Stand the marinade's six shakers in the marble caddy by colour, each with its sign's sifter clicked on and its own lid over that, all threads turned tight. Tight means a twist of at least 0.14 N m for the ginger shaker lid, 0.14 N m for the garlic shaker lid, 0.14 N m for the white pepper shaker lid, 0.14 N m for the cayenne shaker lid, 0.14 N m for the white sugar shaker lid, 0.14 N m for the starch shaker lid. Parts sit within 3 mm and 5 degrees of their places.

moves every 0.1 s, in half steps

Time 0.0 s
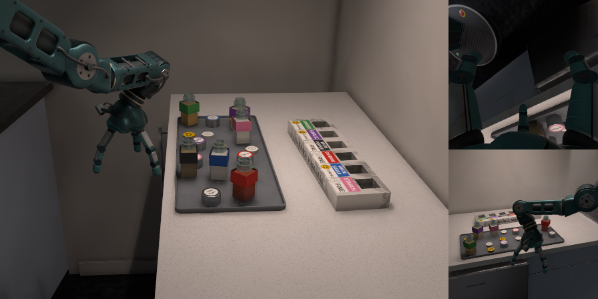C525 R443643541500600500589500545148t500416653i573542653m427542653e427567494

hold
hold
R499498504500504497500
R497496510500508493500
R493494515498512489500
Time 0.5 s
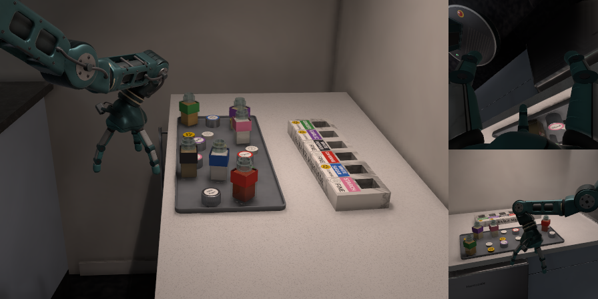C525 R443642542502600500591498542148t500416653i573542653m427542653e426567494

R488490519499518484500
R483486522501524483500
R476480525502528481500
R466474525503532480500
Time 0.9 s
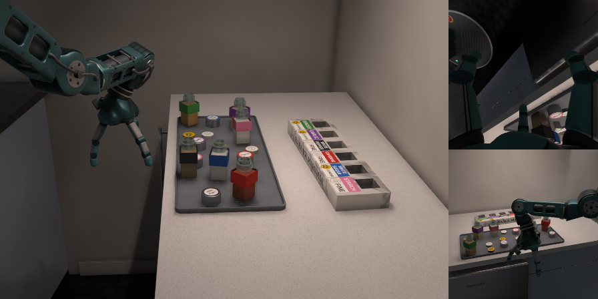C525 R440639547515599498595486526148t500416653i573542653m427542653e420571493

R457470523505538481500
R447466520507542485500
R438462516508544489500
R428460508509546494500
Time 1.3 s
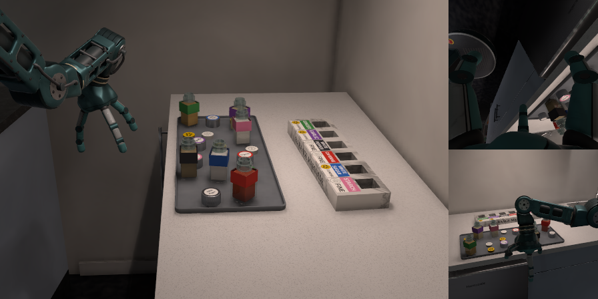C525 R429631552526596496596474495148t500416653i573542653m427542653e411577490

R420458499511546498500
R414456495512546504500
R411454488511544508500
R411456482510540513500
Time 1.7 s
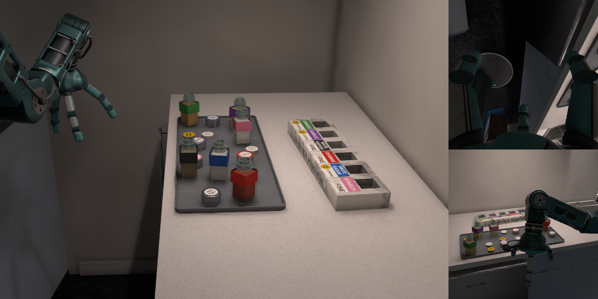C525 R410622551523597496589477461148t500416653i573542653m427542653e402583484

R413460479509536517500
R419462478508532519500
R425464476507528518500
R437468477505522516500
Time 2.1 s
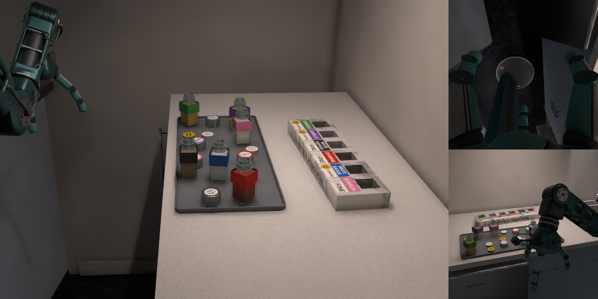C525 R391613546510600499579492439148t500416653i573542653m427542653e396587479

R450476480503518515500
R462482484500512513500
R477490490501506508500
R492496497
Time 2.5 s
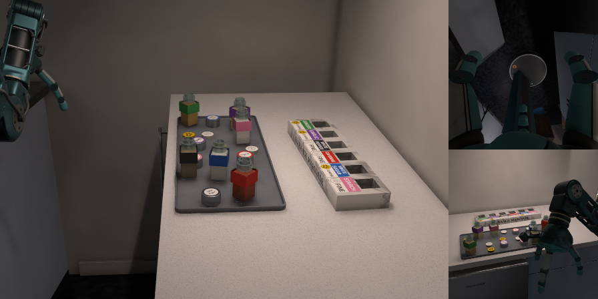C525 R383609542500600500573500431148t500416653i573542653m427542653e394588476

hold
R500500500
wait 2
B500500504
B500500514
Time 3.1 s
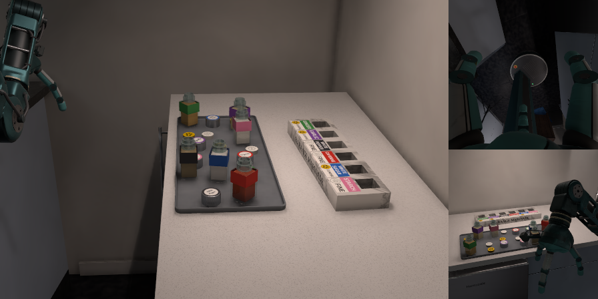C525 R382609542500600500573500431148t500416653i573542653m427542653e394588475

B500500527
R497500500 B500500540
B500500551
B500500560
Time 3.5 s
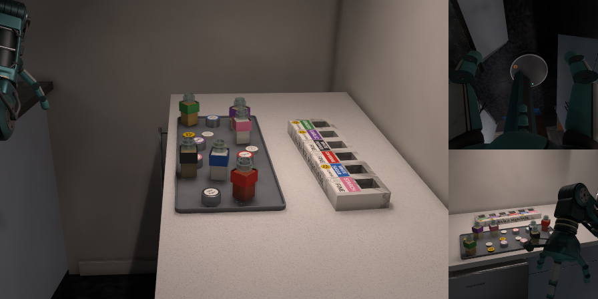C525 R369609542500600500580500440148t500416653i573542653m427542653e389588477

B500500566
B500500571
B500500574
B500500575
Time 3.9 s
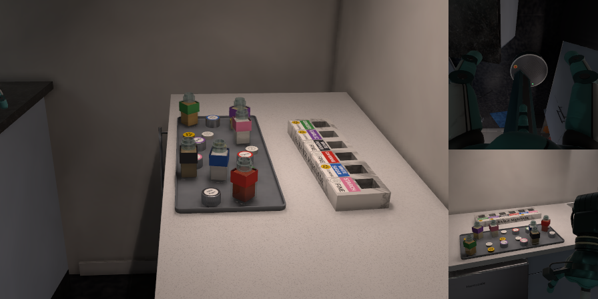C525 R345609538500600500591500458148t500416653i573542653m427542653e378588479

B500500574
B500500571
B500500565
B500500557
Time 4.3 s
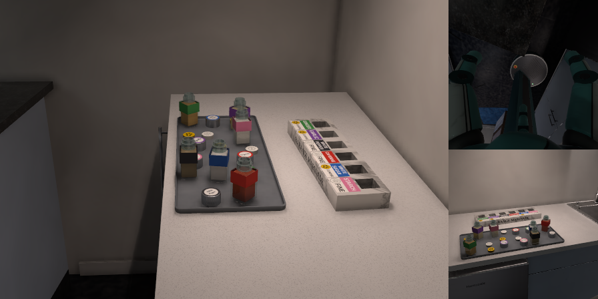C525 R322609529500600500598500479148t500416653i573542653m427542653e367588478

B500500547
B500500535
B500500524
B500500512
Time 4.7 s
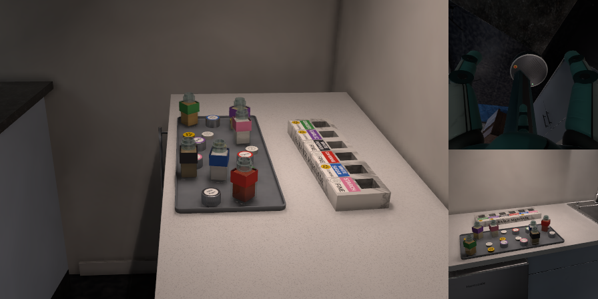C525 R311609522500600500600500491148t500416653i573542653m427542653e361588477

R502500501 B505500502
B515500499
R503500503498502500500 B529500499
B542500500
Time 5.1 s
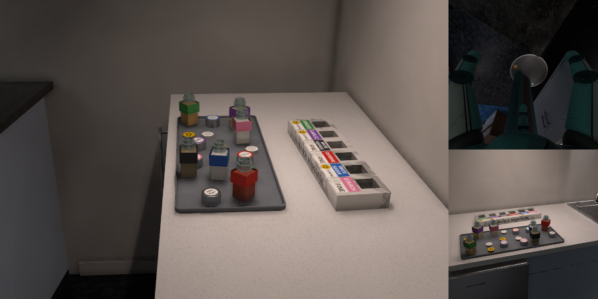C525 R313608526500600501600500491148t500416653i573542653m427542653e364588483

B552500500
B557500500
B560500500
B559500500
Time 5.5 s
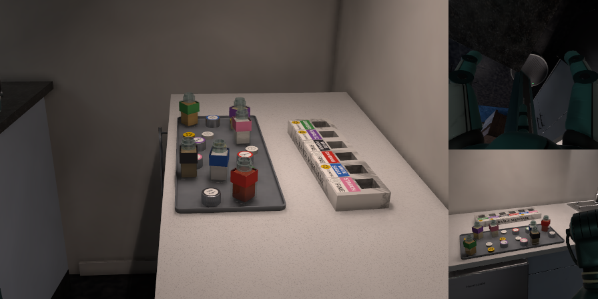C525 R324609550500600500600500490148t500416653i573542653m427542653e374588505

B556500500
B549500500
B538500501
B526500501
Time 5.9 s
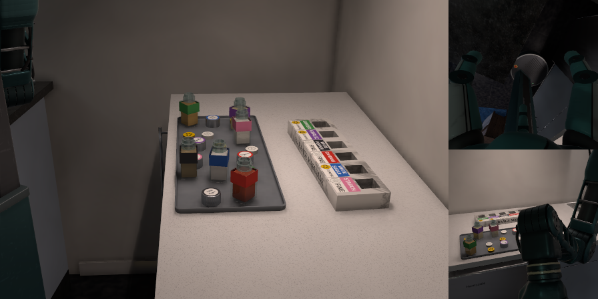C525 R333609570500600499600500490148t500416653i573542653m427542653e383588525

B513500500
B503500496
B499500488
B499500476
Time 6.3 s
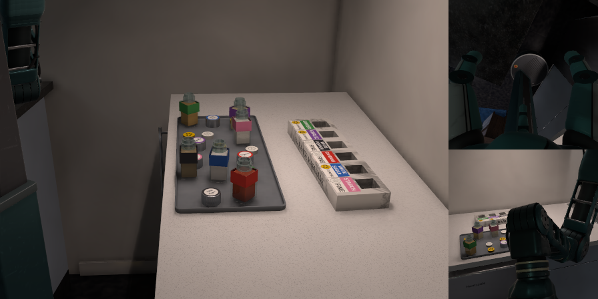C525 R335609573500600500599500489148t500416653i573542653m427542653e385588528

R503500503 B499500464
B500500454
B501500446
B500500439
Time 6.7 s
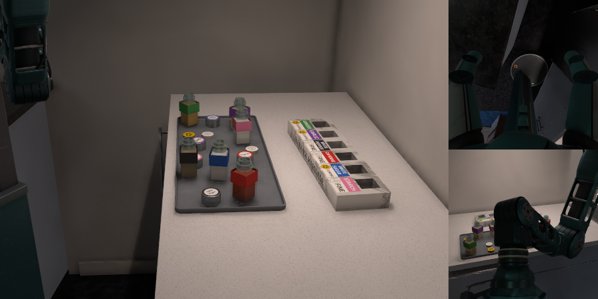C525 R348609581500600500597500476148t500416653i573542653m427542653e392588529

R501498497 B500500432
B500500427
B500500424
B500500422
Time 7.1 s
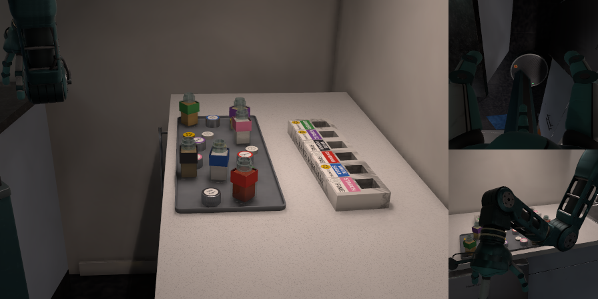C525 R372609589500600500589500455148t500416653i573542653m427542653e403588530

B500500422
B500500424
B500500428
B500500433
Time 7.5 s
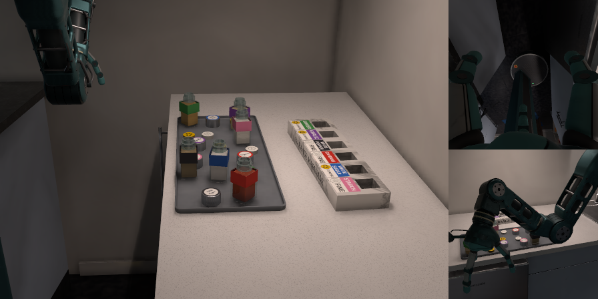C525 R398609593500600500577500436148t500416653i573542653m427542653e415588527

B500500440
B500500448
B500500457
B500500467
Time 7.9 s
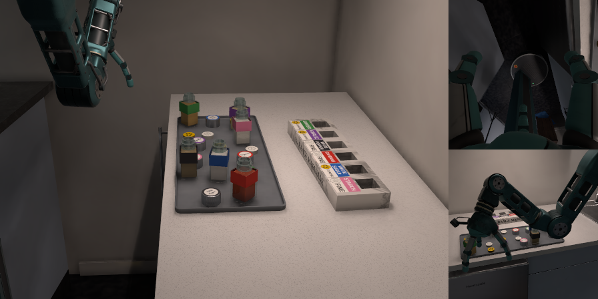C525 R417609592500600500565500424148t500416653i573542653m427542653e422588524

R497500501 B500500477
B500500489
R497500501
hold
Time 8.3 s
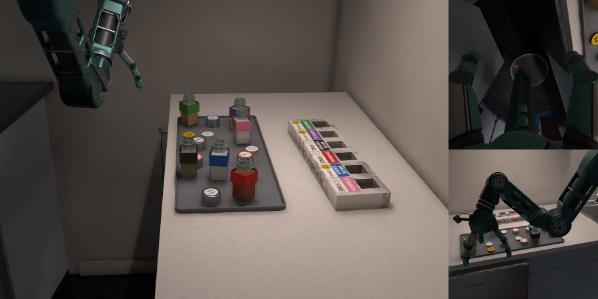C525 R422609591500600500562500421148t500416653i573542653m427542653e424588523

hold
hold
hold
hold
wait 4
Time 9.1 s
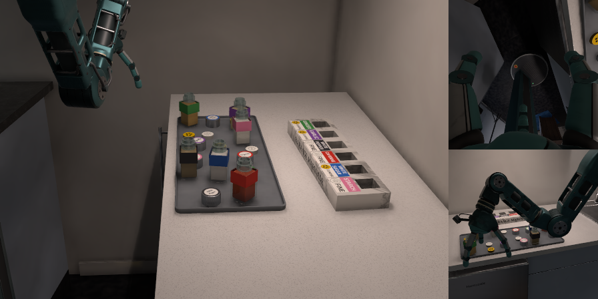C525 R421609591500600500562500421148t500416653i573542653m427542653e424588523

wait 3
R501500498
R505500491500504500500t500506500i495497500m505497500
R513500482500508500500t500512500i490494500m510494500
R527500460500518500500t500511500i490494500m510494500
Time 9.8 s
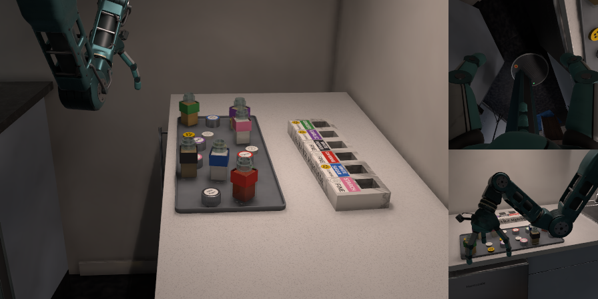C525 R423609588500600500558500419133t500425653i565538653m435538653e424589522

R543500439500526500500t500509500i491495500m509495500
R552502424500532500500t500506500i491495500m509495500
R556502417500536500500t500505500i491495500m509495500
R557502415498536499500t500505500i497498500m503498500
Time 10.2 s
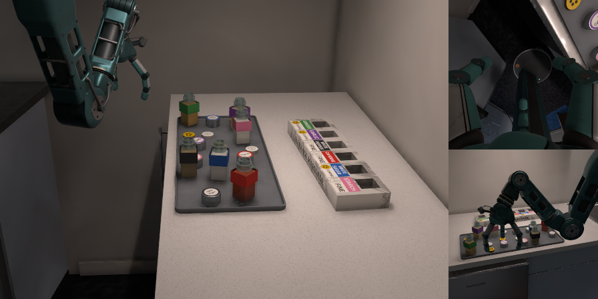C525 R435609571499600501536501407111t500433653i554531653m446531653e425594509

R559502416498536499500t500507500i497498500m503498500
R558502418498538499500t500499500i495497500m505497500
R559502416498538499500t500512500i477487498m523487498
R559502416498536499500t500501500i499499500m501499500
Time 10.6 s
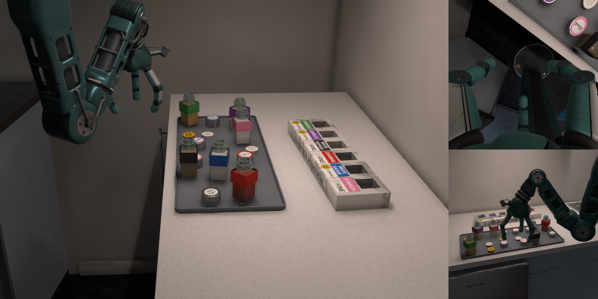C525 R448609553499600501508501400087t500442653i542524652m458524652e424596495

R559502416498536499500t500502500i501500500m499500500
R559502416498538499500t500498499i510506500m490506500
R559502416498538499500
R559502416498536499500
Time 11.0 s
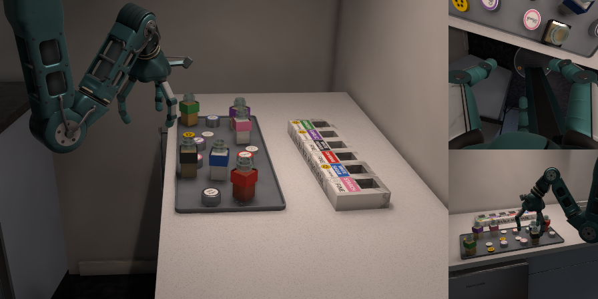C525 R460609534499600501479501402100t500441652i550529653m450529653e420597487

R559502416497536498500
R559502416497536498500
R560502414498536499500
R562502415498536499500
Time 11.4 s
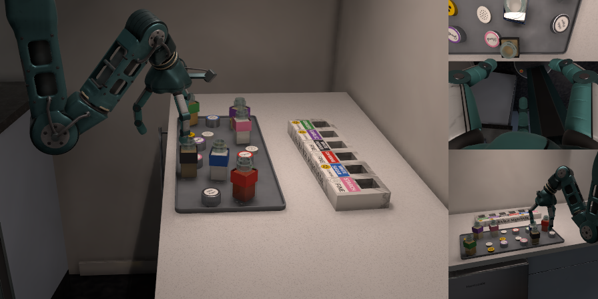C525 R473610515499600501453501412101t500441652i551529652m449529652e418597486

R562502415498538499500
R562502415498536499500
R561502417498536499500
R561502417497536501500
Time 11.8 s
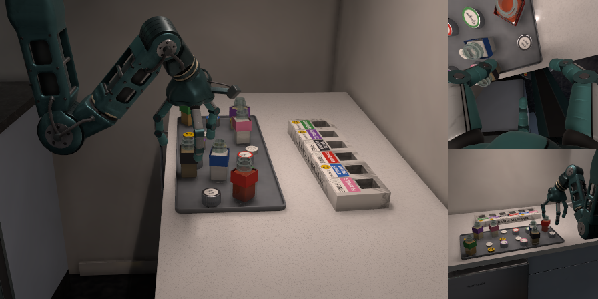C525 R486610497500600501430500428102t500441652i551529652m449529652e424597486

R556504421498534499500
R544510438498526499500
R531524458497518498500
R518552476497510498500
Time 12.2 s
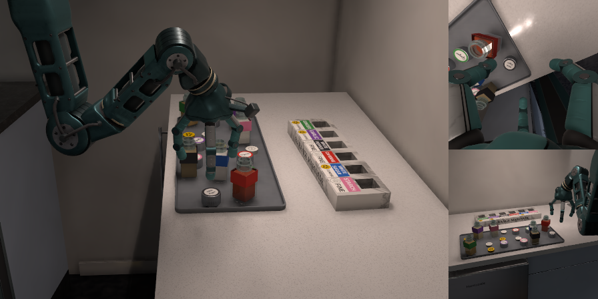C525 R495614485500600500418500442102t500441652i551529652m449529652e429596484

R508576491498504499500
R501578498
R500566500
R500542500
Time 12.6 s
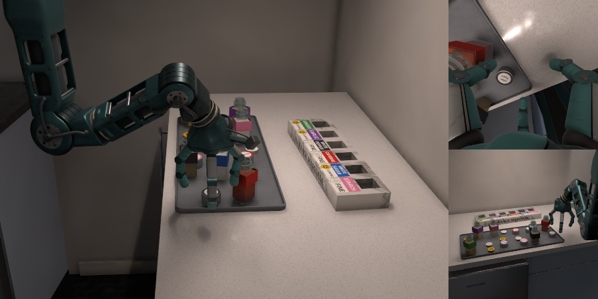C525 R495630484500600500418500443102t500441652i551529652m449529652e421597485

R500524500
hold
hold
hold
R500500500
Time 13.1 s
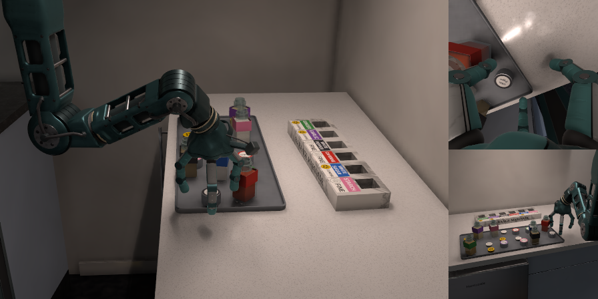C525 R495632484500600500418500443102t500441652i551529652m449529652e420597486

hold
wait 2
R500500496500502500500
R502504492
R502514492
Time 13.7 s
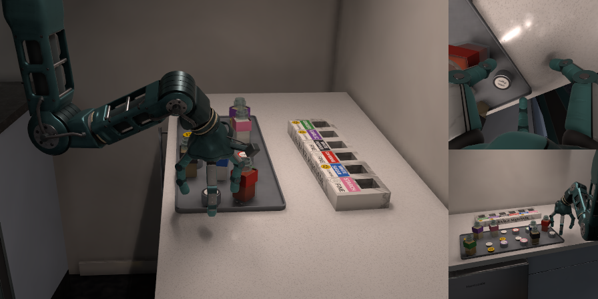C525 R495633483500600500417500444102t500441652i551529652m449529652e420597486

R501522498
R500526500
R500528500
R500528500
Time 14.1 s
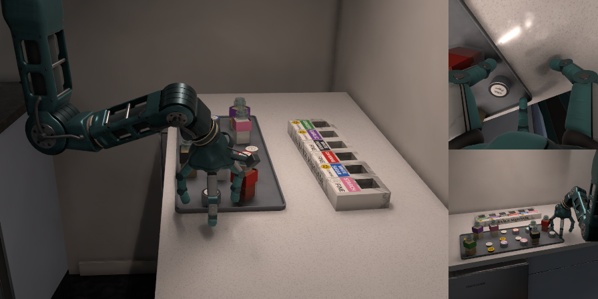C525 R495639483500600500417500444102t500441652i551529652m449529652e419597486

R497524501
R500514500
R501504498
R501502489
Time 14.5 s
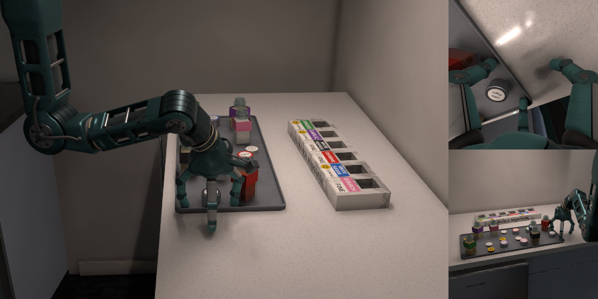C525 R495641482500600500417500444102t500441652i551529652m448530652e418597486

R499502477500500500500
R498502460
R496500445
R496500434t500502501
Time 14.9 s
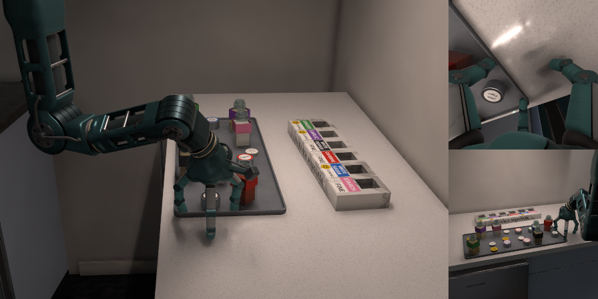C525 R495641475500600501417500444104t500439652i551529652m447530652e419597486

R495500431t500503501
R495500431m502499501
R497502432
R496502434t500504500
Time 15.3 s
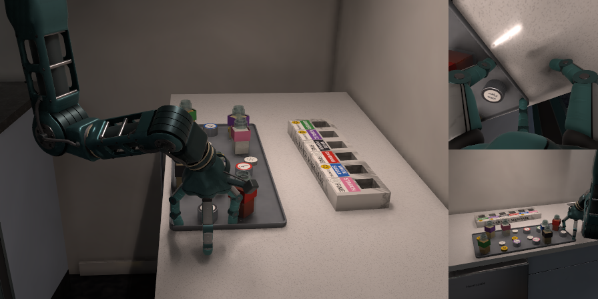C525 R494641462500600501417501444104t500439653i551529652m447530653e423597484

R496502434m503498500
R495502435t500504500
R497502441t500504500
R498502455
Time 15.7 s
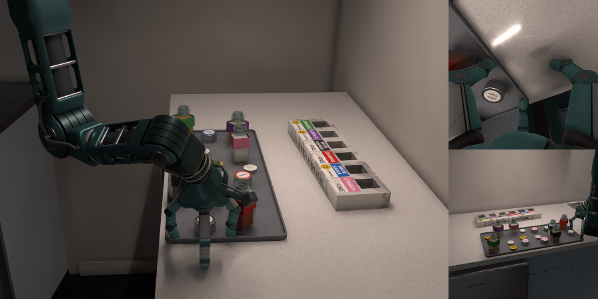C525 R493641452500600501417500444104t500439653i551529652m447530652e426596480

R499500469t500505500m504498501
R501500487
R499500497
R501500503m504497500
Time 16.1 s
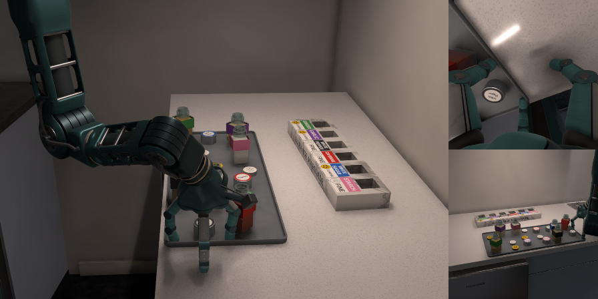C525 R493641450500600501417500444102t500441653i551529652m448530653e427596479

R502498505
R500488504m504498500
R499478502
R499474502t500499500m499501500
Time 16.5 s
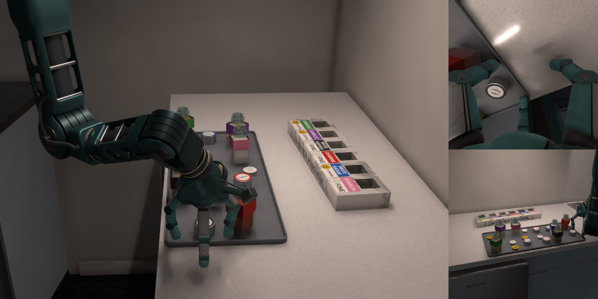C525 R493638451500600500417500444097t500444653i551529652m452528653e427596479

R500476500t500497500m497502500
R502484501t500497500
R500492500
hold
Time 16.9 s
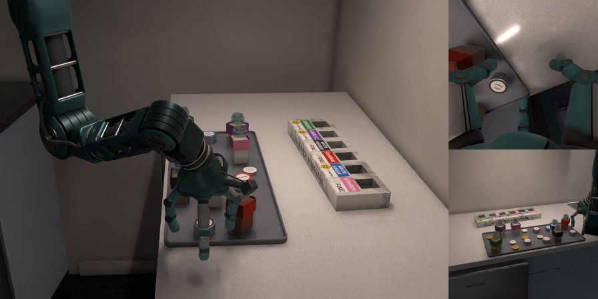C525 R493635451500600500417500444101t500441653i551529652m449530653e428596479

hold
hold
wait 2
R500488500
R500472500
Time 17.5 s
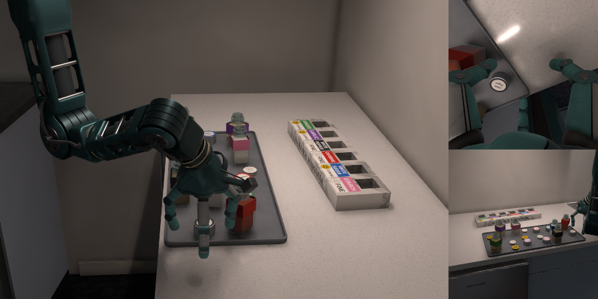C525 R493633451500600500417500444101t500441653i551529652m449530653e428596479

R502446501
R502426501
R500430500
R498444499
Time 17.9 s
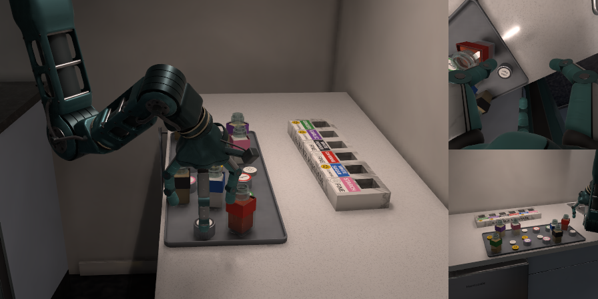C525 R493619451500600500417500444101t500441653i551529652m449530653e432595476

R500464500
R500480500
R500492500
hold
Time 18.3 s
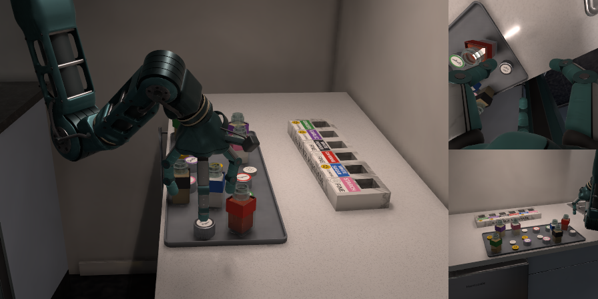C525 R493615451500600500417500444101t500441653i551529652m449530653e435595474

hold
R509496508500498500500t500497500i502501500m498501500
R521492519500494500500t500492500i507504500m493504500
R544488536501490498500t500487500i512507500m489507500
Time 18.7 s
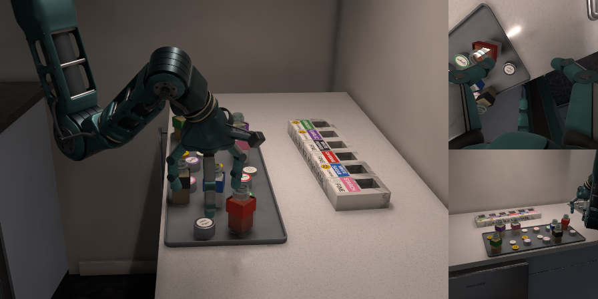C525 R496614454500600500419500441112t500436653i555532653m444532653e436594473

R564486554501484498500t500489500
R574484565502480497500
R578486569502480497500
R580486570500480496500
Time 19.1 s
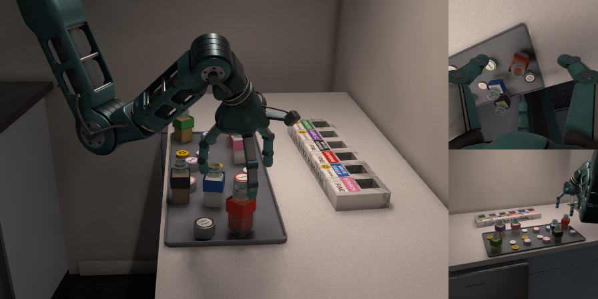C525 R513610468501600501429502430129t500427653i563536653m437536653e447591474

R580486570500480496500
R578486569502478497500
R581486569503478495500
R581486569501480494500
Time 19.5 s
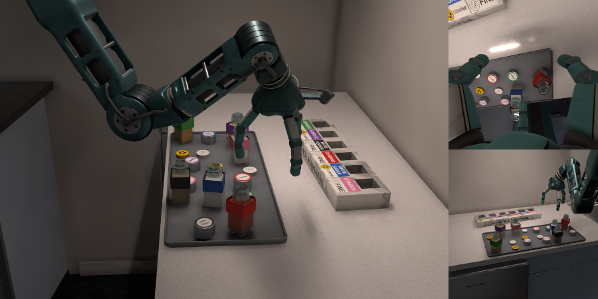C525 R530607484504600502441504419129t500427653i563536653m437536653e460585478

R578486569500480496500
R578484569500480496500
R579486568501480494500
R579486568501480494500
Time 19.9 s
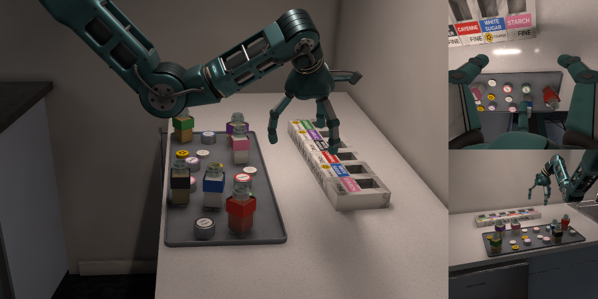C525 R548604499506600503454505411129t500427653i563536653m437536653e474576483

R579486568500480496500
R579486568500480496500
R577486564500480496500
R562488553500484496500
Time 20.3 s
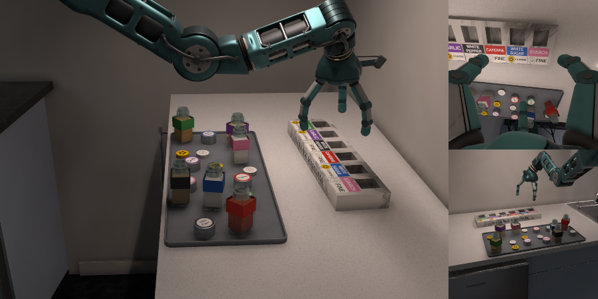C525 R565601514508600503468505405129t500427653i563536653m437536653e489560490

R546490540500488496500
R528494523500492496500
R515496511
hold
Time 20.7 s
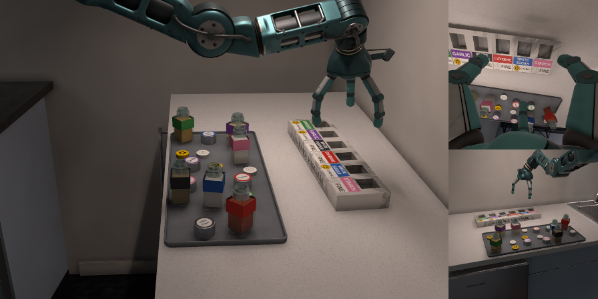C525 R570600519509599503473506404129t500427653i563536653m437536653e495550493

hold
hold
hold
hold
R501500498
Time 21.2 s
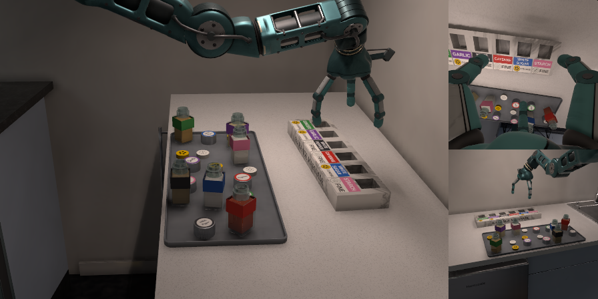C525 R570600519510599504473506404129t500427653i563536653m437536653e494550493

hold
hold
hold
R500504500
R500514500e500512500
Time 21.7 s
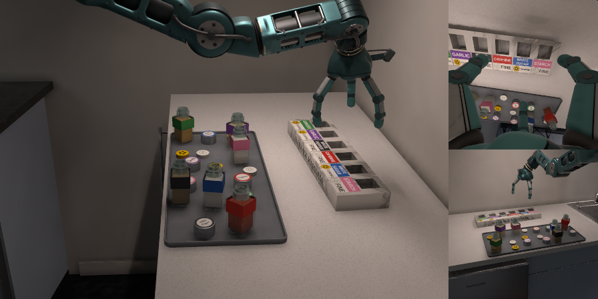C525 R571601518510599504473506404129t500427653i563536653m437536653e495550493

R500528500e500528500
R500540500e500538500
R500550500e500540500
R500546500e500538500
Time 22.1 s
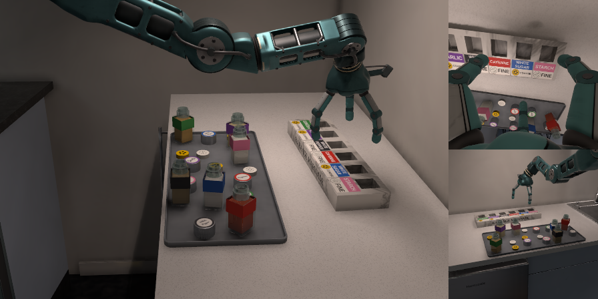C525 R570611518509599504473506404129t500427653i563536653m437536653e495557493

R500536500e500536500
R500532500e502536501
R500538500e500538500
R500538500e500538500
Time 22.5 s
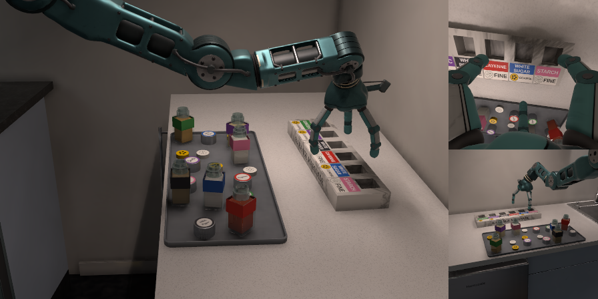C525 R570619518510599504473506404129t500427653i563536653m437536653e494565493

R500534500e500536500
R500534500e500536500
R500536500e500536500
R500536500e500536500
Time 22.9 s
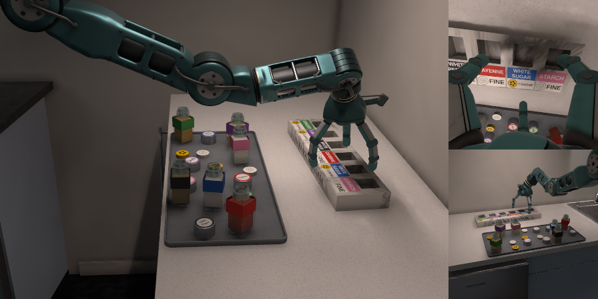C525 R570627518510599504473506404129t500427653i563536653m437536653e494573493

R500534500e500536500
R500528500e502536501
R500516500e503528499
hold
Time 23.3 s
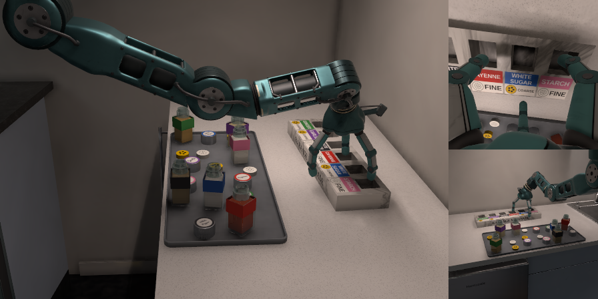C525 R571632518510599504473506404129t500427653i563536653m437536653e495581493

hold
hold
hold
hold
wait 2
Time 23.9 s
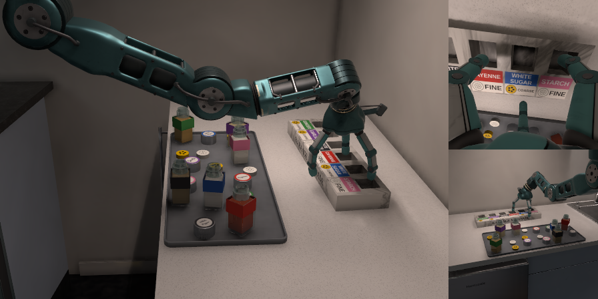C525 R571632518510599504473506404129t500427653i563536653m437536653e495581493

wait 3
R498502499500498500500
R498504499
R499510497
R501518498
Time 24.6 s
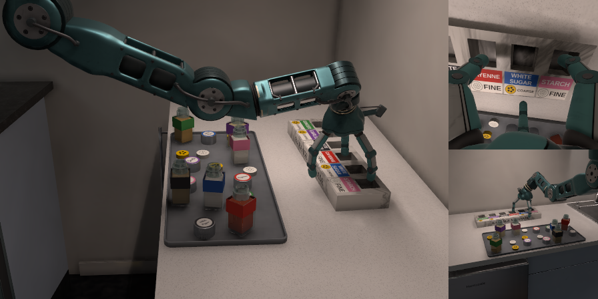C525 R570633518510599504474506404129t500427653i563536653m437536653e495581493

R500522500
R500522500
R499524502
R500520500
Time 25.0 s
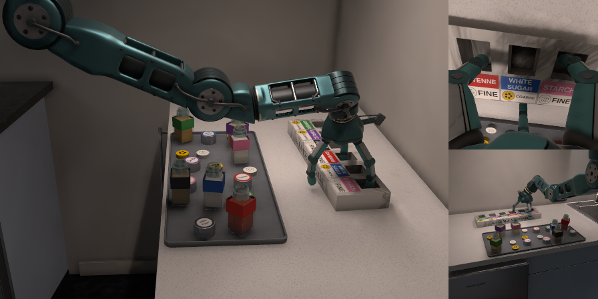C525 R570638518510599504474506404129t500427653i563536653m437536653e494581493

R497512494500494500500
R496504486501488498500
R497500485500486500500
R495500484500486500500
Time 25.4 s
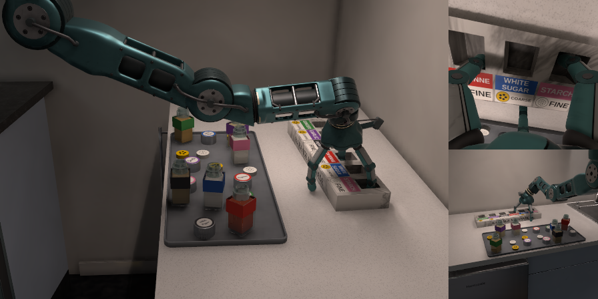C525 R570639516510599504481506402130t500425652i563536653m437536653e495580491

R494500483498484499500t500502500
R492500482497484501500
R488500484499488502500t500507502
R487500486t500510502
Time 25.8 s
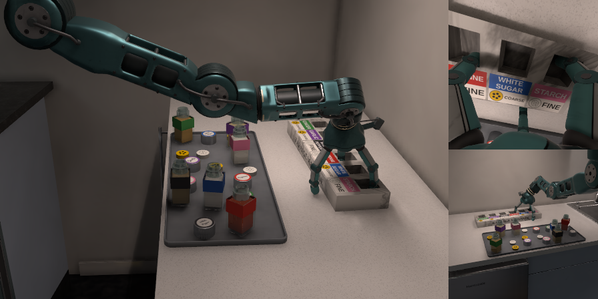C525 R570639514510599504487505401132t500419651i560535653m437536653e496578490

R487500483502490501500t500513503i505503499
R485500482t500514503
R485500482t500516503i507504498
R485500482502490501500t500517503
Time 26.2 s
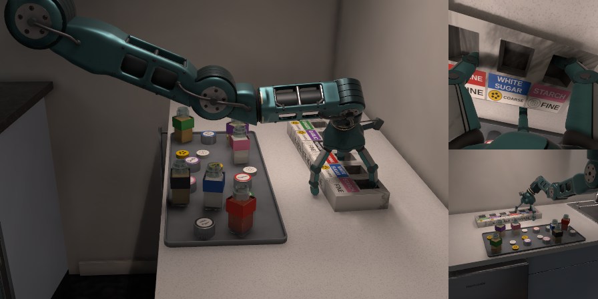C525 R570639513510599504487505401131t500419651i559534654m437536653e496579490

R484500479t500519503i508505498
R484500479t500520503i509505497
R483500477502488501500t500521503i510506497
R484500475t500522503i511506497
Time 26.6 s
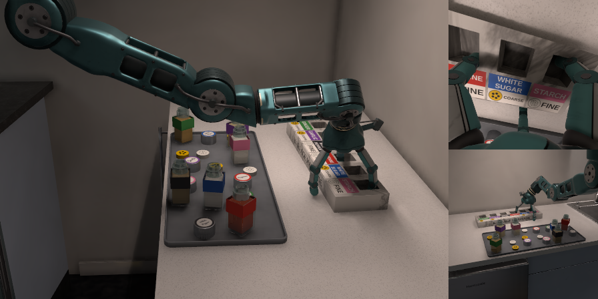C525 R570639512510599504487506401130t500420651i559534653m437536653e495580489

R483500474500486500500t500523504i512507497
R483500472t500524504
R482500471t500526504i513508496
R482500471500484500500t500527504i514508496
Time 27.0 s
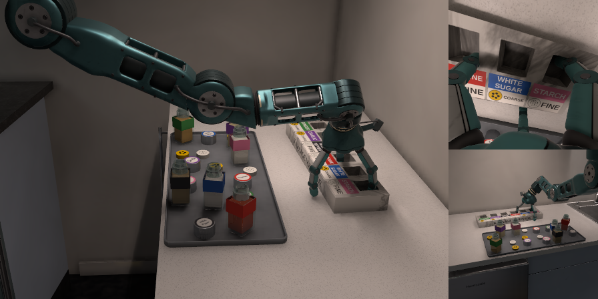C525 R569639511510599504487505401130t500421651i559534654m437536653e495581488

R481500469t500528503i515508495
R481500469t500529503i515509495
R481500469500482500500t500530504i516509495
R482500467t500531503i517510494
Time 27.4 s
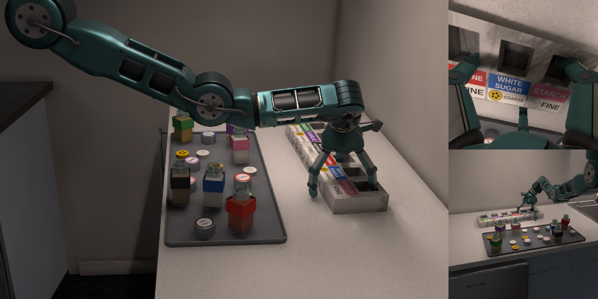C525 R569639510510599504488505401130t500421651i560534654m437536653e494582488

R480500466t500533503
R480500466500480500500t500534503i518510494
R480500466t500535503i519511493
R478502465t500536503
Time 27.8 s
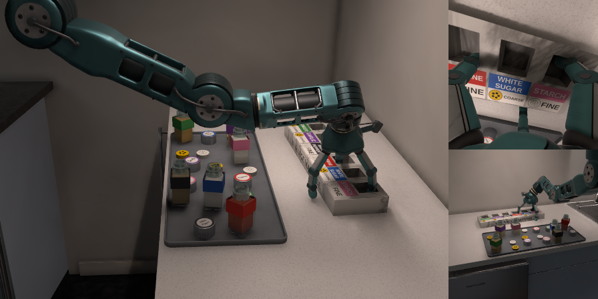C525 R568639509509599504488505401130t500421651i560535653m437536653e494583487

R479502463t500537503i520512493
R479500463t500538502i520512492
R478500462t500538502i521512492
R479502460t500539502i521512492
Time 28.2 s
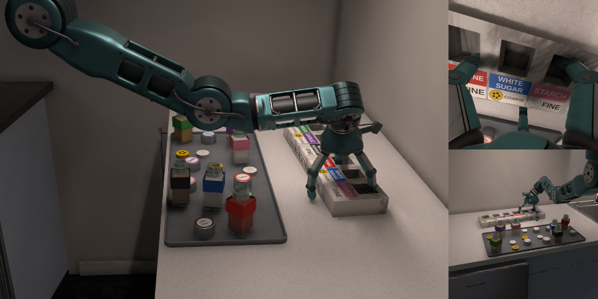C525 R568639508509599505488506401130t500422651i561535653m437536653e493584486

R479502460498478499500i522513492
R479500460i522513491
R477500459i523513491
R478502458
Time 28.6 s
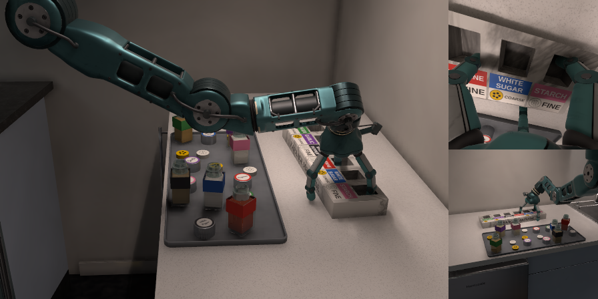C525 R567639506509599505488506401130t500422651i561535653m437536653e493585485

R478502458t500539501i524514490
R476502457
R476502457i525514490
R477502455i525514489
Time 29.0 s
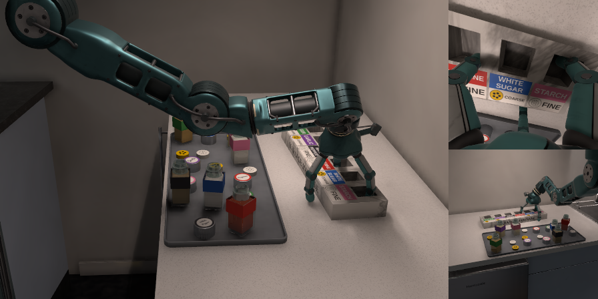C525 R566639505509599505488506401130t500423651i561535653m437536653e492586484

R477502455i525515489
R477502455t500539501i526515489
R475502454i526515488
R475502454t500539501i527515488
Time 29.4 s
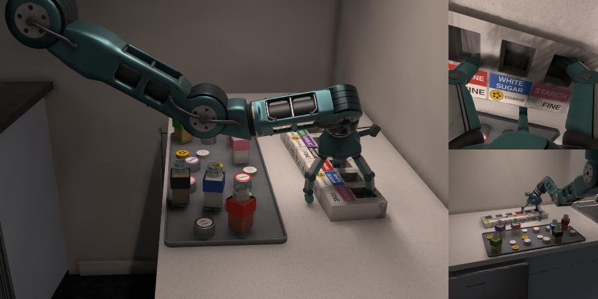C525 R566639504509599505488506401130t500423651i561535653m437536653e492587484

R476500452
R476500452i527516488
R476502452i528516488
R476502452i528516487
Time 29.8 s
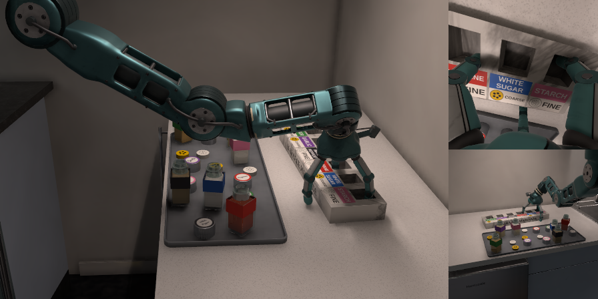C525 R565639502509600505488506401130t500423651i561535653m437536653e491588483

R476502452i529517487
R475502451t500540501
R476502450
R476502450i530517486
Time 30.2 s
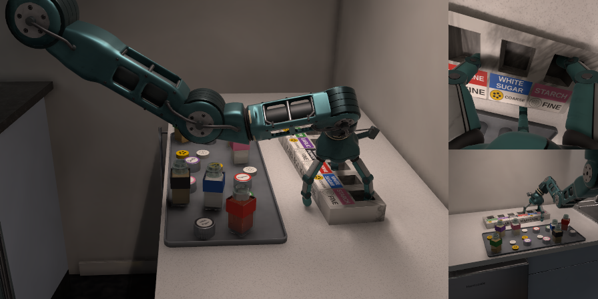C525 R564639500509599505488506401130t500423651i561535653m437536653e490589482

R476502450
R476502450
R476502450t500540500i530518485
R476502450
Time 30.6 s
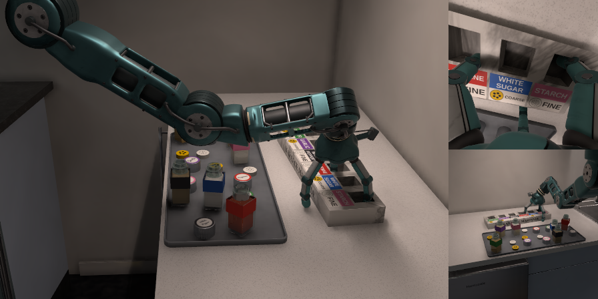C525 R563639499509599505488506401131t500423651i562536653m437536653e490590481

R476502450i531518485
R476500450
R477500448
R477502448
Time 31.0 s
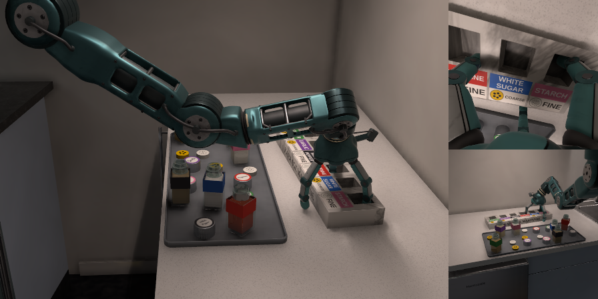C525 R563639497509600505488506401131t500423651i562536653m437536653e489591480

R477502448i532518484
R475500447
R475500447
R476500449
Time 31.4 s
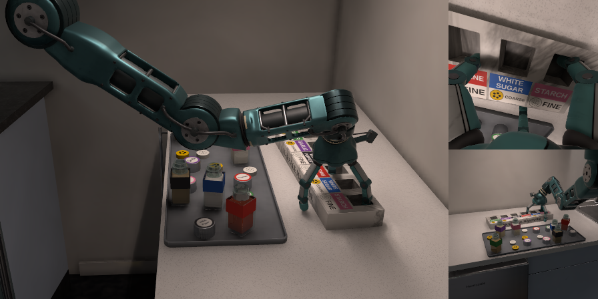C525 R562639496509600504488506401131t500423651i562536653m437536653e488591479

R477500448
R475500447i532518484
R475500447
R477500448i532519483
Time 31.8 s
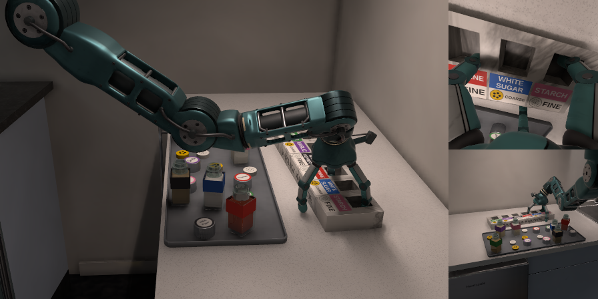C525 R561639494509600504488505401132t500422651i563536653m437536653e488592479

R477502448
R475502447
R475500447
R476500449
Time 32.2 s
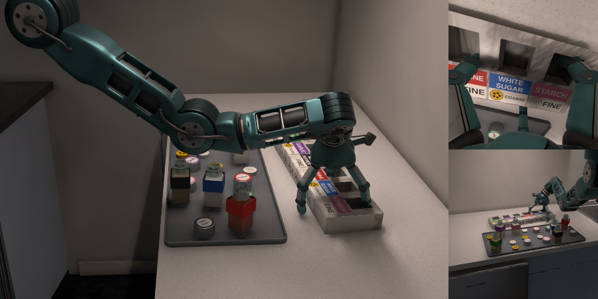C525 R560639492509600505488506401132t500422651i563537653m437536653e487593478

R476500452
hold
R481500457
hold
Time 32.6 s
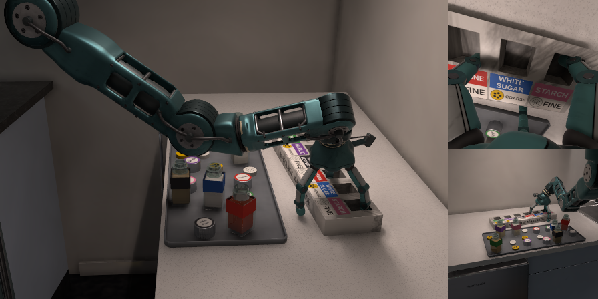C525 R559639491508600505488506401132t500423651i564537652m437536653e487593477

hold
R482500462t500539501
R482500462t500538501i530517484
R481500460
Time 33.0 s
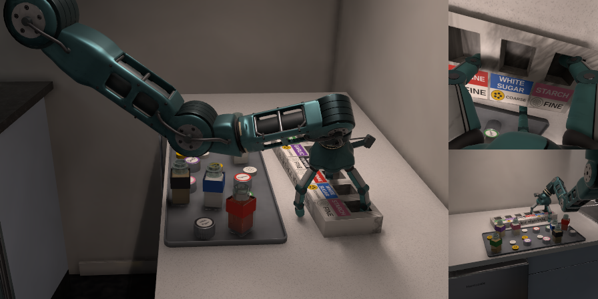C525 R559639489508600505487506401132t500424651i565537652m437536653e487593477

R480500461i529517485
R480500461499478497500t500537501
R480500461
R479500460
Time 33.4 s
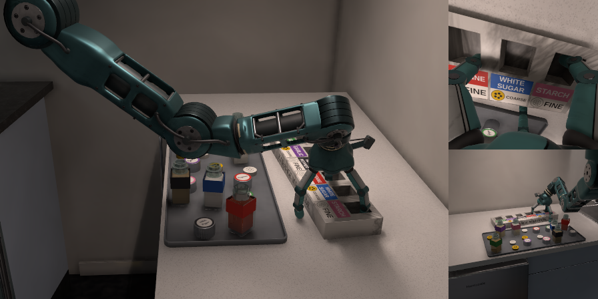C525 R558639488509599505488506401132t500424651i565538652m437536653e486594476

R479500460t500536502i528516486
R479500460
R479500460i527516486
R479500460t500535502
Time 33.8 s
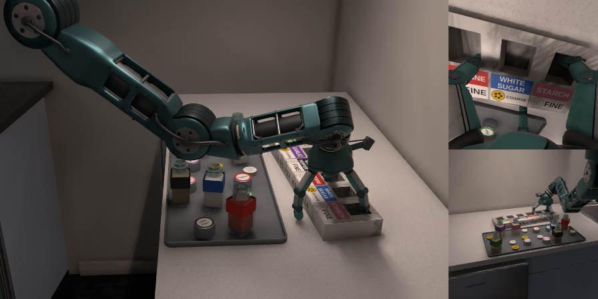C525 R558639487509599505488506401132t500424652i565538652m437536653e486594475

R479500460
R479500460i526515487
R479500460
R479500460
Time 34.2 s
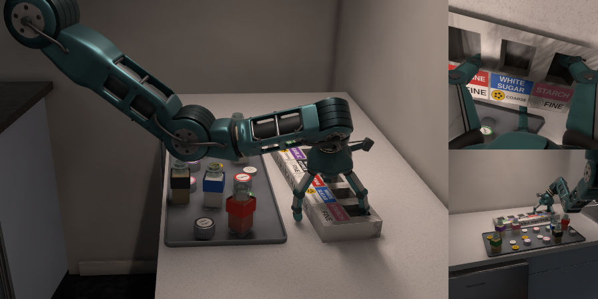C525 R557639485509599505488506401132t500424652i565538652m437536653e485595474

R479500460i525515488
R477500459
R479500460i525514488
R479500460t500535502
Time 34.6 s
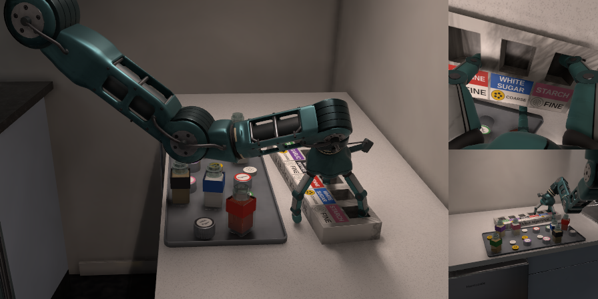C525 R557639484509599505488506401132t500424652i565538652m437536653e485595474

R477500459i524514488
R477500459
R479500460
R479500460i523513489
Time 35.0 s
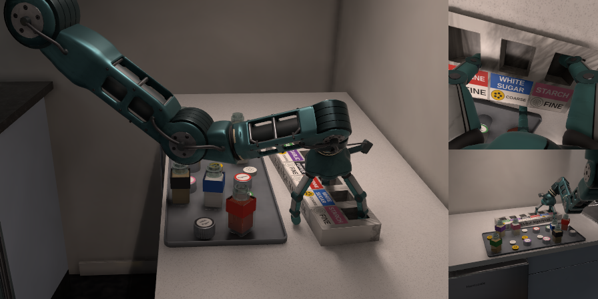C525 R556639482509599505488506401132t500424652i565538652m437536653e484595473

R479500460
hold
hold
R483500477498488499500i522513489
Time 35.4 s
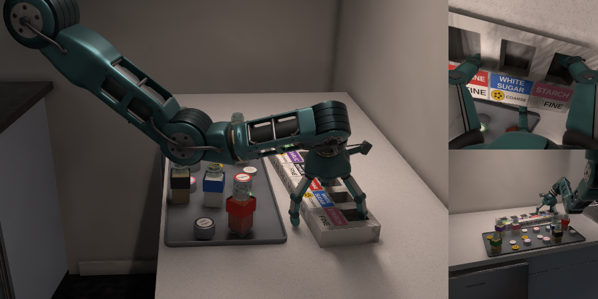C525 R555639481509599505488506401132t500424652i565538652m437536653e484596472

R487500490498498499500
R492500498499502497500t500533501i519511491
R496502503497506496500i515508493
R501502507497510498500t500526500i510506495
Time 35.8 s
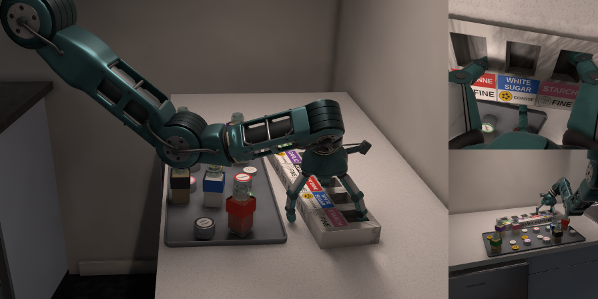C525 R554639483509599506479508402133t500436654i577544648m437536653e482598474

R504498509497512498500t500521499i505503497
R505486503t500514499i499499500
R506474494498502499500t500507500i494497503
R505466491t500502500i489494505
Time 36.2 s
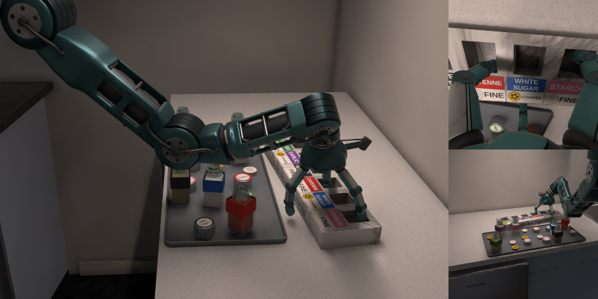C525 R555637486509599504474507404128t500446654i579545646m437536653e482599476

R502466492t500498500i487493506
R501476494t500495499i489493504
R499486497t500492499i492496503
Rt500486499
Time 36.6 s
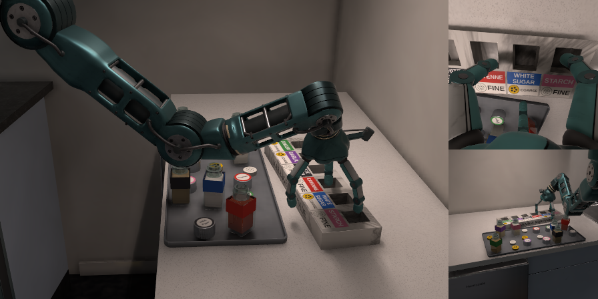C525 R555632484510599504473507404122t500440654i565538652m437536653e483598475

Rt500487499
Rt500491499
R500500500
hold
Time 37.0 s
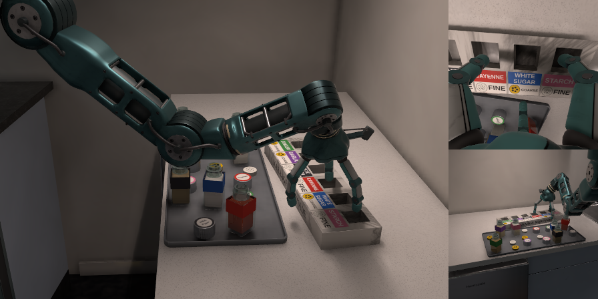C525 R555632485510599504473507404129t500427653i564537653m437536653e483598475

hold
R500496500
R500484500e502482501
R500466500e500464500
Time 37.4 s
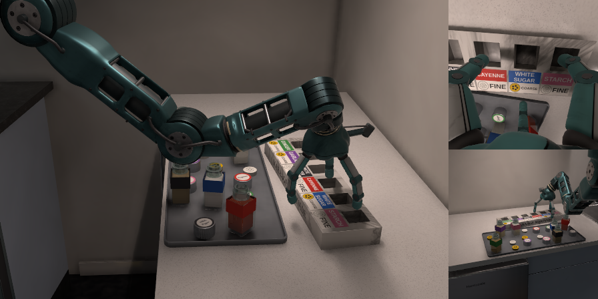C525 R555629485510599504474507404129t500427653i564537653m437536653e483596475

R500454500e502454501
R500448500e503454499
R500448500e503456499
R500458500e500460500
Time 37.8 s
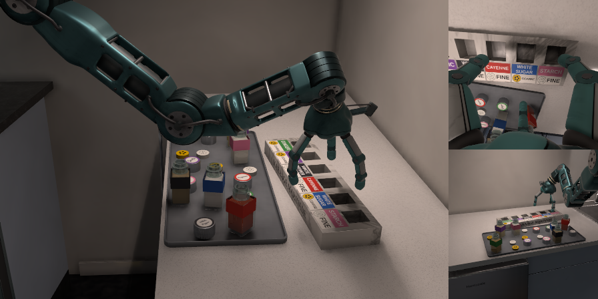C525 R555618485510599504474507404129t500427653i564537653m437536653e484586475

R500462500e500460500
R500466500e499460502
R500476500e497466501
hold
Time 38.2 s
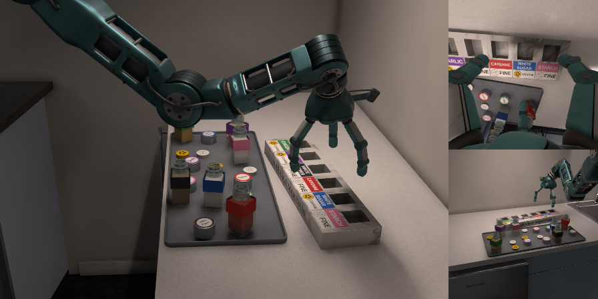C525 R555611485510599504473507404129t500427653i564537653m437536653e483578475

hold
R500500500
hold
hold
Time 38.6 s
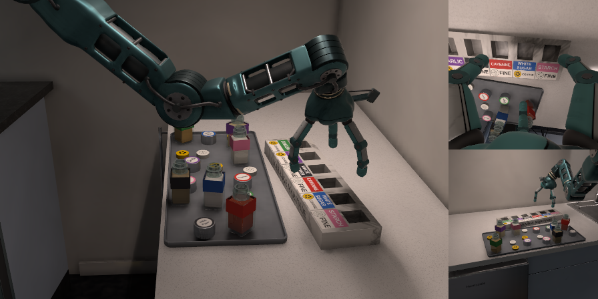C525 R555612485510599504473507404129t500427653i564537653m437536653e483578475

R491498508t500506500i498499500m503498500
R480500523499498502500t500511500i493496500m507496500
R461502545t500512500i491495500m510494500
R446502564499498502500i491495500m510494500
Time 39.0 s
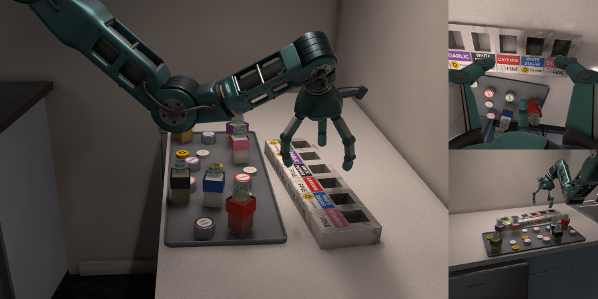C525 R549612492509600504474506404110t500438653i556533653m445532653e480581478

R435502574499498502500t500504500i491495500m510494500
R432502576499498502500t500503500i490494500m510494500
R432502576498496503500t500504500i490494500m510494500
R433502577t500507500i490494500m504498500
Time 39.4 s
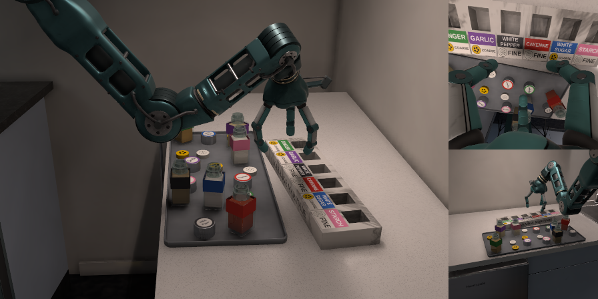C525 R534612509508600502477504403089t500443653i545526653m457525653e471590487

R433502577500498504500t500508500i496498500m504498500
R432502576t500508500i496498500m503498500
R432502576499498502500t500504500
R433502577499496502500t500504500
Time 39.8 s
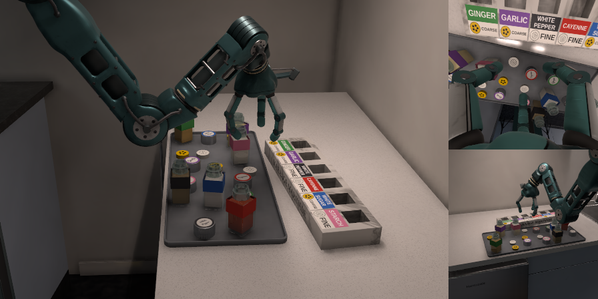C525 R519613525506600502478503403078t500451653i540523653m460523653e462596495

R433502577500496504500t500507499i490494498m510494498
R432502576500498504500t500502500i499500500m500500499
R433502575500498504500m498501500
R434502576
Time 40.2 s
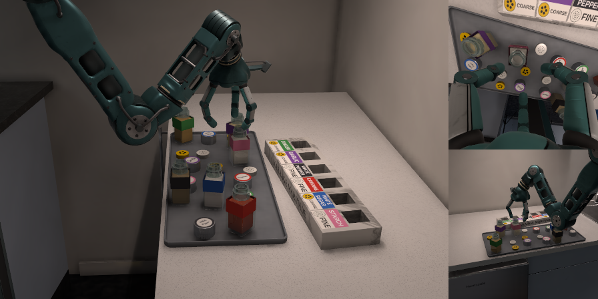C525 R504613542504600501480502402073t500454653i538522653m462522652e454599502

R433502577499498502500
R433502577499496502500
R432502576
R433502575501498503500
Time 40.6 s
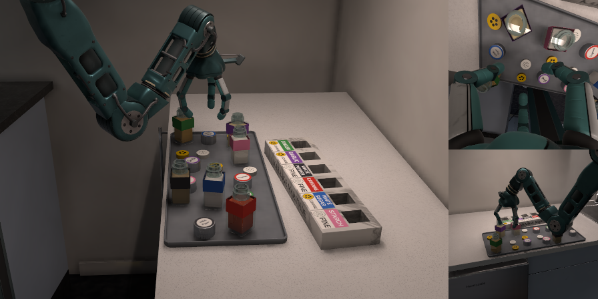C525 R489614559503600500482501402074t500454653i539523653m461523652e447600509

R433502575500498504500
R435502574
R447500562501498503500
R460500546
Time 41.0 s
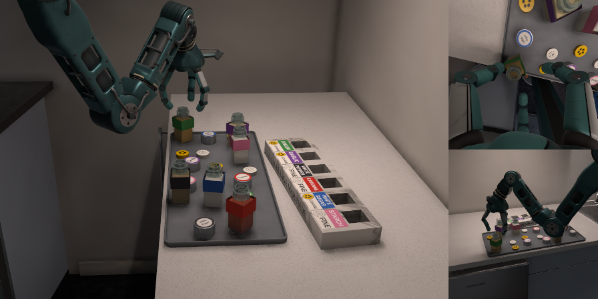C525 R476614574500600500483500401074t500454653i539523653m461523652e442599516

R474500529500498500500
R487500515500498500500
hold
hold
hold
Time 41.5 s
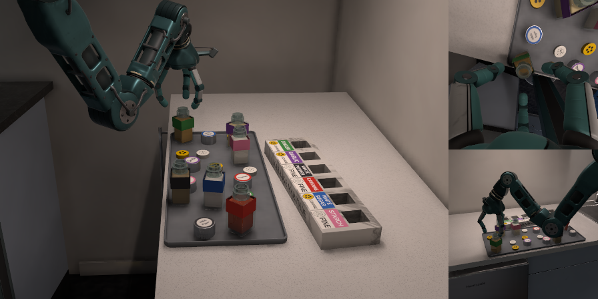C525 R473614577500600500484500401074t500454653i539523653m461523652e441599518

hold
hold
R500514500t500506500i495497500m505497500
R503528499502500501500t500512500i490494500m510494500
R503532499t500513500i489494500m510494500
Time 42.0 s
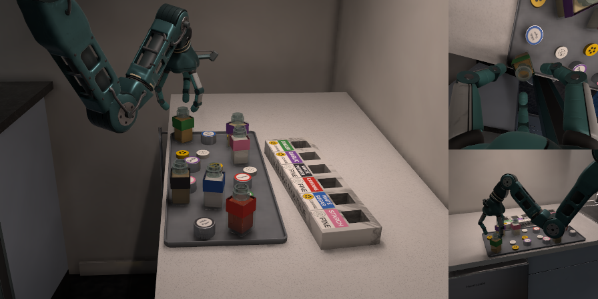C525 R473617577500600500484500401064t500460653i535520653m465520653e440600517

R503528499t500513500i489494500m510494500
R503520499t500513500i489494500m510494500
R502510501t500513500i489493500m510494500
R500504500t500506500i494497500m510494500
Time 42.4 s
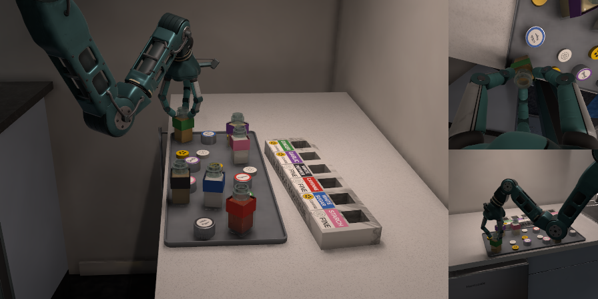C525 R474622577500600500484500401033t500477653i522513653m477513653e439601515

Rt500501499i494497499m505497500
Rt500507497i492496496m506497497
R500500500t500516493i482490490m515491491
R500488500t500523489i474485484m524486485
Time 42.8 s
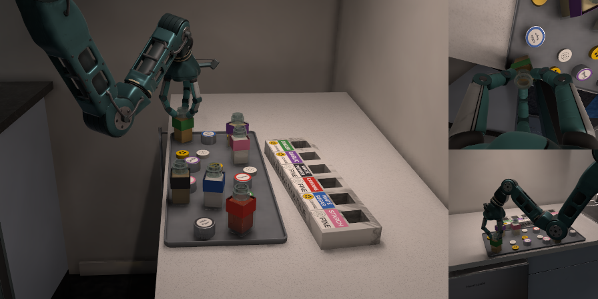C525 R474622577500600500484500401029t500478653i520511653m479512653e439601515

R504472500t500523488i473484483m526485483
R516446495500504500500m526485484
R531428490500508500500t500522489
R553424484500510500500
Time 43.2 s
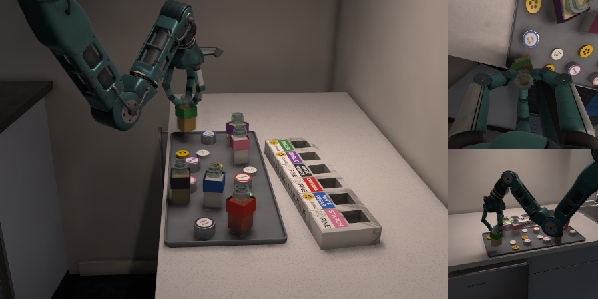C525 R477611576500600500481500402028t500479652i519511652m480512652e444597519

R571428480499512502500
R579432478499516502500
R580438476500516500500
R584454474500516500500
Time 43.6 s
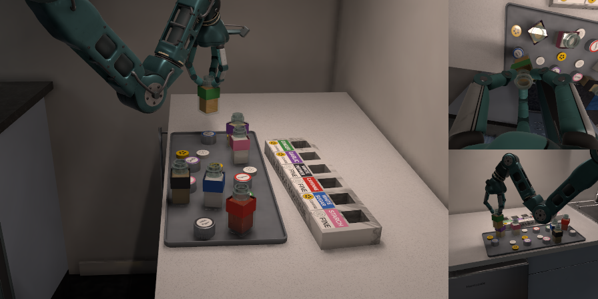C525 R494597571499600500470500404028t500479652i519511652m480512652e458589524

R589468472500518500500
R594484472498520499500
R598498473499520497500
R598510473501518498500
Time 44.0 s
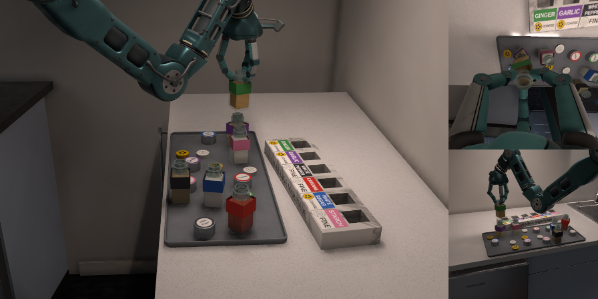C525 R515593565499600500457500410028t500479652i519511652m480512652e469581522

R596520472501518498500
R594532472501518498500
R590542475499518497500
R587548476499518497500
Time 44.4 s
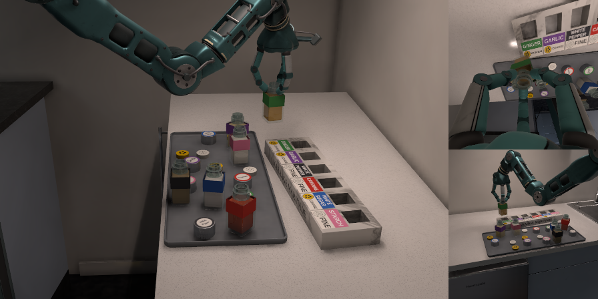C525 R535600559499600500445499417028t500479652i519511652m480512652e477576518

R580546476501516498500
R564542481501512498500
R544538488501510498500
R524526495
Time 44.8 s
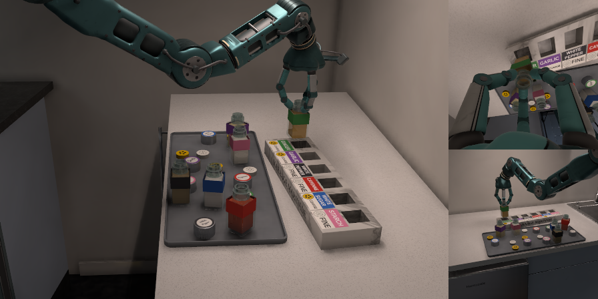C525 R550609555499600500437499423028t500479652i519511652m480512652e482572515

R510514499499502497500
R502506501
hold
hold
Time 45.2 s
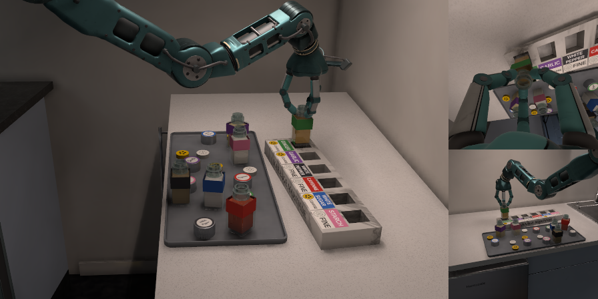C525 R551612555500600500436500423028t500479652i519511652m480512652e482572515

hold
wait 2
R502500501
R502504501
R502506501
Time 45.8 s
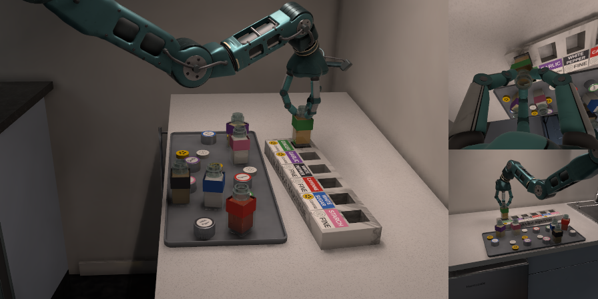C525 R551612555500600500436500423028t500479652i519511652m480512652e482572515

R500508500
R500508500501500498500
R500510500
R500510500
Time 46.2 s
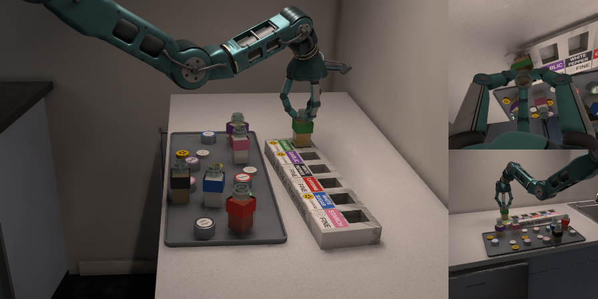C525 R552615555500600500436500423028t500479652i519511652m480512652e482573515

R498508499
R498508499
R500510500
R500510500
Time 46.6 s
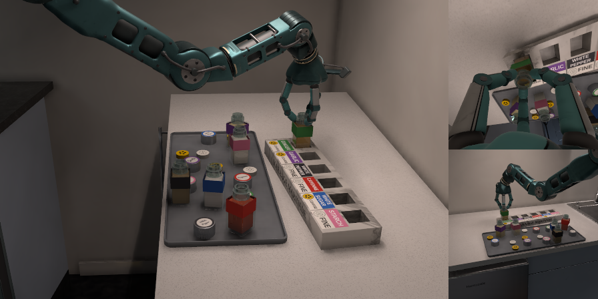C525 R552617555500600500436500423028t500479652i519511652m480512652e481573515

R500508500
R500508500
R500508500
R500508500
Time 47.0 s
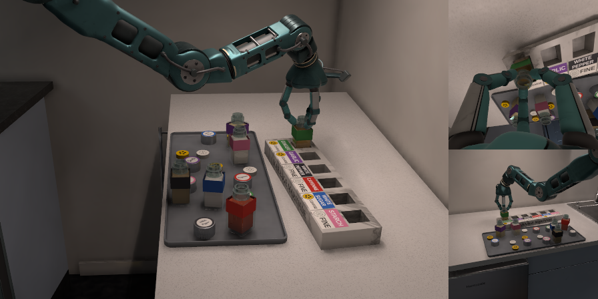C525 R552619555500600500436500423028t500479652i519511652m480512652e481574514

R498508499
R498510499
R500508500
R500498500
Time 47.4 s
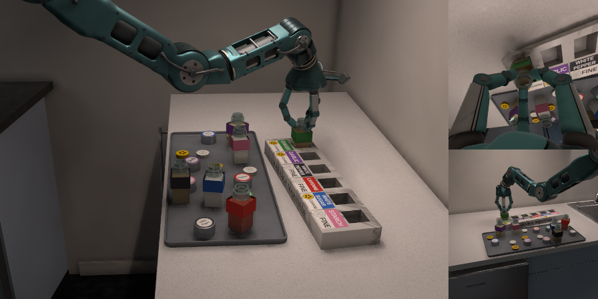C525 R551620555500600500436501423028t500479652i519511652m480512652e481574514

hold
hold
hold
hold
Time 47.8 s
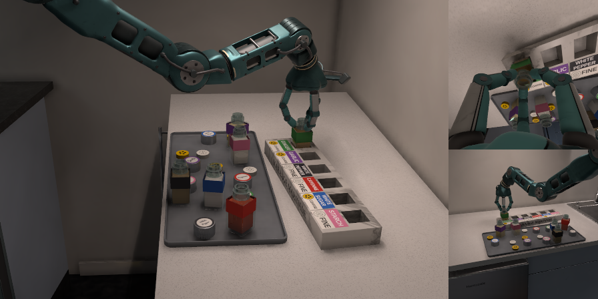C525 R552620555500600500436500423028t500479652i519511652m480512652e481574514

hold
R500500500t500520491i476485486m524486486
Rt500509497i489493495m511493495
Rt500499500i500500501m500500501
Ri501500500m499500500
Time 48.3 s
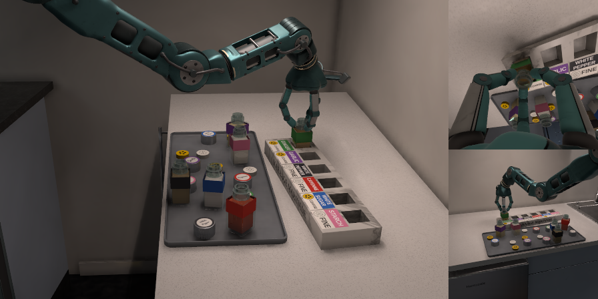C525 R552620555500600500436501423031t500477653i520512653m478512653e481574514

R500500500t500499499i501501499m499501499
Rt500499499i501501499m499501499
Rt500497500i503502500m497502500
Rt500490500i508505500m492505500
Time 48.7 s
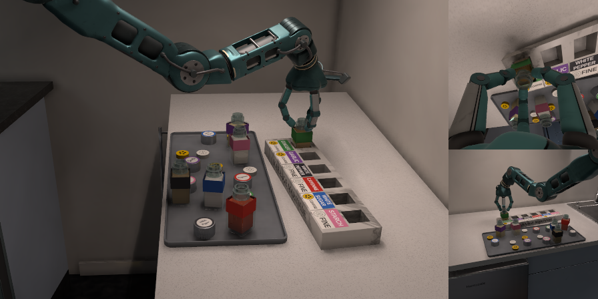C525 R552620555500600500436500423036t500475652i523513653m476514652e481574514

Rt500485500i512507500m488507500
Rt500483500i514508500m485508500
Rt500487500i511507500
Rm494503500
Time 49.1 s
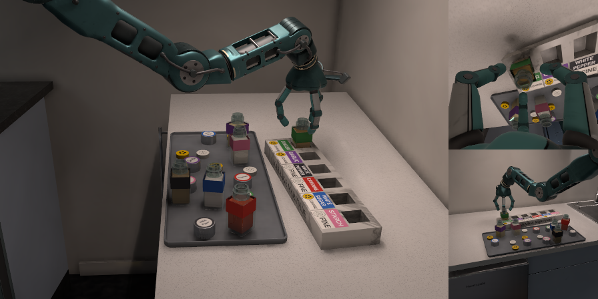C525 R552620555500600500436500423071t500456652i537522653m461522652e481574514

hold
hold
hold
R498490499
R498478499
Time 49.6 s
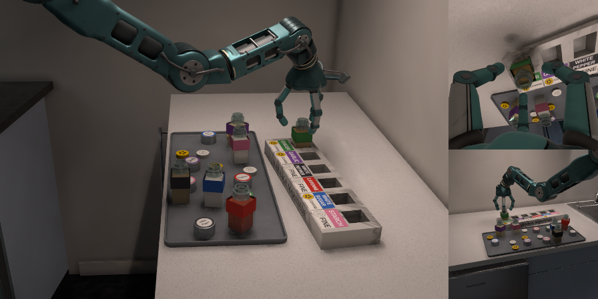C525 R551619555500600500436501423074t500454652i539523653m461523652e481574514

R489468503500496500500
R478460506500494500500
R453470515499488502500
R425486522499480502500
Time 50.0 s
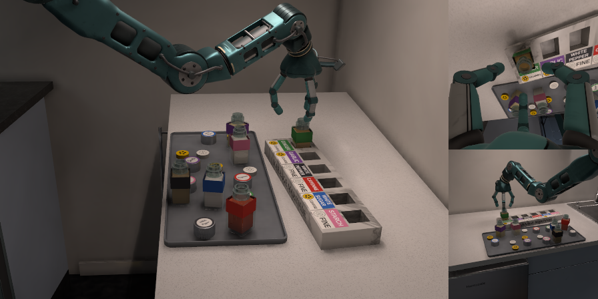C525 R546612556500600500440500420074t500454652i539523653m461523652e479576515

R409498527500476500500
R403504530500474500500
R403506530499474502500
R405506529499474502500
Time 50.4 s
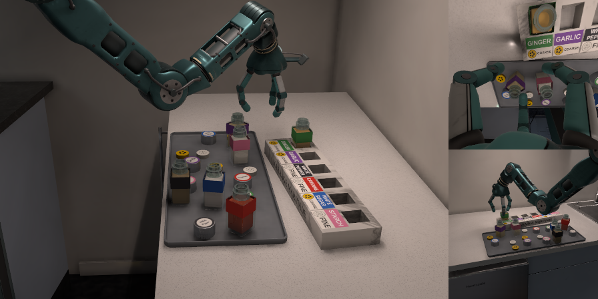C525 R525612563501600500456501410074t500454652i539523653m460523652e467586516

R420506524499478502500
R443506516499484502500
R465504510501490503500
R480504507501494503500
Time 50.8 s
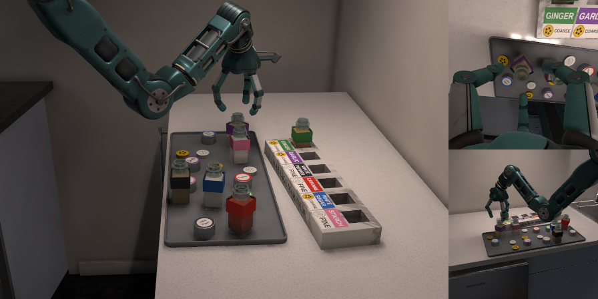C525 R511614567500600500468500405074t500454652i539523653m460523652e460591517

R491502504
hold
hold
hold
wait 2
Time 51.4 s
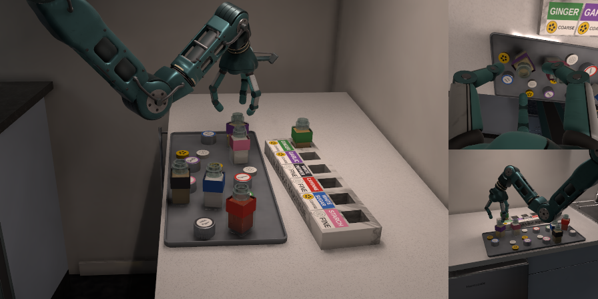C525 R510614567500600500469500405074t500454652i539523653m460523652e460591517

R501514498t500501500i499499500m501499500
R501528498t500507500i494497500m506497500
R501534498t500512500i489494500m510494500
R500530500t500512500i489494500m510494500
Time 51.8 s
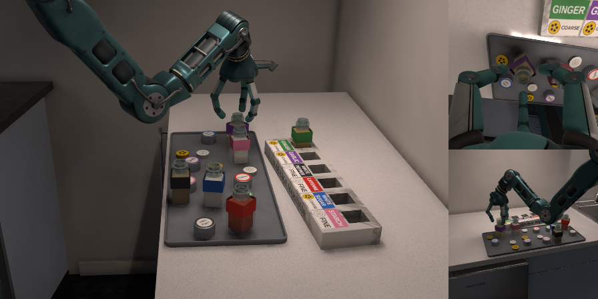C525 R510620567499600500469500405058t500463652i532519653m467519652e459592516

R500520500t500512500i489494500m510494500
R500510500499500497500t500512500i489494500m510494500
R500506500t500512500i489494500m510494500
R500502500500500500500t500502500i498499500m505497500
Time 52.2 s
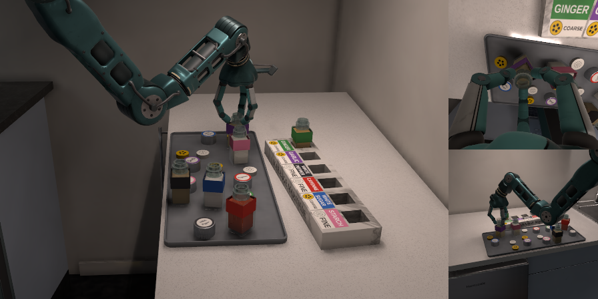C525 R510622567501600500469500405033t500476653i521512653m477513653e457593515

Rt500505498i493496497m507496497
R500500500i492496496m508496496
R504488497t500509497i490494496m509495496
R508470493500504500500t500509497i490494496m509495497
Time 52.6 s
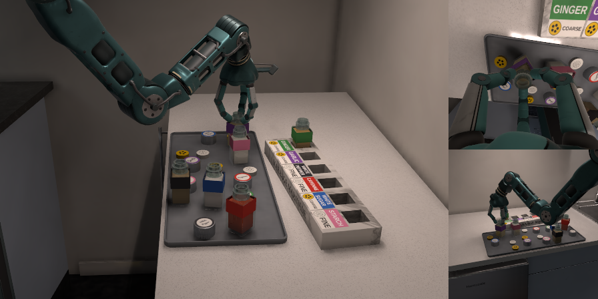C525 R511620567500600500469500405030t500477652i520511652m480512652e458593515

R522442485500510500500t500510496i489493495m510494496
R536420477500514500500t500510496i487493494m511493495
R548414467500518500500t500511495i486492493m512493494
R556422462500520500500t500512495i485491493m513492494
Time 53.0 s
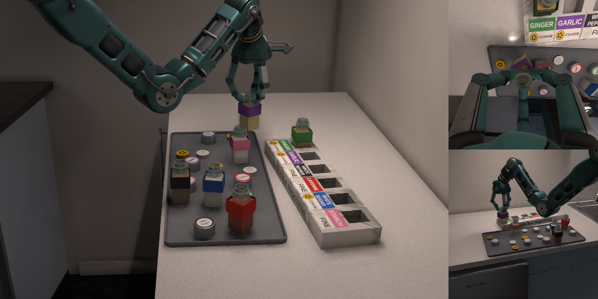C525 R520604561500600500458500409029t500477652i520511652m480512652e466587517

R568440453500526500500t500513495i484491492m514491493
R581456447500530500500i483490492m515491493
R584466444500532500500t500514494i483490491m516490492
R585470442500532500500t500515493i482489490m517490491
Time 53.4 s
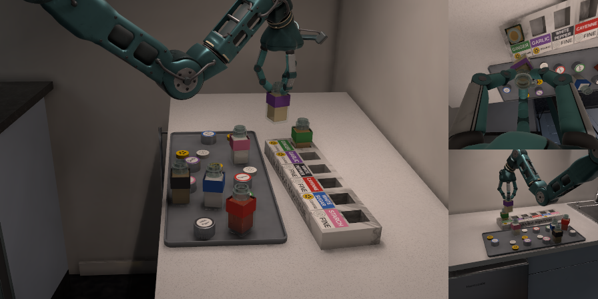C525 R537595549499600500439500421028t500478652i519511652m480511652e477578514

R579484446498530499500t500516493i481488490m518489491
R570504452499528497500t500517493i480488489m519489490
R555536464501522498500t500518492i479487488m520488489
R541562472501516498500t500518491i478487487m521488488
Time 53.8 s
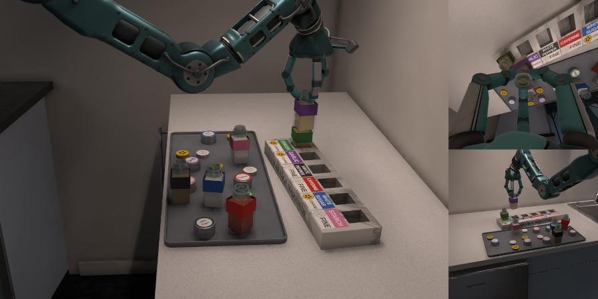C525 R551599540499600500425500434028t500478652i519511652m480511652e484573509

R524570482498510499500t500519491i477486486m522487488
R516562488498506499500t500520490i476485485m523486486
R509540496i475485485m524486486
R504522497t500521489i474484484m525485485
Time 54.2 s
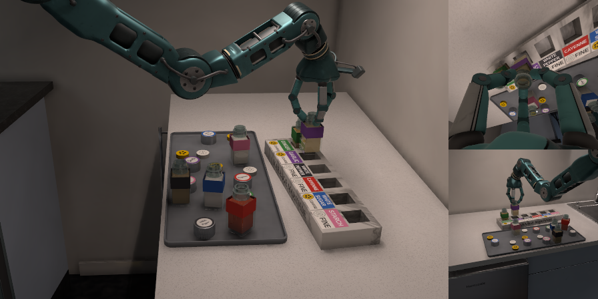C525 R555610538500600500422499437028t500478652i519511652m480511652e483575507

R501508498501500498500
hold
hold
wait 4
R499496502
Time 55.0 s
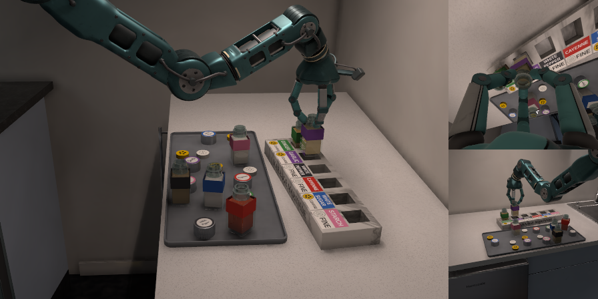C525 R555611537500600500422500437028t500478652i519511652m480511652e482576507

hold
hold
hold
R497500501
hold
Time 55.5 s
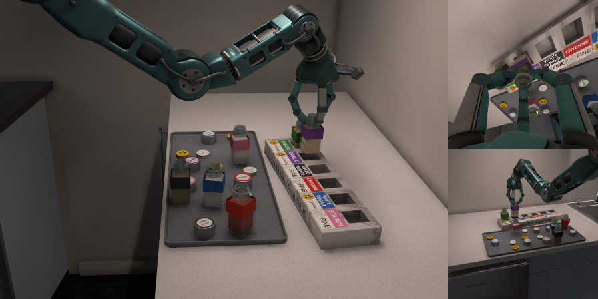C525 R555611538500600500422500437028t500478652i519511652m480511652e482576507

R497504501
R498508499
R498510499
R500510500
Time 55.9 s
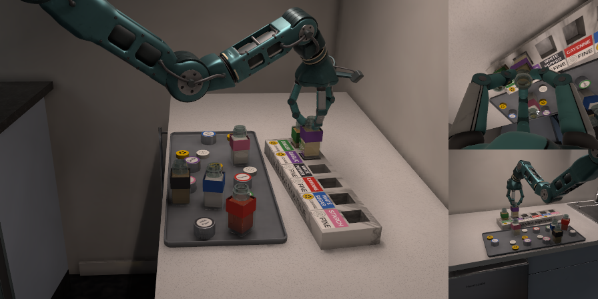C525 R554613538500600500422500437028t500478652i519511652m480511652e481577507

R500510500
R498510499
R498510499
R500510500
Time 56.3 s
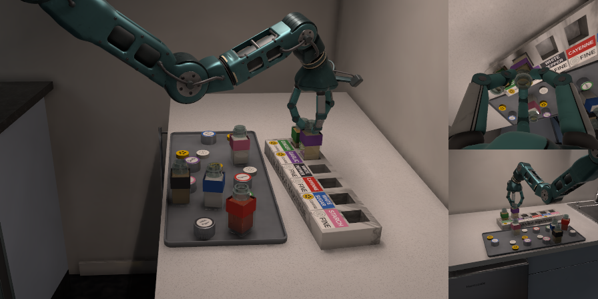C525 R554615538500600500422500437028t500478652i519511652m480511652e481577507

R500510500
R500510500
R500510500
R500508500
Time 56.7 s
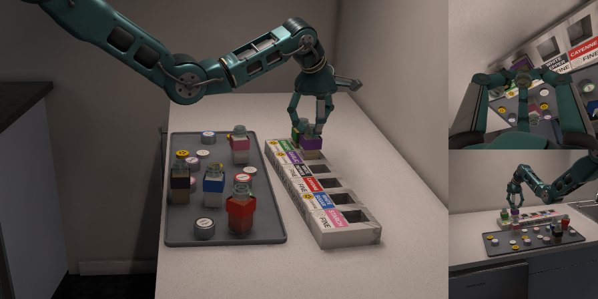C525 R554618538500600500422500437028t500478652i519511652m480511652e480578507

R500508500
R500510500
R498510499
R498510499
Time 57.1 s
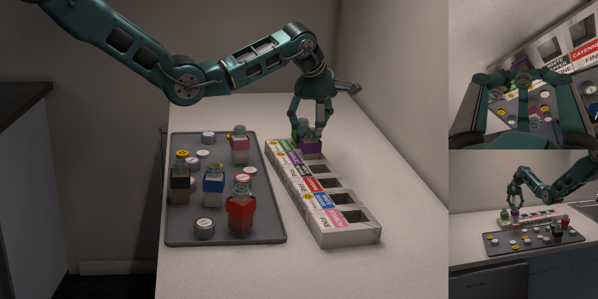C525 R554620538500600500422500437028t500478652i519511652m480511652e480579506

R500508500
hold
R500498500
hold
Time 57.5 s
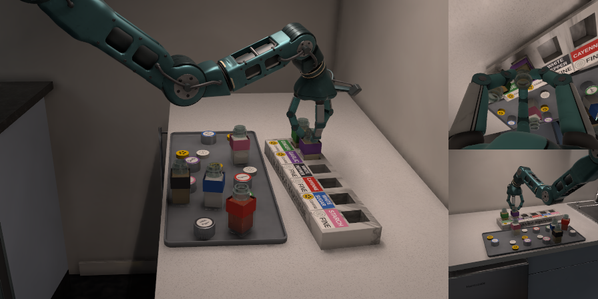C525 R554620538500600500422500437028t500478652i519511652m480511652e480579506

hold
hold
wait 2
R500500500t500511495i486491493m513492494
Rt500500501i499500500m501500500
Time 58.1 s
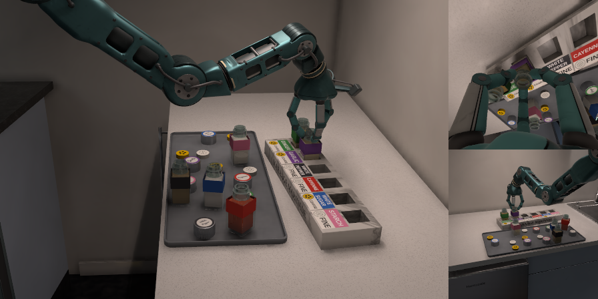C525 R554620538500600500422500437028t500478652i519511652m480511652e480579506

Rt500499500i501500500m499500500
R500500500t500499500i501501500m499501500
Rt500499499i501501499m499501499
Rt500498499i502501499m498501499
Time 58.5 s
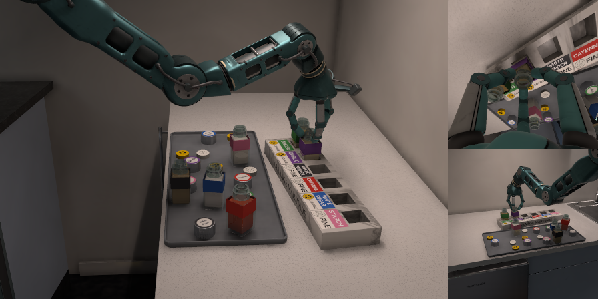C525 R554620538500600500422500437033t500475652i522512652m478513652e480579506

Rt500491500i508505500m492504500
Rt500486500i512507500m488507500
Rt500483501i515509501m485509501
Rt500487500i512507500
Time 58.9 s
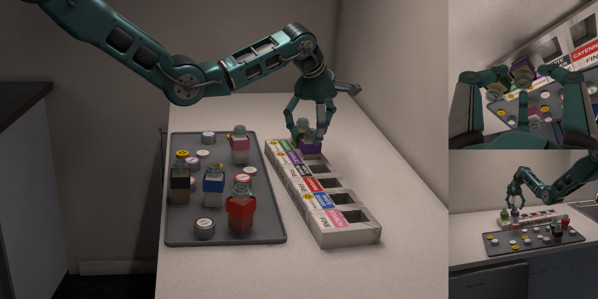C525 R554620538500600500422500437064t500459653i535520653m465520652e480579506

Ri507504500
hold
hold
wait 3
R500494500
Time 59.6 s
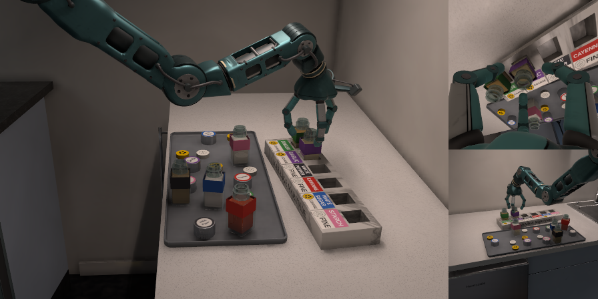C525 R554620538500600500422500437074t500454652i539523652m461523653e480579506

R500482500e500482500
R500466500e498466499
R500458500e500458500
R498462499e498462499
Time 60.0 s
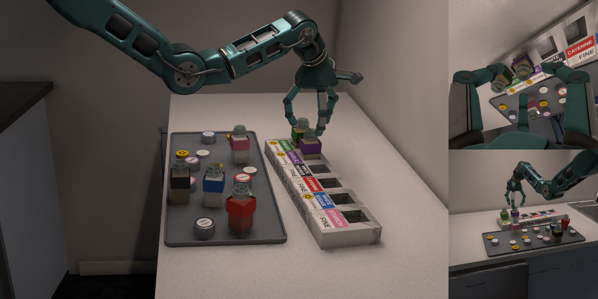C525 R554613538500600500422500437074t500454652i539523652m461523653e480572506

R500474500e498470499
R500490500
hold
hold
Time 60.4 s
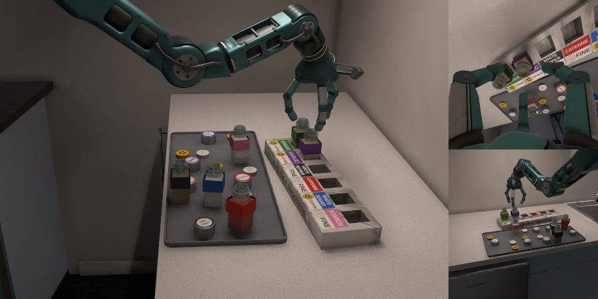C525 R554611538500600500422500437074t500454652i539523652m461523653e480569506

hold
hold
R490498494
R476500486500498500500
R453504473500496500500
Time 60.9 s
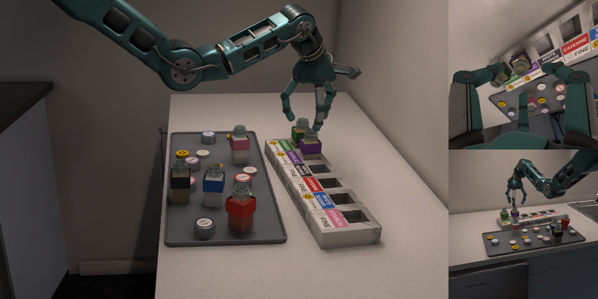C525 R552611536500600500422500437074t500454652i539523652m461523653e478571505

R430502461500492500500
R417502456500492500500
R412504453500492500500
R412504453499490502500
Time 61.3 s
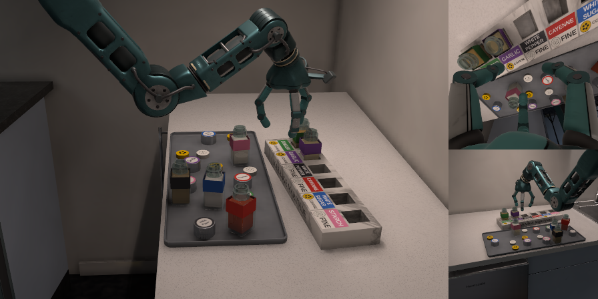C525 R535611527501600500426501433074t500454652i539523652m461523653e465584499

R413504451499490502500
R413504451499490502500
R413506451499490502500
R410504452501490503500
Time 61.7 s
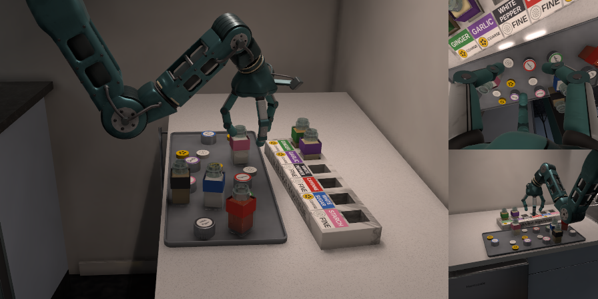C525 R516612516502600500432501427074t500454652i539523652m461523653e450592492

R410504452501490503500
R412504453499490502500
R412504453498492503500
R415506452498492503500
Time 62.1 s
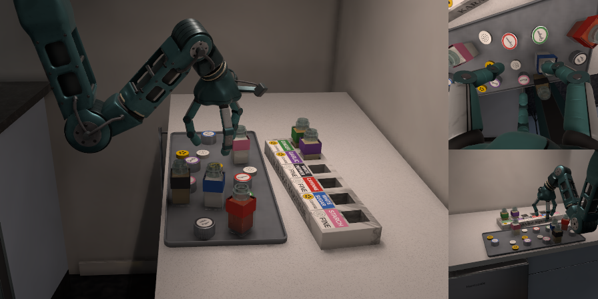C525 R496613506501600500437501423074t500454652i539523652m461523653e434597487

R418506454499490502500
R432504462499492502500
R450504474499496502500
R470504483499496502500
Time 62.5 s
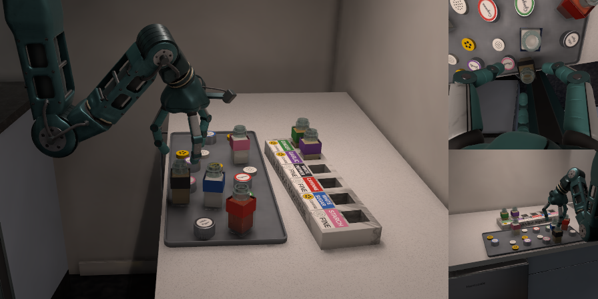C525 R481614497501600500441501419074t500454652i539523652m461523653e420598486

R484504491
R493502496
hold
hold
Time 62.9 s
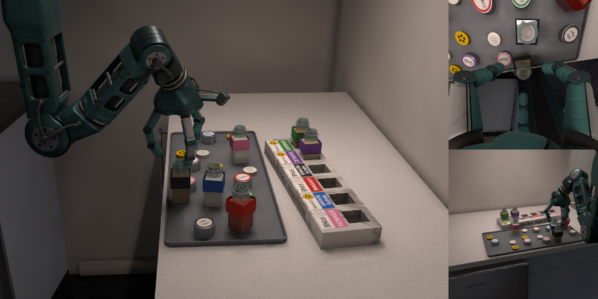C525 R479614496500600500442500418074t500454652i539523652m461523653e418598486

hold
hold
R501514498t500505500i495497500m505497500
R501528498t500511500i490494500m510494500
R500532500t500512500i490494500m511494500
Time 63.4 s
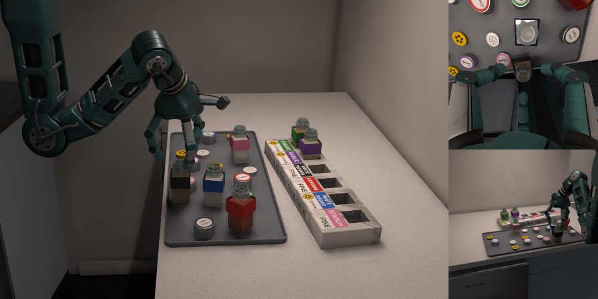C525 R479617496500600500442500418064t500459652i535520653m465520653e416598486

R500530500t500512500i489494500m511494500
R500520500t500512500i489494500m511494500
R500510500t500512500i489494500m511494500
R500504500t500506500i495497500m505497500
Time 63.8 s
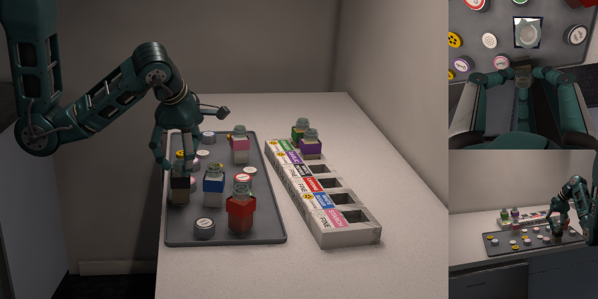C525 R479622496500600500442500419034t500475652i522513653m478513653e413598486

Rt500506498i492495497m508495497
Rt500512494i483490491m518490490
R500498500t500514493i481489489m520489489
R500484500i482490490
R500470500m518490490
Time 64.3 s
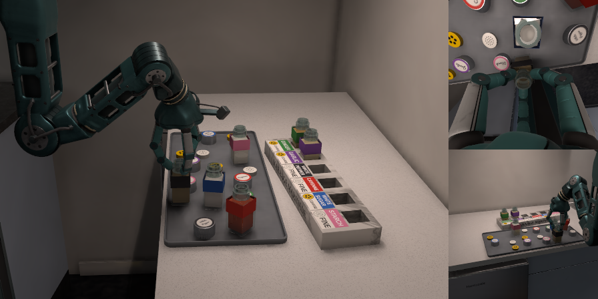C525 R479620496500600500442500419028t500478652i520511652m480511652e413598486

R500462500
R500458500t500514494i482489490m519489490
R505466507t500516493i479488488m522487488
R511476522502496501500t500518491i477486486m524486486
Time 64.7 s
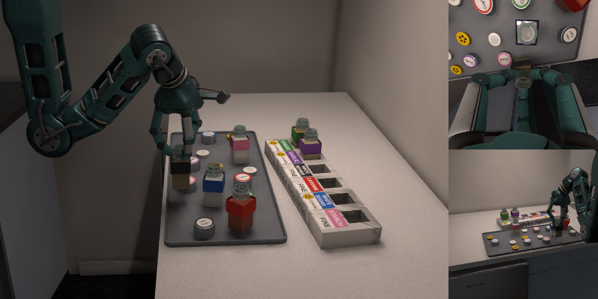C525 R479613497500600500442500419028t500478652i520511652m481511652e419598486

R520478550502492501500t500519491i475486485m525485485
R534474574500488500500
R546478574500488500500
R558486560500490500500
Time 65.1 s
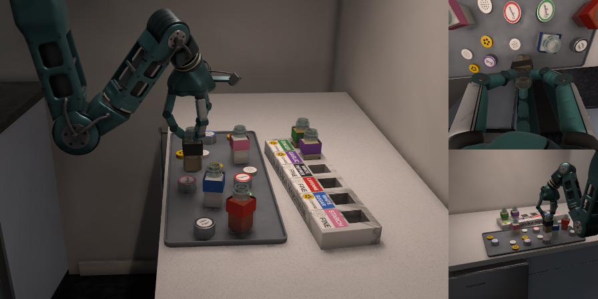C525 R486608510500600500449500414028t500478652i520511652m481511652e432597488

R580494538
R595498519503498499500
R604500511
R609502506
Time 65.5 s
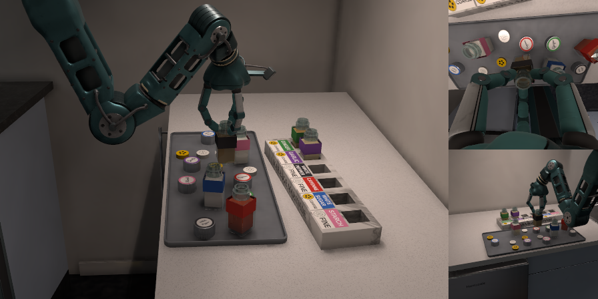C525 R506607516499600500451500413028t500478652i519511652m481511652e449593492

R609502506
R608502508499500497500
R608502508
R608502508
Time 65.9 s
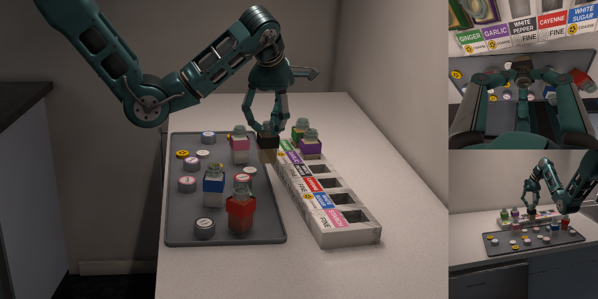C525 R530608518499600500451500413028t500478652i519511652m481511652e465584494

R609502506
R604502506
R588506503501498498500
R567508503
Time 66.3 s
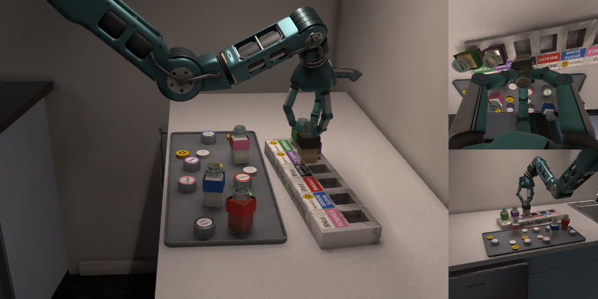C525 R552609520499600500452499412028t500478652i520511652m481511652e481570495

R540508502
R521506500
R508502498
hold
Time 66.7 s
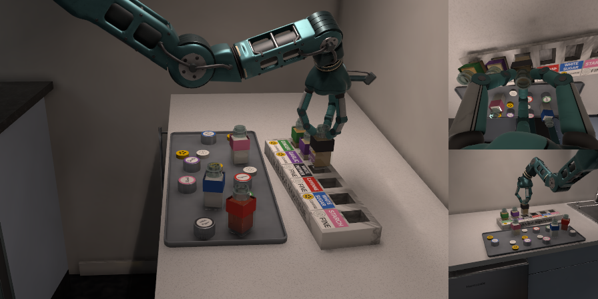C525 R558611520500600500452500412028t500478652i519511652m481511652e485565496

hold
hold
hold
hold
R499500502
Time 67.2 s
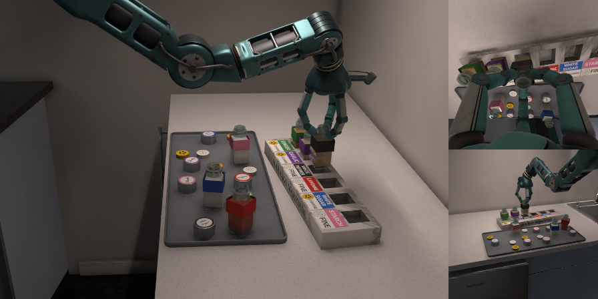C525 R558611520500600500452500412028t500478652i520511652m481511652e485565495

R499502502500502500500
R499506502
R500510500
R500510500
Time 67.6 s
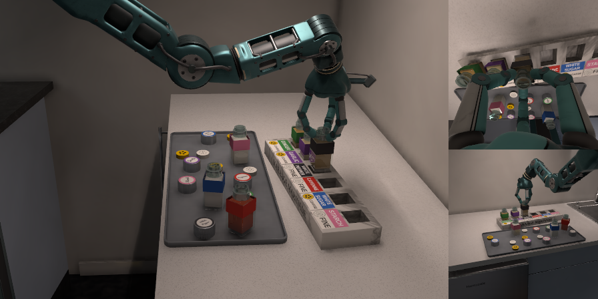C525 R558613520500600500451500413028t500478652i520511652m481511652e485566496

R500510500
R500510500
R500510500
R500510500
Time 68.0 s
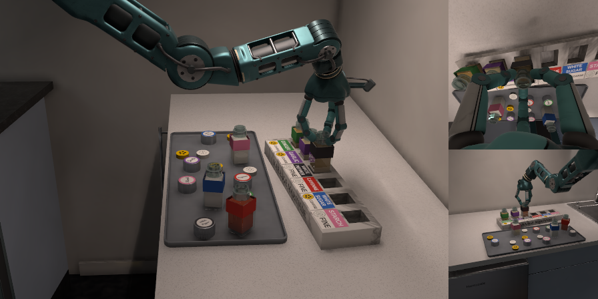C525 R558615520500600500451500413028t500478652i520511652m481511652e485566496

R500510500
R500510500
R500510500t500519490i476485485m524485485
R500510500i476485485m524485485
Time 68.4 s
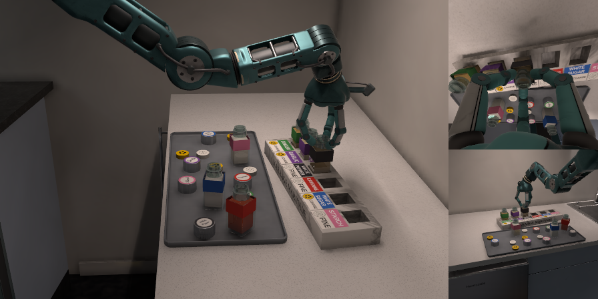C525 R558618520500600500451500413028t500478651i520511652m481511652e484566496

R500510500i476485485m524485485
R500510500i476485485m524485485
R500510500i476485485m524485485
R500510500i476485485m524485485
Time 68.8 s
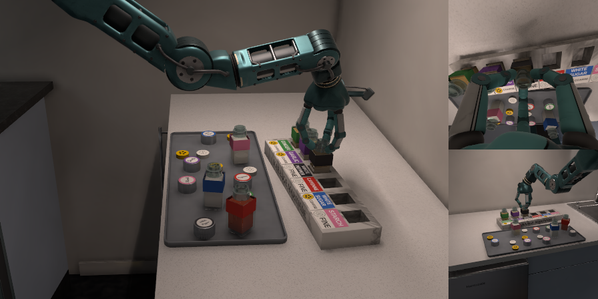C525 R558620520500600500451500413028t500478651i520511652m481511652e484567495

R499510502i476485485m524485485
Ri476485485m524485485
R500504500i476485485m524485485
Ri476485485m524485485
Ri476485485m524485485
R502500501i476485485m524485485
Ri476485485m524485485
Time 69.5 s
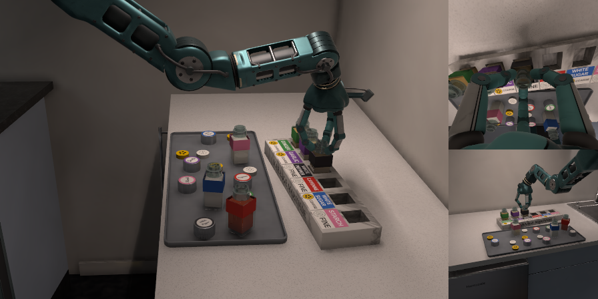C525 R558621521500600500451500413028t500478651i519511652m481511652e484567496

Ri476485485m524485485
Ri476485485m524485485
R500500500i476485485m524485485
Ri476485485m524485485
Ri476484485m524485485
Ri476484485m524485485
Rt500518491i477485486m523485486
Rt500509496i489492494m512493494
R500502500t500499500i500500501m500500501
R500504500i501500500m499500500
Rt500499500i501501500m499501500
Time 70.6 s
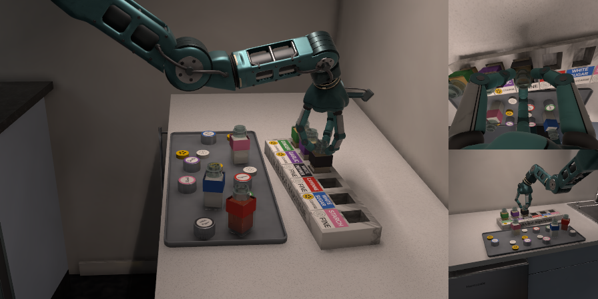C525 R558621520500600500451500413032t500476652i521512652m479512653e484567495

Rt500499499i501501499m499501499
Rt500497500i502501500m498501500
Rt500489501i509505500m491505500
Rt500480501i513508500m487508500
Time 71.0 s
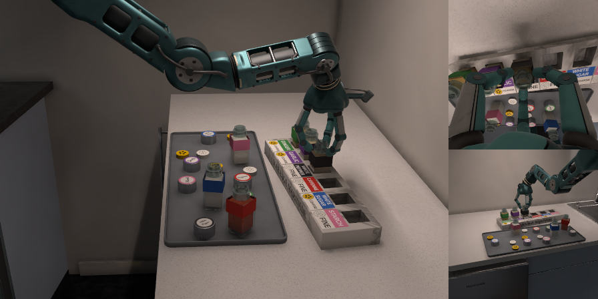C525 R558621520500600500451500413044t500469652i526515652m474515652e484567495

Rt500480501i515509500m484509500
Rt500489500
hold
hold
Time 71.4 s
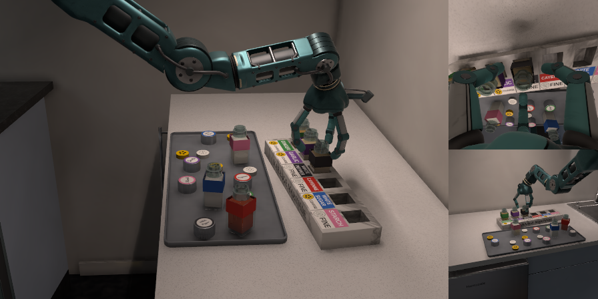C525 R558621520500600500451500413074t500454652i539522652m461523652e484567495

R500490500
R500476500
R493466492500502500500
R482460483500506500500
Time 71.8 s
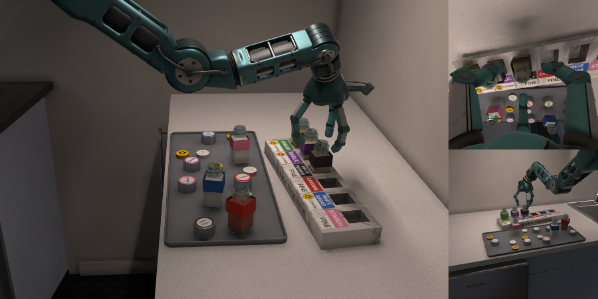C525 R557616519500600500450500413074t500454652i539522652m461523652e484567495

R463470463500512500500
R443484443500518500500
R428496427499522502500
R424502423499524502500
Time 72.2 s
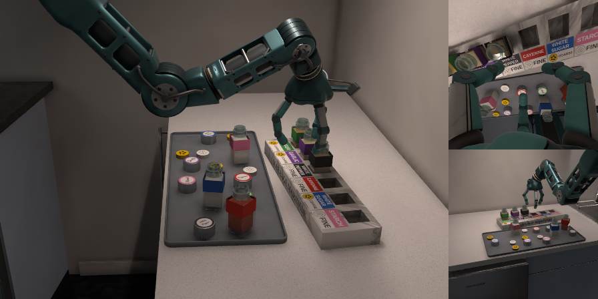C525 R544612506501600500438501421074t500454652i539522652m460523652e474578490

R422504422499526502500
R421504424499526502500
R422504422499524502500
R422504422499524502500
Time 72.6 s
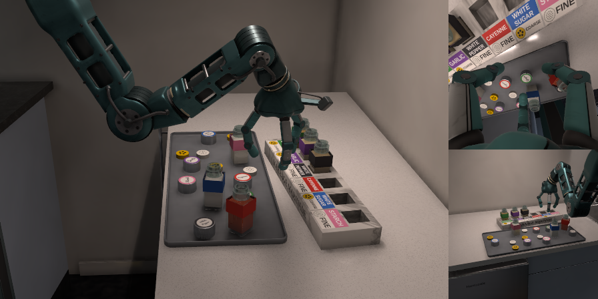C525 R527613489501600500425501434074t500454652i539523652m460523652e459588483

R422504422499524502500
R424504423499524502500
R436506434499522502500
R452508450499516502500
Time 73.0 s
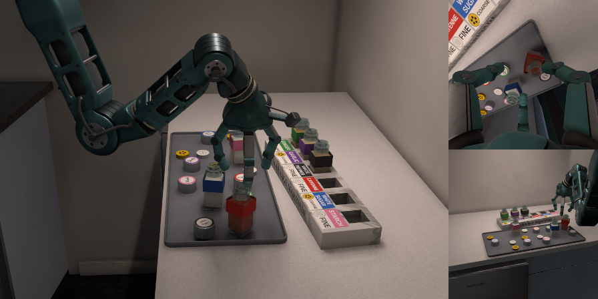C525 R512614474501600500414501448074t500454652i539523652m460523652e445594479

R469506466499510502500
R483504481499506502500
R493502492
R497502496
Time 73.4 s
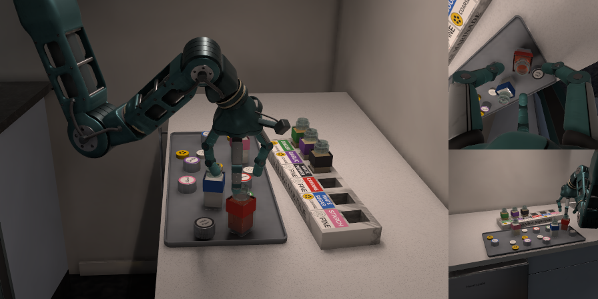C525 R508614470500600500413500451074t500454652i539523652m460523652e441595478

hold
hold
hold
R507498499
R514498496
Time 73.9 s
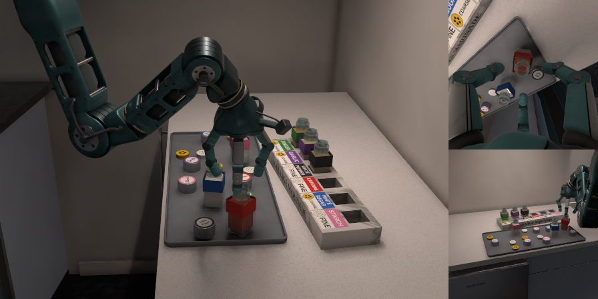C525 R509614470500600500413500451074t500454652i539523652m460523652e442595478

R512498495
R509498496
R505498498
hold
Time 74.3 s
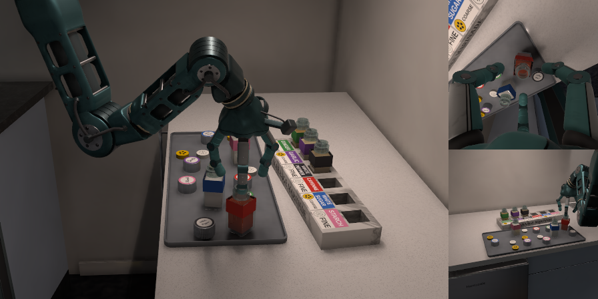C525 R511614469500600500413500451074t500454652i539523652m460523652e444594478

R500500500
hold
hold
R500514500t500505500i496497500m505497500
R500526500t500511500i491495500m509495500
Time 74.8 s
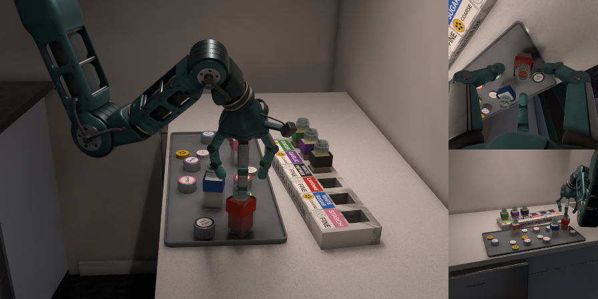C525 R511616469500600500413500451069t500457652i537521652m463522652e443594478

R499532502t500512500i490494500m510494500
R499530502t500511500i490494500m510494500
R500522500t500511500i490494500m510494500
R500510500t500511500i490494500m510494500
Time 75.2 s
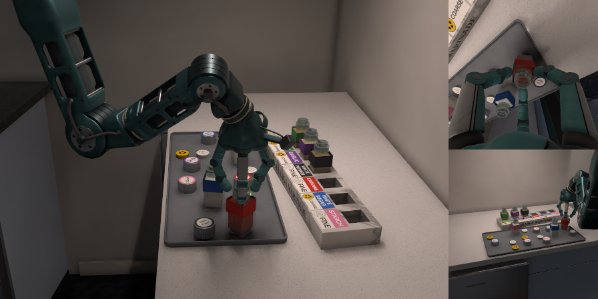C525 R511621469500600500413500451040t500472652i525514652m475514652e440595479

Rt500511500i490494500m510494500
Rt500502499i497498499m504498499
R500500500t500508496i489494494m511494494
R500500500t500516492i480488488m520488488
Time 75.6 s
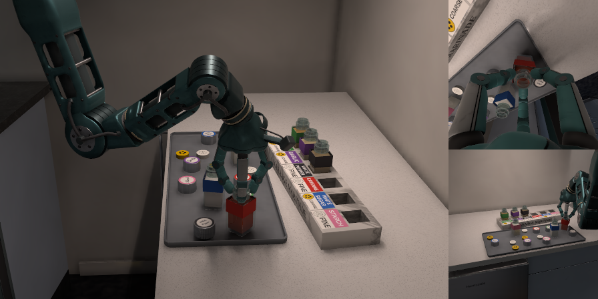C525 R511622469500600500413500451029t500477652i520511652m480511652e440595479

R505490503t500515493i482490490m517490490
R512480507500496500500t500513495i484491492m516491492
R530472519500486500500
R547468531500476500500t500513494
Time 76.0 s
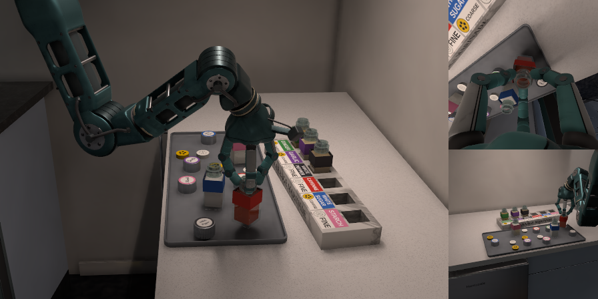C525 R515617472500600500416500445028t500477652i520511651m481511651e444594478

R562468542500468500500t500515493i482489490m518489490
R570472546500466500500t500517492i479487488m520488488
R574472548503464499500t500519491i477486486m523487486
R571474549503464499500i477486486
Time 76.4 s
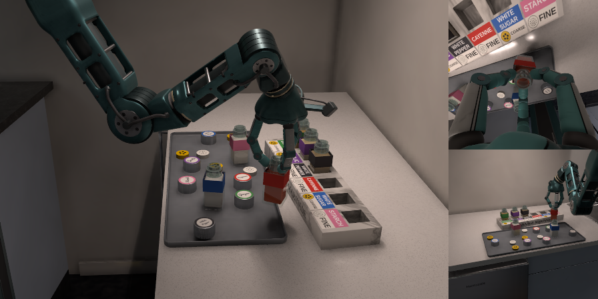C525 R531611483500600500434500425028t500478651i519511651m481511651e460587478

R571480549501464498500i477486486
R572490547501464498500i477486486
R574496548500464500500
R574498548500466500500
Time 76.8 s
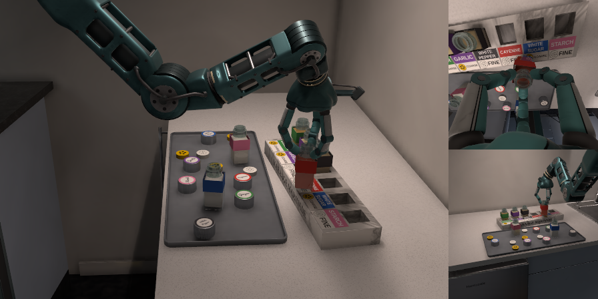C525 R547610493499600500457500410028t500478651i519511651m481511651e476576481

R570498546501466498500
R562498542501468498500
R547502531501476498500
R534504521501484498500
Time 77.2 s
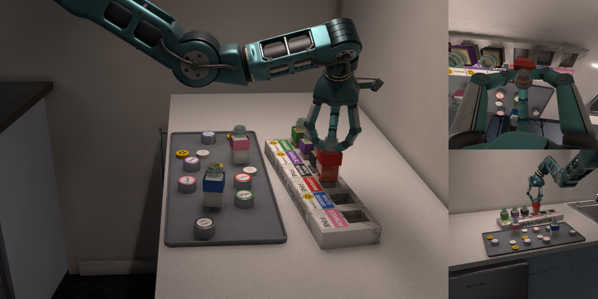C525 R559610502499600500476500403028t500478651i519511651m481511651e489561485

R518504513501490498500
R509502508t500519490i477485486m522487487
Ri477485486m522487487
Ri478485486m522487487
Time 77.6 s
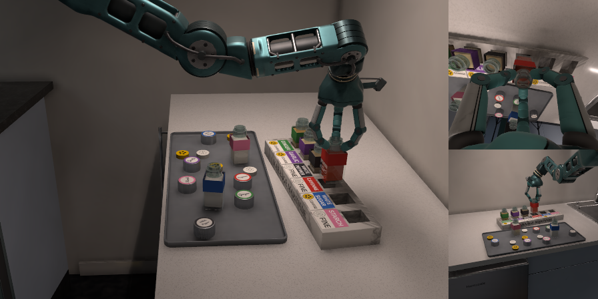C525 R561611503500600500480500402028t500478651i519511651m481511651e492557486

Ri477485486m522487487
Ri477485486m522487487
Ri477485486m522487487
R500500500500498500500i478485486m522487487
Ri478485486m522487487
R500498500i478485486m522487487
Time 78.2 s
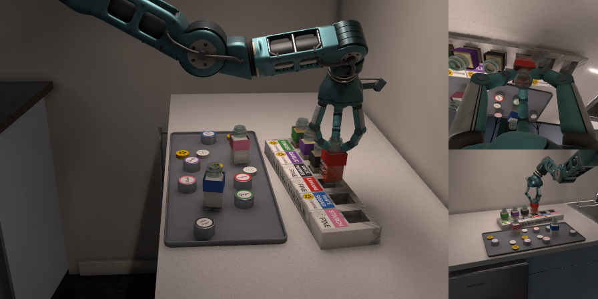C525 R561611503500600500480500402028t500478651i519511651m481511651e492557486

Ri478485486m522487487
R497500501i478485486m522487487
R496502503497498501500i478485486m522487487
R498504503i478485486m522487487
R499506502i478485486m522486487
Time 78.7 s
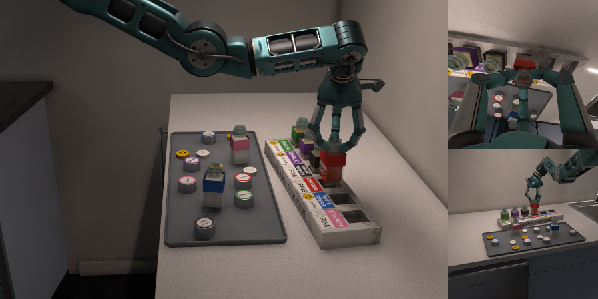C525 R561612503500600499481499402028t500478651i519511651m481511651e492557486

R500510500i478485486m522486487
R500510500i478485486m522486487
R501508498i478484486m522486487
R500510500i478484486m522486487
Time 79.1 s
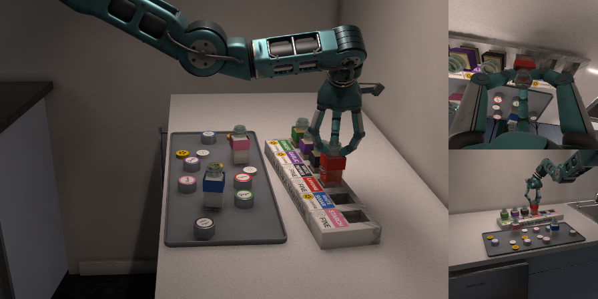C525 R561614503500600499481499402028t500478651i519511651m481511651e492557486

R500510500i478484486m522486487
R500510500i478484486m522486487
R500508500i478484486m522486487
R498508499i478484486m522486487
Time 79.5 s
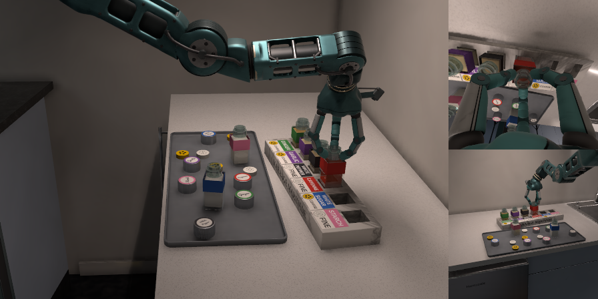C525 R561616503500600499481499402028t500478651i519511651m481511651e492556486

R498510499i478484486m522486487
R500510500i478484486m522486487
R500508500i478484486m522486487
R500508500i478484486m522486487
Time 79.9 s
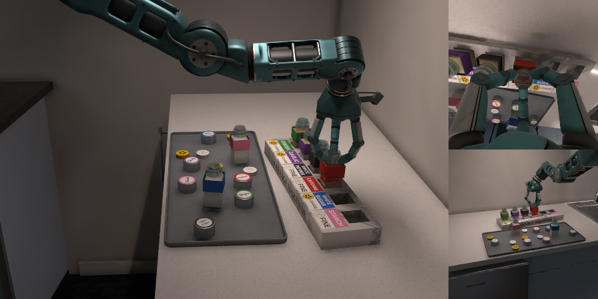C525 R561619503500600499481499402028t500478651i519511651m481511651e492556486

R499510502i478484486m522486487
R500508500i478484486m522486487
R500506500i478484486m522486487
Ri478484486m522486487
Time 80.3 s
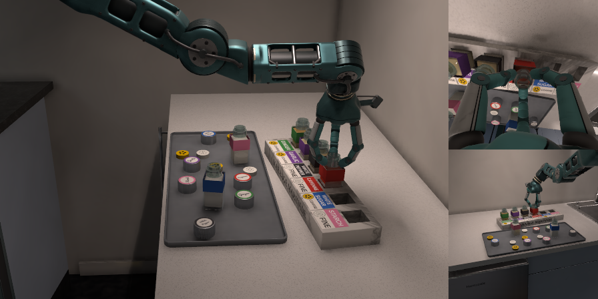C525 R561621503500600499481499402028t500478651i519511651m481511651e492556486

Ri478484486m522486487
Ri478484486m522486487
Rt500514493i483487490m517489491
Rt500505498i494495497m506496497
Rt500499500i501500500m499500500
Rt500499500
Rt500499500i501501500m499501500
Rt500498500i502501500m499501500
Rt500494500i505503500m495503500
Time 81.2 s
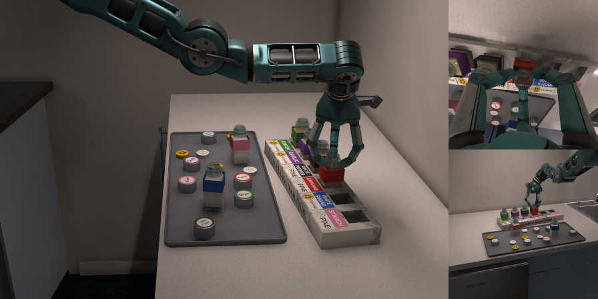C525 R561621503500600499481499402033t500475651i522512651m478512652e492556486

R500500500t500488501i512507501m488507501
Rt500483501i519511501m484509501
Rt500485501i517510501m487508501
Ri509505500
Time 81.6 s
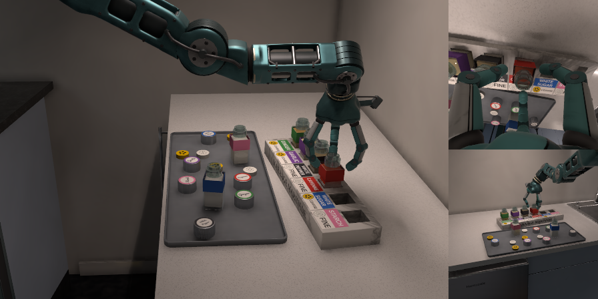C525 R561621503500600499481499402068t500458652i538522652m464521653e492556486

Ri502501500
R500498500
R500486500
R496474500
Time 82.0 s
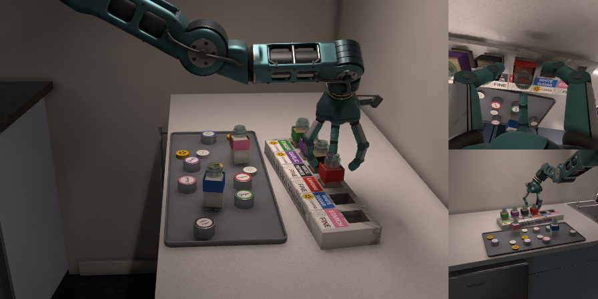C525 R561619503500600499481499402075t500455653i540523652m461522653e492556486

R487464499500504500500
R474462497500508500500
R450474490500514500500
R427490487502518501500
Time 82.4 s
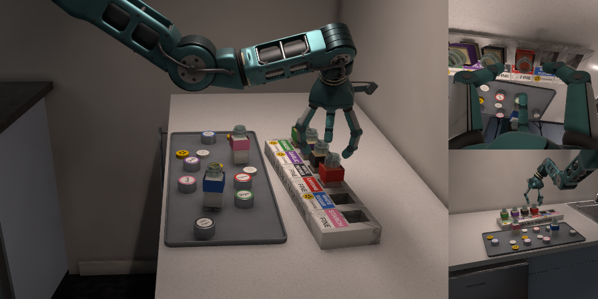C525 R555612502500600499475499403075t500454653i540523652m461523653e485566486

R408500485502522501500
R400502482500526500500
R397504483499528502500
R397504483501528503500
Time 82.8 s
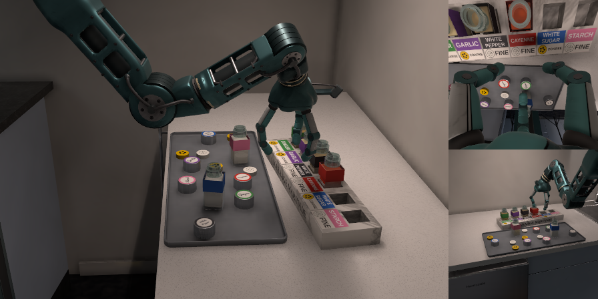C525 R534612499501600500458500409075t500454653i540523652m461523653e467583485

R397504483501528503500
R397504483499528502500
R400504482500526500500
R406504484500526500500
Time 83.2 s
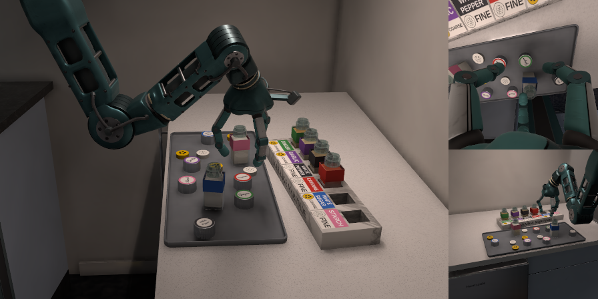C525 R511613495501600500440501420075t500454653i540523652m461523653e446594484

R422504488499522502500
R443506491499516502500
R467506493501508503500
R483504497501504503500
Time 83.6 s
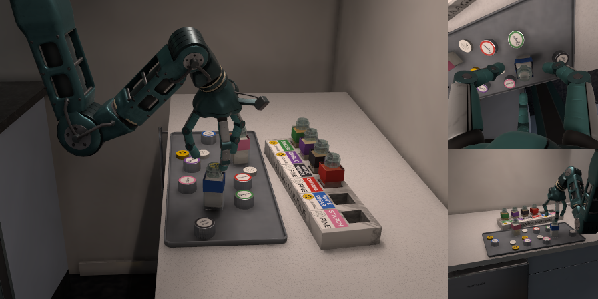C525 R498614493501600500430501428075t500454653i540523652m461523653e434597485

R494502499
hold
hold
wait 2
R500514500t500505500i496498500m504498500
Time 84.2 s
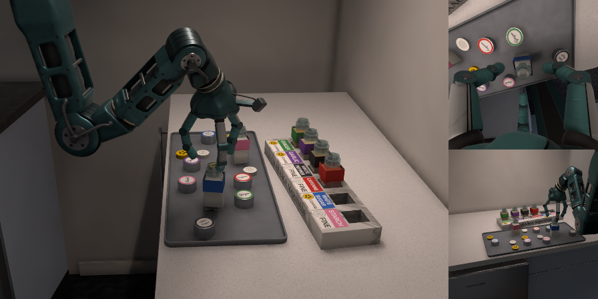C525 R497614493500600500430500429075t500454653i540523652m461523653e433597485

R500526500498500499500t500510500i491495500m509495500
R499530502t500512500i490494500m511494500
R499528502t500513500i489494500m511494500
R500520500t500513500i489494500m511493500
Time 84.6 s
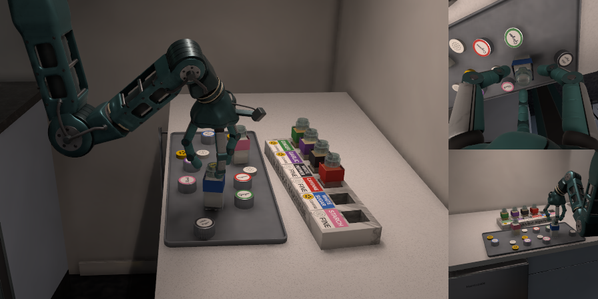C525 R497620493500600500430500429050t500467653i530517653m471517653e429598485

R500512500t500513500i489494500m511493500
Rt500506500i489494500m507496500
Rt500503500i495497500m506497500
Rt500505498i496497498m507496497
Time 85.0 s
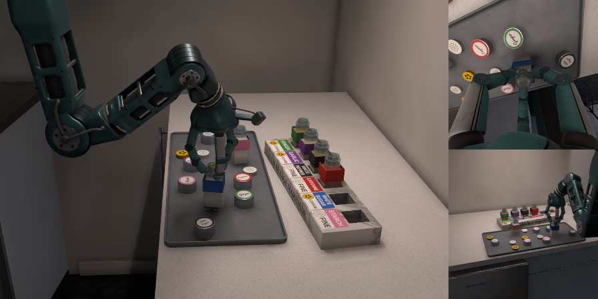C525 R497622493500600500430500429031t500477653i521512654m479512654e428598485

R500498500t500514494i486492492m517490491
R500486500t500520490i477487486m524486485
R503468499t500520490i476486486m525485485
R515448497t500520490i476486485m526485484
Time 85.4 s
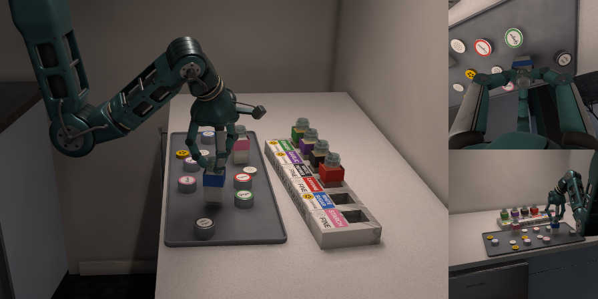C525 R497617493500600500430500429028t500479652i520512652m481511653e430598485

R530436496500496500500t500521490i475485485m527484483
R558446496500492500500t500521489i474485484m527484482
R585468493500488500500
R600482490500486500500
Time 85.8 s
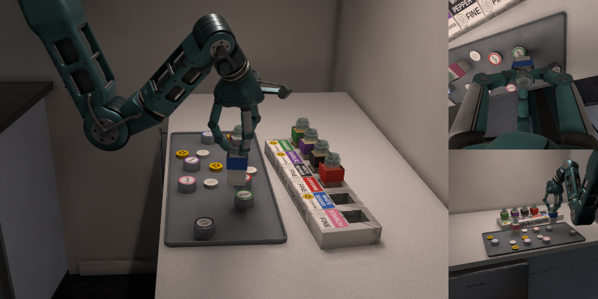C525 R512607491500600500435500424027t500479652i520512652m481511653e447593483

R607488489500486500500
R609490490500486500500
R609490490501486498500
R610494488501484498500
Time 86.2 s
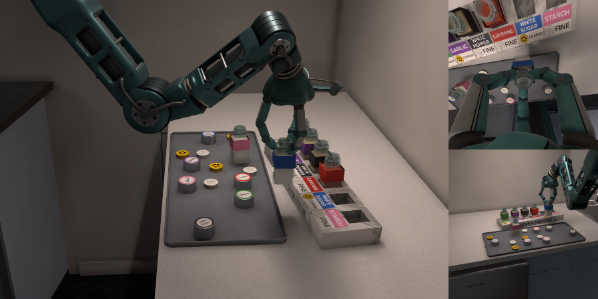C525 R536606489500600500444500417027t500479652i520512652m481511653e467583481

R610496488499484497500
R609498490499486497500
R603502492499486497500
R580512492501490498500
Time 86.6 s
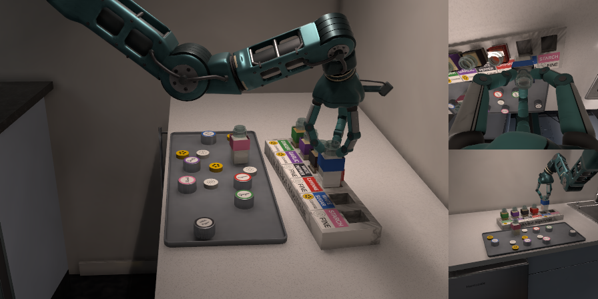C525 R559606487499600500453499412027t500479652i520512652m481511653e485566479

R554522494501492498500
R529522498
R512518500
R503510499499500497500
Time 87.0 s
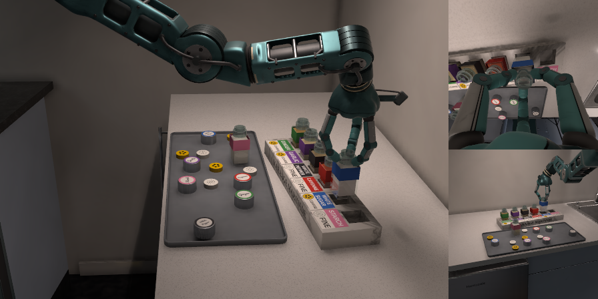C525 R564611486500600500455500411027t500479652i520512652m481511653e491557478

R500502500
hold
hold
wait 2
R497500501
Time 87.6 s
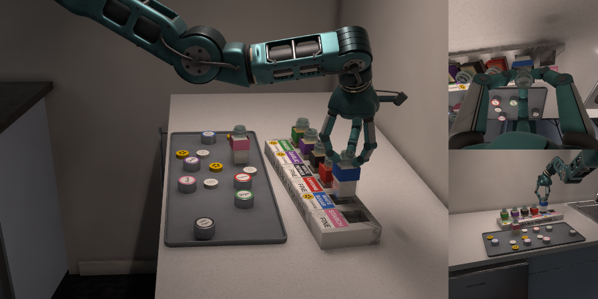C525 R564611486500600500455500411027t500479652i520512652m481511653e491558478

R497504501
R499506502
R500508500
R500508500500498500500
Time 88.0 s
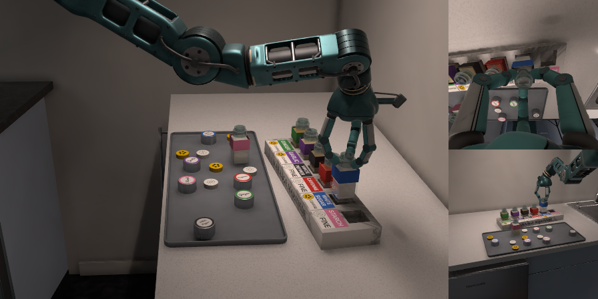C525 R564612486500600500455500411027t500479652i520512652m481511653e491558478

R500508500
R500508500
R500508500
R500508500
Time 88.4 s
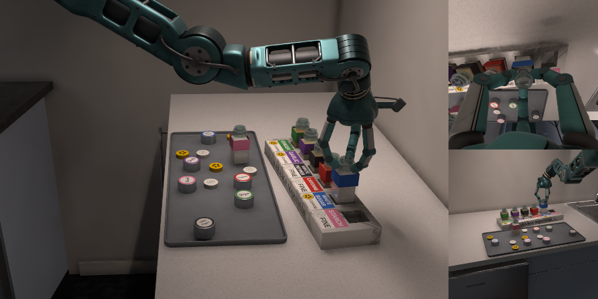C525 R564614486500600500456500410027t500479652i520512652m481511653e491558478

R500510500
R500510500
R500508500
R500508500
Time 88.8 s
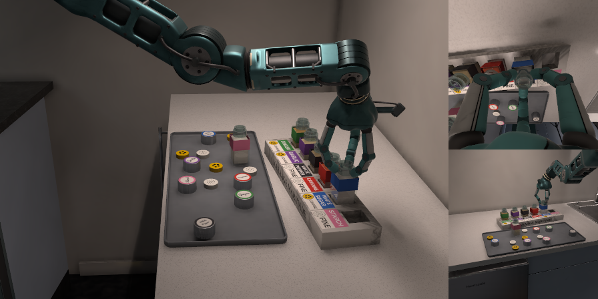C525 R564617486500600500456500410027t500479652i520512652m481511653e491558478

R500508500
R500508500
R500508500
R500508500
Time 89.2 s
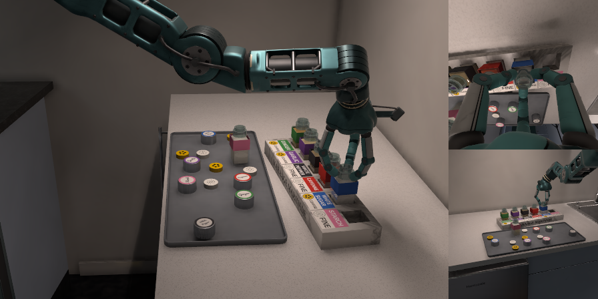C525 R564619486500600500456500410027t500479652i520512652m481511653e491557478

R500508500
R499508502
R499506502
R500504500
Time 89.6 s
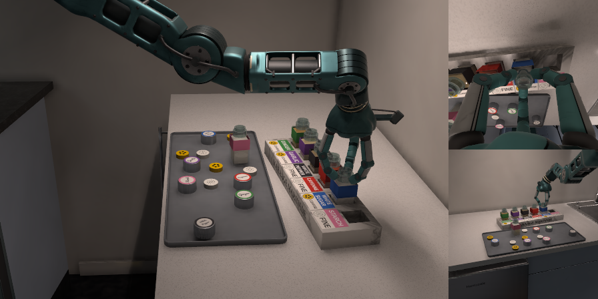C525 R564620486500600500456500410027t500479652i520512652m481511653e491557478

hold
hold
R502500501
hold
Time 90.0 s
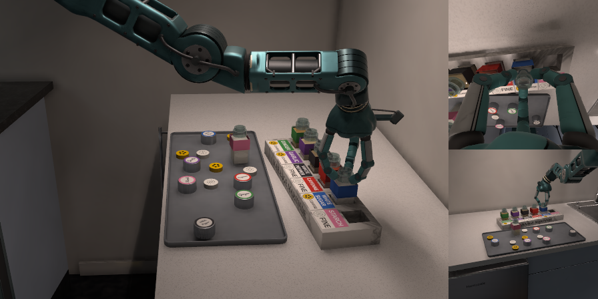C525 R564620486500600500456500410027t500479652i520512652m481511653e491557478

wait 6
Rt500516493i480488489m521487488
R500502500t500505498i493496497m508495497
R500504500t500499500i501500500m499500500
Rt500499500
Rt500498500i501501500m499501500
Rt500498500i502501500m499501500
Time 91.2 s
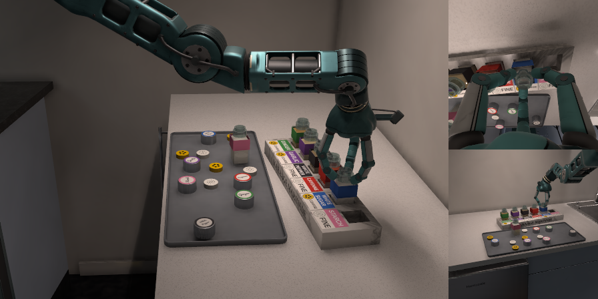C525 R564620486500600500456500410032t500477652i522513652m478513653e491557478

Rt500494500i505503500m495503500
Rt500487500i510506500m490506499
Rt500483500i513508500m487508499
Rt500484500i514508500m486508499
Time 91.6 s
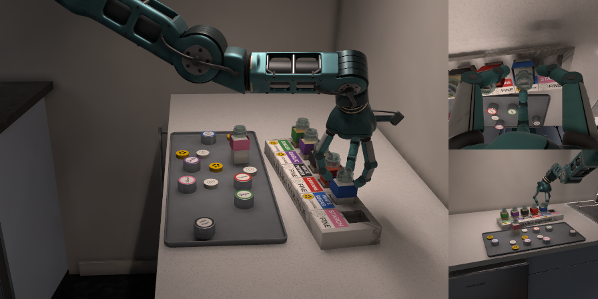C525 R564621486500600500456500410059t500462652i533519652m468519652e491557478

Ri509505500
Rt500495500m495503500
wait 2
R500498500
R499488502
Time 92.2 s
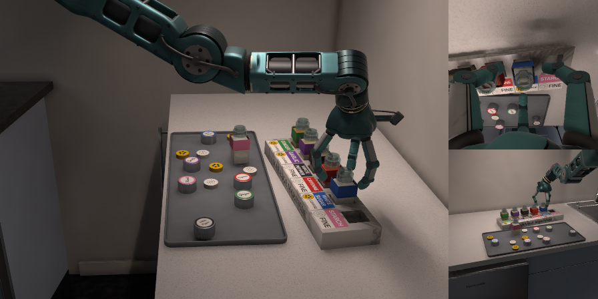C525 R564621486500600500456500410074t500454652i539523652m461523652e491557478

R496474503
R489464512500502500500
R477462524500504500500
R458474545502506501500
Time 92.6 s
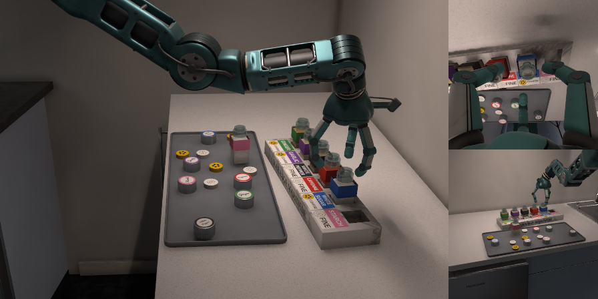C525 R562614489501600500455500411074t500454652i539523652m461523652e488562479

R443488564502508501500
R434498576499510502500
R432500576499512502500
R431500578500510500500
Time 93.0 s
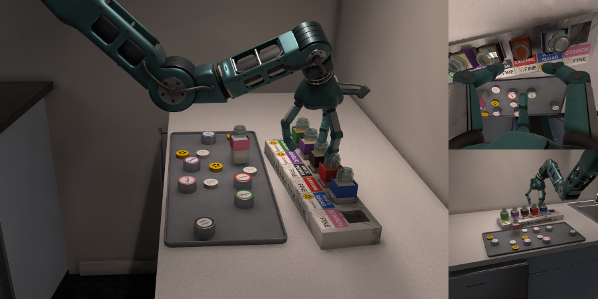C525 R548612504500600500448500415074t500454652i539523652m461523652e476576487

R431500578500510500500
R434502576502510501500
R433502577502510501500
R433502577499510502500
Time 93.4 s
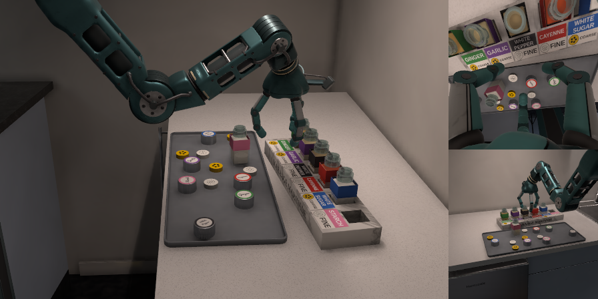C525 R533613521501600501442501419074t500454652i539523652m461523652e465584495

R432504576499510502500
R434504576502510501500
R435504574502510501500
R446504559500508500500
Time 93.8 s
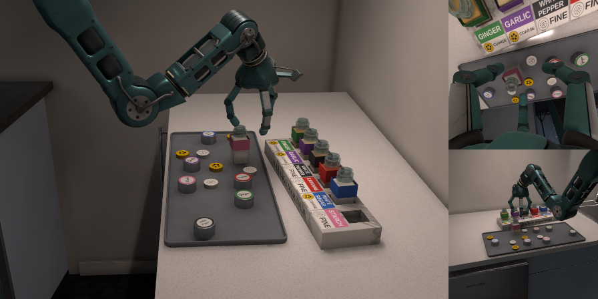C525 R518613538500600501435500424074t500454652i539523652m461523652e455589502

R461504545500506500500
R477504528
R488504514500502500500
R495502504
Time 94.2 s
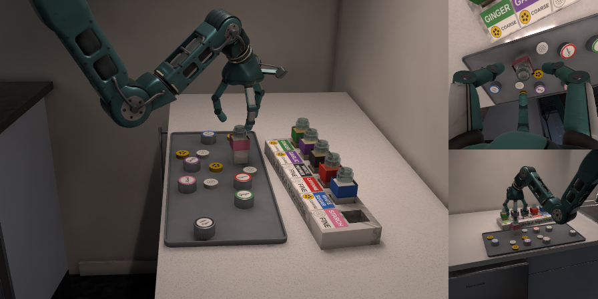C525 R512614545500600500433500426074t500454652i539523652m461523652e451590504

hold
hold
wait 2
R498514499499500502500t500505500i495497500m505497500
R497526498t500511500i490494500m510494500
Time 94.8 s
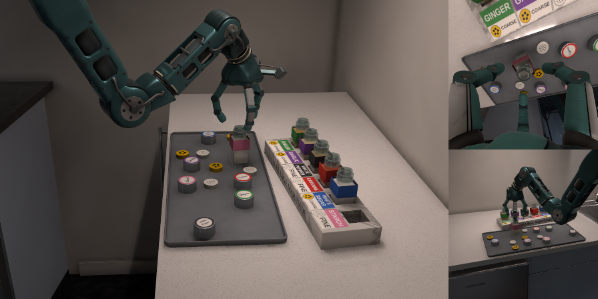C525 R512615545500600500433500426073t500455652i539522652m461522652e450590504

R496530500t500512500i490494500m510494500
R497530501t500512500i490494500m510494500
R500520500t500512500i490494500m510494500
R500510500t500512500i490494500m510494500
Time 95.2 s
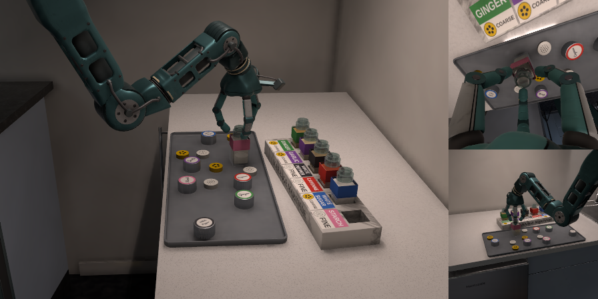C525 R511621545499600500433499426043t500471652i526515653m474515652e448591503

R500504500t500510500i490494500m510494500
Rt500505498i493496497m507496497
Rt500511494i485491492m515492492
R501500498t500519490i476486485m523486485
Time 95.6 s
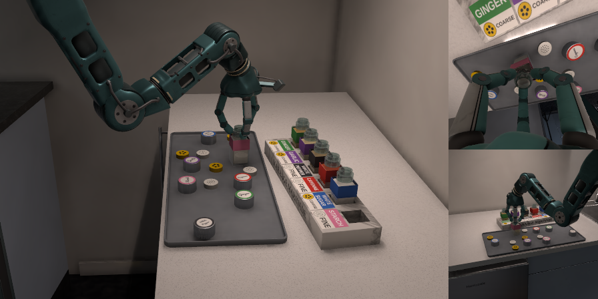C525 R511622545500600500433500426029t500478652i520512652m480512652e448592503

R502488497t500520490i475486485m524486485
R504474489
R514462467i476486485
R523456444
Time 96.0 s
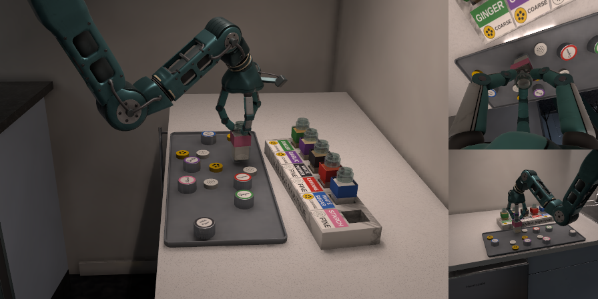C525 R513617542500600500433500426028t500479651i520511652m480511651e450591502

R532460424t500518491
R538470411
R541476406500502500500
R541476406
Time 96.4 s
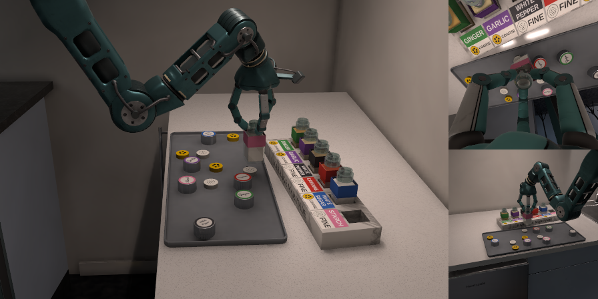C525 R521610523500600500432500426028t500479651i520511652m480511651e456589496

R542476409
R544478410
R547478409499502502500
R550478411
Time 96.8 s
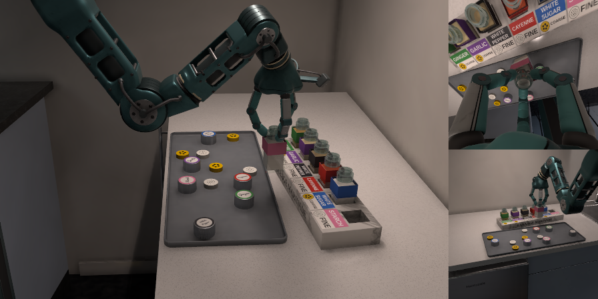C525 R530605503499600500432500427028t500479651i520511652m480511651e464585488

R552478412
R554478416
R558476418
R563478421
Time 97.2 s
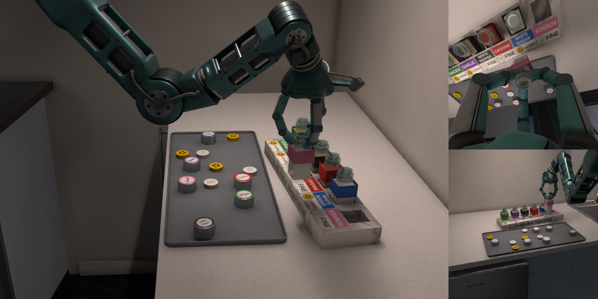C525 R543601484499600500432499427028t500479651i520511652m480511651e475577478

R570484429498502499500
R574494438
R573518456499502497500
R569540472
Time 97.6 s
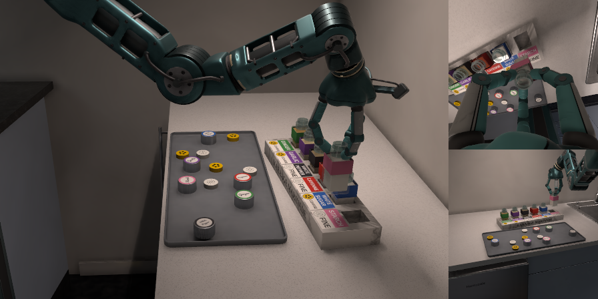C525 R559601470499600500431499428028t500479651i520511652m480511651e486564471

R553548488
R534546496
R520534502
R510520503
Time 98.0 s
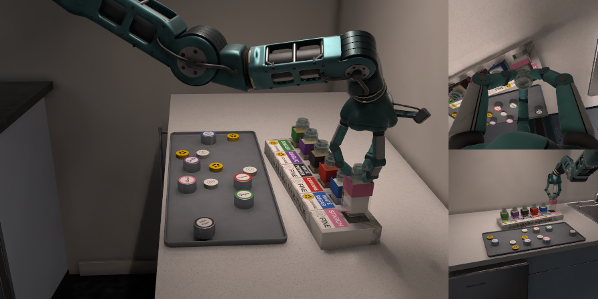C525 R567610468499600500431499428028t500479651i520511652m480511651e491555470

R503508504500502500500
hold
R500498500
hold
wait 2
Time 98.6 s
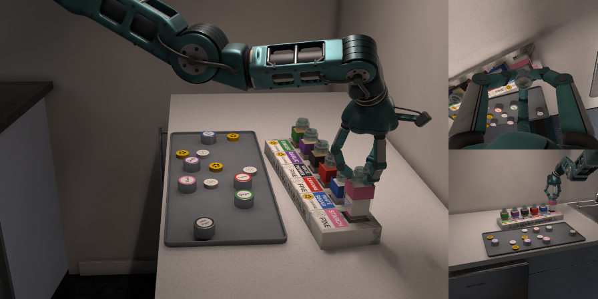C525 R568611469499600500430499429028t500479651i520511652m480511651e491555470

R499500502501500498500
R502500501501498498500
R502504501499498497500
R500506500
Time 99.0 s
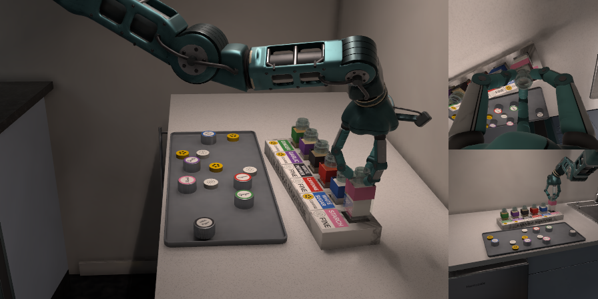C525 R568612469500600500431500428028t500479651i520511652m480511651e491555470

R497510501
R500508500
R500510500
R500510500
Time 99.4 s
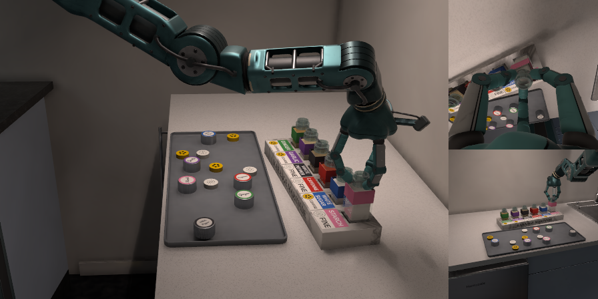C525 R568614469500600500431500428028t500479651i520511652m480511651e491556470

R500508500
R500508500
R500510500
R500510500
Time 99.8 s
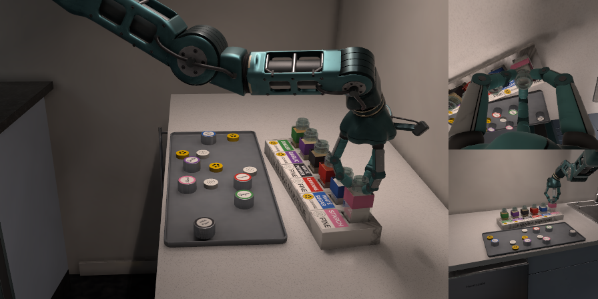C525 R568617469500600500431500428028t500479651i520511652m480511651e491556470

R500508500
R500508500
R502508501
R502510501
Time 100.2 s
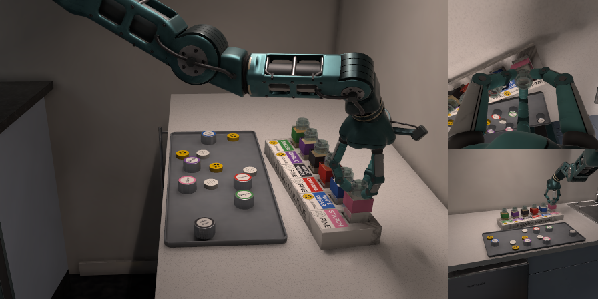C525 R568619469500600500431500428028t500479651i520511652m480511651e491555470

R500510500
R500510500
R500506500
R500500500
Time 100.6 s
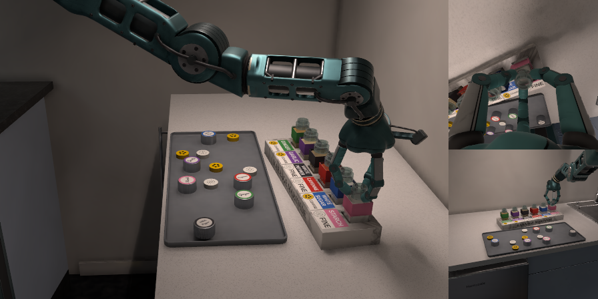C525 R568621469500600500431500428028t500479651i520511652m480511651e491555470

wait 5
Rt500516492i478486487m521487488
Rt500508497i490493495m510494495
Rt500499500i500500501m500500501
R502500501i501500500m499500500
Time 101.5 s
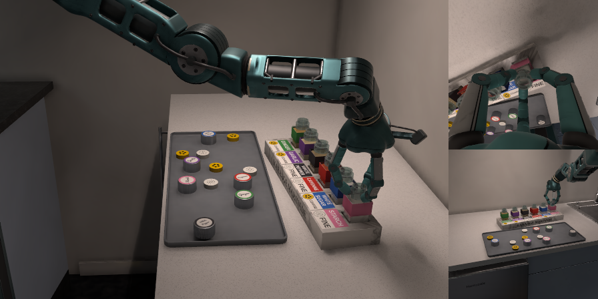C525 R568620469501600500431500428031t500477652i521512652m479512652e491555470

Rt500499500i501501500m499501500
Rt500498499i501501499m499501499
Rt500497500i502501500m498501500
Ri502501500m498501500
Rm499501500
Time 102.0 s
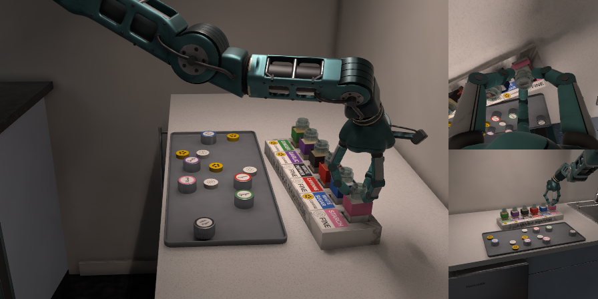C525 R568620469501600500431500428036t500474652i523513652m477513652e491555470

R500490500
R500478500t500499500i501501500
R496460503t500498500m499500500
R492444507502498501500i501501500
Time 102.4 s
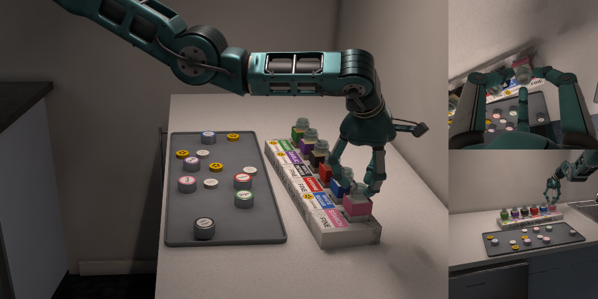C525 R568616469501600500431500428038t500473652i524514652m476514652e490556470

R479450518502492501500t500498501m499501501
R463468532500488500500
R446488550499482502500
R433500566499476502500
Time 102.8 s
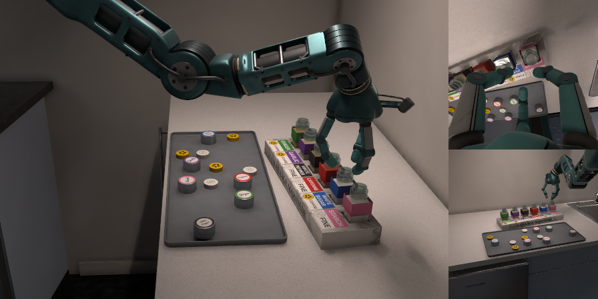C525 R560608476501600500437501422041t500471653i525514652m475515653e485565474

R427510572500474500500
R426520571502474501500
R427526569501474503500
R428526567499474502500
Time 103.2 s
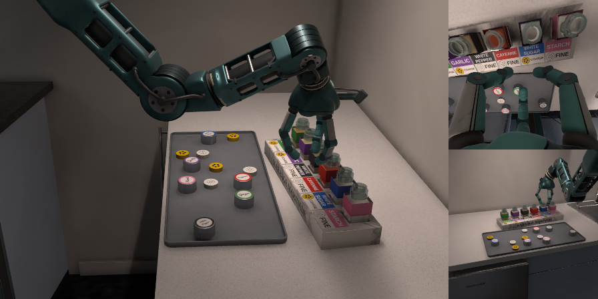C525 R544612491501600500454501411041t500471653i525514652m475515653e474578481

R428526567499474502500
R429528568502474501500
R428528570502474501500
R428526567501474503500
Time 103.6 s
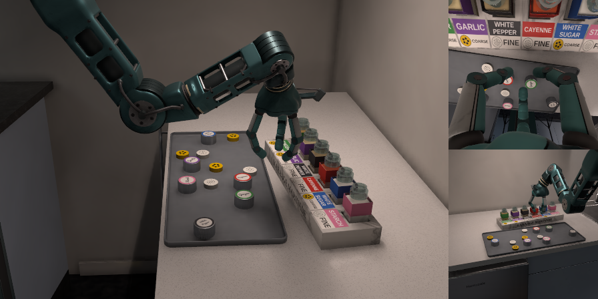C525 R528618506501600500473500404041t500471653i525514652m475515653e462586487

R428526567501474503500
R429526568502474501500
R429526568500474500500
R428528567500474500500
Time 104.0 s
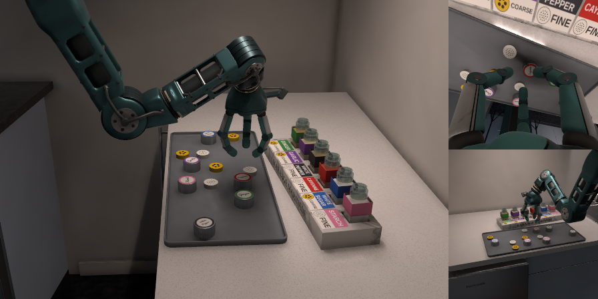C525 R512623521500600500493500400041t500471653i525514652m475515653e451592492

R432528563502476501500
R440528558502480501500
R456534542501486503500
R476540523502490501500
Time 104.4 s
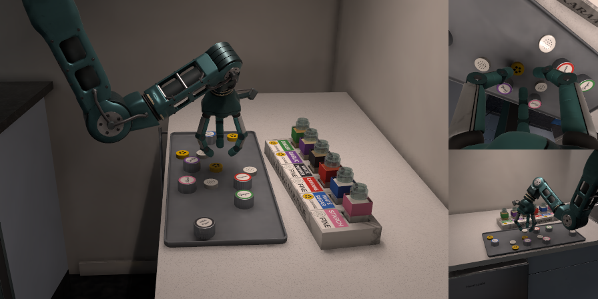C525 R499630534500600500508500400041t500471653i525514652m475515653e442595495

R490534510
R495522504500498500500
R499512502
R500504500
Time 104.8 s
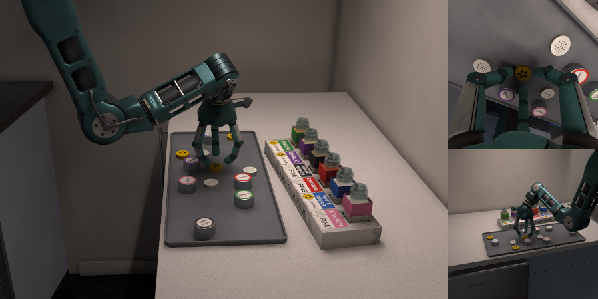C525 R497636535500600500511500401041t500471653i525514652m475515653e440595494

hold
hold
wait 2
R498502499
R497504501
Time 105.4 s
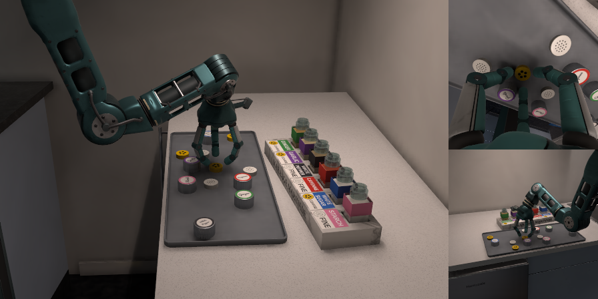C525 R497636535500600500511500401041t500471653i525514652m475515653e440595494

R499506502
R500508500
R500510500
R500512500
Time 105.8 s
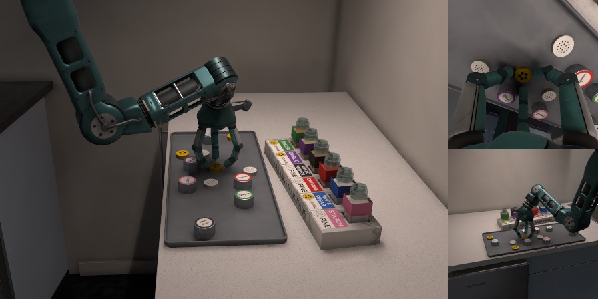C525 R497638535500600500511500401041t500471653i525514652m475515653e439595494

R500510500
R500510500
R500510500
R500510500
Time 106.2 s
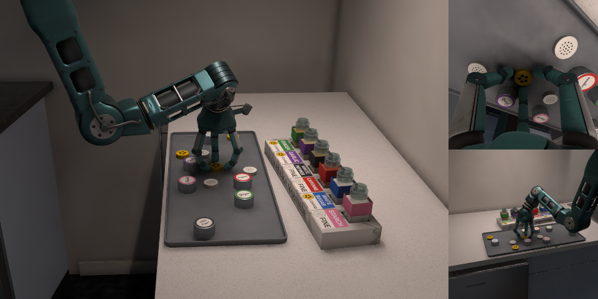C525 R497640535500600500511500401041t500471653i525514652m475515653e439596494

R500510500
R498510499
hold
hold
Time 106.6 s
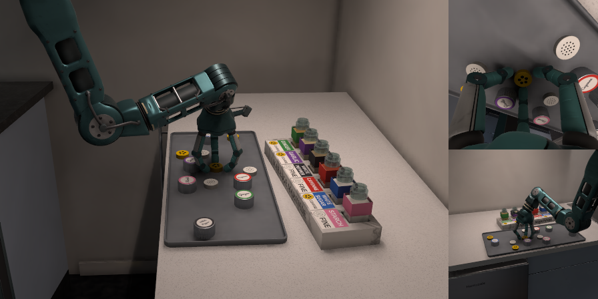C525 R497641535500600500511500401041t500471653i525514652m475514652e439596494

Rt500502500m501500500
R500504500t500507500i495497500m505497500
Rt500508500i494496500m506496500
Rt500505498i496497498m505497498
Rt500509496i492495496m509495496
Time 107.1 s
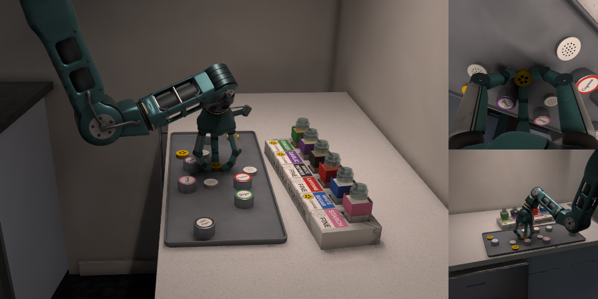C525 R497641536500600501511501401031t500476652i520512652m480512652e439596494

Rt500509496i490494495m510494495
hold
R501492498
R503478499i491495497
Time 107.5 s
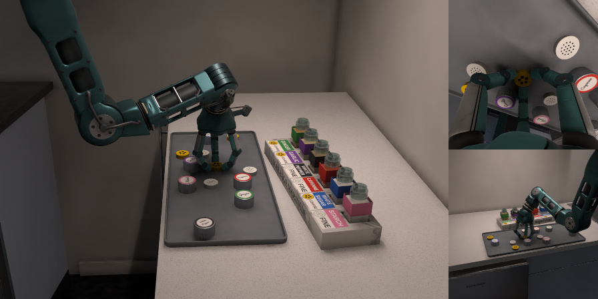C525 R497640535500600500511500401028t500477651i519511651m481511651e439596494

R518460505499502502500
R536446513499504502500
R561444523498506499500
R580450529498508499500
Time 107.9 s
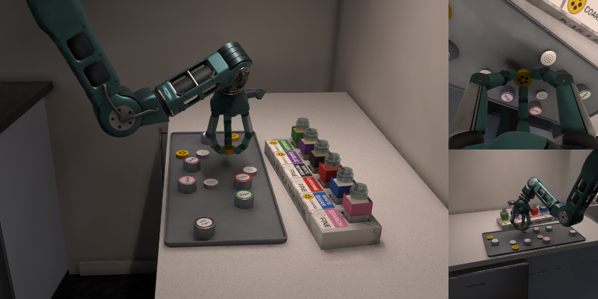C525 R507629539500600499507499400028t500477651i520511652m481511651e448592498

R590454532500508500500
R591456533500508500500
R592456531500508500500
R592454531501508498500
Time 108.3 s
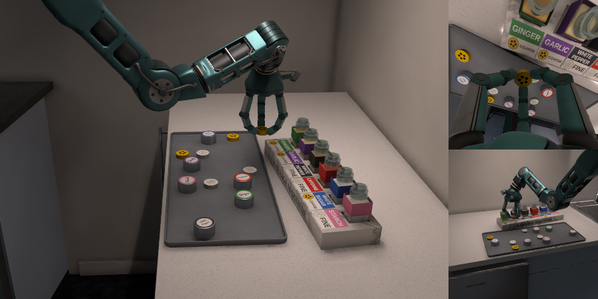C525 R527619546499600499501499400028t500477651i520511652m481511651e467581505

R592460531501508498500
R593466534501510498500
R582480530501508498500
R567496524501506498500
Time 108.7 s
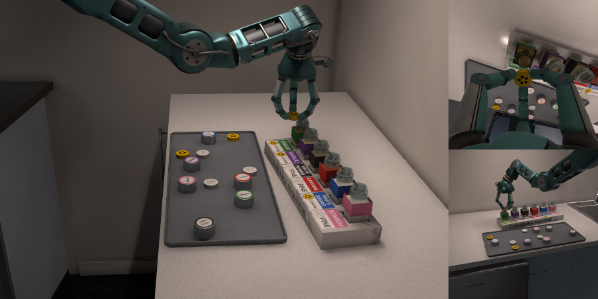C525 R546613553499600499495499400028t500477651i520511652m481511651e483563511

R544504516i490495495
R523504508501502498500
R510504503
hold
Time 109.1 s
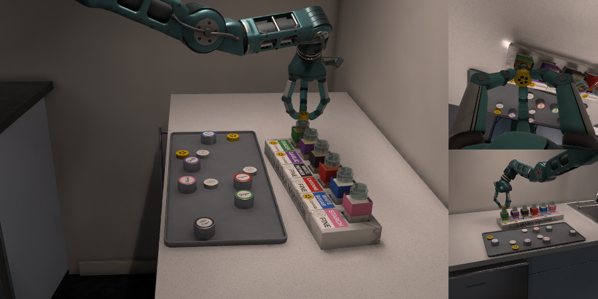C525 R551614554500600500493500400028t500477652i519511651m481511651e489553513

hold
hold
hold
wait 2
R499502502
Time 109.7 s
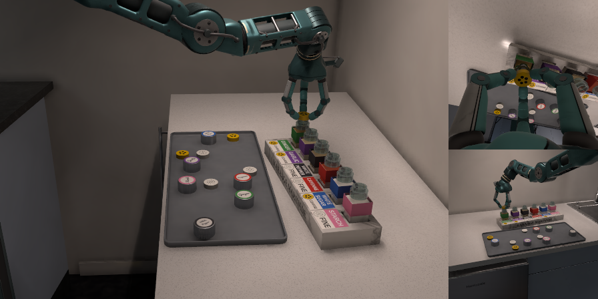C525 R551614554500600500493500400028t500477652i519511651m481511651e489553513

hold
R499504502
R499508502
R500510500
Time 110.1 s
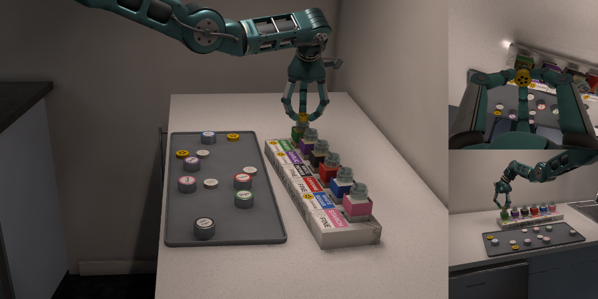C525 R551615555500600500493500400028t500477652i519511651m481511651e489553513

R500508500i490496496m510495496
R500496500
R500494500i490496496m510495496
Ri490496496m510495496
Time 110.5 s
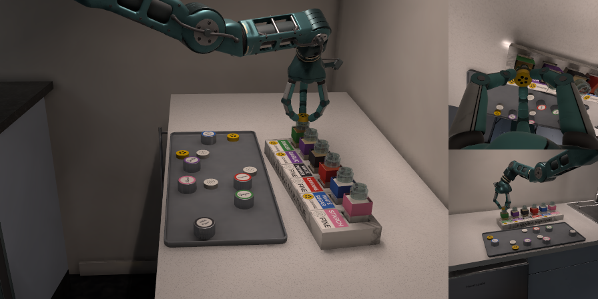C525 R551615555500600500493500400028t500477652i519511651m481511651e489553513

Ri490496496m510495496
Ri490496496m510495496
Rt500506498i490496496m510495496
R500498500i490496496m510495496
R500496500i490496496m510496496
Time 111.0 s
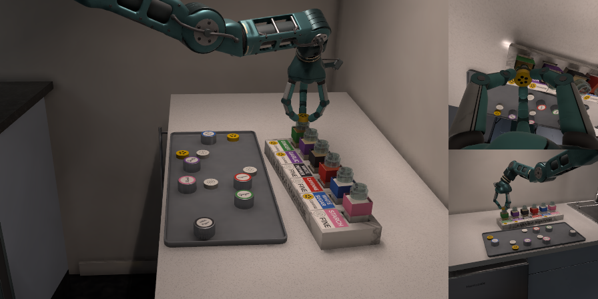C525 R551615555500600500493500400028t500477652i519511651m481511651e489553513

R500496500t500507498i490496496m510496496
R503496499i490496496m510496496
R503498499i490496496m510496496
Ri490496496m510496496
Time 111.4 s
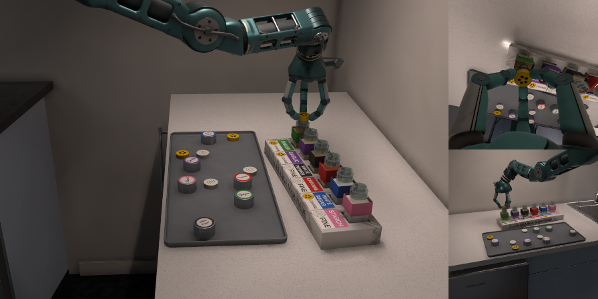C525 R552614555500600500493500400028t500477652i519511651m481511651e489553513

Ri490496496m510496496
Ri490496496m510496496
Ri490496496m510496496
Ri490496496m510496496
R500502500i490496496m510496496
R500506500i490496496m510496496
R500508500i490496496m510496496
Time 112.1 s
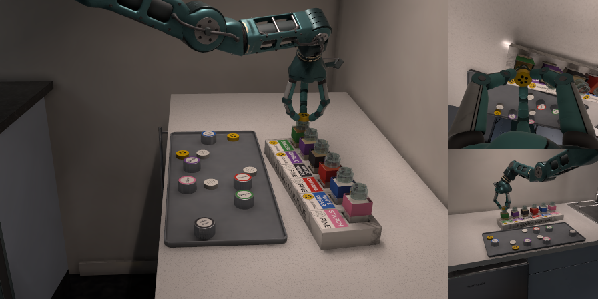C525 R552615555500600500493500400028t500477652i519511651m481511651e489552513

R500510500i490496496m510496496
R500512500i490496496m510496496
R500510500i490496496m510496496
Ri490496496m510496496
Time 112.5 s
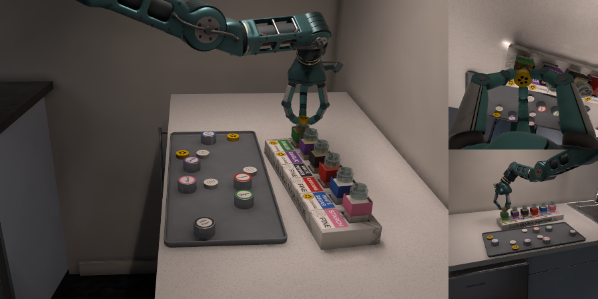C525 R551617555500600500493500400028t500477652i519511651m481511651e489552514

Ri490496496m510496496
Ri490496496m510496496
Ri489496496m510496496
Rt500514494i480491490m519490491
Rt500524487i469484479m530484480
R500506500t500529483i465482474m535481474
R500512500i465482474m535481474
R500518500i465482474m535481474
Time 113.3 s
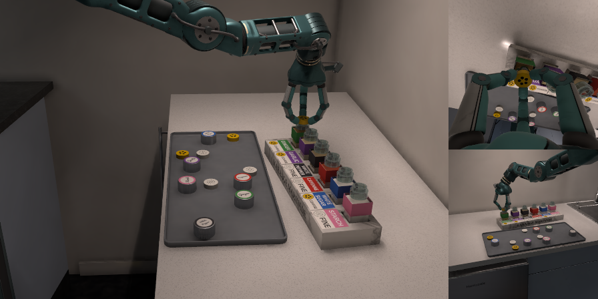C525 R551617555500600500493500400026t500479651i518511651m481511651e489552514

R500524500i465482474m535481474
R501528498t500526485i465482474m535481474
R501532498i465482474m535481475
R501532498t500527484i467481475
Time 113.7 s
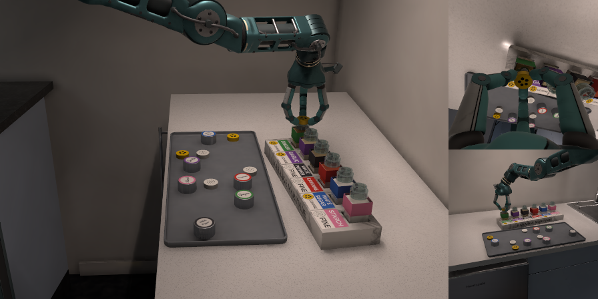C525 R552618555501600501493501400026t500480650i518510650m481511650e491549514

hold
hold
R499536497t500530481i463479470m538478469
R499538497t500531480i462478469m539477468
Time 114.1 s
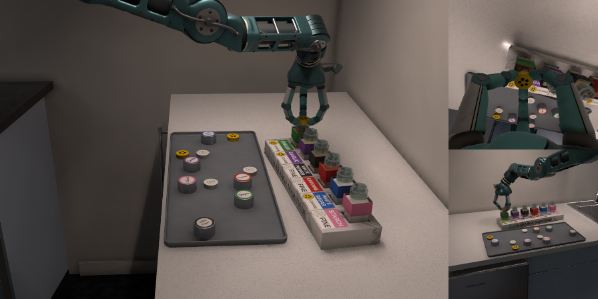C525 R552618555501600501493501400025t500480650i518510650m481511650e491548514

R499538497
hold
hold
R501526498499500502500t500517492i478487488m523487488
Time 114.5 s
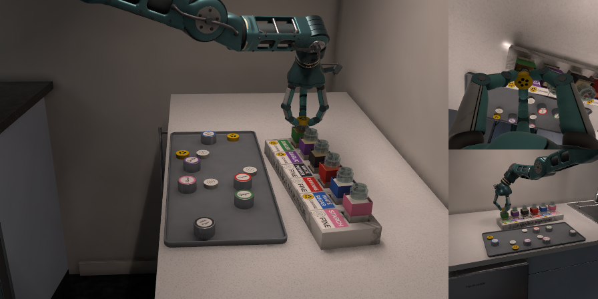C525 R551619555501600501493501400025t500480650i518510650m481511650e491548514

R501516498500500500500t500499500i499500500m501500500
R500510500i501500500m500500501
R500504500t500499500m499500500
R499488497t500499500i501500500
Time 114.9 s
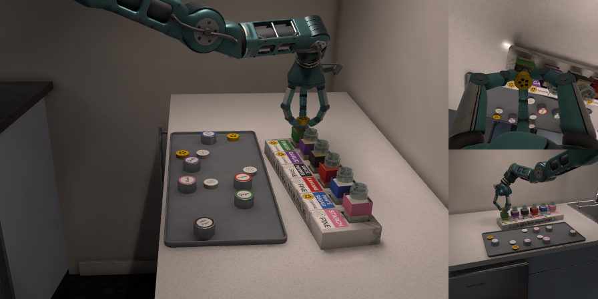C525 R552619555501600501493501400030t500478650i520512650m478512651e489553513

R497474494t500498500i501501500m499500499
R487466479t500490501i509505501m493504500
R473468457500502500500t500482501i515508501m486508501
R457484434500504500500t500480501i518510501m483510501
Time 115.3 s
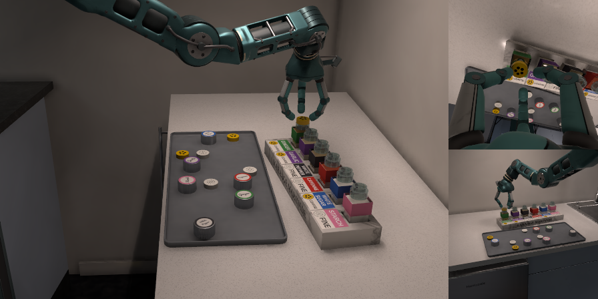C525 R549612550501600501493501400048t500467651i528516652m472516651e485561510

R446502417499504502500t500483501i515509501m485509501
R444520409499504502500
R444530409499504502500
R444538411499506502500
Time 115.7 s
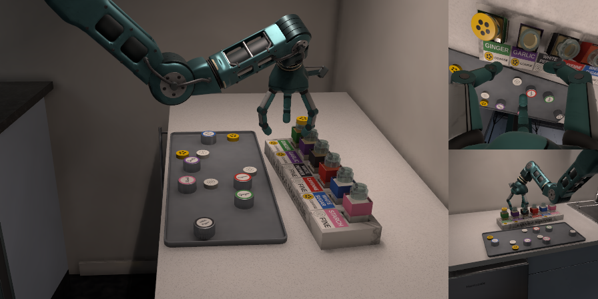C525 R537615531502600501489501401081t500451652i542524652m458524652e473578499

R445540414
R445540414499504502500
R447540415499504502500
R447540415499504502500
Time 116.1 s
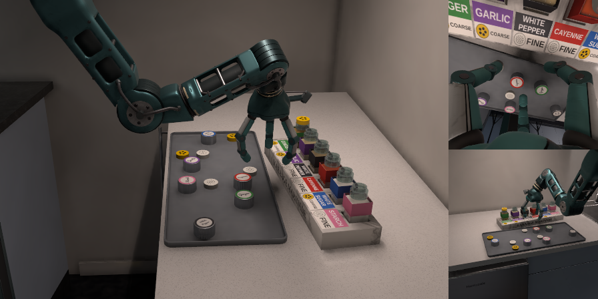C525 R525624512501600501486501401082t500451652i542525652m457525652e460588489

R447540415499504502500
R455534429499504502500
R466528446
R480520466
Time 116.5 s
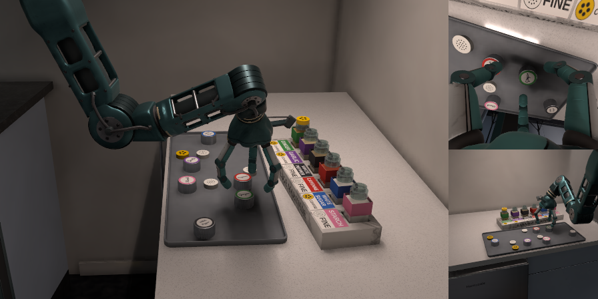C525 R515631496501600501483501401082t500451652i542525652m457525652e449593483

R489512482497502501500
R495506493
hold
hold
hold
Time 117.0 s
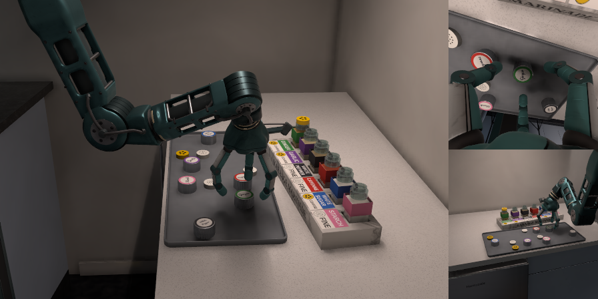C525 R513633494500600500482500402082t500451652i542525652m457525652e447593483

hold
R500510500t500506500i495497500m505497500
R499522502t500511500i490494500m510494500
R499526502502500501500t500512500i490494500m510494500
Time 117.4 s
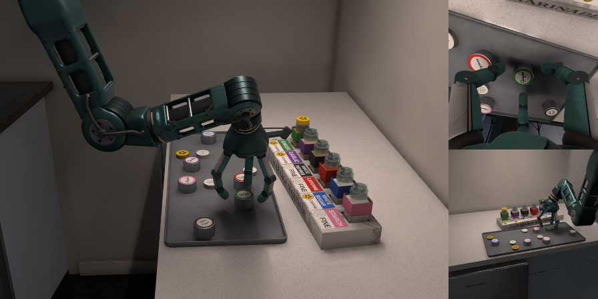C525 R513636494500600500482500402067t500458653i536521653m464521652e446594483

R500522500t500512500i489494500m510494500
R500516500t500512500i489494500m510494500
R500510500t500512500i489494500m510494500
Rt500512500i489494500m510494500
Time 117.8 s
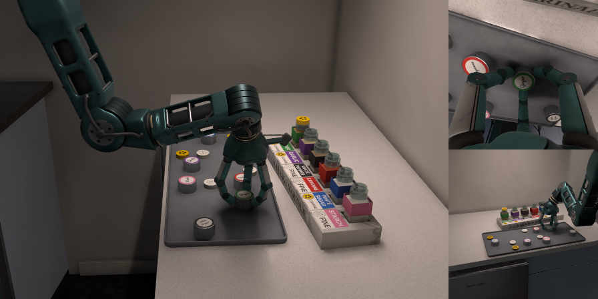C525 R513639494500600501482501402039t500473653i524514653m475515653e446594483

Ri491495500m510494500
Rt500504498i493496497m507496497
R500500500t500510494i486492492m514492492
R503490504500498500500t500515492i480489488m519489489
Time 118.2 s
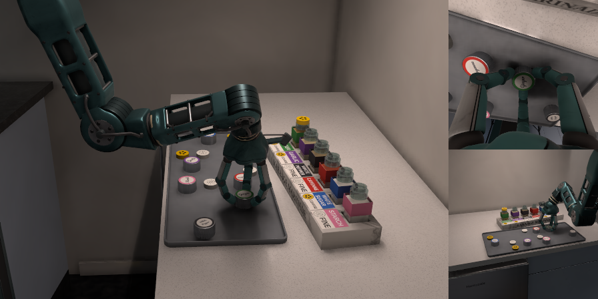C525 R513639494500600501483501402036t500474652i523513653m476514652e446594483

R508476511i481489490
R518458529500494500500t500514494m518490491
R531446547500488500500
R538442563500486500500
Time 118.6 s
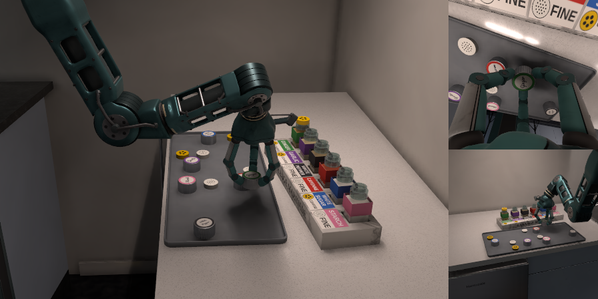C525 R518629502500600500489500401036t500475652i523513652m477514652e452592485

R543446570500484500500
R546448574500482500500
R547446575500482500500
R546446574500484500500
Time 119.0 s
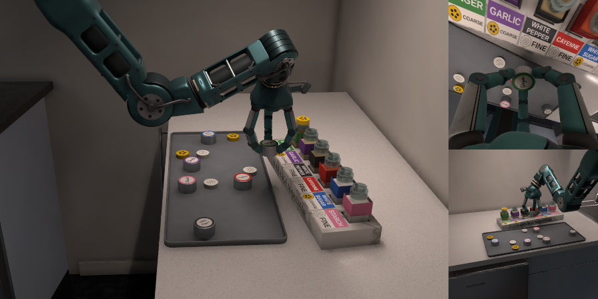C525 R528617518500600500502500400036t500475652i523513652m477514652e466584491

R544446573502484501500
R546446574502482501500
R547448572501482498500
R547448572501484498500
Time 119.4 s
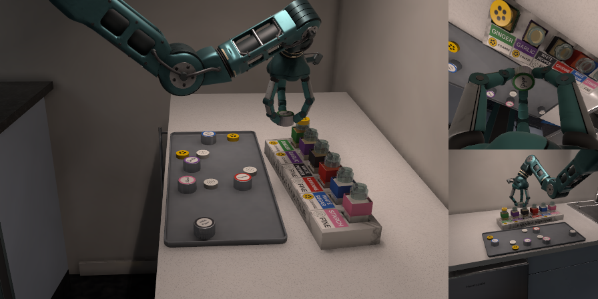C525 R538605534499600500515500401036t500475652i523513652m477513652e479571500

R546446574501484498500
R545446571501484498500
R542450567501484498500
R535460556500486500500
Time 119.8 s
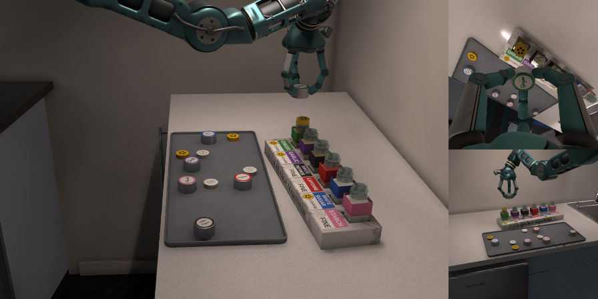C525 R548594550500600500527500404036t500475652i523513652m477513652e491552510

R526472540500490500500
R515482522
R508490511503498499500
R502496505
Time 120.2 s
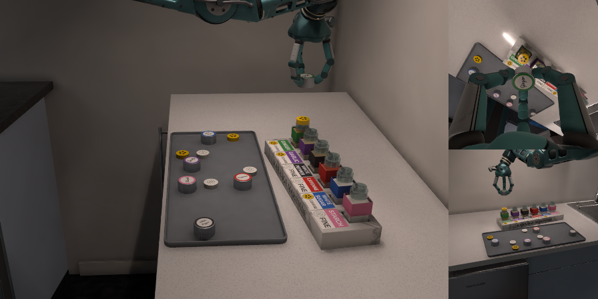C525 R551591554500600501531501405036t500475652i523513652m477513652e495539514

hold
hold
hold
hold
hold
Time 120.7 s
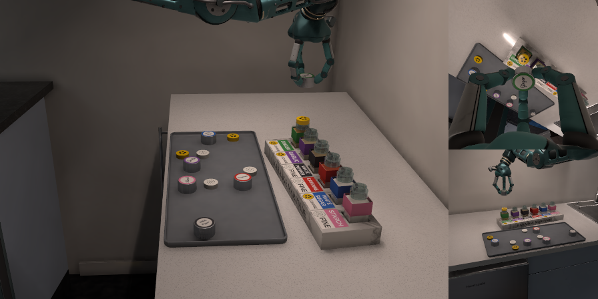C525 R551591555500600501531501405036t500475652i523513652m477513652e495539514

R501508498e502504501
R501524498e502520501
R500540500e499534502
R500546500e499536502
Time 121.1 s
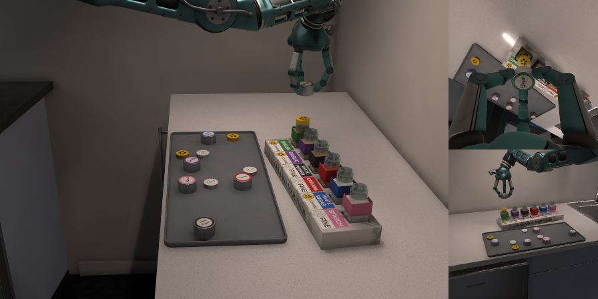C525 R551597554500600501531501405036t500475652i523513652m477513652e495543514

R500540500e501532503
R500532500e501530503
R500528500e501530503
R500528500e501532503
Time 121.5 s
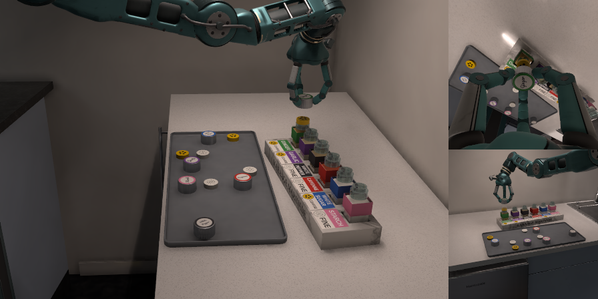C525 R551605554500600501531501405036t500475652i523513652m477513652e495550514

R500530500e501534503
R500532500e501536503
R500526500e501534503
Re501522503
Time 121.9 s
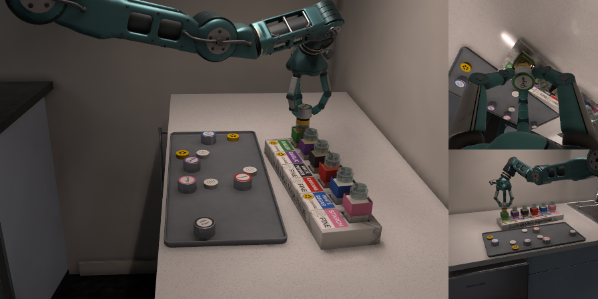C525 R551611555500600501531501405036t500475652i523513652m477513652e495558514

hold
hold
hold
hold
hold
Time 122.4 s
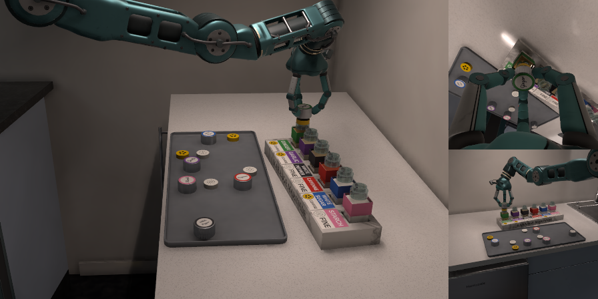C525 R551611555500600501531501405036t500475652i523513652m477513652e495558514

hold
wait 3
R500500500498500499500
hold
R501504503
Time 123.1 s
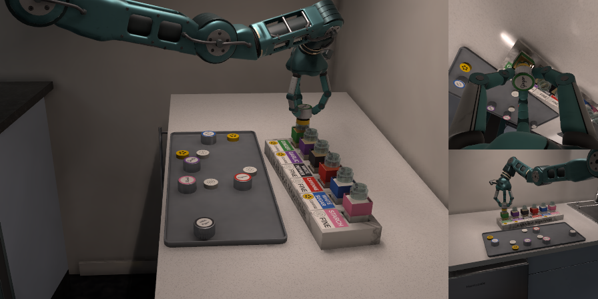C525 R551611555500600500531500405036t500475652i523513652m477513652e495558515

R501506503
R500508500
R500510500
R500510500
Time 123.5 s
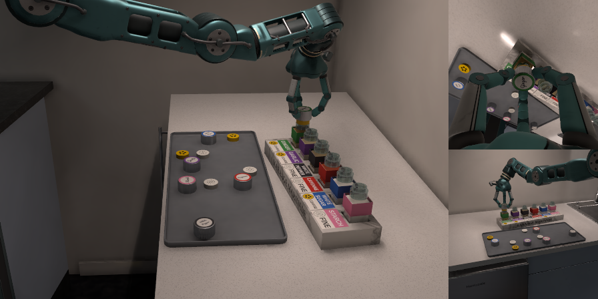C525 R551612555500600500531500405036t500475652i523513652m477513652e495558515

R500510500
R500510500
R500510500
R500508500
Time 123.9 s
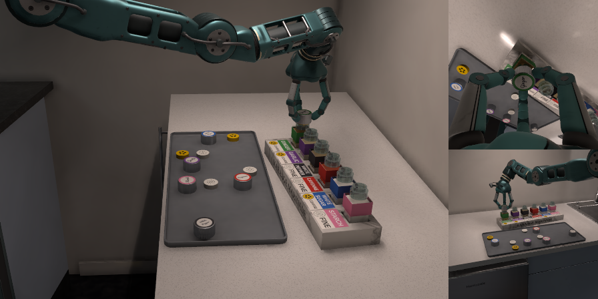C525 R551615555500600500531500405036t500475652i523513652m477513652e495558515

R500510500
R500510500
R500508500
R500508500
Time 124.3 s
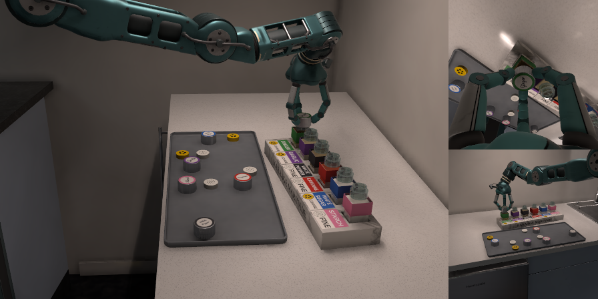C525 R551617555500600500531500405036t500475652i523513652m477514652e495558515

hold
R500500500
hold
hold
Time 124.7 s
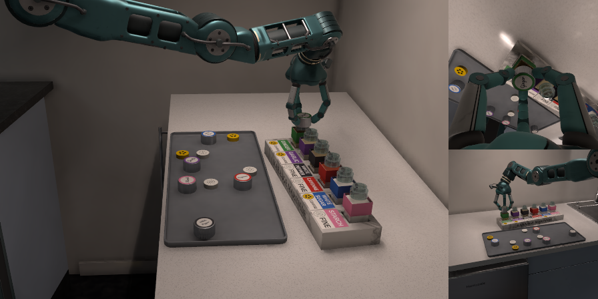C525 R551617555500600500531500405035t500475652i523513652m477514652e495558515

hold
hold
hold
hold
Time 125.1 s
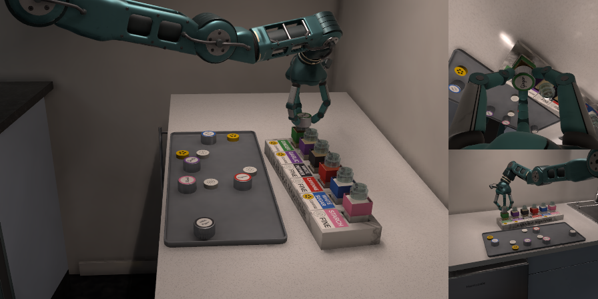C525 R551617555500600500531500405036t500475652i523513652m477514652e495558515

R500500500498508499500t500520491i474484484m526485485
R500502500498534499500t500523489i471482481m529483482
R500502500500560500500i470482480
R498502499500576500500i470482480m529483482
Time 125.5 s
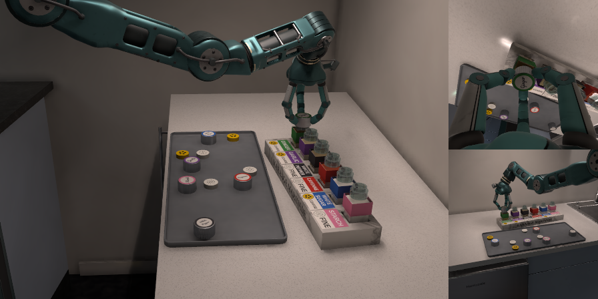C525 R551617555500600500500500400035t500475652i522513652m477513652e491568514

R498504499500592500500i470482480m529483482
R500504500500604500500
R498504499500608500500
R498504499500596500500
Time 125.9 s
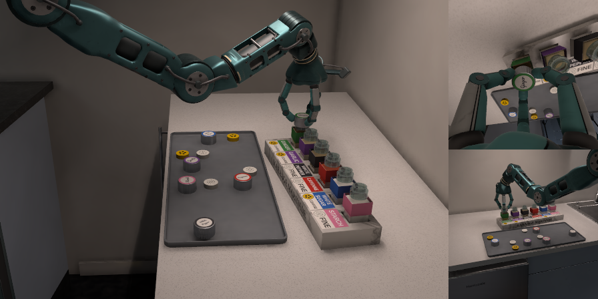C525 R551617555500600500430500428035t500475652i522513652m477513651e483580515

R500504500500554500500
hold
R499504502498502499500
hold
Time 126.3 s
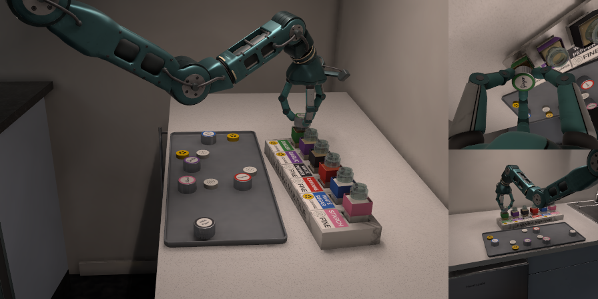C525 R551617555501600500420501440035t500475652i522513652m477513651e481582517

hold
R500504500499498502500t500515493i479487489m520488490
Rt500504498i495497498m505497498
R500504500499496502500t500499500i501500500m499500500
R500504500499494502500t500499500
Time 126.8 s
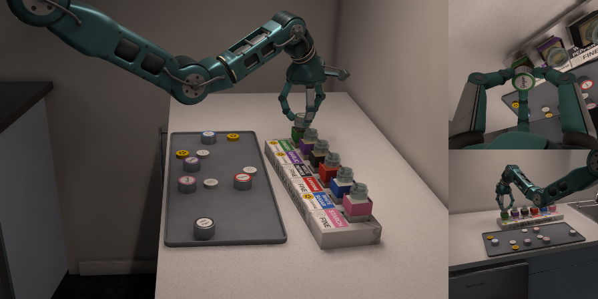C525 R551617555500600500421500439038t500474652i524514652m476514652e481582517

R500502500499484502500t500498500i501501500m499501500
R500500500500470500500t500498500i501501500m498501500
R500498500500452500500t500495500i504502500m496502500
R501496498500434500500i504503500
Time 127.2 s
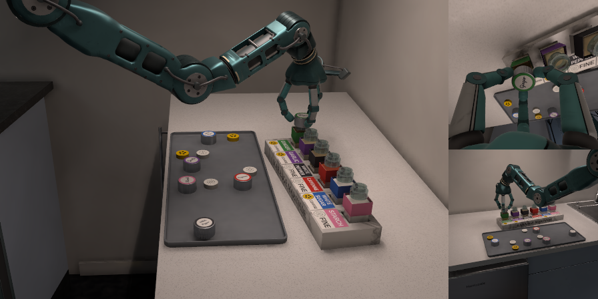C525 R551617555500600500436500423043t500471652i526515652m474515652e483580516

R501496498500414500500
R500496500499402502500i501501500
R503496499500410500500t500499501
R502496501502424501500m500500501
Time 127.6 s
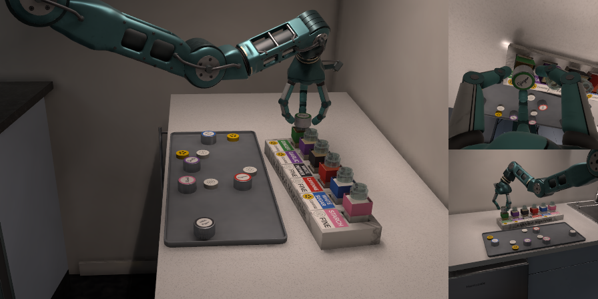C525 R551616555500600499498499400049t500467652i529517652m471517652e490570514

R501498498502434501500
R500498500500456500500
R500500500500482500500
R500500500
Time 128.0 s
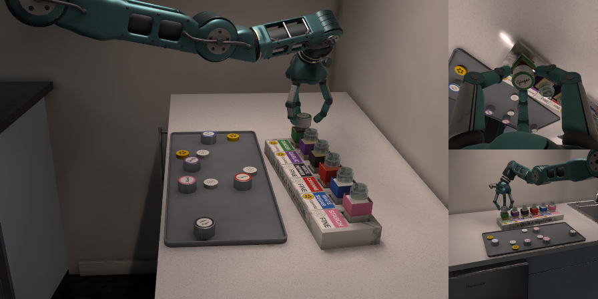C525 R551616555500600500531500405050t500467653i529517652m471517653e495557515

hold
Rt500503500i499499500m502499500
R500500500500502500500t500508500i494496500m507496500
R500500500500506500500t500513500i490494500m511494500
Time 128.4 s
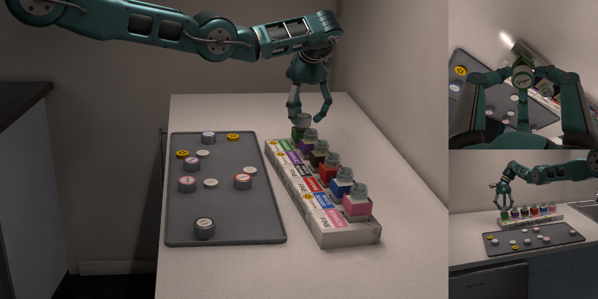C525 R551616555500600500530500405041t500472653i526515653m475514653e495558515

R500500500500528500500t500511500i490494500m511494500
R500502500500556500500t500504498i497498499m505497498
R498504499500574500500t500513493i486492492m518490490
R501506498498590499500t500523487i475485483m529483481
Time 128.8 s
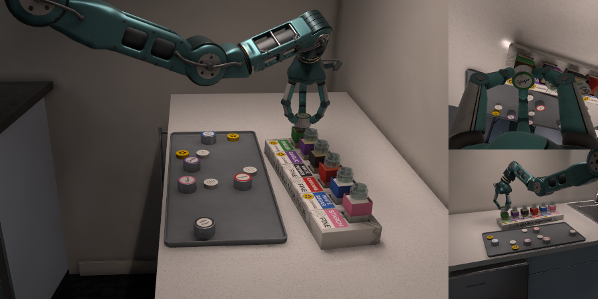C525 R551616555500600500486500401036t500474653i523513652m477513653e490570514

R500504500498602499500t500524487i473485483m529483481
R498502499501608498500t500524488i473485484m530483481
R500502500501602498500t500525487i472484482m531482479
R500502500501562498500i472484483
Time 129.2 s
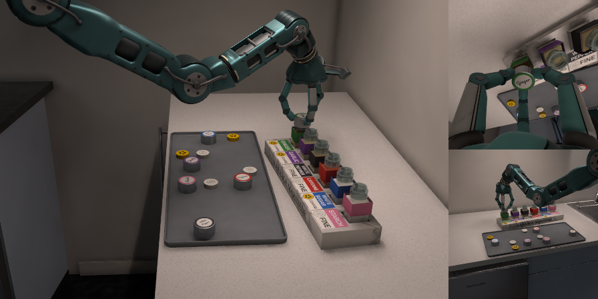C525 R551616555500600500423500436034t500475652i522513651m477513652e482581516

R500502500498522499500
Rt500523489i475486485m528483483
R500500500500500500500t500518492i481489490m522487488
Rm523486488
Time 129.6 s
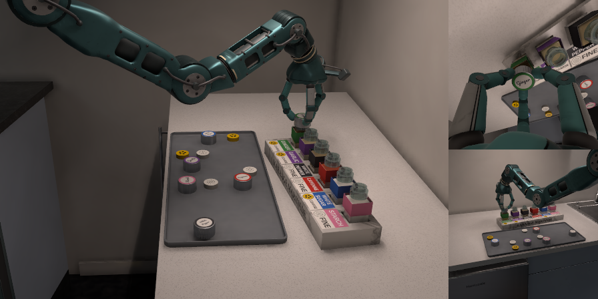C525 R551616555500600500420500440035t500475652i522513652m477513652e481582517

Rt500513495i485492493m518489492
Rt500505498i495497498m506496498
R500500500500498500500t500499500i500500501m499500500
Ri501500500
R500502500500490500500t500499500i501501500m499501500
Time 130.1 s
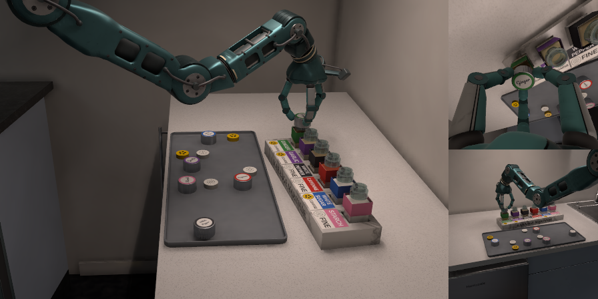C525 R551616555500600500421500438039t500472652i524514652m475514653e482581517

R500502500499454502500t500498500i502501500m499501500
R500500500499418502500t500495500i504502500m496502500
R500498500500400500500t500495500i504502500
R501498498500394500500t500497500
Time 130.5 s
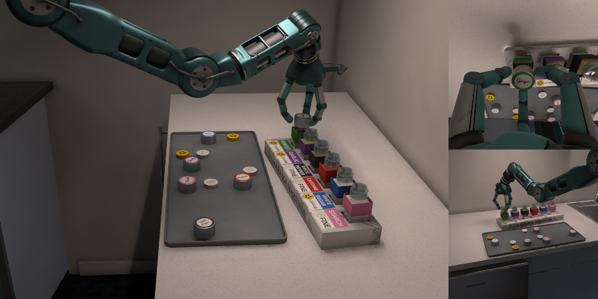C525 R551617555500600499472499404048t500467653i528516652m472516653e486577514

R503498499502408501500
R502498501502424501500
R502498501500432500500
R500498500500456500500
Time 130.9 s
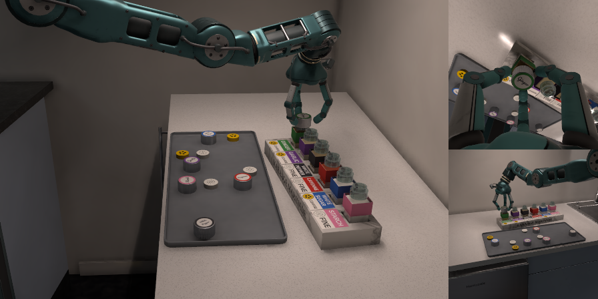C525 R551616555500600499528499404049t500467653i528516652m471517653e494561515

R498498499502484501500
hold
R500500500500500500500
hold
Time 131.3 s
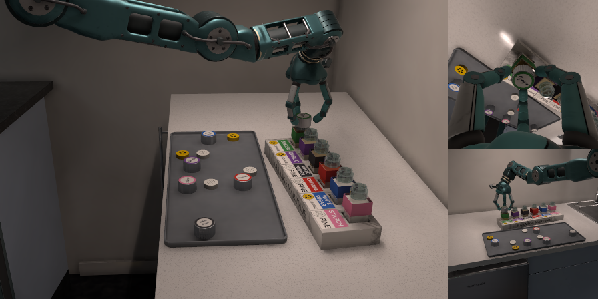C525 R551616555500600500531500405049t500467653i528516652m471517653e495558515

Rt500502500i499499500m502499500
R500500500500502500500t500507500i494497500m507496500
R500500500500506500500t500512500i490494500m511494500
R500502500500528500500t500512500i490494500m511494500
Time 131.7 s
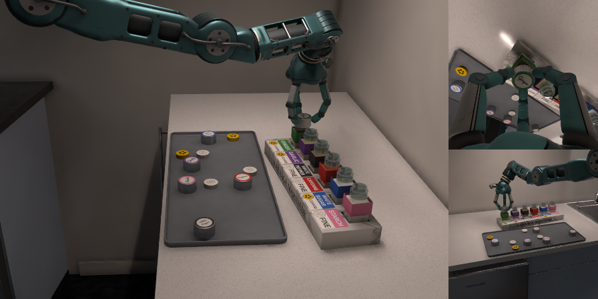C525 R551616555500600500527500404038t500474653i524514653m476514654e495558515

R500502500501556498500t500502499i497498499m505497498
R501504498500572500500t500511493i485491491m517490490
R501506498500588500500t500521488i474485483m528484481
R500504500498602499500t500525486i470483480m531482479
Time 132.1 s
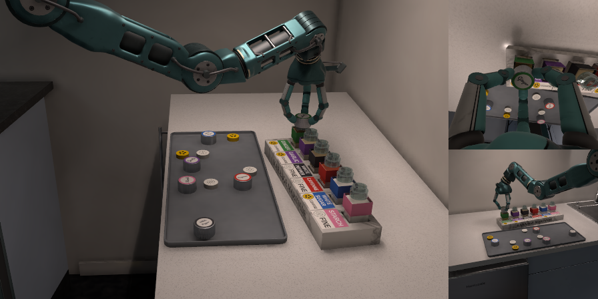C525 R551617555500600500468499405035t500474652i522513651m478513652e488574514

R499502502498608499500t500525488i471484482
R499502502501602498500t500524488m530483481
R500500500501564498500
R502500501
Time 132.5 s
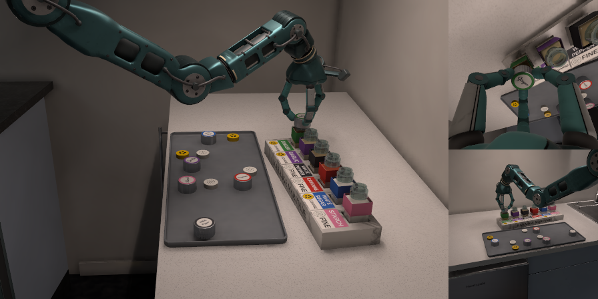C525 R551617555500600500420500440035t500474652i522513651m478513652e482582517

hold
R500500500500500500500
hold
hold
Rt500518492i478487488m523486487
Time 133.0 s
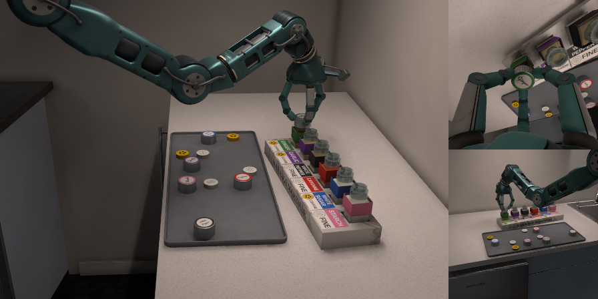C525 R551617555500600500420500440035t500474652i522513651m478513652e482582517

R500500500500498500500t500506498i492495497m508495497
Rt500499500i501500500m499500500
R502502501500490500500t500499500
R500502500500454500500t500499500i501501500m499501500
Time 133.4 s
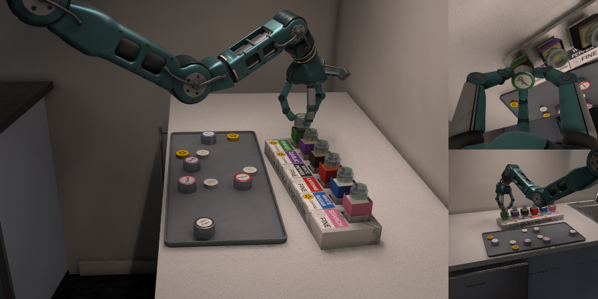C525 R551617555500600500425500433039t500472652i524514652m476514652e482581517

R500500500500416500500t500498500i501501500m499501500
R500500500500398500500t500496500i503502500m497502500
R503498499500396500500
R503498499502408501500t500499500
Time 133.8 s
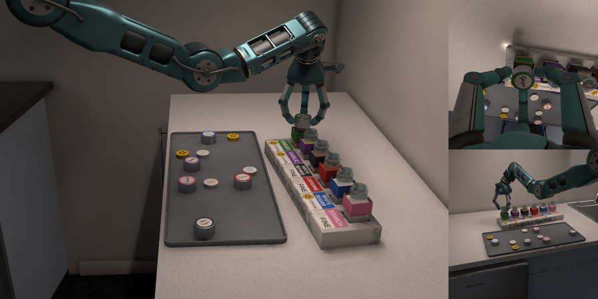C525 R551617555500600499490499400046t500468652i527516652m473515652e488574514

R502498501502424501500t500499500m498501500
R500498500500432500500i501501500
R500498500500454500500t500499500
hold
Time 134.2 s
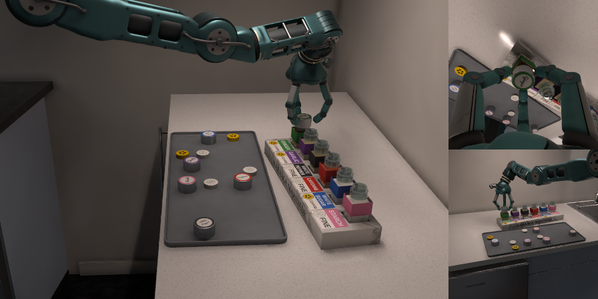C525 R551616555500600499531499405048t500468652i528516652m472516652e495558515

Rt500499500
hold
Rt500501500i499500500m501499500
R500500500500502500500t500507500i494497500m506496500
R500500500500506500500t500511500i490494500m510494500
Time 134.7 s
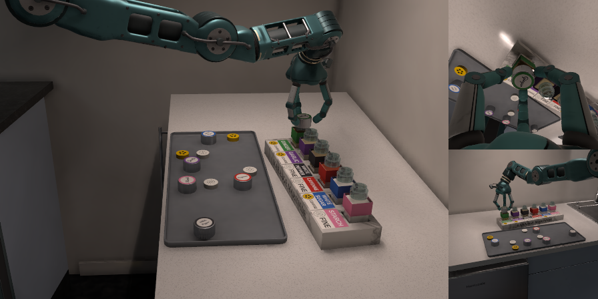C525 R551616555500600500530500405041t500471652i525515652m475515653e495558515

R500500500500528500500t500511500i490494500m510494500
R500502500500554500500t500501499i498499499m504498498
R498504499500572500500t500511494i486492492m516491491
R498504499498590499500t500521489i475485484m527484483
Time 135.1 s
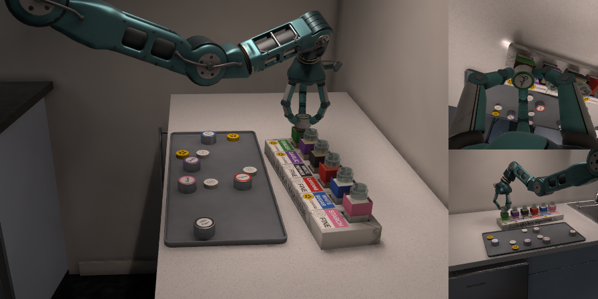C525 R551617555500600499487499401036t500473652i523513652m477513652e490570514

R500504500498602499500t500522489i473485484m528484483
R500502500501608498500t500522489i473484483m528483482
R500502500501602498500t500523489i471483482m529483481
R502502501501564498500
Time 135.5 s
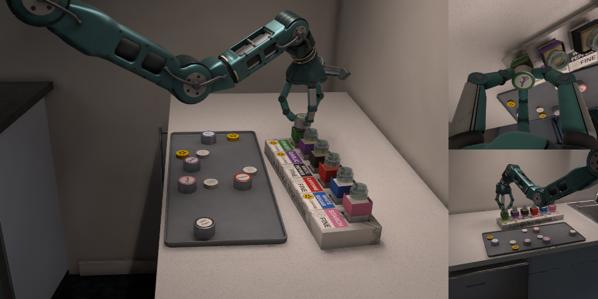C525 R551617555500600500423500437035t500474651i522513652m478513652e482581516

Rm529483482
Rt500521491i474485485m526485485
Rt500517493i478487488m522487488
Rt500514494i482490491m518489491
Rt500505498i494496497m507496497
R500502500t500500499i501500500m500500501
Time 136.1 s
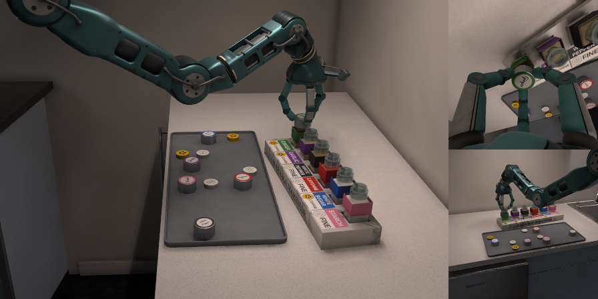C525 R551617555500600500420500439037t500473652i523513652m477513652e481582517

R500502500500498500500t500499500m499500500
R500502500500490500500t500499500i501501500m499501500
R500500500499456502500t500498500i501501500m499501499
R501500498499418502500t500496500i503502500m498501500
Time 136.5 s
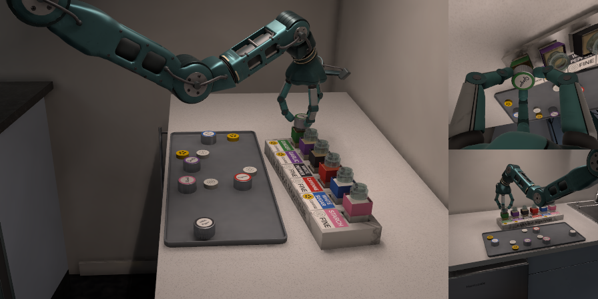C525 R551617555500600499437499423041t500471652i525515652m475514652e482581516

R503498499500398500500m498501500
R501498498500394500500t500499500m497502500
R500498500502408501500t500499500i502501500
R502498501502424501500m498501500
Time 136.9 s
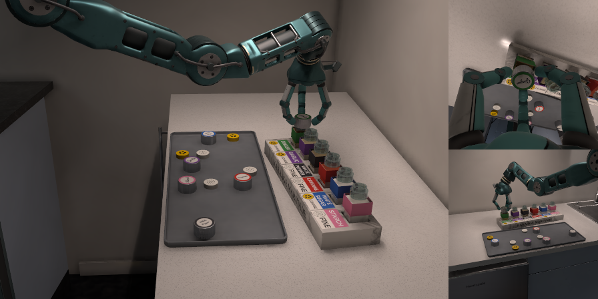C525 R551617555500600499504499400047t500468652i528516652m472516652e490570514

R502498501500432500500t500499501
R500498500500454500500t500499501
hold
hold
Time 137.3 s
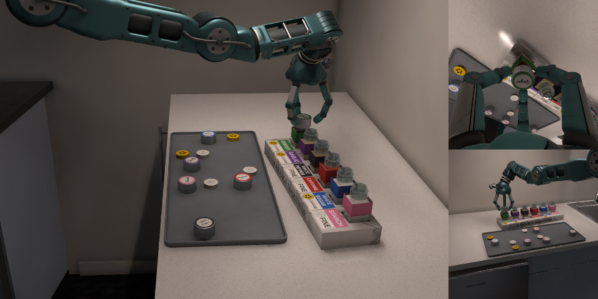C525 R551616555500600499531499405049t500467653i528516652m472516652e495558515

hold
hold
hold
R500502500
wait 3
Rt500505500i497498501m503498501
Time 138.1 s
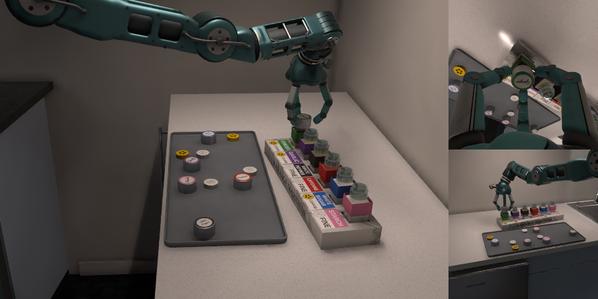C525 R551617555500600499531499405049t500467653i528516652m472516652e495558515

R500500500500508500500t500510500i492496501m508496501
R500500500500534500500t500512500i490494500m510494500
R500502500500558500500t500503500i495497500m505497500
R500502500501572498500t500509495i489494494m512493494
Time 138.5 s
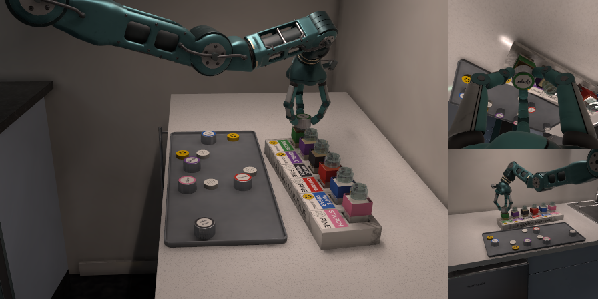C525 R551617555500600499508499400038t500474654i524514654m476514654e492567514

R501504498501588498500t500519490i478487486m524486486
R500504500500602500500t500526486i470483480m531482479
R500502500500608500500t500524487
R500502500501600498500t500524488i472484482
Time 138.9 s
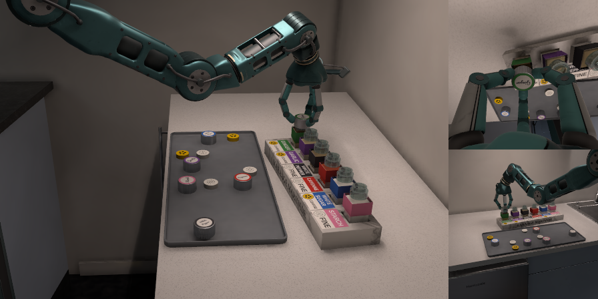C525 R551617555499600500439499421034t500475652i522513652m477513652e484580515

R499500502501560498500
Rm530483481
hold
hold
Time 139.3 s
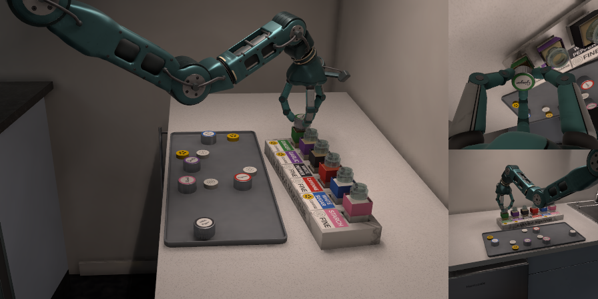C525 R551617555500600500420500440034t500475652i522513651m477513652e481582517

R500500500
Rt500517492i480488489m522487488
Rt500505498i494496497m507496497
R500500500500498500500t500499500i501500500m499500500
Rt500499500
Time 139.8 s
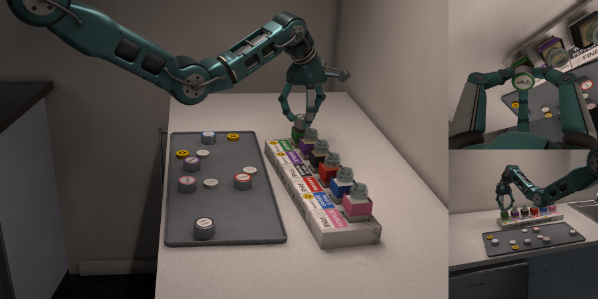C525 R551617555500600500421500439038t500473652i524514652m476514652e481582517

R500500500498488499500t500499500i501501500m499501500
R500500500498450499500t500498500i501501500m499501500
R500500500499414502500t500496500i504502500m496502500
R501498498501398503500t500494500i504502500
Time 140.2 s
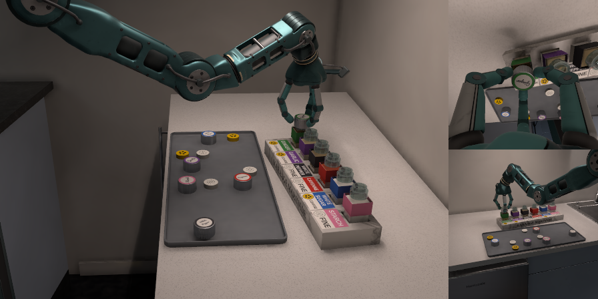C525 R551617555500600499455499411045t500469652i526515652m473516653e484579515

R501498498502396501500t500496500
R501498498503410499500
R502498501500426500500
R502498501500436500500
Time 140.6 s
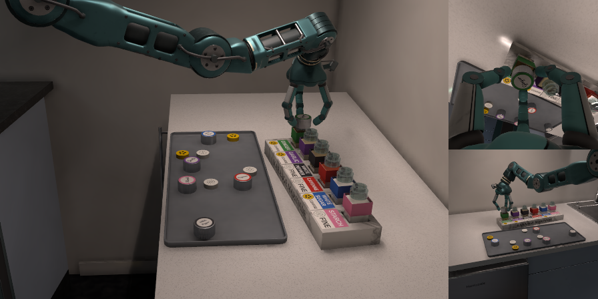C525 R551617555500600499518499402049t500467652i528516652m471517653e492566514

R500498500500456500500
R498500499
hold
hold
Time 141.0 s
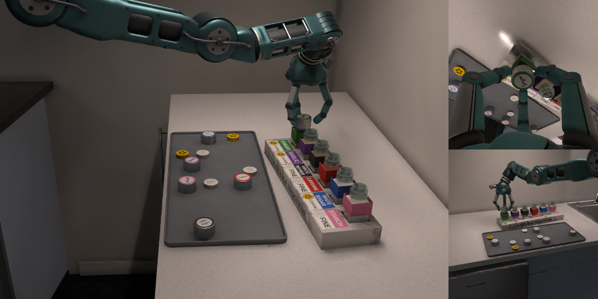C525 R551617555500600499531499405050t500467652i528516652m471517653e495558515

R500500500500502500500t500501500m502499500
R500502500500508500500t500506500i495497500m506496500
R500502500500534500500t500511500i491495500m511494500
R500502500500558500500t500511501i491495501m511494500
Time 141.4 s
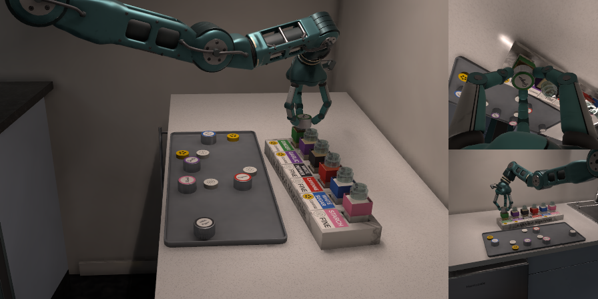C525 R551617555500600499514499401038t500473653i524514653m477514653e493563514

R500502500500572500500t500501500i496498500m502499499
R501504498500588500500t500509495i488493494m514492492
R501506498500602500500t500519490i477486486m525485484
R500504500501610498500t500526487i470483480m532482479
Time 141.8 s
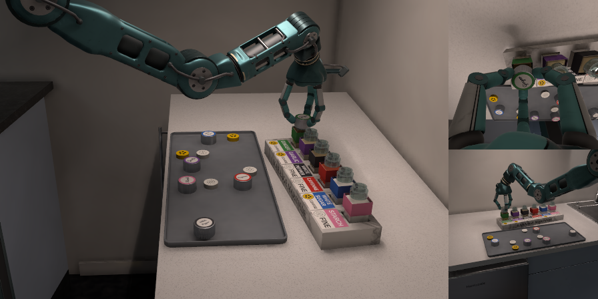C525 R551617555499600500447499415035t500474652i523513652m478513652e486578514

R499502502499600497500t500524488i471483481
R501502503498558499500m530483481
R502500501500518500500
Rt500520490i475485485m527484484
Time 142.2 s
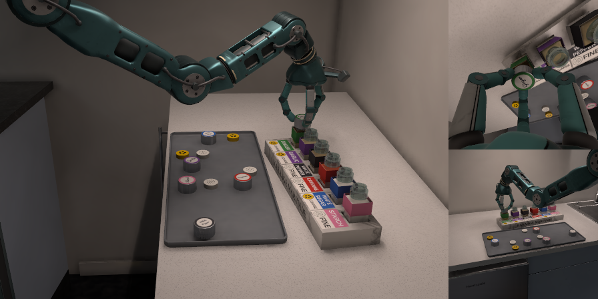C525 R551617555500600500420500440035t500474652i522513652m478513652e481582517

Rt500516493i480488489m522487488
hold
hold
Rt500512496i485491493m516491493
Rt500503499i495497499m505497499
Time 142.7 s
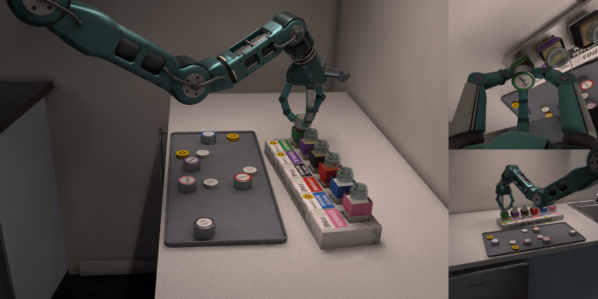C525 R551617555500600500420500439036t500473652i523513652m478513652e481582517

R500502500500498500500t500499500i501500500m499500500
R500502500500490500500
R501502498500454500500t500499499i501501499m499501499
R501500498500418500500t500498500i502501500m499501500
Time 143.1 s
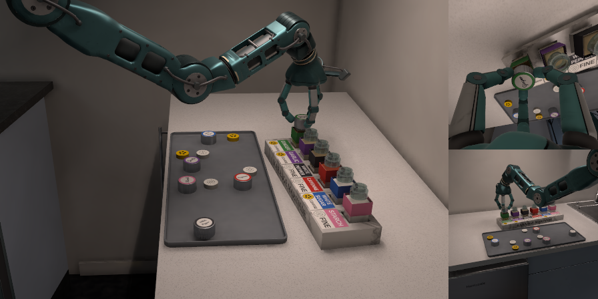C525 R551618555500600499437499422040t500471652i525514652m476514652e482581516

R501498498500398500500t500496500i503502500m497502500
R500498500500394500500
R502498501502410501500t500498500m497502500
R502498501502426501500i501501500
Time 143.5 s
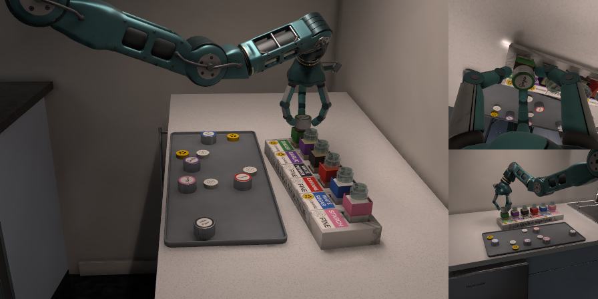C525 R551617555500600500504500400047t500468652i528516652m473516652e490570514

R503498499500434500500t500499500
R500498500500454500500m499501500
R498500499500480500500
hold
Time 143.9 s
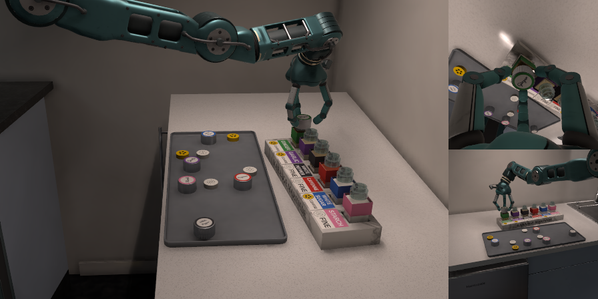C525 R551617555500600500531500405049t500467652i528516652m471517652e495558515

R500500500i501500500
hold
Rt500499500
R500500500500502500500t500505500i495497500m505497500
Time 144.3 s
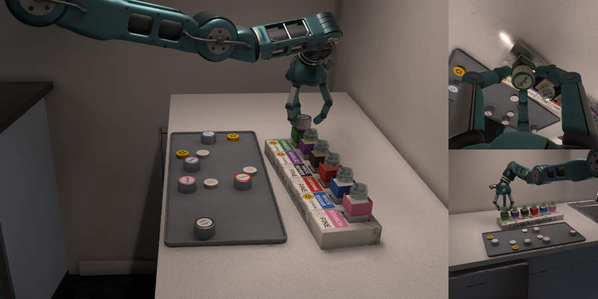C525 R551617555500600499531499405049t500467652i529517652m471517652e495558515

R500500500500504500500t500511500i490494500m510494500
R500500500500522500500i490494500m510494500
R500502500500548500500t500507501m504498500
R498504499500566500500t500508496i488493494m513492493
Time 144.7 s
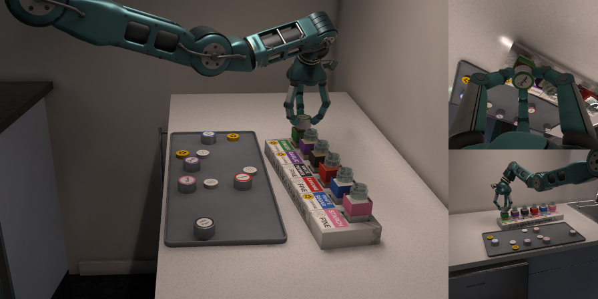C525 R551617555500600500507500400037t500474654i523513654m476514654e492565514

R498506499500584500500t500518491i477487486m525486485
R498506499500600500500t500524486i469482479m532481478
R500504500500608500500i471483481m531482480
R500504500498610499500t500523488
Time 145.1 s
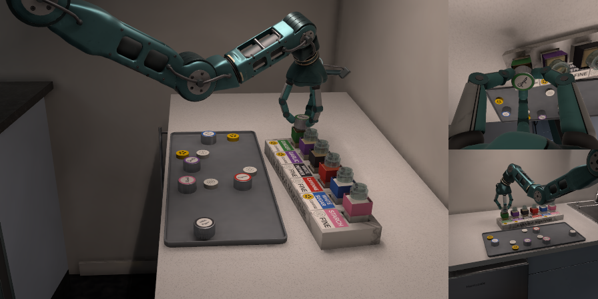C525 R551617555499600500437499422034t500475651i522513652m477513652e484579515

R499502502499578497500
R501502503501534498500
Rm529483482
hold
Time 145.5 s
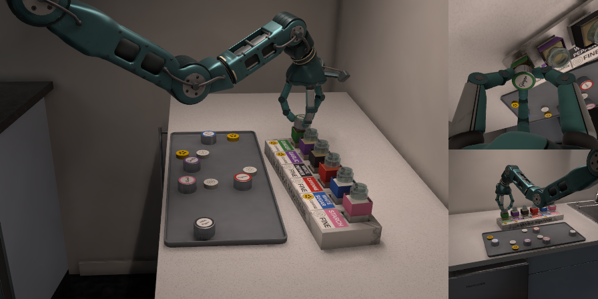C525 R551618555500600500421500438034t500475651i523513652m478513651e481582517

Rt500520491i472484484m526485485
R501502498500502500500t500509496i487492494m512493494
R500502500500500500500t500499500i500500501m500500501
R500494500i501500500m499500500
R500480500499502502500t500499500i501500500m499501500
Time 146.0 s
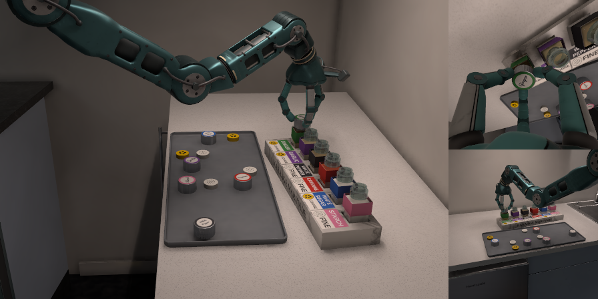C525 R551617555500600499422499438039t500473652i525514653m477513652e482582517

R495462504t500499499i501501499m499501499
R489444508500498500500t500497499i502501499m498501499
R470454517500494500500t500497500i503502500m497502500
R450474532500490500500t500497501m497502500
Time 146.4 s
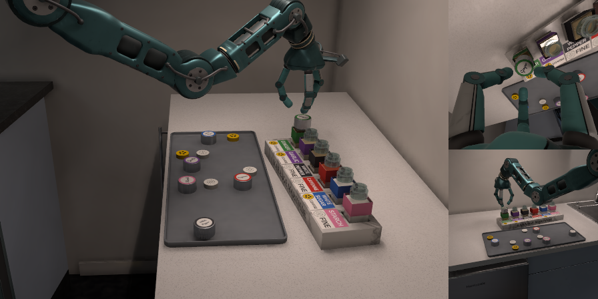C525 R548608557499600499423499436043t500470651i527515652m475515652e482579519

R434504541500486500500m497502501
R425528547500484500500t500498501
R421544550500484500500
R423550546499484502500
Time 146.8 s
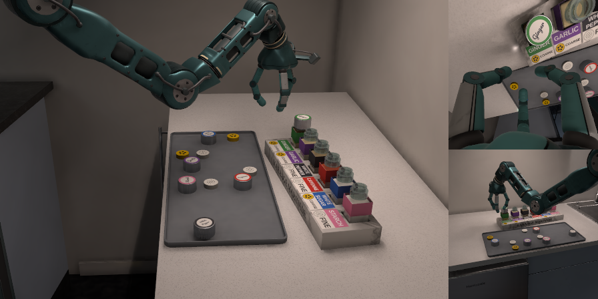C525 R532612567500600499430500428048t500468652i528516652m472516652e473588523

R424552545501484503500
R426552546502484501500
R429554545500486500500
R433556542500486500500
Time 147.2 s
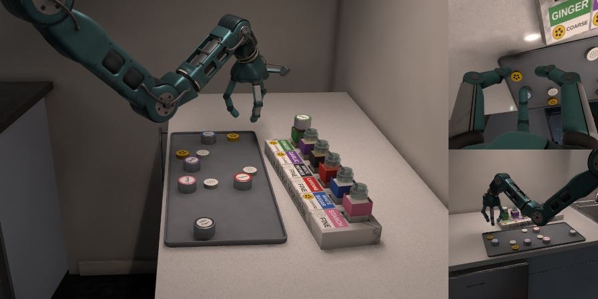C525 R516624577500600499439499420048t500468652i528516652m472516652e461596524

R448554531500488500500
R472550517
R489540508502498501500
R496524503
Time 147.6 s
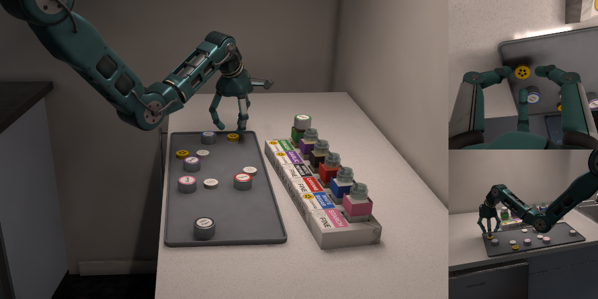C525 R508635582500600499444499417048t500468652i528516652m472516652e455600523

R498512499
hold
hold
hold
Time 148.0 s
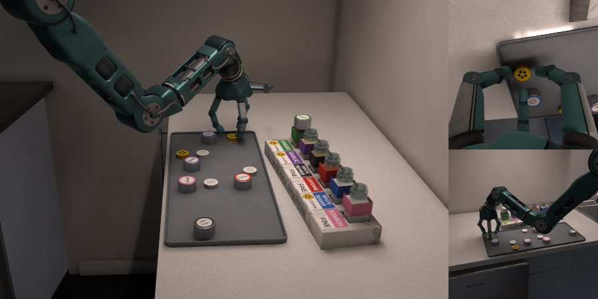C525 R508636581500600500444499417048t500468652i528516652m472516652e455601523

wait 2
Ri499500500m501499500
R501500503i499499500
R501502503t500508498i490494496m511494496
R501506503t500502500i498499500m503499500
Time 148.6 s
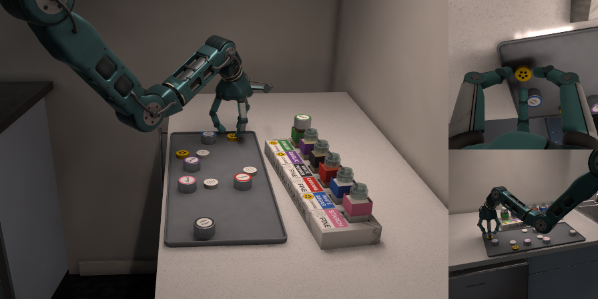C525 R508637582500600500444499417037t500472651i523513651m477513651e455601523

R502510501t500505499i493496498m507496498
R500510500t500498501i503502502m497502502
R500510500t500499501
R500510500t500499501
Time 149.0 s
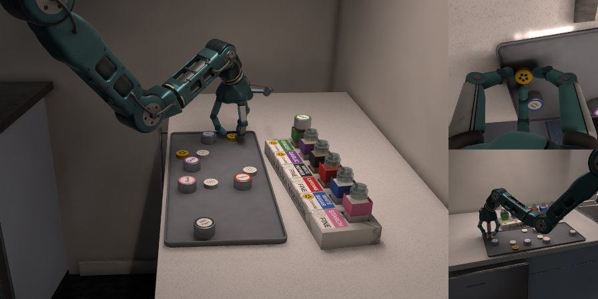C525 R508639582500600500444499417040t500471652i524514652m476514652e454601523

R500512500
R500512500
R498512499
R498508499
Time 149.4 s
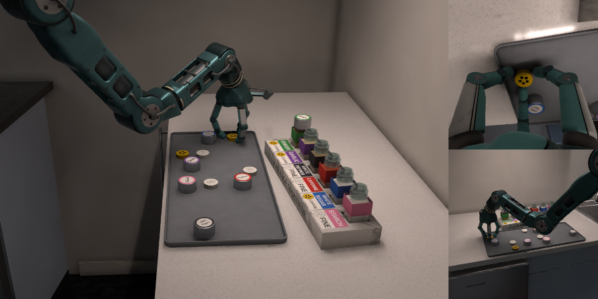C525 R508641582500600500444500417041t500471652i525515652m475514652e454602522

hold
hold
Rt500504500i497498500m503498500
Rt500509500i492495500m508495500
Rt500502499i497498499m503498499
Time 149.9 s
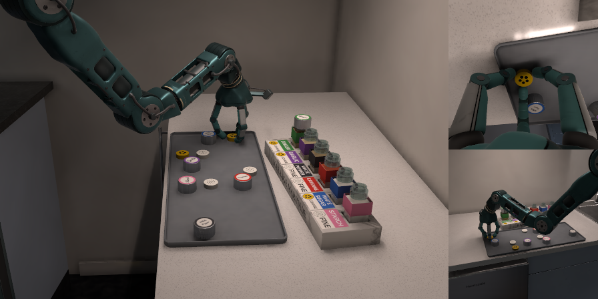C525 R508641582499600500444500417033t500477652i521512653m477513653e454602522

Rt500504498i492496497m509495497
Rt500508497i489494495m513493495
Rm513493495
R504500497
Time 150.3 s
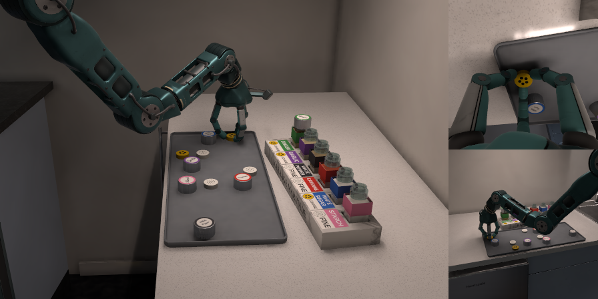C525 R508641582499600500444499417028t500478652i519511651m479512652e454602522

R505488496
R509472492
R522454481
R536442465
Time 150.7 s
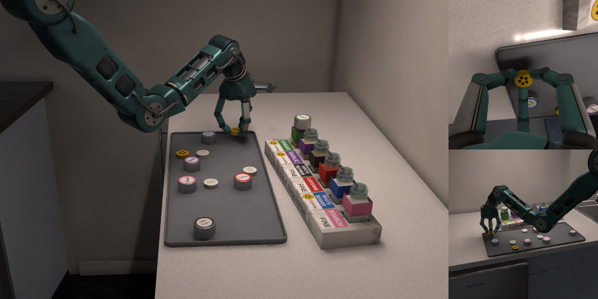C525 R511634579500600500444500417028t500478652i519511651m480512652e456601522

R551442451
R561446440
R567448439
R564450440
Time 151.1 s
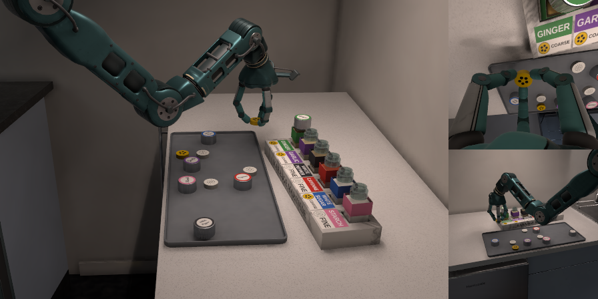C525 R525622566500600500444500417028t500478652i519511651m480512652e465596519

R562450439
R565450438
R566458436
R570468434
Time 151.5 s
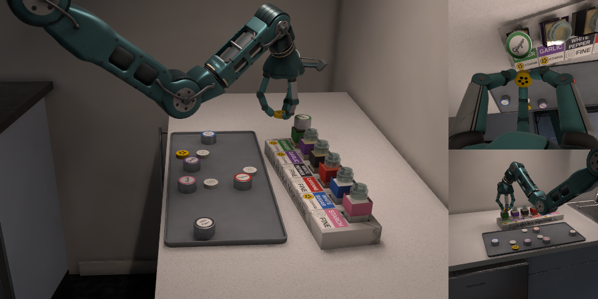C525 R539612552500600500444500417028t500478652i519511651m480512652e477589514

R571484432
R567500434
R555510448
R538514464501500498500
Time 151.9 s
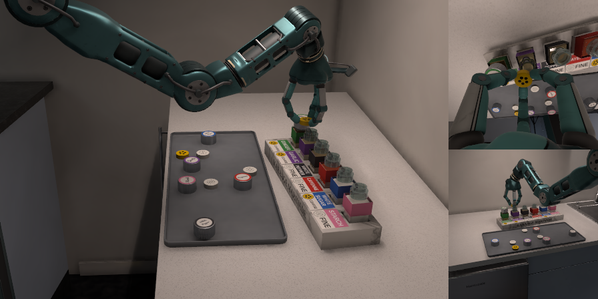C525 R552612539499600500444499417028t500478652i519511651m480512652e485582507

R521512480
R510508490
hold
hold
hold
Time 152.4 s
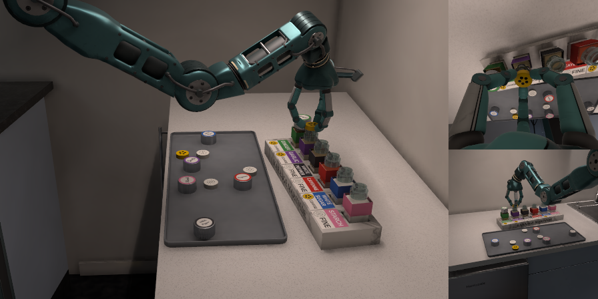C525 R555614537500600500444500417028t500478652i519511651m480512652e486581505

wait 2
R500500500
R502502501
R502504501
R500506500
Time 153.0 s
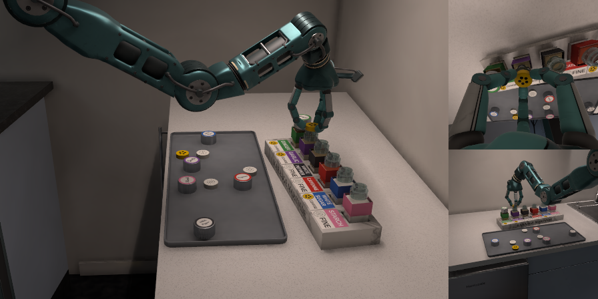C525 R555614537500600500444500417028t500478652i519511651m480512652e486581506

R500508500
R500510500
R500510500
R499512502
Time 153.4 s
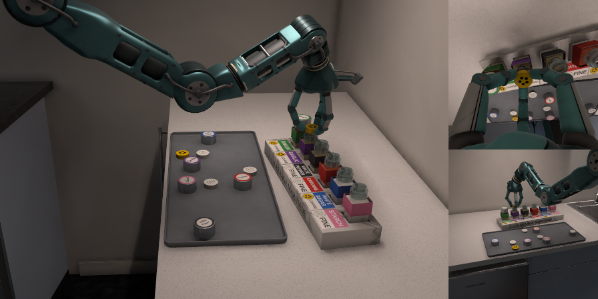C525 R555616537500600500444500417028t500479652i520511652m480512652e486582505

R499512502
R500498500
R500498500
Rt500508497i489495496m511495496
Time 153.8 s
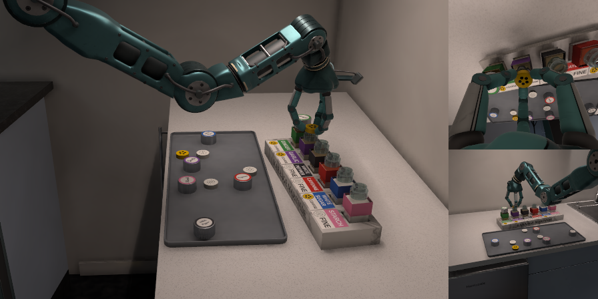C525 R555616537500600500444500417028t500479652i520511652m480512652e486582505

hold
hold
Ri490495496m512495496
Rm512495496
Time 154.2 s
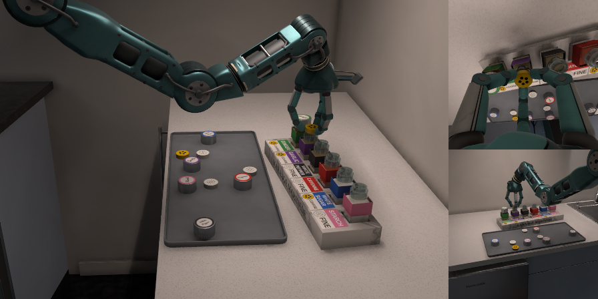C525 R555616537500600500444500417028t500479652i519511652m480512652e486582505

R500498500m512495496
R499496502i490495496m512495495
R499496502m513495495
Ri490495496m513495495
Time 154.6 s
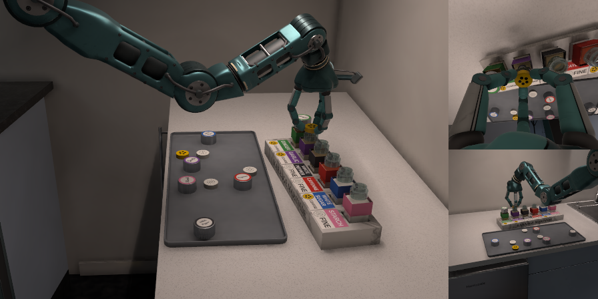C525 R554615538500600500444500417028t500479652i519511652m480512653e486582506

Ri490495496m513495495
Ri490495496m513495495
Ri490495496m513495495
Ri490495496m513495495
Ri490495496m513495495
R500502500i490495496m513495495
R500504500i490495496m513495495
R500506500t500507497i490496496m513495495
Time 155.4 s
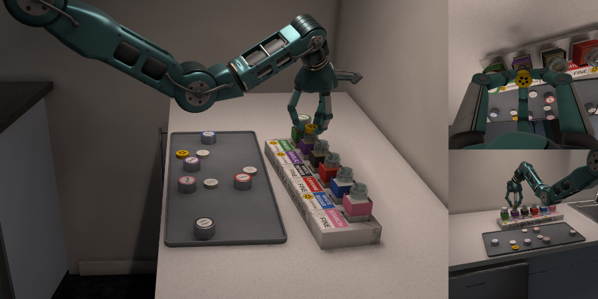C525 R555616538500600500444500417028t500479652i519511652m480512653e486582506

R500508500i490496496m513495495
R498510499i489496496m513495495
R498508499i489496496m513495495
Ri490496496m513495495
Ri490496496m513495495
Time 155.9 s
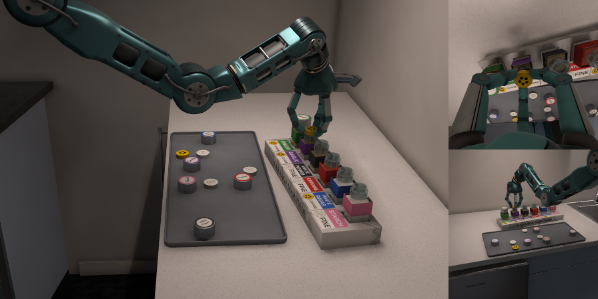C525 R554617538500600500444500417028t500478652i519511652m480512653e485582505

Ri490496496m513495495
Ri490496496m513495495
Rt500514493i482491490m521490489
Rt500524487i470484480m532484479
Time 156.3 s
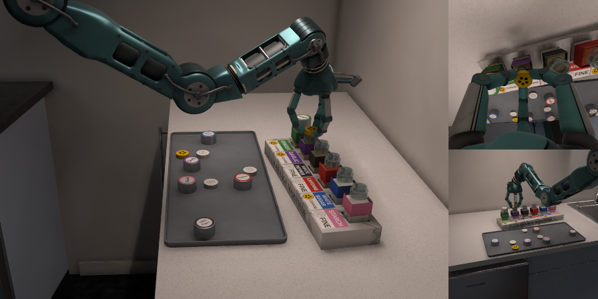C525 R554617538500600500444500417027t500479652i519511652m480512652e485582505

R500504500t500529483i465481474m538480472
R500508500i465481474m538480472
R500514500i465481474m538480472
R500522500i465482474m538480472
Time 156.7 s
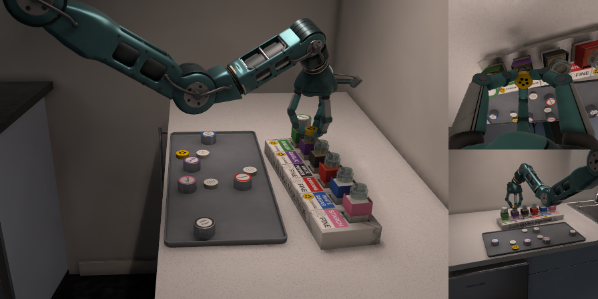C525 R555618538500600500444500417026t500480651i518511651m480511652e485583505

R500526500t500527484i465482474m538480472
R500530500i465482475m537481473
R500532500
hold
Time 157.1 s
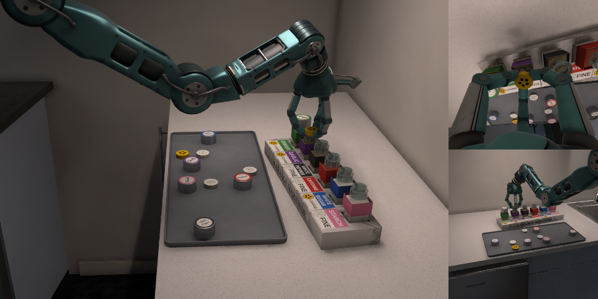C525 R555618538501600501444501417025t500481650i518511651m480511651e485583505

hold
R500520500t500516492i479488488m522487488
R500512500497500501500t500502499i497499499m503498499
R500508500t500499500i501500500m499500500
R499502502500500500500t500499500
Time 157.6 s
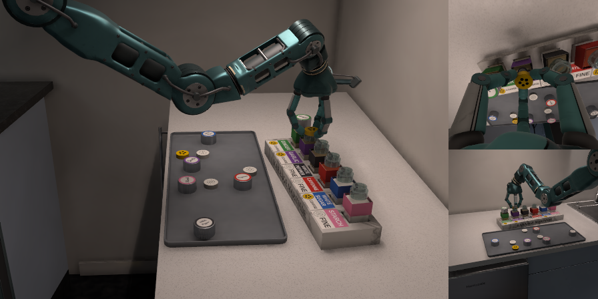C525 R555618538501600500444500417029t500479651i520511651m479512652e485583506

R497488501t500499500i501500500m499500500
R491474500t500498500i501501500m499501500
R475462500501498498500t500491500i507504500m493504500
R452464500500496500500t500484501i513508501m488507500
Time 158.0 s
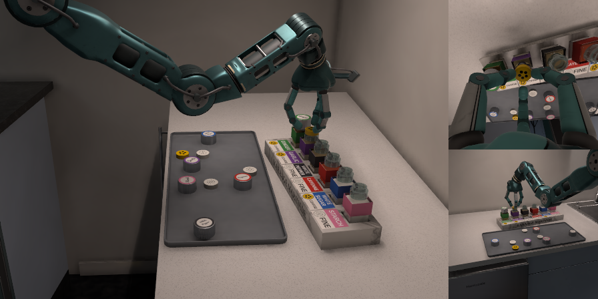C525 R552613538502600500445501417035t500475651i522513651m476514652e484584506

R422482500499496502500t500481501i516509501m485509500
R401502497499494502500t500482501i516509501m485509501
R395522496499494502500
R394534497499494502500t500494500
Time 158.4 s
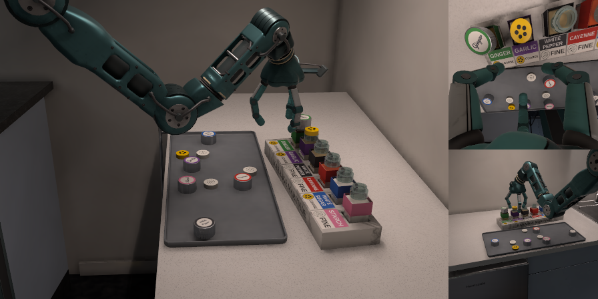C525 R532613537502600500448501415077t500453652i540523653m459523653e473596505

R395538498499494502500
R396540497499494502500t500499500
R396540497501494503500
R396540497500494504500
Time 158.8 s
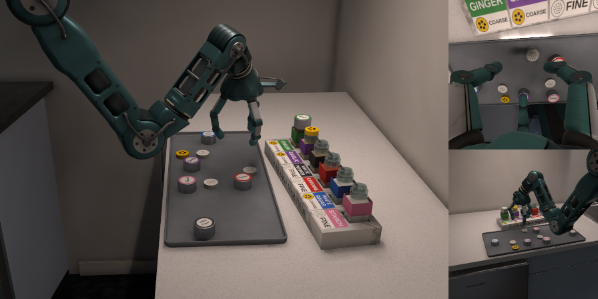C525 R509621537501600500452501412081t500451652i542524653m458525653e455608502

R398540498498494503500
R402538498499496502500
R417534497499496502500
R435528498499496502500
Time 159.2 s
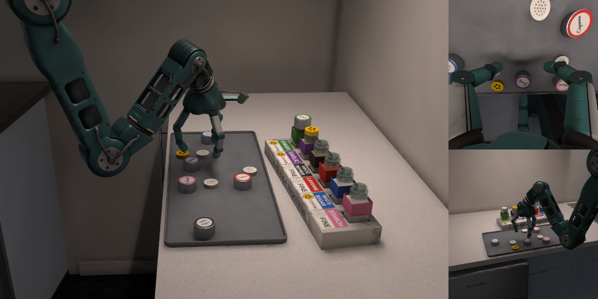C525 R488629536501600499455500411082t500451652i542524653m458525653e437616496

R459520500
R478512499
hold
R500502500
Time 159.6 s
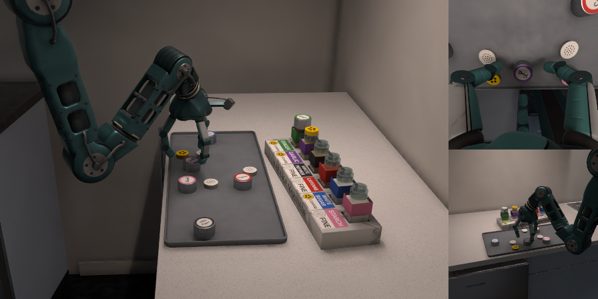C525 R482632536500600499456499410082t500451652i542524653m458525653e431617494

hold
R500500500
hold
hold
R500512500t500506500i495497500m505497500
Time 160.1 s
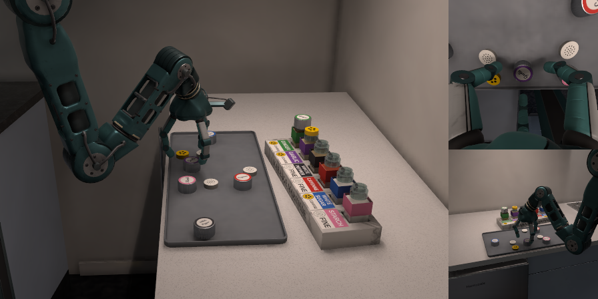C525 R482633536500600499456499410081t500451652i542524653m458524653e431617494

R500522500503500499500t500511500i490494500m510494500
R500526500t500512500i490494500m511494499
R500526500t500512500i489494500m511494499
R500518500t500512500i489494500m511494500
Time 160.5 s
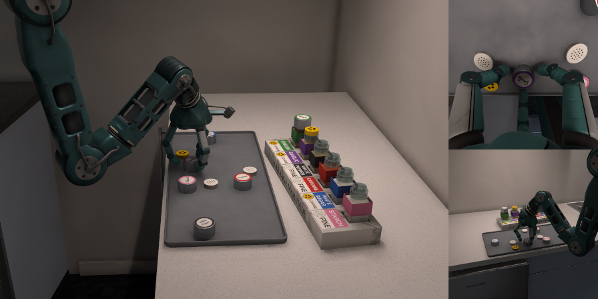C525 R482638536500600500456500410053t500466652i530517653m470517652e428618492

R500510500t500512500i489494500m510494500
Rt500512500i489494500m510494500
Rt500503500i498499499m502499499
Rt500505497i492495496m508495496
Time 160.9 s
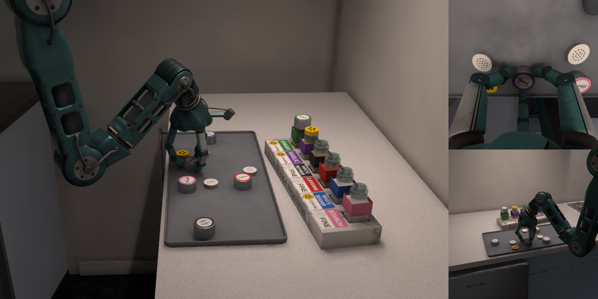C525 R482639536500600500456500410038t500473653i524514653m476514653e427618491

R502500501t500511494i484491491m515491492
R504490500500498500500t500515493i480489490m519489490
R512480500500494500500m518490491
R532470500500488500500t500514494i482490491
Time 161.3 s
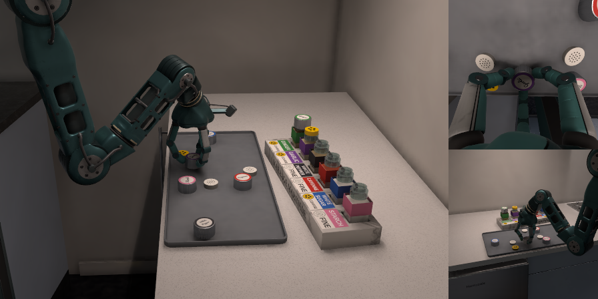C525 R484636536500600500459500409036t500474652i523513652m477513652e429617492

R556462502500482500500
R574458503500474500500
R588460503499470502500
R593460502500468500500
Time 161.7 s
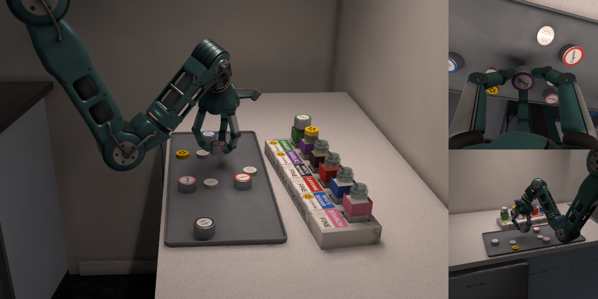C525 R501627536500600500478500402036t500474652i523513652m477513652e447612499

R591458501500468500500
R591458501500468500500
R590460503501468498500
R590460503501470498500
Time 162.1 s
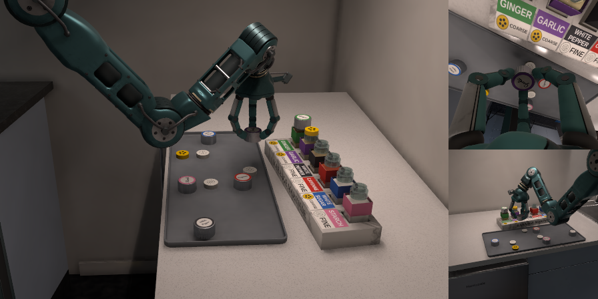C525 R521618537500600500503500400036t500474652i523513652m477513652e468600502

R590460503500470500500
R591460501500468500500
R590464503501468498500
R584476502501472498500
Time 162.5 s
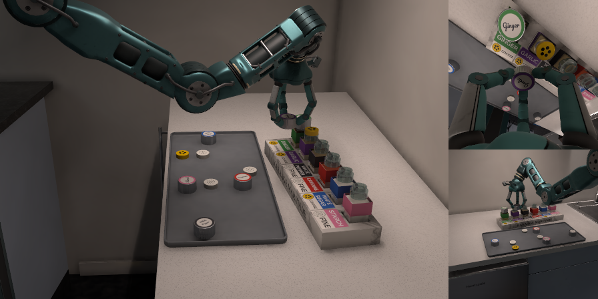C525 R542610537500600500526501404036t500474652i523513652m477513652e486582504

R577486502500474500500
R559498501500480500500
R540508502501486498500
R522512501501490498500
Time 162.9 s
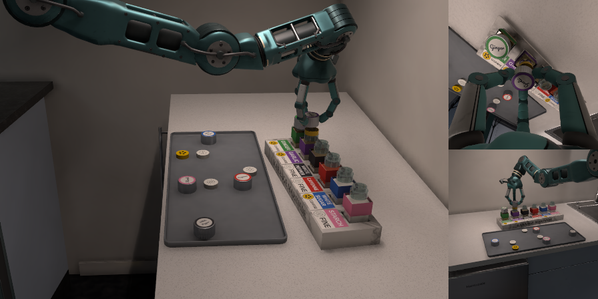C525 R553610538499600501540501408036t500474652i523513652m477513652e497562505

R512510500
hold
hold
hold
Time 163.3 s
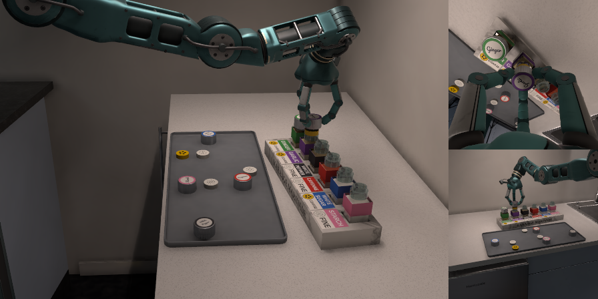C525 R554611538500600501541501409036t500474652i523513652m477513652e498558505

hold
hold
R500500500498500499500
R498502499
R498504499
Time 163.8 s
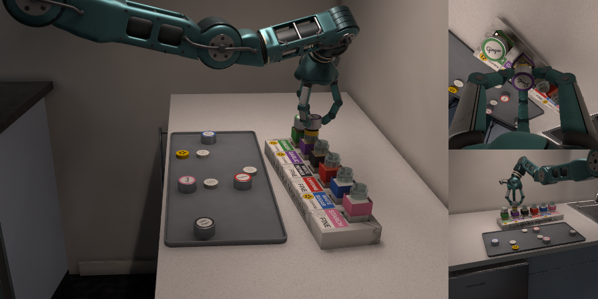C525 R554611537500600500541500409036t500474652i523513652m477513652e497559506

R500508500
R500508500
R500508500i483489492m517489492
R500510500
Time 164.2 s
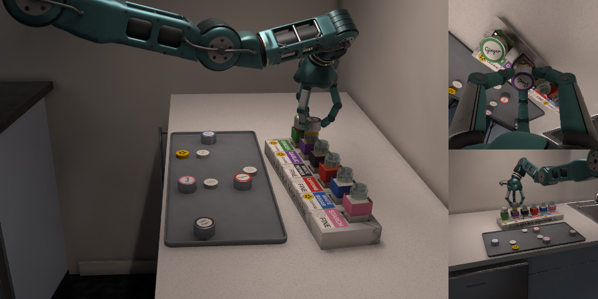C525 R554613537500600500541500409036t500474652i523513652m477513652e497560505

R500510500
R500510500
R501508498
R501508498
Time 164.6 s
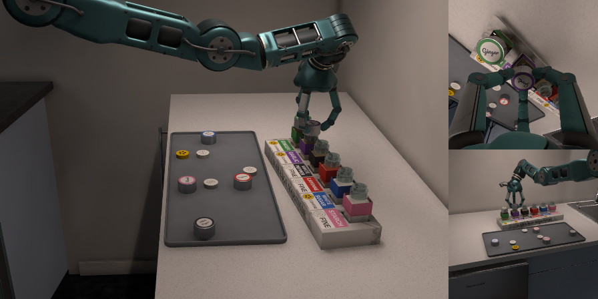C525 R554615537500600500541500409036t500474652i523513652m477513652e497560505

R500508500
R500510500i483489492m516489493
R500512500i483489492m516489493
R500508500i483489492m516489492
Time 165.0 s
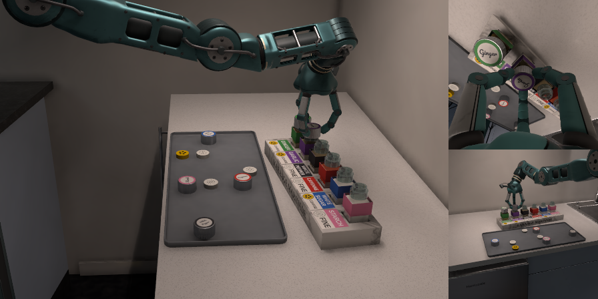C525 R554617537500600500541500409036t500474652i523513652m477513652e497559505

R500500500t500514494i483489492m517489492
Ri483489492m516489492
Ri483489492m516489492
Ri483489492m516489492
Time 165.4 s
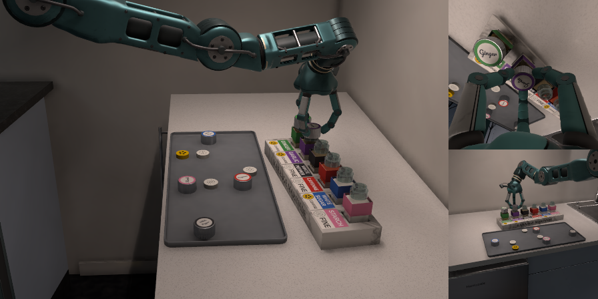C525 R554617537500600500541500409036t500474652i523513652m477513652e497559505

Ri483489492m516489492
Ri483489492m516489492
Rt500516493i481487490m518488491
Rt500523489i472482483m527483484
R498500499500504500500t500524488i471482482m528482483
R498500499500520500500i471482482m528482483
R500502500500540500500t500524488i471482482m528482483
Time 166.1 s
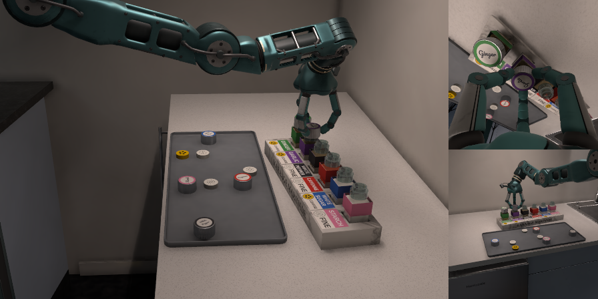C525 R554617537500600500535500406035t500474651i522513652m478513651e496563505

R500502500498568499500i471482482m528482483
R500502500498592499500i471482482m528482483
R498504499500606500500i472482482m528482483
R498504499500610500500i472482482m528482483
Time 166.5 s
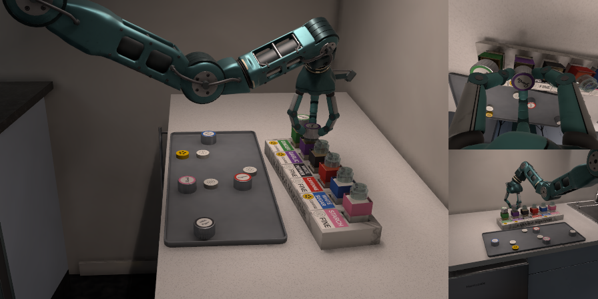C525 R554617537500600500472500404035t500474651i522513652m478513651e488578504

R498504499500610500500i472482482m528482483
R500504500500606500500i472482482m528482483
R500504500498572499500i472482482m528482483
R500504500498530499500i472482482m528482483
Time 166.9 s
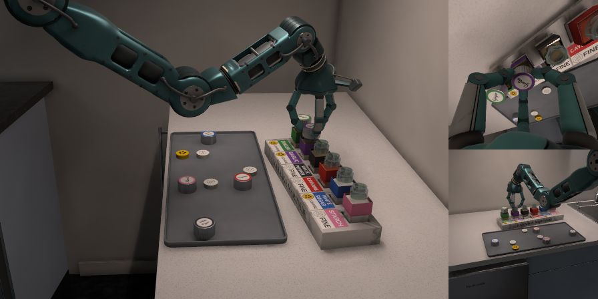C525 R554617537500600500416500446035t500474651i522513652m478513651e482585508

Ri472482482m528482483
Ri472482482m528482483
Rt500521490i475484486m524484486
Rt500509497i489493496m511493496
R500504500499496502500t500499500i500500501m500500501
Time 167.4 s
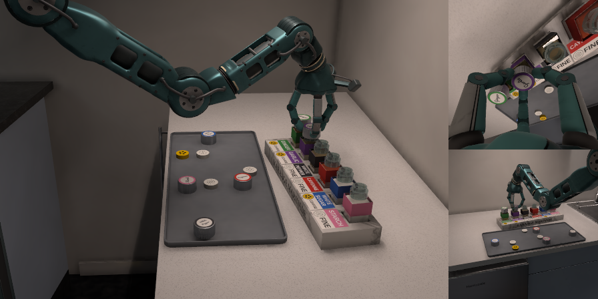C525 R554617537500600500414500449036t500474652i523513652m477513652e482586508

Rt500499500i501500500m499500500
R500504500500494500500t500499499i501501499m499501499
R500502500498478499500t500499499i501501499m499501499
R500500500497458501500t500497500i503502500m497502500
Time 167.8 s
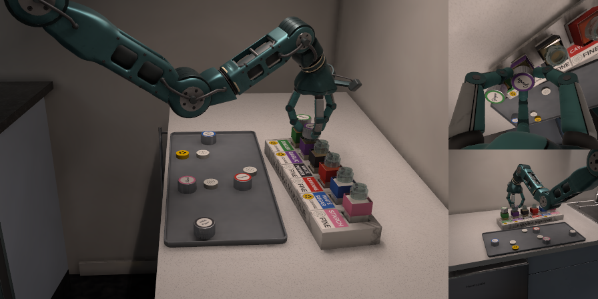C525 R554617537500600499421500439041t500471651i525514652m475514652e482586508

R500498500499430502500t500497500
R500496500502406501500
R501496498502394501500i502501500m498501500
R503496499500392500500t500499501
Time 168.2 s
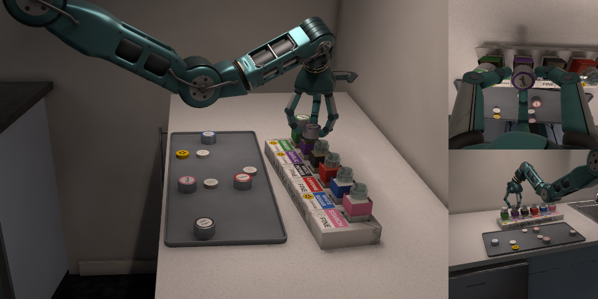C525 R554617537500600499480499402047t500468651i528516652m473516652e488579505

R502496501500404500500t500499501
R502496501502420501500t500499501m499501501
R502498501500430500500
R500498500500450500500t500499500i501500500
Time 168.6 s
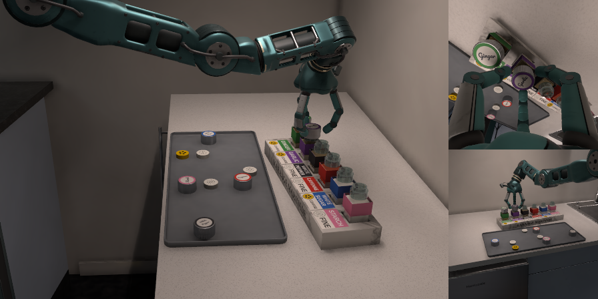C525 R554616538500600499538499408049t500467652i528516652m471517653e496562505

hold
R501500498500496500500
R500500500
hold
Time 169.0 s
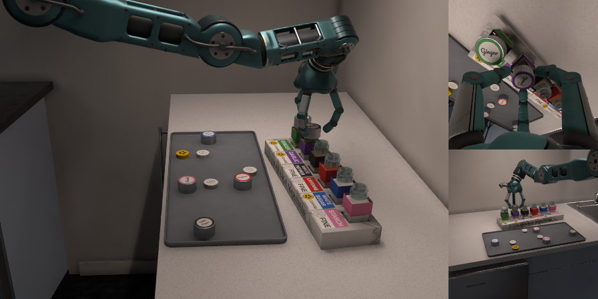C525 R554616537500600500543499410050t500467652i529517652m471517653e498558506

hold
R500500500500502500500t500501500m502499500
R500500500500508500500t500506500i495497500m506496500
R501502498500526500500t500512500i490494500m511494500
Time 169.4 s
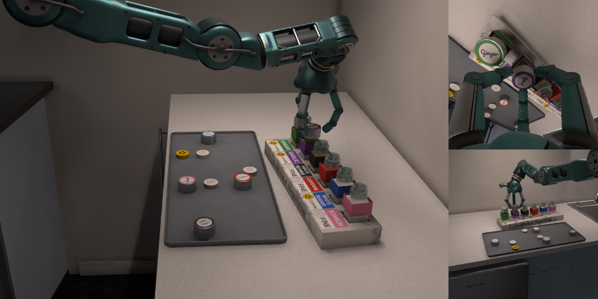C525 R554616538500600499538499407043t500470652i526515652m475515653e497559506

R501502498500548500500t500512500m511494499
R500502500500574500500t500505500i496498500m502499499
R498504499500598500500t500509495i489494494m513492493
R498504499500608500500t500519490i477487486m525485485
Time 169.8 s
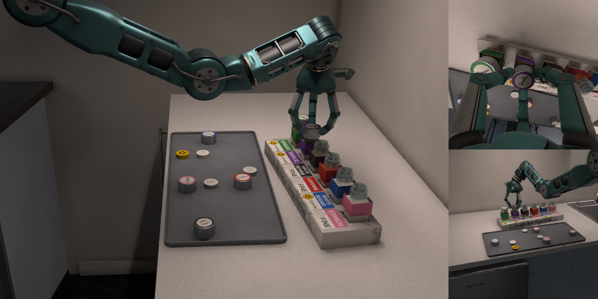C525 R554616537500600499478499402036t500474653i523513652m477513653e491575504

R498504499500610500500t500525486i470483480m532481479
R499502502499610497500i471483482
R499502502499602497500
R499500502501562498500
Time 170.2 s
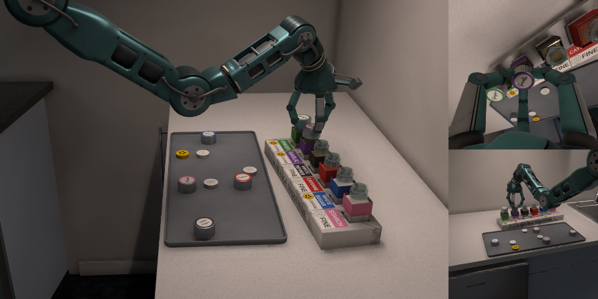C525 R554617537500600500417500445035t500474652i522513651m478513652e483585508

R500500500500522500500m530482481
hold
hold
Rt500519492i478487488m524486487
R500500500500498500500t500507498i492495497m509495497
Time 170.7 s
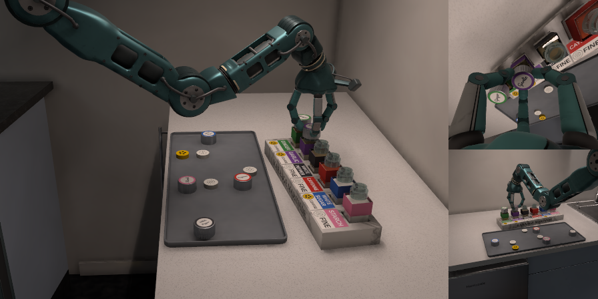C525 R554617537500600500414500448035t500474652i522513651m478513652e482585508

Rt500499500i501500500m499500500
R500500500500494500500t500499500
R500500500500476500500t500499500i501501500m499501500
R500500500500452500500t500498500i501501500m499501500
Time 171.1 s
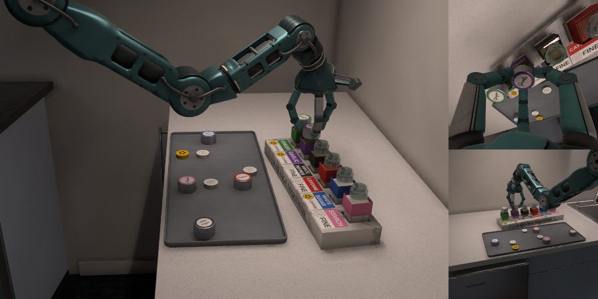C525 R554616537500600500419500441040t500472652i524514652m476514652e483585508

R500500500500424500500t500496500i503502500m496502500
R500500500499402502500t500495500i504502500m496503500
R501498498500394500500t500497500
R503498499502394501500
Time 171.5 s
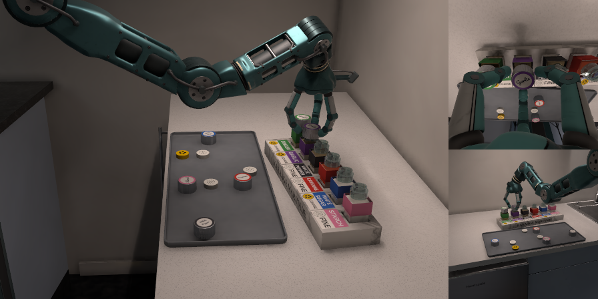C525 R554616537500600499474499403048t500467653i528516652m472516653e489578505

R502498501502406501500
R502498501500422500500
R500498500500432500500
R500498500500456500500
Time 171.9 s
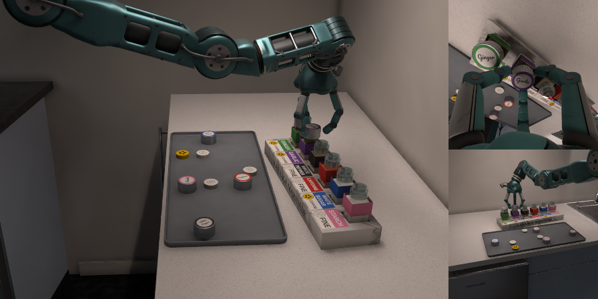C525 R554616538500600499536499407049t500467653i528516652m471517653e497561505

hold
hold
hold
R500500500500502500500t500505500i496498500m505497500
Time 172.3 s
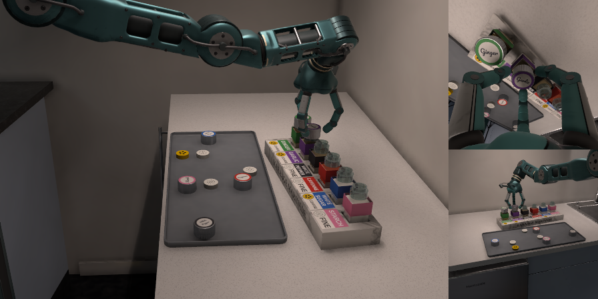C525 R554616537500600499542499409049t500467653i528516652m471516653e498558506

R500500500500508500500t500511500i492495500m509495500
R500502500500526500500t500512500i490494500m511494500
R498502499500548500500t500505500i491495500m506496500
R499504497500576500500t500509496i490494495m512493494
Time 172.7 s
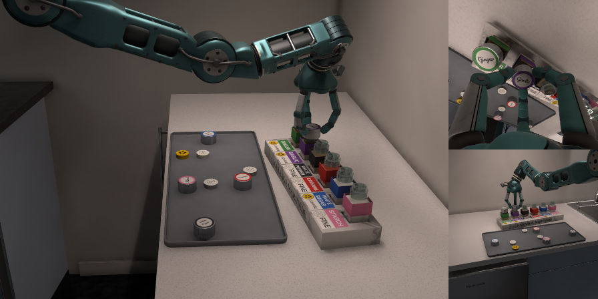C525 R554616537500600499517499401037t500473654i523513654m477514654e495566505

R499506497500598500500t500519490i478487487m524486486
R498506499500608500500t500527485i470483479m532482478
R497504501500610500500i471483481m530482480
R499504502501610498500t500525487
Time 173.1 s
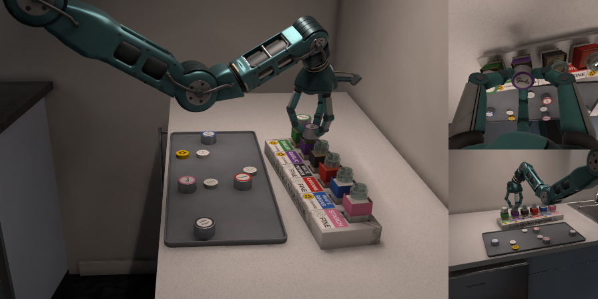C525 R554617537499600500441499420034t500474652i522513652m478513652e486581505

R499502502499602497500
R500502500499564497500
R502502501
R502502501500504500500
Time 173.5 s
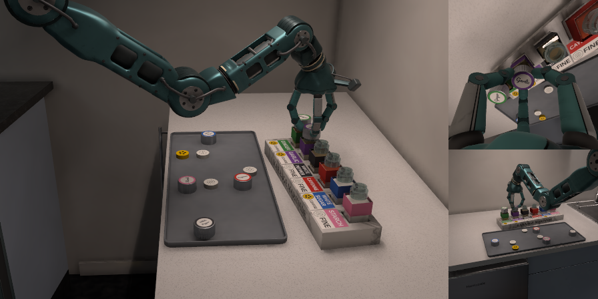C525 R554617537500600500414500448034t500474652i522513652m478513652e482586508

hold
hold
R500502500500498500500t500519491i478487488m523486487
Rt500507498i492495497m508495497
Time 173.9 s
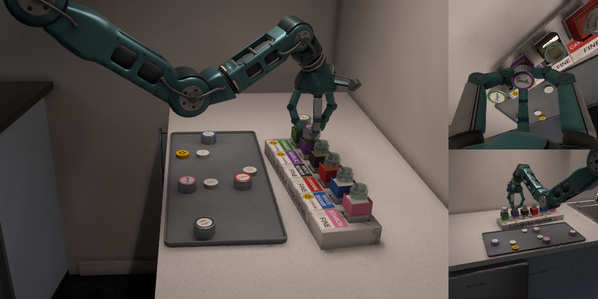C525 R554617537500600500415500448035t500474652i522513652m478513652e482585508

R500502500500498500500t500499500i500500501m499500500
R500502500499494502500t500499500i501500500
R500502500499476502500t500499500i501501500m499501500
R500502500500452500500t500498500i501501500m499501500
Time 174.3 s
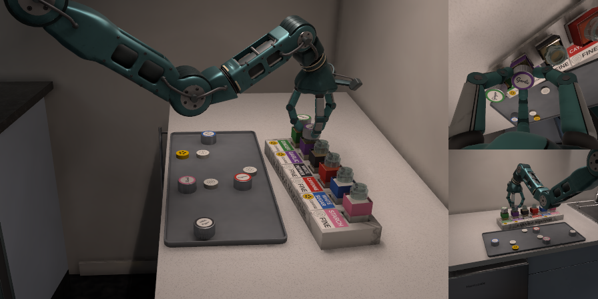C525 R554617537500600500422499437040t500471653i524514652m476514653e483585508

R500500500500424500500t500495500i504502500m495503500
R500498500500402500500t500495500i504502500
R503496499500392500500t500497500
R503498499500394500500
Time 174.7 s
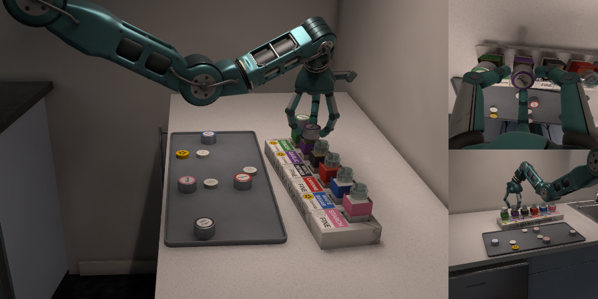C525 R554617537500600499485499401049t500466653i528516652m471516653e489578505

R502498501502410501500
R500498500502424501500
R500498500500432500500
R500500500500456500500
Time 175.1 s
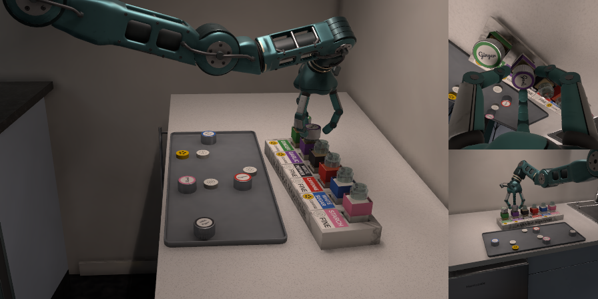C525 R554616538500600499539499408050t500466653i528516652m471517653e496562505

R500500500500482500500
hold
hold
R500500500500504500500t500502500i499499500m502499500
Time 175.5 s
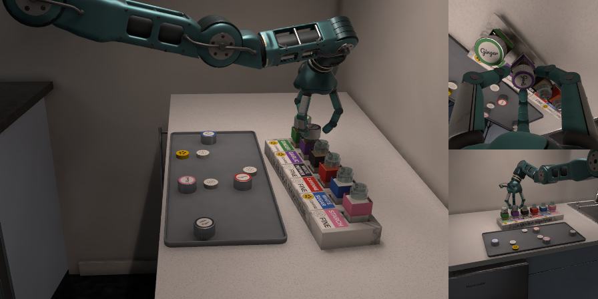C525 R554616537500600499543499410050t500466653i528516652m471517653e498558506

R500500500500508500500t500508500i494496500m507496500
R500502500500526500500t500512500i490494500m511494500
R500502500500548500500t500513500i490494500m511494500
R498502499500574500500t500505498i494496497m507496497
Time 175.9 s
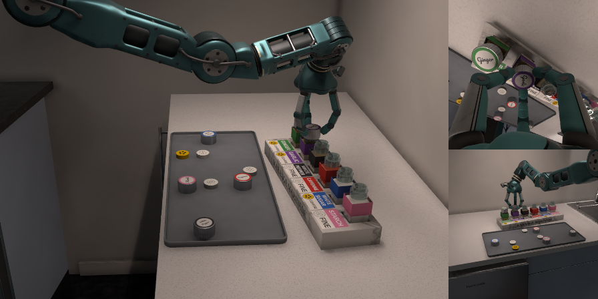C525 R554616538500600499517499401037t500474654i524514654m476514654e495566505

R499504497500598500500t500514493i482489490m519489489
R498506499500608500500t500523487i471483481m529483480
R500504500500610500500t500525486i470483480m530482479
R499502502501610498500i471483481m529483481
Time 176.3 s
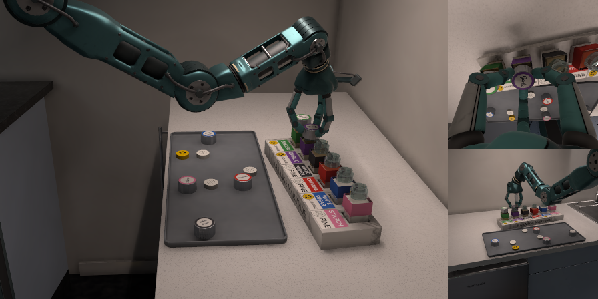C525 R554617537499600500440499420034t500474652i522513652m478513652e486581505

R499502502499602497500
R499500502499562497500
R502500501500522500500
hold
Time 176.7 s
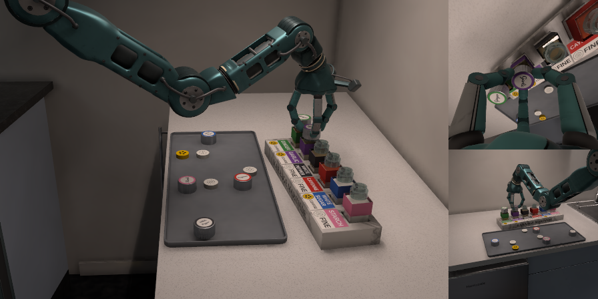C525 R554617537500600500414500448034t500474652i522513652m478513652e482585508

R500500500
Rt500519492i478487488m523487488
Rt500507498i492495497m508495497
R500500500500498500500t500499500i500500501m499500500
Rt500499500i501500500
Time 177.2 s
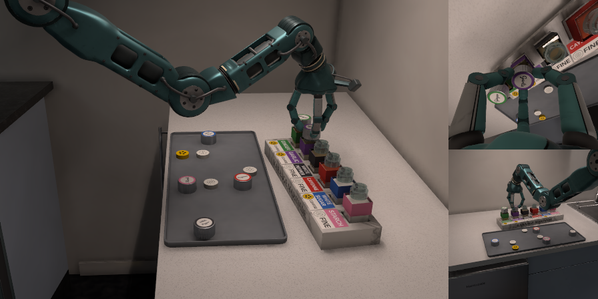C525 R554617537500600500415500448037t500473652i523513652m477513652e482585508

R500502500500494500500t500499500i501501500m499501500
R500502500500476500500t500498499i501501499m499501499
R500500500500452500500t500496500i504502500m496503500
R500498500500424500500t500495500i504502500
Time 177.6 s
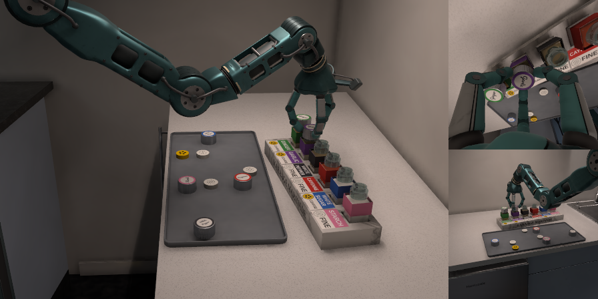C525 R554617537500600499426500432043t500470652i525515652m475515652e483584507

R500498500500402500500t500497500
R501498498500392500500t500499500m498501500
R503498499500394500500
R502498501502408501500
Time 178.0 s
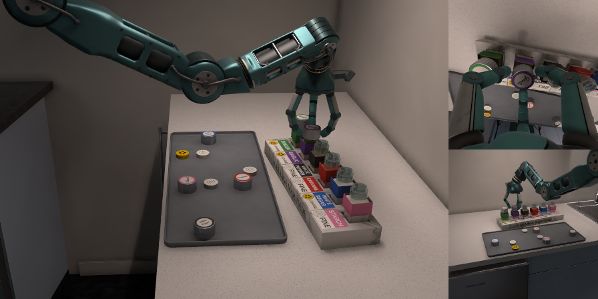C525 R554617537500600499495499400049t500467652i528516652m472516652e491574505

R502498501502424501500
R501500498500434500500
R500498500500456500500
hold
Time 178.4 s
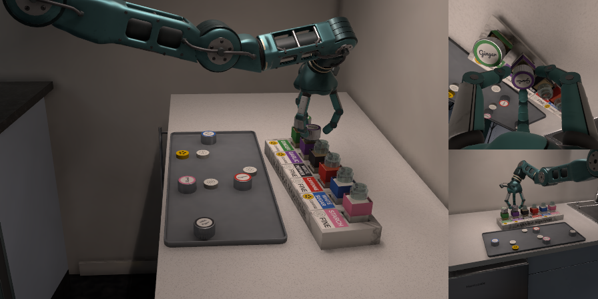C525 R554616537500600500541500409049t500467652i529516652m471517652e497559506

R500500500
R498502499500500500500
hold
hold
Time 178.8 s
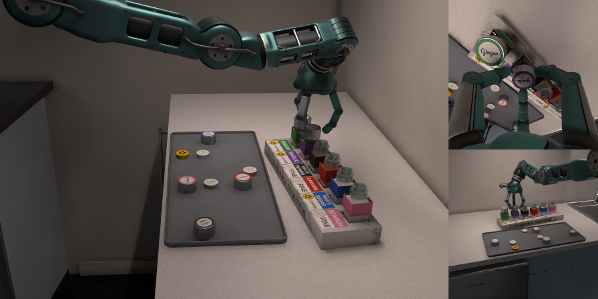C525 R554616538500600500543500410049t500467652i529516652m471517652e497559506

R500500500500502500500t500501500i499499500m501500500
R500500500500508500500t500506500i494496500m506497500
R501502498500526500500t500511500i490494500m510494500
R501502498500548500500t500511500i490494500m510494500
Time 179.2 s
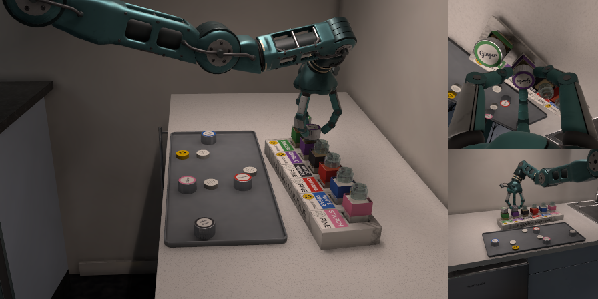C525 R554617537500600500534500406039t500472652i524514653m476514652e496563505

R500502500500574500500t500503499i495497498m504498498
R498504499498598499500t500512494i483490490m516491491
R498504499500608500500t500521489i472484482m527485483
R499502502500610500500t500524487i470482480m529483481
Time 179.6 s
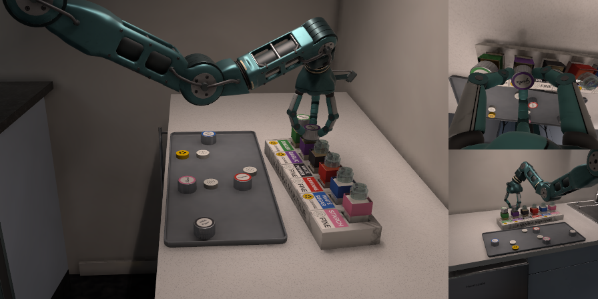C525 R554617537500600499468499405035t500474652i522513652m478513652e488579505

R499502502500610500500t500524488i471483481
R499502502501602498500m528484482
R499500502501564498500i471483482m528484483
hold
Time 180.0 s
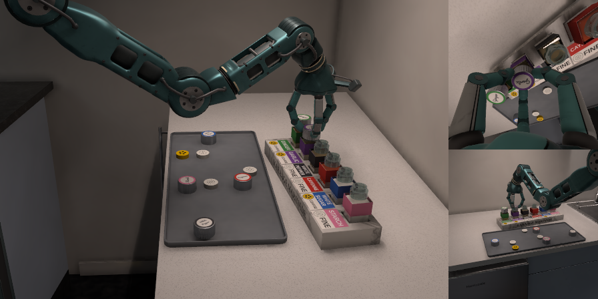C525 R554617537500600500415500447035t500474652i522513652m478513651e482586508

hold
hold
Rt500518492i478487488m522487488
Rt500506498i492495497m508495497
R500500500500498500500t500499500i500500501m499500500
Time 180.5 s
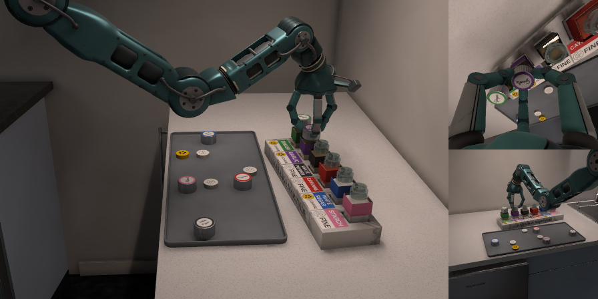C525 R554617537500600500415500448036t500474652i522513652m478513651e482586508

R500500500500494500500t500499500i501500500
R500500500500476500500t500499500i501501500m499501500
R500500500499452502500t500498500i501501500m499501500
R500500500499424502500t500497500i503501500m497502500
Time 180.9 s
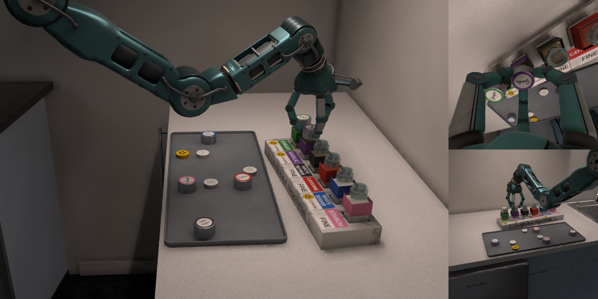C525 R554617537500600499426499433041t500471652i524514652m475514652e483584507

R500500500500402500500t500497499i502501499
R501498498502394501500t500499500i502501500
R501498498502394501500t500499500i502501500
R502498501502408501500t500499501m499501501
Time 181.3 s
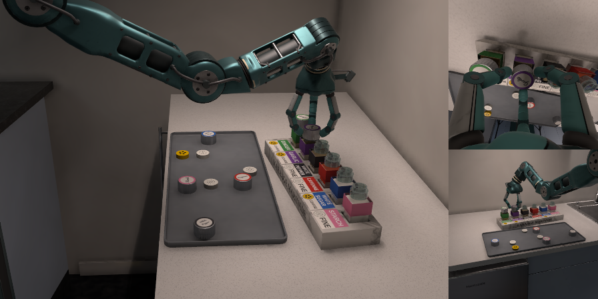C525 R554617537500600499494499400046t500468652i527515652m473516652e491574504

R502498501500424500500i502501500
R503498499500432500500
R500500500500456500500t500499500m499500500
R498500499500484500500
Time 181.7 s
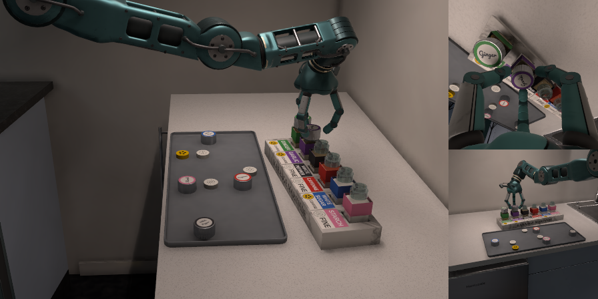C525 R555617538500600500541499409049t500467653i528516652m472516653e498558506

hold
hold
R500500500500502500500t500502500i499500500m502499500
R500500500500508500500t500507500i494497500m507496500
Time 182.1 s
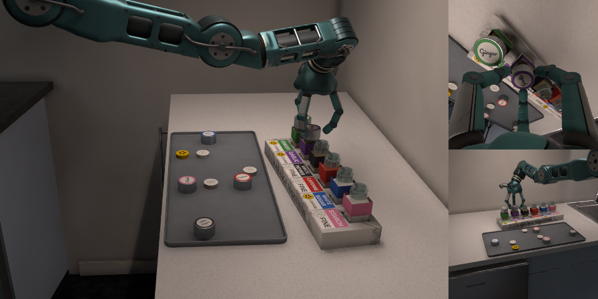C525 R554617537500600499542499409049t500467652i528516652m472516653e498558506

R500502500500526500500t500512500i490494500m511494500
R500502500500548500500t500512500i490494500m511494500
R498502499500576500500t500501499i499499499m502499499
R499504497500598500500t500510495i488493494m513492493
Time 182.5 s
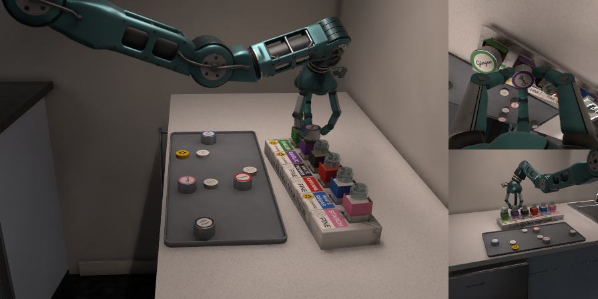C525 R554617537500600499508499400038t500473654i524514654m477513654e493571505

R500506500500608500500t500520490i476486486m525486485
R500504500500610500500t500527486i469482480m531482479
R499502502499610497500t500526487i470483481
R500502500499602497500i471483482
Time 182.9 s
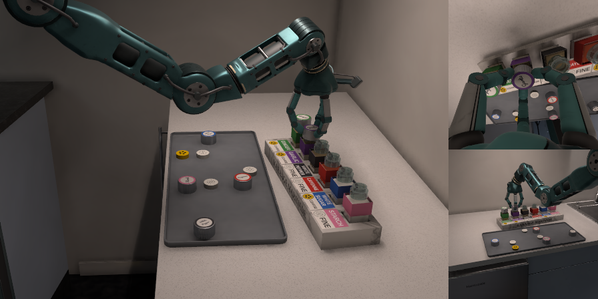C525 R554617537500600500432499427034t500474652i522513652m478512652e484584506

R500500500501562498500m530483481
R501500498500524500500
hold
hold
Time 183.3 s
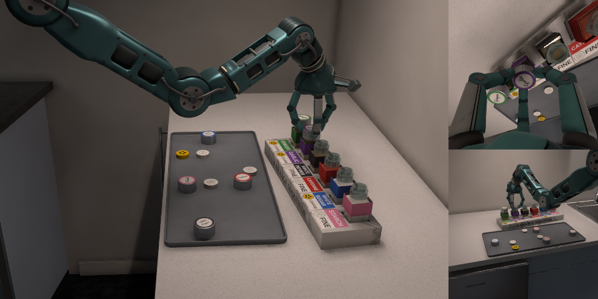C525 R554617538500600500416500446034t500475652i524514652m479512652e482586508

R499500497500502500500t500518492i476486488m523487488
R498498499499500502500t500506498i491495497m508495497
R497486501t500499500i500500501m499500500
R492474502t500499500i501500500
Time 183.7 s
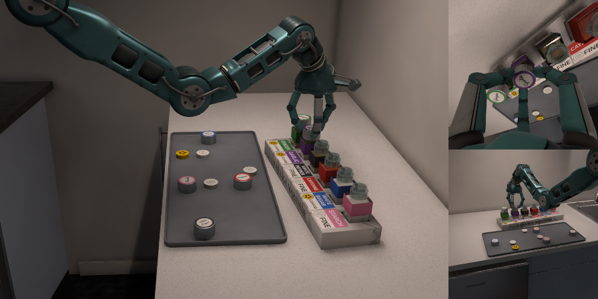C525 R554617538499600499417499445037t500473652i525514653m478513652e482585508

R475462507501500498500t500499499i501500499m499501499
R454466508500496500500t500498500i501501499m499501500
R429490508500492500500t500496500i503501499m495503500
R414518506500490500500i502501500
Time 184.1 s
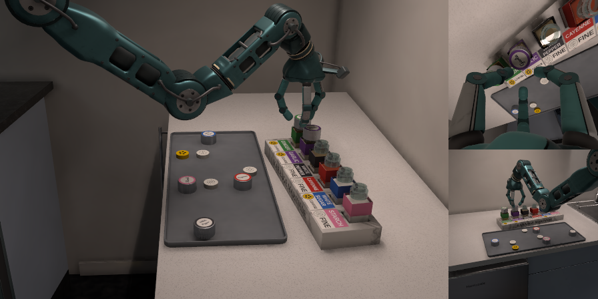C525 R545611539501600500418500443042t500471652i527515652m476514652e478589509

R413546495499488502500t500497500
R420564483499488502500m498501500
R426572472499488502500i501500500
R432570466499490502500
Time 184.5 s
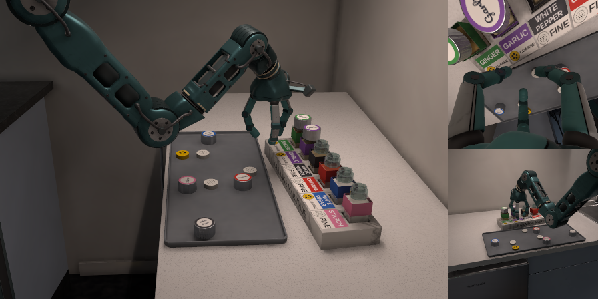C525 R527623536501600499423500436047t500468652i528516652m472516652e463603504

R447562468501492503500
R465552476
R481536485499498502500
R492520491
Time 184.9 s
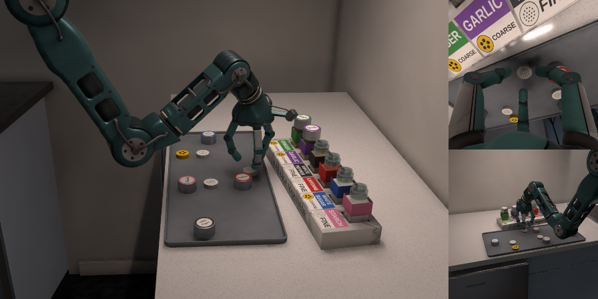C525 R518634531500600499426499433048t500468652i528516652m472516652e452610499

R497510496
hold
hold
hold
hold
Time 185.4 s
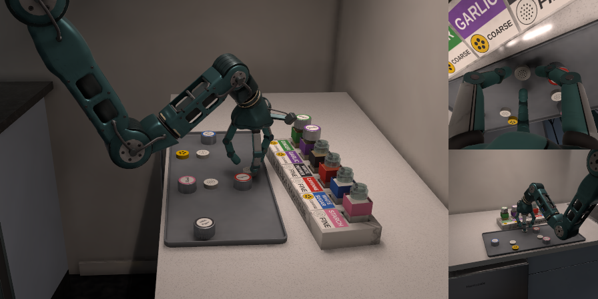C525 R518636530499600499426499433048t500468652i528516652m472516652e451611498

R500500500501494498500t500503500i497498500m503498500
R502502501503488499500t500505499i493496498m507496498
R502504501503488499500t500501500i499500500m501500500
R500506500t500503499i495497499m505497499
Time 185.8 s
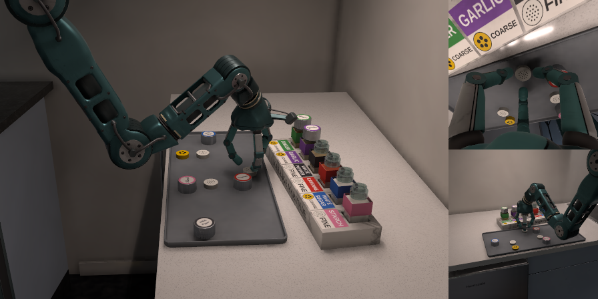C525 R518636530500600500431500428039t500471651i524514651m476514651e451611498

R500510500500498500500t500512496i485491494m515491494
R500510500t500502500i497499500m503499500
R500510500t500496502i505503502m495503502
R500510500
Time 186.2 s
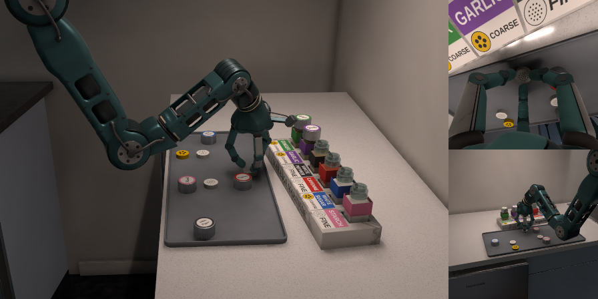C525 R518638530500600500431500427030t500475651i520511651m481511651e451611498

R500510500
R500510500
R500510500
R500510500
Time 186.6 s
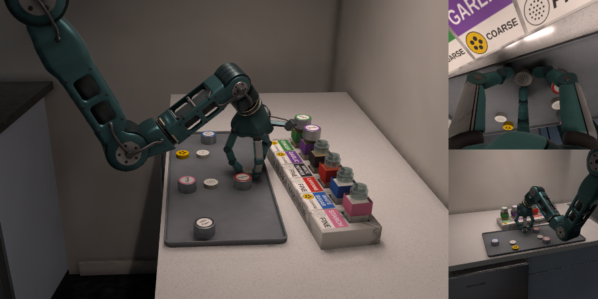C525 R518641530500600500431500427040t500471652i524514652m476514652e450612497

R500508500
R500500500
hold
Ri501500501m499501501
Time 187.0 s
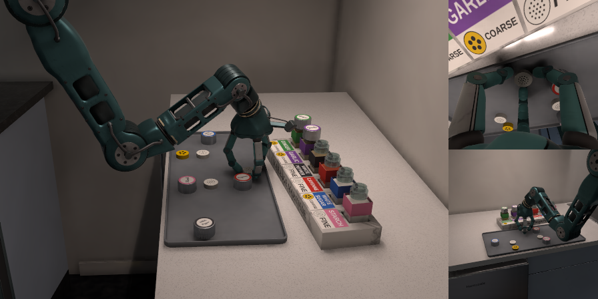C525 R518641530500600500431500427040t500471652i525514652m476514652e450612497

hold
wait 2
Rt500501500i499500500m501500500
Rt500506500i496498500m506497500
Rt500510500m509495500
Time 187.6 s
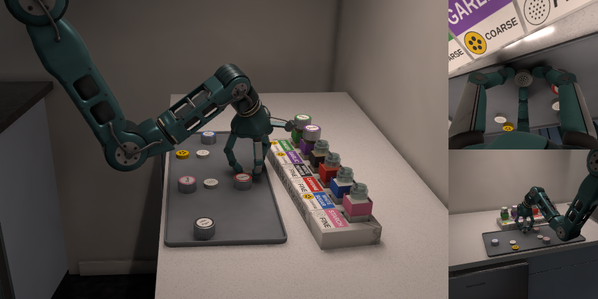C525 R518641530500600500431500427035t500475652i523513653m477513653e450612497

Rt500505500i496497500m505497500
Rt500505500i496497500m505497499
Rt500502499i496498498m505497498
Rt500506497i492496496m509495495
Rt500509496i489494495m513492494
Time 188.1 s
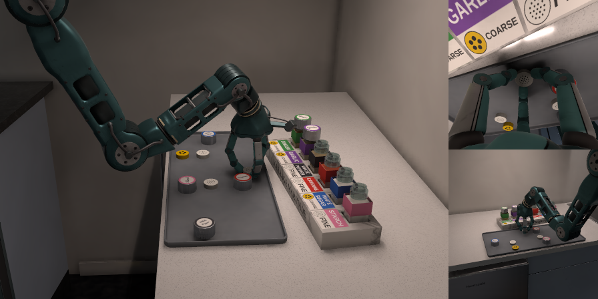C525 R518641530500600500431500427029t500479652i521512652m480512652e450612497

Ri489494495
R501492498t500508497
R504480497
R521460496
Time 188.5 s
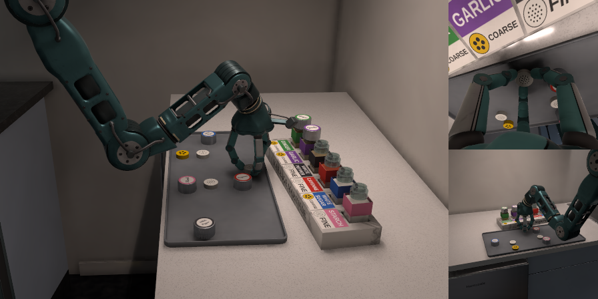C525 R519638530500600500431500427028t500479652i521512652m480511652e451611497

R540440490
R556432486
R569432484
R575434480
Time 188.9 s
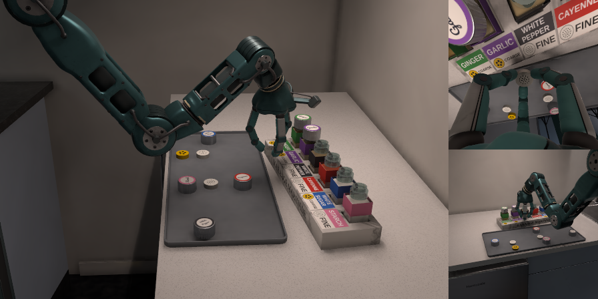C525 R532623527500600500431500427028t500479652i521512652m480511652e464604499

R576436479
R578446480
R583458478
R575478480
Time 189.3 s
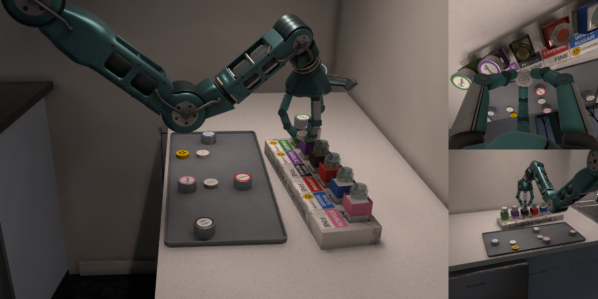C525 R550612522500600500431500427028t500479652i521512652m480511652e481590499

R562496484
R541504489
R522504494
R509502500
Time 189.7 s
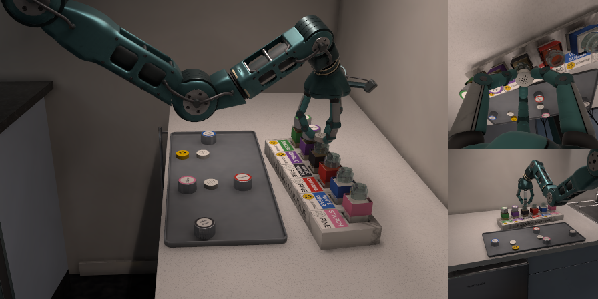C525 R558613520500600500431500427028t500479652i521512652m480511652e486583497

R502500501
hold
hold
hold
hold
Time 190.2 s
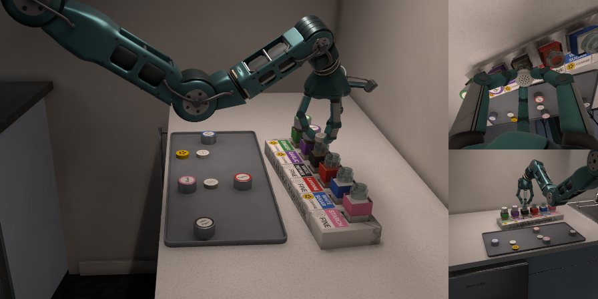C525 R558613520500600500431500427028t500479652i521512652m480511652e486583497

R500502504
R501504507497500501500
R502506505
R502508501
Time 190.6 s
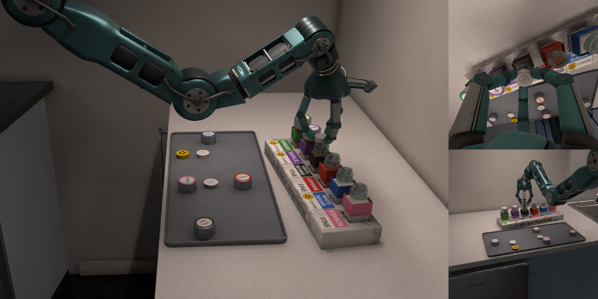C525 R558614521500600499431499427028t500479652i521512652m480511652e486583498

R500508500
R498508499
R498508499
R500510500
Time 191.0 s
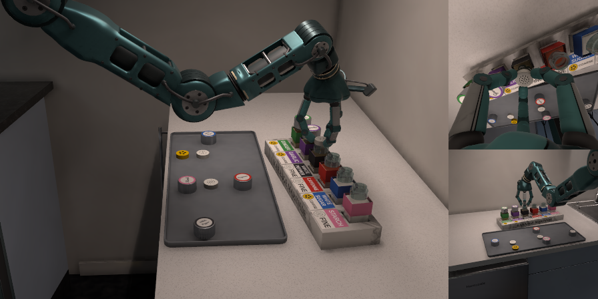C525 R558616521500600499431499427028t500479652i521512652m480511652e486584498

R500510500
R500508500m511494495
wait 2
Rt500513494i484490492m517491492
Rt500522488i472483482m528484482
R500508500t500529482i464479472m537479472
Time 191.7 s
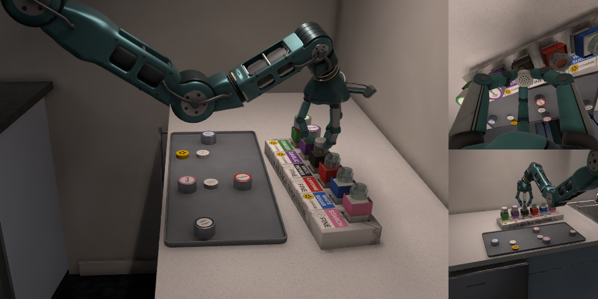C525 R558617521500600499431500427027t500480652i520512652m481511652e486584498

R500514500
R498520499i464479473
R498526499
R500532500m536480473
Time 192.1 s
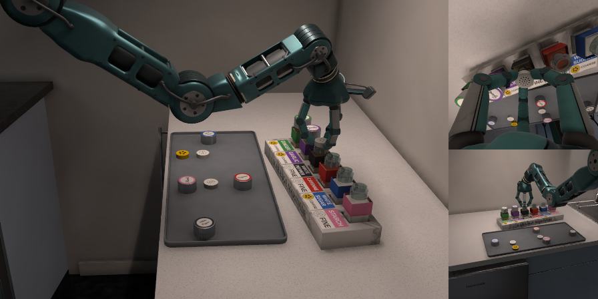C525 R558618521501600500431500427026t500481651i520512651m481511651e485585498

R500534500
R498536499
hold
hold
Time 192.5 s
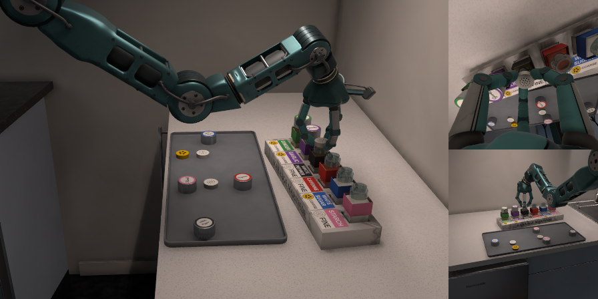C525 R558618521502600500431501427025t500482650i520512651m481511651e485585498

hold
R498538499t500529482i462478470m539478469
R498542499t500531480i460477467m541477466
hold
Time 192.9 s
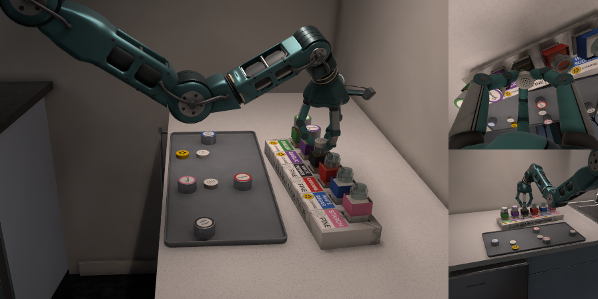C525 R558618521502600500431501427025t500482650i520512651m481511651e485585498

Ri459477467m541476466
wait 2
R498528499501500503500t500517492i476486487m524486487
R498518499t500501500i499500500m501500500
R500512500499500502500t500499500i501500500m500500501
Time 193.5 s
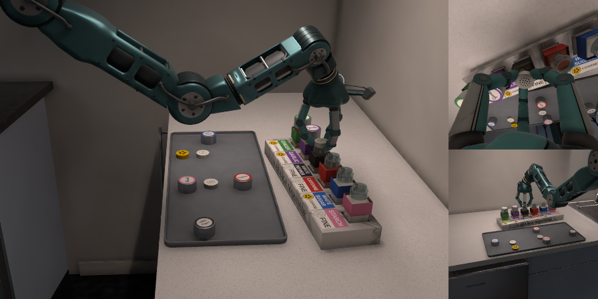C525 R558618521502600500431502427027t500481651i521512651m480511651e485585498

R500506500t500499500m499500500
R497490498500500500500t500499500i501500500
R491474495t500498499i501501500m499501499
R479466484501502498500t500489500i507504500m493504499
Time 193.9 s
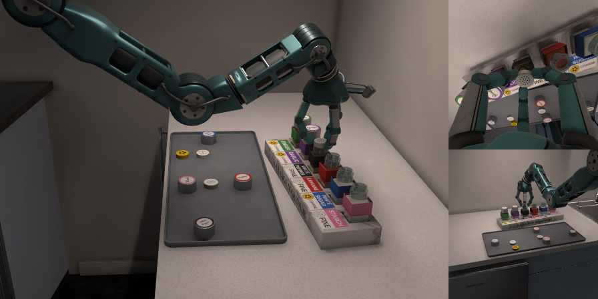C525 R557616521502600500431501427032t500478651i523513652m478512652e485586497

R463468468500504500500t500481501i513508500m487508500
R442482449t500479502i516509501m484509501
R424498434499504502500t500482501i515509501m484509501
R416514430501506503500
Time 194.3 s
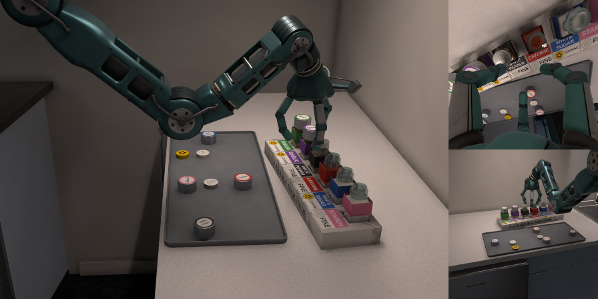C525 R546612510502600500429502429071t500456652i538522652m463522652e479593492

R416524430501506503500i505503500
R417530431499504502500
R419534431499504502500
R419536431500506504500
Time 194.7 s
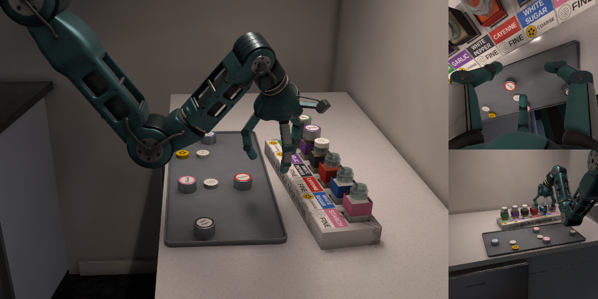C525 R527618495502600500427502432082t500451652i543525653m457525652e464605484

R419536431
R421534432499504502500
R421534432499506502500
R421534432
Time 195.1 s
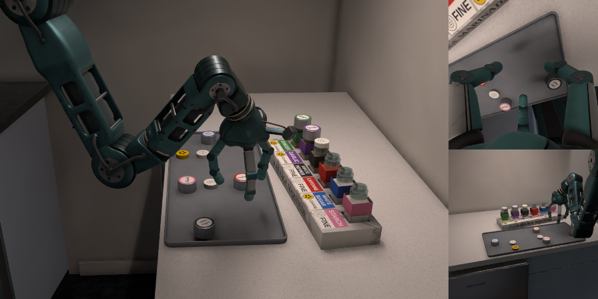C525 R510625480501600500424501435083t500451652i543525653m457525652e449613479

R422534435499504502500
R435530445499504502500
R448526457499504502500
R467518472
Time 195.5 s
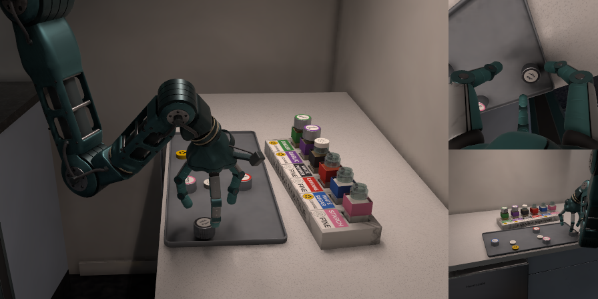C525 R495632468501600500422501437083t500451652i543525653m457525652e435616478

R485512487
R496504495
hold
R500500500
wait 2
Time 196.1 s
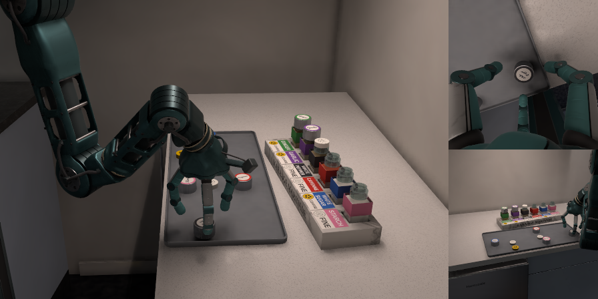C525 R493633466500600500422500437083t500451652i543525652m457525652e433617478

R501510498500504500500t500506500i495497500m505497500
R501518498499506502500t500511500i490494500m510494500
R499522497499504502500t500512500i490494500m510494500
R500520500500502500500t500512500i490494500m510494500
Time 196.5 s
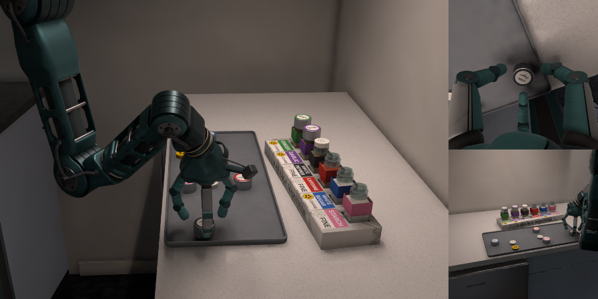C525 R493636466500600500420499440064t500460652i535520653m465520652e431617479

R500514500t500511500i489494500m510494500
R500508500500502500500t500511500i489494500m510494500
Rt500511500i489494500m511494500
Rt500511500i490494500m511494500
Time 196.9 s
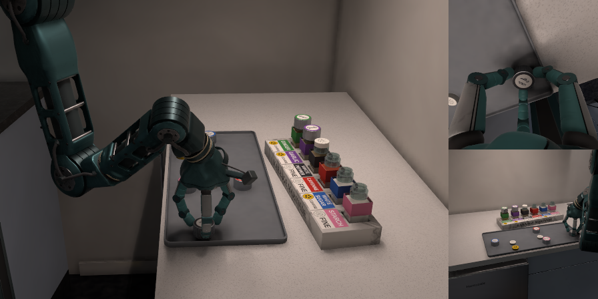C525 R493638466500600500420500441038t500474653i524514653m475514653e430617480

Rt500502499i495497498m505497498
R500498500t500507495i488493493m512493493
R504492505500498500500t500513493i481489489m519489489
R514480512500494500500t500514493
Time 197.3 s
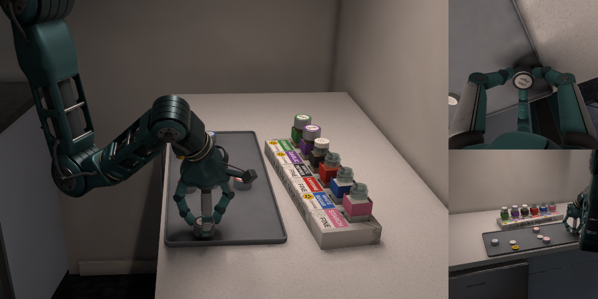C525 R493637466500600500420500440036t500475652i522513652m477514652e431617480

R536470530500486500500t500513494i483490491
R557464546500478500500
R571462558502474501500t500513495
R578462565502470501500
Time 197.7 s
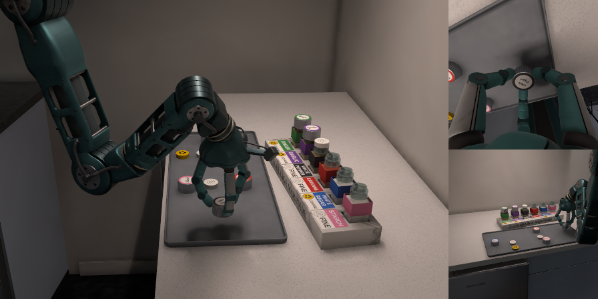C525 R504630475499600500430499429035t500475651i522513652m477514652e444614478

R580464566501470498500
R578464565501470498500
R577462564501470498500
R577462564501470498500
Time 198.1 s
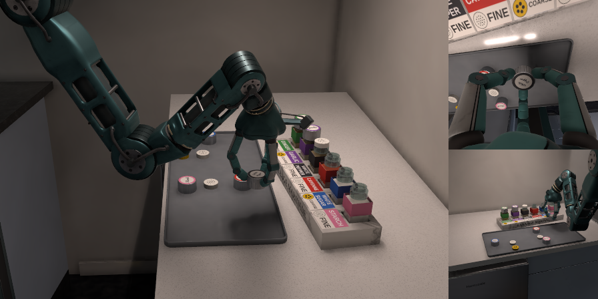C525 R522622489499600500448499415035t500475651i522513652m477514652e462606481

R578464565500470500500
R580464566501470498500
R578464565503470499500
R577464564501470498500
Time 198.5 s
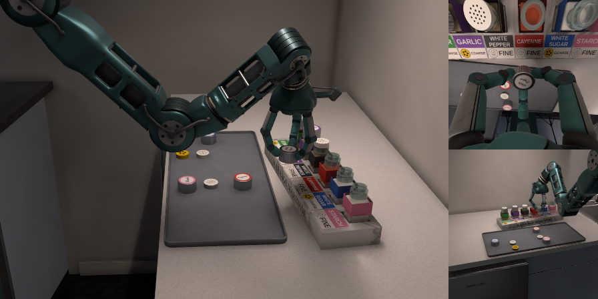C525 R539614504499600500469500405035t500475651i522513652m477514652e479593487

R575470563501470498500
R571478561501472498500
R558490549501478498500
R541502533501486498500
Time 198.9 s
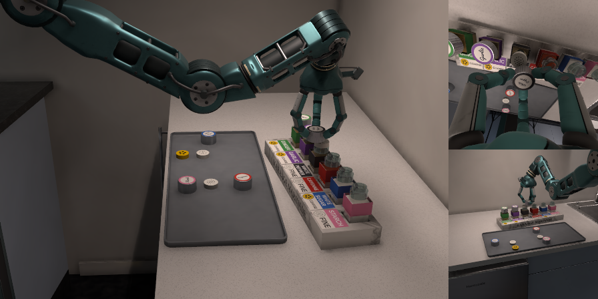C525 R554609517499600500490500401035t500475651i522513652m477514652e492576493

R524508518501492498500
R513506510501496498500
R505502503501498498500
hold
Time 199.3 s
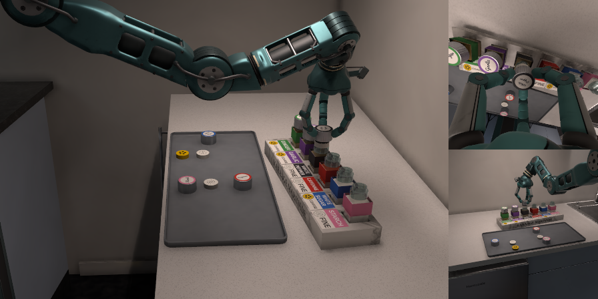C525 R558610520500600500494500400035t500475651i522513652m477514652e494571495

hold
hold
hold
hold
R498502503
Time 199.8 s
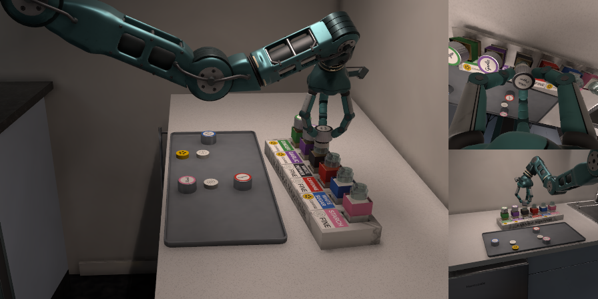C525 R558610520500600500494500400035t500475651i522513652m477514652e494571495

R498506503m518488490
R499508502
R500510500
R500512500m518488491
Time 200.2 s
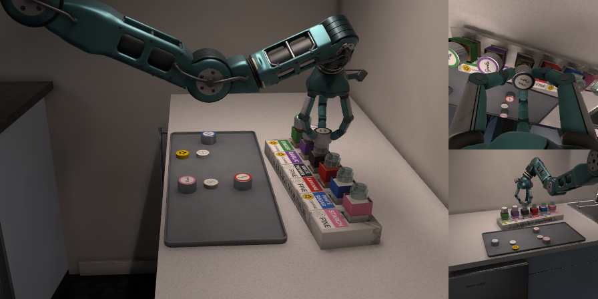C525 R558612520500600500494500400035t500475651i522513652m477513652e494572495

R500512500m518488491
R500510500m518488491
R500510500498500499500m518488491
R500510500m518488491
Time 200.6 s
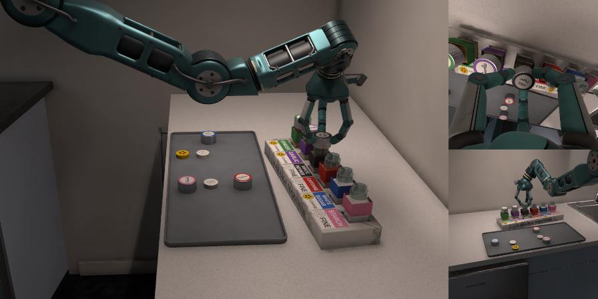C525 R558615520500600500494500400035t500475651i522513652m477513652e493573495

R499510502m518488491
R500512500m518488491
R500510500m518488491
Rm518488491
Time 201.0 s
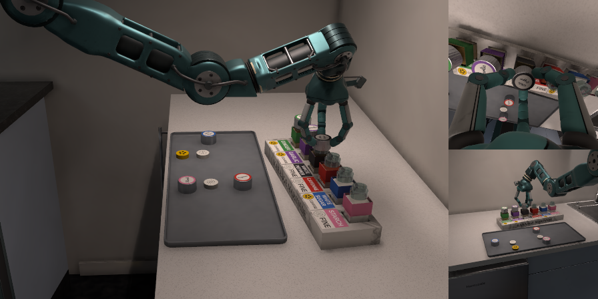C525 R558616521500600500494500400035t500475651i522513652m477513652e493574495

Rm518488491
Rm518488491
Rm518488491
Rt500519491i475486486m526483485
R500506500499502502500t500522489i472484482m529481481
R500506500499518502500t500523489i471483482m529481481
R500506500500544500500m529481481
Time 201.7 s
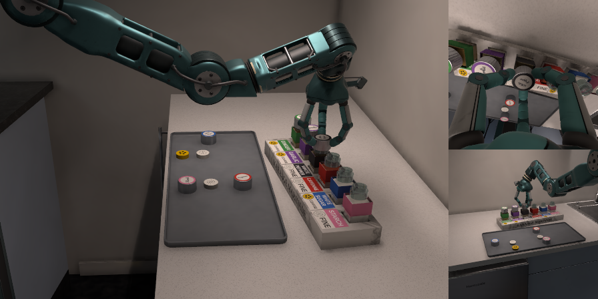C525 R558616521500600499488499401034t500475651i522513651m477513651e493574495

R498506499500572500500m529481481
R498508499500594500500m529481481
R498508499500606500500m529481481
R498508499500610500500m529481481
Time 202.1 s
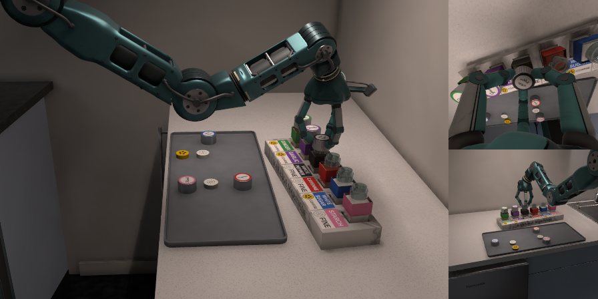C525 R558616520500600500431500428034t500475651i522513651m477513651e486584497

R499508502500586500500m529481481
R499508502500542500500m529481481
Rm529481481
Rm529481481
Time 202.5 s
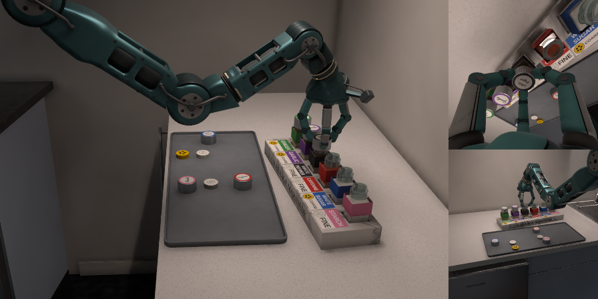C525 R558616520500600500409500460034t500475651i522513651m477513651e483587500

Rm529481481
R502500501500500500500m529481481
Rm529481481
Rm529481481
Rm529481481
R500500500m529481481
Rm529481481
Rm529481481
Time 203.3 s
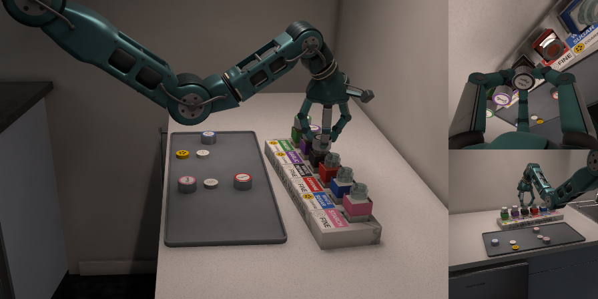C525 R558616520500600500409500459035t500475651i522513651m477513651e483587500

Rm529481481
Rt500516493i479488489m521486488
R499504502t500505499i494496498m507496498
R499508502499500502500t500499500i501500500m499500500
R499508502499498502500t500499500
R499508502499490502500t500498500i501501500m499501500
R499506502500462500500t500498500i501501500m498501500
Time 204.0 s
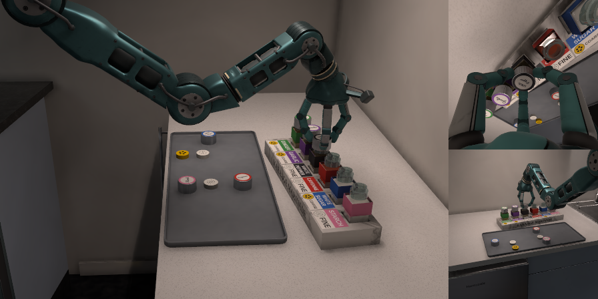C525 R558617520500600500410500456039t500473652i524514652m475514652e483586500

R500502500500430500500t500497500i502501500m497502500
R499498497500408500500i502501500m498501500
R501496498502396501500
R501496498502392501500t500499500i502501500
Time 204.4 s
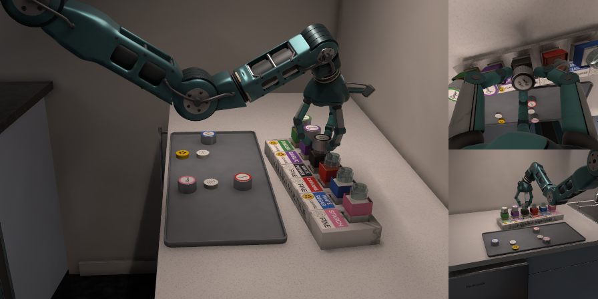C525 R558617520499600499455499411045t500470652i526515652m473516652e488581496

R503496499500396500500t500498500m499501500
R502498501500408500500
R500498500502422501500i501501500
R500498500502434501500t500499501
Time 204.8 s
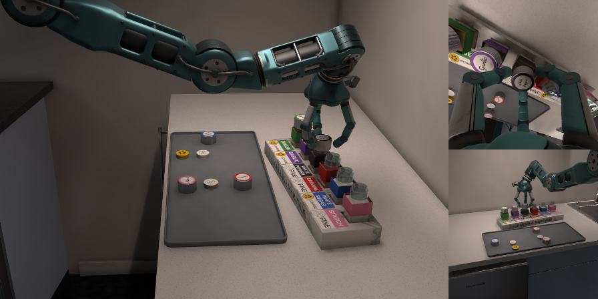C525 R558617520500600499523500403048t500468652i528516652m472516652e497566495

R500498500500460500500t500499501
R498500499500486500500
hold
hold
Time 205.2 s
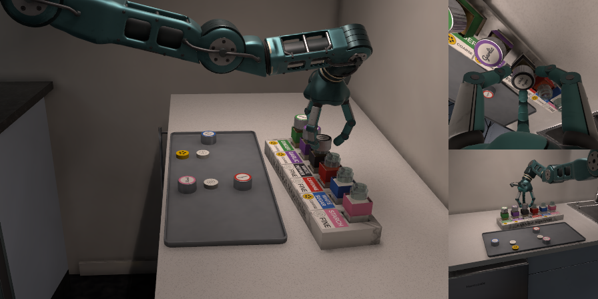C525 R558616520500600500540500409049t500467653i529516652m472516652e499558496

R500500500500502500500t500503500i498499501m501499501
R500500500500510500500t500509500i493496501m506496501
R500502500500534500500t500512500i490494500m510494500
R500502500500560500500t500511500i489494500m511494500
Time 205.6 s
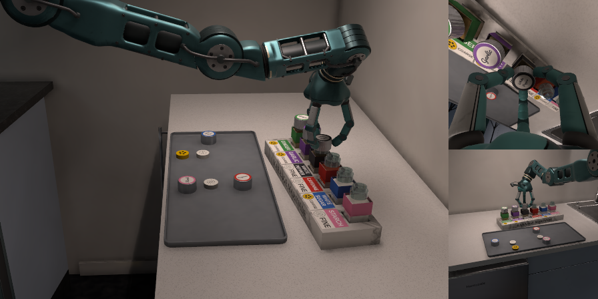C525 R558616520500600500529500404038t500474653i524514653m476514653e498563496

R500502500498584499500t500504498i494496497m506497497
R501504498498602499500t500514492i481489489m518490489
R500506500500608500500t500523487i471483480m529483481
R500504500500610500500t500525487i469482480m530483481
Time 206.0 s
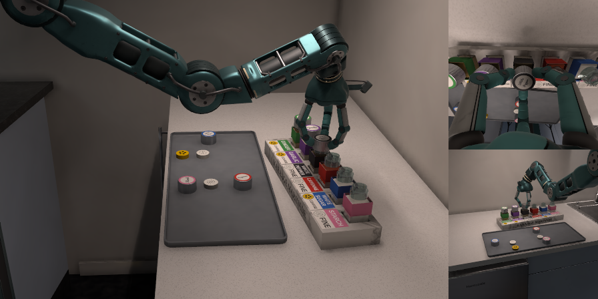C525 R558617520499600500459499409035t500475652i523513652m477513652e489580496

R498502499498610499500t500524488
R497502501498606499500t500523488i470483481
R499502502501570498500
R502500501501528498500
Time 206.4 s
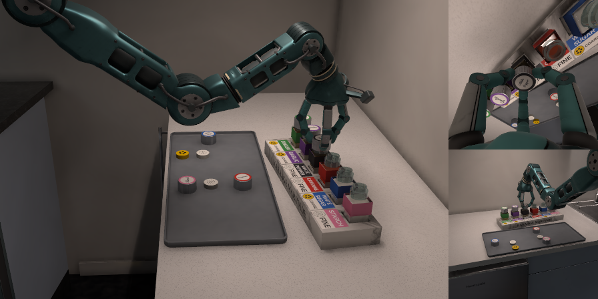C525 R558617520500600500409500458034t500475652i523513652m478513652e483587500

R500500500
hold
Rt500520490i474485484m525486485
Rt500509497i488493495m511494495
R500500500500498500500t500499500i500500501m500500501
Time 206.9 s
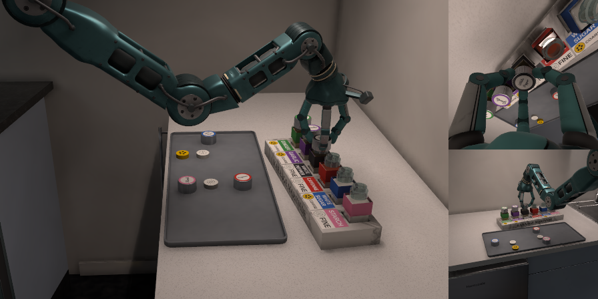C525 R558617520500600500408500460035t500475652i523513652m477513652e483587500

Rt500499500i501500500m499500500
R500502500500496500500t500499500i501501500m499501500
R500502500499470502500t500499499i501501499m499501499
R499500497499438502500t500496500i504502500m497502500
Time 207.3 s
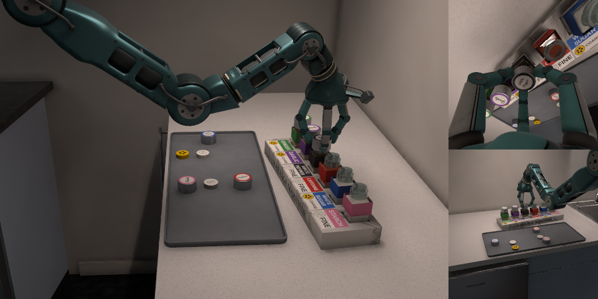C525 R558617520499600499413499451040t500472652i525514653m475514652e484586500

R501498498500414500500t500494500i504503500m495503500
R500498500502398501500i503502500m497502500
R500498500502392501500
R503498499502392501500
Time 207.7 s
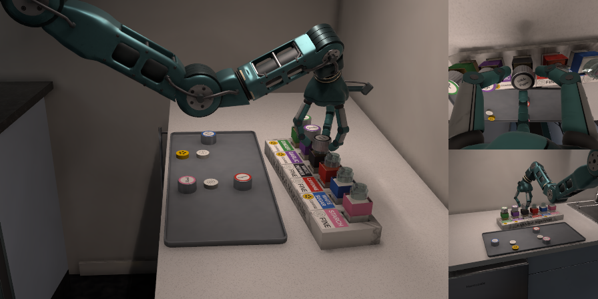C525 R557617520499600499468499405050t500467652i529517653m471517652e490579496

R502498501503404499500
R502498501503420499500
R503500499500430500500
R500498500500452500500
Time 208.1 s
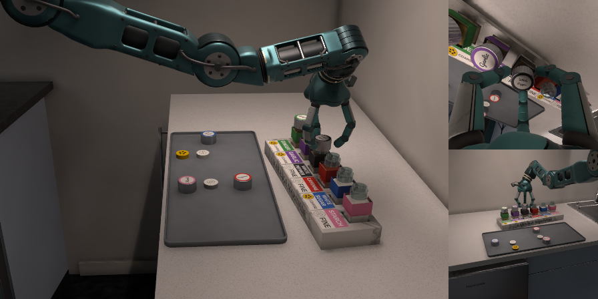C525 R558617520500600500532500405050t500466652i529517653m471516652e498562496

R497498501500480500500
hold
hold
R500502500500502500500i499499500
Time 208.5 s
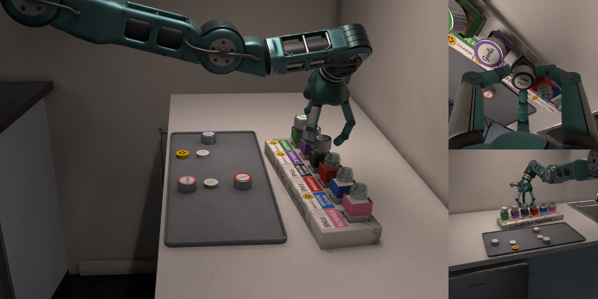C525 R558617520500600500540500408050t500466652i529517653m471516652e499558496

R500502500500510500500t500506500i494497500m505497500
R501502498500534500500t500511500i489494500m510494500
R501502498500560500500t500511500i489494500
R498502499500584500500i497498499m503498500
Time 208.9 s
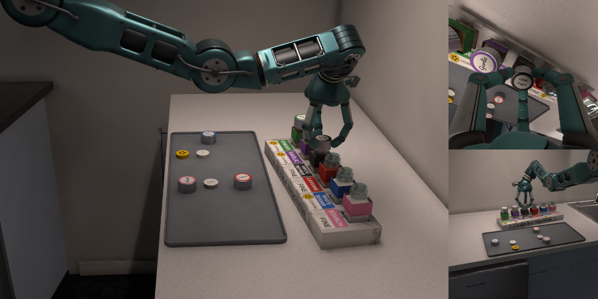C525 R558617520500600500508500400037t500473653i522513654m476514653e496568495

R498504499500600500500t500511495i486492492m514492493
R500504500498608499500t500520489i475485483m526485484
R500504500498610499500t500525486i469482479m531482479
R499502502500610500500i471483481m530483481
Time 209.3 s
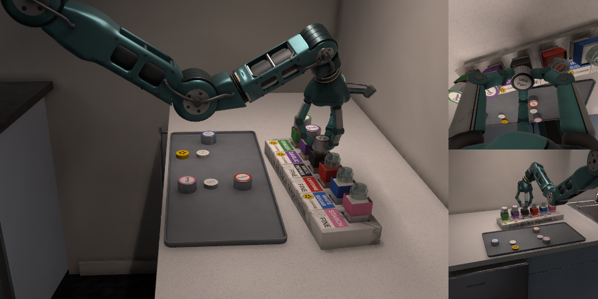C525 R558617520499600500433499425035t500474652i521512652m478513652e487583497

R499502502500606500500t500524488m529483482
R501502503499572497500
R501500503499530497500
hold
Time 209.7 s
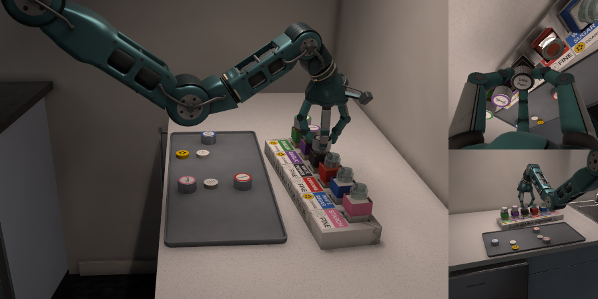C525 R558617520500600500408500461035t500474652i521512652m478513652e483587500

Rt500523489i473484483m527484483
Rt500516493i481489490m519488490
R502500501500498500500t500507498i492495497m509495497
Rt500499500i500500501m501500500
R500502500500498500500i501500500m499500500
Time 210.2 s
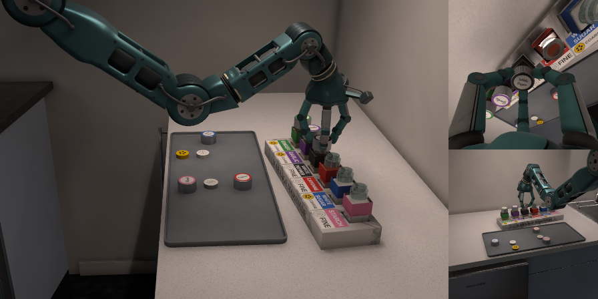C525 R558617520500600500408500460037t500472652i522513652m477514652e483587500

R500502500500496500500t500499500i501500500m499501500
R500502500499470502500t500499499i501501499
R500502500499438502500t500496499i503502499m497502499
R500500500502414501500
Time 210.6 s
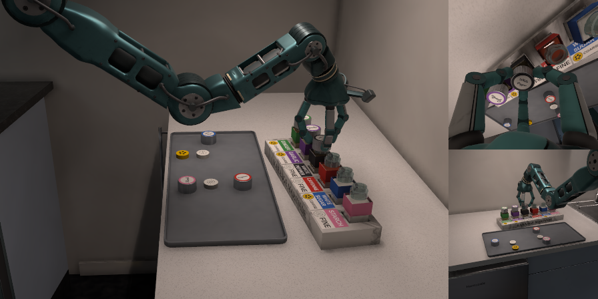C525 R558618520499600499421499439042t500470652i525514652m475515652e484586499

R501498498502398501500t500498500m498501500
R501498498500392500500t500501500
R503498499502392501500t500500501i502501501m499501501
R502498501502406501500
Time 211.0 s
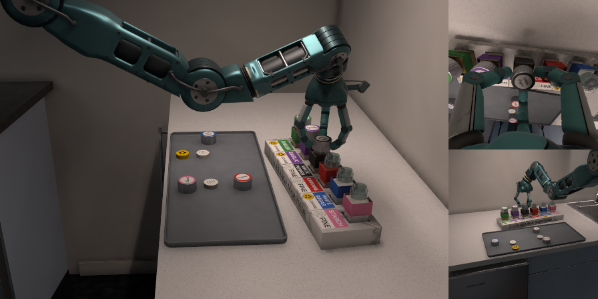C525 R558617520499600499488499401046t500468652i527515652m473516652e492575495

R502498501503422499500t500499501
R500500500500430500500t500499500i501501500
R500498500500450500500
R500498500500478500500
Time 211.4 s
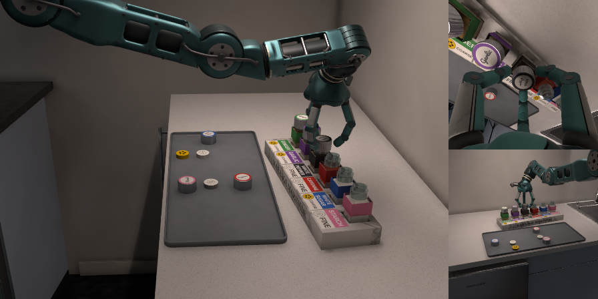C525 R558617520500600500538500408049t500467652i528516652m472516652e499559496

hold
hold
hold
R500500500500502500500t500505500i495497500m505497500
R500500500500508500500t500511500i490494500m510494500
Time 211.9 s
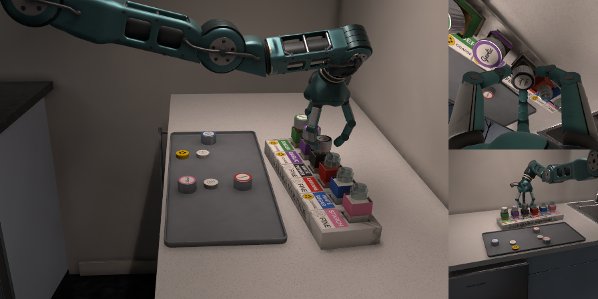C525 R558617520500600499540500408047t500468652i528516652m473516652e499558496

R500502500500534500500t500511500i490494500m510494500
R500502500500562500500t500504500i497498499m503498499
R498504499500584500500t500510495i486492493m516491492
R498506499500600500500t500519490i475485484m527485483
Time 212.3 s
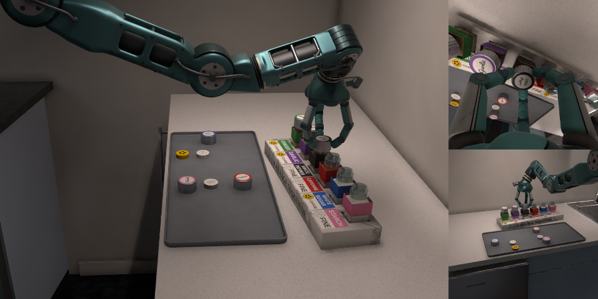C525 R558617520499600499499499400037t500473653i523513653m477513653e494572495

R499504502500608500500t500524487i470483480m531482479
R499502502498610499500i471483481
R497502501498610499500
R499502502499608497500t500522489i471484482
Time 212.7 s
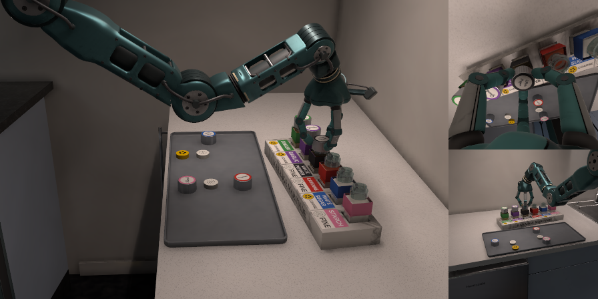C525 R558617520499600500426499433034t500475651i522513652m477513652e485585498

R501502503499572497500
R502502501499530497500
R500502500
R500502500500500500500
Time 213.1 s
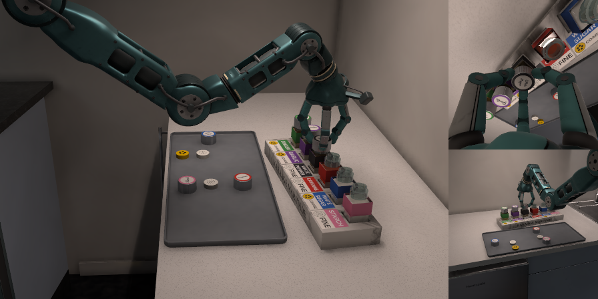C525 R558617520500600500408500460035t500475651i522513652m478513652e483587500

Rt500519491i475486486m526485485
Rt500508497i489494495m512493495
R499502502500498500500t500499500i500500501m500500501
Rt500499500i501500500m499500500
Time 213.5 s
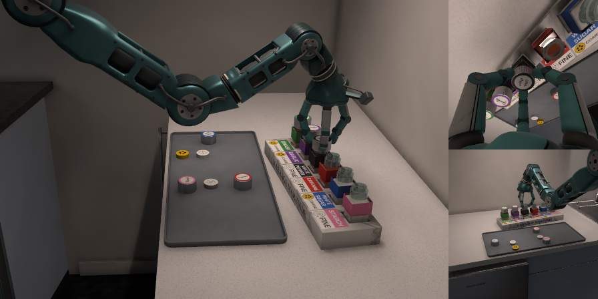C525 R558617520500600500408500460037t500473652i523513652m477513652e483587500

R500502500500494500500t500499500i501501500m499501500
R500502500499470502500t500499499i501501499m499501499
R500502500499438502500t500496500i503502500m497502500
R501500498500414500500i503502500
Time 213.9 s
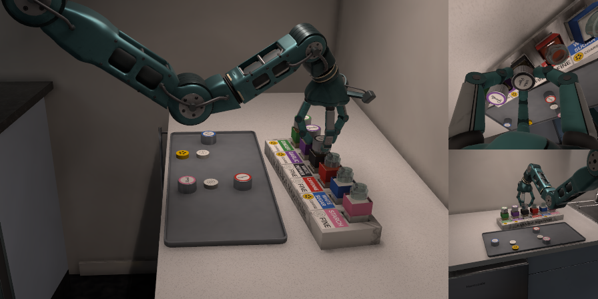C525 R558618520499600499421499439042t500470651i525515652m475515652e484586499

R501496498500398500500t500498500i502501500m498501500
R501496498502392501500i502501500m498501500
R503498499502392501500t500499500
R502498501503406499500t500499501
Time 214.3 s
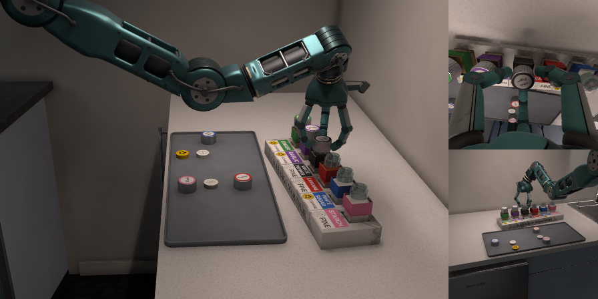C525 R558618520499600499488499401047t500468652i528516652m472516652e492575495

R502498501503422499500t500499501
R500500500500432500500
R500498500500450500500t500499500
R500498500500478500500
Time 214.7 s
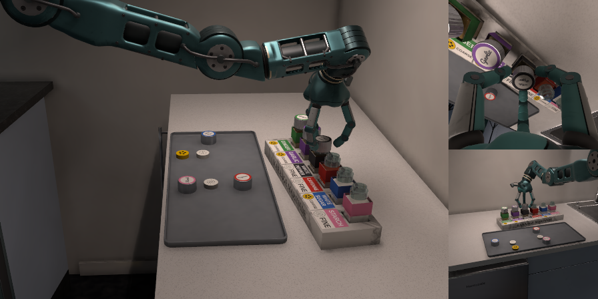C525 R558617520500600500538500408049t500467652i528516652m472516652e499560496

hold
hold
hold
R500502500500502500500t500506500i495497500m505497500
R500502500500508500500t500512500i491495500m510494500
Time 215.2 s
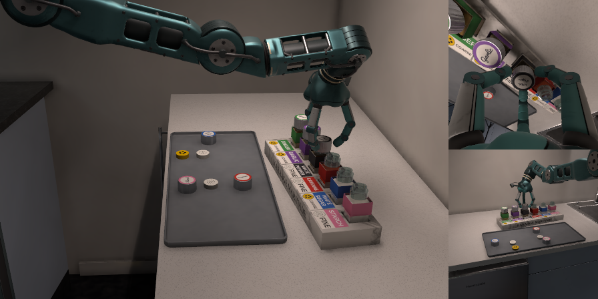C525 R558617520500600500539500408043t500470652i526515652m474515653e499559496

R500502500500534500500t500512500i490494500m510494500
R500500500500562500500t500504499i497498499m503498499
R498502499500584500500t500510495i486492493m515491492
R498504499500600500500t500520489i475486484m526485483
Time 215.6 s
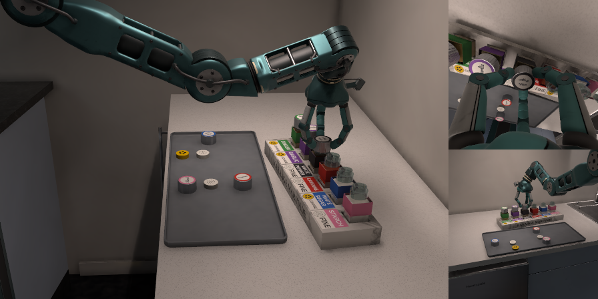C525 R558617520499600500489499401036t500474652i523513652m477513652e494573495

R500502500500608500500t500525487i470483481m531482480
R500502500498610499500t500524488m530483481
R499502502498610499500
R499502502501606498500
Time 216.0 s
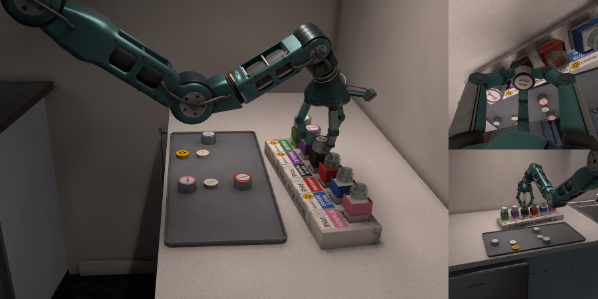C525 R558618520499600500419499441035t500475652i523513652m478513652e485585498

R500502500501572498500
hold
R500500500t500519491i476486486m524486486
Rt500516493i479488489m521488489
R500500500500500500500t500513494i482490491m518490491
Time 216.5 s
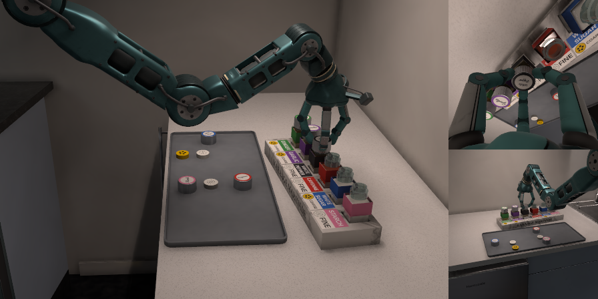C525 R558618520500600500408500460036t500474652i523513652m477513652e483587500

Rt500506498i492495497m508495497
Rt500501500i499500500m501500500
R500502500500498500500t500499500i501500500m499500500
R500502500499496502500t500499500i501501500m499501500
R500502500499480502500t500498500i501501500m499501500
R500500500500458500500t500496500i503502500m496502500
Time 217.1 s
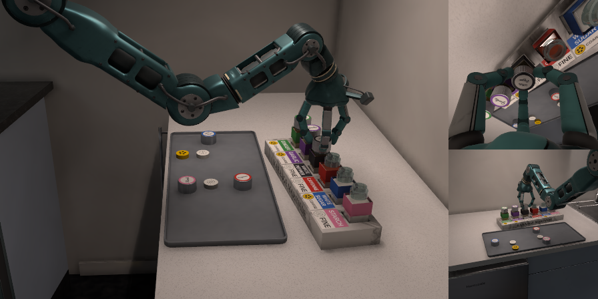C525 R558618520499600499411499453040t500472652i525514652m475514652e483587500

R501500498500430500500t500495500i504502500m496502500
R501498498500406500500t500497500
R501498498502394501500
R500498500502390501500
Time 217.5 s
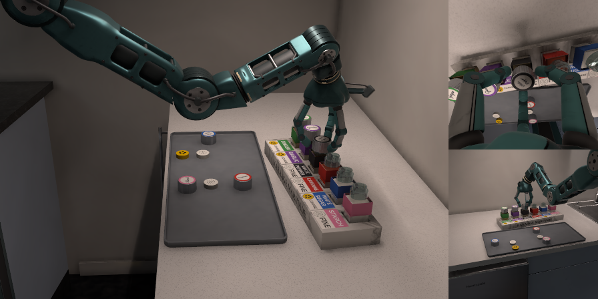C525 R558618520499600499458499409049t500467652i529516652m472516653e489581496

R502498501502398501500t500499500
R502498501502408501500
R500498500501426498500
R500498500501460498500
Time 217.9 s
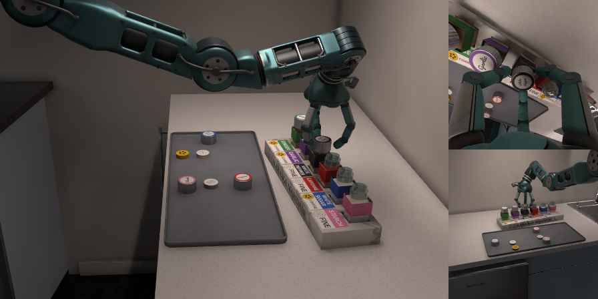C525 R558617520500600500525500403050t500466652i529517652m472516653e497566495

hold
hold
hold
Rt500504500i496498500m504498500
R500502500500506500500t500510500i492495500m509495500
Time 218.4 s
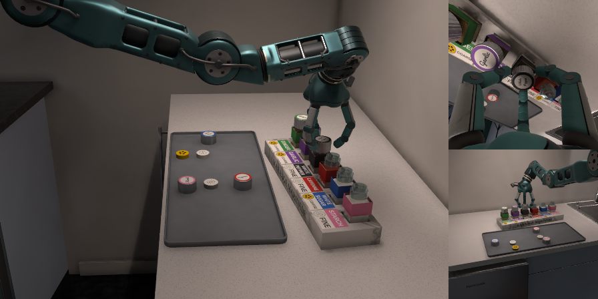C525 R558617520500600500530500405048t500467652i528516652m472516653e498564496

R500502500500526500500t500512500i490494500m510494500
R500500500500548500500m507496500
R500502500500576500500t500507496i491495495m511494494
R501504498500598500500t500516492i480488488m522487487
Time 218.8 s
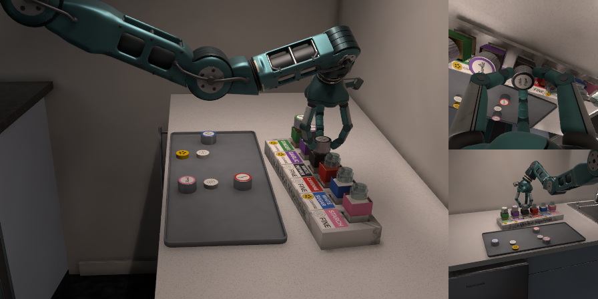C525 R558617520500600500495500400037t500473653i523513653m476514654e493574495

R500504500500608500500t500525486i470483479m532482478
R500502500498610499500t500522489i474485484m528484483
R500502500498610499500t500522489i473484483m528484482
R500502500501604498500t500523488i471483482m529483481
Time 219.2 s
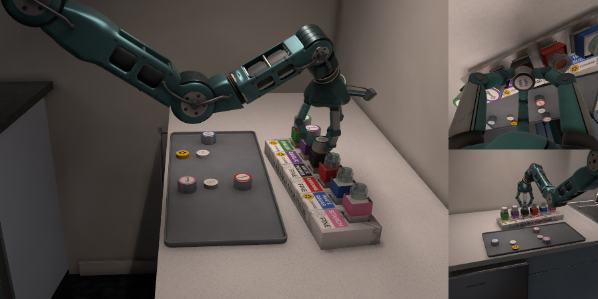C525 R558618520499600499424499435035t500475651i522513651m477513652e485585498

R499500502501566498500t500522489
Ri472484483
hold
hold
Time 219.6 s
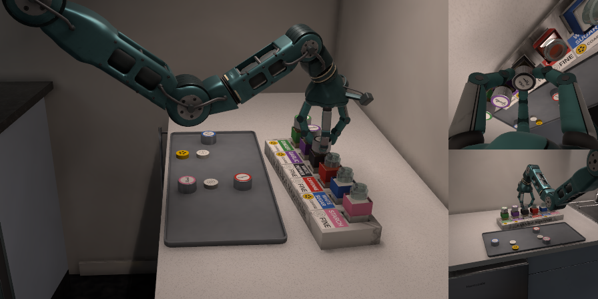C525 R558618521500600500409500458035t500475651i523513651m478513651e483587500

hold
R501502498500502500500t500517492i477487488m522487488
R500502500501500503500t500506498i492495497m508495497
R498490499t500499500i500500501m499500500
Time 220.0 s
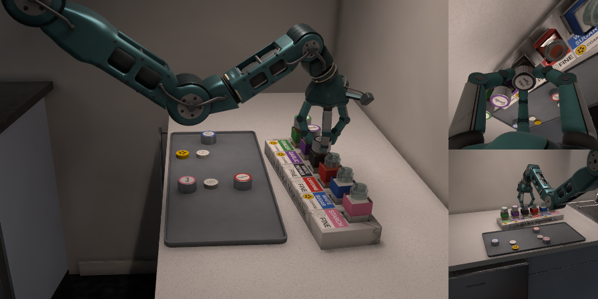C525 R558618521499600500410499456036t500474652i524514652m478513652e483587500

R497474501t500499500i501500500
R487456502501500498500t500499500i501500500m499501500
R470452504501494498500t500498500i501501499m499501500
R439470502500488500500t500497500m498501500
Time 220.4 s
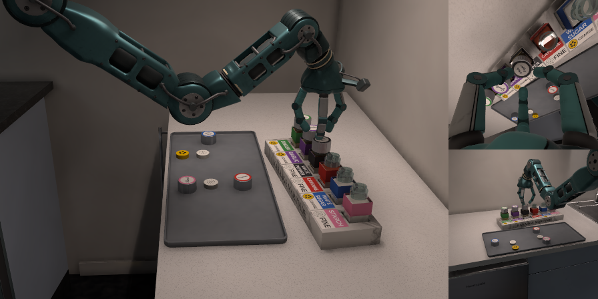C525 R553610521500600500411500454041t500472652i526515652m476514652e484586500

R412492501499484502500t500497500i502501500m497502500
R401516497499486502500t500497500i502501500m497502500
R397532492499488502500
R396542489501488503500t500498501m498501501
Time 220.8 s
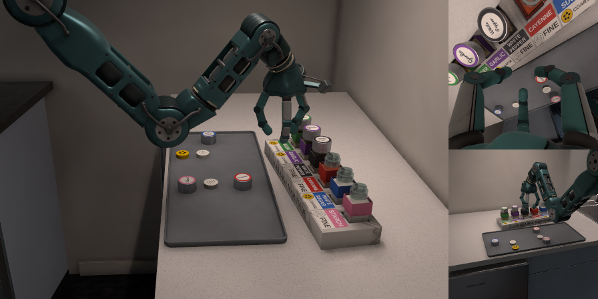C525 R532613520500600500416500445047t500468652i527516652m473516652e471599499

R395546487501490503500
R396546485499492502500
R399546484499492502500
R401548483501492503500
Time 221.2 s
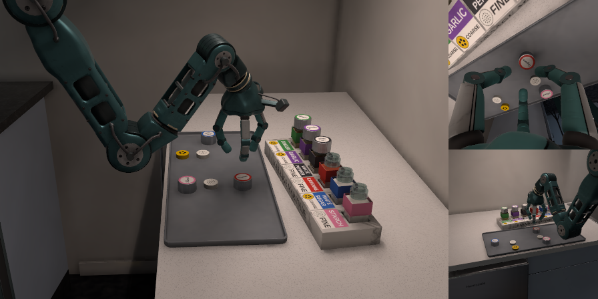C525 R509623516500600500420500440048t500467653i528516652m471516653e452611495

R406548484501492503500
R427550487499494502500
R454550492
R479538497
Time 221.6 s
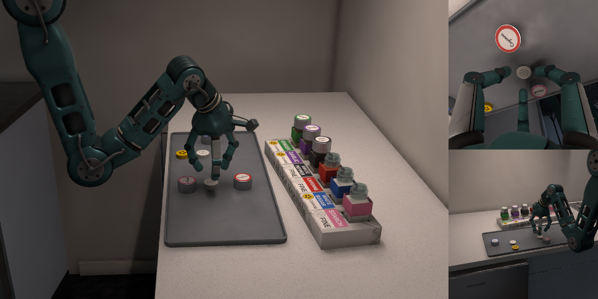C525 R495634514499600500422500437048t500467653i528516652m471516653e433617490

R492524498
R498510499
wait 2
R500500500
hold
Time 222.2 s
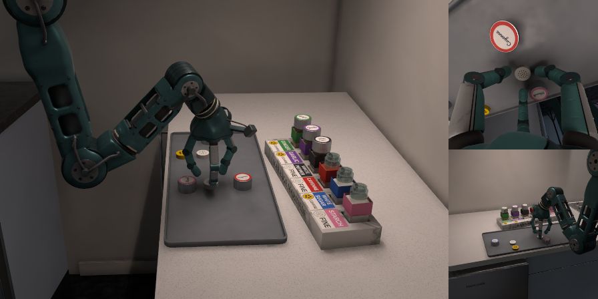C525 R495636514499600500422499437048t500467653i528516652m471516653e430617489

hold
Rt500501500m501499500
R501502503501500498500t500508498i492496498m509495497
R501504503t500503500i499499501m502499500
R500508500t500505499i495497499m506497498
R500510500t500513496i485491494m516491494
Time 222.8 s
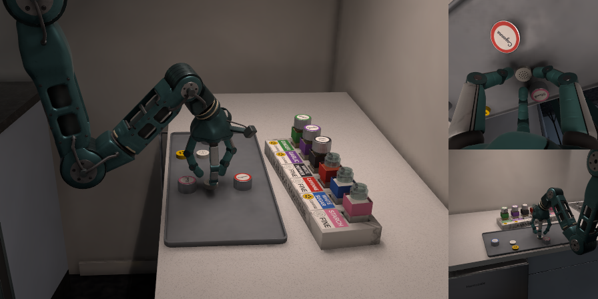C525 R495637514500600500422500437039t500472652i524514652m476514652e429618489

R500510500t500499501i501500501m499501501
R500510500i505503502
R500510500t500492502
R500508500
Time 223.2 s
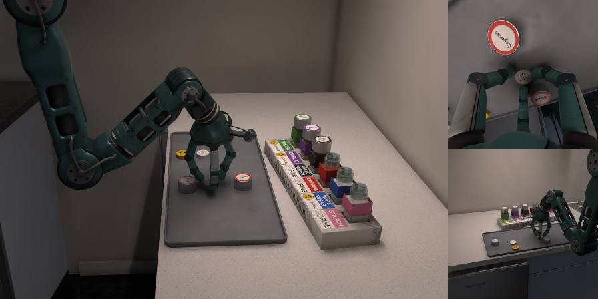C525 R495639514500600500422500437038t500472653i524514652m476514652e428618489

R500508500
R500510500
R500510500
R500508500
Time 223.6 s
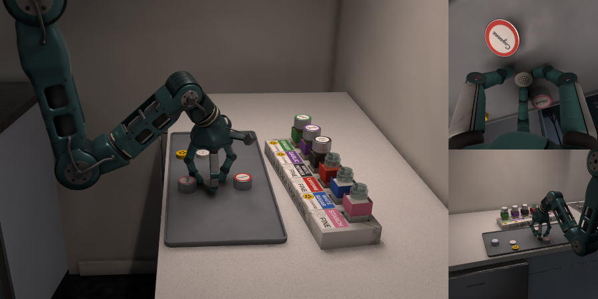C525 R495641514500600500422500437041t500471652i525514652m475514652e427618488

hold
hold
R500504500t500505500i496498500m504497500
R500500500t500510500i491495500m509495500
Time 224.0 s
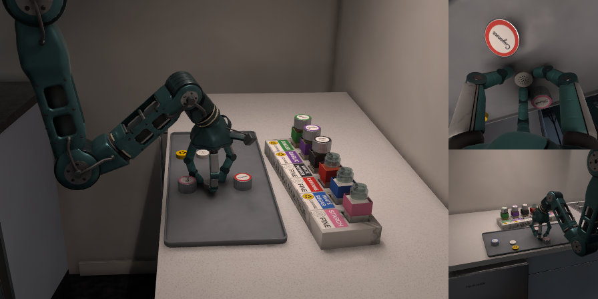C525 R495641514500600500422500437040t500472652i525514652m475514652e427618488

R503490499t500502499i496498499m504498499
R508476498t500505498i492495497m509495497
R523460497t500508497i490494495m511494495
R541448493
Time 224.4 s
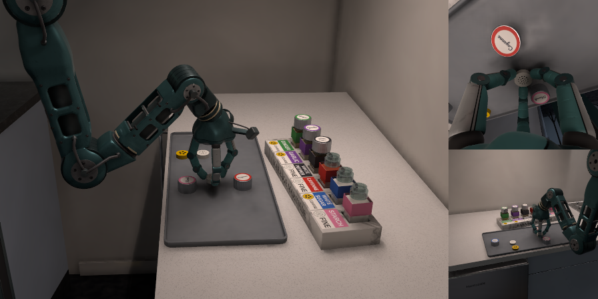C525 R497636514500600500422500437029t500478651i520511652m480512652e432617489

R568452490
R588458486t500506497
R597462483
R596462485
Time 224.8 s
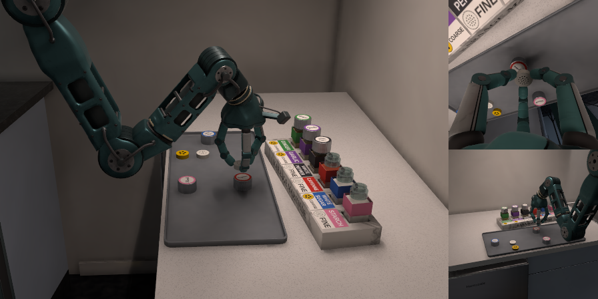C525 R515626511500600500422500437028t500478651i520511652m480512652e452611491

R596462485498500499500
R594464484
R594464484
R597464483
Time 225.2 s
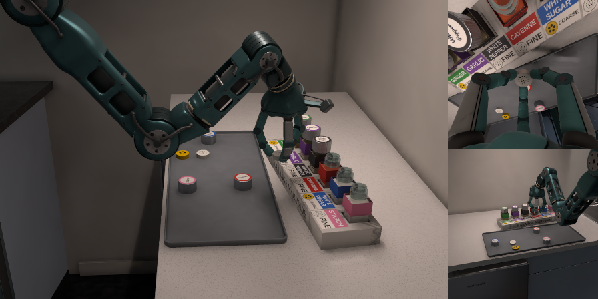C525 R536618507499600500422499437028t500478651i520511652m480512652e470601491

R597468483
R594474484
R579488487
R558500491
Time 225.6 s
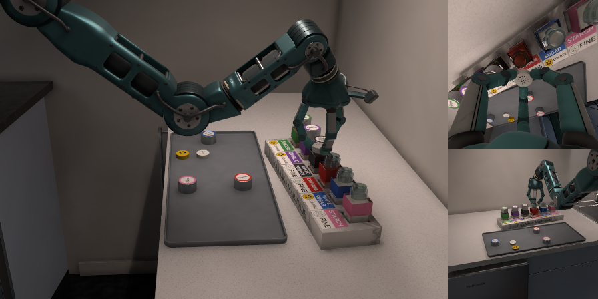C525 R556613504499600500422499437028t500478651i520511652m480512652e485587490

R537506496
R520506497
hold
hold
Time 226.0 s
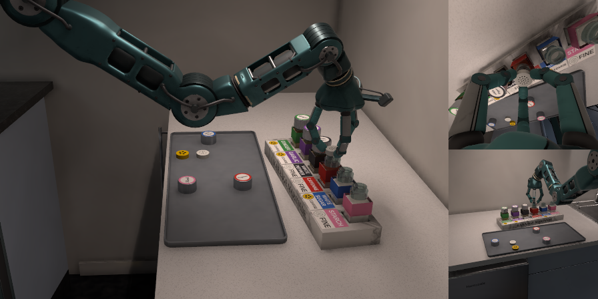C525 R561614503500600500422499437028t500478651i520511652m480512652e487583489

R500500500
hold
hold
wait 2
R498504499
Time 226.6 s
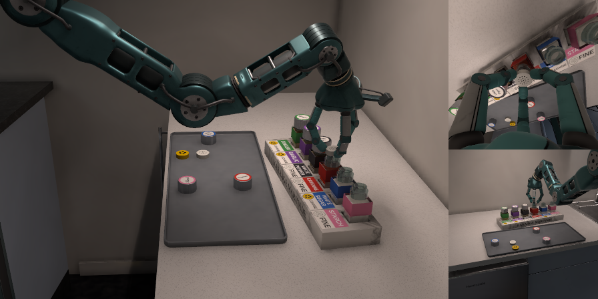C525 R561614503500600500422500437028t500478651i520511652m480512652e487583489

R498506499
R500508500
R500510500
R500510500
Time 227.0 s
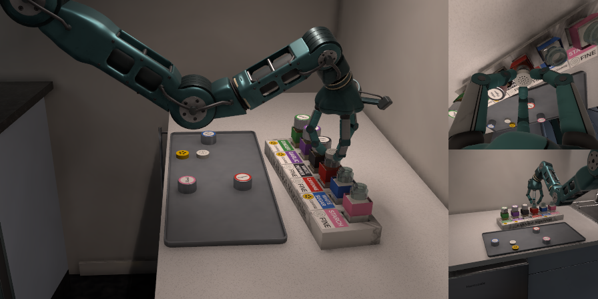C525 R561616503500600500422500437028t500478651i520511652m480512652e487584489

R500510500
R500510500
Rt500506498i491493496m510494495
Ri491493496m510493495
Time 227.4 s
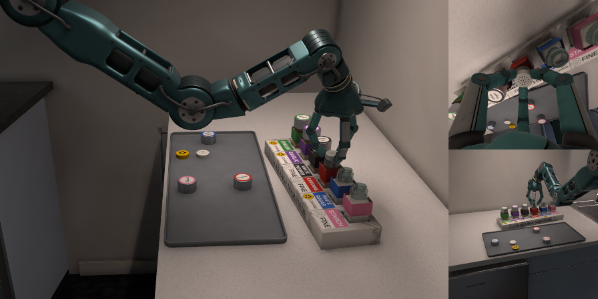C525 R561617503500600500422500437028t500478651i520511652m480511652e486584489

Ri491493496m510494496
Ri491493496m509494496
Rt500509497i488491494m513492494
Rt500519491i476485485m524485485
R500506500t500528484i466479474m535479474
R500512500i466479474m535479473
R498518499i467479474m535479473
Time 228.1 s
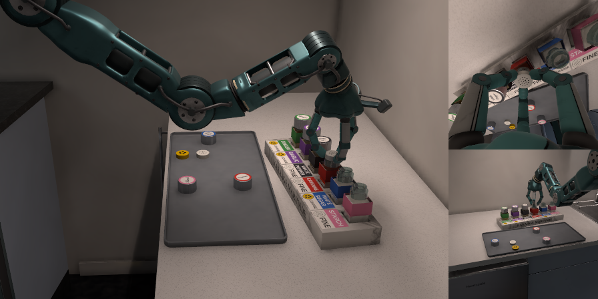C525 R561618503501600500422500437026t500480651i519511651m481511651e486585489

R498524499i467479475
R498530499i467479475m535479474
R498532499
R498536499
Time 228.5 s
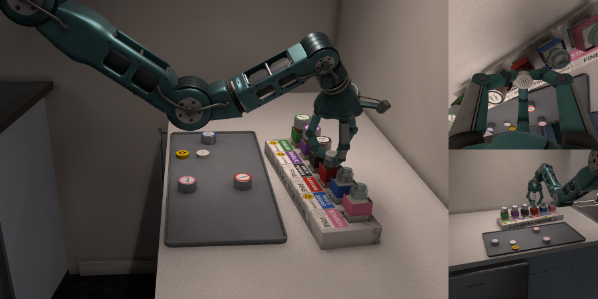C525 R561618503502600500422502437025t500480650i519511650m481511650e486585489

hold
hold
hold
R498524499501500503500t500520489i473484483m528484483
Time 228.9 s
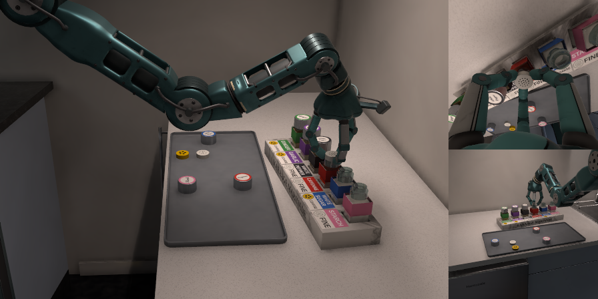C525 R561618503502600500422502437025t500480650i519511650m481511650e486585489

R498516499t500507497i490494496m510494496
R500510500499500502500t500499500i500500501m500500501
R500504500i501500500m499500500
R497494501500500500500t500499500i501501500m499500500
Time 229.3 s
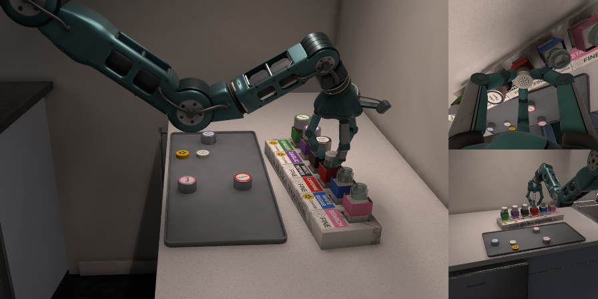C525 R561618503502600500422501437030t500478651i521512651m479512651e486586489

R493482501500498500500t500498499i501501499m499501499
R482468504500496500500t500494500i504502500m496502500
R464462507500496500500t500485501i511507500m490506500
R437474515500492500500t500482502i515509501m485509501
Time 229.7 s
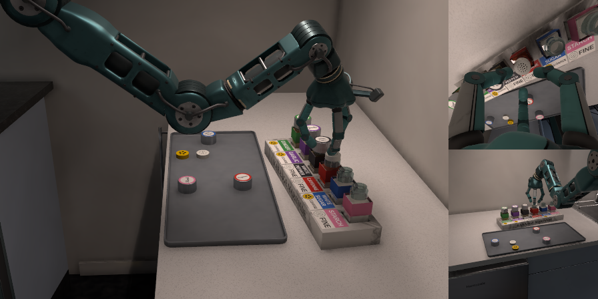C525 R555611504502600500424502435048t500467651i528516651m472516651e485587489

R413490520499488502500t500481501i517510501m483510501
R406510520501486503500t500487501i512507501
R408528521501486503500
R413546520501486503500t500497500i503502500m497502500
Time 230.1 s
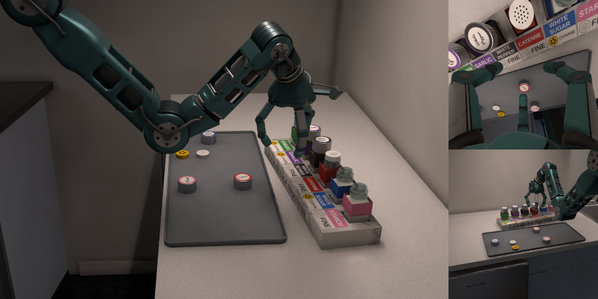C525 R535615509502600500431502427080t500451653i542524653m458524652e473598491

R417558517501488503500
R422562516499488502500
R426560518499488502500
R439550514501492503500
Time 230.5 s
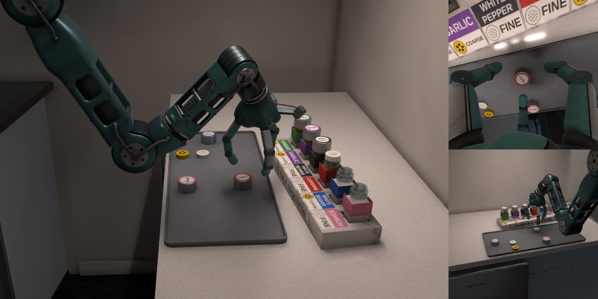C525 R518628513501600500438501422082t500451652i543525652m457525652e456609491

R456538509501494503500
R474526506
R487514502499498502500
R496506500
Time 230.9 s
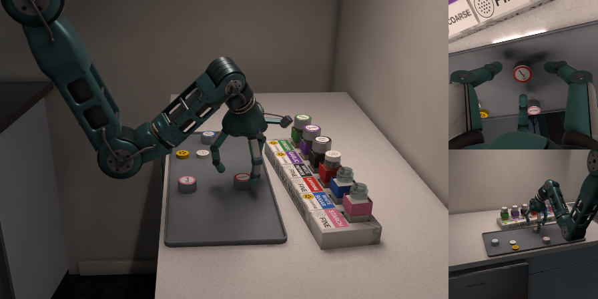C525 R513633513500600500440500420082t500450652i543525652m457525652e449613491

hold
hold
R500500500
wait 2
R499510502t500506500i495497500m505497500
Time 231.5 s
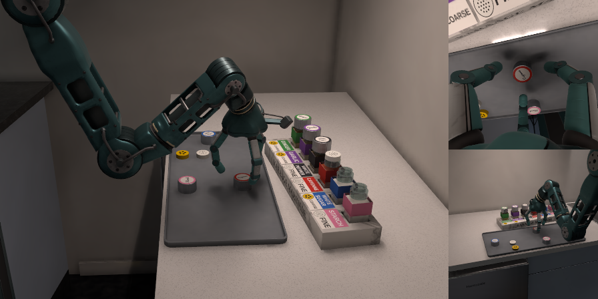C525 R513633514500600500440500420082t500451652i543525652m457525652e449613491

R501522503t500511500i490494500m510494500
R501526503t500512500i490494500m510494500
R499524502t500512500i490494500m510494500
R500516500501500498500t500512500i489494500m510494500
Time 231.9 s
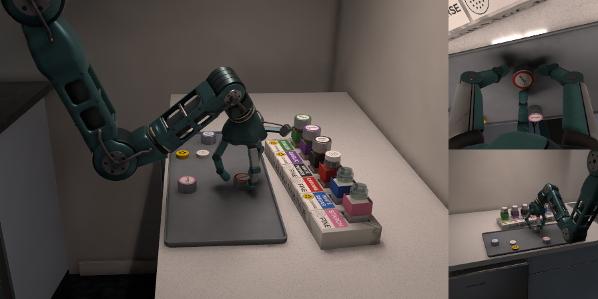C525 R513638514500600500440500420054t500466652i531518653m469518652e446613491

R500508500t500512500i489494500m510494500
R500504500t500512500i489494500m510494500
Rt500510500i490494500m510494500
Rt500504498i494496497m506497497
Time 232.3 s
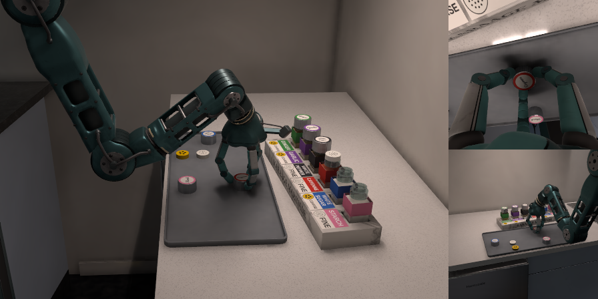C525 R513639514500600500440501420037t500475654i524514654m476514654e446614490

R500500500t500509495i486492492m513493493
R505492498499498502500t500514492i480489488m519489489
R511480497500494500500i481489490
R526464494500486500500m518490491
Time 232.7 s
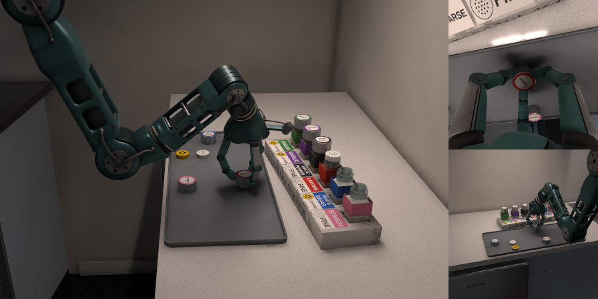C525 R515636514500600500443500418035t500475652i523513652m477513652e448613491

R543452490500478500500
R558448487500470500500
R568448485500466500500
R572448483500464500500
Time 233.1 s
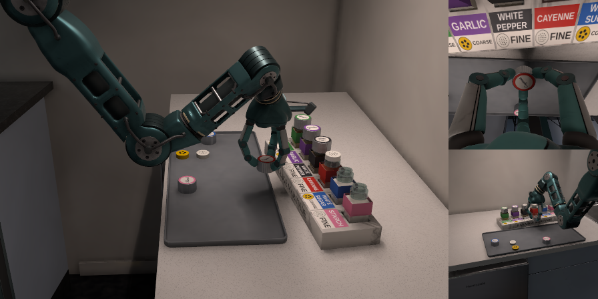C525 R528624511500600500463500407035t500475652i523513652m477513652e464605490

R569450484500464500500
R566450484500464500500
R567448483500464500500
R569452484501464498500
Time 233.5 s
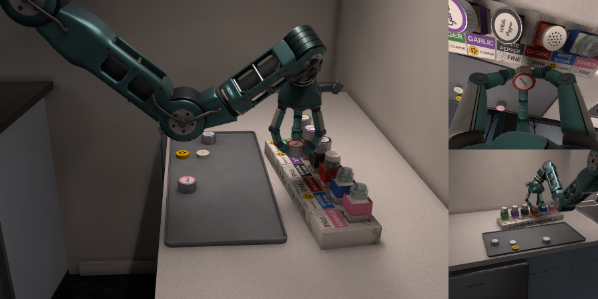C525 R543613507500600500490500400035t500475652i523513652m477513652e482590488

R570460486501464498500
R568476485500466500500
R561490486500468500500
R547502490500476500500
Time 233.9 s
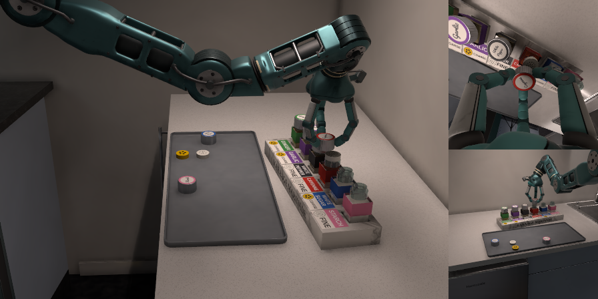C525 R557609504500600501515501401035t500475652i523513652m477513652e495570486

R533510494498482499500
R519510495499488497500
R508508498
hold
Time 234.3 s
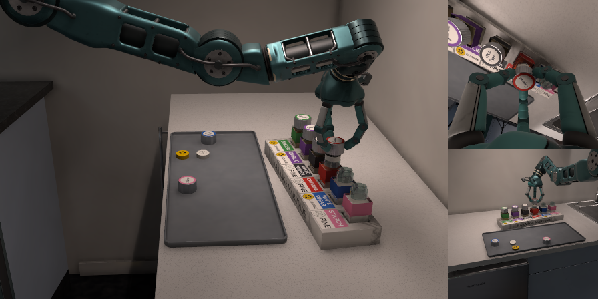C525 R561611503500600500522500403035t500475652i523513652m477513652e499561486

R500502500500500500500
hold
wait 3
R497502501499500502500
R497506501
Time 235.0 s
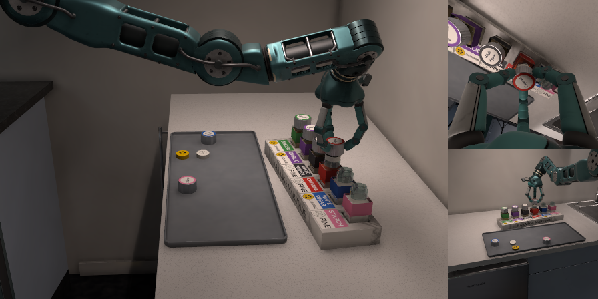C525 R561611503500600500522500403035t500475652i523513652m477513652e499561486

R499508502
R499510502
R500512500
R500512500
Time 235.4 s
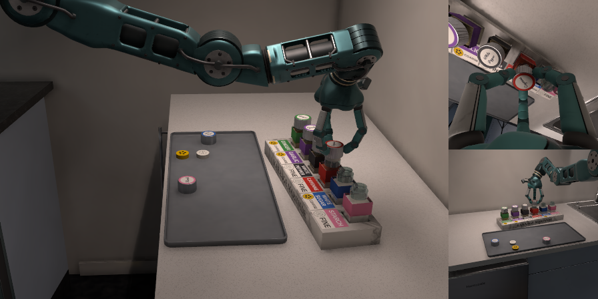C525 R561613503500600500522500403035t500475652i523513652m477513652e499561486

R500510500
R500510500
R500510500
R498510499
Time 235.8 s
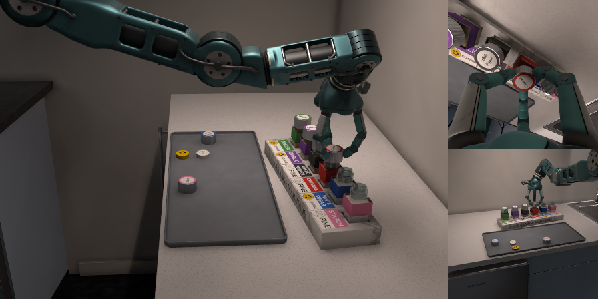C525 R561615503500600500522500403035t500475652i523513652m477513652e499562486

R498512499
R500508500
R500500500
hold
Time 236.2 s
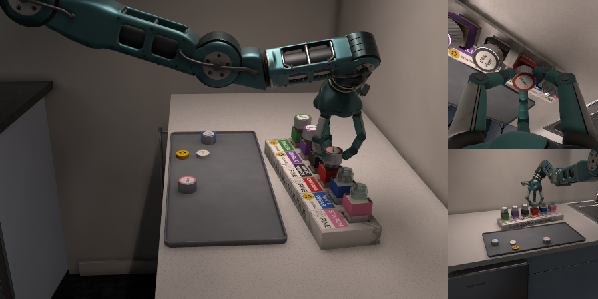C525 R561616503500600500522500403035t500475652i523513652m477513652e499562486

hold
hold
hold
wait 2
R500500500500508500500t500519491i473484484m526486485
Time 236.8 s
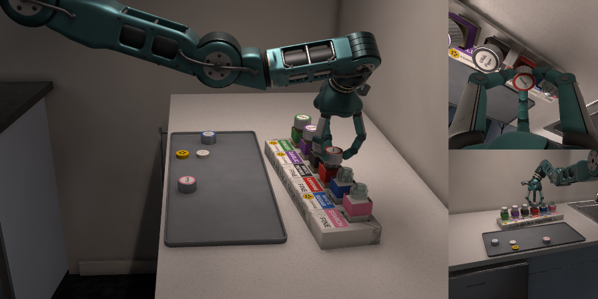C525 R561616503500600500522500403035t500475651i523513652m477513652e499562486

R500500500500530500500t500522489i470482481m529484482
R499502497500554500500t500523489i470482480m530484482
R499502497500580500500m529484482
R498502499500600500500m529484482
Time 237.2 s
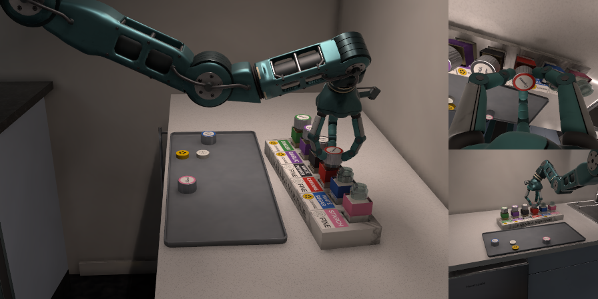C525 R561616503500600500484500401035t500476651i523513652m477513651e494573486

R498504499500608500500
R497504501500610500500
R497504501499610502500
R497504501497602501500
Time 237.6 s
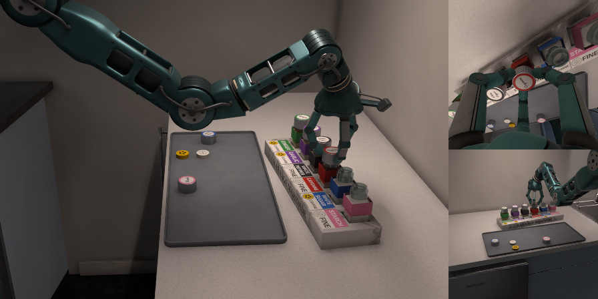C525 R561617503499600501416500445035t500476651i523513652m477513651e486585490

R500504500498564499500
hold
hold
hold
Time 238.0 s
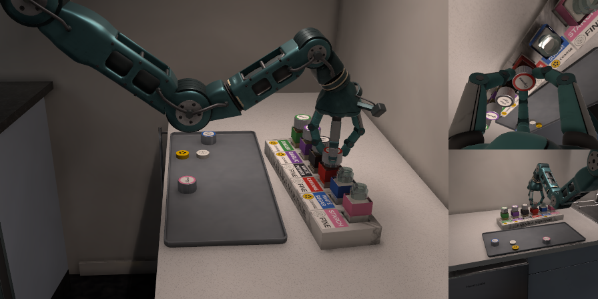C525 R561617503500600500404500471034t500476651i523513652m477513651e484587492

Rt500512495i484490492m516491493
R498502499499498502500t500499500i499500500m501500500
Ri501500500m499500500
R498504499499492502500t500499500i501500500m499501500
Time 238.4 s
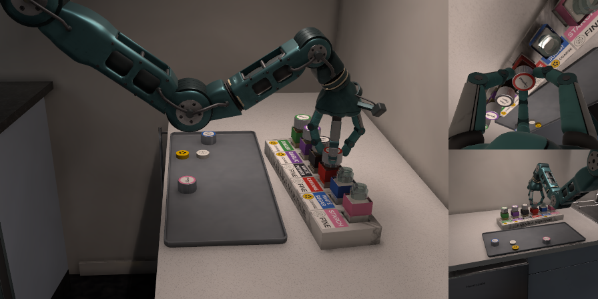C525 R561617503500600500405500469039t500473652i525514652m476514652e484587492

R498502499499464502500t500499500i501501500m499501500
R498500499500432500500t500498500i502501500m498501500
R501498498500408500500t500497500i503502500m497502500
R501496498502396501500t500497500i502501500m498501500
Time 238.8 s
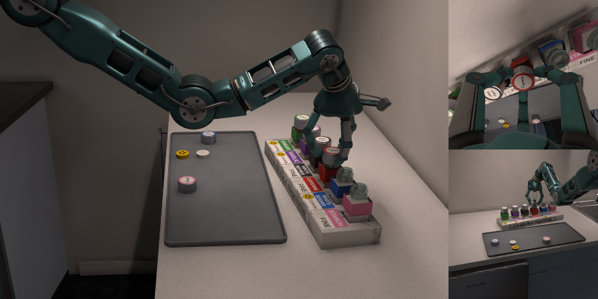C525 R560617503499600499435499424044t500470652i527516652m473515652e487584489

R501494498502392501500
R503496499503396499500i501500500
R502496501503408499500t500499500m499501500
R503498499500422500500t500499500i501501500
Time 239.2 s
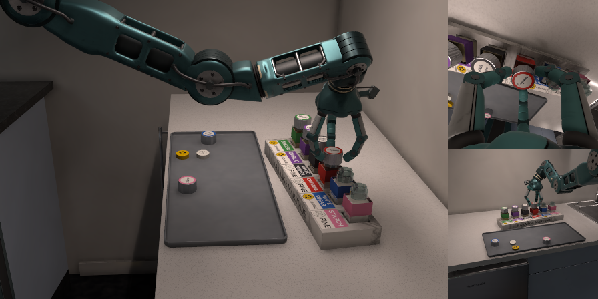C525 R561616503499600500504500400047t500468652i528516652m472516652e495570486

R503498499500432500500t500498500
R500498500500458500500
R498498499500484500500
hold
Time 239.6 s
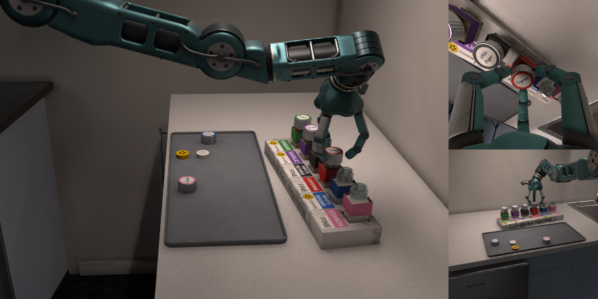C525 R561616503500600500530500404049t500467652i528516652m472516652e500558486

R500500500
Rt500501500i498499500m501499500
R500500500500502500500t500507500i493496500m506497500
R500500500500506500500t500511500i490494500m510494500
R500502500500530500500t500511500i490494500m510494500
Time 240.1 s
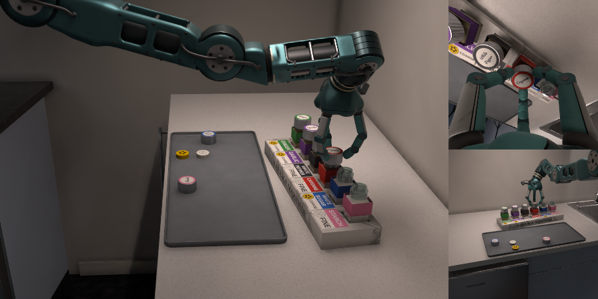C525 R561616503500600500525500403038t500473653i523513653m476514653e500559486

R500502500500558500500t500502499i496498498m503498498
R498504499500582500500t500511494i484491491m515491491
R500506500500600500500t500521489i473485483m527485483
R500504500498608499500t500525487i470483480m529483481
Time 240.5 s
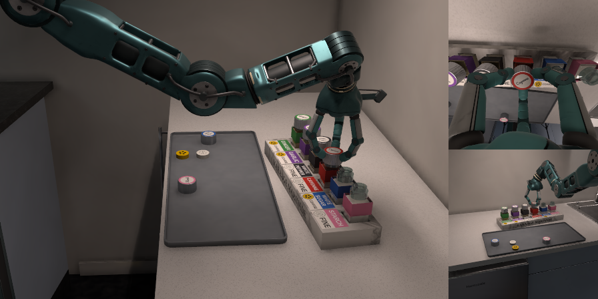C525 R561616503499600500460500408035t500473652i521512652m478513651e492576486

R499502502498610499500t500524488i471483481m528483482
R499502502500610500500i472484482
R499502502500608500500m528484483
R499502502500576500500
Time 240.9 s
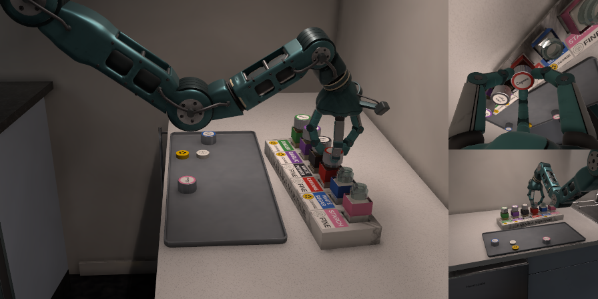C525 R561616503500600500407500464034t500474651i521512651m478513651e485586491

R502500501500532500500
hold
hold
R500500500500498500500t500521490i474485484m525485485
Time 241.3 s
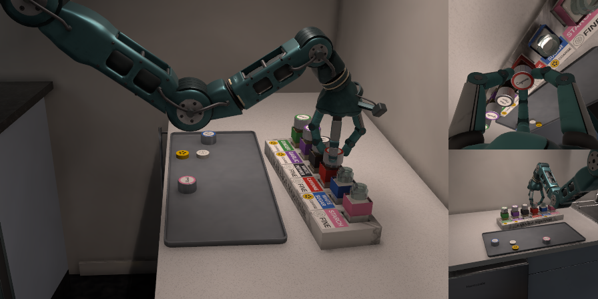C525 R561616503499600500404499471034t500474651i521512651m478513651e485586492

R500500500500496500500t500510497i488493495m512493495
Rt500499500i500500501m500500501
R500502500500492500500i501500500m499500500
R499502502500464500500t500499500i501501500m499501500
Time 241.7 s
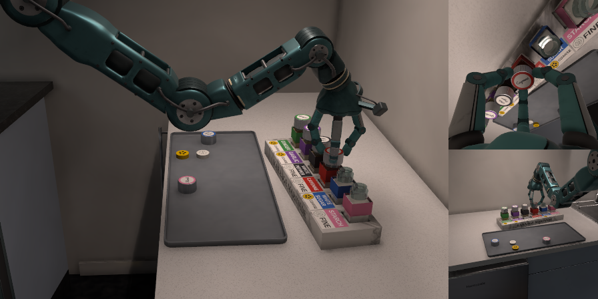C525 R561616503499600500407500464039t500471652i523514652m476514652e485586492

R499502502500434500500t500499499i501501499m499501499
R500500500500410500500t500497499i502501499m498501499
R501498498500396500500m498501500
R501498498502392501500
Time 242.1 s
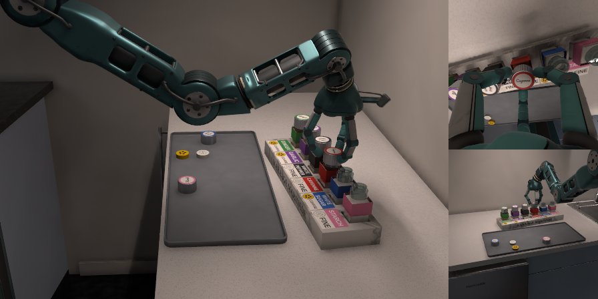C525 R561616503499600499452499412044t500468651i525515651m475515651e489581488

R501498498502394501500t500501500
R502498501503408499500t500500501i502501501m498501501
R502498501501424498500t500499501i503501501
R500500500500432500500
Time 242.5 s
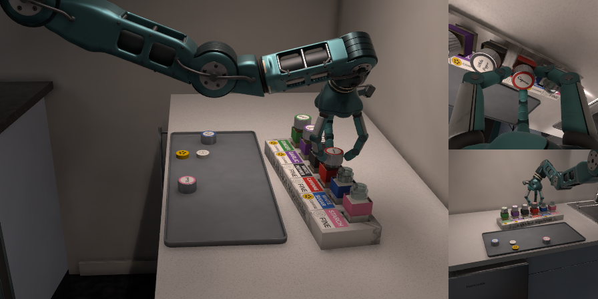C525 R561616503500600500516500401046t500468652i527516652m473516652e497566486

R500498500500456500500m498501500
R500498500500484500500
hold
Rt500499500
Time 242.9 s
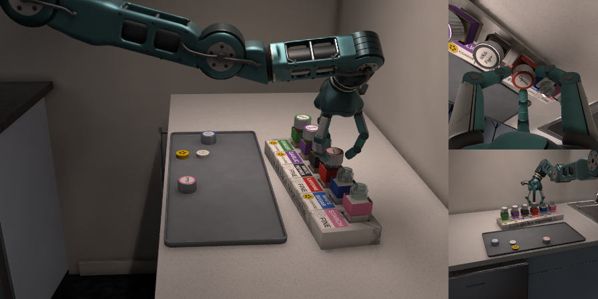C525 R561616503500600500529500404048t500468652i528516652m471517652e500558486

Rt500500501i499499500m501499500
R500502500500502500500t500506500i494497500m506497500
R500502500500506500500t500511500i490494500m510494500
R500500500500528500500t500512500i490494500m510494500
R498500499500556500500t500501499i497498498m502499498
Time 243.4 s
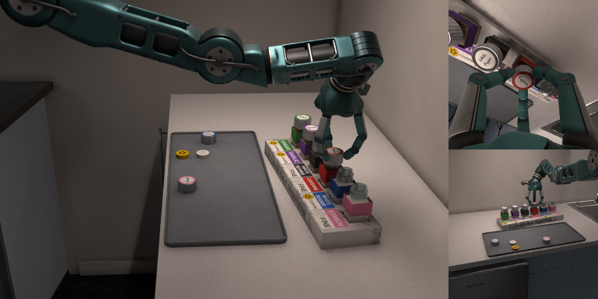C525 R561616503500600500520500402037t500474653i524514654m476514653e499562486

R498504499500580500500t500510494i485491491m515491491
R498504499500598500500t500520489i473485483m526485484
R498502499500606500500t500524488i470483481m530483482
R497500501500608500500
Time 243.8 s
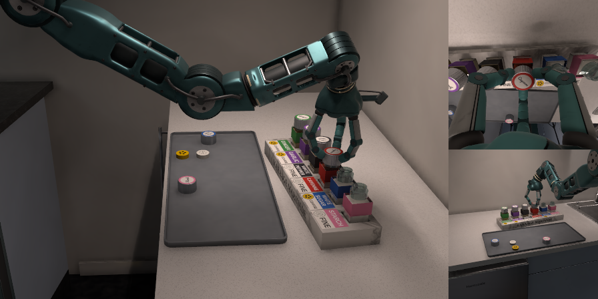C525 R561617503500600500453500412035t500474651i522513651m477513651e490579487

R499502502500610500500
R499502502500610500500
R499500502498580499500
R500500500498536499500
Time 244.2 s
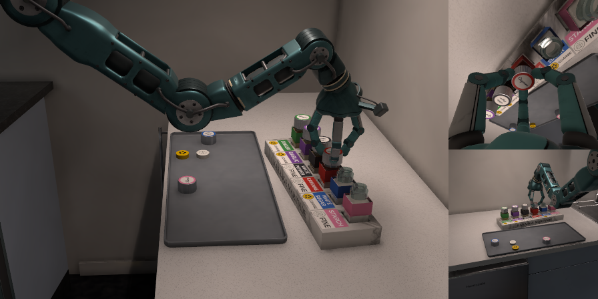C525 R561617503500600500406500467035t500475651i522513651m477513651e485587492

R500500500t500520491i475485485m526485485
R500500500t500515494i480488490m520488490
Ri481489490m520489490
Rt500507497i490494496m510494496
Rt500501500i499500500m501500500
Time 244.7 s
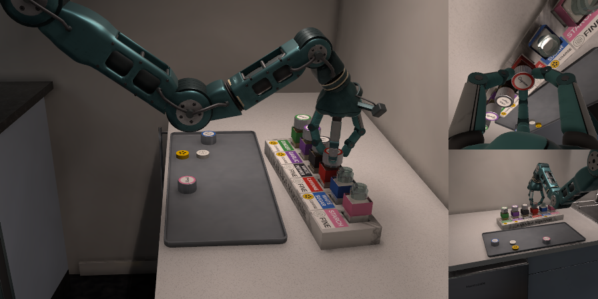C525 R561617503500600500404500471036t500474651i522513652m477513651e484587492

R500500500500498500500t500499500i501500500m499500500
R500500500500496500500t500499500i501500500m499501500
R500502500500476500500t500498500i501501500m499501500
R500500500500446500500t500497500i502501500m498501500
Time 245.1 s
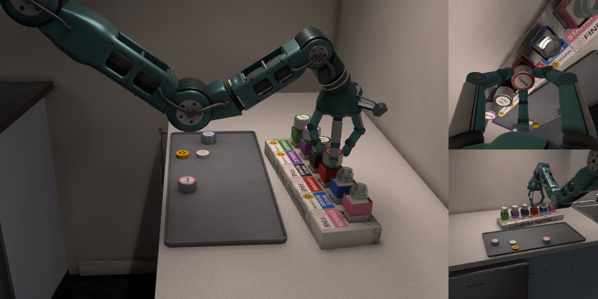C525 R561617503500600500407500463040t500471652i524514652m475514652e485586492

R498500499501418503500t500497499
R500498500502400501500t500499500i502501500m498501500
R501498498500394500500t500499500i502501500m498501500
R501498498500392500500t500498501i502501500
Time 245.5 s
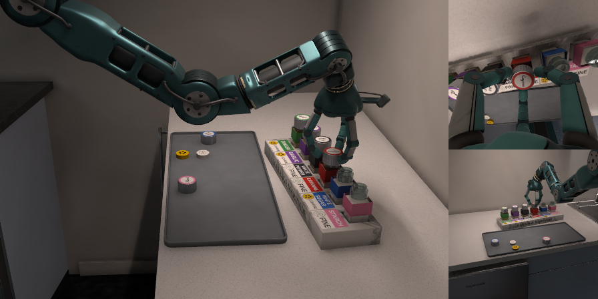C525 R561617503499600499454499411045t500469652i527515652m473516652e490579487

R502498501503402499500i502501500m498501500
R502498501503418499500
R503498499500430500500
R500498500500446500500
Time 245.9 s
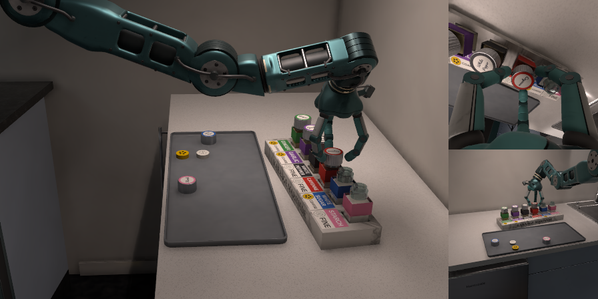C525 R561616503500600500517500401049t500467652i528516652m471517652e498563486

R497500501500472500500
hold
R500500500
hold
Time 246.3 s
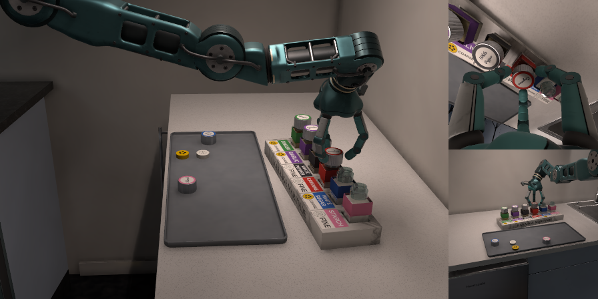C525 R561616503500600500529500404049t500467652i528516652m471517652e500559486

hold
R500500500500502500500t500505500i496498500m504498500
R500500500500508500500t500510500i491495500m508495500
R500502500500534500500t500512500i490494500m509495500
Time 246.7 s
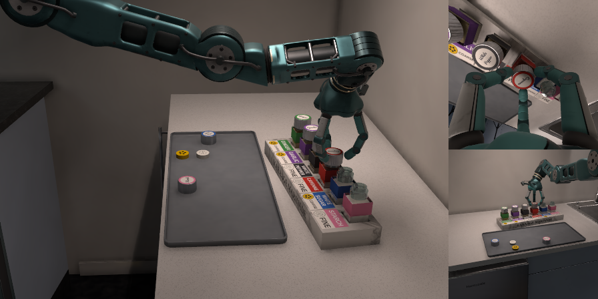C525 R561616503500600500527500404041t500472652i525514652m474515652e500560486

R500502500500560500500t500502500i491495500m510494500
R499502497500584500500t500507496i491495495m508495496
R499504497500602500500t500517491i479488487m520489488
R500506500500608500500t500527486i469482479m529483480
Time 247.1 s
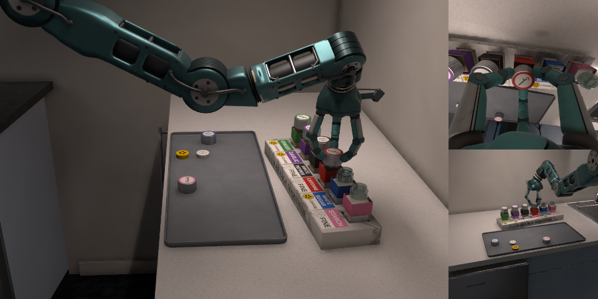C525 R561616503499600500468499405036t500474652i523513652m477513652e492576486

R499504502500610500500
R499502502498610499500
R500502500498606499500t500524488i470482481m528484483
R500502500500572500500
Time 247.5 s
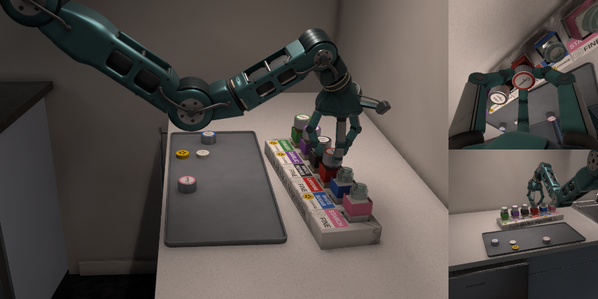C525 R561617503500600500409500459034t500475651i523513652m478513651e485586491

hold
R500500500500504500500
hold
Rt500521490i474484484m524486486
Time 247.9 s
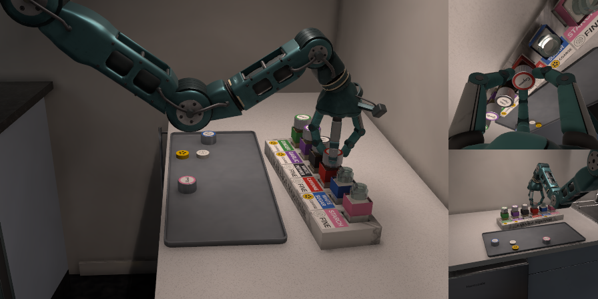C525 R561617503500600500404500470035t500475652i523513652m478513651e485587492

Rt500509497i488493495m511494496
Rt500499500i500500501m500500501
R498502499500498500500t500499500i501500500m499500500
R498502499500494500500t500499500i501501500m499501500
R501502498500470500500t500499499i501501499m499501499
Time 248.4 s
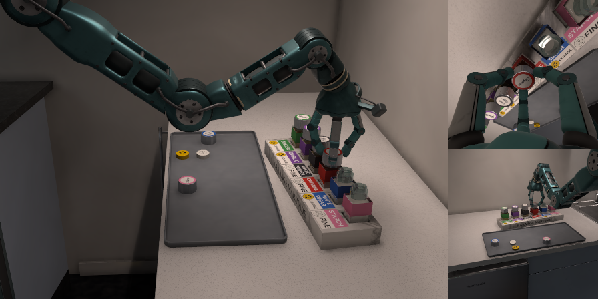C525 R561617503500600500406500466040t500472652i525514652m476514652e484587492

R501500498500440500500t500497499i503502499m497502499
R500500500500414500500t500497500i503502500
R500498500500398500500m498501500
R501498498500392500500t500498501
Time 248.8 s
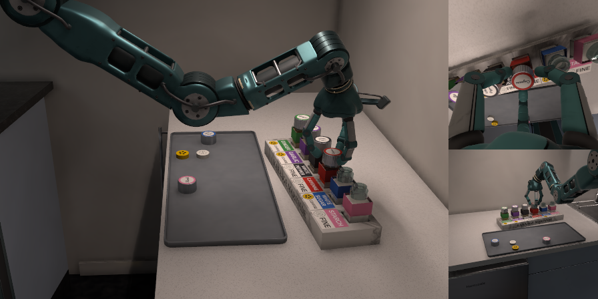C525 R561617503499600499448499415046t500469652i527516652m473516651e488582488

R503498499502392501500i501501500m499501501
R502498501502404501500t500498500
R502498501503422499500t500499500m499501501
R501498498500430500500t500499500
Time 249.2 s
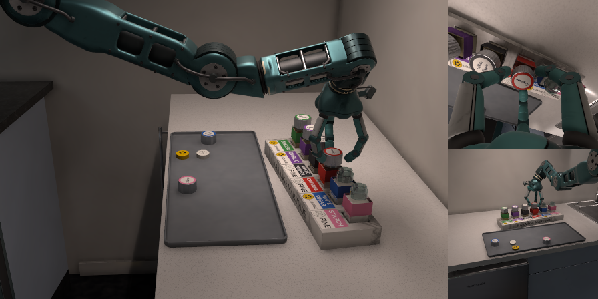C525 R561617503500600500514500401049t500467652i528516652m472516652e497567486

R500498500500450500500
R499498502500478500500
hold
hold
Rm501500500
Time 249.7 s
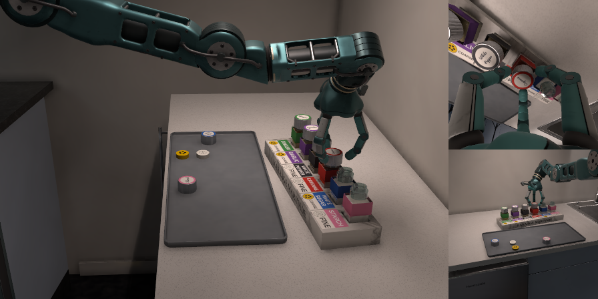C525 R561616503500600500530500404049t500467652i528516652m471517653e500558486

R500500500500502500500t500505500i495497500m506497500
R500502500500510500500t500511500i490494500m510494500
R500502500500534500500t500511500i490494500m511494500
R500502500500560500500t500505499i497498499m503498498
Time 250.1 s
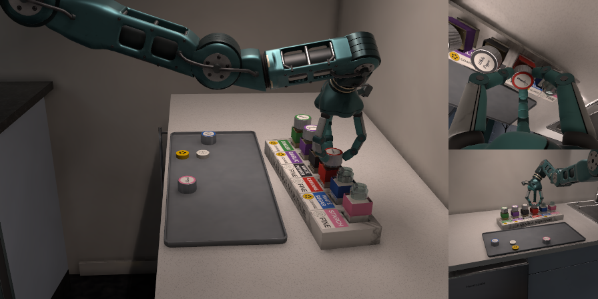C525 R561616503500600500512500401037t500473653i523513653m476514654e499563486

R498504499500584500500t500510495i487493493m516491492
R499504497500602500500t500520490i476486485m527484483
R500504500500608500500t500525487i471483481m531482480
R499502502498608499500i472484482
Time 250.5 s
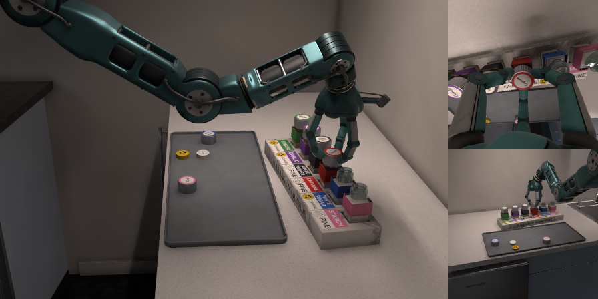C525 R561617503499600500441499420034t500474652i521512651m478513652e490580487

R497502501498610499500t500524488
R500502500498606499500
R502502501500570500500
R502500501500528500500
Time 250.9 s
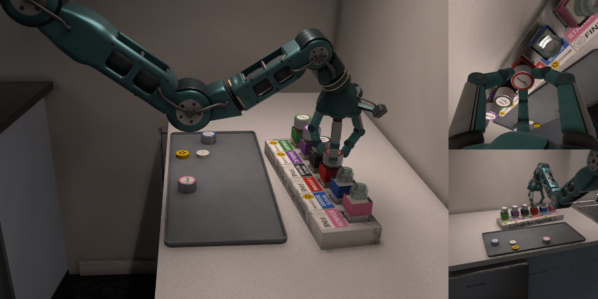C525 R561617503499600500405500470034t500474652i521512651m478513652e485587492

hold
R500500500498500499500
hold
hold
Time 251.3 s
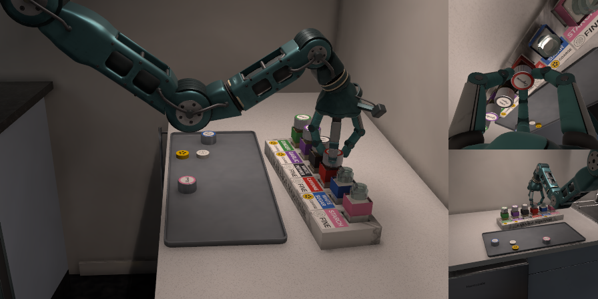C525 R561617503500600500404500471034t500474652i521512651m478513652e484587492

Rt500521490i476486486m526485485
R500502500500498500500t500509496i489494495m511493495
Rt500499500i500500501m500500501
R500502500500496500500t500499500i501500500m499500500
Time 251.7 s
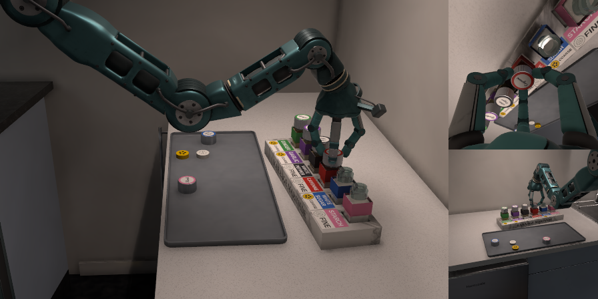C525 R561617503500600500405500469038t500472652i523513652m477514652e484587492

R500500500500480500500t500499500i501501500m499501500
R502500501500460500500t500498499i501501499m499501499
R500500500499430502500t500497500i503502500m497502500
R500500500499404502500t500497500m497502500
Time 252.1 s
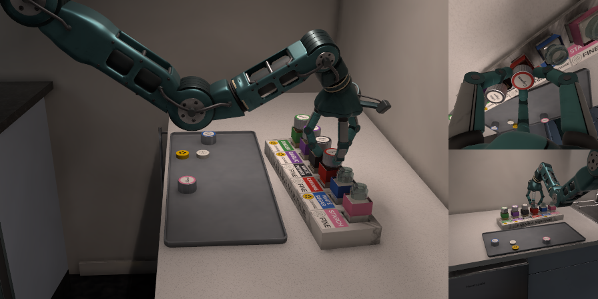C525 R561617503499600499425499434043t500469652i525515652m474515652e486585490

R501498498502394501500t500499500i502501500
R501498498503400499500t500499500i502501500m498501500
R503496499503436499500i502501500
R502498501m499501500
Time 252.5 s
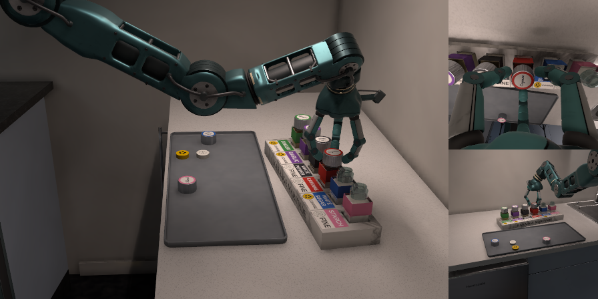C525 R561617503500600500474500403047t500468652i528516652m472516652e492576486

hold
Rt500499500
Rt500501500i499499500m502499500
R500500500500502500500t500507500i494496500m507496500
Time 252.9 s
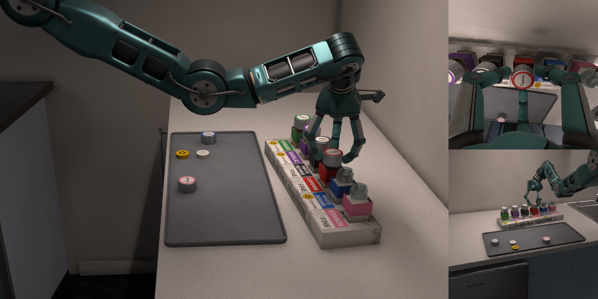C525 R561617503500600500474500403047t500468652i527516652m473516652e493575486

R500500500500506500500t500510500i491495500m510494500
R500502500500520500500t500510500i491495500m510494500
R500502500500540500500t500502499i496497498m505497498
R498504499497570501500t500512494i484491491m517490490
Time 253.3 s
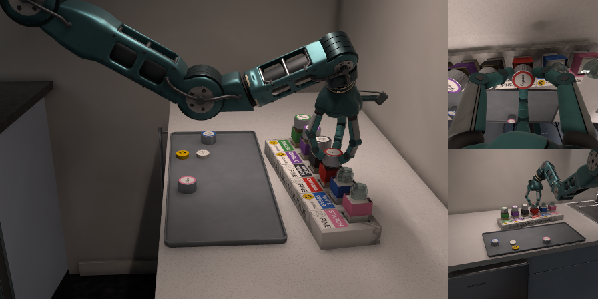C525 R561617503499600500453500412037t500472653i523513653m477513653e491578486

R500506500497598501500t500522489i473484483m528484482
R502504501498608499500t500525488i472483482m529483481
R502502501499602497500
R501502498501566498500m528484482
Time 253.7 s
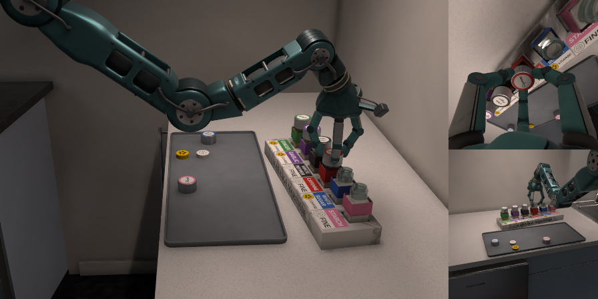C525 R561617503500600500406500465034t500474651i522513651m478513652e485586491

R500500500501524498500
hold
hold
R500500500500502500500t500512495i485491493m515491493
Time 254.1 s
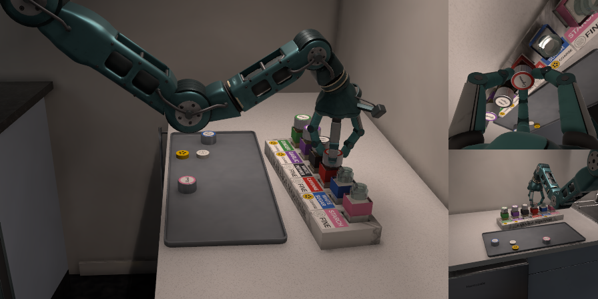C525 R561617503500600500405500468035t500473652i522513651m478512651e484587492

R500496500500500500500t500499500i499500500m501500500
R498486499i501500500m499500500
R497472501500502500500t500499500i501501500m499501500
R493460505500498500500t500499500i501501500m499501500
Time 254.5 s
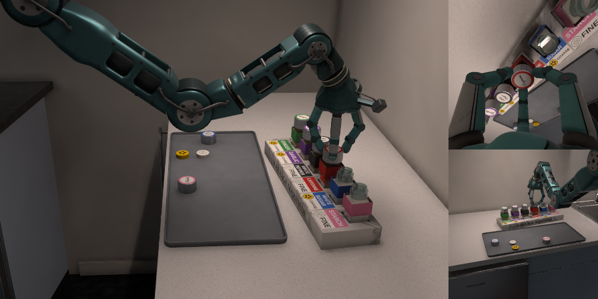C525 R560614503500600500405500467040t500470652i524514652m476514652e485587492

R481456513500492500500t500498499i502501499m498501499
R463470525500482500500t500498500i503502500m497502500
R446488539500472500500m496502500
R438500545501466503500t500499501i502501501m497502501
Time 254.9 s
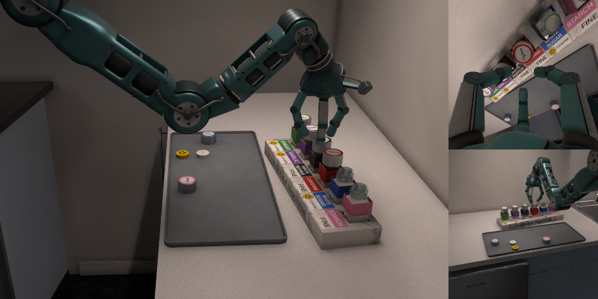C525 R551608509501600500412501453045t500468652i527515652m473515652e483588494

R432504547501462503500i502501501
R431512549500462500500t500499500
R431520549500464500500
R431526549499464502500
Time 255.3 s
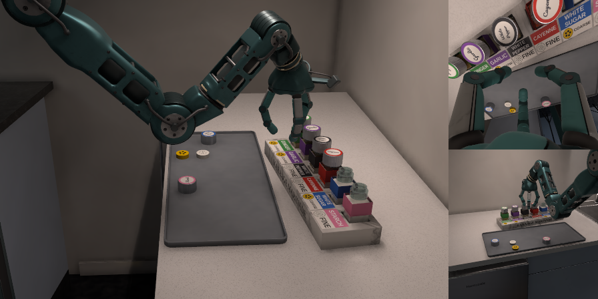C525 R536611520501600500429501430048t500467652i528516652m472516653e475596497

R432530547501462503500
R431532549501462503500
R431532549501464503500
R431532549500464500500
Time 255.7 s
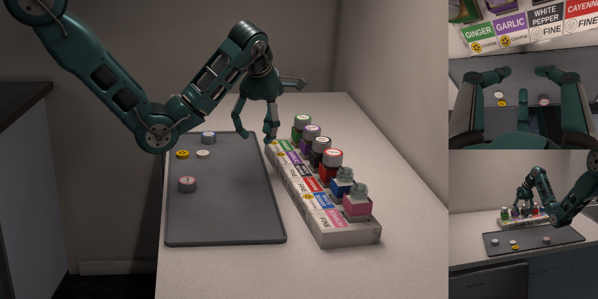C525 R521618531500600500452500413048t500467652i528516652m472516653e466603500

R432530547500462500500
R432530547501464503500
R432530547501464503500
R432532547500464500500
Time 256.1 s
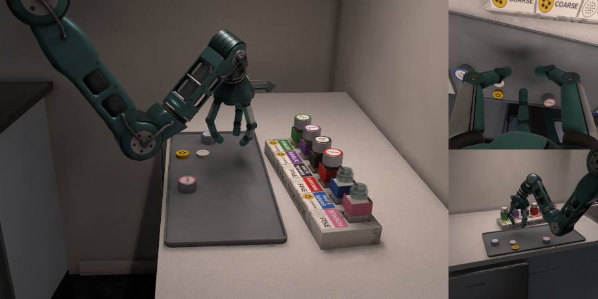C525 R506625541500600500478500402048t500467652i528516652m472516653e456608502

R432532547500464500500
R435530546502464501500
R440528542502466501500
R454528534502474501500
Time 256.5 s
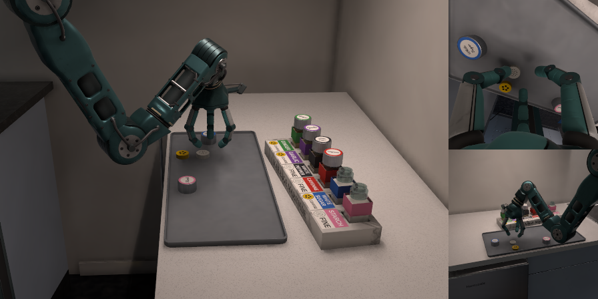C525 R492632551500600500504500400048t500467652i528516652m472516653e447611504

R468526523500482500500
R481520513500490500500
R491514504
hold
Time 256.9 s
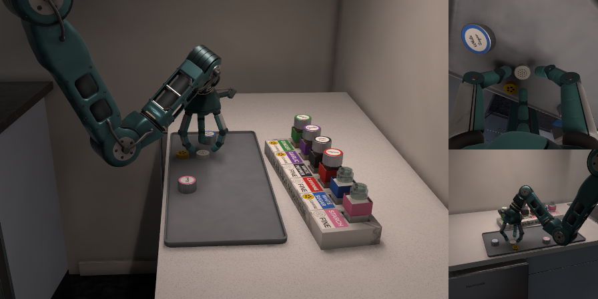C525 R488636553500600500511500401048t500467652i528516652m472516653e444613504

hold
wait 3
R501500503t500501500i499500500m501500500
R502502505t500506498i491495497m509495497
R502504505499498502500t500501500i498499500m502499500
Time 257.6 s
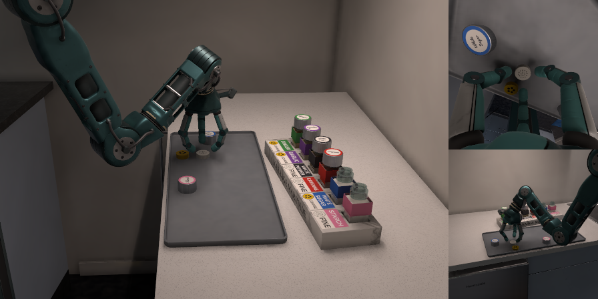C525 R488636554500600500511500401044t500469652i526515652m474515652e444612504

R501508503t500504499i495497498m505497498
R500510500500500500500t500512496i485491493m515491493
R498510499t500500501i499500500m501500500
R500510500t500506498i492495497m508495497
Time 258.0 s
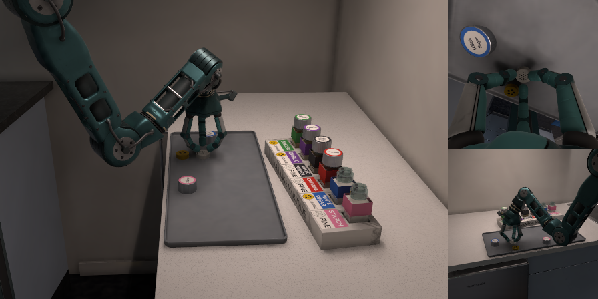C525 R488638554500600500511500401022t500477650i515509648m485509648e444613504

R500510500t500494503i510506505m490506505
R501510498
R501510498i508505503m492505503
R500510500
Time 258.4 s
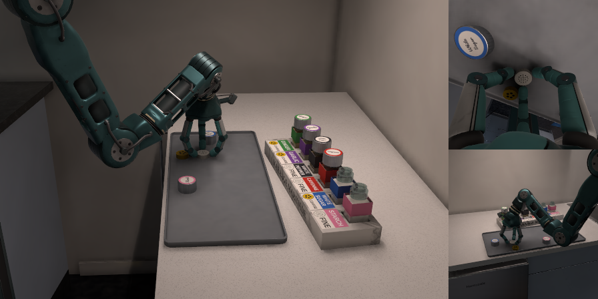C525 R488640554500600500511500401039t500472652i524514652m476514652e443613503

R500510500
R500508500
hold
hold
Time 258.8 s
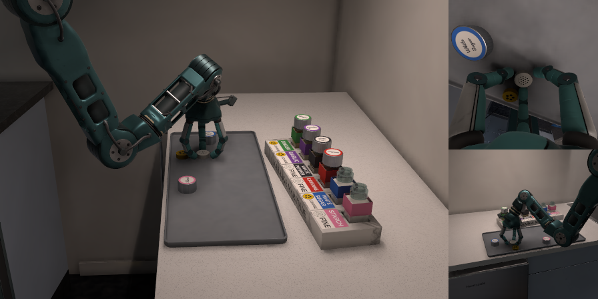C525 R488641554500600500511500401040t500472652i525514652m475514652e442613503

Rt500506500i496498500m504497500
Rt500510500i491495500m509495500
Rt500504499i496498499m504498499
R499504497t500509497i491495497m508495497
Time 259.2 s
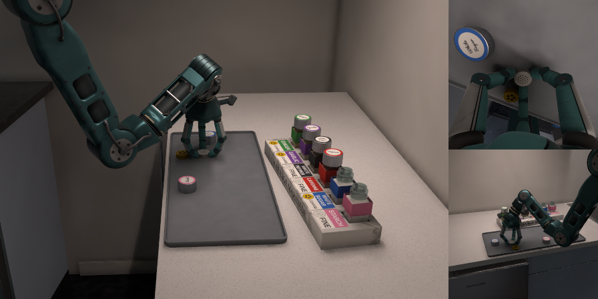C525 R488641555500600501511501401031t500475653i520512652m480512652e442613503

Rt500510496i489494495m510494495
hold
R500496496i491495496
R504484493
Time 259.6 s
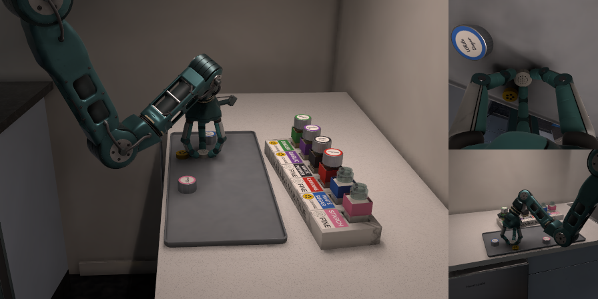C525 R488640554500600500511500401028t500477652i519511652m481511652e442613503

R515472486500504500500
R529464468500506500500
R546464450500508500500
R560470435500512500500
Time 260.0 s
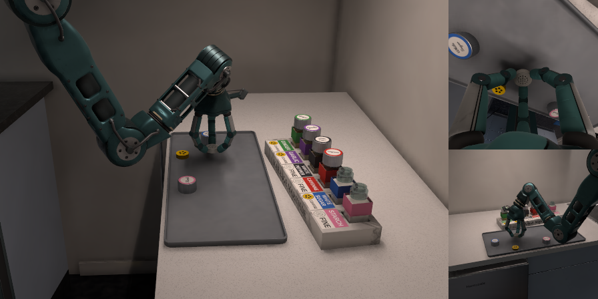C525 R496633546500600500506500400028t500477652i519511652m481511652e447612502

R569474426500514500500
R570476425499512502500
R570476425497512501500
R569476426498514499500
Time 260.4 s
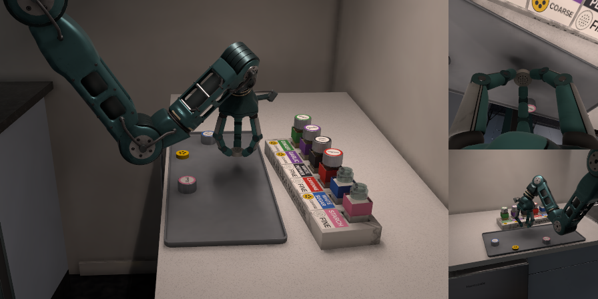C525 R512628529499600500496500400028t500477652i519511652m481511652e458608498

R569476426498514499500
R569476426500514500500
R570476425500512500500
R570476425498512499500
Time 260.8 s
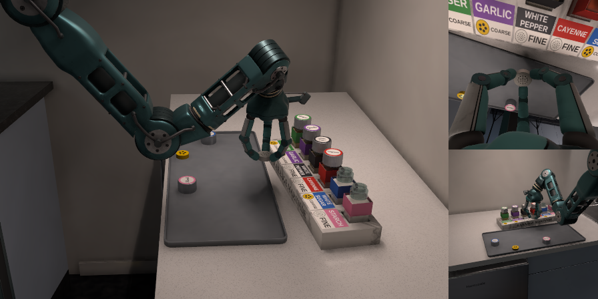C525 R527622512499600500486500401028t500477652i519511652m481511652e469602491

R569474426498514499500
R567476425499514497500
R567476425499514497500
R569476426498514499500
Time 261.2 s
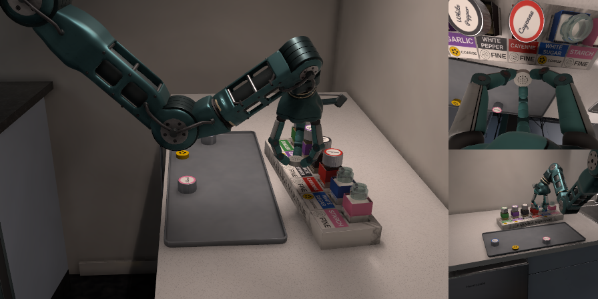C525 R542617496499600500475500403028t500477652i519511652m481511652e479593483

R570476425500512500500
R570478425500512500500
R570482425499514497500
R569490426499514497500
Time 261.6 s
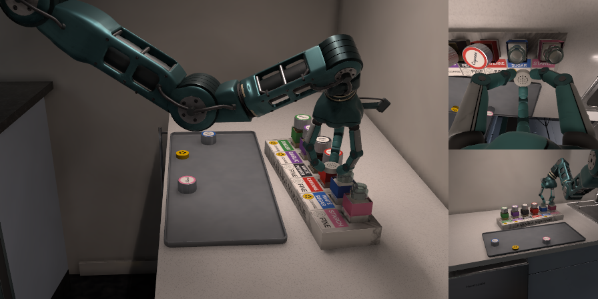C525 R558613479499600500465500406028t500477652i519511652m481511652e490579474

R561498436499512497500
R546504450498508499500
R532506468498506499500
R519506483
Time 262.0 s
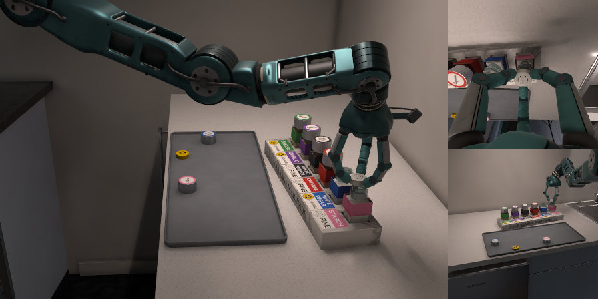C525 R567613469499600500460500408028t500477652i519511652m481511652e496564468

R508504491
hold
hold
hold
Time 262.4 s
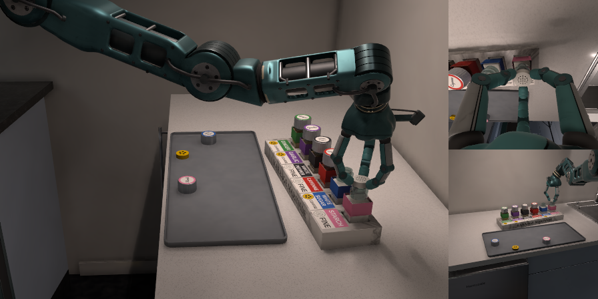C525 R568614468500600500460500408028t500477652i519511652m481511652e497562467

Rt500508497i490496496
hold
Ri490496496
Ri490496496
Ri490496496
R502502501i490496496
Ri490496496
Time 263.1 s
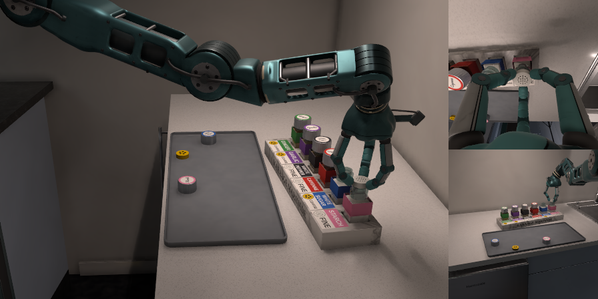C525 R568614469500600500460500408028t500477652i519511652m481511652e497562468

R502504501i490496496
R500506500i490496496
R500508500i490496496
R500510500i490496496
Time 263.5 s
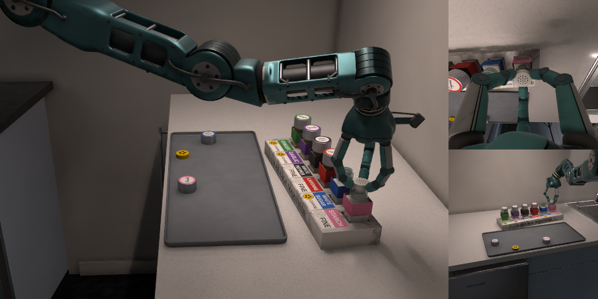C525 R568616469500600500460500408028t500477652i519511652m481511652e497562468

R500510500i490496496
R500512500i490496496
Ri490496496
R500500500i490496496
Ri490496496
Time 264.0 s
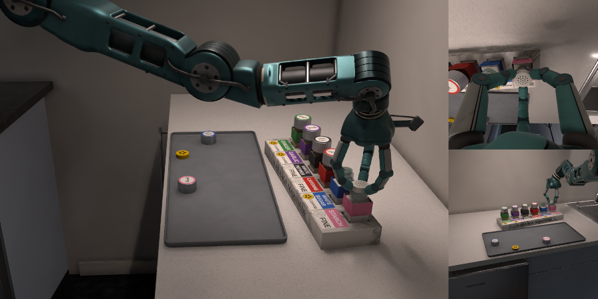C525 R568617469500600500460500408028t500477652i519511652m481511652e497562468

Ri490496496
Ri490496496
Ri490496495m510494495
Ri490496495
Rt500510496i487495494m513493494
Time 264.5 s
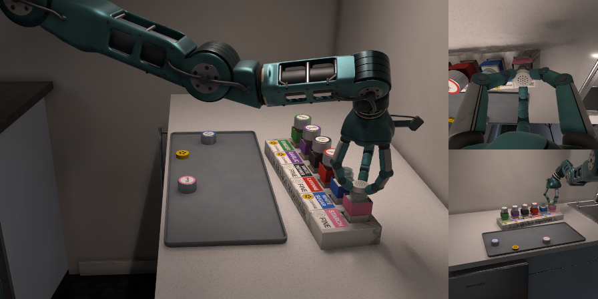C525 R568617469500600500460500408028t500477652i519511651m481511652e497562468

Rt500519491i476488486m524487486
Rt500529483i465482474m534480474
R502506501t500530483i465482474m535480473
R502514501i466482474
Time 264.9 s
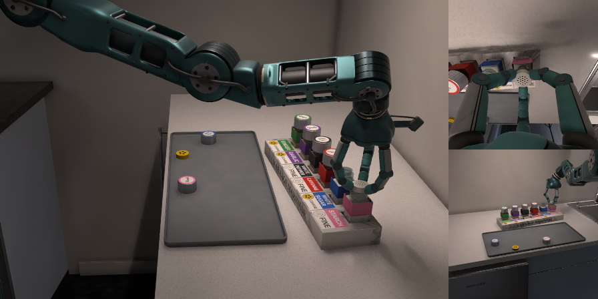C525 R568617469500600500460500408026t500478652i518510651m482511651e497562468

R500518500i466482474m534481474
R500526500i466482475m534481475
R502530501502502501500i466482475
R502532501
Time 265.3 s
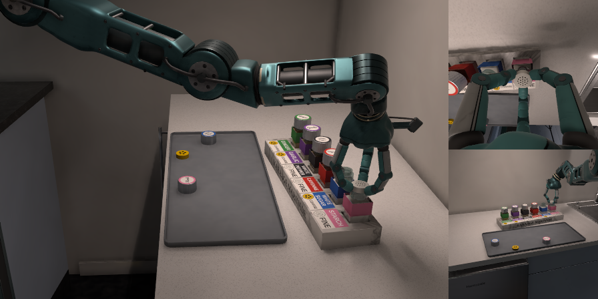C525 R568618469501600500459501409026t500478652i518510650m482510650e497562467

hold
hold
R502536501
R502538501t500533479i463478470m537478470
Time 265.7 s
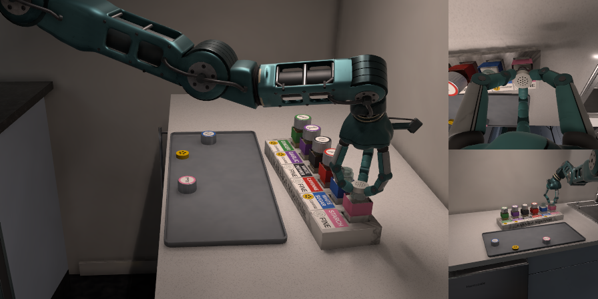C525 R568618469501600501459501409026t500478651i518510650m482510650e497562467

Rt500534478i462478468m538478468
hold
hold
R502524501499500502500t500519491i478487487m522487487
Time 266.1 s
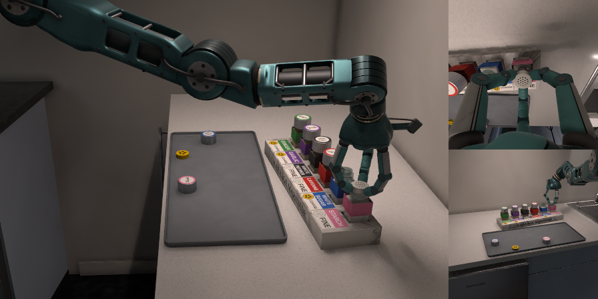C525 R568618469502600501459501409025t500478651i518510650m482510650e497562467

R502514501t500500501i499500500m501500500
R502508501502500501500t500499500i500500501m499500500
R500504500t500499500i501500500
R499502502t500499500i501501500m500500499
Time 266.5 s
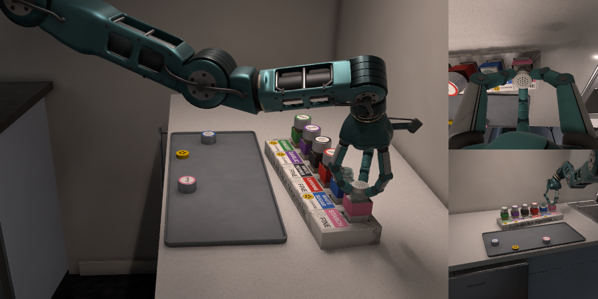C525 R568618468502600501459502409030t500476652i520511651m480512651e495565467

Rt500498500
hold
Rt500499499
R500500500i500500499m500500501
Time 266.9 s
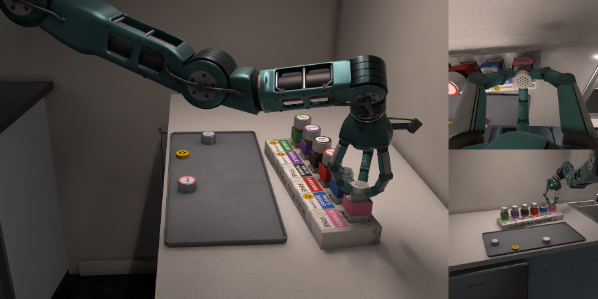C525 R568618469502600501459502409033t500474651i521512651m479512650e495565467

R500490500e500492500
R500474500e500476500
R500460500e500464500
R500458500t500500501i501501501m499500500e499462502
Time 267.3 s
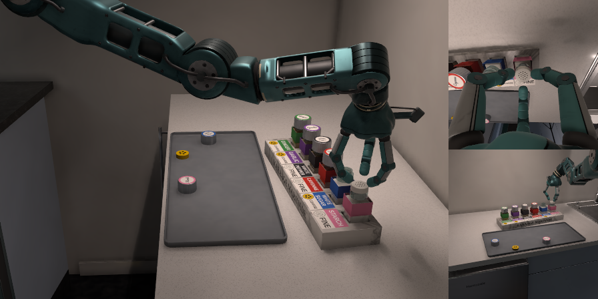C525 R568612469502600501459502409033t500474651i521512650m479512651e495561467

R500466500t500498501i503502502m498501501e499466502
R500480500t500498501m497502501e499474502
Rt500498501i503502501e499486502
Ri502501501m498501501
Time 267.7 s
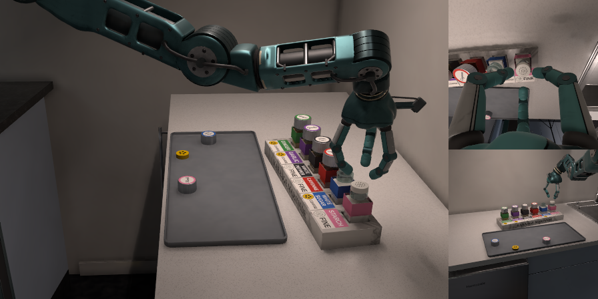C525 R568608469502600501459502409039t500472652i524514652m476514652e495555467

hold
hold
R499500502
R496500511500498500500
R491500527500496500500
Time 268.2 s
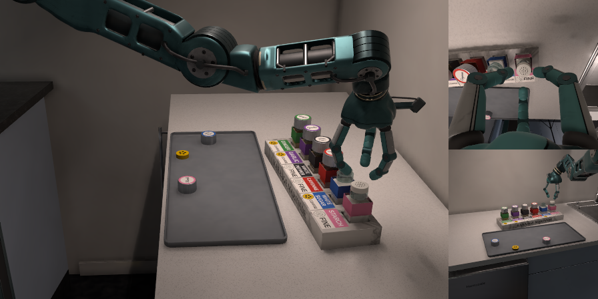C525 R567608469502600501460502409040t500472653i525514653m476514653e495556468

R482502552498490499500
R473504577498484499500
R464506592499480502500
R458504595499478502500
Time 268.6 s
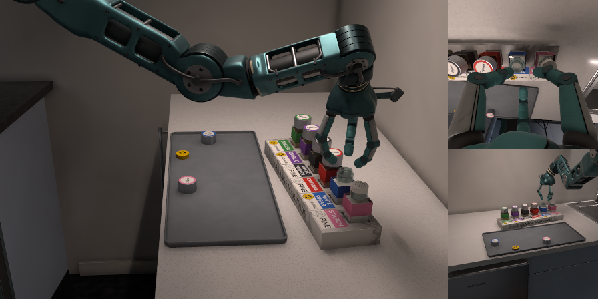C525 R562609485502600500470501405040t500472653i525514653m476514653e492566476

R453504595500478500500
R451506592502478501500
R446508587501478503500
R441510584499478502500
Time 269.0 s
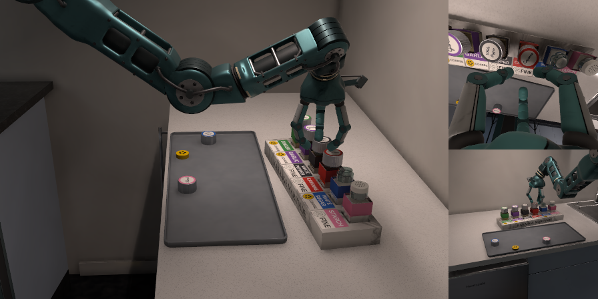C525 R551610505502600500486501401040t500472653i525514653m476514653e486576487

R438518582500476500500
R435526578500478500500
R431528574499478502500
R428530570501478503500
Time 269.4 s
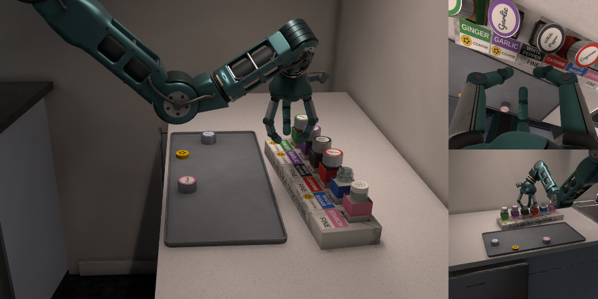C525 R536615522502600500504500400040t500472653i525514653m476514653e477585495

R424530565501478503500
R422530561499478502500
R420530556500478500500
R416530551502478501500
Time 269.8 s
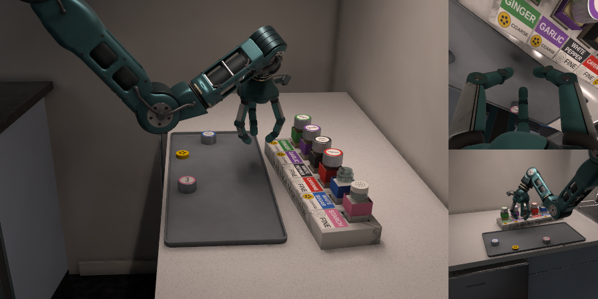C525 R519622536502600500521499402040t500472653i525514653m476514653e465593501

R411530548501478503500
R410528546499478502500
R408528540500478500500
R409530536502478501500
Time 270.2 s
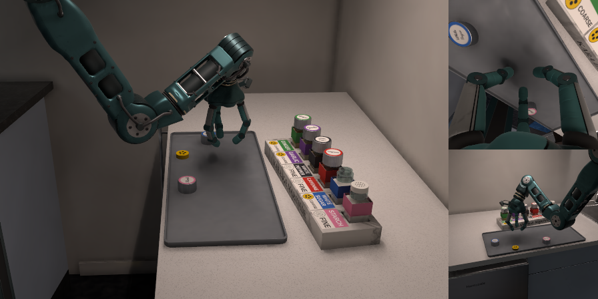C525 R499628546501600500537499407040t500472653i525514653m476514653e452599503

R406530532501480503500
R411528528499482502500
R427524519499486502500
R447518512502490501500
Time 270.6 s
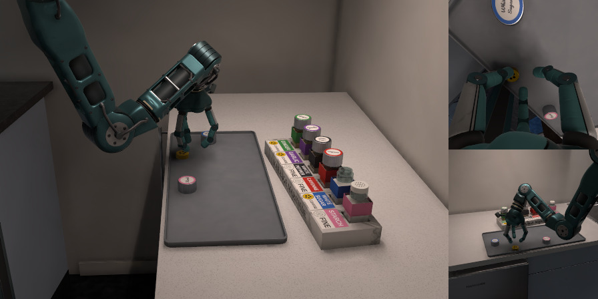C525 R480634552501600499549499413040t500472653i525514653m476514653e440604502

R468512507502492501500
R484508505
hold
hold
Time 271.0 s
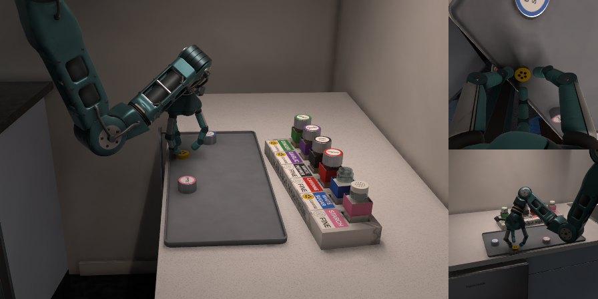C525 R475636553501600500553500415040t500472653i525514653m476514653e437605501

R500500500
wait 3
R498502499
R497504501
R497508501
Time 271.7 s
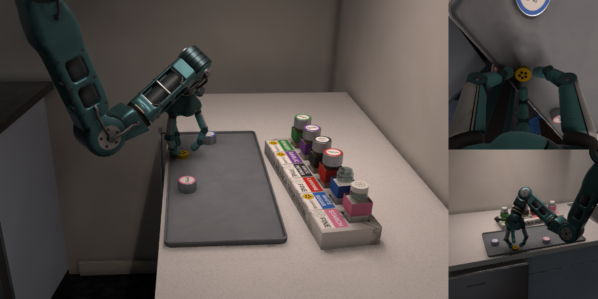C525 R475637553500600500552500415040t500472653i525514653m476514653e437605501

R500510500
R500508500
R500508500
R500510500
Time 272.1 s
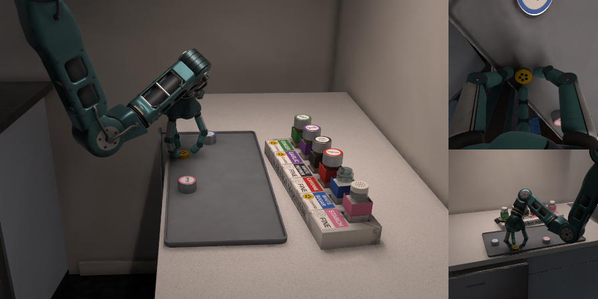C525 R475639553500600500552500415040t500472653i525514653m476514653e436605500

R500510500
R500508500
R500508500
R500510500
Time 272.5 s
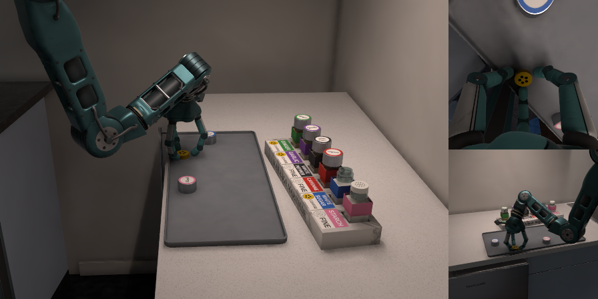C525 R475641553500600500552500415040t500472653i525514653m476514653e436605500

hold
R500500500m499500500
Rt500499500
hold
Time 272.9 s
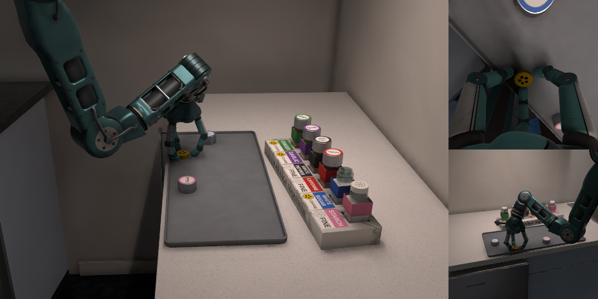C525 R475641553500600500552500415040t500472652i525514653m475514652e436605500

hold
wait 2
Rt500504500i497498500m503498500
R500500500499500502500t500510500i492495500m508495500
Rt500503499i497498499m503498499
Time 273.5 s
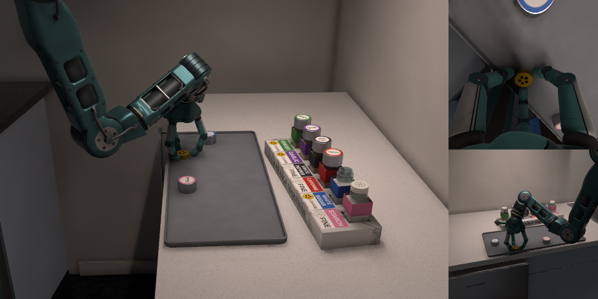C525 R475641553500600500552500415034t500475653i522513653m478513653e436605500

Rt500506498i492495497m508496497
Rt500508497i488493495m511494495
Rt500508497
R501496498i490494496
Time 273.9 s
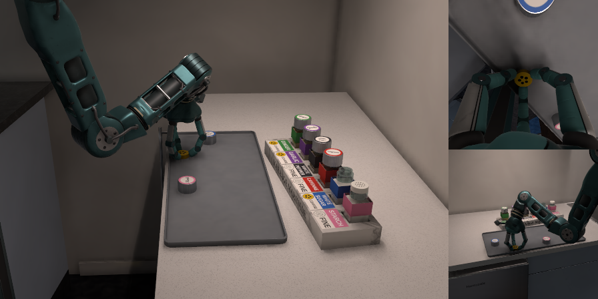C525 R475641553500600500552500415028t500478652i519511652m480511652e436605500

R505484498
R514472499500502500500
R537462496500506500500
R563460490500510500500
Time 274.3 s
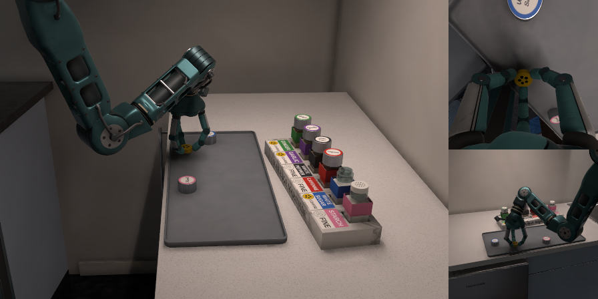C525 R479635553500600500551500414028t500478652i519511652m480511652e440604502

R584462485500514500500
R596466481500516500500
R600468474500518500500
R598466468498518499500
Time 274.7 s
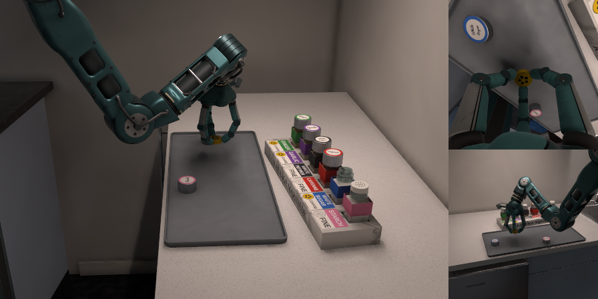C525 R499628548499600500540500408028t500478652i519511652m480511652e454598505

R594466464498518499500
R592466460501520498500
R590466454501520498500
R589466449498518499500
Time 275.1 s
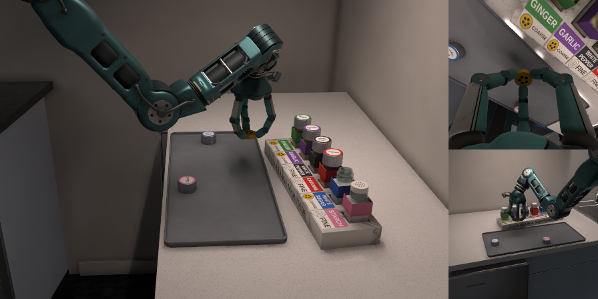C525 R520620540499600500526500403028t500478652i519511652m480511652e468590503

R584468444498518499500
R580468440500520500500
R576468435501520498500
R574470429499518497500
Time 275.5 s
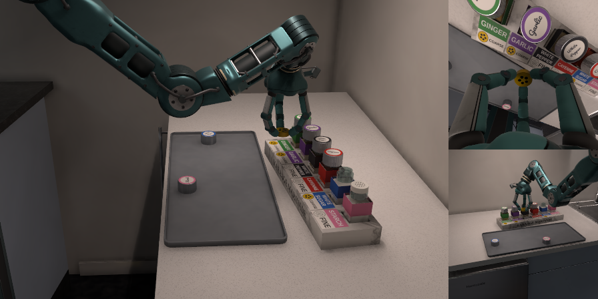C525 R538613526499600500512500401028t500478652i519511652m480511652e480581497

R571480423498518499500
R567490418500520500500i490494495m509493496
R563498414501520498500m509493496
R559500412499518497500m509493496
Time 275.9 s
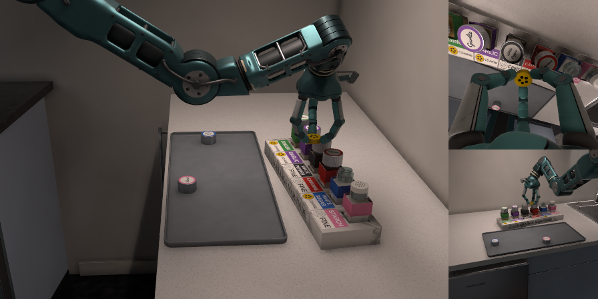C525 R553610508499600500497500400028t500478652i519511652m480511652e489571488

R554500409498518499500i491494496m509493496
R545502415498516499500i491494496m509493496
R535510430498514499500i491494496m509493496
R523516451501510498500i491494496m509493496
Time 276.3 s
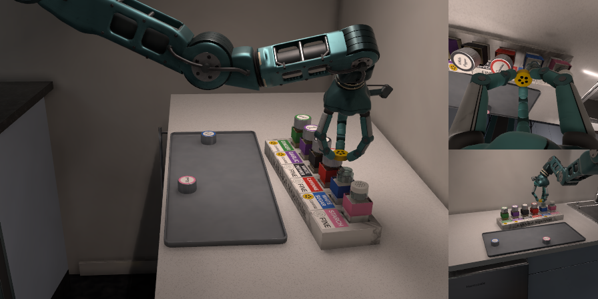C525 R563611490499600500485499401028t500478652i519511652m480511652e495560479

R513514473i491494496m509493496
R505508487498502499500i491494496m509493496
Ri491494496m509493496
R500500500i491493495m509493495
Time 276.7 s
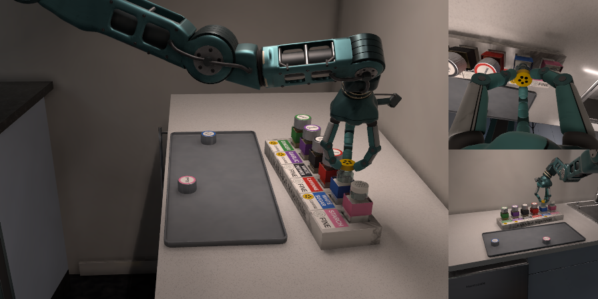C525 R565613486499600499482499402028t500478652i519511652m480511652e496557477

Ri491493495m509492495
Ri491493496m509492496
Ri491493496m508493496
Ri491493496m508492496
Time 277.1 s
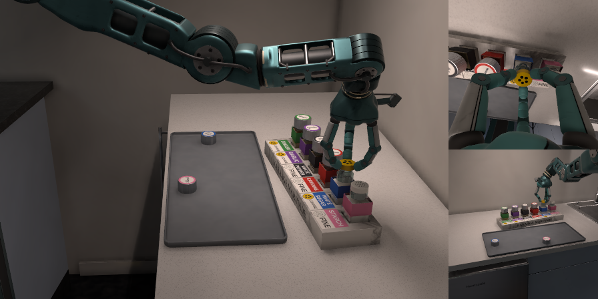C525 R565613486500600499482499402028t500478652i519511652m480511652e496557477

Ri491493496m508492496
Ri491493496m508492496
Ri491493496m508492496
R497502501503500499500i491493496m508492496
R496504503i491493496m508492496
R496508503i491493495m508492495
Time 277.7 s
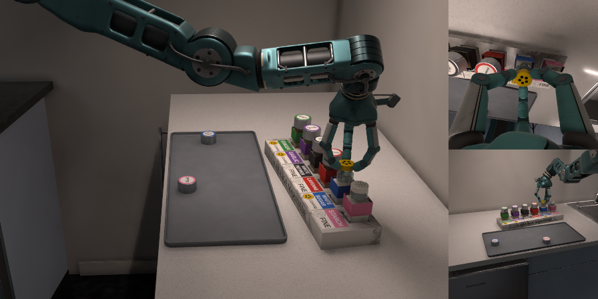C525 R564614486500600501482501402028t500478652i520511652m480511652e496558476

R499510502i491493495m508492495
R500512500i491493496m508492496
R500510500i491493495m508492496
R500510500i491493496m508492496
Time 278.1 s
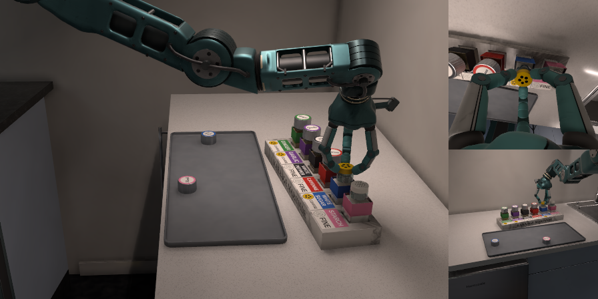C525 R564616486500600501482500402028t500478652i519511652m480511652e495559477

R500510500i491493496m508492496
Ri491493496m508492496
Ri491493496m508492496
Ri491493496m508492496
Ri491493496m508492496
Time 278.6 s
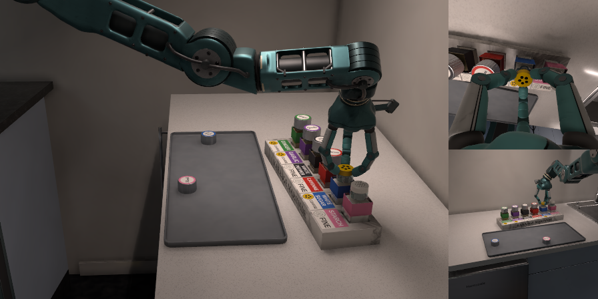C525 R564617486500600501482501402028t500478652i520511652m480511652e496558476

Rt500511495i485489492m514488492
Rt500521489i473483482m525482483
R500506500t500528484i465478473m534477474
R500512500i465479473m533478474
R498518499i466479473m533478474
R498526499i466479473m533478474
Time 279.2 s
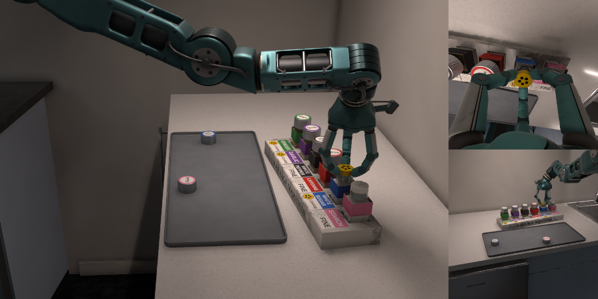C525 R564618486500600501482501402026t500479651i518511651m481511651e496558476

R500530500i466479474m533478475
R499532502
R497534501
hold
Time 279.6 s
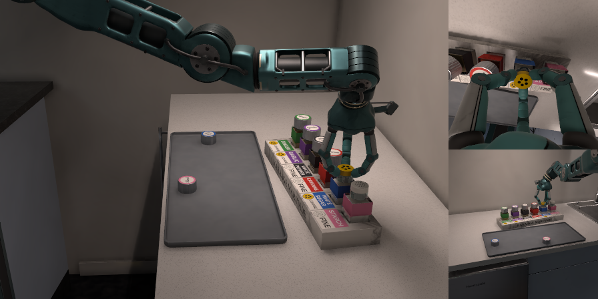C525 R564618486502600501482501402026t500479651i518510650m481511650e496557476

hold
R497538501t500530481i464479471m537479471
R497540501t500532480i462478468m539478468
R497540501
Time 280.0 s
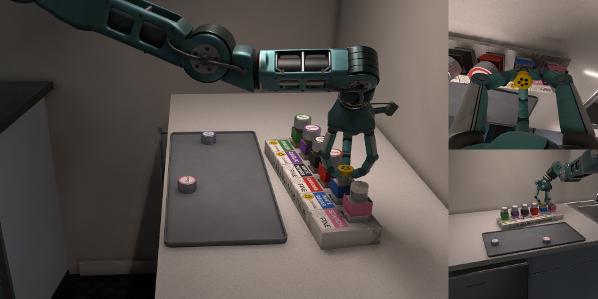C525 R564618486502600501482501402025t500479650i518510650m481511650e496557476

Rt500532480i461478468m539477468
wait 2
R499528502t500518491i478487487m523487487
R500516500499500502500t500500501i499500500m501500500
R500512500t500499500i500500501m500500501
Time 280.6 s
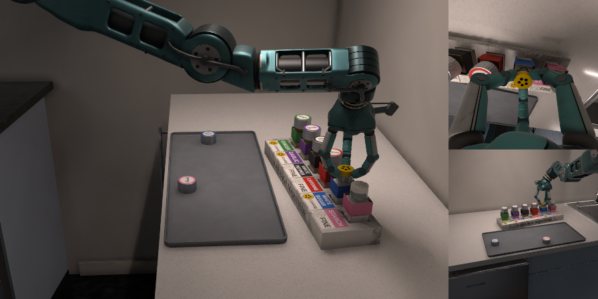C525 R564618486501600501482501402027t500478651i518511650m480511650e496558476

R498504499500500500500t500499500i501500500m499500500
R497490501t500499499i501501499
R497474501t500498499i501501499m499500499
R494454506t500490500i509505500m492504500
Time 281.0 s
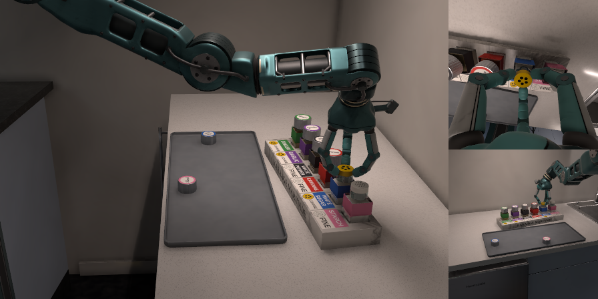C525 R564616486501600501482501402032t500476651i521512650m479512651e495560476

R488442516t500483501i516509501m486508501
R473456535t500480502i518511502m483510502
R455478555t500484501i515509501m485509501
R444494572
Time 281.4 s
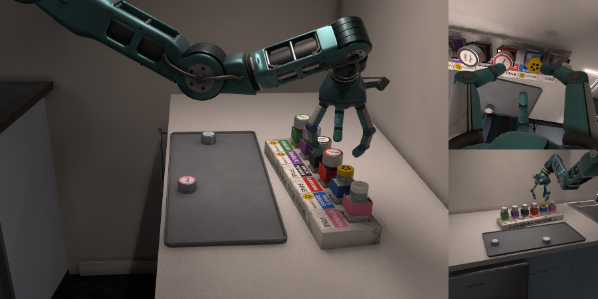C525 R559607493502600501482501402072t500454652i538522652m462522652e491567480

R436498581i505503500m495503500
R434502580
R434506580
R437514579
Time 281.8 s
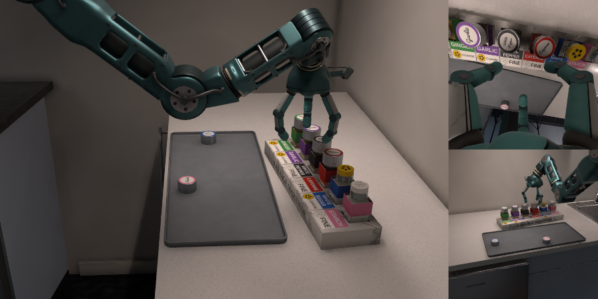C525 R544607511502600500482501402082t500451652i543525652m457525652e482580490

R437522579
R437524579499500502500
R437526579
R438526577
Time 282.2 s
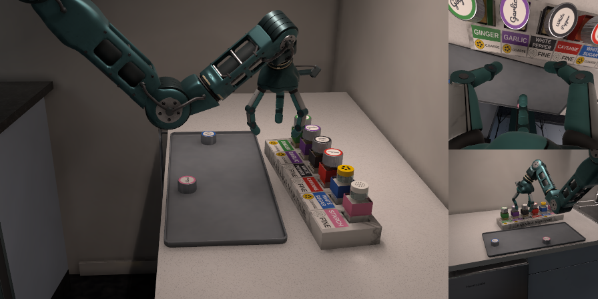C525 R530612528501600500482500402082t500451652i543525652m457525652e471589498

R438526577
R438526577501500503500
R438526577
R437526579
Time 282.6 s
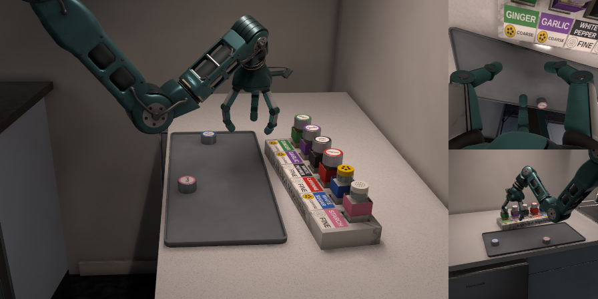C525 R516618546500600500482500402082t500451652i543525652m457525652e461594505

R438526577
R435526578
R435526578
R438528577
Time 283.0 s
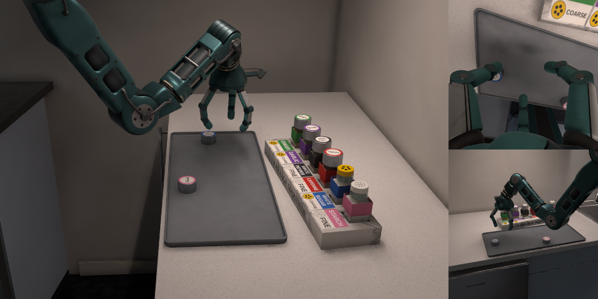C525 R502624563500600500482500402082t500451652i543525652m457525652e452597511

R441528572
R454532557
R469534538
R485528519
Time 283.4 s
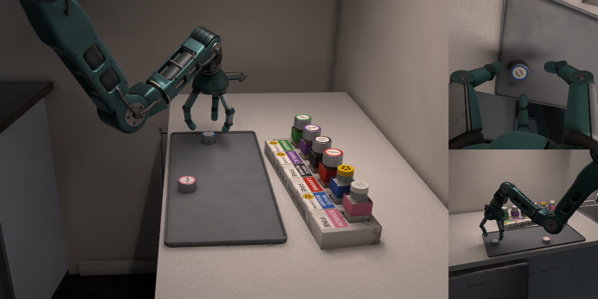C525 R492631576500600499482499402082t500451652i543525652m457525652e446598515

R494518506
R499508502
hold
hold
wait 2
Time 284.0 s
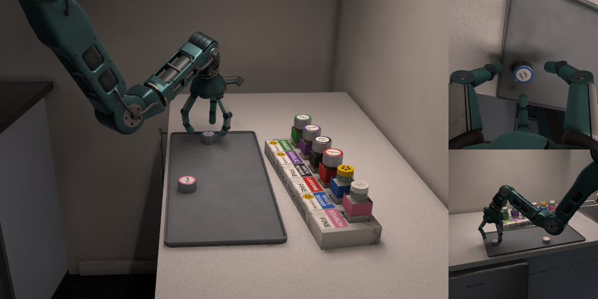C525 R491633577500600500482500402082t500451652i543525652m457525652e445599515

R501510498t500506500i495497500m505497500
R501520498t500511500i490494500m510494500
R500524500t500512500i490494500m510494500
R500522500t500511500i490494500m510494500
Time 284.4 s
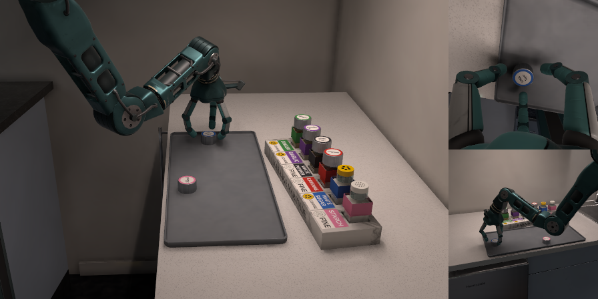C525 R491637577500600500482500402064t500460652i535520652m465520652e445599514

R500516500t500511500i490494500m510494500
R500508500t500511500i490494500m510494500
Rt500511500i490494500m510494500
Rt500511500i490494500m510494500
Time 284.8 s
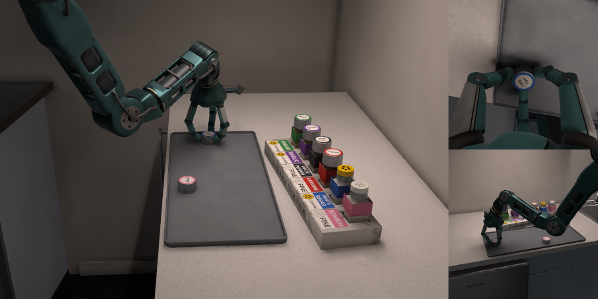C525 R491639577500600500482500402038t500473653i524514653m476514653e444599513

Rt500502499i497498498m504498498
R501500498499500502500t500507496i490494494m511494494
R504492493t500513493i482490490m518490490
R512480486t500514493i482490491m519489490
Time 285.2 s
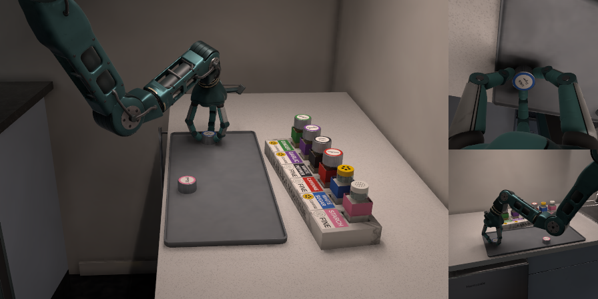C525 R491638576499600500482499402036t500475652i523513652m477513652e445599513

R529470466t500513494m518490491
R545464445
R555464430500498500500
R561468424
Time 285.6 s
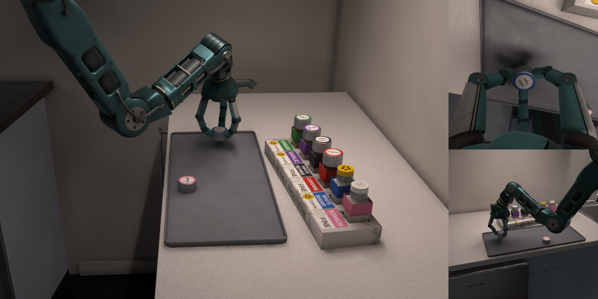C525 R500631565500600500483500401035t500475651i523513652m477513652e450599510

R562470423
R561470424500498500500
R561470424
R561470424498498499500
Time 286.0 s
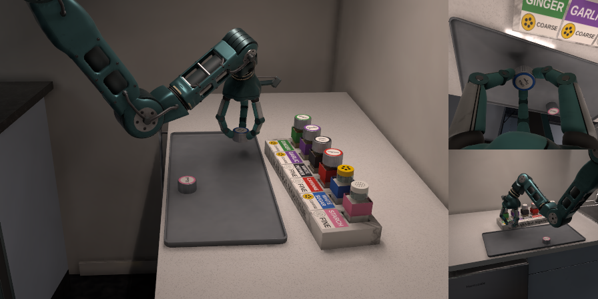C525 R514624548500600500484500401035t500475651i523513652m477513652e458596505

R561470424
R562470423499498502500
R562470423
R562470423498498499500
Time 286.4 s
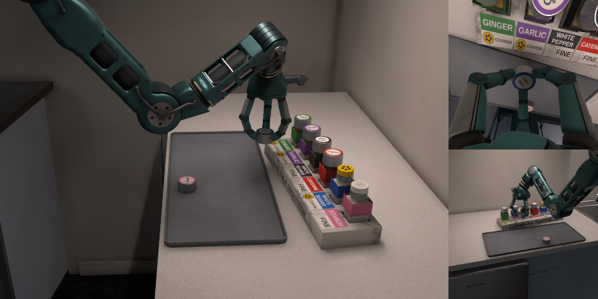C525 R528618531499600500485500401035t500475651i523513652m477513652e469590499

R561470424
R561470424
R561470424500498500500
R562472423
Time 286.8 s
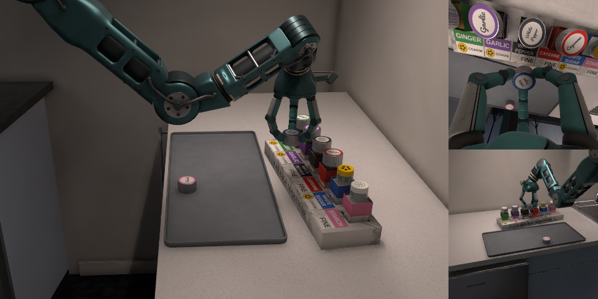C525 R541611514500600500487500401035t500475651i523513652m477513652e480582492

R563478421
R563486421498498499500
R563494421
R560500426500498500500
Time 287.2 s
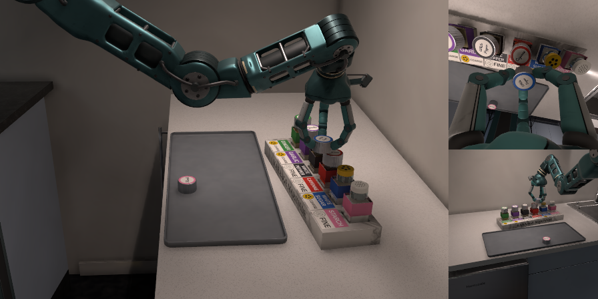C525 R555608497499600499488499401035t500475651i523513652m477513652e490569483

R551508439
R537514454
R520514472
R510510487
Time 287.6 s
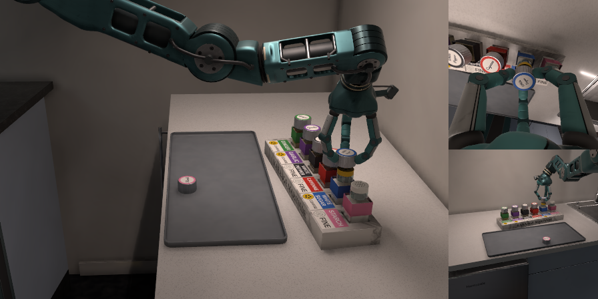C525 R564610486499600500488500401035t500475651i523513652m477513652e497556477

hold
R500500500
hold
hold
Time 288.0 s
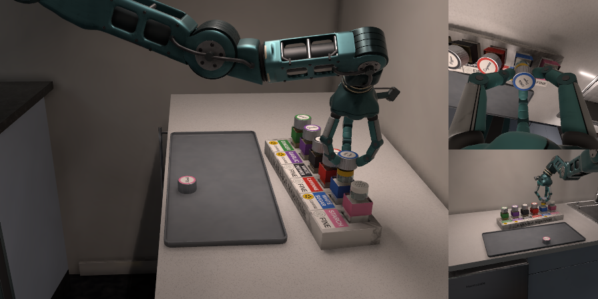C525 R564611485499600500488500401035t500475651i523513652m477513652e497555476

hold
R499500502501498498500
R498502503
R498506503
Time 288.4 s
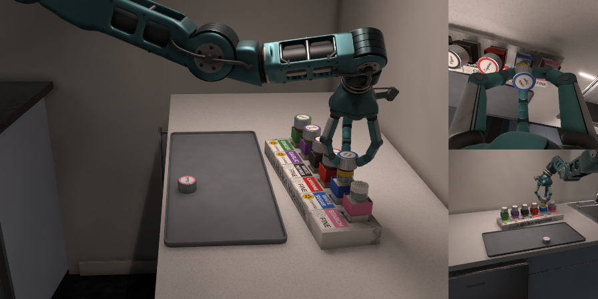C525 R564611486500600500489500401035t500475651i523513652m477513652e497556476

R498508503
R499510502
R500510500
R500510500
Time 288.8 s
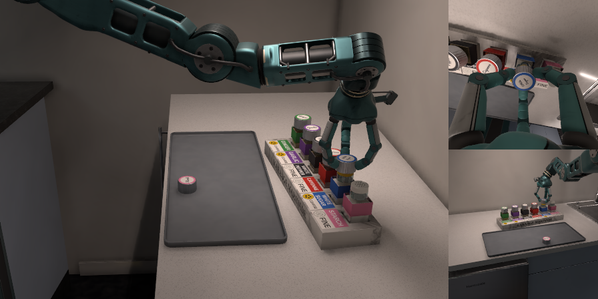C525 R564613486500600500489500401035t500475651i523513652m477513652e497556477

R500508500
R500510500
R500510500
R500508500
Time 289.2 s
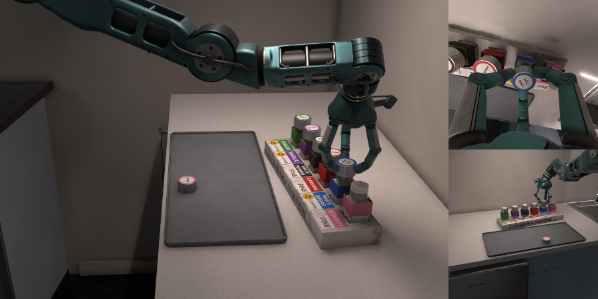C525 R564615486500600500489500401035t500475651i523513652m477513652e497556476

R500510500
R500510500
R500508500
R500508500
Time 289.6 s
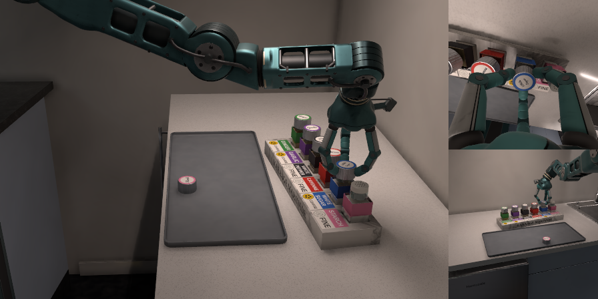C525 R564617486500600500489500401035t500475651i523513652m477513652e497556476

hold
R502500501
hold
hold
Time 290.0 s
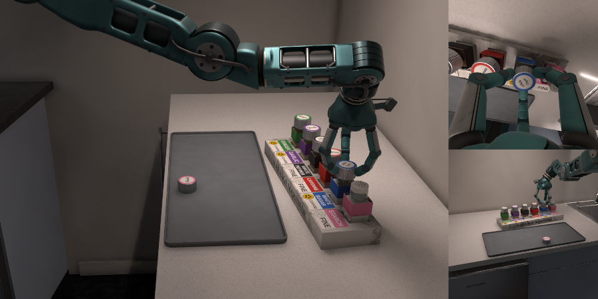C525 R564616486500600500489500401035t500475651i523513652m477513652e497556476

hold
hold
hold
R500502500501502498500t500515494i479487489m522489489
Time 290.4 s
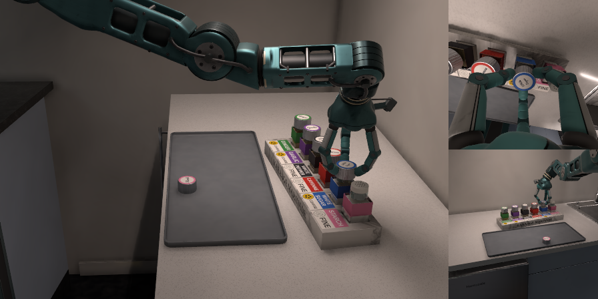C525 R564616486500600500489500401035t500475651i523513652m477513652e497556477

R500502500501506498500t500521490i472483483m529485483
R499502502500518500500t500522489i471483482m530484482
R500502500500532500500i470483482m530484482
R500502500500556500500t500522489m530484482
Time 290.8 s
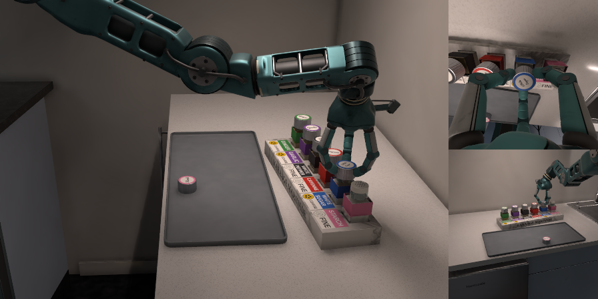C525 R564617486501600500471500404035t500475651i523513651m478513652e494562477

R500504500500578500500m530484482
R500504500500596500500m530484482
R499504502500606500500m530484482
R499504502500610500500m530484482
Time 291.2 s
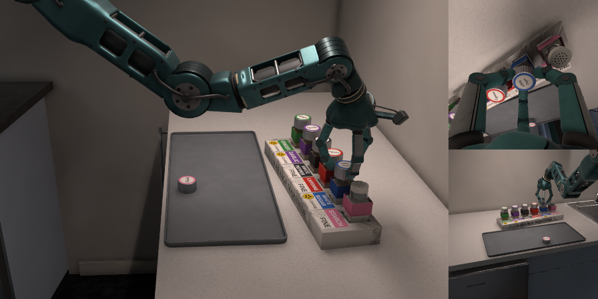C525 R564617486500600500414500449034t500476651i523513651m478513652e486575481

R499506502500602500500m530485482
R499504502501564498500m530485482
R499504502m530485482
Rm530485482
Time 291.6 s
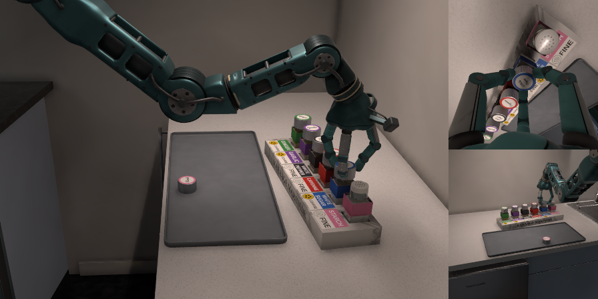C525 R564617486501600500401501485034t500476651i523513651m478513652e483579485

Rm530485482
Rt500517493i477486488m523488488
Rt500506498i492495497m508496497
Rt500499500i500500501m499500500
R499504502499498502500t500499500i501501500
R499504502499494502500t500499500i501501500m499501500
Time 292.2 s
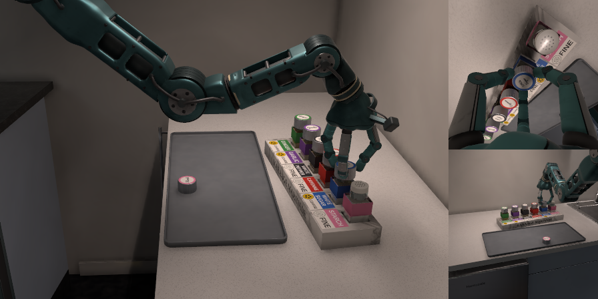C525 R564617486501600500401501484039t500473652i525514652m476514652e483579485

R500504500501484503500t500498500i501501500m499501500
R500500500500468500500t500497500i502501500m497502500
R500496500500442500500t500497499i502501499
R499496497500418500500t500499499i502501499
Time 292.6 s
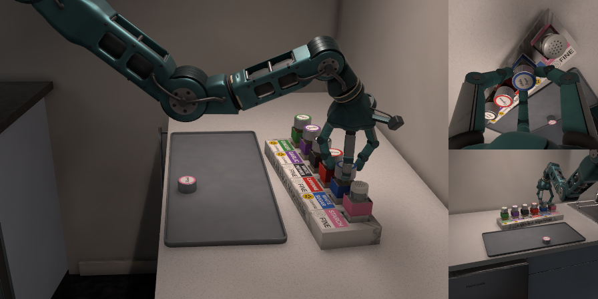C525 R564617486500600500409500459044t500470651i527516652m474515652e484577483

R502496497500404500500
R502496497500398500500t500499501i501500501m499501500
R503496499500404500500t500498501
R503498499500416500500t500497501m498501500
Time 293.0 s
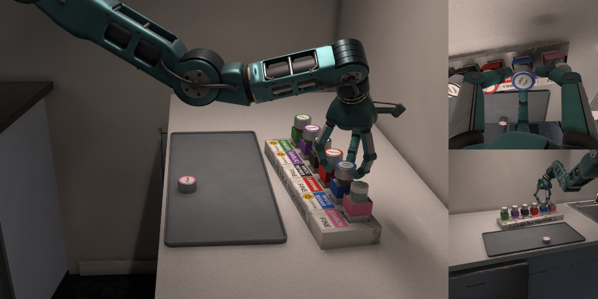C525 R564616486500600499459500409047t500469652i528516652m473516652e492566478

R500498500500430500500
R500496500502462501500
R500498500502488501500i501500500
hold
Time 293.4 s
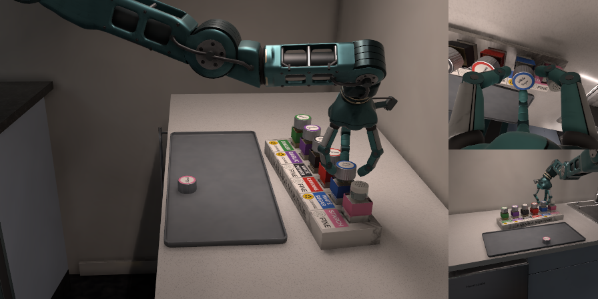C525 R564616486500600500491500400049t500467652i528516652m471517652e497554476

hold
R500500500500504500500t500503500i497498500m502499500
R500502500500508500500t500508500i491495500m507496500
R500502500498516499500t500511500i490494500m509495500
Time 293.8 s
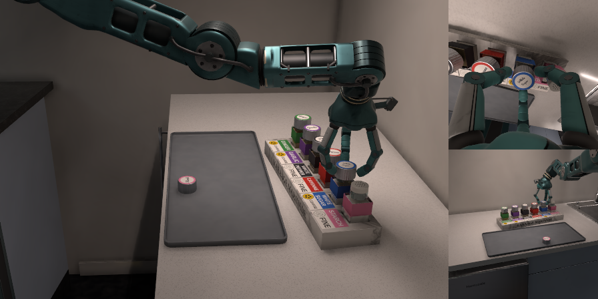C525 R564616486500600500488500401043t500470652i526515653m473515652e497556476

R500500500498532499500t500511501i490494500m509495501
R499502502500558500500t500503498i494497497m505497498
R498504499500582500500t500512494i482490490m517490491
R498506499500598500500t500522488i471484481m528484482
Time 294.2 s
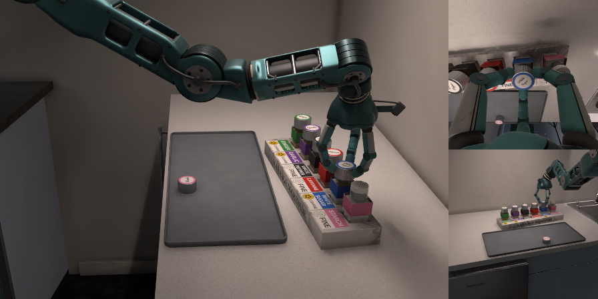C525 R564616486500600500450500414036t500474652i522513653m476514653e491568478

R499504502501606498500t500525487i469482479m531482480
R499502502501608498500i470483480
R499502502500602500500i470483481m530483481
R501502503500564500500t500523488
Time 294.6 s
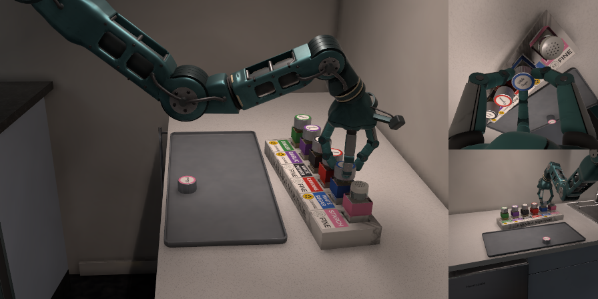C525 R564616486500600500403500475034t500475652i521512652m477513652e484578483

hold
hold
R500500500500500500500
hold
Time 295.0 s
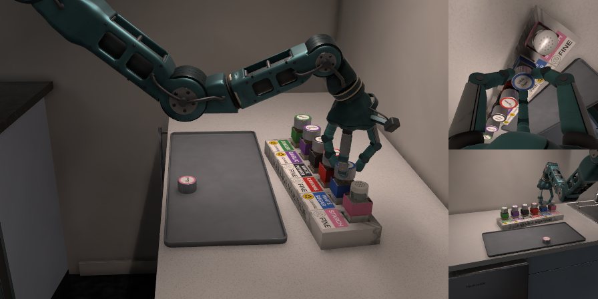C525 R564617486500600500401500485034t500475651i521512652m477514652e483578484

Rt500518492i477487487m524486487
Rt500506498i492495497m509495497
R501502503500498500500t500499500i500500501m499500500
Rt500499500i501500500
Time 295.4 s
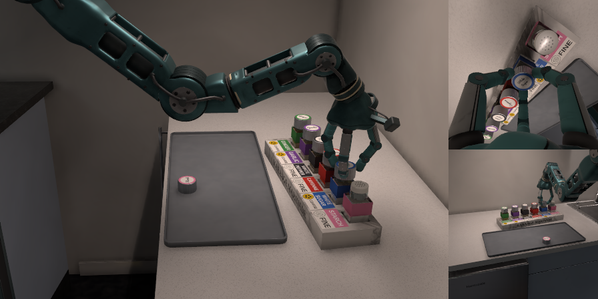C525 R564616486500600500401500484038t500473652i523513653m475514652e484578484

R500502500500494500500t500499500i501501500m499501500
R500502500500484500500t500498500m499501500
R500500500500468500500t500495500i505503500m496502500
R500498500500442500500t500494500i506503500
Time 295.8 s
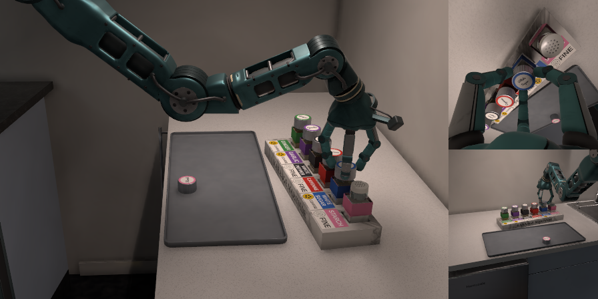C525 R564617486500600500406500466045t500469652i526515653m473516652e484578483

R501498498500420500500t500497500i506503499m498501500
R501500498500404500500t500499500i502501500
R501498498500396500500
R502498501500404500500
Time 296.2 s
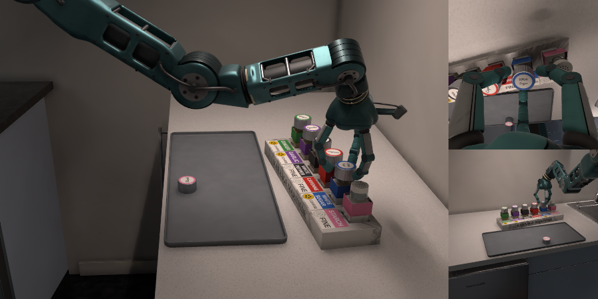C525 R564616486500600499452500412050t500467652i530517653m471516652e490569478

R503498499501416498500
R500498500500432500500
R500498500500462500500
hold
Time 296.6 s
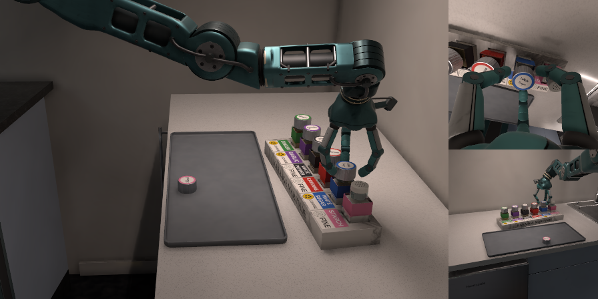C525 R564616486500600500491500400050t500467652i529517653m471516652e497555476

hold
hold
R500500500500502500500t500503500i496498500m503498500
R500500500500506500500t500509500i491495500m508495500
R500502500500518500500t500511500i489494500m510494500
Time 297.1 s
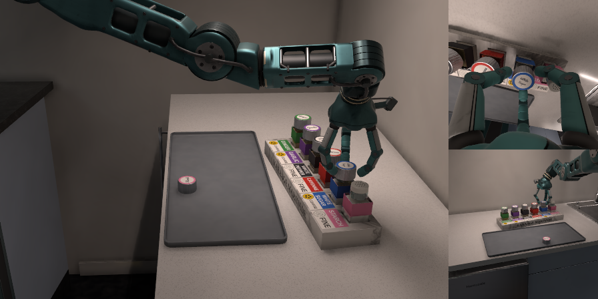C525 R564616486501600500489500401043t500471652i526515653m474515653e497556476

R498502499500532500500t500511500i490494500m507496500
R498502499500558500500t500504498i492496496m508495496
R500506500500582500500t500514492i481489488m521488488
R499506502500598500500t500523486i470483479m531482479
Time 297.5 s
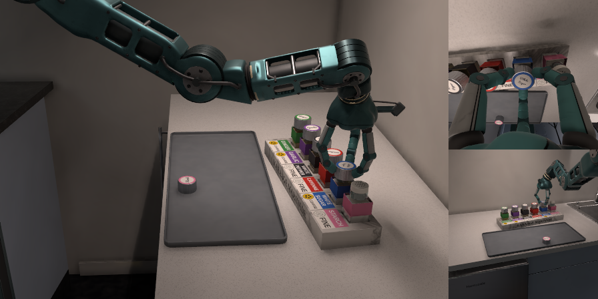C525 R564616486500600500450500414036t500474652i522513653m477513653e490568478

R499504502500606500500t500524488m531482480
R499502502500610500500t500523489
R499502502501602498500
R501502503499564497500
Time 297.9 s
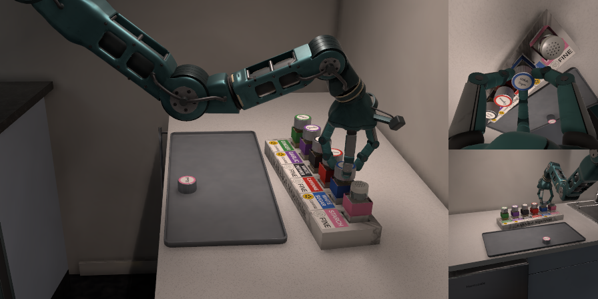C525 R564617486500600501403500475034t500475651i522512652m477513652e484578483

Ri471484482
R502500501500504500500
Rt500517493i478488488m524486487
Rt500515493i480489489m522487488
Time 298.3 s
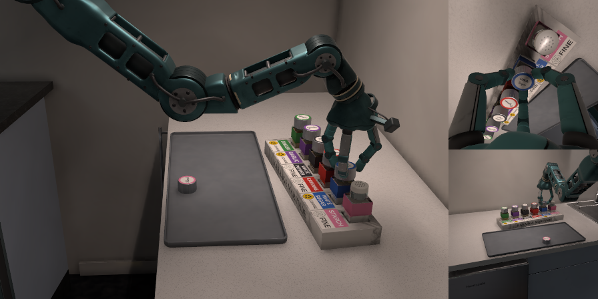C525 R564617486501600501401501485035t500475651i522513652m477513652e483578484

Rt500511496i485491493m517490492
Rt500504499i494497498m506496498
R500502500500498500500t500499500i499500500m500500501
Ri501500500m499500500
R500502500500496500500t500499500i501501500m499501500
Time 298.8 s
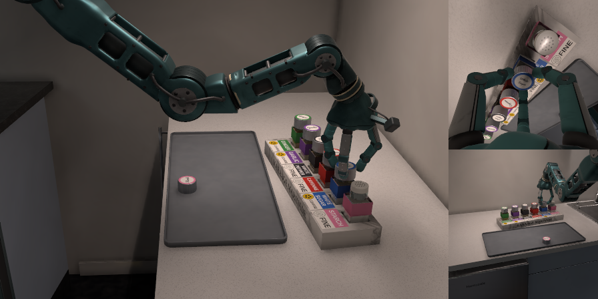C525 R564617486501600500401501484039t500472652i524514652m475514653e483578484

R500502500500484500500t500498499m499501499
R500500500500468500500t500496499i503502499m497502499
R500498500500442500500
R500498500500418500500t500499500m498501500
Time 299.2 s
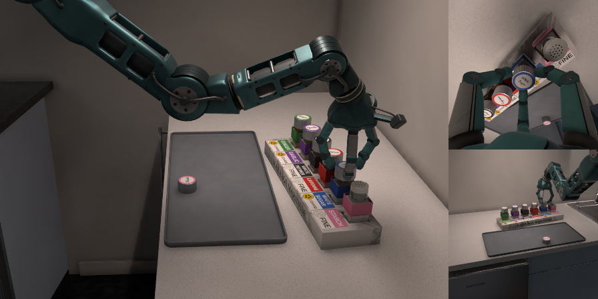C525 R564617486500600500412500452046t500469651i526515651m472516652e484577482

R500500500500404500500t500500501i502501501
R501498498500398500500t500499501i502501501m499501500
R503498499500404500500t500498501
R503498499500414500500
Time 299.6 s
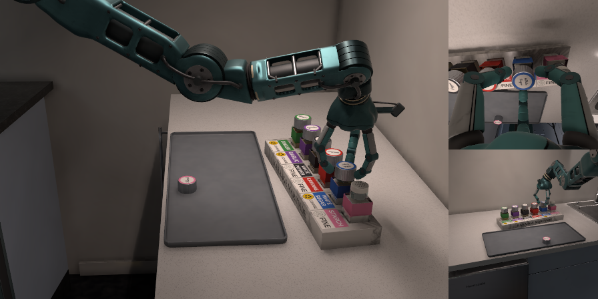C525 R564617486500600500467500406048t500468652i528516652m471516652e492566477

R500498500500430500500
R500498500501462498500
hold
hold
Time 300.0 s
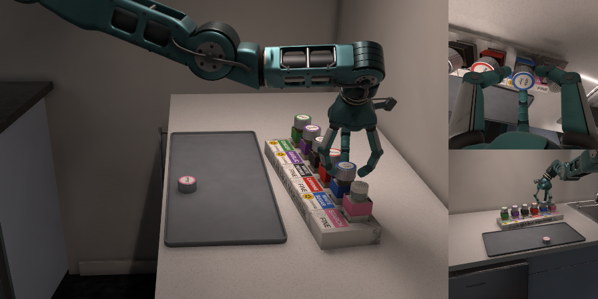C525 R564616486501600500491500400049t500467652i528516652m471517652e497555476

hold
Rt500503500i497498500m502499500
R500500500500506500500t500509500i492496500m507496500
R500502500500518500500t500511500i490494500m509495500
R498502499500532500500t500511500i490494500m510495500
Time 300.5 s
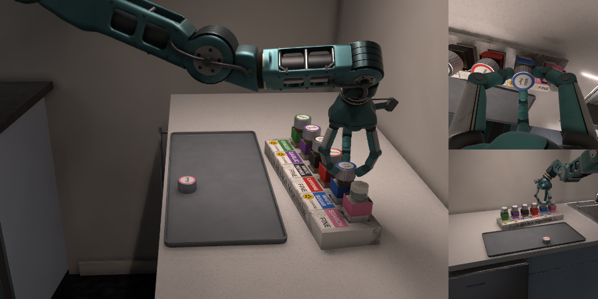C525 R564616486501600500484501401038t500474653i523513653m475514652e496558476

R498502499499558502500t500504498i495497497m505497498
R498506499499582502500t500513493i482490490m518490491
R497506501500598500500t500523487i472484481m528484482
R499504502500606500500t500525487i470483480m531482480
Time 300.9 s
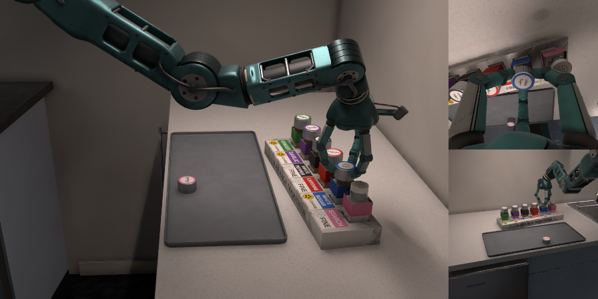C525 R564617486500600500434500425035t500475652i522513652m476514652e488572479

R499504502500610500500
R499502502501602498500i471483482
R501502503499564497500
R501502503498524499500
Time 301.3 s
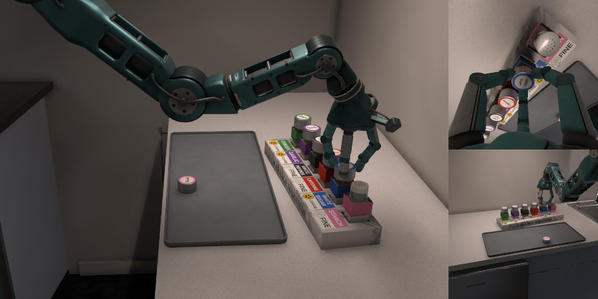C525 R564617486501600500401501483034t500475652i522512651m476514652e483578484

hold
hold
R499502502500498500500t500518492i477487488m524486487
Rt500506498i492495497m509495497
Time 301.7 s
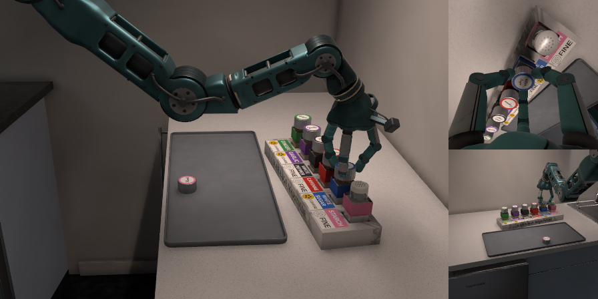C525 R564617486501600500401501485035t500475652i522512652m476514652e483578485

R500502500500498500500t500499500i501500500m499500500
R500502500500496500500t500499500
R500502500500484500500t500499500i501501500m499501500
R500502500500468500500t500498500i501501500m499501500
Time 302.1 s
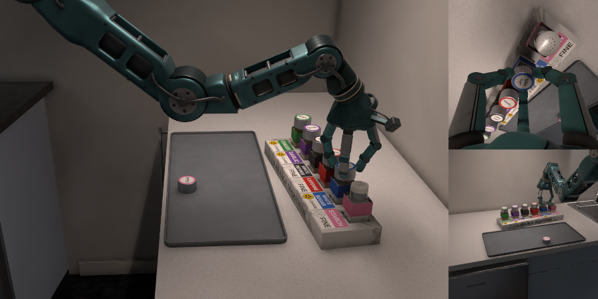C525 R564617486501600500402501479039t500473652i524514652m475515652e483578484

R500500500500442500500t500496500i504502500m496502500
R500498500500420500500t500495500i505503500
R500496500500402500500t500496500m498501500
R501498498500396500500
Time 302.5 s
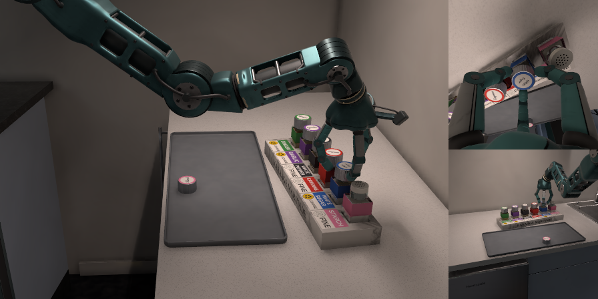C525 R564617486500600500429500429049t500467652i528516652m471517652e487573480

R503498499500406500500
R503498499500420500500
R500498500500432500500
R500498500500460500500
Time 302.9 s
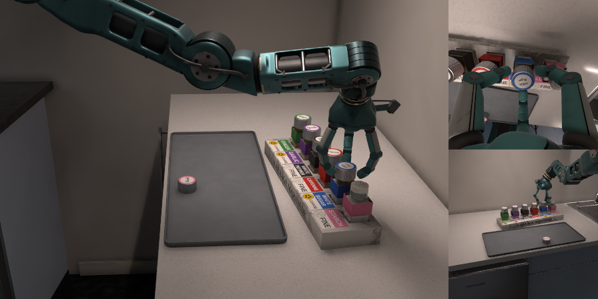C525 R564617486500600500485500401050t500467652i529517652m471517652e496558477

R500500500500486500500
hold
hold
R500500500500504500500t500503500i498499500m503498500
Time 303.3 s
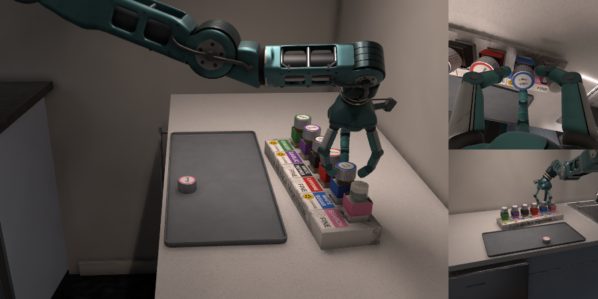C525 R564617486500600500491500400050t500467652i529517652m471517652e497555476

R500500500500508500500t500508500i493496500m508496500
R500500500500518500500t500511500i490494500m510494500
R500502500500532500500t500512500i490494500m510494500
R500502500501556498500t500504498i496498498m506496497
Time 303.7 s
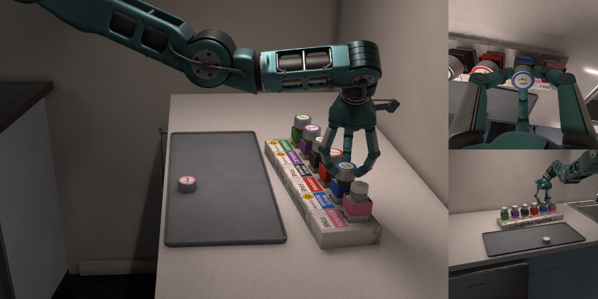C525 R564616486500600500477500403037t500473654i523513653m476514654e495560477

R498504499500580500500t500513493i484491491m519489489
R500506500500598500500t500523488i473485483m529483481
R502504501500606500500t500526487i471483482m531482480
R499502502500610500500i472484482
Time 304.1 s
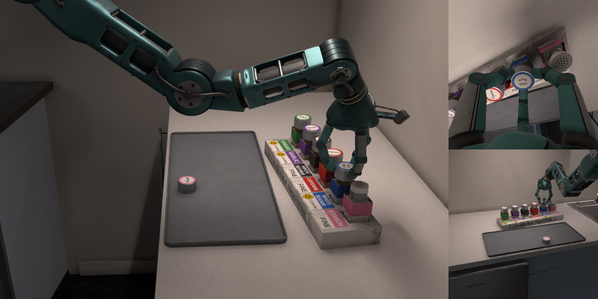C525 R564617486500600500420500440035t500474652i522513651m478513652e486574480

R499502502500602500500
R502502501499564497500m530482481
R502502501499522497500i473484483m530482481
hold
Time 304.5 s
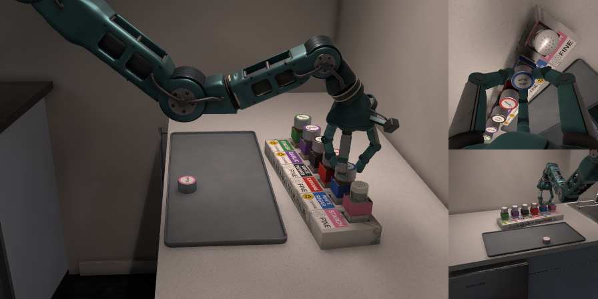C525 R564617486501600500401501485034t500474652i522513651m478513652e483579484

Rt500522489i475486485m527484483
Rt500515494i484491492m518489491
Rt500505498i494497498m507496498
R502502501499498502500t500499500i500500501m500500501
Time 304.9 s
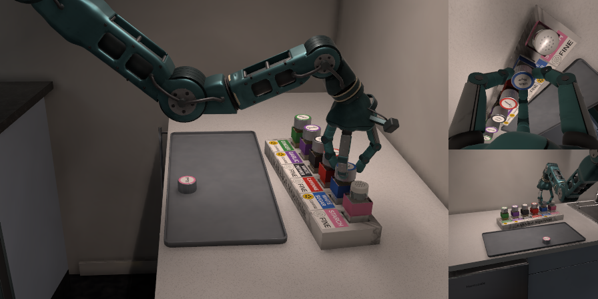C525 R564617486501600500401501485036t500473652i523513652m477513652e483579485

Rt500499500i501500500m499500500
R500502500500496500500t500499500i501501500m499501500
R500502500500484500500t500498500i501501499m499501499
R502500501500468500500t500496500i503502500m496503500
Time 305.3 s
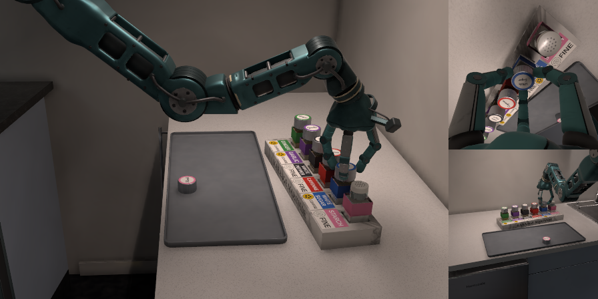C525 R564617486500600500403500476041t500470652i525514652m475514652e483578484

R500498500500442500500t500496500i504503500
R501498498500418500500i505503500
R501498498500402500500i502501500
R501498498500396500500
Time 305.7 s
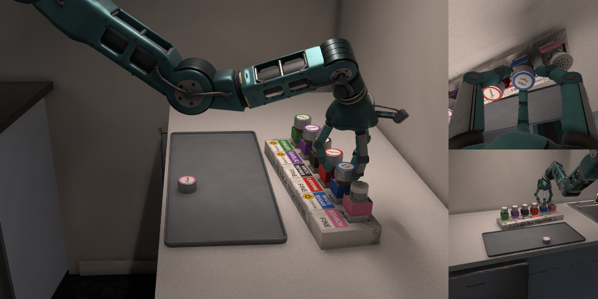C525 R564617486500600499437499422049t500467652i529517652m472516653e487573480

R500498500500406500500
R501498498500420500500
R502500501502432501500
R502498501502460501500
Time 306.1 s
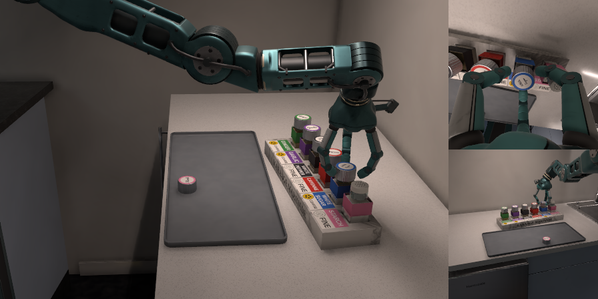C525 R564617486500600500489500401049t500467652i529517652m472516653e496557477

hold
hold
hold
Rt500503500i498499501m503498500
R500502500500506500500t500509500i493496501m508495500
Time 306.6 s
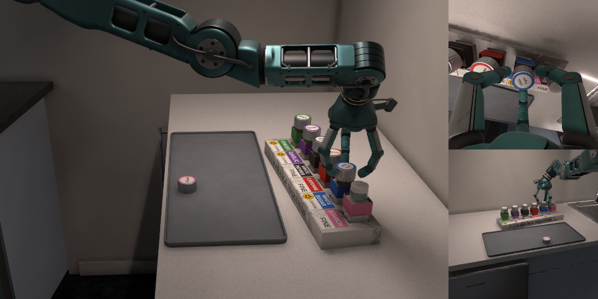C525 R564617486500600500490500400048t500468652i529516652m472516653e497554476

R500502500500518500500t500512500i490494500m511494500
R498502499501532498500t500511500i489494500m504498500
R498502499500558500500t500507496i491495495m511494494
R500504500500582500500t500515491i480489488m522487487
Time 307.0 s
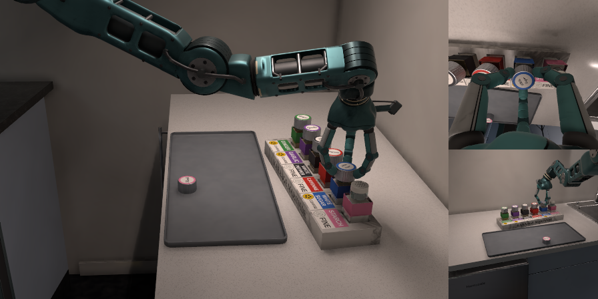C525 R564617486500600500465500406037t500474654i523513654m476514653e493564477

R499504502500598500500t500524486i470483479m532481478
R500502500500604500500t500522489i473485484m528484483
R500502500500608500500t500523489i471483482m530483481
R499500502500602500500
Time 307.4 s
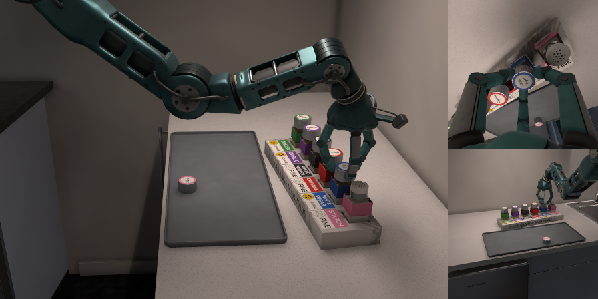C525 R564617486500600500409500458035t500475651i523513652m478513652e485577482

R501500503501564498500
R502500501
hold
hold
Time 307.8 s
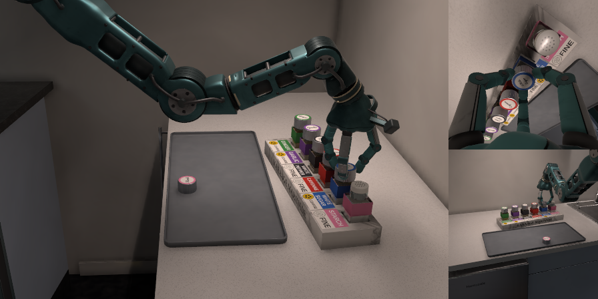C525 R564617486501600501401501484035t500475651i523513652m478513652e483579484

Rt500512495i484491493m516491493
Rt500499500i499500500m501500500
R500500500500498500500i501500500m499500500
R500500500500496500500t500499500i501501500m499501500
R500500500500486500500t500499500i501501500m499501500
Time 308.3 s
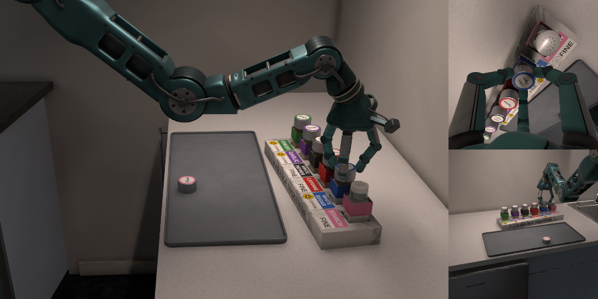C525 R564617486501600500402501481040t500472652i525514652m475514652e483578484

R500500500500472500500t500498500i502501500m499501500
R500500500499444502500t500496500i503502500m497502500
R501500498499418502500t500498499m498501499
R501498498500402500500t500498500m498501500
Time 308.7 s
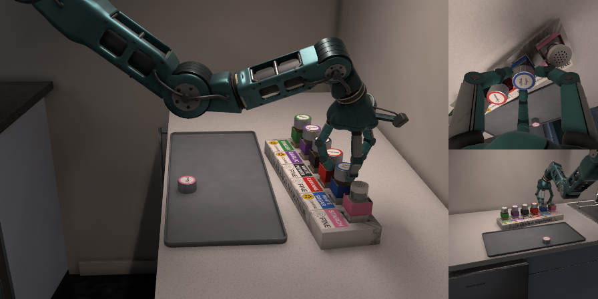C525 R564617486500600500422499437046t500469651i528516652m473515652e486575481

R501498498501402498500m498501500
R500498500501438498500t500498501
R500498500501478498500
R499498502500496500500i501500500
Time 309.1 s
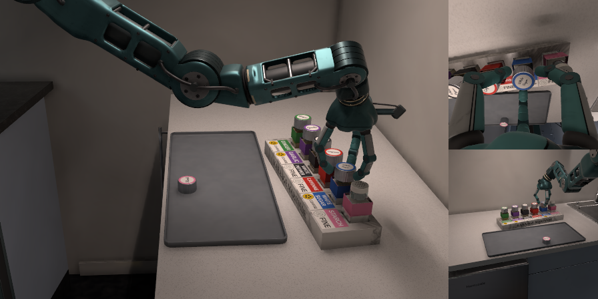C525 R564617486501600500451501413048t500468652i528516652m472516652e490569478

Rt500499500
R500500500t500502500i497499500m502499500
R501502498500502500500t500508500i492496500m507496500
R501502498500506500500t500512500i490494500m510494500
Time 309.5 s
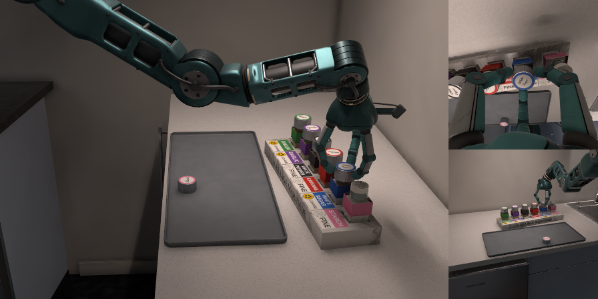C525 R564617486501600500450500413040t500472652i524514653m475515652e490568478

R500502500500516500500t500511500i490494500m510494500
R499502502500530500500t500503498i494497497m506496497
R500504500500558500500t500513493i482489489m518489489
R498506499500584500500t500522488i471483480m529483481
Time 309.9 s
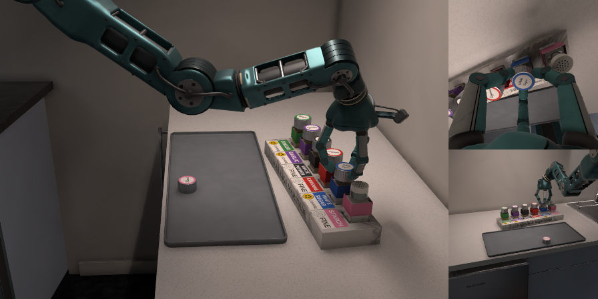C525 R564617486500600500425500434035t500475652i522513652m477514652e487573479

R500502500500600500500t500524487i470483480m530483480
R499502502500600500500t500523488i471483481m530483481
R501500503501564498500i472484482
R502500501500526500500i470483482m528484483
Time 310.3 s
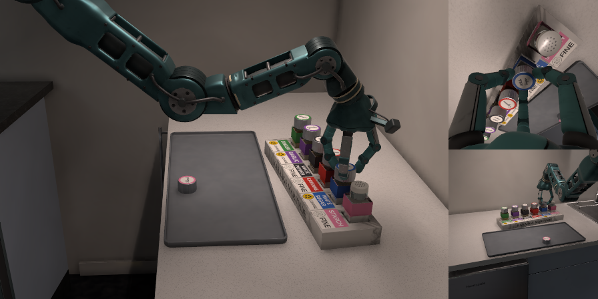C525 R564618486501600500402501482035t500475651i523513652m478513651e483578484

hold
hold
Rt500517492i476486487m522487488
R499498502500502500500t500506498i492495497m508495497
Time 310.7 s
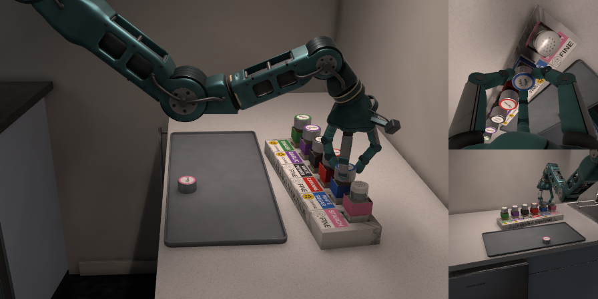C525 R564618486500600500401500483035t500475651i522513652m477513651e483578484

R496488503t500499500i501500500m501500500
R494476503501500498500t500499500i501501500m499500500
R483464506499498497500t500499500i502501500
R465464510500496500500t500498499m499501499
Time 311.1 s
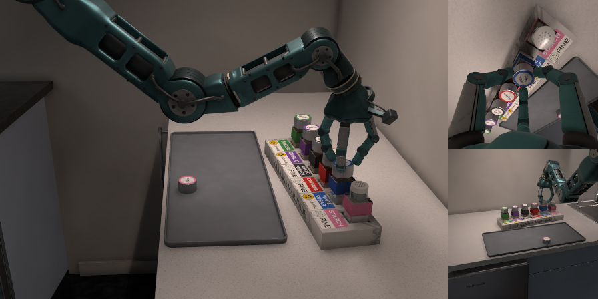C525 R562612487501600500402501481040t500473652i525514652m475514652e483579485

R437476517499488502500t500495500i505503500m496502500
R416492524499482502500t500488501i510506500m490506501
R406508528500482500500t500484501i514508500m486508501
R404516528499480502500t500484500i514508500m486508500
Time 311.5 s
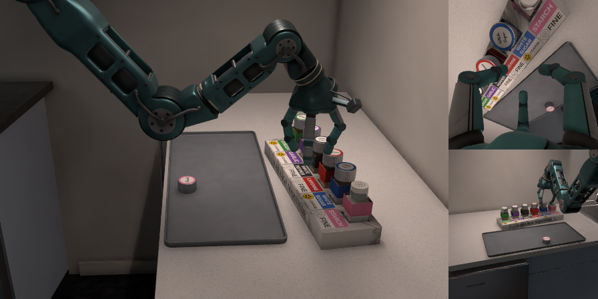C525 R543611492502600500405502469066t500458652i536521652m465520652e473589486

R402524527501480503500t500489500m490506500
R405530527501480503500
R406534528501480503500
R407534526499480502500
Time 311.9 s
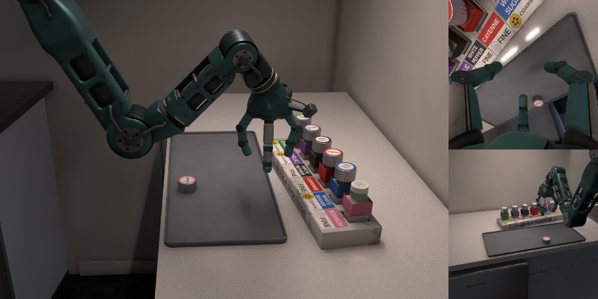C525 R522617498501600500411501455082t500450652i543525652m457525652e456599488

R405534527499480502500
R405534527501482503500
R406534528501482503500
R407534526500480500500
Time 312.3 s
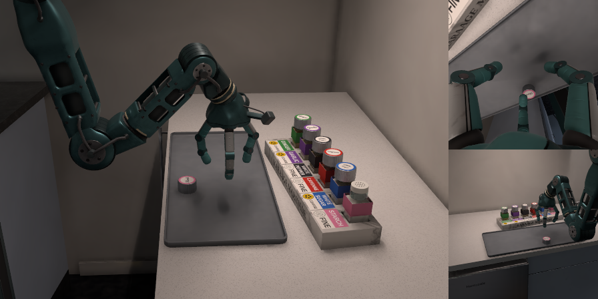C525 R501625504501600500418501443082t500450652i543525652m457525652e437606488

R410532525500480500500
R415532525501482503500
R431526521501486503500
R451520514500490500500
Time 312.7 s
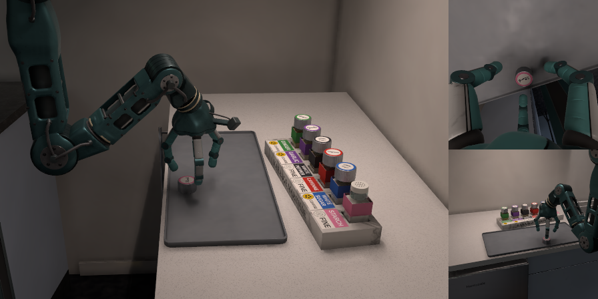C525 R484631509501600500426500433082t500450652i543525652m457525652e418608486

R472514509500494500500
R484510505
hold
hold
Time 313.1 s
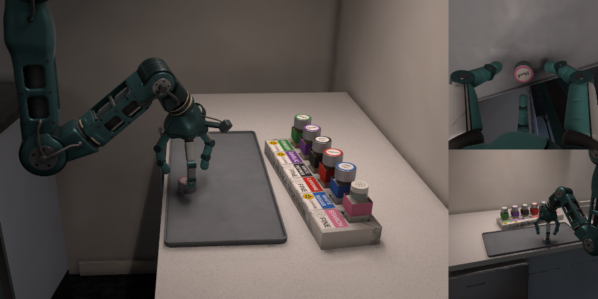C525 R481633510501600500427500432082t500450652i543525652m457525652e412608485

hold
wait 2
R500510500t500506500i495497500m505497500
R500520500t500511500i490494500m510494500
R500522500501498503500t500512500i490494500m510494500
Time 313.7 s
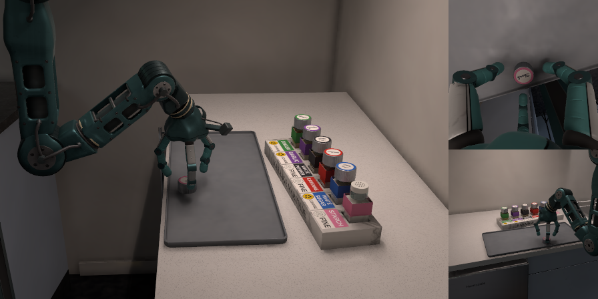C525 R481635510501600500427500432072t500456652i539522652m461522652e411608484

R498520499t500512500i490494500m510494500
R500514500500500500500t500512500i490494500m510494500
R500508500t500512500i490494500m510494500
R500504500t500512500i490494500m510494500
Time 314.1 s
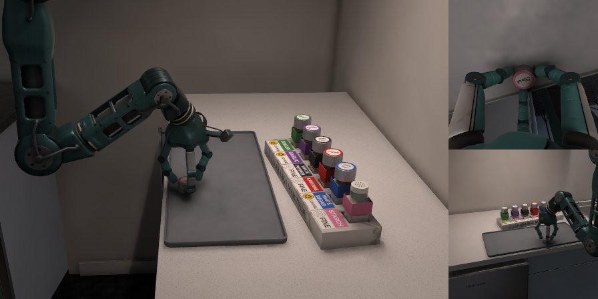C525 R481638510499600500427500431043t500471652i526515652m474515653e410608484

Rt500510500i490494500m510494500
Rt500502498i496498498m504498498
R501500498t500507496i489494494m511494494
R506492497t500513493i482490490m518490490
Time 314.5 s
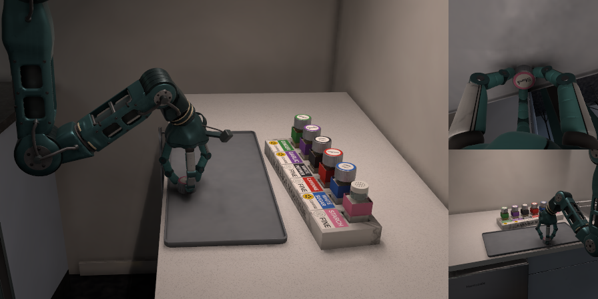C525 R481638510500600500427500431037t500474652i524514653m476514653e410608484

R518478492500496500500t500515493i481489490m519489490
R544462479500492500500t500514494
R569454468500488500500
R583452462500484500500m518490491
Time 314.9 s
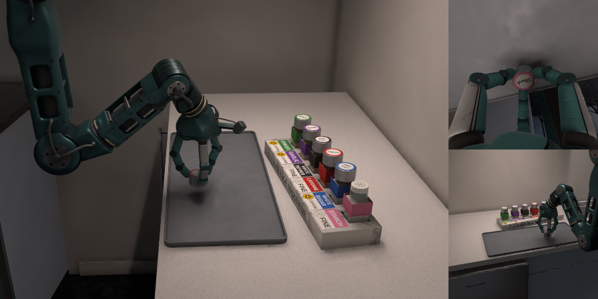C525 R490631505500600500431500427035t500475652i523513652m477513652e423608486

R590452459500484500500
R591452457500484500500
R589452456500484500500
R587454460498484499500
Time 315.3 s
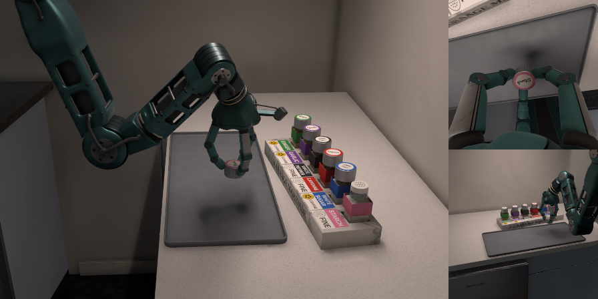C525 R510620496500600501441500419035t500475652i523513652m477513652e448603484

R589454461498482499500
R590454459500482500500
R591452457500484500500
R588454458500484500500
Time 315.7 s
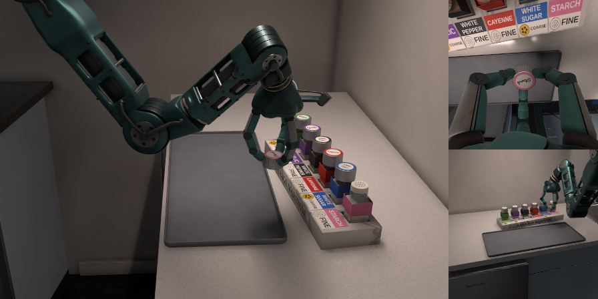C525 R530610487499600500452500412035t500475652i523513652m477513652e469591479

R588454458501484498500
R588452458499484497500
R587452460499484497500
R586456461500484500500
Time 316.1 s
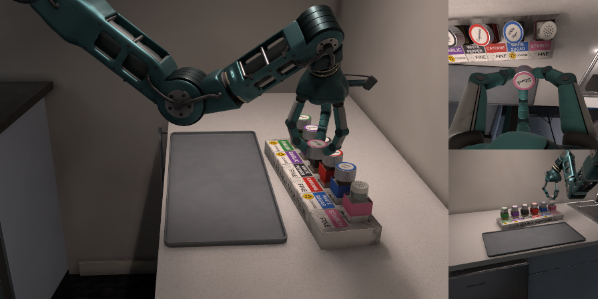C525 R550600478500600500464500407035t500475652i523513652m477513652e486573472

R582460461500486500500
R569466468499488497500
R556472474499490497500
R538480482498494499500
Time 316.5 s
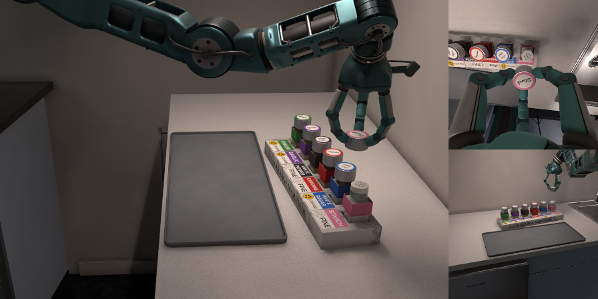C525 R565592470500600500473500404035t500475652i523513652m477513652e498548468

R519488490500496500500
R508496498
R503500499
hold
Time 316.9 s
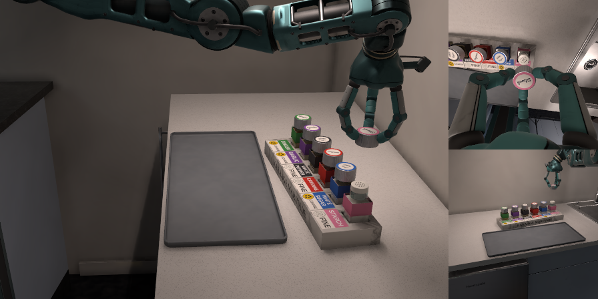C525 R568590469500600500475500403035t500475652i523513652m477513652e500540467

hold
hold
R499506502e500510500
R500520500e497522501
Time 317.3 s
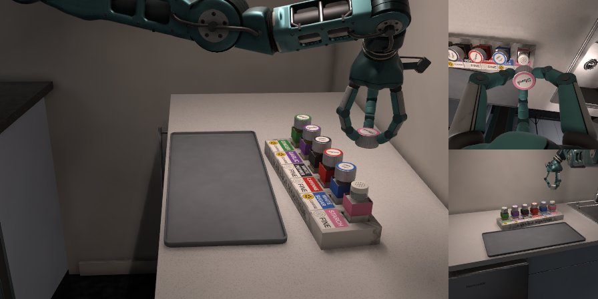C525 R568591469500600500475500403035t500475652i523513652m477513652e500541467

R500538500e500538500
R500548500e500546500
R500554500e500550500
R500552500e500548500
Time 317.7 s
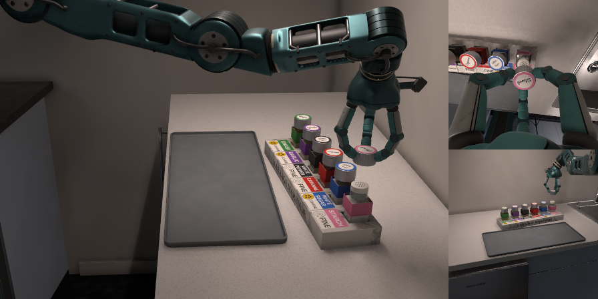C525 R568601469500600500475500403035t500475652i523513652m477513652e500550467

R500546500e500546500
R500540500e500544500
R500528500e500538500
R500512500
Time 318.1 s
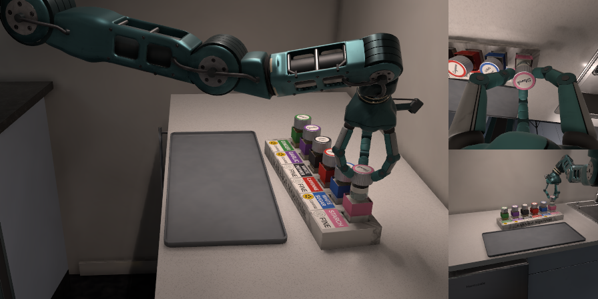C525 R568610469500600500475500403035t500475652i523513652m477513652e500560467

hold
hold
hold
hold
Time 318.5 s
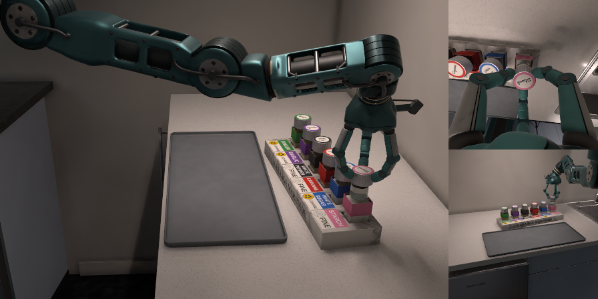C525 R568610469500600500475500403035t500475652i523513652m477513652e500560467

hold
hold
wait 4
R497502501
R495504502
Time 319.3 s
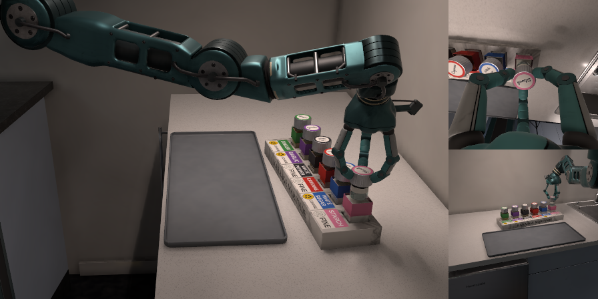C525 R568610469499600500475500403035t500475652i523513652m477513652e500561467

R496506503
R499508502
R500510500
R500512500
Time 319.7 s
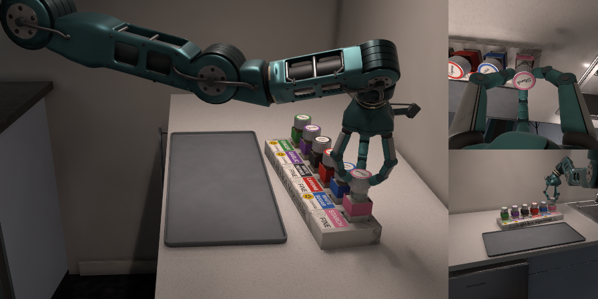C525 R567612469500600500475500403035t500475652i523513652m477513652e499563467

R500512500
R500512500
R500512500
R500510500
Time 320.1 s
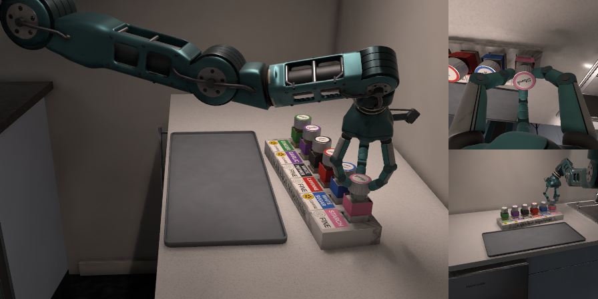C525 R567615469500600500475500403035t500475652i523513652m477513652e499564467

R500510500499500497500
R500512500
R500508500500500500500
R500500500
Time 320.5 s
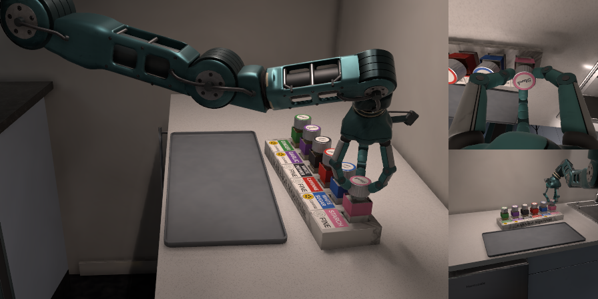C525 R567616469501600500475500403035t500475652i523514652m477513652e499565467

hold
hold
hold
hold
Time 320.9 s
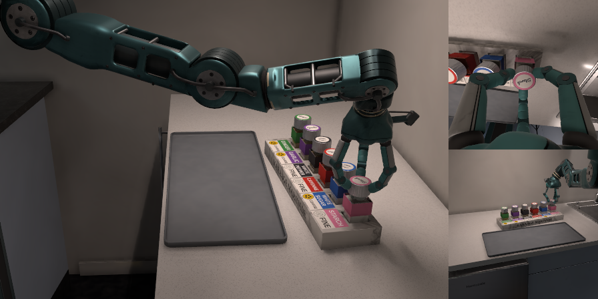C525 R567616469500600500475500403035t500475652i523514652m477513652e499565467

Ri481488491m518491492
R500500500t500520491i473484484m526486486
R500500500500502500500t500523489i470482481m529484483
R500500500500524500500i470482480m530484482
R500500500500556500500i470482480m530484482
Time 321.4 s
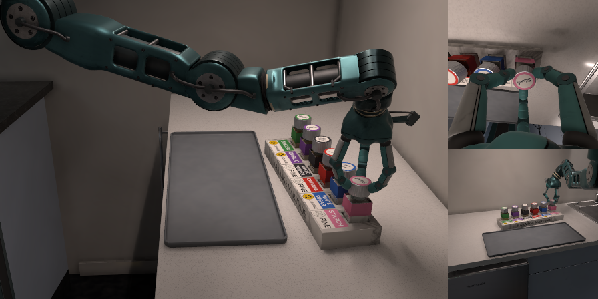C525 R567616469500600500468500405035t500476652i523513652m477513652e498568467

R500502500500580500500t500523488m530484482
R500502500500594500500
R497502501500604500500
R497504501499610502500
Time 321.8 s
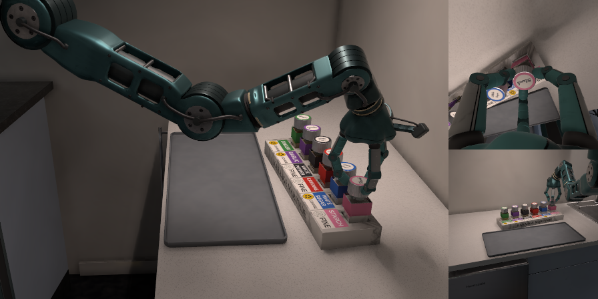C525 R568616469500600500415501447034t500476651i523513651m478513652e492583471

R499504502500602500500
R499502502500564500500
Rt500523489i470482481m530484482
Ri470482481m530484482
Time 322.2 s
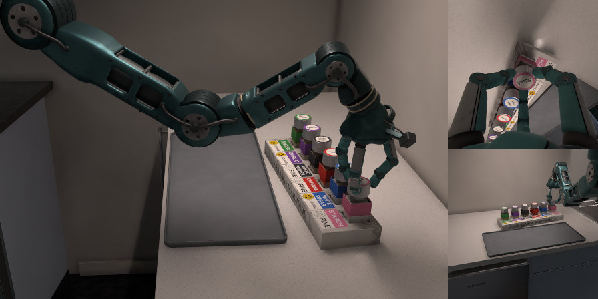C525 R568616469501600500400501494034t500476651i523513651m478513652e491587476

Ri470482481m530484482
Rt500517492i476486487m523488488
Rt500506498i491495497m508496497
Rt500499500i500500501m499500500
R499504502500498500500t500499500i501500500
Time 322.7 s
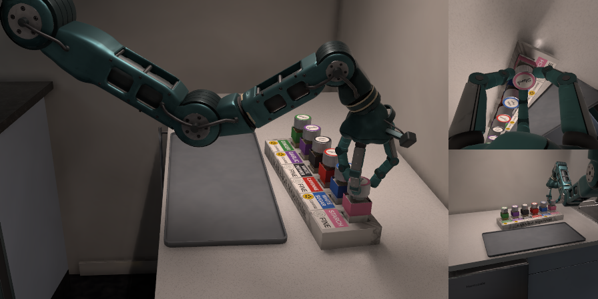C525 R567616469501600500400501494038t500474652i525514652m476514652e491587476

R499504502500494500500t500499500i501501500m499501500
R499502502500484500500t500498500i501501499m498501500
R500500500499470502500t500496500i503502500m496502500
R501498498499448502500i503502499
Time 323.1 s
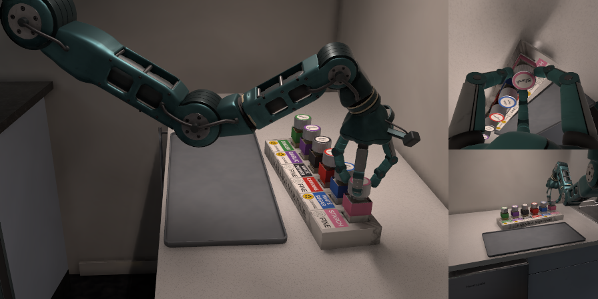C525 R567617469500600500403500476044t500471652i527516652m474515652e491587475

R501496498500428500500i501501500m498501500
R499496497500410500500t500498500
R501498498500400500500t500498500m499501500
R502498497503408499500i501500501
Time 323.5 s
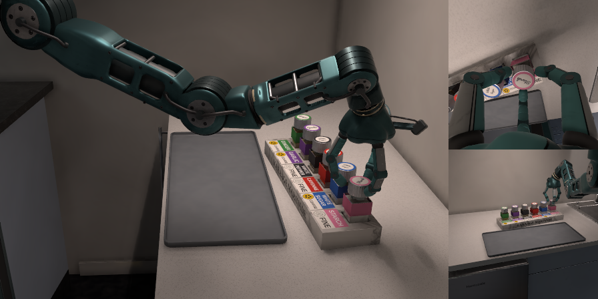C525 R567616469500600499440499420048t500468652i528516652m472516652e494579470

R501498498503422499500t500499501
R501498498500432500500
R500498500500458500500
R499498502500486500500
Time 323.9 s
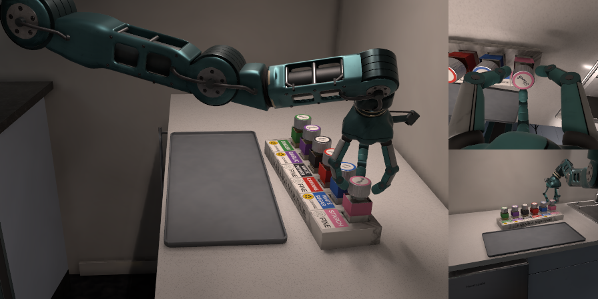C525 R567616469500600500477500403049t500467653i529517653m472516652e499564467

R500502500
Rt500499500
hold
Rt500504500i497498500m501499501
R500500500500502500500t500510500i492495500m506496501
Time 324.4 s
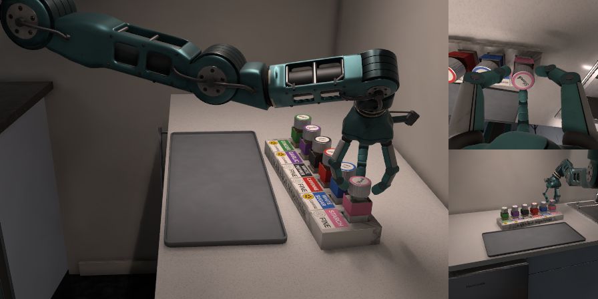C525 R568616469500600500476500403049t500467653i528516653m472516652e499563467

R500500500500506500500t500513500i489494500m510494501
R500500500500516500500t500506500i490494500m511494500
R498502499500530500500t500506497i492495496m508495496
R498504499500552500500t500516492i480488488m520489488
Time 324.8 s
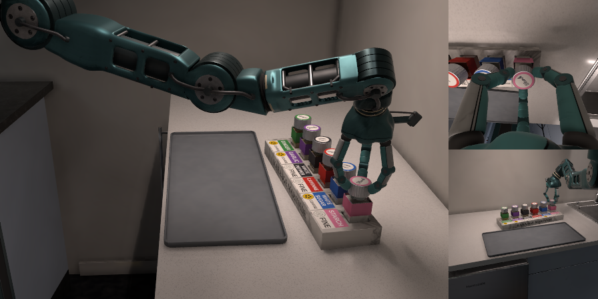C525 R568616469500600500464500407037t500474654i523513654m476514654e498569467

R500504500500572500500t500525486i470483479m530483479
R500502500500590500500t500525487i470482480m531482480
R497502501500604500500
R499502502500608500500i471483481m530483481
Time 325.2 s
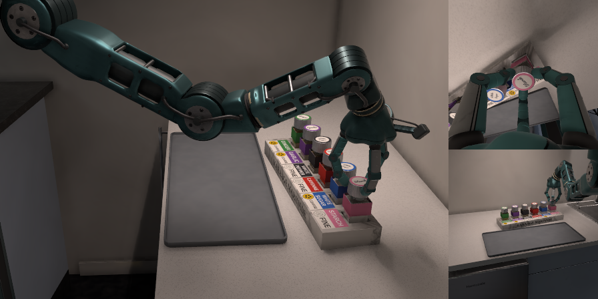C525 R568616469500600500415500448034t500476652i522513652m477513652e492583471

R499502502500602500500
R499500502500564500500
hold
R501500503
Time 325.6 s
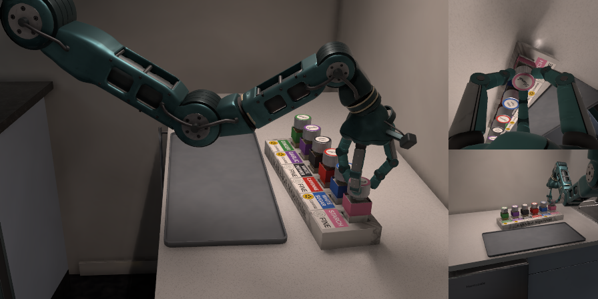C525 R568616468500600500400500494034t500476652i522513652m477513652e491587476

R501500503500500500500
R499500502
hold
Rt500518491i477487487m524486487
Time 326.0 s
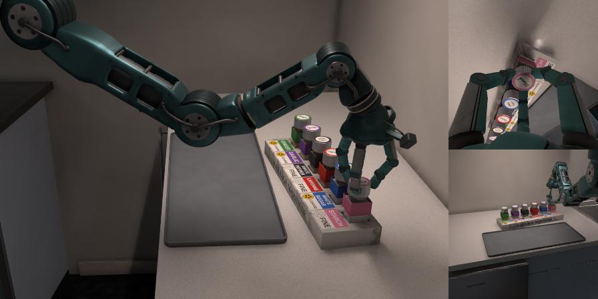C525 R568616469500600500400500494034t500476652i522513652m477513652e491587476

R499500502500498500500t500506498i492495497m509495497
Rt500499500i500500501m499500500
R500500500500498500500t500499500i501500500
R500502500500496500500t500499500i501501500m499501500
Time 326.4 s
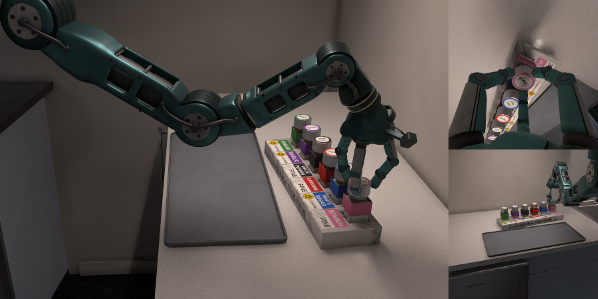C525 R568616469500600500400500493039t500473653i524514653m475515653e491587476

R500502500500484500500t500499499i501501499m499501499
R500500500500470500500t500495500i504503500m495503500
R500498500500450500500t500493500i505503500
R498498499500428500500i504502500m498501500
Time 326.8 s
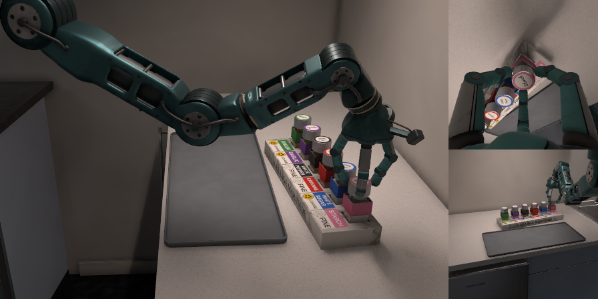C525 R567616469500600500407500463049t500467652i528516653m471517652e491586474

R499498497500410500500t500498500
R501498498500400500500
R503498499500406500500
R502498501500420500500
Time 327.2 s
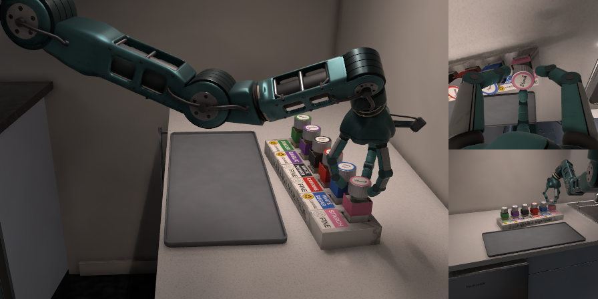C525 R568616469500600499453499412050t500466652i529517652m471517652e496575468

R500500500500432500500
R500500500501458498500
hold
R498500499500498500500
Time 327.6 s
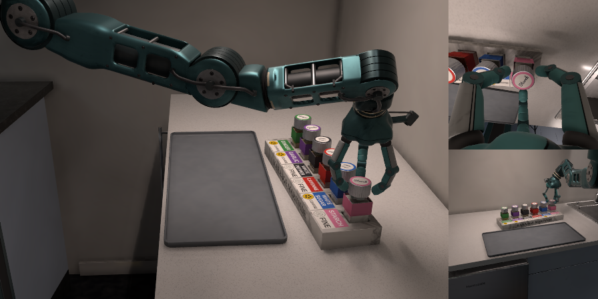C525 R567616469501600500477500403050t500466652i529517652m471517652e499564467

hold
R500500500t500503500i498499500m502499500
R500500500500502500500t500508500i493496500m507496500
R500500500500506500500t500512500i490494500m510494500
R500502500500518500500t500512500i490494500m510494500
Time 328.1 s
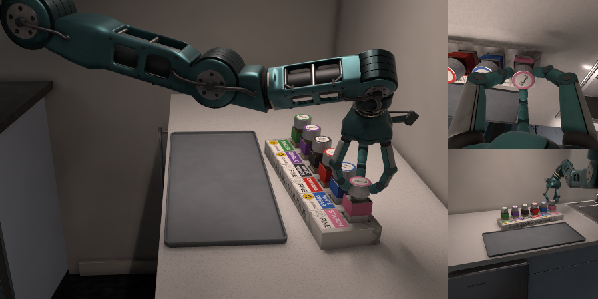C525 R567616469501600500475500403038t500473653i524514653m476514653e499565467

R500502500500530500500t500504498i495497497m505497497
R500504500500552500500t500513493i483490490m517490490
R500504500499572502500t500522487i472484481m528484481
R500502500500590500500t500524487i470483481m529483481
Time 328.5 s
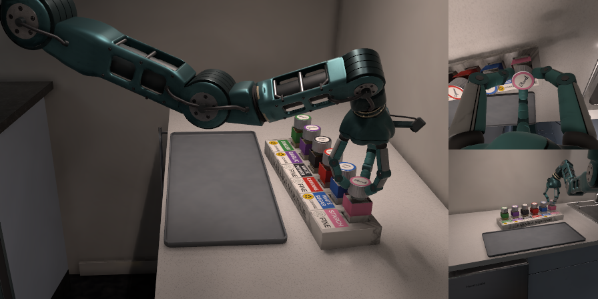C525 R567616469500600500441500419035t500474652i522513652m478513651e495577469

R500502500500602500500
R499502502500608500500i472484483m528484483
R499502502501602498500
R501500503501564498500
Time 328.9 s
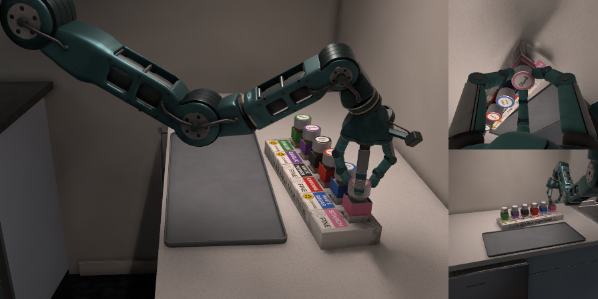C525 R567617469500600500401500484035t500474651i522513651m478513651e491587475

R502500501500522500500
hold
hold
Rt500512495i485491493m515491493
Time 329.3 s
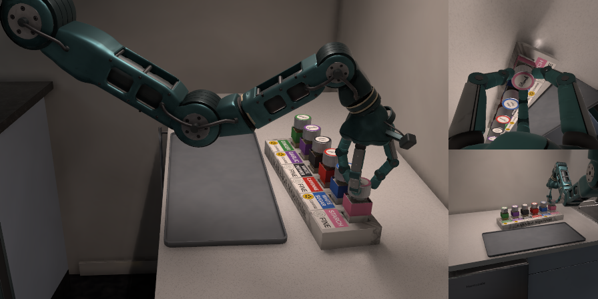C525 R567617469500600500400500494035t500474651i522513651m478513651e491587476

R502500501500498500500t500501500i499500500m501500500
Rt500499500i501500500m499500500
R500500500500496500500t500499500i501501500m499501500
R500500500500484500500t500498500i501501500m499501500
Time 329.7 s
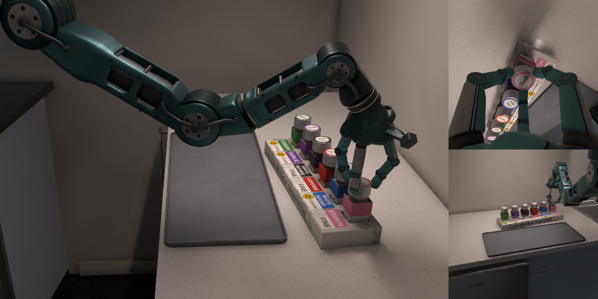C525 R567616469500600500400500491040t500472652i525514652m476514652e491587476

R500500500500470500500t500498500i501501500m498501500
R500500500500448500500t500497500i502501500m498501500
R500500500500428500500t500498500
R500500500500410500500i502501500
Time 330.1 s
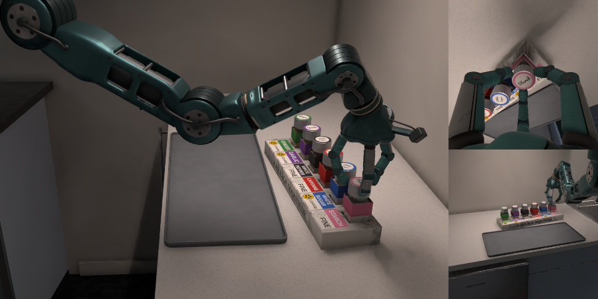C525 R567617469500600499414500448045t500469652i527515652m474515652e492584472

R500498500500400500500t500499500m498501500
R501498498500408500500
R501498498503420499500t500499500i501501500
R501498498502432501500t500499500m499501500
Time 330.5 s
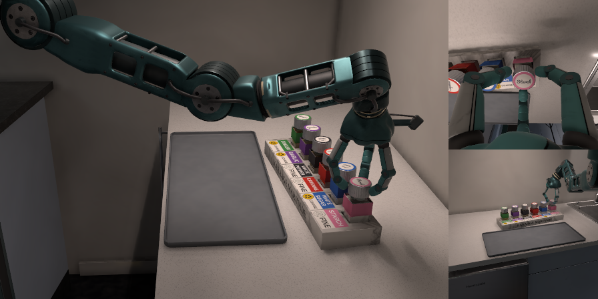C525 R568616469500600500465500406048t500468652i528516652m472516652e497571468

R500498500500458500500
Rt500499500
R497502501500498500500
hold
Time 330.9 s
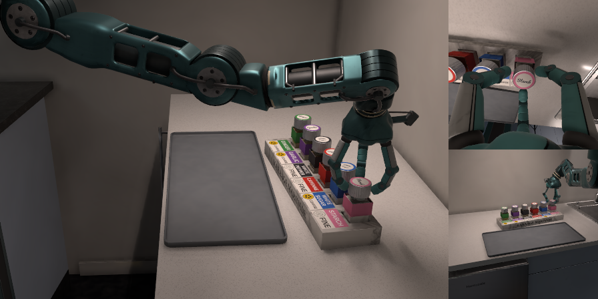C525 R567616469500600500477500403049t500467652i528516652m472516652e499564467

hold
R501500498500502500500t500502500i498499500m501499500
R501500498500506500500t500508500i493496500m506496500
R500500500500518500500t500511500i490494500m509495500
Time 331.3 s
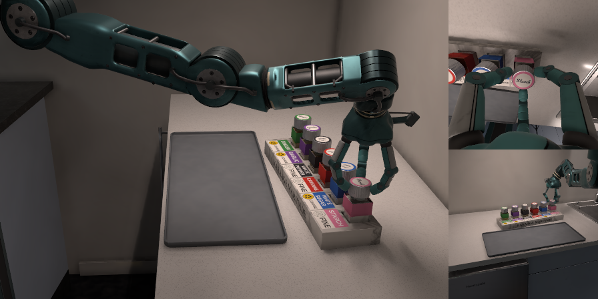C525 R567616469500600500473500404041t500472652i525514652m475515652e499564467

R499502502500530500500t500511500i490494500m509495500
R499502502500550500500t500503499i495497498m504498499
R500504500500572500500t500512493i483490490m516491491
R500506500500592500500t500522488i472484482m527485483
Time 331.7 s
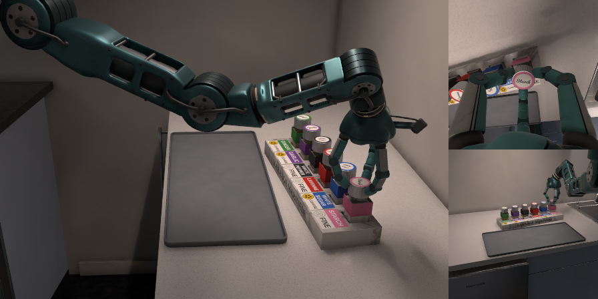C525 R568616469500600500434500425036t500474652i523513652m477513652e495576468

R499504502500604500500t500525487i469482480m529483481
R499502502500608500500t500524488i470483481
R499502502500602500500m528484483
R499500502500564500500
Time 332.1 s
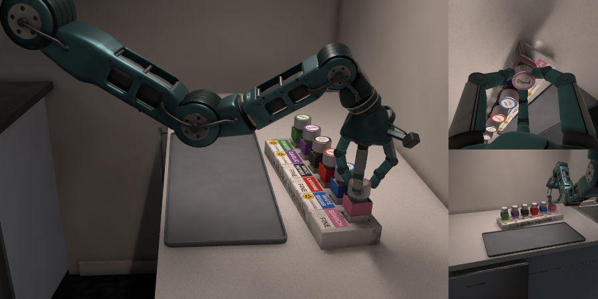C525 R567617469500600500400501490034t500475651i523513652m478513651e491587475

R500500500500522500500
Rt500521490i473484483m525485485
R500500500t500516493i479488488m520489490
Rt500512495i484490492m515491493
Rt500504499i494496498m505497498
R500500500500498500500t500499500i500500501m500500501
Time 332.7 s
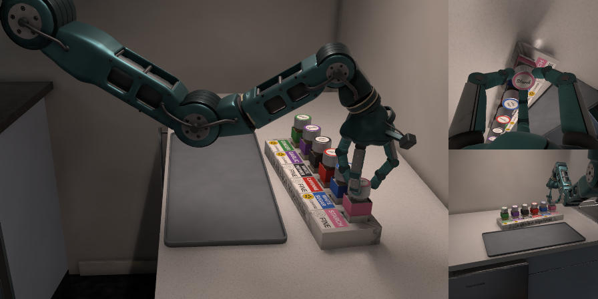C525 R567617469500600500400500494037t500474652i523513652m477513652e491587476

Ri501500500m499500500
R500502500500496500500t500499500i501501500m499501500
R500502500500484500500t500498499i501501499m499501499
R500500500500470500500t500497499i503502499m497502499
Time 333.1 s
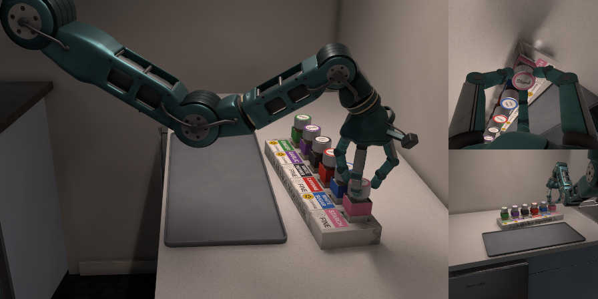C525 R567617469500600500401500485041t500471651i525515652m475514652e491587475

R500498500500448500500t500497500
R500498500500428500500t500499500i501501500m499501500
R501498498500410500500t500498501i501501501m499501501
R500500500500400500500i501501501m499501501
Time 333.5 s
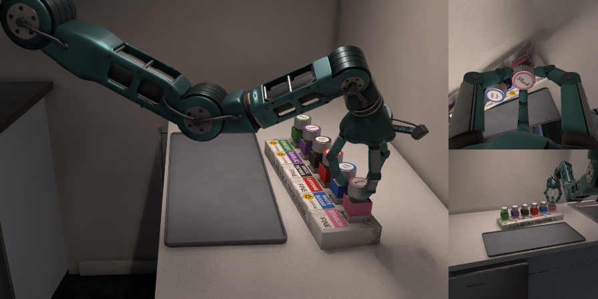C525 R567617469500600500426500433047t500469652i528516652m473516652e493582471

R500498500500408500500t500498501
R500498500500420500500
R501498498500432500500m499501500
R501498498500458500500t500499500
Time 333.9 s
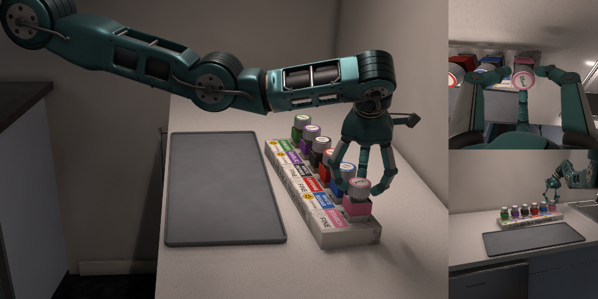C525 R568616469500600500474500403049t500467652i528516652m472516652e498567467

hold
hold
R500502500500500500500
hold
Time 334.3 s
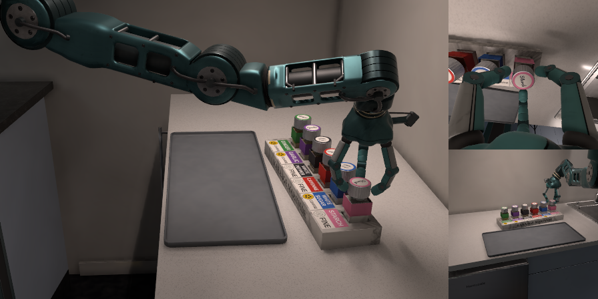C525 R567616469500600500477500403050t500467652i528516652m471517652e499563467

hold
R500500500500502500500t500503500i498499500m502499500
R500500500500506500500t500508500i493496500m506496500
R499500502500516500500t500512500i490494500m510495500
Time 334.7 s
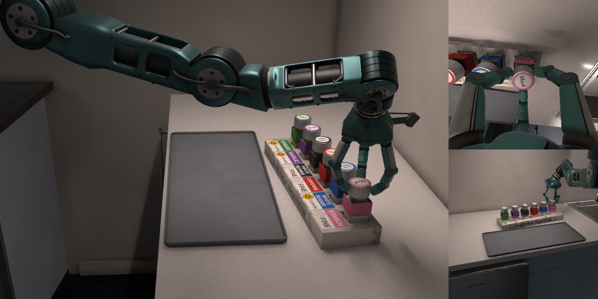C525 R568616469500600500473500404041t500472652i525514653m474515652e499564467

R499502502500530500500t500512500i490494500m510494500
R500502500500552500500t500504498i495497497m504497498
R498504499500572500500t500513493i482490490m517490491
R498506499500592500500t500522488i471484482m528484483
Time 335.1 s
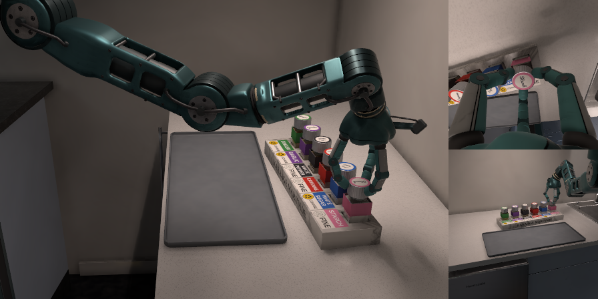C525 R567617469500600500434500425035t500475652i522513652m477514652e495577469

R500502500500604500500t500525487i469482480m531482481
R499502502500608500500
R499502502500602500500
R501500503501564498500
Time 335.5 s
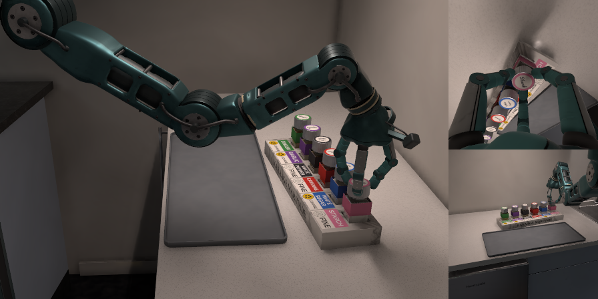C525 R567617469500600501400500490034t500475652i522512652m477513652e491587475

hold
hold
hold
Rt500512495i484491492m517491492
R499500502t500501500i499500500m501500500
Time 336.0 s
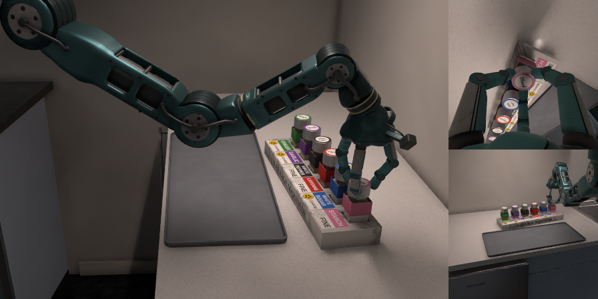C525 R568617469501600500400501494035t500475652i522513652m476514652e491588476

R499500502500498500500t500499500i501500500m499500500
R500502500499494502500t500499500i501500500m499501500
R500502500499484502500t500499500i501501500m499501500
R500500500500470500500t500498500i502501500m498501500
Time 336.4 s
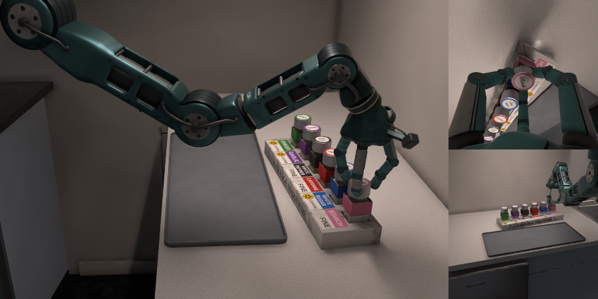C525 R568617469500600500401500485040t500472652i524514652m474515652e491587475

R498500499500450500500t500495500i505503500m496502500
R498498499500428500500t500494500m497502500
R501498498500410500500t500496500
R501498498500400500500
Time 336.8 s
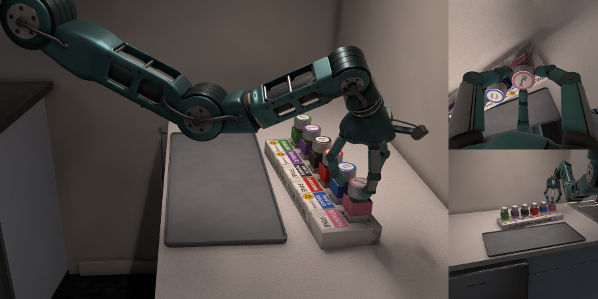C525 R567617469500600499426499433050t500466652i529517652m471517652e493582471

R501498498501408498500
R502498501503420499500
R500500500500432500500
R500498500500458500500
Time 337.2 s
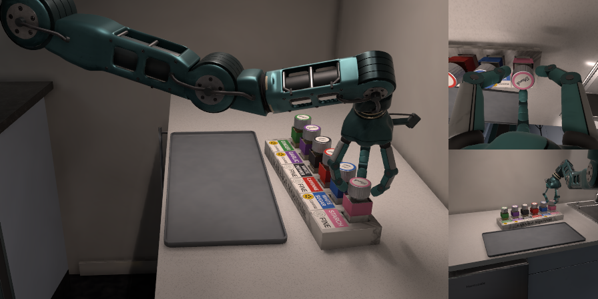C525 R567617469500600500474500403050t500466652i529517652m471517653e498567467

hold
hold
hold
R500502500500502500500t500503500i498499500m502499500
R500502500500506500500t500508500i493496500m507496500
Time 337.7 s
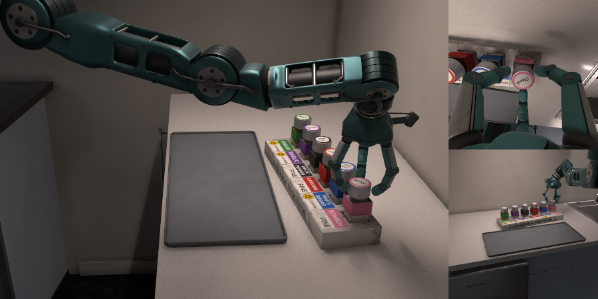C525 R568617469500600500476500403049t500467652i529517652m471517652e499564467

R500500500500516500500t500512500i490494500m510494500
R500500500500530500500t500512500i490494500m511494500
R500502500500552500500t500504498i495497497m506497497
R498504499500572500500t500513493i483490490m518490490
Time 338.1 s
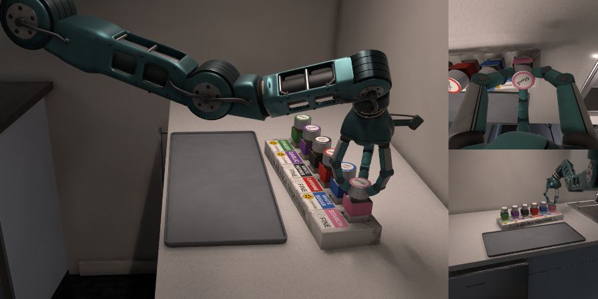C525 R568616469500600500454500411037t500474654i523513654m476514654e497572468

R498504499500590500500t500522487i472484482m529484481
R500502500500604500500i473485484m527484483
R501502503500610500500t500523489i473484484m528484483
R501500503500602500500t500524488i472484482m529483481
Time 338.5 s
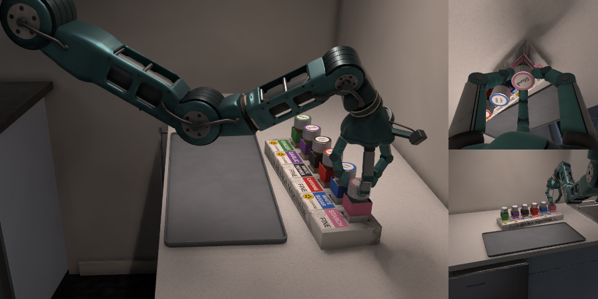C525 R567617469500600500406500466035t500474652i522513652m478513652e491586473

R501500503498564499500
R502500501
R502500501500502500500t500521490i475485486m526485485
Rt500517493i481489490m520488489
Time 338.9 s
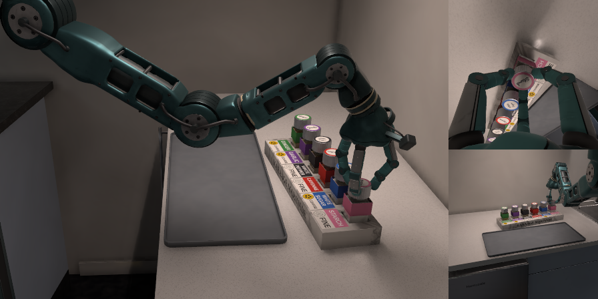C525 R567617469500600500400500494035t500474652i522513651m478513652e491588476

R500500500t500513495i485491493m515491493
Rt500504498i495497498m506497498
R500500500500498500500t500499500i499500500m501500500
Ri501500500m499500500
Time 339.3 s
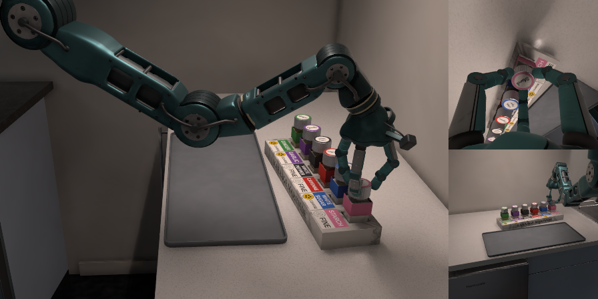C525 R567617469500600500400500493038t500472652i524514652m476514652e491588476

R500500500500490500500t500499500i501501500m499501500
R499500502500452500500t500498500i501501500m499501500
R500500500500414500500t500496500i503502500m497502500
R501500498500396500500
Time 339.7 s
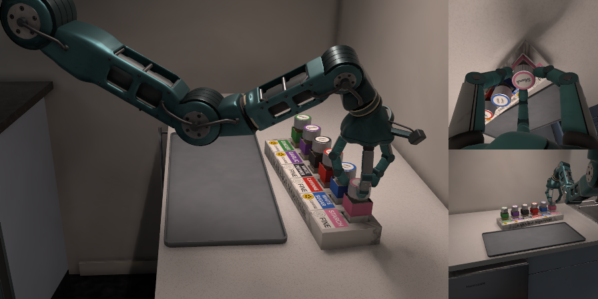C525 R567617469500600500413500450044t500469652i526515652m474515652e491585473

R501498498500394500500t500499500m498501500
R500498500500408500500t500499500m498501500
R500498500500422500500i501501500
R500498500500432500500t500499500
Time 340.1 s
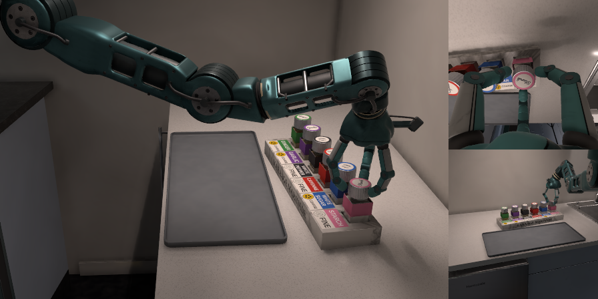C525 R567617469500600499463499407048t500468652i528516652m472516652e497572468

R500498500501458498500t500499500
R500500500503486499500
hold
hold
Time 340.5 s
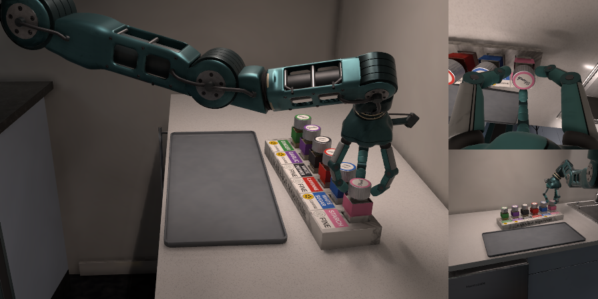C525 R567617469500600501475501403049t500467652i528516652m472516652e499565467

Rt500502500i499499500m502499500
R500500500497508501500t500507500i494497500m507496500
R500500500497538501500t500511500i491495500m510494500
R500502500500568500500t500511500i490494500m510494500
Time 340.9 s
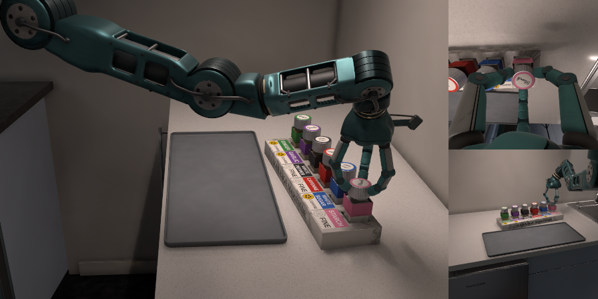C525 R568617469500600499456500410038t500473653i524514653m476514653e498569467

R499502502501586498500t500503499i497498499m504497498
R500504500500598500500t500512494i485491492m517490491
R500506500500608500500t500521488i473485483m528484482
R500504500500610500500t500525487i470483481m531482480
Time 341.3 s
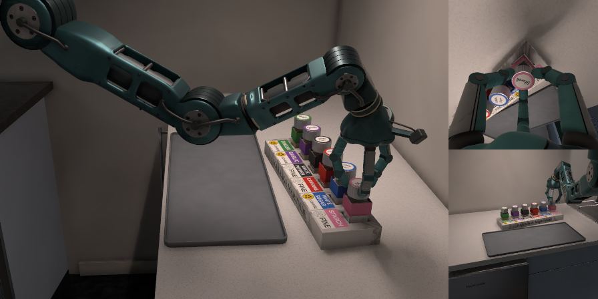C525 R567617469500600500407500464035t500474652i522513652m478513652e492584472

R502502501501590498500t500524488
R503500502499548497500i472484483m529483481
Rt500523489i470483482
Rt500522489
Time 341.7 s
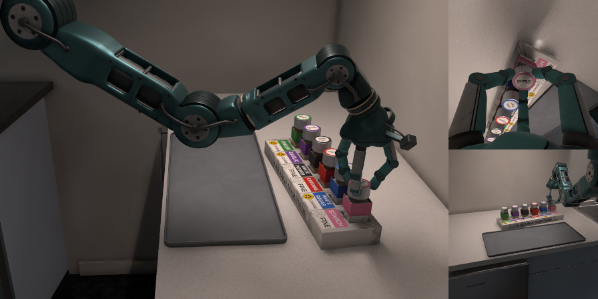C525 R568617469501600500400501492035t500475651i523513652m478513652e490588476

hold
Rt500513495i483490492m518490492
R500498500500502500500t500501500i498499500m502499500
Rt500499500i501500500m499500500
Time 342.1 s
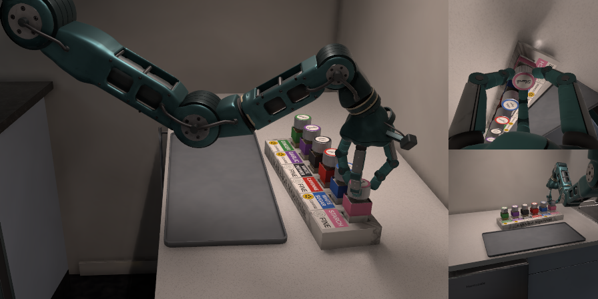C525 R568617469501600500400501492037t500474652i524514652m476514653e491588476

R499500502500502500500t500499500i501501500
Rt500498499i501501499m499500499
Ri502501500m499501500
R500500500t500491500i507504500m492504500
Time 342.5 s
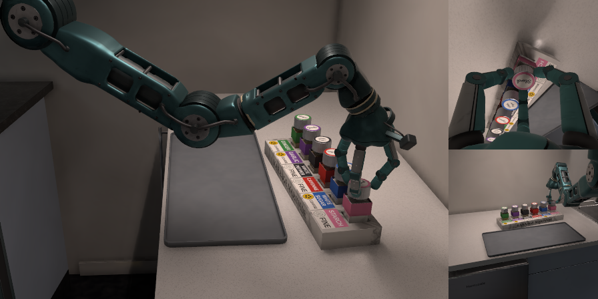C525 R568617469501600500400501493042t500471651i526515652m475515652e490588476

Rt500486501i512507500m488507500
R500498500t500482501i515509500m485509500
R500488500t500482501i516509500m484509500e500488500
R500472500t500482500i516509500m484509500e500472500
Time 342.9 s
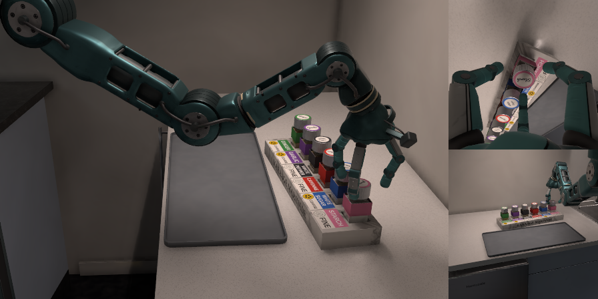C525 R568615469501600500400501493083t500450653i543525652m457525653e491587476

R500456500t500483500i516509500m484509500e501458498
R498448499t500483500i516509500m484509500e503454499
R498450499t500482500i516509500m484509500e503456499
R500456500t500484500i514508500m485508500e501458498
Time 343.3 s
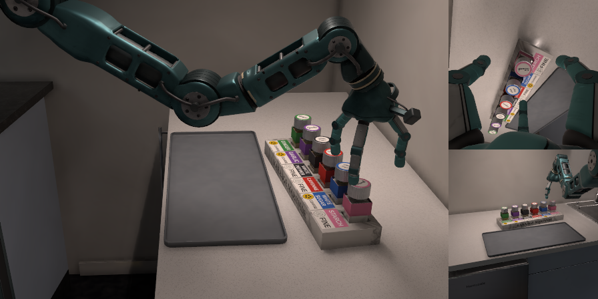C525 R567604469501600500400501493129t500427653i563536653m437536653e491577476

R502462501t500489500e500460500
R502464501e500460500
R500470500t500499500e497464501
R498484499e496478500
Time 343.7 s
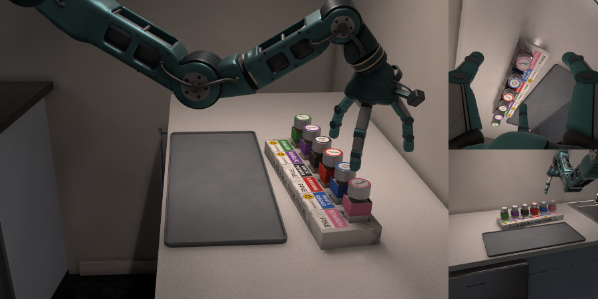C525 R568597469501600500400501493145t500419653i570540653m430540653e491569476

hold
hold
hold
hold
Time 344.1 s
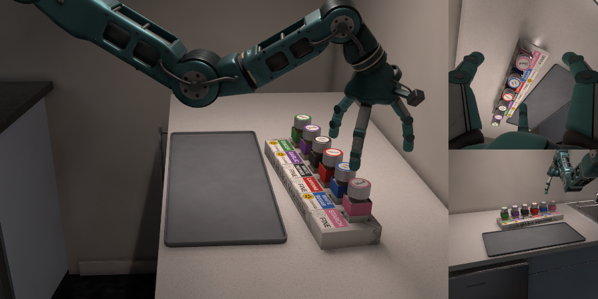C525 R568597469501600500400501493145t500419653i570540653m430540653e490568476

R497500501500494500500
R491502500500488500500
R483508497500480500500
R477514496500472500500
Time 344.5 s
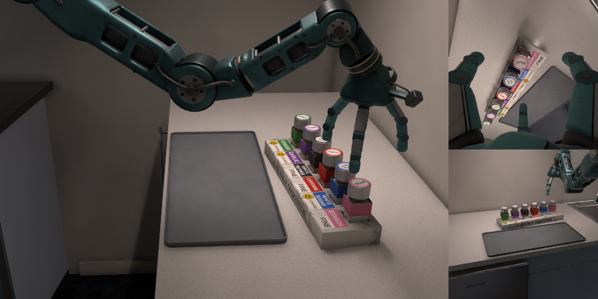C525 R565599468501600500402501481145t500419653i570540653m430540653e489569475

R475516495500466500500
R473516494500464500500
R472516496500464500500
R471516495502464501500
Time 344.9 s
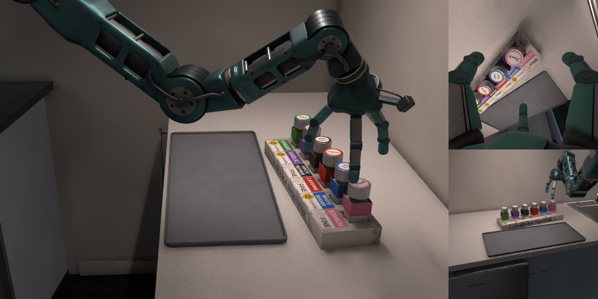C525 R559602467501600500411501455145t500419653i570540653m430540653e485574472

R472516493501464503500
R473516494499464502500
R472516496500464500500
R472516496500464500500
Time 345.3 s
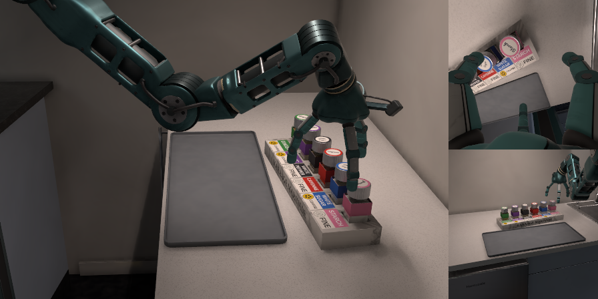C525 R553606466501600500427500432145t500419653i570540653m430540653e483577470

R471516495500464500500
R472516493502464501500
R473522494501464503500
R472528496499464502500
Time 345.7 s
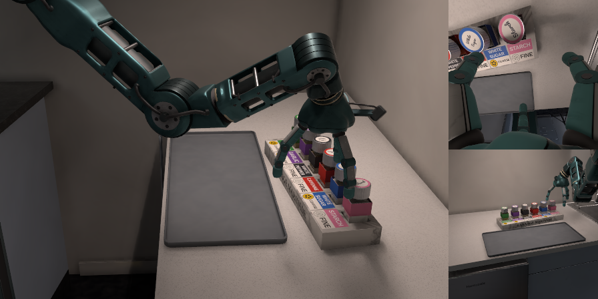C525 R547610465501600500448500414145t500419653i570540653m430540653e480579467

R472540496499464502500
R472552496500466500500
R472558496502466501500
R473556494500466500500
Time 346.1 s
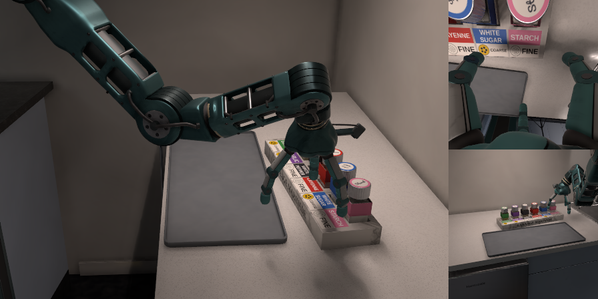C525 R541622464500600500473500404145t500419653i570540653m430540653e476583467

R480546495499472502500
R486534497499480502500
R492518498500488500500
R494510499
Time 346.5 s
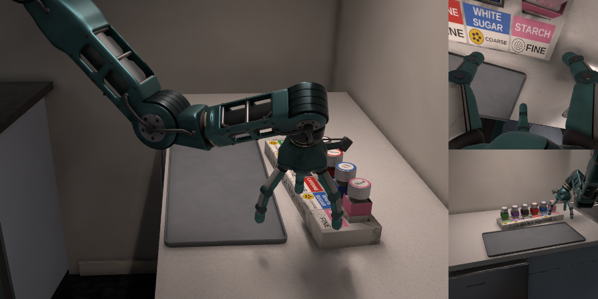C525 R538628463500600500486500401145t500419653i570540653m430540653e474585467

R497504501500498500500
hold
hold
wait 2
R499502502500502500500
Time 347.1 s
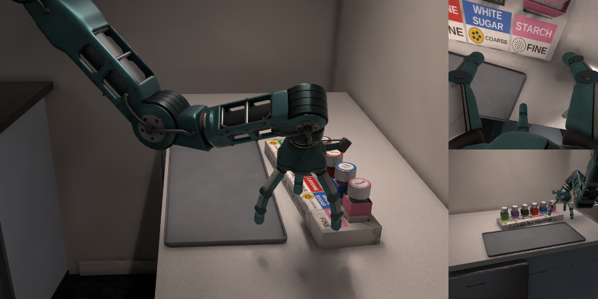C525 R538629463500600500487500401145t500419653i570540653m430540653e474585467

R496504503
R497512501500502500500
R500518500
R500522500
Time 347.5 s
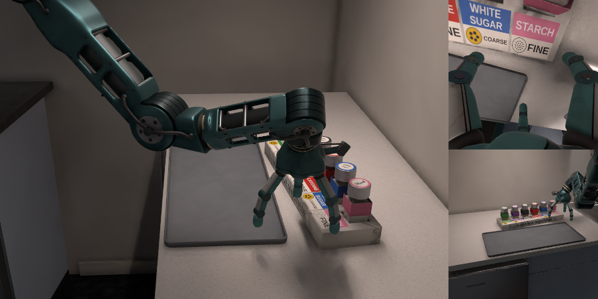C525 R537631464500600500486500401145t500419653i570540653m430540653e473586467

R500524500
R500524500
R499520502
R502512508500502500500
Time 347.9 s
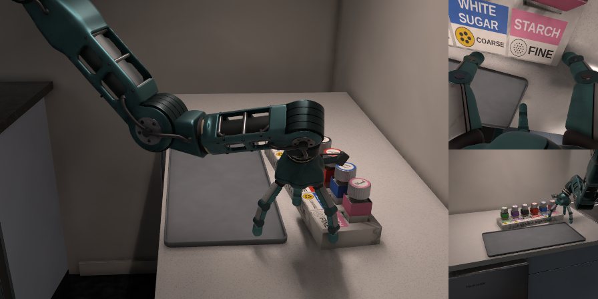C525 R537636464500600500486500401145t500419653i570540653m430540653e473586467

R506504515500504500500
R505500519500504500500
R505500519500504500500
R509500521500504500500t500498499
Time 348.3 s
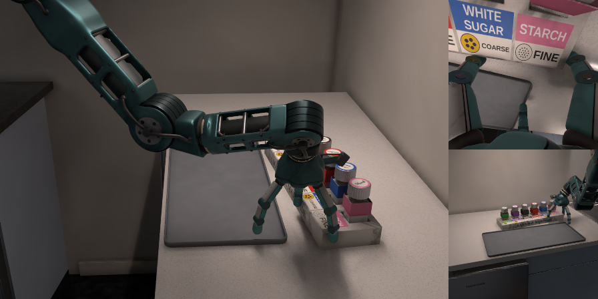C525 R538637466499600500482500402144t500423654i572542652m430540653e473587469

R512498523501504498500
R514500524t500494498i496497502
R515500522t500492497i494496502
R517500523t500490497i492495503
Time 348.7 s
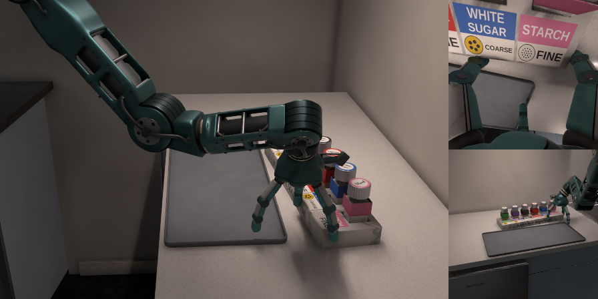C525 R537637467499600501480501402144t500427654i575544650m430540653e472587469

R516498525t500488496i490494503
R518498526497500496500t500486496i489493504
R518498529t500484495i487493504
R520498530499500497500t500483495i486492505
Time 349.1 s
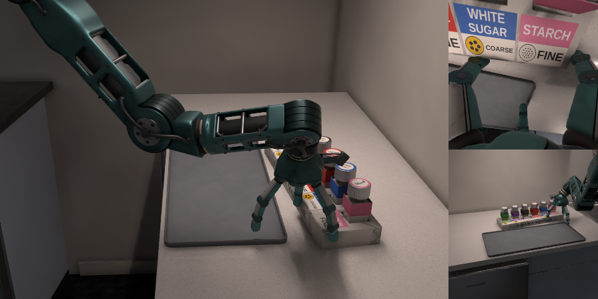C525 R537637468499600501480500402144t500427654i576544650m430540653e472587470

R521498532t500481494i485491505
R523498533497500496500t500480494i483490506
R522498535t500478493i481489506
R522498538497502496500t500476492i480488506
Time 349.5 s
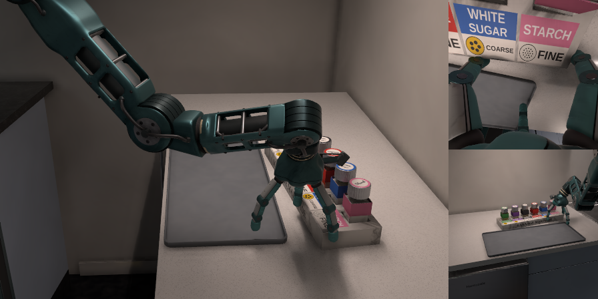C525 R537637468498600501479500402144t500428654i576544649m430540653e473587470

R523498541t500475492i479488507
R525498542t500473490i477487507
R526500544t500472489i475486507
R526500544497502496500t500470488i474485507
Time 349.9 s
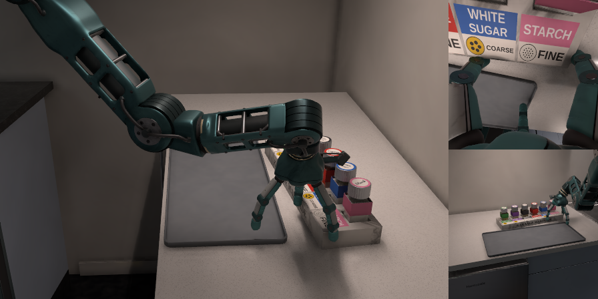C525 R537637469498600501479500402144t500428655i576544649m430540653e473587471

R525498546t500469488i473484508
R523498545497504496500t500468487i472484508
R523500545t500466486i470483508
R523500545t500465485i469482508
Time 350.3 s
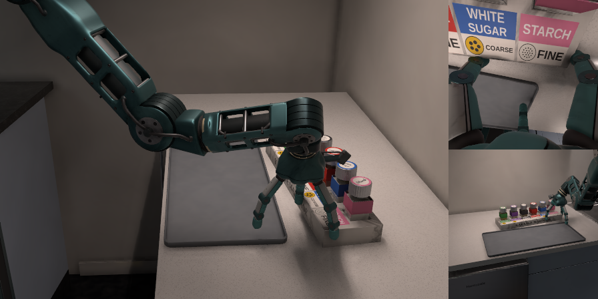C525 R538637470498600500479500402144t500427654i575544650m430540653e473587471

R522500547498506495500t500465484i468482507
R520500546t500464483i468481507
R520500546499508497500t500463483i467481507
R520498546t500463482i467481507
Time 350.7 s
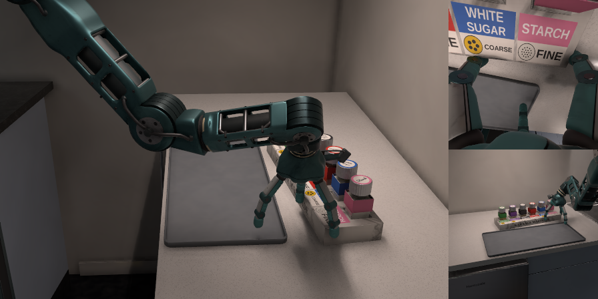C525 R539637471499600500479500402144t500425654i574543651m430540653e473587472

R520498546t500463481i466480506
R521500548t500488496i483490506m505497502
R521500548502510497500t500502501i482489506m513493504
R520500546t500511502i475486506m520488504
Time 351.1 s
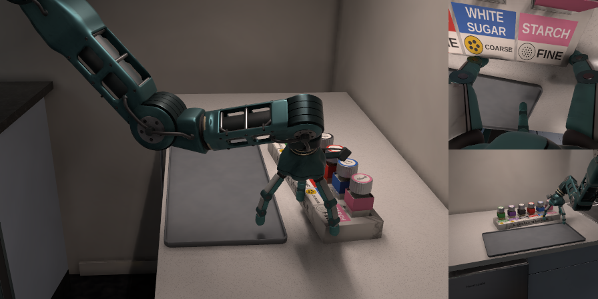C525 R539636473499600500477500403140t500428655i576544650m435538655e473587473

R521500540t500510502i471483507m518489503
R522500535t500505501i472484508m509495501
R521500532t500496500i477487508m497502500
R518498533t500492498i480489507m490506498
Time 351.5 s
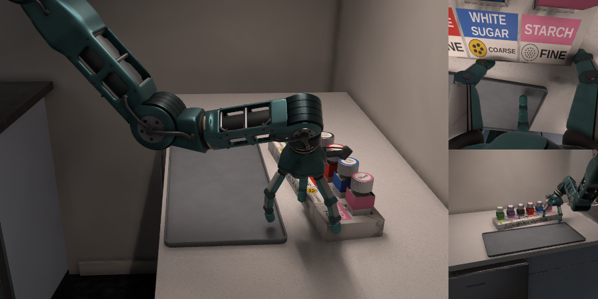C525 R540637476499600501474501403126t500436656i579546648m450529657e473588474

R518498533t500489498i483490507m489507498
R518498533t500488498i484491507m490506498
R516498532t500486497i485492506m492505498
R516498532497500496500i486492506m494503498
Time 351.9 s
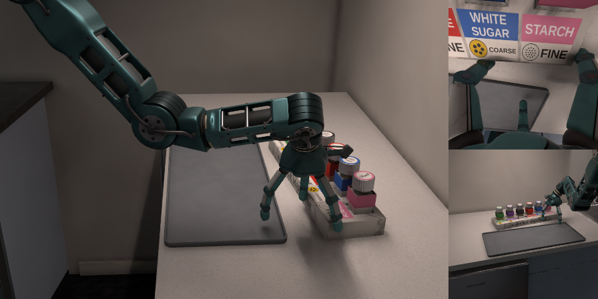C525 R541637477499600501474501403137t500436656i581547648m437536655e473588474

R515498534t500485497i487492506m496503499
R515498534t500484497m497502499
R516498532t500483497i487492506
R516496532m498501499
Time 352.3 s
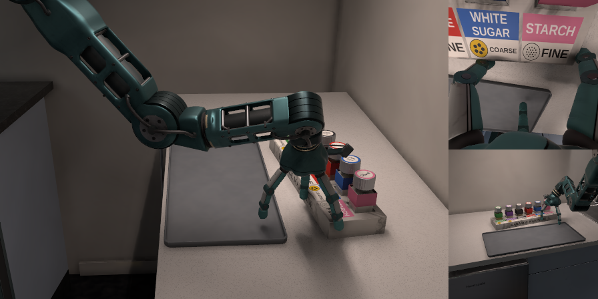C525 R541637479499600501474501404141t500436656i582547647m433539654e473588475

R516496532
R516496532498500499500i487492506
R516496532
R514496533
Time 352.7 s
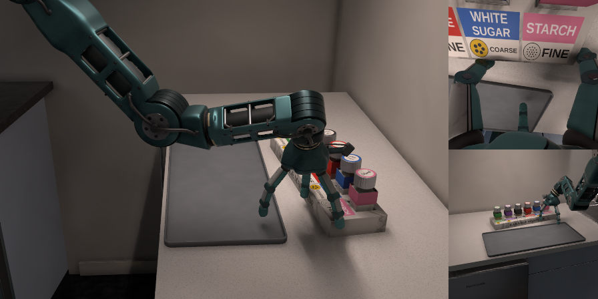C525 R542637480498600501474500404143t500436656i583548646m431540653e474587476

R514498533
R515496534
R515496534
R515496534497500496500
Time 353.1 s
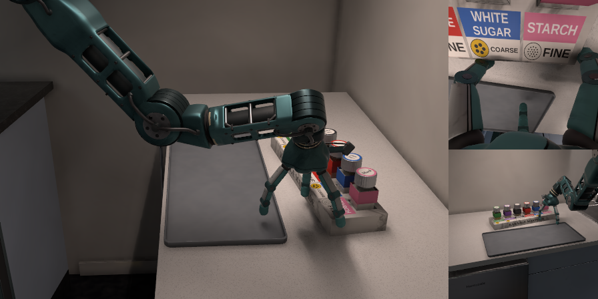C525 R542637482498600501473500404144t500435656i584548646m431540653e474587477

R514496533
R515496531
R515496531t500485496
R515496534
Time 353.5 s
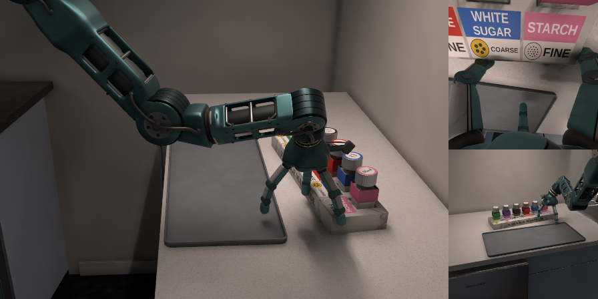C525 R543637483499600501473500404144t500435656i584549646m431540653e474587477

R515496534
R515496534499500497500t500485497i484491508
R514496533t500486497m501499501
R514496533i483490508m502499501
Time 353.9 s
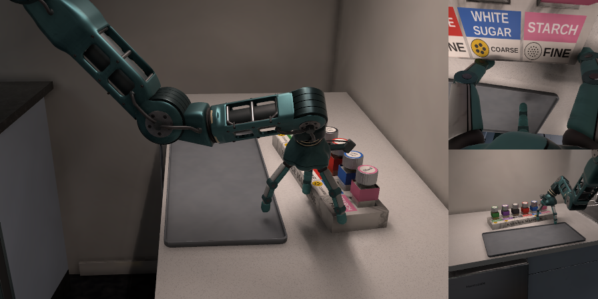C525 R543637485499600501473500404144t500435656i584549645m431540653e475587478

R514496533t500487497i482490508m503498501
R513496535t500489498i480488509m504498501
R513496535m504498501
R513496535
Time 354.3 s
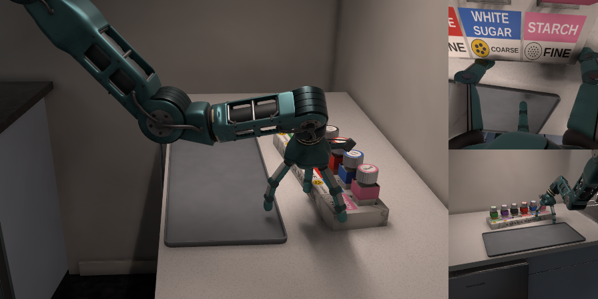C525 R544637486499600501473500404141t500436656i584549645m435537654e475586479

R514496533t500487497i481489509m499500500
R514496533i482490508
R513496535497500496500t500486497i483490508m497502499
R513496535t500485497
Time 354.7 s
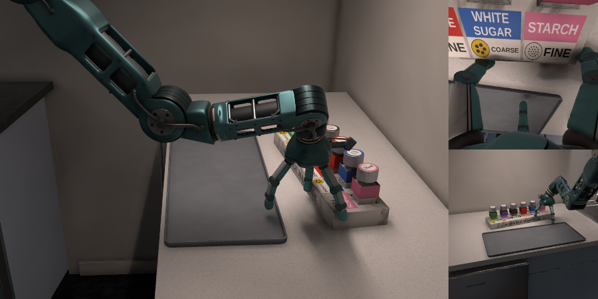C525 R544637488499600500472500404141t500436656i585549645m435538654e475586479

R513496535499500497500i484491508m497502499
R513496535
R514496533
R513496530t500484497
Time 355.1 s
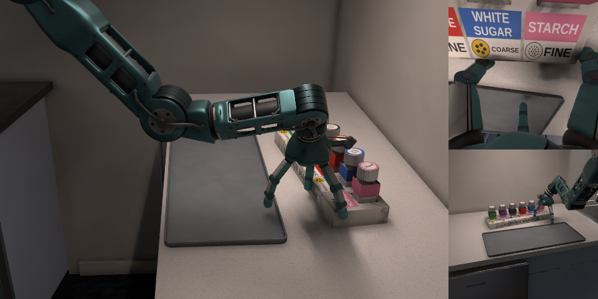C525 R545637489499600501472500404144t500436656i585549645m432539654e476586480

Ri484491508
Rt500486497i483490508m501499500
Rt500490497i479488509m505497501
R511496525t500495499i474485511m510494503
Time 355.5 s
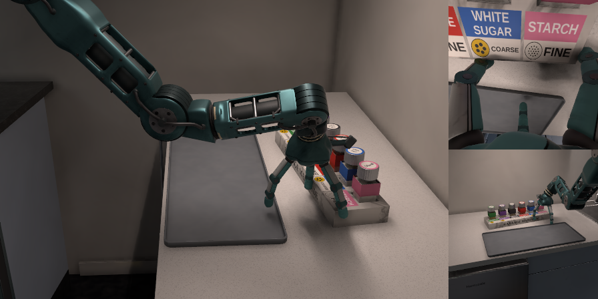C525 R545637490499600501472500404143t500434656i585549645m433538654e476586480

R512496527
R511496529t500492498i477487510m503498501
R512496532t500490498i478488510m498501500
R514496533i479488510m496502499
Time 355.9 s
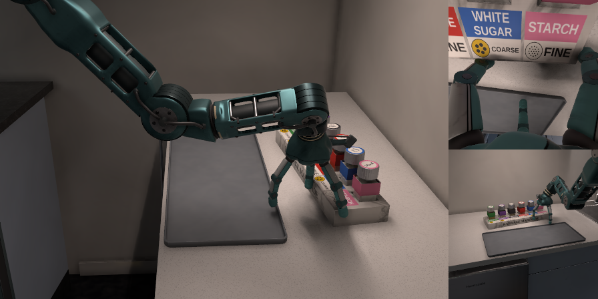C525 R545637491499600500472500404138t500435656i585549645m440535656e476586481

R513496535499500497500t500488497i481489509m495503498
R514496536t500487497i481489509m495503498
R514496536t500486497i482490509
R514496536t500485497m497502499
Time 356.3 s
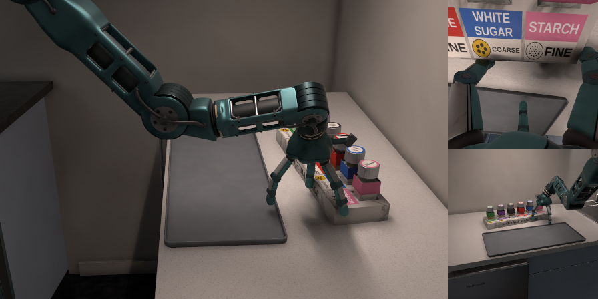C525 R546637492499600501471500404143t500436656i586549645m434538654e476586481

R514496536i483490509
R514496536m498501499
R514496536499500497500
R514496536
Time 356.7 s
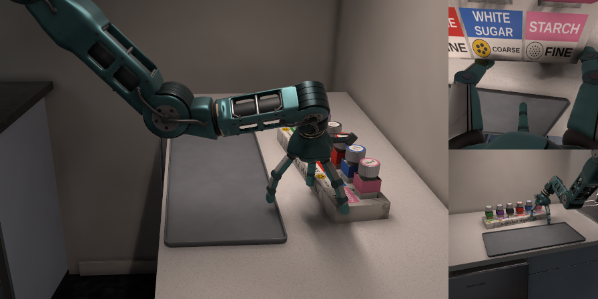C525 R546637494499600501471500404145t500435656i586550644m432539653e477585482

R514496536t500486497i481489510m501500501
R513496537
R513496537
R513496537t500489497i477487510m505497501
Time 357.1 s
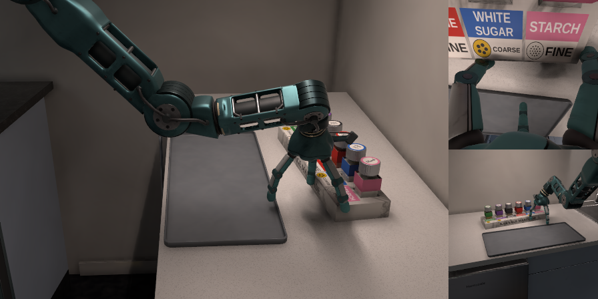C525 R547637496499600501471501404145t500436657i587550644m433539654e477585483

R513496537t500493498i472484511m509495502
R515496538t500494499i471483512m510494502
R515496538t500492499i473484512m505497502
R513496537t500489498i476486511m499501500
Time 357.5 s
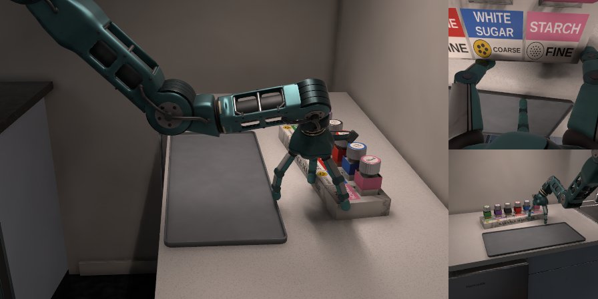C525 R547637498499600501470501404137t500437656i587550644m442534656e478585484

R515496538t500487498i478487511m495503499
R515496538t500486497i479488510m494504498
R515496538i480488510m494503498
R515496538t500485497i480489510m495503499
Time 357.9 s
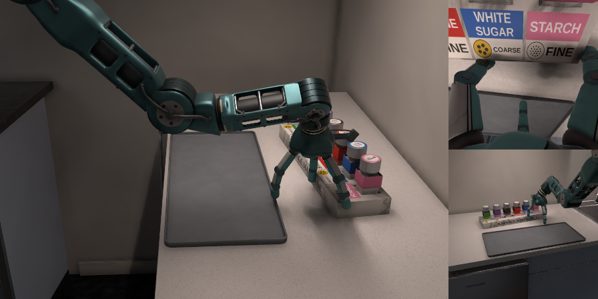C525 R548637499499600501470501405142t500436657i587550644m436537655e478584485

R515494538i481489510m496502499
R517496539
R517496539t500484496m498501499
R517496539t500487497i478488510m502499500
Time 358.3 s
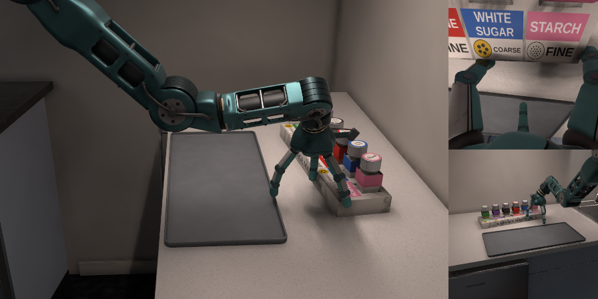C525 R549637501499600501470501404145t500436657i587550644m432539654e479583485

R515496538t500488497i477487511m504498501
R514496533i476486511m505497501
R507496513497492498500i477487511m503499501
R498494495497486498500t500487498m500500501
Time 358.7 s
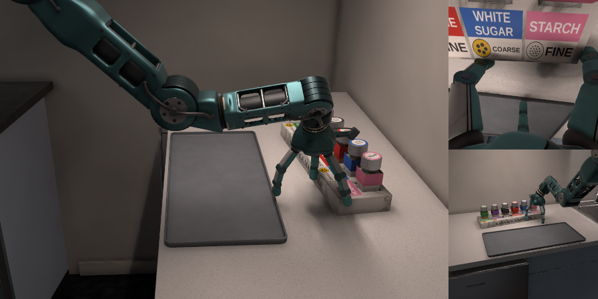C525 R549637501499600500472500404142t500433656i585549645m436537655e479583486

R492494486498486499500t500489498i481489509m498501500
R490492485500488500500i485491507m497502499
R490482490500492500500t500501500i484491507m502499500
R493472496t500497499i491495504m496502498
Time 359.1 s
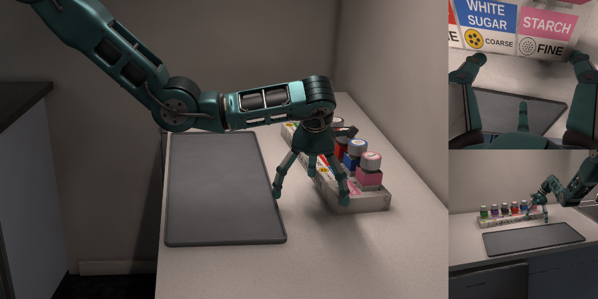C525 R548635498500600500480500402142t500423654i574543651m435538654e479583484

R496468502i493496502
R498480503i494497501
Ri499499500
R500500500i502501499
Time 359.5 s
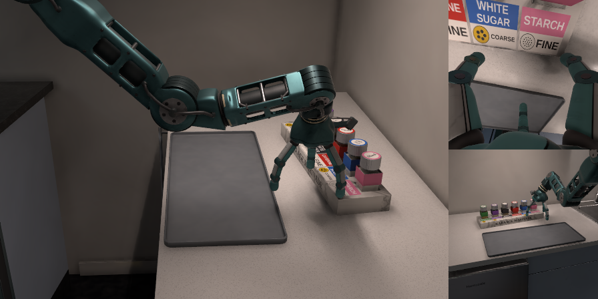C525 R548631498500600500480500402141t500420653i567539653m431540653e479583483

hold
R498498496t500501500i499500500m501500500
R493494492500502500500t500507501i491495502m508495502
R485492482500508500500t500501500i499499500m501500500
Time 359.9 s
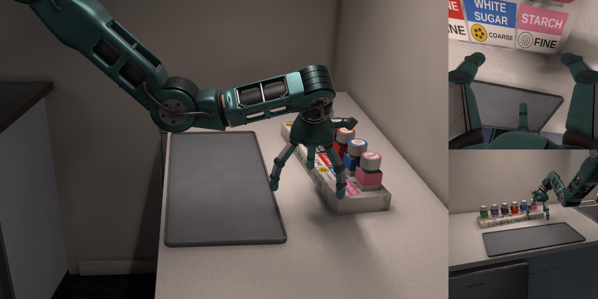C525 R547630497500600500479500402137t500422653i566538653m433539653e479583483

R466494462500516500500t500499499
R450498442500524500500t500498499
R438504431500528500500
R432508425500530500500
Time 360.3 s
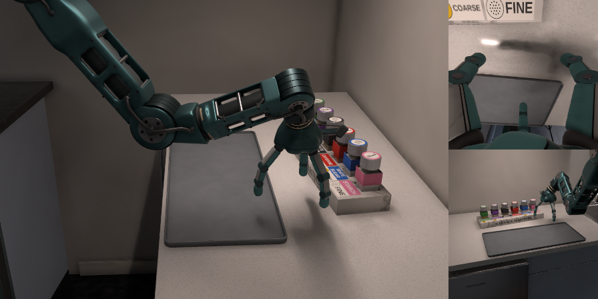C525 R537630486500600500464500407139t500422653i567539653m432539653e468592478

R431510422500532500500
R431510422499532502500
R431510422499530502500
R433510423499530502500
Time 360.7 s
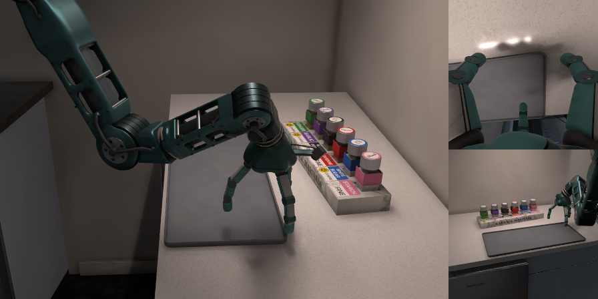C525 R522632468501600500442500418139t500422653i567539653m432539653e454600474

R434510421499532502500
R433510423499532502500
R436510427499530502500
R443508434499526502500
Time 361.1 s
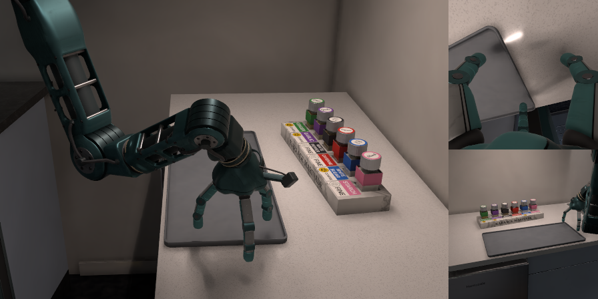C525 R507634451500600500425500434139t500422653i567539653m432539653e443604471

R457508450499520502500
R470508467500514500500
R484504479500508500500
R492502489
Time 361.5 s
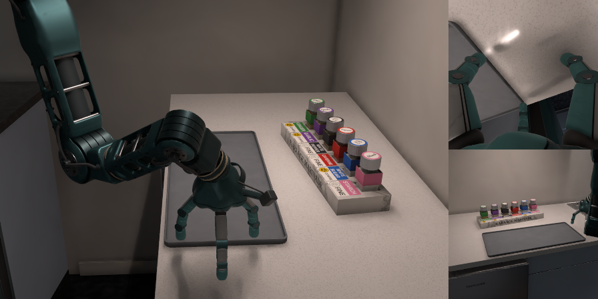C525 R500636443500600501417501444139t500422653i567539653m432539653e438605470

hold
hold
hold
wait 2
R500500500498502499500
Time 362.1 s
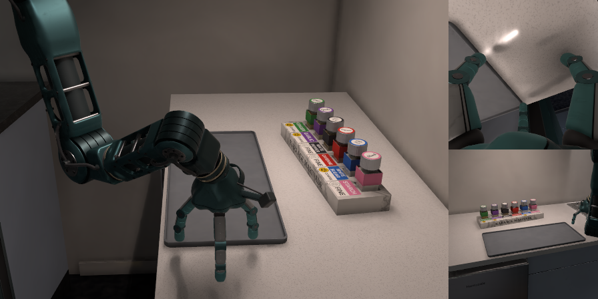C525 R500636443500600500417500444139t500422653i567539653m432539653e438605470

R500504500
R499514502
R499522502
R500524500
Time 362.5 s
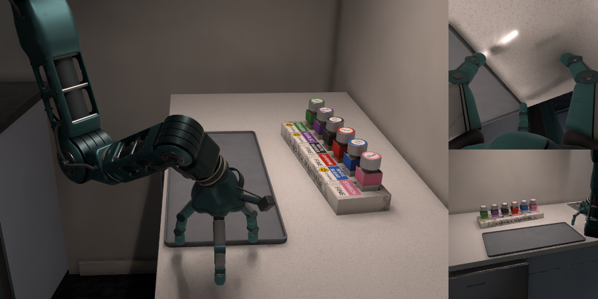C525 R500638443500600500417500444139t500422653i567539653m432539653e437605471

R500524500
R500514500
R501504503
R501500514
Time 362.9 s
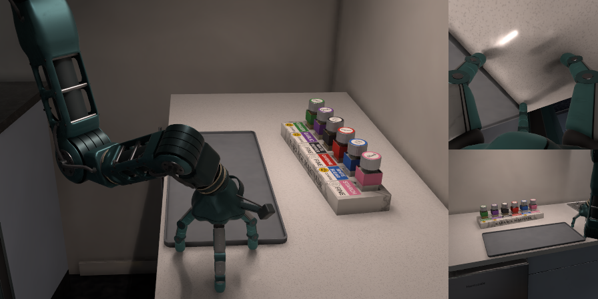C525 R500642443500600500417500444139t500422653i567539653m432539653e436605472

R500500528
R501500547
R501500563m498501499
R502500570
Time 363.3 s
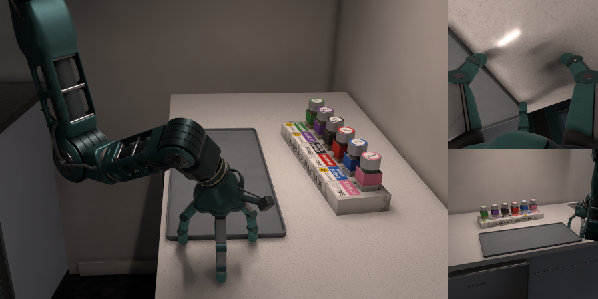C525 R500642451500600499417500444136t500424653i567539653m434538653e433606476

R501500572t500498500
R502500570t500497499m496502498
R503500568
R502502565t500497499
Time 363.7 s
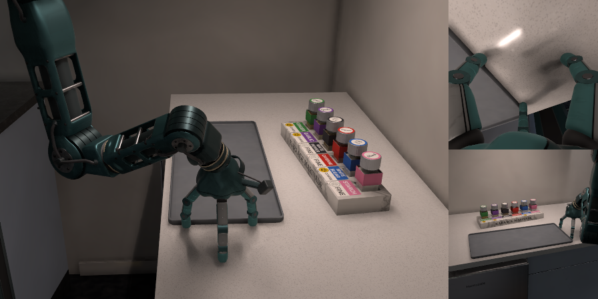C525 R501642465500600499417500444137t500423653i567539653m434538653e430608481

R502500561t500497499m496502499
R500500546t500497499
R499500530
R500500512m497502499
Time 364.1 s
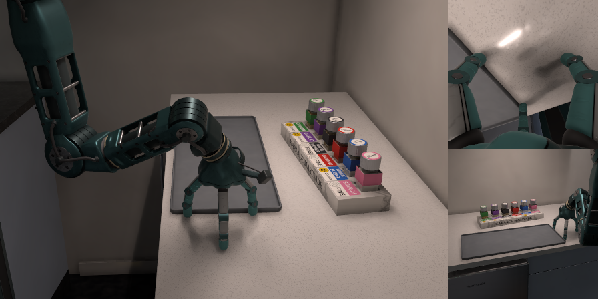C525 R501642474500600499417500444139t500422652i567539653m432539652e427608483

R500500500
R499498493t500497500
R501496489t500500501m501500500
R500488491t500502501m502499501
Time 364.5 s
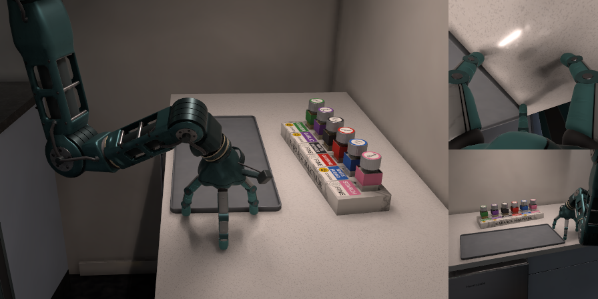C525 R501641473500600500417500444142t500420652i567539653m430540652e428608483

R499480497
R500476500
R500478500
R500486500
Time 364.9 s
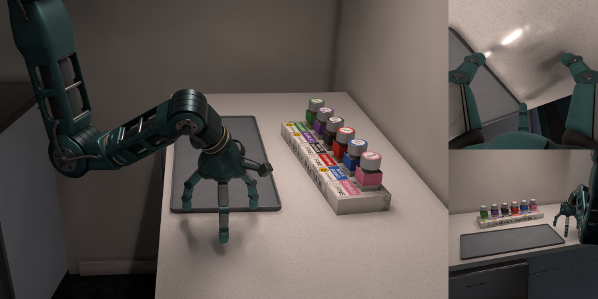C525 R501637472500600500417500444140t500422653i567539653m432539652e430608482

R500492500
hold
hold
hold
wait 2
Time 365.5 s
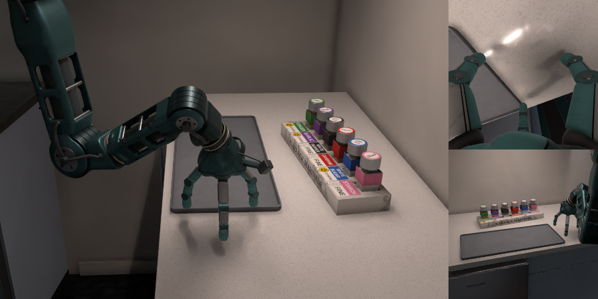C525 R501636472500600500417500444140t500422653i567539653m432539652e430607482

R506490501500502500500t500505500i495497500m505497500
R515478502500506500500t500510500i490494500m510494500
R531458499500514500500t500510500i490494500m510494500
R546440496499520502500t500508500i490494500m510494500
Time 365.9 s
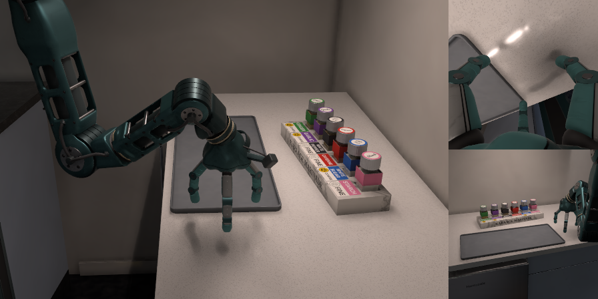C525 R504631472500600500414500449120t500431653i559534653m441534653e435607481

R558426496500524500500t500505500i490494500m510494500
R563420499500526500500t500505500i490494500m510494500
R561422498500528500500t500506500i490494500m510494500
R558426498500526500500t500508500i496498500m509495500
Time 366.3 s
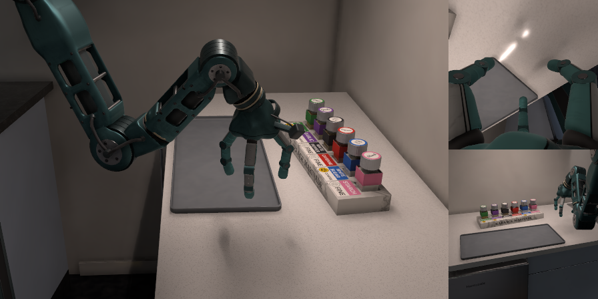C525 R518614471500600500406500467097t500438653i547527653m452527653e453600477

R545440498500520500500t500509500i496498500m504498500
R533456498500514500500t500509500i497498500m503498500
R519474499500508500500t500503500i499500500m501500500
R510486499500504500500t500507499i486492498m514492498
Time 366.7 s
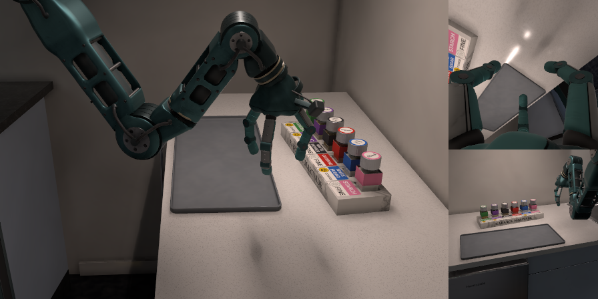C525 R526604471499600500402499478084t500448653i543525653m457525653e465594476

Rt500502500i499499500m501500500
Rt500506499i494497499m505497499
R500500500t500501500i505503501m494503501
hold
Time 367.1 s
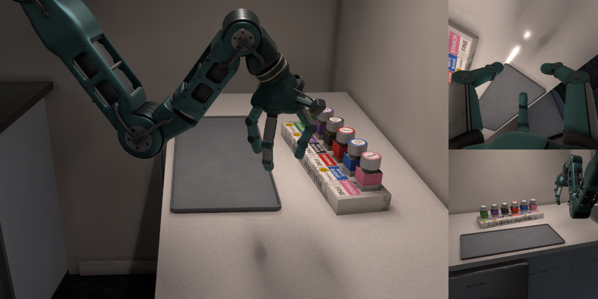C525 R526603471499600500402499479073t500453652i538522652m462522652e465594476

hold
Ri502501500m498501500
hold
hold
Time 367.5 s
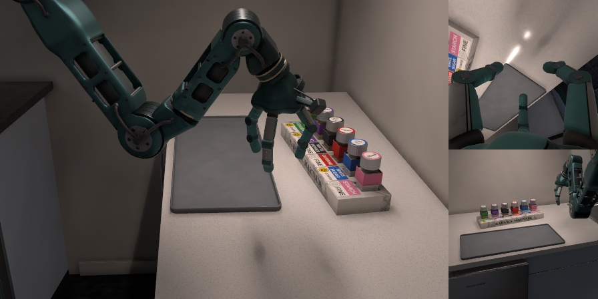C525 R526603471500600500402499479079t500452652i542524653m458524653e465594476

hold
hold
hold
hold
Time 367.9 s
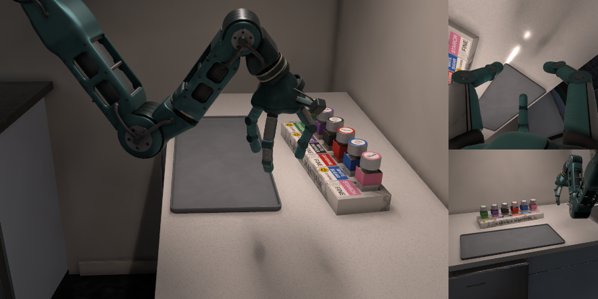C525 R526603471500600500402499479080t500452652i542524653m458524653e465594476

done
